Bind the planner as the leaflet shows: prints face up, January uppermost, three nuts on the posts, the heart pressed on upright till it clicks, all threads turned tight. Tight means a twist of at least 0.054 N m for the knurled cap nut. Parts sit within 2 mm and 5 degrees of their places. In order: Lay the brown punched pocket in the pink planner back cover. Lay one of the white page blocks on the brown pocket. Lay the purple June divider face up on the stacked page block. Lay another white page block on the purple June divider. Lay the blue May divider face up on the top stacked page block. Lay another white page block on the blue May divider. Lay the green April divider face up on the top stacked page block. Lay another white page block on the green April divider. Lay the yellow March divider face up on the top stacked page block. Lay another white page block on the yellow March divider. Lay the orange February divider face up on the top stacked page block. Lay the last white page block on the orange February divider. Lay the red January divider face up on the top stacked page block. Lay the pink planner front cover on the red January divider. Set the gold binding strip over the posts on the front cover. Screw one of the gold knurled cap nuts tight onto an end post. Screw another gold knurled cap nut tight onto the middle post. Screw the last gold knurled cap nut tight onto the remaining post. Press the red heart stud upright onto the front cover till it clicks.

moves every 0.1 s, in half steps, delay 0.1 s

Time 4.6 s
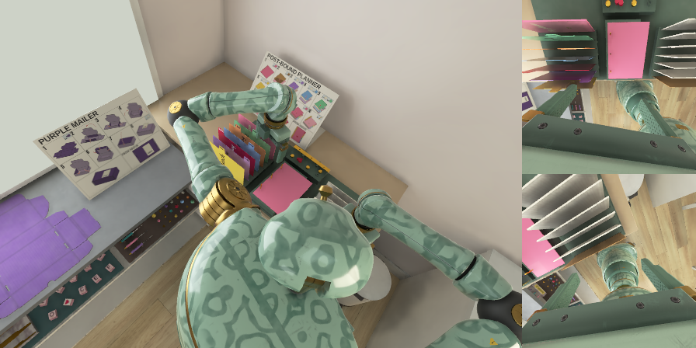C557 R582685314500600500556500417110e627620257 L526673385501600500556500417110e458644389

hold
R498504499e491478500 L500504500
R500516500e478454500 L500514500e498508499
R500522500e472452502 L500522500e498514499
R501516498e473460500 L498518499e498514499
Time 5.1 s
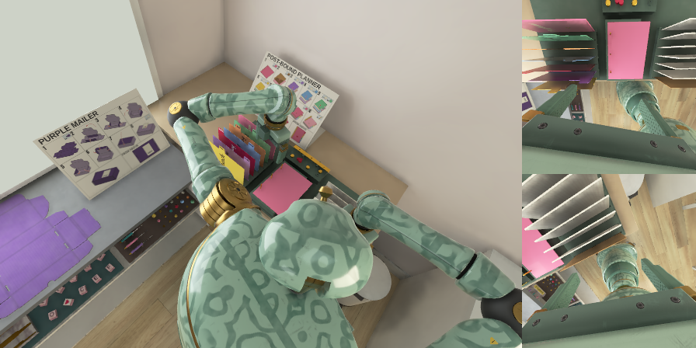C557 R582688314500600500556500417110e625616258 L526675385500600500556500417110e458645389

Re479468498
hold
hold
hold
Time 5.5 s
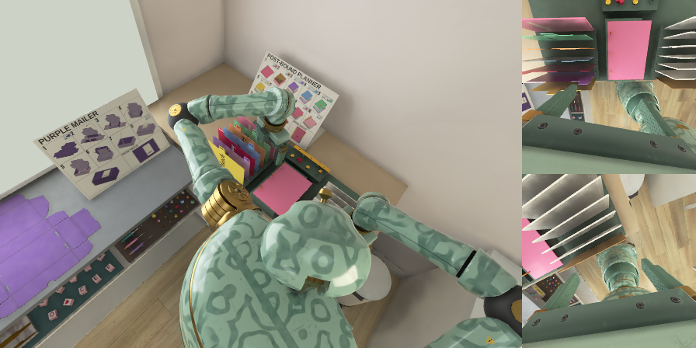C557 R582689314500600500556500417110e620609257 L526677385501600500556500417110e458647389

R500500500
B500501501
B499506504
B497514510
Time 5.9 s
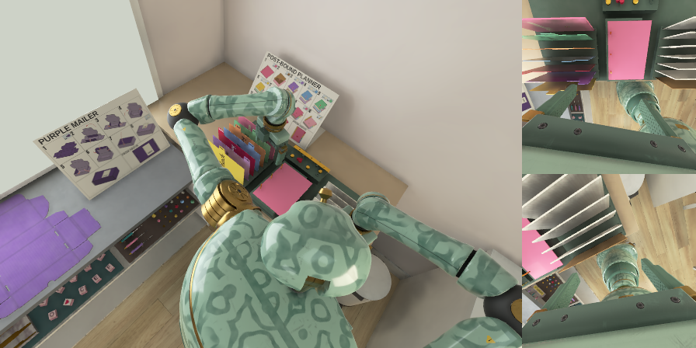C557 R582689314500600500556500417110e620609258 L526677385501600500557500418110e458647389

B494522516
B492529521
B491534526
B490539529
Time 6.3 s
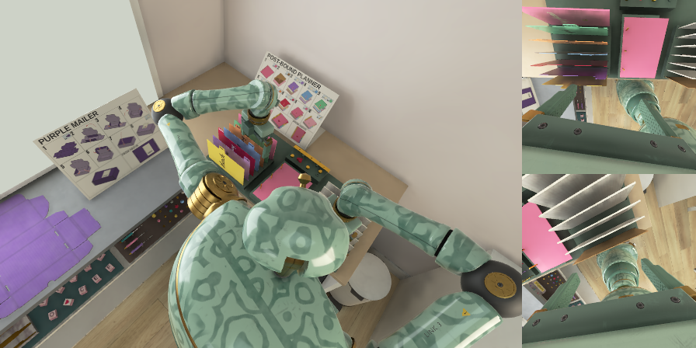C557 R571689324500600500560500420110e614609268 L512677393501600500561500421110e446647392

B489542531
B489543532
B489543532
B489541530
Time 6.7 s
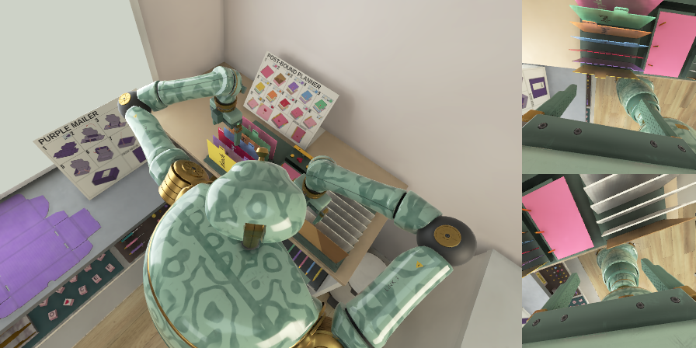C557 R551689341500600500567500426110e599609288 L486677403501600500568500426110e421647397

B490537527
B492531523
B494525518
B496517513
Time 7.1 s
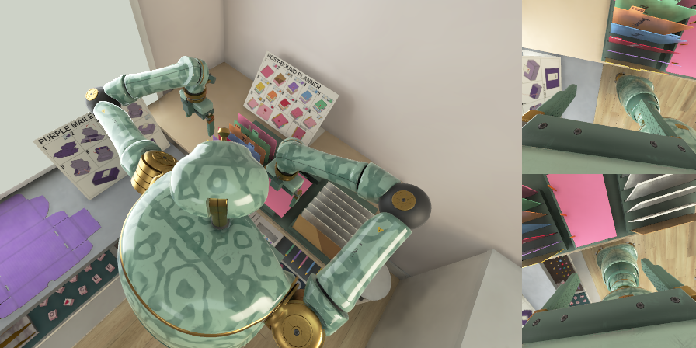C557 R533689353500600500572500431110e584609305 L463677411501600500573499432110e398647399

B498509507
hold
hold
hold
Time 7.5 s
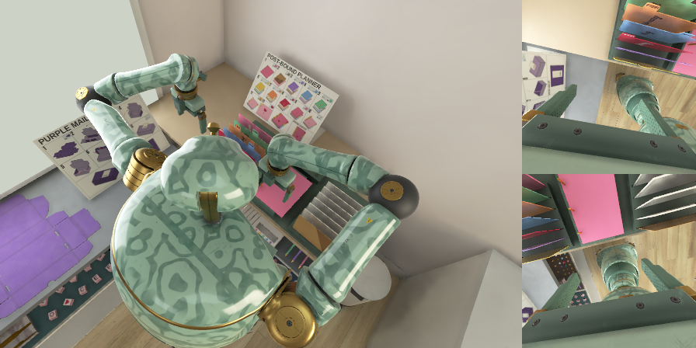C557 R530689356500600500574500432110e580609310 L458677412501600500574500433110e391647399

hold
R498500499500500500460 L478492504
R501500498500500500460 L457484509
R499498497500500500460 L443480511
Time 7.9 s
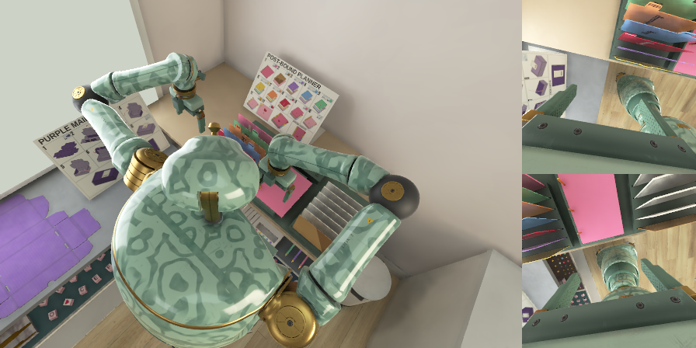C557 R530689356500600500574500432093e580609310 L456676413500600500574500433110e390645398

R498498499500500500460 L444480509
R500498500500500500460 L463486506
R500500500500500500481
L498500499
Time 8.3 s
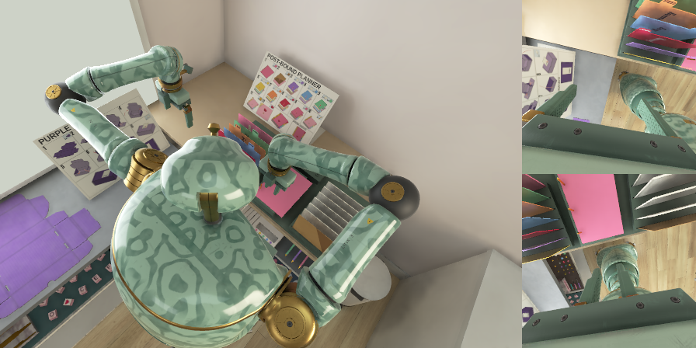C557 R530689356500600500574500432020e580609310 L447673414501600500574500433110e381635387

hold
hold
hold
hold
hold
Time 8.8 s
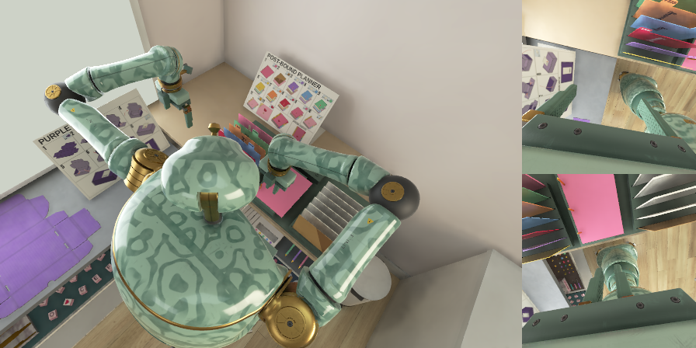C557 R530689356500600500574500432020e580609310 L447673414500600500574500433110e381635387

R501498503502500501500
R503498508505500503500
R503498517510500503500
R503498529515500506500
R504496540522502509500
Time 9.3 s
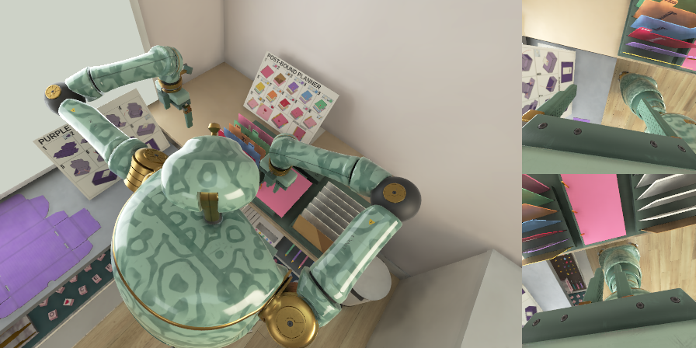C557 R530689357498600504574504432020e581610309 L447673414500600500574500433110e381635387

R508492549528502512500
R512486556534500513500
R515480564538500513500e532518478
R518474570544500516500e534520473
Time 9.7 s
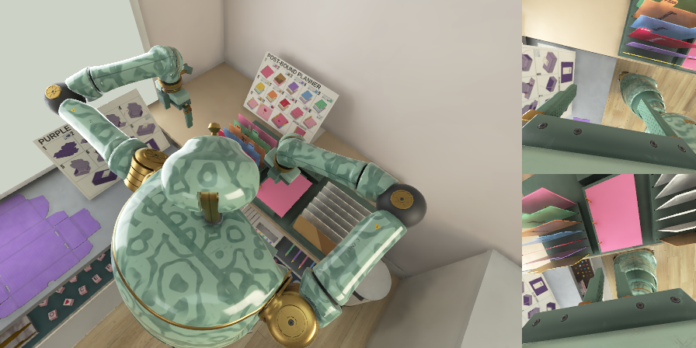C557 R532687368491597522572522434020e586614307 L447673414500600500574500433110e381635387

R522466574547498517500e537528472
R527458575552496518500e541536467
R533448571555494515500e542536463
R535440563559492512500e542544461
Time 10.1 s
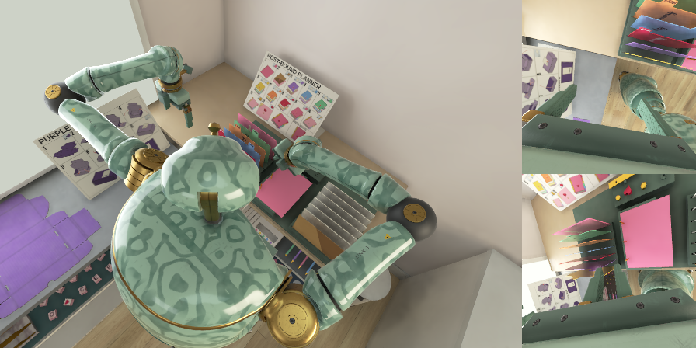C557 R536681383480583551569549447020e593619301 L447673414501600500574500433110e381635387

R540432554562490511500e542544454 Le498500499
R544430541563488510500e540544449
R548428525561486504500e540550444
R547432509561482500500e536554442
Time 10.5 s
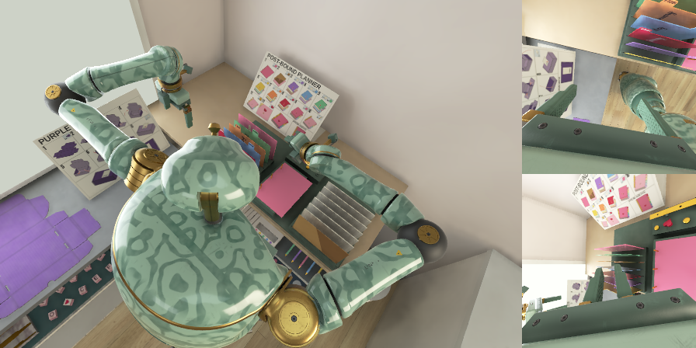C557 R544668394469553579567571477020e602627292 L447673414501600500574500433110e381635387

R546440490559480494500e532550438
R541448472556478488500e527552438
R538462457551476484500e525556430
R545472442550476481500e520556425
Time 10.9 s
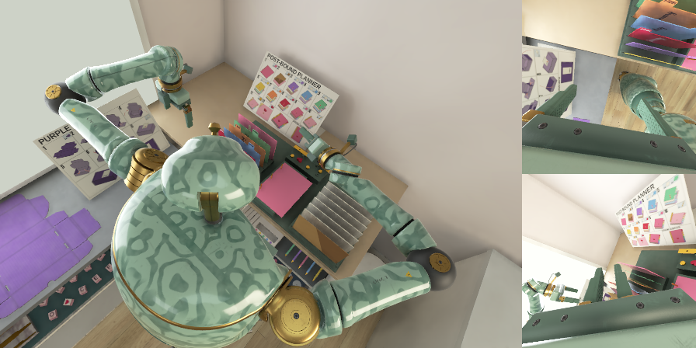C557 R554655393459520589570570517020e608637280 L447673414501600500574500433110e381635387

R562476424550478476500e516556407
R572494404545478469500e509560395
R575514393537480463500e499552392
R570538385528482458500e490542392
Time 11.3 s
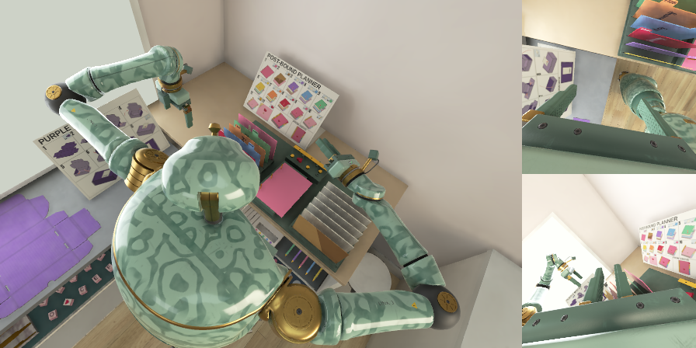C557 R566651378446498584575545549020e612648261 L447673414501600500574500433110e381635387

R562556383518484455500e483532397
R554570382508484454500e478518403
R550578382498484456500e473508408
R545580382491484457500e471500420
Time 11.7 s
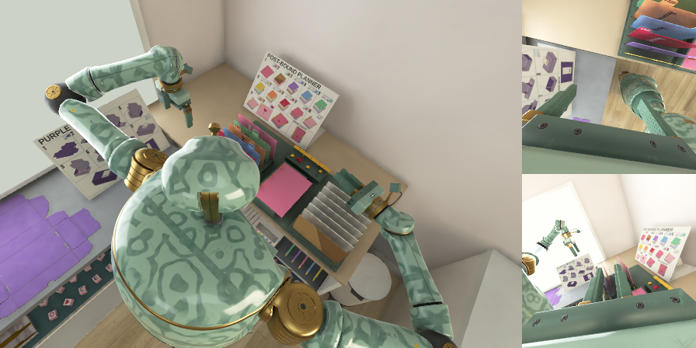C557 R579661354437505578578513562020e608655239 L447673414501600500574500433110e381635387

R541578386486484461500e471492429
R536572390482486466500e471488438
R532564397477488470500
R528554406477488475500
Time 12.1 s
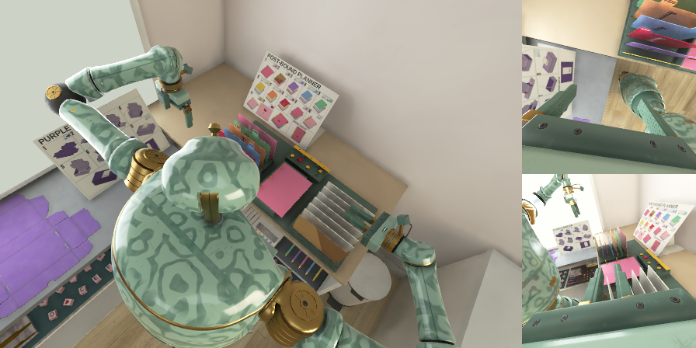C557 R588678331435529570573498569020e602654223 L447673414500600500574500433110e381635387

R524544418479490480500
R519534433481492484500
R513524448486494488500
R508514466490496493500
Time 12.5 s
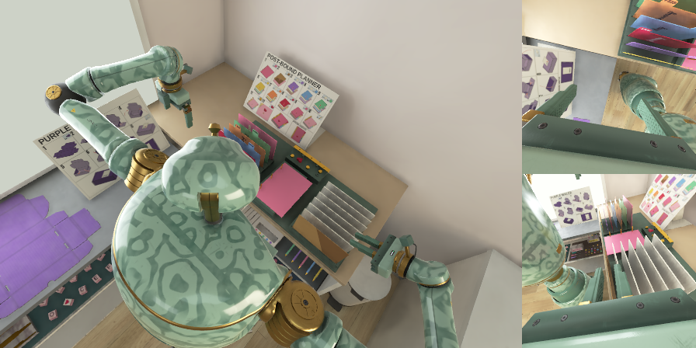C557 R593687314437548561568497573020e597651215 L447673414500600500574500433110e381635387

R505508482
hold
R501500498498500499500
hold
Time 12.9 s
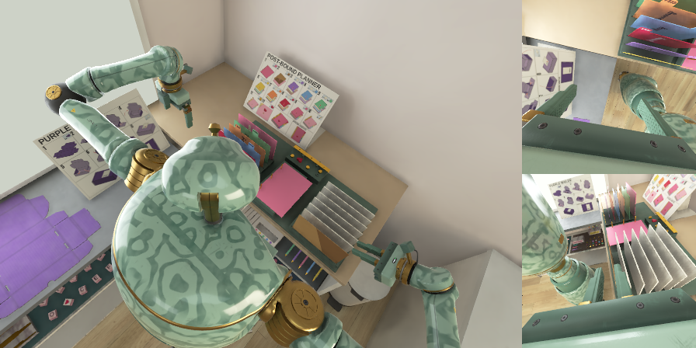C557 R594689309437553557567498574020e596650213 L447673414500600500574500433110e381635387

hold
R500526500
R501554503
R503570504
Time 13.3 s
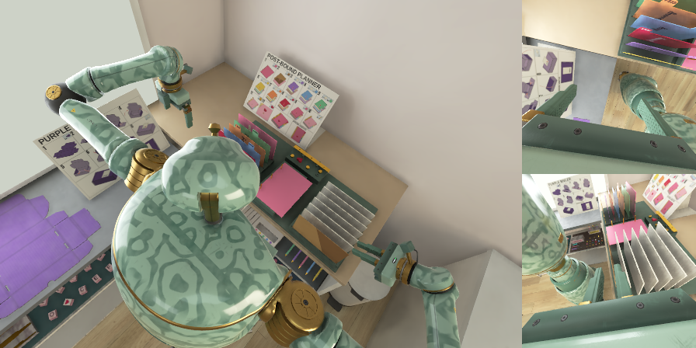C557 R594691309438553557567498574020e596650214 L447673414500600500574500433110e381635387

R503570504
R497564505500500500500
R493556505
R490552506
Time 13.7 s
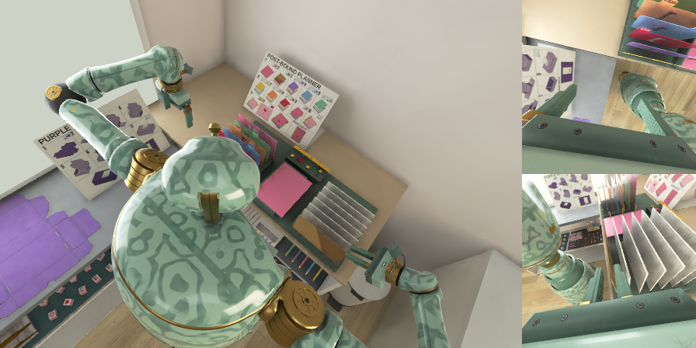C557 R594706310437553557567499574020e598654217 L447673414500600500574500433110e381635387

R490550506498500499500
R492542507
R493532505
R494516504
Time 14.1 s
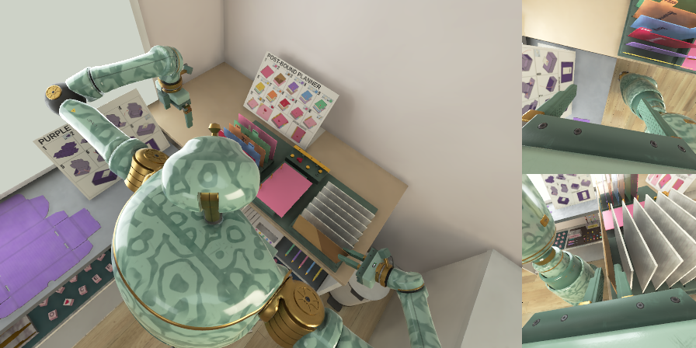C557 R593716312437553557567499575020e600657220 L447673414500600500574500433110e381635387

hold
hold
R501500498500500500480
hold
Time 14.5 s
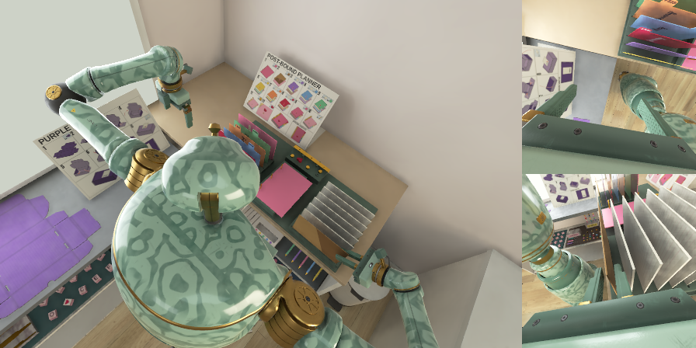C557 R592718312437553557567499575020e600658221 L447673414500600500574500433110e381635387

hold
hold
R498496499
R498478499
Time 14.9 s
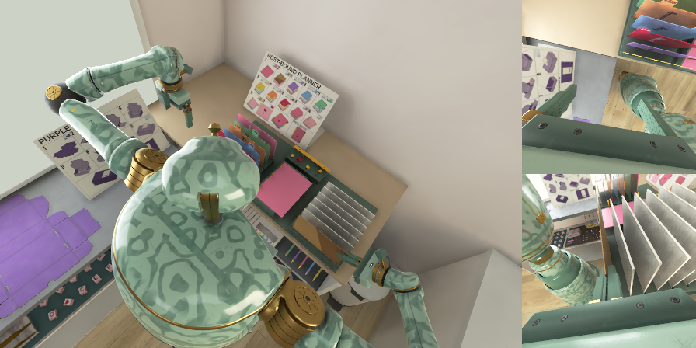C557 R592718312437553557567499575001e600658221 L447673414500600500574500433110e381635387

R497456501
R492436507500504504500
R482424518499508511500
R465420534499516520500
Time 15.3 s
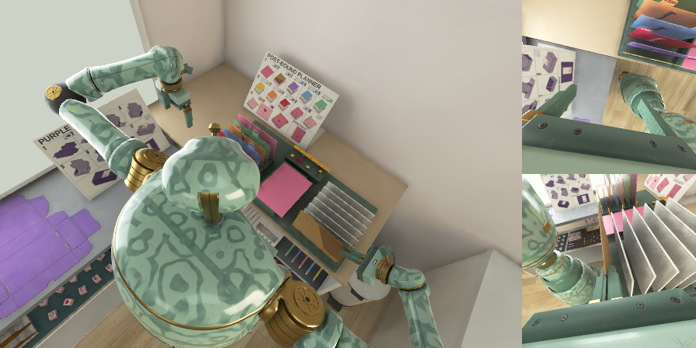C557 R591708313437552558568500573001e599655219 L447673414500600500574500433110e381635387

R451424547500520527500
R447436551500524531500
R448450550500526531500
R451470542499526533500
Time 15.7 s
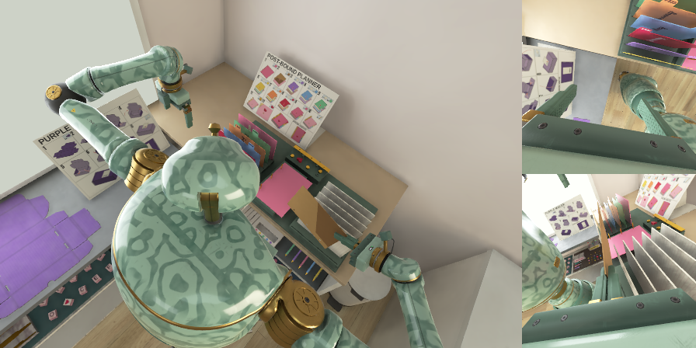C557 R581694323438541567577515562001e599654218 L447673414500600500574500433110e381635387

R457488536499526533500
R460500534500526531500
R461508532500526531500
R462514530500526531500
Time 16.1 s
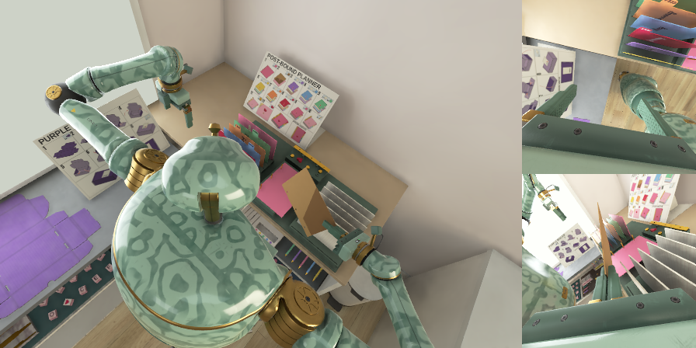C557 R572692330443528577581534547001e599655218 L447673414500600500574500433110e381635387

R463518528500526531500
R463520528500524531500
R463522528498524530500
R466526527498526530500
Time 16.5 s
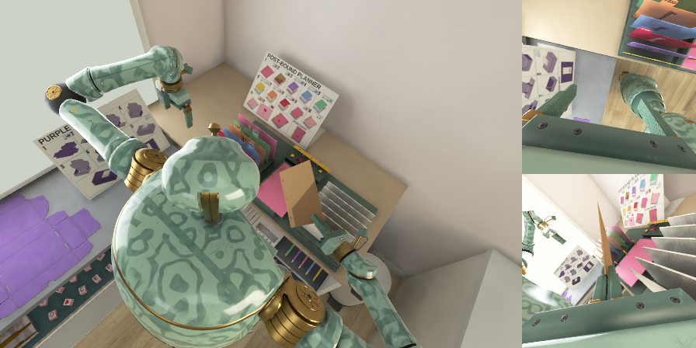C557 R564695337452517586578553533001e600661221 L447673414500600500574500433110e381635387

R466526527498526530500
R466526527498526530500
R468526528498526530500
R472528528498526530500
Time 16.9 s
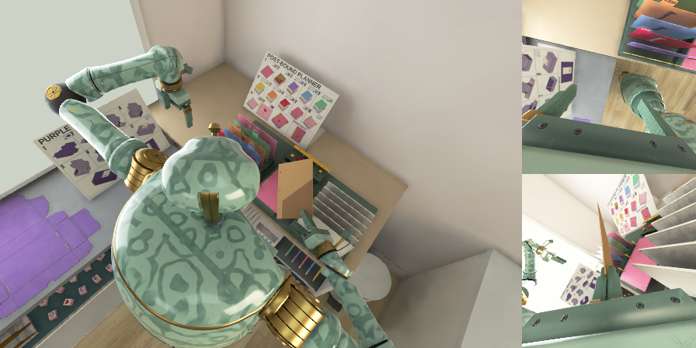C557 R557700343466509594569570518001e595678222 L447673414500600500574500433110e381635387

R474528529498526530500
R475528532497528532500
R475528532497528532500e386598516
R477530536498526530500e383584523
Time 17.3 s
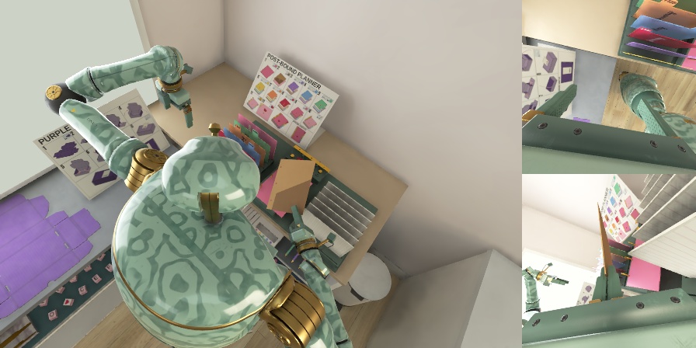C557 R552706349482505598553584506001e577702223 L447673414500600500574500433110e381635387

R479530536498526530500e377572529
R479530536498526530500
R479530536498526530500
R479530536498524530500
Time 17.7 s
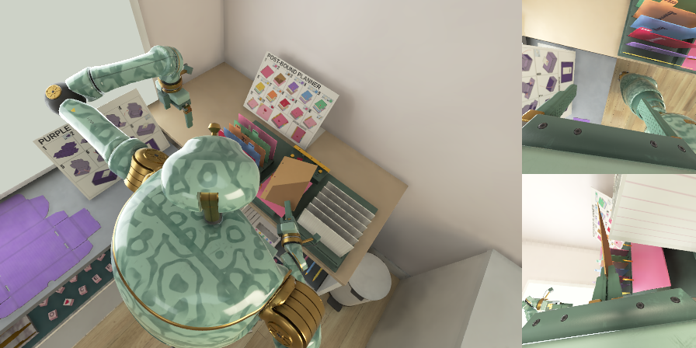C557 R548712357500504600534594496001e552718229 L447673414500600500574500433110e381635387

R479530536498524530500
R482526531498522526500
R486520522499516520500
R492510512499510511500
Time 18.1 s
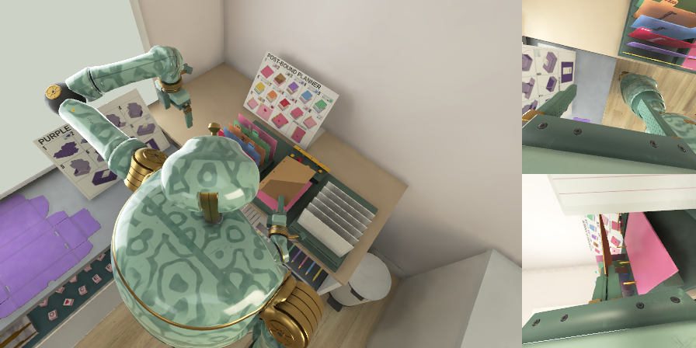C557 R544718364515507599513599491001e525723238 L447673414500600500574500433110e381635387

R498502504500504504500
hold
hold
hold
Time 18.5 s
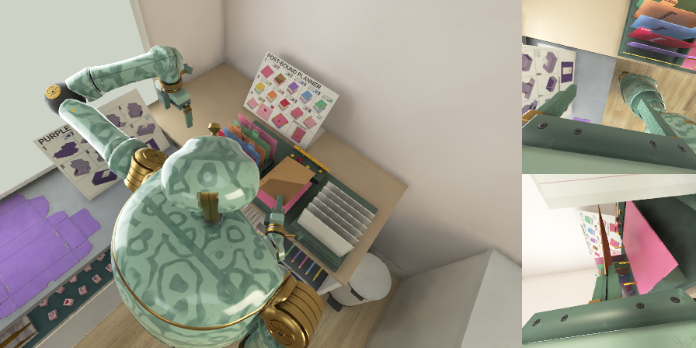C557 R543719365517507598509599491001e519723240 L447673414500600500574500433110e381635387

R498508499
R497516496502498501500
R497520496502496501500
R498520499
R498520499503498499500
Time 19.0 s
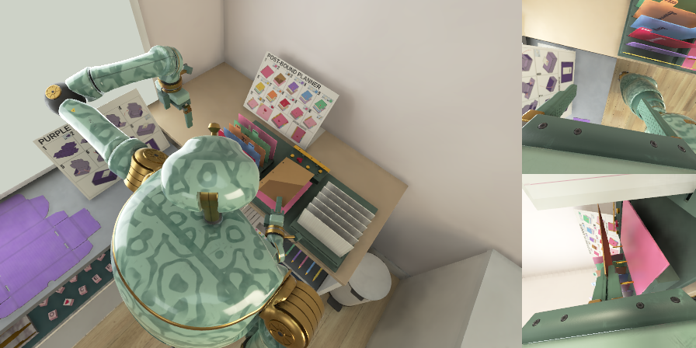C557 R543722365516507598509599492001e521723239 L447673414500600500574500433110e381635387

R498520499
R500528500
R500534500
R500532500
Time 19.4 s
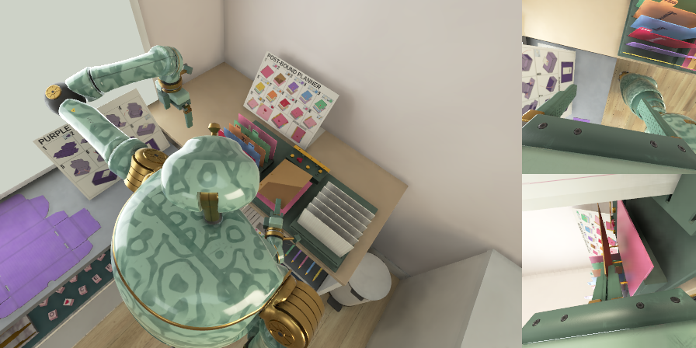C557 R543727365515505599509599493001e522723239 L447673414500600500574500433110e381635387

R499526497
R499516497
hold
hold
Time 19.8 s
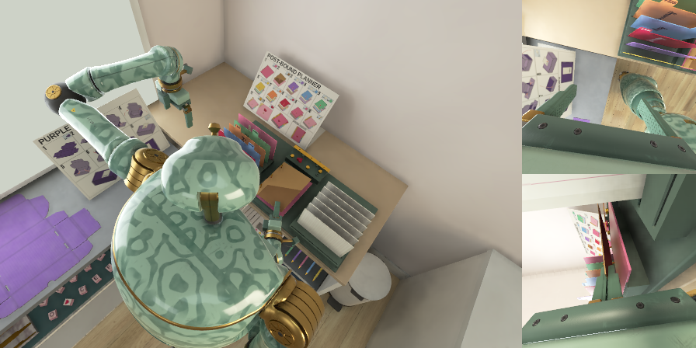C557 R543732365515505599509599493001e523723239 L447673414500600500574500433110e381635387

hold
hold
hold
R498498499
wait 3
R498500499500498500511
hold
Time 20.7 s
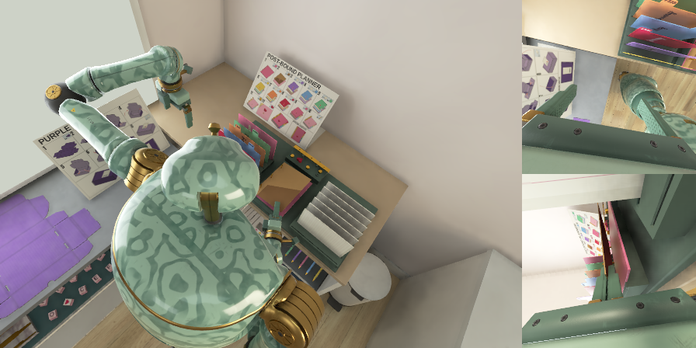C557 R543732365516506599510599493001e522723239 L447673414500600500574500433110e381635387

hold
hold
R495498493
R487498478
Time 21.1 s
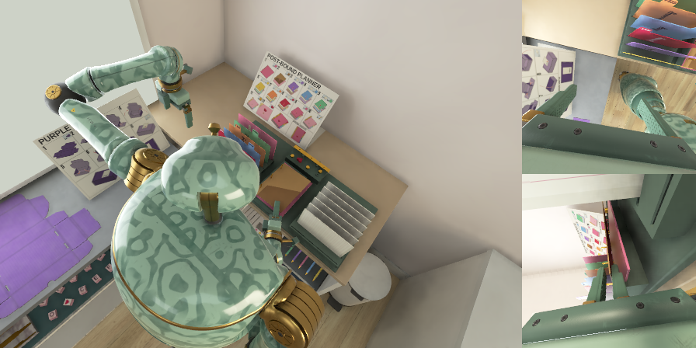C557 R542732365515506599510599493012e523723239 L447673414500600500574500433110e381635387

R477498461
R470498444
R483492437500494491500
R513484435501484480500
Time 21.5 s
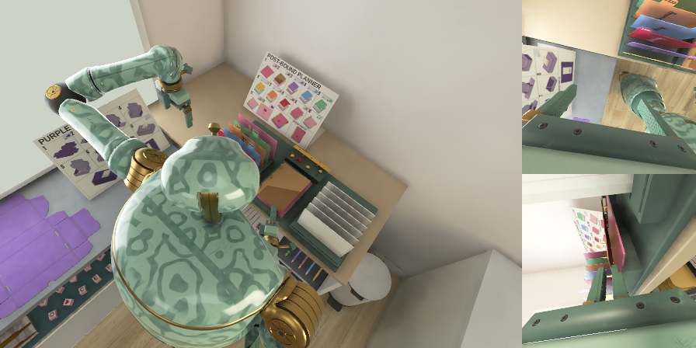C557 R538732358515506599510599493012e520720232 L447673414500600500574500433110e381635387

R535472446503476472500
R536462465502474470500
R530454482503476468508
R525450490503476468500
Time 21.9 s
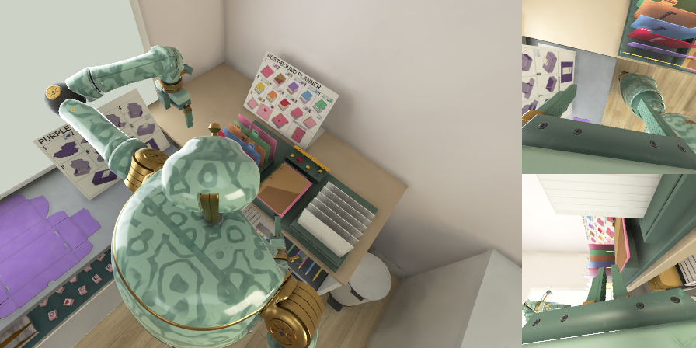C557 R543727346501504600528596496012e540715219 L447673414500600500574500433110e381635387

R523450494503474468500
R521448498503474468500
R521446499504474471500
R520446501504474471500
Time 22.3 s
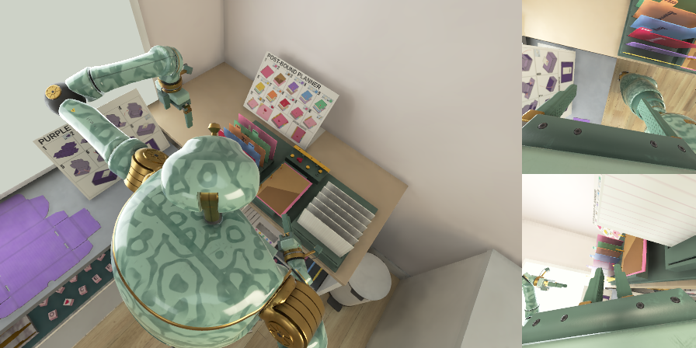C557 R547717345484504599549587504020e565707219 L447673414500600500574500433110e381635387

R520446501502474470500
R519446503503474468500
R520448501502476470500
R521452499502476470500
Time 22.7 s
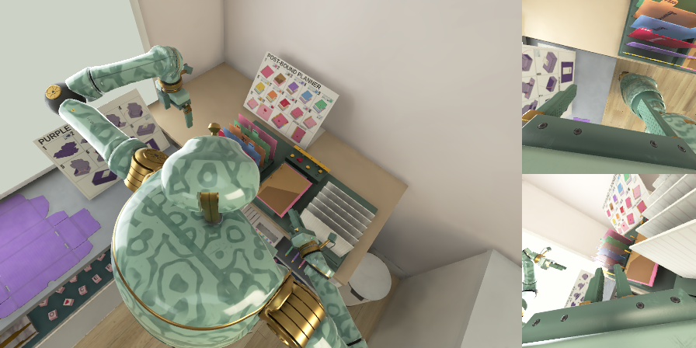C557 R551705345468507594565574517020e588691224 L447673414500600500574500433110e381635387

R521456498503476472500
R527460496503476472500e550400521
R530462493501476471500e536408514
R533466488502476470500e523418507
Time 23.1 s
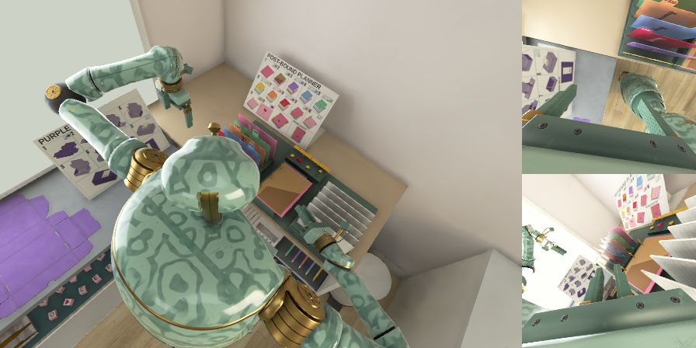C557 R556696345455514588575559530020e602670229 L447673414500600500574500433110e381635387

R537472485503476468500e513432500
R543478482503474468500
R549486475500474469500
R555496467500474469500
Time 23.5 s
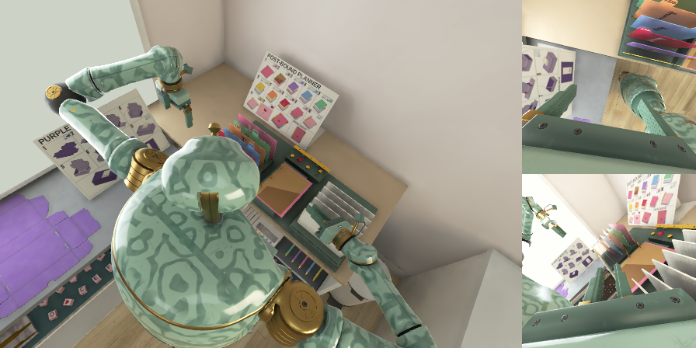C557 R564690342445524580580540544020e605656229 L447673414500600500574500433110e381635387

R563506460502474470500
R568516454502476470500
R572526452501478471500
R571534449502478474500
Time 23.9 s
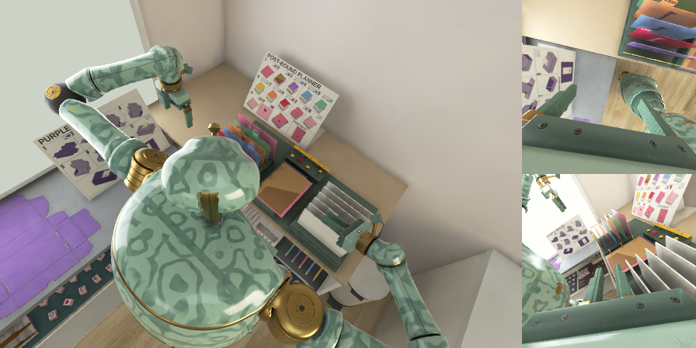C557 R577691333438537570578522558020e603652226 L447673414500600500574500433110e381635387

R572538447503478477500
R572538447501480476500
R569536450501482476500
R556528461501484480500
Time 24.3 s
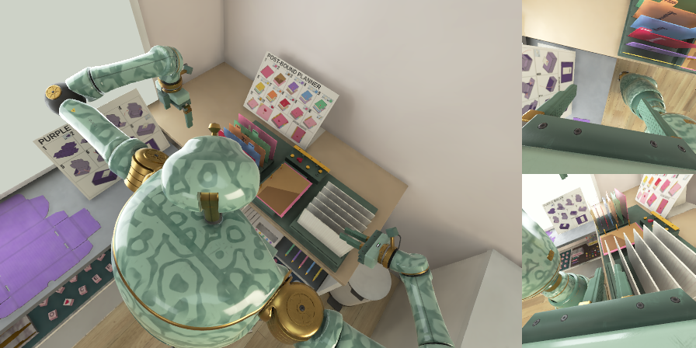C557 R592699322436547561572508569020e602652224 L447673414500600500574500433110e381635387

R539520473502488487500
R520510488501492494500
hold
hold
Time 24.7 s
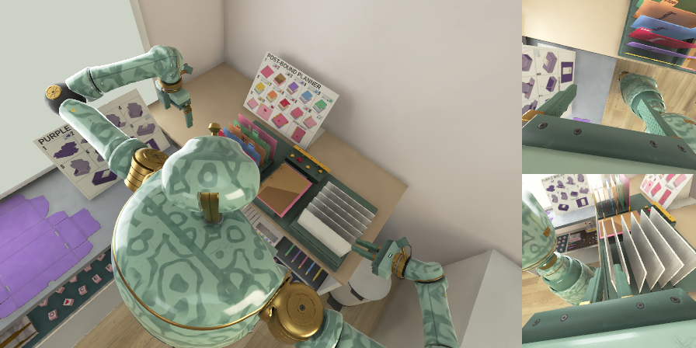C557 R601704316436553556567501575020e603652224 L447673414500600500574500433110e381635387

hold
hold
R495518502501500498500
R490538506
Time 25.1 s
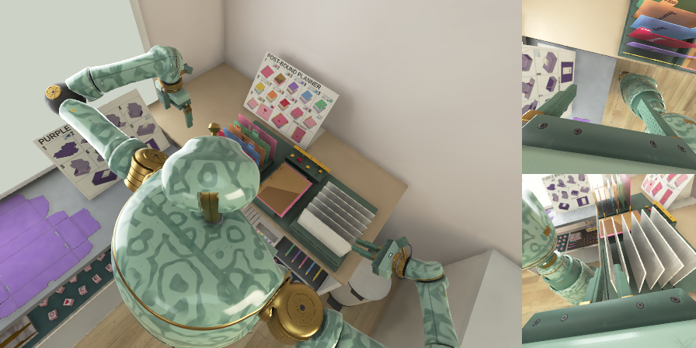C557 R601704316436553556566501575020e603652225 L447673414500600500574500433110e381635387

R488552510
R488554510
R489548508503502499500
R491536504
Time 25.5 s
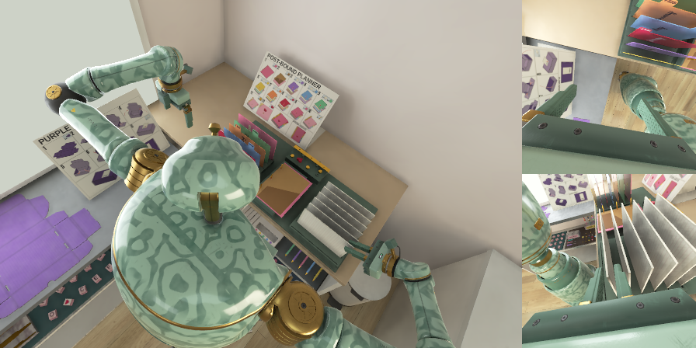C557 R598714318436553556566500575020e604655228 L447673414500600500574500433110e381635387

R495520502
hold
hold
R500498500498500499480
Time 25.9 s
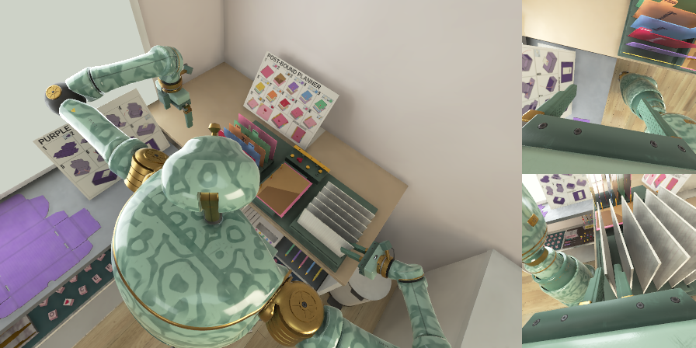C557 R598718319437553557567499575020e604657229 L447673414500600500574500433110e381635387

hold
R498500499500500500500
hold
R500496500
R500478500
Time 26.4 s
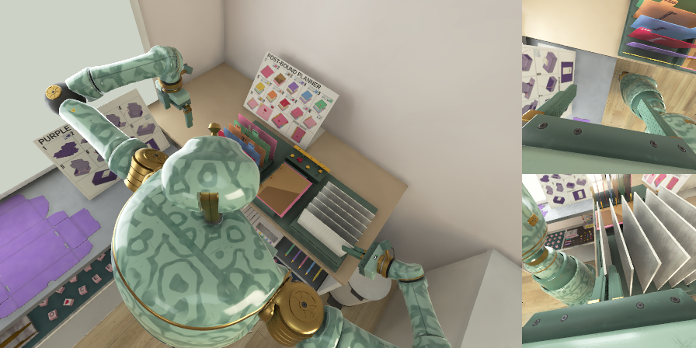C557 R597718319437553557567499575002e604657229 L447673414500600500574500433110e381635387

R499456502
R492434507500504504500
R482424518502510510500
R465420534502516519500e497480489
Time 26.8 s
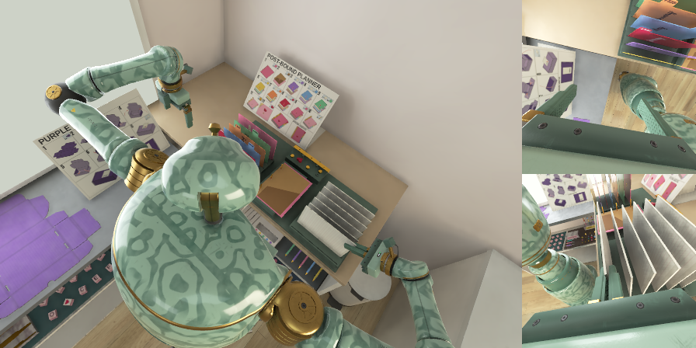C557 R597710319437553557567501574002e604655227 L447673414500600500574500433110e381635387

R451424547500520527500
R445436550500524531500
R447450547499526533500
R449470539499526533500
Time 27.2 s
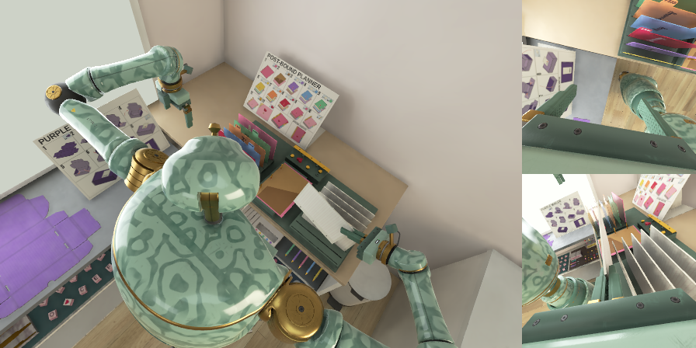C557 R588695328438543565576513564002e603652225 L447673414500600500574500433110e381635387

R451486533500524531500
R454500528500524531500
R457508527500526531500
R458514526500526531500
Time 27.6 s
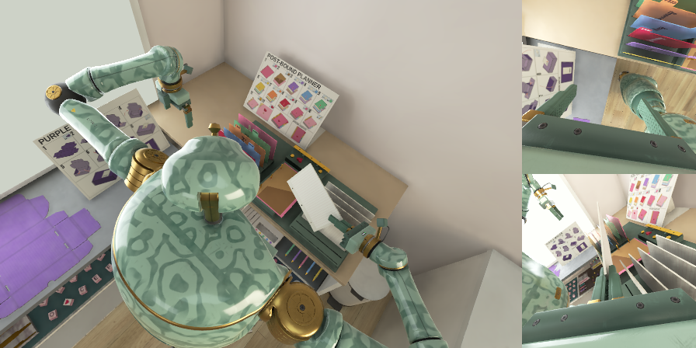C557 R578692335442530576581532550002e603653225 L447673414500600500574500433110e381635387

R457518523500524531500
R458520521500524531500
R460524520500526531500
R463524519499524529500
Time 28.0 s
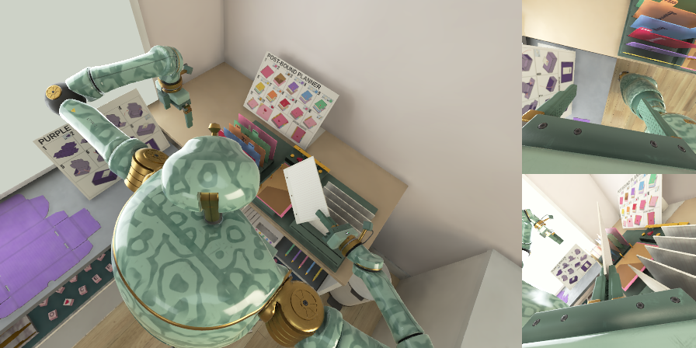C557 R569695341451518585579550535002e603659226 L447673414500600500574500433110e381635387

R464524518498522526500
R466522518498520526500
R468522519500520527500
R468522519500522527500
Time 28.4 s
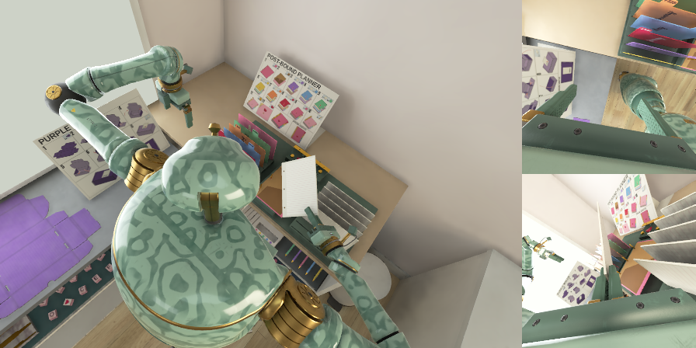C557 R562699345463511592572566521002e599674227 L447673414500600500574500433110e381635387

R469526520499524529500
R470530523498526530500
R471532526500528531500
R472534528498528530500
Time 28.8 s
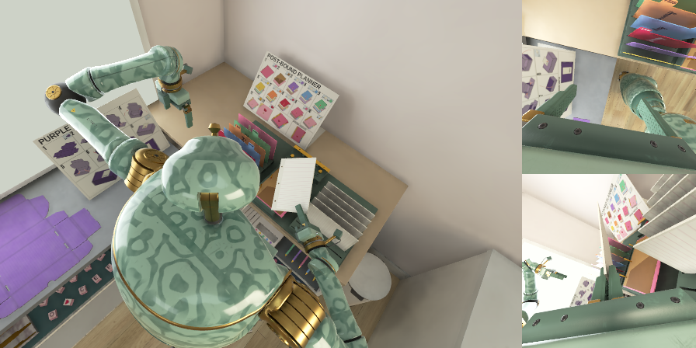C557 R555705350476505597559580510002e581699225 L447673414500600500574500433110e381635387

R476536530498526530500e345588522
R475536532498526530500e346568529
R475536532498526530500
R473536531498526530500
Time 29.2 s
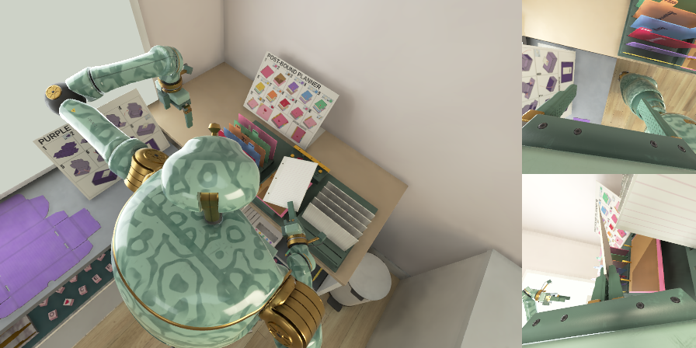C557 R550712356494503600541591500002e550718229 L447673414500600500574500433110e381635387

R475536532500526531500
R476534530498524530500
R478530525499520524500
R485522517500514518500
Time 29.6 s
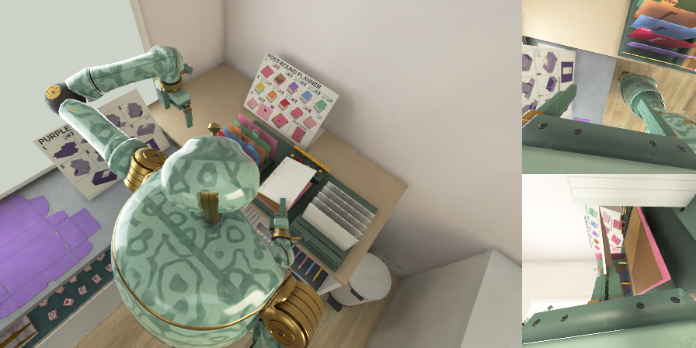C557 R545719363511505599519598493002e522722238 L447673414500600500574500433110e381635387

R492510507500508509500
hold
R500498500
hold
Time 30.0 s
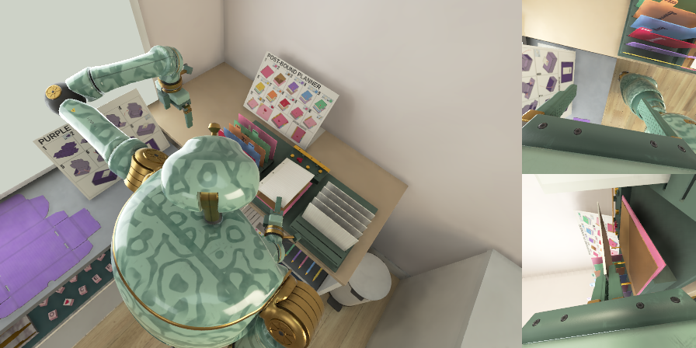C557 R543722365518507598510599491002e512721241 L447673414500600500574500433110e381635387

hold
R498502499502498501500
R498506499503496504500
R501512498
R501518498502498501500
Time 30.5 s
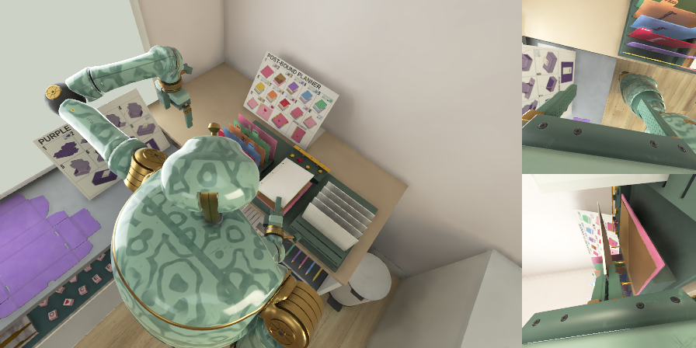C557 R543723365516506598509599492002e514722241 L447673414500600500574500433110e381635387

R498526499
R498532499
R500530500
R500524500
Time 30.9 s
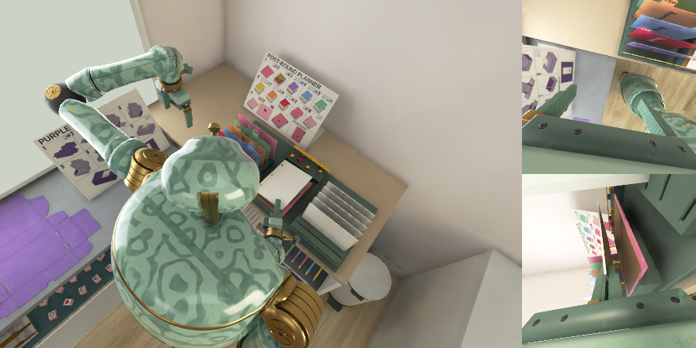C557 R543728365516506599509599493002e518722240 L447673414500600500574500433110e381635387

R500514500
hold
hold
hold
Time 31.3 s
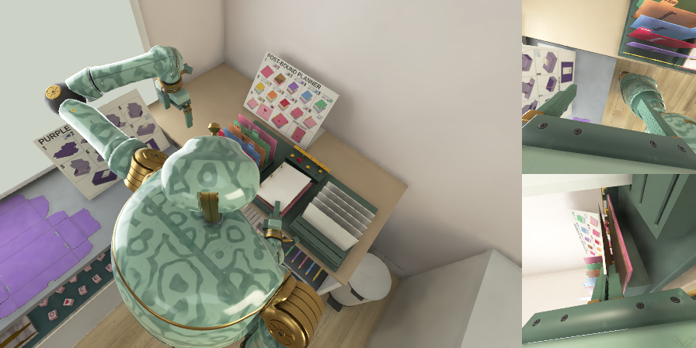C557 R543732365516506599509599493002e520723240 L447673414500600500574500433110e381635387

R501500498500500500510
hold
hold
hold
R493498492
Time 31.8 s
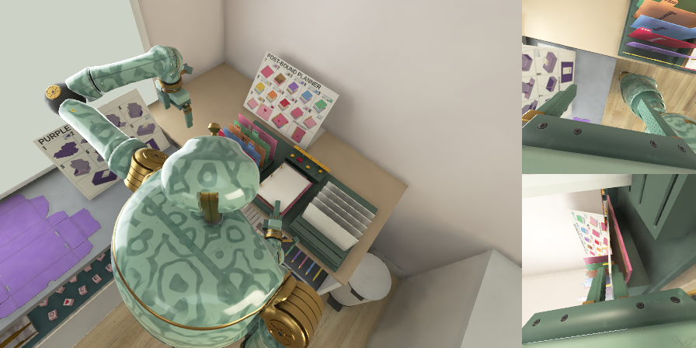C557 R543732365516506599509599493012e520723240 L447673414500600500574500433110e381635387

R486498479
R475498465501498498500
R468496452
R474492462500494491500
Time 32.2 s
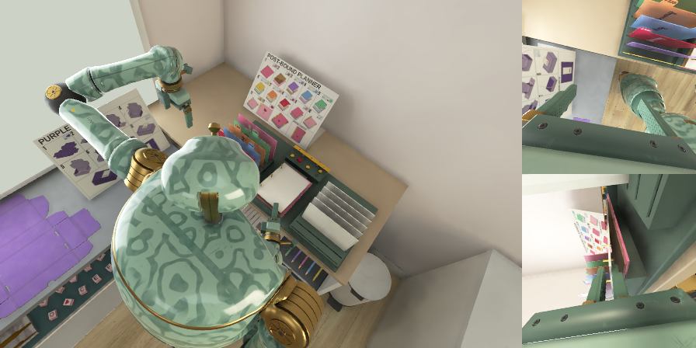C557 R540732361515506599509599493012e519721236 L447673414500600500574500433110e381635387

R488482492501486480500
R500474518503478472500
R503472529502476470500
R502470528502476470508
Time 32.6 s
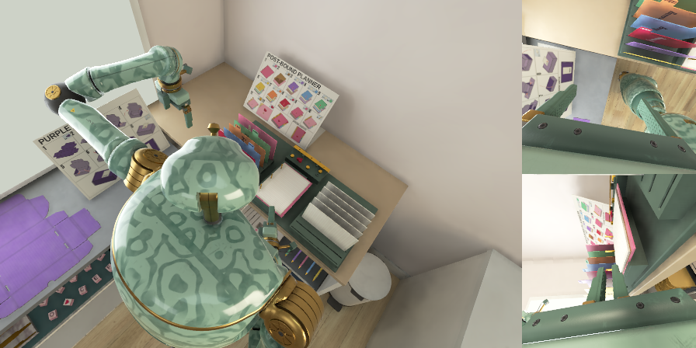C557 R537729358507504600522597495012e526721231 L447673414500600500574500433110e381635387

R497466523501476471500
R493464519501474471500
R489462517502474470500
R488460514504476471500
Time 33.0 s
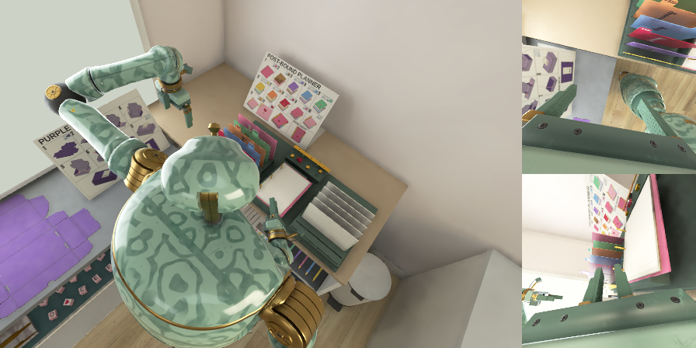C557 R536722364490503599543590501020e544722236 L447673414500600500574500433110e381635387

R486458513504476471500
R486458513501476471500
R485458512501476471500
R483458511502476470500
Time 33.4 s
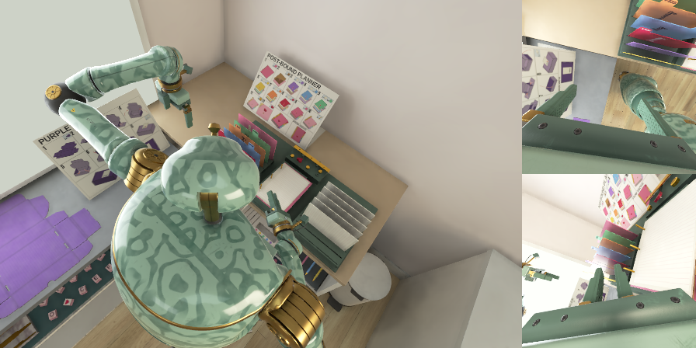C557 R533713367474505597560579512020e561719243 L447673414500600500574500433110e381635387

R483460511502476470500
R483460511502476470500
R483464511502476470500
R482468513501476471500
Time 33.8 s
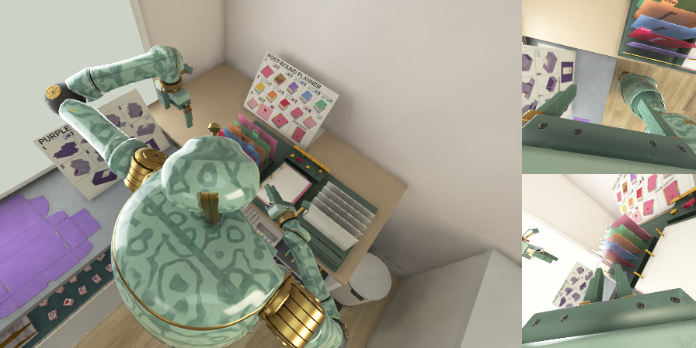C557 R530705369460511591573564524020e577713252 L447673414500600500574500433110e381635387

R481474515501474471500
R480478517502474470500
R482484518502476470500
R483492520501476471500
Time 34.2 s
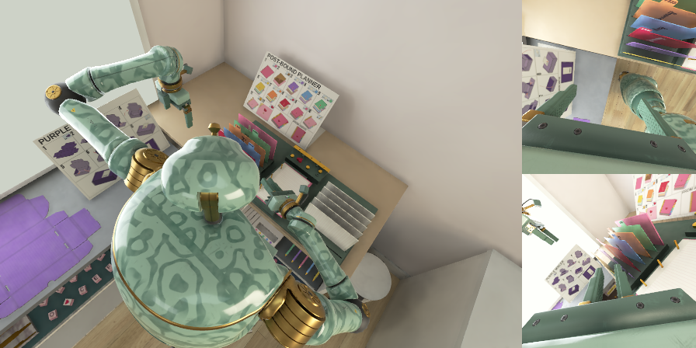C557 R526700372449520583580547538020e590702265 L447673414500600500574500433110e381635387

R481498524501476471500
R481506528502476470500e531430570
R480516530502476470500e523432570
R482524531500476469500e511438571
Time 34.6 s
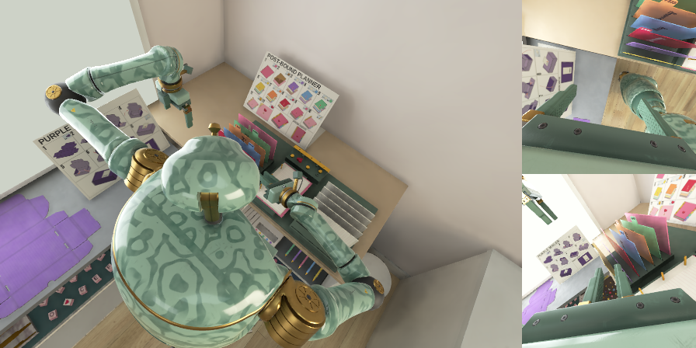C557 R522699377441531574580529552020e597690278 L447673414500600500574500433110e381635387

R481532533500476469500
R482536536502476470500
R483536538502476470500
R484532535500478473500
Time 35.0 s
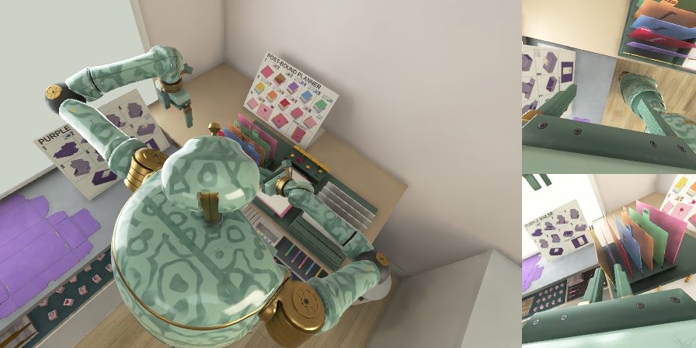C557 R518706385437544564574511566020e598678293 L447673414500600500574500433110e381635387

R487524525499484479500
R493516514500490487500
R497506505
hold
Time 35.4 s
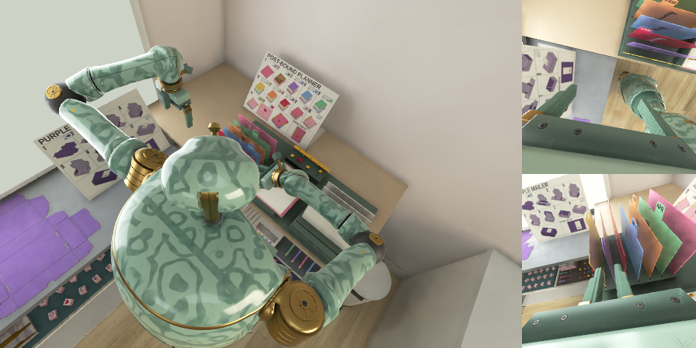C557 R515711391437553557567500575020e594672303 L447673414500600500574500433110e381635387

hold
hold
hold
R491508509
R480518517
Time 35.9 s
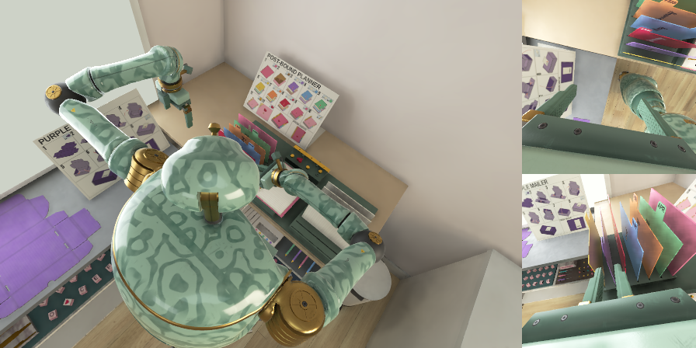C557 R515712391437553556566499575020e594672303 L447673414500600500574500433110e381635387

R472524524
R469524525
R474522520503502499500
R481516515
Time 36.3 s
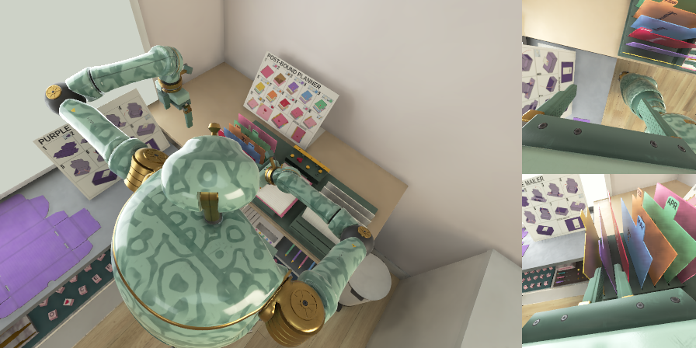C557 R509717396437553556566499575020e589675308 L447673414500600500574500433110e381635387

R491508509
R496502503
hold
R501500498500500500480
hold
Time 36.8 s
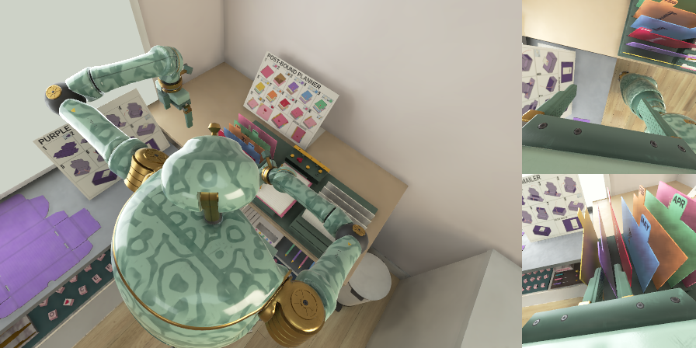C557 R508718398438553557567498574020e586677310 L447673414500600500574500433110e381635387

hold
R500498500
hold
hold
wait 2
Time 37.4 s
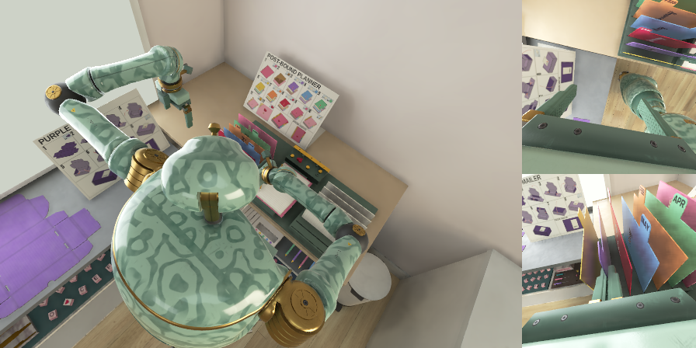C557 R507718398437553557567498575001e586677310 L447673414500600500574500433110e381635387

R500496500
R502478501
R502454501
R505432498
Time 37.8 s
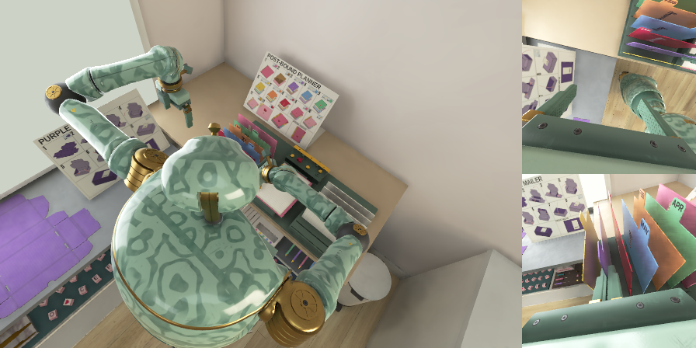C557 R507716398437553557566499575000e586676310 L447673414500600500574500433110e381635387

R510414494
R513402489501502503500
R514394485
R517388484
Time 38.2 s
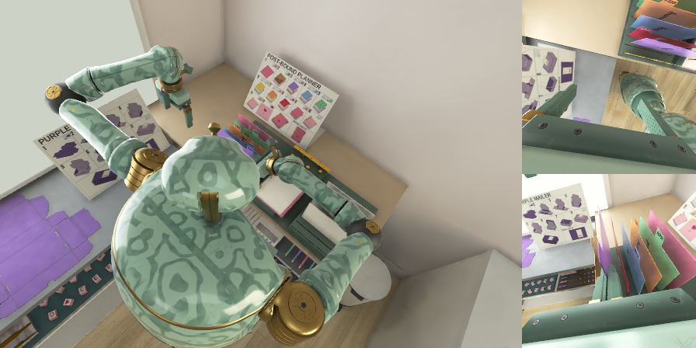C557 R510698396438552558567499574000e591667310 L447673414500600500574500433110e381635387

R520386483501502503500e525424486
R522392480500506509500
R526404475498512517500
R529434474499518524500
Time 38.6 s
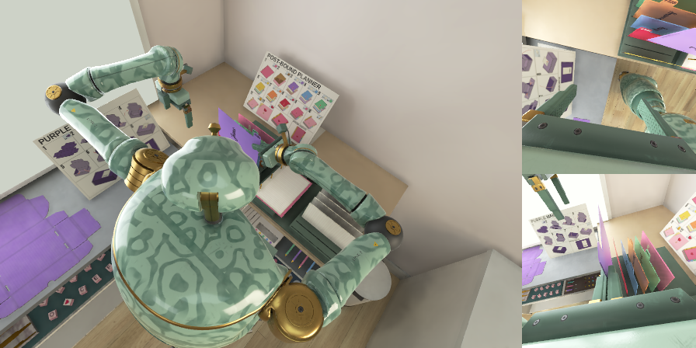C557 R514675392437550560570502572000e596652306 L447673414500600500574500433110e381635387

R531466475499522529500
R529490479500524531500
R528500481499524533500
R526508480499524533500
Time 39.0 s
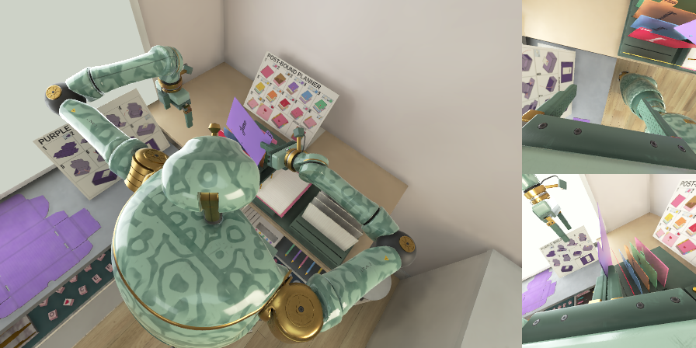C557 R520669387439538569578518559000e602653297 L447673414500600500574500433110e381635387

R526512480500526531500
R528516481500526531500
R527518482500524531500
R527522482497524532500
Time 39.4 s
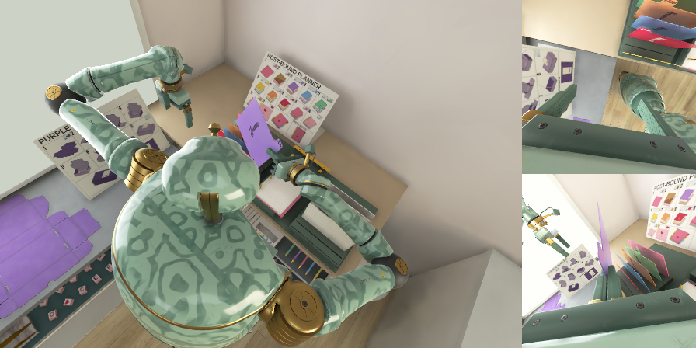C557 R526671383445525580582537544000e604669287 L447673414501600500574500433110e381635387

R525524481497526532500
R526526480500526531500
R528526481500526531500
R527528482500526531500
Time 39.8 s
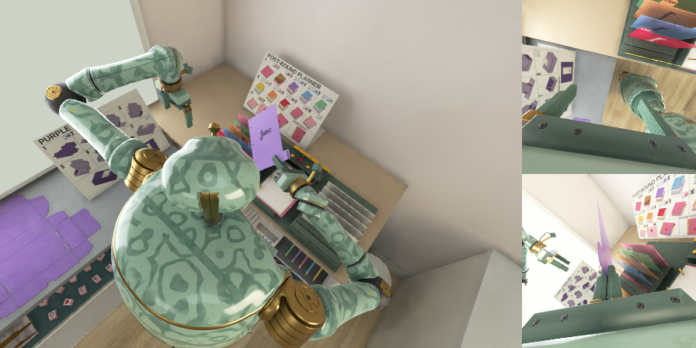C557 R532677379456515588578556529000e599688277 L447673414501600500574500433110e381635387

R525528481500524531500
R525530481500524531500
R525530481500526531500
R525532481498526530500
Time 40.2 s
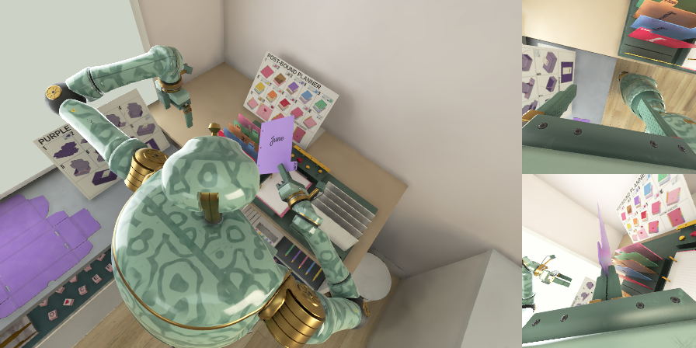C557 R538683375470508595567573515000e588704265 L447673414500600500574500433110e381635387

R523534481498526530500
R521538481500526531500
R519542481500526531500
R516548481500526531500
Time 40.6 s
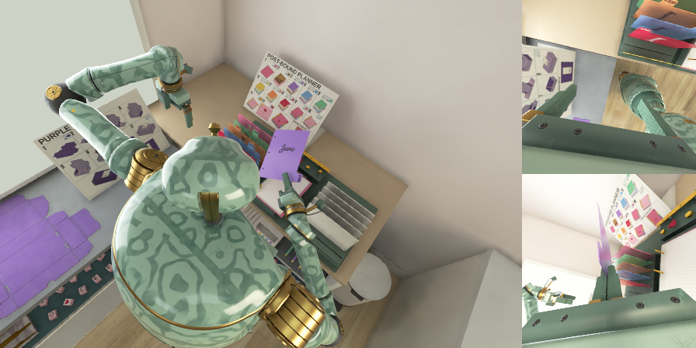C557 R543690371486504599550586504000e572716255 L447673414500600500574500433110e381635387

R512558481500526531500
R502574483500524531500
R492588485498524530500
R487590486499522529500
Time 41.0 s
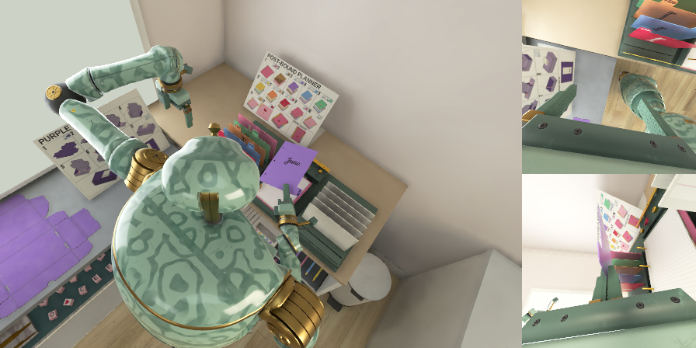C557 R545704368503503600529596496000e550723244 L447673414500600500574500433110e381635387

R487580486498520526500
R490560488499516520500
R495540493498512513500
R497520496499506506500
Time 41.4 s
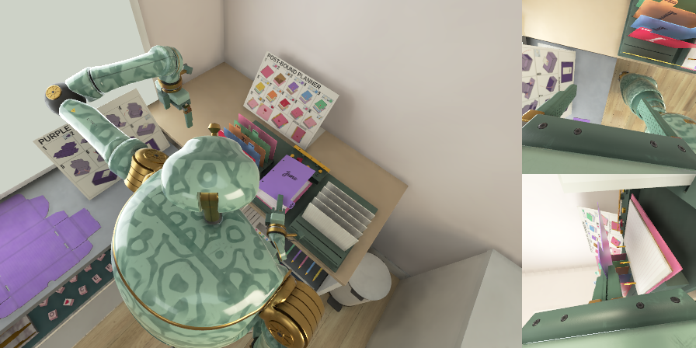C557 R543719365516506599512599492000e527724239 L447673414500600500574500433110e381635387

hold
R500500500
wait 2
R500504500
R498508499502498501500
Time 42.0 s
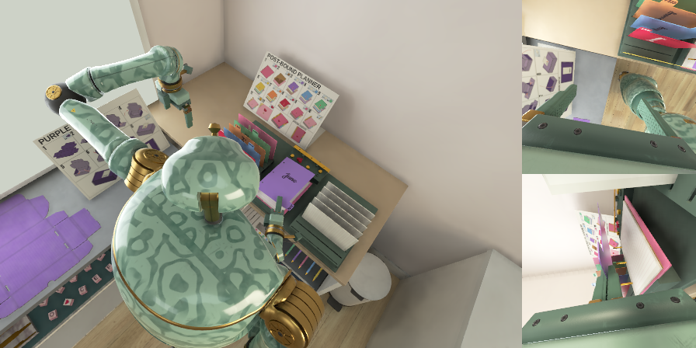C557 R543721365517507598510599491000e523723239 L447673414500600500574500433110e381635387

R497512501
R497512501502498501500
R498514499
R498516499
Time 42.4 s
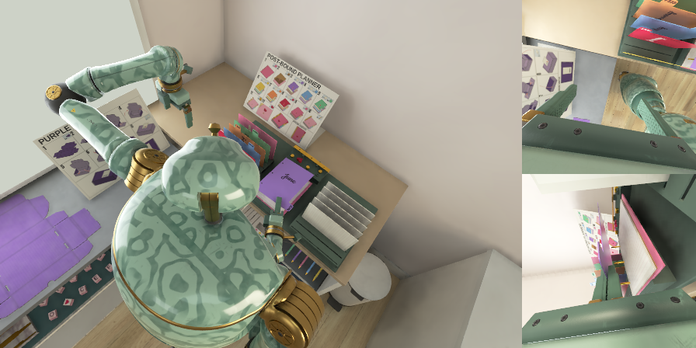C557 R543723365516506598510599492000e523723239 L447673414500600500574500433110e381635387

R500524500
R500528500
R500528500
R498522499
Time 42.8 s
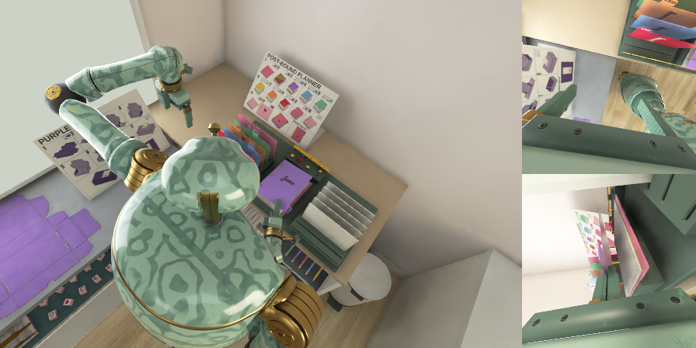C557 R543728365516506599510599493000e523723239 L447673414500600500574500433110e381635387

R498514499
hold
hold
R500498500
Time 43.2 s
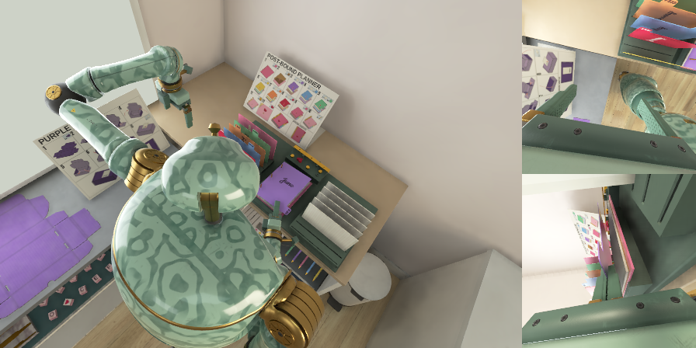C557 R542731365516506599510599492000e523723239 L447673414500600500574500433110e381635387

R500498500500500500512
hold
hold
hold
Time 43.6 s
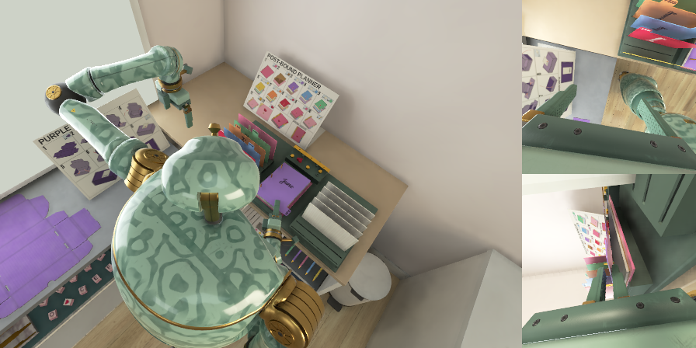C557 R542731365516506598510599492012e523723239 L447673414500600500574500433110e381635387

R499500497
R492498485
R482498469
R473498452
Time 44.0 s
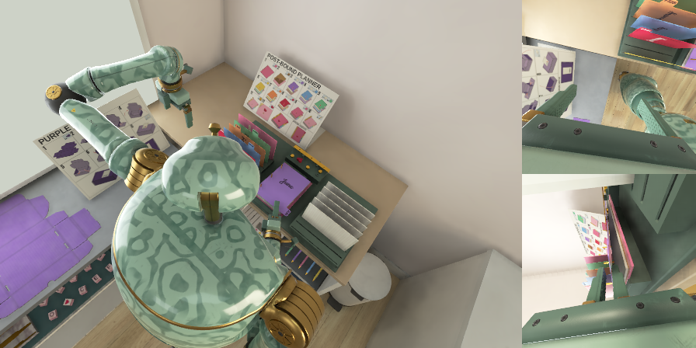C557 R541731363516506598510599492012e522723238 L447673414500600500574500433110e381635387

R472496441502496496500
R497490436503488486500
R527480439501480476500
R540468457502476470500
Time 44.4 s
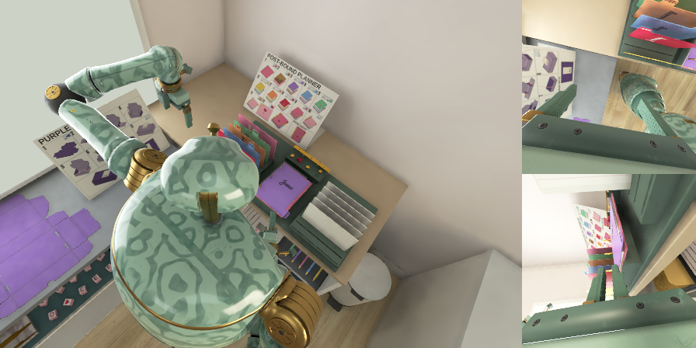C557 R539730351511504599517598494012e522718227 L446673414501600500574500433110e381635387

R537458476503474468508
R530454490503474468500
R528450498502476470500
R529448501502476470500
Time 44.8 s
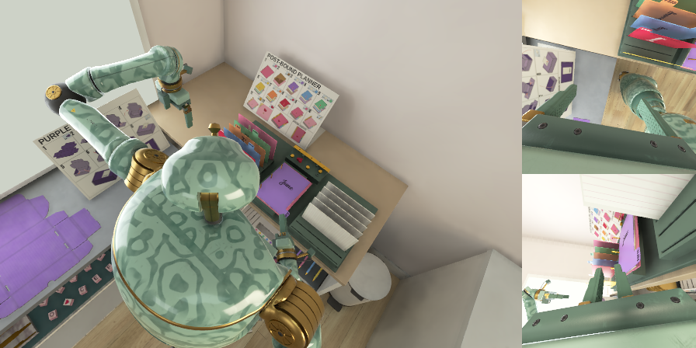C557 R546721346494503600539592500020e549713219 L447673414500600500574500433110e381635387

R528448503503474468500
R526448507503474468500
R525446508504474471500
R526446507502474470500
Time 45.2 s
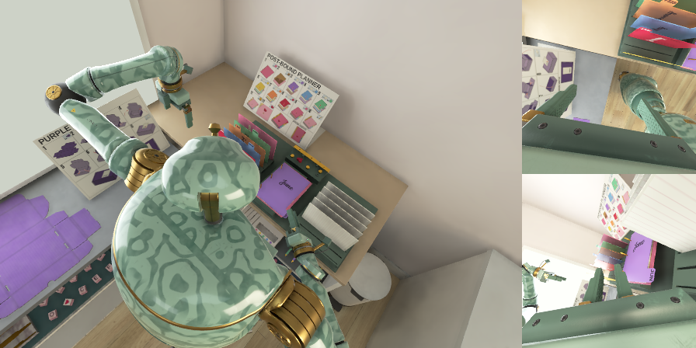C557 R551710347477505597558581510020e575703222 L447673414500600500574500433110e381635387

R526448507502474470500
R529450506503474468500
R529452504503474468500
R533456501502474470500
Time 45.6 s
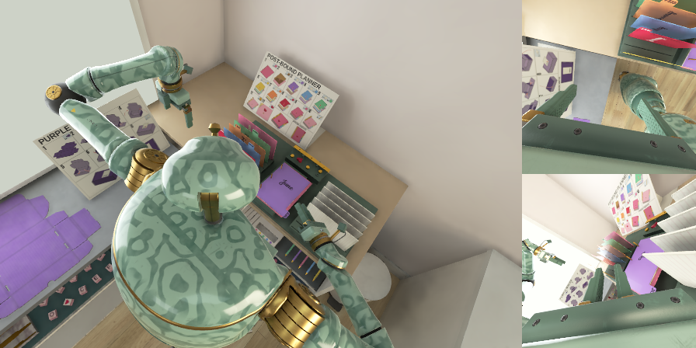C557 R557700349461510592572565523020e596683229 L447673414500600500574500433110e381635387

R535460498502476470500e538406517
R539466493503476468500e524422510
R541472490501474467500e516436504
R548478484501474467500
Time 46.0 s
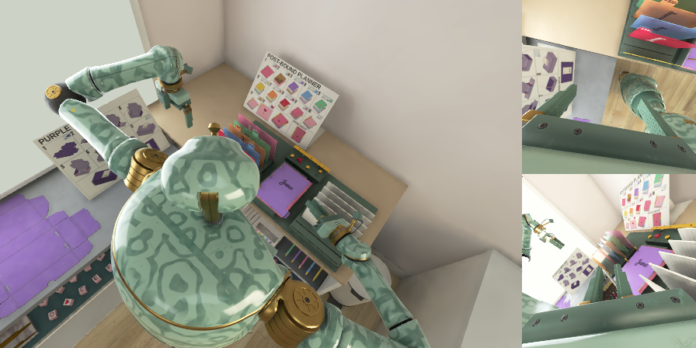C557 R564692348449519584579548538020e605664233 L447673414500600500574500433110e381635387

R553484480500474469500
R559494472500474469500
R563504465502474470500
R568518459502476470500
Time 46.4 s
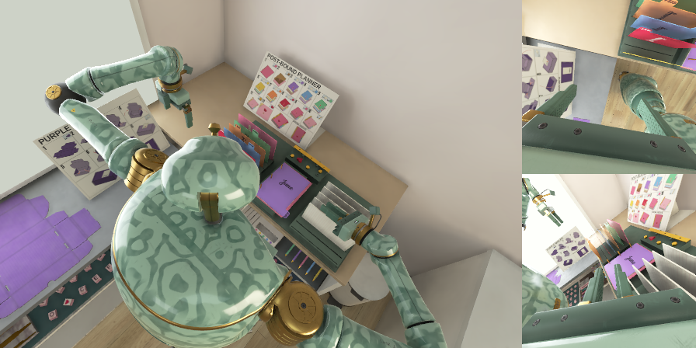C557 R576690343440531574580529552020e606656232 L447673414500600500574500433110e381635387

R574528452503478472500
R574534448502480474500
R572538447501480476500
R571538449501480476500
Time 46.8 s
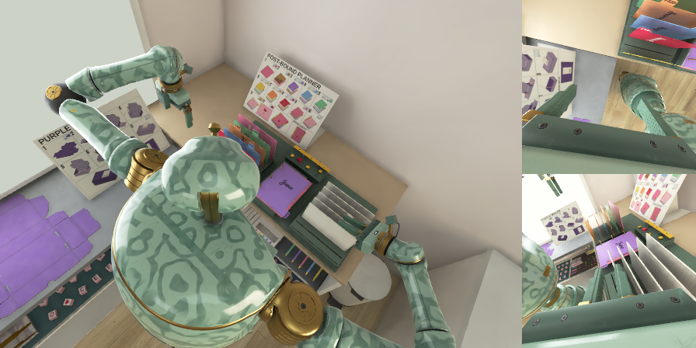C557 R591696332437542565575513565020e605654230 L447673414500600500574500433110e381635387

R568538452501480476500
R555532459501484480500
R540522471500488487500
R521512486
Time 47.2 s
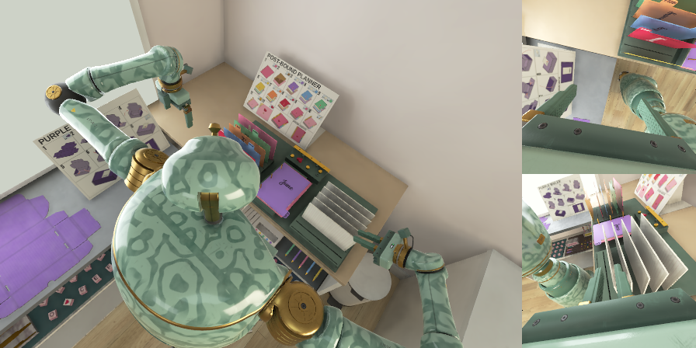C557 R605703323437551558568502573020e605655230 L447673414500600500574500433110e381635387

R506504496502498496500
hold
hold
hold
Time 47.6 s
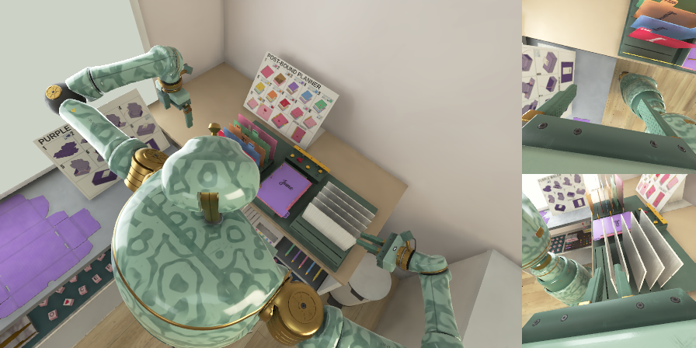C557 R606704322437552557567500574020e605655230 L447673414500600500574500433110e381635387

hold
R495518504
R491536509
R488548510498498499500
R486550509
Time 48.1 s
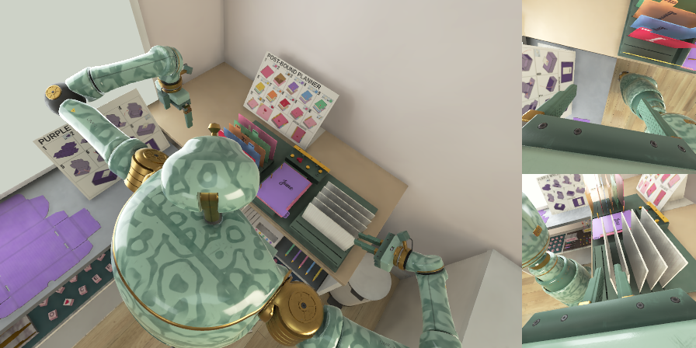C557 R605708323437552557567500574020e606656232 L447673414500600500574500433110e381635387

R486546509e506508519
R490536506e505506516
R495518504
hold
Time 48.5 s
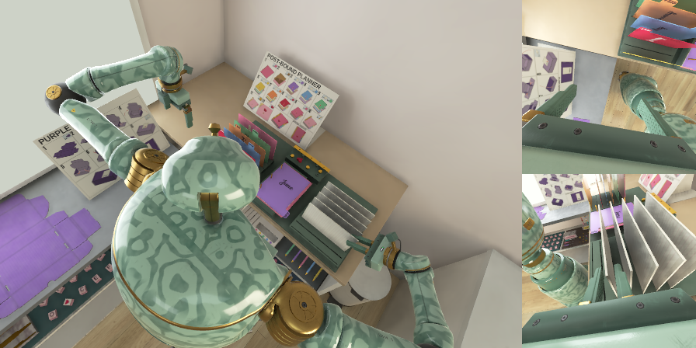C557 R603717325436553556566500575020e607658235 L447673414500600500574500433110e381635387

R500500500
R500500500500500500480
hold
hold
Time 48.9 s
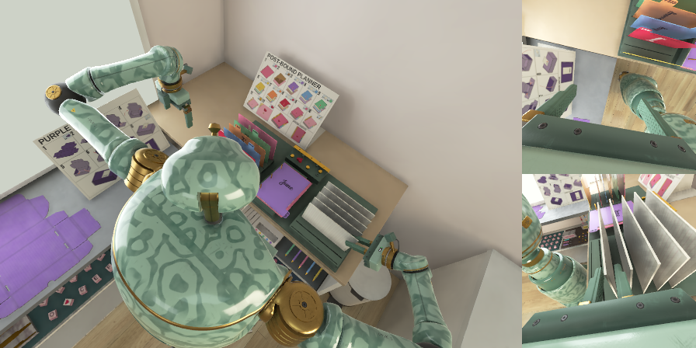C557 R603718325436553556566500575009e607659236 L447673414500600500574500433110e381635387

hold
R500496500
R500478500
R497454501500502500500
R492434507500504504500
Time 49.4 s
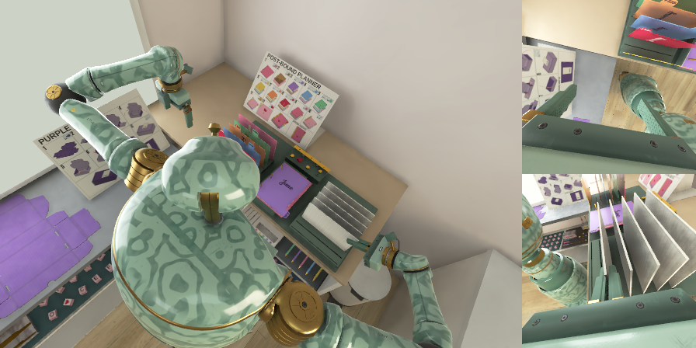C557 R603717325436553556566500575002e607658235 L447673414500600500574500433110e381635387

R482424518502508510500
R465422534501516521500
R451424547500522527500
R445434550498524530500
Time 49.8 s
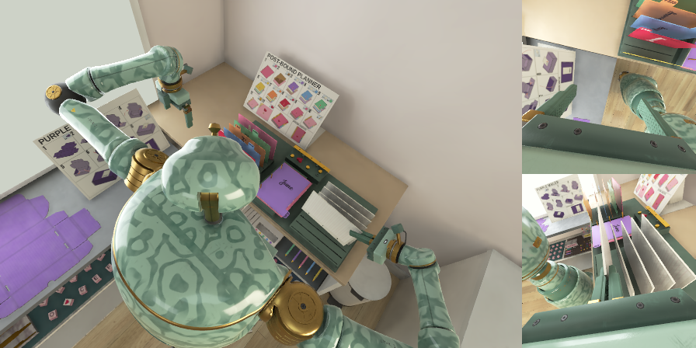C557 R599702328437549560571505570002e606655232 L447673414500600500574500433110e381635387

R445448546500524531500
R448470536500524531500
R450488528500526531500
R451500525499526533500
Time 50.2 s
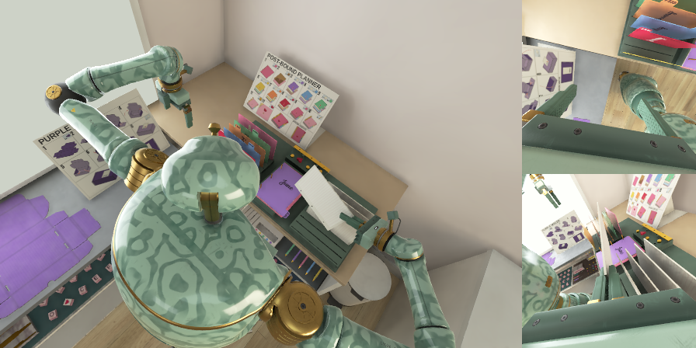C557 R588691338439536570579523557002e606655231 L447673414500600500574500433110e381635387

R451508522499526533500
R451514520500524531500
R452518518500524531500
R453520517500526531500
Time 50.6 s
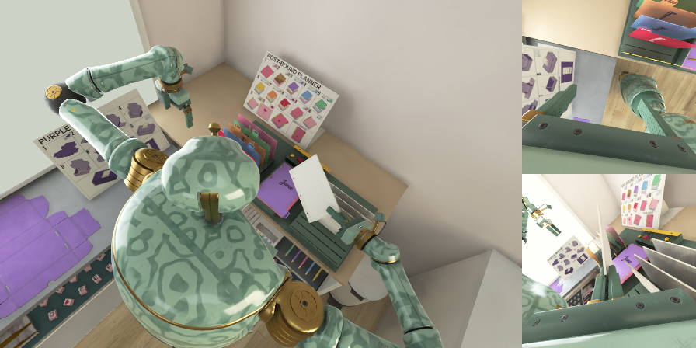C557 R578693343446524581581542542002e605658230 L447673414500600500574500433110e381635387

R454522515498526530500
R456524516498524530500
R455526517498524530500
R456528516498526530500
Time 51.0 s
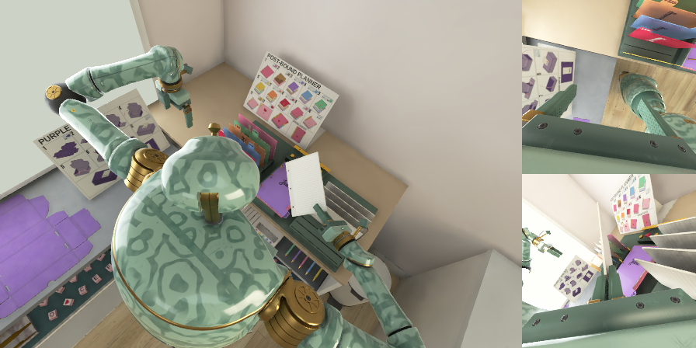C557 R568697347457514589575560527002e603667230 L447673414500600500574500433110e381635387

R458528517498526530500
R460528517500526531500
R461528518500526531500
R465530520500526531500
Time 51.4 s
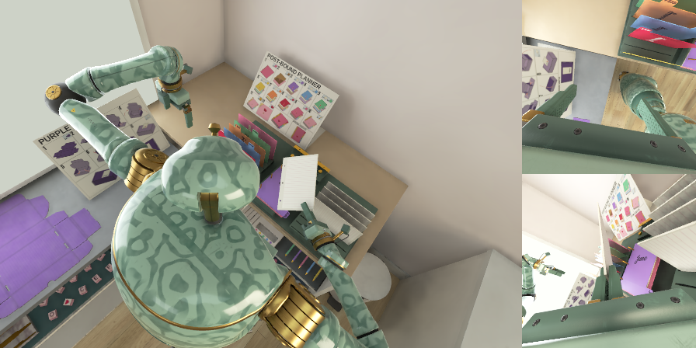C557 R560703351471507595564576514002e591690228 L447673414500600500574500433110e381635387

R466532523498526530500
R469534525498528530500
R470536527498528530500
R468536527498526530500
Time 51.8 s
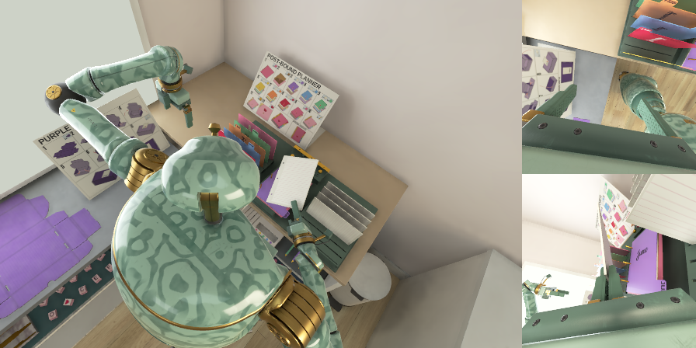C557 R553709356488504599546589502002e567711229 L447673414500600500574500433110e381635387

R468536527498524530500
R468536527498524530500
R469536525498524530500
R474530520500522527500
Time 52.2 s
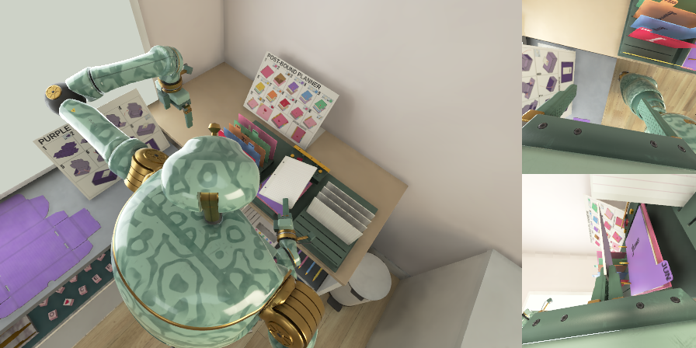C557 R547717361506505600525597494002e538722234 L447673414500600500574500433110e381635387

R480522517499516520500
R488512510499510511500
hold
hold
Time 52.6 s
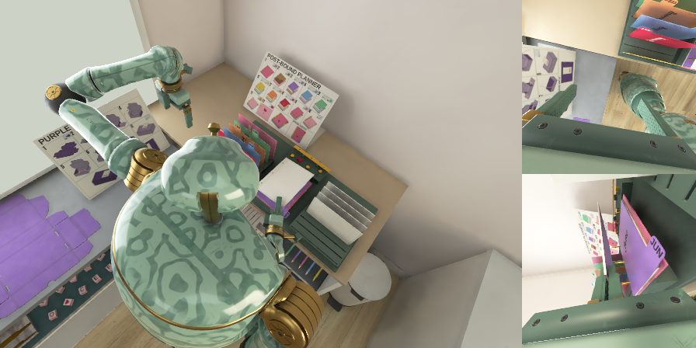C557 R542722365517508598510599491002e519723240 L447673414500600500574500433110e381635387

hold
hold
R502502501502498501500
R502508501504496502500
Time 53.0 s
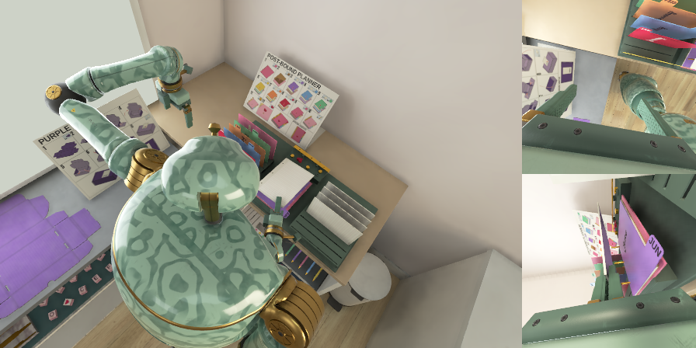C557 R542722365517508598509599491002e518722240 L447673414500600500574500433110e381635387

R502514501
R500516500
R498522499
R499526497
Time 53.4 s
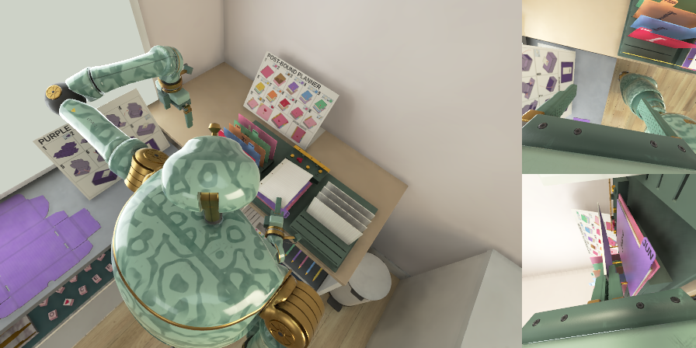C557 R543725365515507599509599492002e521723240 L447673414500600500574500433110e381635387

R501526498
R500522500
R500512500
hold
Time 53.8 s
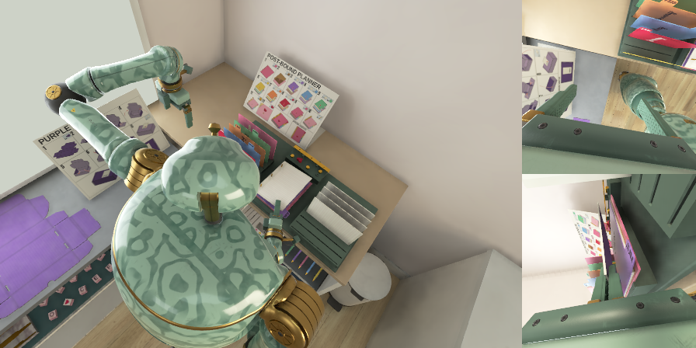C557 R543730365516506599509599492002e522723239 L447673414500600500574500433110e381635387

hold
R500500500500500500510
hold
hold
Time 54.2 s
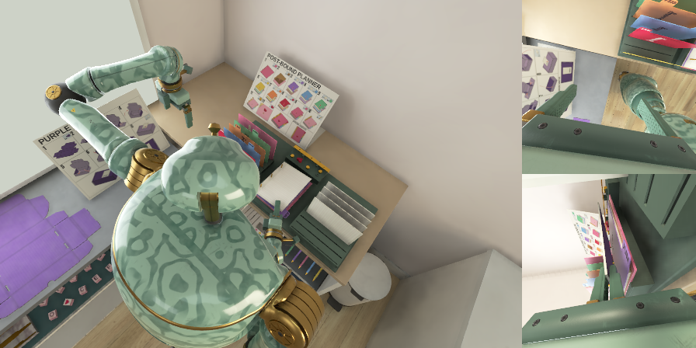C557 R543731365516507599509599492013e522723239 L447673414500600500574500433110e381635387

hold
R495498493
R486498479
R476498463
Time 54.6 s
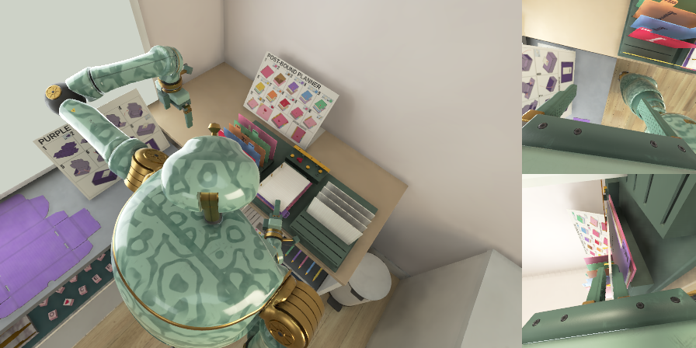C557 R543731365516507599509599492012e522723239 L447673414500600500574500433110e381635387

R469498450501498498500
R474492464500492491500
R488482494501484480500
R500474518503478472500
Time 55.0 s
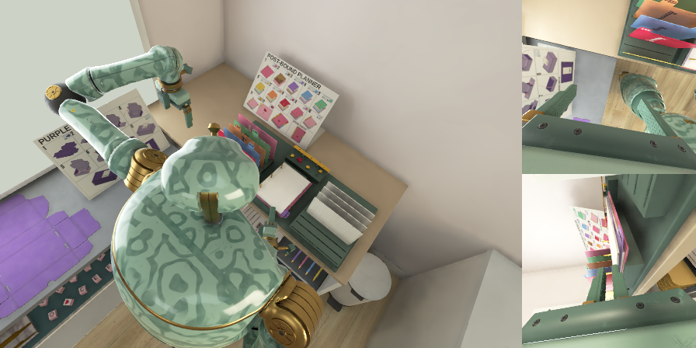C557 R537730357514506599511599492012e520720231 L447673414500600500574500433110e381635387

R504470527504476471500
R501470525502476470508
R495468522502476470500
R493466519502476470500
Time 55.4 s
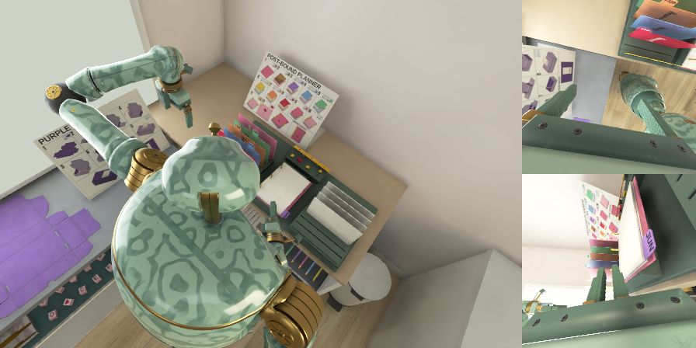C557 R537724361499503600533595497021e538722234 L447673414500600500574500433110e381635387

R492462516501476471500
R490462515501476471500
R486460513504476471500
R485460512504476471500
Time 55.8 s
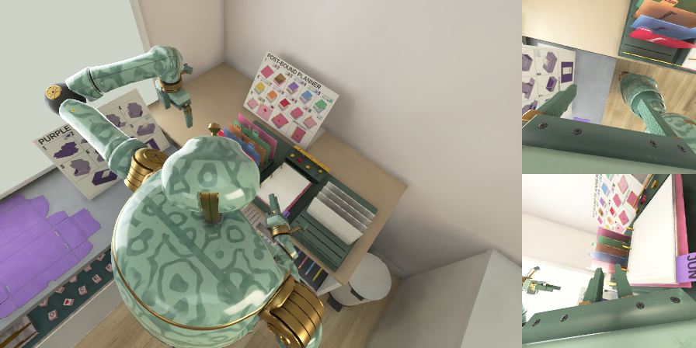C557 R535717365483504598552585505020e558720240 L447673414500600500574500433110e381635387

R485460512502476470500
R483460511501474471500
R483460511501474471500
R483462511502476470500
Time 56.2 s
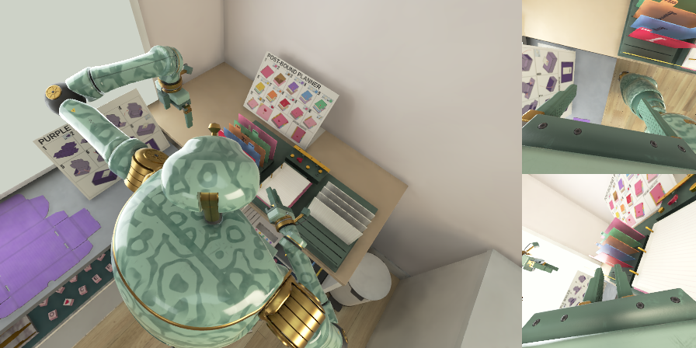C557 R532709368467508594567572517020e576713249 L447673414500600500574500433110e381635387

R484466514502476470500
R485470517502476470500
R485474520501474471500
R486480522501474471500
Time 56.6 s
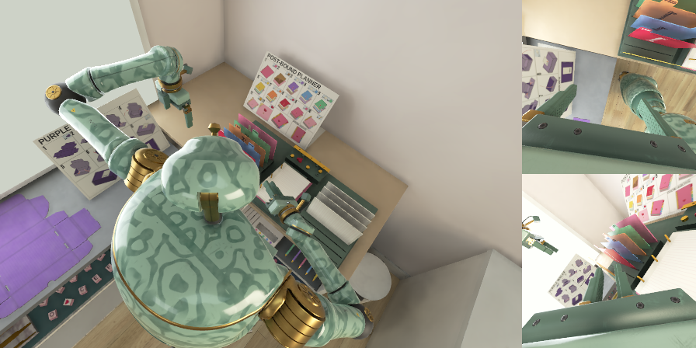C557 R528702371455515588577556530020e591701261 L447673414500600500574500433110e381635387

R489486526502476470500
R491492531502476470500
R492498537502476470500
R494508542500476469500
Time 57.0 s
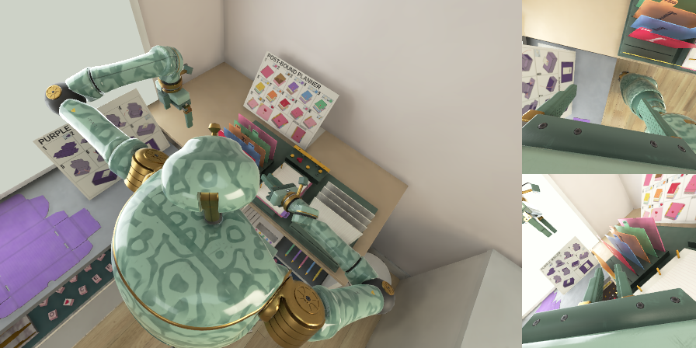C557 R526699376444525579581538545020e601684276 L447673414500600500574500433110e381635387

R496516547500476469500
R498524553499476470500
R500530556501476471500
R503536560502476470500
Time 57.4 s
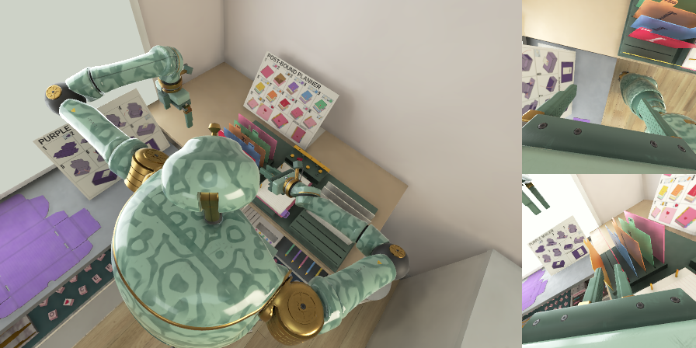C557 R525702386438537569578520559020e602661294 L447673414500600500574500433110e381635387

R505538561501476467500
R506532555501480471500
R503524542500484478500e436458559
R502516526500490487500
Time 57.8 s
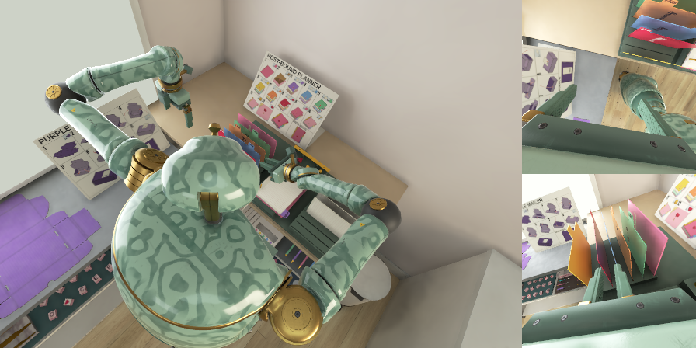C557 R526710399437549560570503572020e589640315 L447673414500600500574500433110e381635387

R502508510499496493500
hold
hold
R498498499
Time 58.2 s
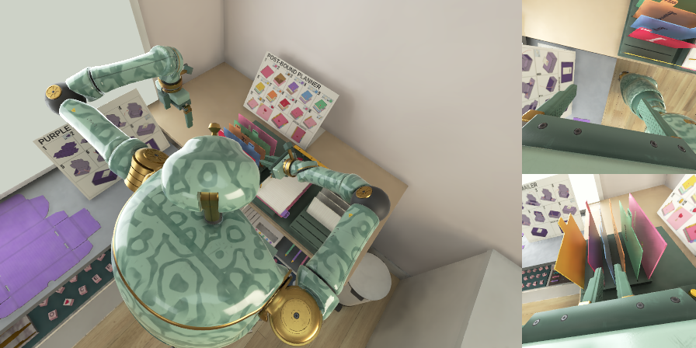C557 R526712403437553557566499575020e583638319 L447673414500600500574500433110e381635387

hold
hold
hold
R489510508
R477518518
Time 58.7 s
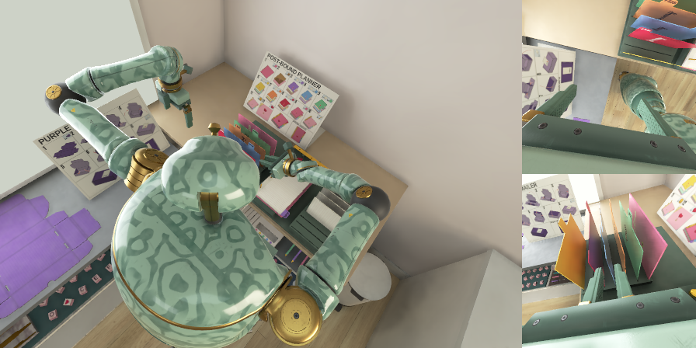C557 R526712403437553557567499575020e583637320 L447673414500600500574500433110e381635387

R469524525
R470522527
R475520523
R480516517
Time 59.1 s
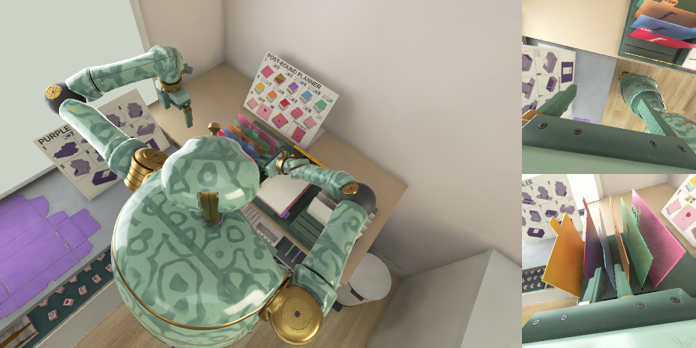C557 R520717408437553556566499575020e578642324 L447673414500600500574500433110e381635387

R488508510
R496502503
hold
R501500498502500501480
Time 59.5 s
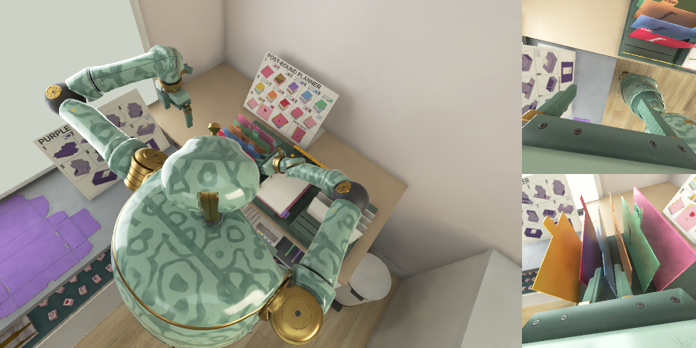C557 R518718410437553557566499575020e575645326 L447673414500600500574500433110e381635387

hold
hold
hold
R500496500
R500478500
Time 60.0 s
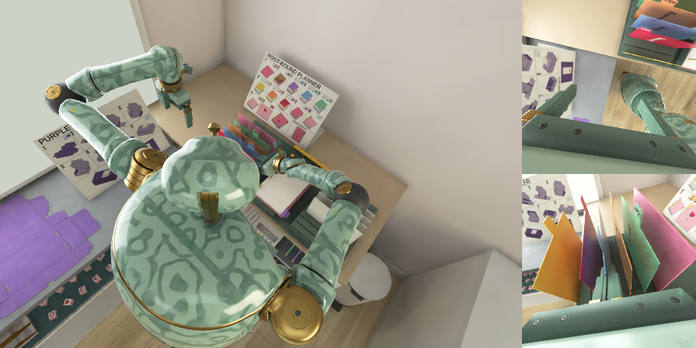C557 R518719410437553557566499575000e575645326 L447673414500600500574500433110e381635387

R500456500
R504434497
R508420493
R513408489502502501500
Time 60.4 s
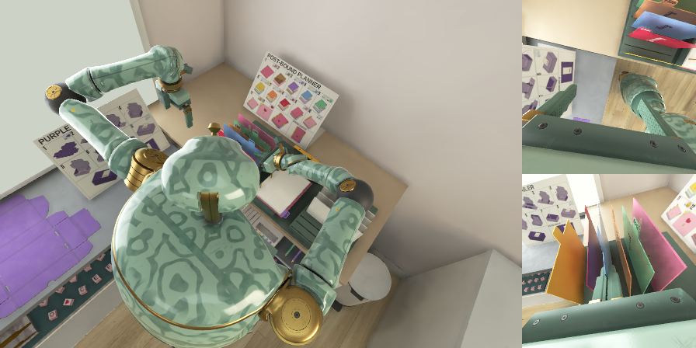C557 R518711410437553557567499575000e576638325 L447673414500600500574500433110e381635387

R515400488501502503500
R516394486
R517392484498502504500
R519394481499504506500
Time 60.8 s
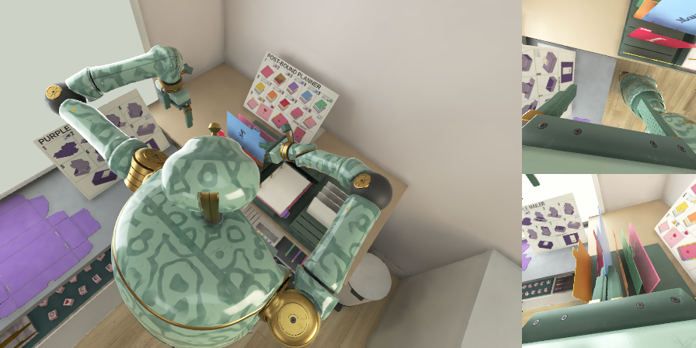C557 R521691407437552558567499574000e577621319 L447673414500600500574500433110e381635387

R522400475499508511500
R523426469499514520500
R523456469500520527500
R520482470500522531500
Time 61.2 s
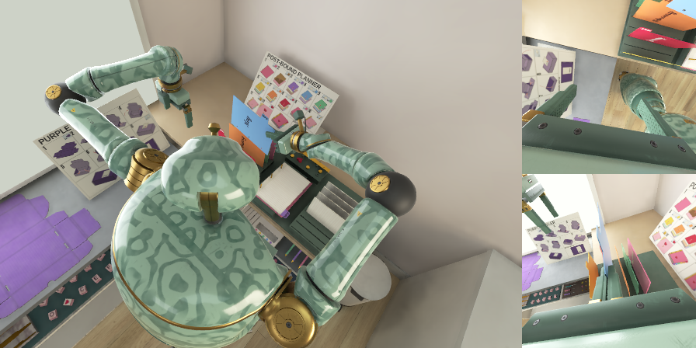C557 R525671402437548562572505569000e579608309 L447673414501600500574500433110e381635387

R517494471500522531500
R516504470498522530500
R514508469498524530500
R516514470498524530500e567684444
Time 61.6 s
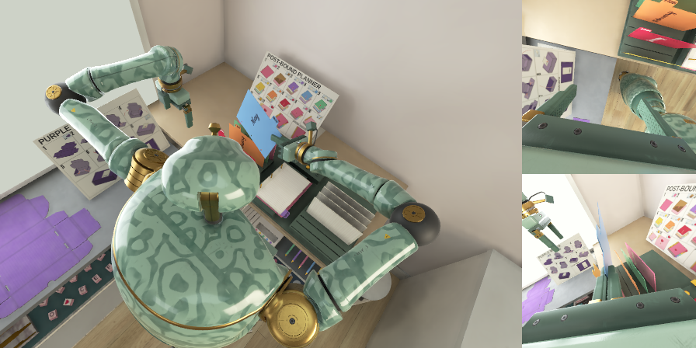C557 R529669396439535571579522556000e596623299 L447673414501600500574500433110e381635387

R519516472498524530500e540686444
R521518472501524530500
R518520473501524530500
R516522472500524531500
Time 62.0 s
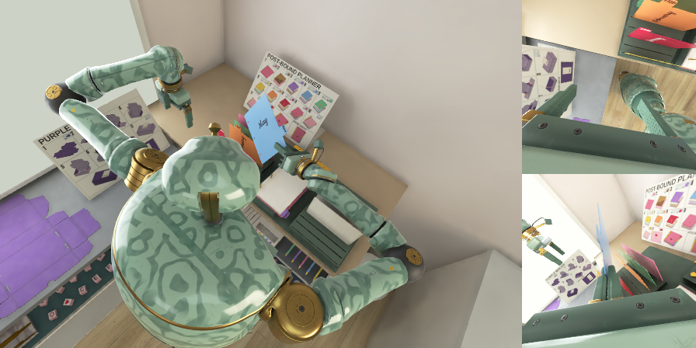C557 R533672390446524581581541542000e606659287 L447673414501600500574500433110e381635387

R516524472500524531500
R515524474500524531500
R515524474500524531500
R515526472501524530500
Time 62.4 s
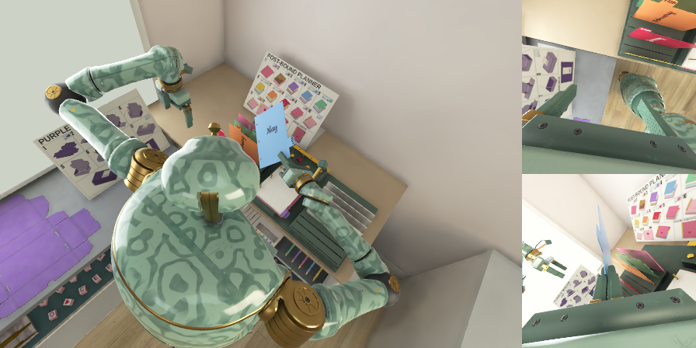C557 R537677384457514589576558527000e601683277 L447673414501600500574500433110e381635387

R515528472501524530500
R514530473500524531500
R514530473500524531500
R512532472501524530500
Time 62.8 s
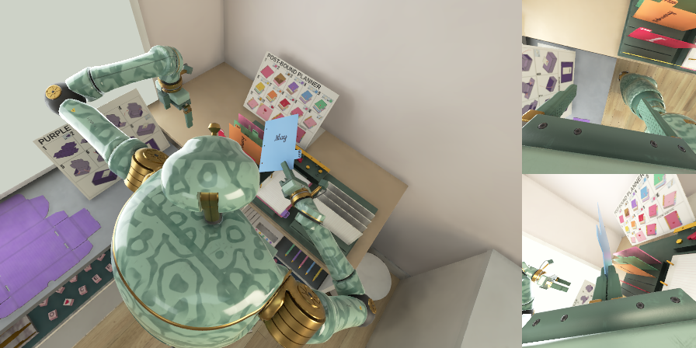C557 R541683378471507595565574514000e590702265 L447673414500600500574500433110e381635387

R512534472501524530500
R509538473498524530500
R508544475498524530500
R504552475500524531500
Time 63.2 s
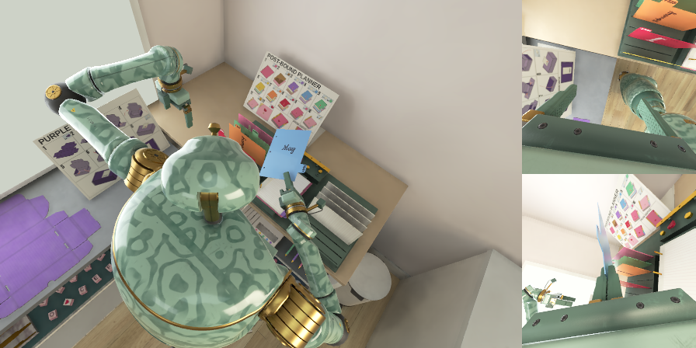C557 R544691373487504599549587503000e574715254 L447673414500600500574500433110e381635387

R500562478501524530500
R491578482501524530500e374530456
R488590485499524529500e369520462
R484586487498520526500e375508472
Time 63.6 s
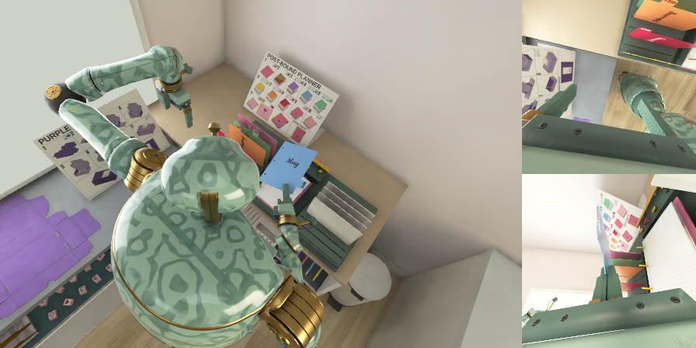C557 R545704368503504600529595496000e550723244 L447673414500600500574500433110e381635387

R488572489500518522500e393500481
R491554491500514518500e420496490
R495538493498508513500e444496496
R497518496499504506500e471496499
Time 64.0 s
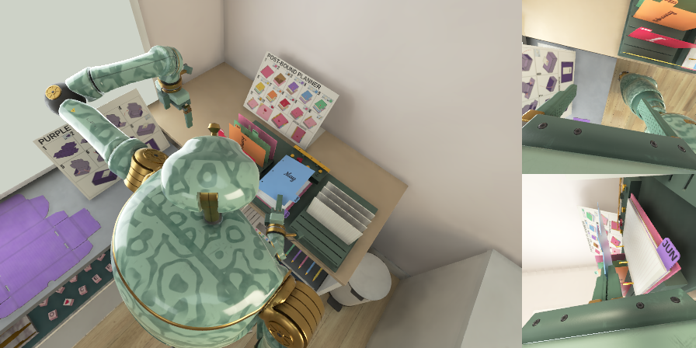C557 R543720366516506599512599492000e528724239 L447673414500600500574500433110e381635387

hold
hold
hold
hold
hold
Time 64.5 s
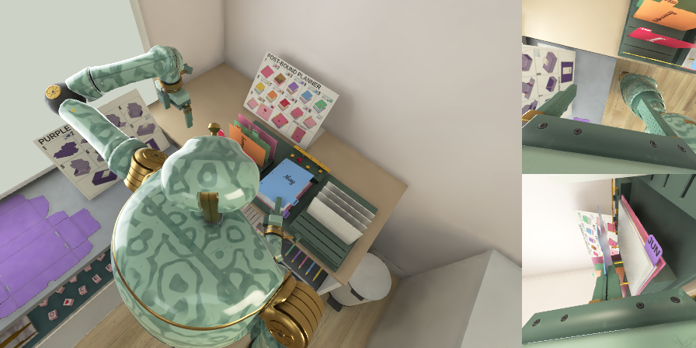C557 R542722365517507598509599491000e525723239 L447673414500600500574500433110e381635387

R499504502
R499508502503498499500
R499510502
R500514500
R500520500
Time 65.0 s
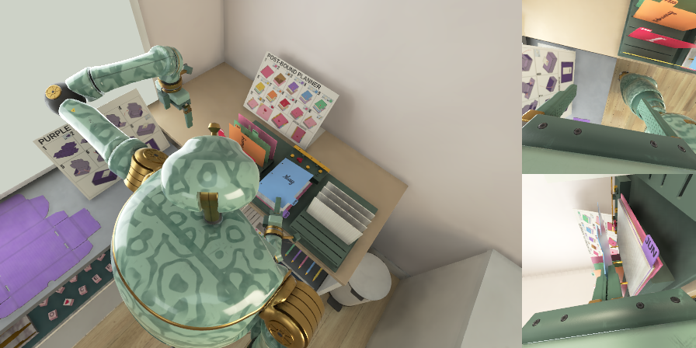C557 R542724366516506598510599492000e525723239 L447673414500600500574500433110e381635387

R500524500
R498524499
R498520499
R498512499
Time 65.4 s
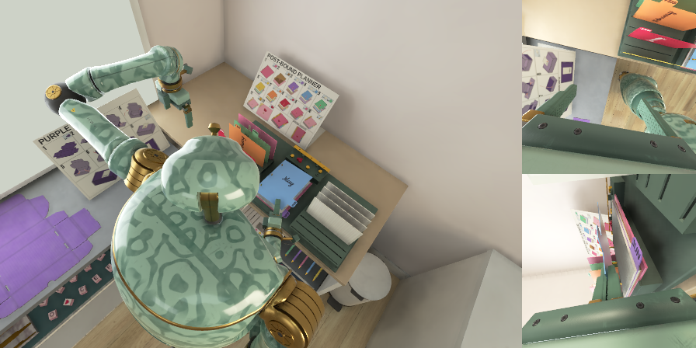C557 R542728366517506598510599493000e524723239 L447673414500600500574500433110e381635387

hold
hold
hold
R500500500500500500512
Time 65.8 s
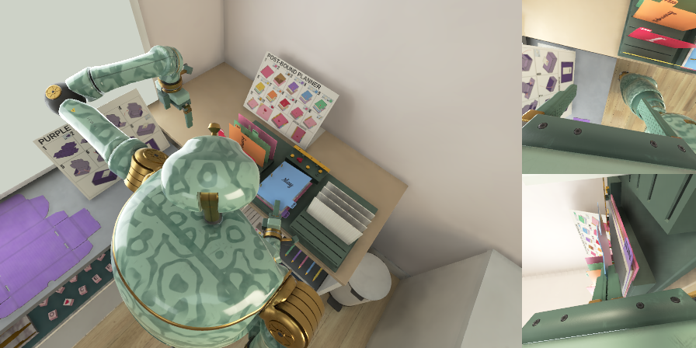C557 R542730366517506598510599493000e523723239 L447673414500600500574500433110e381635387

hold
hold
hold
R496498491
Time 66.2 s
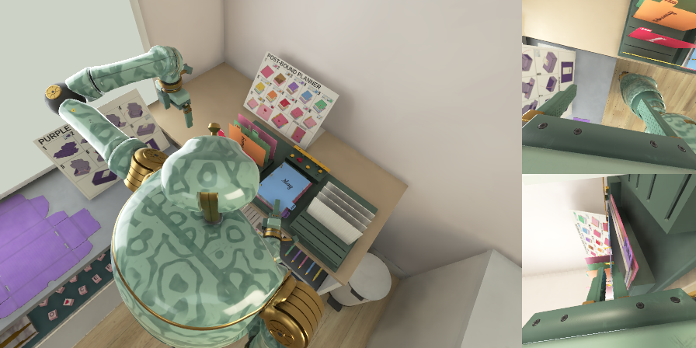C557 R542730366517506598510599493012e523723239 L447673414500600500574500433110e381635387

R487498478
R477498461500498500500
R471498447
R485492438500492491500
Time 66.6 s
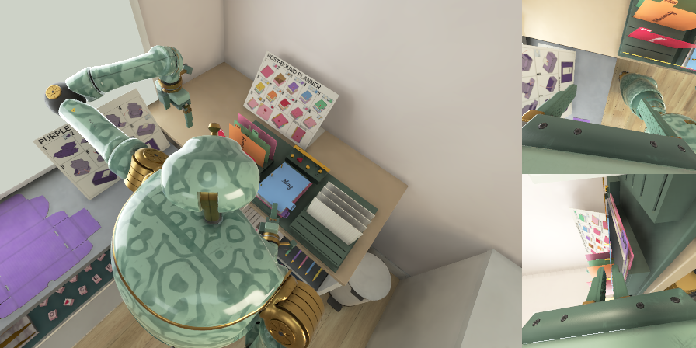C557 R539730360516506599510599492012e521721235 L447673414500600500574500433110e381635387

R513484435502484479500
R536474447503478472500
R542462470502476470500
R538454492503474468508
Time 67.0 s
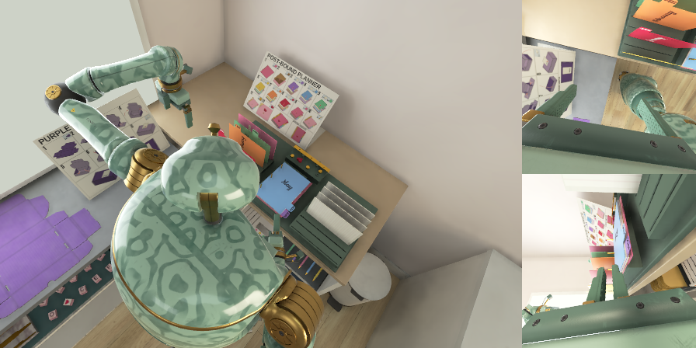C557 R542726348505504600525597495012e532716222 L447673414500600500574500433110e381635387

R535452502503474468500
R533450506503474468500
R532450507502474470500
R532448512502474470500
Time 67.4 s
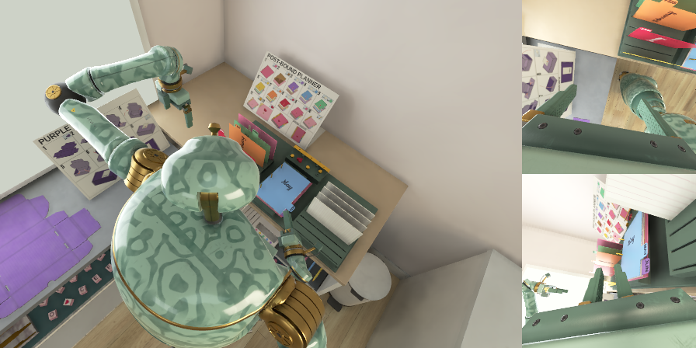C557 R549716348487503599547588503020e561710221 L447673414500600500574500433110e381635387

R531448514502474470500
R531448514503474468500
R531450514503474468500
R534450513502474470500
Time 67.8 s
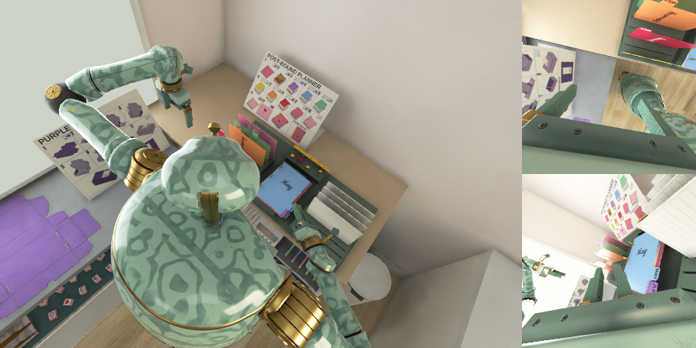C557 R555705351470506595564575515020e587695228 L447673414500600500574500433110e381635387

R535452511502476470500
R537454510503476468500
R539458507501474467500
R544462502500474469500e532418521
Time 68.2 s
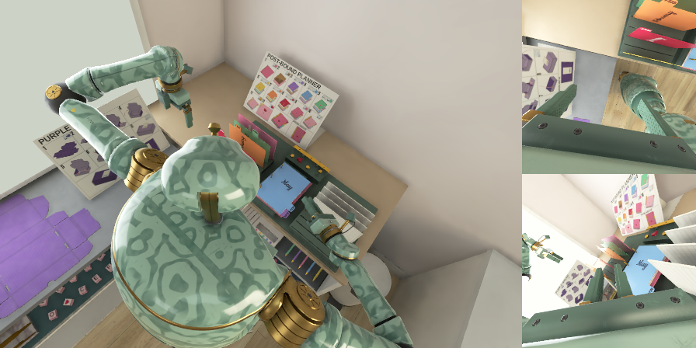C557 R563696353456513589576559528020e602675235 L447673414500600500574500433110e381635387

R547470497500474469500
R549478492500474469500
R554480487503474468500
R557490480503474468500
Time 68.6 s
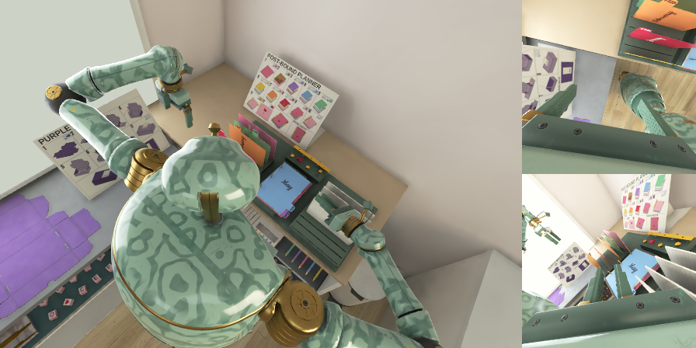C557 R573690352445524580580541543020e607661238 L447673414500600500574500433110e381635387

R564500472500474469500
R570512464500476469500
R574524457501478471500
R573532450502478474500
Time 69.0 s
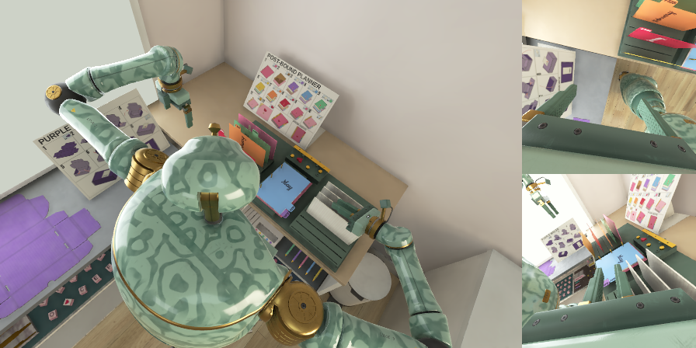C557 R587691346438537570579522558020e608656238 L447673414500600500574500433110e381635387

R572536447501480476500
R572538447501480476500
R571538449501480476500
R563534456501482480500
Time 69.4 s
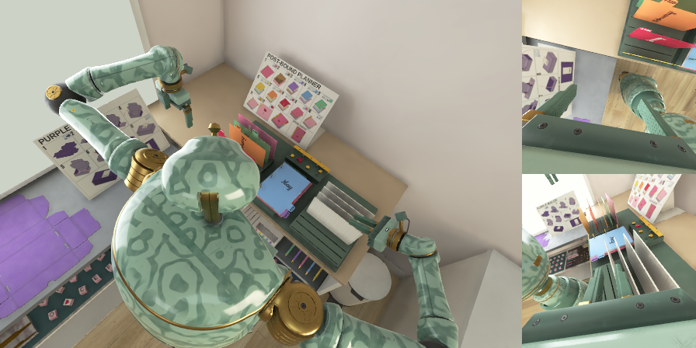C557 R602698335436547561572508569020e608656237 L447673414500600500574500433110e381635387

R550528465501486485500
R530518477501492489500
R512508490
hold
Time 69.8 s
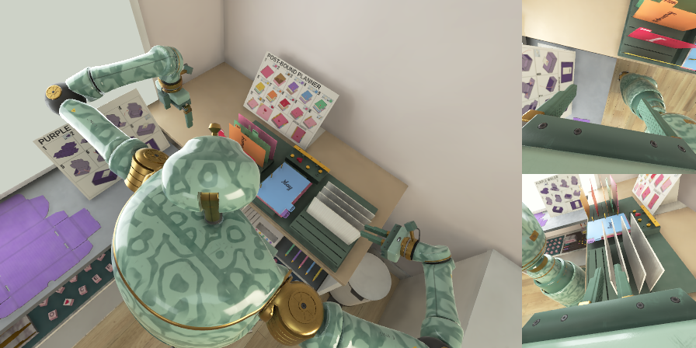C557 R611703328436552557567500574020e608656238 L447673414500600500574500433110e381635387

hold
hold
hold
R495518502
R491538504
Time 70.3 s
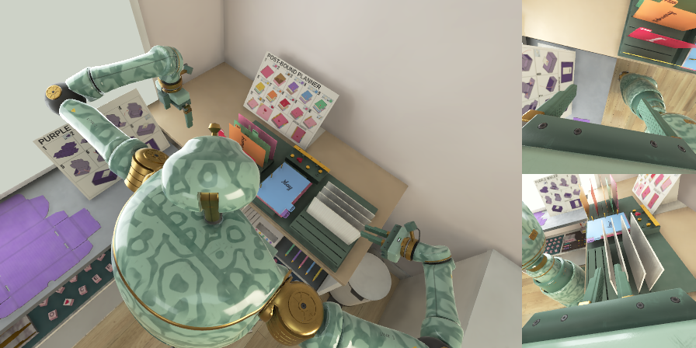C557 R611704328437553557567500574020e608656238 L447673414500600500574500433110e381635387

R488552505498498499500
R487554507e503512517
R488548505501500498500
R493536505
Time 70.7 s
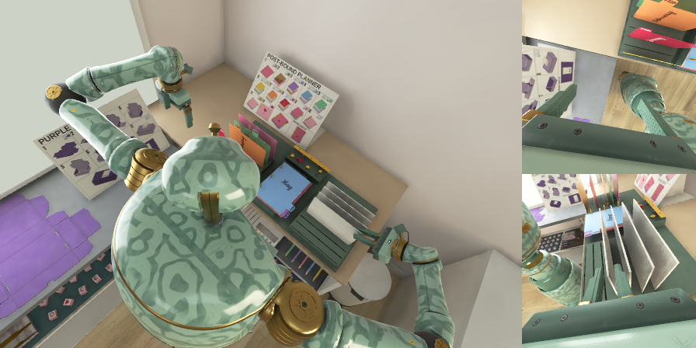C557 R609714330436553556566501575020e608659241 L447673414500600500574500433110e381635387

R495522502
hold
hold
R500498500500500500480
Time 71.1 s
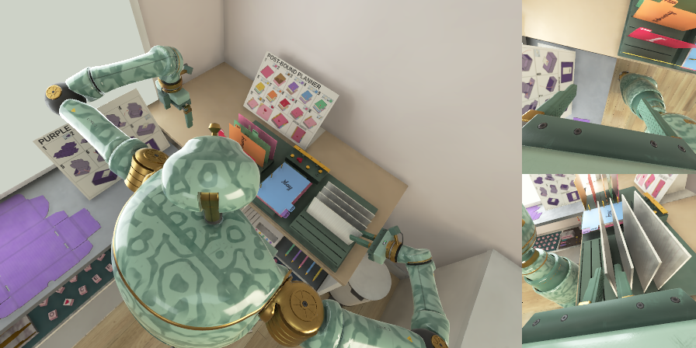C557 R608718330437553556566500575020e608661242 L447673414500600500574500433110e381635387

hold
hold
hold
R500494500
R500478500
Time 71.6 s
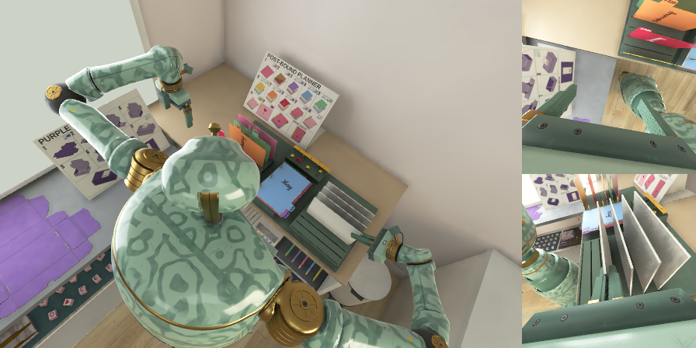C557 R608718330437553556566500575002e608661242 L447673414500600500574500433110e381635387

R497456501
R492436507500504504500
R482424518499508511500
R465420534499516520500
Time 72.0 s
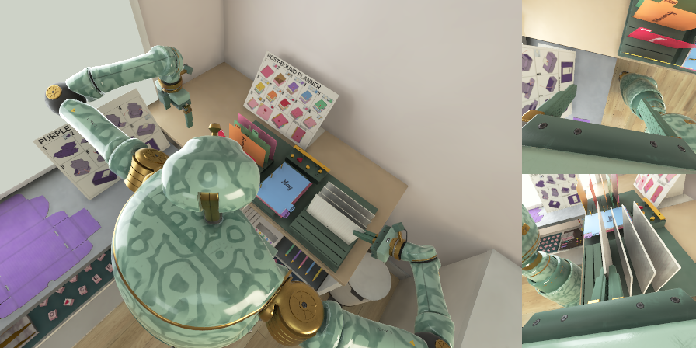C557 R608710331437553557567501574002e608658240 L447673414500600500574500433110e381635387

R451424547500522527500
R443434550500524531500
R444450543500524531500
R444470534500526531500
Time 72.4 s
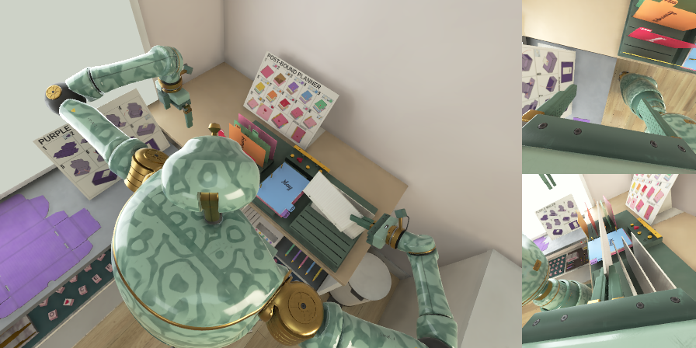C557 R598695340437543565575514564002e608656238 L447673414500600500574500433110e381635387

R446488526500526531500
R447500520500524531500
R449508516500524531500
R450514515500526531500
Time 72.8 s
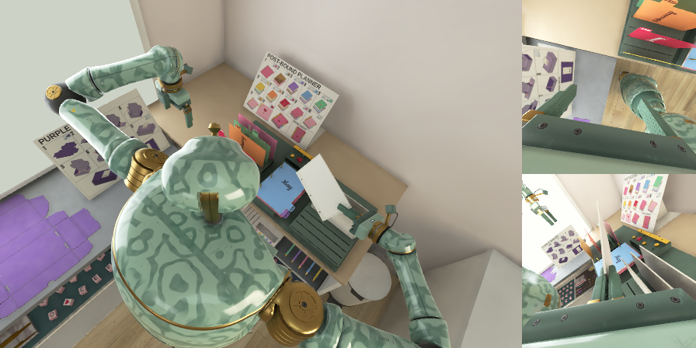C557 R587692346442530575581532550002e607658235 L447673414500600500574500433110e381635387

R449518512500526531500
R450520510500526531500
R450522510500524531500
R452524511500524531500
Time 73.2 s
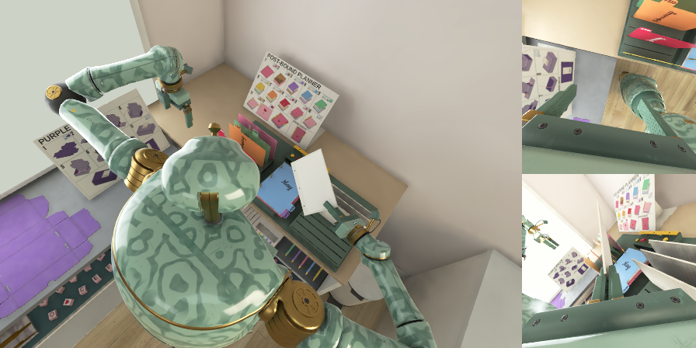C557 R577695349451519585579550534002e605663233 L447673414500600500574500433110e381635387

R452526511498524530500
R452526511498526530500
R452526514498526530500
R455528513500526531500
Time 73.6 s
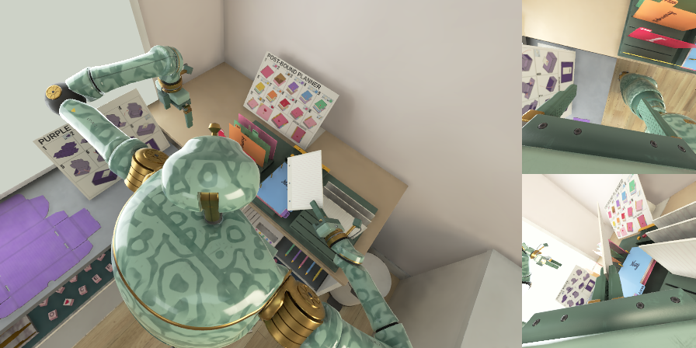C557 R567700352464510593571568520002e600677231 L447673414500600500574500433110e381635387

R457528514500526531500
R460528516500526531500
R461530518500526531500
R463532519498526530500
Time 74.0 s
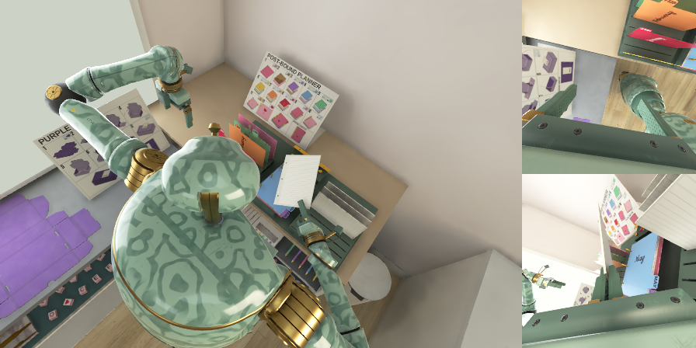C557 R558706355480505598556583507002e583701230 L447673414500600500574500433110e381635387

R465534520498526530500
R466534523498526530500
R466536523500526531500
R464536522500524531500
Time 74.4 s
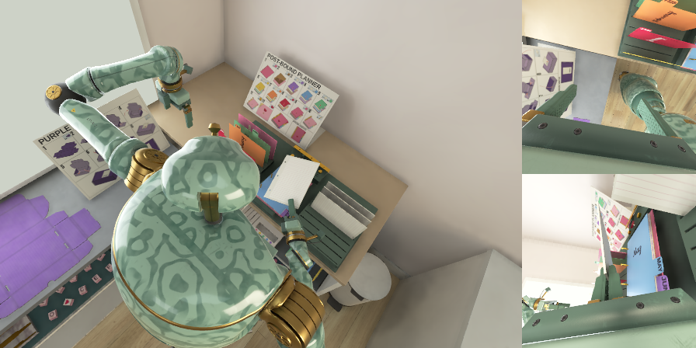C557 R551714359497504600536593497002e556718232 L447673414500600500574500433110e381635387

R465534520499524529500
R471528517499520524500
R478522513499516520500
R487512507
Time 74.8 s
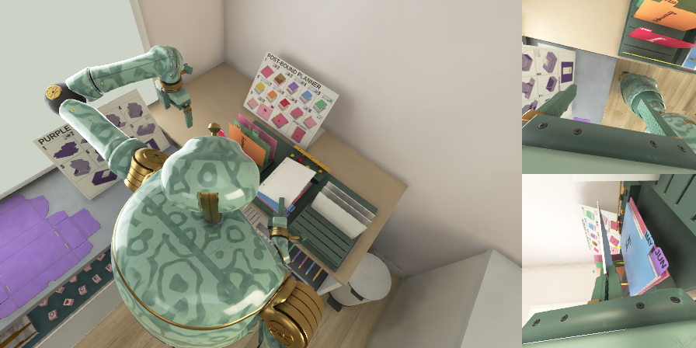C557 R544721364513506599515598492002e528723237 L447673414500600500574500433110e381635387

R495504502500504504500
hold
hold
hold
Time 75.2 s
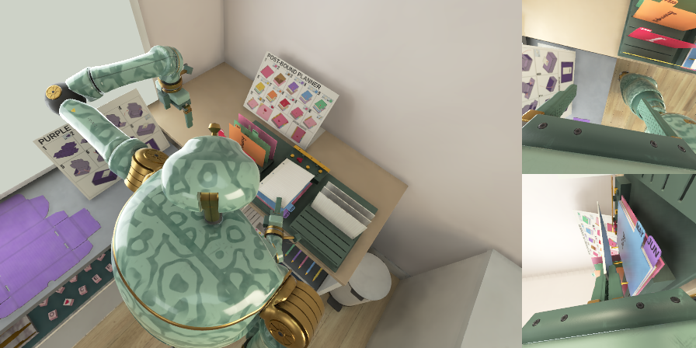C557 R543722365517507598510599491002e521723239 L447673414500600500574500433110e381635387

R498502504502498501500
R497506505502496501500
R498510504
R500514500
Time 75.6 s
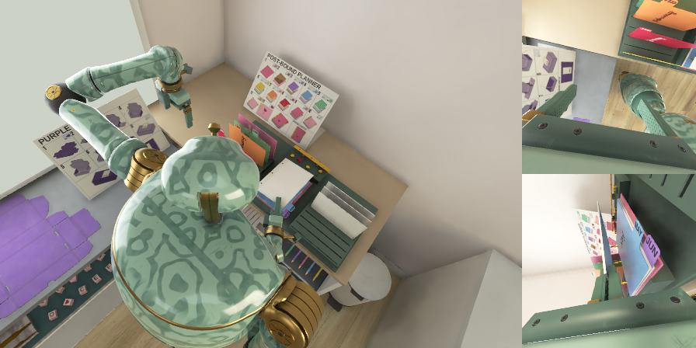C557 R542723365516507599509599491002e522723239 L447673414500600500574500433110e381635387

R500518500
R500522500
R500522500
R499520497
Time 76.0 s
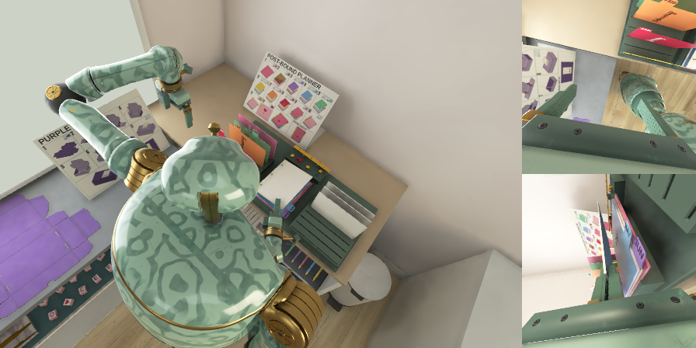C557 R542728366516507599509599492002e522723239 L447673414500600500574500433110e381635387

hold
R500502500
hold
hold
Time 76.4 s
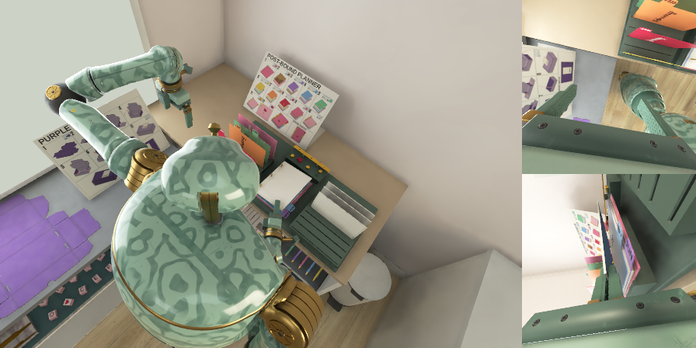C557 R542730365516507599509599491002e523723239 L447673414500600500574500433110e381635387

R498500499500500500510
hold
hold
hold
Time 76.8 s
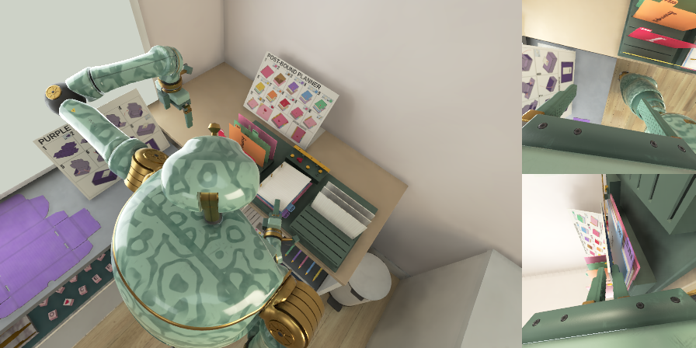C557 R542730365516507599509599491012e522723239 L447673414500600500574500433110e381635387

R499498497
R492498485
R483498471
R473498457501498498500
R470496453502496496500
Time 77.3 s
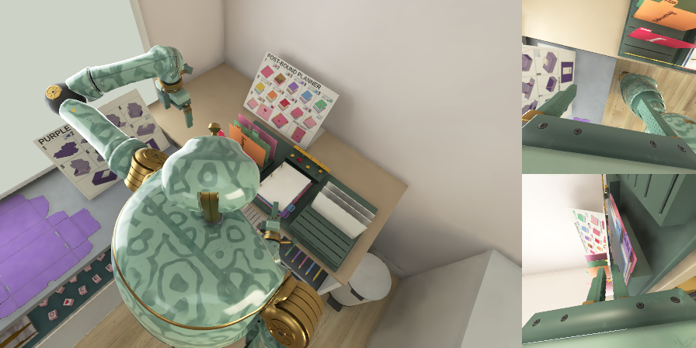C557 R540730362516507599509599491012e521722236 L447673414500600500574500433110e381635387

R481486477502488487500
R494476508501480476500
R502472526502476470500
R503470529502476470508
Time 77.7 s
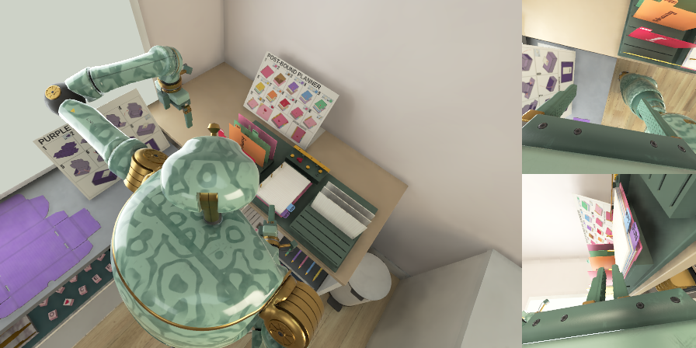C557 R536726359506505600522597494012e526721231 L447673414500600500574500433110e381635387

R499468524502476470500
R494466520504476471500
R491464518504474471500
R489462517502474470500
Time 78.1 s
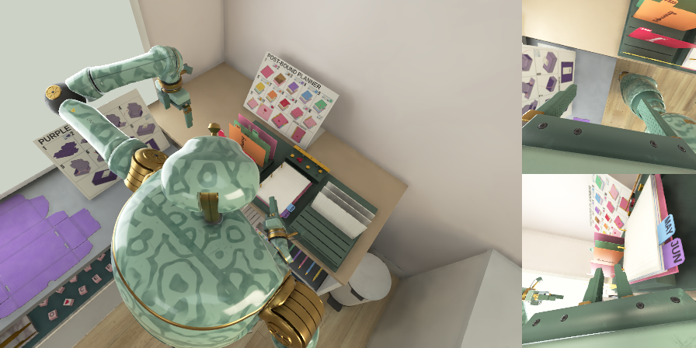C557 R536720364490503599543590501020e547722236 L447673414500600500574500433110e381635387

R488460514502476470500
R486460513502476470500
R485460512502474470500
R484460510502474470500
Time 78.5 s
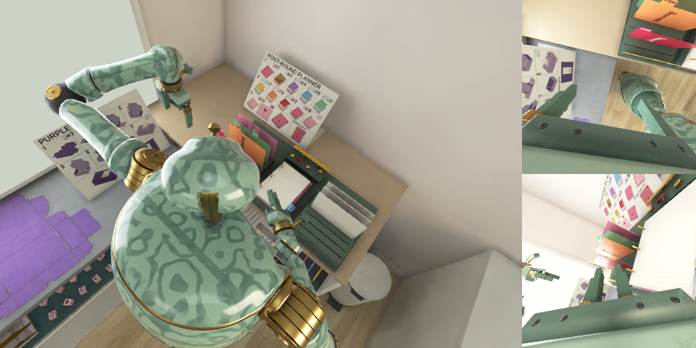C557 R533712367474506596561578512020e568717244 L447673414500600500574500433110e381635387

R484460510502476470500
R483460511502476470500
R485464517502474470500
R487470520502474470500
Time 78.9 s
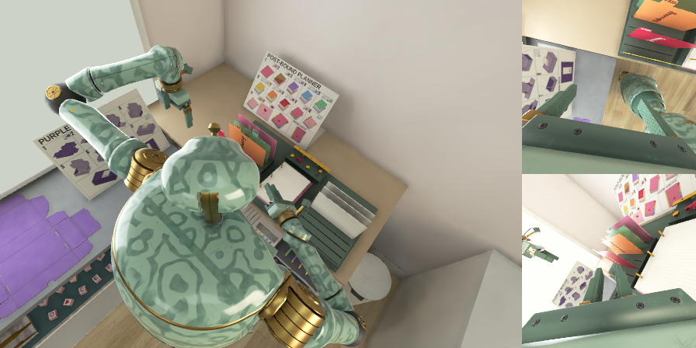C557 R529704369460512591574563524020e585706255 L447673414500600500574500433110e381635387

R490476524502474470500
R492480529502474470500
R495486536502476470500
R499492542499476470500
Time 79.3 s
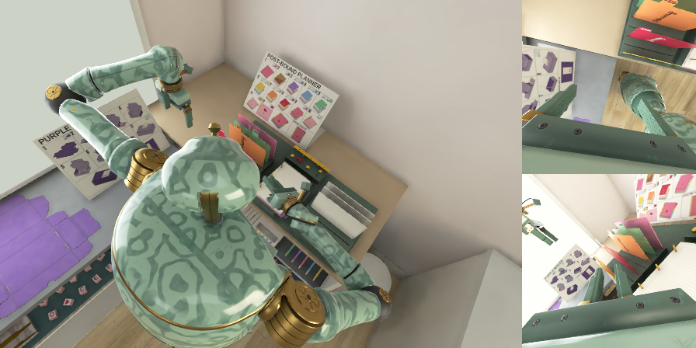C557 R527699375448520583580545540020e599690270 L447673414500600500574500433110e381635387

R502500548499474470500
R507506557502474470500
R514516565502476470500
R519524573502478470500
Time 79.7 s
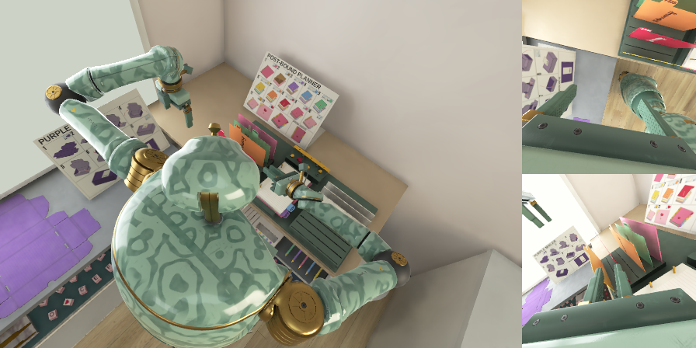C557 R528700386439531573580527554020e604667288 L447673414500600500574500433110e381635387

R522528576502478470500
R522532579501478471500e430416601
R522534579499478470500e421446592
R522534574500480473500e420474582
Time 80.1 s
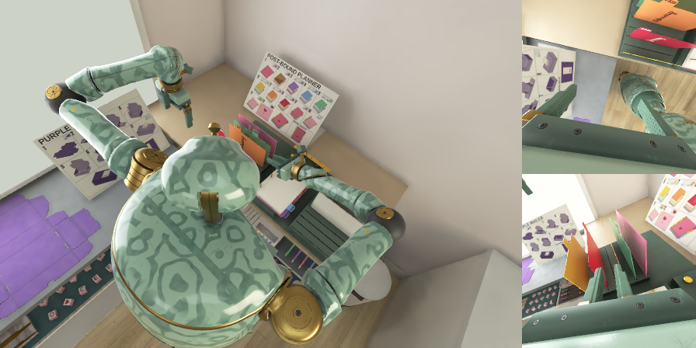C557 R533706403436543564574510567020e594645309 L447673414500600500574500433110e381635387

R518528561500484478500e432494562
R513518545502490483500
R506510523501496489500
hold
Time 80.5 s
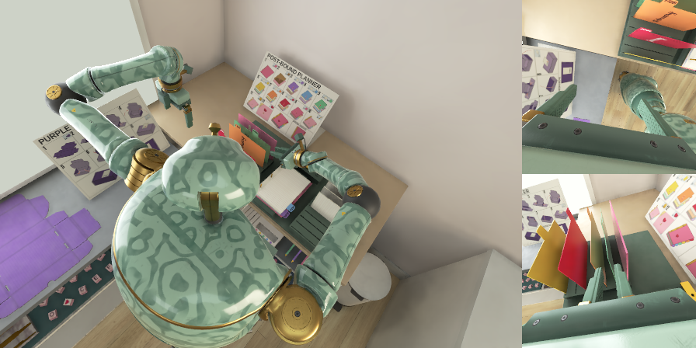C557 R536711414437552557566499575020e580643322 L447673414500600500574500433110e381635387

R500500500500500500500
hold
hold
hold
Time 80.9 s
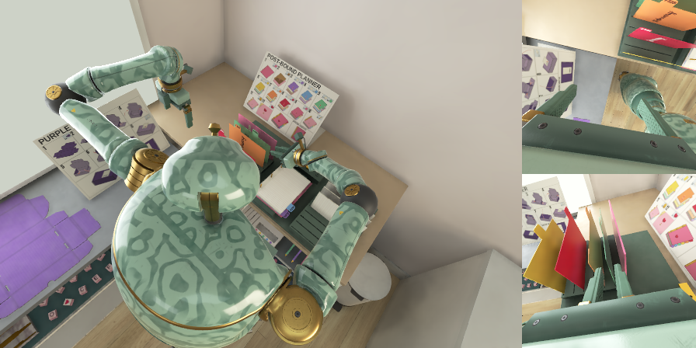C557 R536711415437553557566499575020e579643323 L447673414500600500574500433110e381635387

hold
R489508508
R477518518e483526511
R469524525e476538517
R468524527e471538517
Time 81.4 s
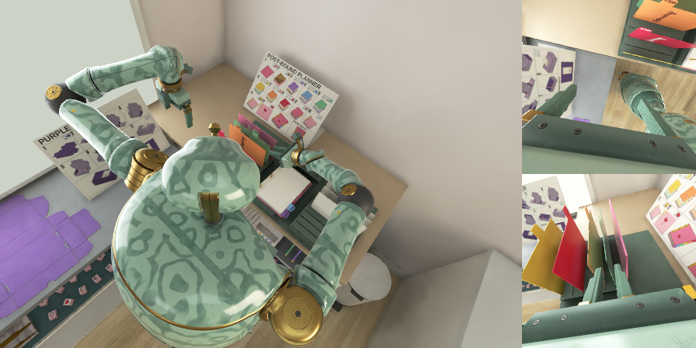C557 R534713417437553557566499575020e577646325 L447673414500600500574500433110e381635387

R475520523e475534514
R480516517500502500500e482528509
R488508510e491516504
Re497506501
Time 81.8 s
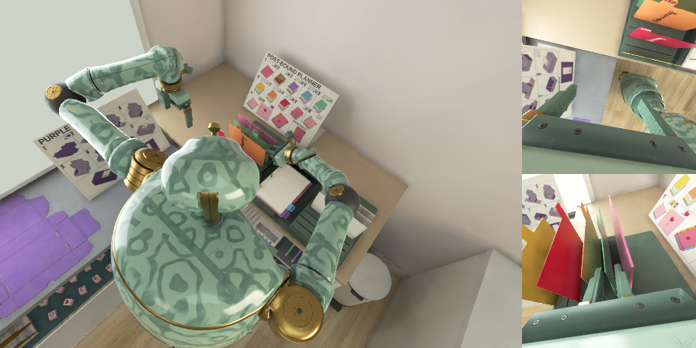C557 R529718421437553557566499575020e572653328 L447673414500600500574500433110e381635387

hold
R500498500501500498480
R500500500
R500500500500500500500
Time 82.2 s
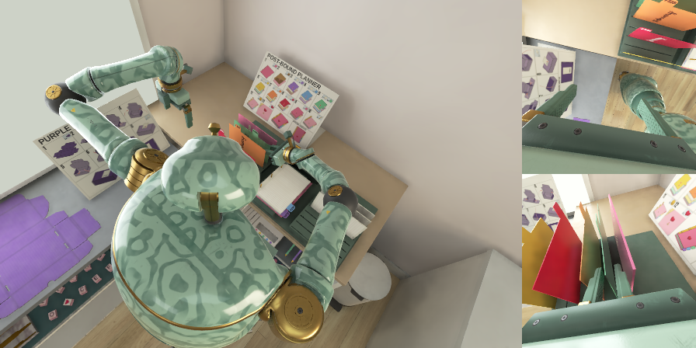C557 R528718422437553557567499575019e572654328 L447673414500600500574500433110e381635387

hold
R501496498
R501478498
R502456501
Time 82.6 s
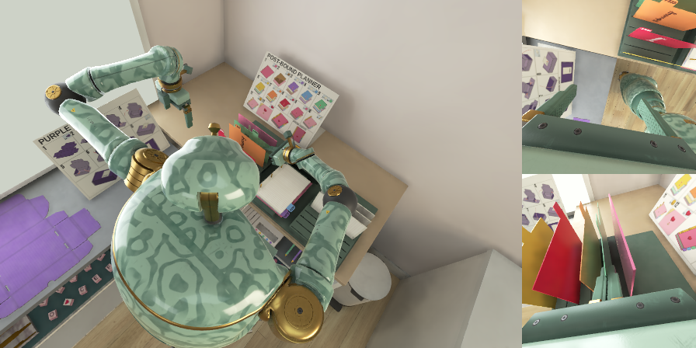C557 R528718422437553557567499575000e572653328 L447673414500600500574500433110e381635387

R504434497
R507420495
R512408490502502501500
R516400486501502503500
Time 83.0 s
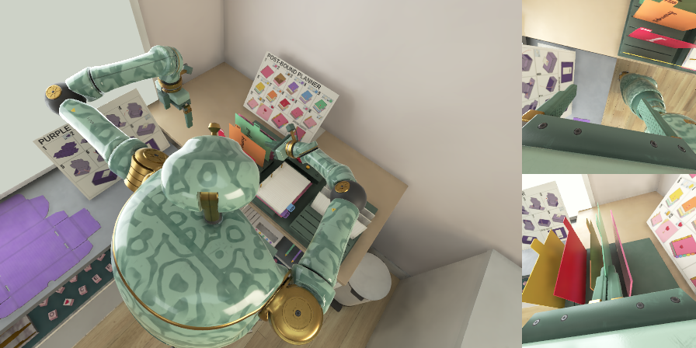C557 R529706421437553557567499574000e574643327 L447673414500600500574500433110e381635387

R517394484
R518392482498502504500
R518392478499504506500
R518400473499508511500
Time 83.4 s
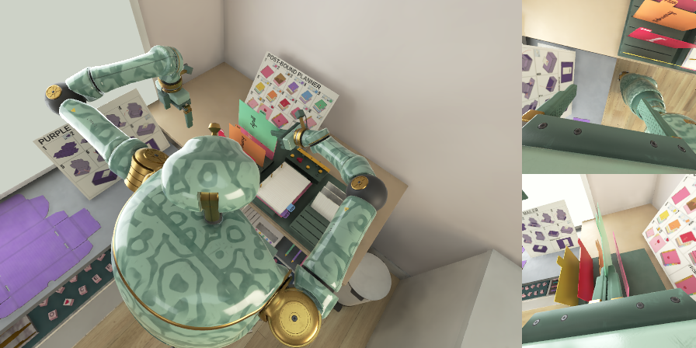C557 R533685418438552558568500573000e577627321 L447673414500600500574500433110e381635387

R517426466499514520500
R516456461500520527500
R512482459500522531500
R509494460500522531500
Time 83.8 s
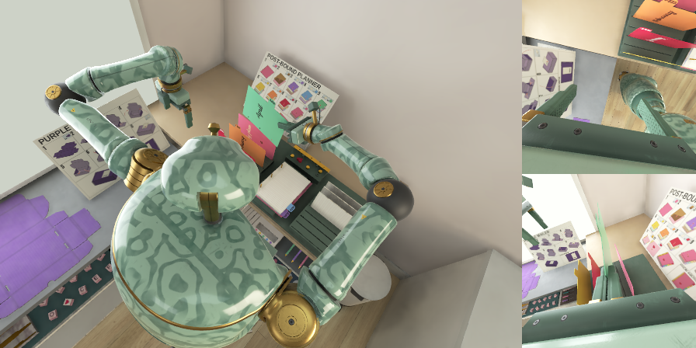C557 R536669412438545564575509566000e585618311 L447673414501600500574500433110e381635387

R508504459498522530500
R508508459498524530500
R507512461498524530500
R508516462498522530500
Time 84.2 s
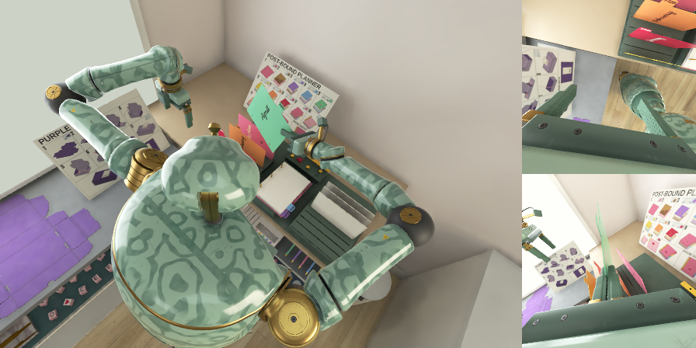C557 R538669403441532574581527552000e598628300 L447673414501600500574500433110e381635387

R507518461501522530500
R506520462501524530500
R508522462500524531500
R508524462500524531500
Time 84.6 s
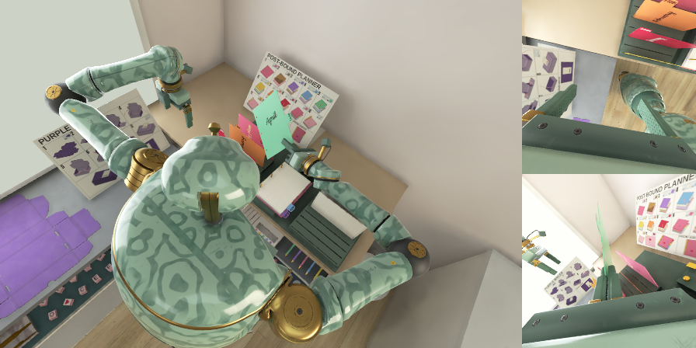C557 R540673395449521583581545538000e606652289 L447673414501600500574500433110e381635387

R508524462499524529500
R508524463499524529500
R508526463500522531500
R508528463500524531500
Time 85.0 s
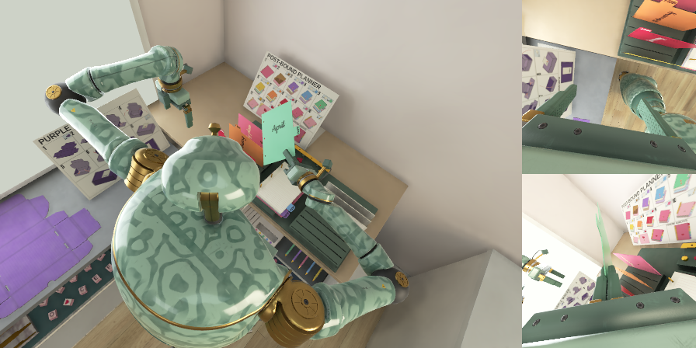C557 R542678387461513591575562523000e604677278 L447673414501600500574500433110e381635387

R506530462501524530500
R505530464501524530500
R505532464501524530500
R505536464500524531500
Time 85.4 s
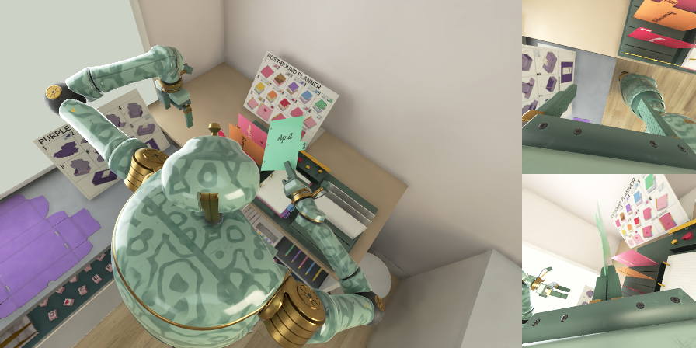C557 R543685380475507597562578511000e594697266 L447673414500600500574500433110e381635387

R505538464500524531500
R504542466501524530500
R500552469499524529500
R494564472498524530500
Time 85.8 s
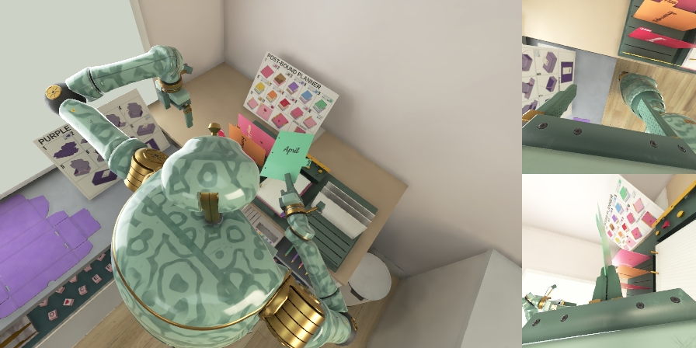C557 R545693372491504600545589501000e578712254 L447673414500600500574500433110e381635387

R489580478500524531500e374548449
R487590482501524530500e363538452
R485586486501522525500e369526462
R489574487498518521500e383514474
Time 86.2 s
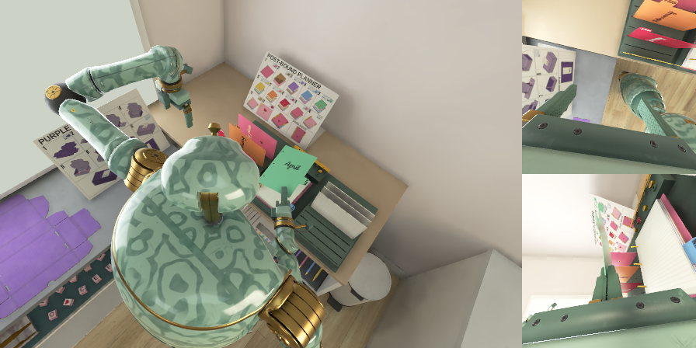C557 R544709367507505600524597494000e553722243 L447673414500600500574500433110e381635387

R491556491499512515500e410506483
R492538494499508511500e437500490
R496520495499506506500e466500496
hold
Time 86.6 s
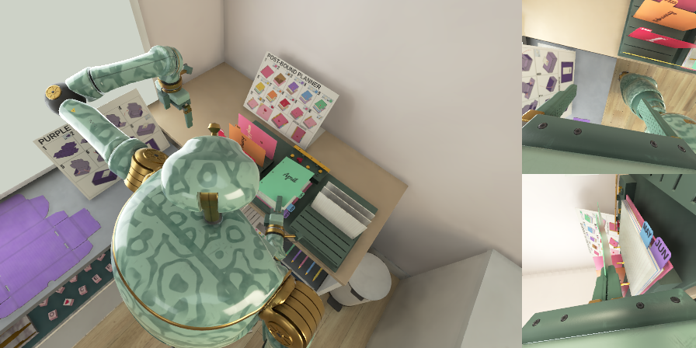C557 R542721365517507598511599491000e534724239 L447673414500600500574500433110e381635387

hold
hold
hold
R501502503502498501500
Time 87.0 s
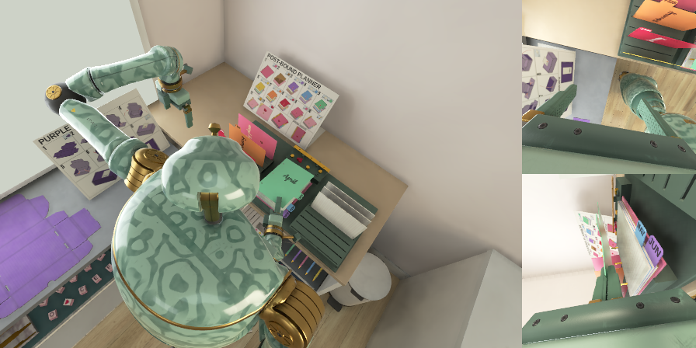C557 R542722365518507598510599491000e533724239 L447673414500600500574500433110e381635387

R502506505504496502500
R501510503502496501500
R500514500
R498516499
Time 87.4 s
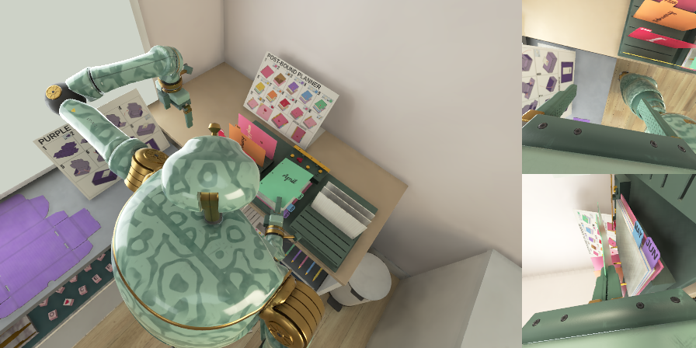C557 R543724366516507599509599492000e534724239 L447673414500600500574500433110e381635387

R498518499
R500520500
R500518500
R498510499
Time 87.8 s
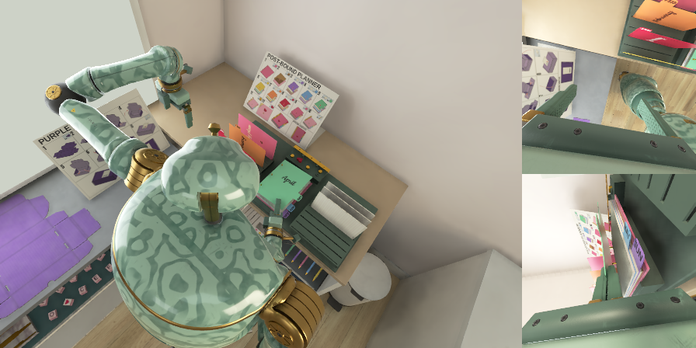C557 R543728366516506599509599492000e531724239 L447673414500600500574500433110e381635387

hold
hold
R500500500
R500500500500498500512
hold
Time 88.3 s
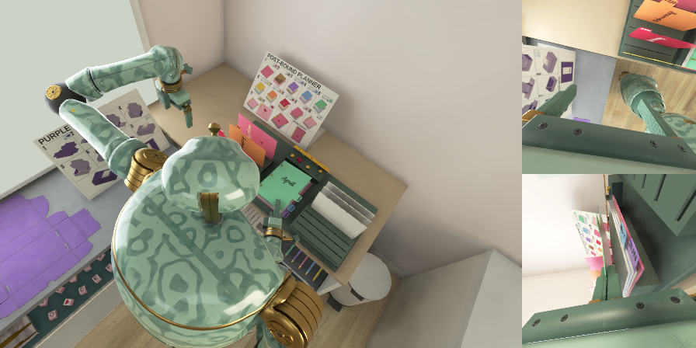C557 R543729366516506599509599492000e530724239 L447673414500600500574500433110e381635387

hold
hold
R499498497
R491498486
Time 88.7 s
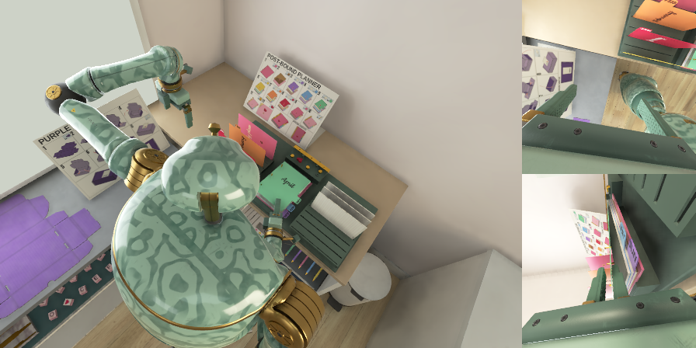C557 R543729366515507599509599492012e531724239 L447673414500600500574500433110e381635387

R482498470
R473498452501500498500
R475496440500498496500
R499490436501490485500
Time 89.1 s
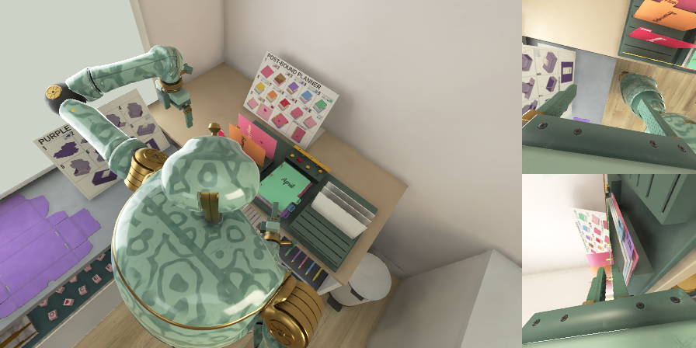C557 R539729360515506599510599492012e526722233 L447673414500600500574500433110e381635387

R528480440504480475500
R542468461504474471500
R541460485502474470508
R539454502503476468500
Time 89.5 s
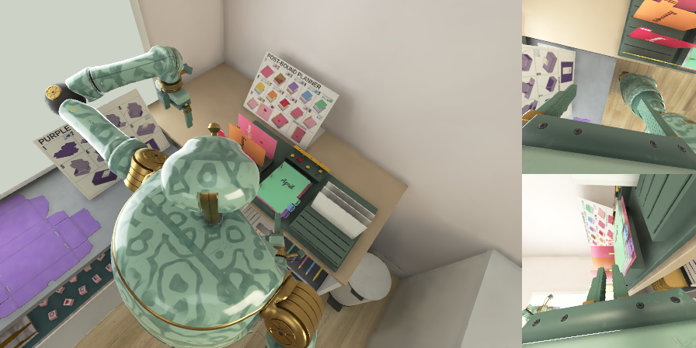C557 R542725348504504600525597495012e540716221 L447673414500600500574500433110e381635387

R538452508503476468500
R537450515502474470500
R538450517502474470500
R537450519503474468500
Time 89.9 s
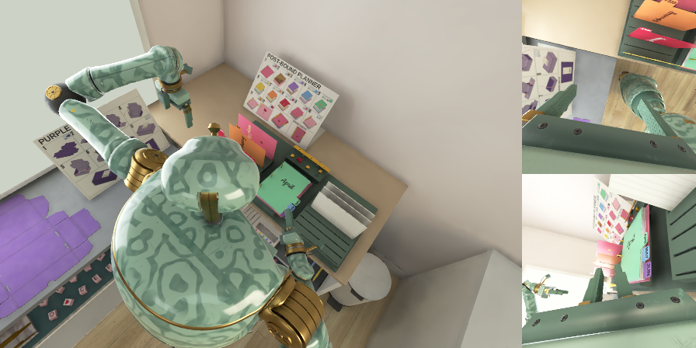C557 R550715350487503599547588503020e569708224 L447673414500600500574500433110e381635387

R536450518503474468500
R537450519502474470500
R537452519502474470500
R539452520503474468500
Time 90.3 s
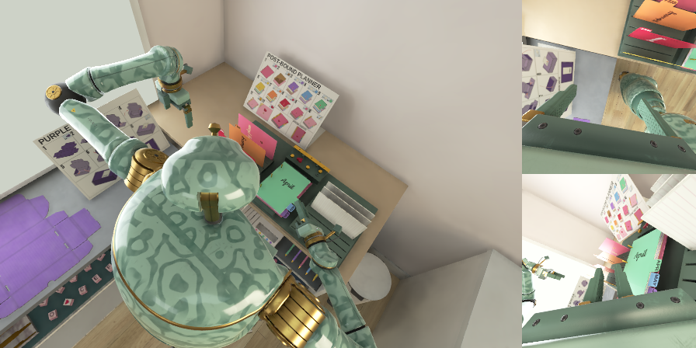C557 R558705354470507595564576515020e592692232 L447673414500600500574500433110e381635387

R541454517503474468500e553420532
R543458513500476469500e539430525
R545462509500476469500e528442521
R549468505500474469500
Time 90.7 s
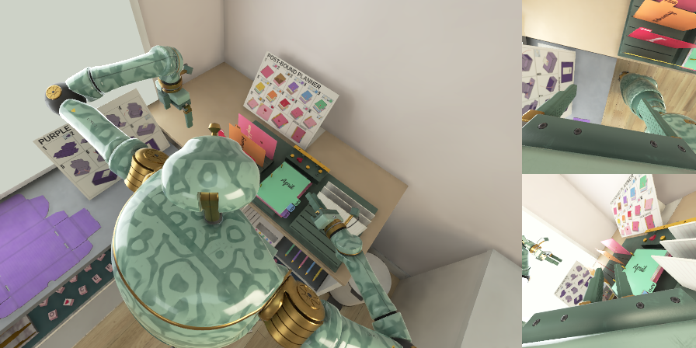C557 R566696357456514589575559529020e603676238 L447673414500600500574500433110e381635387

R552474500503474468500
R556480495503476468500
R560486488502476470500
R565496479500474469500
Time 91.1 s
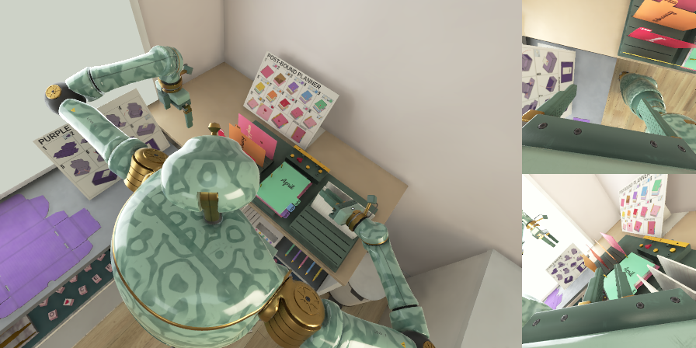C557 R577690357445524580581540544020e607668242 L447673414500600500574500433110e381635387

R568506472500474469500
R573520463501476471500
R576530453500478473500
R574536448502480474500
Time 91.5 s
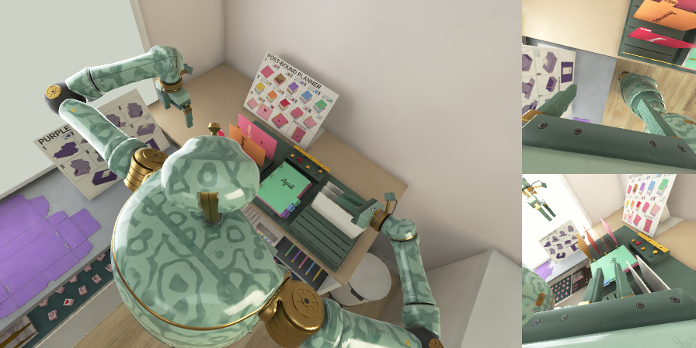C557 R592691352438536570578522558020e608664243 L447673414500600500574500433110e381635387

R572538447501480476500
R572540447501480476500
R569538450500482478500
R555532459500486482500
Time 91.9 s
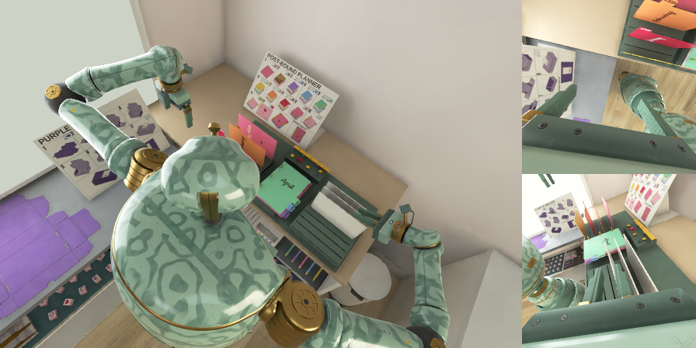C557 R607698341436546561572507569020e608663244 L447673414500600500574500433110e381635387

R541524469500488487500
R522514484500492491500
hold
hold
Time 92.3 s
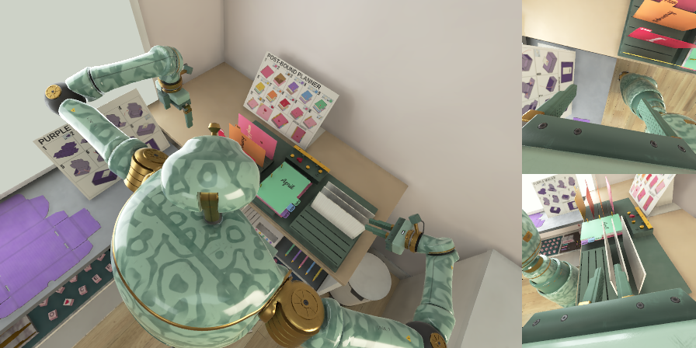C557 R617703334436552556566500575020e609663246 L447673414500600500574500433110e381635387

hold
hold
R495518502
R491538504500502500500
R487552507
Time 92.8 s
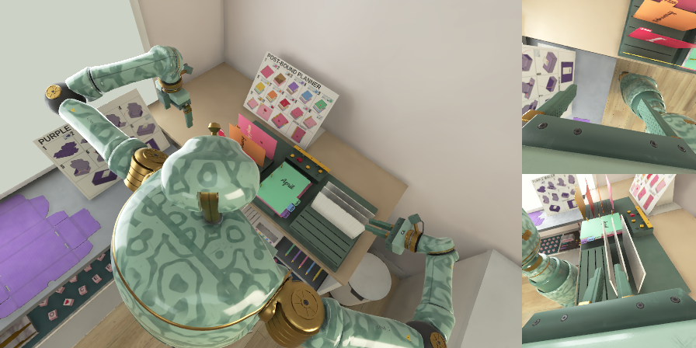C557 R616705335436553556566500575020e609663246 L447673414500600500574500433110e381635387

R486552509
R487546507
R491536504498502499500
R495520502
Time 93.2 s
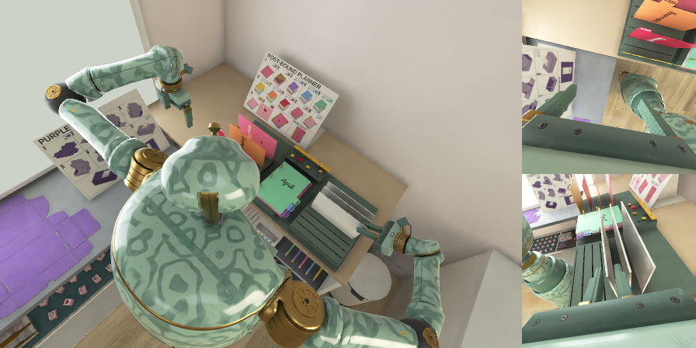C557 R614715336437553557567500575020e608668248 L447673414500600500574500433110e381635387

hold
R500500500
R500500500500500500480
hold
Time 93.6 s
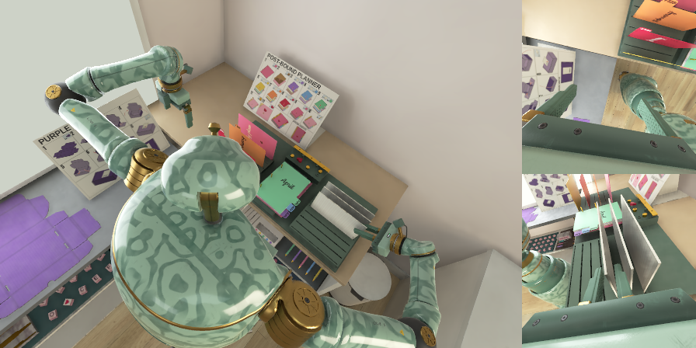C557 R613718337437553557567500574020e608669248 L447673414500600500574500433110e381635387

R500498500
hold
R500494500
R500476500
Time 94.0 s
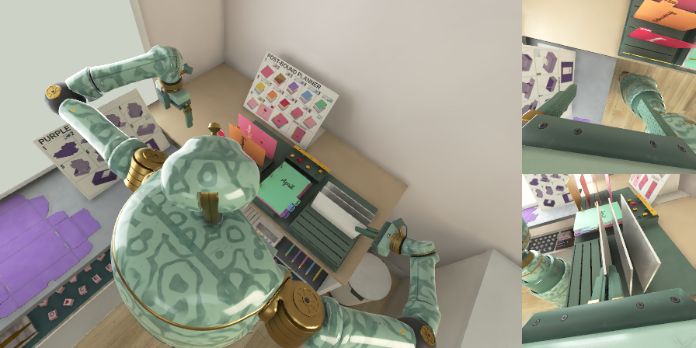C557 R613718337437553556567501574002e608669249 L447673414500600500574500433110e381635387

R499456502
R491436509502504505500
R482424518502510510500
R466420532500516518500
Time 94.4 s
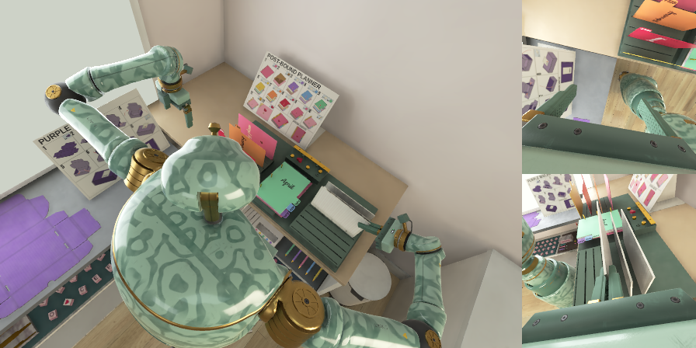C557 R612708338437552558568502573002e608666247 L447673414500600500574500433110e381635387

R451424547500520527500
R443436550500524531500
R441450544500526531500e498498486
R443470532500526531500e497502480
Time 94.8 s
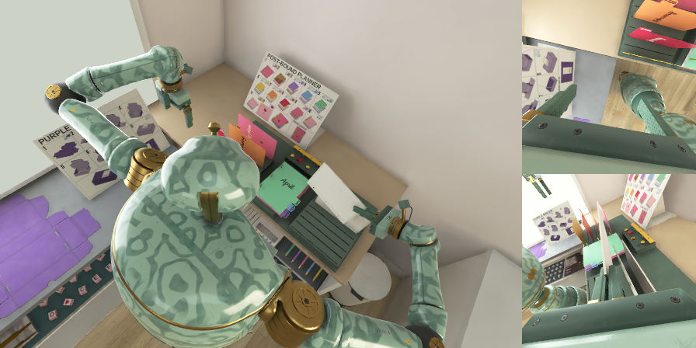C557 R602694347438542567577516562002e608664244 L447673414500600500574500433110e381635387

R443488523501524532500
R444500516501524532500
R444508514500526531500
R445514510500526531500
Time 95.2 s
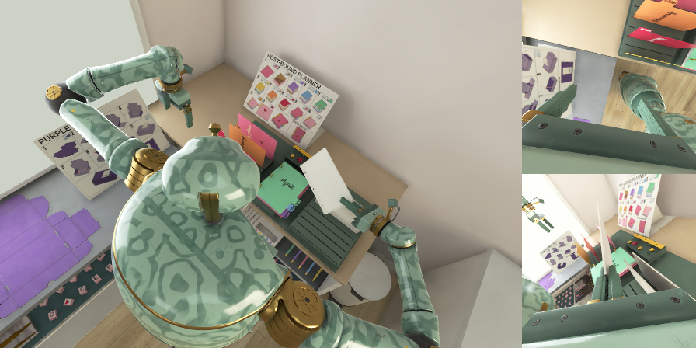C557 R591692352443528577581534547002e607666240 L447673414500600500574500433110e381635387

R444518507500524531500
R445522506499524533500
R445522506497526532500
R447522507498526530500
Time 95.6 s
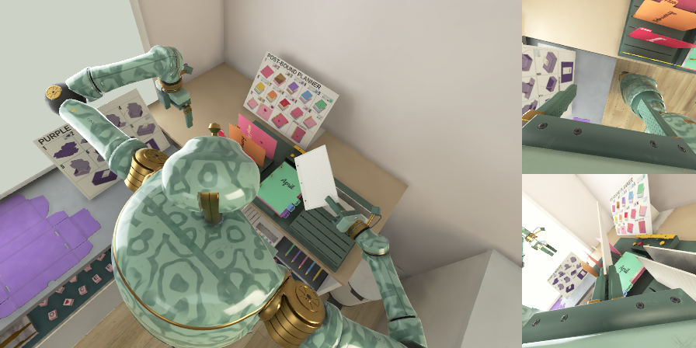C557 R579696354453517587578554531002e604670236 L447673414500600500574500433110e381635387

R447524507501524530500
R447526507501524530500
R449526508500524531500
R451524508500524531500
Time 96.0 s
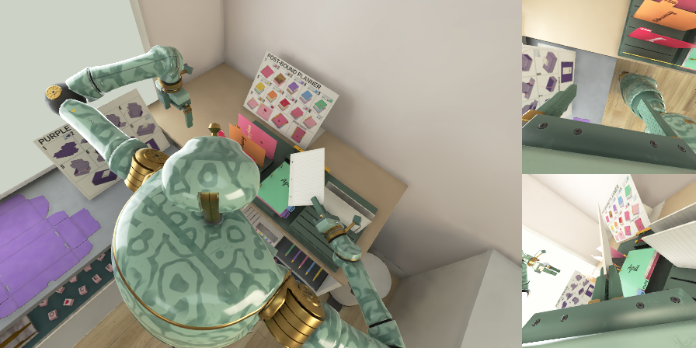C557 R568701356467510594569570517002e599681234 L447673414500600500574500433110e381635387

R452526509500524531500
R456528511498526530500
R457530514498526530500
R459532515500526531500
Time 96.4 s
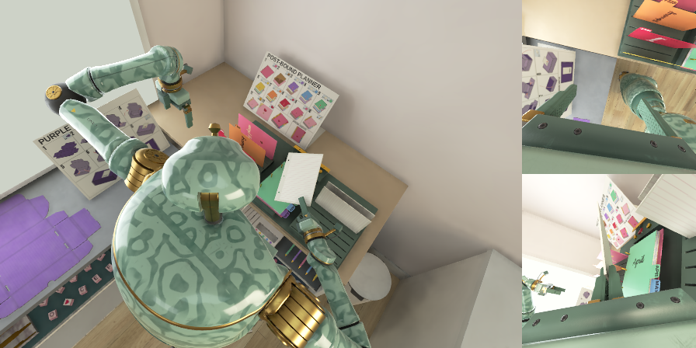C557 R559707358483505598553584505002e587699233 L447673414500600500574500433110e381635387

R460534516501526530500
R460536516499526529500
R460536517498524530500
R461536518500524531500
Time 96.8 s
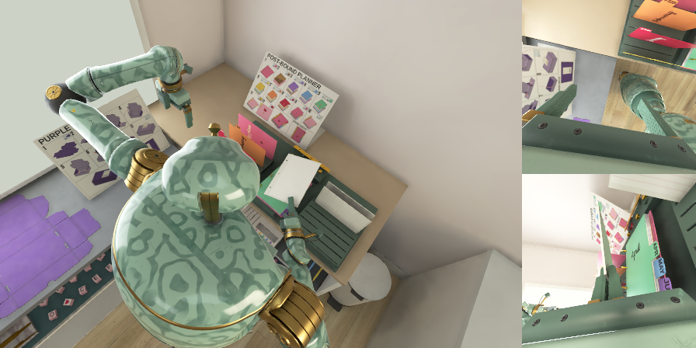C557 R551715362501504600534594496002e564716235 L447673414500600500574500433110e381635387

R462534517501524530500
R467530512499520524500
R476522508499516520500
R487512504499510511500
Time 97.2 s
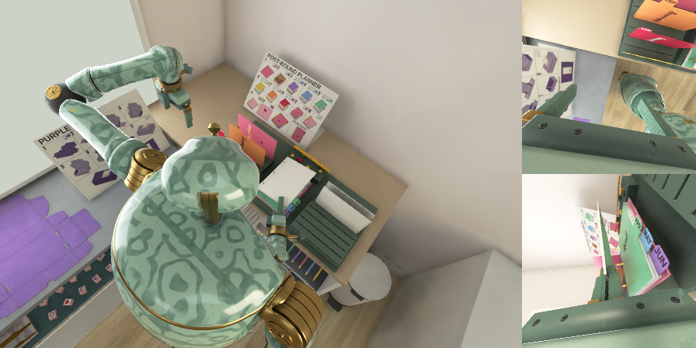C557 R544721365515506599514599491002e537723238 L447673414500600500574500433110e381635387

hold
hold
hold
hold
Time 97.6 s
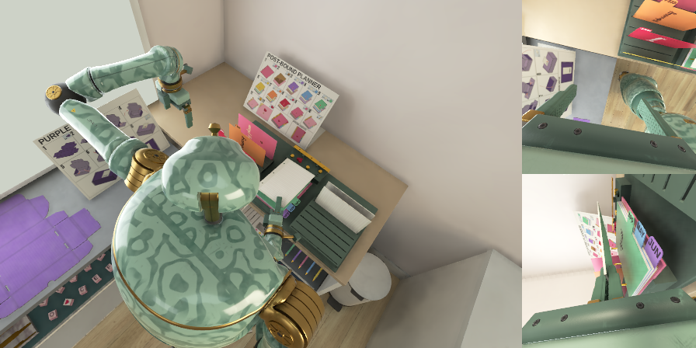C557 R543723365518508598510599490002e530724239 L447673414500600500574500433110e381635387

R497502501504496502500
R497506501504492502500
R498512499
R498518499
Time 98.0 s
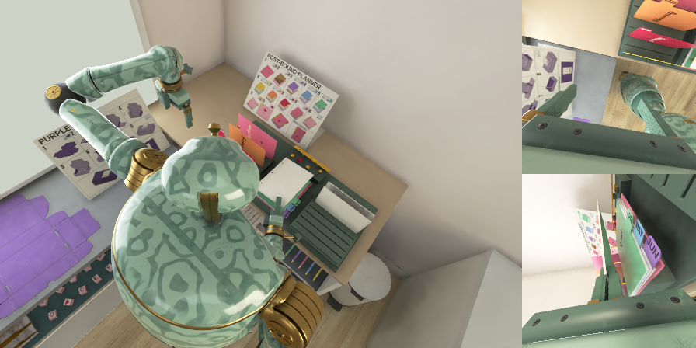C557 R542723366515506599509599492002e532724239 L447673414500600500574500433110e381635387

R498524499
R498526499
R500518500
R500506500
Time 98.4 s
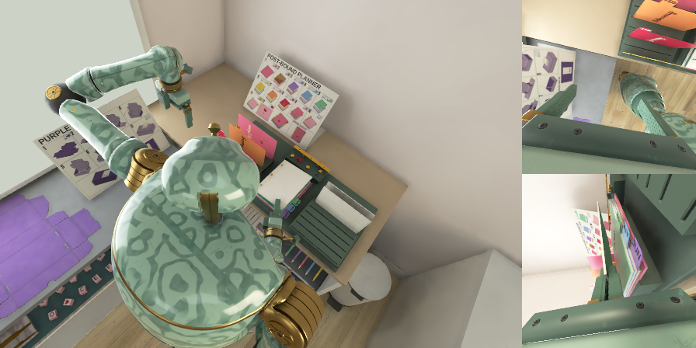C557 R542728365515506599510599492002e529724239 L447673414500600500574500433110e381635387

hold
hold
R500498500502500501510
hold
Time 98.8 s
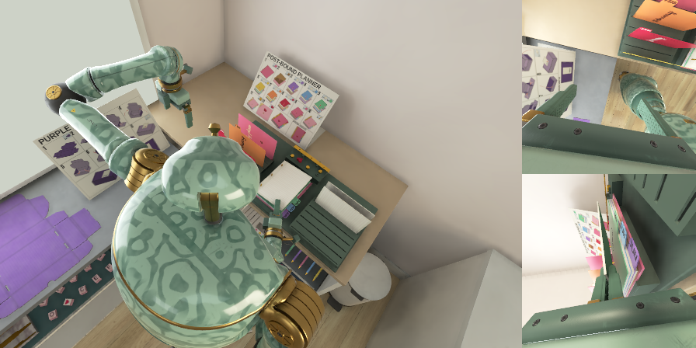C557 R542729366515506599509599492002e529724239 L447673414500600500574500433110e381635387

hold
hold
R495500493
R486500479
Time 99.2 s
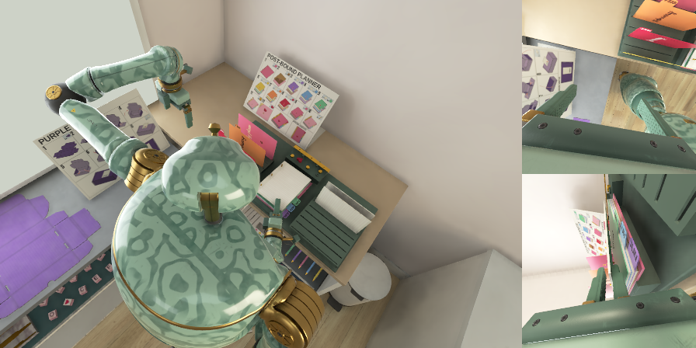C557 R542729366515506599509599493012e529724239 L447673414500600500574500433110e381635387

R476498463500498500500
R469496450499498497500
R474490462500494491500
R488482494503486481500
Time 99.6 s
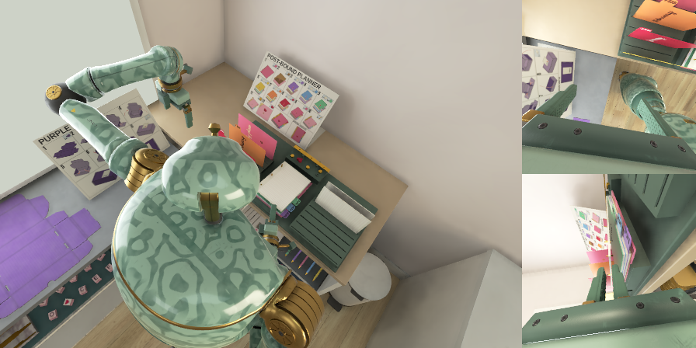C557 R537728358514506599510599492012e525721232 L447673414500600500574500433110e381635387

R499474520505478473500
R504472527504476471500e624504525
R502470526502476470508e628496532
R498468521502476470500
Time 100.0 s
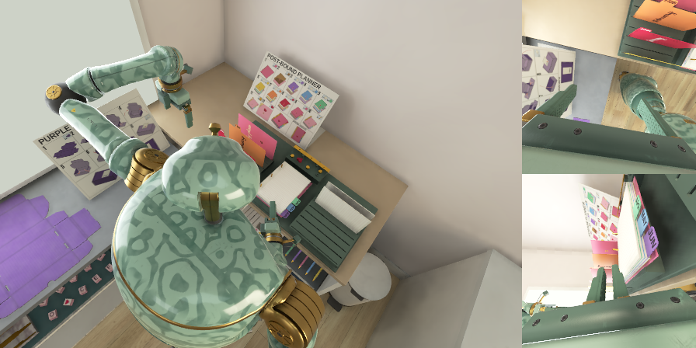C557 R537723361500503600530595497012e540721233 L447673414500600500574500433110e381635387

R493466519502476470500
R491464518501476471500
R489462517501476471500
R486462513502476470500
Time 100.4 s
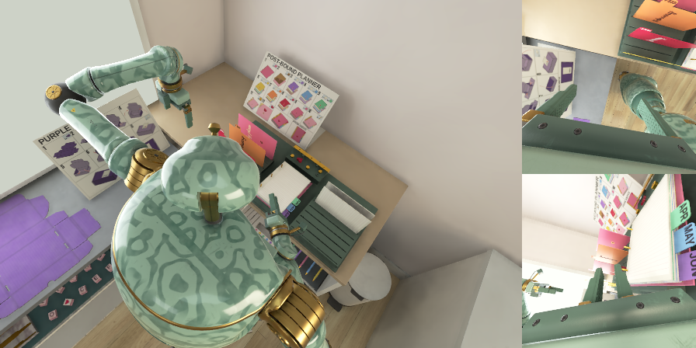C557 R535716365484503599549587505020e563718240 L447673414500600500574500433110e381635387

R485462512502476470500
R485462512502476470500
R483462511501474471500
R481462511501474471500
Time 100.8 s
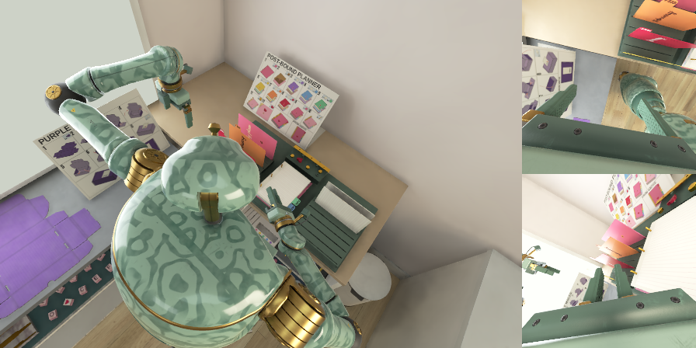C557 R532708368469507595566574516020e582709251 L447673414500600500574500433110e381635387

R481464511502476470500
R481468511502476470500
R480472512502476470500
R480476512501476471500
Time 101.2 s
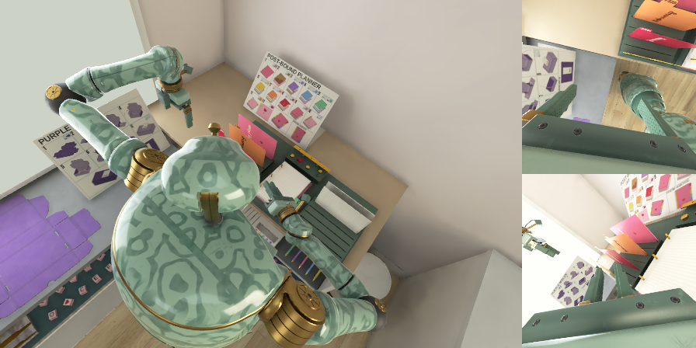C557 R528701370456514588576558529020e596694263 L447673414500600500574500433110e381635387

R479482514501476471500e537410568
R477486515502474470500e530408569
R476494517502476470500e519412568
R476500517502476470500e508418567
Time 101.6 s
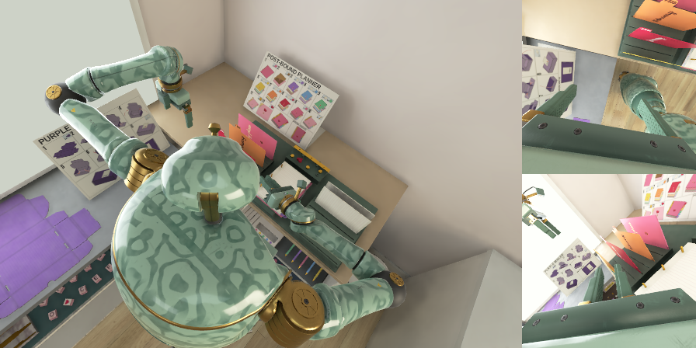C557 R523698373445523580580540544020e604677277 L447673414500600500574500433110e381635387

R475508519502476470500e498422569
R473516522500476469500e489428571
R470524523499476470500e479434572
R469530525501476471500e470440572
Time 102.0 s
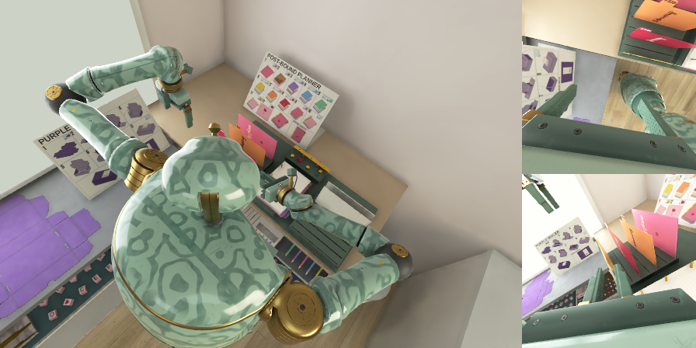C557 R518701378438535571579522558020e604662291 L447673414500600500574500433110e381635387

R469536525502478470500e463444573
R469538525502478470500e456448572
R473534522501480471500e456454563
R480524517500484478500e462462548
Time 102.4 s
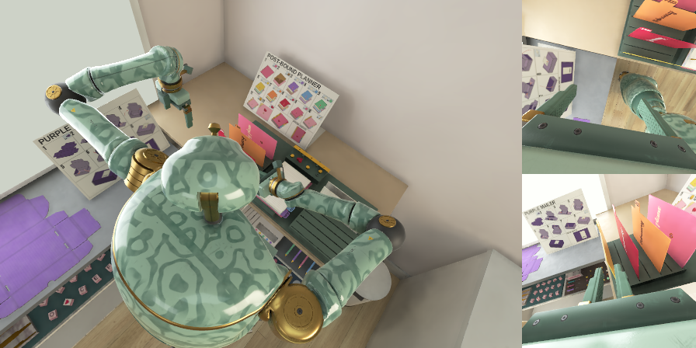C557 R512708383436547561571505570020e597651306 L447673414500600500574500433110e381635387

R488514510500490487500e474474529
hold
R498502499501498498500
hold
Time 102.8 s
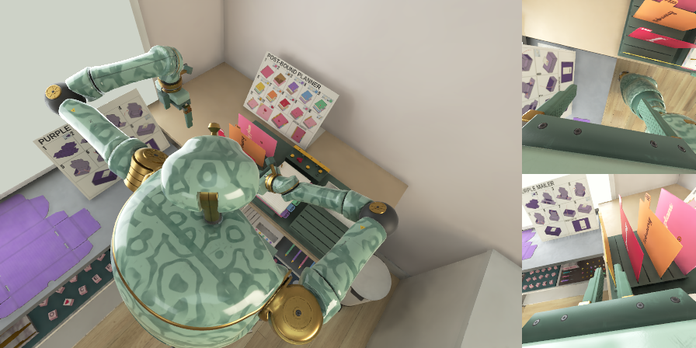C557 R509711385437553557566499575020e591646313 L447673414500600500574500433110e381635387

hold
hold
R490508506
R480518517
R474524525498502499500
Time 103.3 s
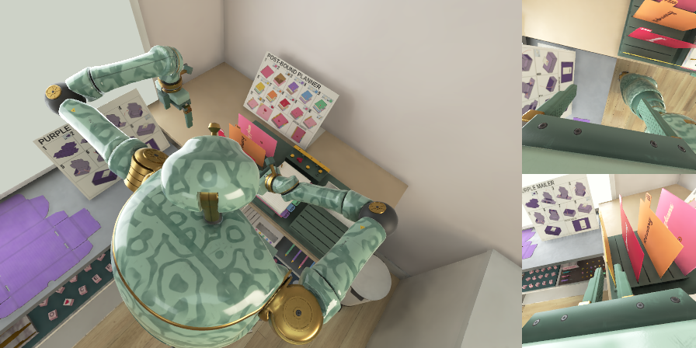C557 R509712385437552557566499575020e590646313 L447673414500600500574500433110e381635387

R472524524
R475522519
R481516515
R489510508
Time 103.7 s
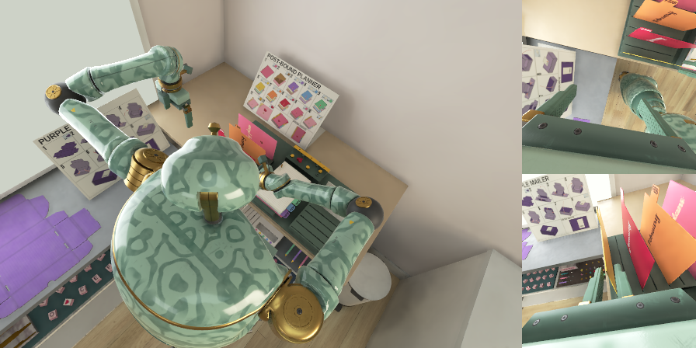C557 R503717390437553557567499575020e585651319 L447673414500600500574500433110e381635387

hold
R500498500
R500498500500500500480
hold
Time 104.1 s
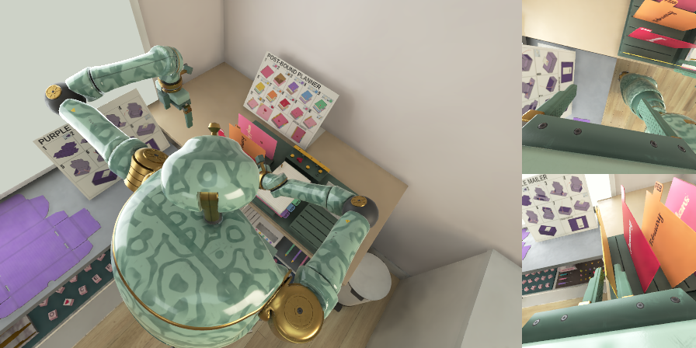C557 R502718392437553557567499574020e583652320 L447673414500600500574500433110e381635387

hold
hold
R501496498
R503478499
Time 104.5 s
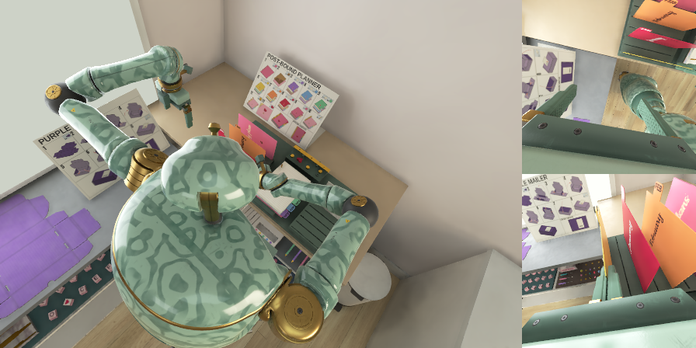C557 R502718392437553557567499575000e583652320 L447673414500600500574500433110e381635387

R503456499
R504436497
R507422495
R512410490501502503500
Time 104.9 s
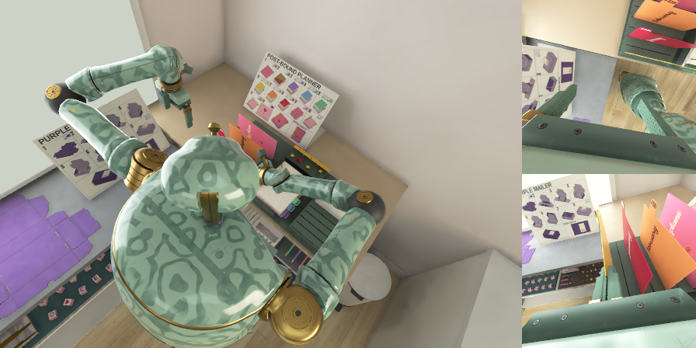C557 R503708391437553557567499574000e584644320 L447673414500600500574500433110e381635387

R515400488
R516394486
R517392484499502502500
R521392481499504506500
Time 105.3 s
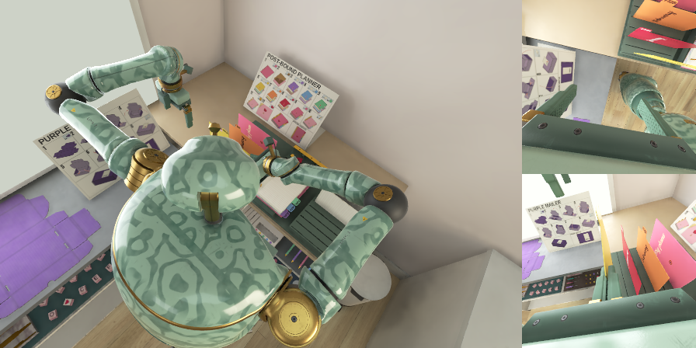C557 R506688389437553558568500574000e585626314 L447673414500600500574500433110e381635387

R525400481501508512500
R530426482499514520500
R534456482498520526500
R533482483498522530500
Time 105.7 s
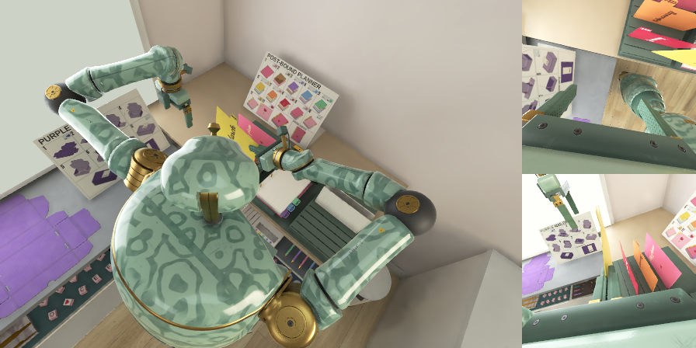C557 R511670385437547562573508568000e588613303 L447673414501600500574500433110e381635387

R532494485500524531500
R530504486501524530500
R530508486499524529500e544598466
R530514486498524530500e536600465
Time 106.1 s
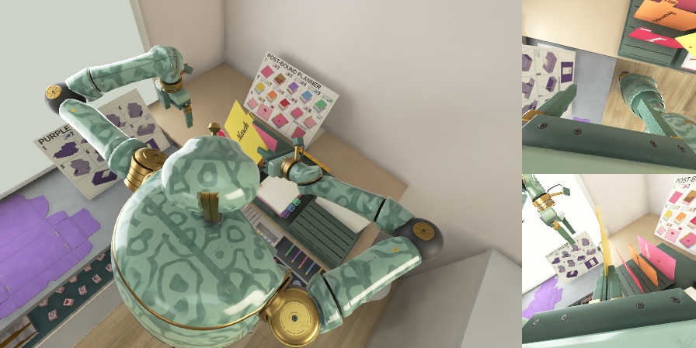C557 R518669382440534573580525554000e601628295 L447673414501600500574500433110e381635387

R530516486500524531500e528604463
R530518486500524531500e521608459
R531520487501524530500
R531522489499524529500
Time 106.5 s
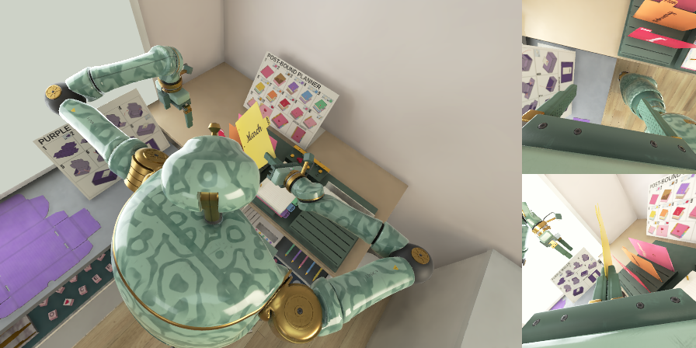C557 R525673379448523582581543539000e607649287 L447673414500600500574500433110e381635387

R529524488498522530500
R529526488500524531500
R530526486501524530500
R530526486501524530500
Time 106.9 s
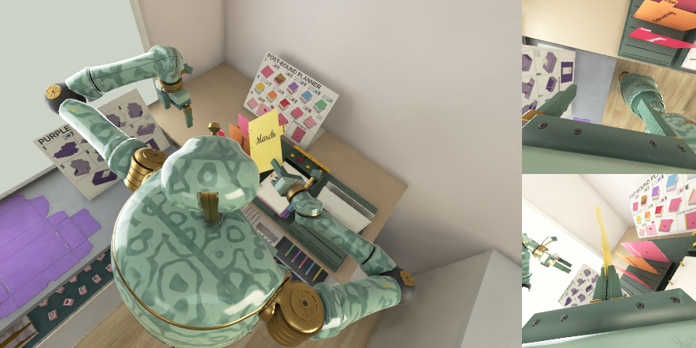C557 R531678376459514590575561525000e606670278 L447673414501600500574500433110e381635387

R530528486499524529500
R528530485498524530500
R528530485501524530500
R527532487501524530500
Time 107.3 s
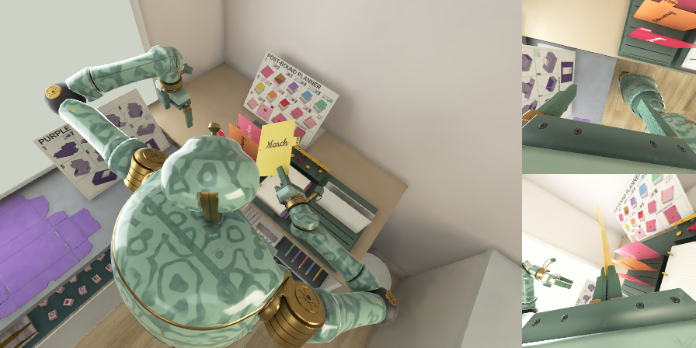C557 R537684374473507596564576512000e601686268 L447673414500600500574500433110e381635387

R527534487499524529500e457562460
R525538486498524530500e455558461
R522542484500524531500e449558460
R515550483501526530500e438560459
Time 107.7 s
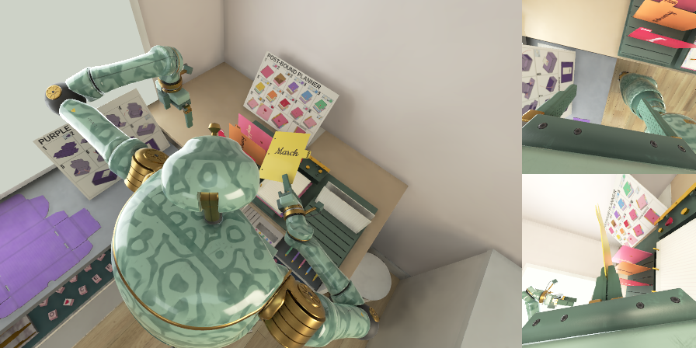C557 R543692371488504599547588502000e592700259 L447673414500600500574500433110e381635387

R510562485499526529500e426560460
R500578487499524529500e408564455
R490588484499522529500e381568448
R488586485498520526500e367562448
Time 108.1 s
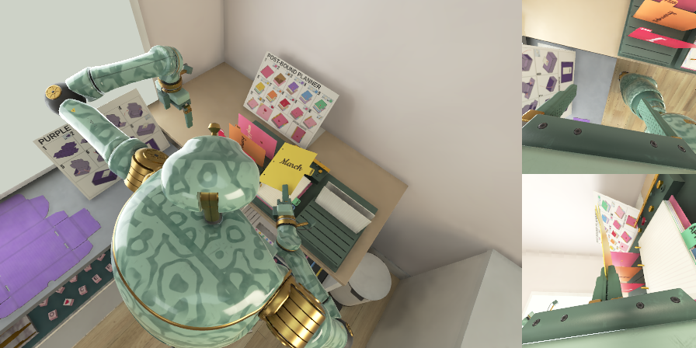C557 R545706368505504600527596494000e577712250 L447673414500600500574500433110e381635387

R489576487498518521500e368546455
R491556491499516515500e390528468
R495538493499510511500e416514479
R497520496499506506500e454506490
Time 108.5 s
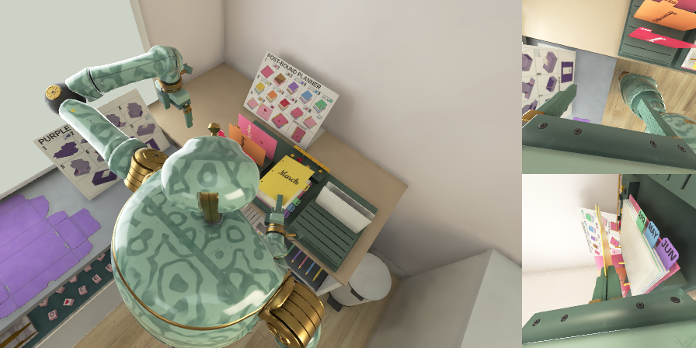C557 R543720366516507598512599491000e552722241 L447673414500600500574500433110e381635387

hold
hold
hold
hold
R501504498502498501500
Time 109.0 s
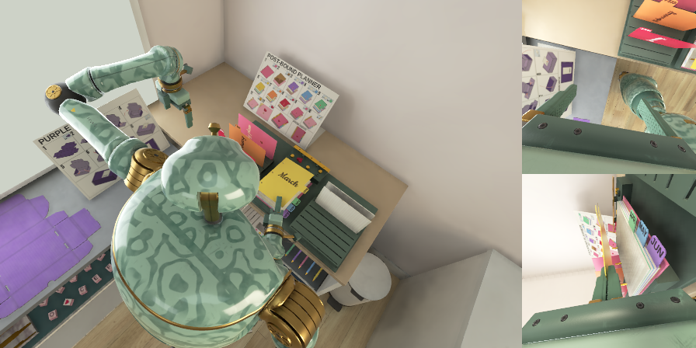C557 R543722365518508598510599490000e546723240 L447673414500600500574500433110e381635387

R501510498504496502500e488502494
R500516500e477502493
R500518500e473502495
R500520500e473502495
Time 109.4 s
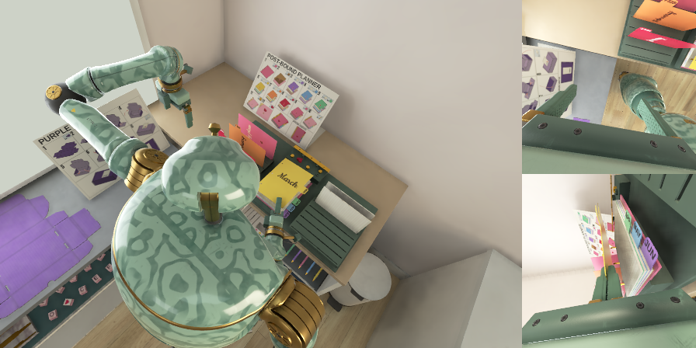C557 R543724365516506599509599492000e544723239 L447673414500600500574500433110e381635387

R500520500
R498514499
hold
hold
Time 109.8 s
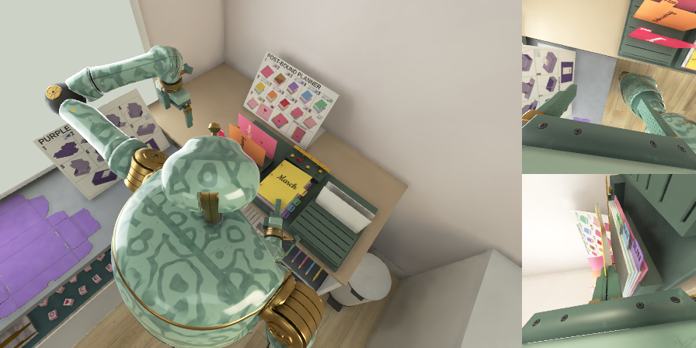C557 R543728365516506599509599492000e539723239 L447673414500600500574500433110e381635387

hold
R500500500500498500512
hold
hold
hold
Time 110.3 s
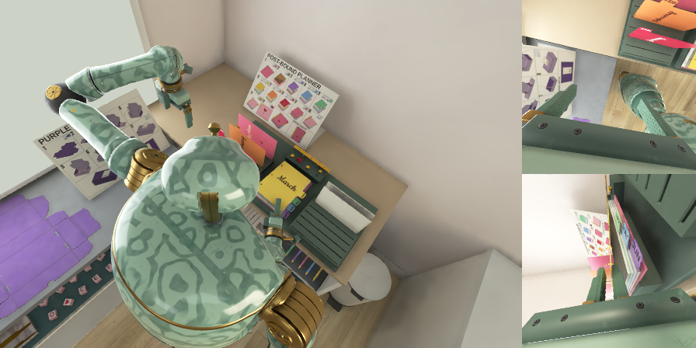C557 R543728365515506599509599492012e539723239 L447673414500600500574500433110e381635387

R496498491
R487498478
R476500459
R470498444501500498500
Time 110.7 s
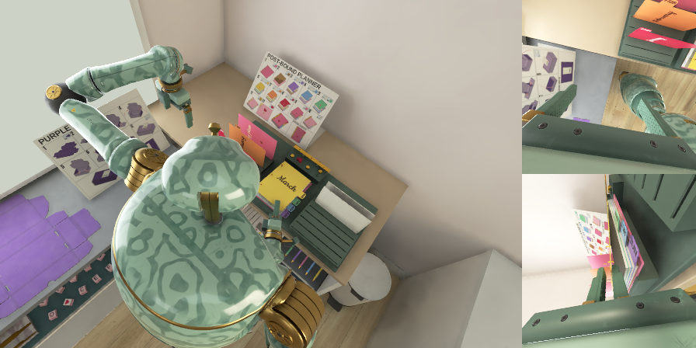C557 R541728362515506599509599492012e538723237 L447673414500600500574500433110e381635387

R485492438500494491500
R514484438502484479500
R540474453503478472500
R546464476502474470500
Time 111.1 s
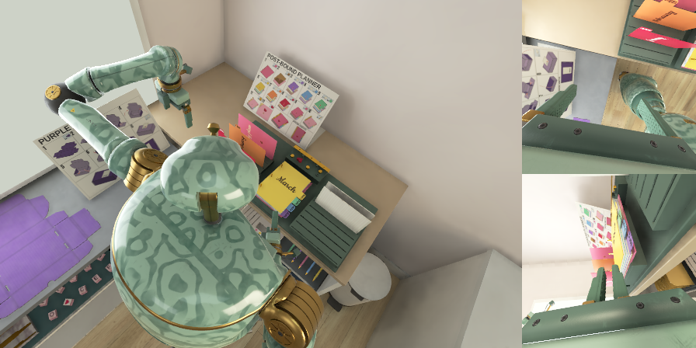C557 R540726350509505600519598494012e535718224 L447673414501600500574500433110e381635387

R545456500503474468508
R543452513503474468500
R542452519503474468500
R543452522503474468500
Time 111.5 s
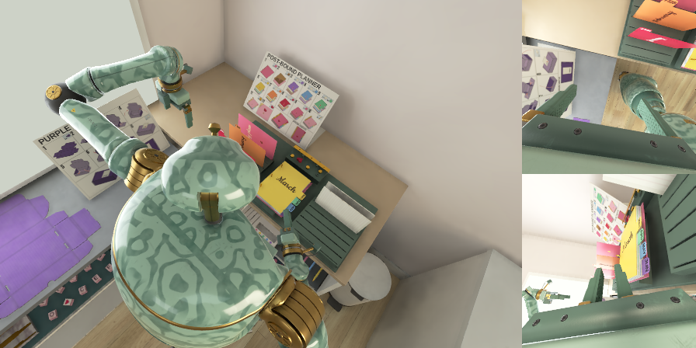C557 R549717350491503600542591501020e563710223 L447673414500600500574500433110e381635387

R542452524502476470500
R543450526502476470500
R543450526503474468500
R543452526502474470500
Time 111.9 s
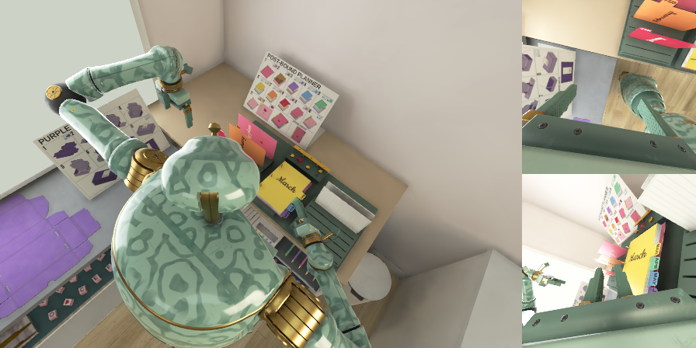C557 R558707355474505597560579512020e587697231 L447673414500600500574500433110e381635387

R543452526500476469500
R545454526500476469500e547440535
R547458522501474467500e532458530
R549464518501474467500e524468528
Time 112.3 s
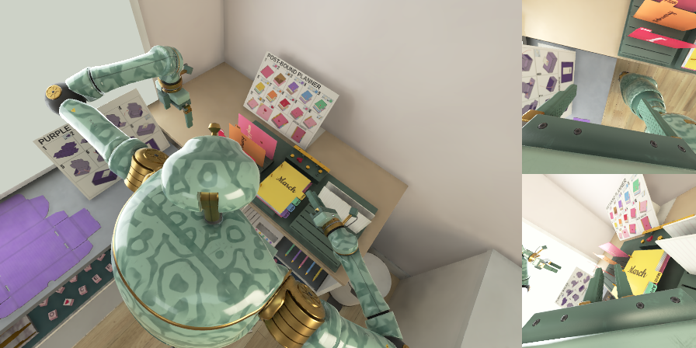C557 R567697360459512591573564524020e600683239 L447673414500600500574500433110e381635387

R552466513502474470500e519470528
R554470509502474470500e517474529
R557478502502474470500
R560484497500476469500
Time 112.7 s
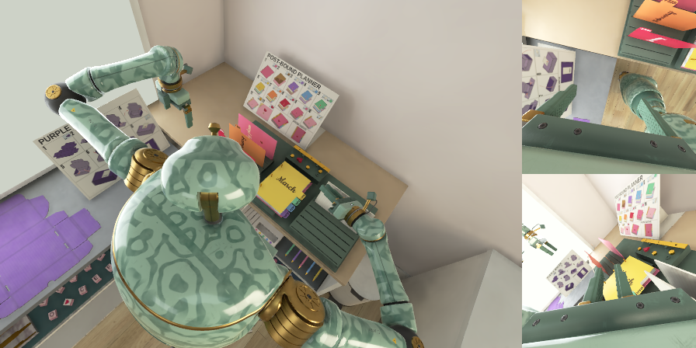C557 R578691363447521582580545540020e604677244 L447673414500600500574500433110e381635387

R565492488500476469500
R569502479500476469500
R575514469502476470500
R576524458501476471500
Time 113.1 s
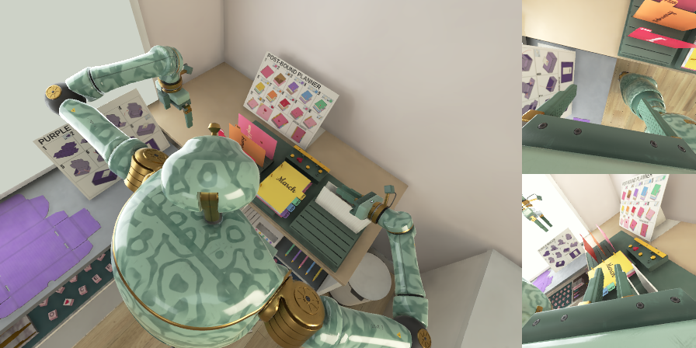C557 R592690360440533572580526554020e607672249 L447673414500600500574500433110e381635387

R575534451500478473500
R574538448501480476500
R574538448501480476500
R572540447501482476500
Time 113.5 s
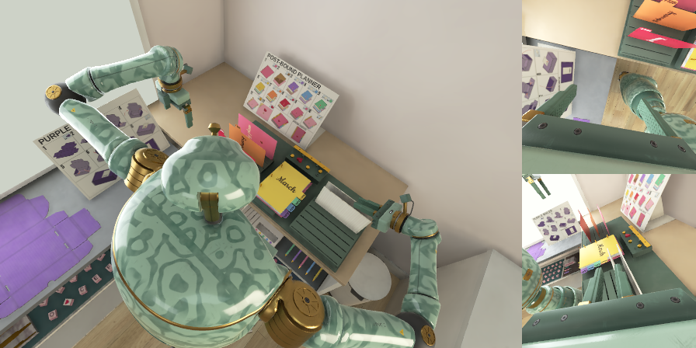C557 R608696350436544563574511567020e608669251 L447673414500600500574500433110e381635387

R564536454499484479500
R550530463499486484500
R532520476499492488500
hold
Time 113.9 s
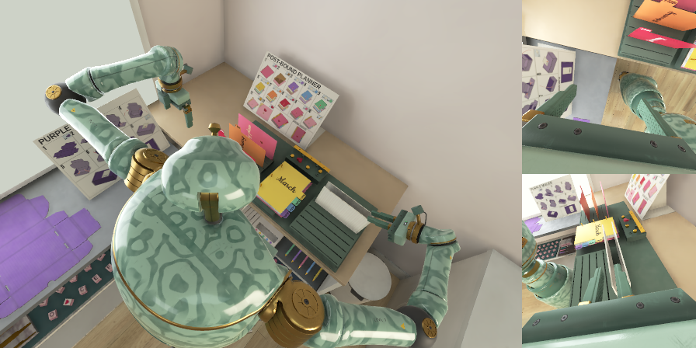C557 R621703341436552557567501574020e609667255 L447673414500600500574500433110e381635387

hold
hold
hold
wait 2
R496518500
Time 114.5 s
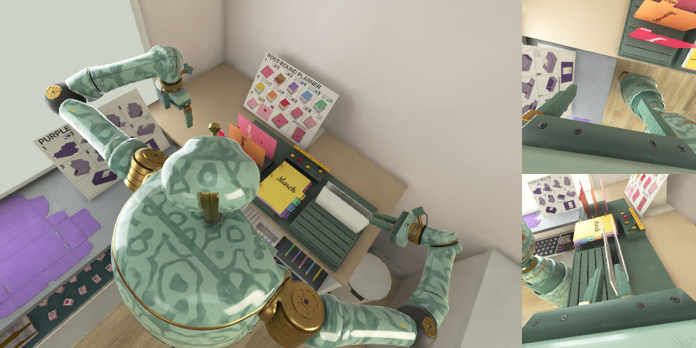C557 R622703341437553557567500574020e609667255 L447673414500600500574500433110e381635387

R492538503498498499500
R490552506
R489554508
R488548505
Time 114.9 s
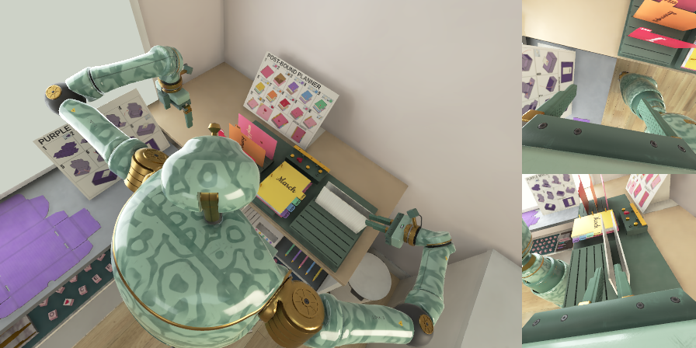C557 R620710341436553556566500575020e609669256 L447673414500600500574500433110e381635387

R491536504
R495520502
hold
hold
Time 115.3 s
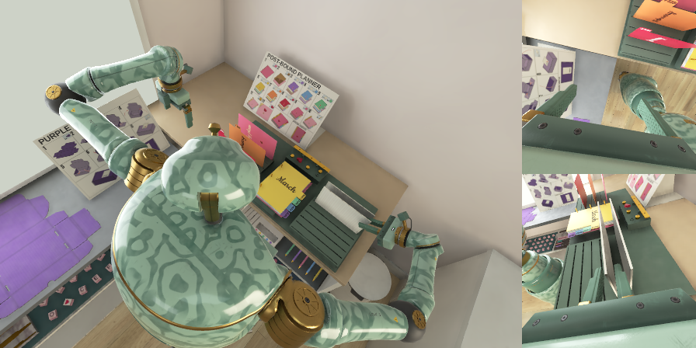C557 R619718342436553556566500575020e607673258 L447673414500600500574500433110e381635387

R500498500500500500480
hold
hold
hold
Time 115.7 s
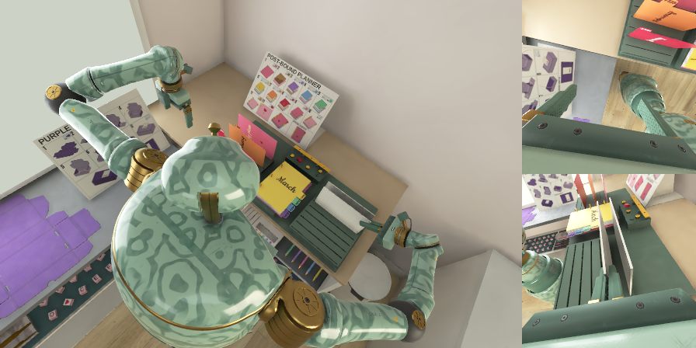C557 R619718342436553556566500575002e607673258 L447673414500600500574500433110e381635387

R498496499
R498478499
R497454501
R492434507500504504500
R482422518501508512500
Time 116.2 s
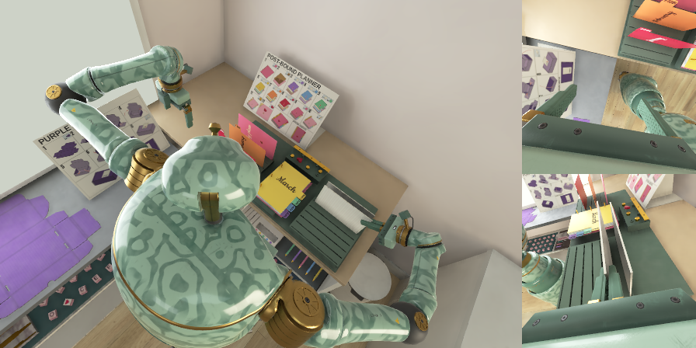C557 R619714343437554556566500575002e608671257 L447673414500600500574500433110e381635387

R465420534501516521500
R450424549500522527500
R441436549500524531500
R441450541500524531500
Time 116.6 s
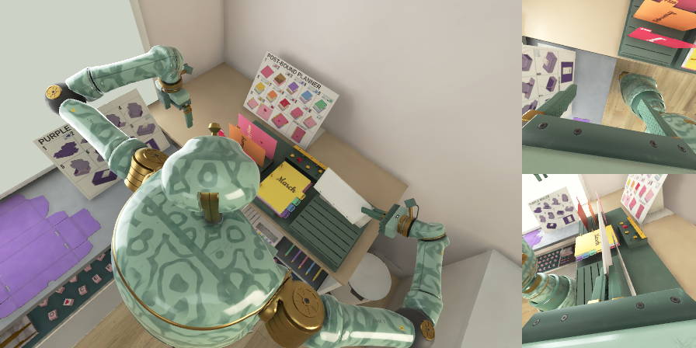C557 R612698349437546562573510567002e608668253 L447673414500600500574500433110e381635387

R440472530500526531500
R441488519500526531500
R440500512500526531500
R440508507500526531500
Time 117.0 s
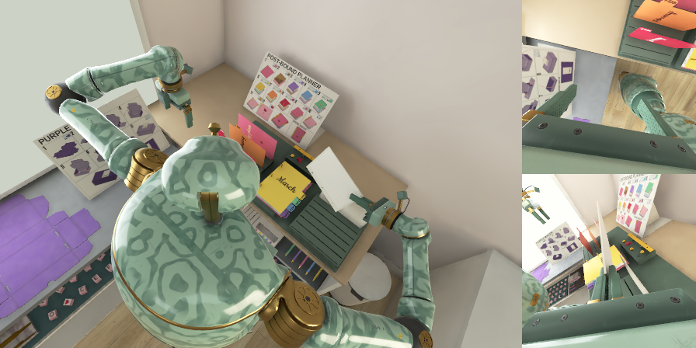C557 R600691356440533573580527553002e607672248 L447673414500600500574500433110e381635387

R439514505500526531500
R440518503499524533500
R441520501500524531500
R442522499500524531500
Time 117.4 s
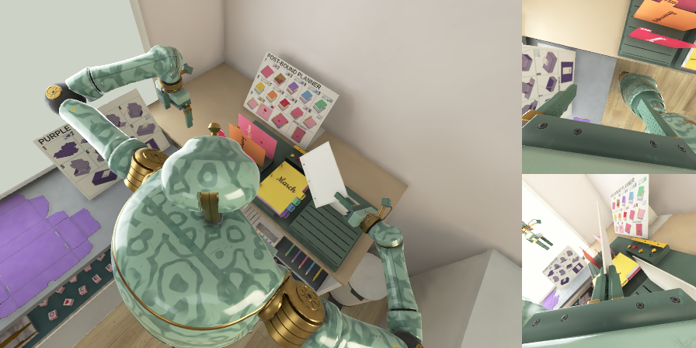C557 R587694358449522583580546537002e604676240 L447673414500600500574500433110e381635387

R442522499500524531500
R444522500500524531500
R443524502498526530500
R445526503498526530500
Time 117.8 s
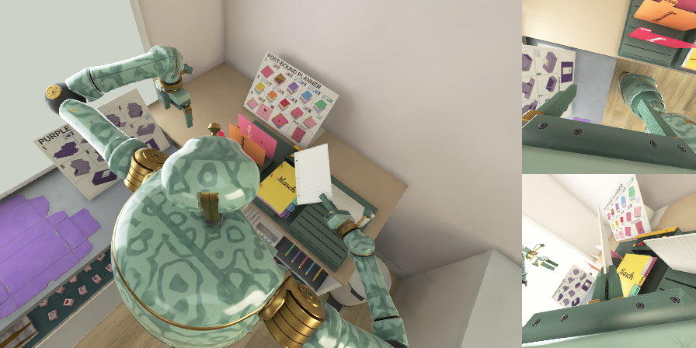C557 R575699358461512591573564523002e599682236 L447673414500600500574500433110e381635387

R446526504500524531500
R448526505500524531500
R450528506501524530500
R451530508499524529500
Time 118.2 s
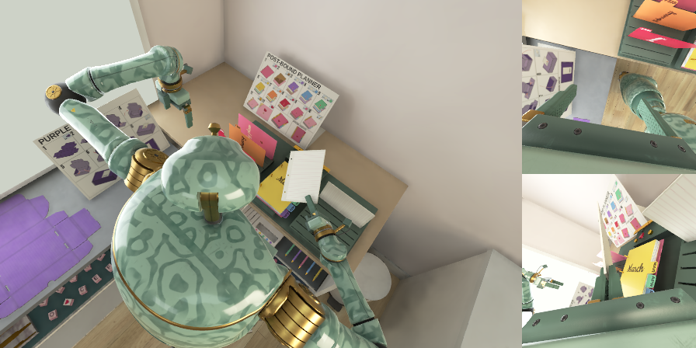C557 R564705359476506597559580509002e593692235 L447673414500600500574500433110e381635387

R454532510498526530500
R456534511498526530500
R458536512500526531500
R458536512500524531500
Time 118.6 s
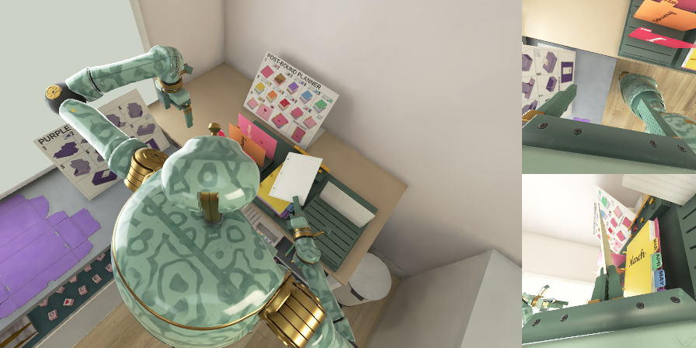C557 R555712361493504600541591499002e578708236 L447673414500600500574500433110e381635387

R456534511498524530500
R459534510499524529500e392546510
R464528509499520524500e403532509
R474522507500516518500e422520507
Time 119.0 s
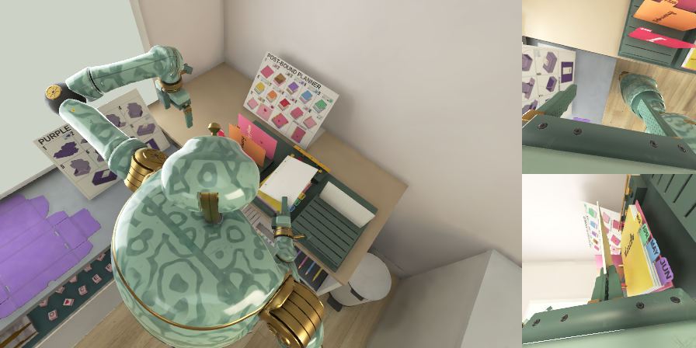C557 R546719364510506599519598492002e555720238 L447673414500600500574500433110e381635387

R485512503499508511500e455510504
Re484504501
R500500500500500500500
R501498498
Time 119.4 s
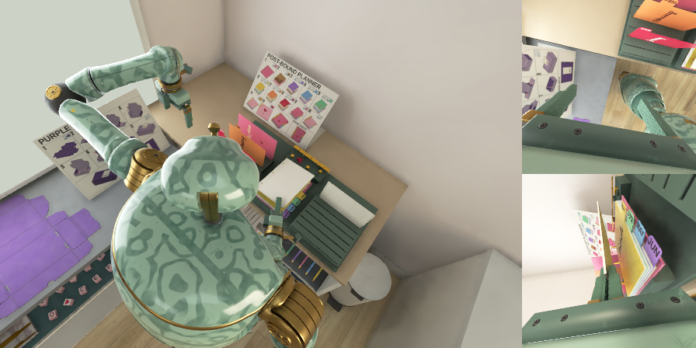C557 R542723365517508598510599490002e545723239 L447673414500600500574500433110e381635387

hold
hold
hold
R499504502503498499500
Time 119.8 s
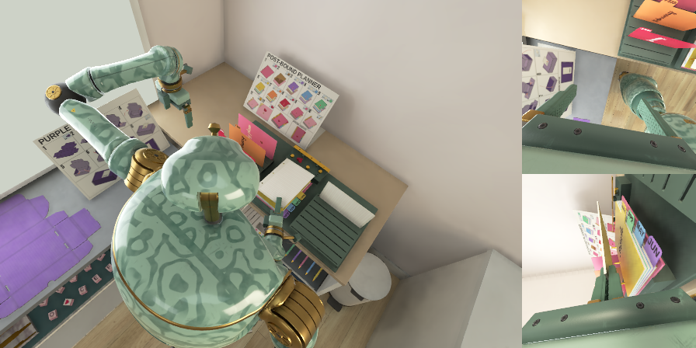C557 R542723365517508598510599490002e544723239 L447673414500600500574500433110e381635387

R496508503504496500500
R496512503
R499516502
R500518500
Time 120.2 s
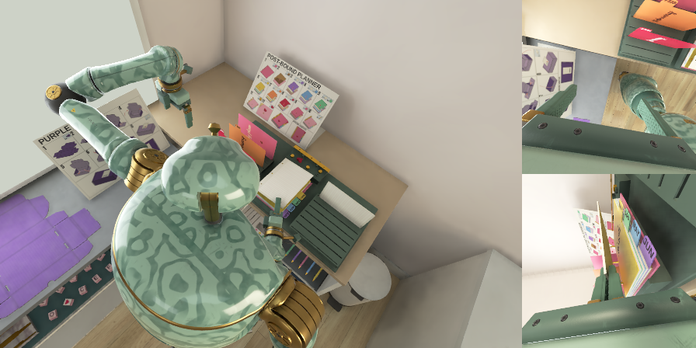C557 R542725365515506599510599492002e543723239 L447673414500600500574500433110e381635387

R500518500
R498512499
R500504500
hold
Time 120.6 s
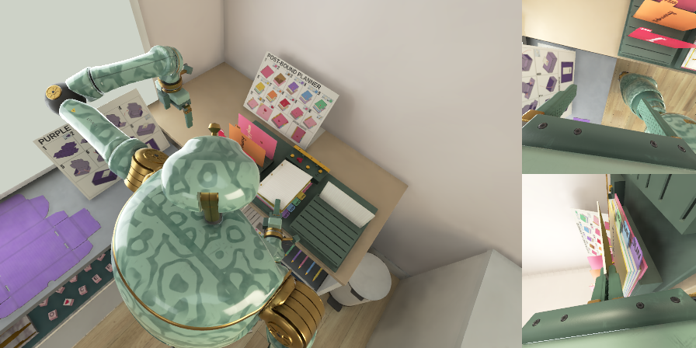C557 R542728365515506599510599492002e539723238 L447673414500600500574500433110e381635387

hold
R500498500500500500510
hold
hold
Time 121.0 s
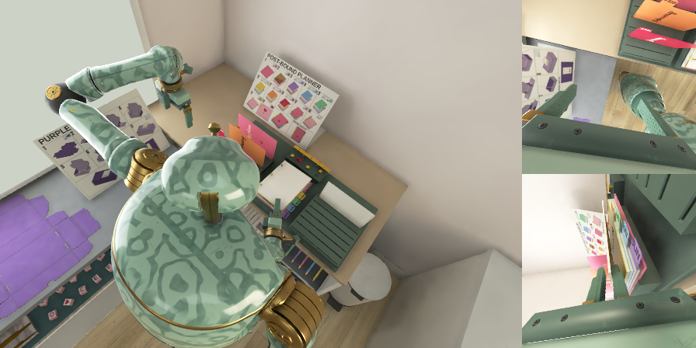C557 R542728365515506599510599492012e540723239 L447673414500600500574500433110e381635387

hold
R499500497
R492500485
R482498470
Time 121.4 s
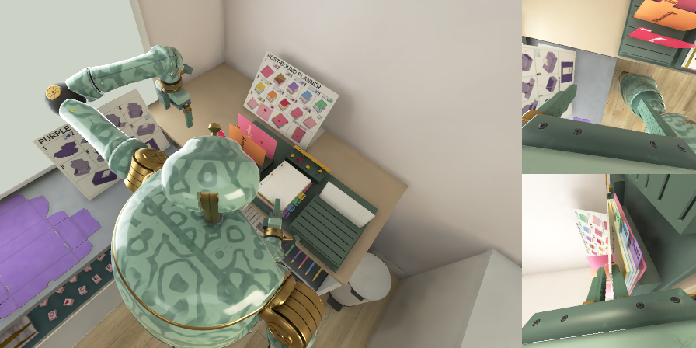C557 R542728365515506599510599492012e539723238 L447673414500600500574500433110e381635387

R471498456500498500500
R467494454500496496500
R481486477500490487500
R495478506503482477500
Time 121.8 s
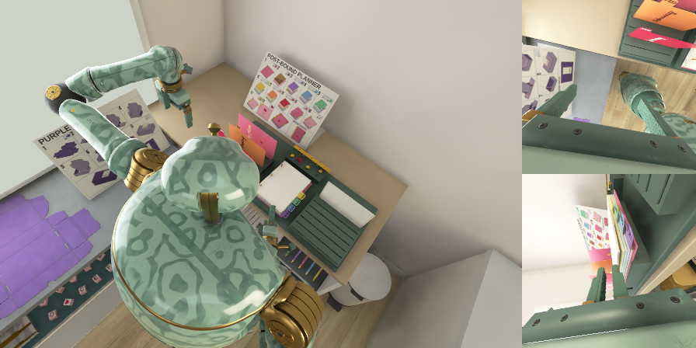C557 R536727357513506599512599492012e534721231 L447673414500600500574500433110e381635387

R503472524503476472500
R503472529502476470508
R501470525502476470500
R495468522502476470500
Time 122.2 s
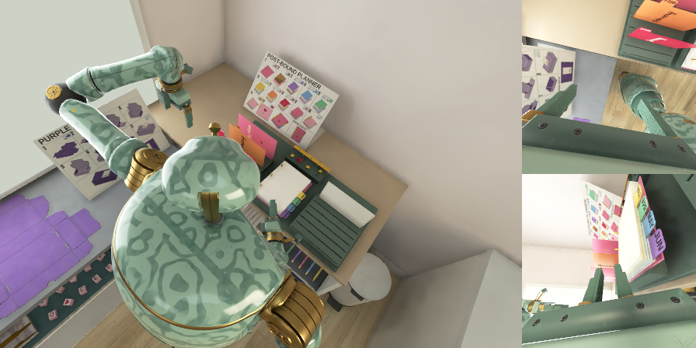C557 R536722361499503600533594497020e552720235 L447673414500600500574500433110e381635387

R491466518501476471500
R490464515501476471500
R488464514502474470500e597452552
R486464513502474470500e592446554
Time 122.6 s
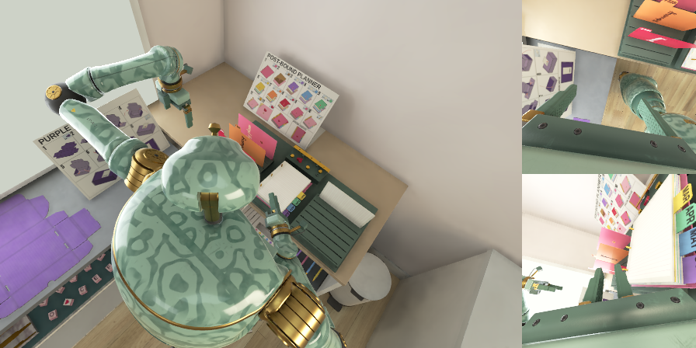C557 R535715365483504598552585506020e572714244 L447673414500600500574500433110e381635387

R485464512501476471500e582442555
R483462511501476471500e575438556
R481462511502476470500e569432558
R484466510502476470500e562426559
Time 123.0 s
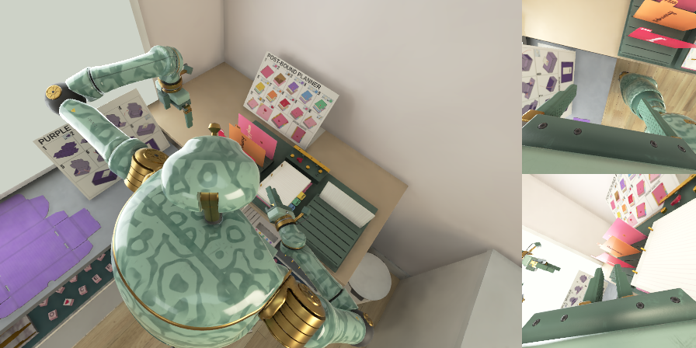C557 R531707368467508594567572517020e589703255 L447673414500600500574500433110e381635387

R485468512501474471500
R485470517501474471500
R487476520502476470500
R490480524502476470500
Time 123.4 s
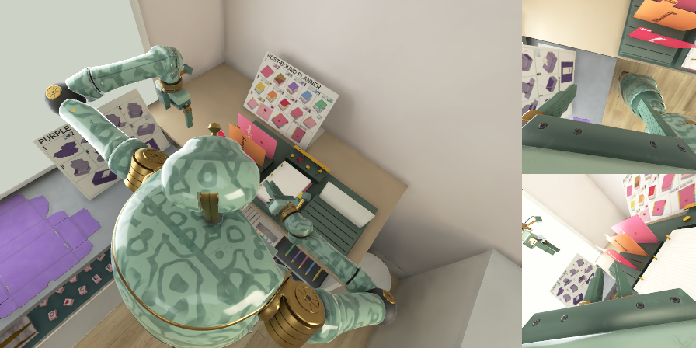C557 R528701371454515587577556531020e601687267 L447673414500600500574500433110e381635387

R492486529501476471500
R493492535501476471500
R496498538502476470500
R500504545502476470500
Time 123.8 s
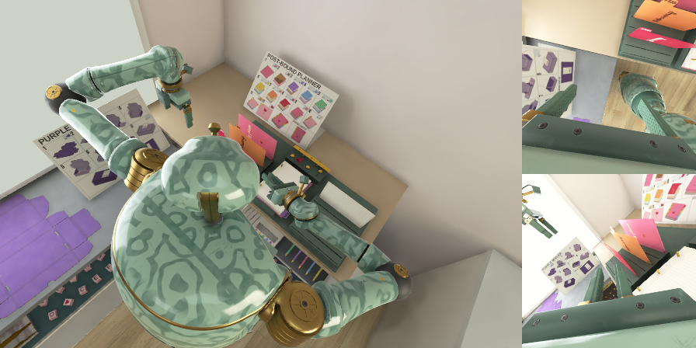C557 R526699377444525579581538545020e605671281 L447673414500600500574500433110e381635387

R504514554500476469500
R507522560500476469500
R509528565502476470500
R511534571502478470500
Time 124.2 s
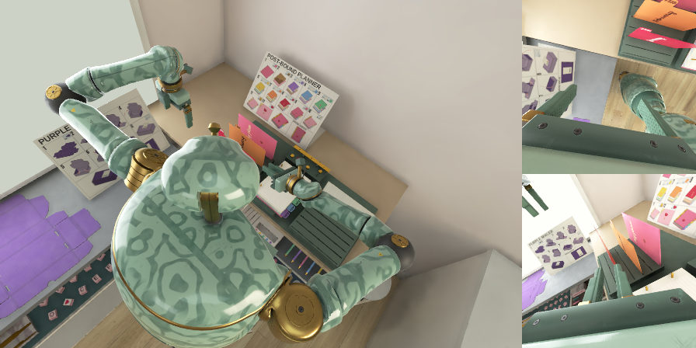C557 R527702389438537569578520560020e603656295 L447673414500600500574500433110e381635387

R514538574502478470500
R514536573501478471500
R512530560501482476500
R509520543501488480500
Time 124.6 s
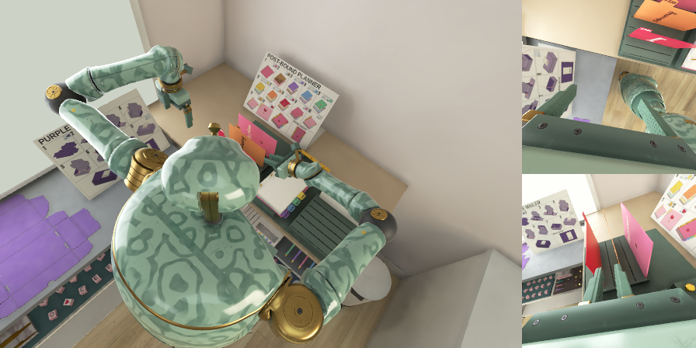C557 R530709404436549559569504572020e593651311 L447673414500600500574500433110e381635387

R505512521
R502504505
hold
R500498500500500500500
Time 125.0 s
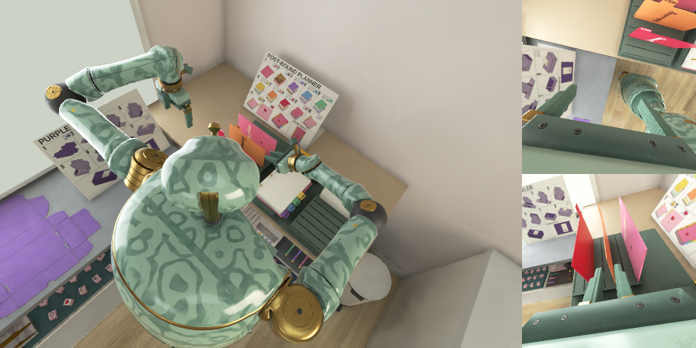C557 R531712408437553557566499575020e588651316 L447673414500600500574500433110e381635387

hold
hold
hold
R489508508
R480518517
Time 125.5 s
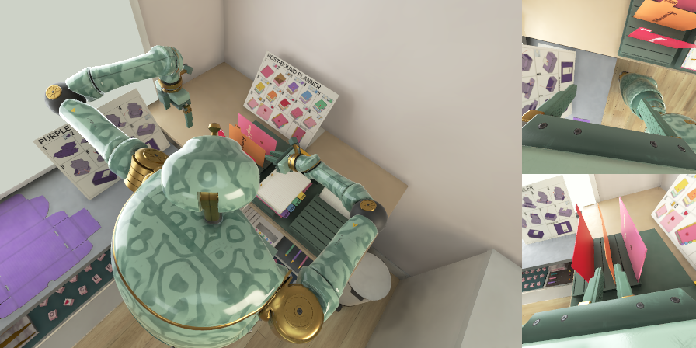C557 R531712409437553557566499575020e588650317 L447673414500600500574500433110e381635387

R472524524
R471522526499502497500
R474520520
R480516517
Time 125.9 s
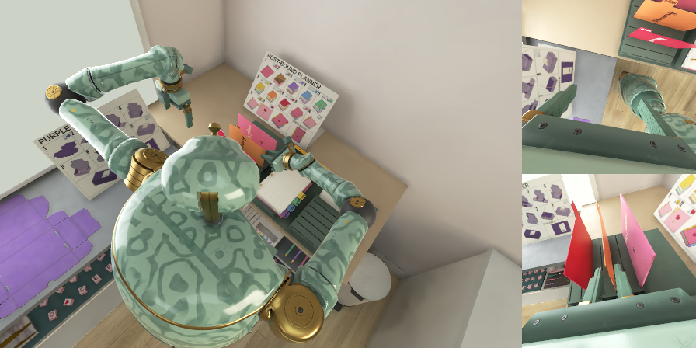C557 R526716413437553556566499575020e582654321 L447673414500600500574500433110e381635387

R488508510
hold
hold
R501500498500500500480
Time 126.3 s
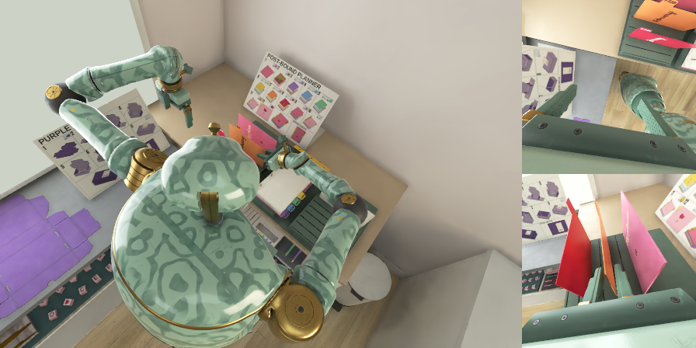C557 R523718416437554557567499575020e579656323 L447673414500600500574500433110e381635387

hold
hold
hold
R500496500
R500478500
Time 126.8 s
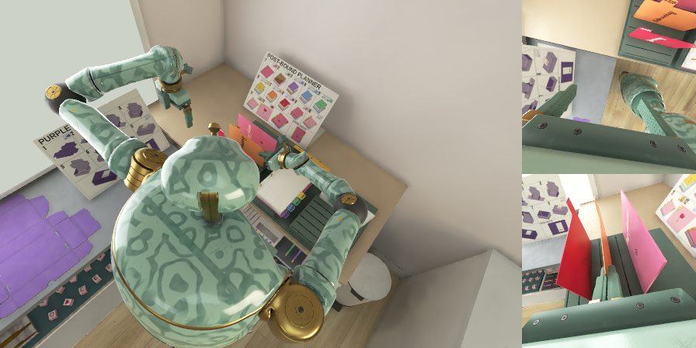C557 R523718415437554557567499575000e579656323 L447673414500600500574500433110e381635387

R500456500
R504434497
R508420493502502501500
R513408489
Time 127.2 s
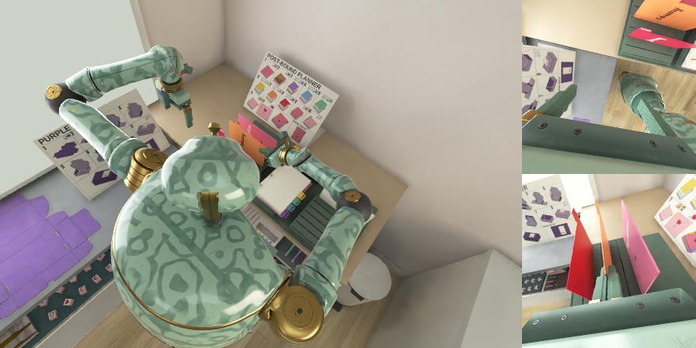C557 R523711415437554557567499575000e580649323 L447673414500600500574500433110e381635387

R514400487
R516394486501500503500e519430472
R517392484500502504500
R520394479499504506500
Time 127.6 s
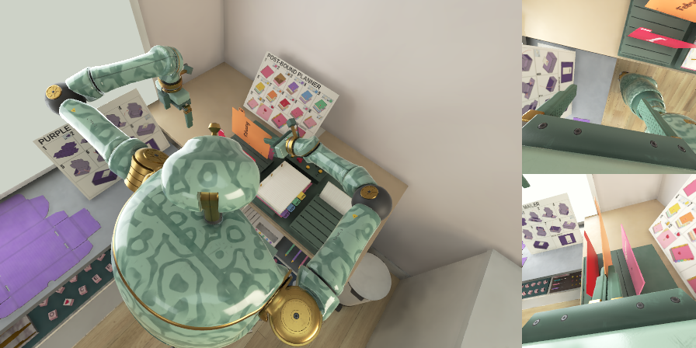C557 R526690413438553558568499574000e584634318 L447673414500600500574500433110e381635387

R520400474499508511500
R518426469499514520500
R518456464500520527500
R516480463498522530500
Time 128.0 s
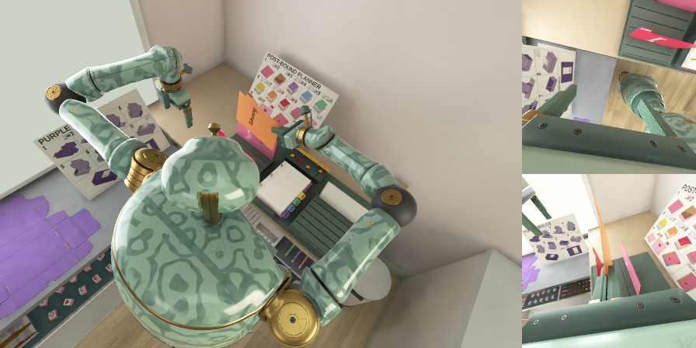C557 R530671408438548561572505569000e588622309 L447673414501600500574500433110e381635387

R516494465498524530500
R513504466500524531500
R511510465501524530500
R513512466501522530500
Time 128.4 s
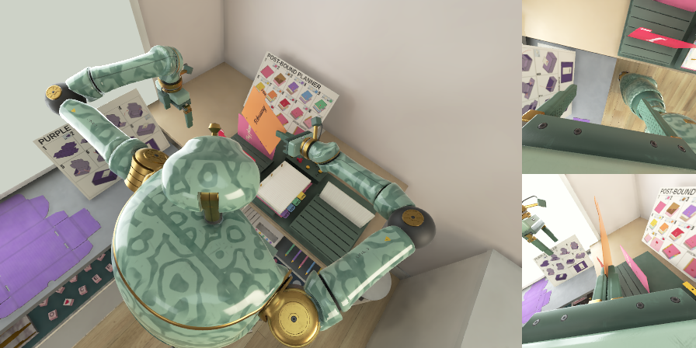C557 R534669400440536572580523556000e598627299 L447673414501600500574500433110e381635387

R512514468498522530500
R512518468498522530500
R510520467500524531500
R513522466501524530500
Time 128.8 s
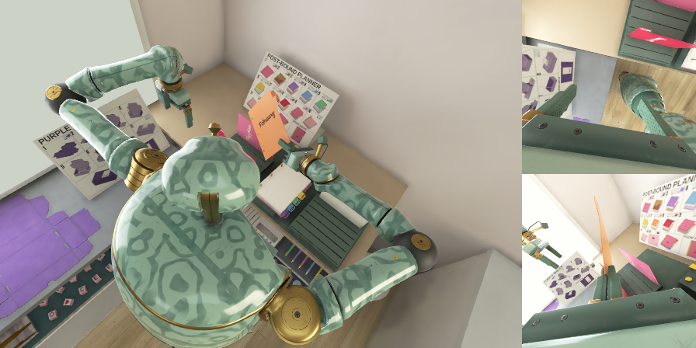C557 R536672394447524581581541541000e605642291 L447673414501600500574500433110e381635387

R513524466499524529500
R512524468498524530500
R512524468500524531500
R512526468501524530500e488590453
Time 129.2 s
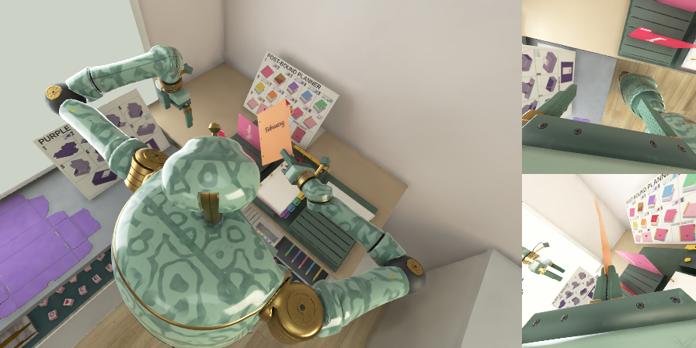C557 R539677387458515589577558526000e607662281 L447673414501600500574500433110e381635387

R512528468501524530500e483584455
R512528468501524530500
R512532468500524531500
R512532468500524531500
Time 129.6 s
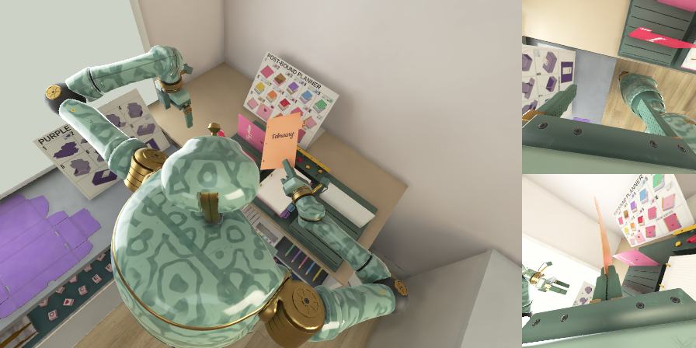C557 R542683380472508596566574514000e604679272 L447673414500600500574500433110e381635387

R510534467499524529500
R509538469499524529500
R507542470501524530500
R504552471501524530500
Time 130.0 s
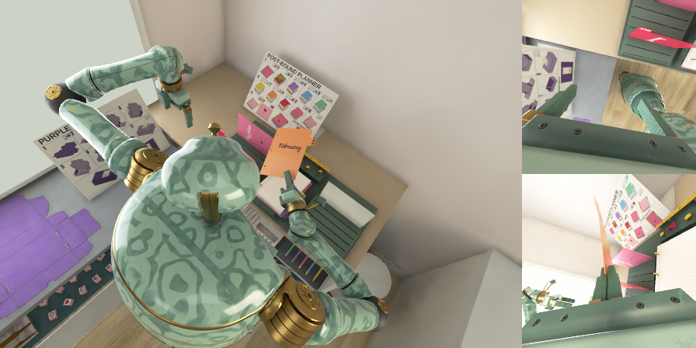C557 R544691374487505599550587502000e596695262 L447673414500600500574500433110e381635387

R500562473501524530500e419578447
R495578479499524529500e389586441
R490590484499524529500e362584436
R488588485498520526500e358568443
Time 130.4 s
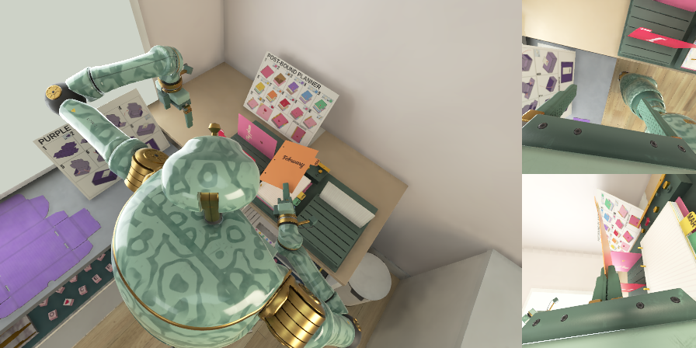C557 R545704368504504600530595495000e579711251 L447673414500600500574500433110e381635387

R489576486498518521500e369548453
R492556489499514515500e391530467
R495538493499510511500e417516478
R497520496
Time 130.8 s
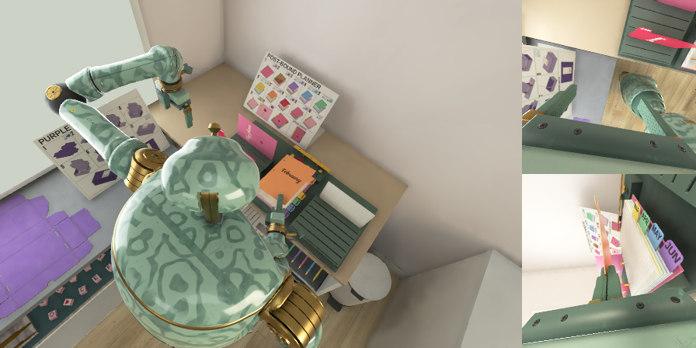C557 R543719366516507599513599491000e553722241 L447673414500600500574500433110e381635387

R499506497501502503500
R500500500
hold
hold
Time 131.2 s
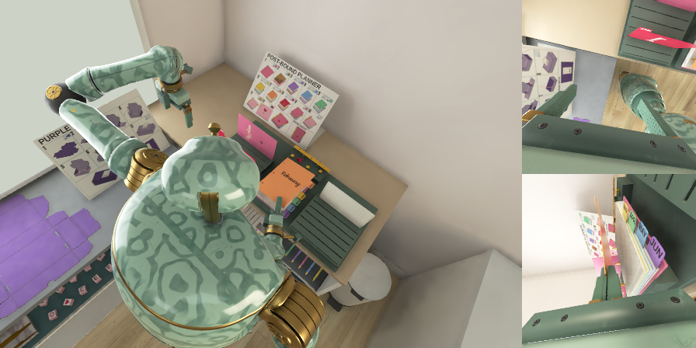C557 R543722365518507598510599491000e547723240 L447673414500600500574500433110e381635387

hold
R498504499501498503500
R496510500501496503500e491500495
R496514500e483502494
R496514498500498500500e478502495
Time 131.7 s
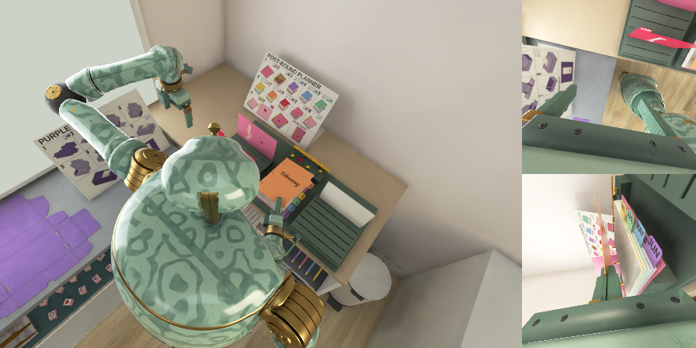C557 R542723365516507598509599491000e546723240 L447673414500600500574500433110e381635387

R498516499
R500516500
R500510500
hold
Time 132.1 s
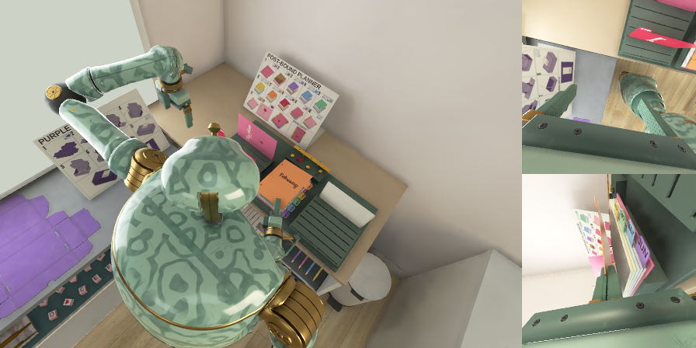C557 R542727365515507599509599492000e542723239 L447673414500600500574500433110e381635387

hold
R498500499500500500512
hold
hold
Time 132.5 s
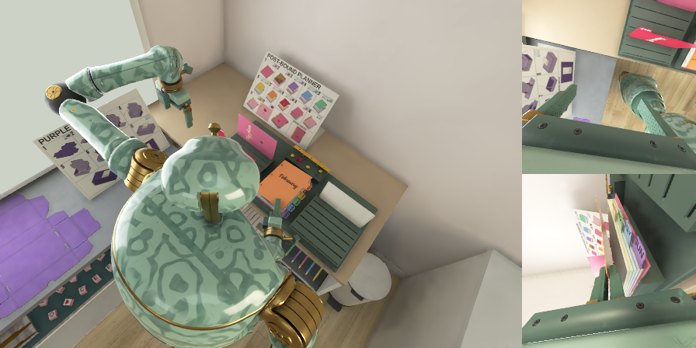C557 R542727365515507599509599491013e541723239 L447673414500600500574500433110e381635387

hold
R499498497
R492498485
R482498469
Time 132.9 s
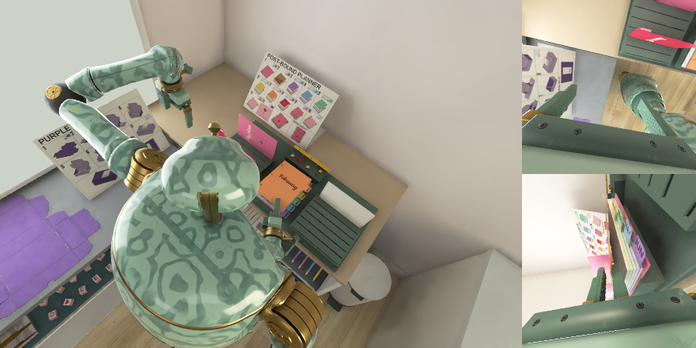C557 R542727365515507599509599492012e541723239 L447673414500600500574500433110e381635387

R473498452e453486451
R474496442500496496500e452478440
R501490437501488485500e504472435
R530480441504480475500e567466440
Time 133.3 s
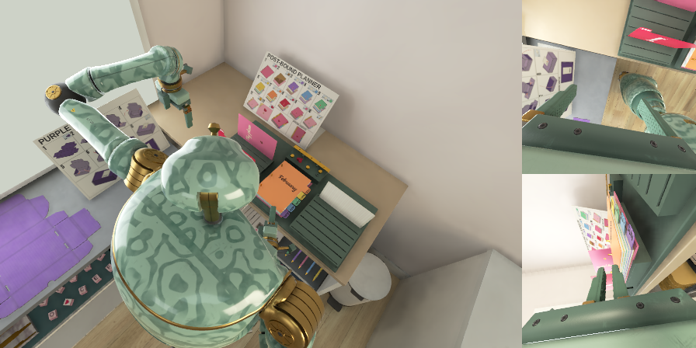C557 R537727355513507599512599491012e534720229 L446673414501600500574500433110e381635387

R547470466504476471500e616466467
R548460493502474470508e638466499
R546454515502474470500e644460522
R549452523503474468500e640450534
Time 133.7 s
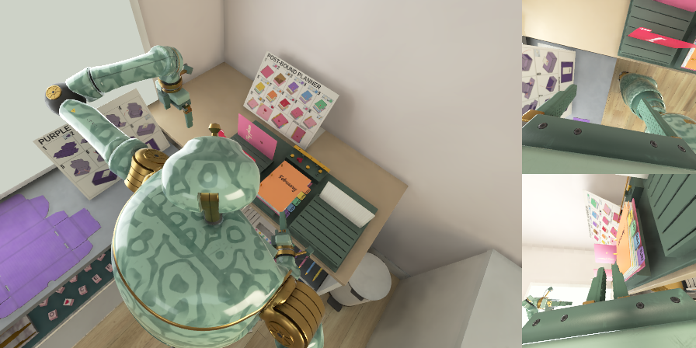C557 R546720349497504600533594497021e555713222 L447673414500600500574500433110e381635387

R550454526503476468500e630442540
R549454527502476470500
R549452532502474470500
R551452533503474468500
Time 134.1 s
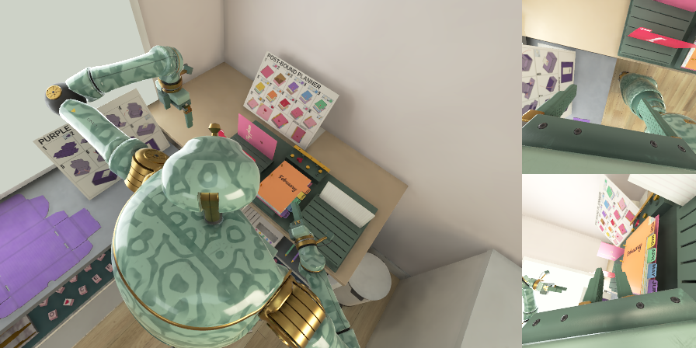C557 R556710355481505598553584506020e582702230 L447673414500600500574500433110e381635387

R551452533503474468500
R551452533502474470500
R551454533500476469500
R552456529500476469500
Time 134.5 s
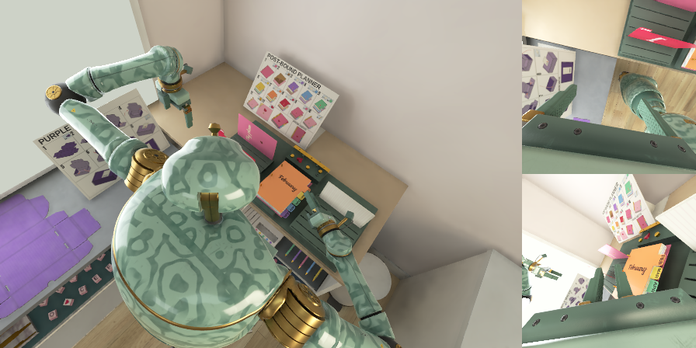C557 R566700362464509593569570519020e598687239 L447673414500600500574500433110e381635387

R554460526503474468500e527460534
R556464522503474468500e518474534
R557470516500476469500
R560476510500476469500
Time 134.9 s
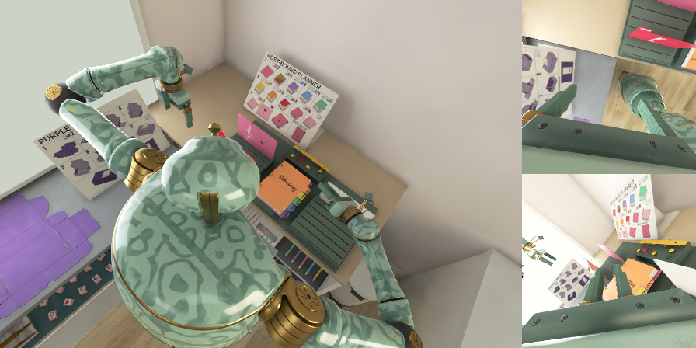C557 R578692367451517586578552534020e605678246 L447673414500600500574500433110e381635387

R563484503502474470500
R567490496502474470500
R572498487500476469500
R574508478500476469500
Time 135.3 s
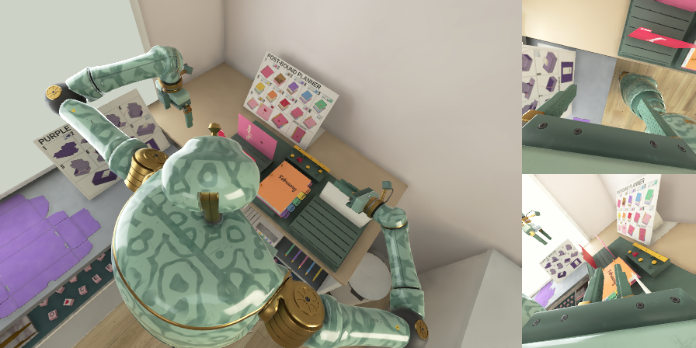C557 R592689367442528576580534549020e607673253 L447673414500600500574500433110e381635387

R576520465501476471500
R576528456500478473500
R576534449502480474500
R572538447501480476500
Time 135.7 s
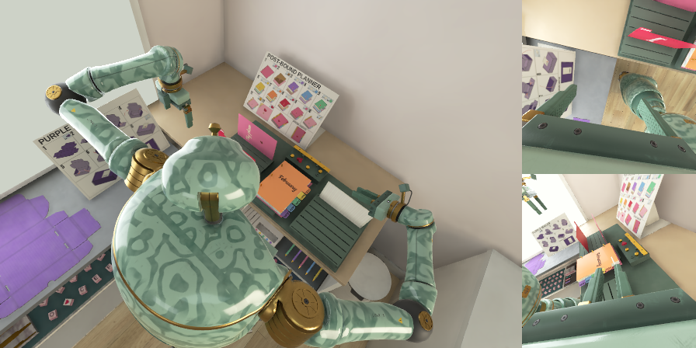C557 R608693359437540567576517562020e609668258 L447673414500600500574500433110e381635387

R572540447500480478500
R570538451500482478500
R558532458499486479500
R541524469498490486500
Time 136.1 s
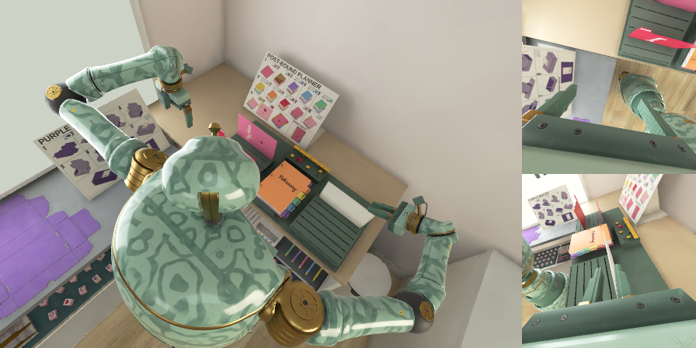C557 R623701349436549559569504572020e610666262 L447673414500600500574500433110e381635387

R520514483499494493500
R505506494
hold
hold
hold
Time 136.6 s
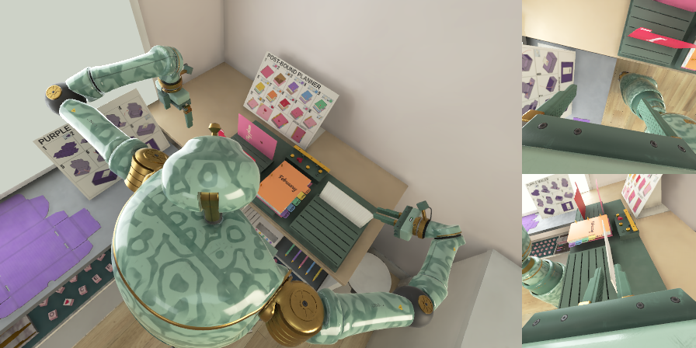C557 R627703346436553557567500575020e610665265 L447673414500600500574500433110e381635387

R495520504
R491540509
R488552510499500497500
R488552510
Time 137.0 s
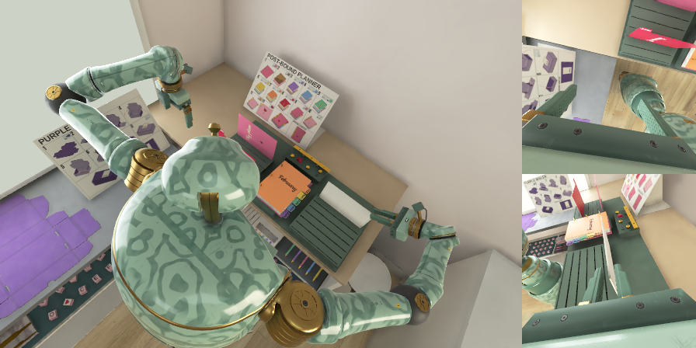C557 R626709347437553557567501574020e609667267 L447673414500600500574500433110e381635387

R486548509
R490536506
R494520504
R499506502
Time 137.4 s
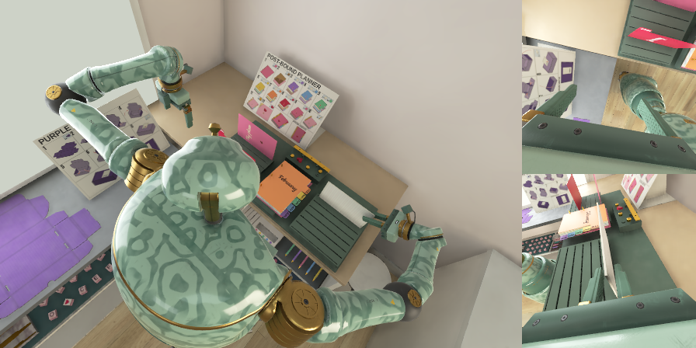C557 R624718349437553556567500574020e608671269 L447673414500600500574500433110e381635387

hold
R500500500500500500480
hold
hold
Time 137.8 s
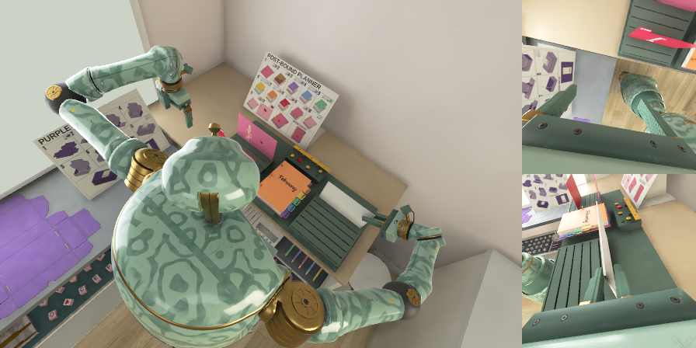C557 R624718349437553556567500574004e607672269 L447673414500600500574500433110e381635387

R501498498
R501494498
R500476500
R499456502
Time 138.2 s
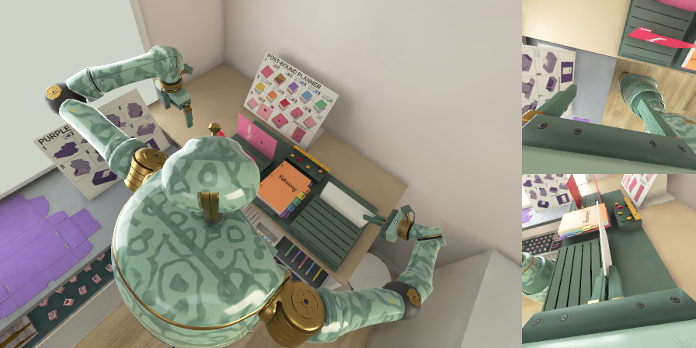C557 R624718349437554556567500575002e607671269 L447673414500600500574500433110e381635387

R491434509502504505500
R481422519502508510500
R465420534500516518500
R449424546500522527500
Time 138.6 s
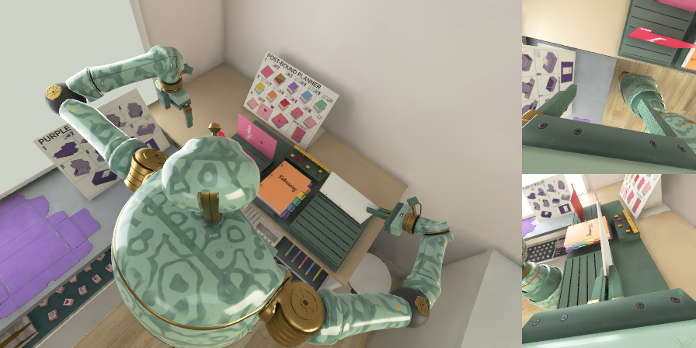C557 R621704352437551559569503572002e609667265 L447673414500600500574500433110e381635387

R440436546500524531500
R439450541501526534500
R438470529501526534500
R438488515500526531500
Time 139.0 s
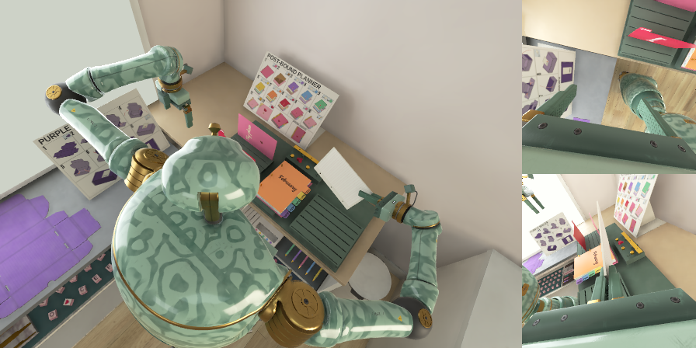C557 R609692361439538569579520558002e609668260 L447673414500600500574500433110e381635387

R436500507500524531500
R436508503501524534500
R435514500499526533500
R436518498500526531500
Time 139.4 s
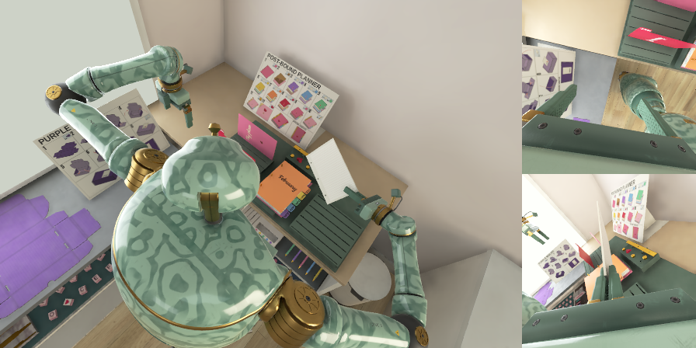C557 R596693363445525580581539543002e607673250 L447673414500600500574500433110e381635387

R437520497500524531500
R437522495500524531500
R437522495500524531500
R437524495500524531500
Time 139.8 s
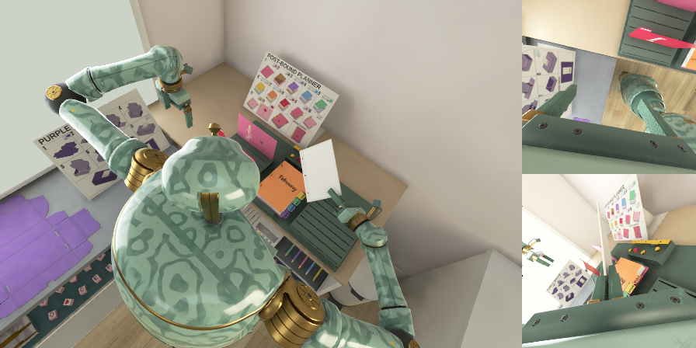C557 R583697362457515589577558528002e603679242 L447673414500600500574500433110e381635387

R438524498500524531500
R440526498498524530500
R442526499498526530500
R445526499500526531500
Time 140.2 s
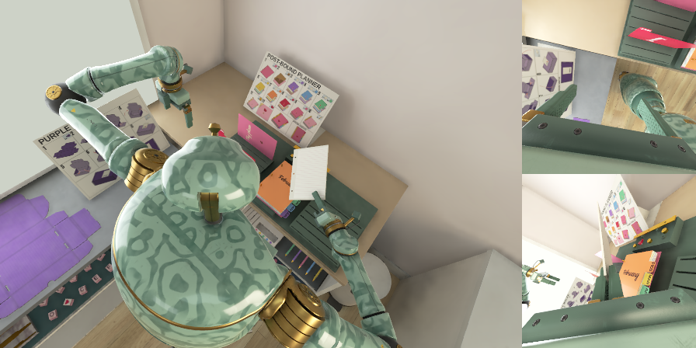C557 R571703362471508595565574514002e598687239 L447673414500600500574500433110e381635387

R445528501501524530500
R447532502501524530500
R450534506498526530500
R452534507498526530500
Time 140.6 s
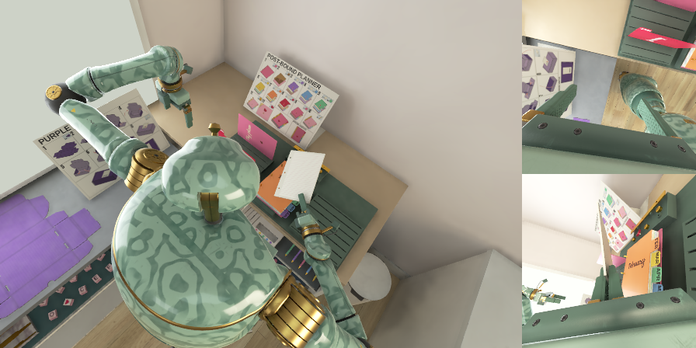C557 R559709363487504599549587503002e587701238 L447673414500600500574500433110e381635387

R452534507500524531500
R453536505500524531500
R454536506498526530500
R456534507499524529500
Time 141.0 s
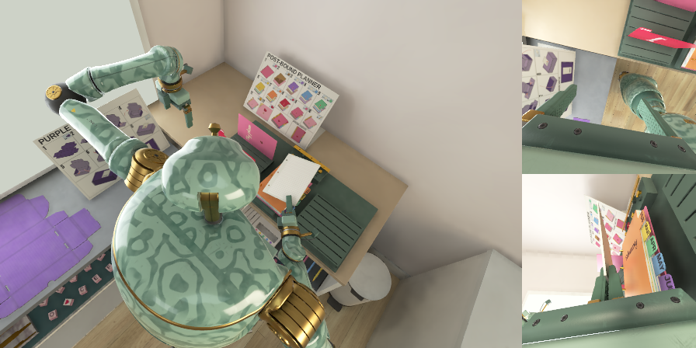C557 R550717364505505600527596494002e566716238 L447673414500600500574500433110e381635387

R461528505499520524500
R472520502500514518500
R484512501500508509500
hold
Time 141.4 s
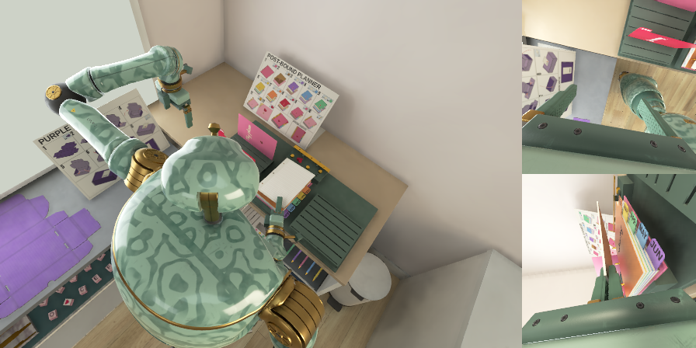C557 R543723365517507598511599491002e544723239 L447673414500600500574500433110e381635387

hold
hold
hold
R499500502502498501500
R500504504504496502500
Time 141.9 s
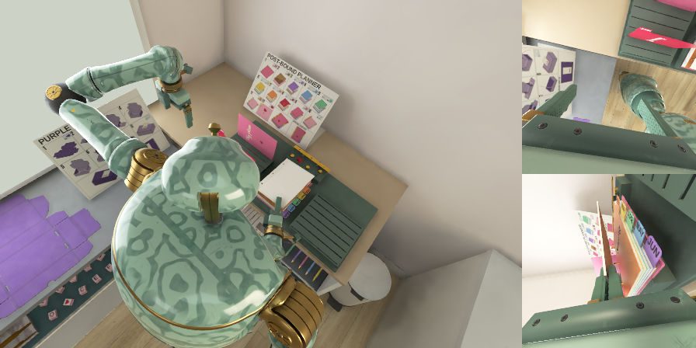C557 R542723365517507598510599491002e541723239 L447673414500600500574500433110e381635387

R501508503502496501500
R500512500
R498514499
R498514499
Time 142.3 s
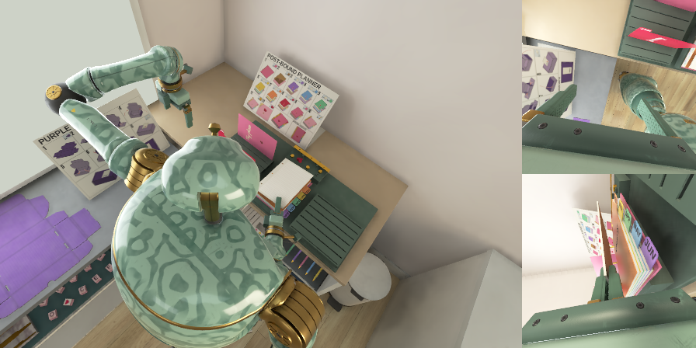C557 R542725366515507599510599492002e542723239 L447673414500600500574500433110e381635387

R500510500e500500500
Re506498501
hold
hold
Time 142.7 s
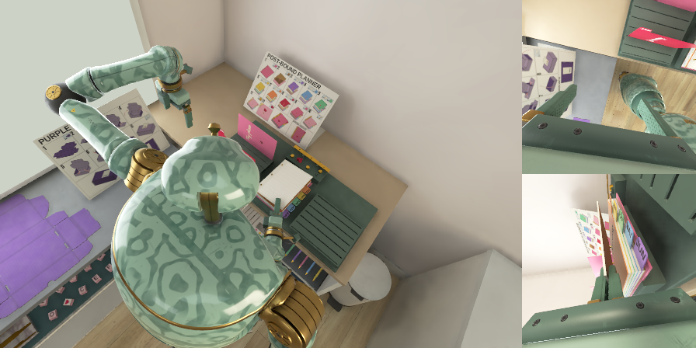C557 R542727366515507599510599492002e541723239 L447673414500600500574500433110e381635387

R500498500500500500510
hold
hold
hold
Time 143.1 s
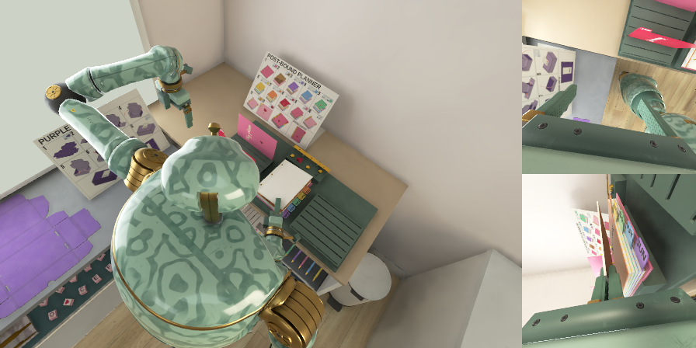C557 R542727366515507599510599492002e541723239 L447673414500600500574500433110e381635387

hold
hold
R497500496
R490498484
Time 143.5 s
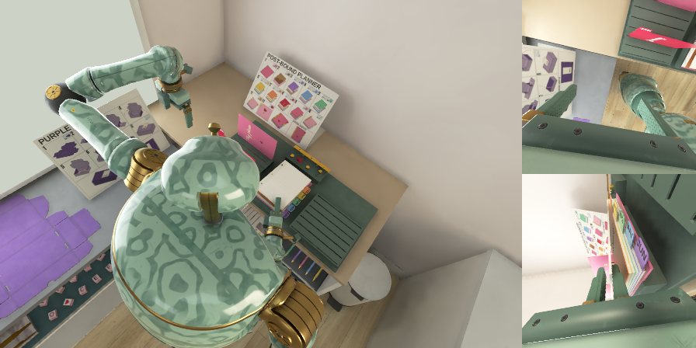C557 R542727366515507599510599492013e541723239 L447673414500600500574500433110e381635387

R483498471
R474498458501498498500
R469496455502496496500
R478486477502490487500
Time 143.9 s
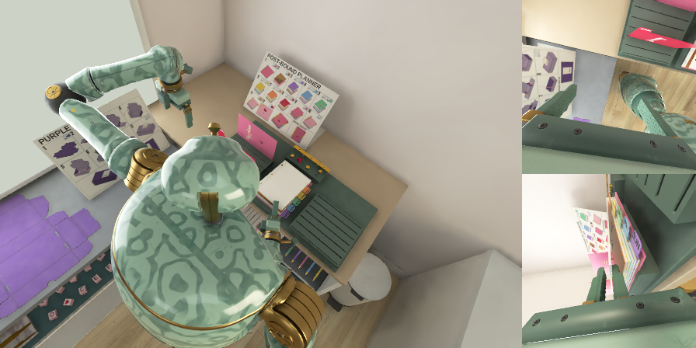C557 R539727361515507599510599492012e537722234 L447673414500600500574500433110e381635387

R494476508503482477500
R503472524503476472500
R504472527502476470508
R499470524502476470500
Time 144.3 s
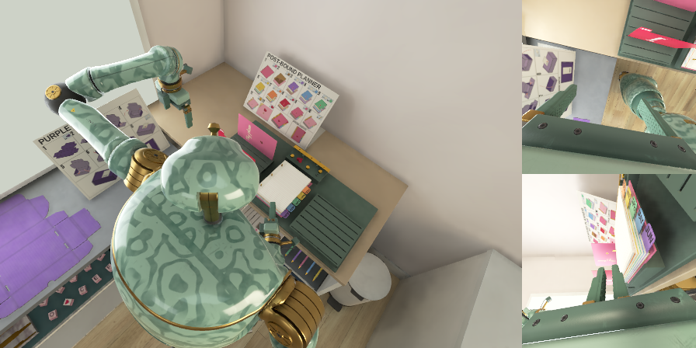C557 R537723360504504600524597495012e547720233 L447673414500600500574500433110e381635387

R495468522502476470500
R493466519502476470500
R490466515502476470500
R486466513501476471500
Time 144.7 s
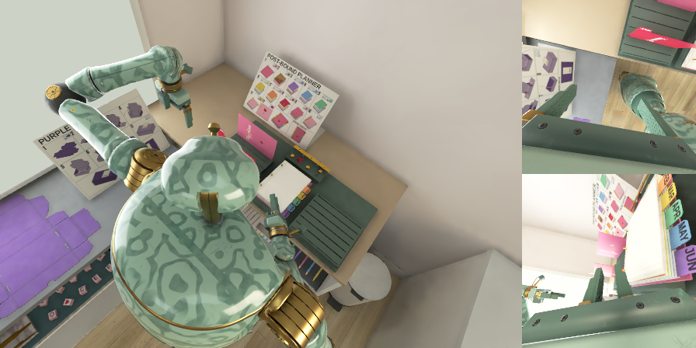C557 R536716365488503599545589503020e568716242 L447673414500600500574500433110e381635387

R486464513501476471500e592446554
R486464513502476470500
R486464511502474470500
R482466509502474470500
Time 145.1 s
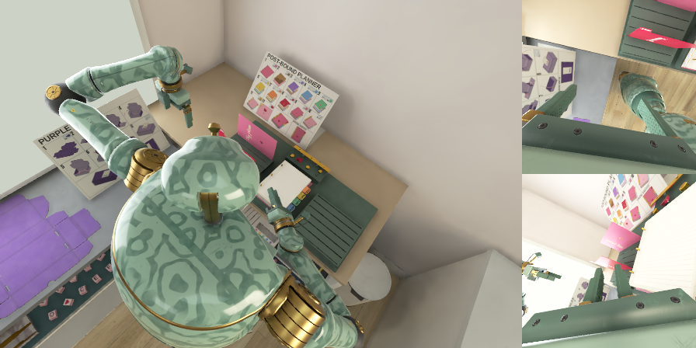C557 R533709367473506596562577513020e586706253 L447673414500600500574500433110e381635387

R482466509501476471500
R483468511501476471500
R484472514502476470500
R483478516502476470500
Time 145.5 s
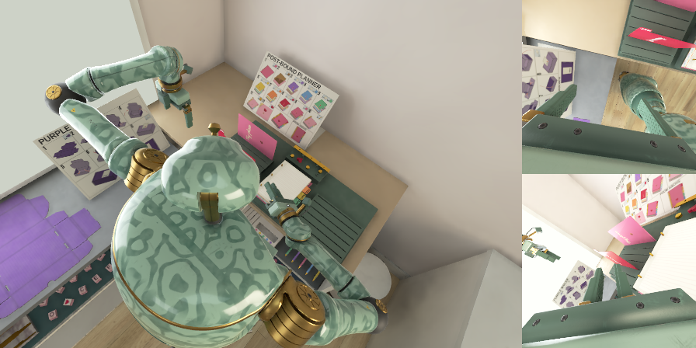C557 R529702369459512590574562526020e598692264 L447673414500600500574500433110e381635387

R484482519502476470500
R485486521501476471500
R485492524499476470500
R486498527500476469500
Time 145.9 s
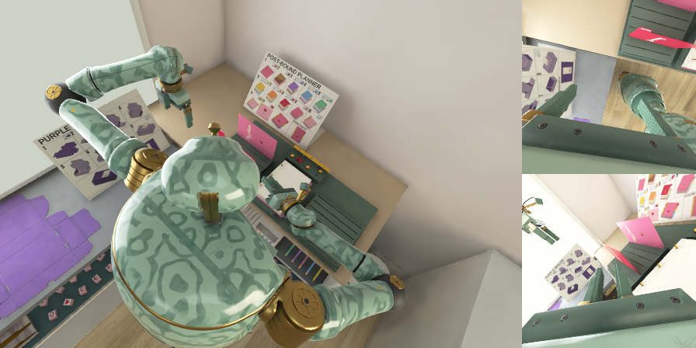C557 R526698373448521583580545540020e605676277 L447673414500600500574500433110e381635387

R488504532502476470500
R488514537502476470500
R489522539502476470500
R491528545500476469500
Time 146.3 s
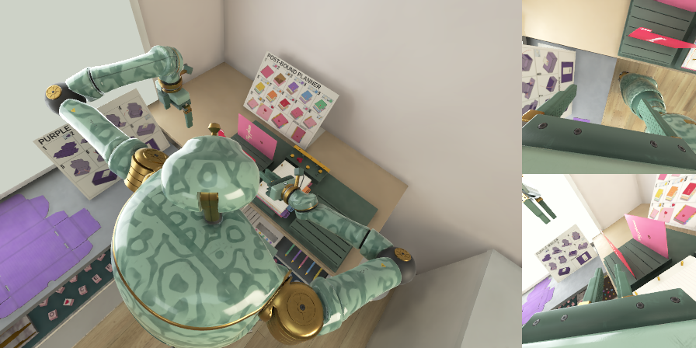C557 R523700380440532573580526554020e604660290 L447673414500600500574500433110e381635387

R491534547500478469500
R491536549502478470500
R491536547501478471500
R493530539501482476500
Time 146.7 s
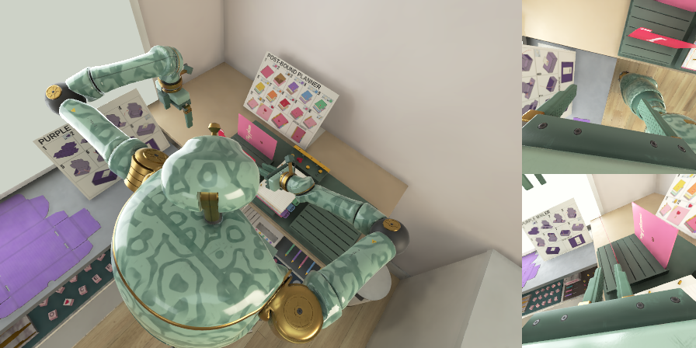C557 R521706390437545563573508567020e597650305 L447673414500600500574500433110e381635387

R495522527500488482500
R497510514501494489500
R500502504
hold
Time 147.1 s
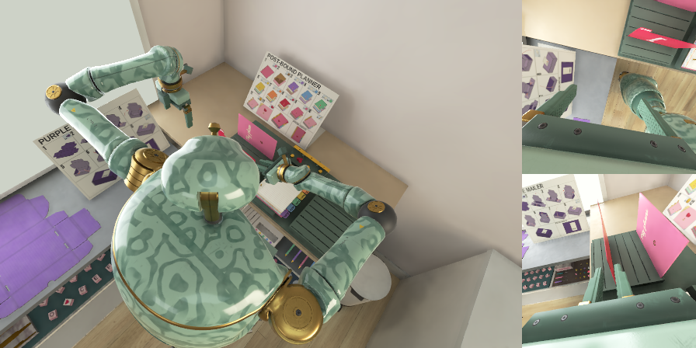C557 R520711396437553557567499575020e590646314 L447673414500600500574500433110e381635387

R501500498500500500500
hold
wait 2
R489506508
R479516519
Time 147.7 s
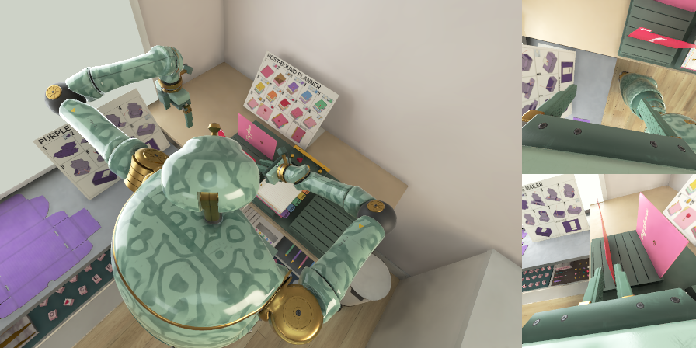C557 R520711397437553557566498575020e590646314 L447673414500600500574500433110e381635387

R469524525
R471524526
R475522523
R480516517500502500500
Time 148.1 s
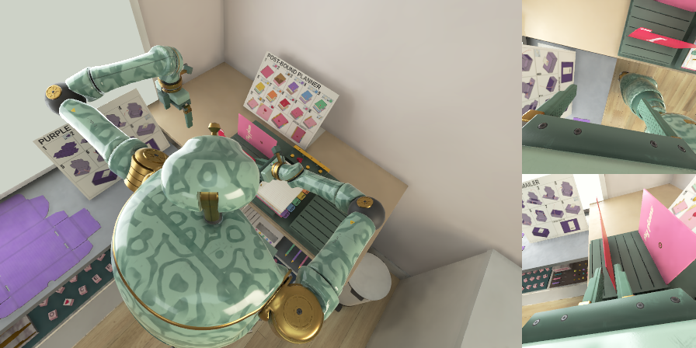C557 R515716401437553557566499575020e585650319 L447673414500600500574500433110e381635387

R488508510
R496502503
R500500500500500500500
R501500498500500500480
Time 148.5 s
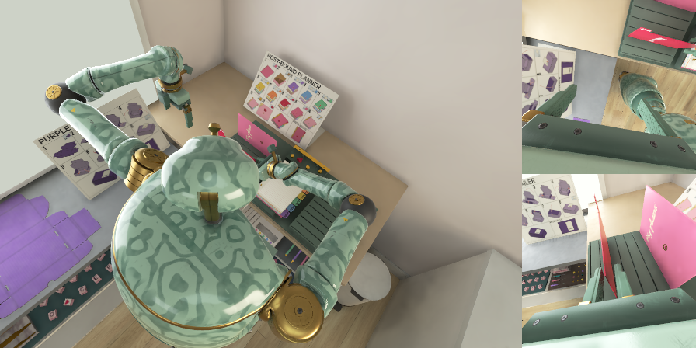C557 R513718404437553557567499574020e582652321 L447673414500600500574500433110e381635387

hold
hold
hold
R500494500
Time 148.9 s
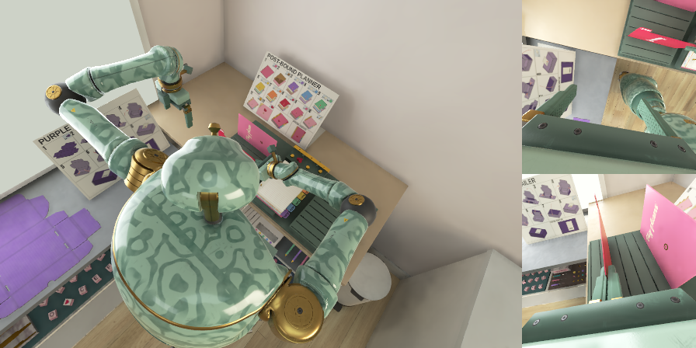C557 R513718404437553557567499574000e582652321 L447673414500600500574500433110e381635387

R500478500
R501456498
R504436497
R507420495
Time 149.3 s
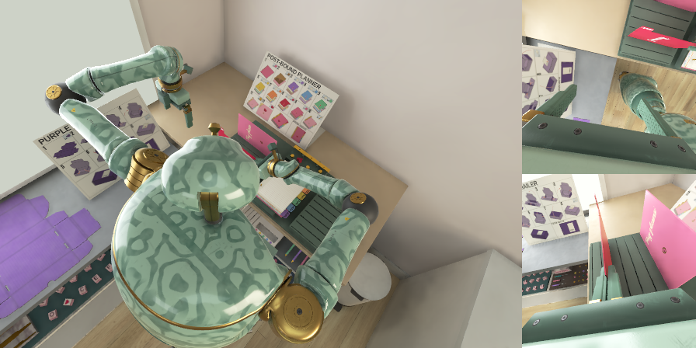C557 R513714404437553557567499575000e582648321 L447673414500600500574500433110e381635387

R512408490499502502500
R516400486
R517396484501500503500
R517392484501500503500
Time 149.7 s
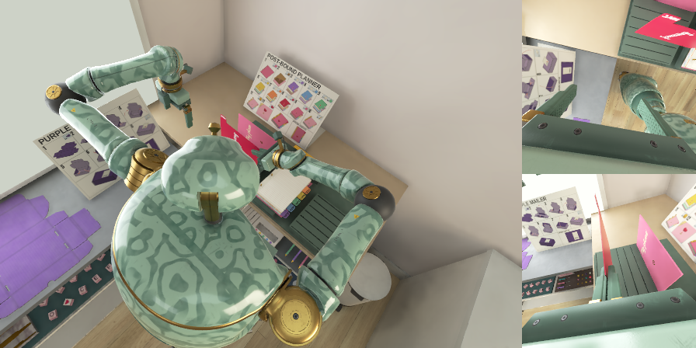C557 R515696402438553558568500574000e584632317 L447673414500600500574500433110e381635387

R521392481501504507500e516432452
R523400478499508511500e520446447
R524428474499514520500e534478448
R525456473500520527500
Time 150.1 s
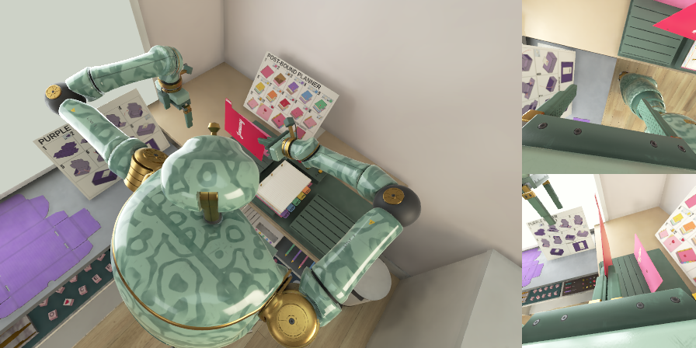C557 R519674398437550560570502571000e587617308 L447673414501600500574500433110e381635387

R525480473498524530500
R524494474498524530500
R522504475500524531500
R521510477500522531500
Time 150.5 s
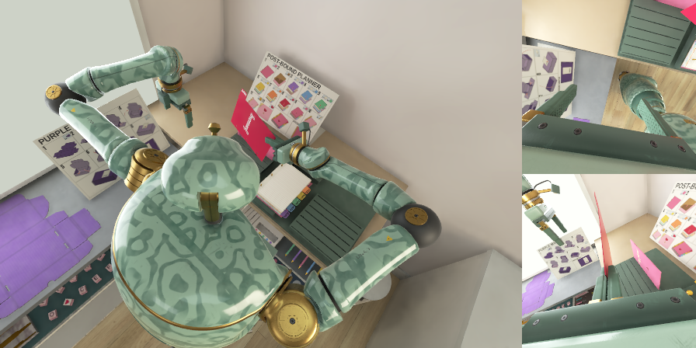C557 R524668392439539569579518559000e596622298 L447673414500600500574500433110e381635387

R521514477498522530500
R521516477498524530500
R519518476499524529500
R521520477501524530500
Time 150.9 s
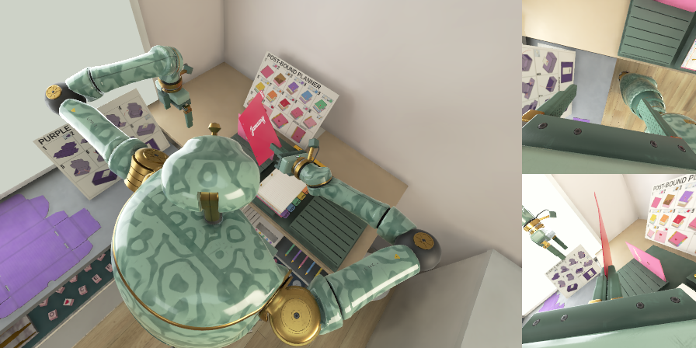C557 R529671388444527579581537545000e605639291 L447673414501600500574500433110e381635387

R521522477500524531500
R521524477500524531500
R521524477499524529500e499590459
R521526477499524529500e492586458
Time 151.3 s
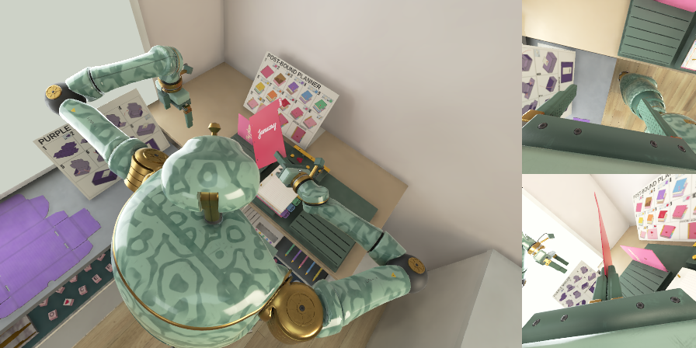C557 R533676383455516588578555530000e607660282 L447673414501600500574500433110e381635387

R521526477501524530500e484586456
R521528477500524531500
R519530476500522531500
R519532476501524530500
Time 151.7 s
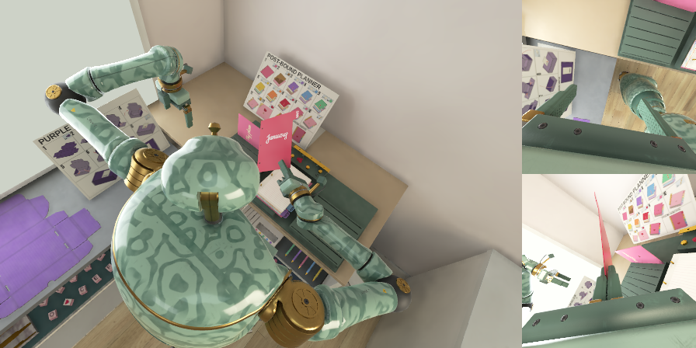C557 R538681378468509594569571517000e605677273 L447673414500600500574500433110e381635387

R519532476499524529500
R519534476499524529500
R516538477501524530500
R514542478500524531500e452564462
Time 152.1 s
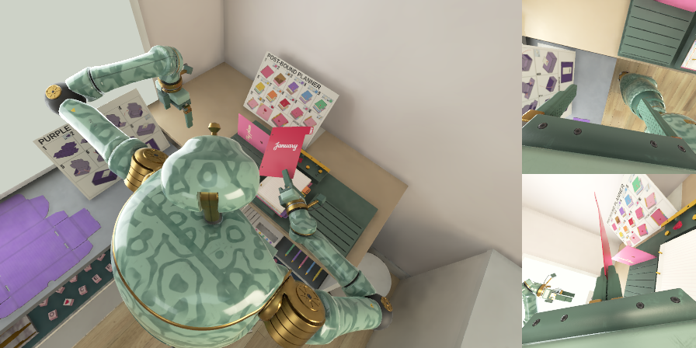C557 R542688373483505598554584505000e598692263 L447673414500600500574500433110e381635387

R508552480498524530500e441566461
R504562479499524529500e419576452
R496578482499524529500e384588441
R489590483499524529500e358586439
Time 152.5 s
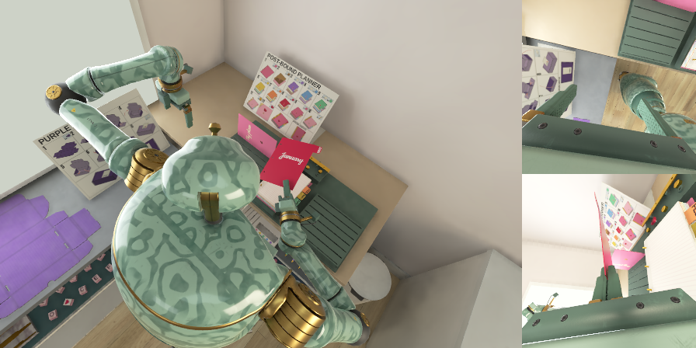C557 R545699369499504600534594497000e585707254 L447673414500600500574500433110e381635387

R487588486498522526500e356568444
R489576487498518521500e366546454
R492556489499514515500e391528467
R495538493501510512500e419516479
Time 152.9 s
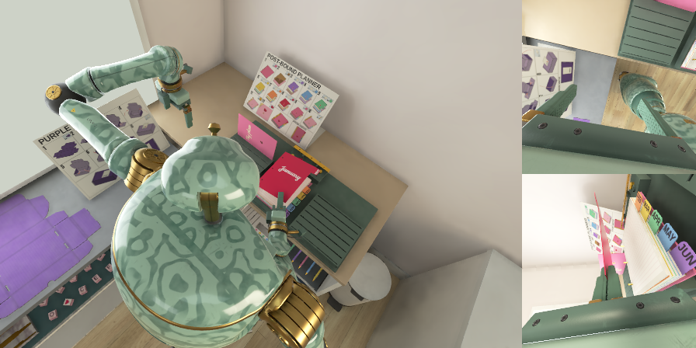C557 R543717366513506599515598492000e557721243 L447673414500600500574500433110e381635387

R497520496e454506490
R498508499499502502500
R500500500
hold
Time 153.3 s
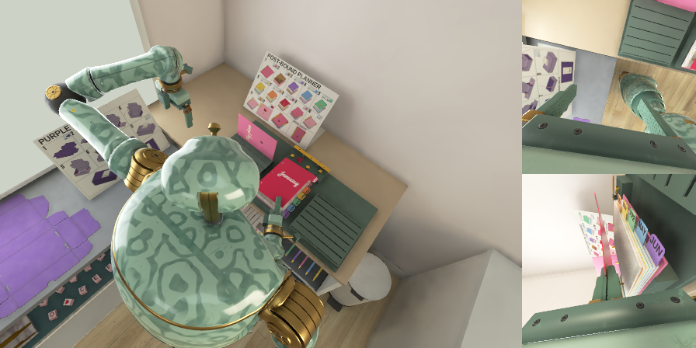C557 R542722365517507598510599491000e546723240 L447673414500600500574500433110e381635387

hold
hold
R501504498502498501500
R503510499504498502500e483502494
R503512499e474502493
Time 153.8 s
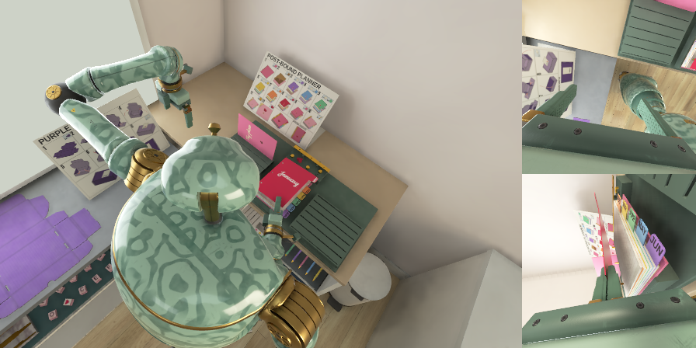C557 R542723365517507598510599491000e546723240 L447673414500600500574500433110e381635387

R500512500e475502496
R498512499e481502497
R500510500e486502497
hold
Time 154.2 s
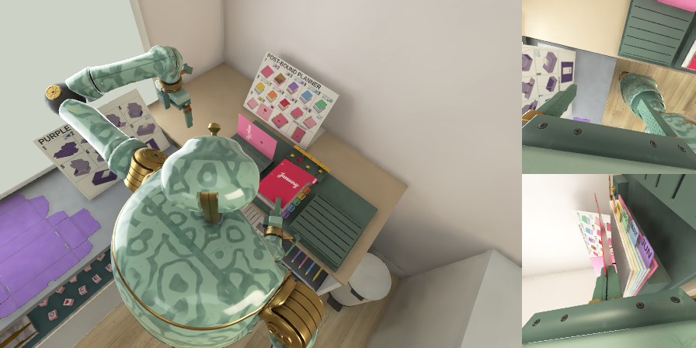C557 R542725365517506598509599492000e541723239 L447673414500600500574500433110e381635387

hold
hold
R500500500500500500512
hold
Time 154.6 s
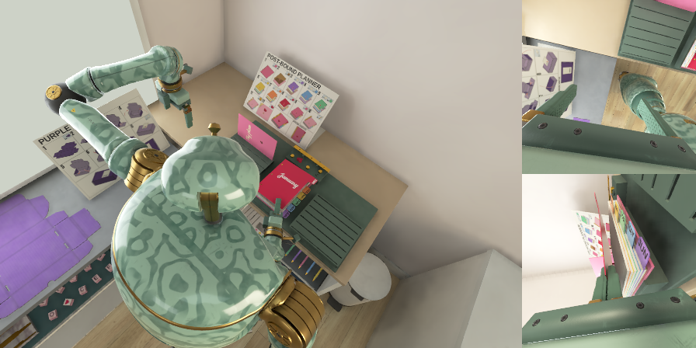C557 R542726365517506598509599492000e541723239 L447673414500600500574500433110e381635387

hold
hold
R494498490
R485498477
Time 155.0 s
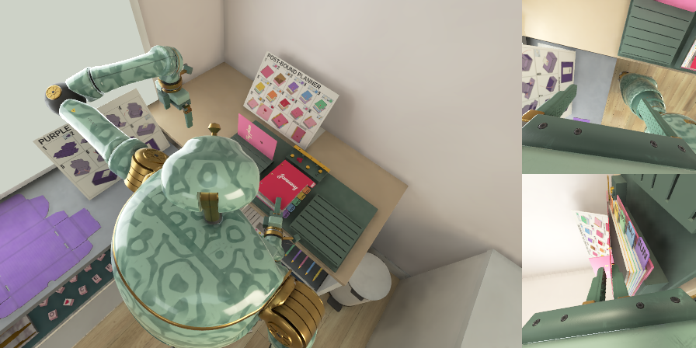C557 R542726365517506598509599492012e541723239 L447673414500600500574500433110e381635387

R476498463501498498500
R470496453502496496500
R475490465501492489500e485486463
R488480496502484479500
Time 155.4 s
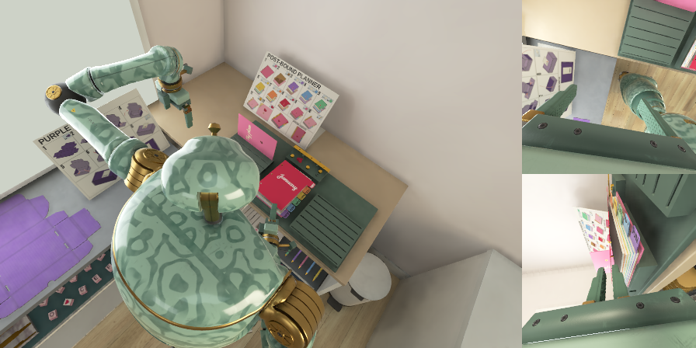C557 R537726357515506599511599493012e535721232 L447673414500600500574500433110e381635387

R498472521503478472500
R503470529502476470500
R501468525502474470508
R498466521500474469500
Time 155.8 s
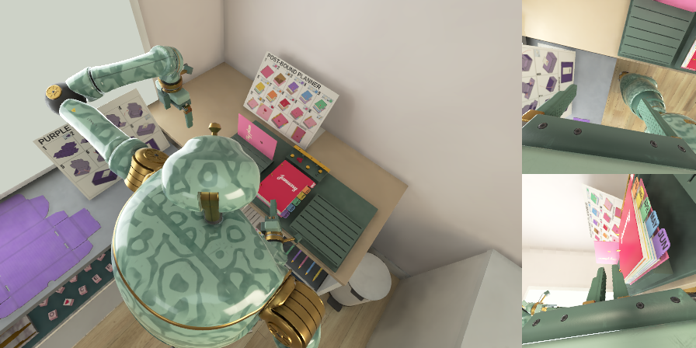C557 R537720361501503600531595497017e550720234 L447673414500600500574500433110e381635387

R493466519500474469500
R489464517503474468500
R487464516503474468500
R486462513502474470500
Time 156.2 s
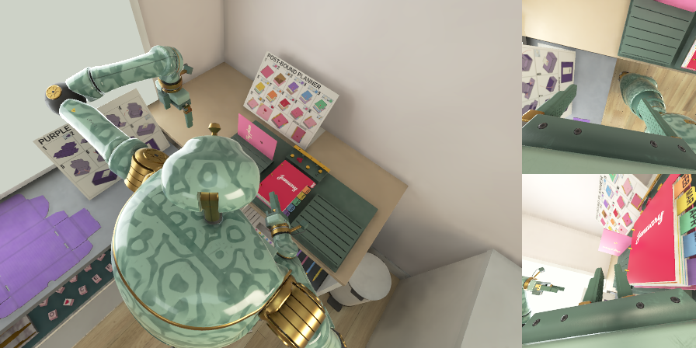C557 R535713365483503599552585506020e572714244 L447673414500600500574500433110e381635387

R486462511500474469500
R484462510500474469500
R484462510502474470500
R485464512502474470500
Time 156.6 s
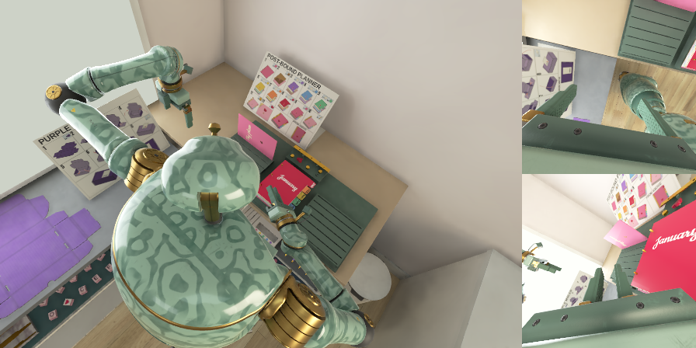C557 R532705367467508594568571518020e589702255 L447673414500600500574500433110e381635387

R486468515500474469500
R489472521500474469500
R493476528502474470500
R496482534502474470500
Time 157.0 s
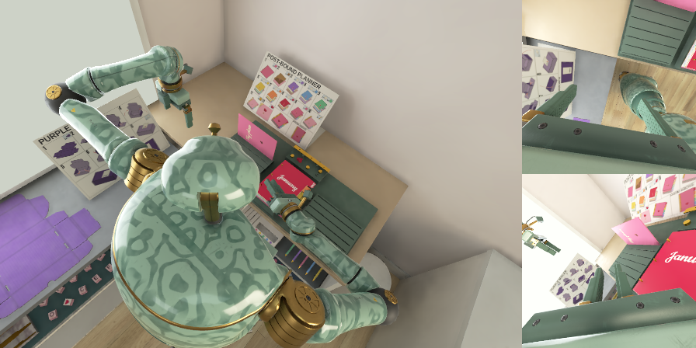C557 R529699371453516587577555532020e601686267 L447673414500600500574500433110e381635387

R500488540501474467500
R502494548501476467500
R509502556500476469500
R517510567500476469500
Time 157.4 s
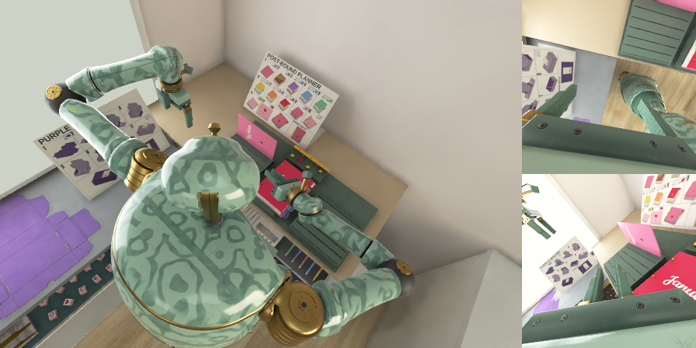C557 R529697380443526578581536547020e606667282 L447673414500600500574500433110e381635387

R522518574500476469500
R525524578501478471500
R529528580500480473500
R530530581500480473500e454486573
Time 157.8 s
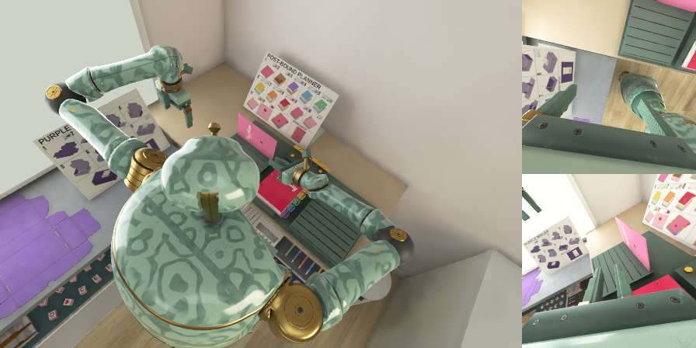C557 R534701396438538568577518561020e601653298 L447673414500600500574500433110e381635387

R530532583502480474500e446500571
R530534581501482476500e438510574
R526526572500484478500e435512566
R521522556500488482500e442514551
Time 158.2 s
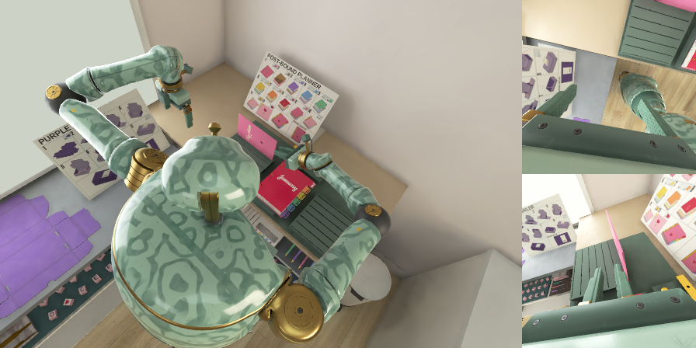C557 R540708413436549559570505572020e590652314 L447673414500600500574500433110e381635387

R513514536501494489500e460512534
Re483508516
R503500504
hold
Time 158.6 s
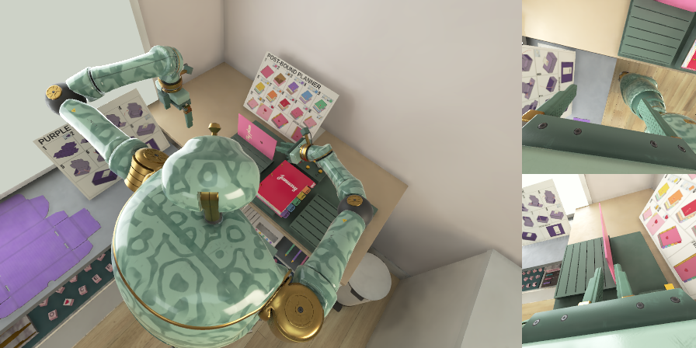C557 R542710420436553556566500575020e581655322 L447673414500600500574500433110e381635387

hold
hold
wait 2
R489508508
R477516518
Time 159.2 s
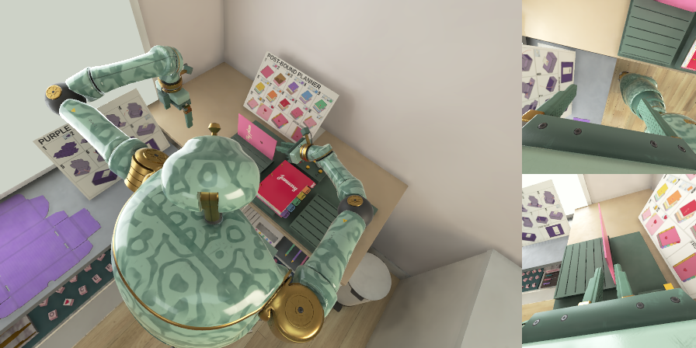C557 R543710420437553557567500575020e581655322 L447673414500600500574500433110e381635387

R470524523
R469524525
R473520522501500498500
R480516517
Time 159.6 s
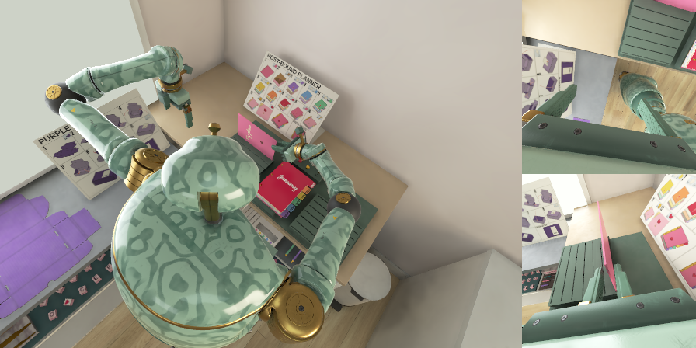C557 R537714424436553556566500575020e574659326 L447673414500600500574500433110e381635387

R490510511
hold
R500498500
R499498497500500500480
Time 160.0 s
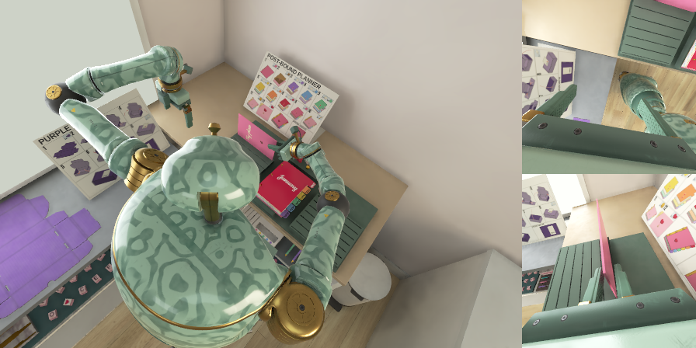C557 R535717427437553557566499575020e569662328 L447673414500600500574500433110e381635387

hold
hold
hold
R500496500
R500478500
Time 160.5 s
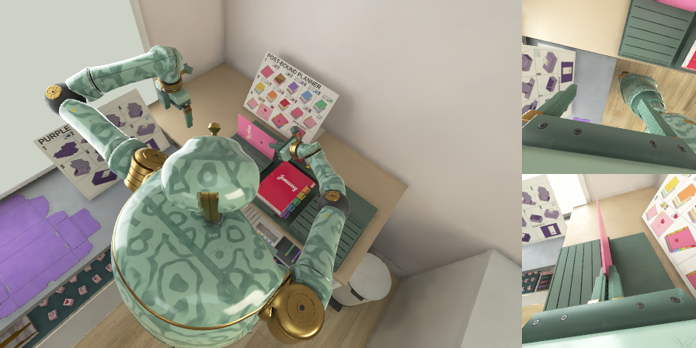C557 R535717427437553556566500575002e570662328 L447673414500600500574500433110e381635387

R502456501
R505434498500502500500
R508420493
R511408488
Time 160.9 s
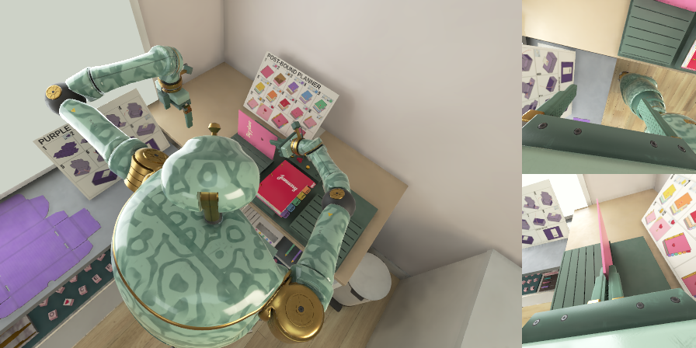C557 R535709427437554556567500574002e572656328 L447673414500600500574500433110e381635387

R514400485501500503500
R517392484500500504500
R517390484500502504500
R517392480501504507500
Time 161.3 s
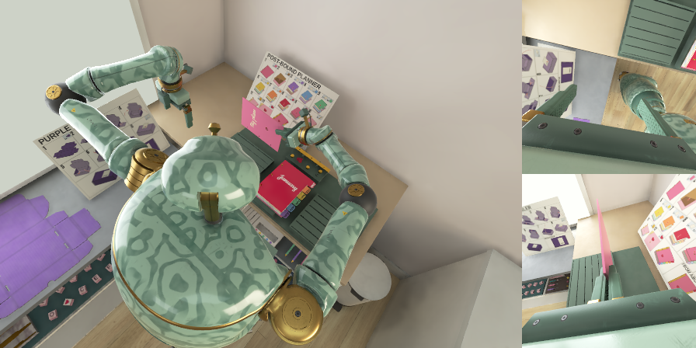C557 R538689424437553557567500574002e579640323 L447673414500600500574500433110e381635387

R516400472501508512500
R515426463499514520500
R509456455500520527500
R507482452501522530500
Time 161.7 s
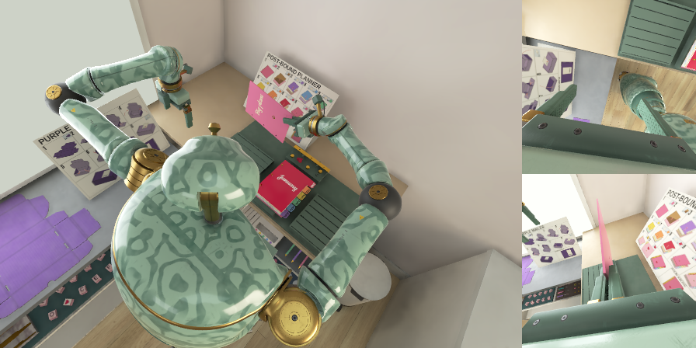C557 R541669419437548561572506569002e585628315 L447673414500600500574500433110e381635387

R504494453500522531500
R503504454498522530500
R500510455498522530500
R500514455498522530500
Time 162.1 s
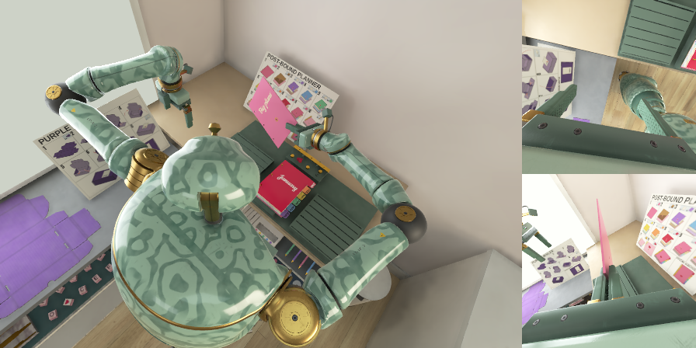C557 R542668409440535571580523556002e596630303 L447673414501600500574500433110e381635387

R502516456498524530500
R502518456501524530500
R500522457501522530500
R501524458500522531500
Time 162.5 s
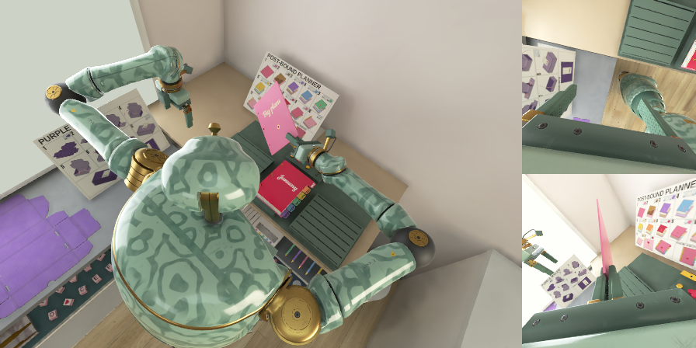C557 R543671400447524581581541541002e604641292 L447673414501600500574500433110e381635387

R501524458498522530500
R502524456499524529500
R502526456501524530500
R502528456501524530500
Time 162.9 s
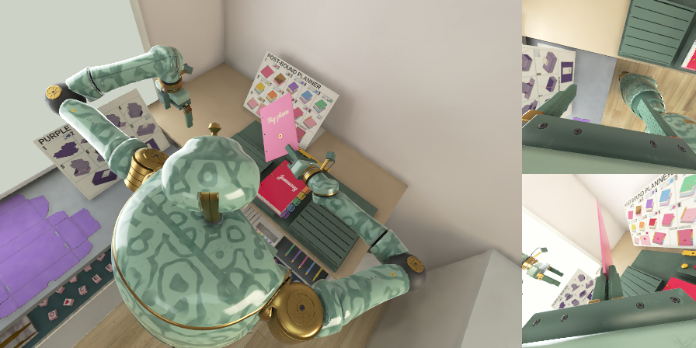C557 R543676391457515589576559527002e607660282 L447673414500600500574500433110e381635387

R503528459501522530500
R503530459501522530500
R501532458501524530500
R501534458500524531500
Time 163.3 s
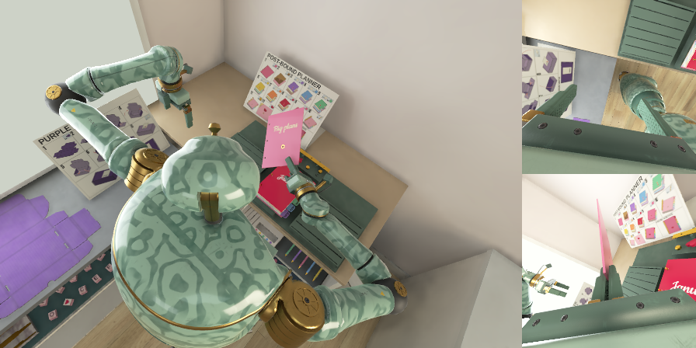C557 R544683382471508595566574514002e604681272 L447673414500600500574500433110e381635387

R501534458500524531500e456576450
R500538460499524529500
R501542462499524529500
R498554465501524530500
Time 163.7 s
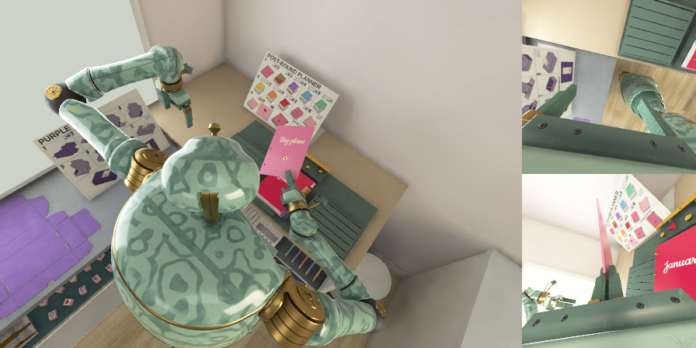C557 R545690374487504599549587503002e595697261 L447673414500600500574500433110e381635387

R497564467501524530500
R493580474499524529500e396574440
R490590479499522529500e370572438
R489588481499520524500e359562441
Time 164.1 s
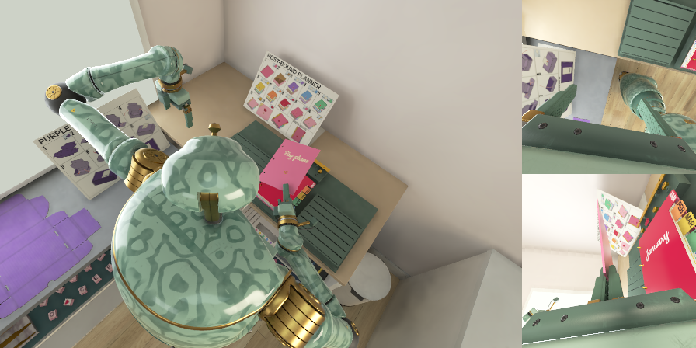C557 R545704367503504600529595495002e578712249 L447673414500600500574500433110e381635387

R490576484498518521500e367544452
R493556487498514517500e391526467
R496538491499510511500e419514479
R498520495e454506490
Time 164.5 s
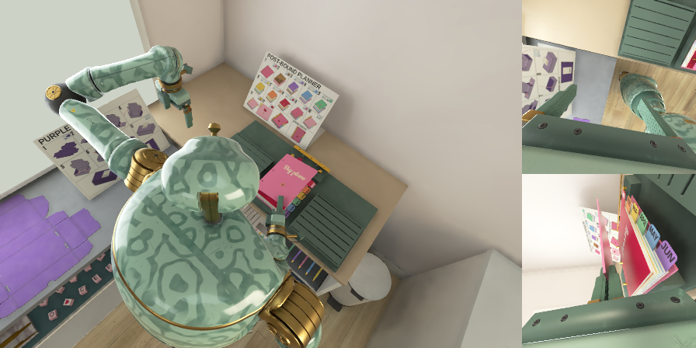C557 R543720364515506599513599492002e551722239 L447673414500600500574500433110e381635387

R500506500501502503500e481502497
R500500500
hold
hold
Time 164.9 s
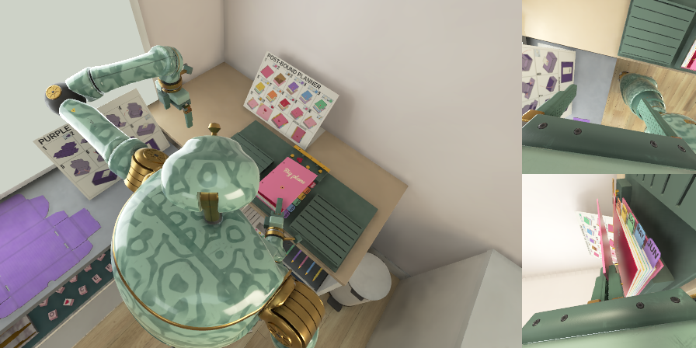C557 R543722364517507598510599491002e545722238 L447673414500600500574500433110e381635387

hold
R497502501503498499500
R496504500503496499500
R496508498
R498510499e486502497
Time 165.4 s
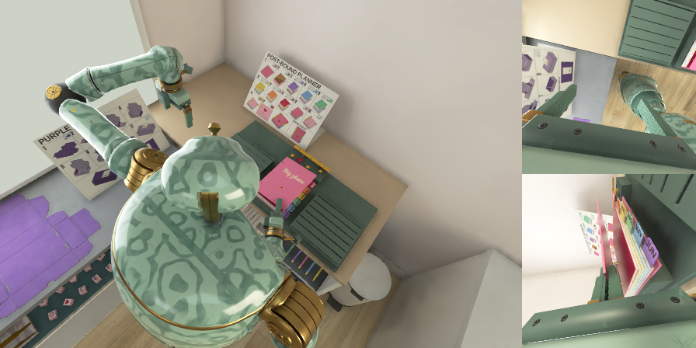C557 R543723364516506598510599492002e545722238 L447673414500600500574500433110e381635387

R498510499e479502498
R500508500e479502498
R500506500e486500497
Re494500499
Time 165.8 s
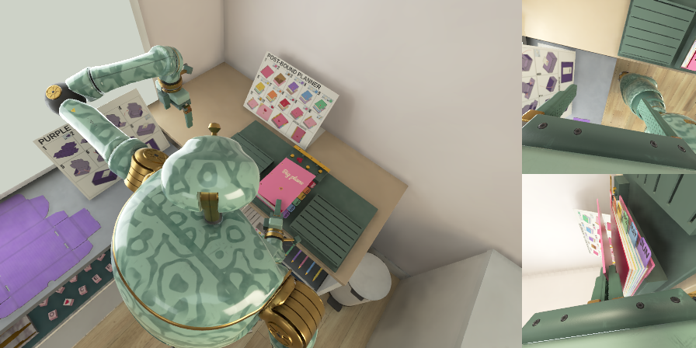C557 R543725364516506599510599492002e541723237 L447673414500600500574500433110e381635387

hold
hold
R500498500500500500510
hold
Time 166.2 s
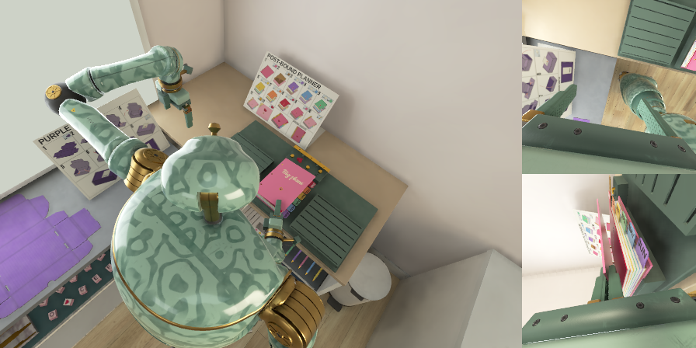C557 R543726364516506599510599492002e541723237 L447673414500600500574500433110e381635387

hold
hold
R496500491
R487500478
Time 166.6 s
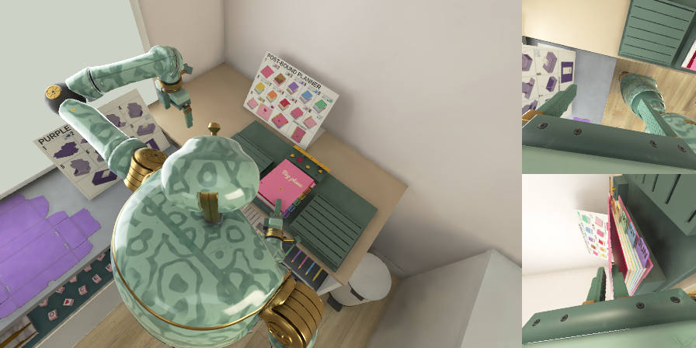C557 R542725364516506599510599492013e541723237 L447673414500600500574500433110e381635387

R476498463
R469496450
R475478449
R488448458
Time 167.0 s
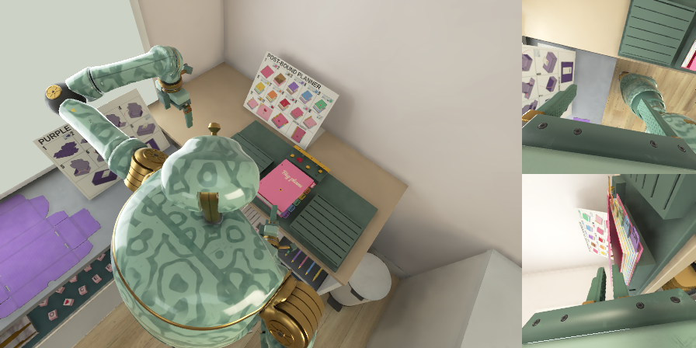C557 R537725355516506599510599492012e535720230 L447673414500600500574500433110e381635387

R499432468
R503448481e542492488
R502476492e524498497
Re506500501
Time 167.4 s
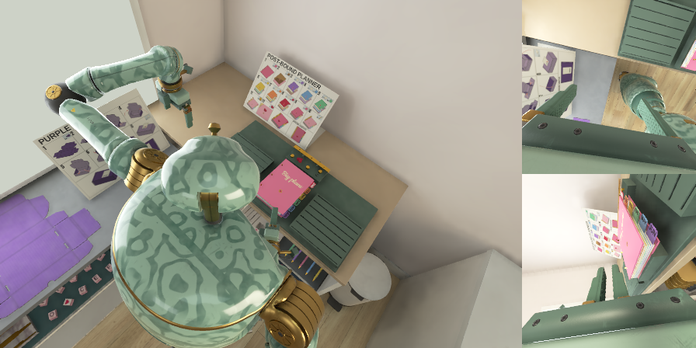C557 R537714349516506599510599492012e540717224 L447673414500600500574500433110e381635387

R500498500
hold
hold
B500501503
B500502511
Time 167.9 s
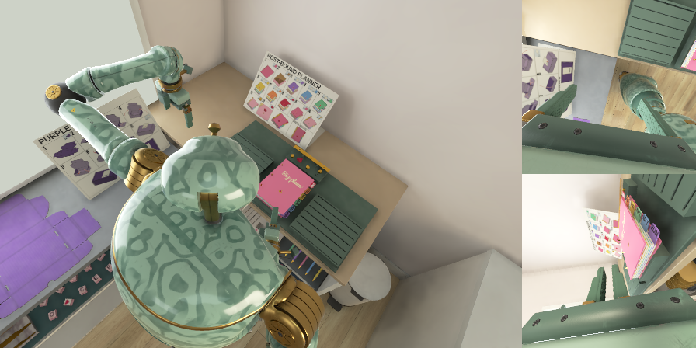C557 R537714349516506599510599492012e541717224 L447673414500600500574500433110e381635387

B500503523
B501504536
B501505548
B501506558
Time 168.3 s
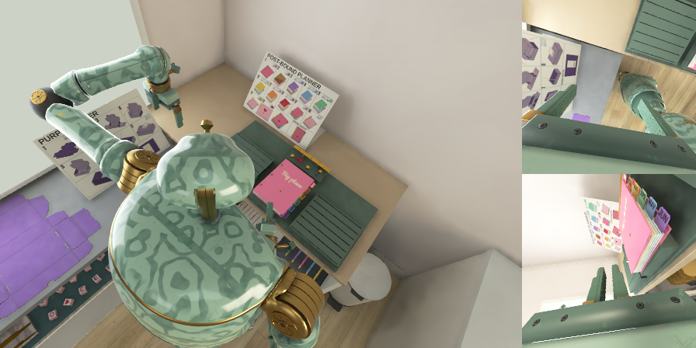C557 R531714355508506600511599493012e544717229 L436673413500600500579500439110e374635382

B501507566
B501508573
B501509578
B501509580
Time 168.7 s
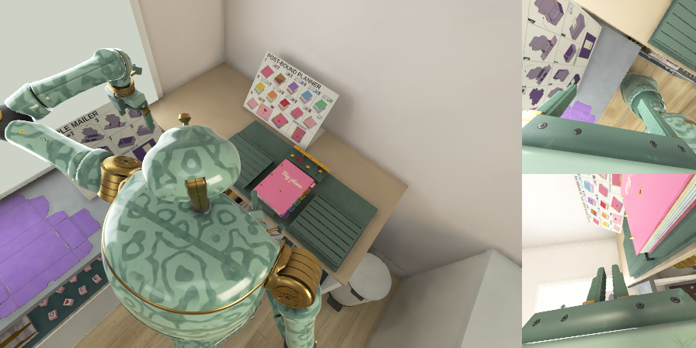C557 R514714367488506599512599495012e551717245 L410673405500600500590500456110e357635364

B501509580
B501509578
B501509574
B501508568
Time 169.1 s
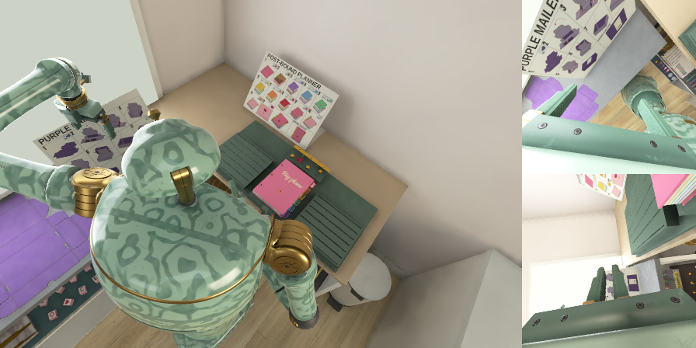C557 R492714376466506594513599498012e556717266 L382673389500600500597500477110e340635337

B501507559
B501506549
B500504538
B500503527
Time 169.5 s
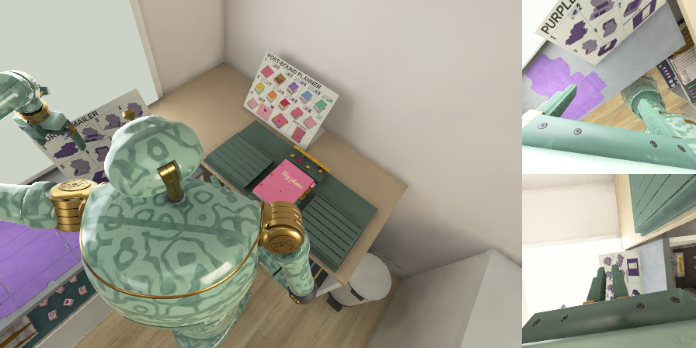C557 R476714380451506587513599500012e557717282 L365673374500600500600500493110e331635314

B500502513
hold
hold
hold
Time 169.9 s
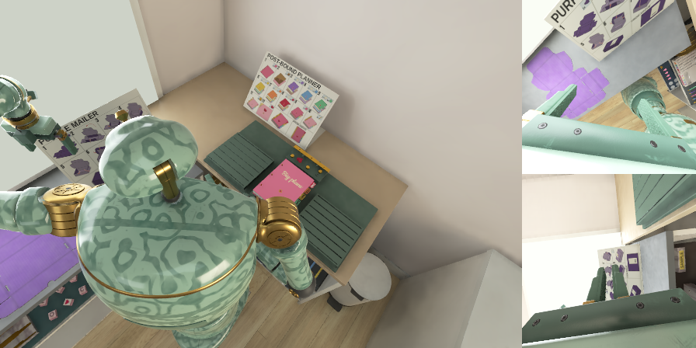C557 R472714380448506585513599501012e556717287 L361673371500600500600500497110e329635308

hold
hold
R511500510499494493500
R524498524498488486500
R537496537497482480500
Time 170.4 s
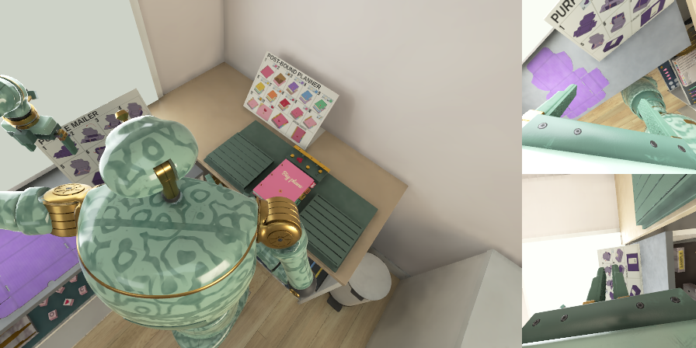C557 R473714381447507585515599501012e559717289 L361673371500600500600500497110e329635308

R548498547496478473500
R553498550496474469500
R555498551496474469500
R555498551493474470500
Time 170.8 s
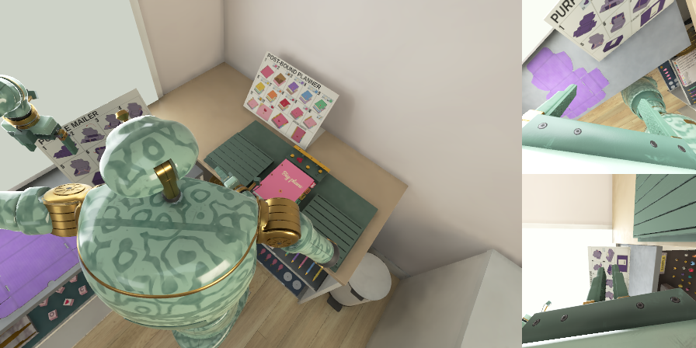C557 R482713389437519575532595502012e579707312 L361673371500600500600500497110e329635308

R556498549493474470514
R559498546496474469500
R561500543496476469500
R562500536495476470500
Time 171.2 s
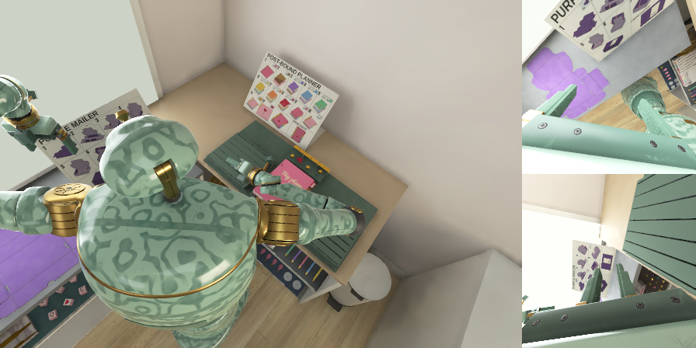C557 R494713400431537562552585507026e594683330 L361673371500600500600500497110e329635308

R562500532494476472500
R561500529493478474500e513410527
R561500529496480473500e507432517
R563502526496478473500e502458510
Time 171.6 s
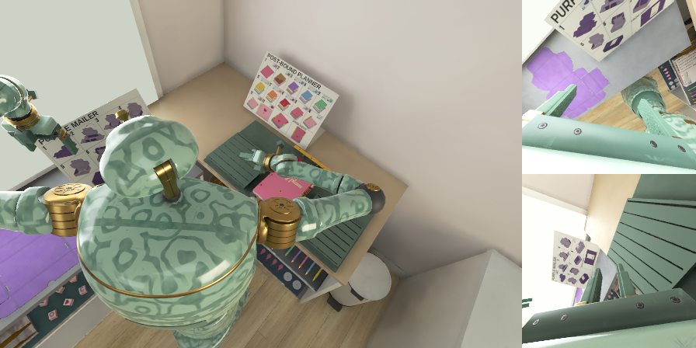C557 R507713407431553550566574513026e599662337 L361673371500600500600500497110e329635308

R570502525495476470500
R576502523493472470500
R579502521493472470500
R582502520495472470500
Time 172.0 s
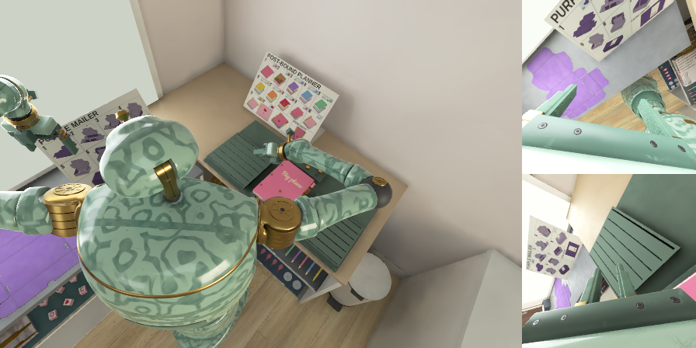C557 R522714413437568537577559523026e600655338 L362673371500600500600500497110e329635308

R586504517496474469500
R588504516494474468500
R589506514494474468500
R591506515494474468500
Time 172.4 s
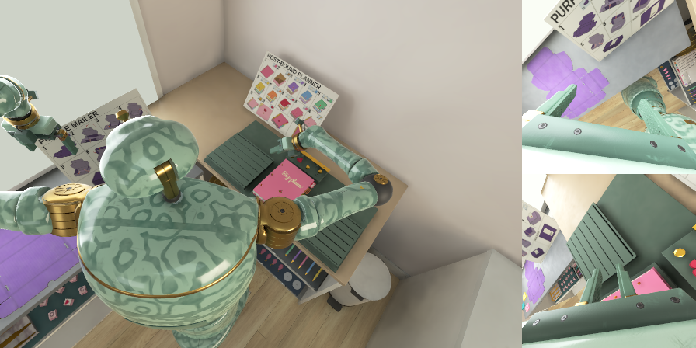C557 R540715416447581523582543537026e599653340 L362673371500600500600500497110e329635308

R591506515494474468500
R591506515495474466500e487488529
R589510514495474466500e486488527
R589512514495476466500e485492528
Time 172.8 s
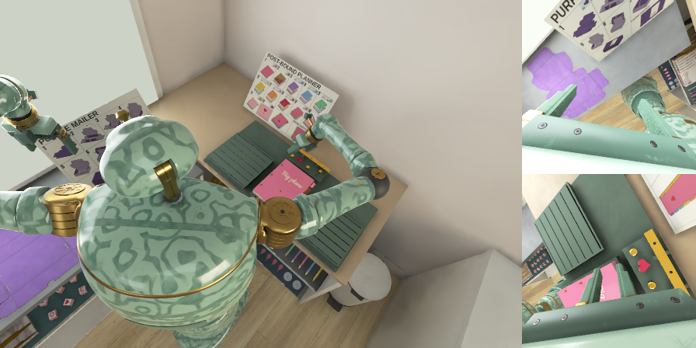C557 R559716419463592512582526551026e597652344 L362673371500600500600500497110e329635308

R585518514495476466500
R580524514495474466500
R570532516496474469500
R556540513497478471500
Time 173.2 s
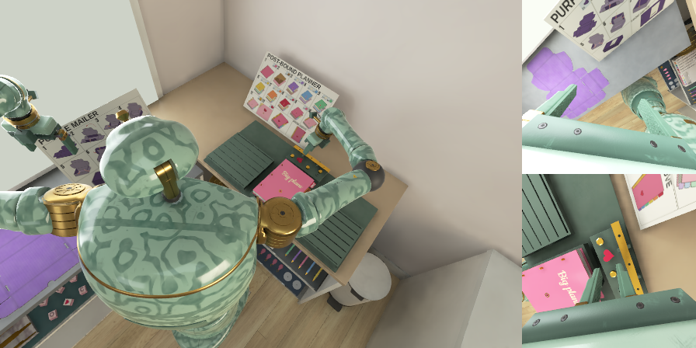C557 R577719422483599504575510565026e594651350 L362673371500600500600500497110e329635308

R536542509497482476500
R517536506497488483500
hold
R500506500
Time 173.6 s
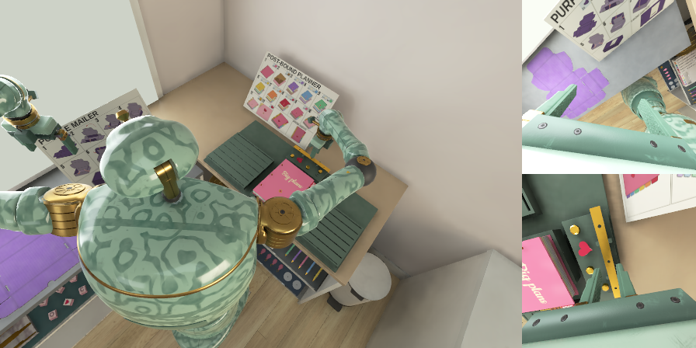C557 R585727425499600500567501574026e591654355 L362673371500600500600500497110e329635308

hold
hold
R500500500
hold
hold
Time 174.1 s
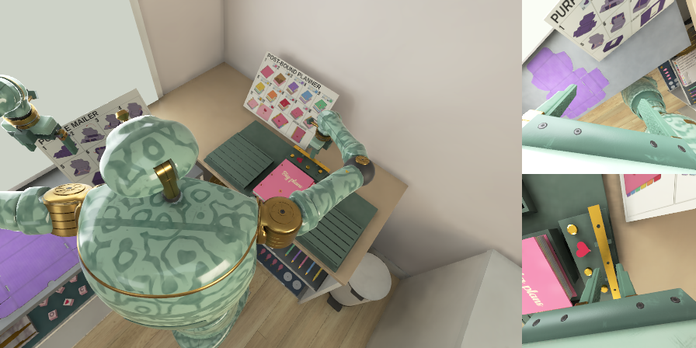C557 R585728425500600500567500575026e591654355 L361673371500600500600500497110e329635308

R497514501503500499500
R496528500
R496530500
R497522501
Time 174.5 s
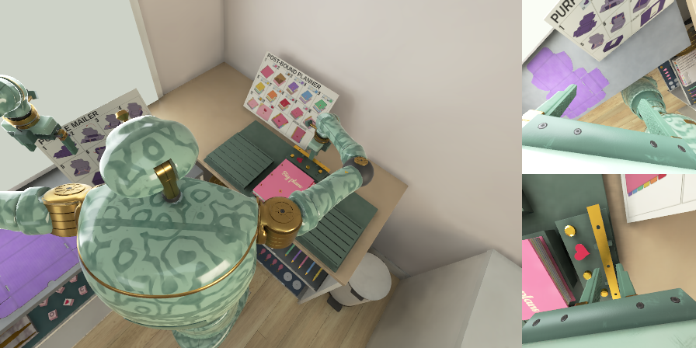C557 R584732425500600501567499575026e590656355 L361673371500600500600500497110e329635308

R500516500
R501510498
R501504498
hold
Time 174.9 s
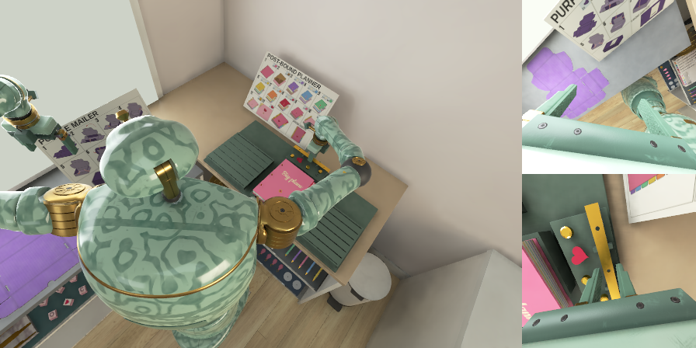C557 R584735425500600501567499575026e590657356 L362673371500600500600500497110e329635308

hold
R500500500502500501474
hold
hold
hold
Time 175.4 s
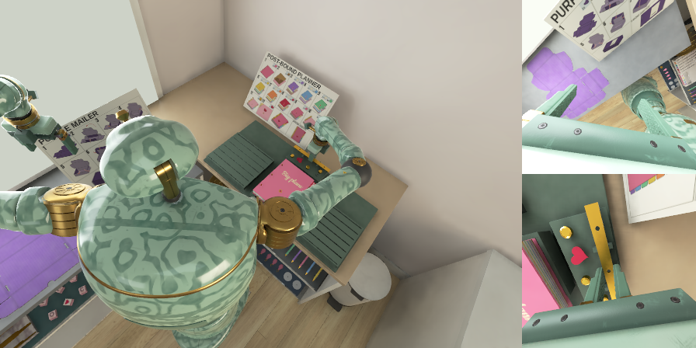C557 R584735425500600502567499575017e590657355 L362673371500600500600500497110e329635308

R498494499500502500500
R498478499500504500500
R496460498500508500500
R485456490500520500500
R469462482500532500500
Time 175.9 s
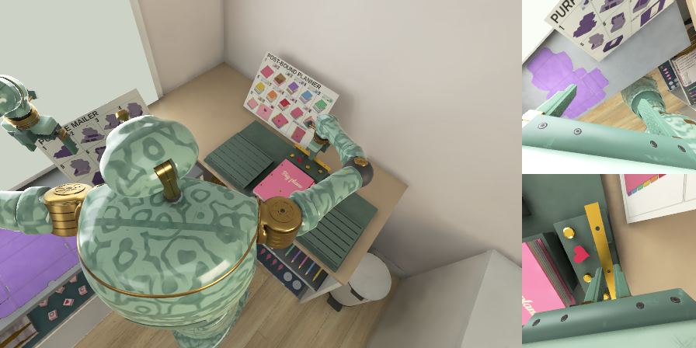C557 R584731425500600502569499572017e591656355 L362673371500600500600500497110e329635308

R461476475500538500500e511476488
R457488474499540502500
R456496473499540502500
R455498474499540502500
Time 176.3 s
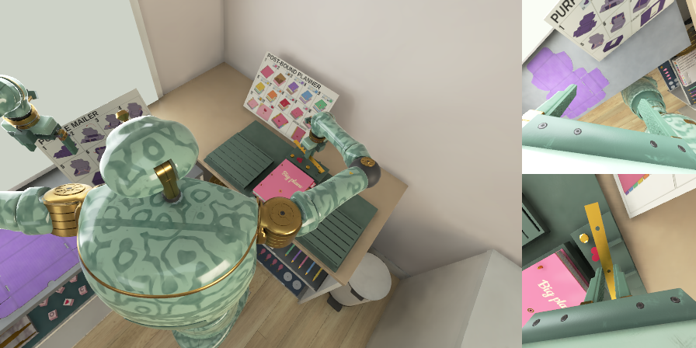C557 R577726420500600502585499553017e593651352 L361673371500600500600500497110e329635308

R453500474499540502500
R454500472500540500500
R456500473500540500500
R456498473499540502500
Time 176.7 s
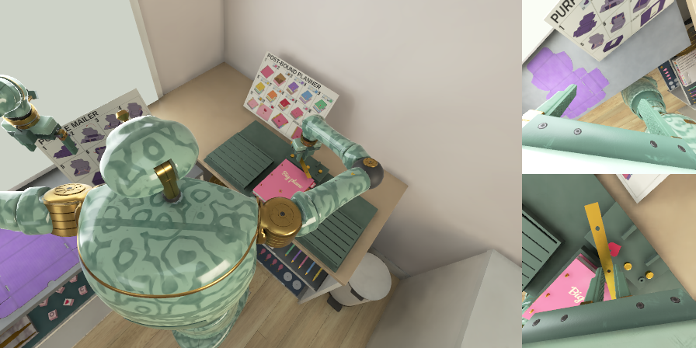C557 R567726415500600502597499526017e594650350 L361673371500600500600500497110e329635308

R456498473499540502500
R456498475500540500500
R456500475502540501500
R457500474501540503500
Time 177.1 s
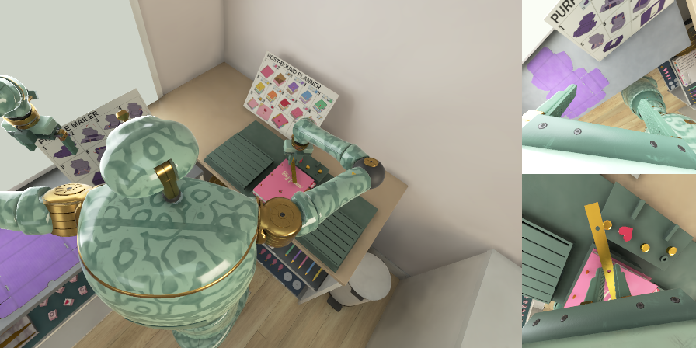C557 R558726410501600501600499497017e594649350 L361673371500600500600500497110e329635308

R457500474499540502500
R456500475499540502500
R456500475500540500500e491490513
R456498475500540500500e491488513
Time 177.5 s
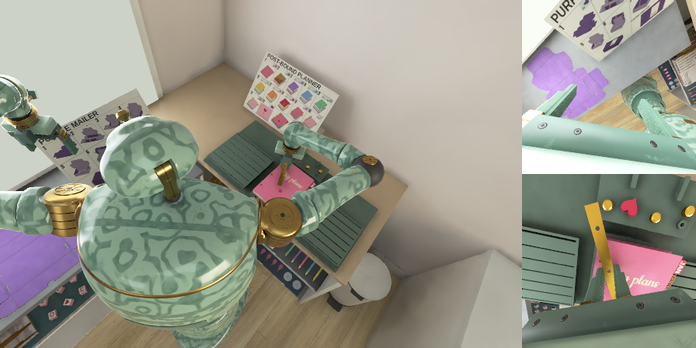C557 R549726404500600501595500468017e593648351 L362673371500600500600500497110e329635308

R459498475500538500500e491490513
R459502475501538503500
R464502479501534503500
R472502484500526500500
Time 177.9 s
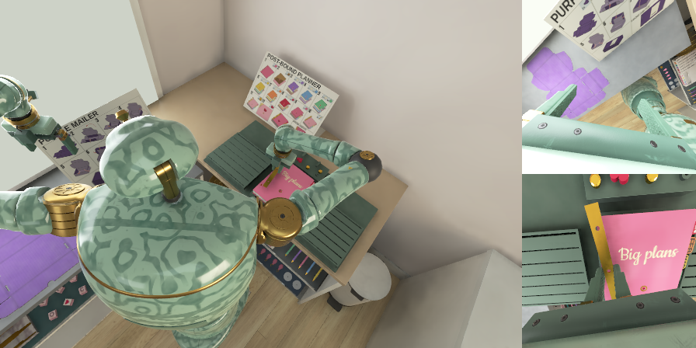C557 R540726399500600501582501443017e592646354 L361673371500600500600500497110e329635308

R485500490500514500500
hold
hold
hold
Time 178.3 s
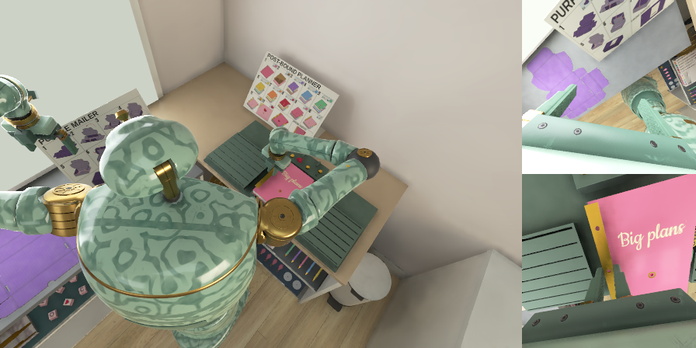C557 R536726397500600501574501433017e591646356 L361673371500600500600500497110e329635308

hold
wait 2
R500504496497500501500
R499508493495500502500
R498510495
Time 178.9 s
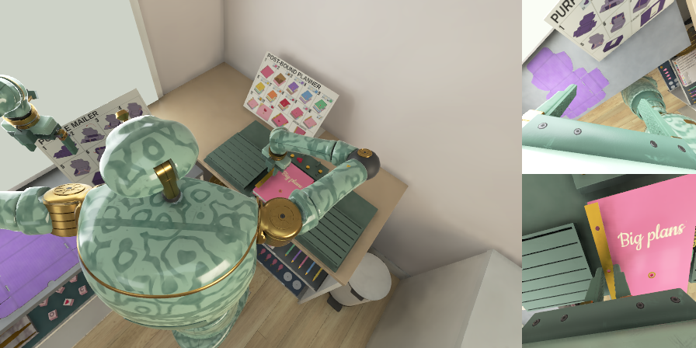C557 R536727397500600501574501433017e591646356 L361673371500600500600500497110e329635308

R499510497
R500510500
R500510500
hold
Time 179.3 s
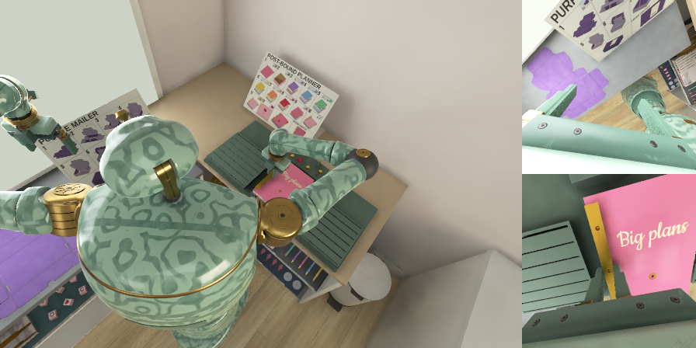C557 R536729396499600499574500433017e590647356 L361673371500600500600500497110e329635308

hold
hold
R501500498500500500510
R500500500500500500509
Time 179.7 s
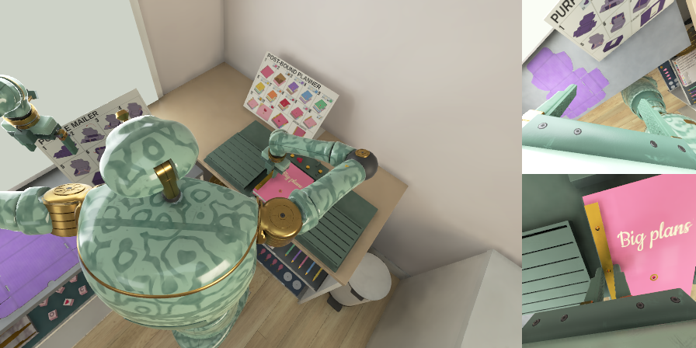C557 R536730396499600499574500433017e590648356 L361673371500600500600500497110e329635308

hold
hold
R503492499502494501500
R506478501502480501500
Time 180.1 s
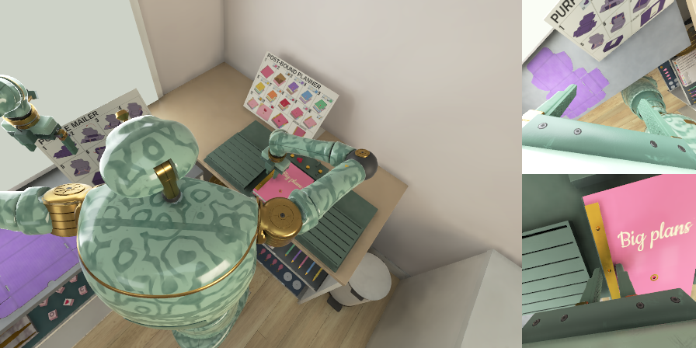C557 R536730396499600499575500433026e590648356 L361673371500600500600500497110e329635308

R520474506500456500500
R537480515500430500500
R551490519499414502500
R557496520499408502500
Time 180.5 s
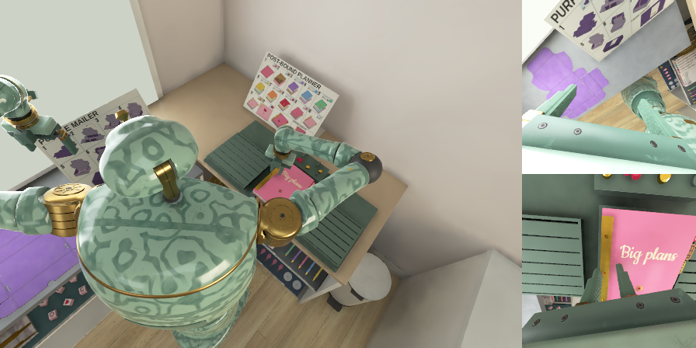C557 R541726398499600500594501465026e592647353 L361673371500600500600500497110e329635308

R557500520500406500500
R556500522500406500500
R556500522502406501500
R558500523502406501500
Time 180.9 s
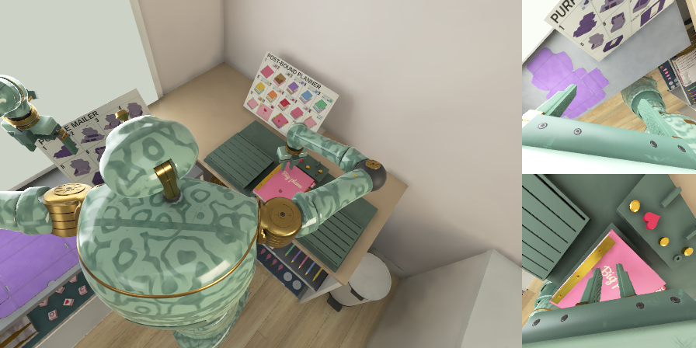C557 R553725403498600499595502532026e595649348 L361673371500600500600500497110e329635308

R557500520500406500500e505502489
R557500520501406498500e504500493
R556500522503406499500
R556500522502406501500
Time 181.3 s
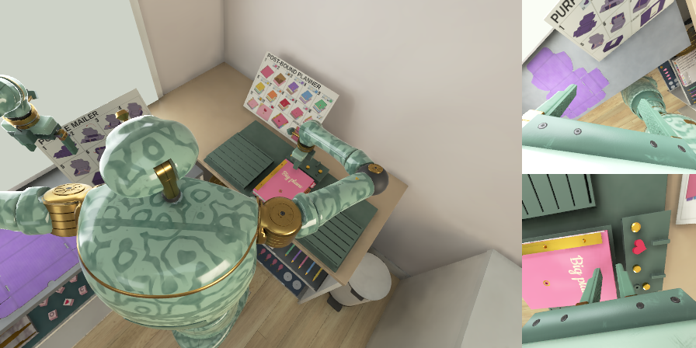C557 R565726408499600499554501584026e597650346 L361673371500600500600500497110e329635308

R556502522502406501500
R554510521502406501500
R544518516500420500500
R527526509500444500500
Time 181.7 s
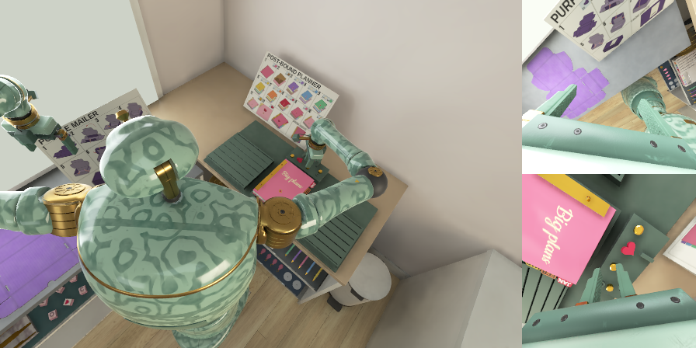C557 R577727412498600499490500599026e597653345 L361673371500600500600500497110e329635308

R512522504501468498500
R504510500503486499500
hold
hold
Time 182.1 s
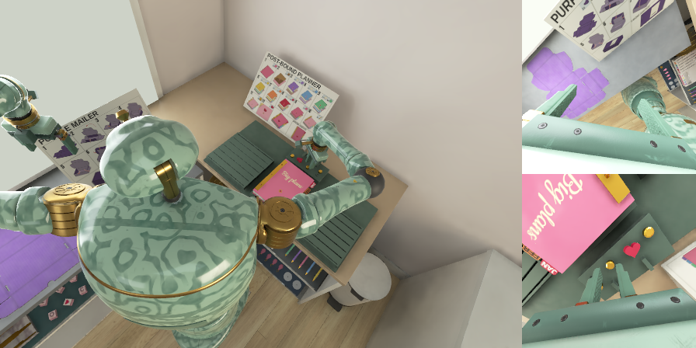C557 R579731413499600500469500595026e596655346 L361673371500600500600500497110e329635308

R500500500
hold
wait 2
R499512502501500498500
R498526504
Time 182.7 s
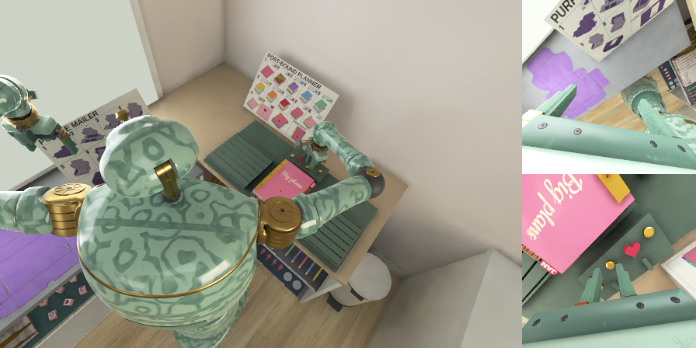C557 R579731413499600500470500595026e596655346 L361673371500600500600500497110e329635308

R501530503501498498500
R500524500
R500516500
R501510498502500501474
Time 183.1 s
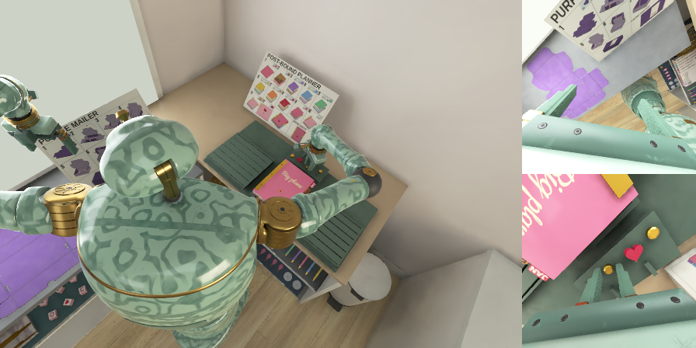C557 R579736414500600500469499595026e595657347 L362673371500600500600500497110e329635308

hold
hold
hold
R498496499
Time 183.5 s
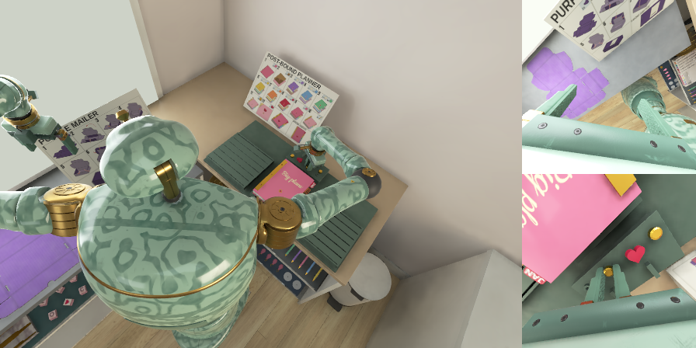C557 R579738414499600501469499595016e595658347 L362673371500600500600500497110e329635308

R500480500500498500500
R498458499500494500500
R491432500500480500500e506470496
R483422498498462499500
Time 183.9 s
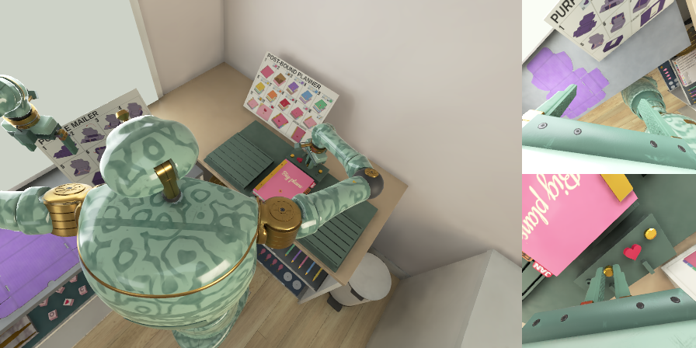C557 R579732414499600501466498594016e596657346 L362673371500600500600500497110e329635308

R469440495498438499500
R456468493498418499500
R450490492500406500500
R447498493500404500500
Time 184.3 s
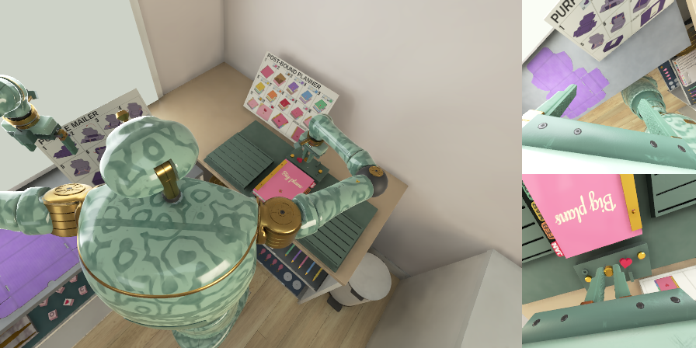C557 R572721413500600501426499567016e597652345 L361673371500600500600500497110e329635308

R447500493500406500500
R448498491498408499500
R450498492499408502500e490504515
R450500492499406502500e490502515
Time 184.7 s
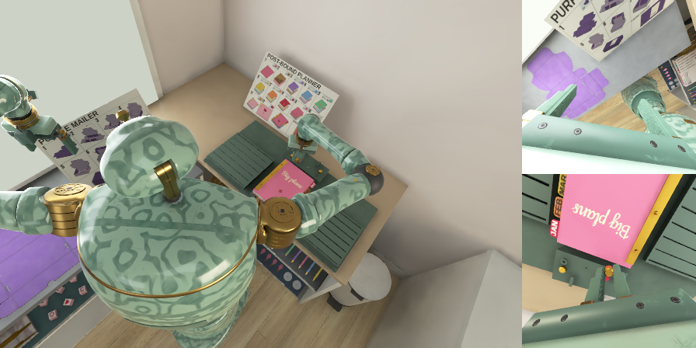C557 R561721411500600501400500505016e596654347 L361673371500600500600500497110e329635308

R452500493500406500500e489506517
R452502493500408500500e489508517
R460502495500422500500
R469502495500440500500
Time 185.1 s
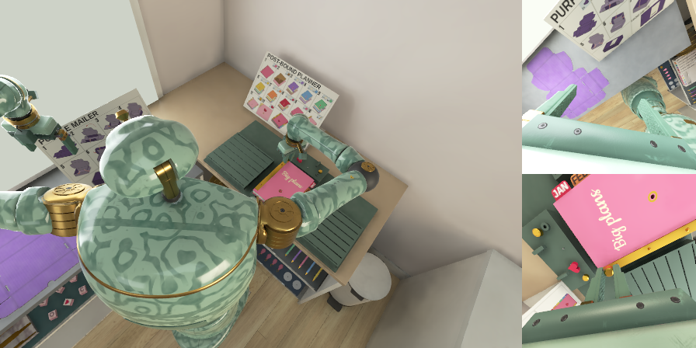C557 R551722410499600501419500442016e593655351 L361673371500600500600500497110e329635308

R482500495500466500500
hold
hold
R500500500500500500500
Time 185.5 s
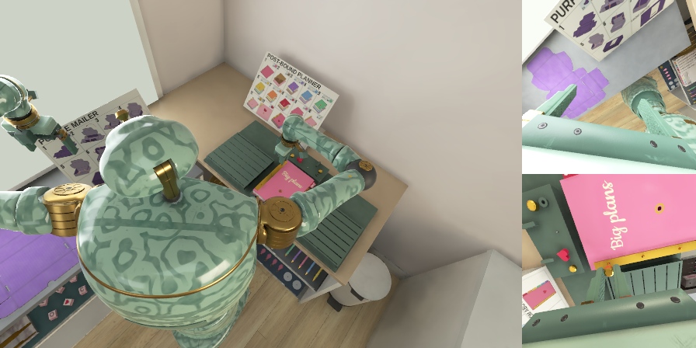C557 R548722409499600501433500426016e592656352 L362673371500600500600500497110e329635308

hold
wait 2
R501506498500492500500
R500514500499484502500
R500520500499482502500
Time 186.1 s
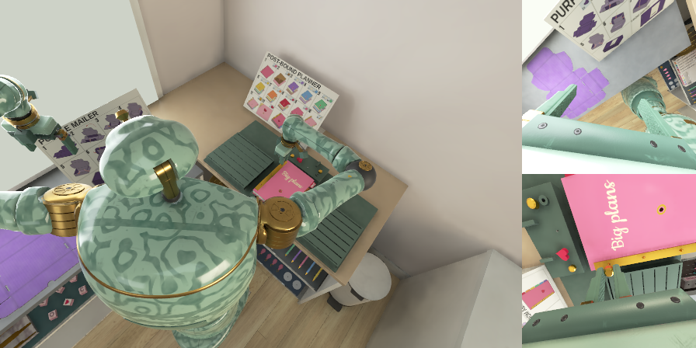C557 R548723409500600501436500423016e592656352 L361673371500600500600500497110e329635308

R502520501500482500500
R502516501500486500500
R500512500500492500500
R499508497
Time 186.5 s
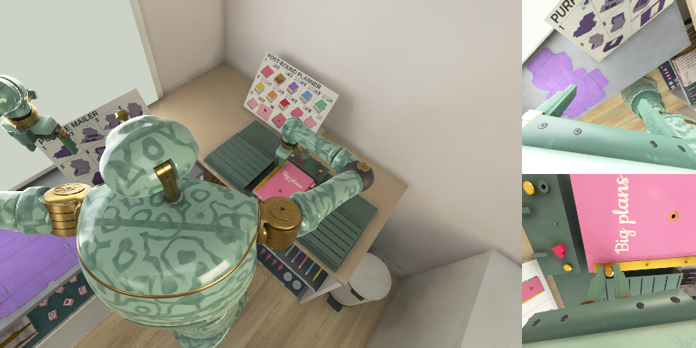C557 R548727410499600500445500417016e592659353 L361673371500600500600500497110e329635308

R501506498500506500500
R500504500500544500500
R500502500500586500500
R498500499500608500500
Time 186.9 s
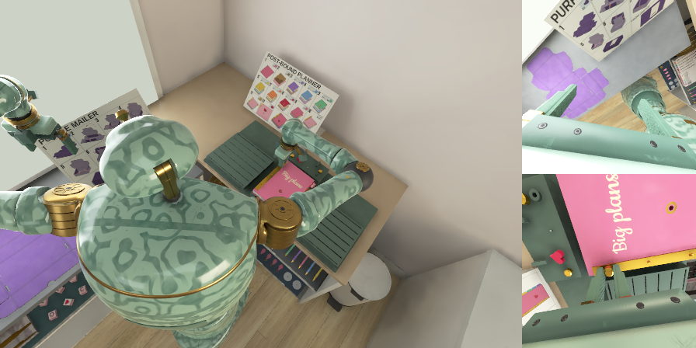C557 R548728410499600500429500429016e591659353 L361673371500600500600500497110e329635308

R499500497500612500500
R499500497500612500500e501486503
R499500497500612500500
R499502497500612500500
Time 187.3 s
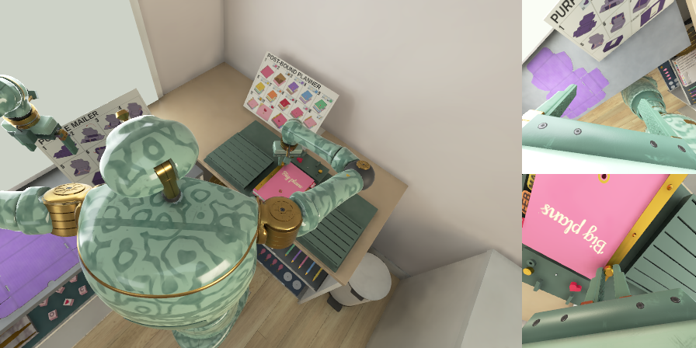C557 R548728410499600501400499503016e592657353 L362673371500600500600500497110e329635308

R498502499499612502500
R496502498499612502500
R496502498499612502500
R496502498500612500500e497486505
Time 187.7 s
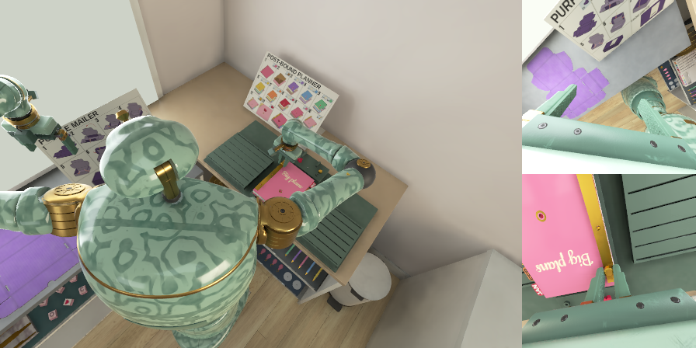C557 R548728410499600501433499574016e592656354 L362673371500600500600500497110e329635308

R496502498499612502500
R496502498499612502500
R496502498499614502500
R498502499499612502500
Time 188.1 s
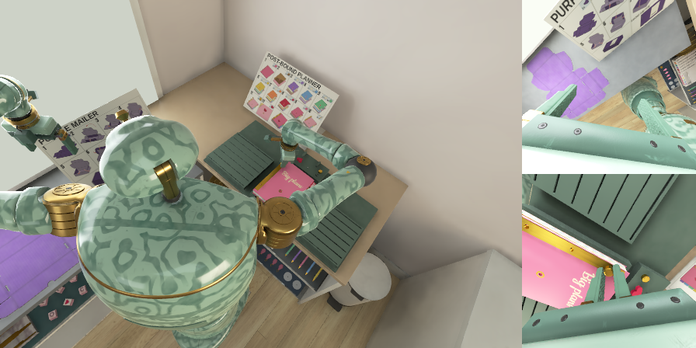C557 R548728410499600501508499600016e591653354 L362673371500600500600500497110e329635308

R498502499499612502500
R498502499500612500500e496486507
R497502501500612500500
R497502501499612502500
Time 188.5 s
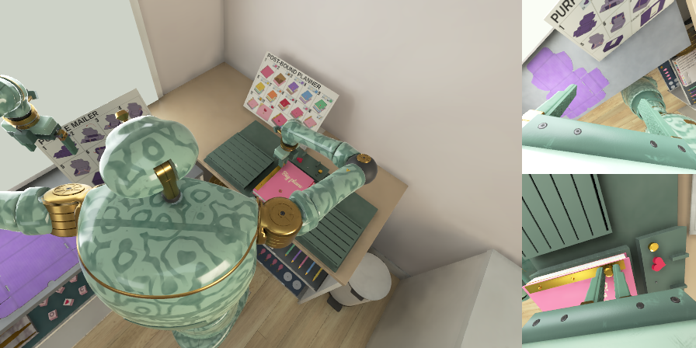C557 R548728409499600501578500563016e591651355 L361673371500600500600500497110e329635308

R497502501499612502500
R497502501500612500500
R497502501500612500500
R499502502500612500500e498484504
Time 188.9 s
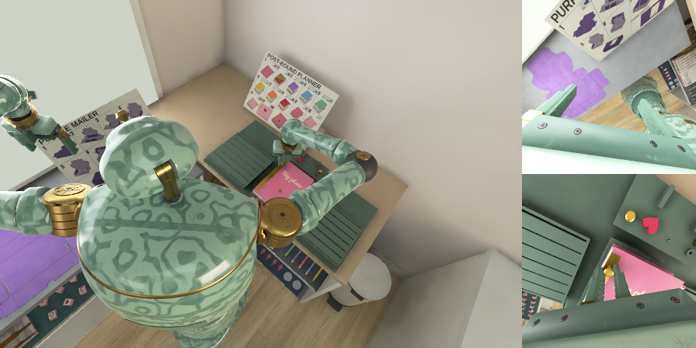C557 R548728409499600500599501487016e591649356 L361673371500600500600500497110e329635308

R499502502502614501500
R500502500502614501500
R500502500499612502500
R500502500499612502500
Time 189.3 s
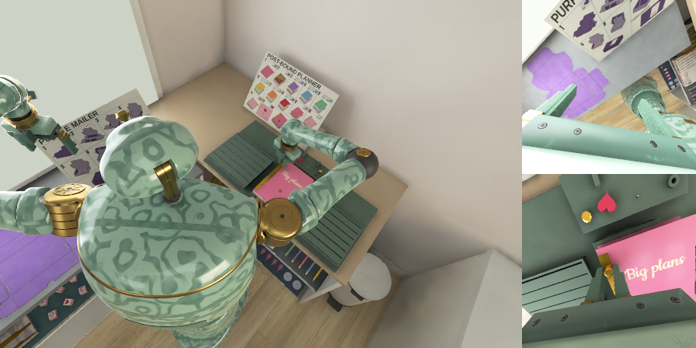C557 R548728410499600501558501418016e590647356 L361673371500600500600500497110e329636308

R500502500500604500500e495486504
R500502500500566500500
R500502500500526500500
hold
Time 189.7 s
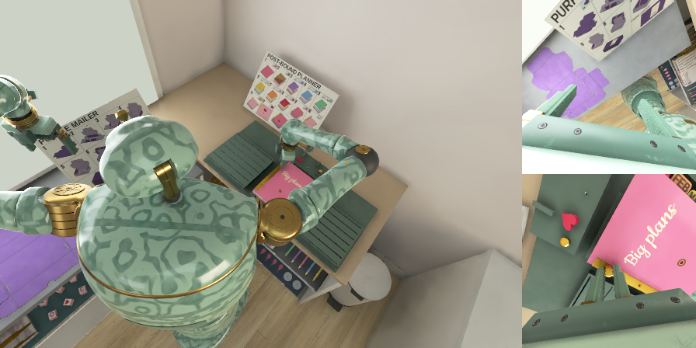C557 R548728410499600500502500400016e589644357 L361673371500600500600500497110e329635308

hold
R500500500500500500500
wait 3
R500500500500454500510
R500502500500408500509
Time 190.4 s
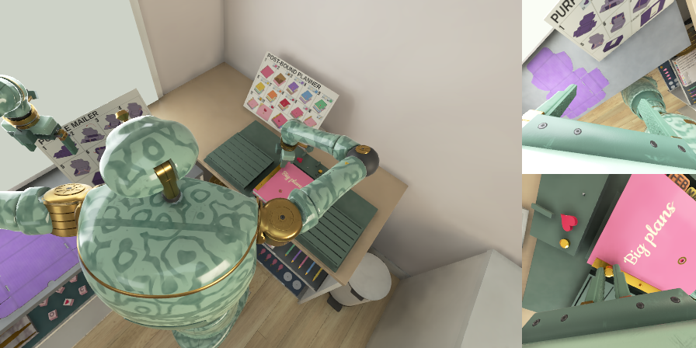C557 R548728410499600500504500400018e589644357 L361673371500600500600500497110e329635308

R500500500500388500500
R500500500500386500500
R501498498502386501500
R501498498502388501500
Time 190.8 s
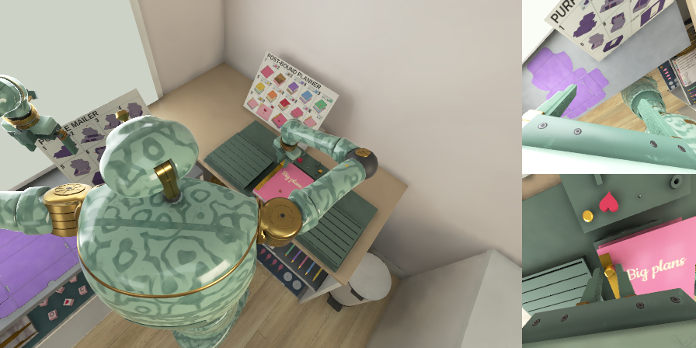C557 R548728410499600500575501433025e590647357 L361673371500600500600500497110e329635308

R500498500500388500500
R500500500500388500500e500506500
R498500499500388500500
R500498500501388498500
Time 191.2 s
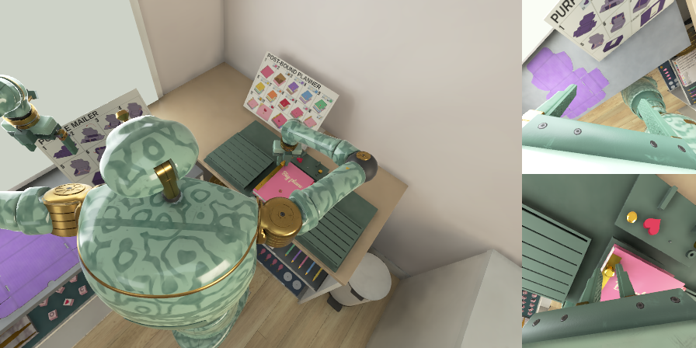C557 R548728410498600500600502508025e591650356 L361673371500600500600500497110e329635308

R500498500501386498500
R500500500502386501500
R501500498500388500500
R501498498500388500500
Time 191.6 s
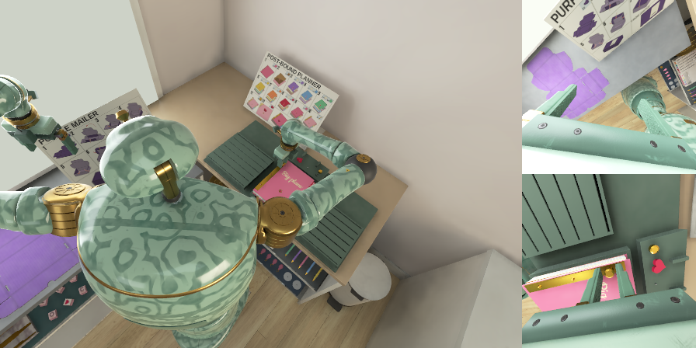C557 R548728410499600501562500579025e591652355 L361673371500600500600500497110e329635308

R501498498500388500500e501504498
R500500500500388500500
R500500500500388500500
R498500499500388500500
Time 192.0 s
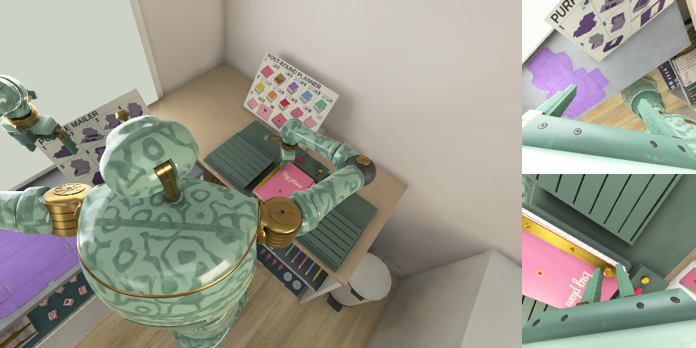C557 R548728410499600500485500599025e591654354 L361673371500600500600500497110e329635308

R500498500502388501500
R501498498502386501500
R501498498500386500500e501504498
R500500500500388500500
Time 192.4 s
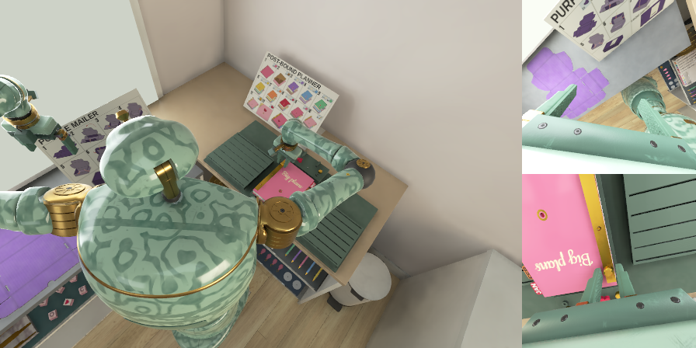C557 R548728409499600500418499557025e592656354 L361673371500600500600500497110e329635308

R499498502502388501500
R500498500502388501500
R501500498500388500500
R501500498500394500500
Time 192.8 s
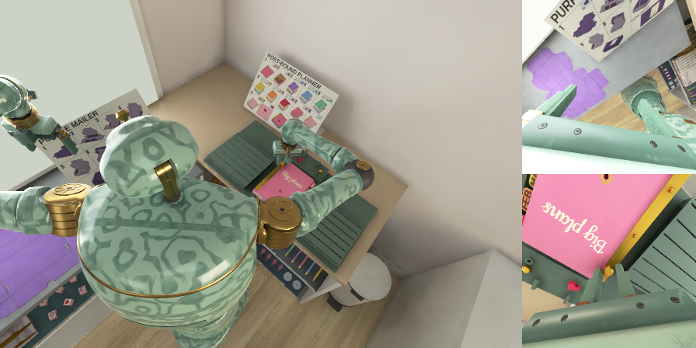C557 R548728410499600500402499479025e592658353 L362673371500600500600500497110e329635308

R498500499500432500500
R500498500
R500500500500496500500
R501500498500500500488
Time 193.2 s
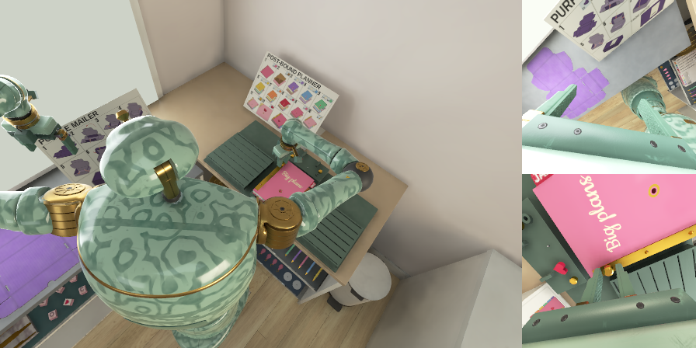C557 R548728410499600500418499443025e591659353 L361673371500600500600500497110e329635308

hold
hold
hold
R498498499500508500500
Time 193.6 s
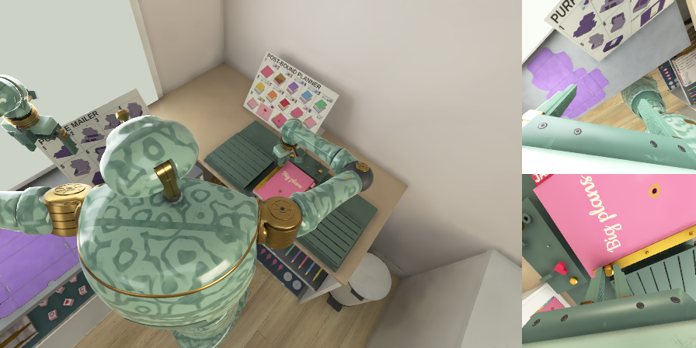C557 R548728410499600500418499442017e592659353 L361673371500600500600500497110e329635308

R498498499500546500496e498492504
R498498499500588500500
R498498499500610500500
R499498497500616500500
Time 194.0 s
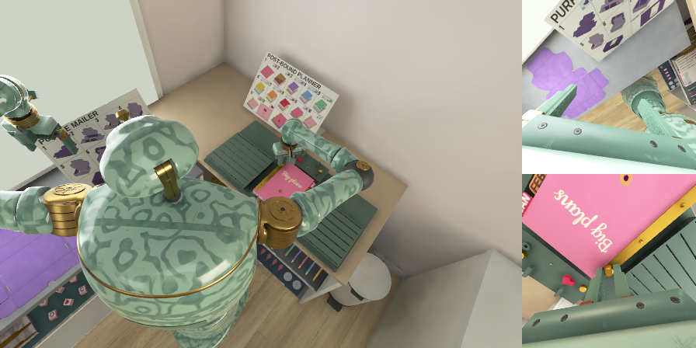C557 R548728410499600500402499481017e591658353 L362673371500600500600500497110e329635308

R498498499500618500500e501486503
R498498499500616500500
R498500499500616500500
R498500499500616500500
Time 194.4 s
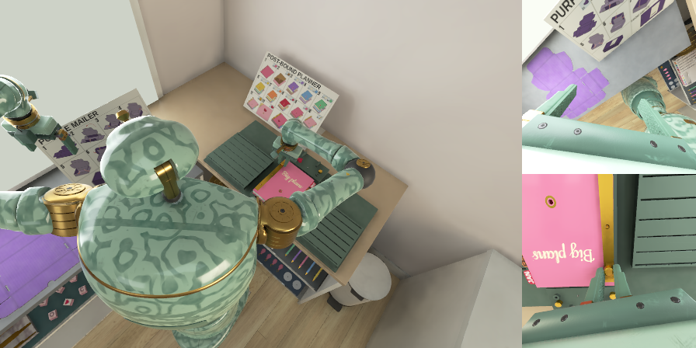C557 R548728410499600501420499560017e591656354 L362673371500600500600500497110e329635308

R498500499499616502500
R496500498499616502500e498486504
R496500498500616500500
R498500499500616500500
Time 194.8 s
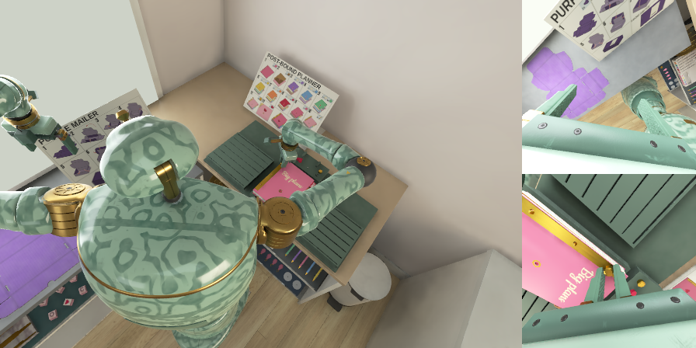C557 R548728410499600500491499600017e591654354 L362673371500600500600500497110e329635308

R498500499499616502500
R498500499499616502500
R498500499500616500500e497486505
R498500499500616500500
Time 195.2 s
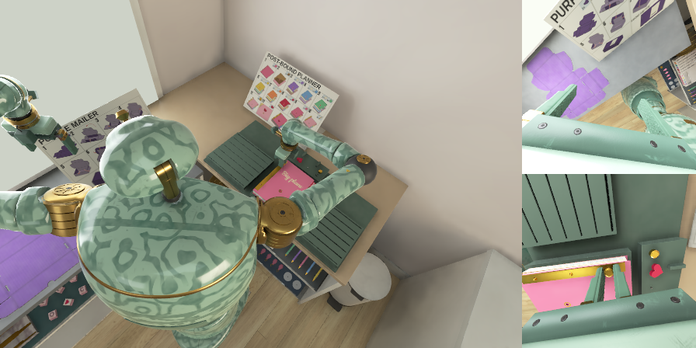C557 R548728410499600500568500573016e591652355 L362673371500600500600500497110e329635308

R498500499500616500500
R498500499499616502500
R498500499499616502500
R498500499499614502500e498484504
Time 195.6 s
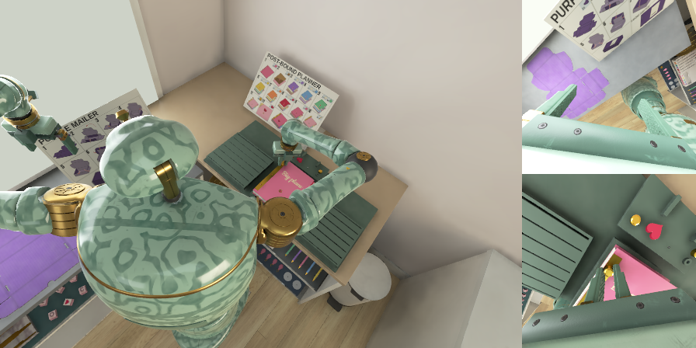C557 R548728410499600500600501498016e591650355 L362673371500600500600500497110e329635308

R498500499500614500500
R498500499500616500500
R498500499500616500500
R498500499500616500500
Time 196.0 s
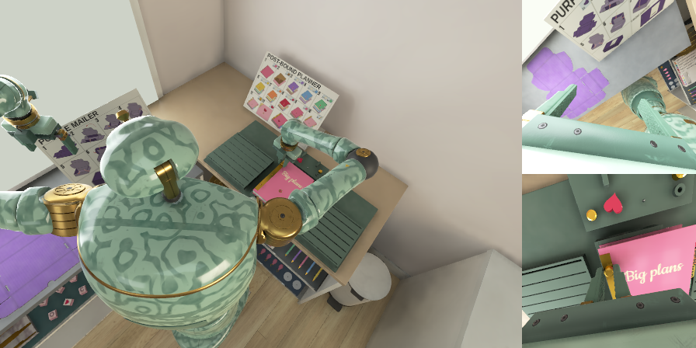C557 R548728410499600500565501424016e590647356 L362673371500600500600500497110e329635308

R498500499500616500500
R498500499500608500500e495484504
R498500499501568503500
R498500499502526501500
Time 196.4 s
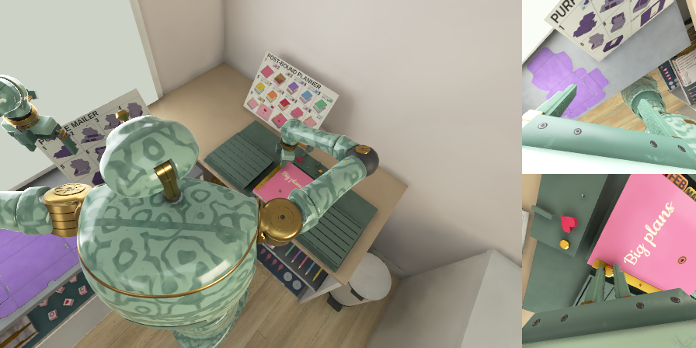C557 R548728410499600500493500400016e589644357 L362673371500600500600500497110e329635308

hold
hold
R498500499499456502510
R498498499499412502509
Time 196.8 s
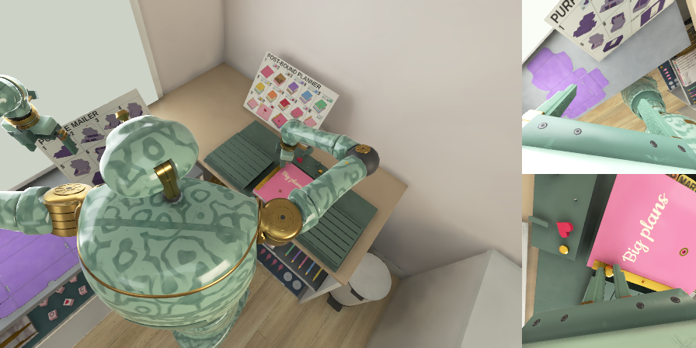C557 R548728410499600501490501400016e589644357 L362673371500600500600500497110e329635308

R500498500500392500500
R500500500500392500500
R500500500500392500500
R500500500500394500500
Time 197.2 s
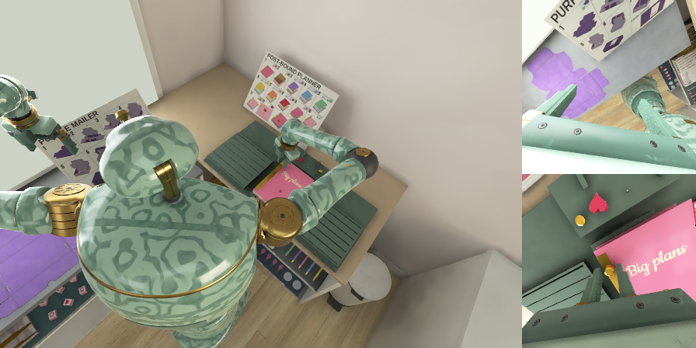C557 R548728410499600500562501421025e590647356 L361673371500600500600500497110e329635308

R500498500502394501500
R501498498502392501500e501504498
R501500498500392500500
R500500500501392498500
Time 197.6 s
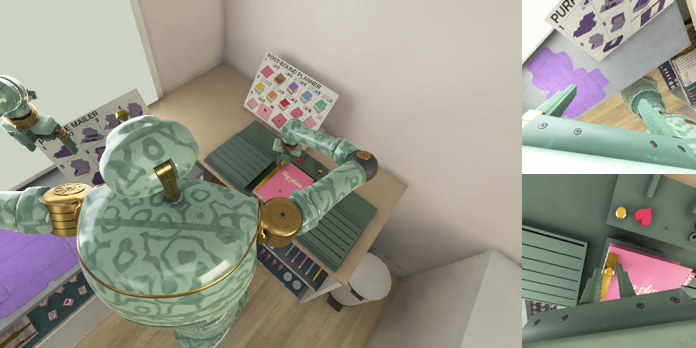C557 R548728410498600500599502487025e591649355 L362673371500600500600500497110e329635308

R500500500500392500500
R500498500500392500500
R500498500500394500500
R501500498500394500500
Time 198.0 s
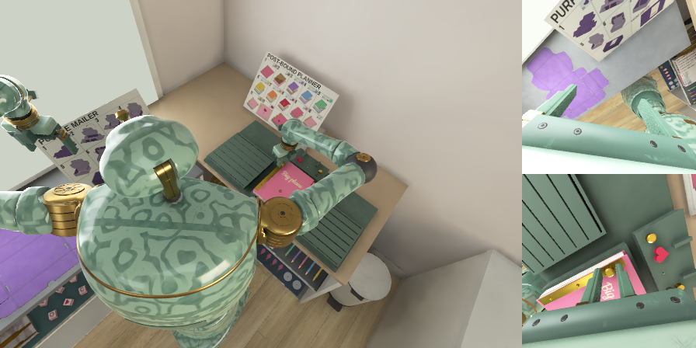C557 R548728410499600500579501561025e591651355 L362673371500600500600500497110e329635308

R500500500502394501500
R500500500502392501500
R500498500501392498500e500506500
R501498498501392498500
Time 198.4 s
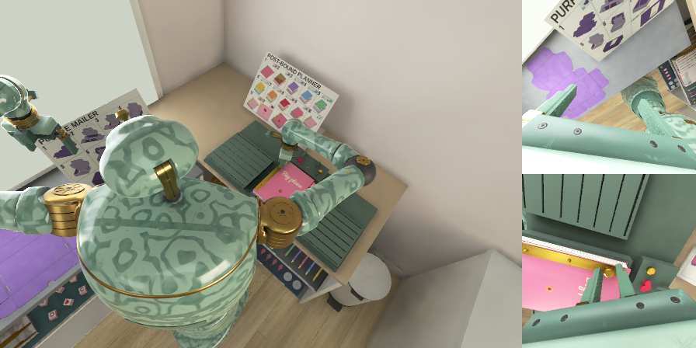C557 R548728410499600500514500599025e591654354 L362673371500600500600500497110e329635308

R500498500500392500500
R501500498500394500500
R500500500500394500500
R500498500500392500500e501504498
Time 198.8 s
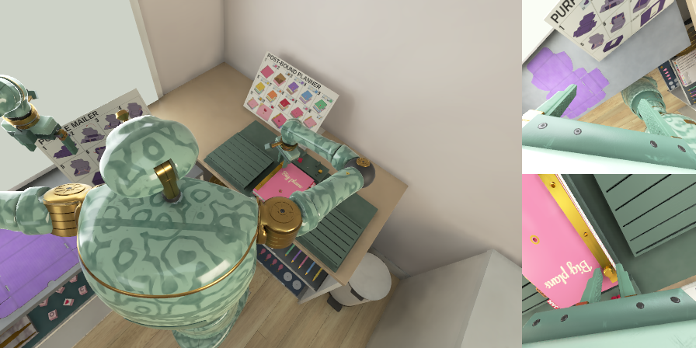C557 R548728410499600500441499580025e591655354 L361673371500600500600500497110e329635308

R500498500500392500500
R500498500502394501500
R501500498502394501500
R501500498500392500500
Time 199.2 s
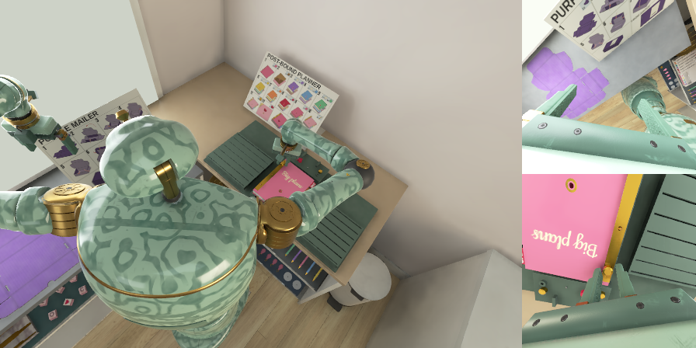C557 R548728410499600501401499516025e591657354 L361673371500600500600500497110e329635308

R500500500500392500500
R498500499500400500500e500502500
R501498498500436500500
R500498500
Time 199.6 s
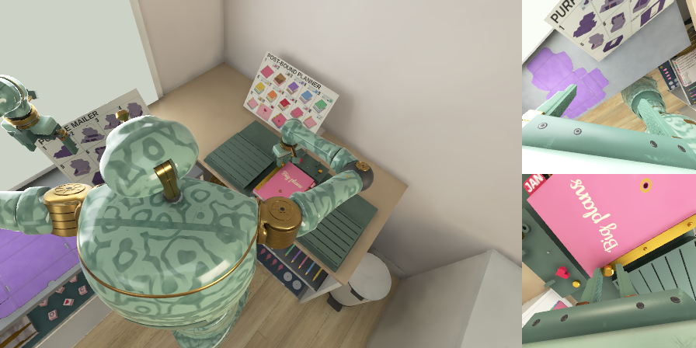C557 R548728410499600500416499446025e592659353 L361673371500600500600500497110e329635308

R500500500500496500500
R498500499500500500487
hold
hold
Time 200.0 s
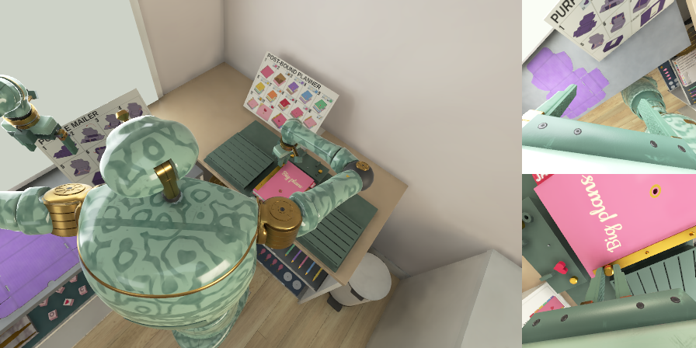C557 R548728410499600500419499442017e591659353 L362673371500600500600500497110e329635308

hold
R501498498500508500500
R501498498500546500500
R501498498500588500500
R499498497500612500500
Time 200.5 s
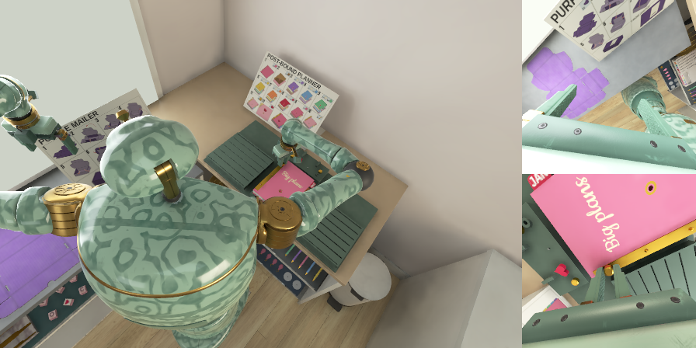C557 R548728410499600500412499453017e592658353 L361673371500600500600500497110e329635308

R498498499500616500500
R498498499500616500500
R498500499500614500500e497488505
R498500499499614502500
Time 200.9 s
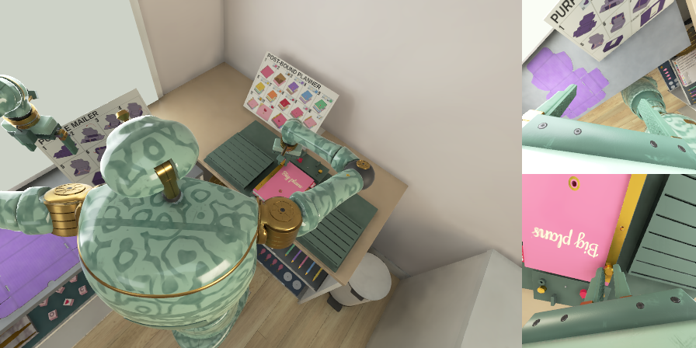C557 R548728410499600501405499533017e592657353 L362673371500600500600500497110e329635308

R498500499499616502500
R496500498500616500500
R496500498500616500500
R496500498499616502500e497486505
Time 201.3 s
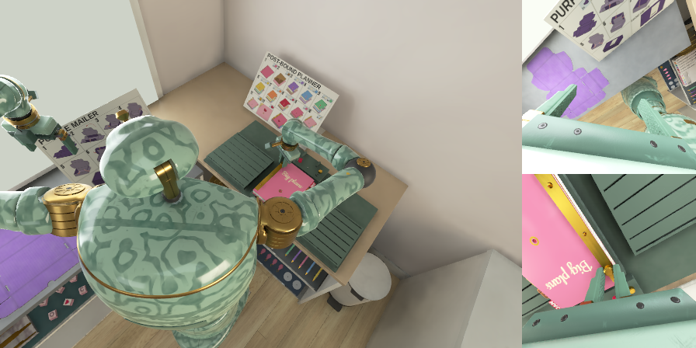C557 R548728410499600501461499592017e591655354 L362673371500600500600500497110e329635308

R498500499499616502500
R498500499500614500500
R497500501500614500500
R497500501499616502500
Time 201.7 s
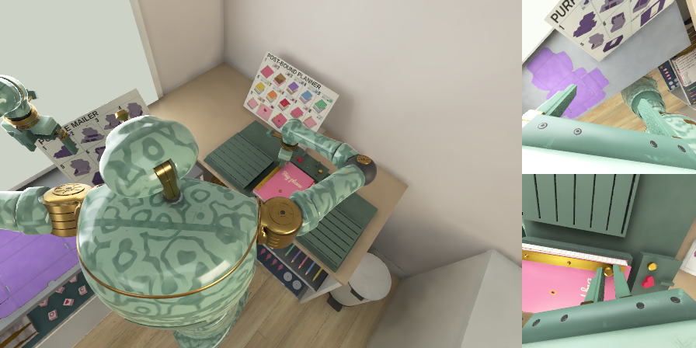C557 R548728410499600500542500591016e591652354 L361673371500600500600500497110e329635308

R497500501499616502500e498486504
R498500499500616500500
R498500499500616500500
R498500499500616500500
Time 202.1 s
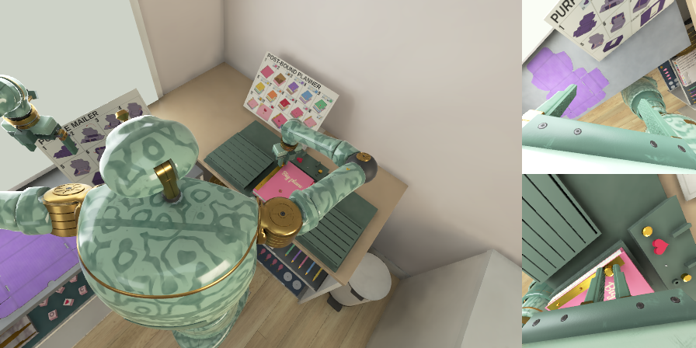C557 R548728410499600500596501529016e591650355 L362673371500600500600500497110e329635308

R498500499500616500500
R498500499500614500500e498484504
R498500499500614500500
R498500499500616500500
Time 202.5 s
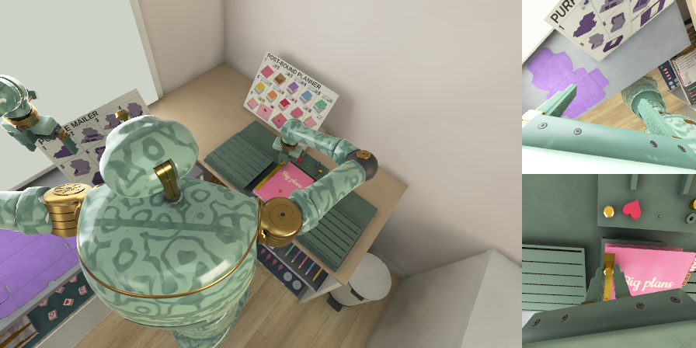C557 R548728410499600500586501449016e590648356 L362673371500600500600500497110e329635308

R498500499501616503500
R498500499502616501500
R498500499500608500500
R498500499500570500500e495486504
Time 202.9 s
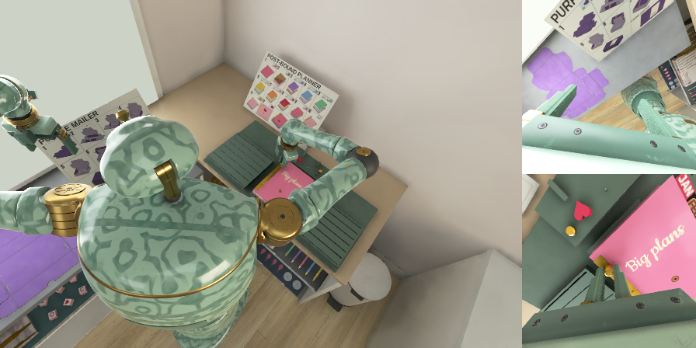C557 R548728410499600501519501402016e590646357 L362673371500600500600500497110e329635308

hold
hold
hold
R498500499499452502510
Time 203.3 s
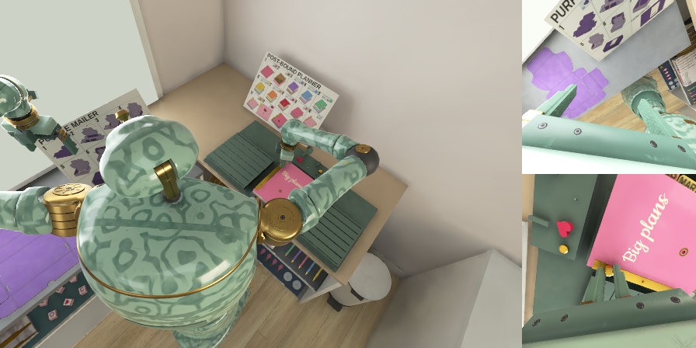C557 R548728410499600501488501401016e589644357 L362673371500600500600500497110e329635308

R498500499499406502509
R500498500500386500500
R502498501500384500500
R500500500502384501500
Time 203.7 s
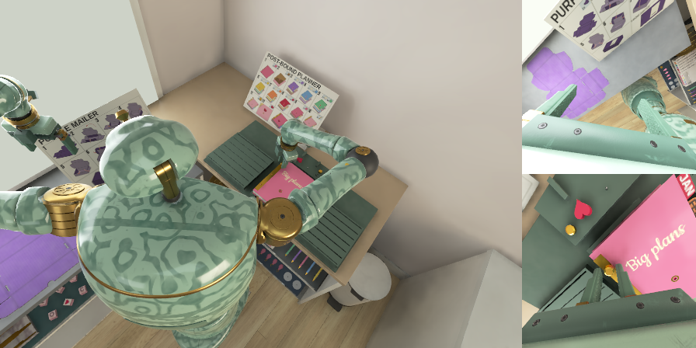C557 R548728410499600500540501408025e590646357 L361673371500600500600500497110e329635308

R501500498502384501500
R501500498500384500500
R500498500501384498500e500506500
R500500500500386500500
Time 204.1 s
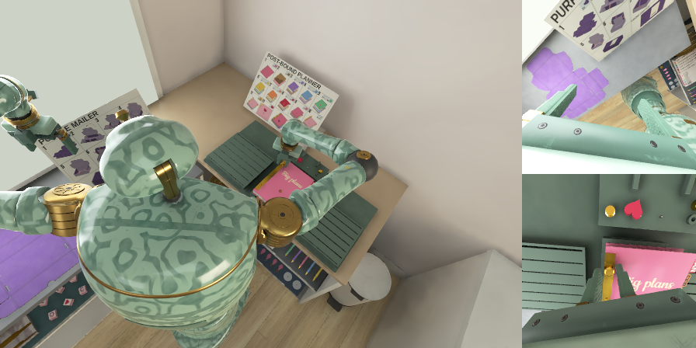C557 R548728410499600500595501469025e591649355 L361673371500600500600500497110e329635308

R500498500500386500500
R500500500500384500500
R500500500502384501500
R501500498500384500500
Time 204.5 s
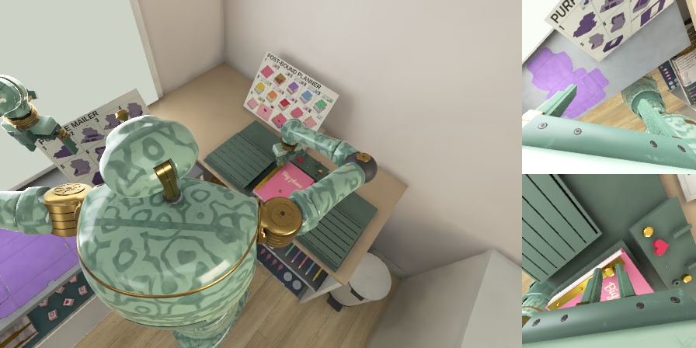C557 R548728410499600500587501550025e591651355 L361673371500600500600500497110e329635308

R501498498501384498500
R500500500500384500500e501504498
R500500500502386501500
R500500500500386500500
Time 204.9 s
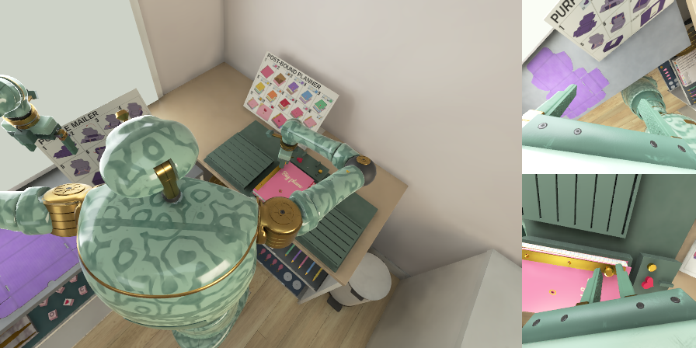C557 R548728410499600500521500598025e591653355 L361673371500600500600500497110e329635308

R501500498500384500500
R500498500500384500500
R500500500502386501500
R500500500502384501500
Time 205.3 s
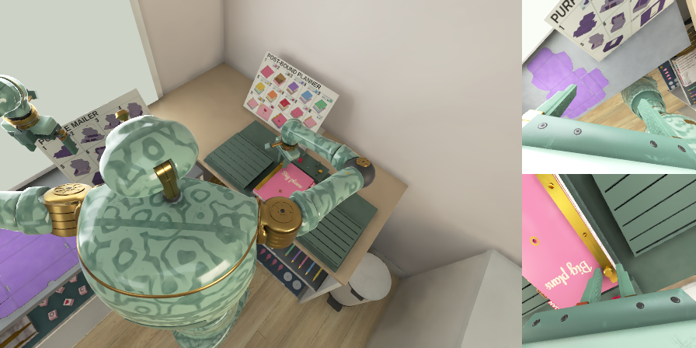C557 R548728410499600500442499581025e591656354 L361673371500600500600500497110e329635308

R501500498500384500500e501504498
R501498498500384500500
R500498500502386501500
R499500497502386501500
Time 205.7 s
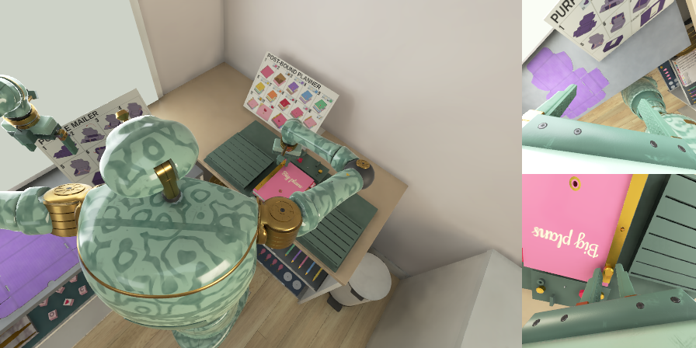C557 R548728410499600500401499511025e591657354 L361673371500600500600500497110e329635308

R500500500500392500500
R500498500500430500500
hold
R501500498500496500500
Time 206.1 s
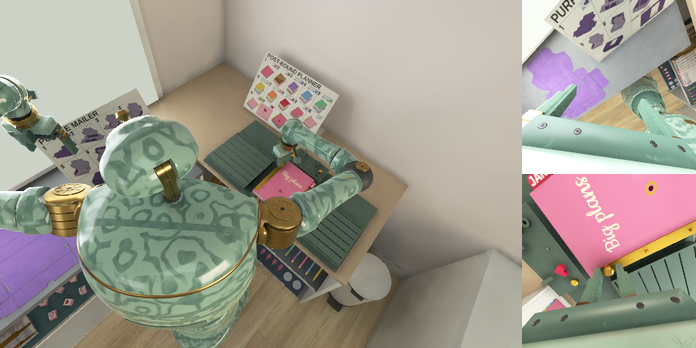C557 R548728410499600500417499444025e591659353 L361673371500600500600500497110e329635308

R500500500500500500488
hold
hold
hold
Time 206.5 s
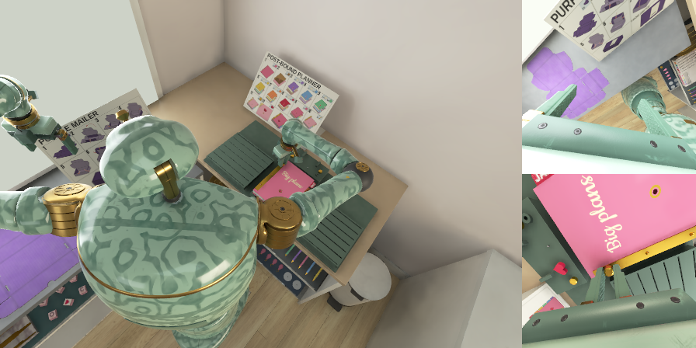C557 R548728410499600500419499442016e591659353 L362673371500600500600500497110e329635308

R498500499500508500496
R498500499500546500500
R498500499500588500500e501488503
R498500499500612500500
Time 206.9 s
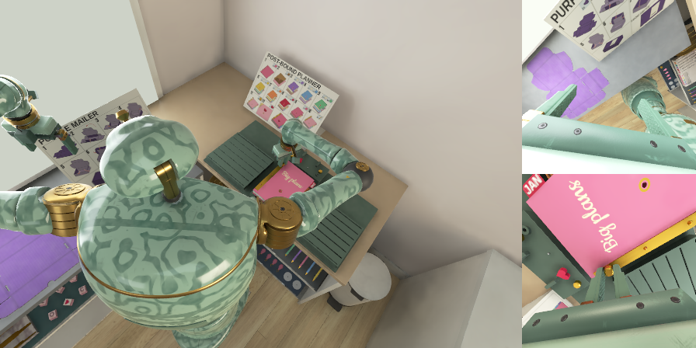C557 R548728410499600500408499461016e591659353 L362673371500600500600500497110e329635308

R498500499500616500500
R498500499500616500500
R498500499500616500500
R498500499500616500500
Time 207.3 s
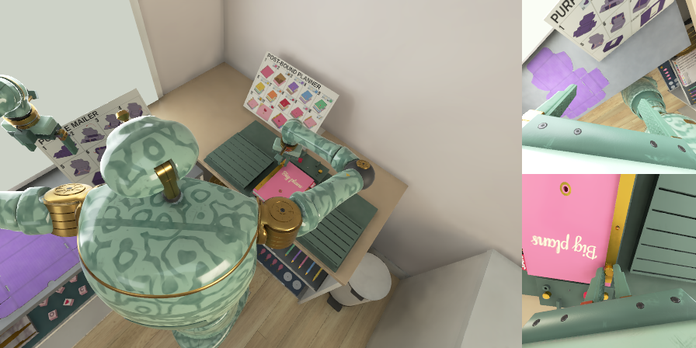C557 R548728410499600500409499542016e592657353 L362673371500600500600500497110e329635308

R498500499500616500500e497486505
R498500499500616500500
R498500499500616500500
R498500499499616502500
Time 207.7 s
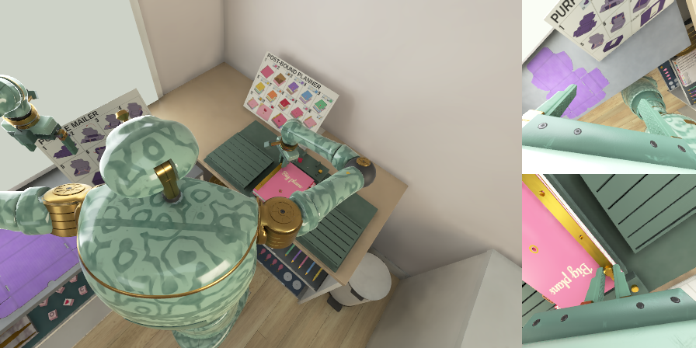C557 R548728410499600501470499596016e591655354 L362673371500600500600500497110e329635308

R498500499499616502500
R498500499500616500500e497486505
R497500501500616500500
R497500501499616502500
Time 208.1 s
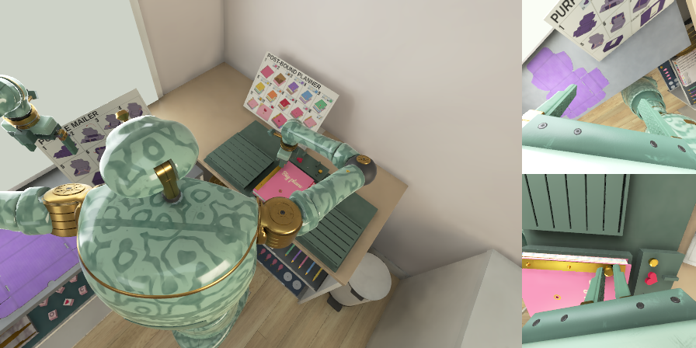C557 R548728410499600500551500586016e591653355 L362673371500600500600500497110e329635308

R497500501499616502500
R497500501500616500500
R498500499500616500500e498486504
R498500499502614501500
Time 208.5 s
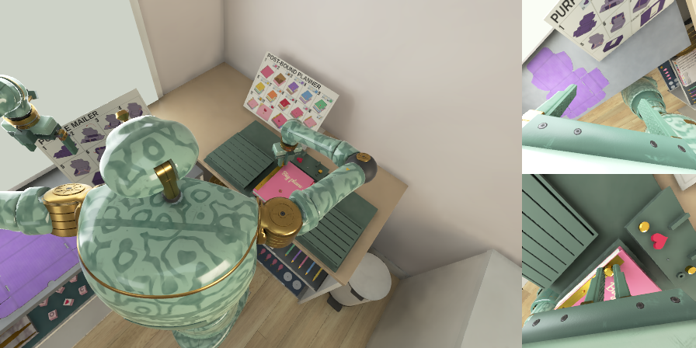C557 R548728410499600500598501519016e591651355 L362673371500600500600500497110e329635308

R497500501500614500500
R497500501500616500500
R498500499500616500500
R498500499502616501500e499484502
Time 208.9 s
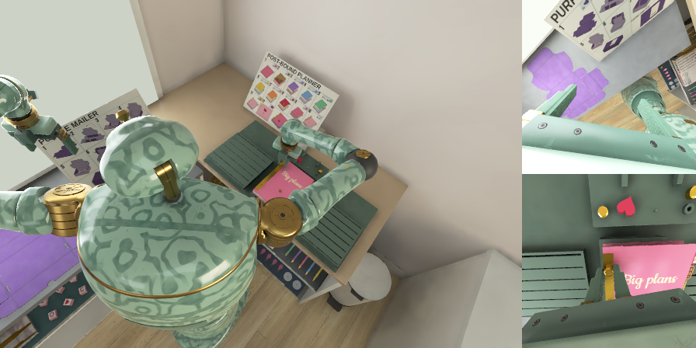C557 R548728410500600500580500440016e590648356 L362673371500600500600500497110e329635308

R498500499501616503500
R498500499499616502500
R498500499500608500500
R498500499500568500500
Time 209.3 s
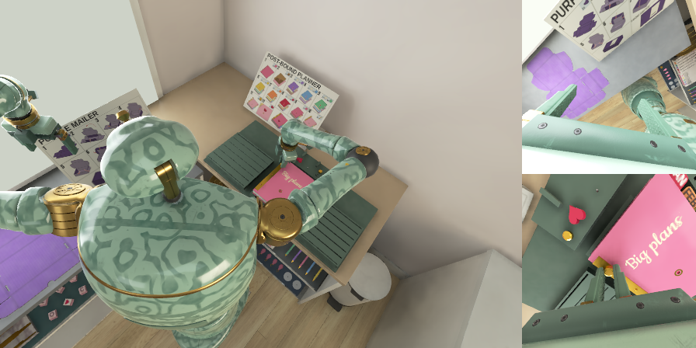C557 R548728410499600500509500400016e590645357 L362673371500600500600500497110e329636308

R498500499500526500500
hold
hold
R498500499499456502510
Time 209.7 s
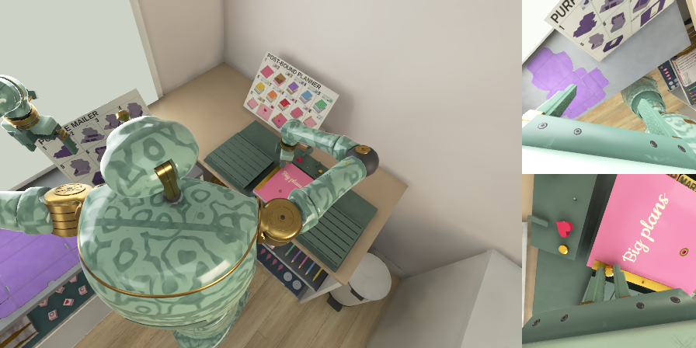C557 R548728410499600500488500401016e589645357 L362673371500600500600500497110e329636308

R498500499500412500509
R500500500500392500500
R500500500500392500500e501508498
R502500501500392500500
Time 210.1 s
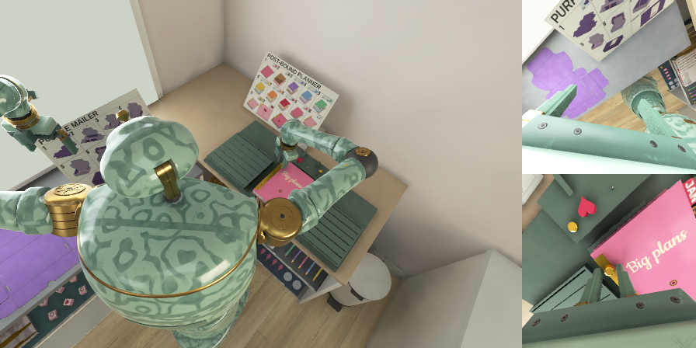C557 R547728410499600500546501411026e590647357 L361673371500600500600500497110e329636308

R500498500502392501500
R501500498500392500500
R501498498500392500500
R500500500500392500500
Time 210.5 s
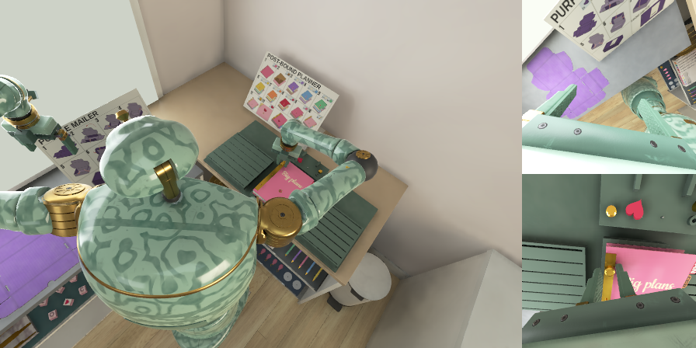C557 R548728410499600500595501470025e590649356 L362673371500600500600500497110e329635308

R500500500500394500500
R501500498500392500500e501504498
R500498500500392500500
R500498500500392500500
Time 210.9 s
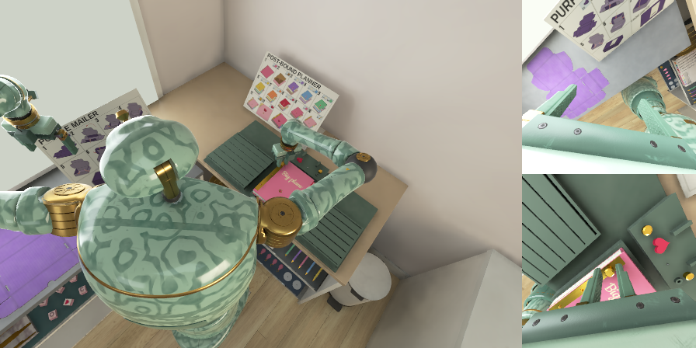C557 R548728410499600500589501545025e591651355 L361673371500600500600500497110e329635308

R500500500500392500500
R501500498502392501500
R501500498502392501500
R501498498500392500500
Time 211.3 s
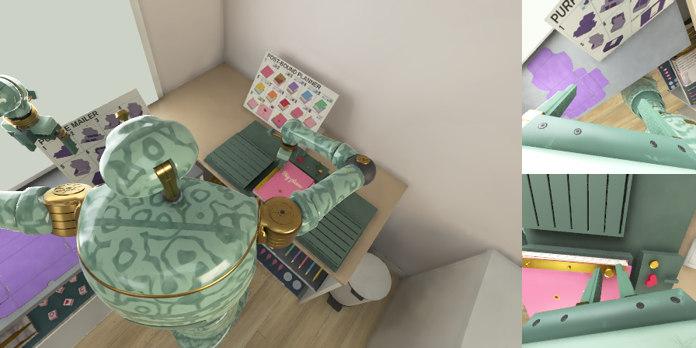C557 R548728410498600500531500595025e591653355 L361673371500600500600500497110e329635308

R500500500500394500500
R500500500502394501500e500504500
R500500500503392499500
R500498500501392498500
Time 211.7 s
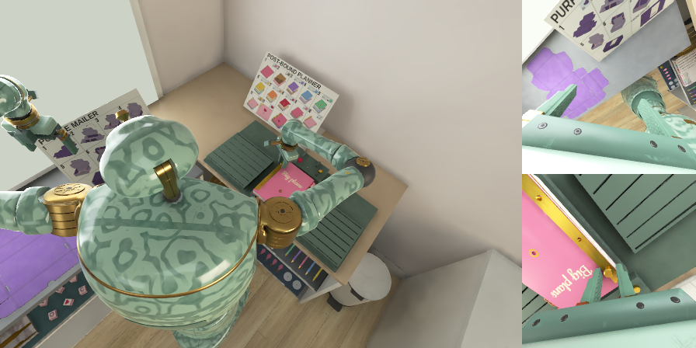C557 R548729410498600500456499590025e591655354 L361673371500600500600500497110e329635308

R501498498500392500500
R500500500500392500500
R501500498500392500500
R498498499500392500500
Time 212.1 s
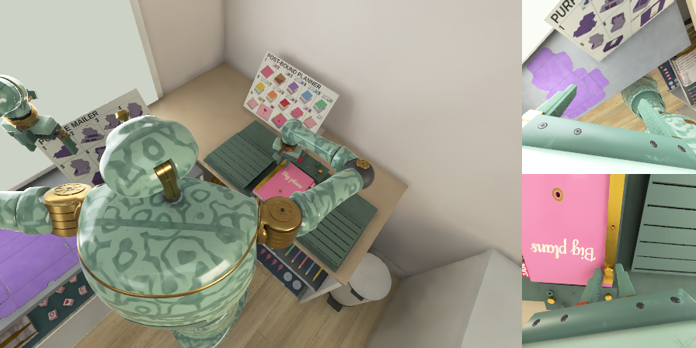C557 R548728410499600500405499532025e591657354 L361673371500600500600500497110e329635308

R500498500502400501500
R500500500502436501500
R501500498500476500500e500496500
R500500500500496500500
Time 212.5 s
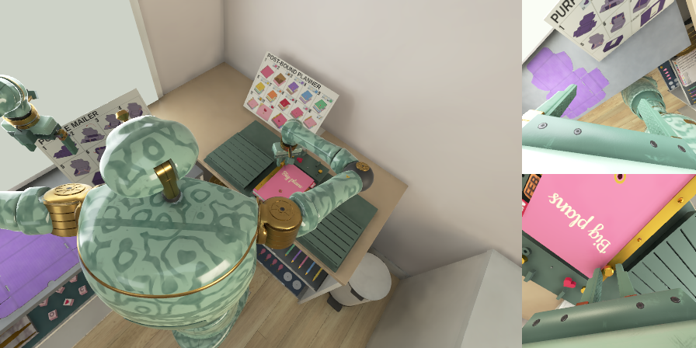C557 R548728410499600501403499475025e592659353 L361673371500600500600500497110e329635308

R500498500500500500485
hold
hold
hold
R498500499500508500493
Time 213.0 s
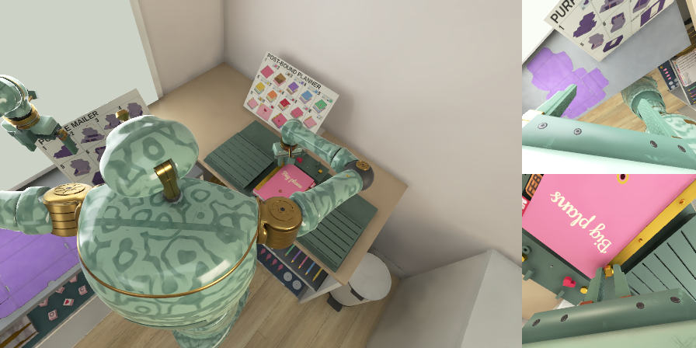C557 R548728410499600500403499475017e591658353 L362673371500600500600500497110e329635308

R498500499500544500500
R498500499500584500500
R498500499500606500500
R498500499500610500500
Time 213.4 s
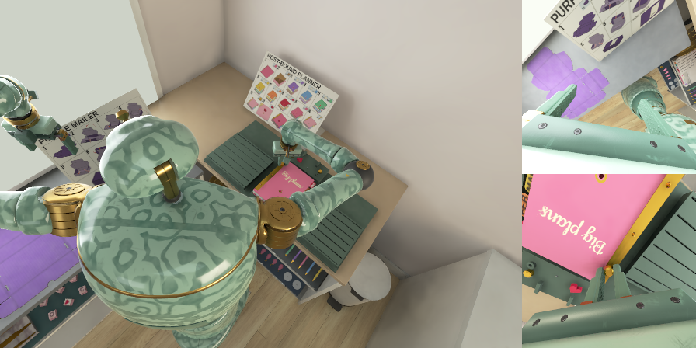C557 R548728410499600500400499504017e591658353 L362673371500600500600500497110e329635308

R498500499500610500500e500486504
R498498499500610500500
R498498499499612502500
R498498499499612502500
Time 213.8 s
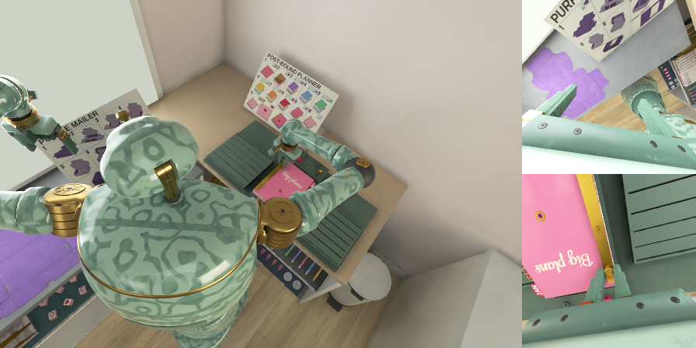C557 R548728410499600501433499574017e591655354 L362673371500600500600500497110e329636308

R498498499500610500500
R498498499500610500500
R497498501500610500500e498486504
R497498501499610502500
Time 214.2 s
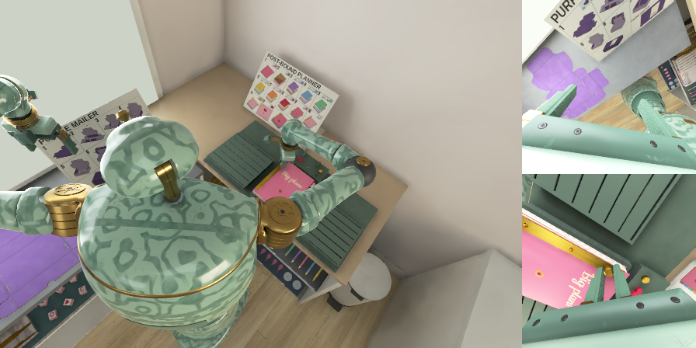C557 R548728410499600500506500600017e591654354 L362673371500600500600500497110e329636308

R497498501500610500500
R497498501500610500500
R497498501500610500500
R498498499502610501500e499486502
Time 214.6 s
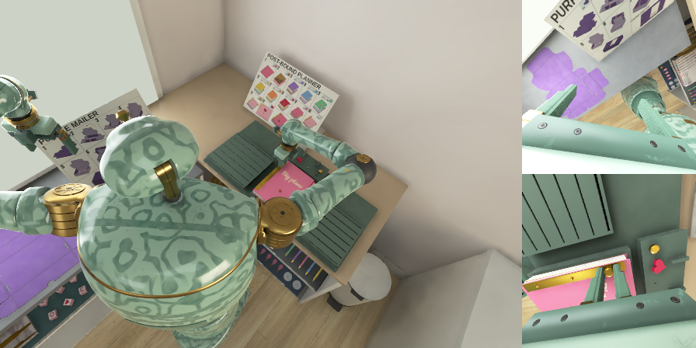C557 R548728410499600500576500566017e591652355 L361673371500600500600500497110e329635308

R499498497500610500500
R499498497499610502500
R498498499499610502500
R498498499500610500500
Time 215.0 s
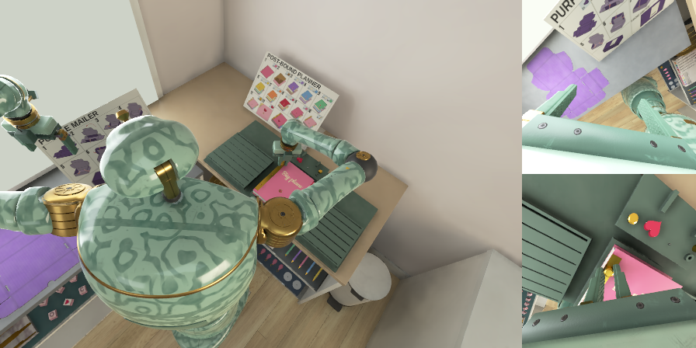C557 R548728410499600500600501492017e590650356 L362673371500600500600500497110e329635308

R498498499500610500500e498484504
R498500499500610500500
R498500499500610500500
R498498499500604500500
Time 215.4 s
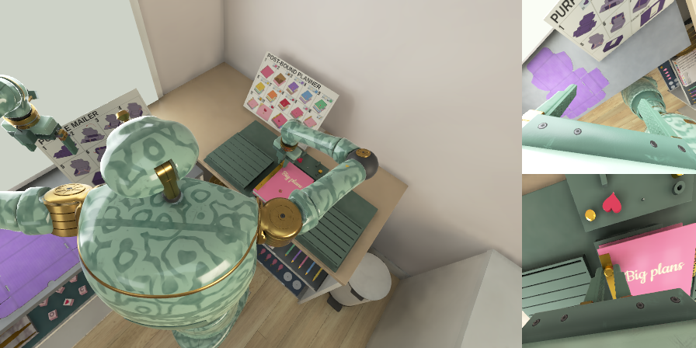C557 R548728410499600500564501424017e590647357 L362673371500600500600500497110e329636308

R500498500502566501500
R500498500502526501500
hold
hold
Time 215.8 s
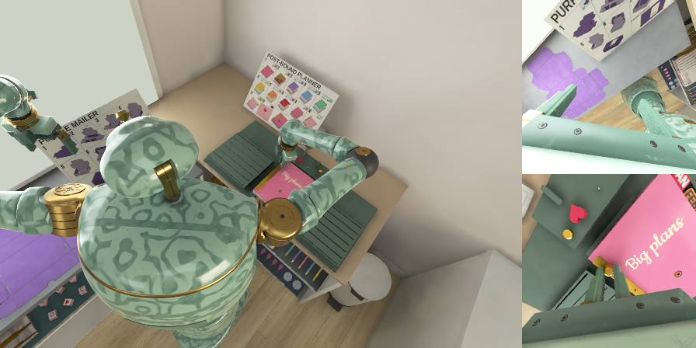C557 R548728410499600501521501402016e590646357 L361673371500600500600500497110e329636308

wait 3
R502498501
hold
hold
R502498501500500500510
hold
hold
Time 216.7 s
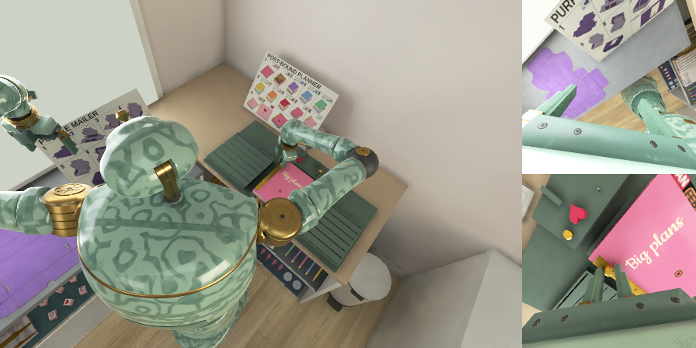C557 R548728410499600500521501402026e590646357 L361673371500600500600500497110e329636308

hold
R500492500500492500500
R501478503500478500500
R507474508500456500500
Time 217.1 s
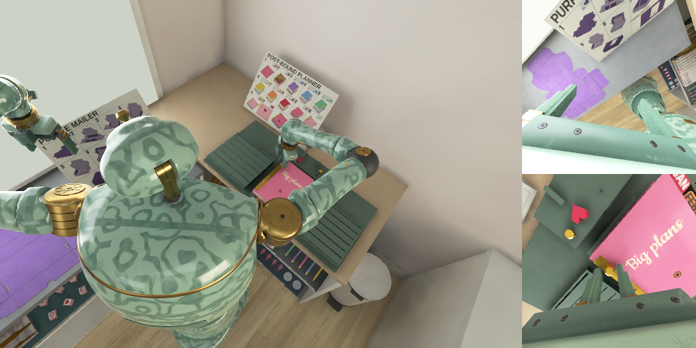C557 R548727410499600500525501403026e590646357 L361673371500600500600500497110e329636308

R514482516500430500500
R519492521500412500500
R519496523500404500500e494504508
R521498524501404498500e494506508
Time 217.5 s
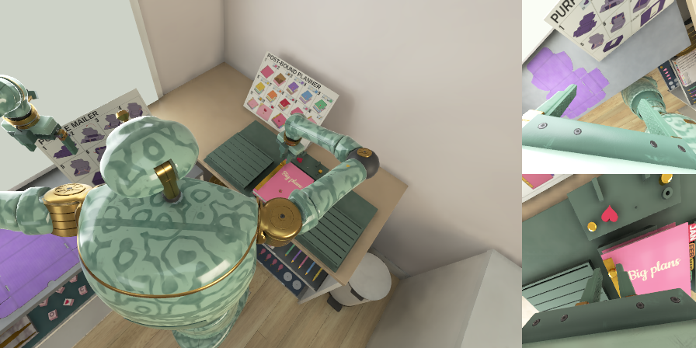C557 R551724414498600500570501428026e590646356 L361673371500600500600500497110e329636308

R519498525501404498500
R519500525500404500500
R520500526500404500500
R521500524500404500500
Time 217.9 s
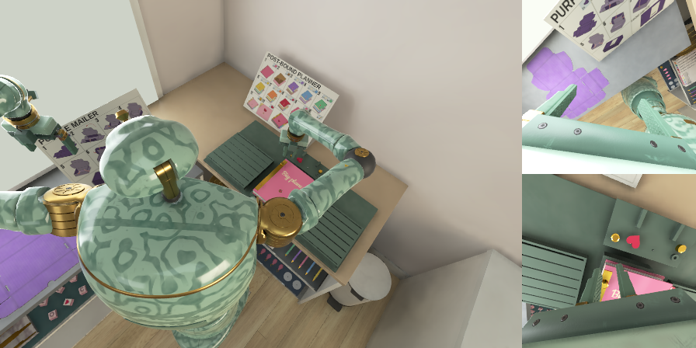C557 R555724419499600500599501490026e589648358 L361673371500600500600500497110e329635308

R519500523500404500500
R519500523502404501500
R521500524502404501500
R519506523501406498500
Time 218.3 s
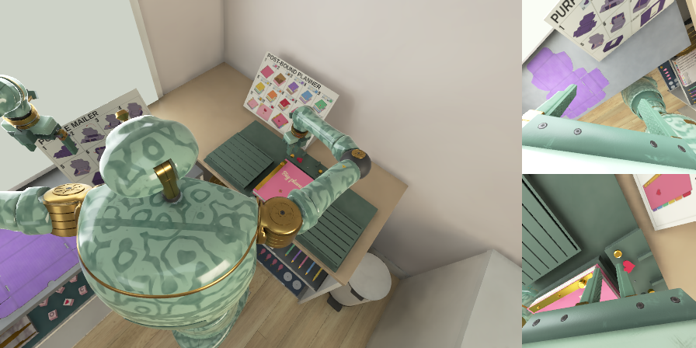C557 R559724424498600500583501556026e588652359 L361673371500600500600500497110e329635308

R518518523501406498500e486516513
R513528518500420500500e487518511
R508532511502448501500
R504526502502474501500
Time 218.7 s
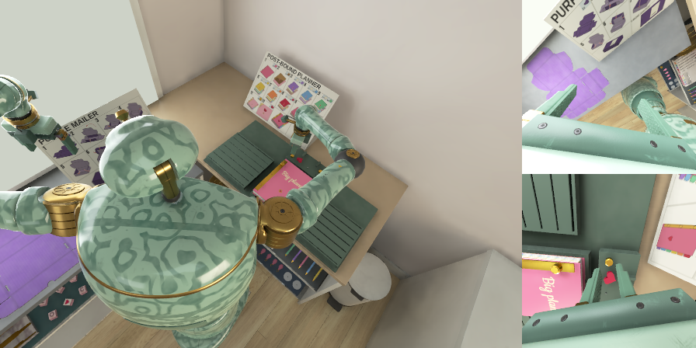C557 R562728429499600500536501593026e585655362 L361673371500600500600500497110e329635308

R502512501
hold
R500498500501500498500
hold
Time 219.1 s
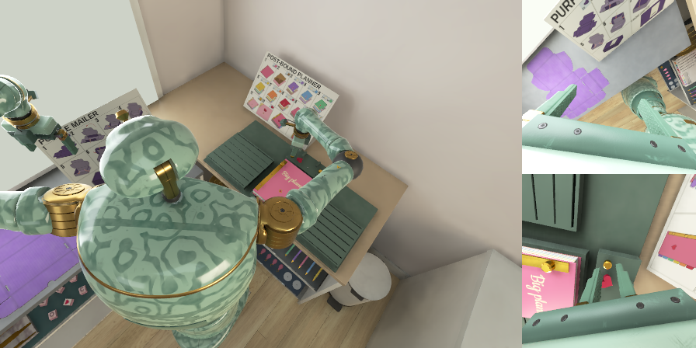C557 R563731429498600500529500596026e585658362 L361673371500600500600500497110e329635308

hold
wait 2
R499514497
R498528495
R498530495
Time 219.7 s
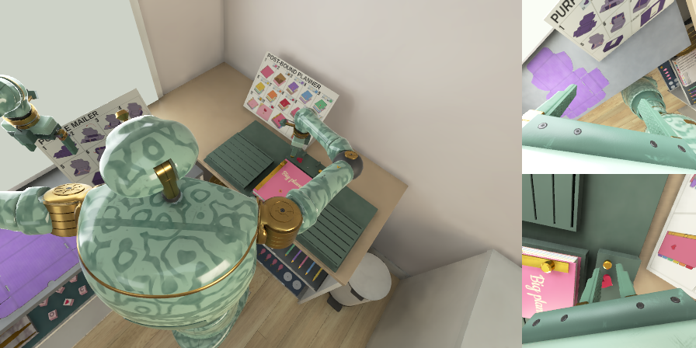C557 R563732429499600501529500596026e585658362 L361673371500600500600500497110e329635308

R499524497
R500516500
R498510499500500500474
R498504499
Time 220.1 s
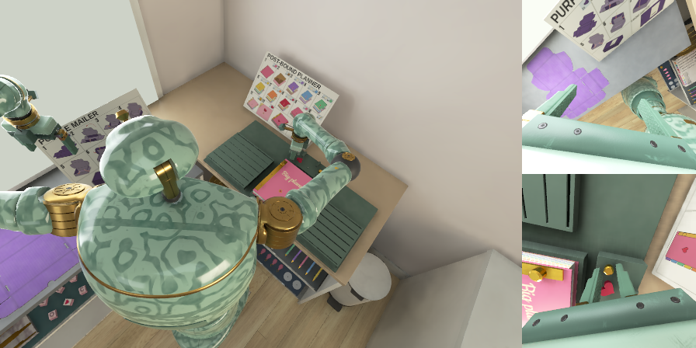C557 R562737428499600500529500596026e584661362 L361673371500600500600500497110e329635308

hold
hold
R501498498
R501482498500498500500
R499460497500494500500
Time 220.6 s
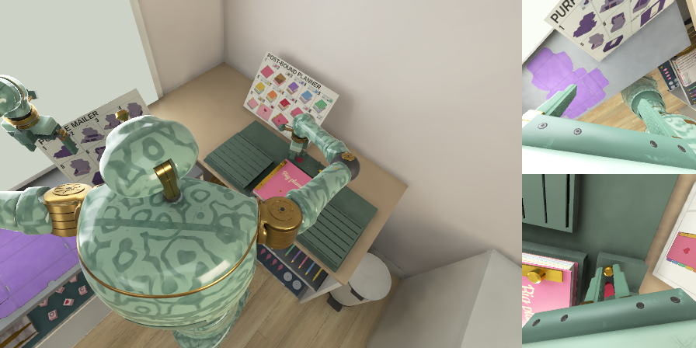C557 R562737428499600500529500596016e584661362 L361673371500600500600500497110e329635308

R494434495500480500500
R489422487500464500500
R480438474500440500500
R470464462500420500500
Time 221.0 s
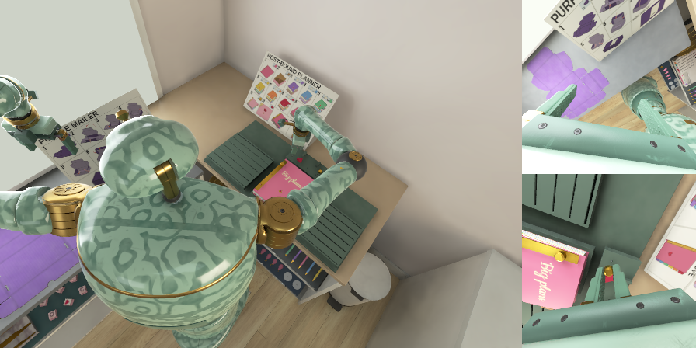C557 R561724426499600501510499599016e587656360 L361673371500600500600500497110e329635308

R464486457497410501500e514496482
R463496454497408501500e513498484
R461498453500408500500
R463500454500410500500
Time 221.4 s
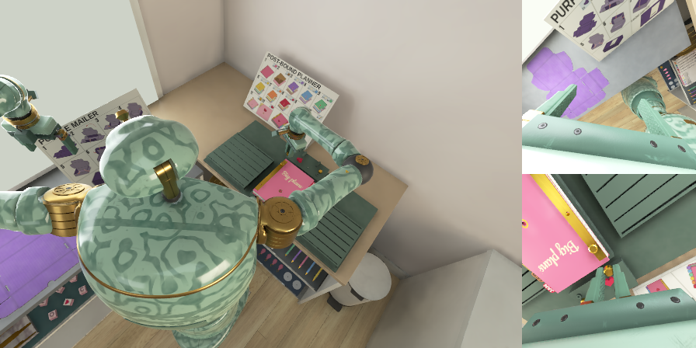C557 R553721417499600501448499586016e590654356 L361673371500600500600500497110e329635308

R464498457500410500500
R464500457499410502500
R464500457499410502500
R464500457498408499500
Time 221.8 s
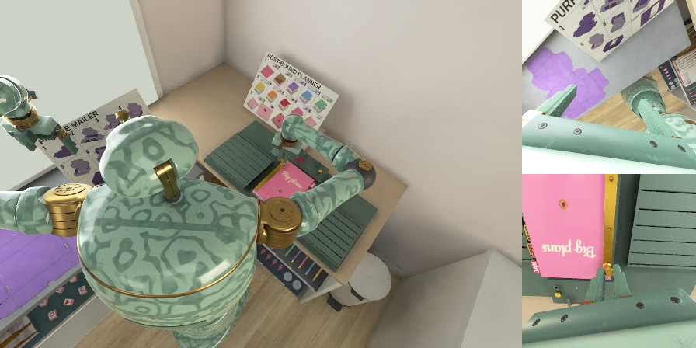C557 R546721408499600501407499536016e592656353 L361673371500600500600500497110e329635308

R466500458500410500500
R466500458500412500500
R471500465500424500500
R478502473500440500500e500500500
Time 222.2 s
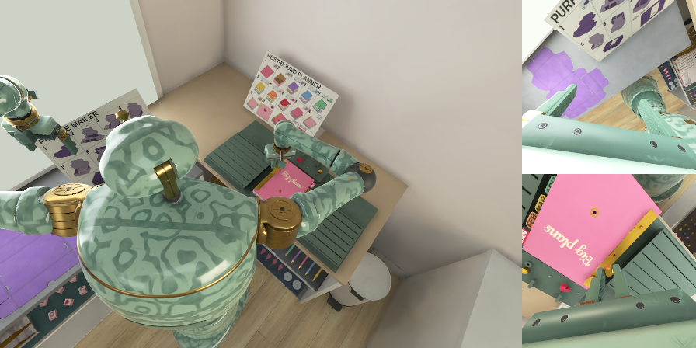C557 R538721399499600501404500472016e593658351 L361673371500600500600500497110e329635308

R488502485499466502500
hold
hold
hold
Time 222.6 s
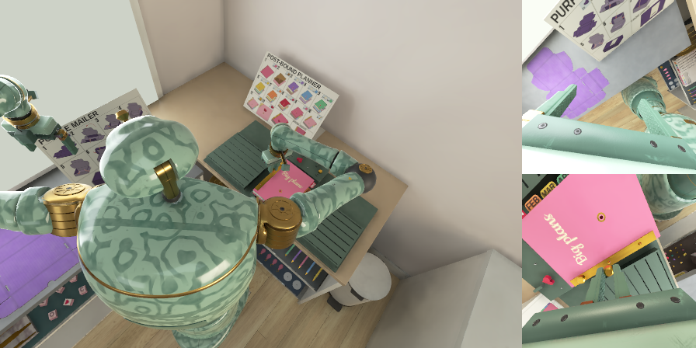C557 R536722397499600501412499453016e593658351 L361673371500600500600500497110e329635308

hold
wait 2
R501506498500490500500
R501514498498478499500
R501518498499470497500
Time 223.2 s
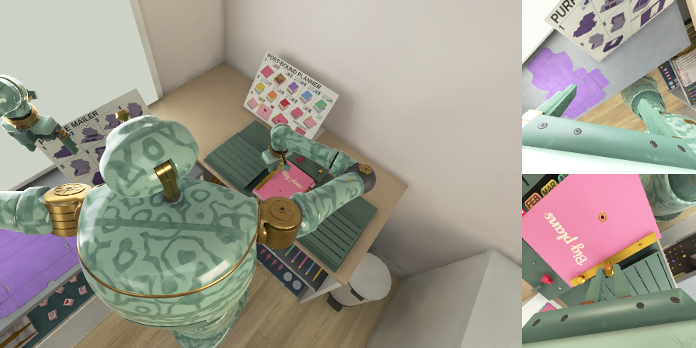C557 R536723397499600500414499449016e593659351 L361673371500600500600500497110e329635308

R501518498501468498500
R499518497502474501500
R501514498500482500500
R500510500500490500500
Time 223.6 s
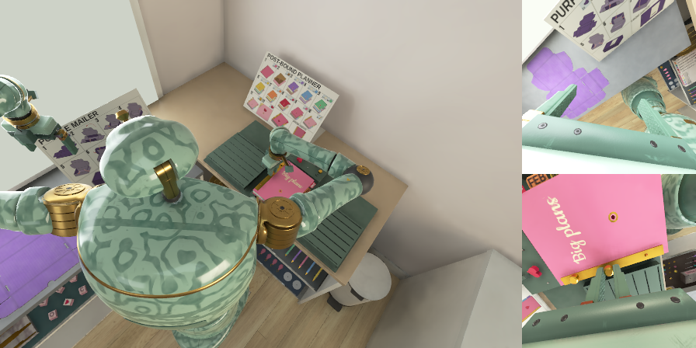C557 R536727396499600500426500433016e592661351 L361673371500600500600500497110e329635308

R500508500500504500500
R500504500500544500500
R501500498500586500500
R501502498500606500500
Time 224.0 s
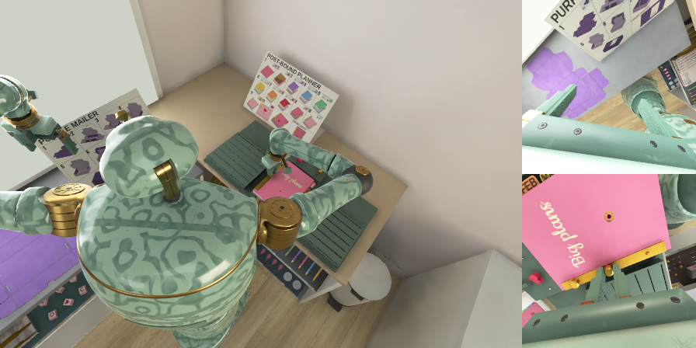C557 R536728397499600500415500447016e592662351 L361673371500600500600500497110e329635308

R499502497500610500500
R499502497500610500500
R499502497500612500500
R499502497500612500500
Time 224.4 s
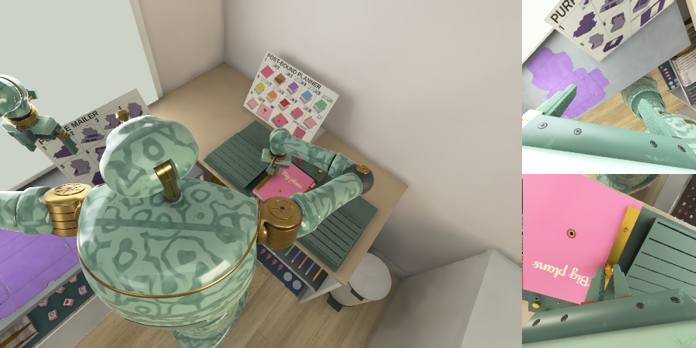C557 R537728397499600500403499524016e592661351 L362673371500600500600500497110e329635308

R498502499500610500500e500488504
R498502499500610500500
R498502499499610502500
R498502499499610502500
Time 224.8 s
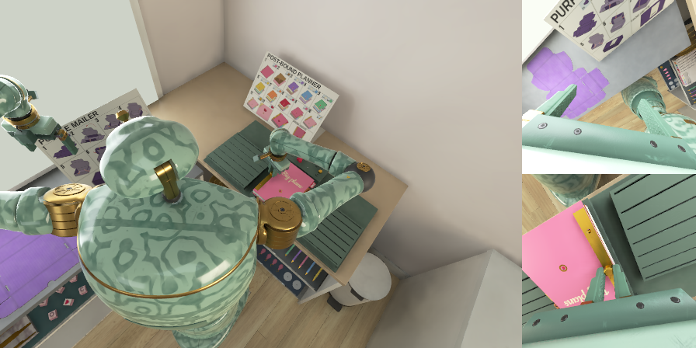C557 R537728396500600500450500587016e592658352 L362673371500600500600500497110e329635308

R498502499500612500500
R498502499500612500500
R497502501500610500500
R497502501500610500500
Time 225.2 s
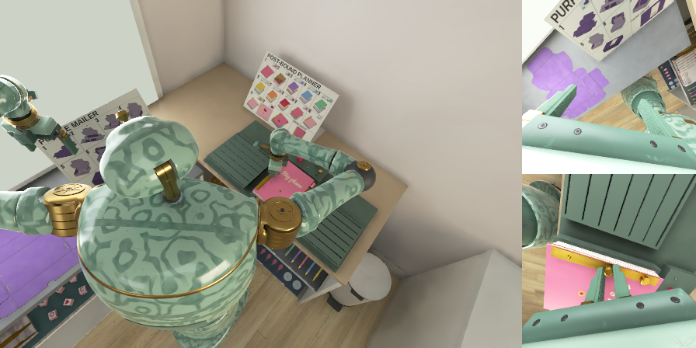C557 R537728396500600500528500596016e592657352 L362673371500600500600500497110e329635308

R497502501502610501500e498488504
R497502501502612501500
R497502501502612501500
R497502501500610500500
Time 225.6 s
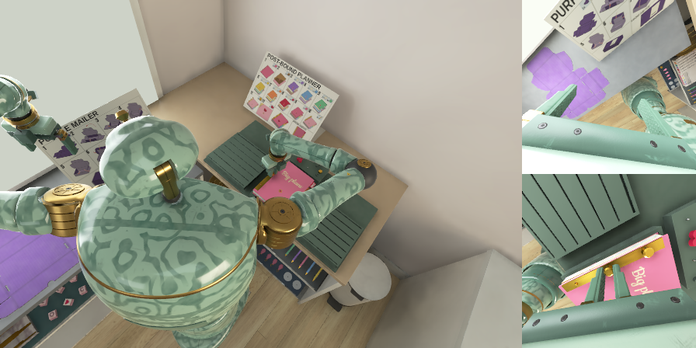C557 R537728396500600500589500546016e592655353 L361673371500600500600500497110e329635308

R497502501500610500500
R499502502502610501500
R499502502502610501500
R499502502502610501500
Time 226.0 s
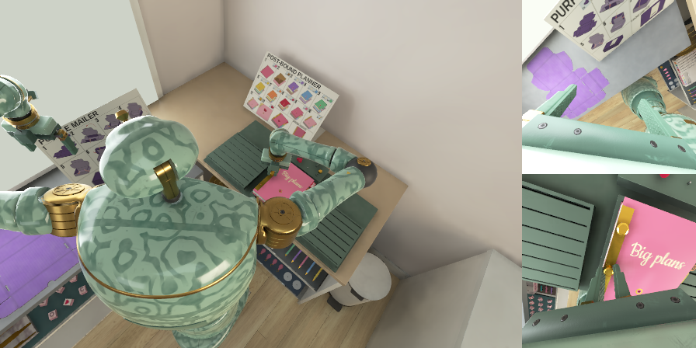C557 R536728396500600500595500469016e592654353 L361673371500600500600500497110e329635308

R499502502500612500500e497488505
R499502502500612500500
R499502502502604501500
R499502502502566501500
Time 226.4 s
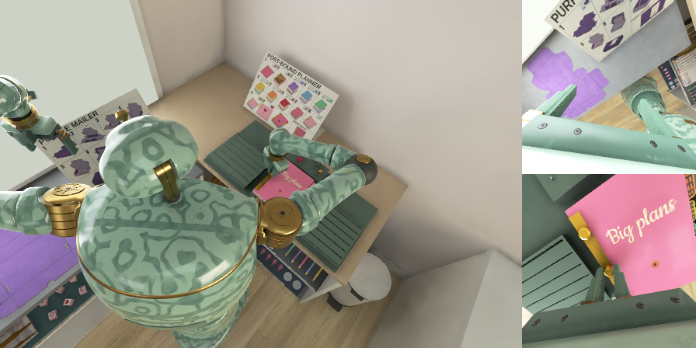C557 R536728396500600500544500410016e591652354 L361673371500600500600500497110e329635308

hold
R500502500500504500500
hold
hold
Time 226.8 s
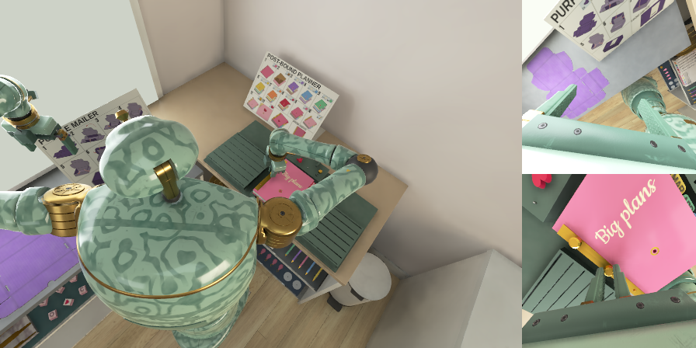C557 R536728396499600500525500403016e591651354 L361673371500600500600500497110e329635308

R500500500500500500500
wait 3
R500500500500454500510
R500502500500408500509
R500502500500388500500
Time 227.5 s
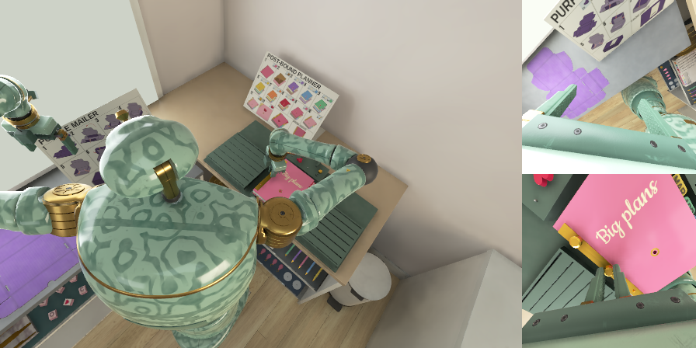C557 R536728396499600500535500406024e591652354 L361673371500600500600500497110e329635308

R500500500500390500500
R500498500500390500500
R500498500500388500500
R501500498500388500500
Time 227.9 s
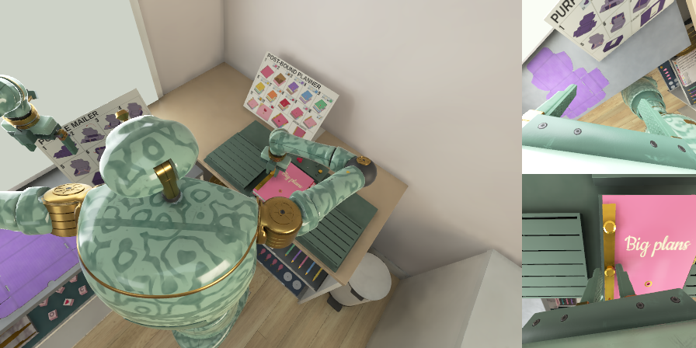C557 R536728396500600500592500460025e592654354 L361673371500600500600500497110e329635308

R500500500500390500500
R500500500500390500500
R500498500500388500500
R501498498500388500500
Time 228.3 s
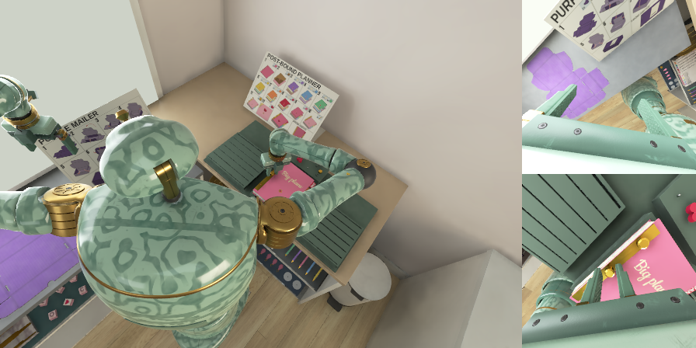C557 R536728396499600500592500539025e592656353 L361673371500600500600500497110e329635308

R501500498500390500500e500502500
R500500500500390500500
R500500500500390500500
R500498500500388500500
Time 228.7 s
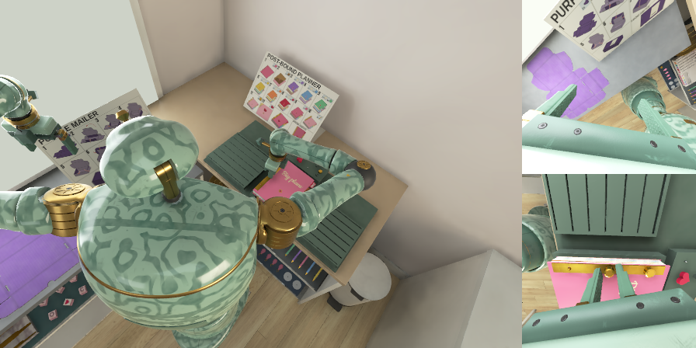C557 R536728396499600500536500593025e592657353 L361673371500600500600500497110e329635308

R501500498500388500500
R500498500500390500500
R500500500500390500500
R500498500500390500500
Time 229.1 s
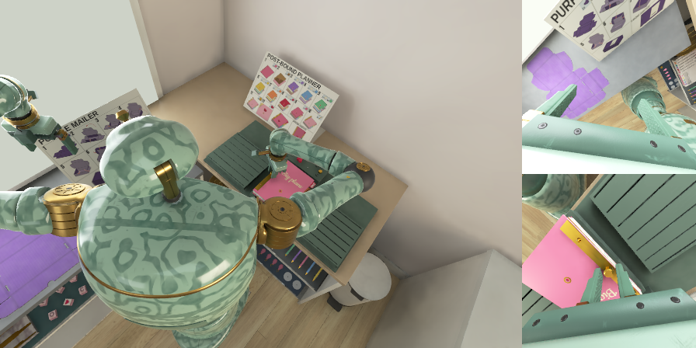C557 R536728396499600500458500591025e592659352 L361673371500600500600500497110e329635308

R499500497500388500500
R501500498500388500500
R500500500500390500500
R500498500500390500500e501502498
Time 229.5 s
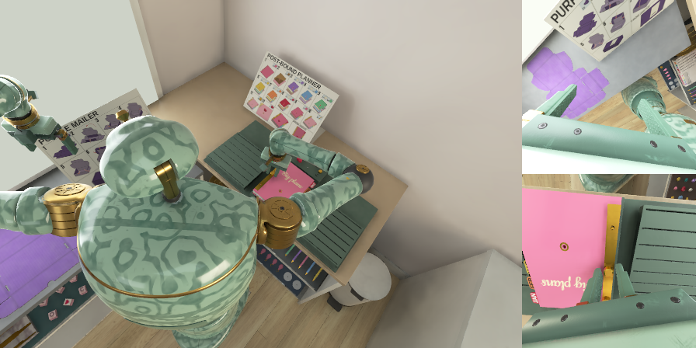C557 R536728396500600500405500532025e592661352 L361673371500600500600500497110e329635308

R500498500502388501500
R500498500500388500500
R501500498500390500500
R500500500500390500500
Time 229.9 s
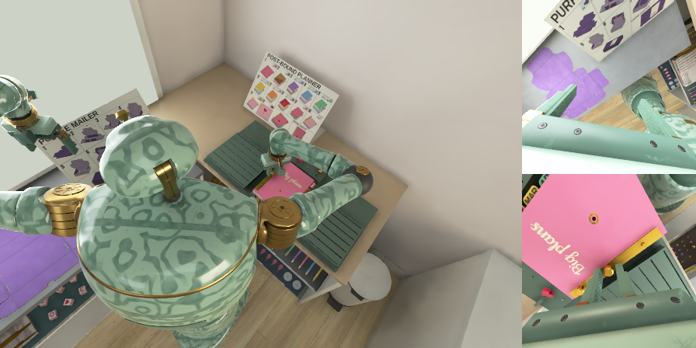C557 R536728396500600500411500454025e592662351 L361673371500600500600500497110e329635308

R500500500500396500500
R500498500500434500500
R501498498500474500500
R499500497
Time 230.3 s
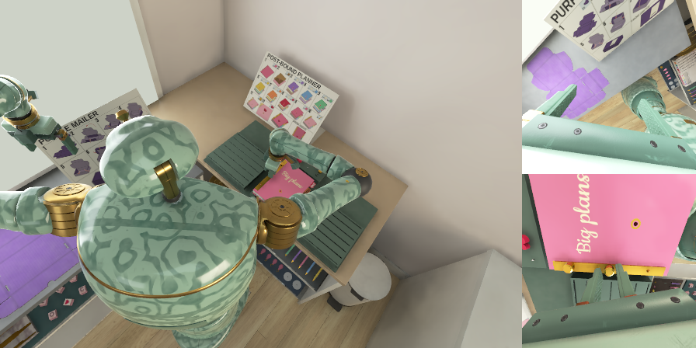C557 R536728397500600500460500408025e592664351 L361673371500600500600500497110e329635308

R498500499500500500488
hold
hold
hold
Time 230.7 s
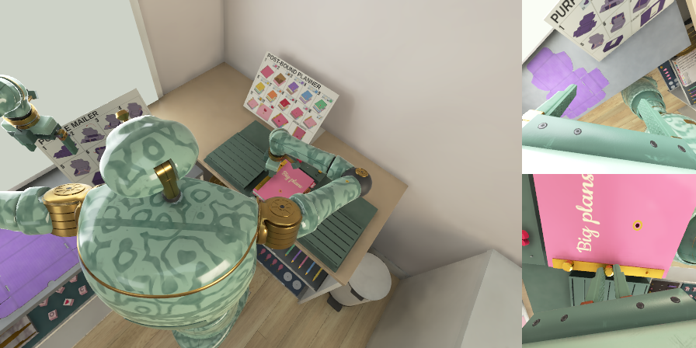C557 R536728396500600500462500408016e592664351 L362673371500600500600500497110e329635308

R500500500499508502500
R500500500499546502500
R500500500500588500500
R501500498501608498500
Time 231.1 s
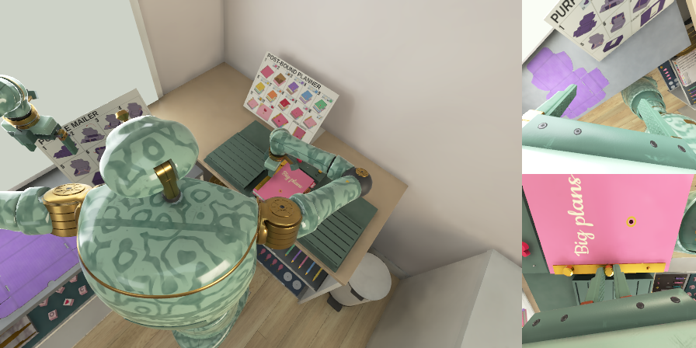C557 R536728396499600500442499418016e592664351 L362673371500600500600500497110e329635308

R501500498500610500500e501486503
R501500498500612500500
R499500497500612500500
R499500497500612500500
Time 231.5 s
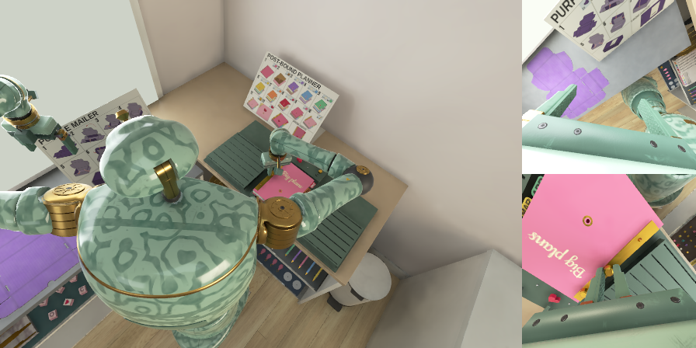C557 R536728397499600500401499485016e592661351 L361673371500600500600500497110e329635308

R499500497500612500500
R498500499500612500500
R496500498500612500500
R496500498500612500500
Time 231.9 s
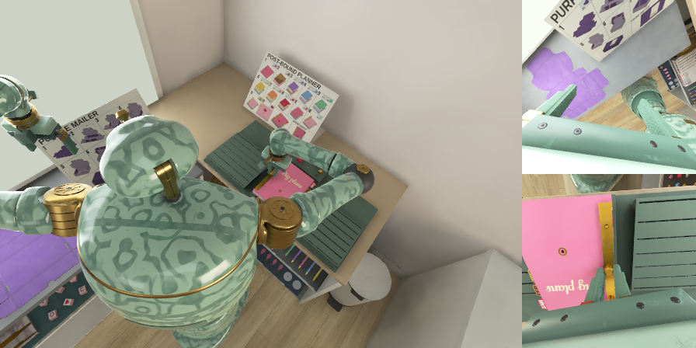C557 R537728397500600500421499562016e592660351 L362673371500600500600500497110e329635308

R496500498499612502500e501486503
R496500498499612502500
R496500498499612502500
R496500500500612500500
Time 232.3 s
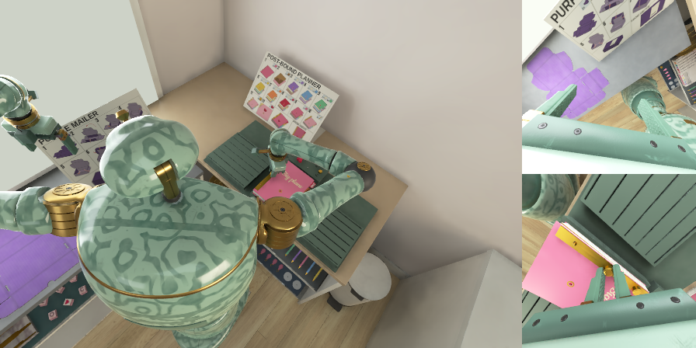C557 R537728396500600500491500600016e592658352 L362673371500600500600500497110e329635308

R497500501500612500500
R497500501500612500500
R497500501502612501500
R497500501502612501500
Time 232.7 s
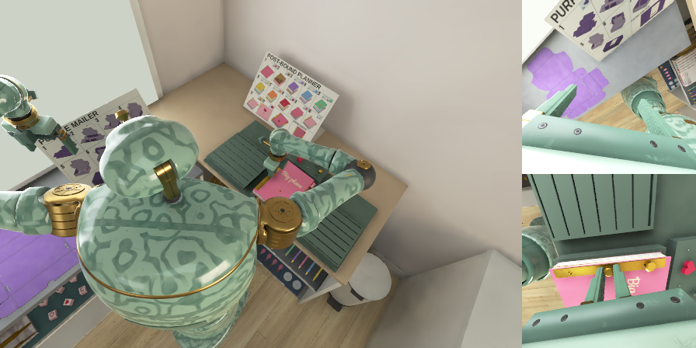C557 R537728396500600500566500575016e592657353 L362673371500600500600500497110e329635308

R497500501501612503500
R497500501502612501500
R497500501500612500500e496486507
R497500501500612500500
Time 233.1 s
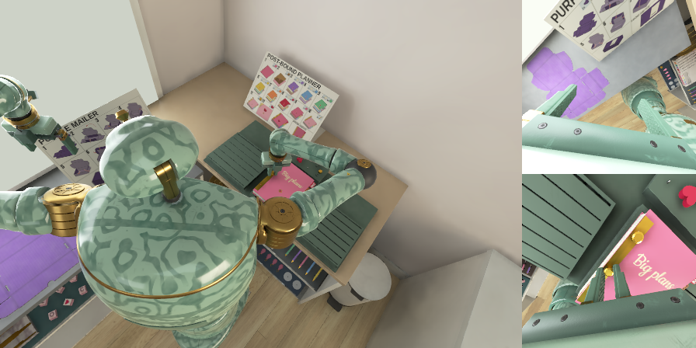C557 R536728396500600500600500504016e592655353 L362673371500600500600500497110e329635308

R499500502502612501500
R499500502502612501500
R499500502502612501500
R499500502500612500500
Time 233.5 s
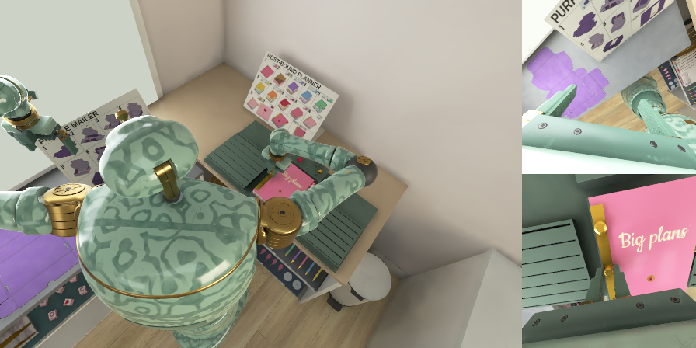C557 R536728396500600500572500430016e592653354 L361673371500600500600500497110e329635308

R499500502500604500500
R499500502502566501500
R500500500502526501500
hold
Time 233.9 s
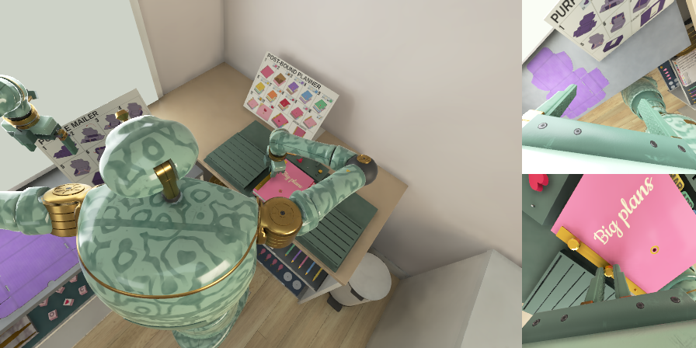C557 R536728396499600500520500402016e591652354 L361673371500600500600500497110e329635308

hold
R500500500500454500510
R500500500500406500509
R500500500500386500500
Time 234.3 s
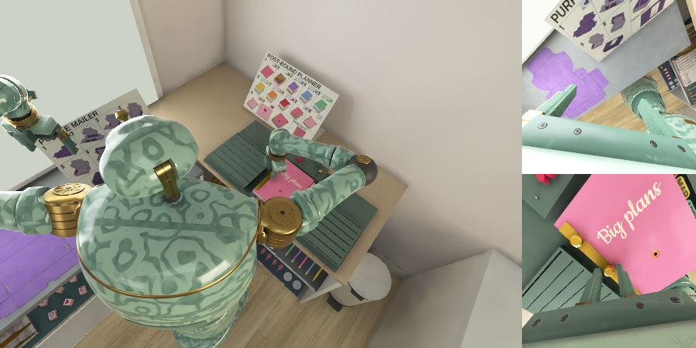C557 R536728396499600500540500408026e591652354 L361673371500600500600500497110e329635308

R500500500500384500500
R500498500500384500500e500502500
R501498498500384500500
R500498500500386500500
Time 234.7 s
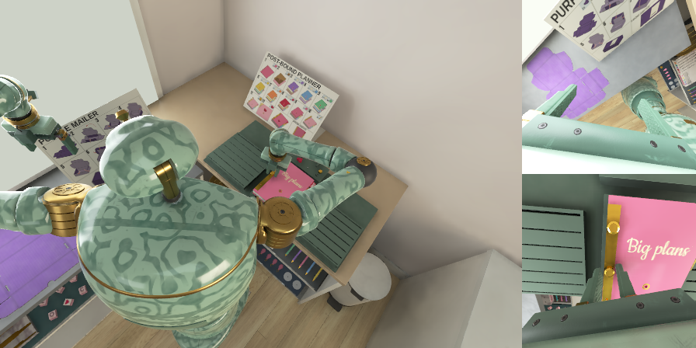C557 R536728396499600500595501468025e592654354 L361673371500600500600500497110e329635308

R500500500500386500500
R500500500500384500500
R501500498500384500500
R501500498500384500500
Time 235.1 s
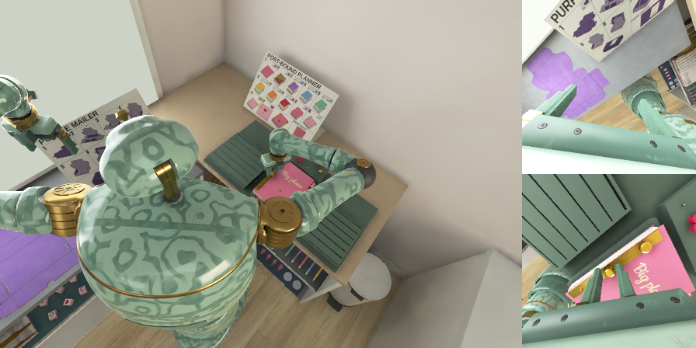C557 R536728396499600500587501549025e592655353 L361673371500600500600500497110e329635308

R498500499500384500500
R500498500500384500500
R500498500500386500500
R500498500500386500500
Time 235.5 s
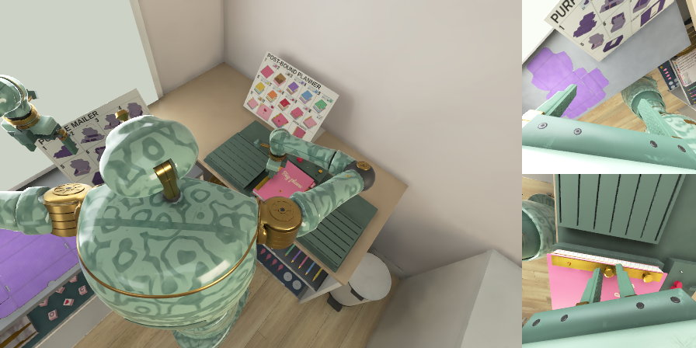C557 R536728396499600500522500598025e592658352 L361673371500600500600500497110e329635308

R501500498500384500500e500502500
R500500500500384500500
R500498500500384500500
R500498500500384500500
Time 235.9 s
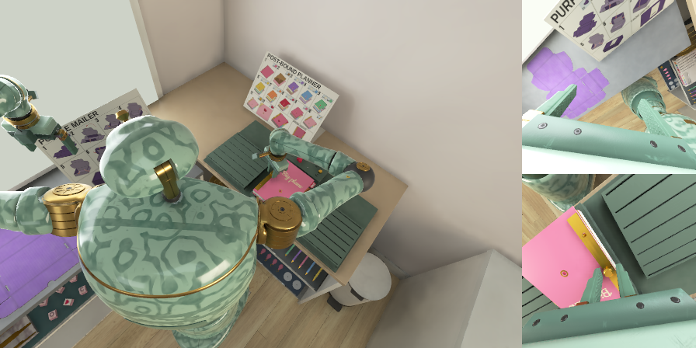C557 R536728396500600500442500582025e592659352 L361673371500600500600500497110e329635308

R501500498500386500500
R501500498500386500500
R500500500500384500500
R498500499499384502500
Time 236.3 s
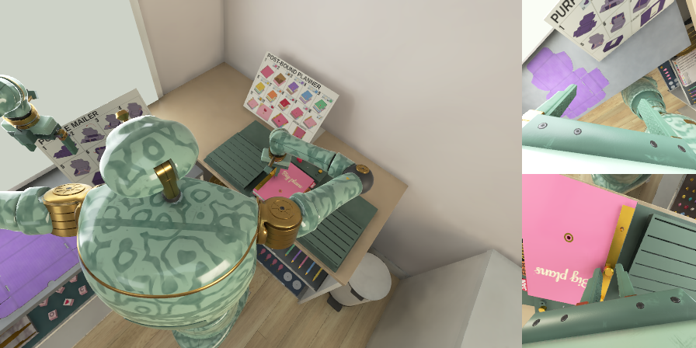C557 R536728396500600500401500512025e592661352 L361673371500600500600500497110e329635308

R500498500499384502500
R501498498500386500500
R500498500502394501500e502500496
R499500497500430500500
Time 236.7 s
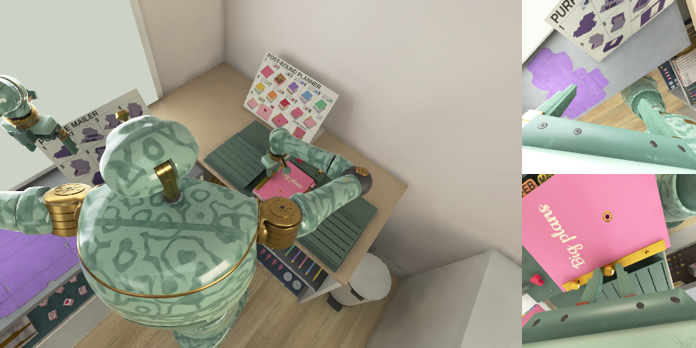C557 R536728396500600500424500435025e592663351 L361673371500600500600500497110e329635308

R500500500500472500500
hold
R500500500500502500487
hold
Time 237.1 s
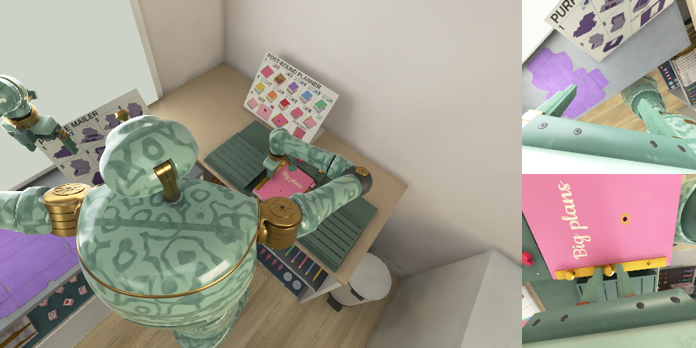C557 R536728397499600500440500420025e592663351 L361673371500600500600500497110e329635308

hold
hold
R501498498500508500500
R501498498500546500500
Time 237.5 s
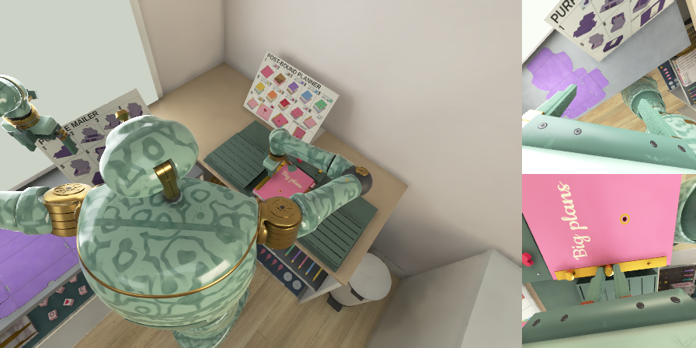C557 R536728396500600500439500421016e592663351 L362673371500600500600500497110e329635308

R501498498500588500500
R501498498500610500500
R499498497500616500500
R499498497500616500500
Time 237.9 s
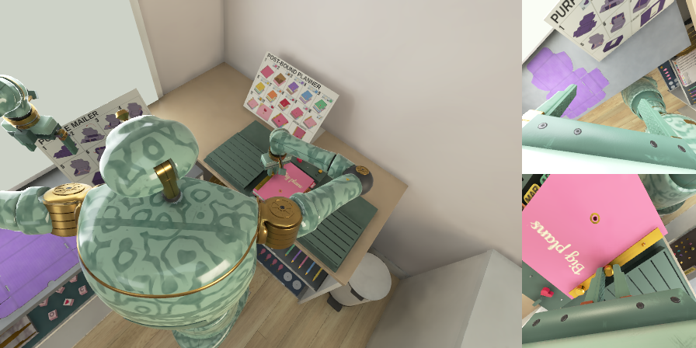C557 R536728397499600500404499472016e592662351 L362673371500600500600500497110e329635308

R499498497500616500500
R498498499500616500500
R498498499500616500500
R498498499500614500500
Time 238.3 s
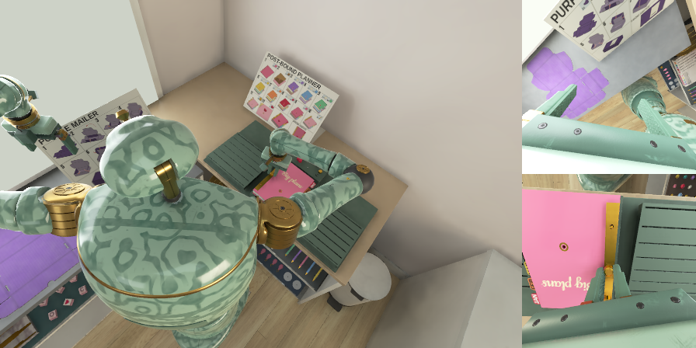C557 R537728397499600500415499553016e592660351 L362673371500600500600500497110e329635308

R496500498500614500500e500486504
R496500498500616500500
R496500498500616500500
R496500498499616502500
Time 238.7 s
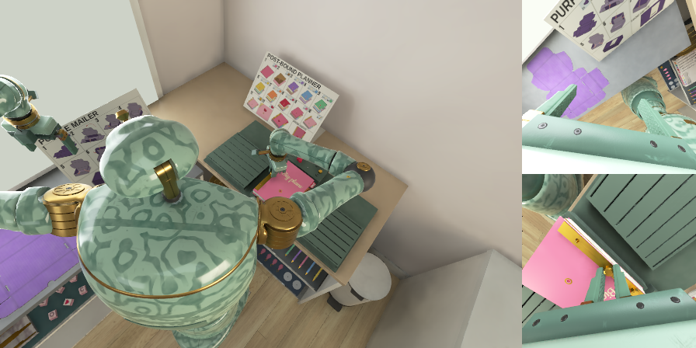C557 R537728396500600500482500598016e592658352 L362673371500600500600500497110e329635308

R496500500499614502500
R497500501500616500500
R497500501502616501500
R497500501502616501500
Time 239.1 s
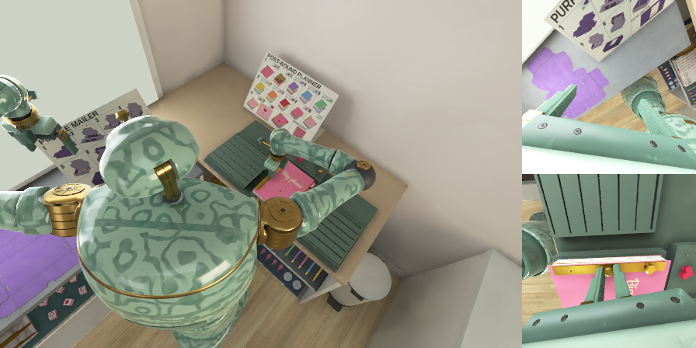C557 R537728396500600500561500579016e592657353 L362673371500600500600500497110e329635308

R497500501502614501500
R497500501500614500500e496488507
R497500501500616500500
R497500501500616500500
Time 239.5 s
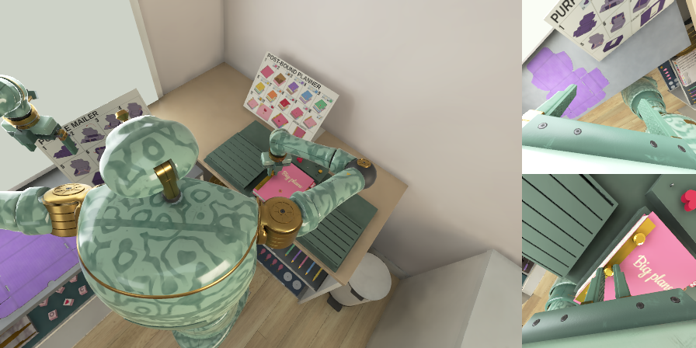C557 R536728396500600500600500508016e592655353 L362673371500600500600500497110e329635308

R499500502502616501500
R499500502502616501500
R499500502502616501500
R499500502500614500500
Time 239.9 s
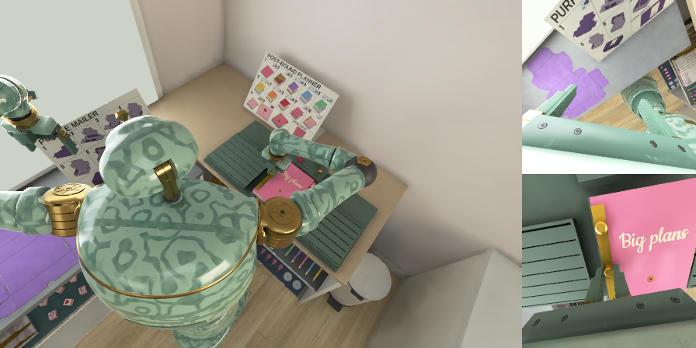C557 R536728396499600500572500431016e592653354 L361673371500600500600500497110e329635308

R499500502500608500500e497488505
R499500502502570501500
hold
hold
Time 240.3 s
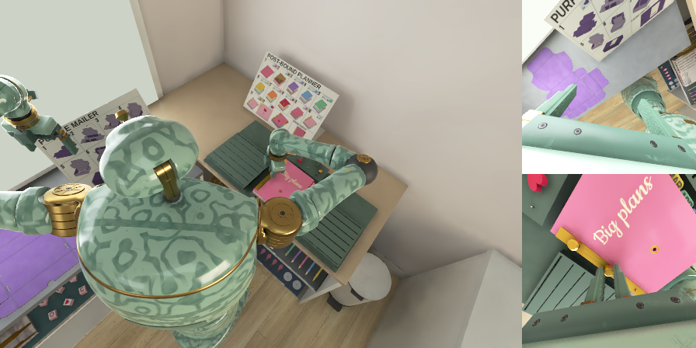C557 R536728396499600500519500402016e591652354 L361673371500600500600500497110e329635308

R500500500500500500500
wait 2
R500500500500452500510
R500498500500406500509
R500498500500386500500
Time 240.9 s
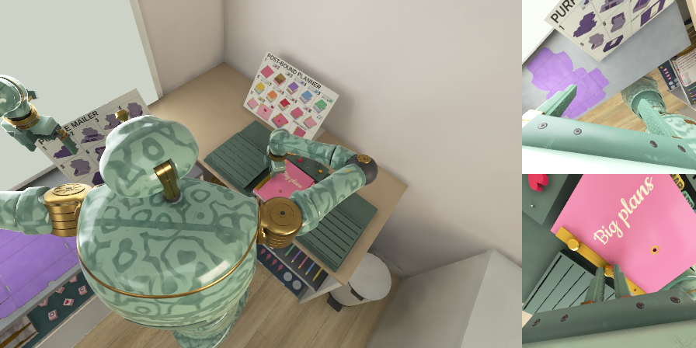C557 R536728396499600500530500405024e591652354 L361673371500600500600500497110e329635308

R500500500500386500500
R500500500500384500500
R501500498500384500500
R501498498500384500500
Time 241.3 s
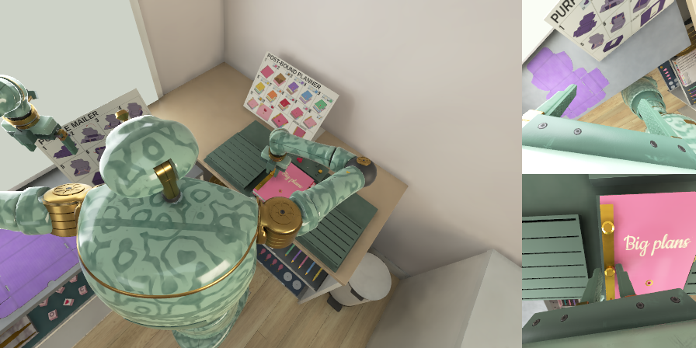C557 R536728396499600500591500458025e592654354 L361673371500600500600500497110e329635308

R500500500500384500500
R500500500500384500500e500502500
R500500500500384500500
R498498499500384500500
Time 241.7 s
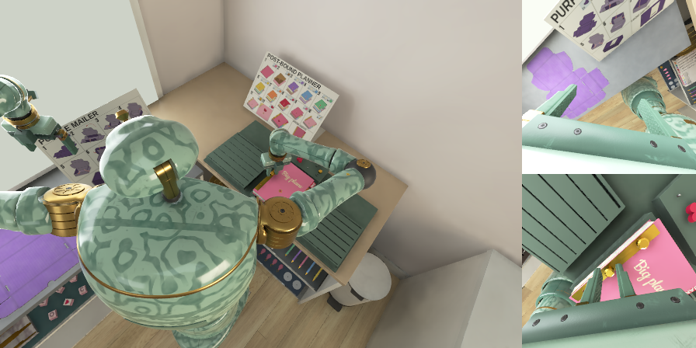C557 R536728396499600500592500539025e592656353 L361673371500600500600500497110e329635308

R501498498500384500500
R501498498500384500500
R500500500500386500500
R500500500500386500500
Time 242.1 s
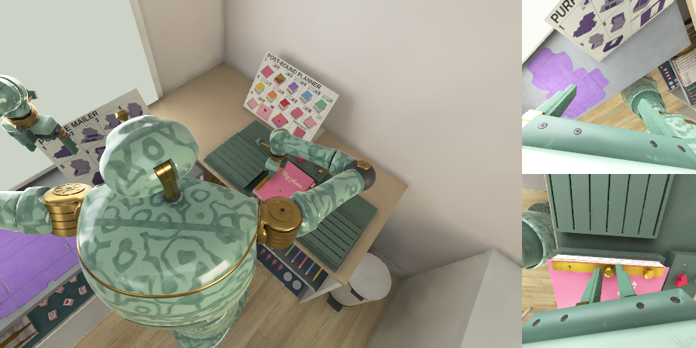C557 R536728396499600500532500595025e592657352 L361673371500600500600500497110e329635308

R500498500500384500500
R501500498500384500500
R500500500500384500500
R500500500500384500500
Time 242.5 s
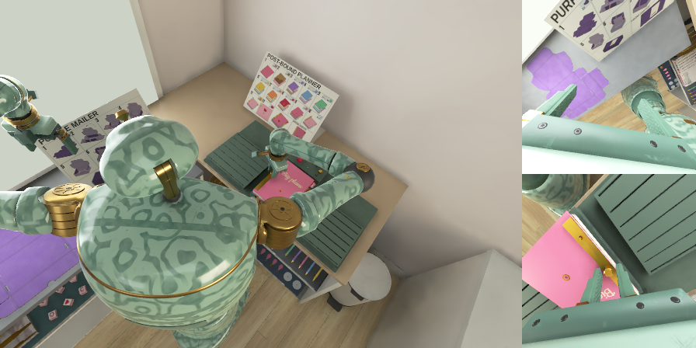C557 R536728396499600500451500587025e592659352 L361673371500600500600500497110e329635308

R500498500500384500500e501502498
R499498497500386500500
R498498499500386500500
R500500500500384500500
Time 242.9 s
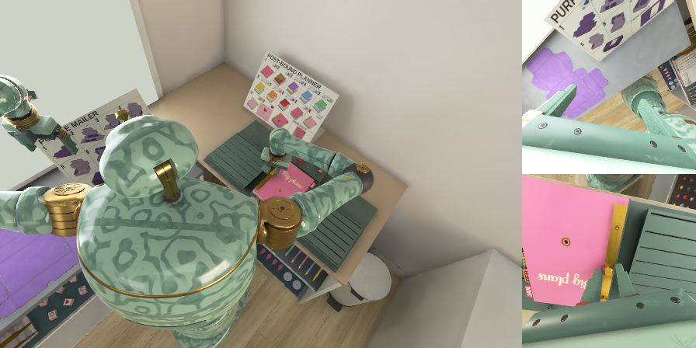C557 R536728396500600500403500523025e592660352 L361673371500600500600500497110e329635308

R500500500500384500500
R501500498499384502500
R501498498499392502500
R500498500500432500500
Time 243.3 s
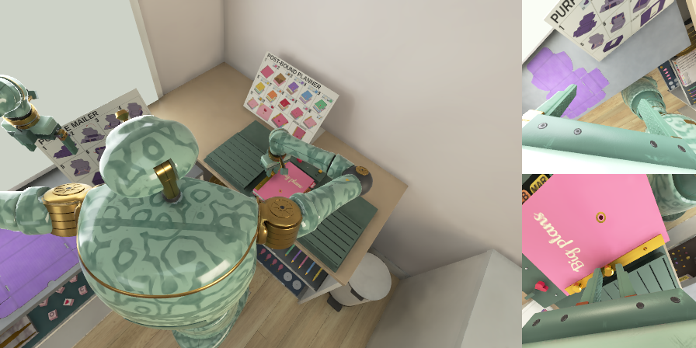C557 R536728396500600500418500443025e592663351 L361673371500600500600500497110e329635308

R500498500502474501500
R500500500
R501500498500500500487
hold
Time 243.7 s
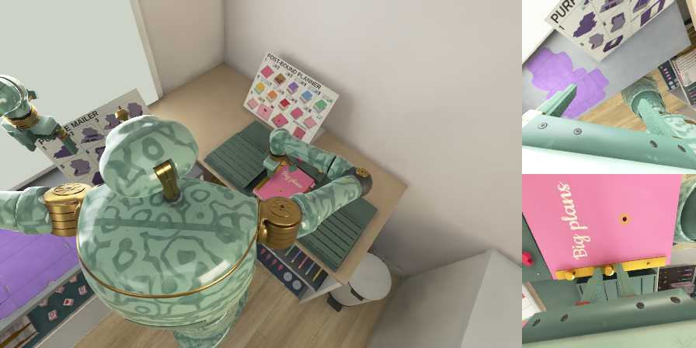C557 R536728396499600500439500420025e592663350 L361673371500600500600500497110e329635308

hold
hold
R500500500500508500500
R500500500500546500500
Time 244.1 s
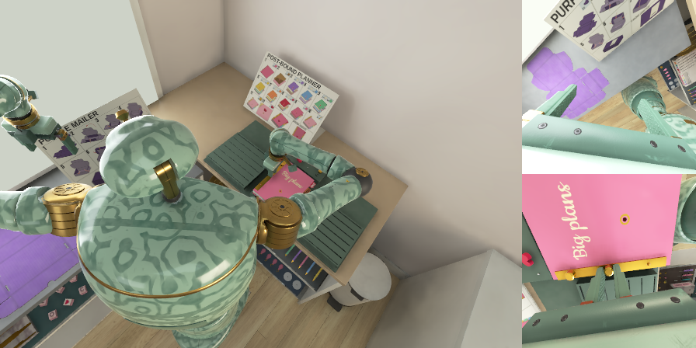C557 R536728396499600500439500420016e592663351 L361673371500600500600500497110e329635308

R500500500500588500500
R500500500500610500500e500486504
R498500499500616500500
R498500499500616500500
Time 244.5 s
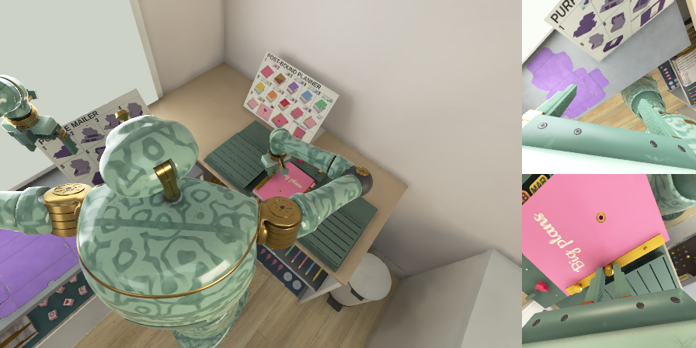C557 R536728396499600500408499462016e592662351 L362673371500600500600500497110e329635308

R498500499500616500500
R498500499500616500500
R498500499500616500500
R498500499500614500500
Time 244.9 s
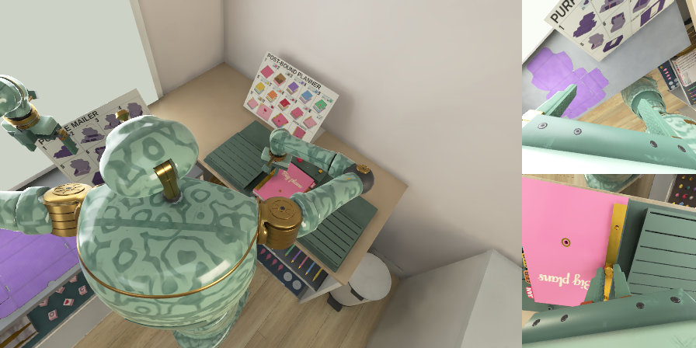C557 R536728396499600500410499543016e592660351 L362673371500600500600500497110e329635308

R498500499500614500500
R498500499500616500500
R498500499500616500500e500486504
R497500501500616500500
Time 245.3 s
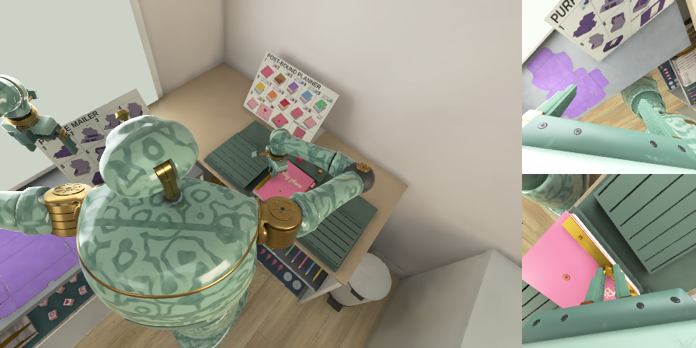C557 R537728396500600500472500596016e592659352 L362673371500600500600500497110e329635308

R497500501500616500500
R497500501502616501500
R497500501502616501500
R497500501502614501500
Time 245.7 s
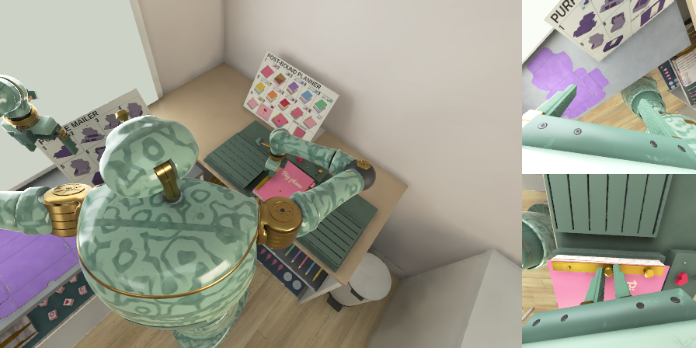C557 R537728396500600500553500585016e592656353 L362673371500600500600500497110e329635308

R497500501500614500500
R497500501500616500500
R497500501502616501500
R497500501502616501500e498490504
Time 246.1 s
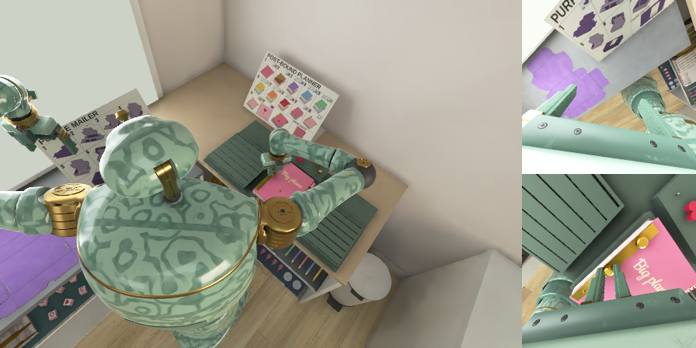C557 R536728396500600500598500518016e592655353 L362673371500600500600500497110e329635308

R497500501501616503500
R497500501501616503500
R497500501502616501500
R497500501500614500500
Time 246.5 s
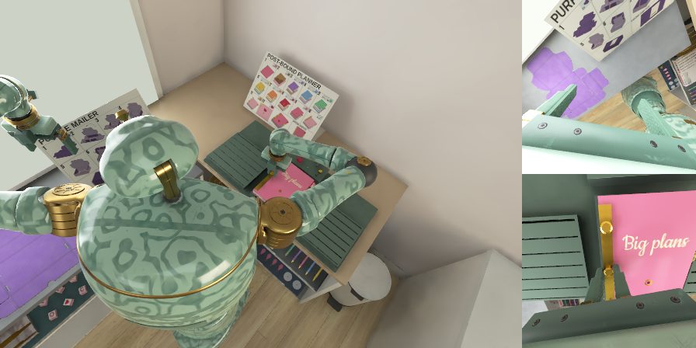C557 R536728396499600500579500439016e592653354 L362673371500600500600500497110e329635308

R497500501500608500500
R500500500502570501500e499490502
hold
hold
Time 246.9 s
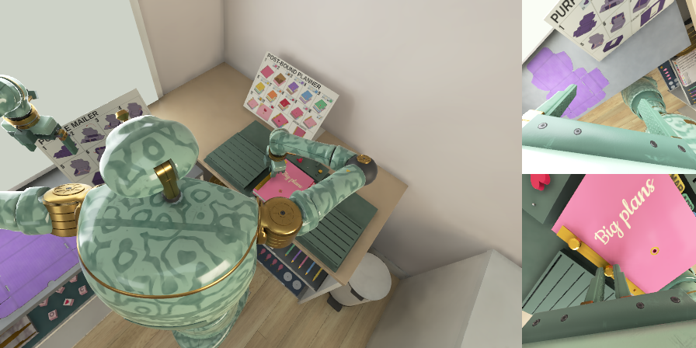C557 R536728396500600500520500402016e591652354 L362673371500600500600500497110e329635308

R500500500500500500500
hold
R500500500500492500510
R500500500500454500509
R500500500500414500500
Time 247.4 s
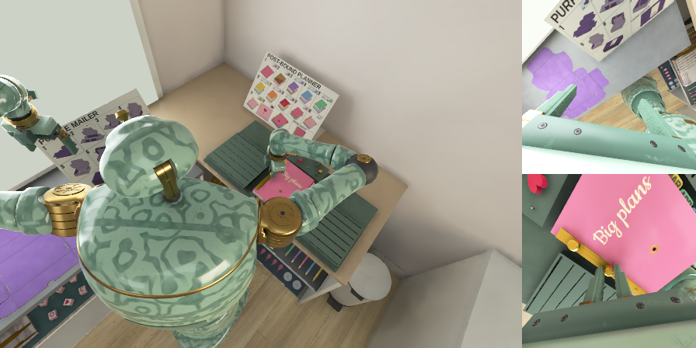C557 R536728396499600500521500402027e591651354 L361673371500600500600500497110e329635308

R500500500500392500500
R500500500500388500500
R500500500500388500500
R500498500500388500500
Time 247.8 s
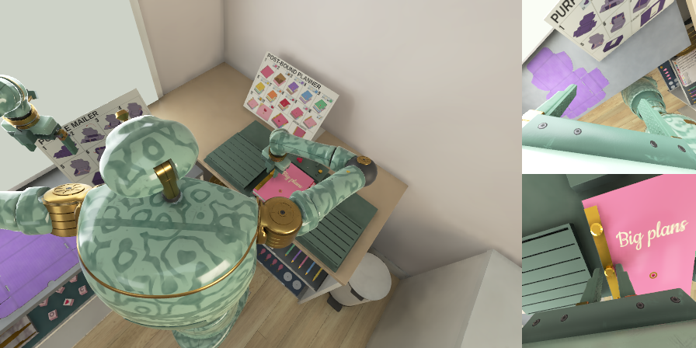C557 R536728396499600500579501438025e592653354 L361673371500600500600500497110e329635308

R501500498500388500500
R498500499500386500500
R498500499500386500500
R500498500500388500500
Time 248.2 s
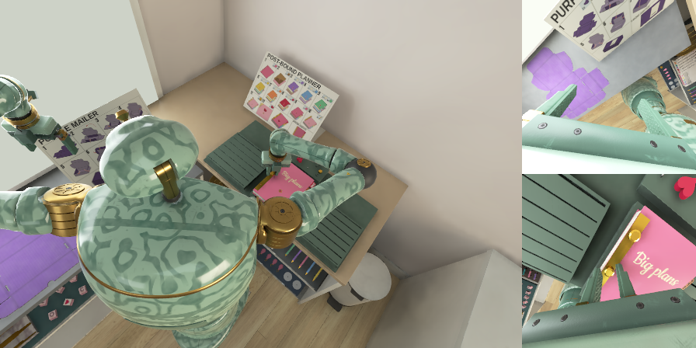C557 R536728396499600500599501515025e592655353 L361673371500600500600500497110e329635308

R501498498500388500500
R501500498500388500500e500502500
R500500500500388500500
R500500500500388500500
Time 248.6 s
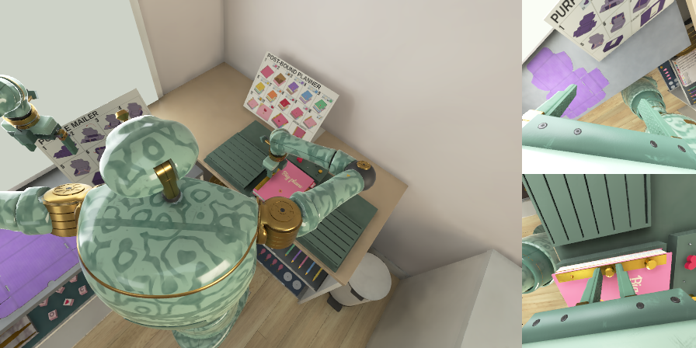C557 R536728396499600500557501582025e592657353 L362673371500600500600500497110e329635308

R500498500500388500500
R501500498500388500500
R500498500500388500500
R501500498500386500500
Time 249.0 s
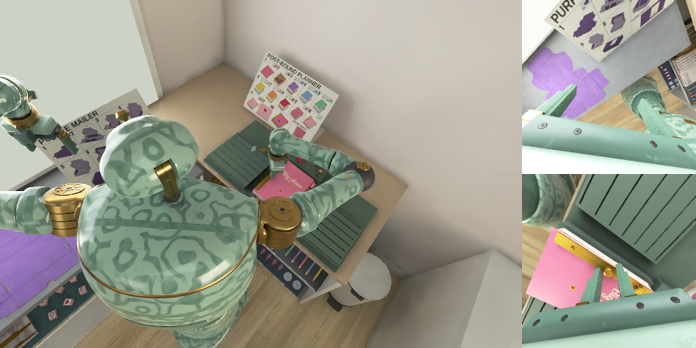C557 R536728396499600500479500598025e592658352 L361673371500600500600500497110e329635308

R500500500502386501500
R500500500502388501500
R500498500500388500500
R501500498500388500500e497502501
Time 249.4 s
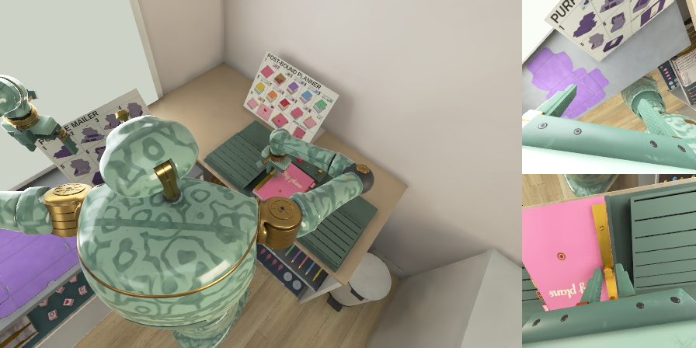C557 R536728396499600500414499552025e592660352 L361673371500600500600500497110e329635308

R500500500500388500500
R500498500500388500500
R499500497500388500500
R501500498500394500500
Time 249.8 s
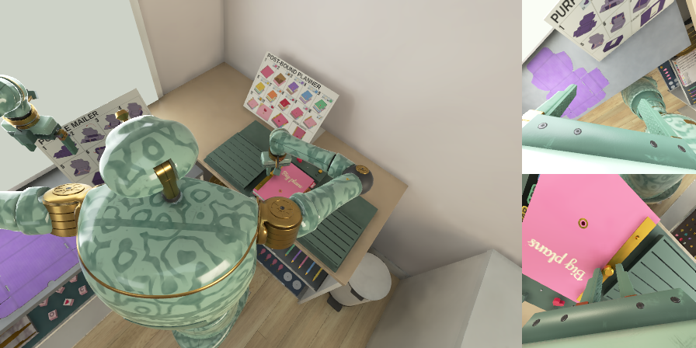C557 R536728396500600500404499473025e592661351 L361673371500600500600500497110e329635308

R500500500500432500500
hold
hold
R501498498500500500484
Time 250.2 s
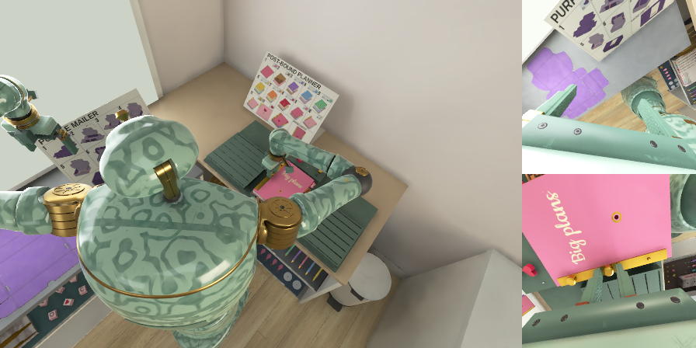C557 R536728396500600500429500430025e592663351 L361673371500600500600500497110e329635308

hold
hold
hold
R498500499500508500500
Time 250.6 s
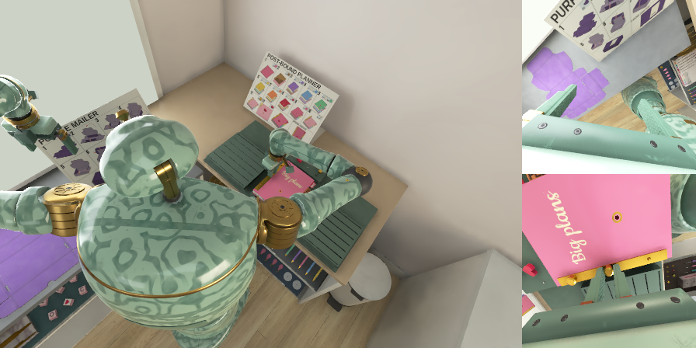C557 R536728396500600500429500430017e592663351 L362673371500600500600500497110e329635308

R498500499502546501493
R498500499502588501500
R498500499500612500500
R498500499499616502500
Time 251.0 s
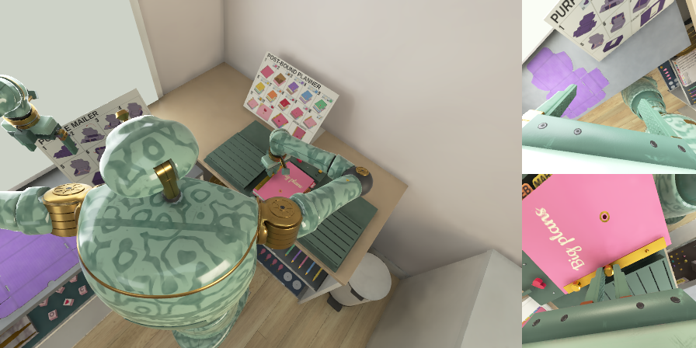C557 R536728396499600501410500455016e592662351 L362673371500600500600500497110e329635308

R498498499500616500500
R498498499500616500500e500486504
R498498499500616500500
R498498499500616500500
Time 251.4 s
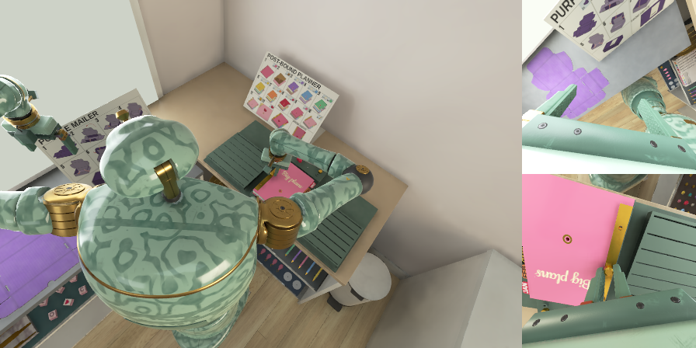C557 R537728396500600500407500536016e592660351 L362673371500600500600500497110e329635308

R498498499500614500500
R496498498500614500500
R496498498500616500500
R496498500502616501500
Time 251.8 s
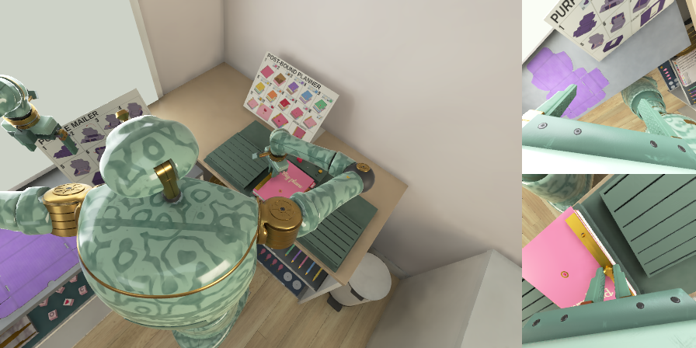C557 R537728396500600500463500593016e592659352 L362673371500600500600500497110e329635308

R496498500502616501500
R497498501501616503500e501484503
R497498501499616502500
R497498501500616500500
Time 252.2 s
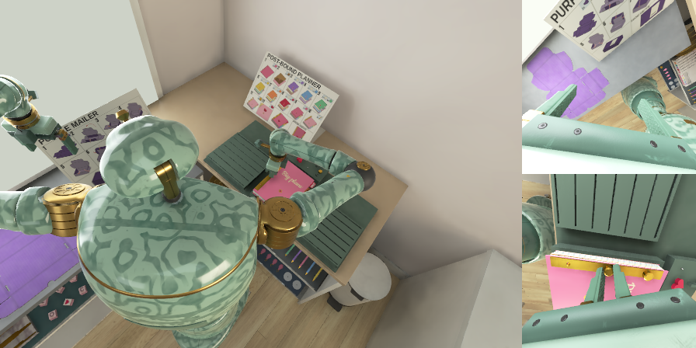C557 R537728396500600500545500590016e592657352 L362673371500600500600500497110e329635308

R497498501500616500500
R497498501502616501500
R497498501502616501500
R498498499500614500500
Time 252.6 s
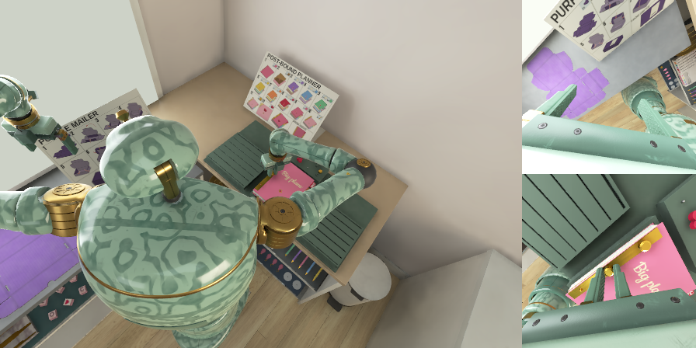C557 R536728396500600500596500527017e592655353 L362673371500600500600500497110e329635308

R498498499500614500500
R498498499500616500500
R498498499502616501500
R498498499502608501500
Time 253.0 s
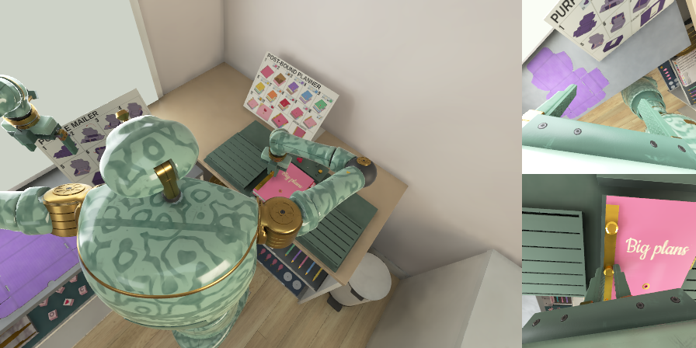C557 R536728396500600500585500448017e592654354 L362673371500600500600500497110e329635308

R497498501502570501500
R499498502500528500500
hold
hold
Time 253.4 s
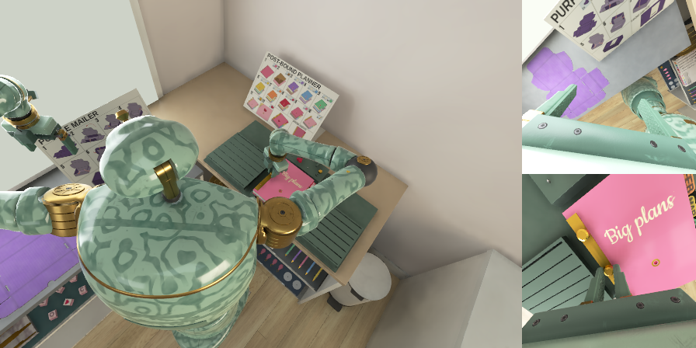C557 R536728396500600500548500412016e591653354 L362673371500600500600500497110e329635308

R500498500500500500510
hold
hold
R500500500
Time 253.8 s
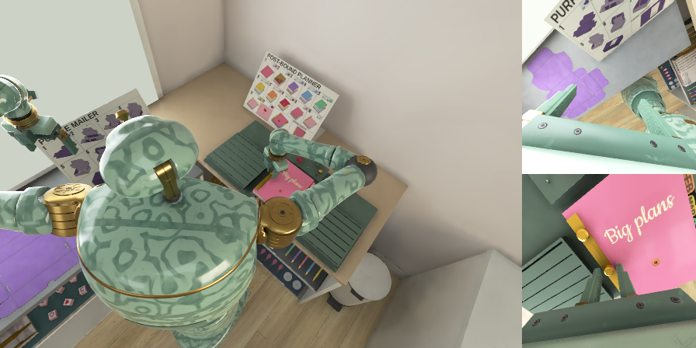C557 R536728396499600500548500412026e591653354 L361673371500600500600500497110e329635308

R502498501502498501500
R504486500500484500500
R511476501500464500500
R527476505500438500500
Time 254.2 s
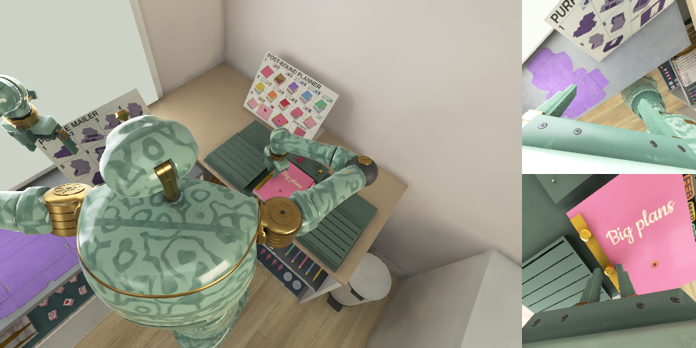C557 R537726397499600500555500416026e592652353 L361673371500600500600500497110e329635308

R543486508500416500500
R551494510500406500500e516498472
R554498509500404500500
R554498509500404500500
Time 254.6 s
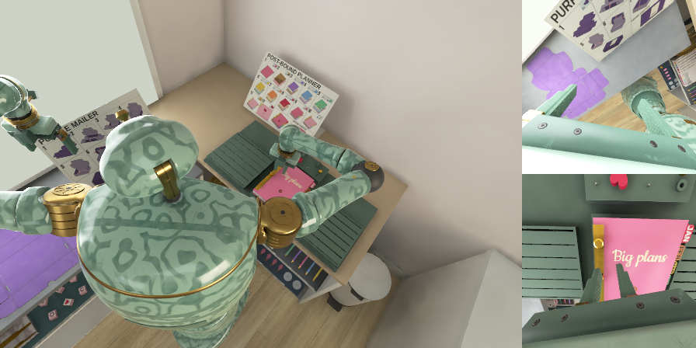C557 R545724398499600500592501462026e595652349 L362673371500600500600500497110e329635308

R554500509500404500500
R554500512500404500500
R554500512501404498500
R554500509501404498500
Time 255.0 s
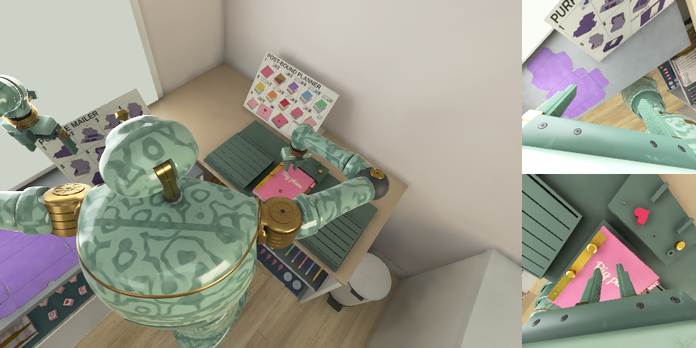C557 R557724401498600500596502529026e598653343 L362673371500600500600500497110e329635308

R554500509500404500500
R554498509500404500500
R553498511500404500500
R553500511501404498500
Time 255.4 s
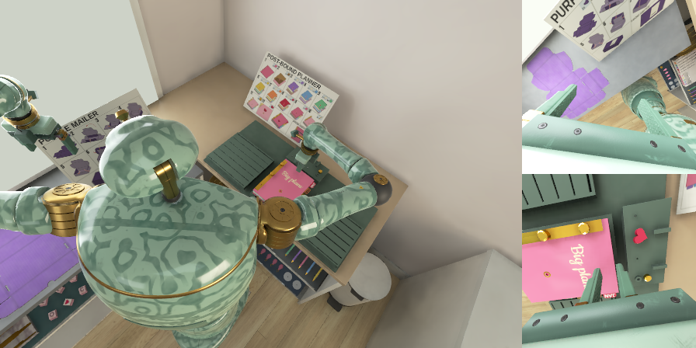C557 R568724403498600500554501584026e599654339 L362673371500600500600500497110e329635308

R554500512503404499500
R555500510502404501500e505496491
R554500509500404500500
R551500510500402500500
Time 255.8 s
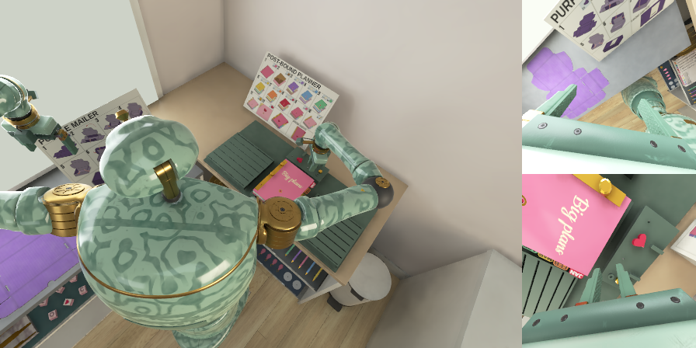C557 R579724406498600500488499599026e600654337 L362673371500600500600500497110e329635308

R551504510503402499500
R551512510503404499500
R547522509502408501500
R531528505500430500500
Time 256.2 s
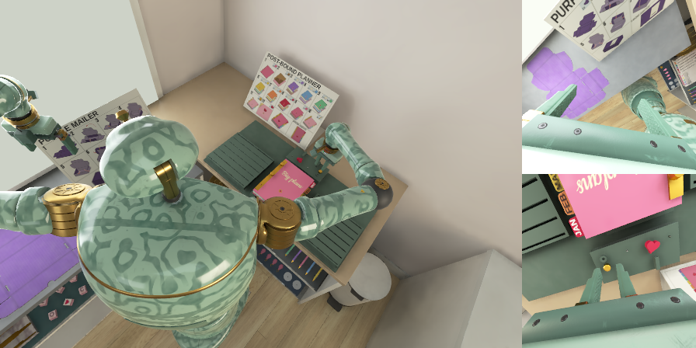C557 R590726408498600501427498569026e600655337 L361673371500600500600500497110e329635308

R514528503501456498500
R504518500501480498500
hold
hold
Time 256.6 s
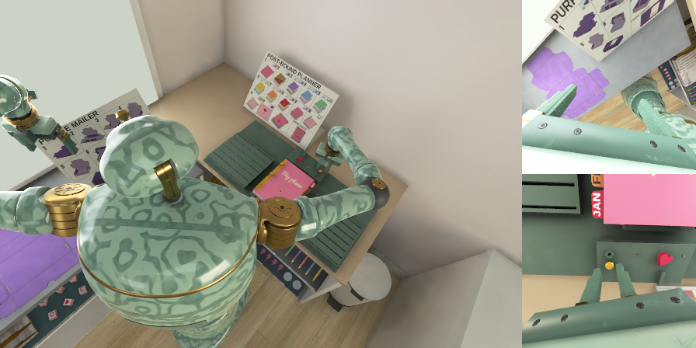C557 R593731408499600500411499546026e599658338 L361673371500600500600500497110e329635308

hold
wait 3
R499514502
R500528504
R500530504
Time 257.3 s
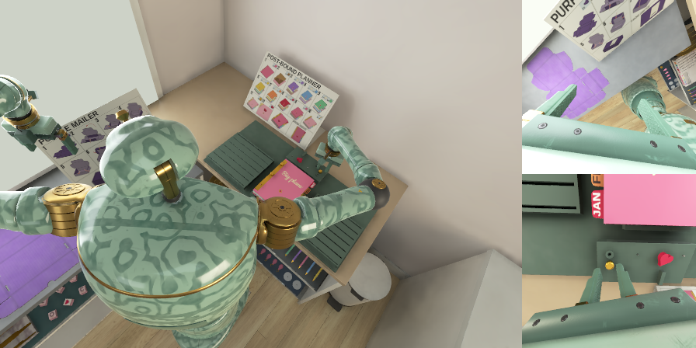C557 R593732409499600501411499546026e599658338 L361673371500600500600500497110e329635308

R499524502
R498516499
R501510498501500498474
R500504500
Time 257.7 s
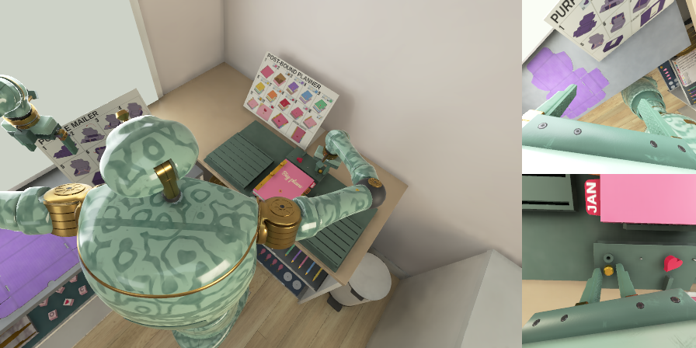C557 R593737409499600500411499546026e598661340 L362673371500600500600500497110e329635308

hold
hold
R500498500
R500482500502498501500
R498460499502494501500
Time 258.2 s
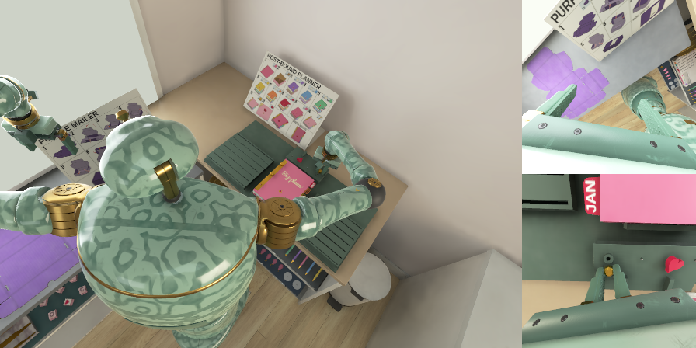C557 R593738409499600501411499546016e598661340 L362673371500600500600500497110e329635308

R489434495500486500500
R474422489498474499500
R443438480499454502500e509474482
R414466470499436502500
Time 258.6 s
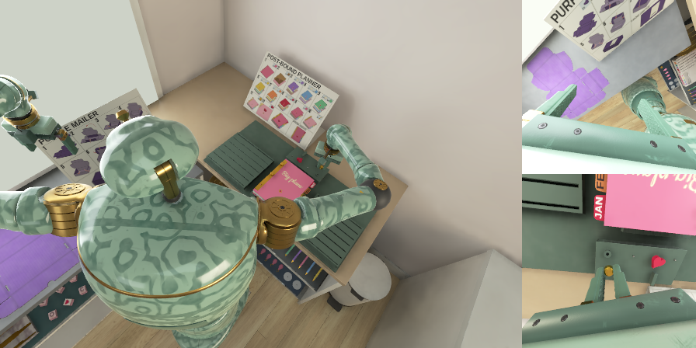C557 R590726408499600502407499536016e600657337 L362673371500600500600500497110e329635308

R400486462498426499500
R395496460500422500500
R392498460499422502500
R392500460499422502500
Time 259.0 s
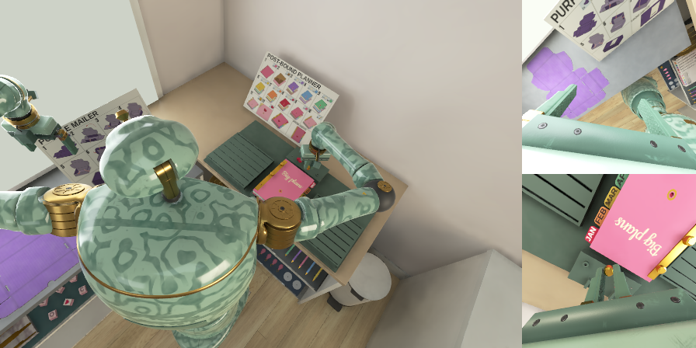C557 R571721401500600502401500487016e601655335 L361673371500600500600500497110e329635308

R392500460499422502500
R393500459500420500500
R393500459500418500500
R397500460498420499500e477510549
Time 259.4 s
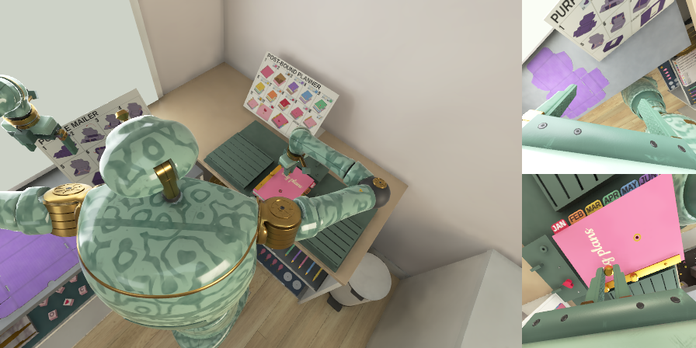C557 R549721393499600502423501436016e599657340 L361673371500600500600500497110e329635308

R409502467497430501500
R424502472499442502500
R442502477499456502500
R457500483500468500500
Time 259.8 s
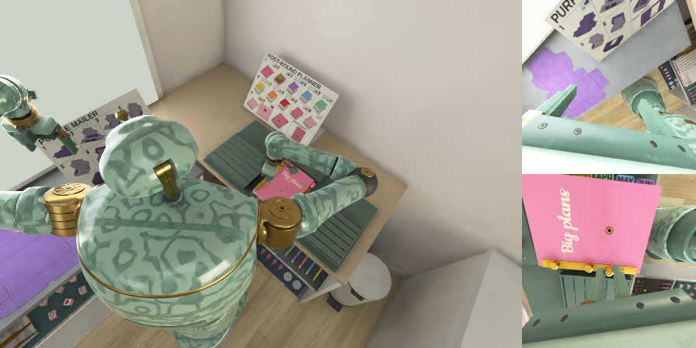C557 R530722386499600501464500407016e594660349 L361673371500600500600500497110e329635308

R476500490500482500500
hold
hold
hold
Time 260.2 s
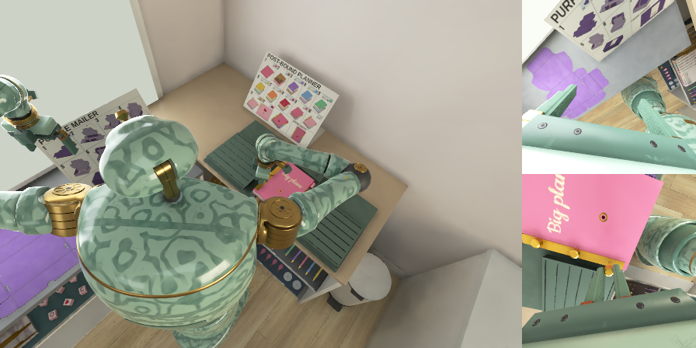C557 R524722384499600501479501402016e591661353 L361673371500600500600500497110e329635308

hold
hold
hold
R501508498500494500500
R501516498500486500500
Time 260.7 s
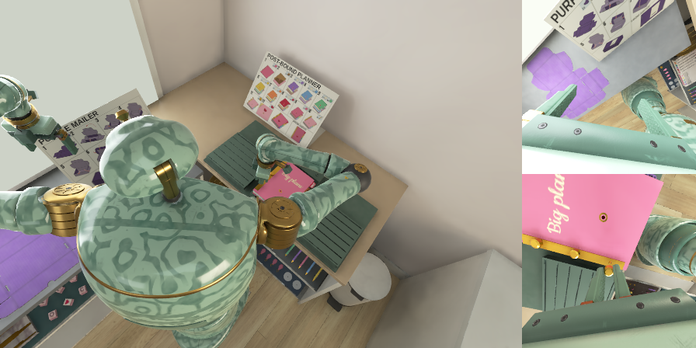C557 R525722384499600501479501402016e591661353 L361673371500600500600500497110e329635308

R499520497500482500500
R499520497500482500500
R501516498500486500500
R501512498500490500500
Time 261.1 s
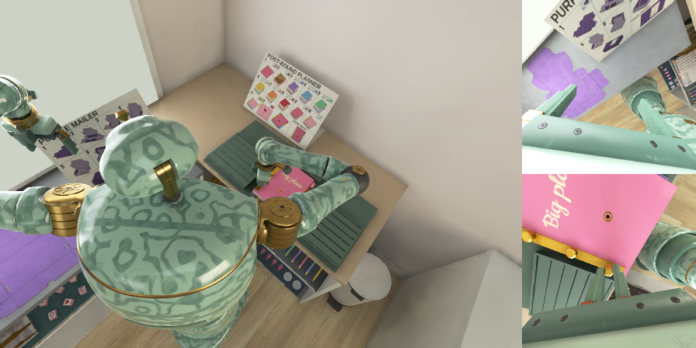C557 R525726383499600500492500400016e591664353 L361673371500600500600500497110e329635308

R501508498
R501508498500506500500
R500504500500546500500
R500502500499586502500
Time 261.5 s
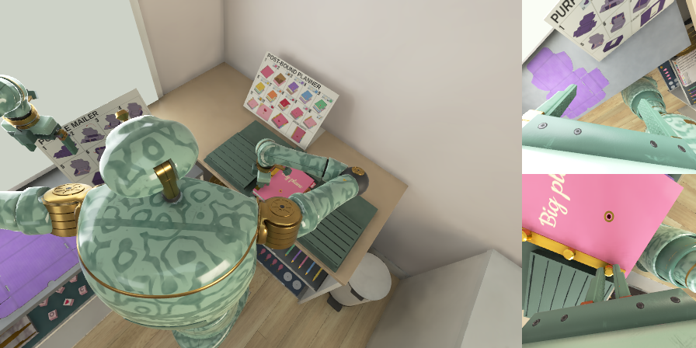C557 R525728383499600500490500401016e591665352 L361673371500600500600500497110e329635308

R500502500499608502500
R500502500500614500500
R500502500498614499500
R500502500497614501500
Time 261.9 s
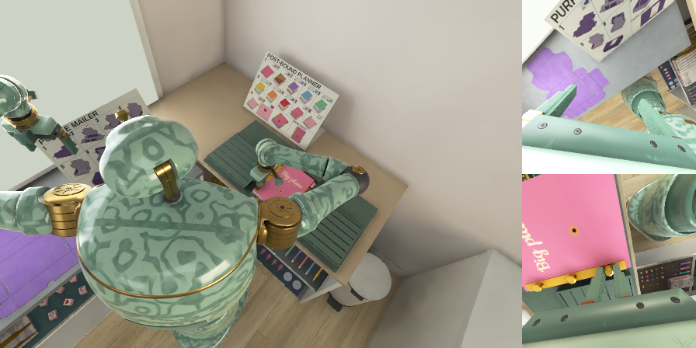C557 R525728383499600501424500435016e591664353 L361673371500600500600500497110e329635308

R500502500499614502500
R499502497500614500500
R499502497500614500500
R499502497497614501500e497490505
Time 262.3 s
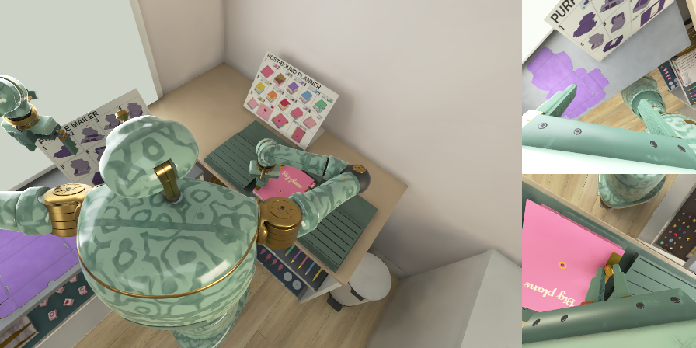C557 R525728383499600501401499511016e591663353 L362673371500600500600500497110e329635308

R498502499497612501500
R498502499499612502500
R498502499500614500500
R496502498499614502500
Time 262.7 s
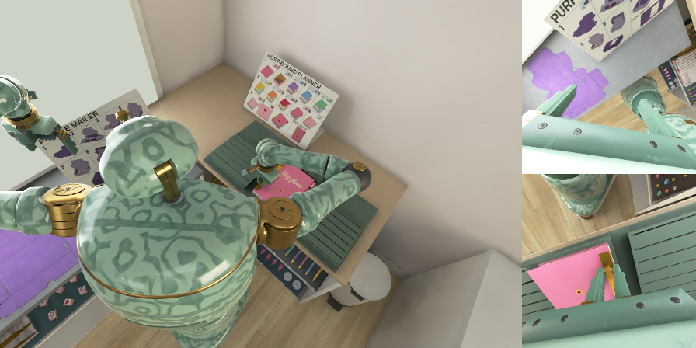C557 R525728383499600501439499580016e591661353 L362673371500600500600500497110e329635308

R496502498499614502500
R496502498499614502500
R496502498497614501500
R496502500499614502500
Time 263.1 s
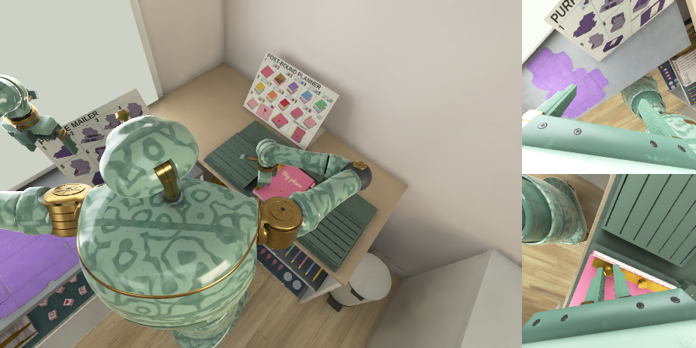C557 R525728383499600500517500599016e591660354 L362673371500600500600500497110e329635308

R497502501499614502500e497488505
R497502501499614502500
R497502501499614502500
R497502501500614500500
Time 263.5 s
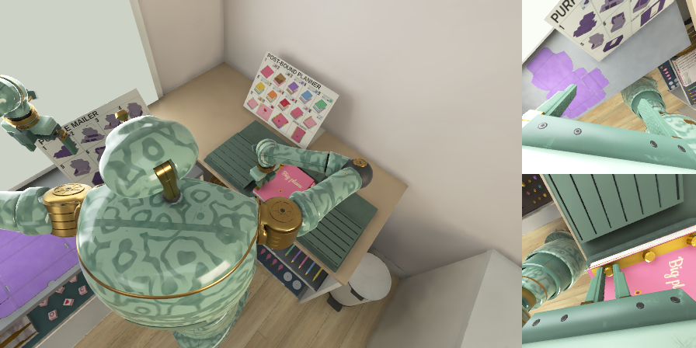C557 R525728383499600500583501556016e590657355 L361673371500600500600500497110e329635308

R497502501500612500500
R497502501499612502500
R497502501499614502500
R499502502500614500500
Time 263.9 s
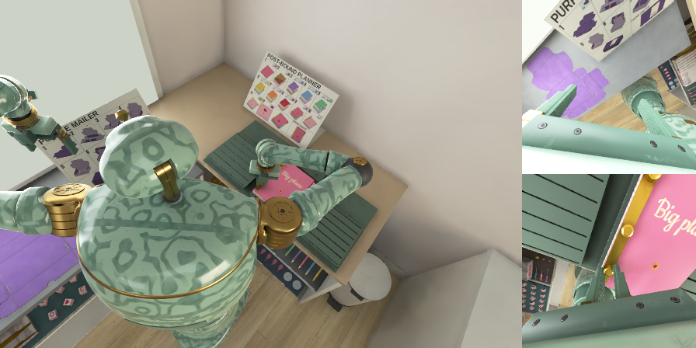C557 R525728383499600500598501478016e590656355 L362673371500600500600500497110e329635308

R499502502500614500500
R499502502500606500500
R499502502500568500500
R499502502500528500500
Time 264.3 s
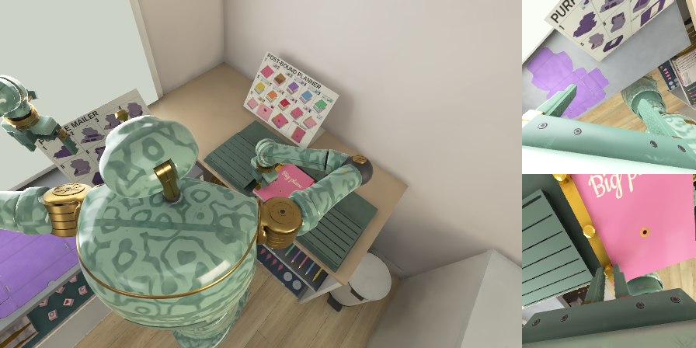C557 R525728383499600500556500417016e590655356 L361673371500600500600500497110e329635308

hold
hold
R500500500
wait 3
R500500500502454501510
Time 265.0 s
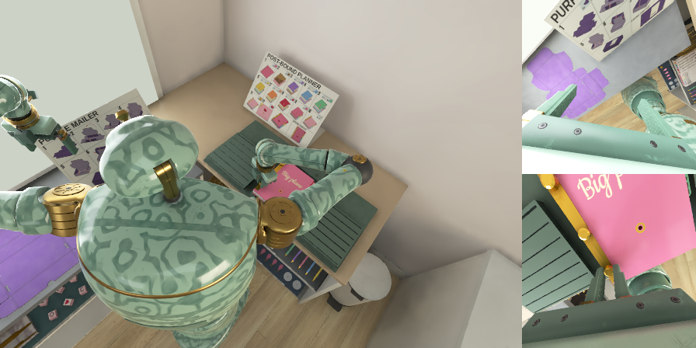C557 R525728383499600500551500414016e590655356 L361673371500600500600500497110e329635308

R500502500502408501509
R500502500500388500500
R500500500500386500500
R500498500500386500500
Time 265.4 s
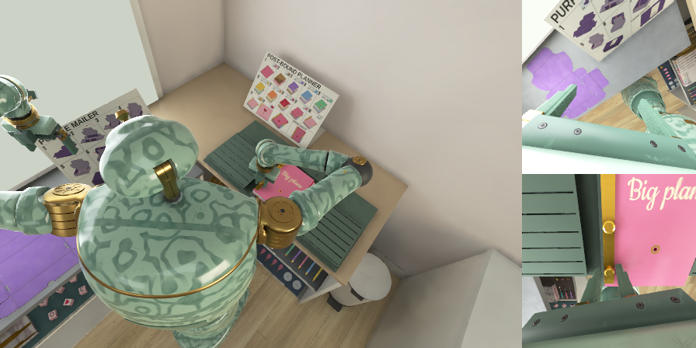C557 R525728383499600500592501460025e590656355 L361673371500600500600500497110e329635308

R501500498500386500500
R500500500500386500500
R500500500502386501500
R500500500502386501500
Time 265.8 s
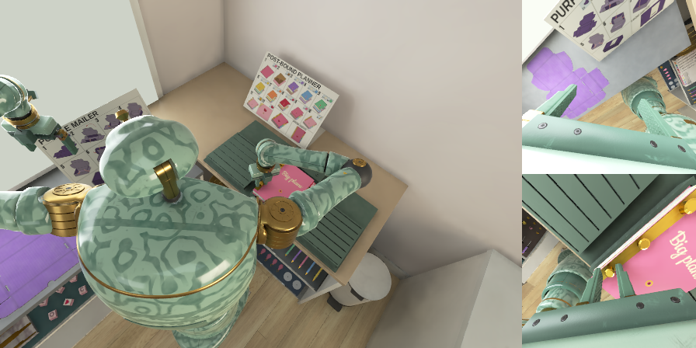C557 R525728383499600500591501541025e590658355 L361673371500600500600500497110e329635308

R500498500503386499500
R501500498501386498500
R500500500501386498500
R500498500500386500500
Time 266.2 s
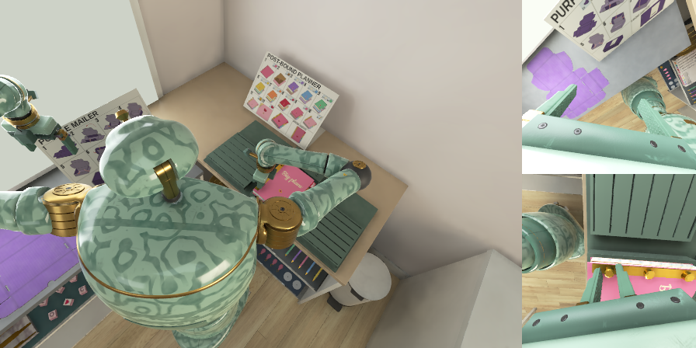C557 R525728383499600500532500595025e590659354 L361673371500600500600500497110e329635308

R500498500502386501500
R501500498502386501500
R501500498500384500500
R500500500501386498500
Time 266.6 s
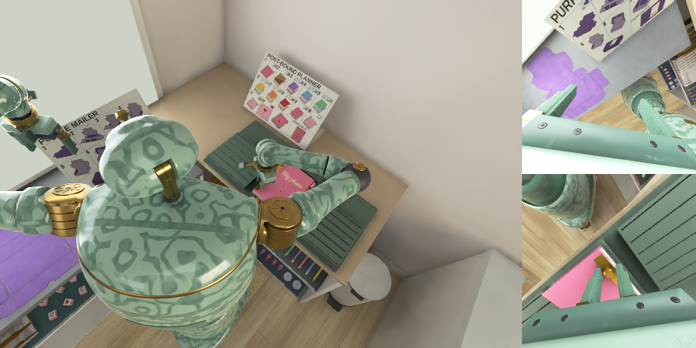C557 R525728383498600500452499588025e591661353 L361673371500600500600500497110e329635308

R500498500502386501500
R498498499502386501500
R501500498500386500500
R500500500500386500500e500502500
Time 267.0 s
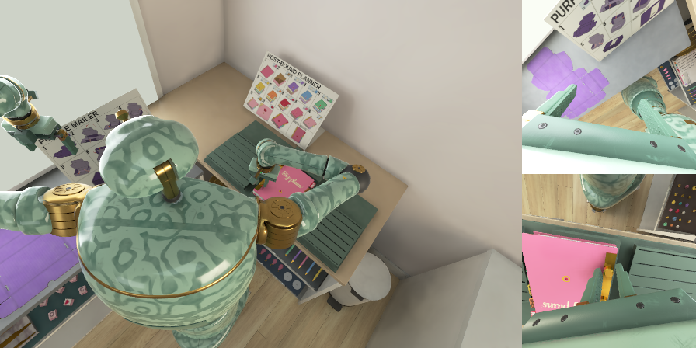C557 R525728383499600500403499524025e591663353 L362673371500600500600500497110e329635308

R500498500502386501500
R500498500502386501500
R501500498503386499500
R501500498501386498500
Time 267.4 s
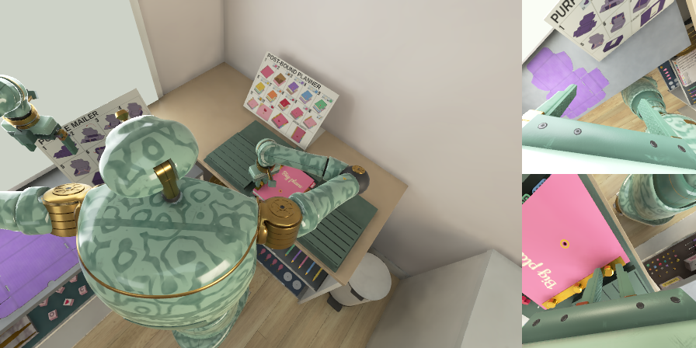C557 R525728383499600500417499444025e591664353 L361673371500600500600500497110e329635308

R500500500500394500500
R500500500500432500500
R500498500500474500500
hold
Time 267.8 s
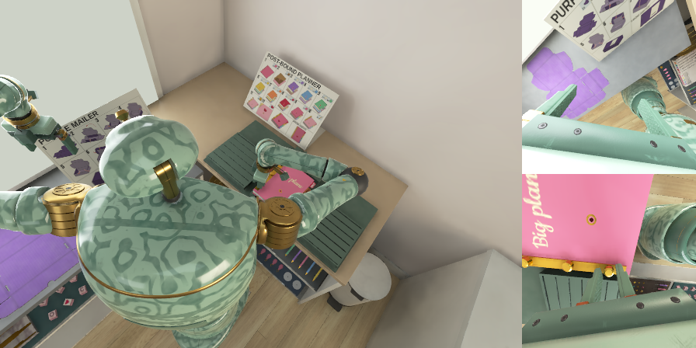C557 R525728383499600500464500407025e590665352 L361673371500600500600500497110e329635308

R500500500500500500488
R500500500
hold
hold
R500500500500508500496
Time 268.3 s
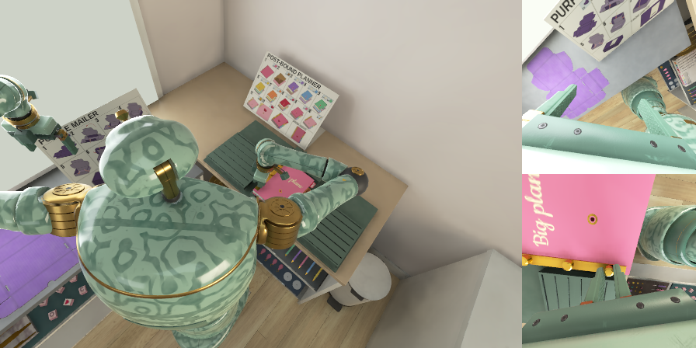C557 R525728383499600500464500407017e590665352 L361673371500600500600500497110e329635308

R500500500500546500500
R500500500500590500500
R501500498500612500500
R499500497500614500500
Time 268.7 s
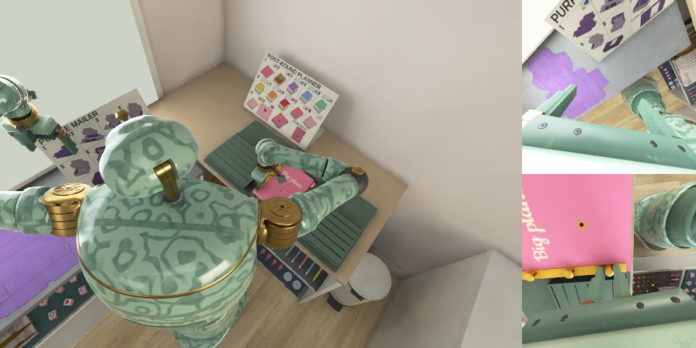C557 R525728383499600500436499423017e590665353 L362673371500600500600500497110e329635308

R499500497500614500500
R499500497499616502500
R499500497499616502500
R499500497497616501500
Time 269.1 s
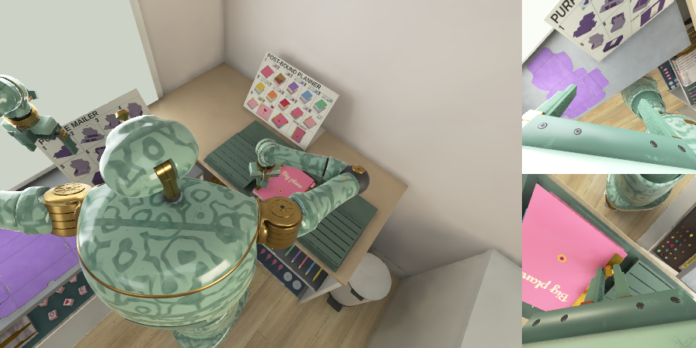C557 R525728383499600500400499495017e591663353 L362673371500600500600500497110e329635308

R497500496497616501500e499486506
R496500498500616500500
R496500498500614500500
R496500498499614502500
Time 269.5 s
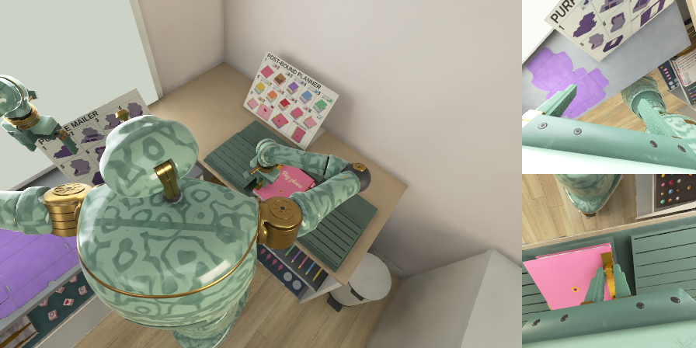C557 R525728383499600500430499571017e591661354 L362673371500600500600500497110e329635308

R498500499499616502500
R498500499499616502500
R498500499497616501500
R498500499497616501500
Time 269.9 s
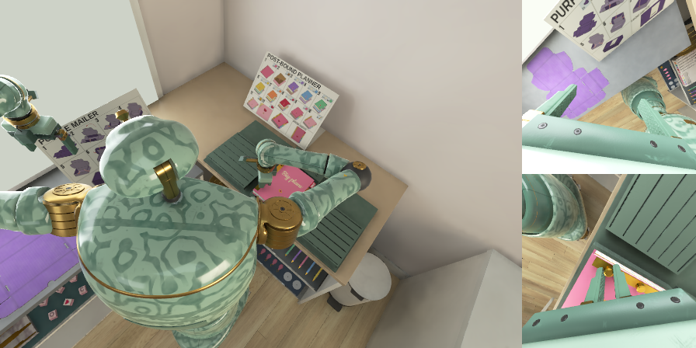C557 R525728383499600500506500600016e591660354 L362673371500600500600500497110e329635308

R498500499500616500500
R498500499500614500500
R498500499499614502500
R498500499499616502500
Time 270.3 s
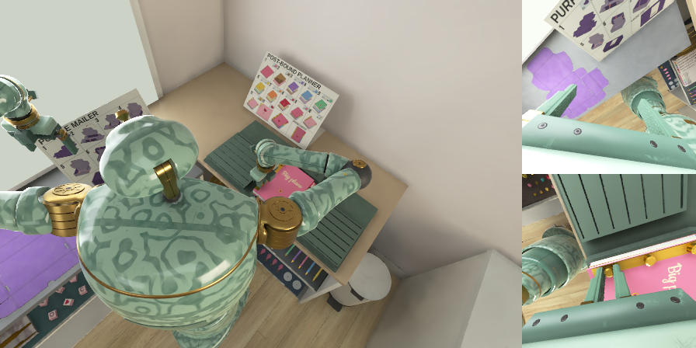C557 R525728383499600500578500563016e590659355 L362673371500600500600500497110e329635308

R498500499499616502500
R498500499499616502500
R498500499499616502500e497488505
R498500499499616502500
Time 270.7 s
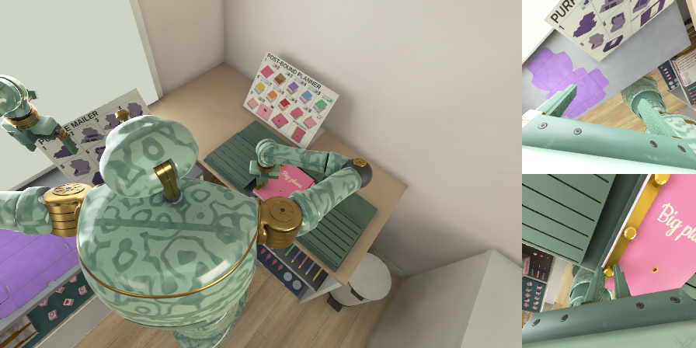C557 R525728383499600500599501484016e590657355 L362673371500600500600500497110e329635308

R498500499499616502500
R498500499500608500500
R498500499500570500500
hold
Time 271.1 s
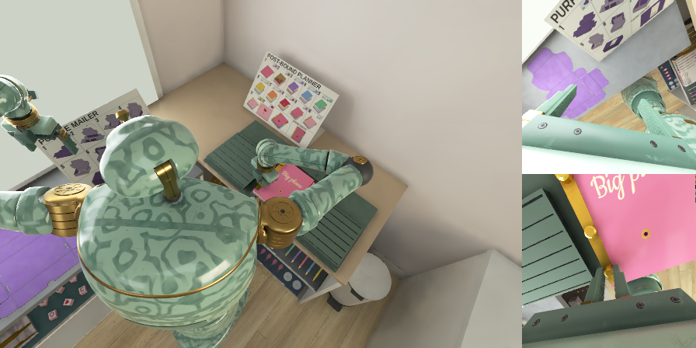C557 R525728383499600500556501417016e590655356 L362673371500600500600500497110e329635308

hold
hold
R500500500500500500500
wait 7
R498500499500456500510
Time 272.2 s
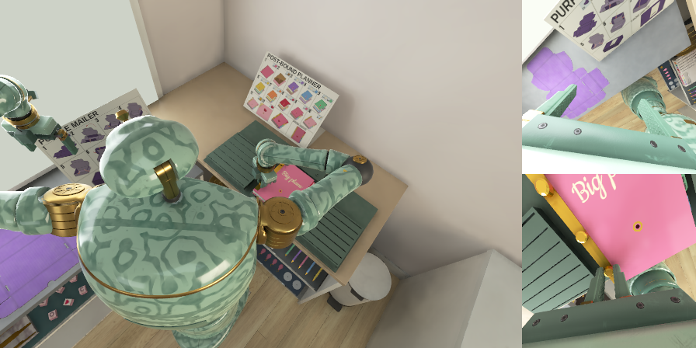C557 R525728383499600500545501411016e590655356 L361673371500600500600500497110e329635308

R498500499500412500509
R498500499500394500500
R500500500500394500500
R500500500500392500500
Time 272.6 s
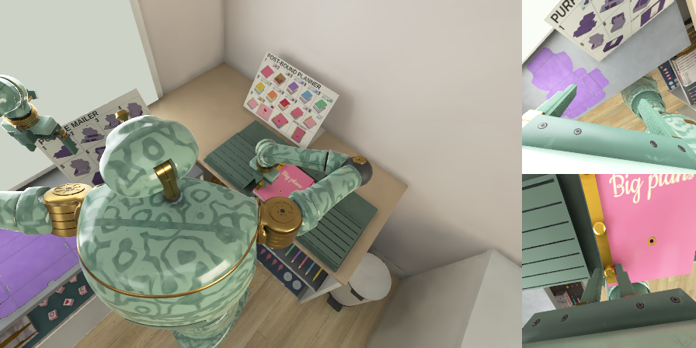C557 R525729383499600500582501443025e590656356 L361673371500600500600500497110e329635308

R500500500500392500500
R500498500500392500500
R500498500502392501500
R501500498502394501500
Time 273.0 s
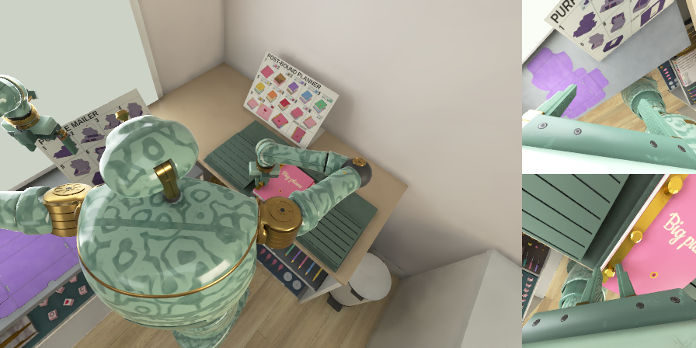C557 R525728383499600500599501517025e590658355 L361673371500600500600500497110e329635308

R501500498500394500500
R500500500500392500500
R498500499500392500500
R500498500503392499500
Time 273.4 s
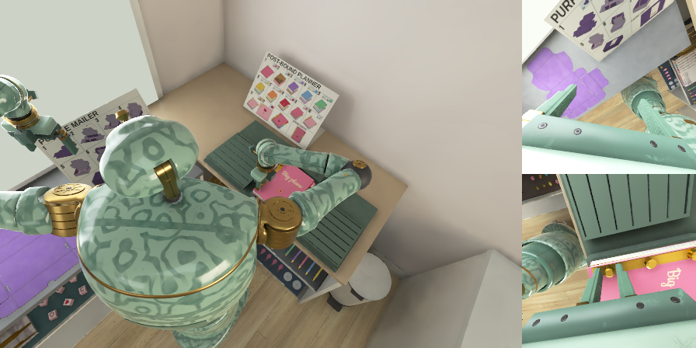C557 R525729383498600500558501581025e590659354 L361673371500600500600500497110e329635308

R500498500503392499500
R501500498500394500500
R501500498500394500500
R500498500500392500500
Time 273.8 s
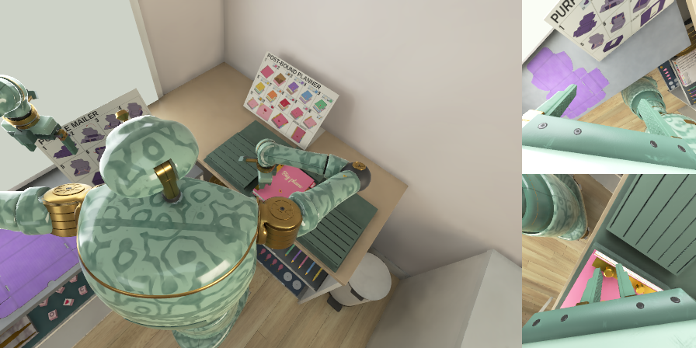C557 R525728383499600500484500599025e590661354 L361673371500600500600500497110e329635308

R500498500502392501500
R500500500502392501500
R500500500503394499500
R501500498501394498500
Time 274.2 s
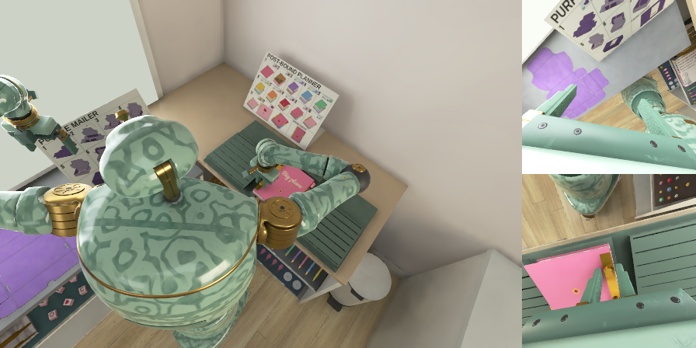C557 R525728383498600500419499559025e591663353 L361673371500600500600500497110e329635308

R499498497500392500500
R500498500500392500500e500500500
R500500500502392501500
R500500500502394501500
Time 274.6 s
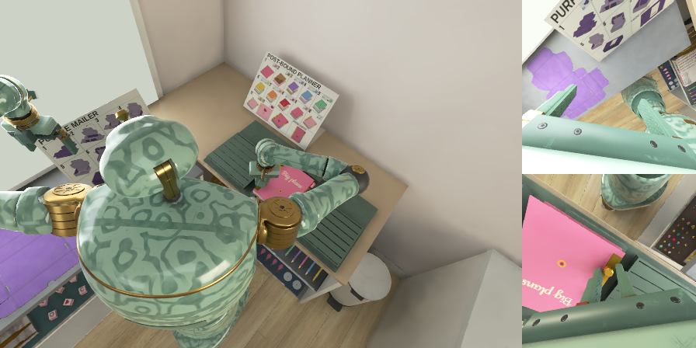C557 R525728383499600500401499486025e590664353 L361673371500600500600500497110e329635308

R501500498500394500500
R500498500500392500500
R500498500500400500500
R500500500500436500500
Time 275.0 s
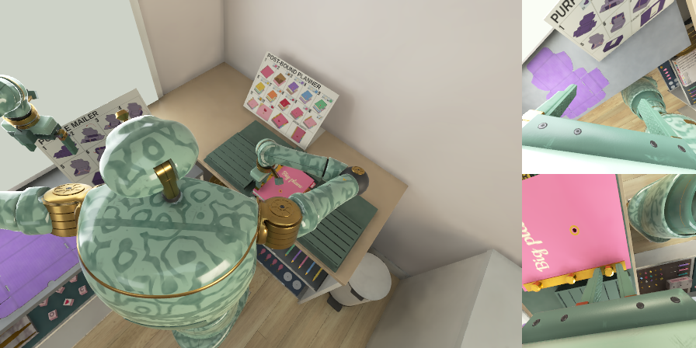C557 R525728383499600500440499420025e590665352 L361673371500600500600500497110e329635308

hold
R500500500502496501500
R501498498502500501487
hold
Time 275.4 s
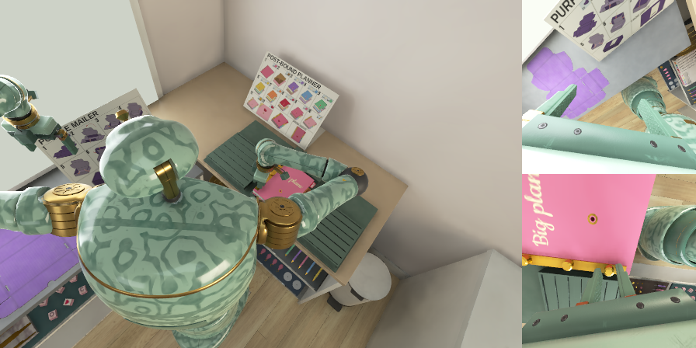C557 R525728383499600500465500406025e590666352 L361673371500600500600500497110e329635308

hold
hold
R500500500500508500500
R500500500498546499500
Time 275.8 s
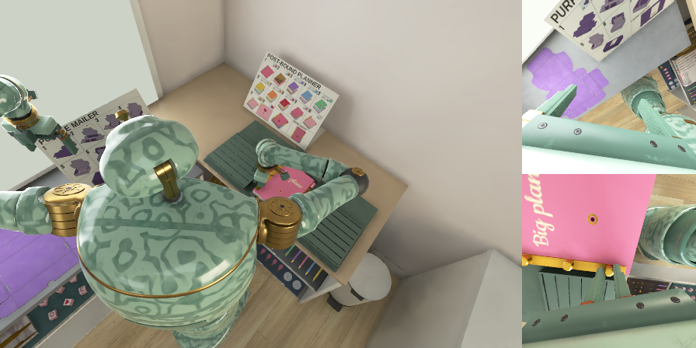C557 R525728383498600500464500407016e591666352 L361673371500600500600500497110e329635308

R500500500498588499500
R498500499500610500500
R498500499500616500500
R498500499500616500500
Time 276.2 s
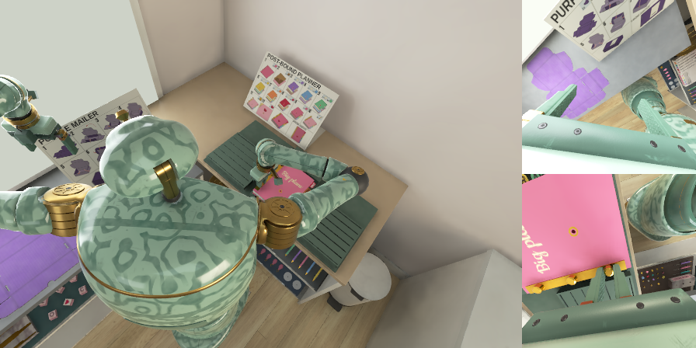C557 R525728383499600500422499437016e590665353 L362673371500600500600500497110e329635308

R499500497499616502500
R499500497499616502500
R498500499499616502500
R498500499498616499500
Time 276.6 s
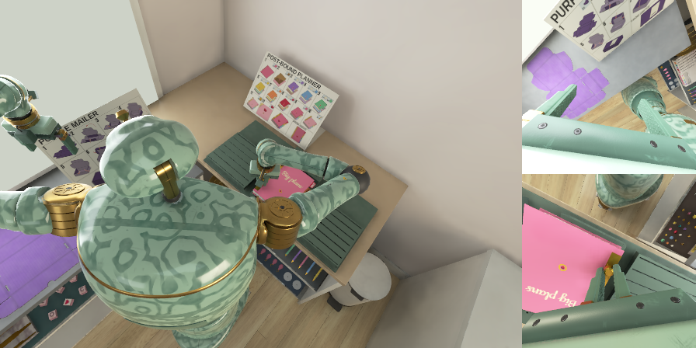C557 R525728383498600500401498516016e591663353 L362673371500600500600500497110e329635308

R498500499498616499500e498486508
R498500499499614502500
R496500498499614502500
R496500498499616502500
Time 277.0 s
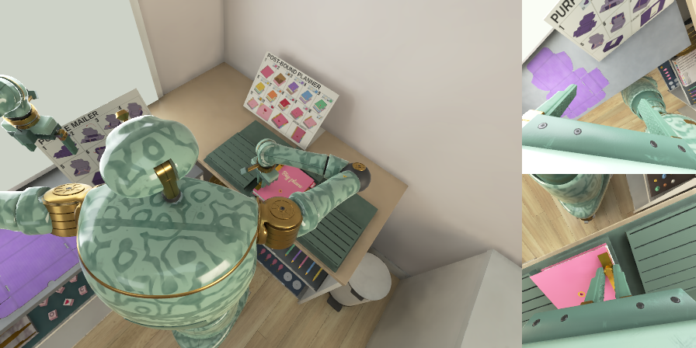C557 R525728383499600500446499584016e591661354 L362673371500600500600500497110e329635308

R498500499500616500500
R498500499500616500500
R498500499499616502500
R498500499499616502500
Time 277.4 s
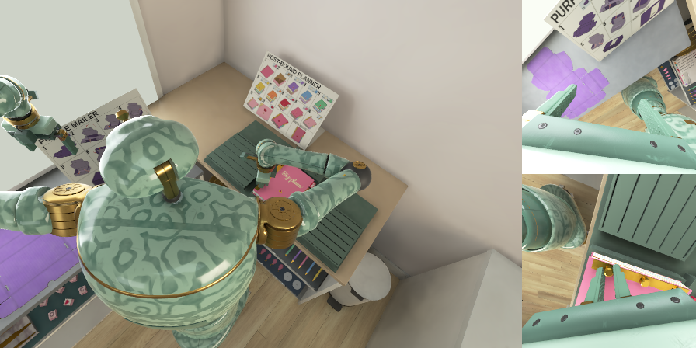C557 R525728383499600500526500597016e590660354 L361673371500600500600500497110e329635308

R498500499499616502500
R497500501499614502500
R497500501499614502500
R498500499499616502500
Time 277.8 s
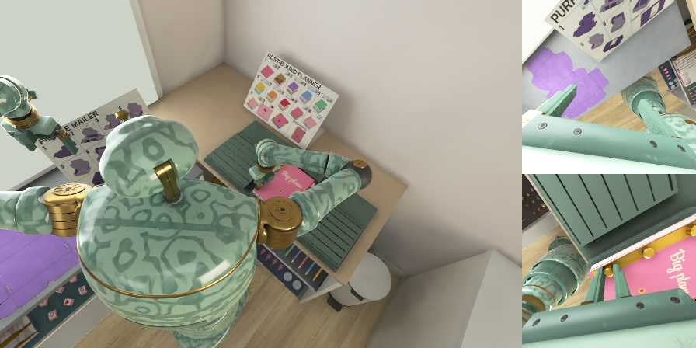C557 R525728383499600500589501545016e590659354 L362673371500600500600500497110e329635308

R498500499500616500500
R498500499500616500500e496486507
R498500499499616502500
R498500499499616502500
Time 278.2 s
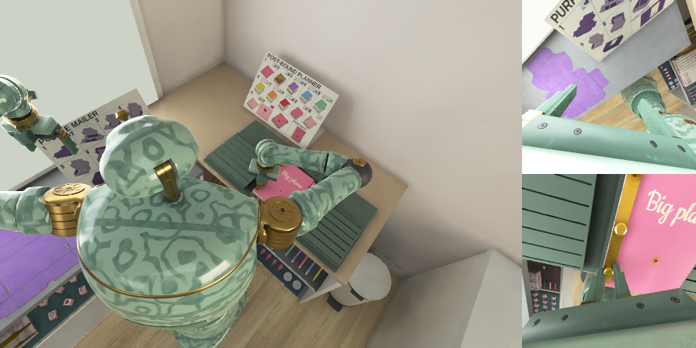C557 R525728383499600501593501464016e590657355 L362673371500600500600500497110e329635308

R498500499499608502500
R498500499499568502500
R498500499499526502500
hold
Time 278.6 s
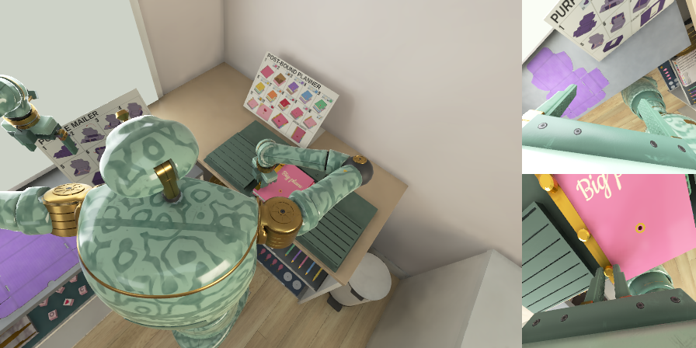C557 R525728383499600500548501412016e590655356 L362673371500600500600500497110e329635308

R498500499500500500500
hold
hold
R498500499500452500510
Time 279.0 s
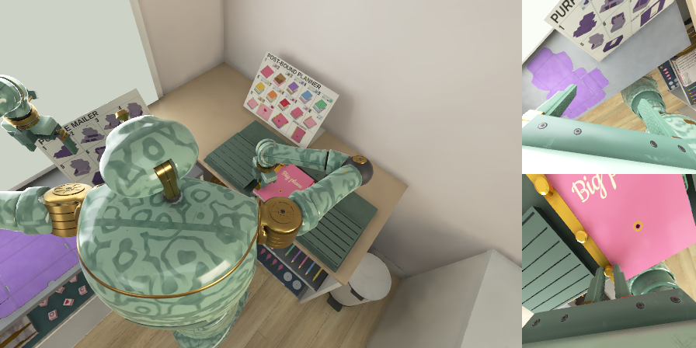C557 R525728383499600500545501411016e590655356 L362673371500600500600500497110e329635308

R498500499500406500509
R498500499502384501500
R500500500502384501500
R502500501500384500500
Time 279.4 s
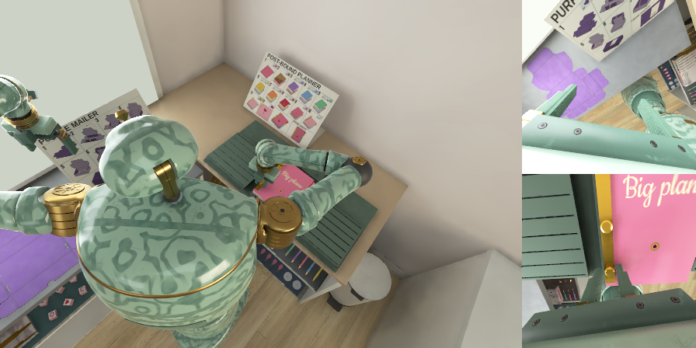C557 R524728383499600500589501455025e590656356 L361673371500600500600500497110e329635308

R500500500500384500500
R500498500500384500500
R501500498501384498500
R500500500503384499500
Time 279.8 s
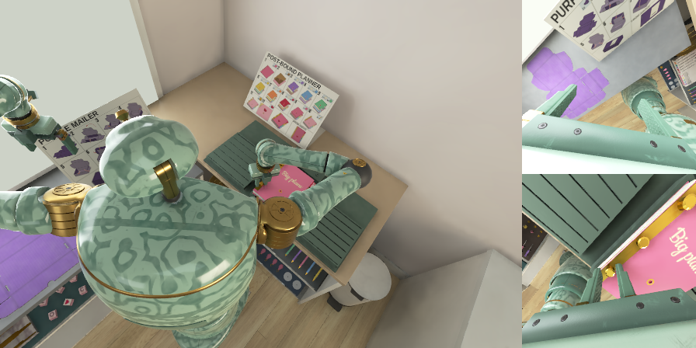C557 R525728383499600500593501537025e590658355 L361673371500600500600500497110e329635308

R500500500502384501500
R501500498500386500500
R500498500500386500500
R500498500500384500500
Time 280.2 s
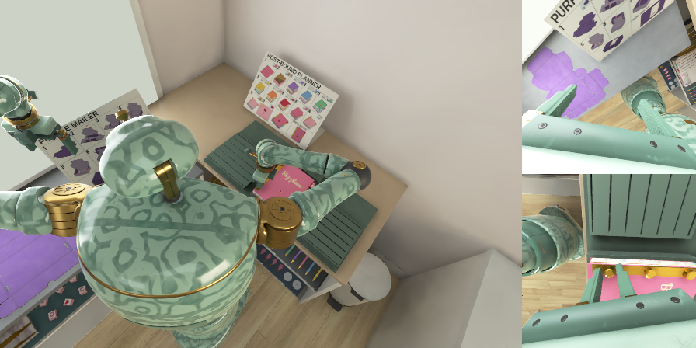C557 R525729383499600500535501594025e590660354 L361673371500600500600500497110e329635308

R500500500502384501500
R501500498503384499500
R501500498503384499500
R500500500500384500500
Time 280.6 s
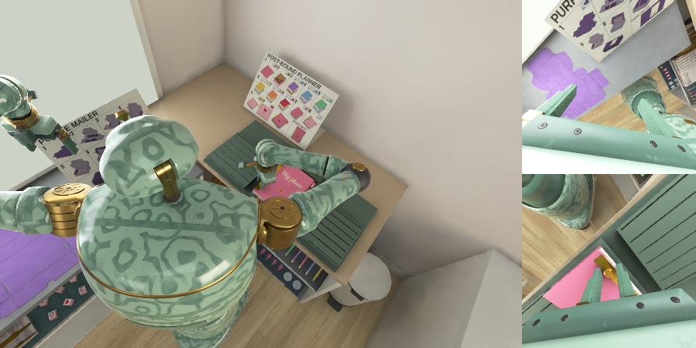C557 R525729383499600500454499589025e591661353 L362673371500600500600500497110e329635308

R500500500500386500500
R500498500502386501500
R501498498502384501500e501500498
R500498500502384501500
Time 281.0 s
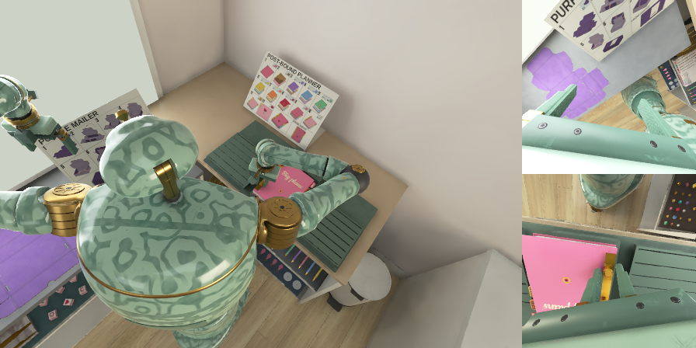C557 R525728383498600500403498525025e591663353 L361673371500600500600500497110e329635308

R500500500501384498500
R500500500501384498500
R501500498500384500500
R501500498500386500500
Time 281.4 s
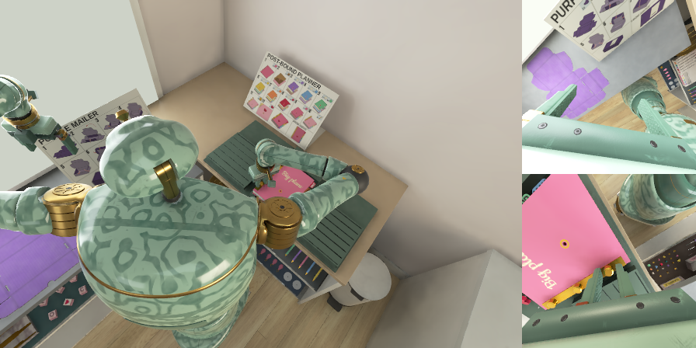C557 R525728383499600500417499445025e590664353 L361673371500600500600500497110e329635308

R500500500502394501500
R498500499502430501500
hold
R500498500500496500500
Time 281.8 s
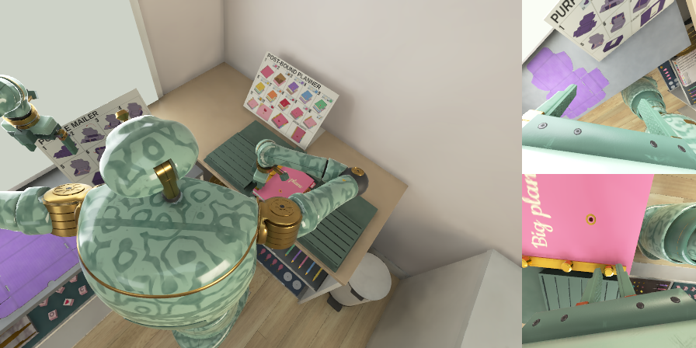C557 R525729383499600500464500407025e590666352 L361673371500600500600500497110e329635308

R500498500500500500487
hold
R501500498
hold
R501500498500508500500
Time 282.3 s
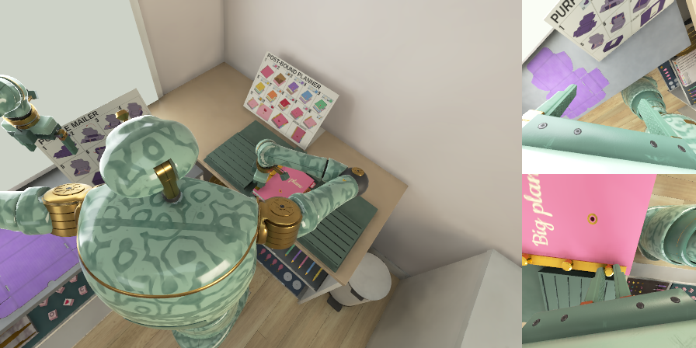C557 R525729383499600501465500406017e591666352 L361673371500600500600500497110e329635308

R501500498498548499500
R501500498498590499500
R501500498500610500500
R499500497499614502500
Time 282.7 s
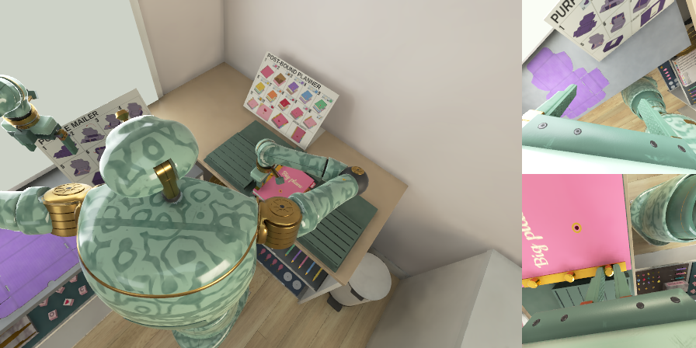C557 R525729383499600500429499430017e590665353 L361673371500600500600500497110e329635308

R499500497499616502500
R499500497497616501500
R499500497498616499500
R499500497498616499500
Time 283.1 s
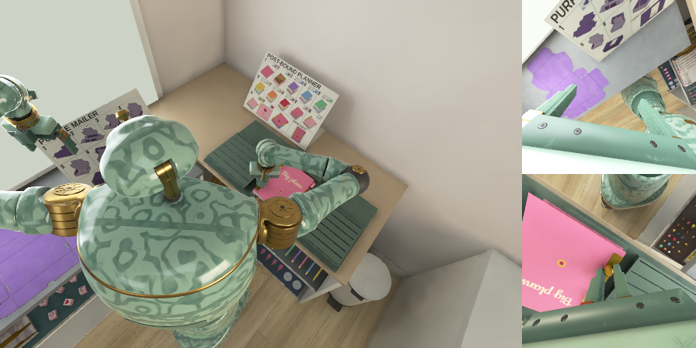C557 R525729383499600500400499505017e591664353 L362673371500600500600500497110e329635308

R497500496499616502500
R496500498499616502500
R496500498499616502500e499486506
R498500499499616502500
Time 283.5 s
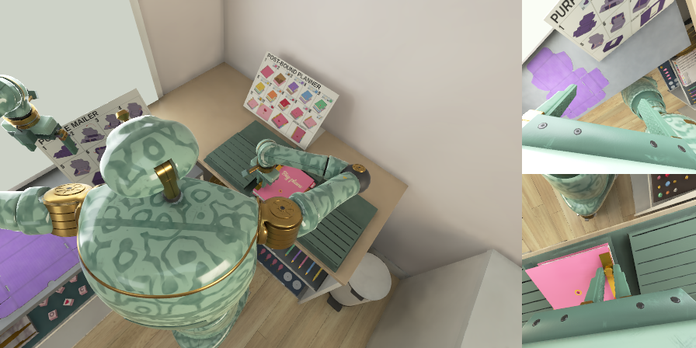C557 R525729383499600500438499578017e591662353 L362673371500600500600500497110e329635308

R498500499500616500500
R498500499498614499500
R498500499499614502500
R498500499499616502500
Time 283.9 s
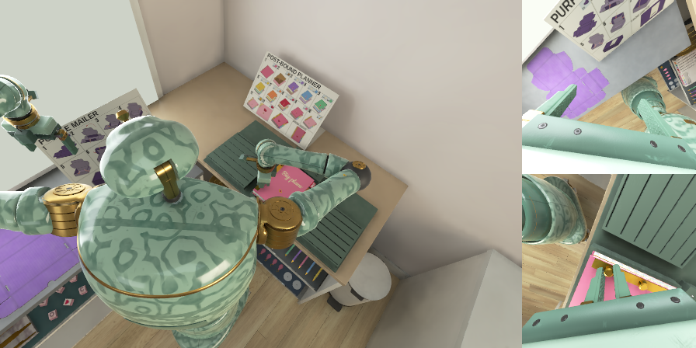C557 R525729383499600500516500599016e590660354 L362673371500600500600500497110e329636308

R498500499499616502500
R498500499497616501500
R498500499499616502500
R498500499500616500500
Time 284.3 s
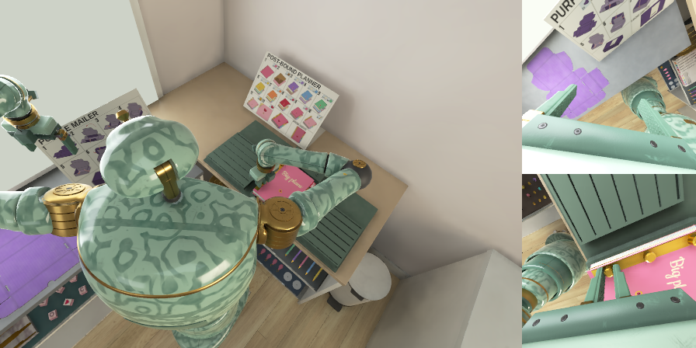C557 R525729383499600500584501554016e590659355 L362673371500600500600500497110e329636308

R498500499500614500500
R498500499499614502500
R498500499499616502500
R498500499499616502500
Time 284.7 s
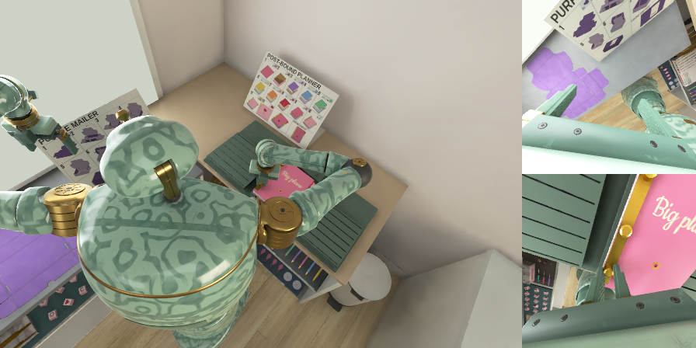C557 R525729383499600500597501474016e590658355 L362673371500600500600500497110e329636308

R498500499499616502500
R498500499499608502500
R498500499500570500500e498490504
hold
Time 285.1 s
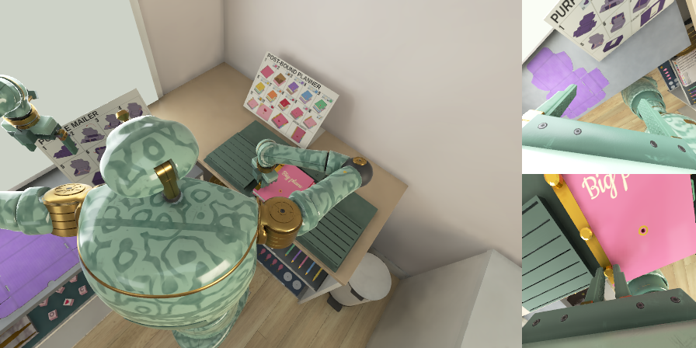C557 R525729383499600500550501413016e590656355 L362673371500600500600500497110e329636308

R498500499500504500500
hold
R500500500500500500500
hold
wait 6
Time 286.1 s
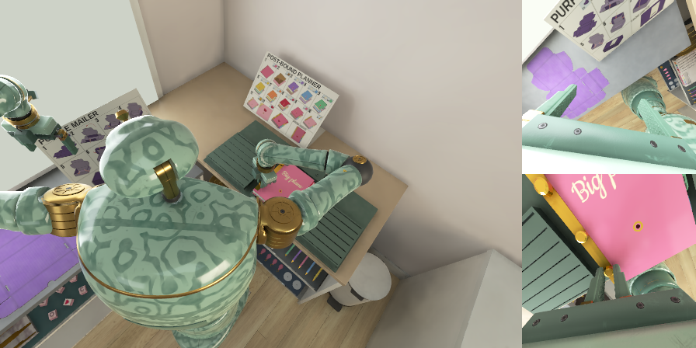C557 R525729383499600500545500411016e590655356 L361673371500600500600500497110e329635308

R500500500500492500510
R498500499500456500509
R498500499500418500500
R498500499502396501500
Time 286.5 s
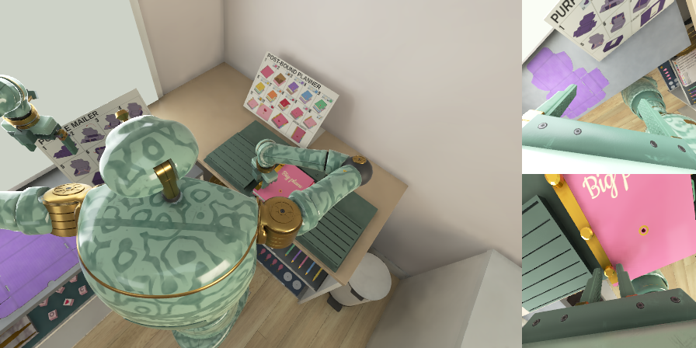C557 R525729383499600500563500422025e590656356 L361673371500600500600500497110e329635308

R500498500502392501500
R500498500500392500500
R500500500500392500500
R500500500500392500500
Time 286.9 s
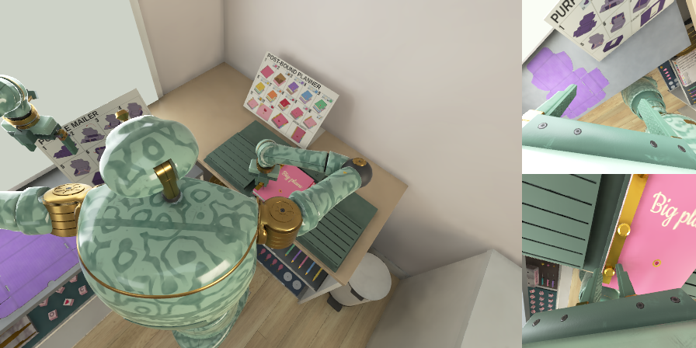C557 R525729383499600500599501488025e590657355 L361673371500600500600500497110e329635308

R501500498500392500500
R501498498500392500500
R500498500503394499500
R500500500503394499500
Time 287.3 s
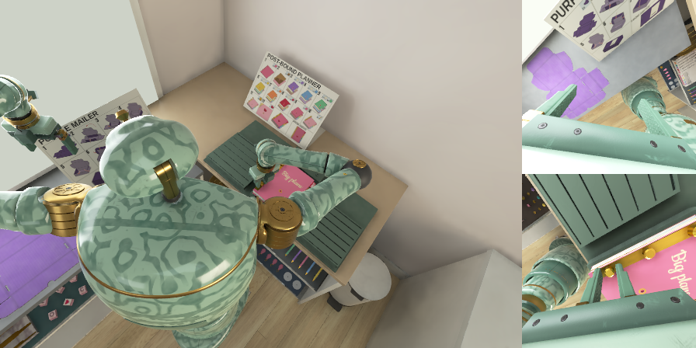C557 R525729383498600500579501562025e590659354 L361673371500600500600500497110e329635308

R500500500500392500500
R500498500500392500500
R500500500500392500500
R501500498503392499500
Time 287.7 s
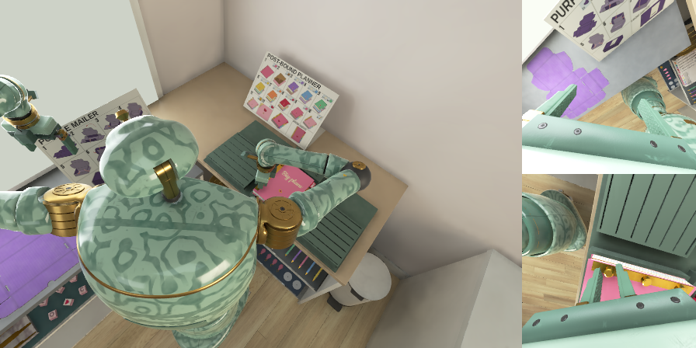C557 R525729383498600500513500599025e590660354 L361673371500600500600500497110e329635308

R501500498503392499500
R500498500500392500500
R500498500500392500500
R500500500502392501500
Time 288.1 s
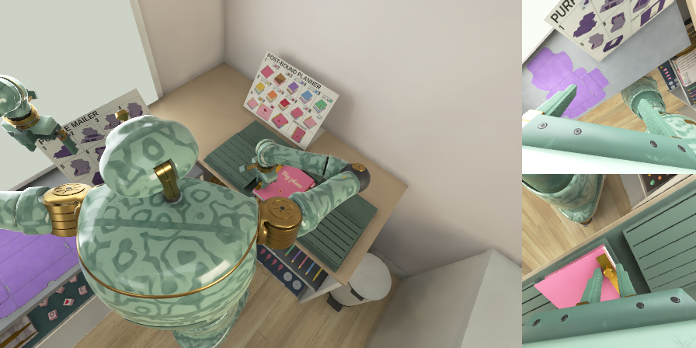C557 R525729383499600500439499579025e590662353 L361673371500600500600500497110e329635308

R501500498502392501500
R501498498500394500500
R500498500501394498500
R498500499502392501500
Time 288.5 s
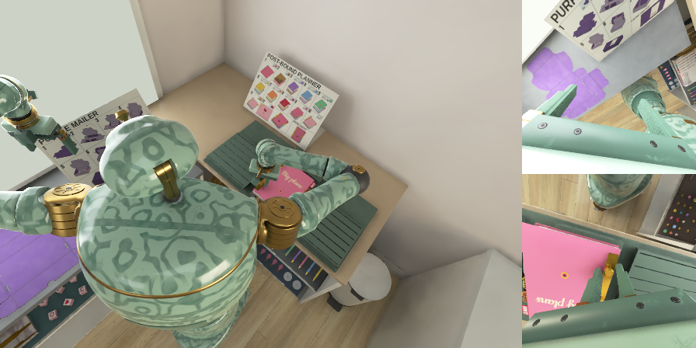C557 R525728383499600500401499514025e591663353 L362673371500600500600500497110e329635308

R498500499502392501500e500500500
R500498500500392500500
R500498500500400500500
R501500498500436500500
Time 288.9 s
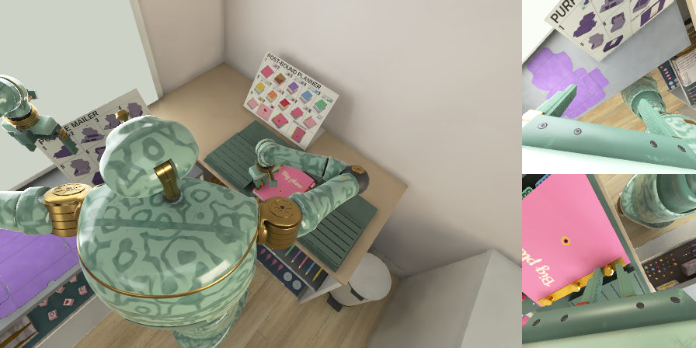C557 R525728383499600500420499440025e590664353 L361673371500600500600500497110e329635308

hold
R500500500500496500500
R500500500500500500484
hold
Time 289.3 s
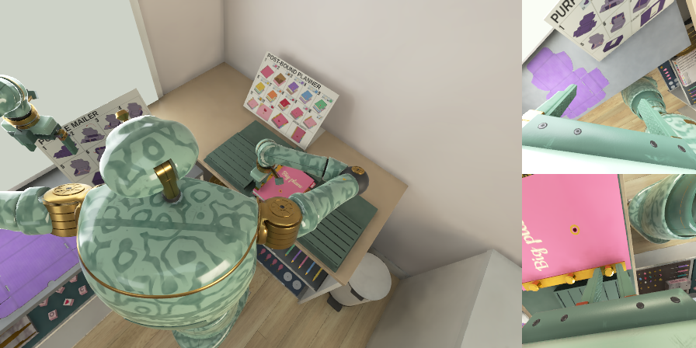C557 R525729383499600500433499426025e590665353 L361673371500600500600500497110e329635308

hold
hold
R499498497500508500500
R499498497500544500500
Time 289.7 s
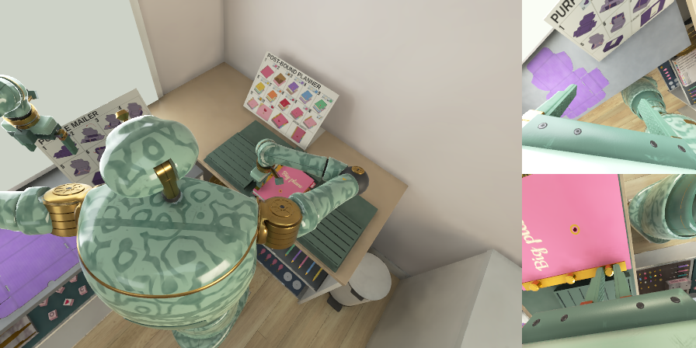C557 R525729383499600500433499426017e590665353 L361673371500600500600500497110e329635308

R499498497500584500500
R499498497500606500500
R499498497500610500500
R499498497500610500500
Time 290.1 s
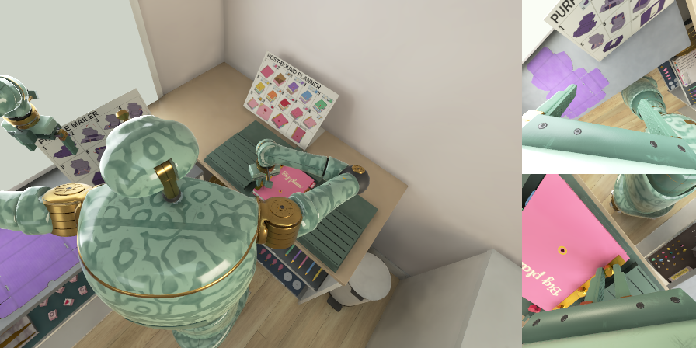C557 R525729383499600500403499476017e591664353 L362673371500600500600500497110e329635308

R499498497499610502500
R499498497497610501500
R496498498497612501500
R496498498500612500500
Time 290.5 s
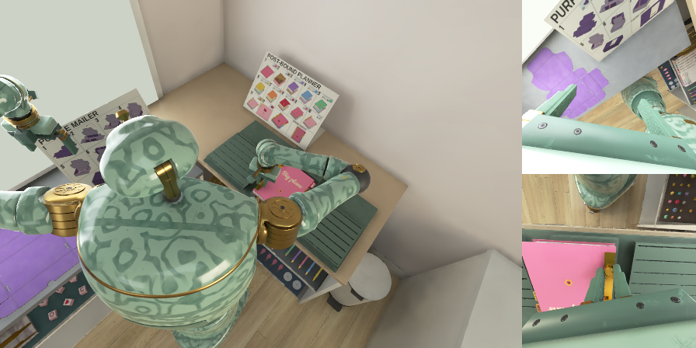C557 R525729383499600500415499552017e591663353 L362673371500600500600500497110e329635308

R496498498500610500500
R496498498499610502500
R496498498499610502500
R496498498499610502500
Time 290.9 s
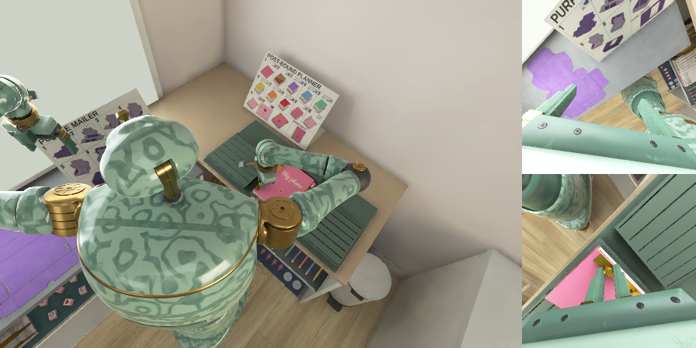C557 R525729383499600500478499597017e591661354 L362673371500600500600500497110e329635308

R496498500499610502500
R496498500499612502500
R498498499499612502500e497484505
R500498500500610500500
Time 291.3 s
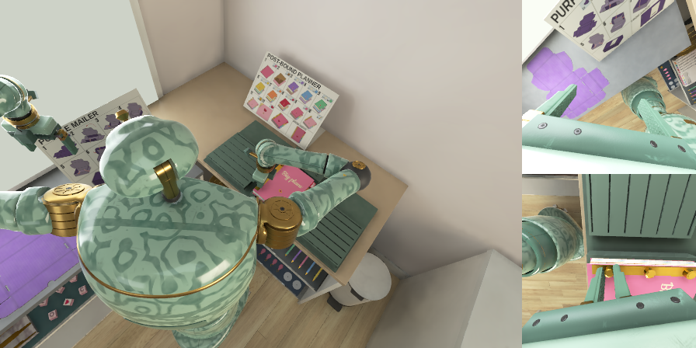C557 R525729383499600500554501584016e590660354 L361673371500600500600500497110e329635308

R501498498498610499500
R499498497497610501500
R499498497499610502500
R499498497499610502500
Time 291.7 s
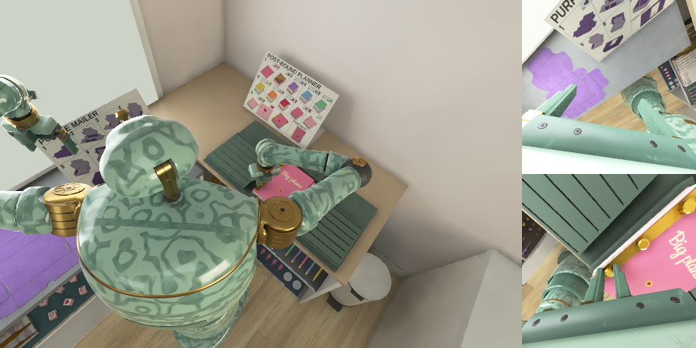C557 R525729383499600500598501520017e590658355 L362673371500600500600500497110e329635308

R498498499500610500500
R498498499500612500500
R498498499500604500500
R498500499499566502500
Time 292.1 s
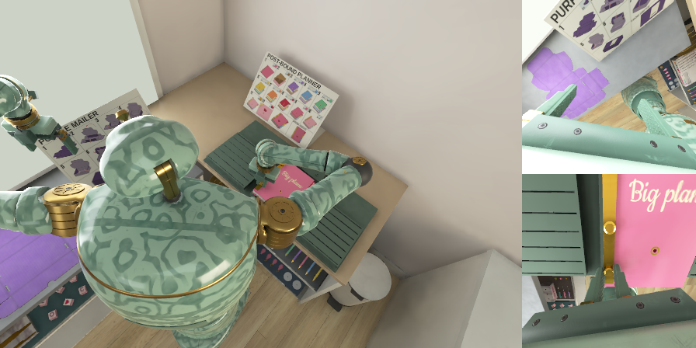C557 R525729383499600500583501444017e590656356 L362673371500600500600500497110e329635308

hold
R499500502502506501500
hold
R499500502500500500500
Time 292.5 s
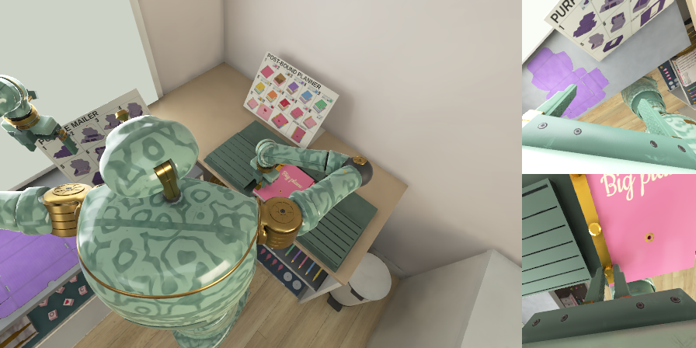C557 R525729383499600500571501429016e590656356 L362673371500600500600500497110e329635308

hold
hold
R500500500502540501500
R500500500500574500500
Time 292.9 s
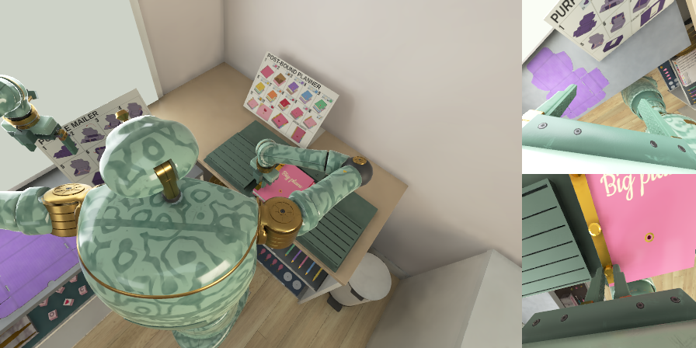C557 R525729383499600500569501428016e590656356 L362673371500600500600500497110e329635308

R500498500500560500500
R500498500500524500500
hold
hold
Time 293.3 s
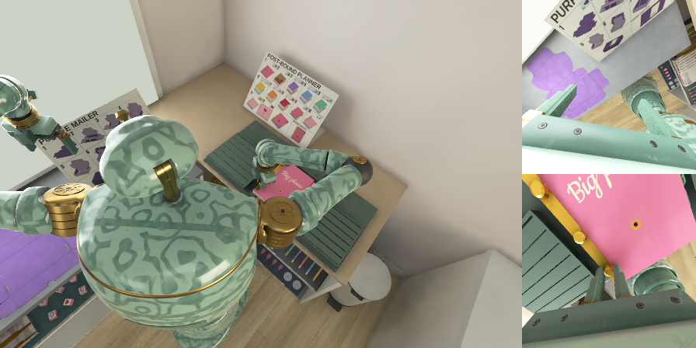C557 R525729383499600500541500409017e590655356 L361673371500600500600500497110e329635308

R500500500500500500510
hold
hold
hold
R502492501500490500500
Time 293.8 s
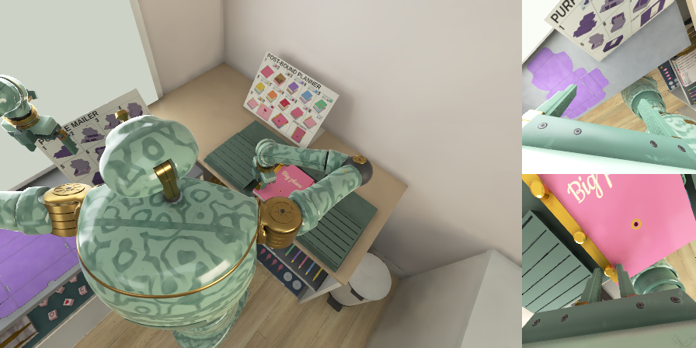C557 R525729383499600500541500409027e590655356 L361673371500600500600500497110e329635308

R504478505499474502500
R513474514499448502500
R527482525496422503500
R536490534495406506508
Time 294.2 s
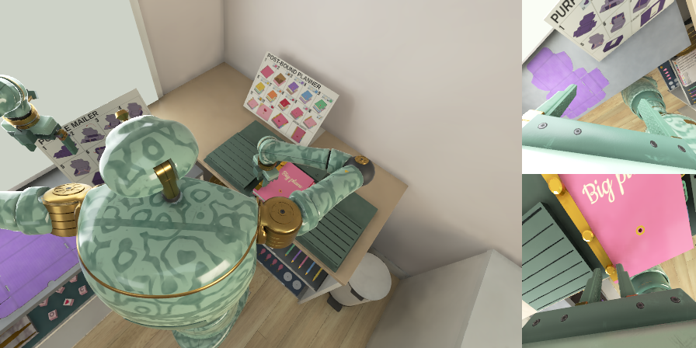C557 R526725384498600499558500418027e591654355 L361673371500600500600500497110e329635308

R542496537495402506500
R543498538495400506500
R543500538495400506500
R543498540496400507500
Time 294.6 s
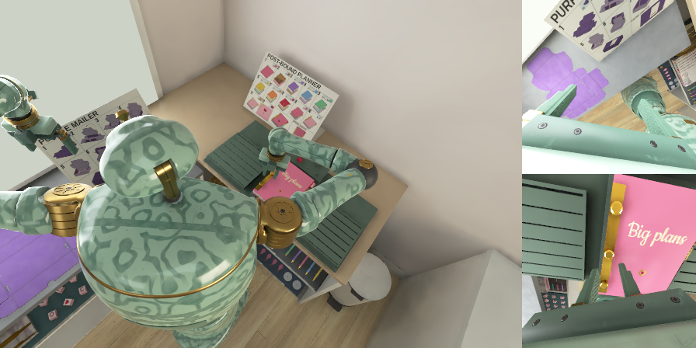C557 R534724392496600494597502474035e593655352 L362673371500600500600500497110e329635308

R543500540496400507500
R543500540496400507500
R543500538496398507500
R543498540498400508500
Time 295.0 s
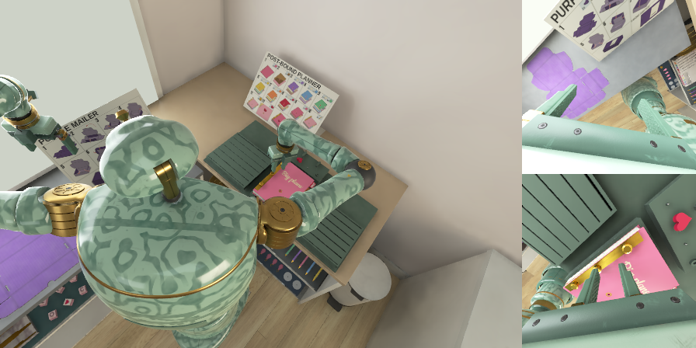C557 R543724401497599488589508544035e592657353 L362673371500600500600500497110e329635308

R543498540498400513500
R543500540496402516500
R543500540495402518500
R543500540494402520500
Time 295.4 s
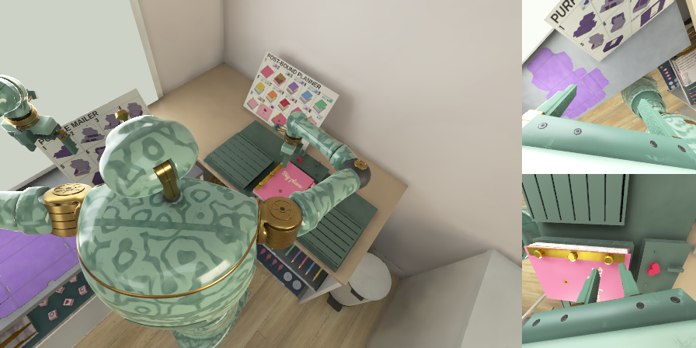C557 R552724409497599485537515592035e590660355 L361673371500600500600500497110e329635308

R543500540495400518500
R543500538495400518500
R543500538495402518500
R541506539496402521500
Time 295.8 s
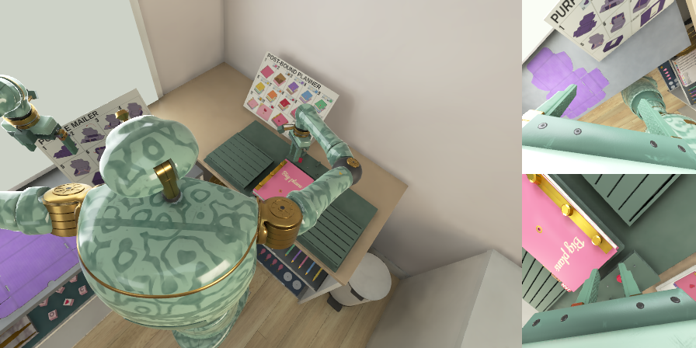C557 R561724417497598479466519592035e585663360 L361673371500600500600500497110e329635308

R539514538497402519500
R533522528496414516500
R520528517498438513500
R510524507499464506500
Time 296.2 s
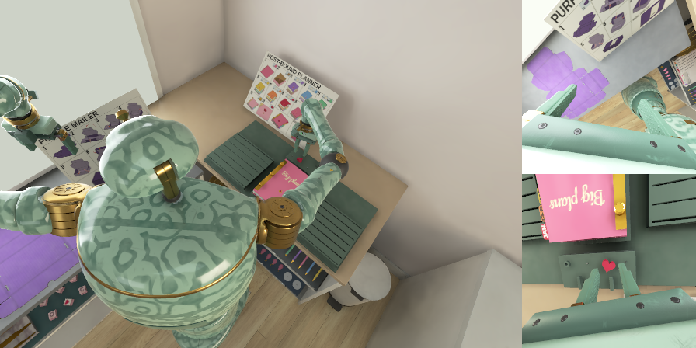C557 R569727425499597474414512549035e577667367 L361673371500600500600500497110e329635308

R504512502502484501500
hold
hold
R500500500
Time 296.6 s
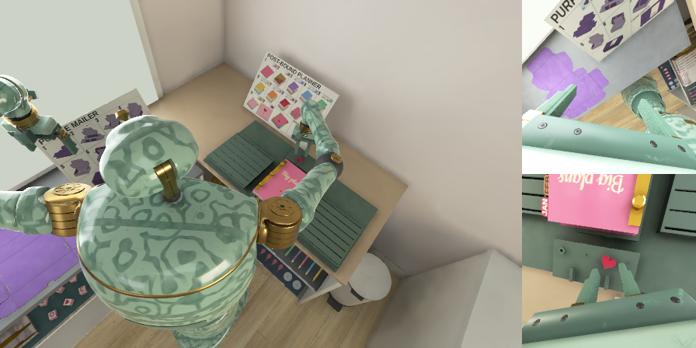C557 R570730426500597474406509534035e575669368 L361673371500600500600500497110e329635308

hold
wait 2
R499508497
R499520493499500502500
R497524492
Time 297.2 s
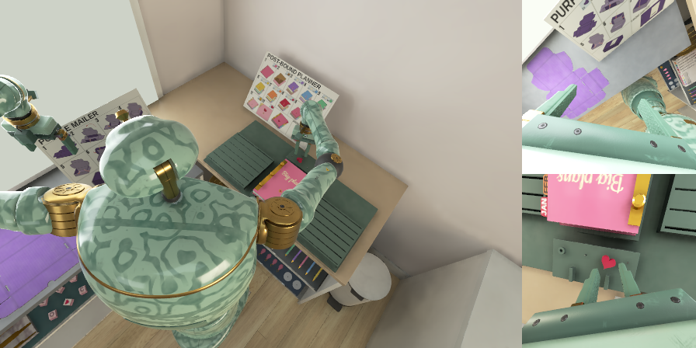C557 R570730426500597474406509534035e575670368 L361673371500600500600500497110e329635308

R499520493
R498514495
R500514496
R500512496
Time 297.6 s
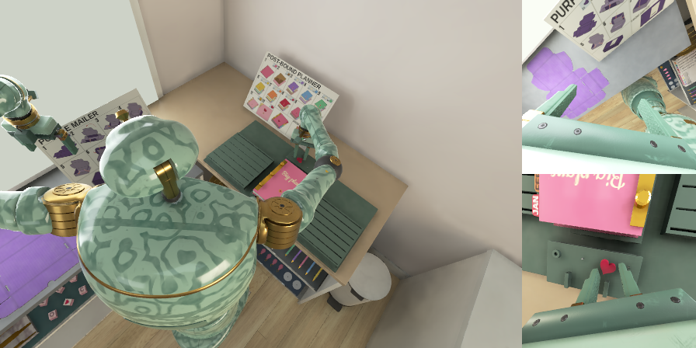C557 R570735424500597474406509534035e575672367 L361673371500600500600500497110e329635308

R502508496
R501502498
hold
R500498500500498500466
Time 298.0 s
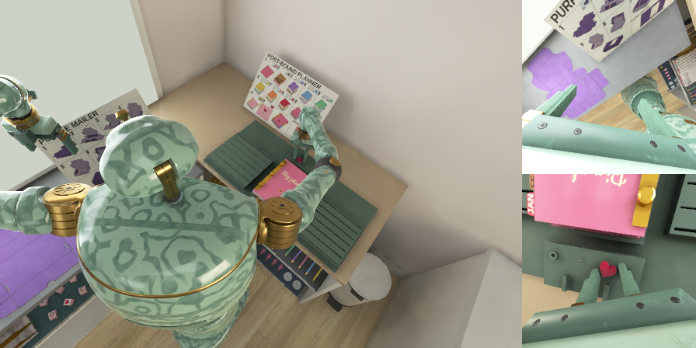C557 R570737424500597474406509534035e575673367 L361673371500600500600500497110e329635308

hold
R500498500500500500500
hold
R499496497
R501480498501502498500
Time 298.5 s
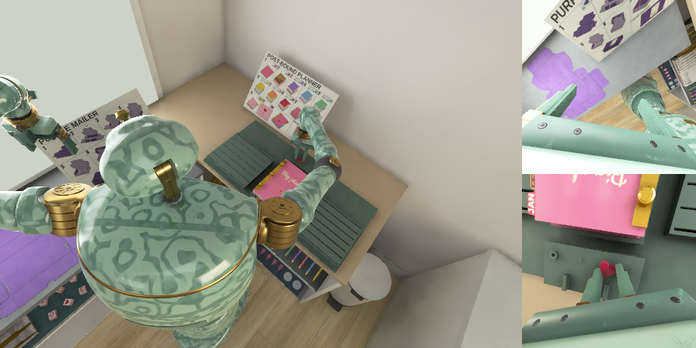C557 R570737424500597474406509533025e574673367 L361673371500600500600500497110e329635308

R500460500501506498500e515474497
R497440496502516496500
R494432490503524495500
R492444485503532495500
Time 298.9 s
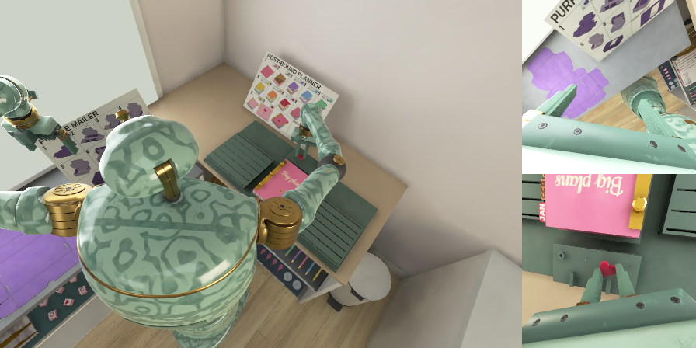C557 R570729424500597475408510539025e578668366 L361673371500600500600500497110e329635308

R489466478501536494500
R488482476501538494500
R488490476504538493500
R488494476504538493500
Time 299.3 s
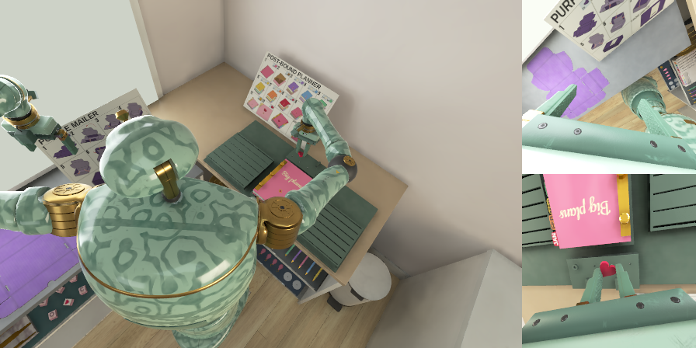C557 R568721420499597477421513560025e584664362 L361673371500600500600500497110e329635308

R488496476503538495500
R488498476503538495500
R488498476504538493500
R486498475504538493500
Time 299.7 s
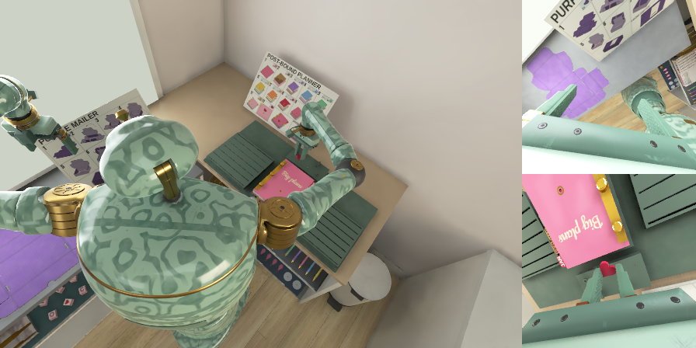C557 R565720415498598480441515580025e588662357 L361673371500600500600500497110e329635308

R487500473504538493500
R489500474501538494500
R488500476501538494500
R488498476504538493500
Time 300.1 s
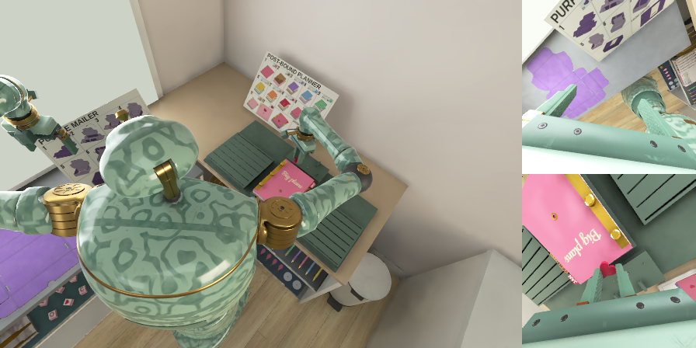C557 R562720410498598483467516593025e592660352 L361673371500600500600500497110e329635308

R486498475504538493500
R489498474504538493500
R488500476504536493500
R488500476503536495500
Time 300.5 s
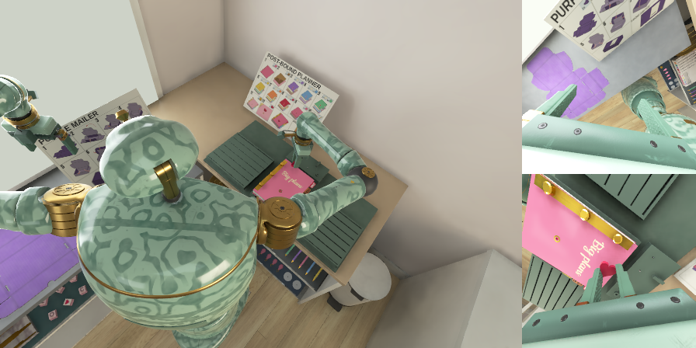C557 R560720404499599486495514599025e594659348 L361673371500600500600500497110e329635308

R488498476503538495500
R488498476503540495500
R488500476504538497500
R488500476504538497500
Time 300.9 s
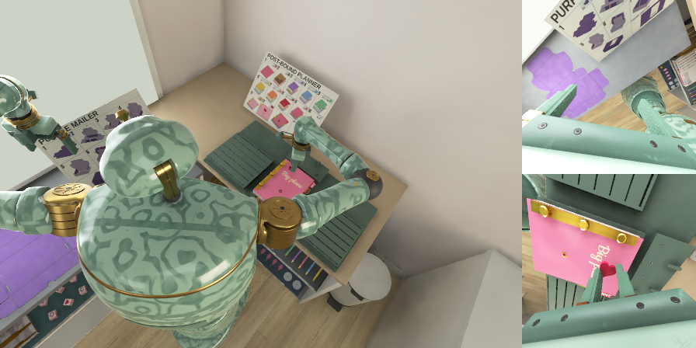C557 R557720399499599488523512597025e596658345 L361673371500600500600500497110e329635308

R488500476504538497500
R488498476504538497500
R488498476503538499500
R490498477503538499500
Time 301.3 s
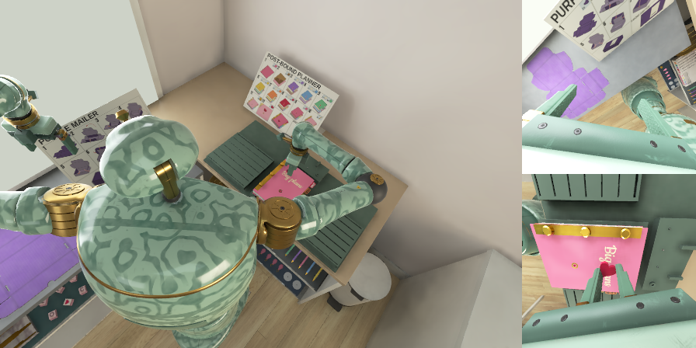C557 R555720395498600491549508587025e598657341 L361673371500600500600500497110e329635308

R489500478502538496500
R487500478502538496500
R487500478504538497500
R488498476504538497500
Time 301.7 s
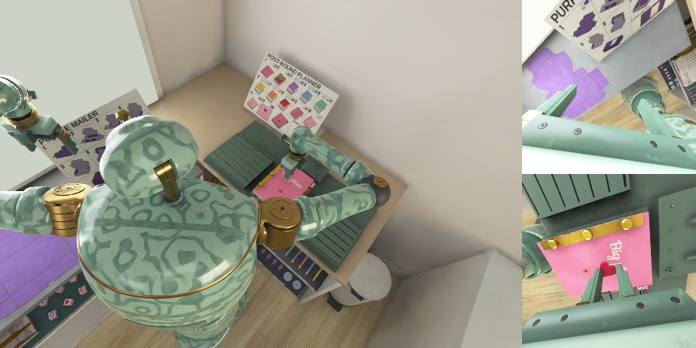C557 R552720390498600493571506570025e599656339 L361673371500600500600500497110e329635308

R489498474504538497500
R490500477503538499500
R490500477503538499500
R487500478503538499500
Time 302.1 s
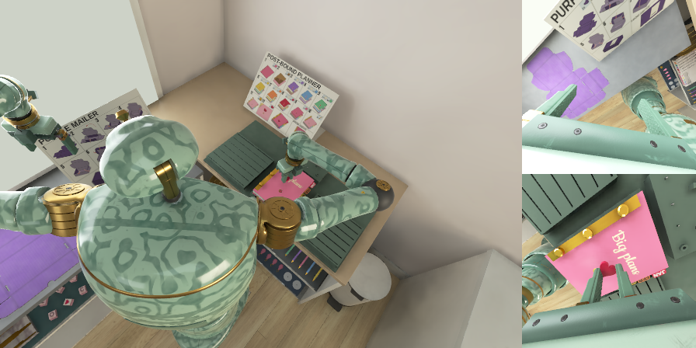C557 R550720385499600497588503548025e601655336 L361673371500600500600500497110e329635308

R487500478503538499500
R490500477503538499500
R490500477504538500500
R490502479504532502500
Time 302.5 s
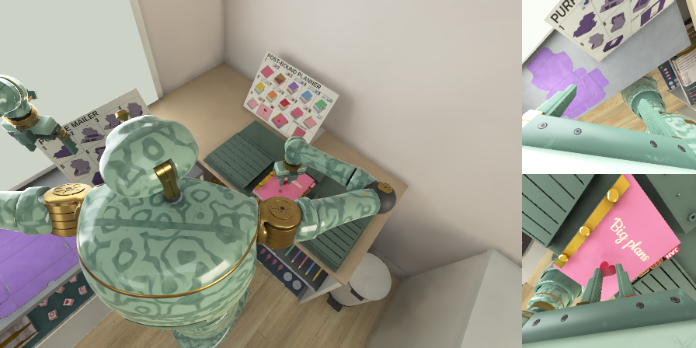C557 R547721380499600499598501522025e602655333 L361673371500600500600500497110e329635308

R492502485502524501500
R496500491500514500500
hold
hold
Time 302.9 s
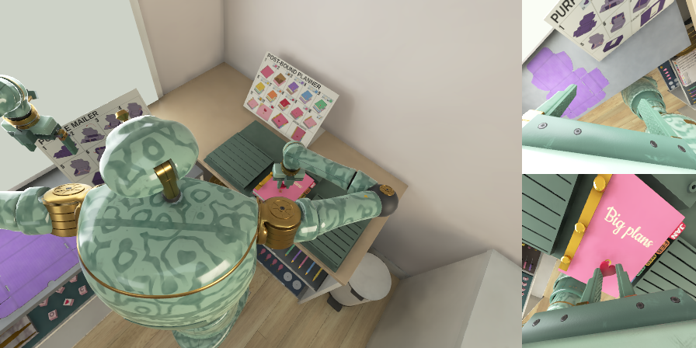C557 R546721377499600501600501503025e602655331 L361673371500600500600500497110e329635308

hold
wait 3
R501510498503502499500
R501520498502504501500
R502526496502504501500
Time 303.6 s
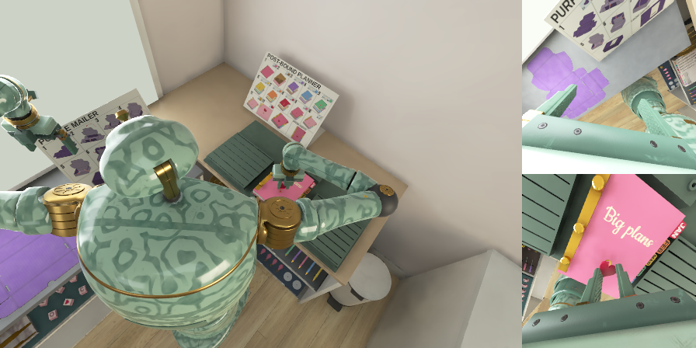C557 R546722377499600501600501502025e602655331 L361673371500600500600500497110e329635308

R502528496502504501500
R501524498
R500518500
R500512500
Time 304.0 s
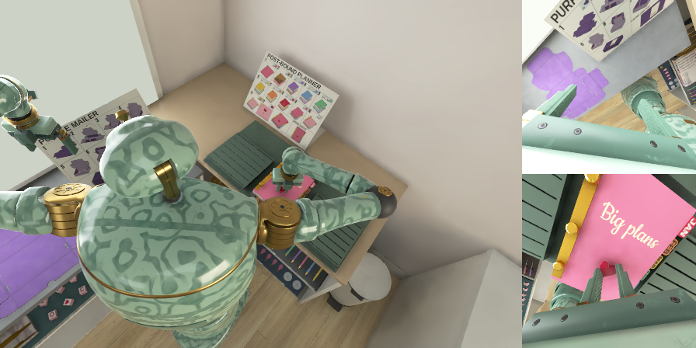C557 R546728377498600502600502500025e602657331 L361673371500600500600500497110e329635308

R501510498
R501510498e498498504
R500510500e500494504
R500512500e497502505
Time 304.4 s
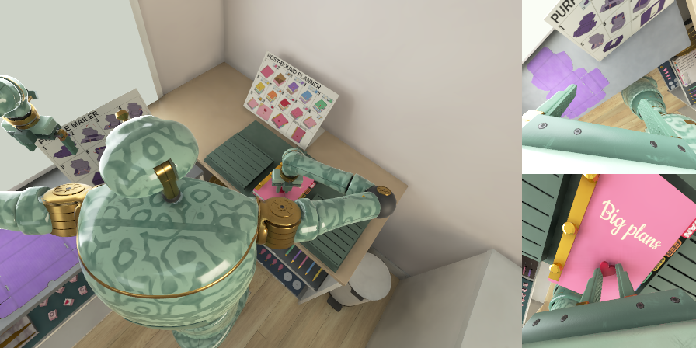C557 R546730377498600502600502500025e602657331 L361673371500600500600500497110e329635308

R500514500
R500514500
hold
hold
R500504500
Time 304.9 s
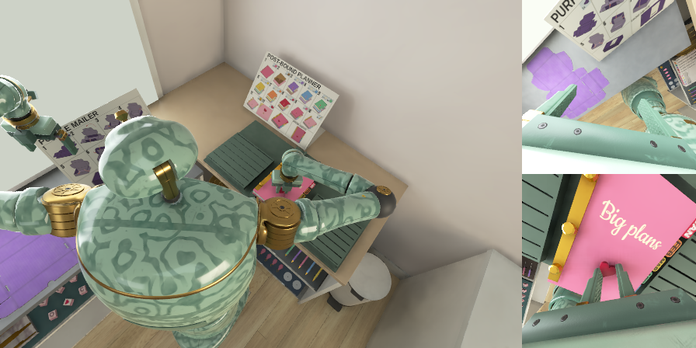C557 R546730377498600503600502500025e602657332 L361673371500600500600500497110e329635308

R500498500497500501512
hold
hold
hold
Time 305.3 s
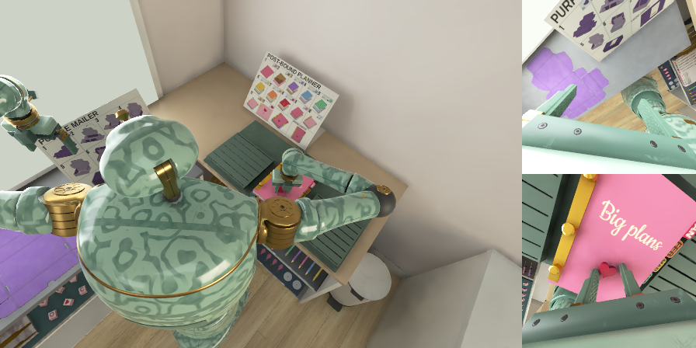C557 R546730377498600501600502500037e602657332 L362673371500600500600500497110e329635308

R500494500
R500476500
R500454500
R500428500
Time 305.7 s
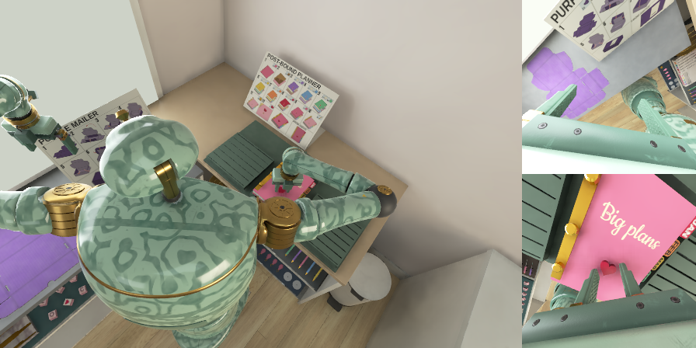C557 R546727377498600502600502500037e602656332 L362673371500600500600500497110e329635308

R502408501
R502404501
R500416500
R500448500
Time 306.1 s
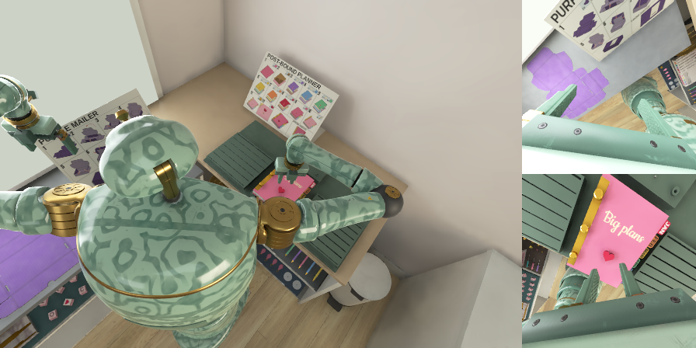C557 R546709377498600502600502500037e603651329 L361673371500600500600500497110e329635308

R500480500
hold
hold
hold
hold
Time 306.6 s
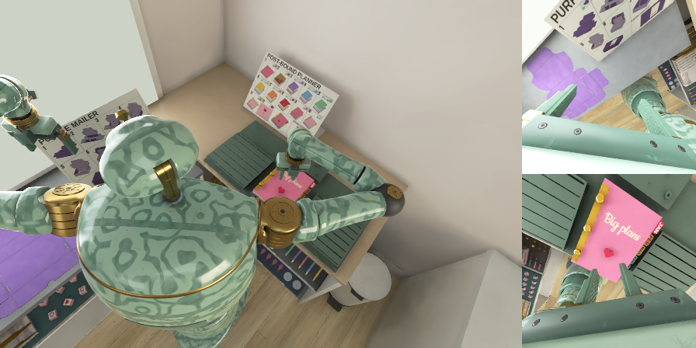C557 R546704377498600501600502500037e603650329 L361673371500600500600500497110e329635308

hold
R500502500
hold
hold
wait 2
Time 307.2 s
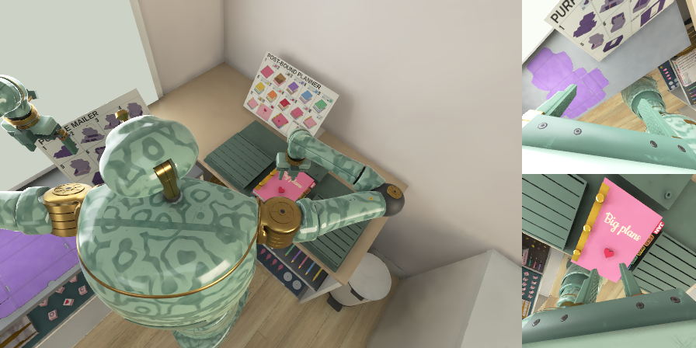C557 R546705377498600501600502500037e603650330 L361673371500600500600500497110e329635308

hold
hold
hold
hold
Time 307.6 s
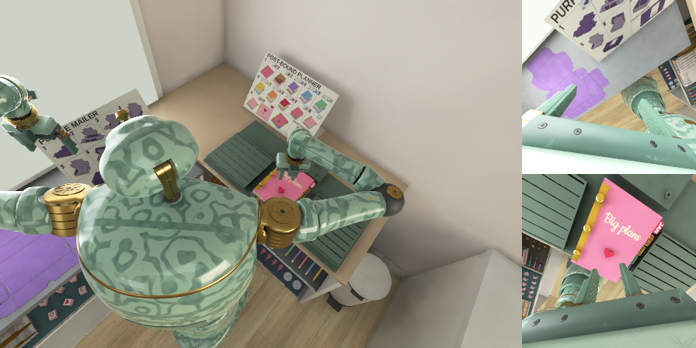C557 R546705377498600501600502500037e603650330 L361673371500600500600500497110e329635308

hold
hold
hold
hold
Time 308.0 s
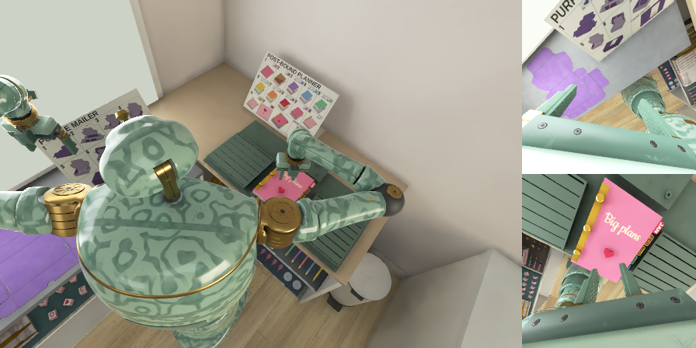C557 R546705377498600501600502500037e603650330 L361673371500600500600500497110e329635308

done
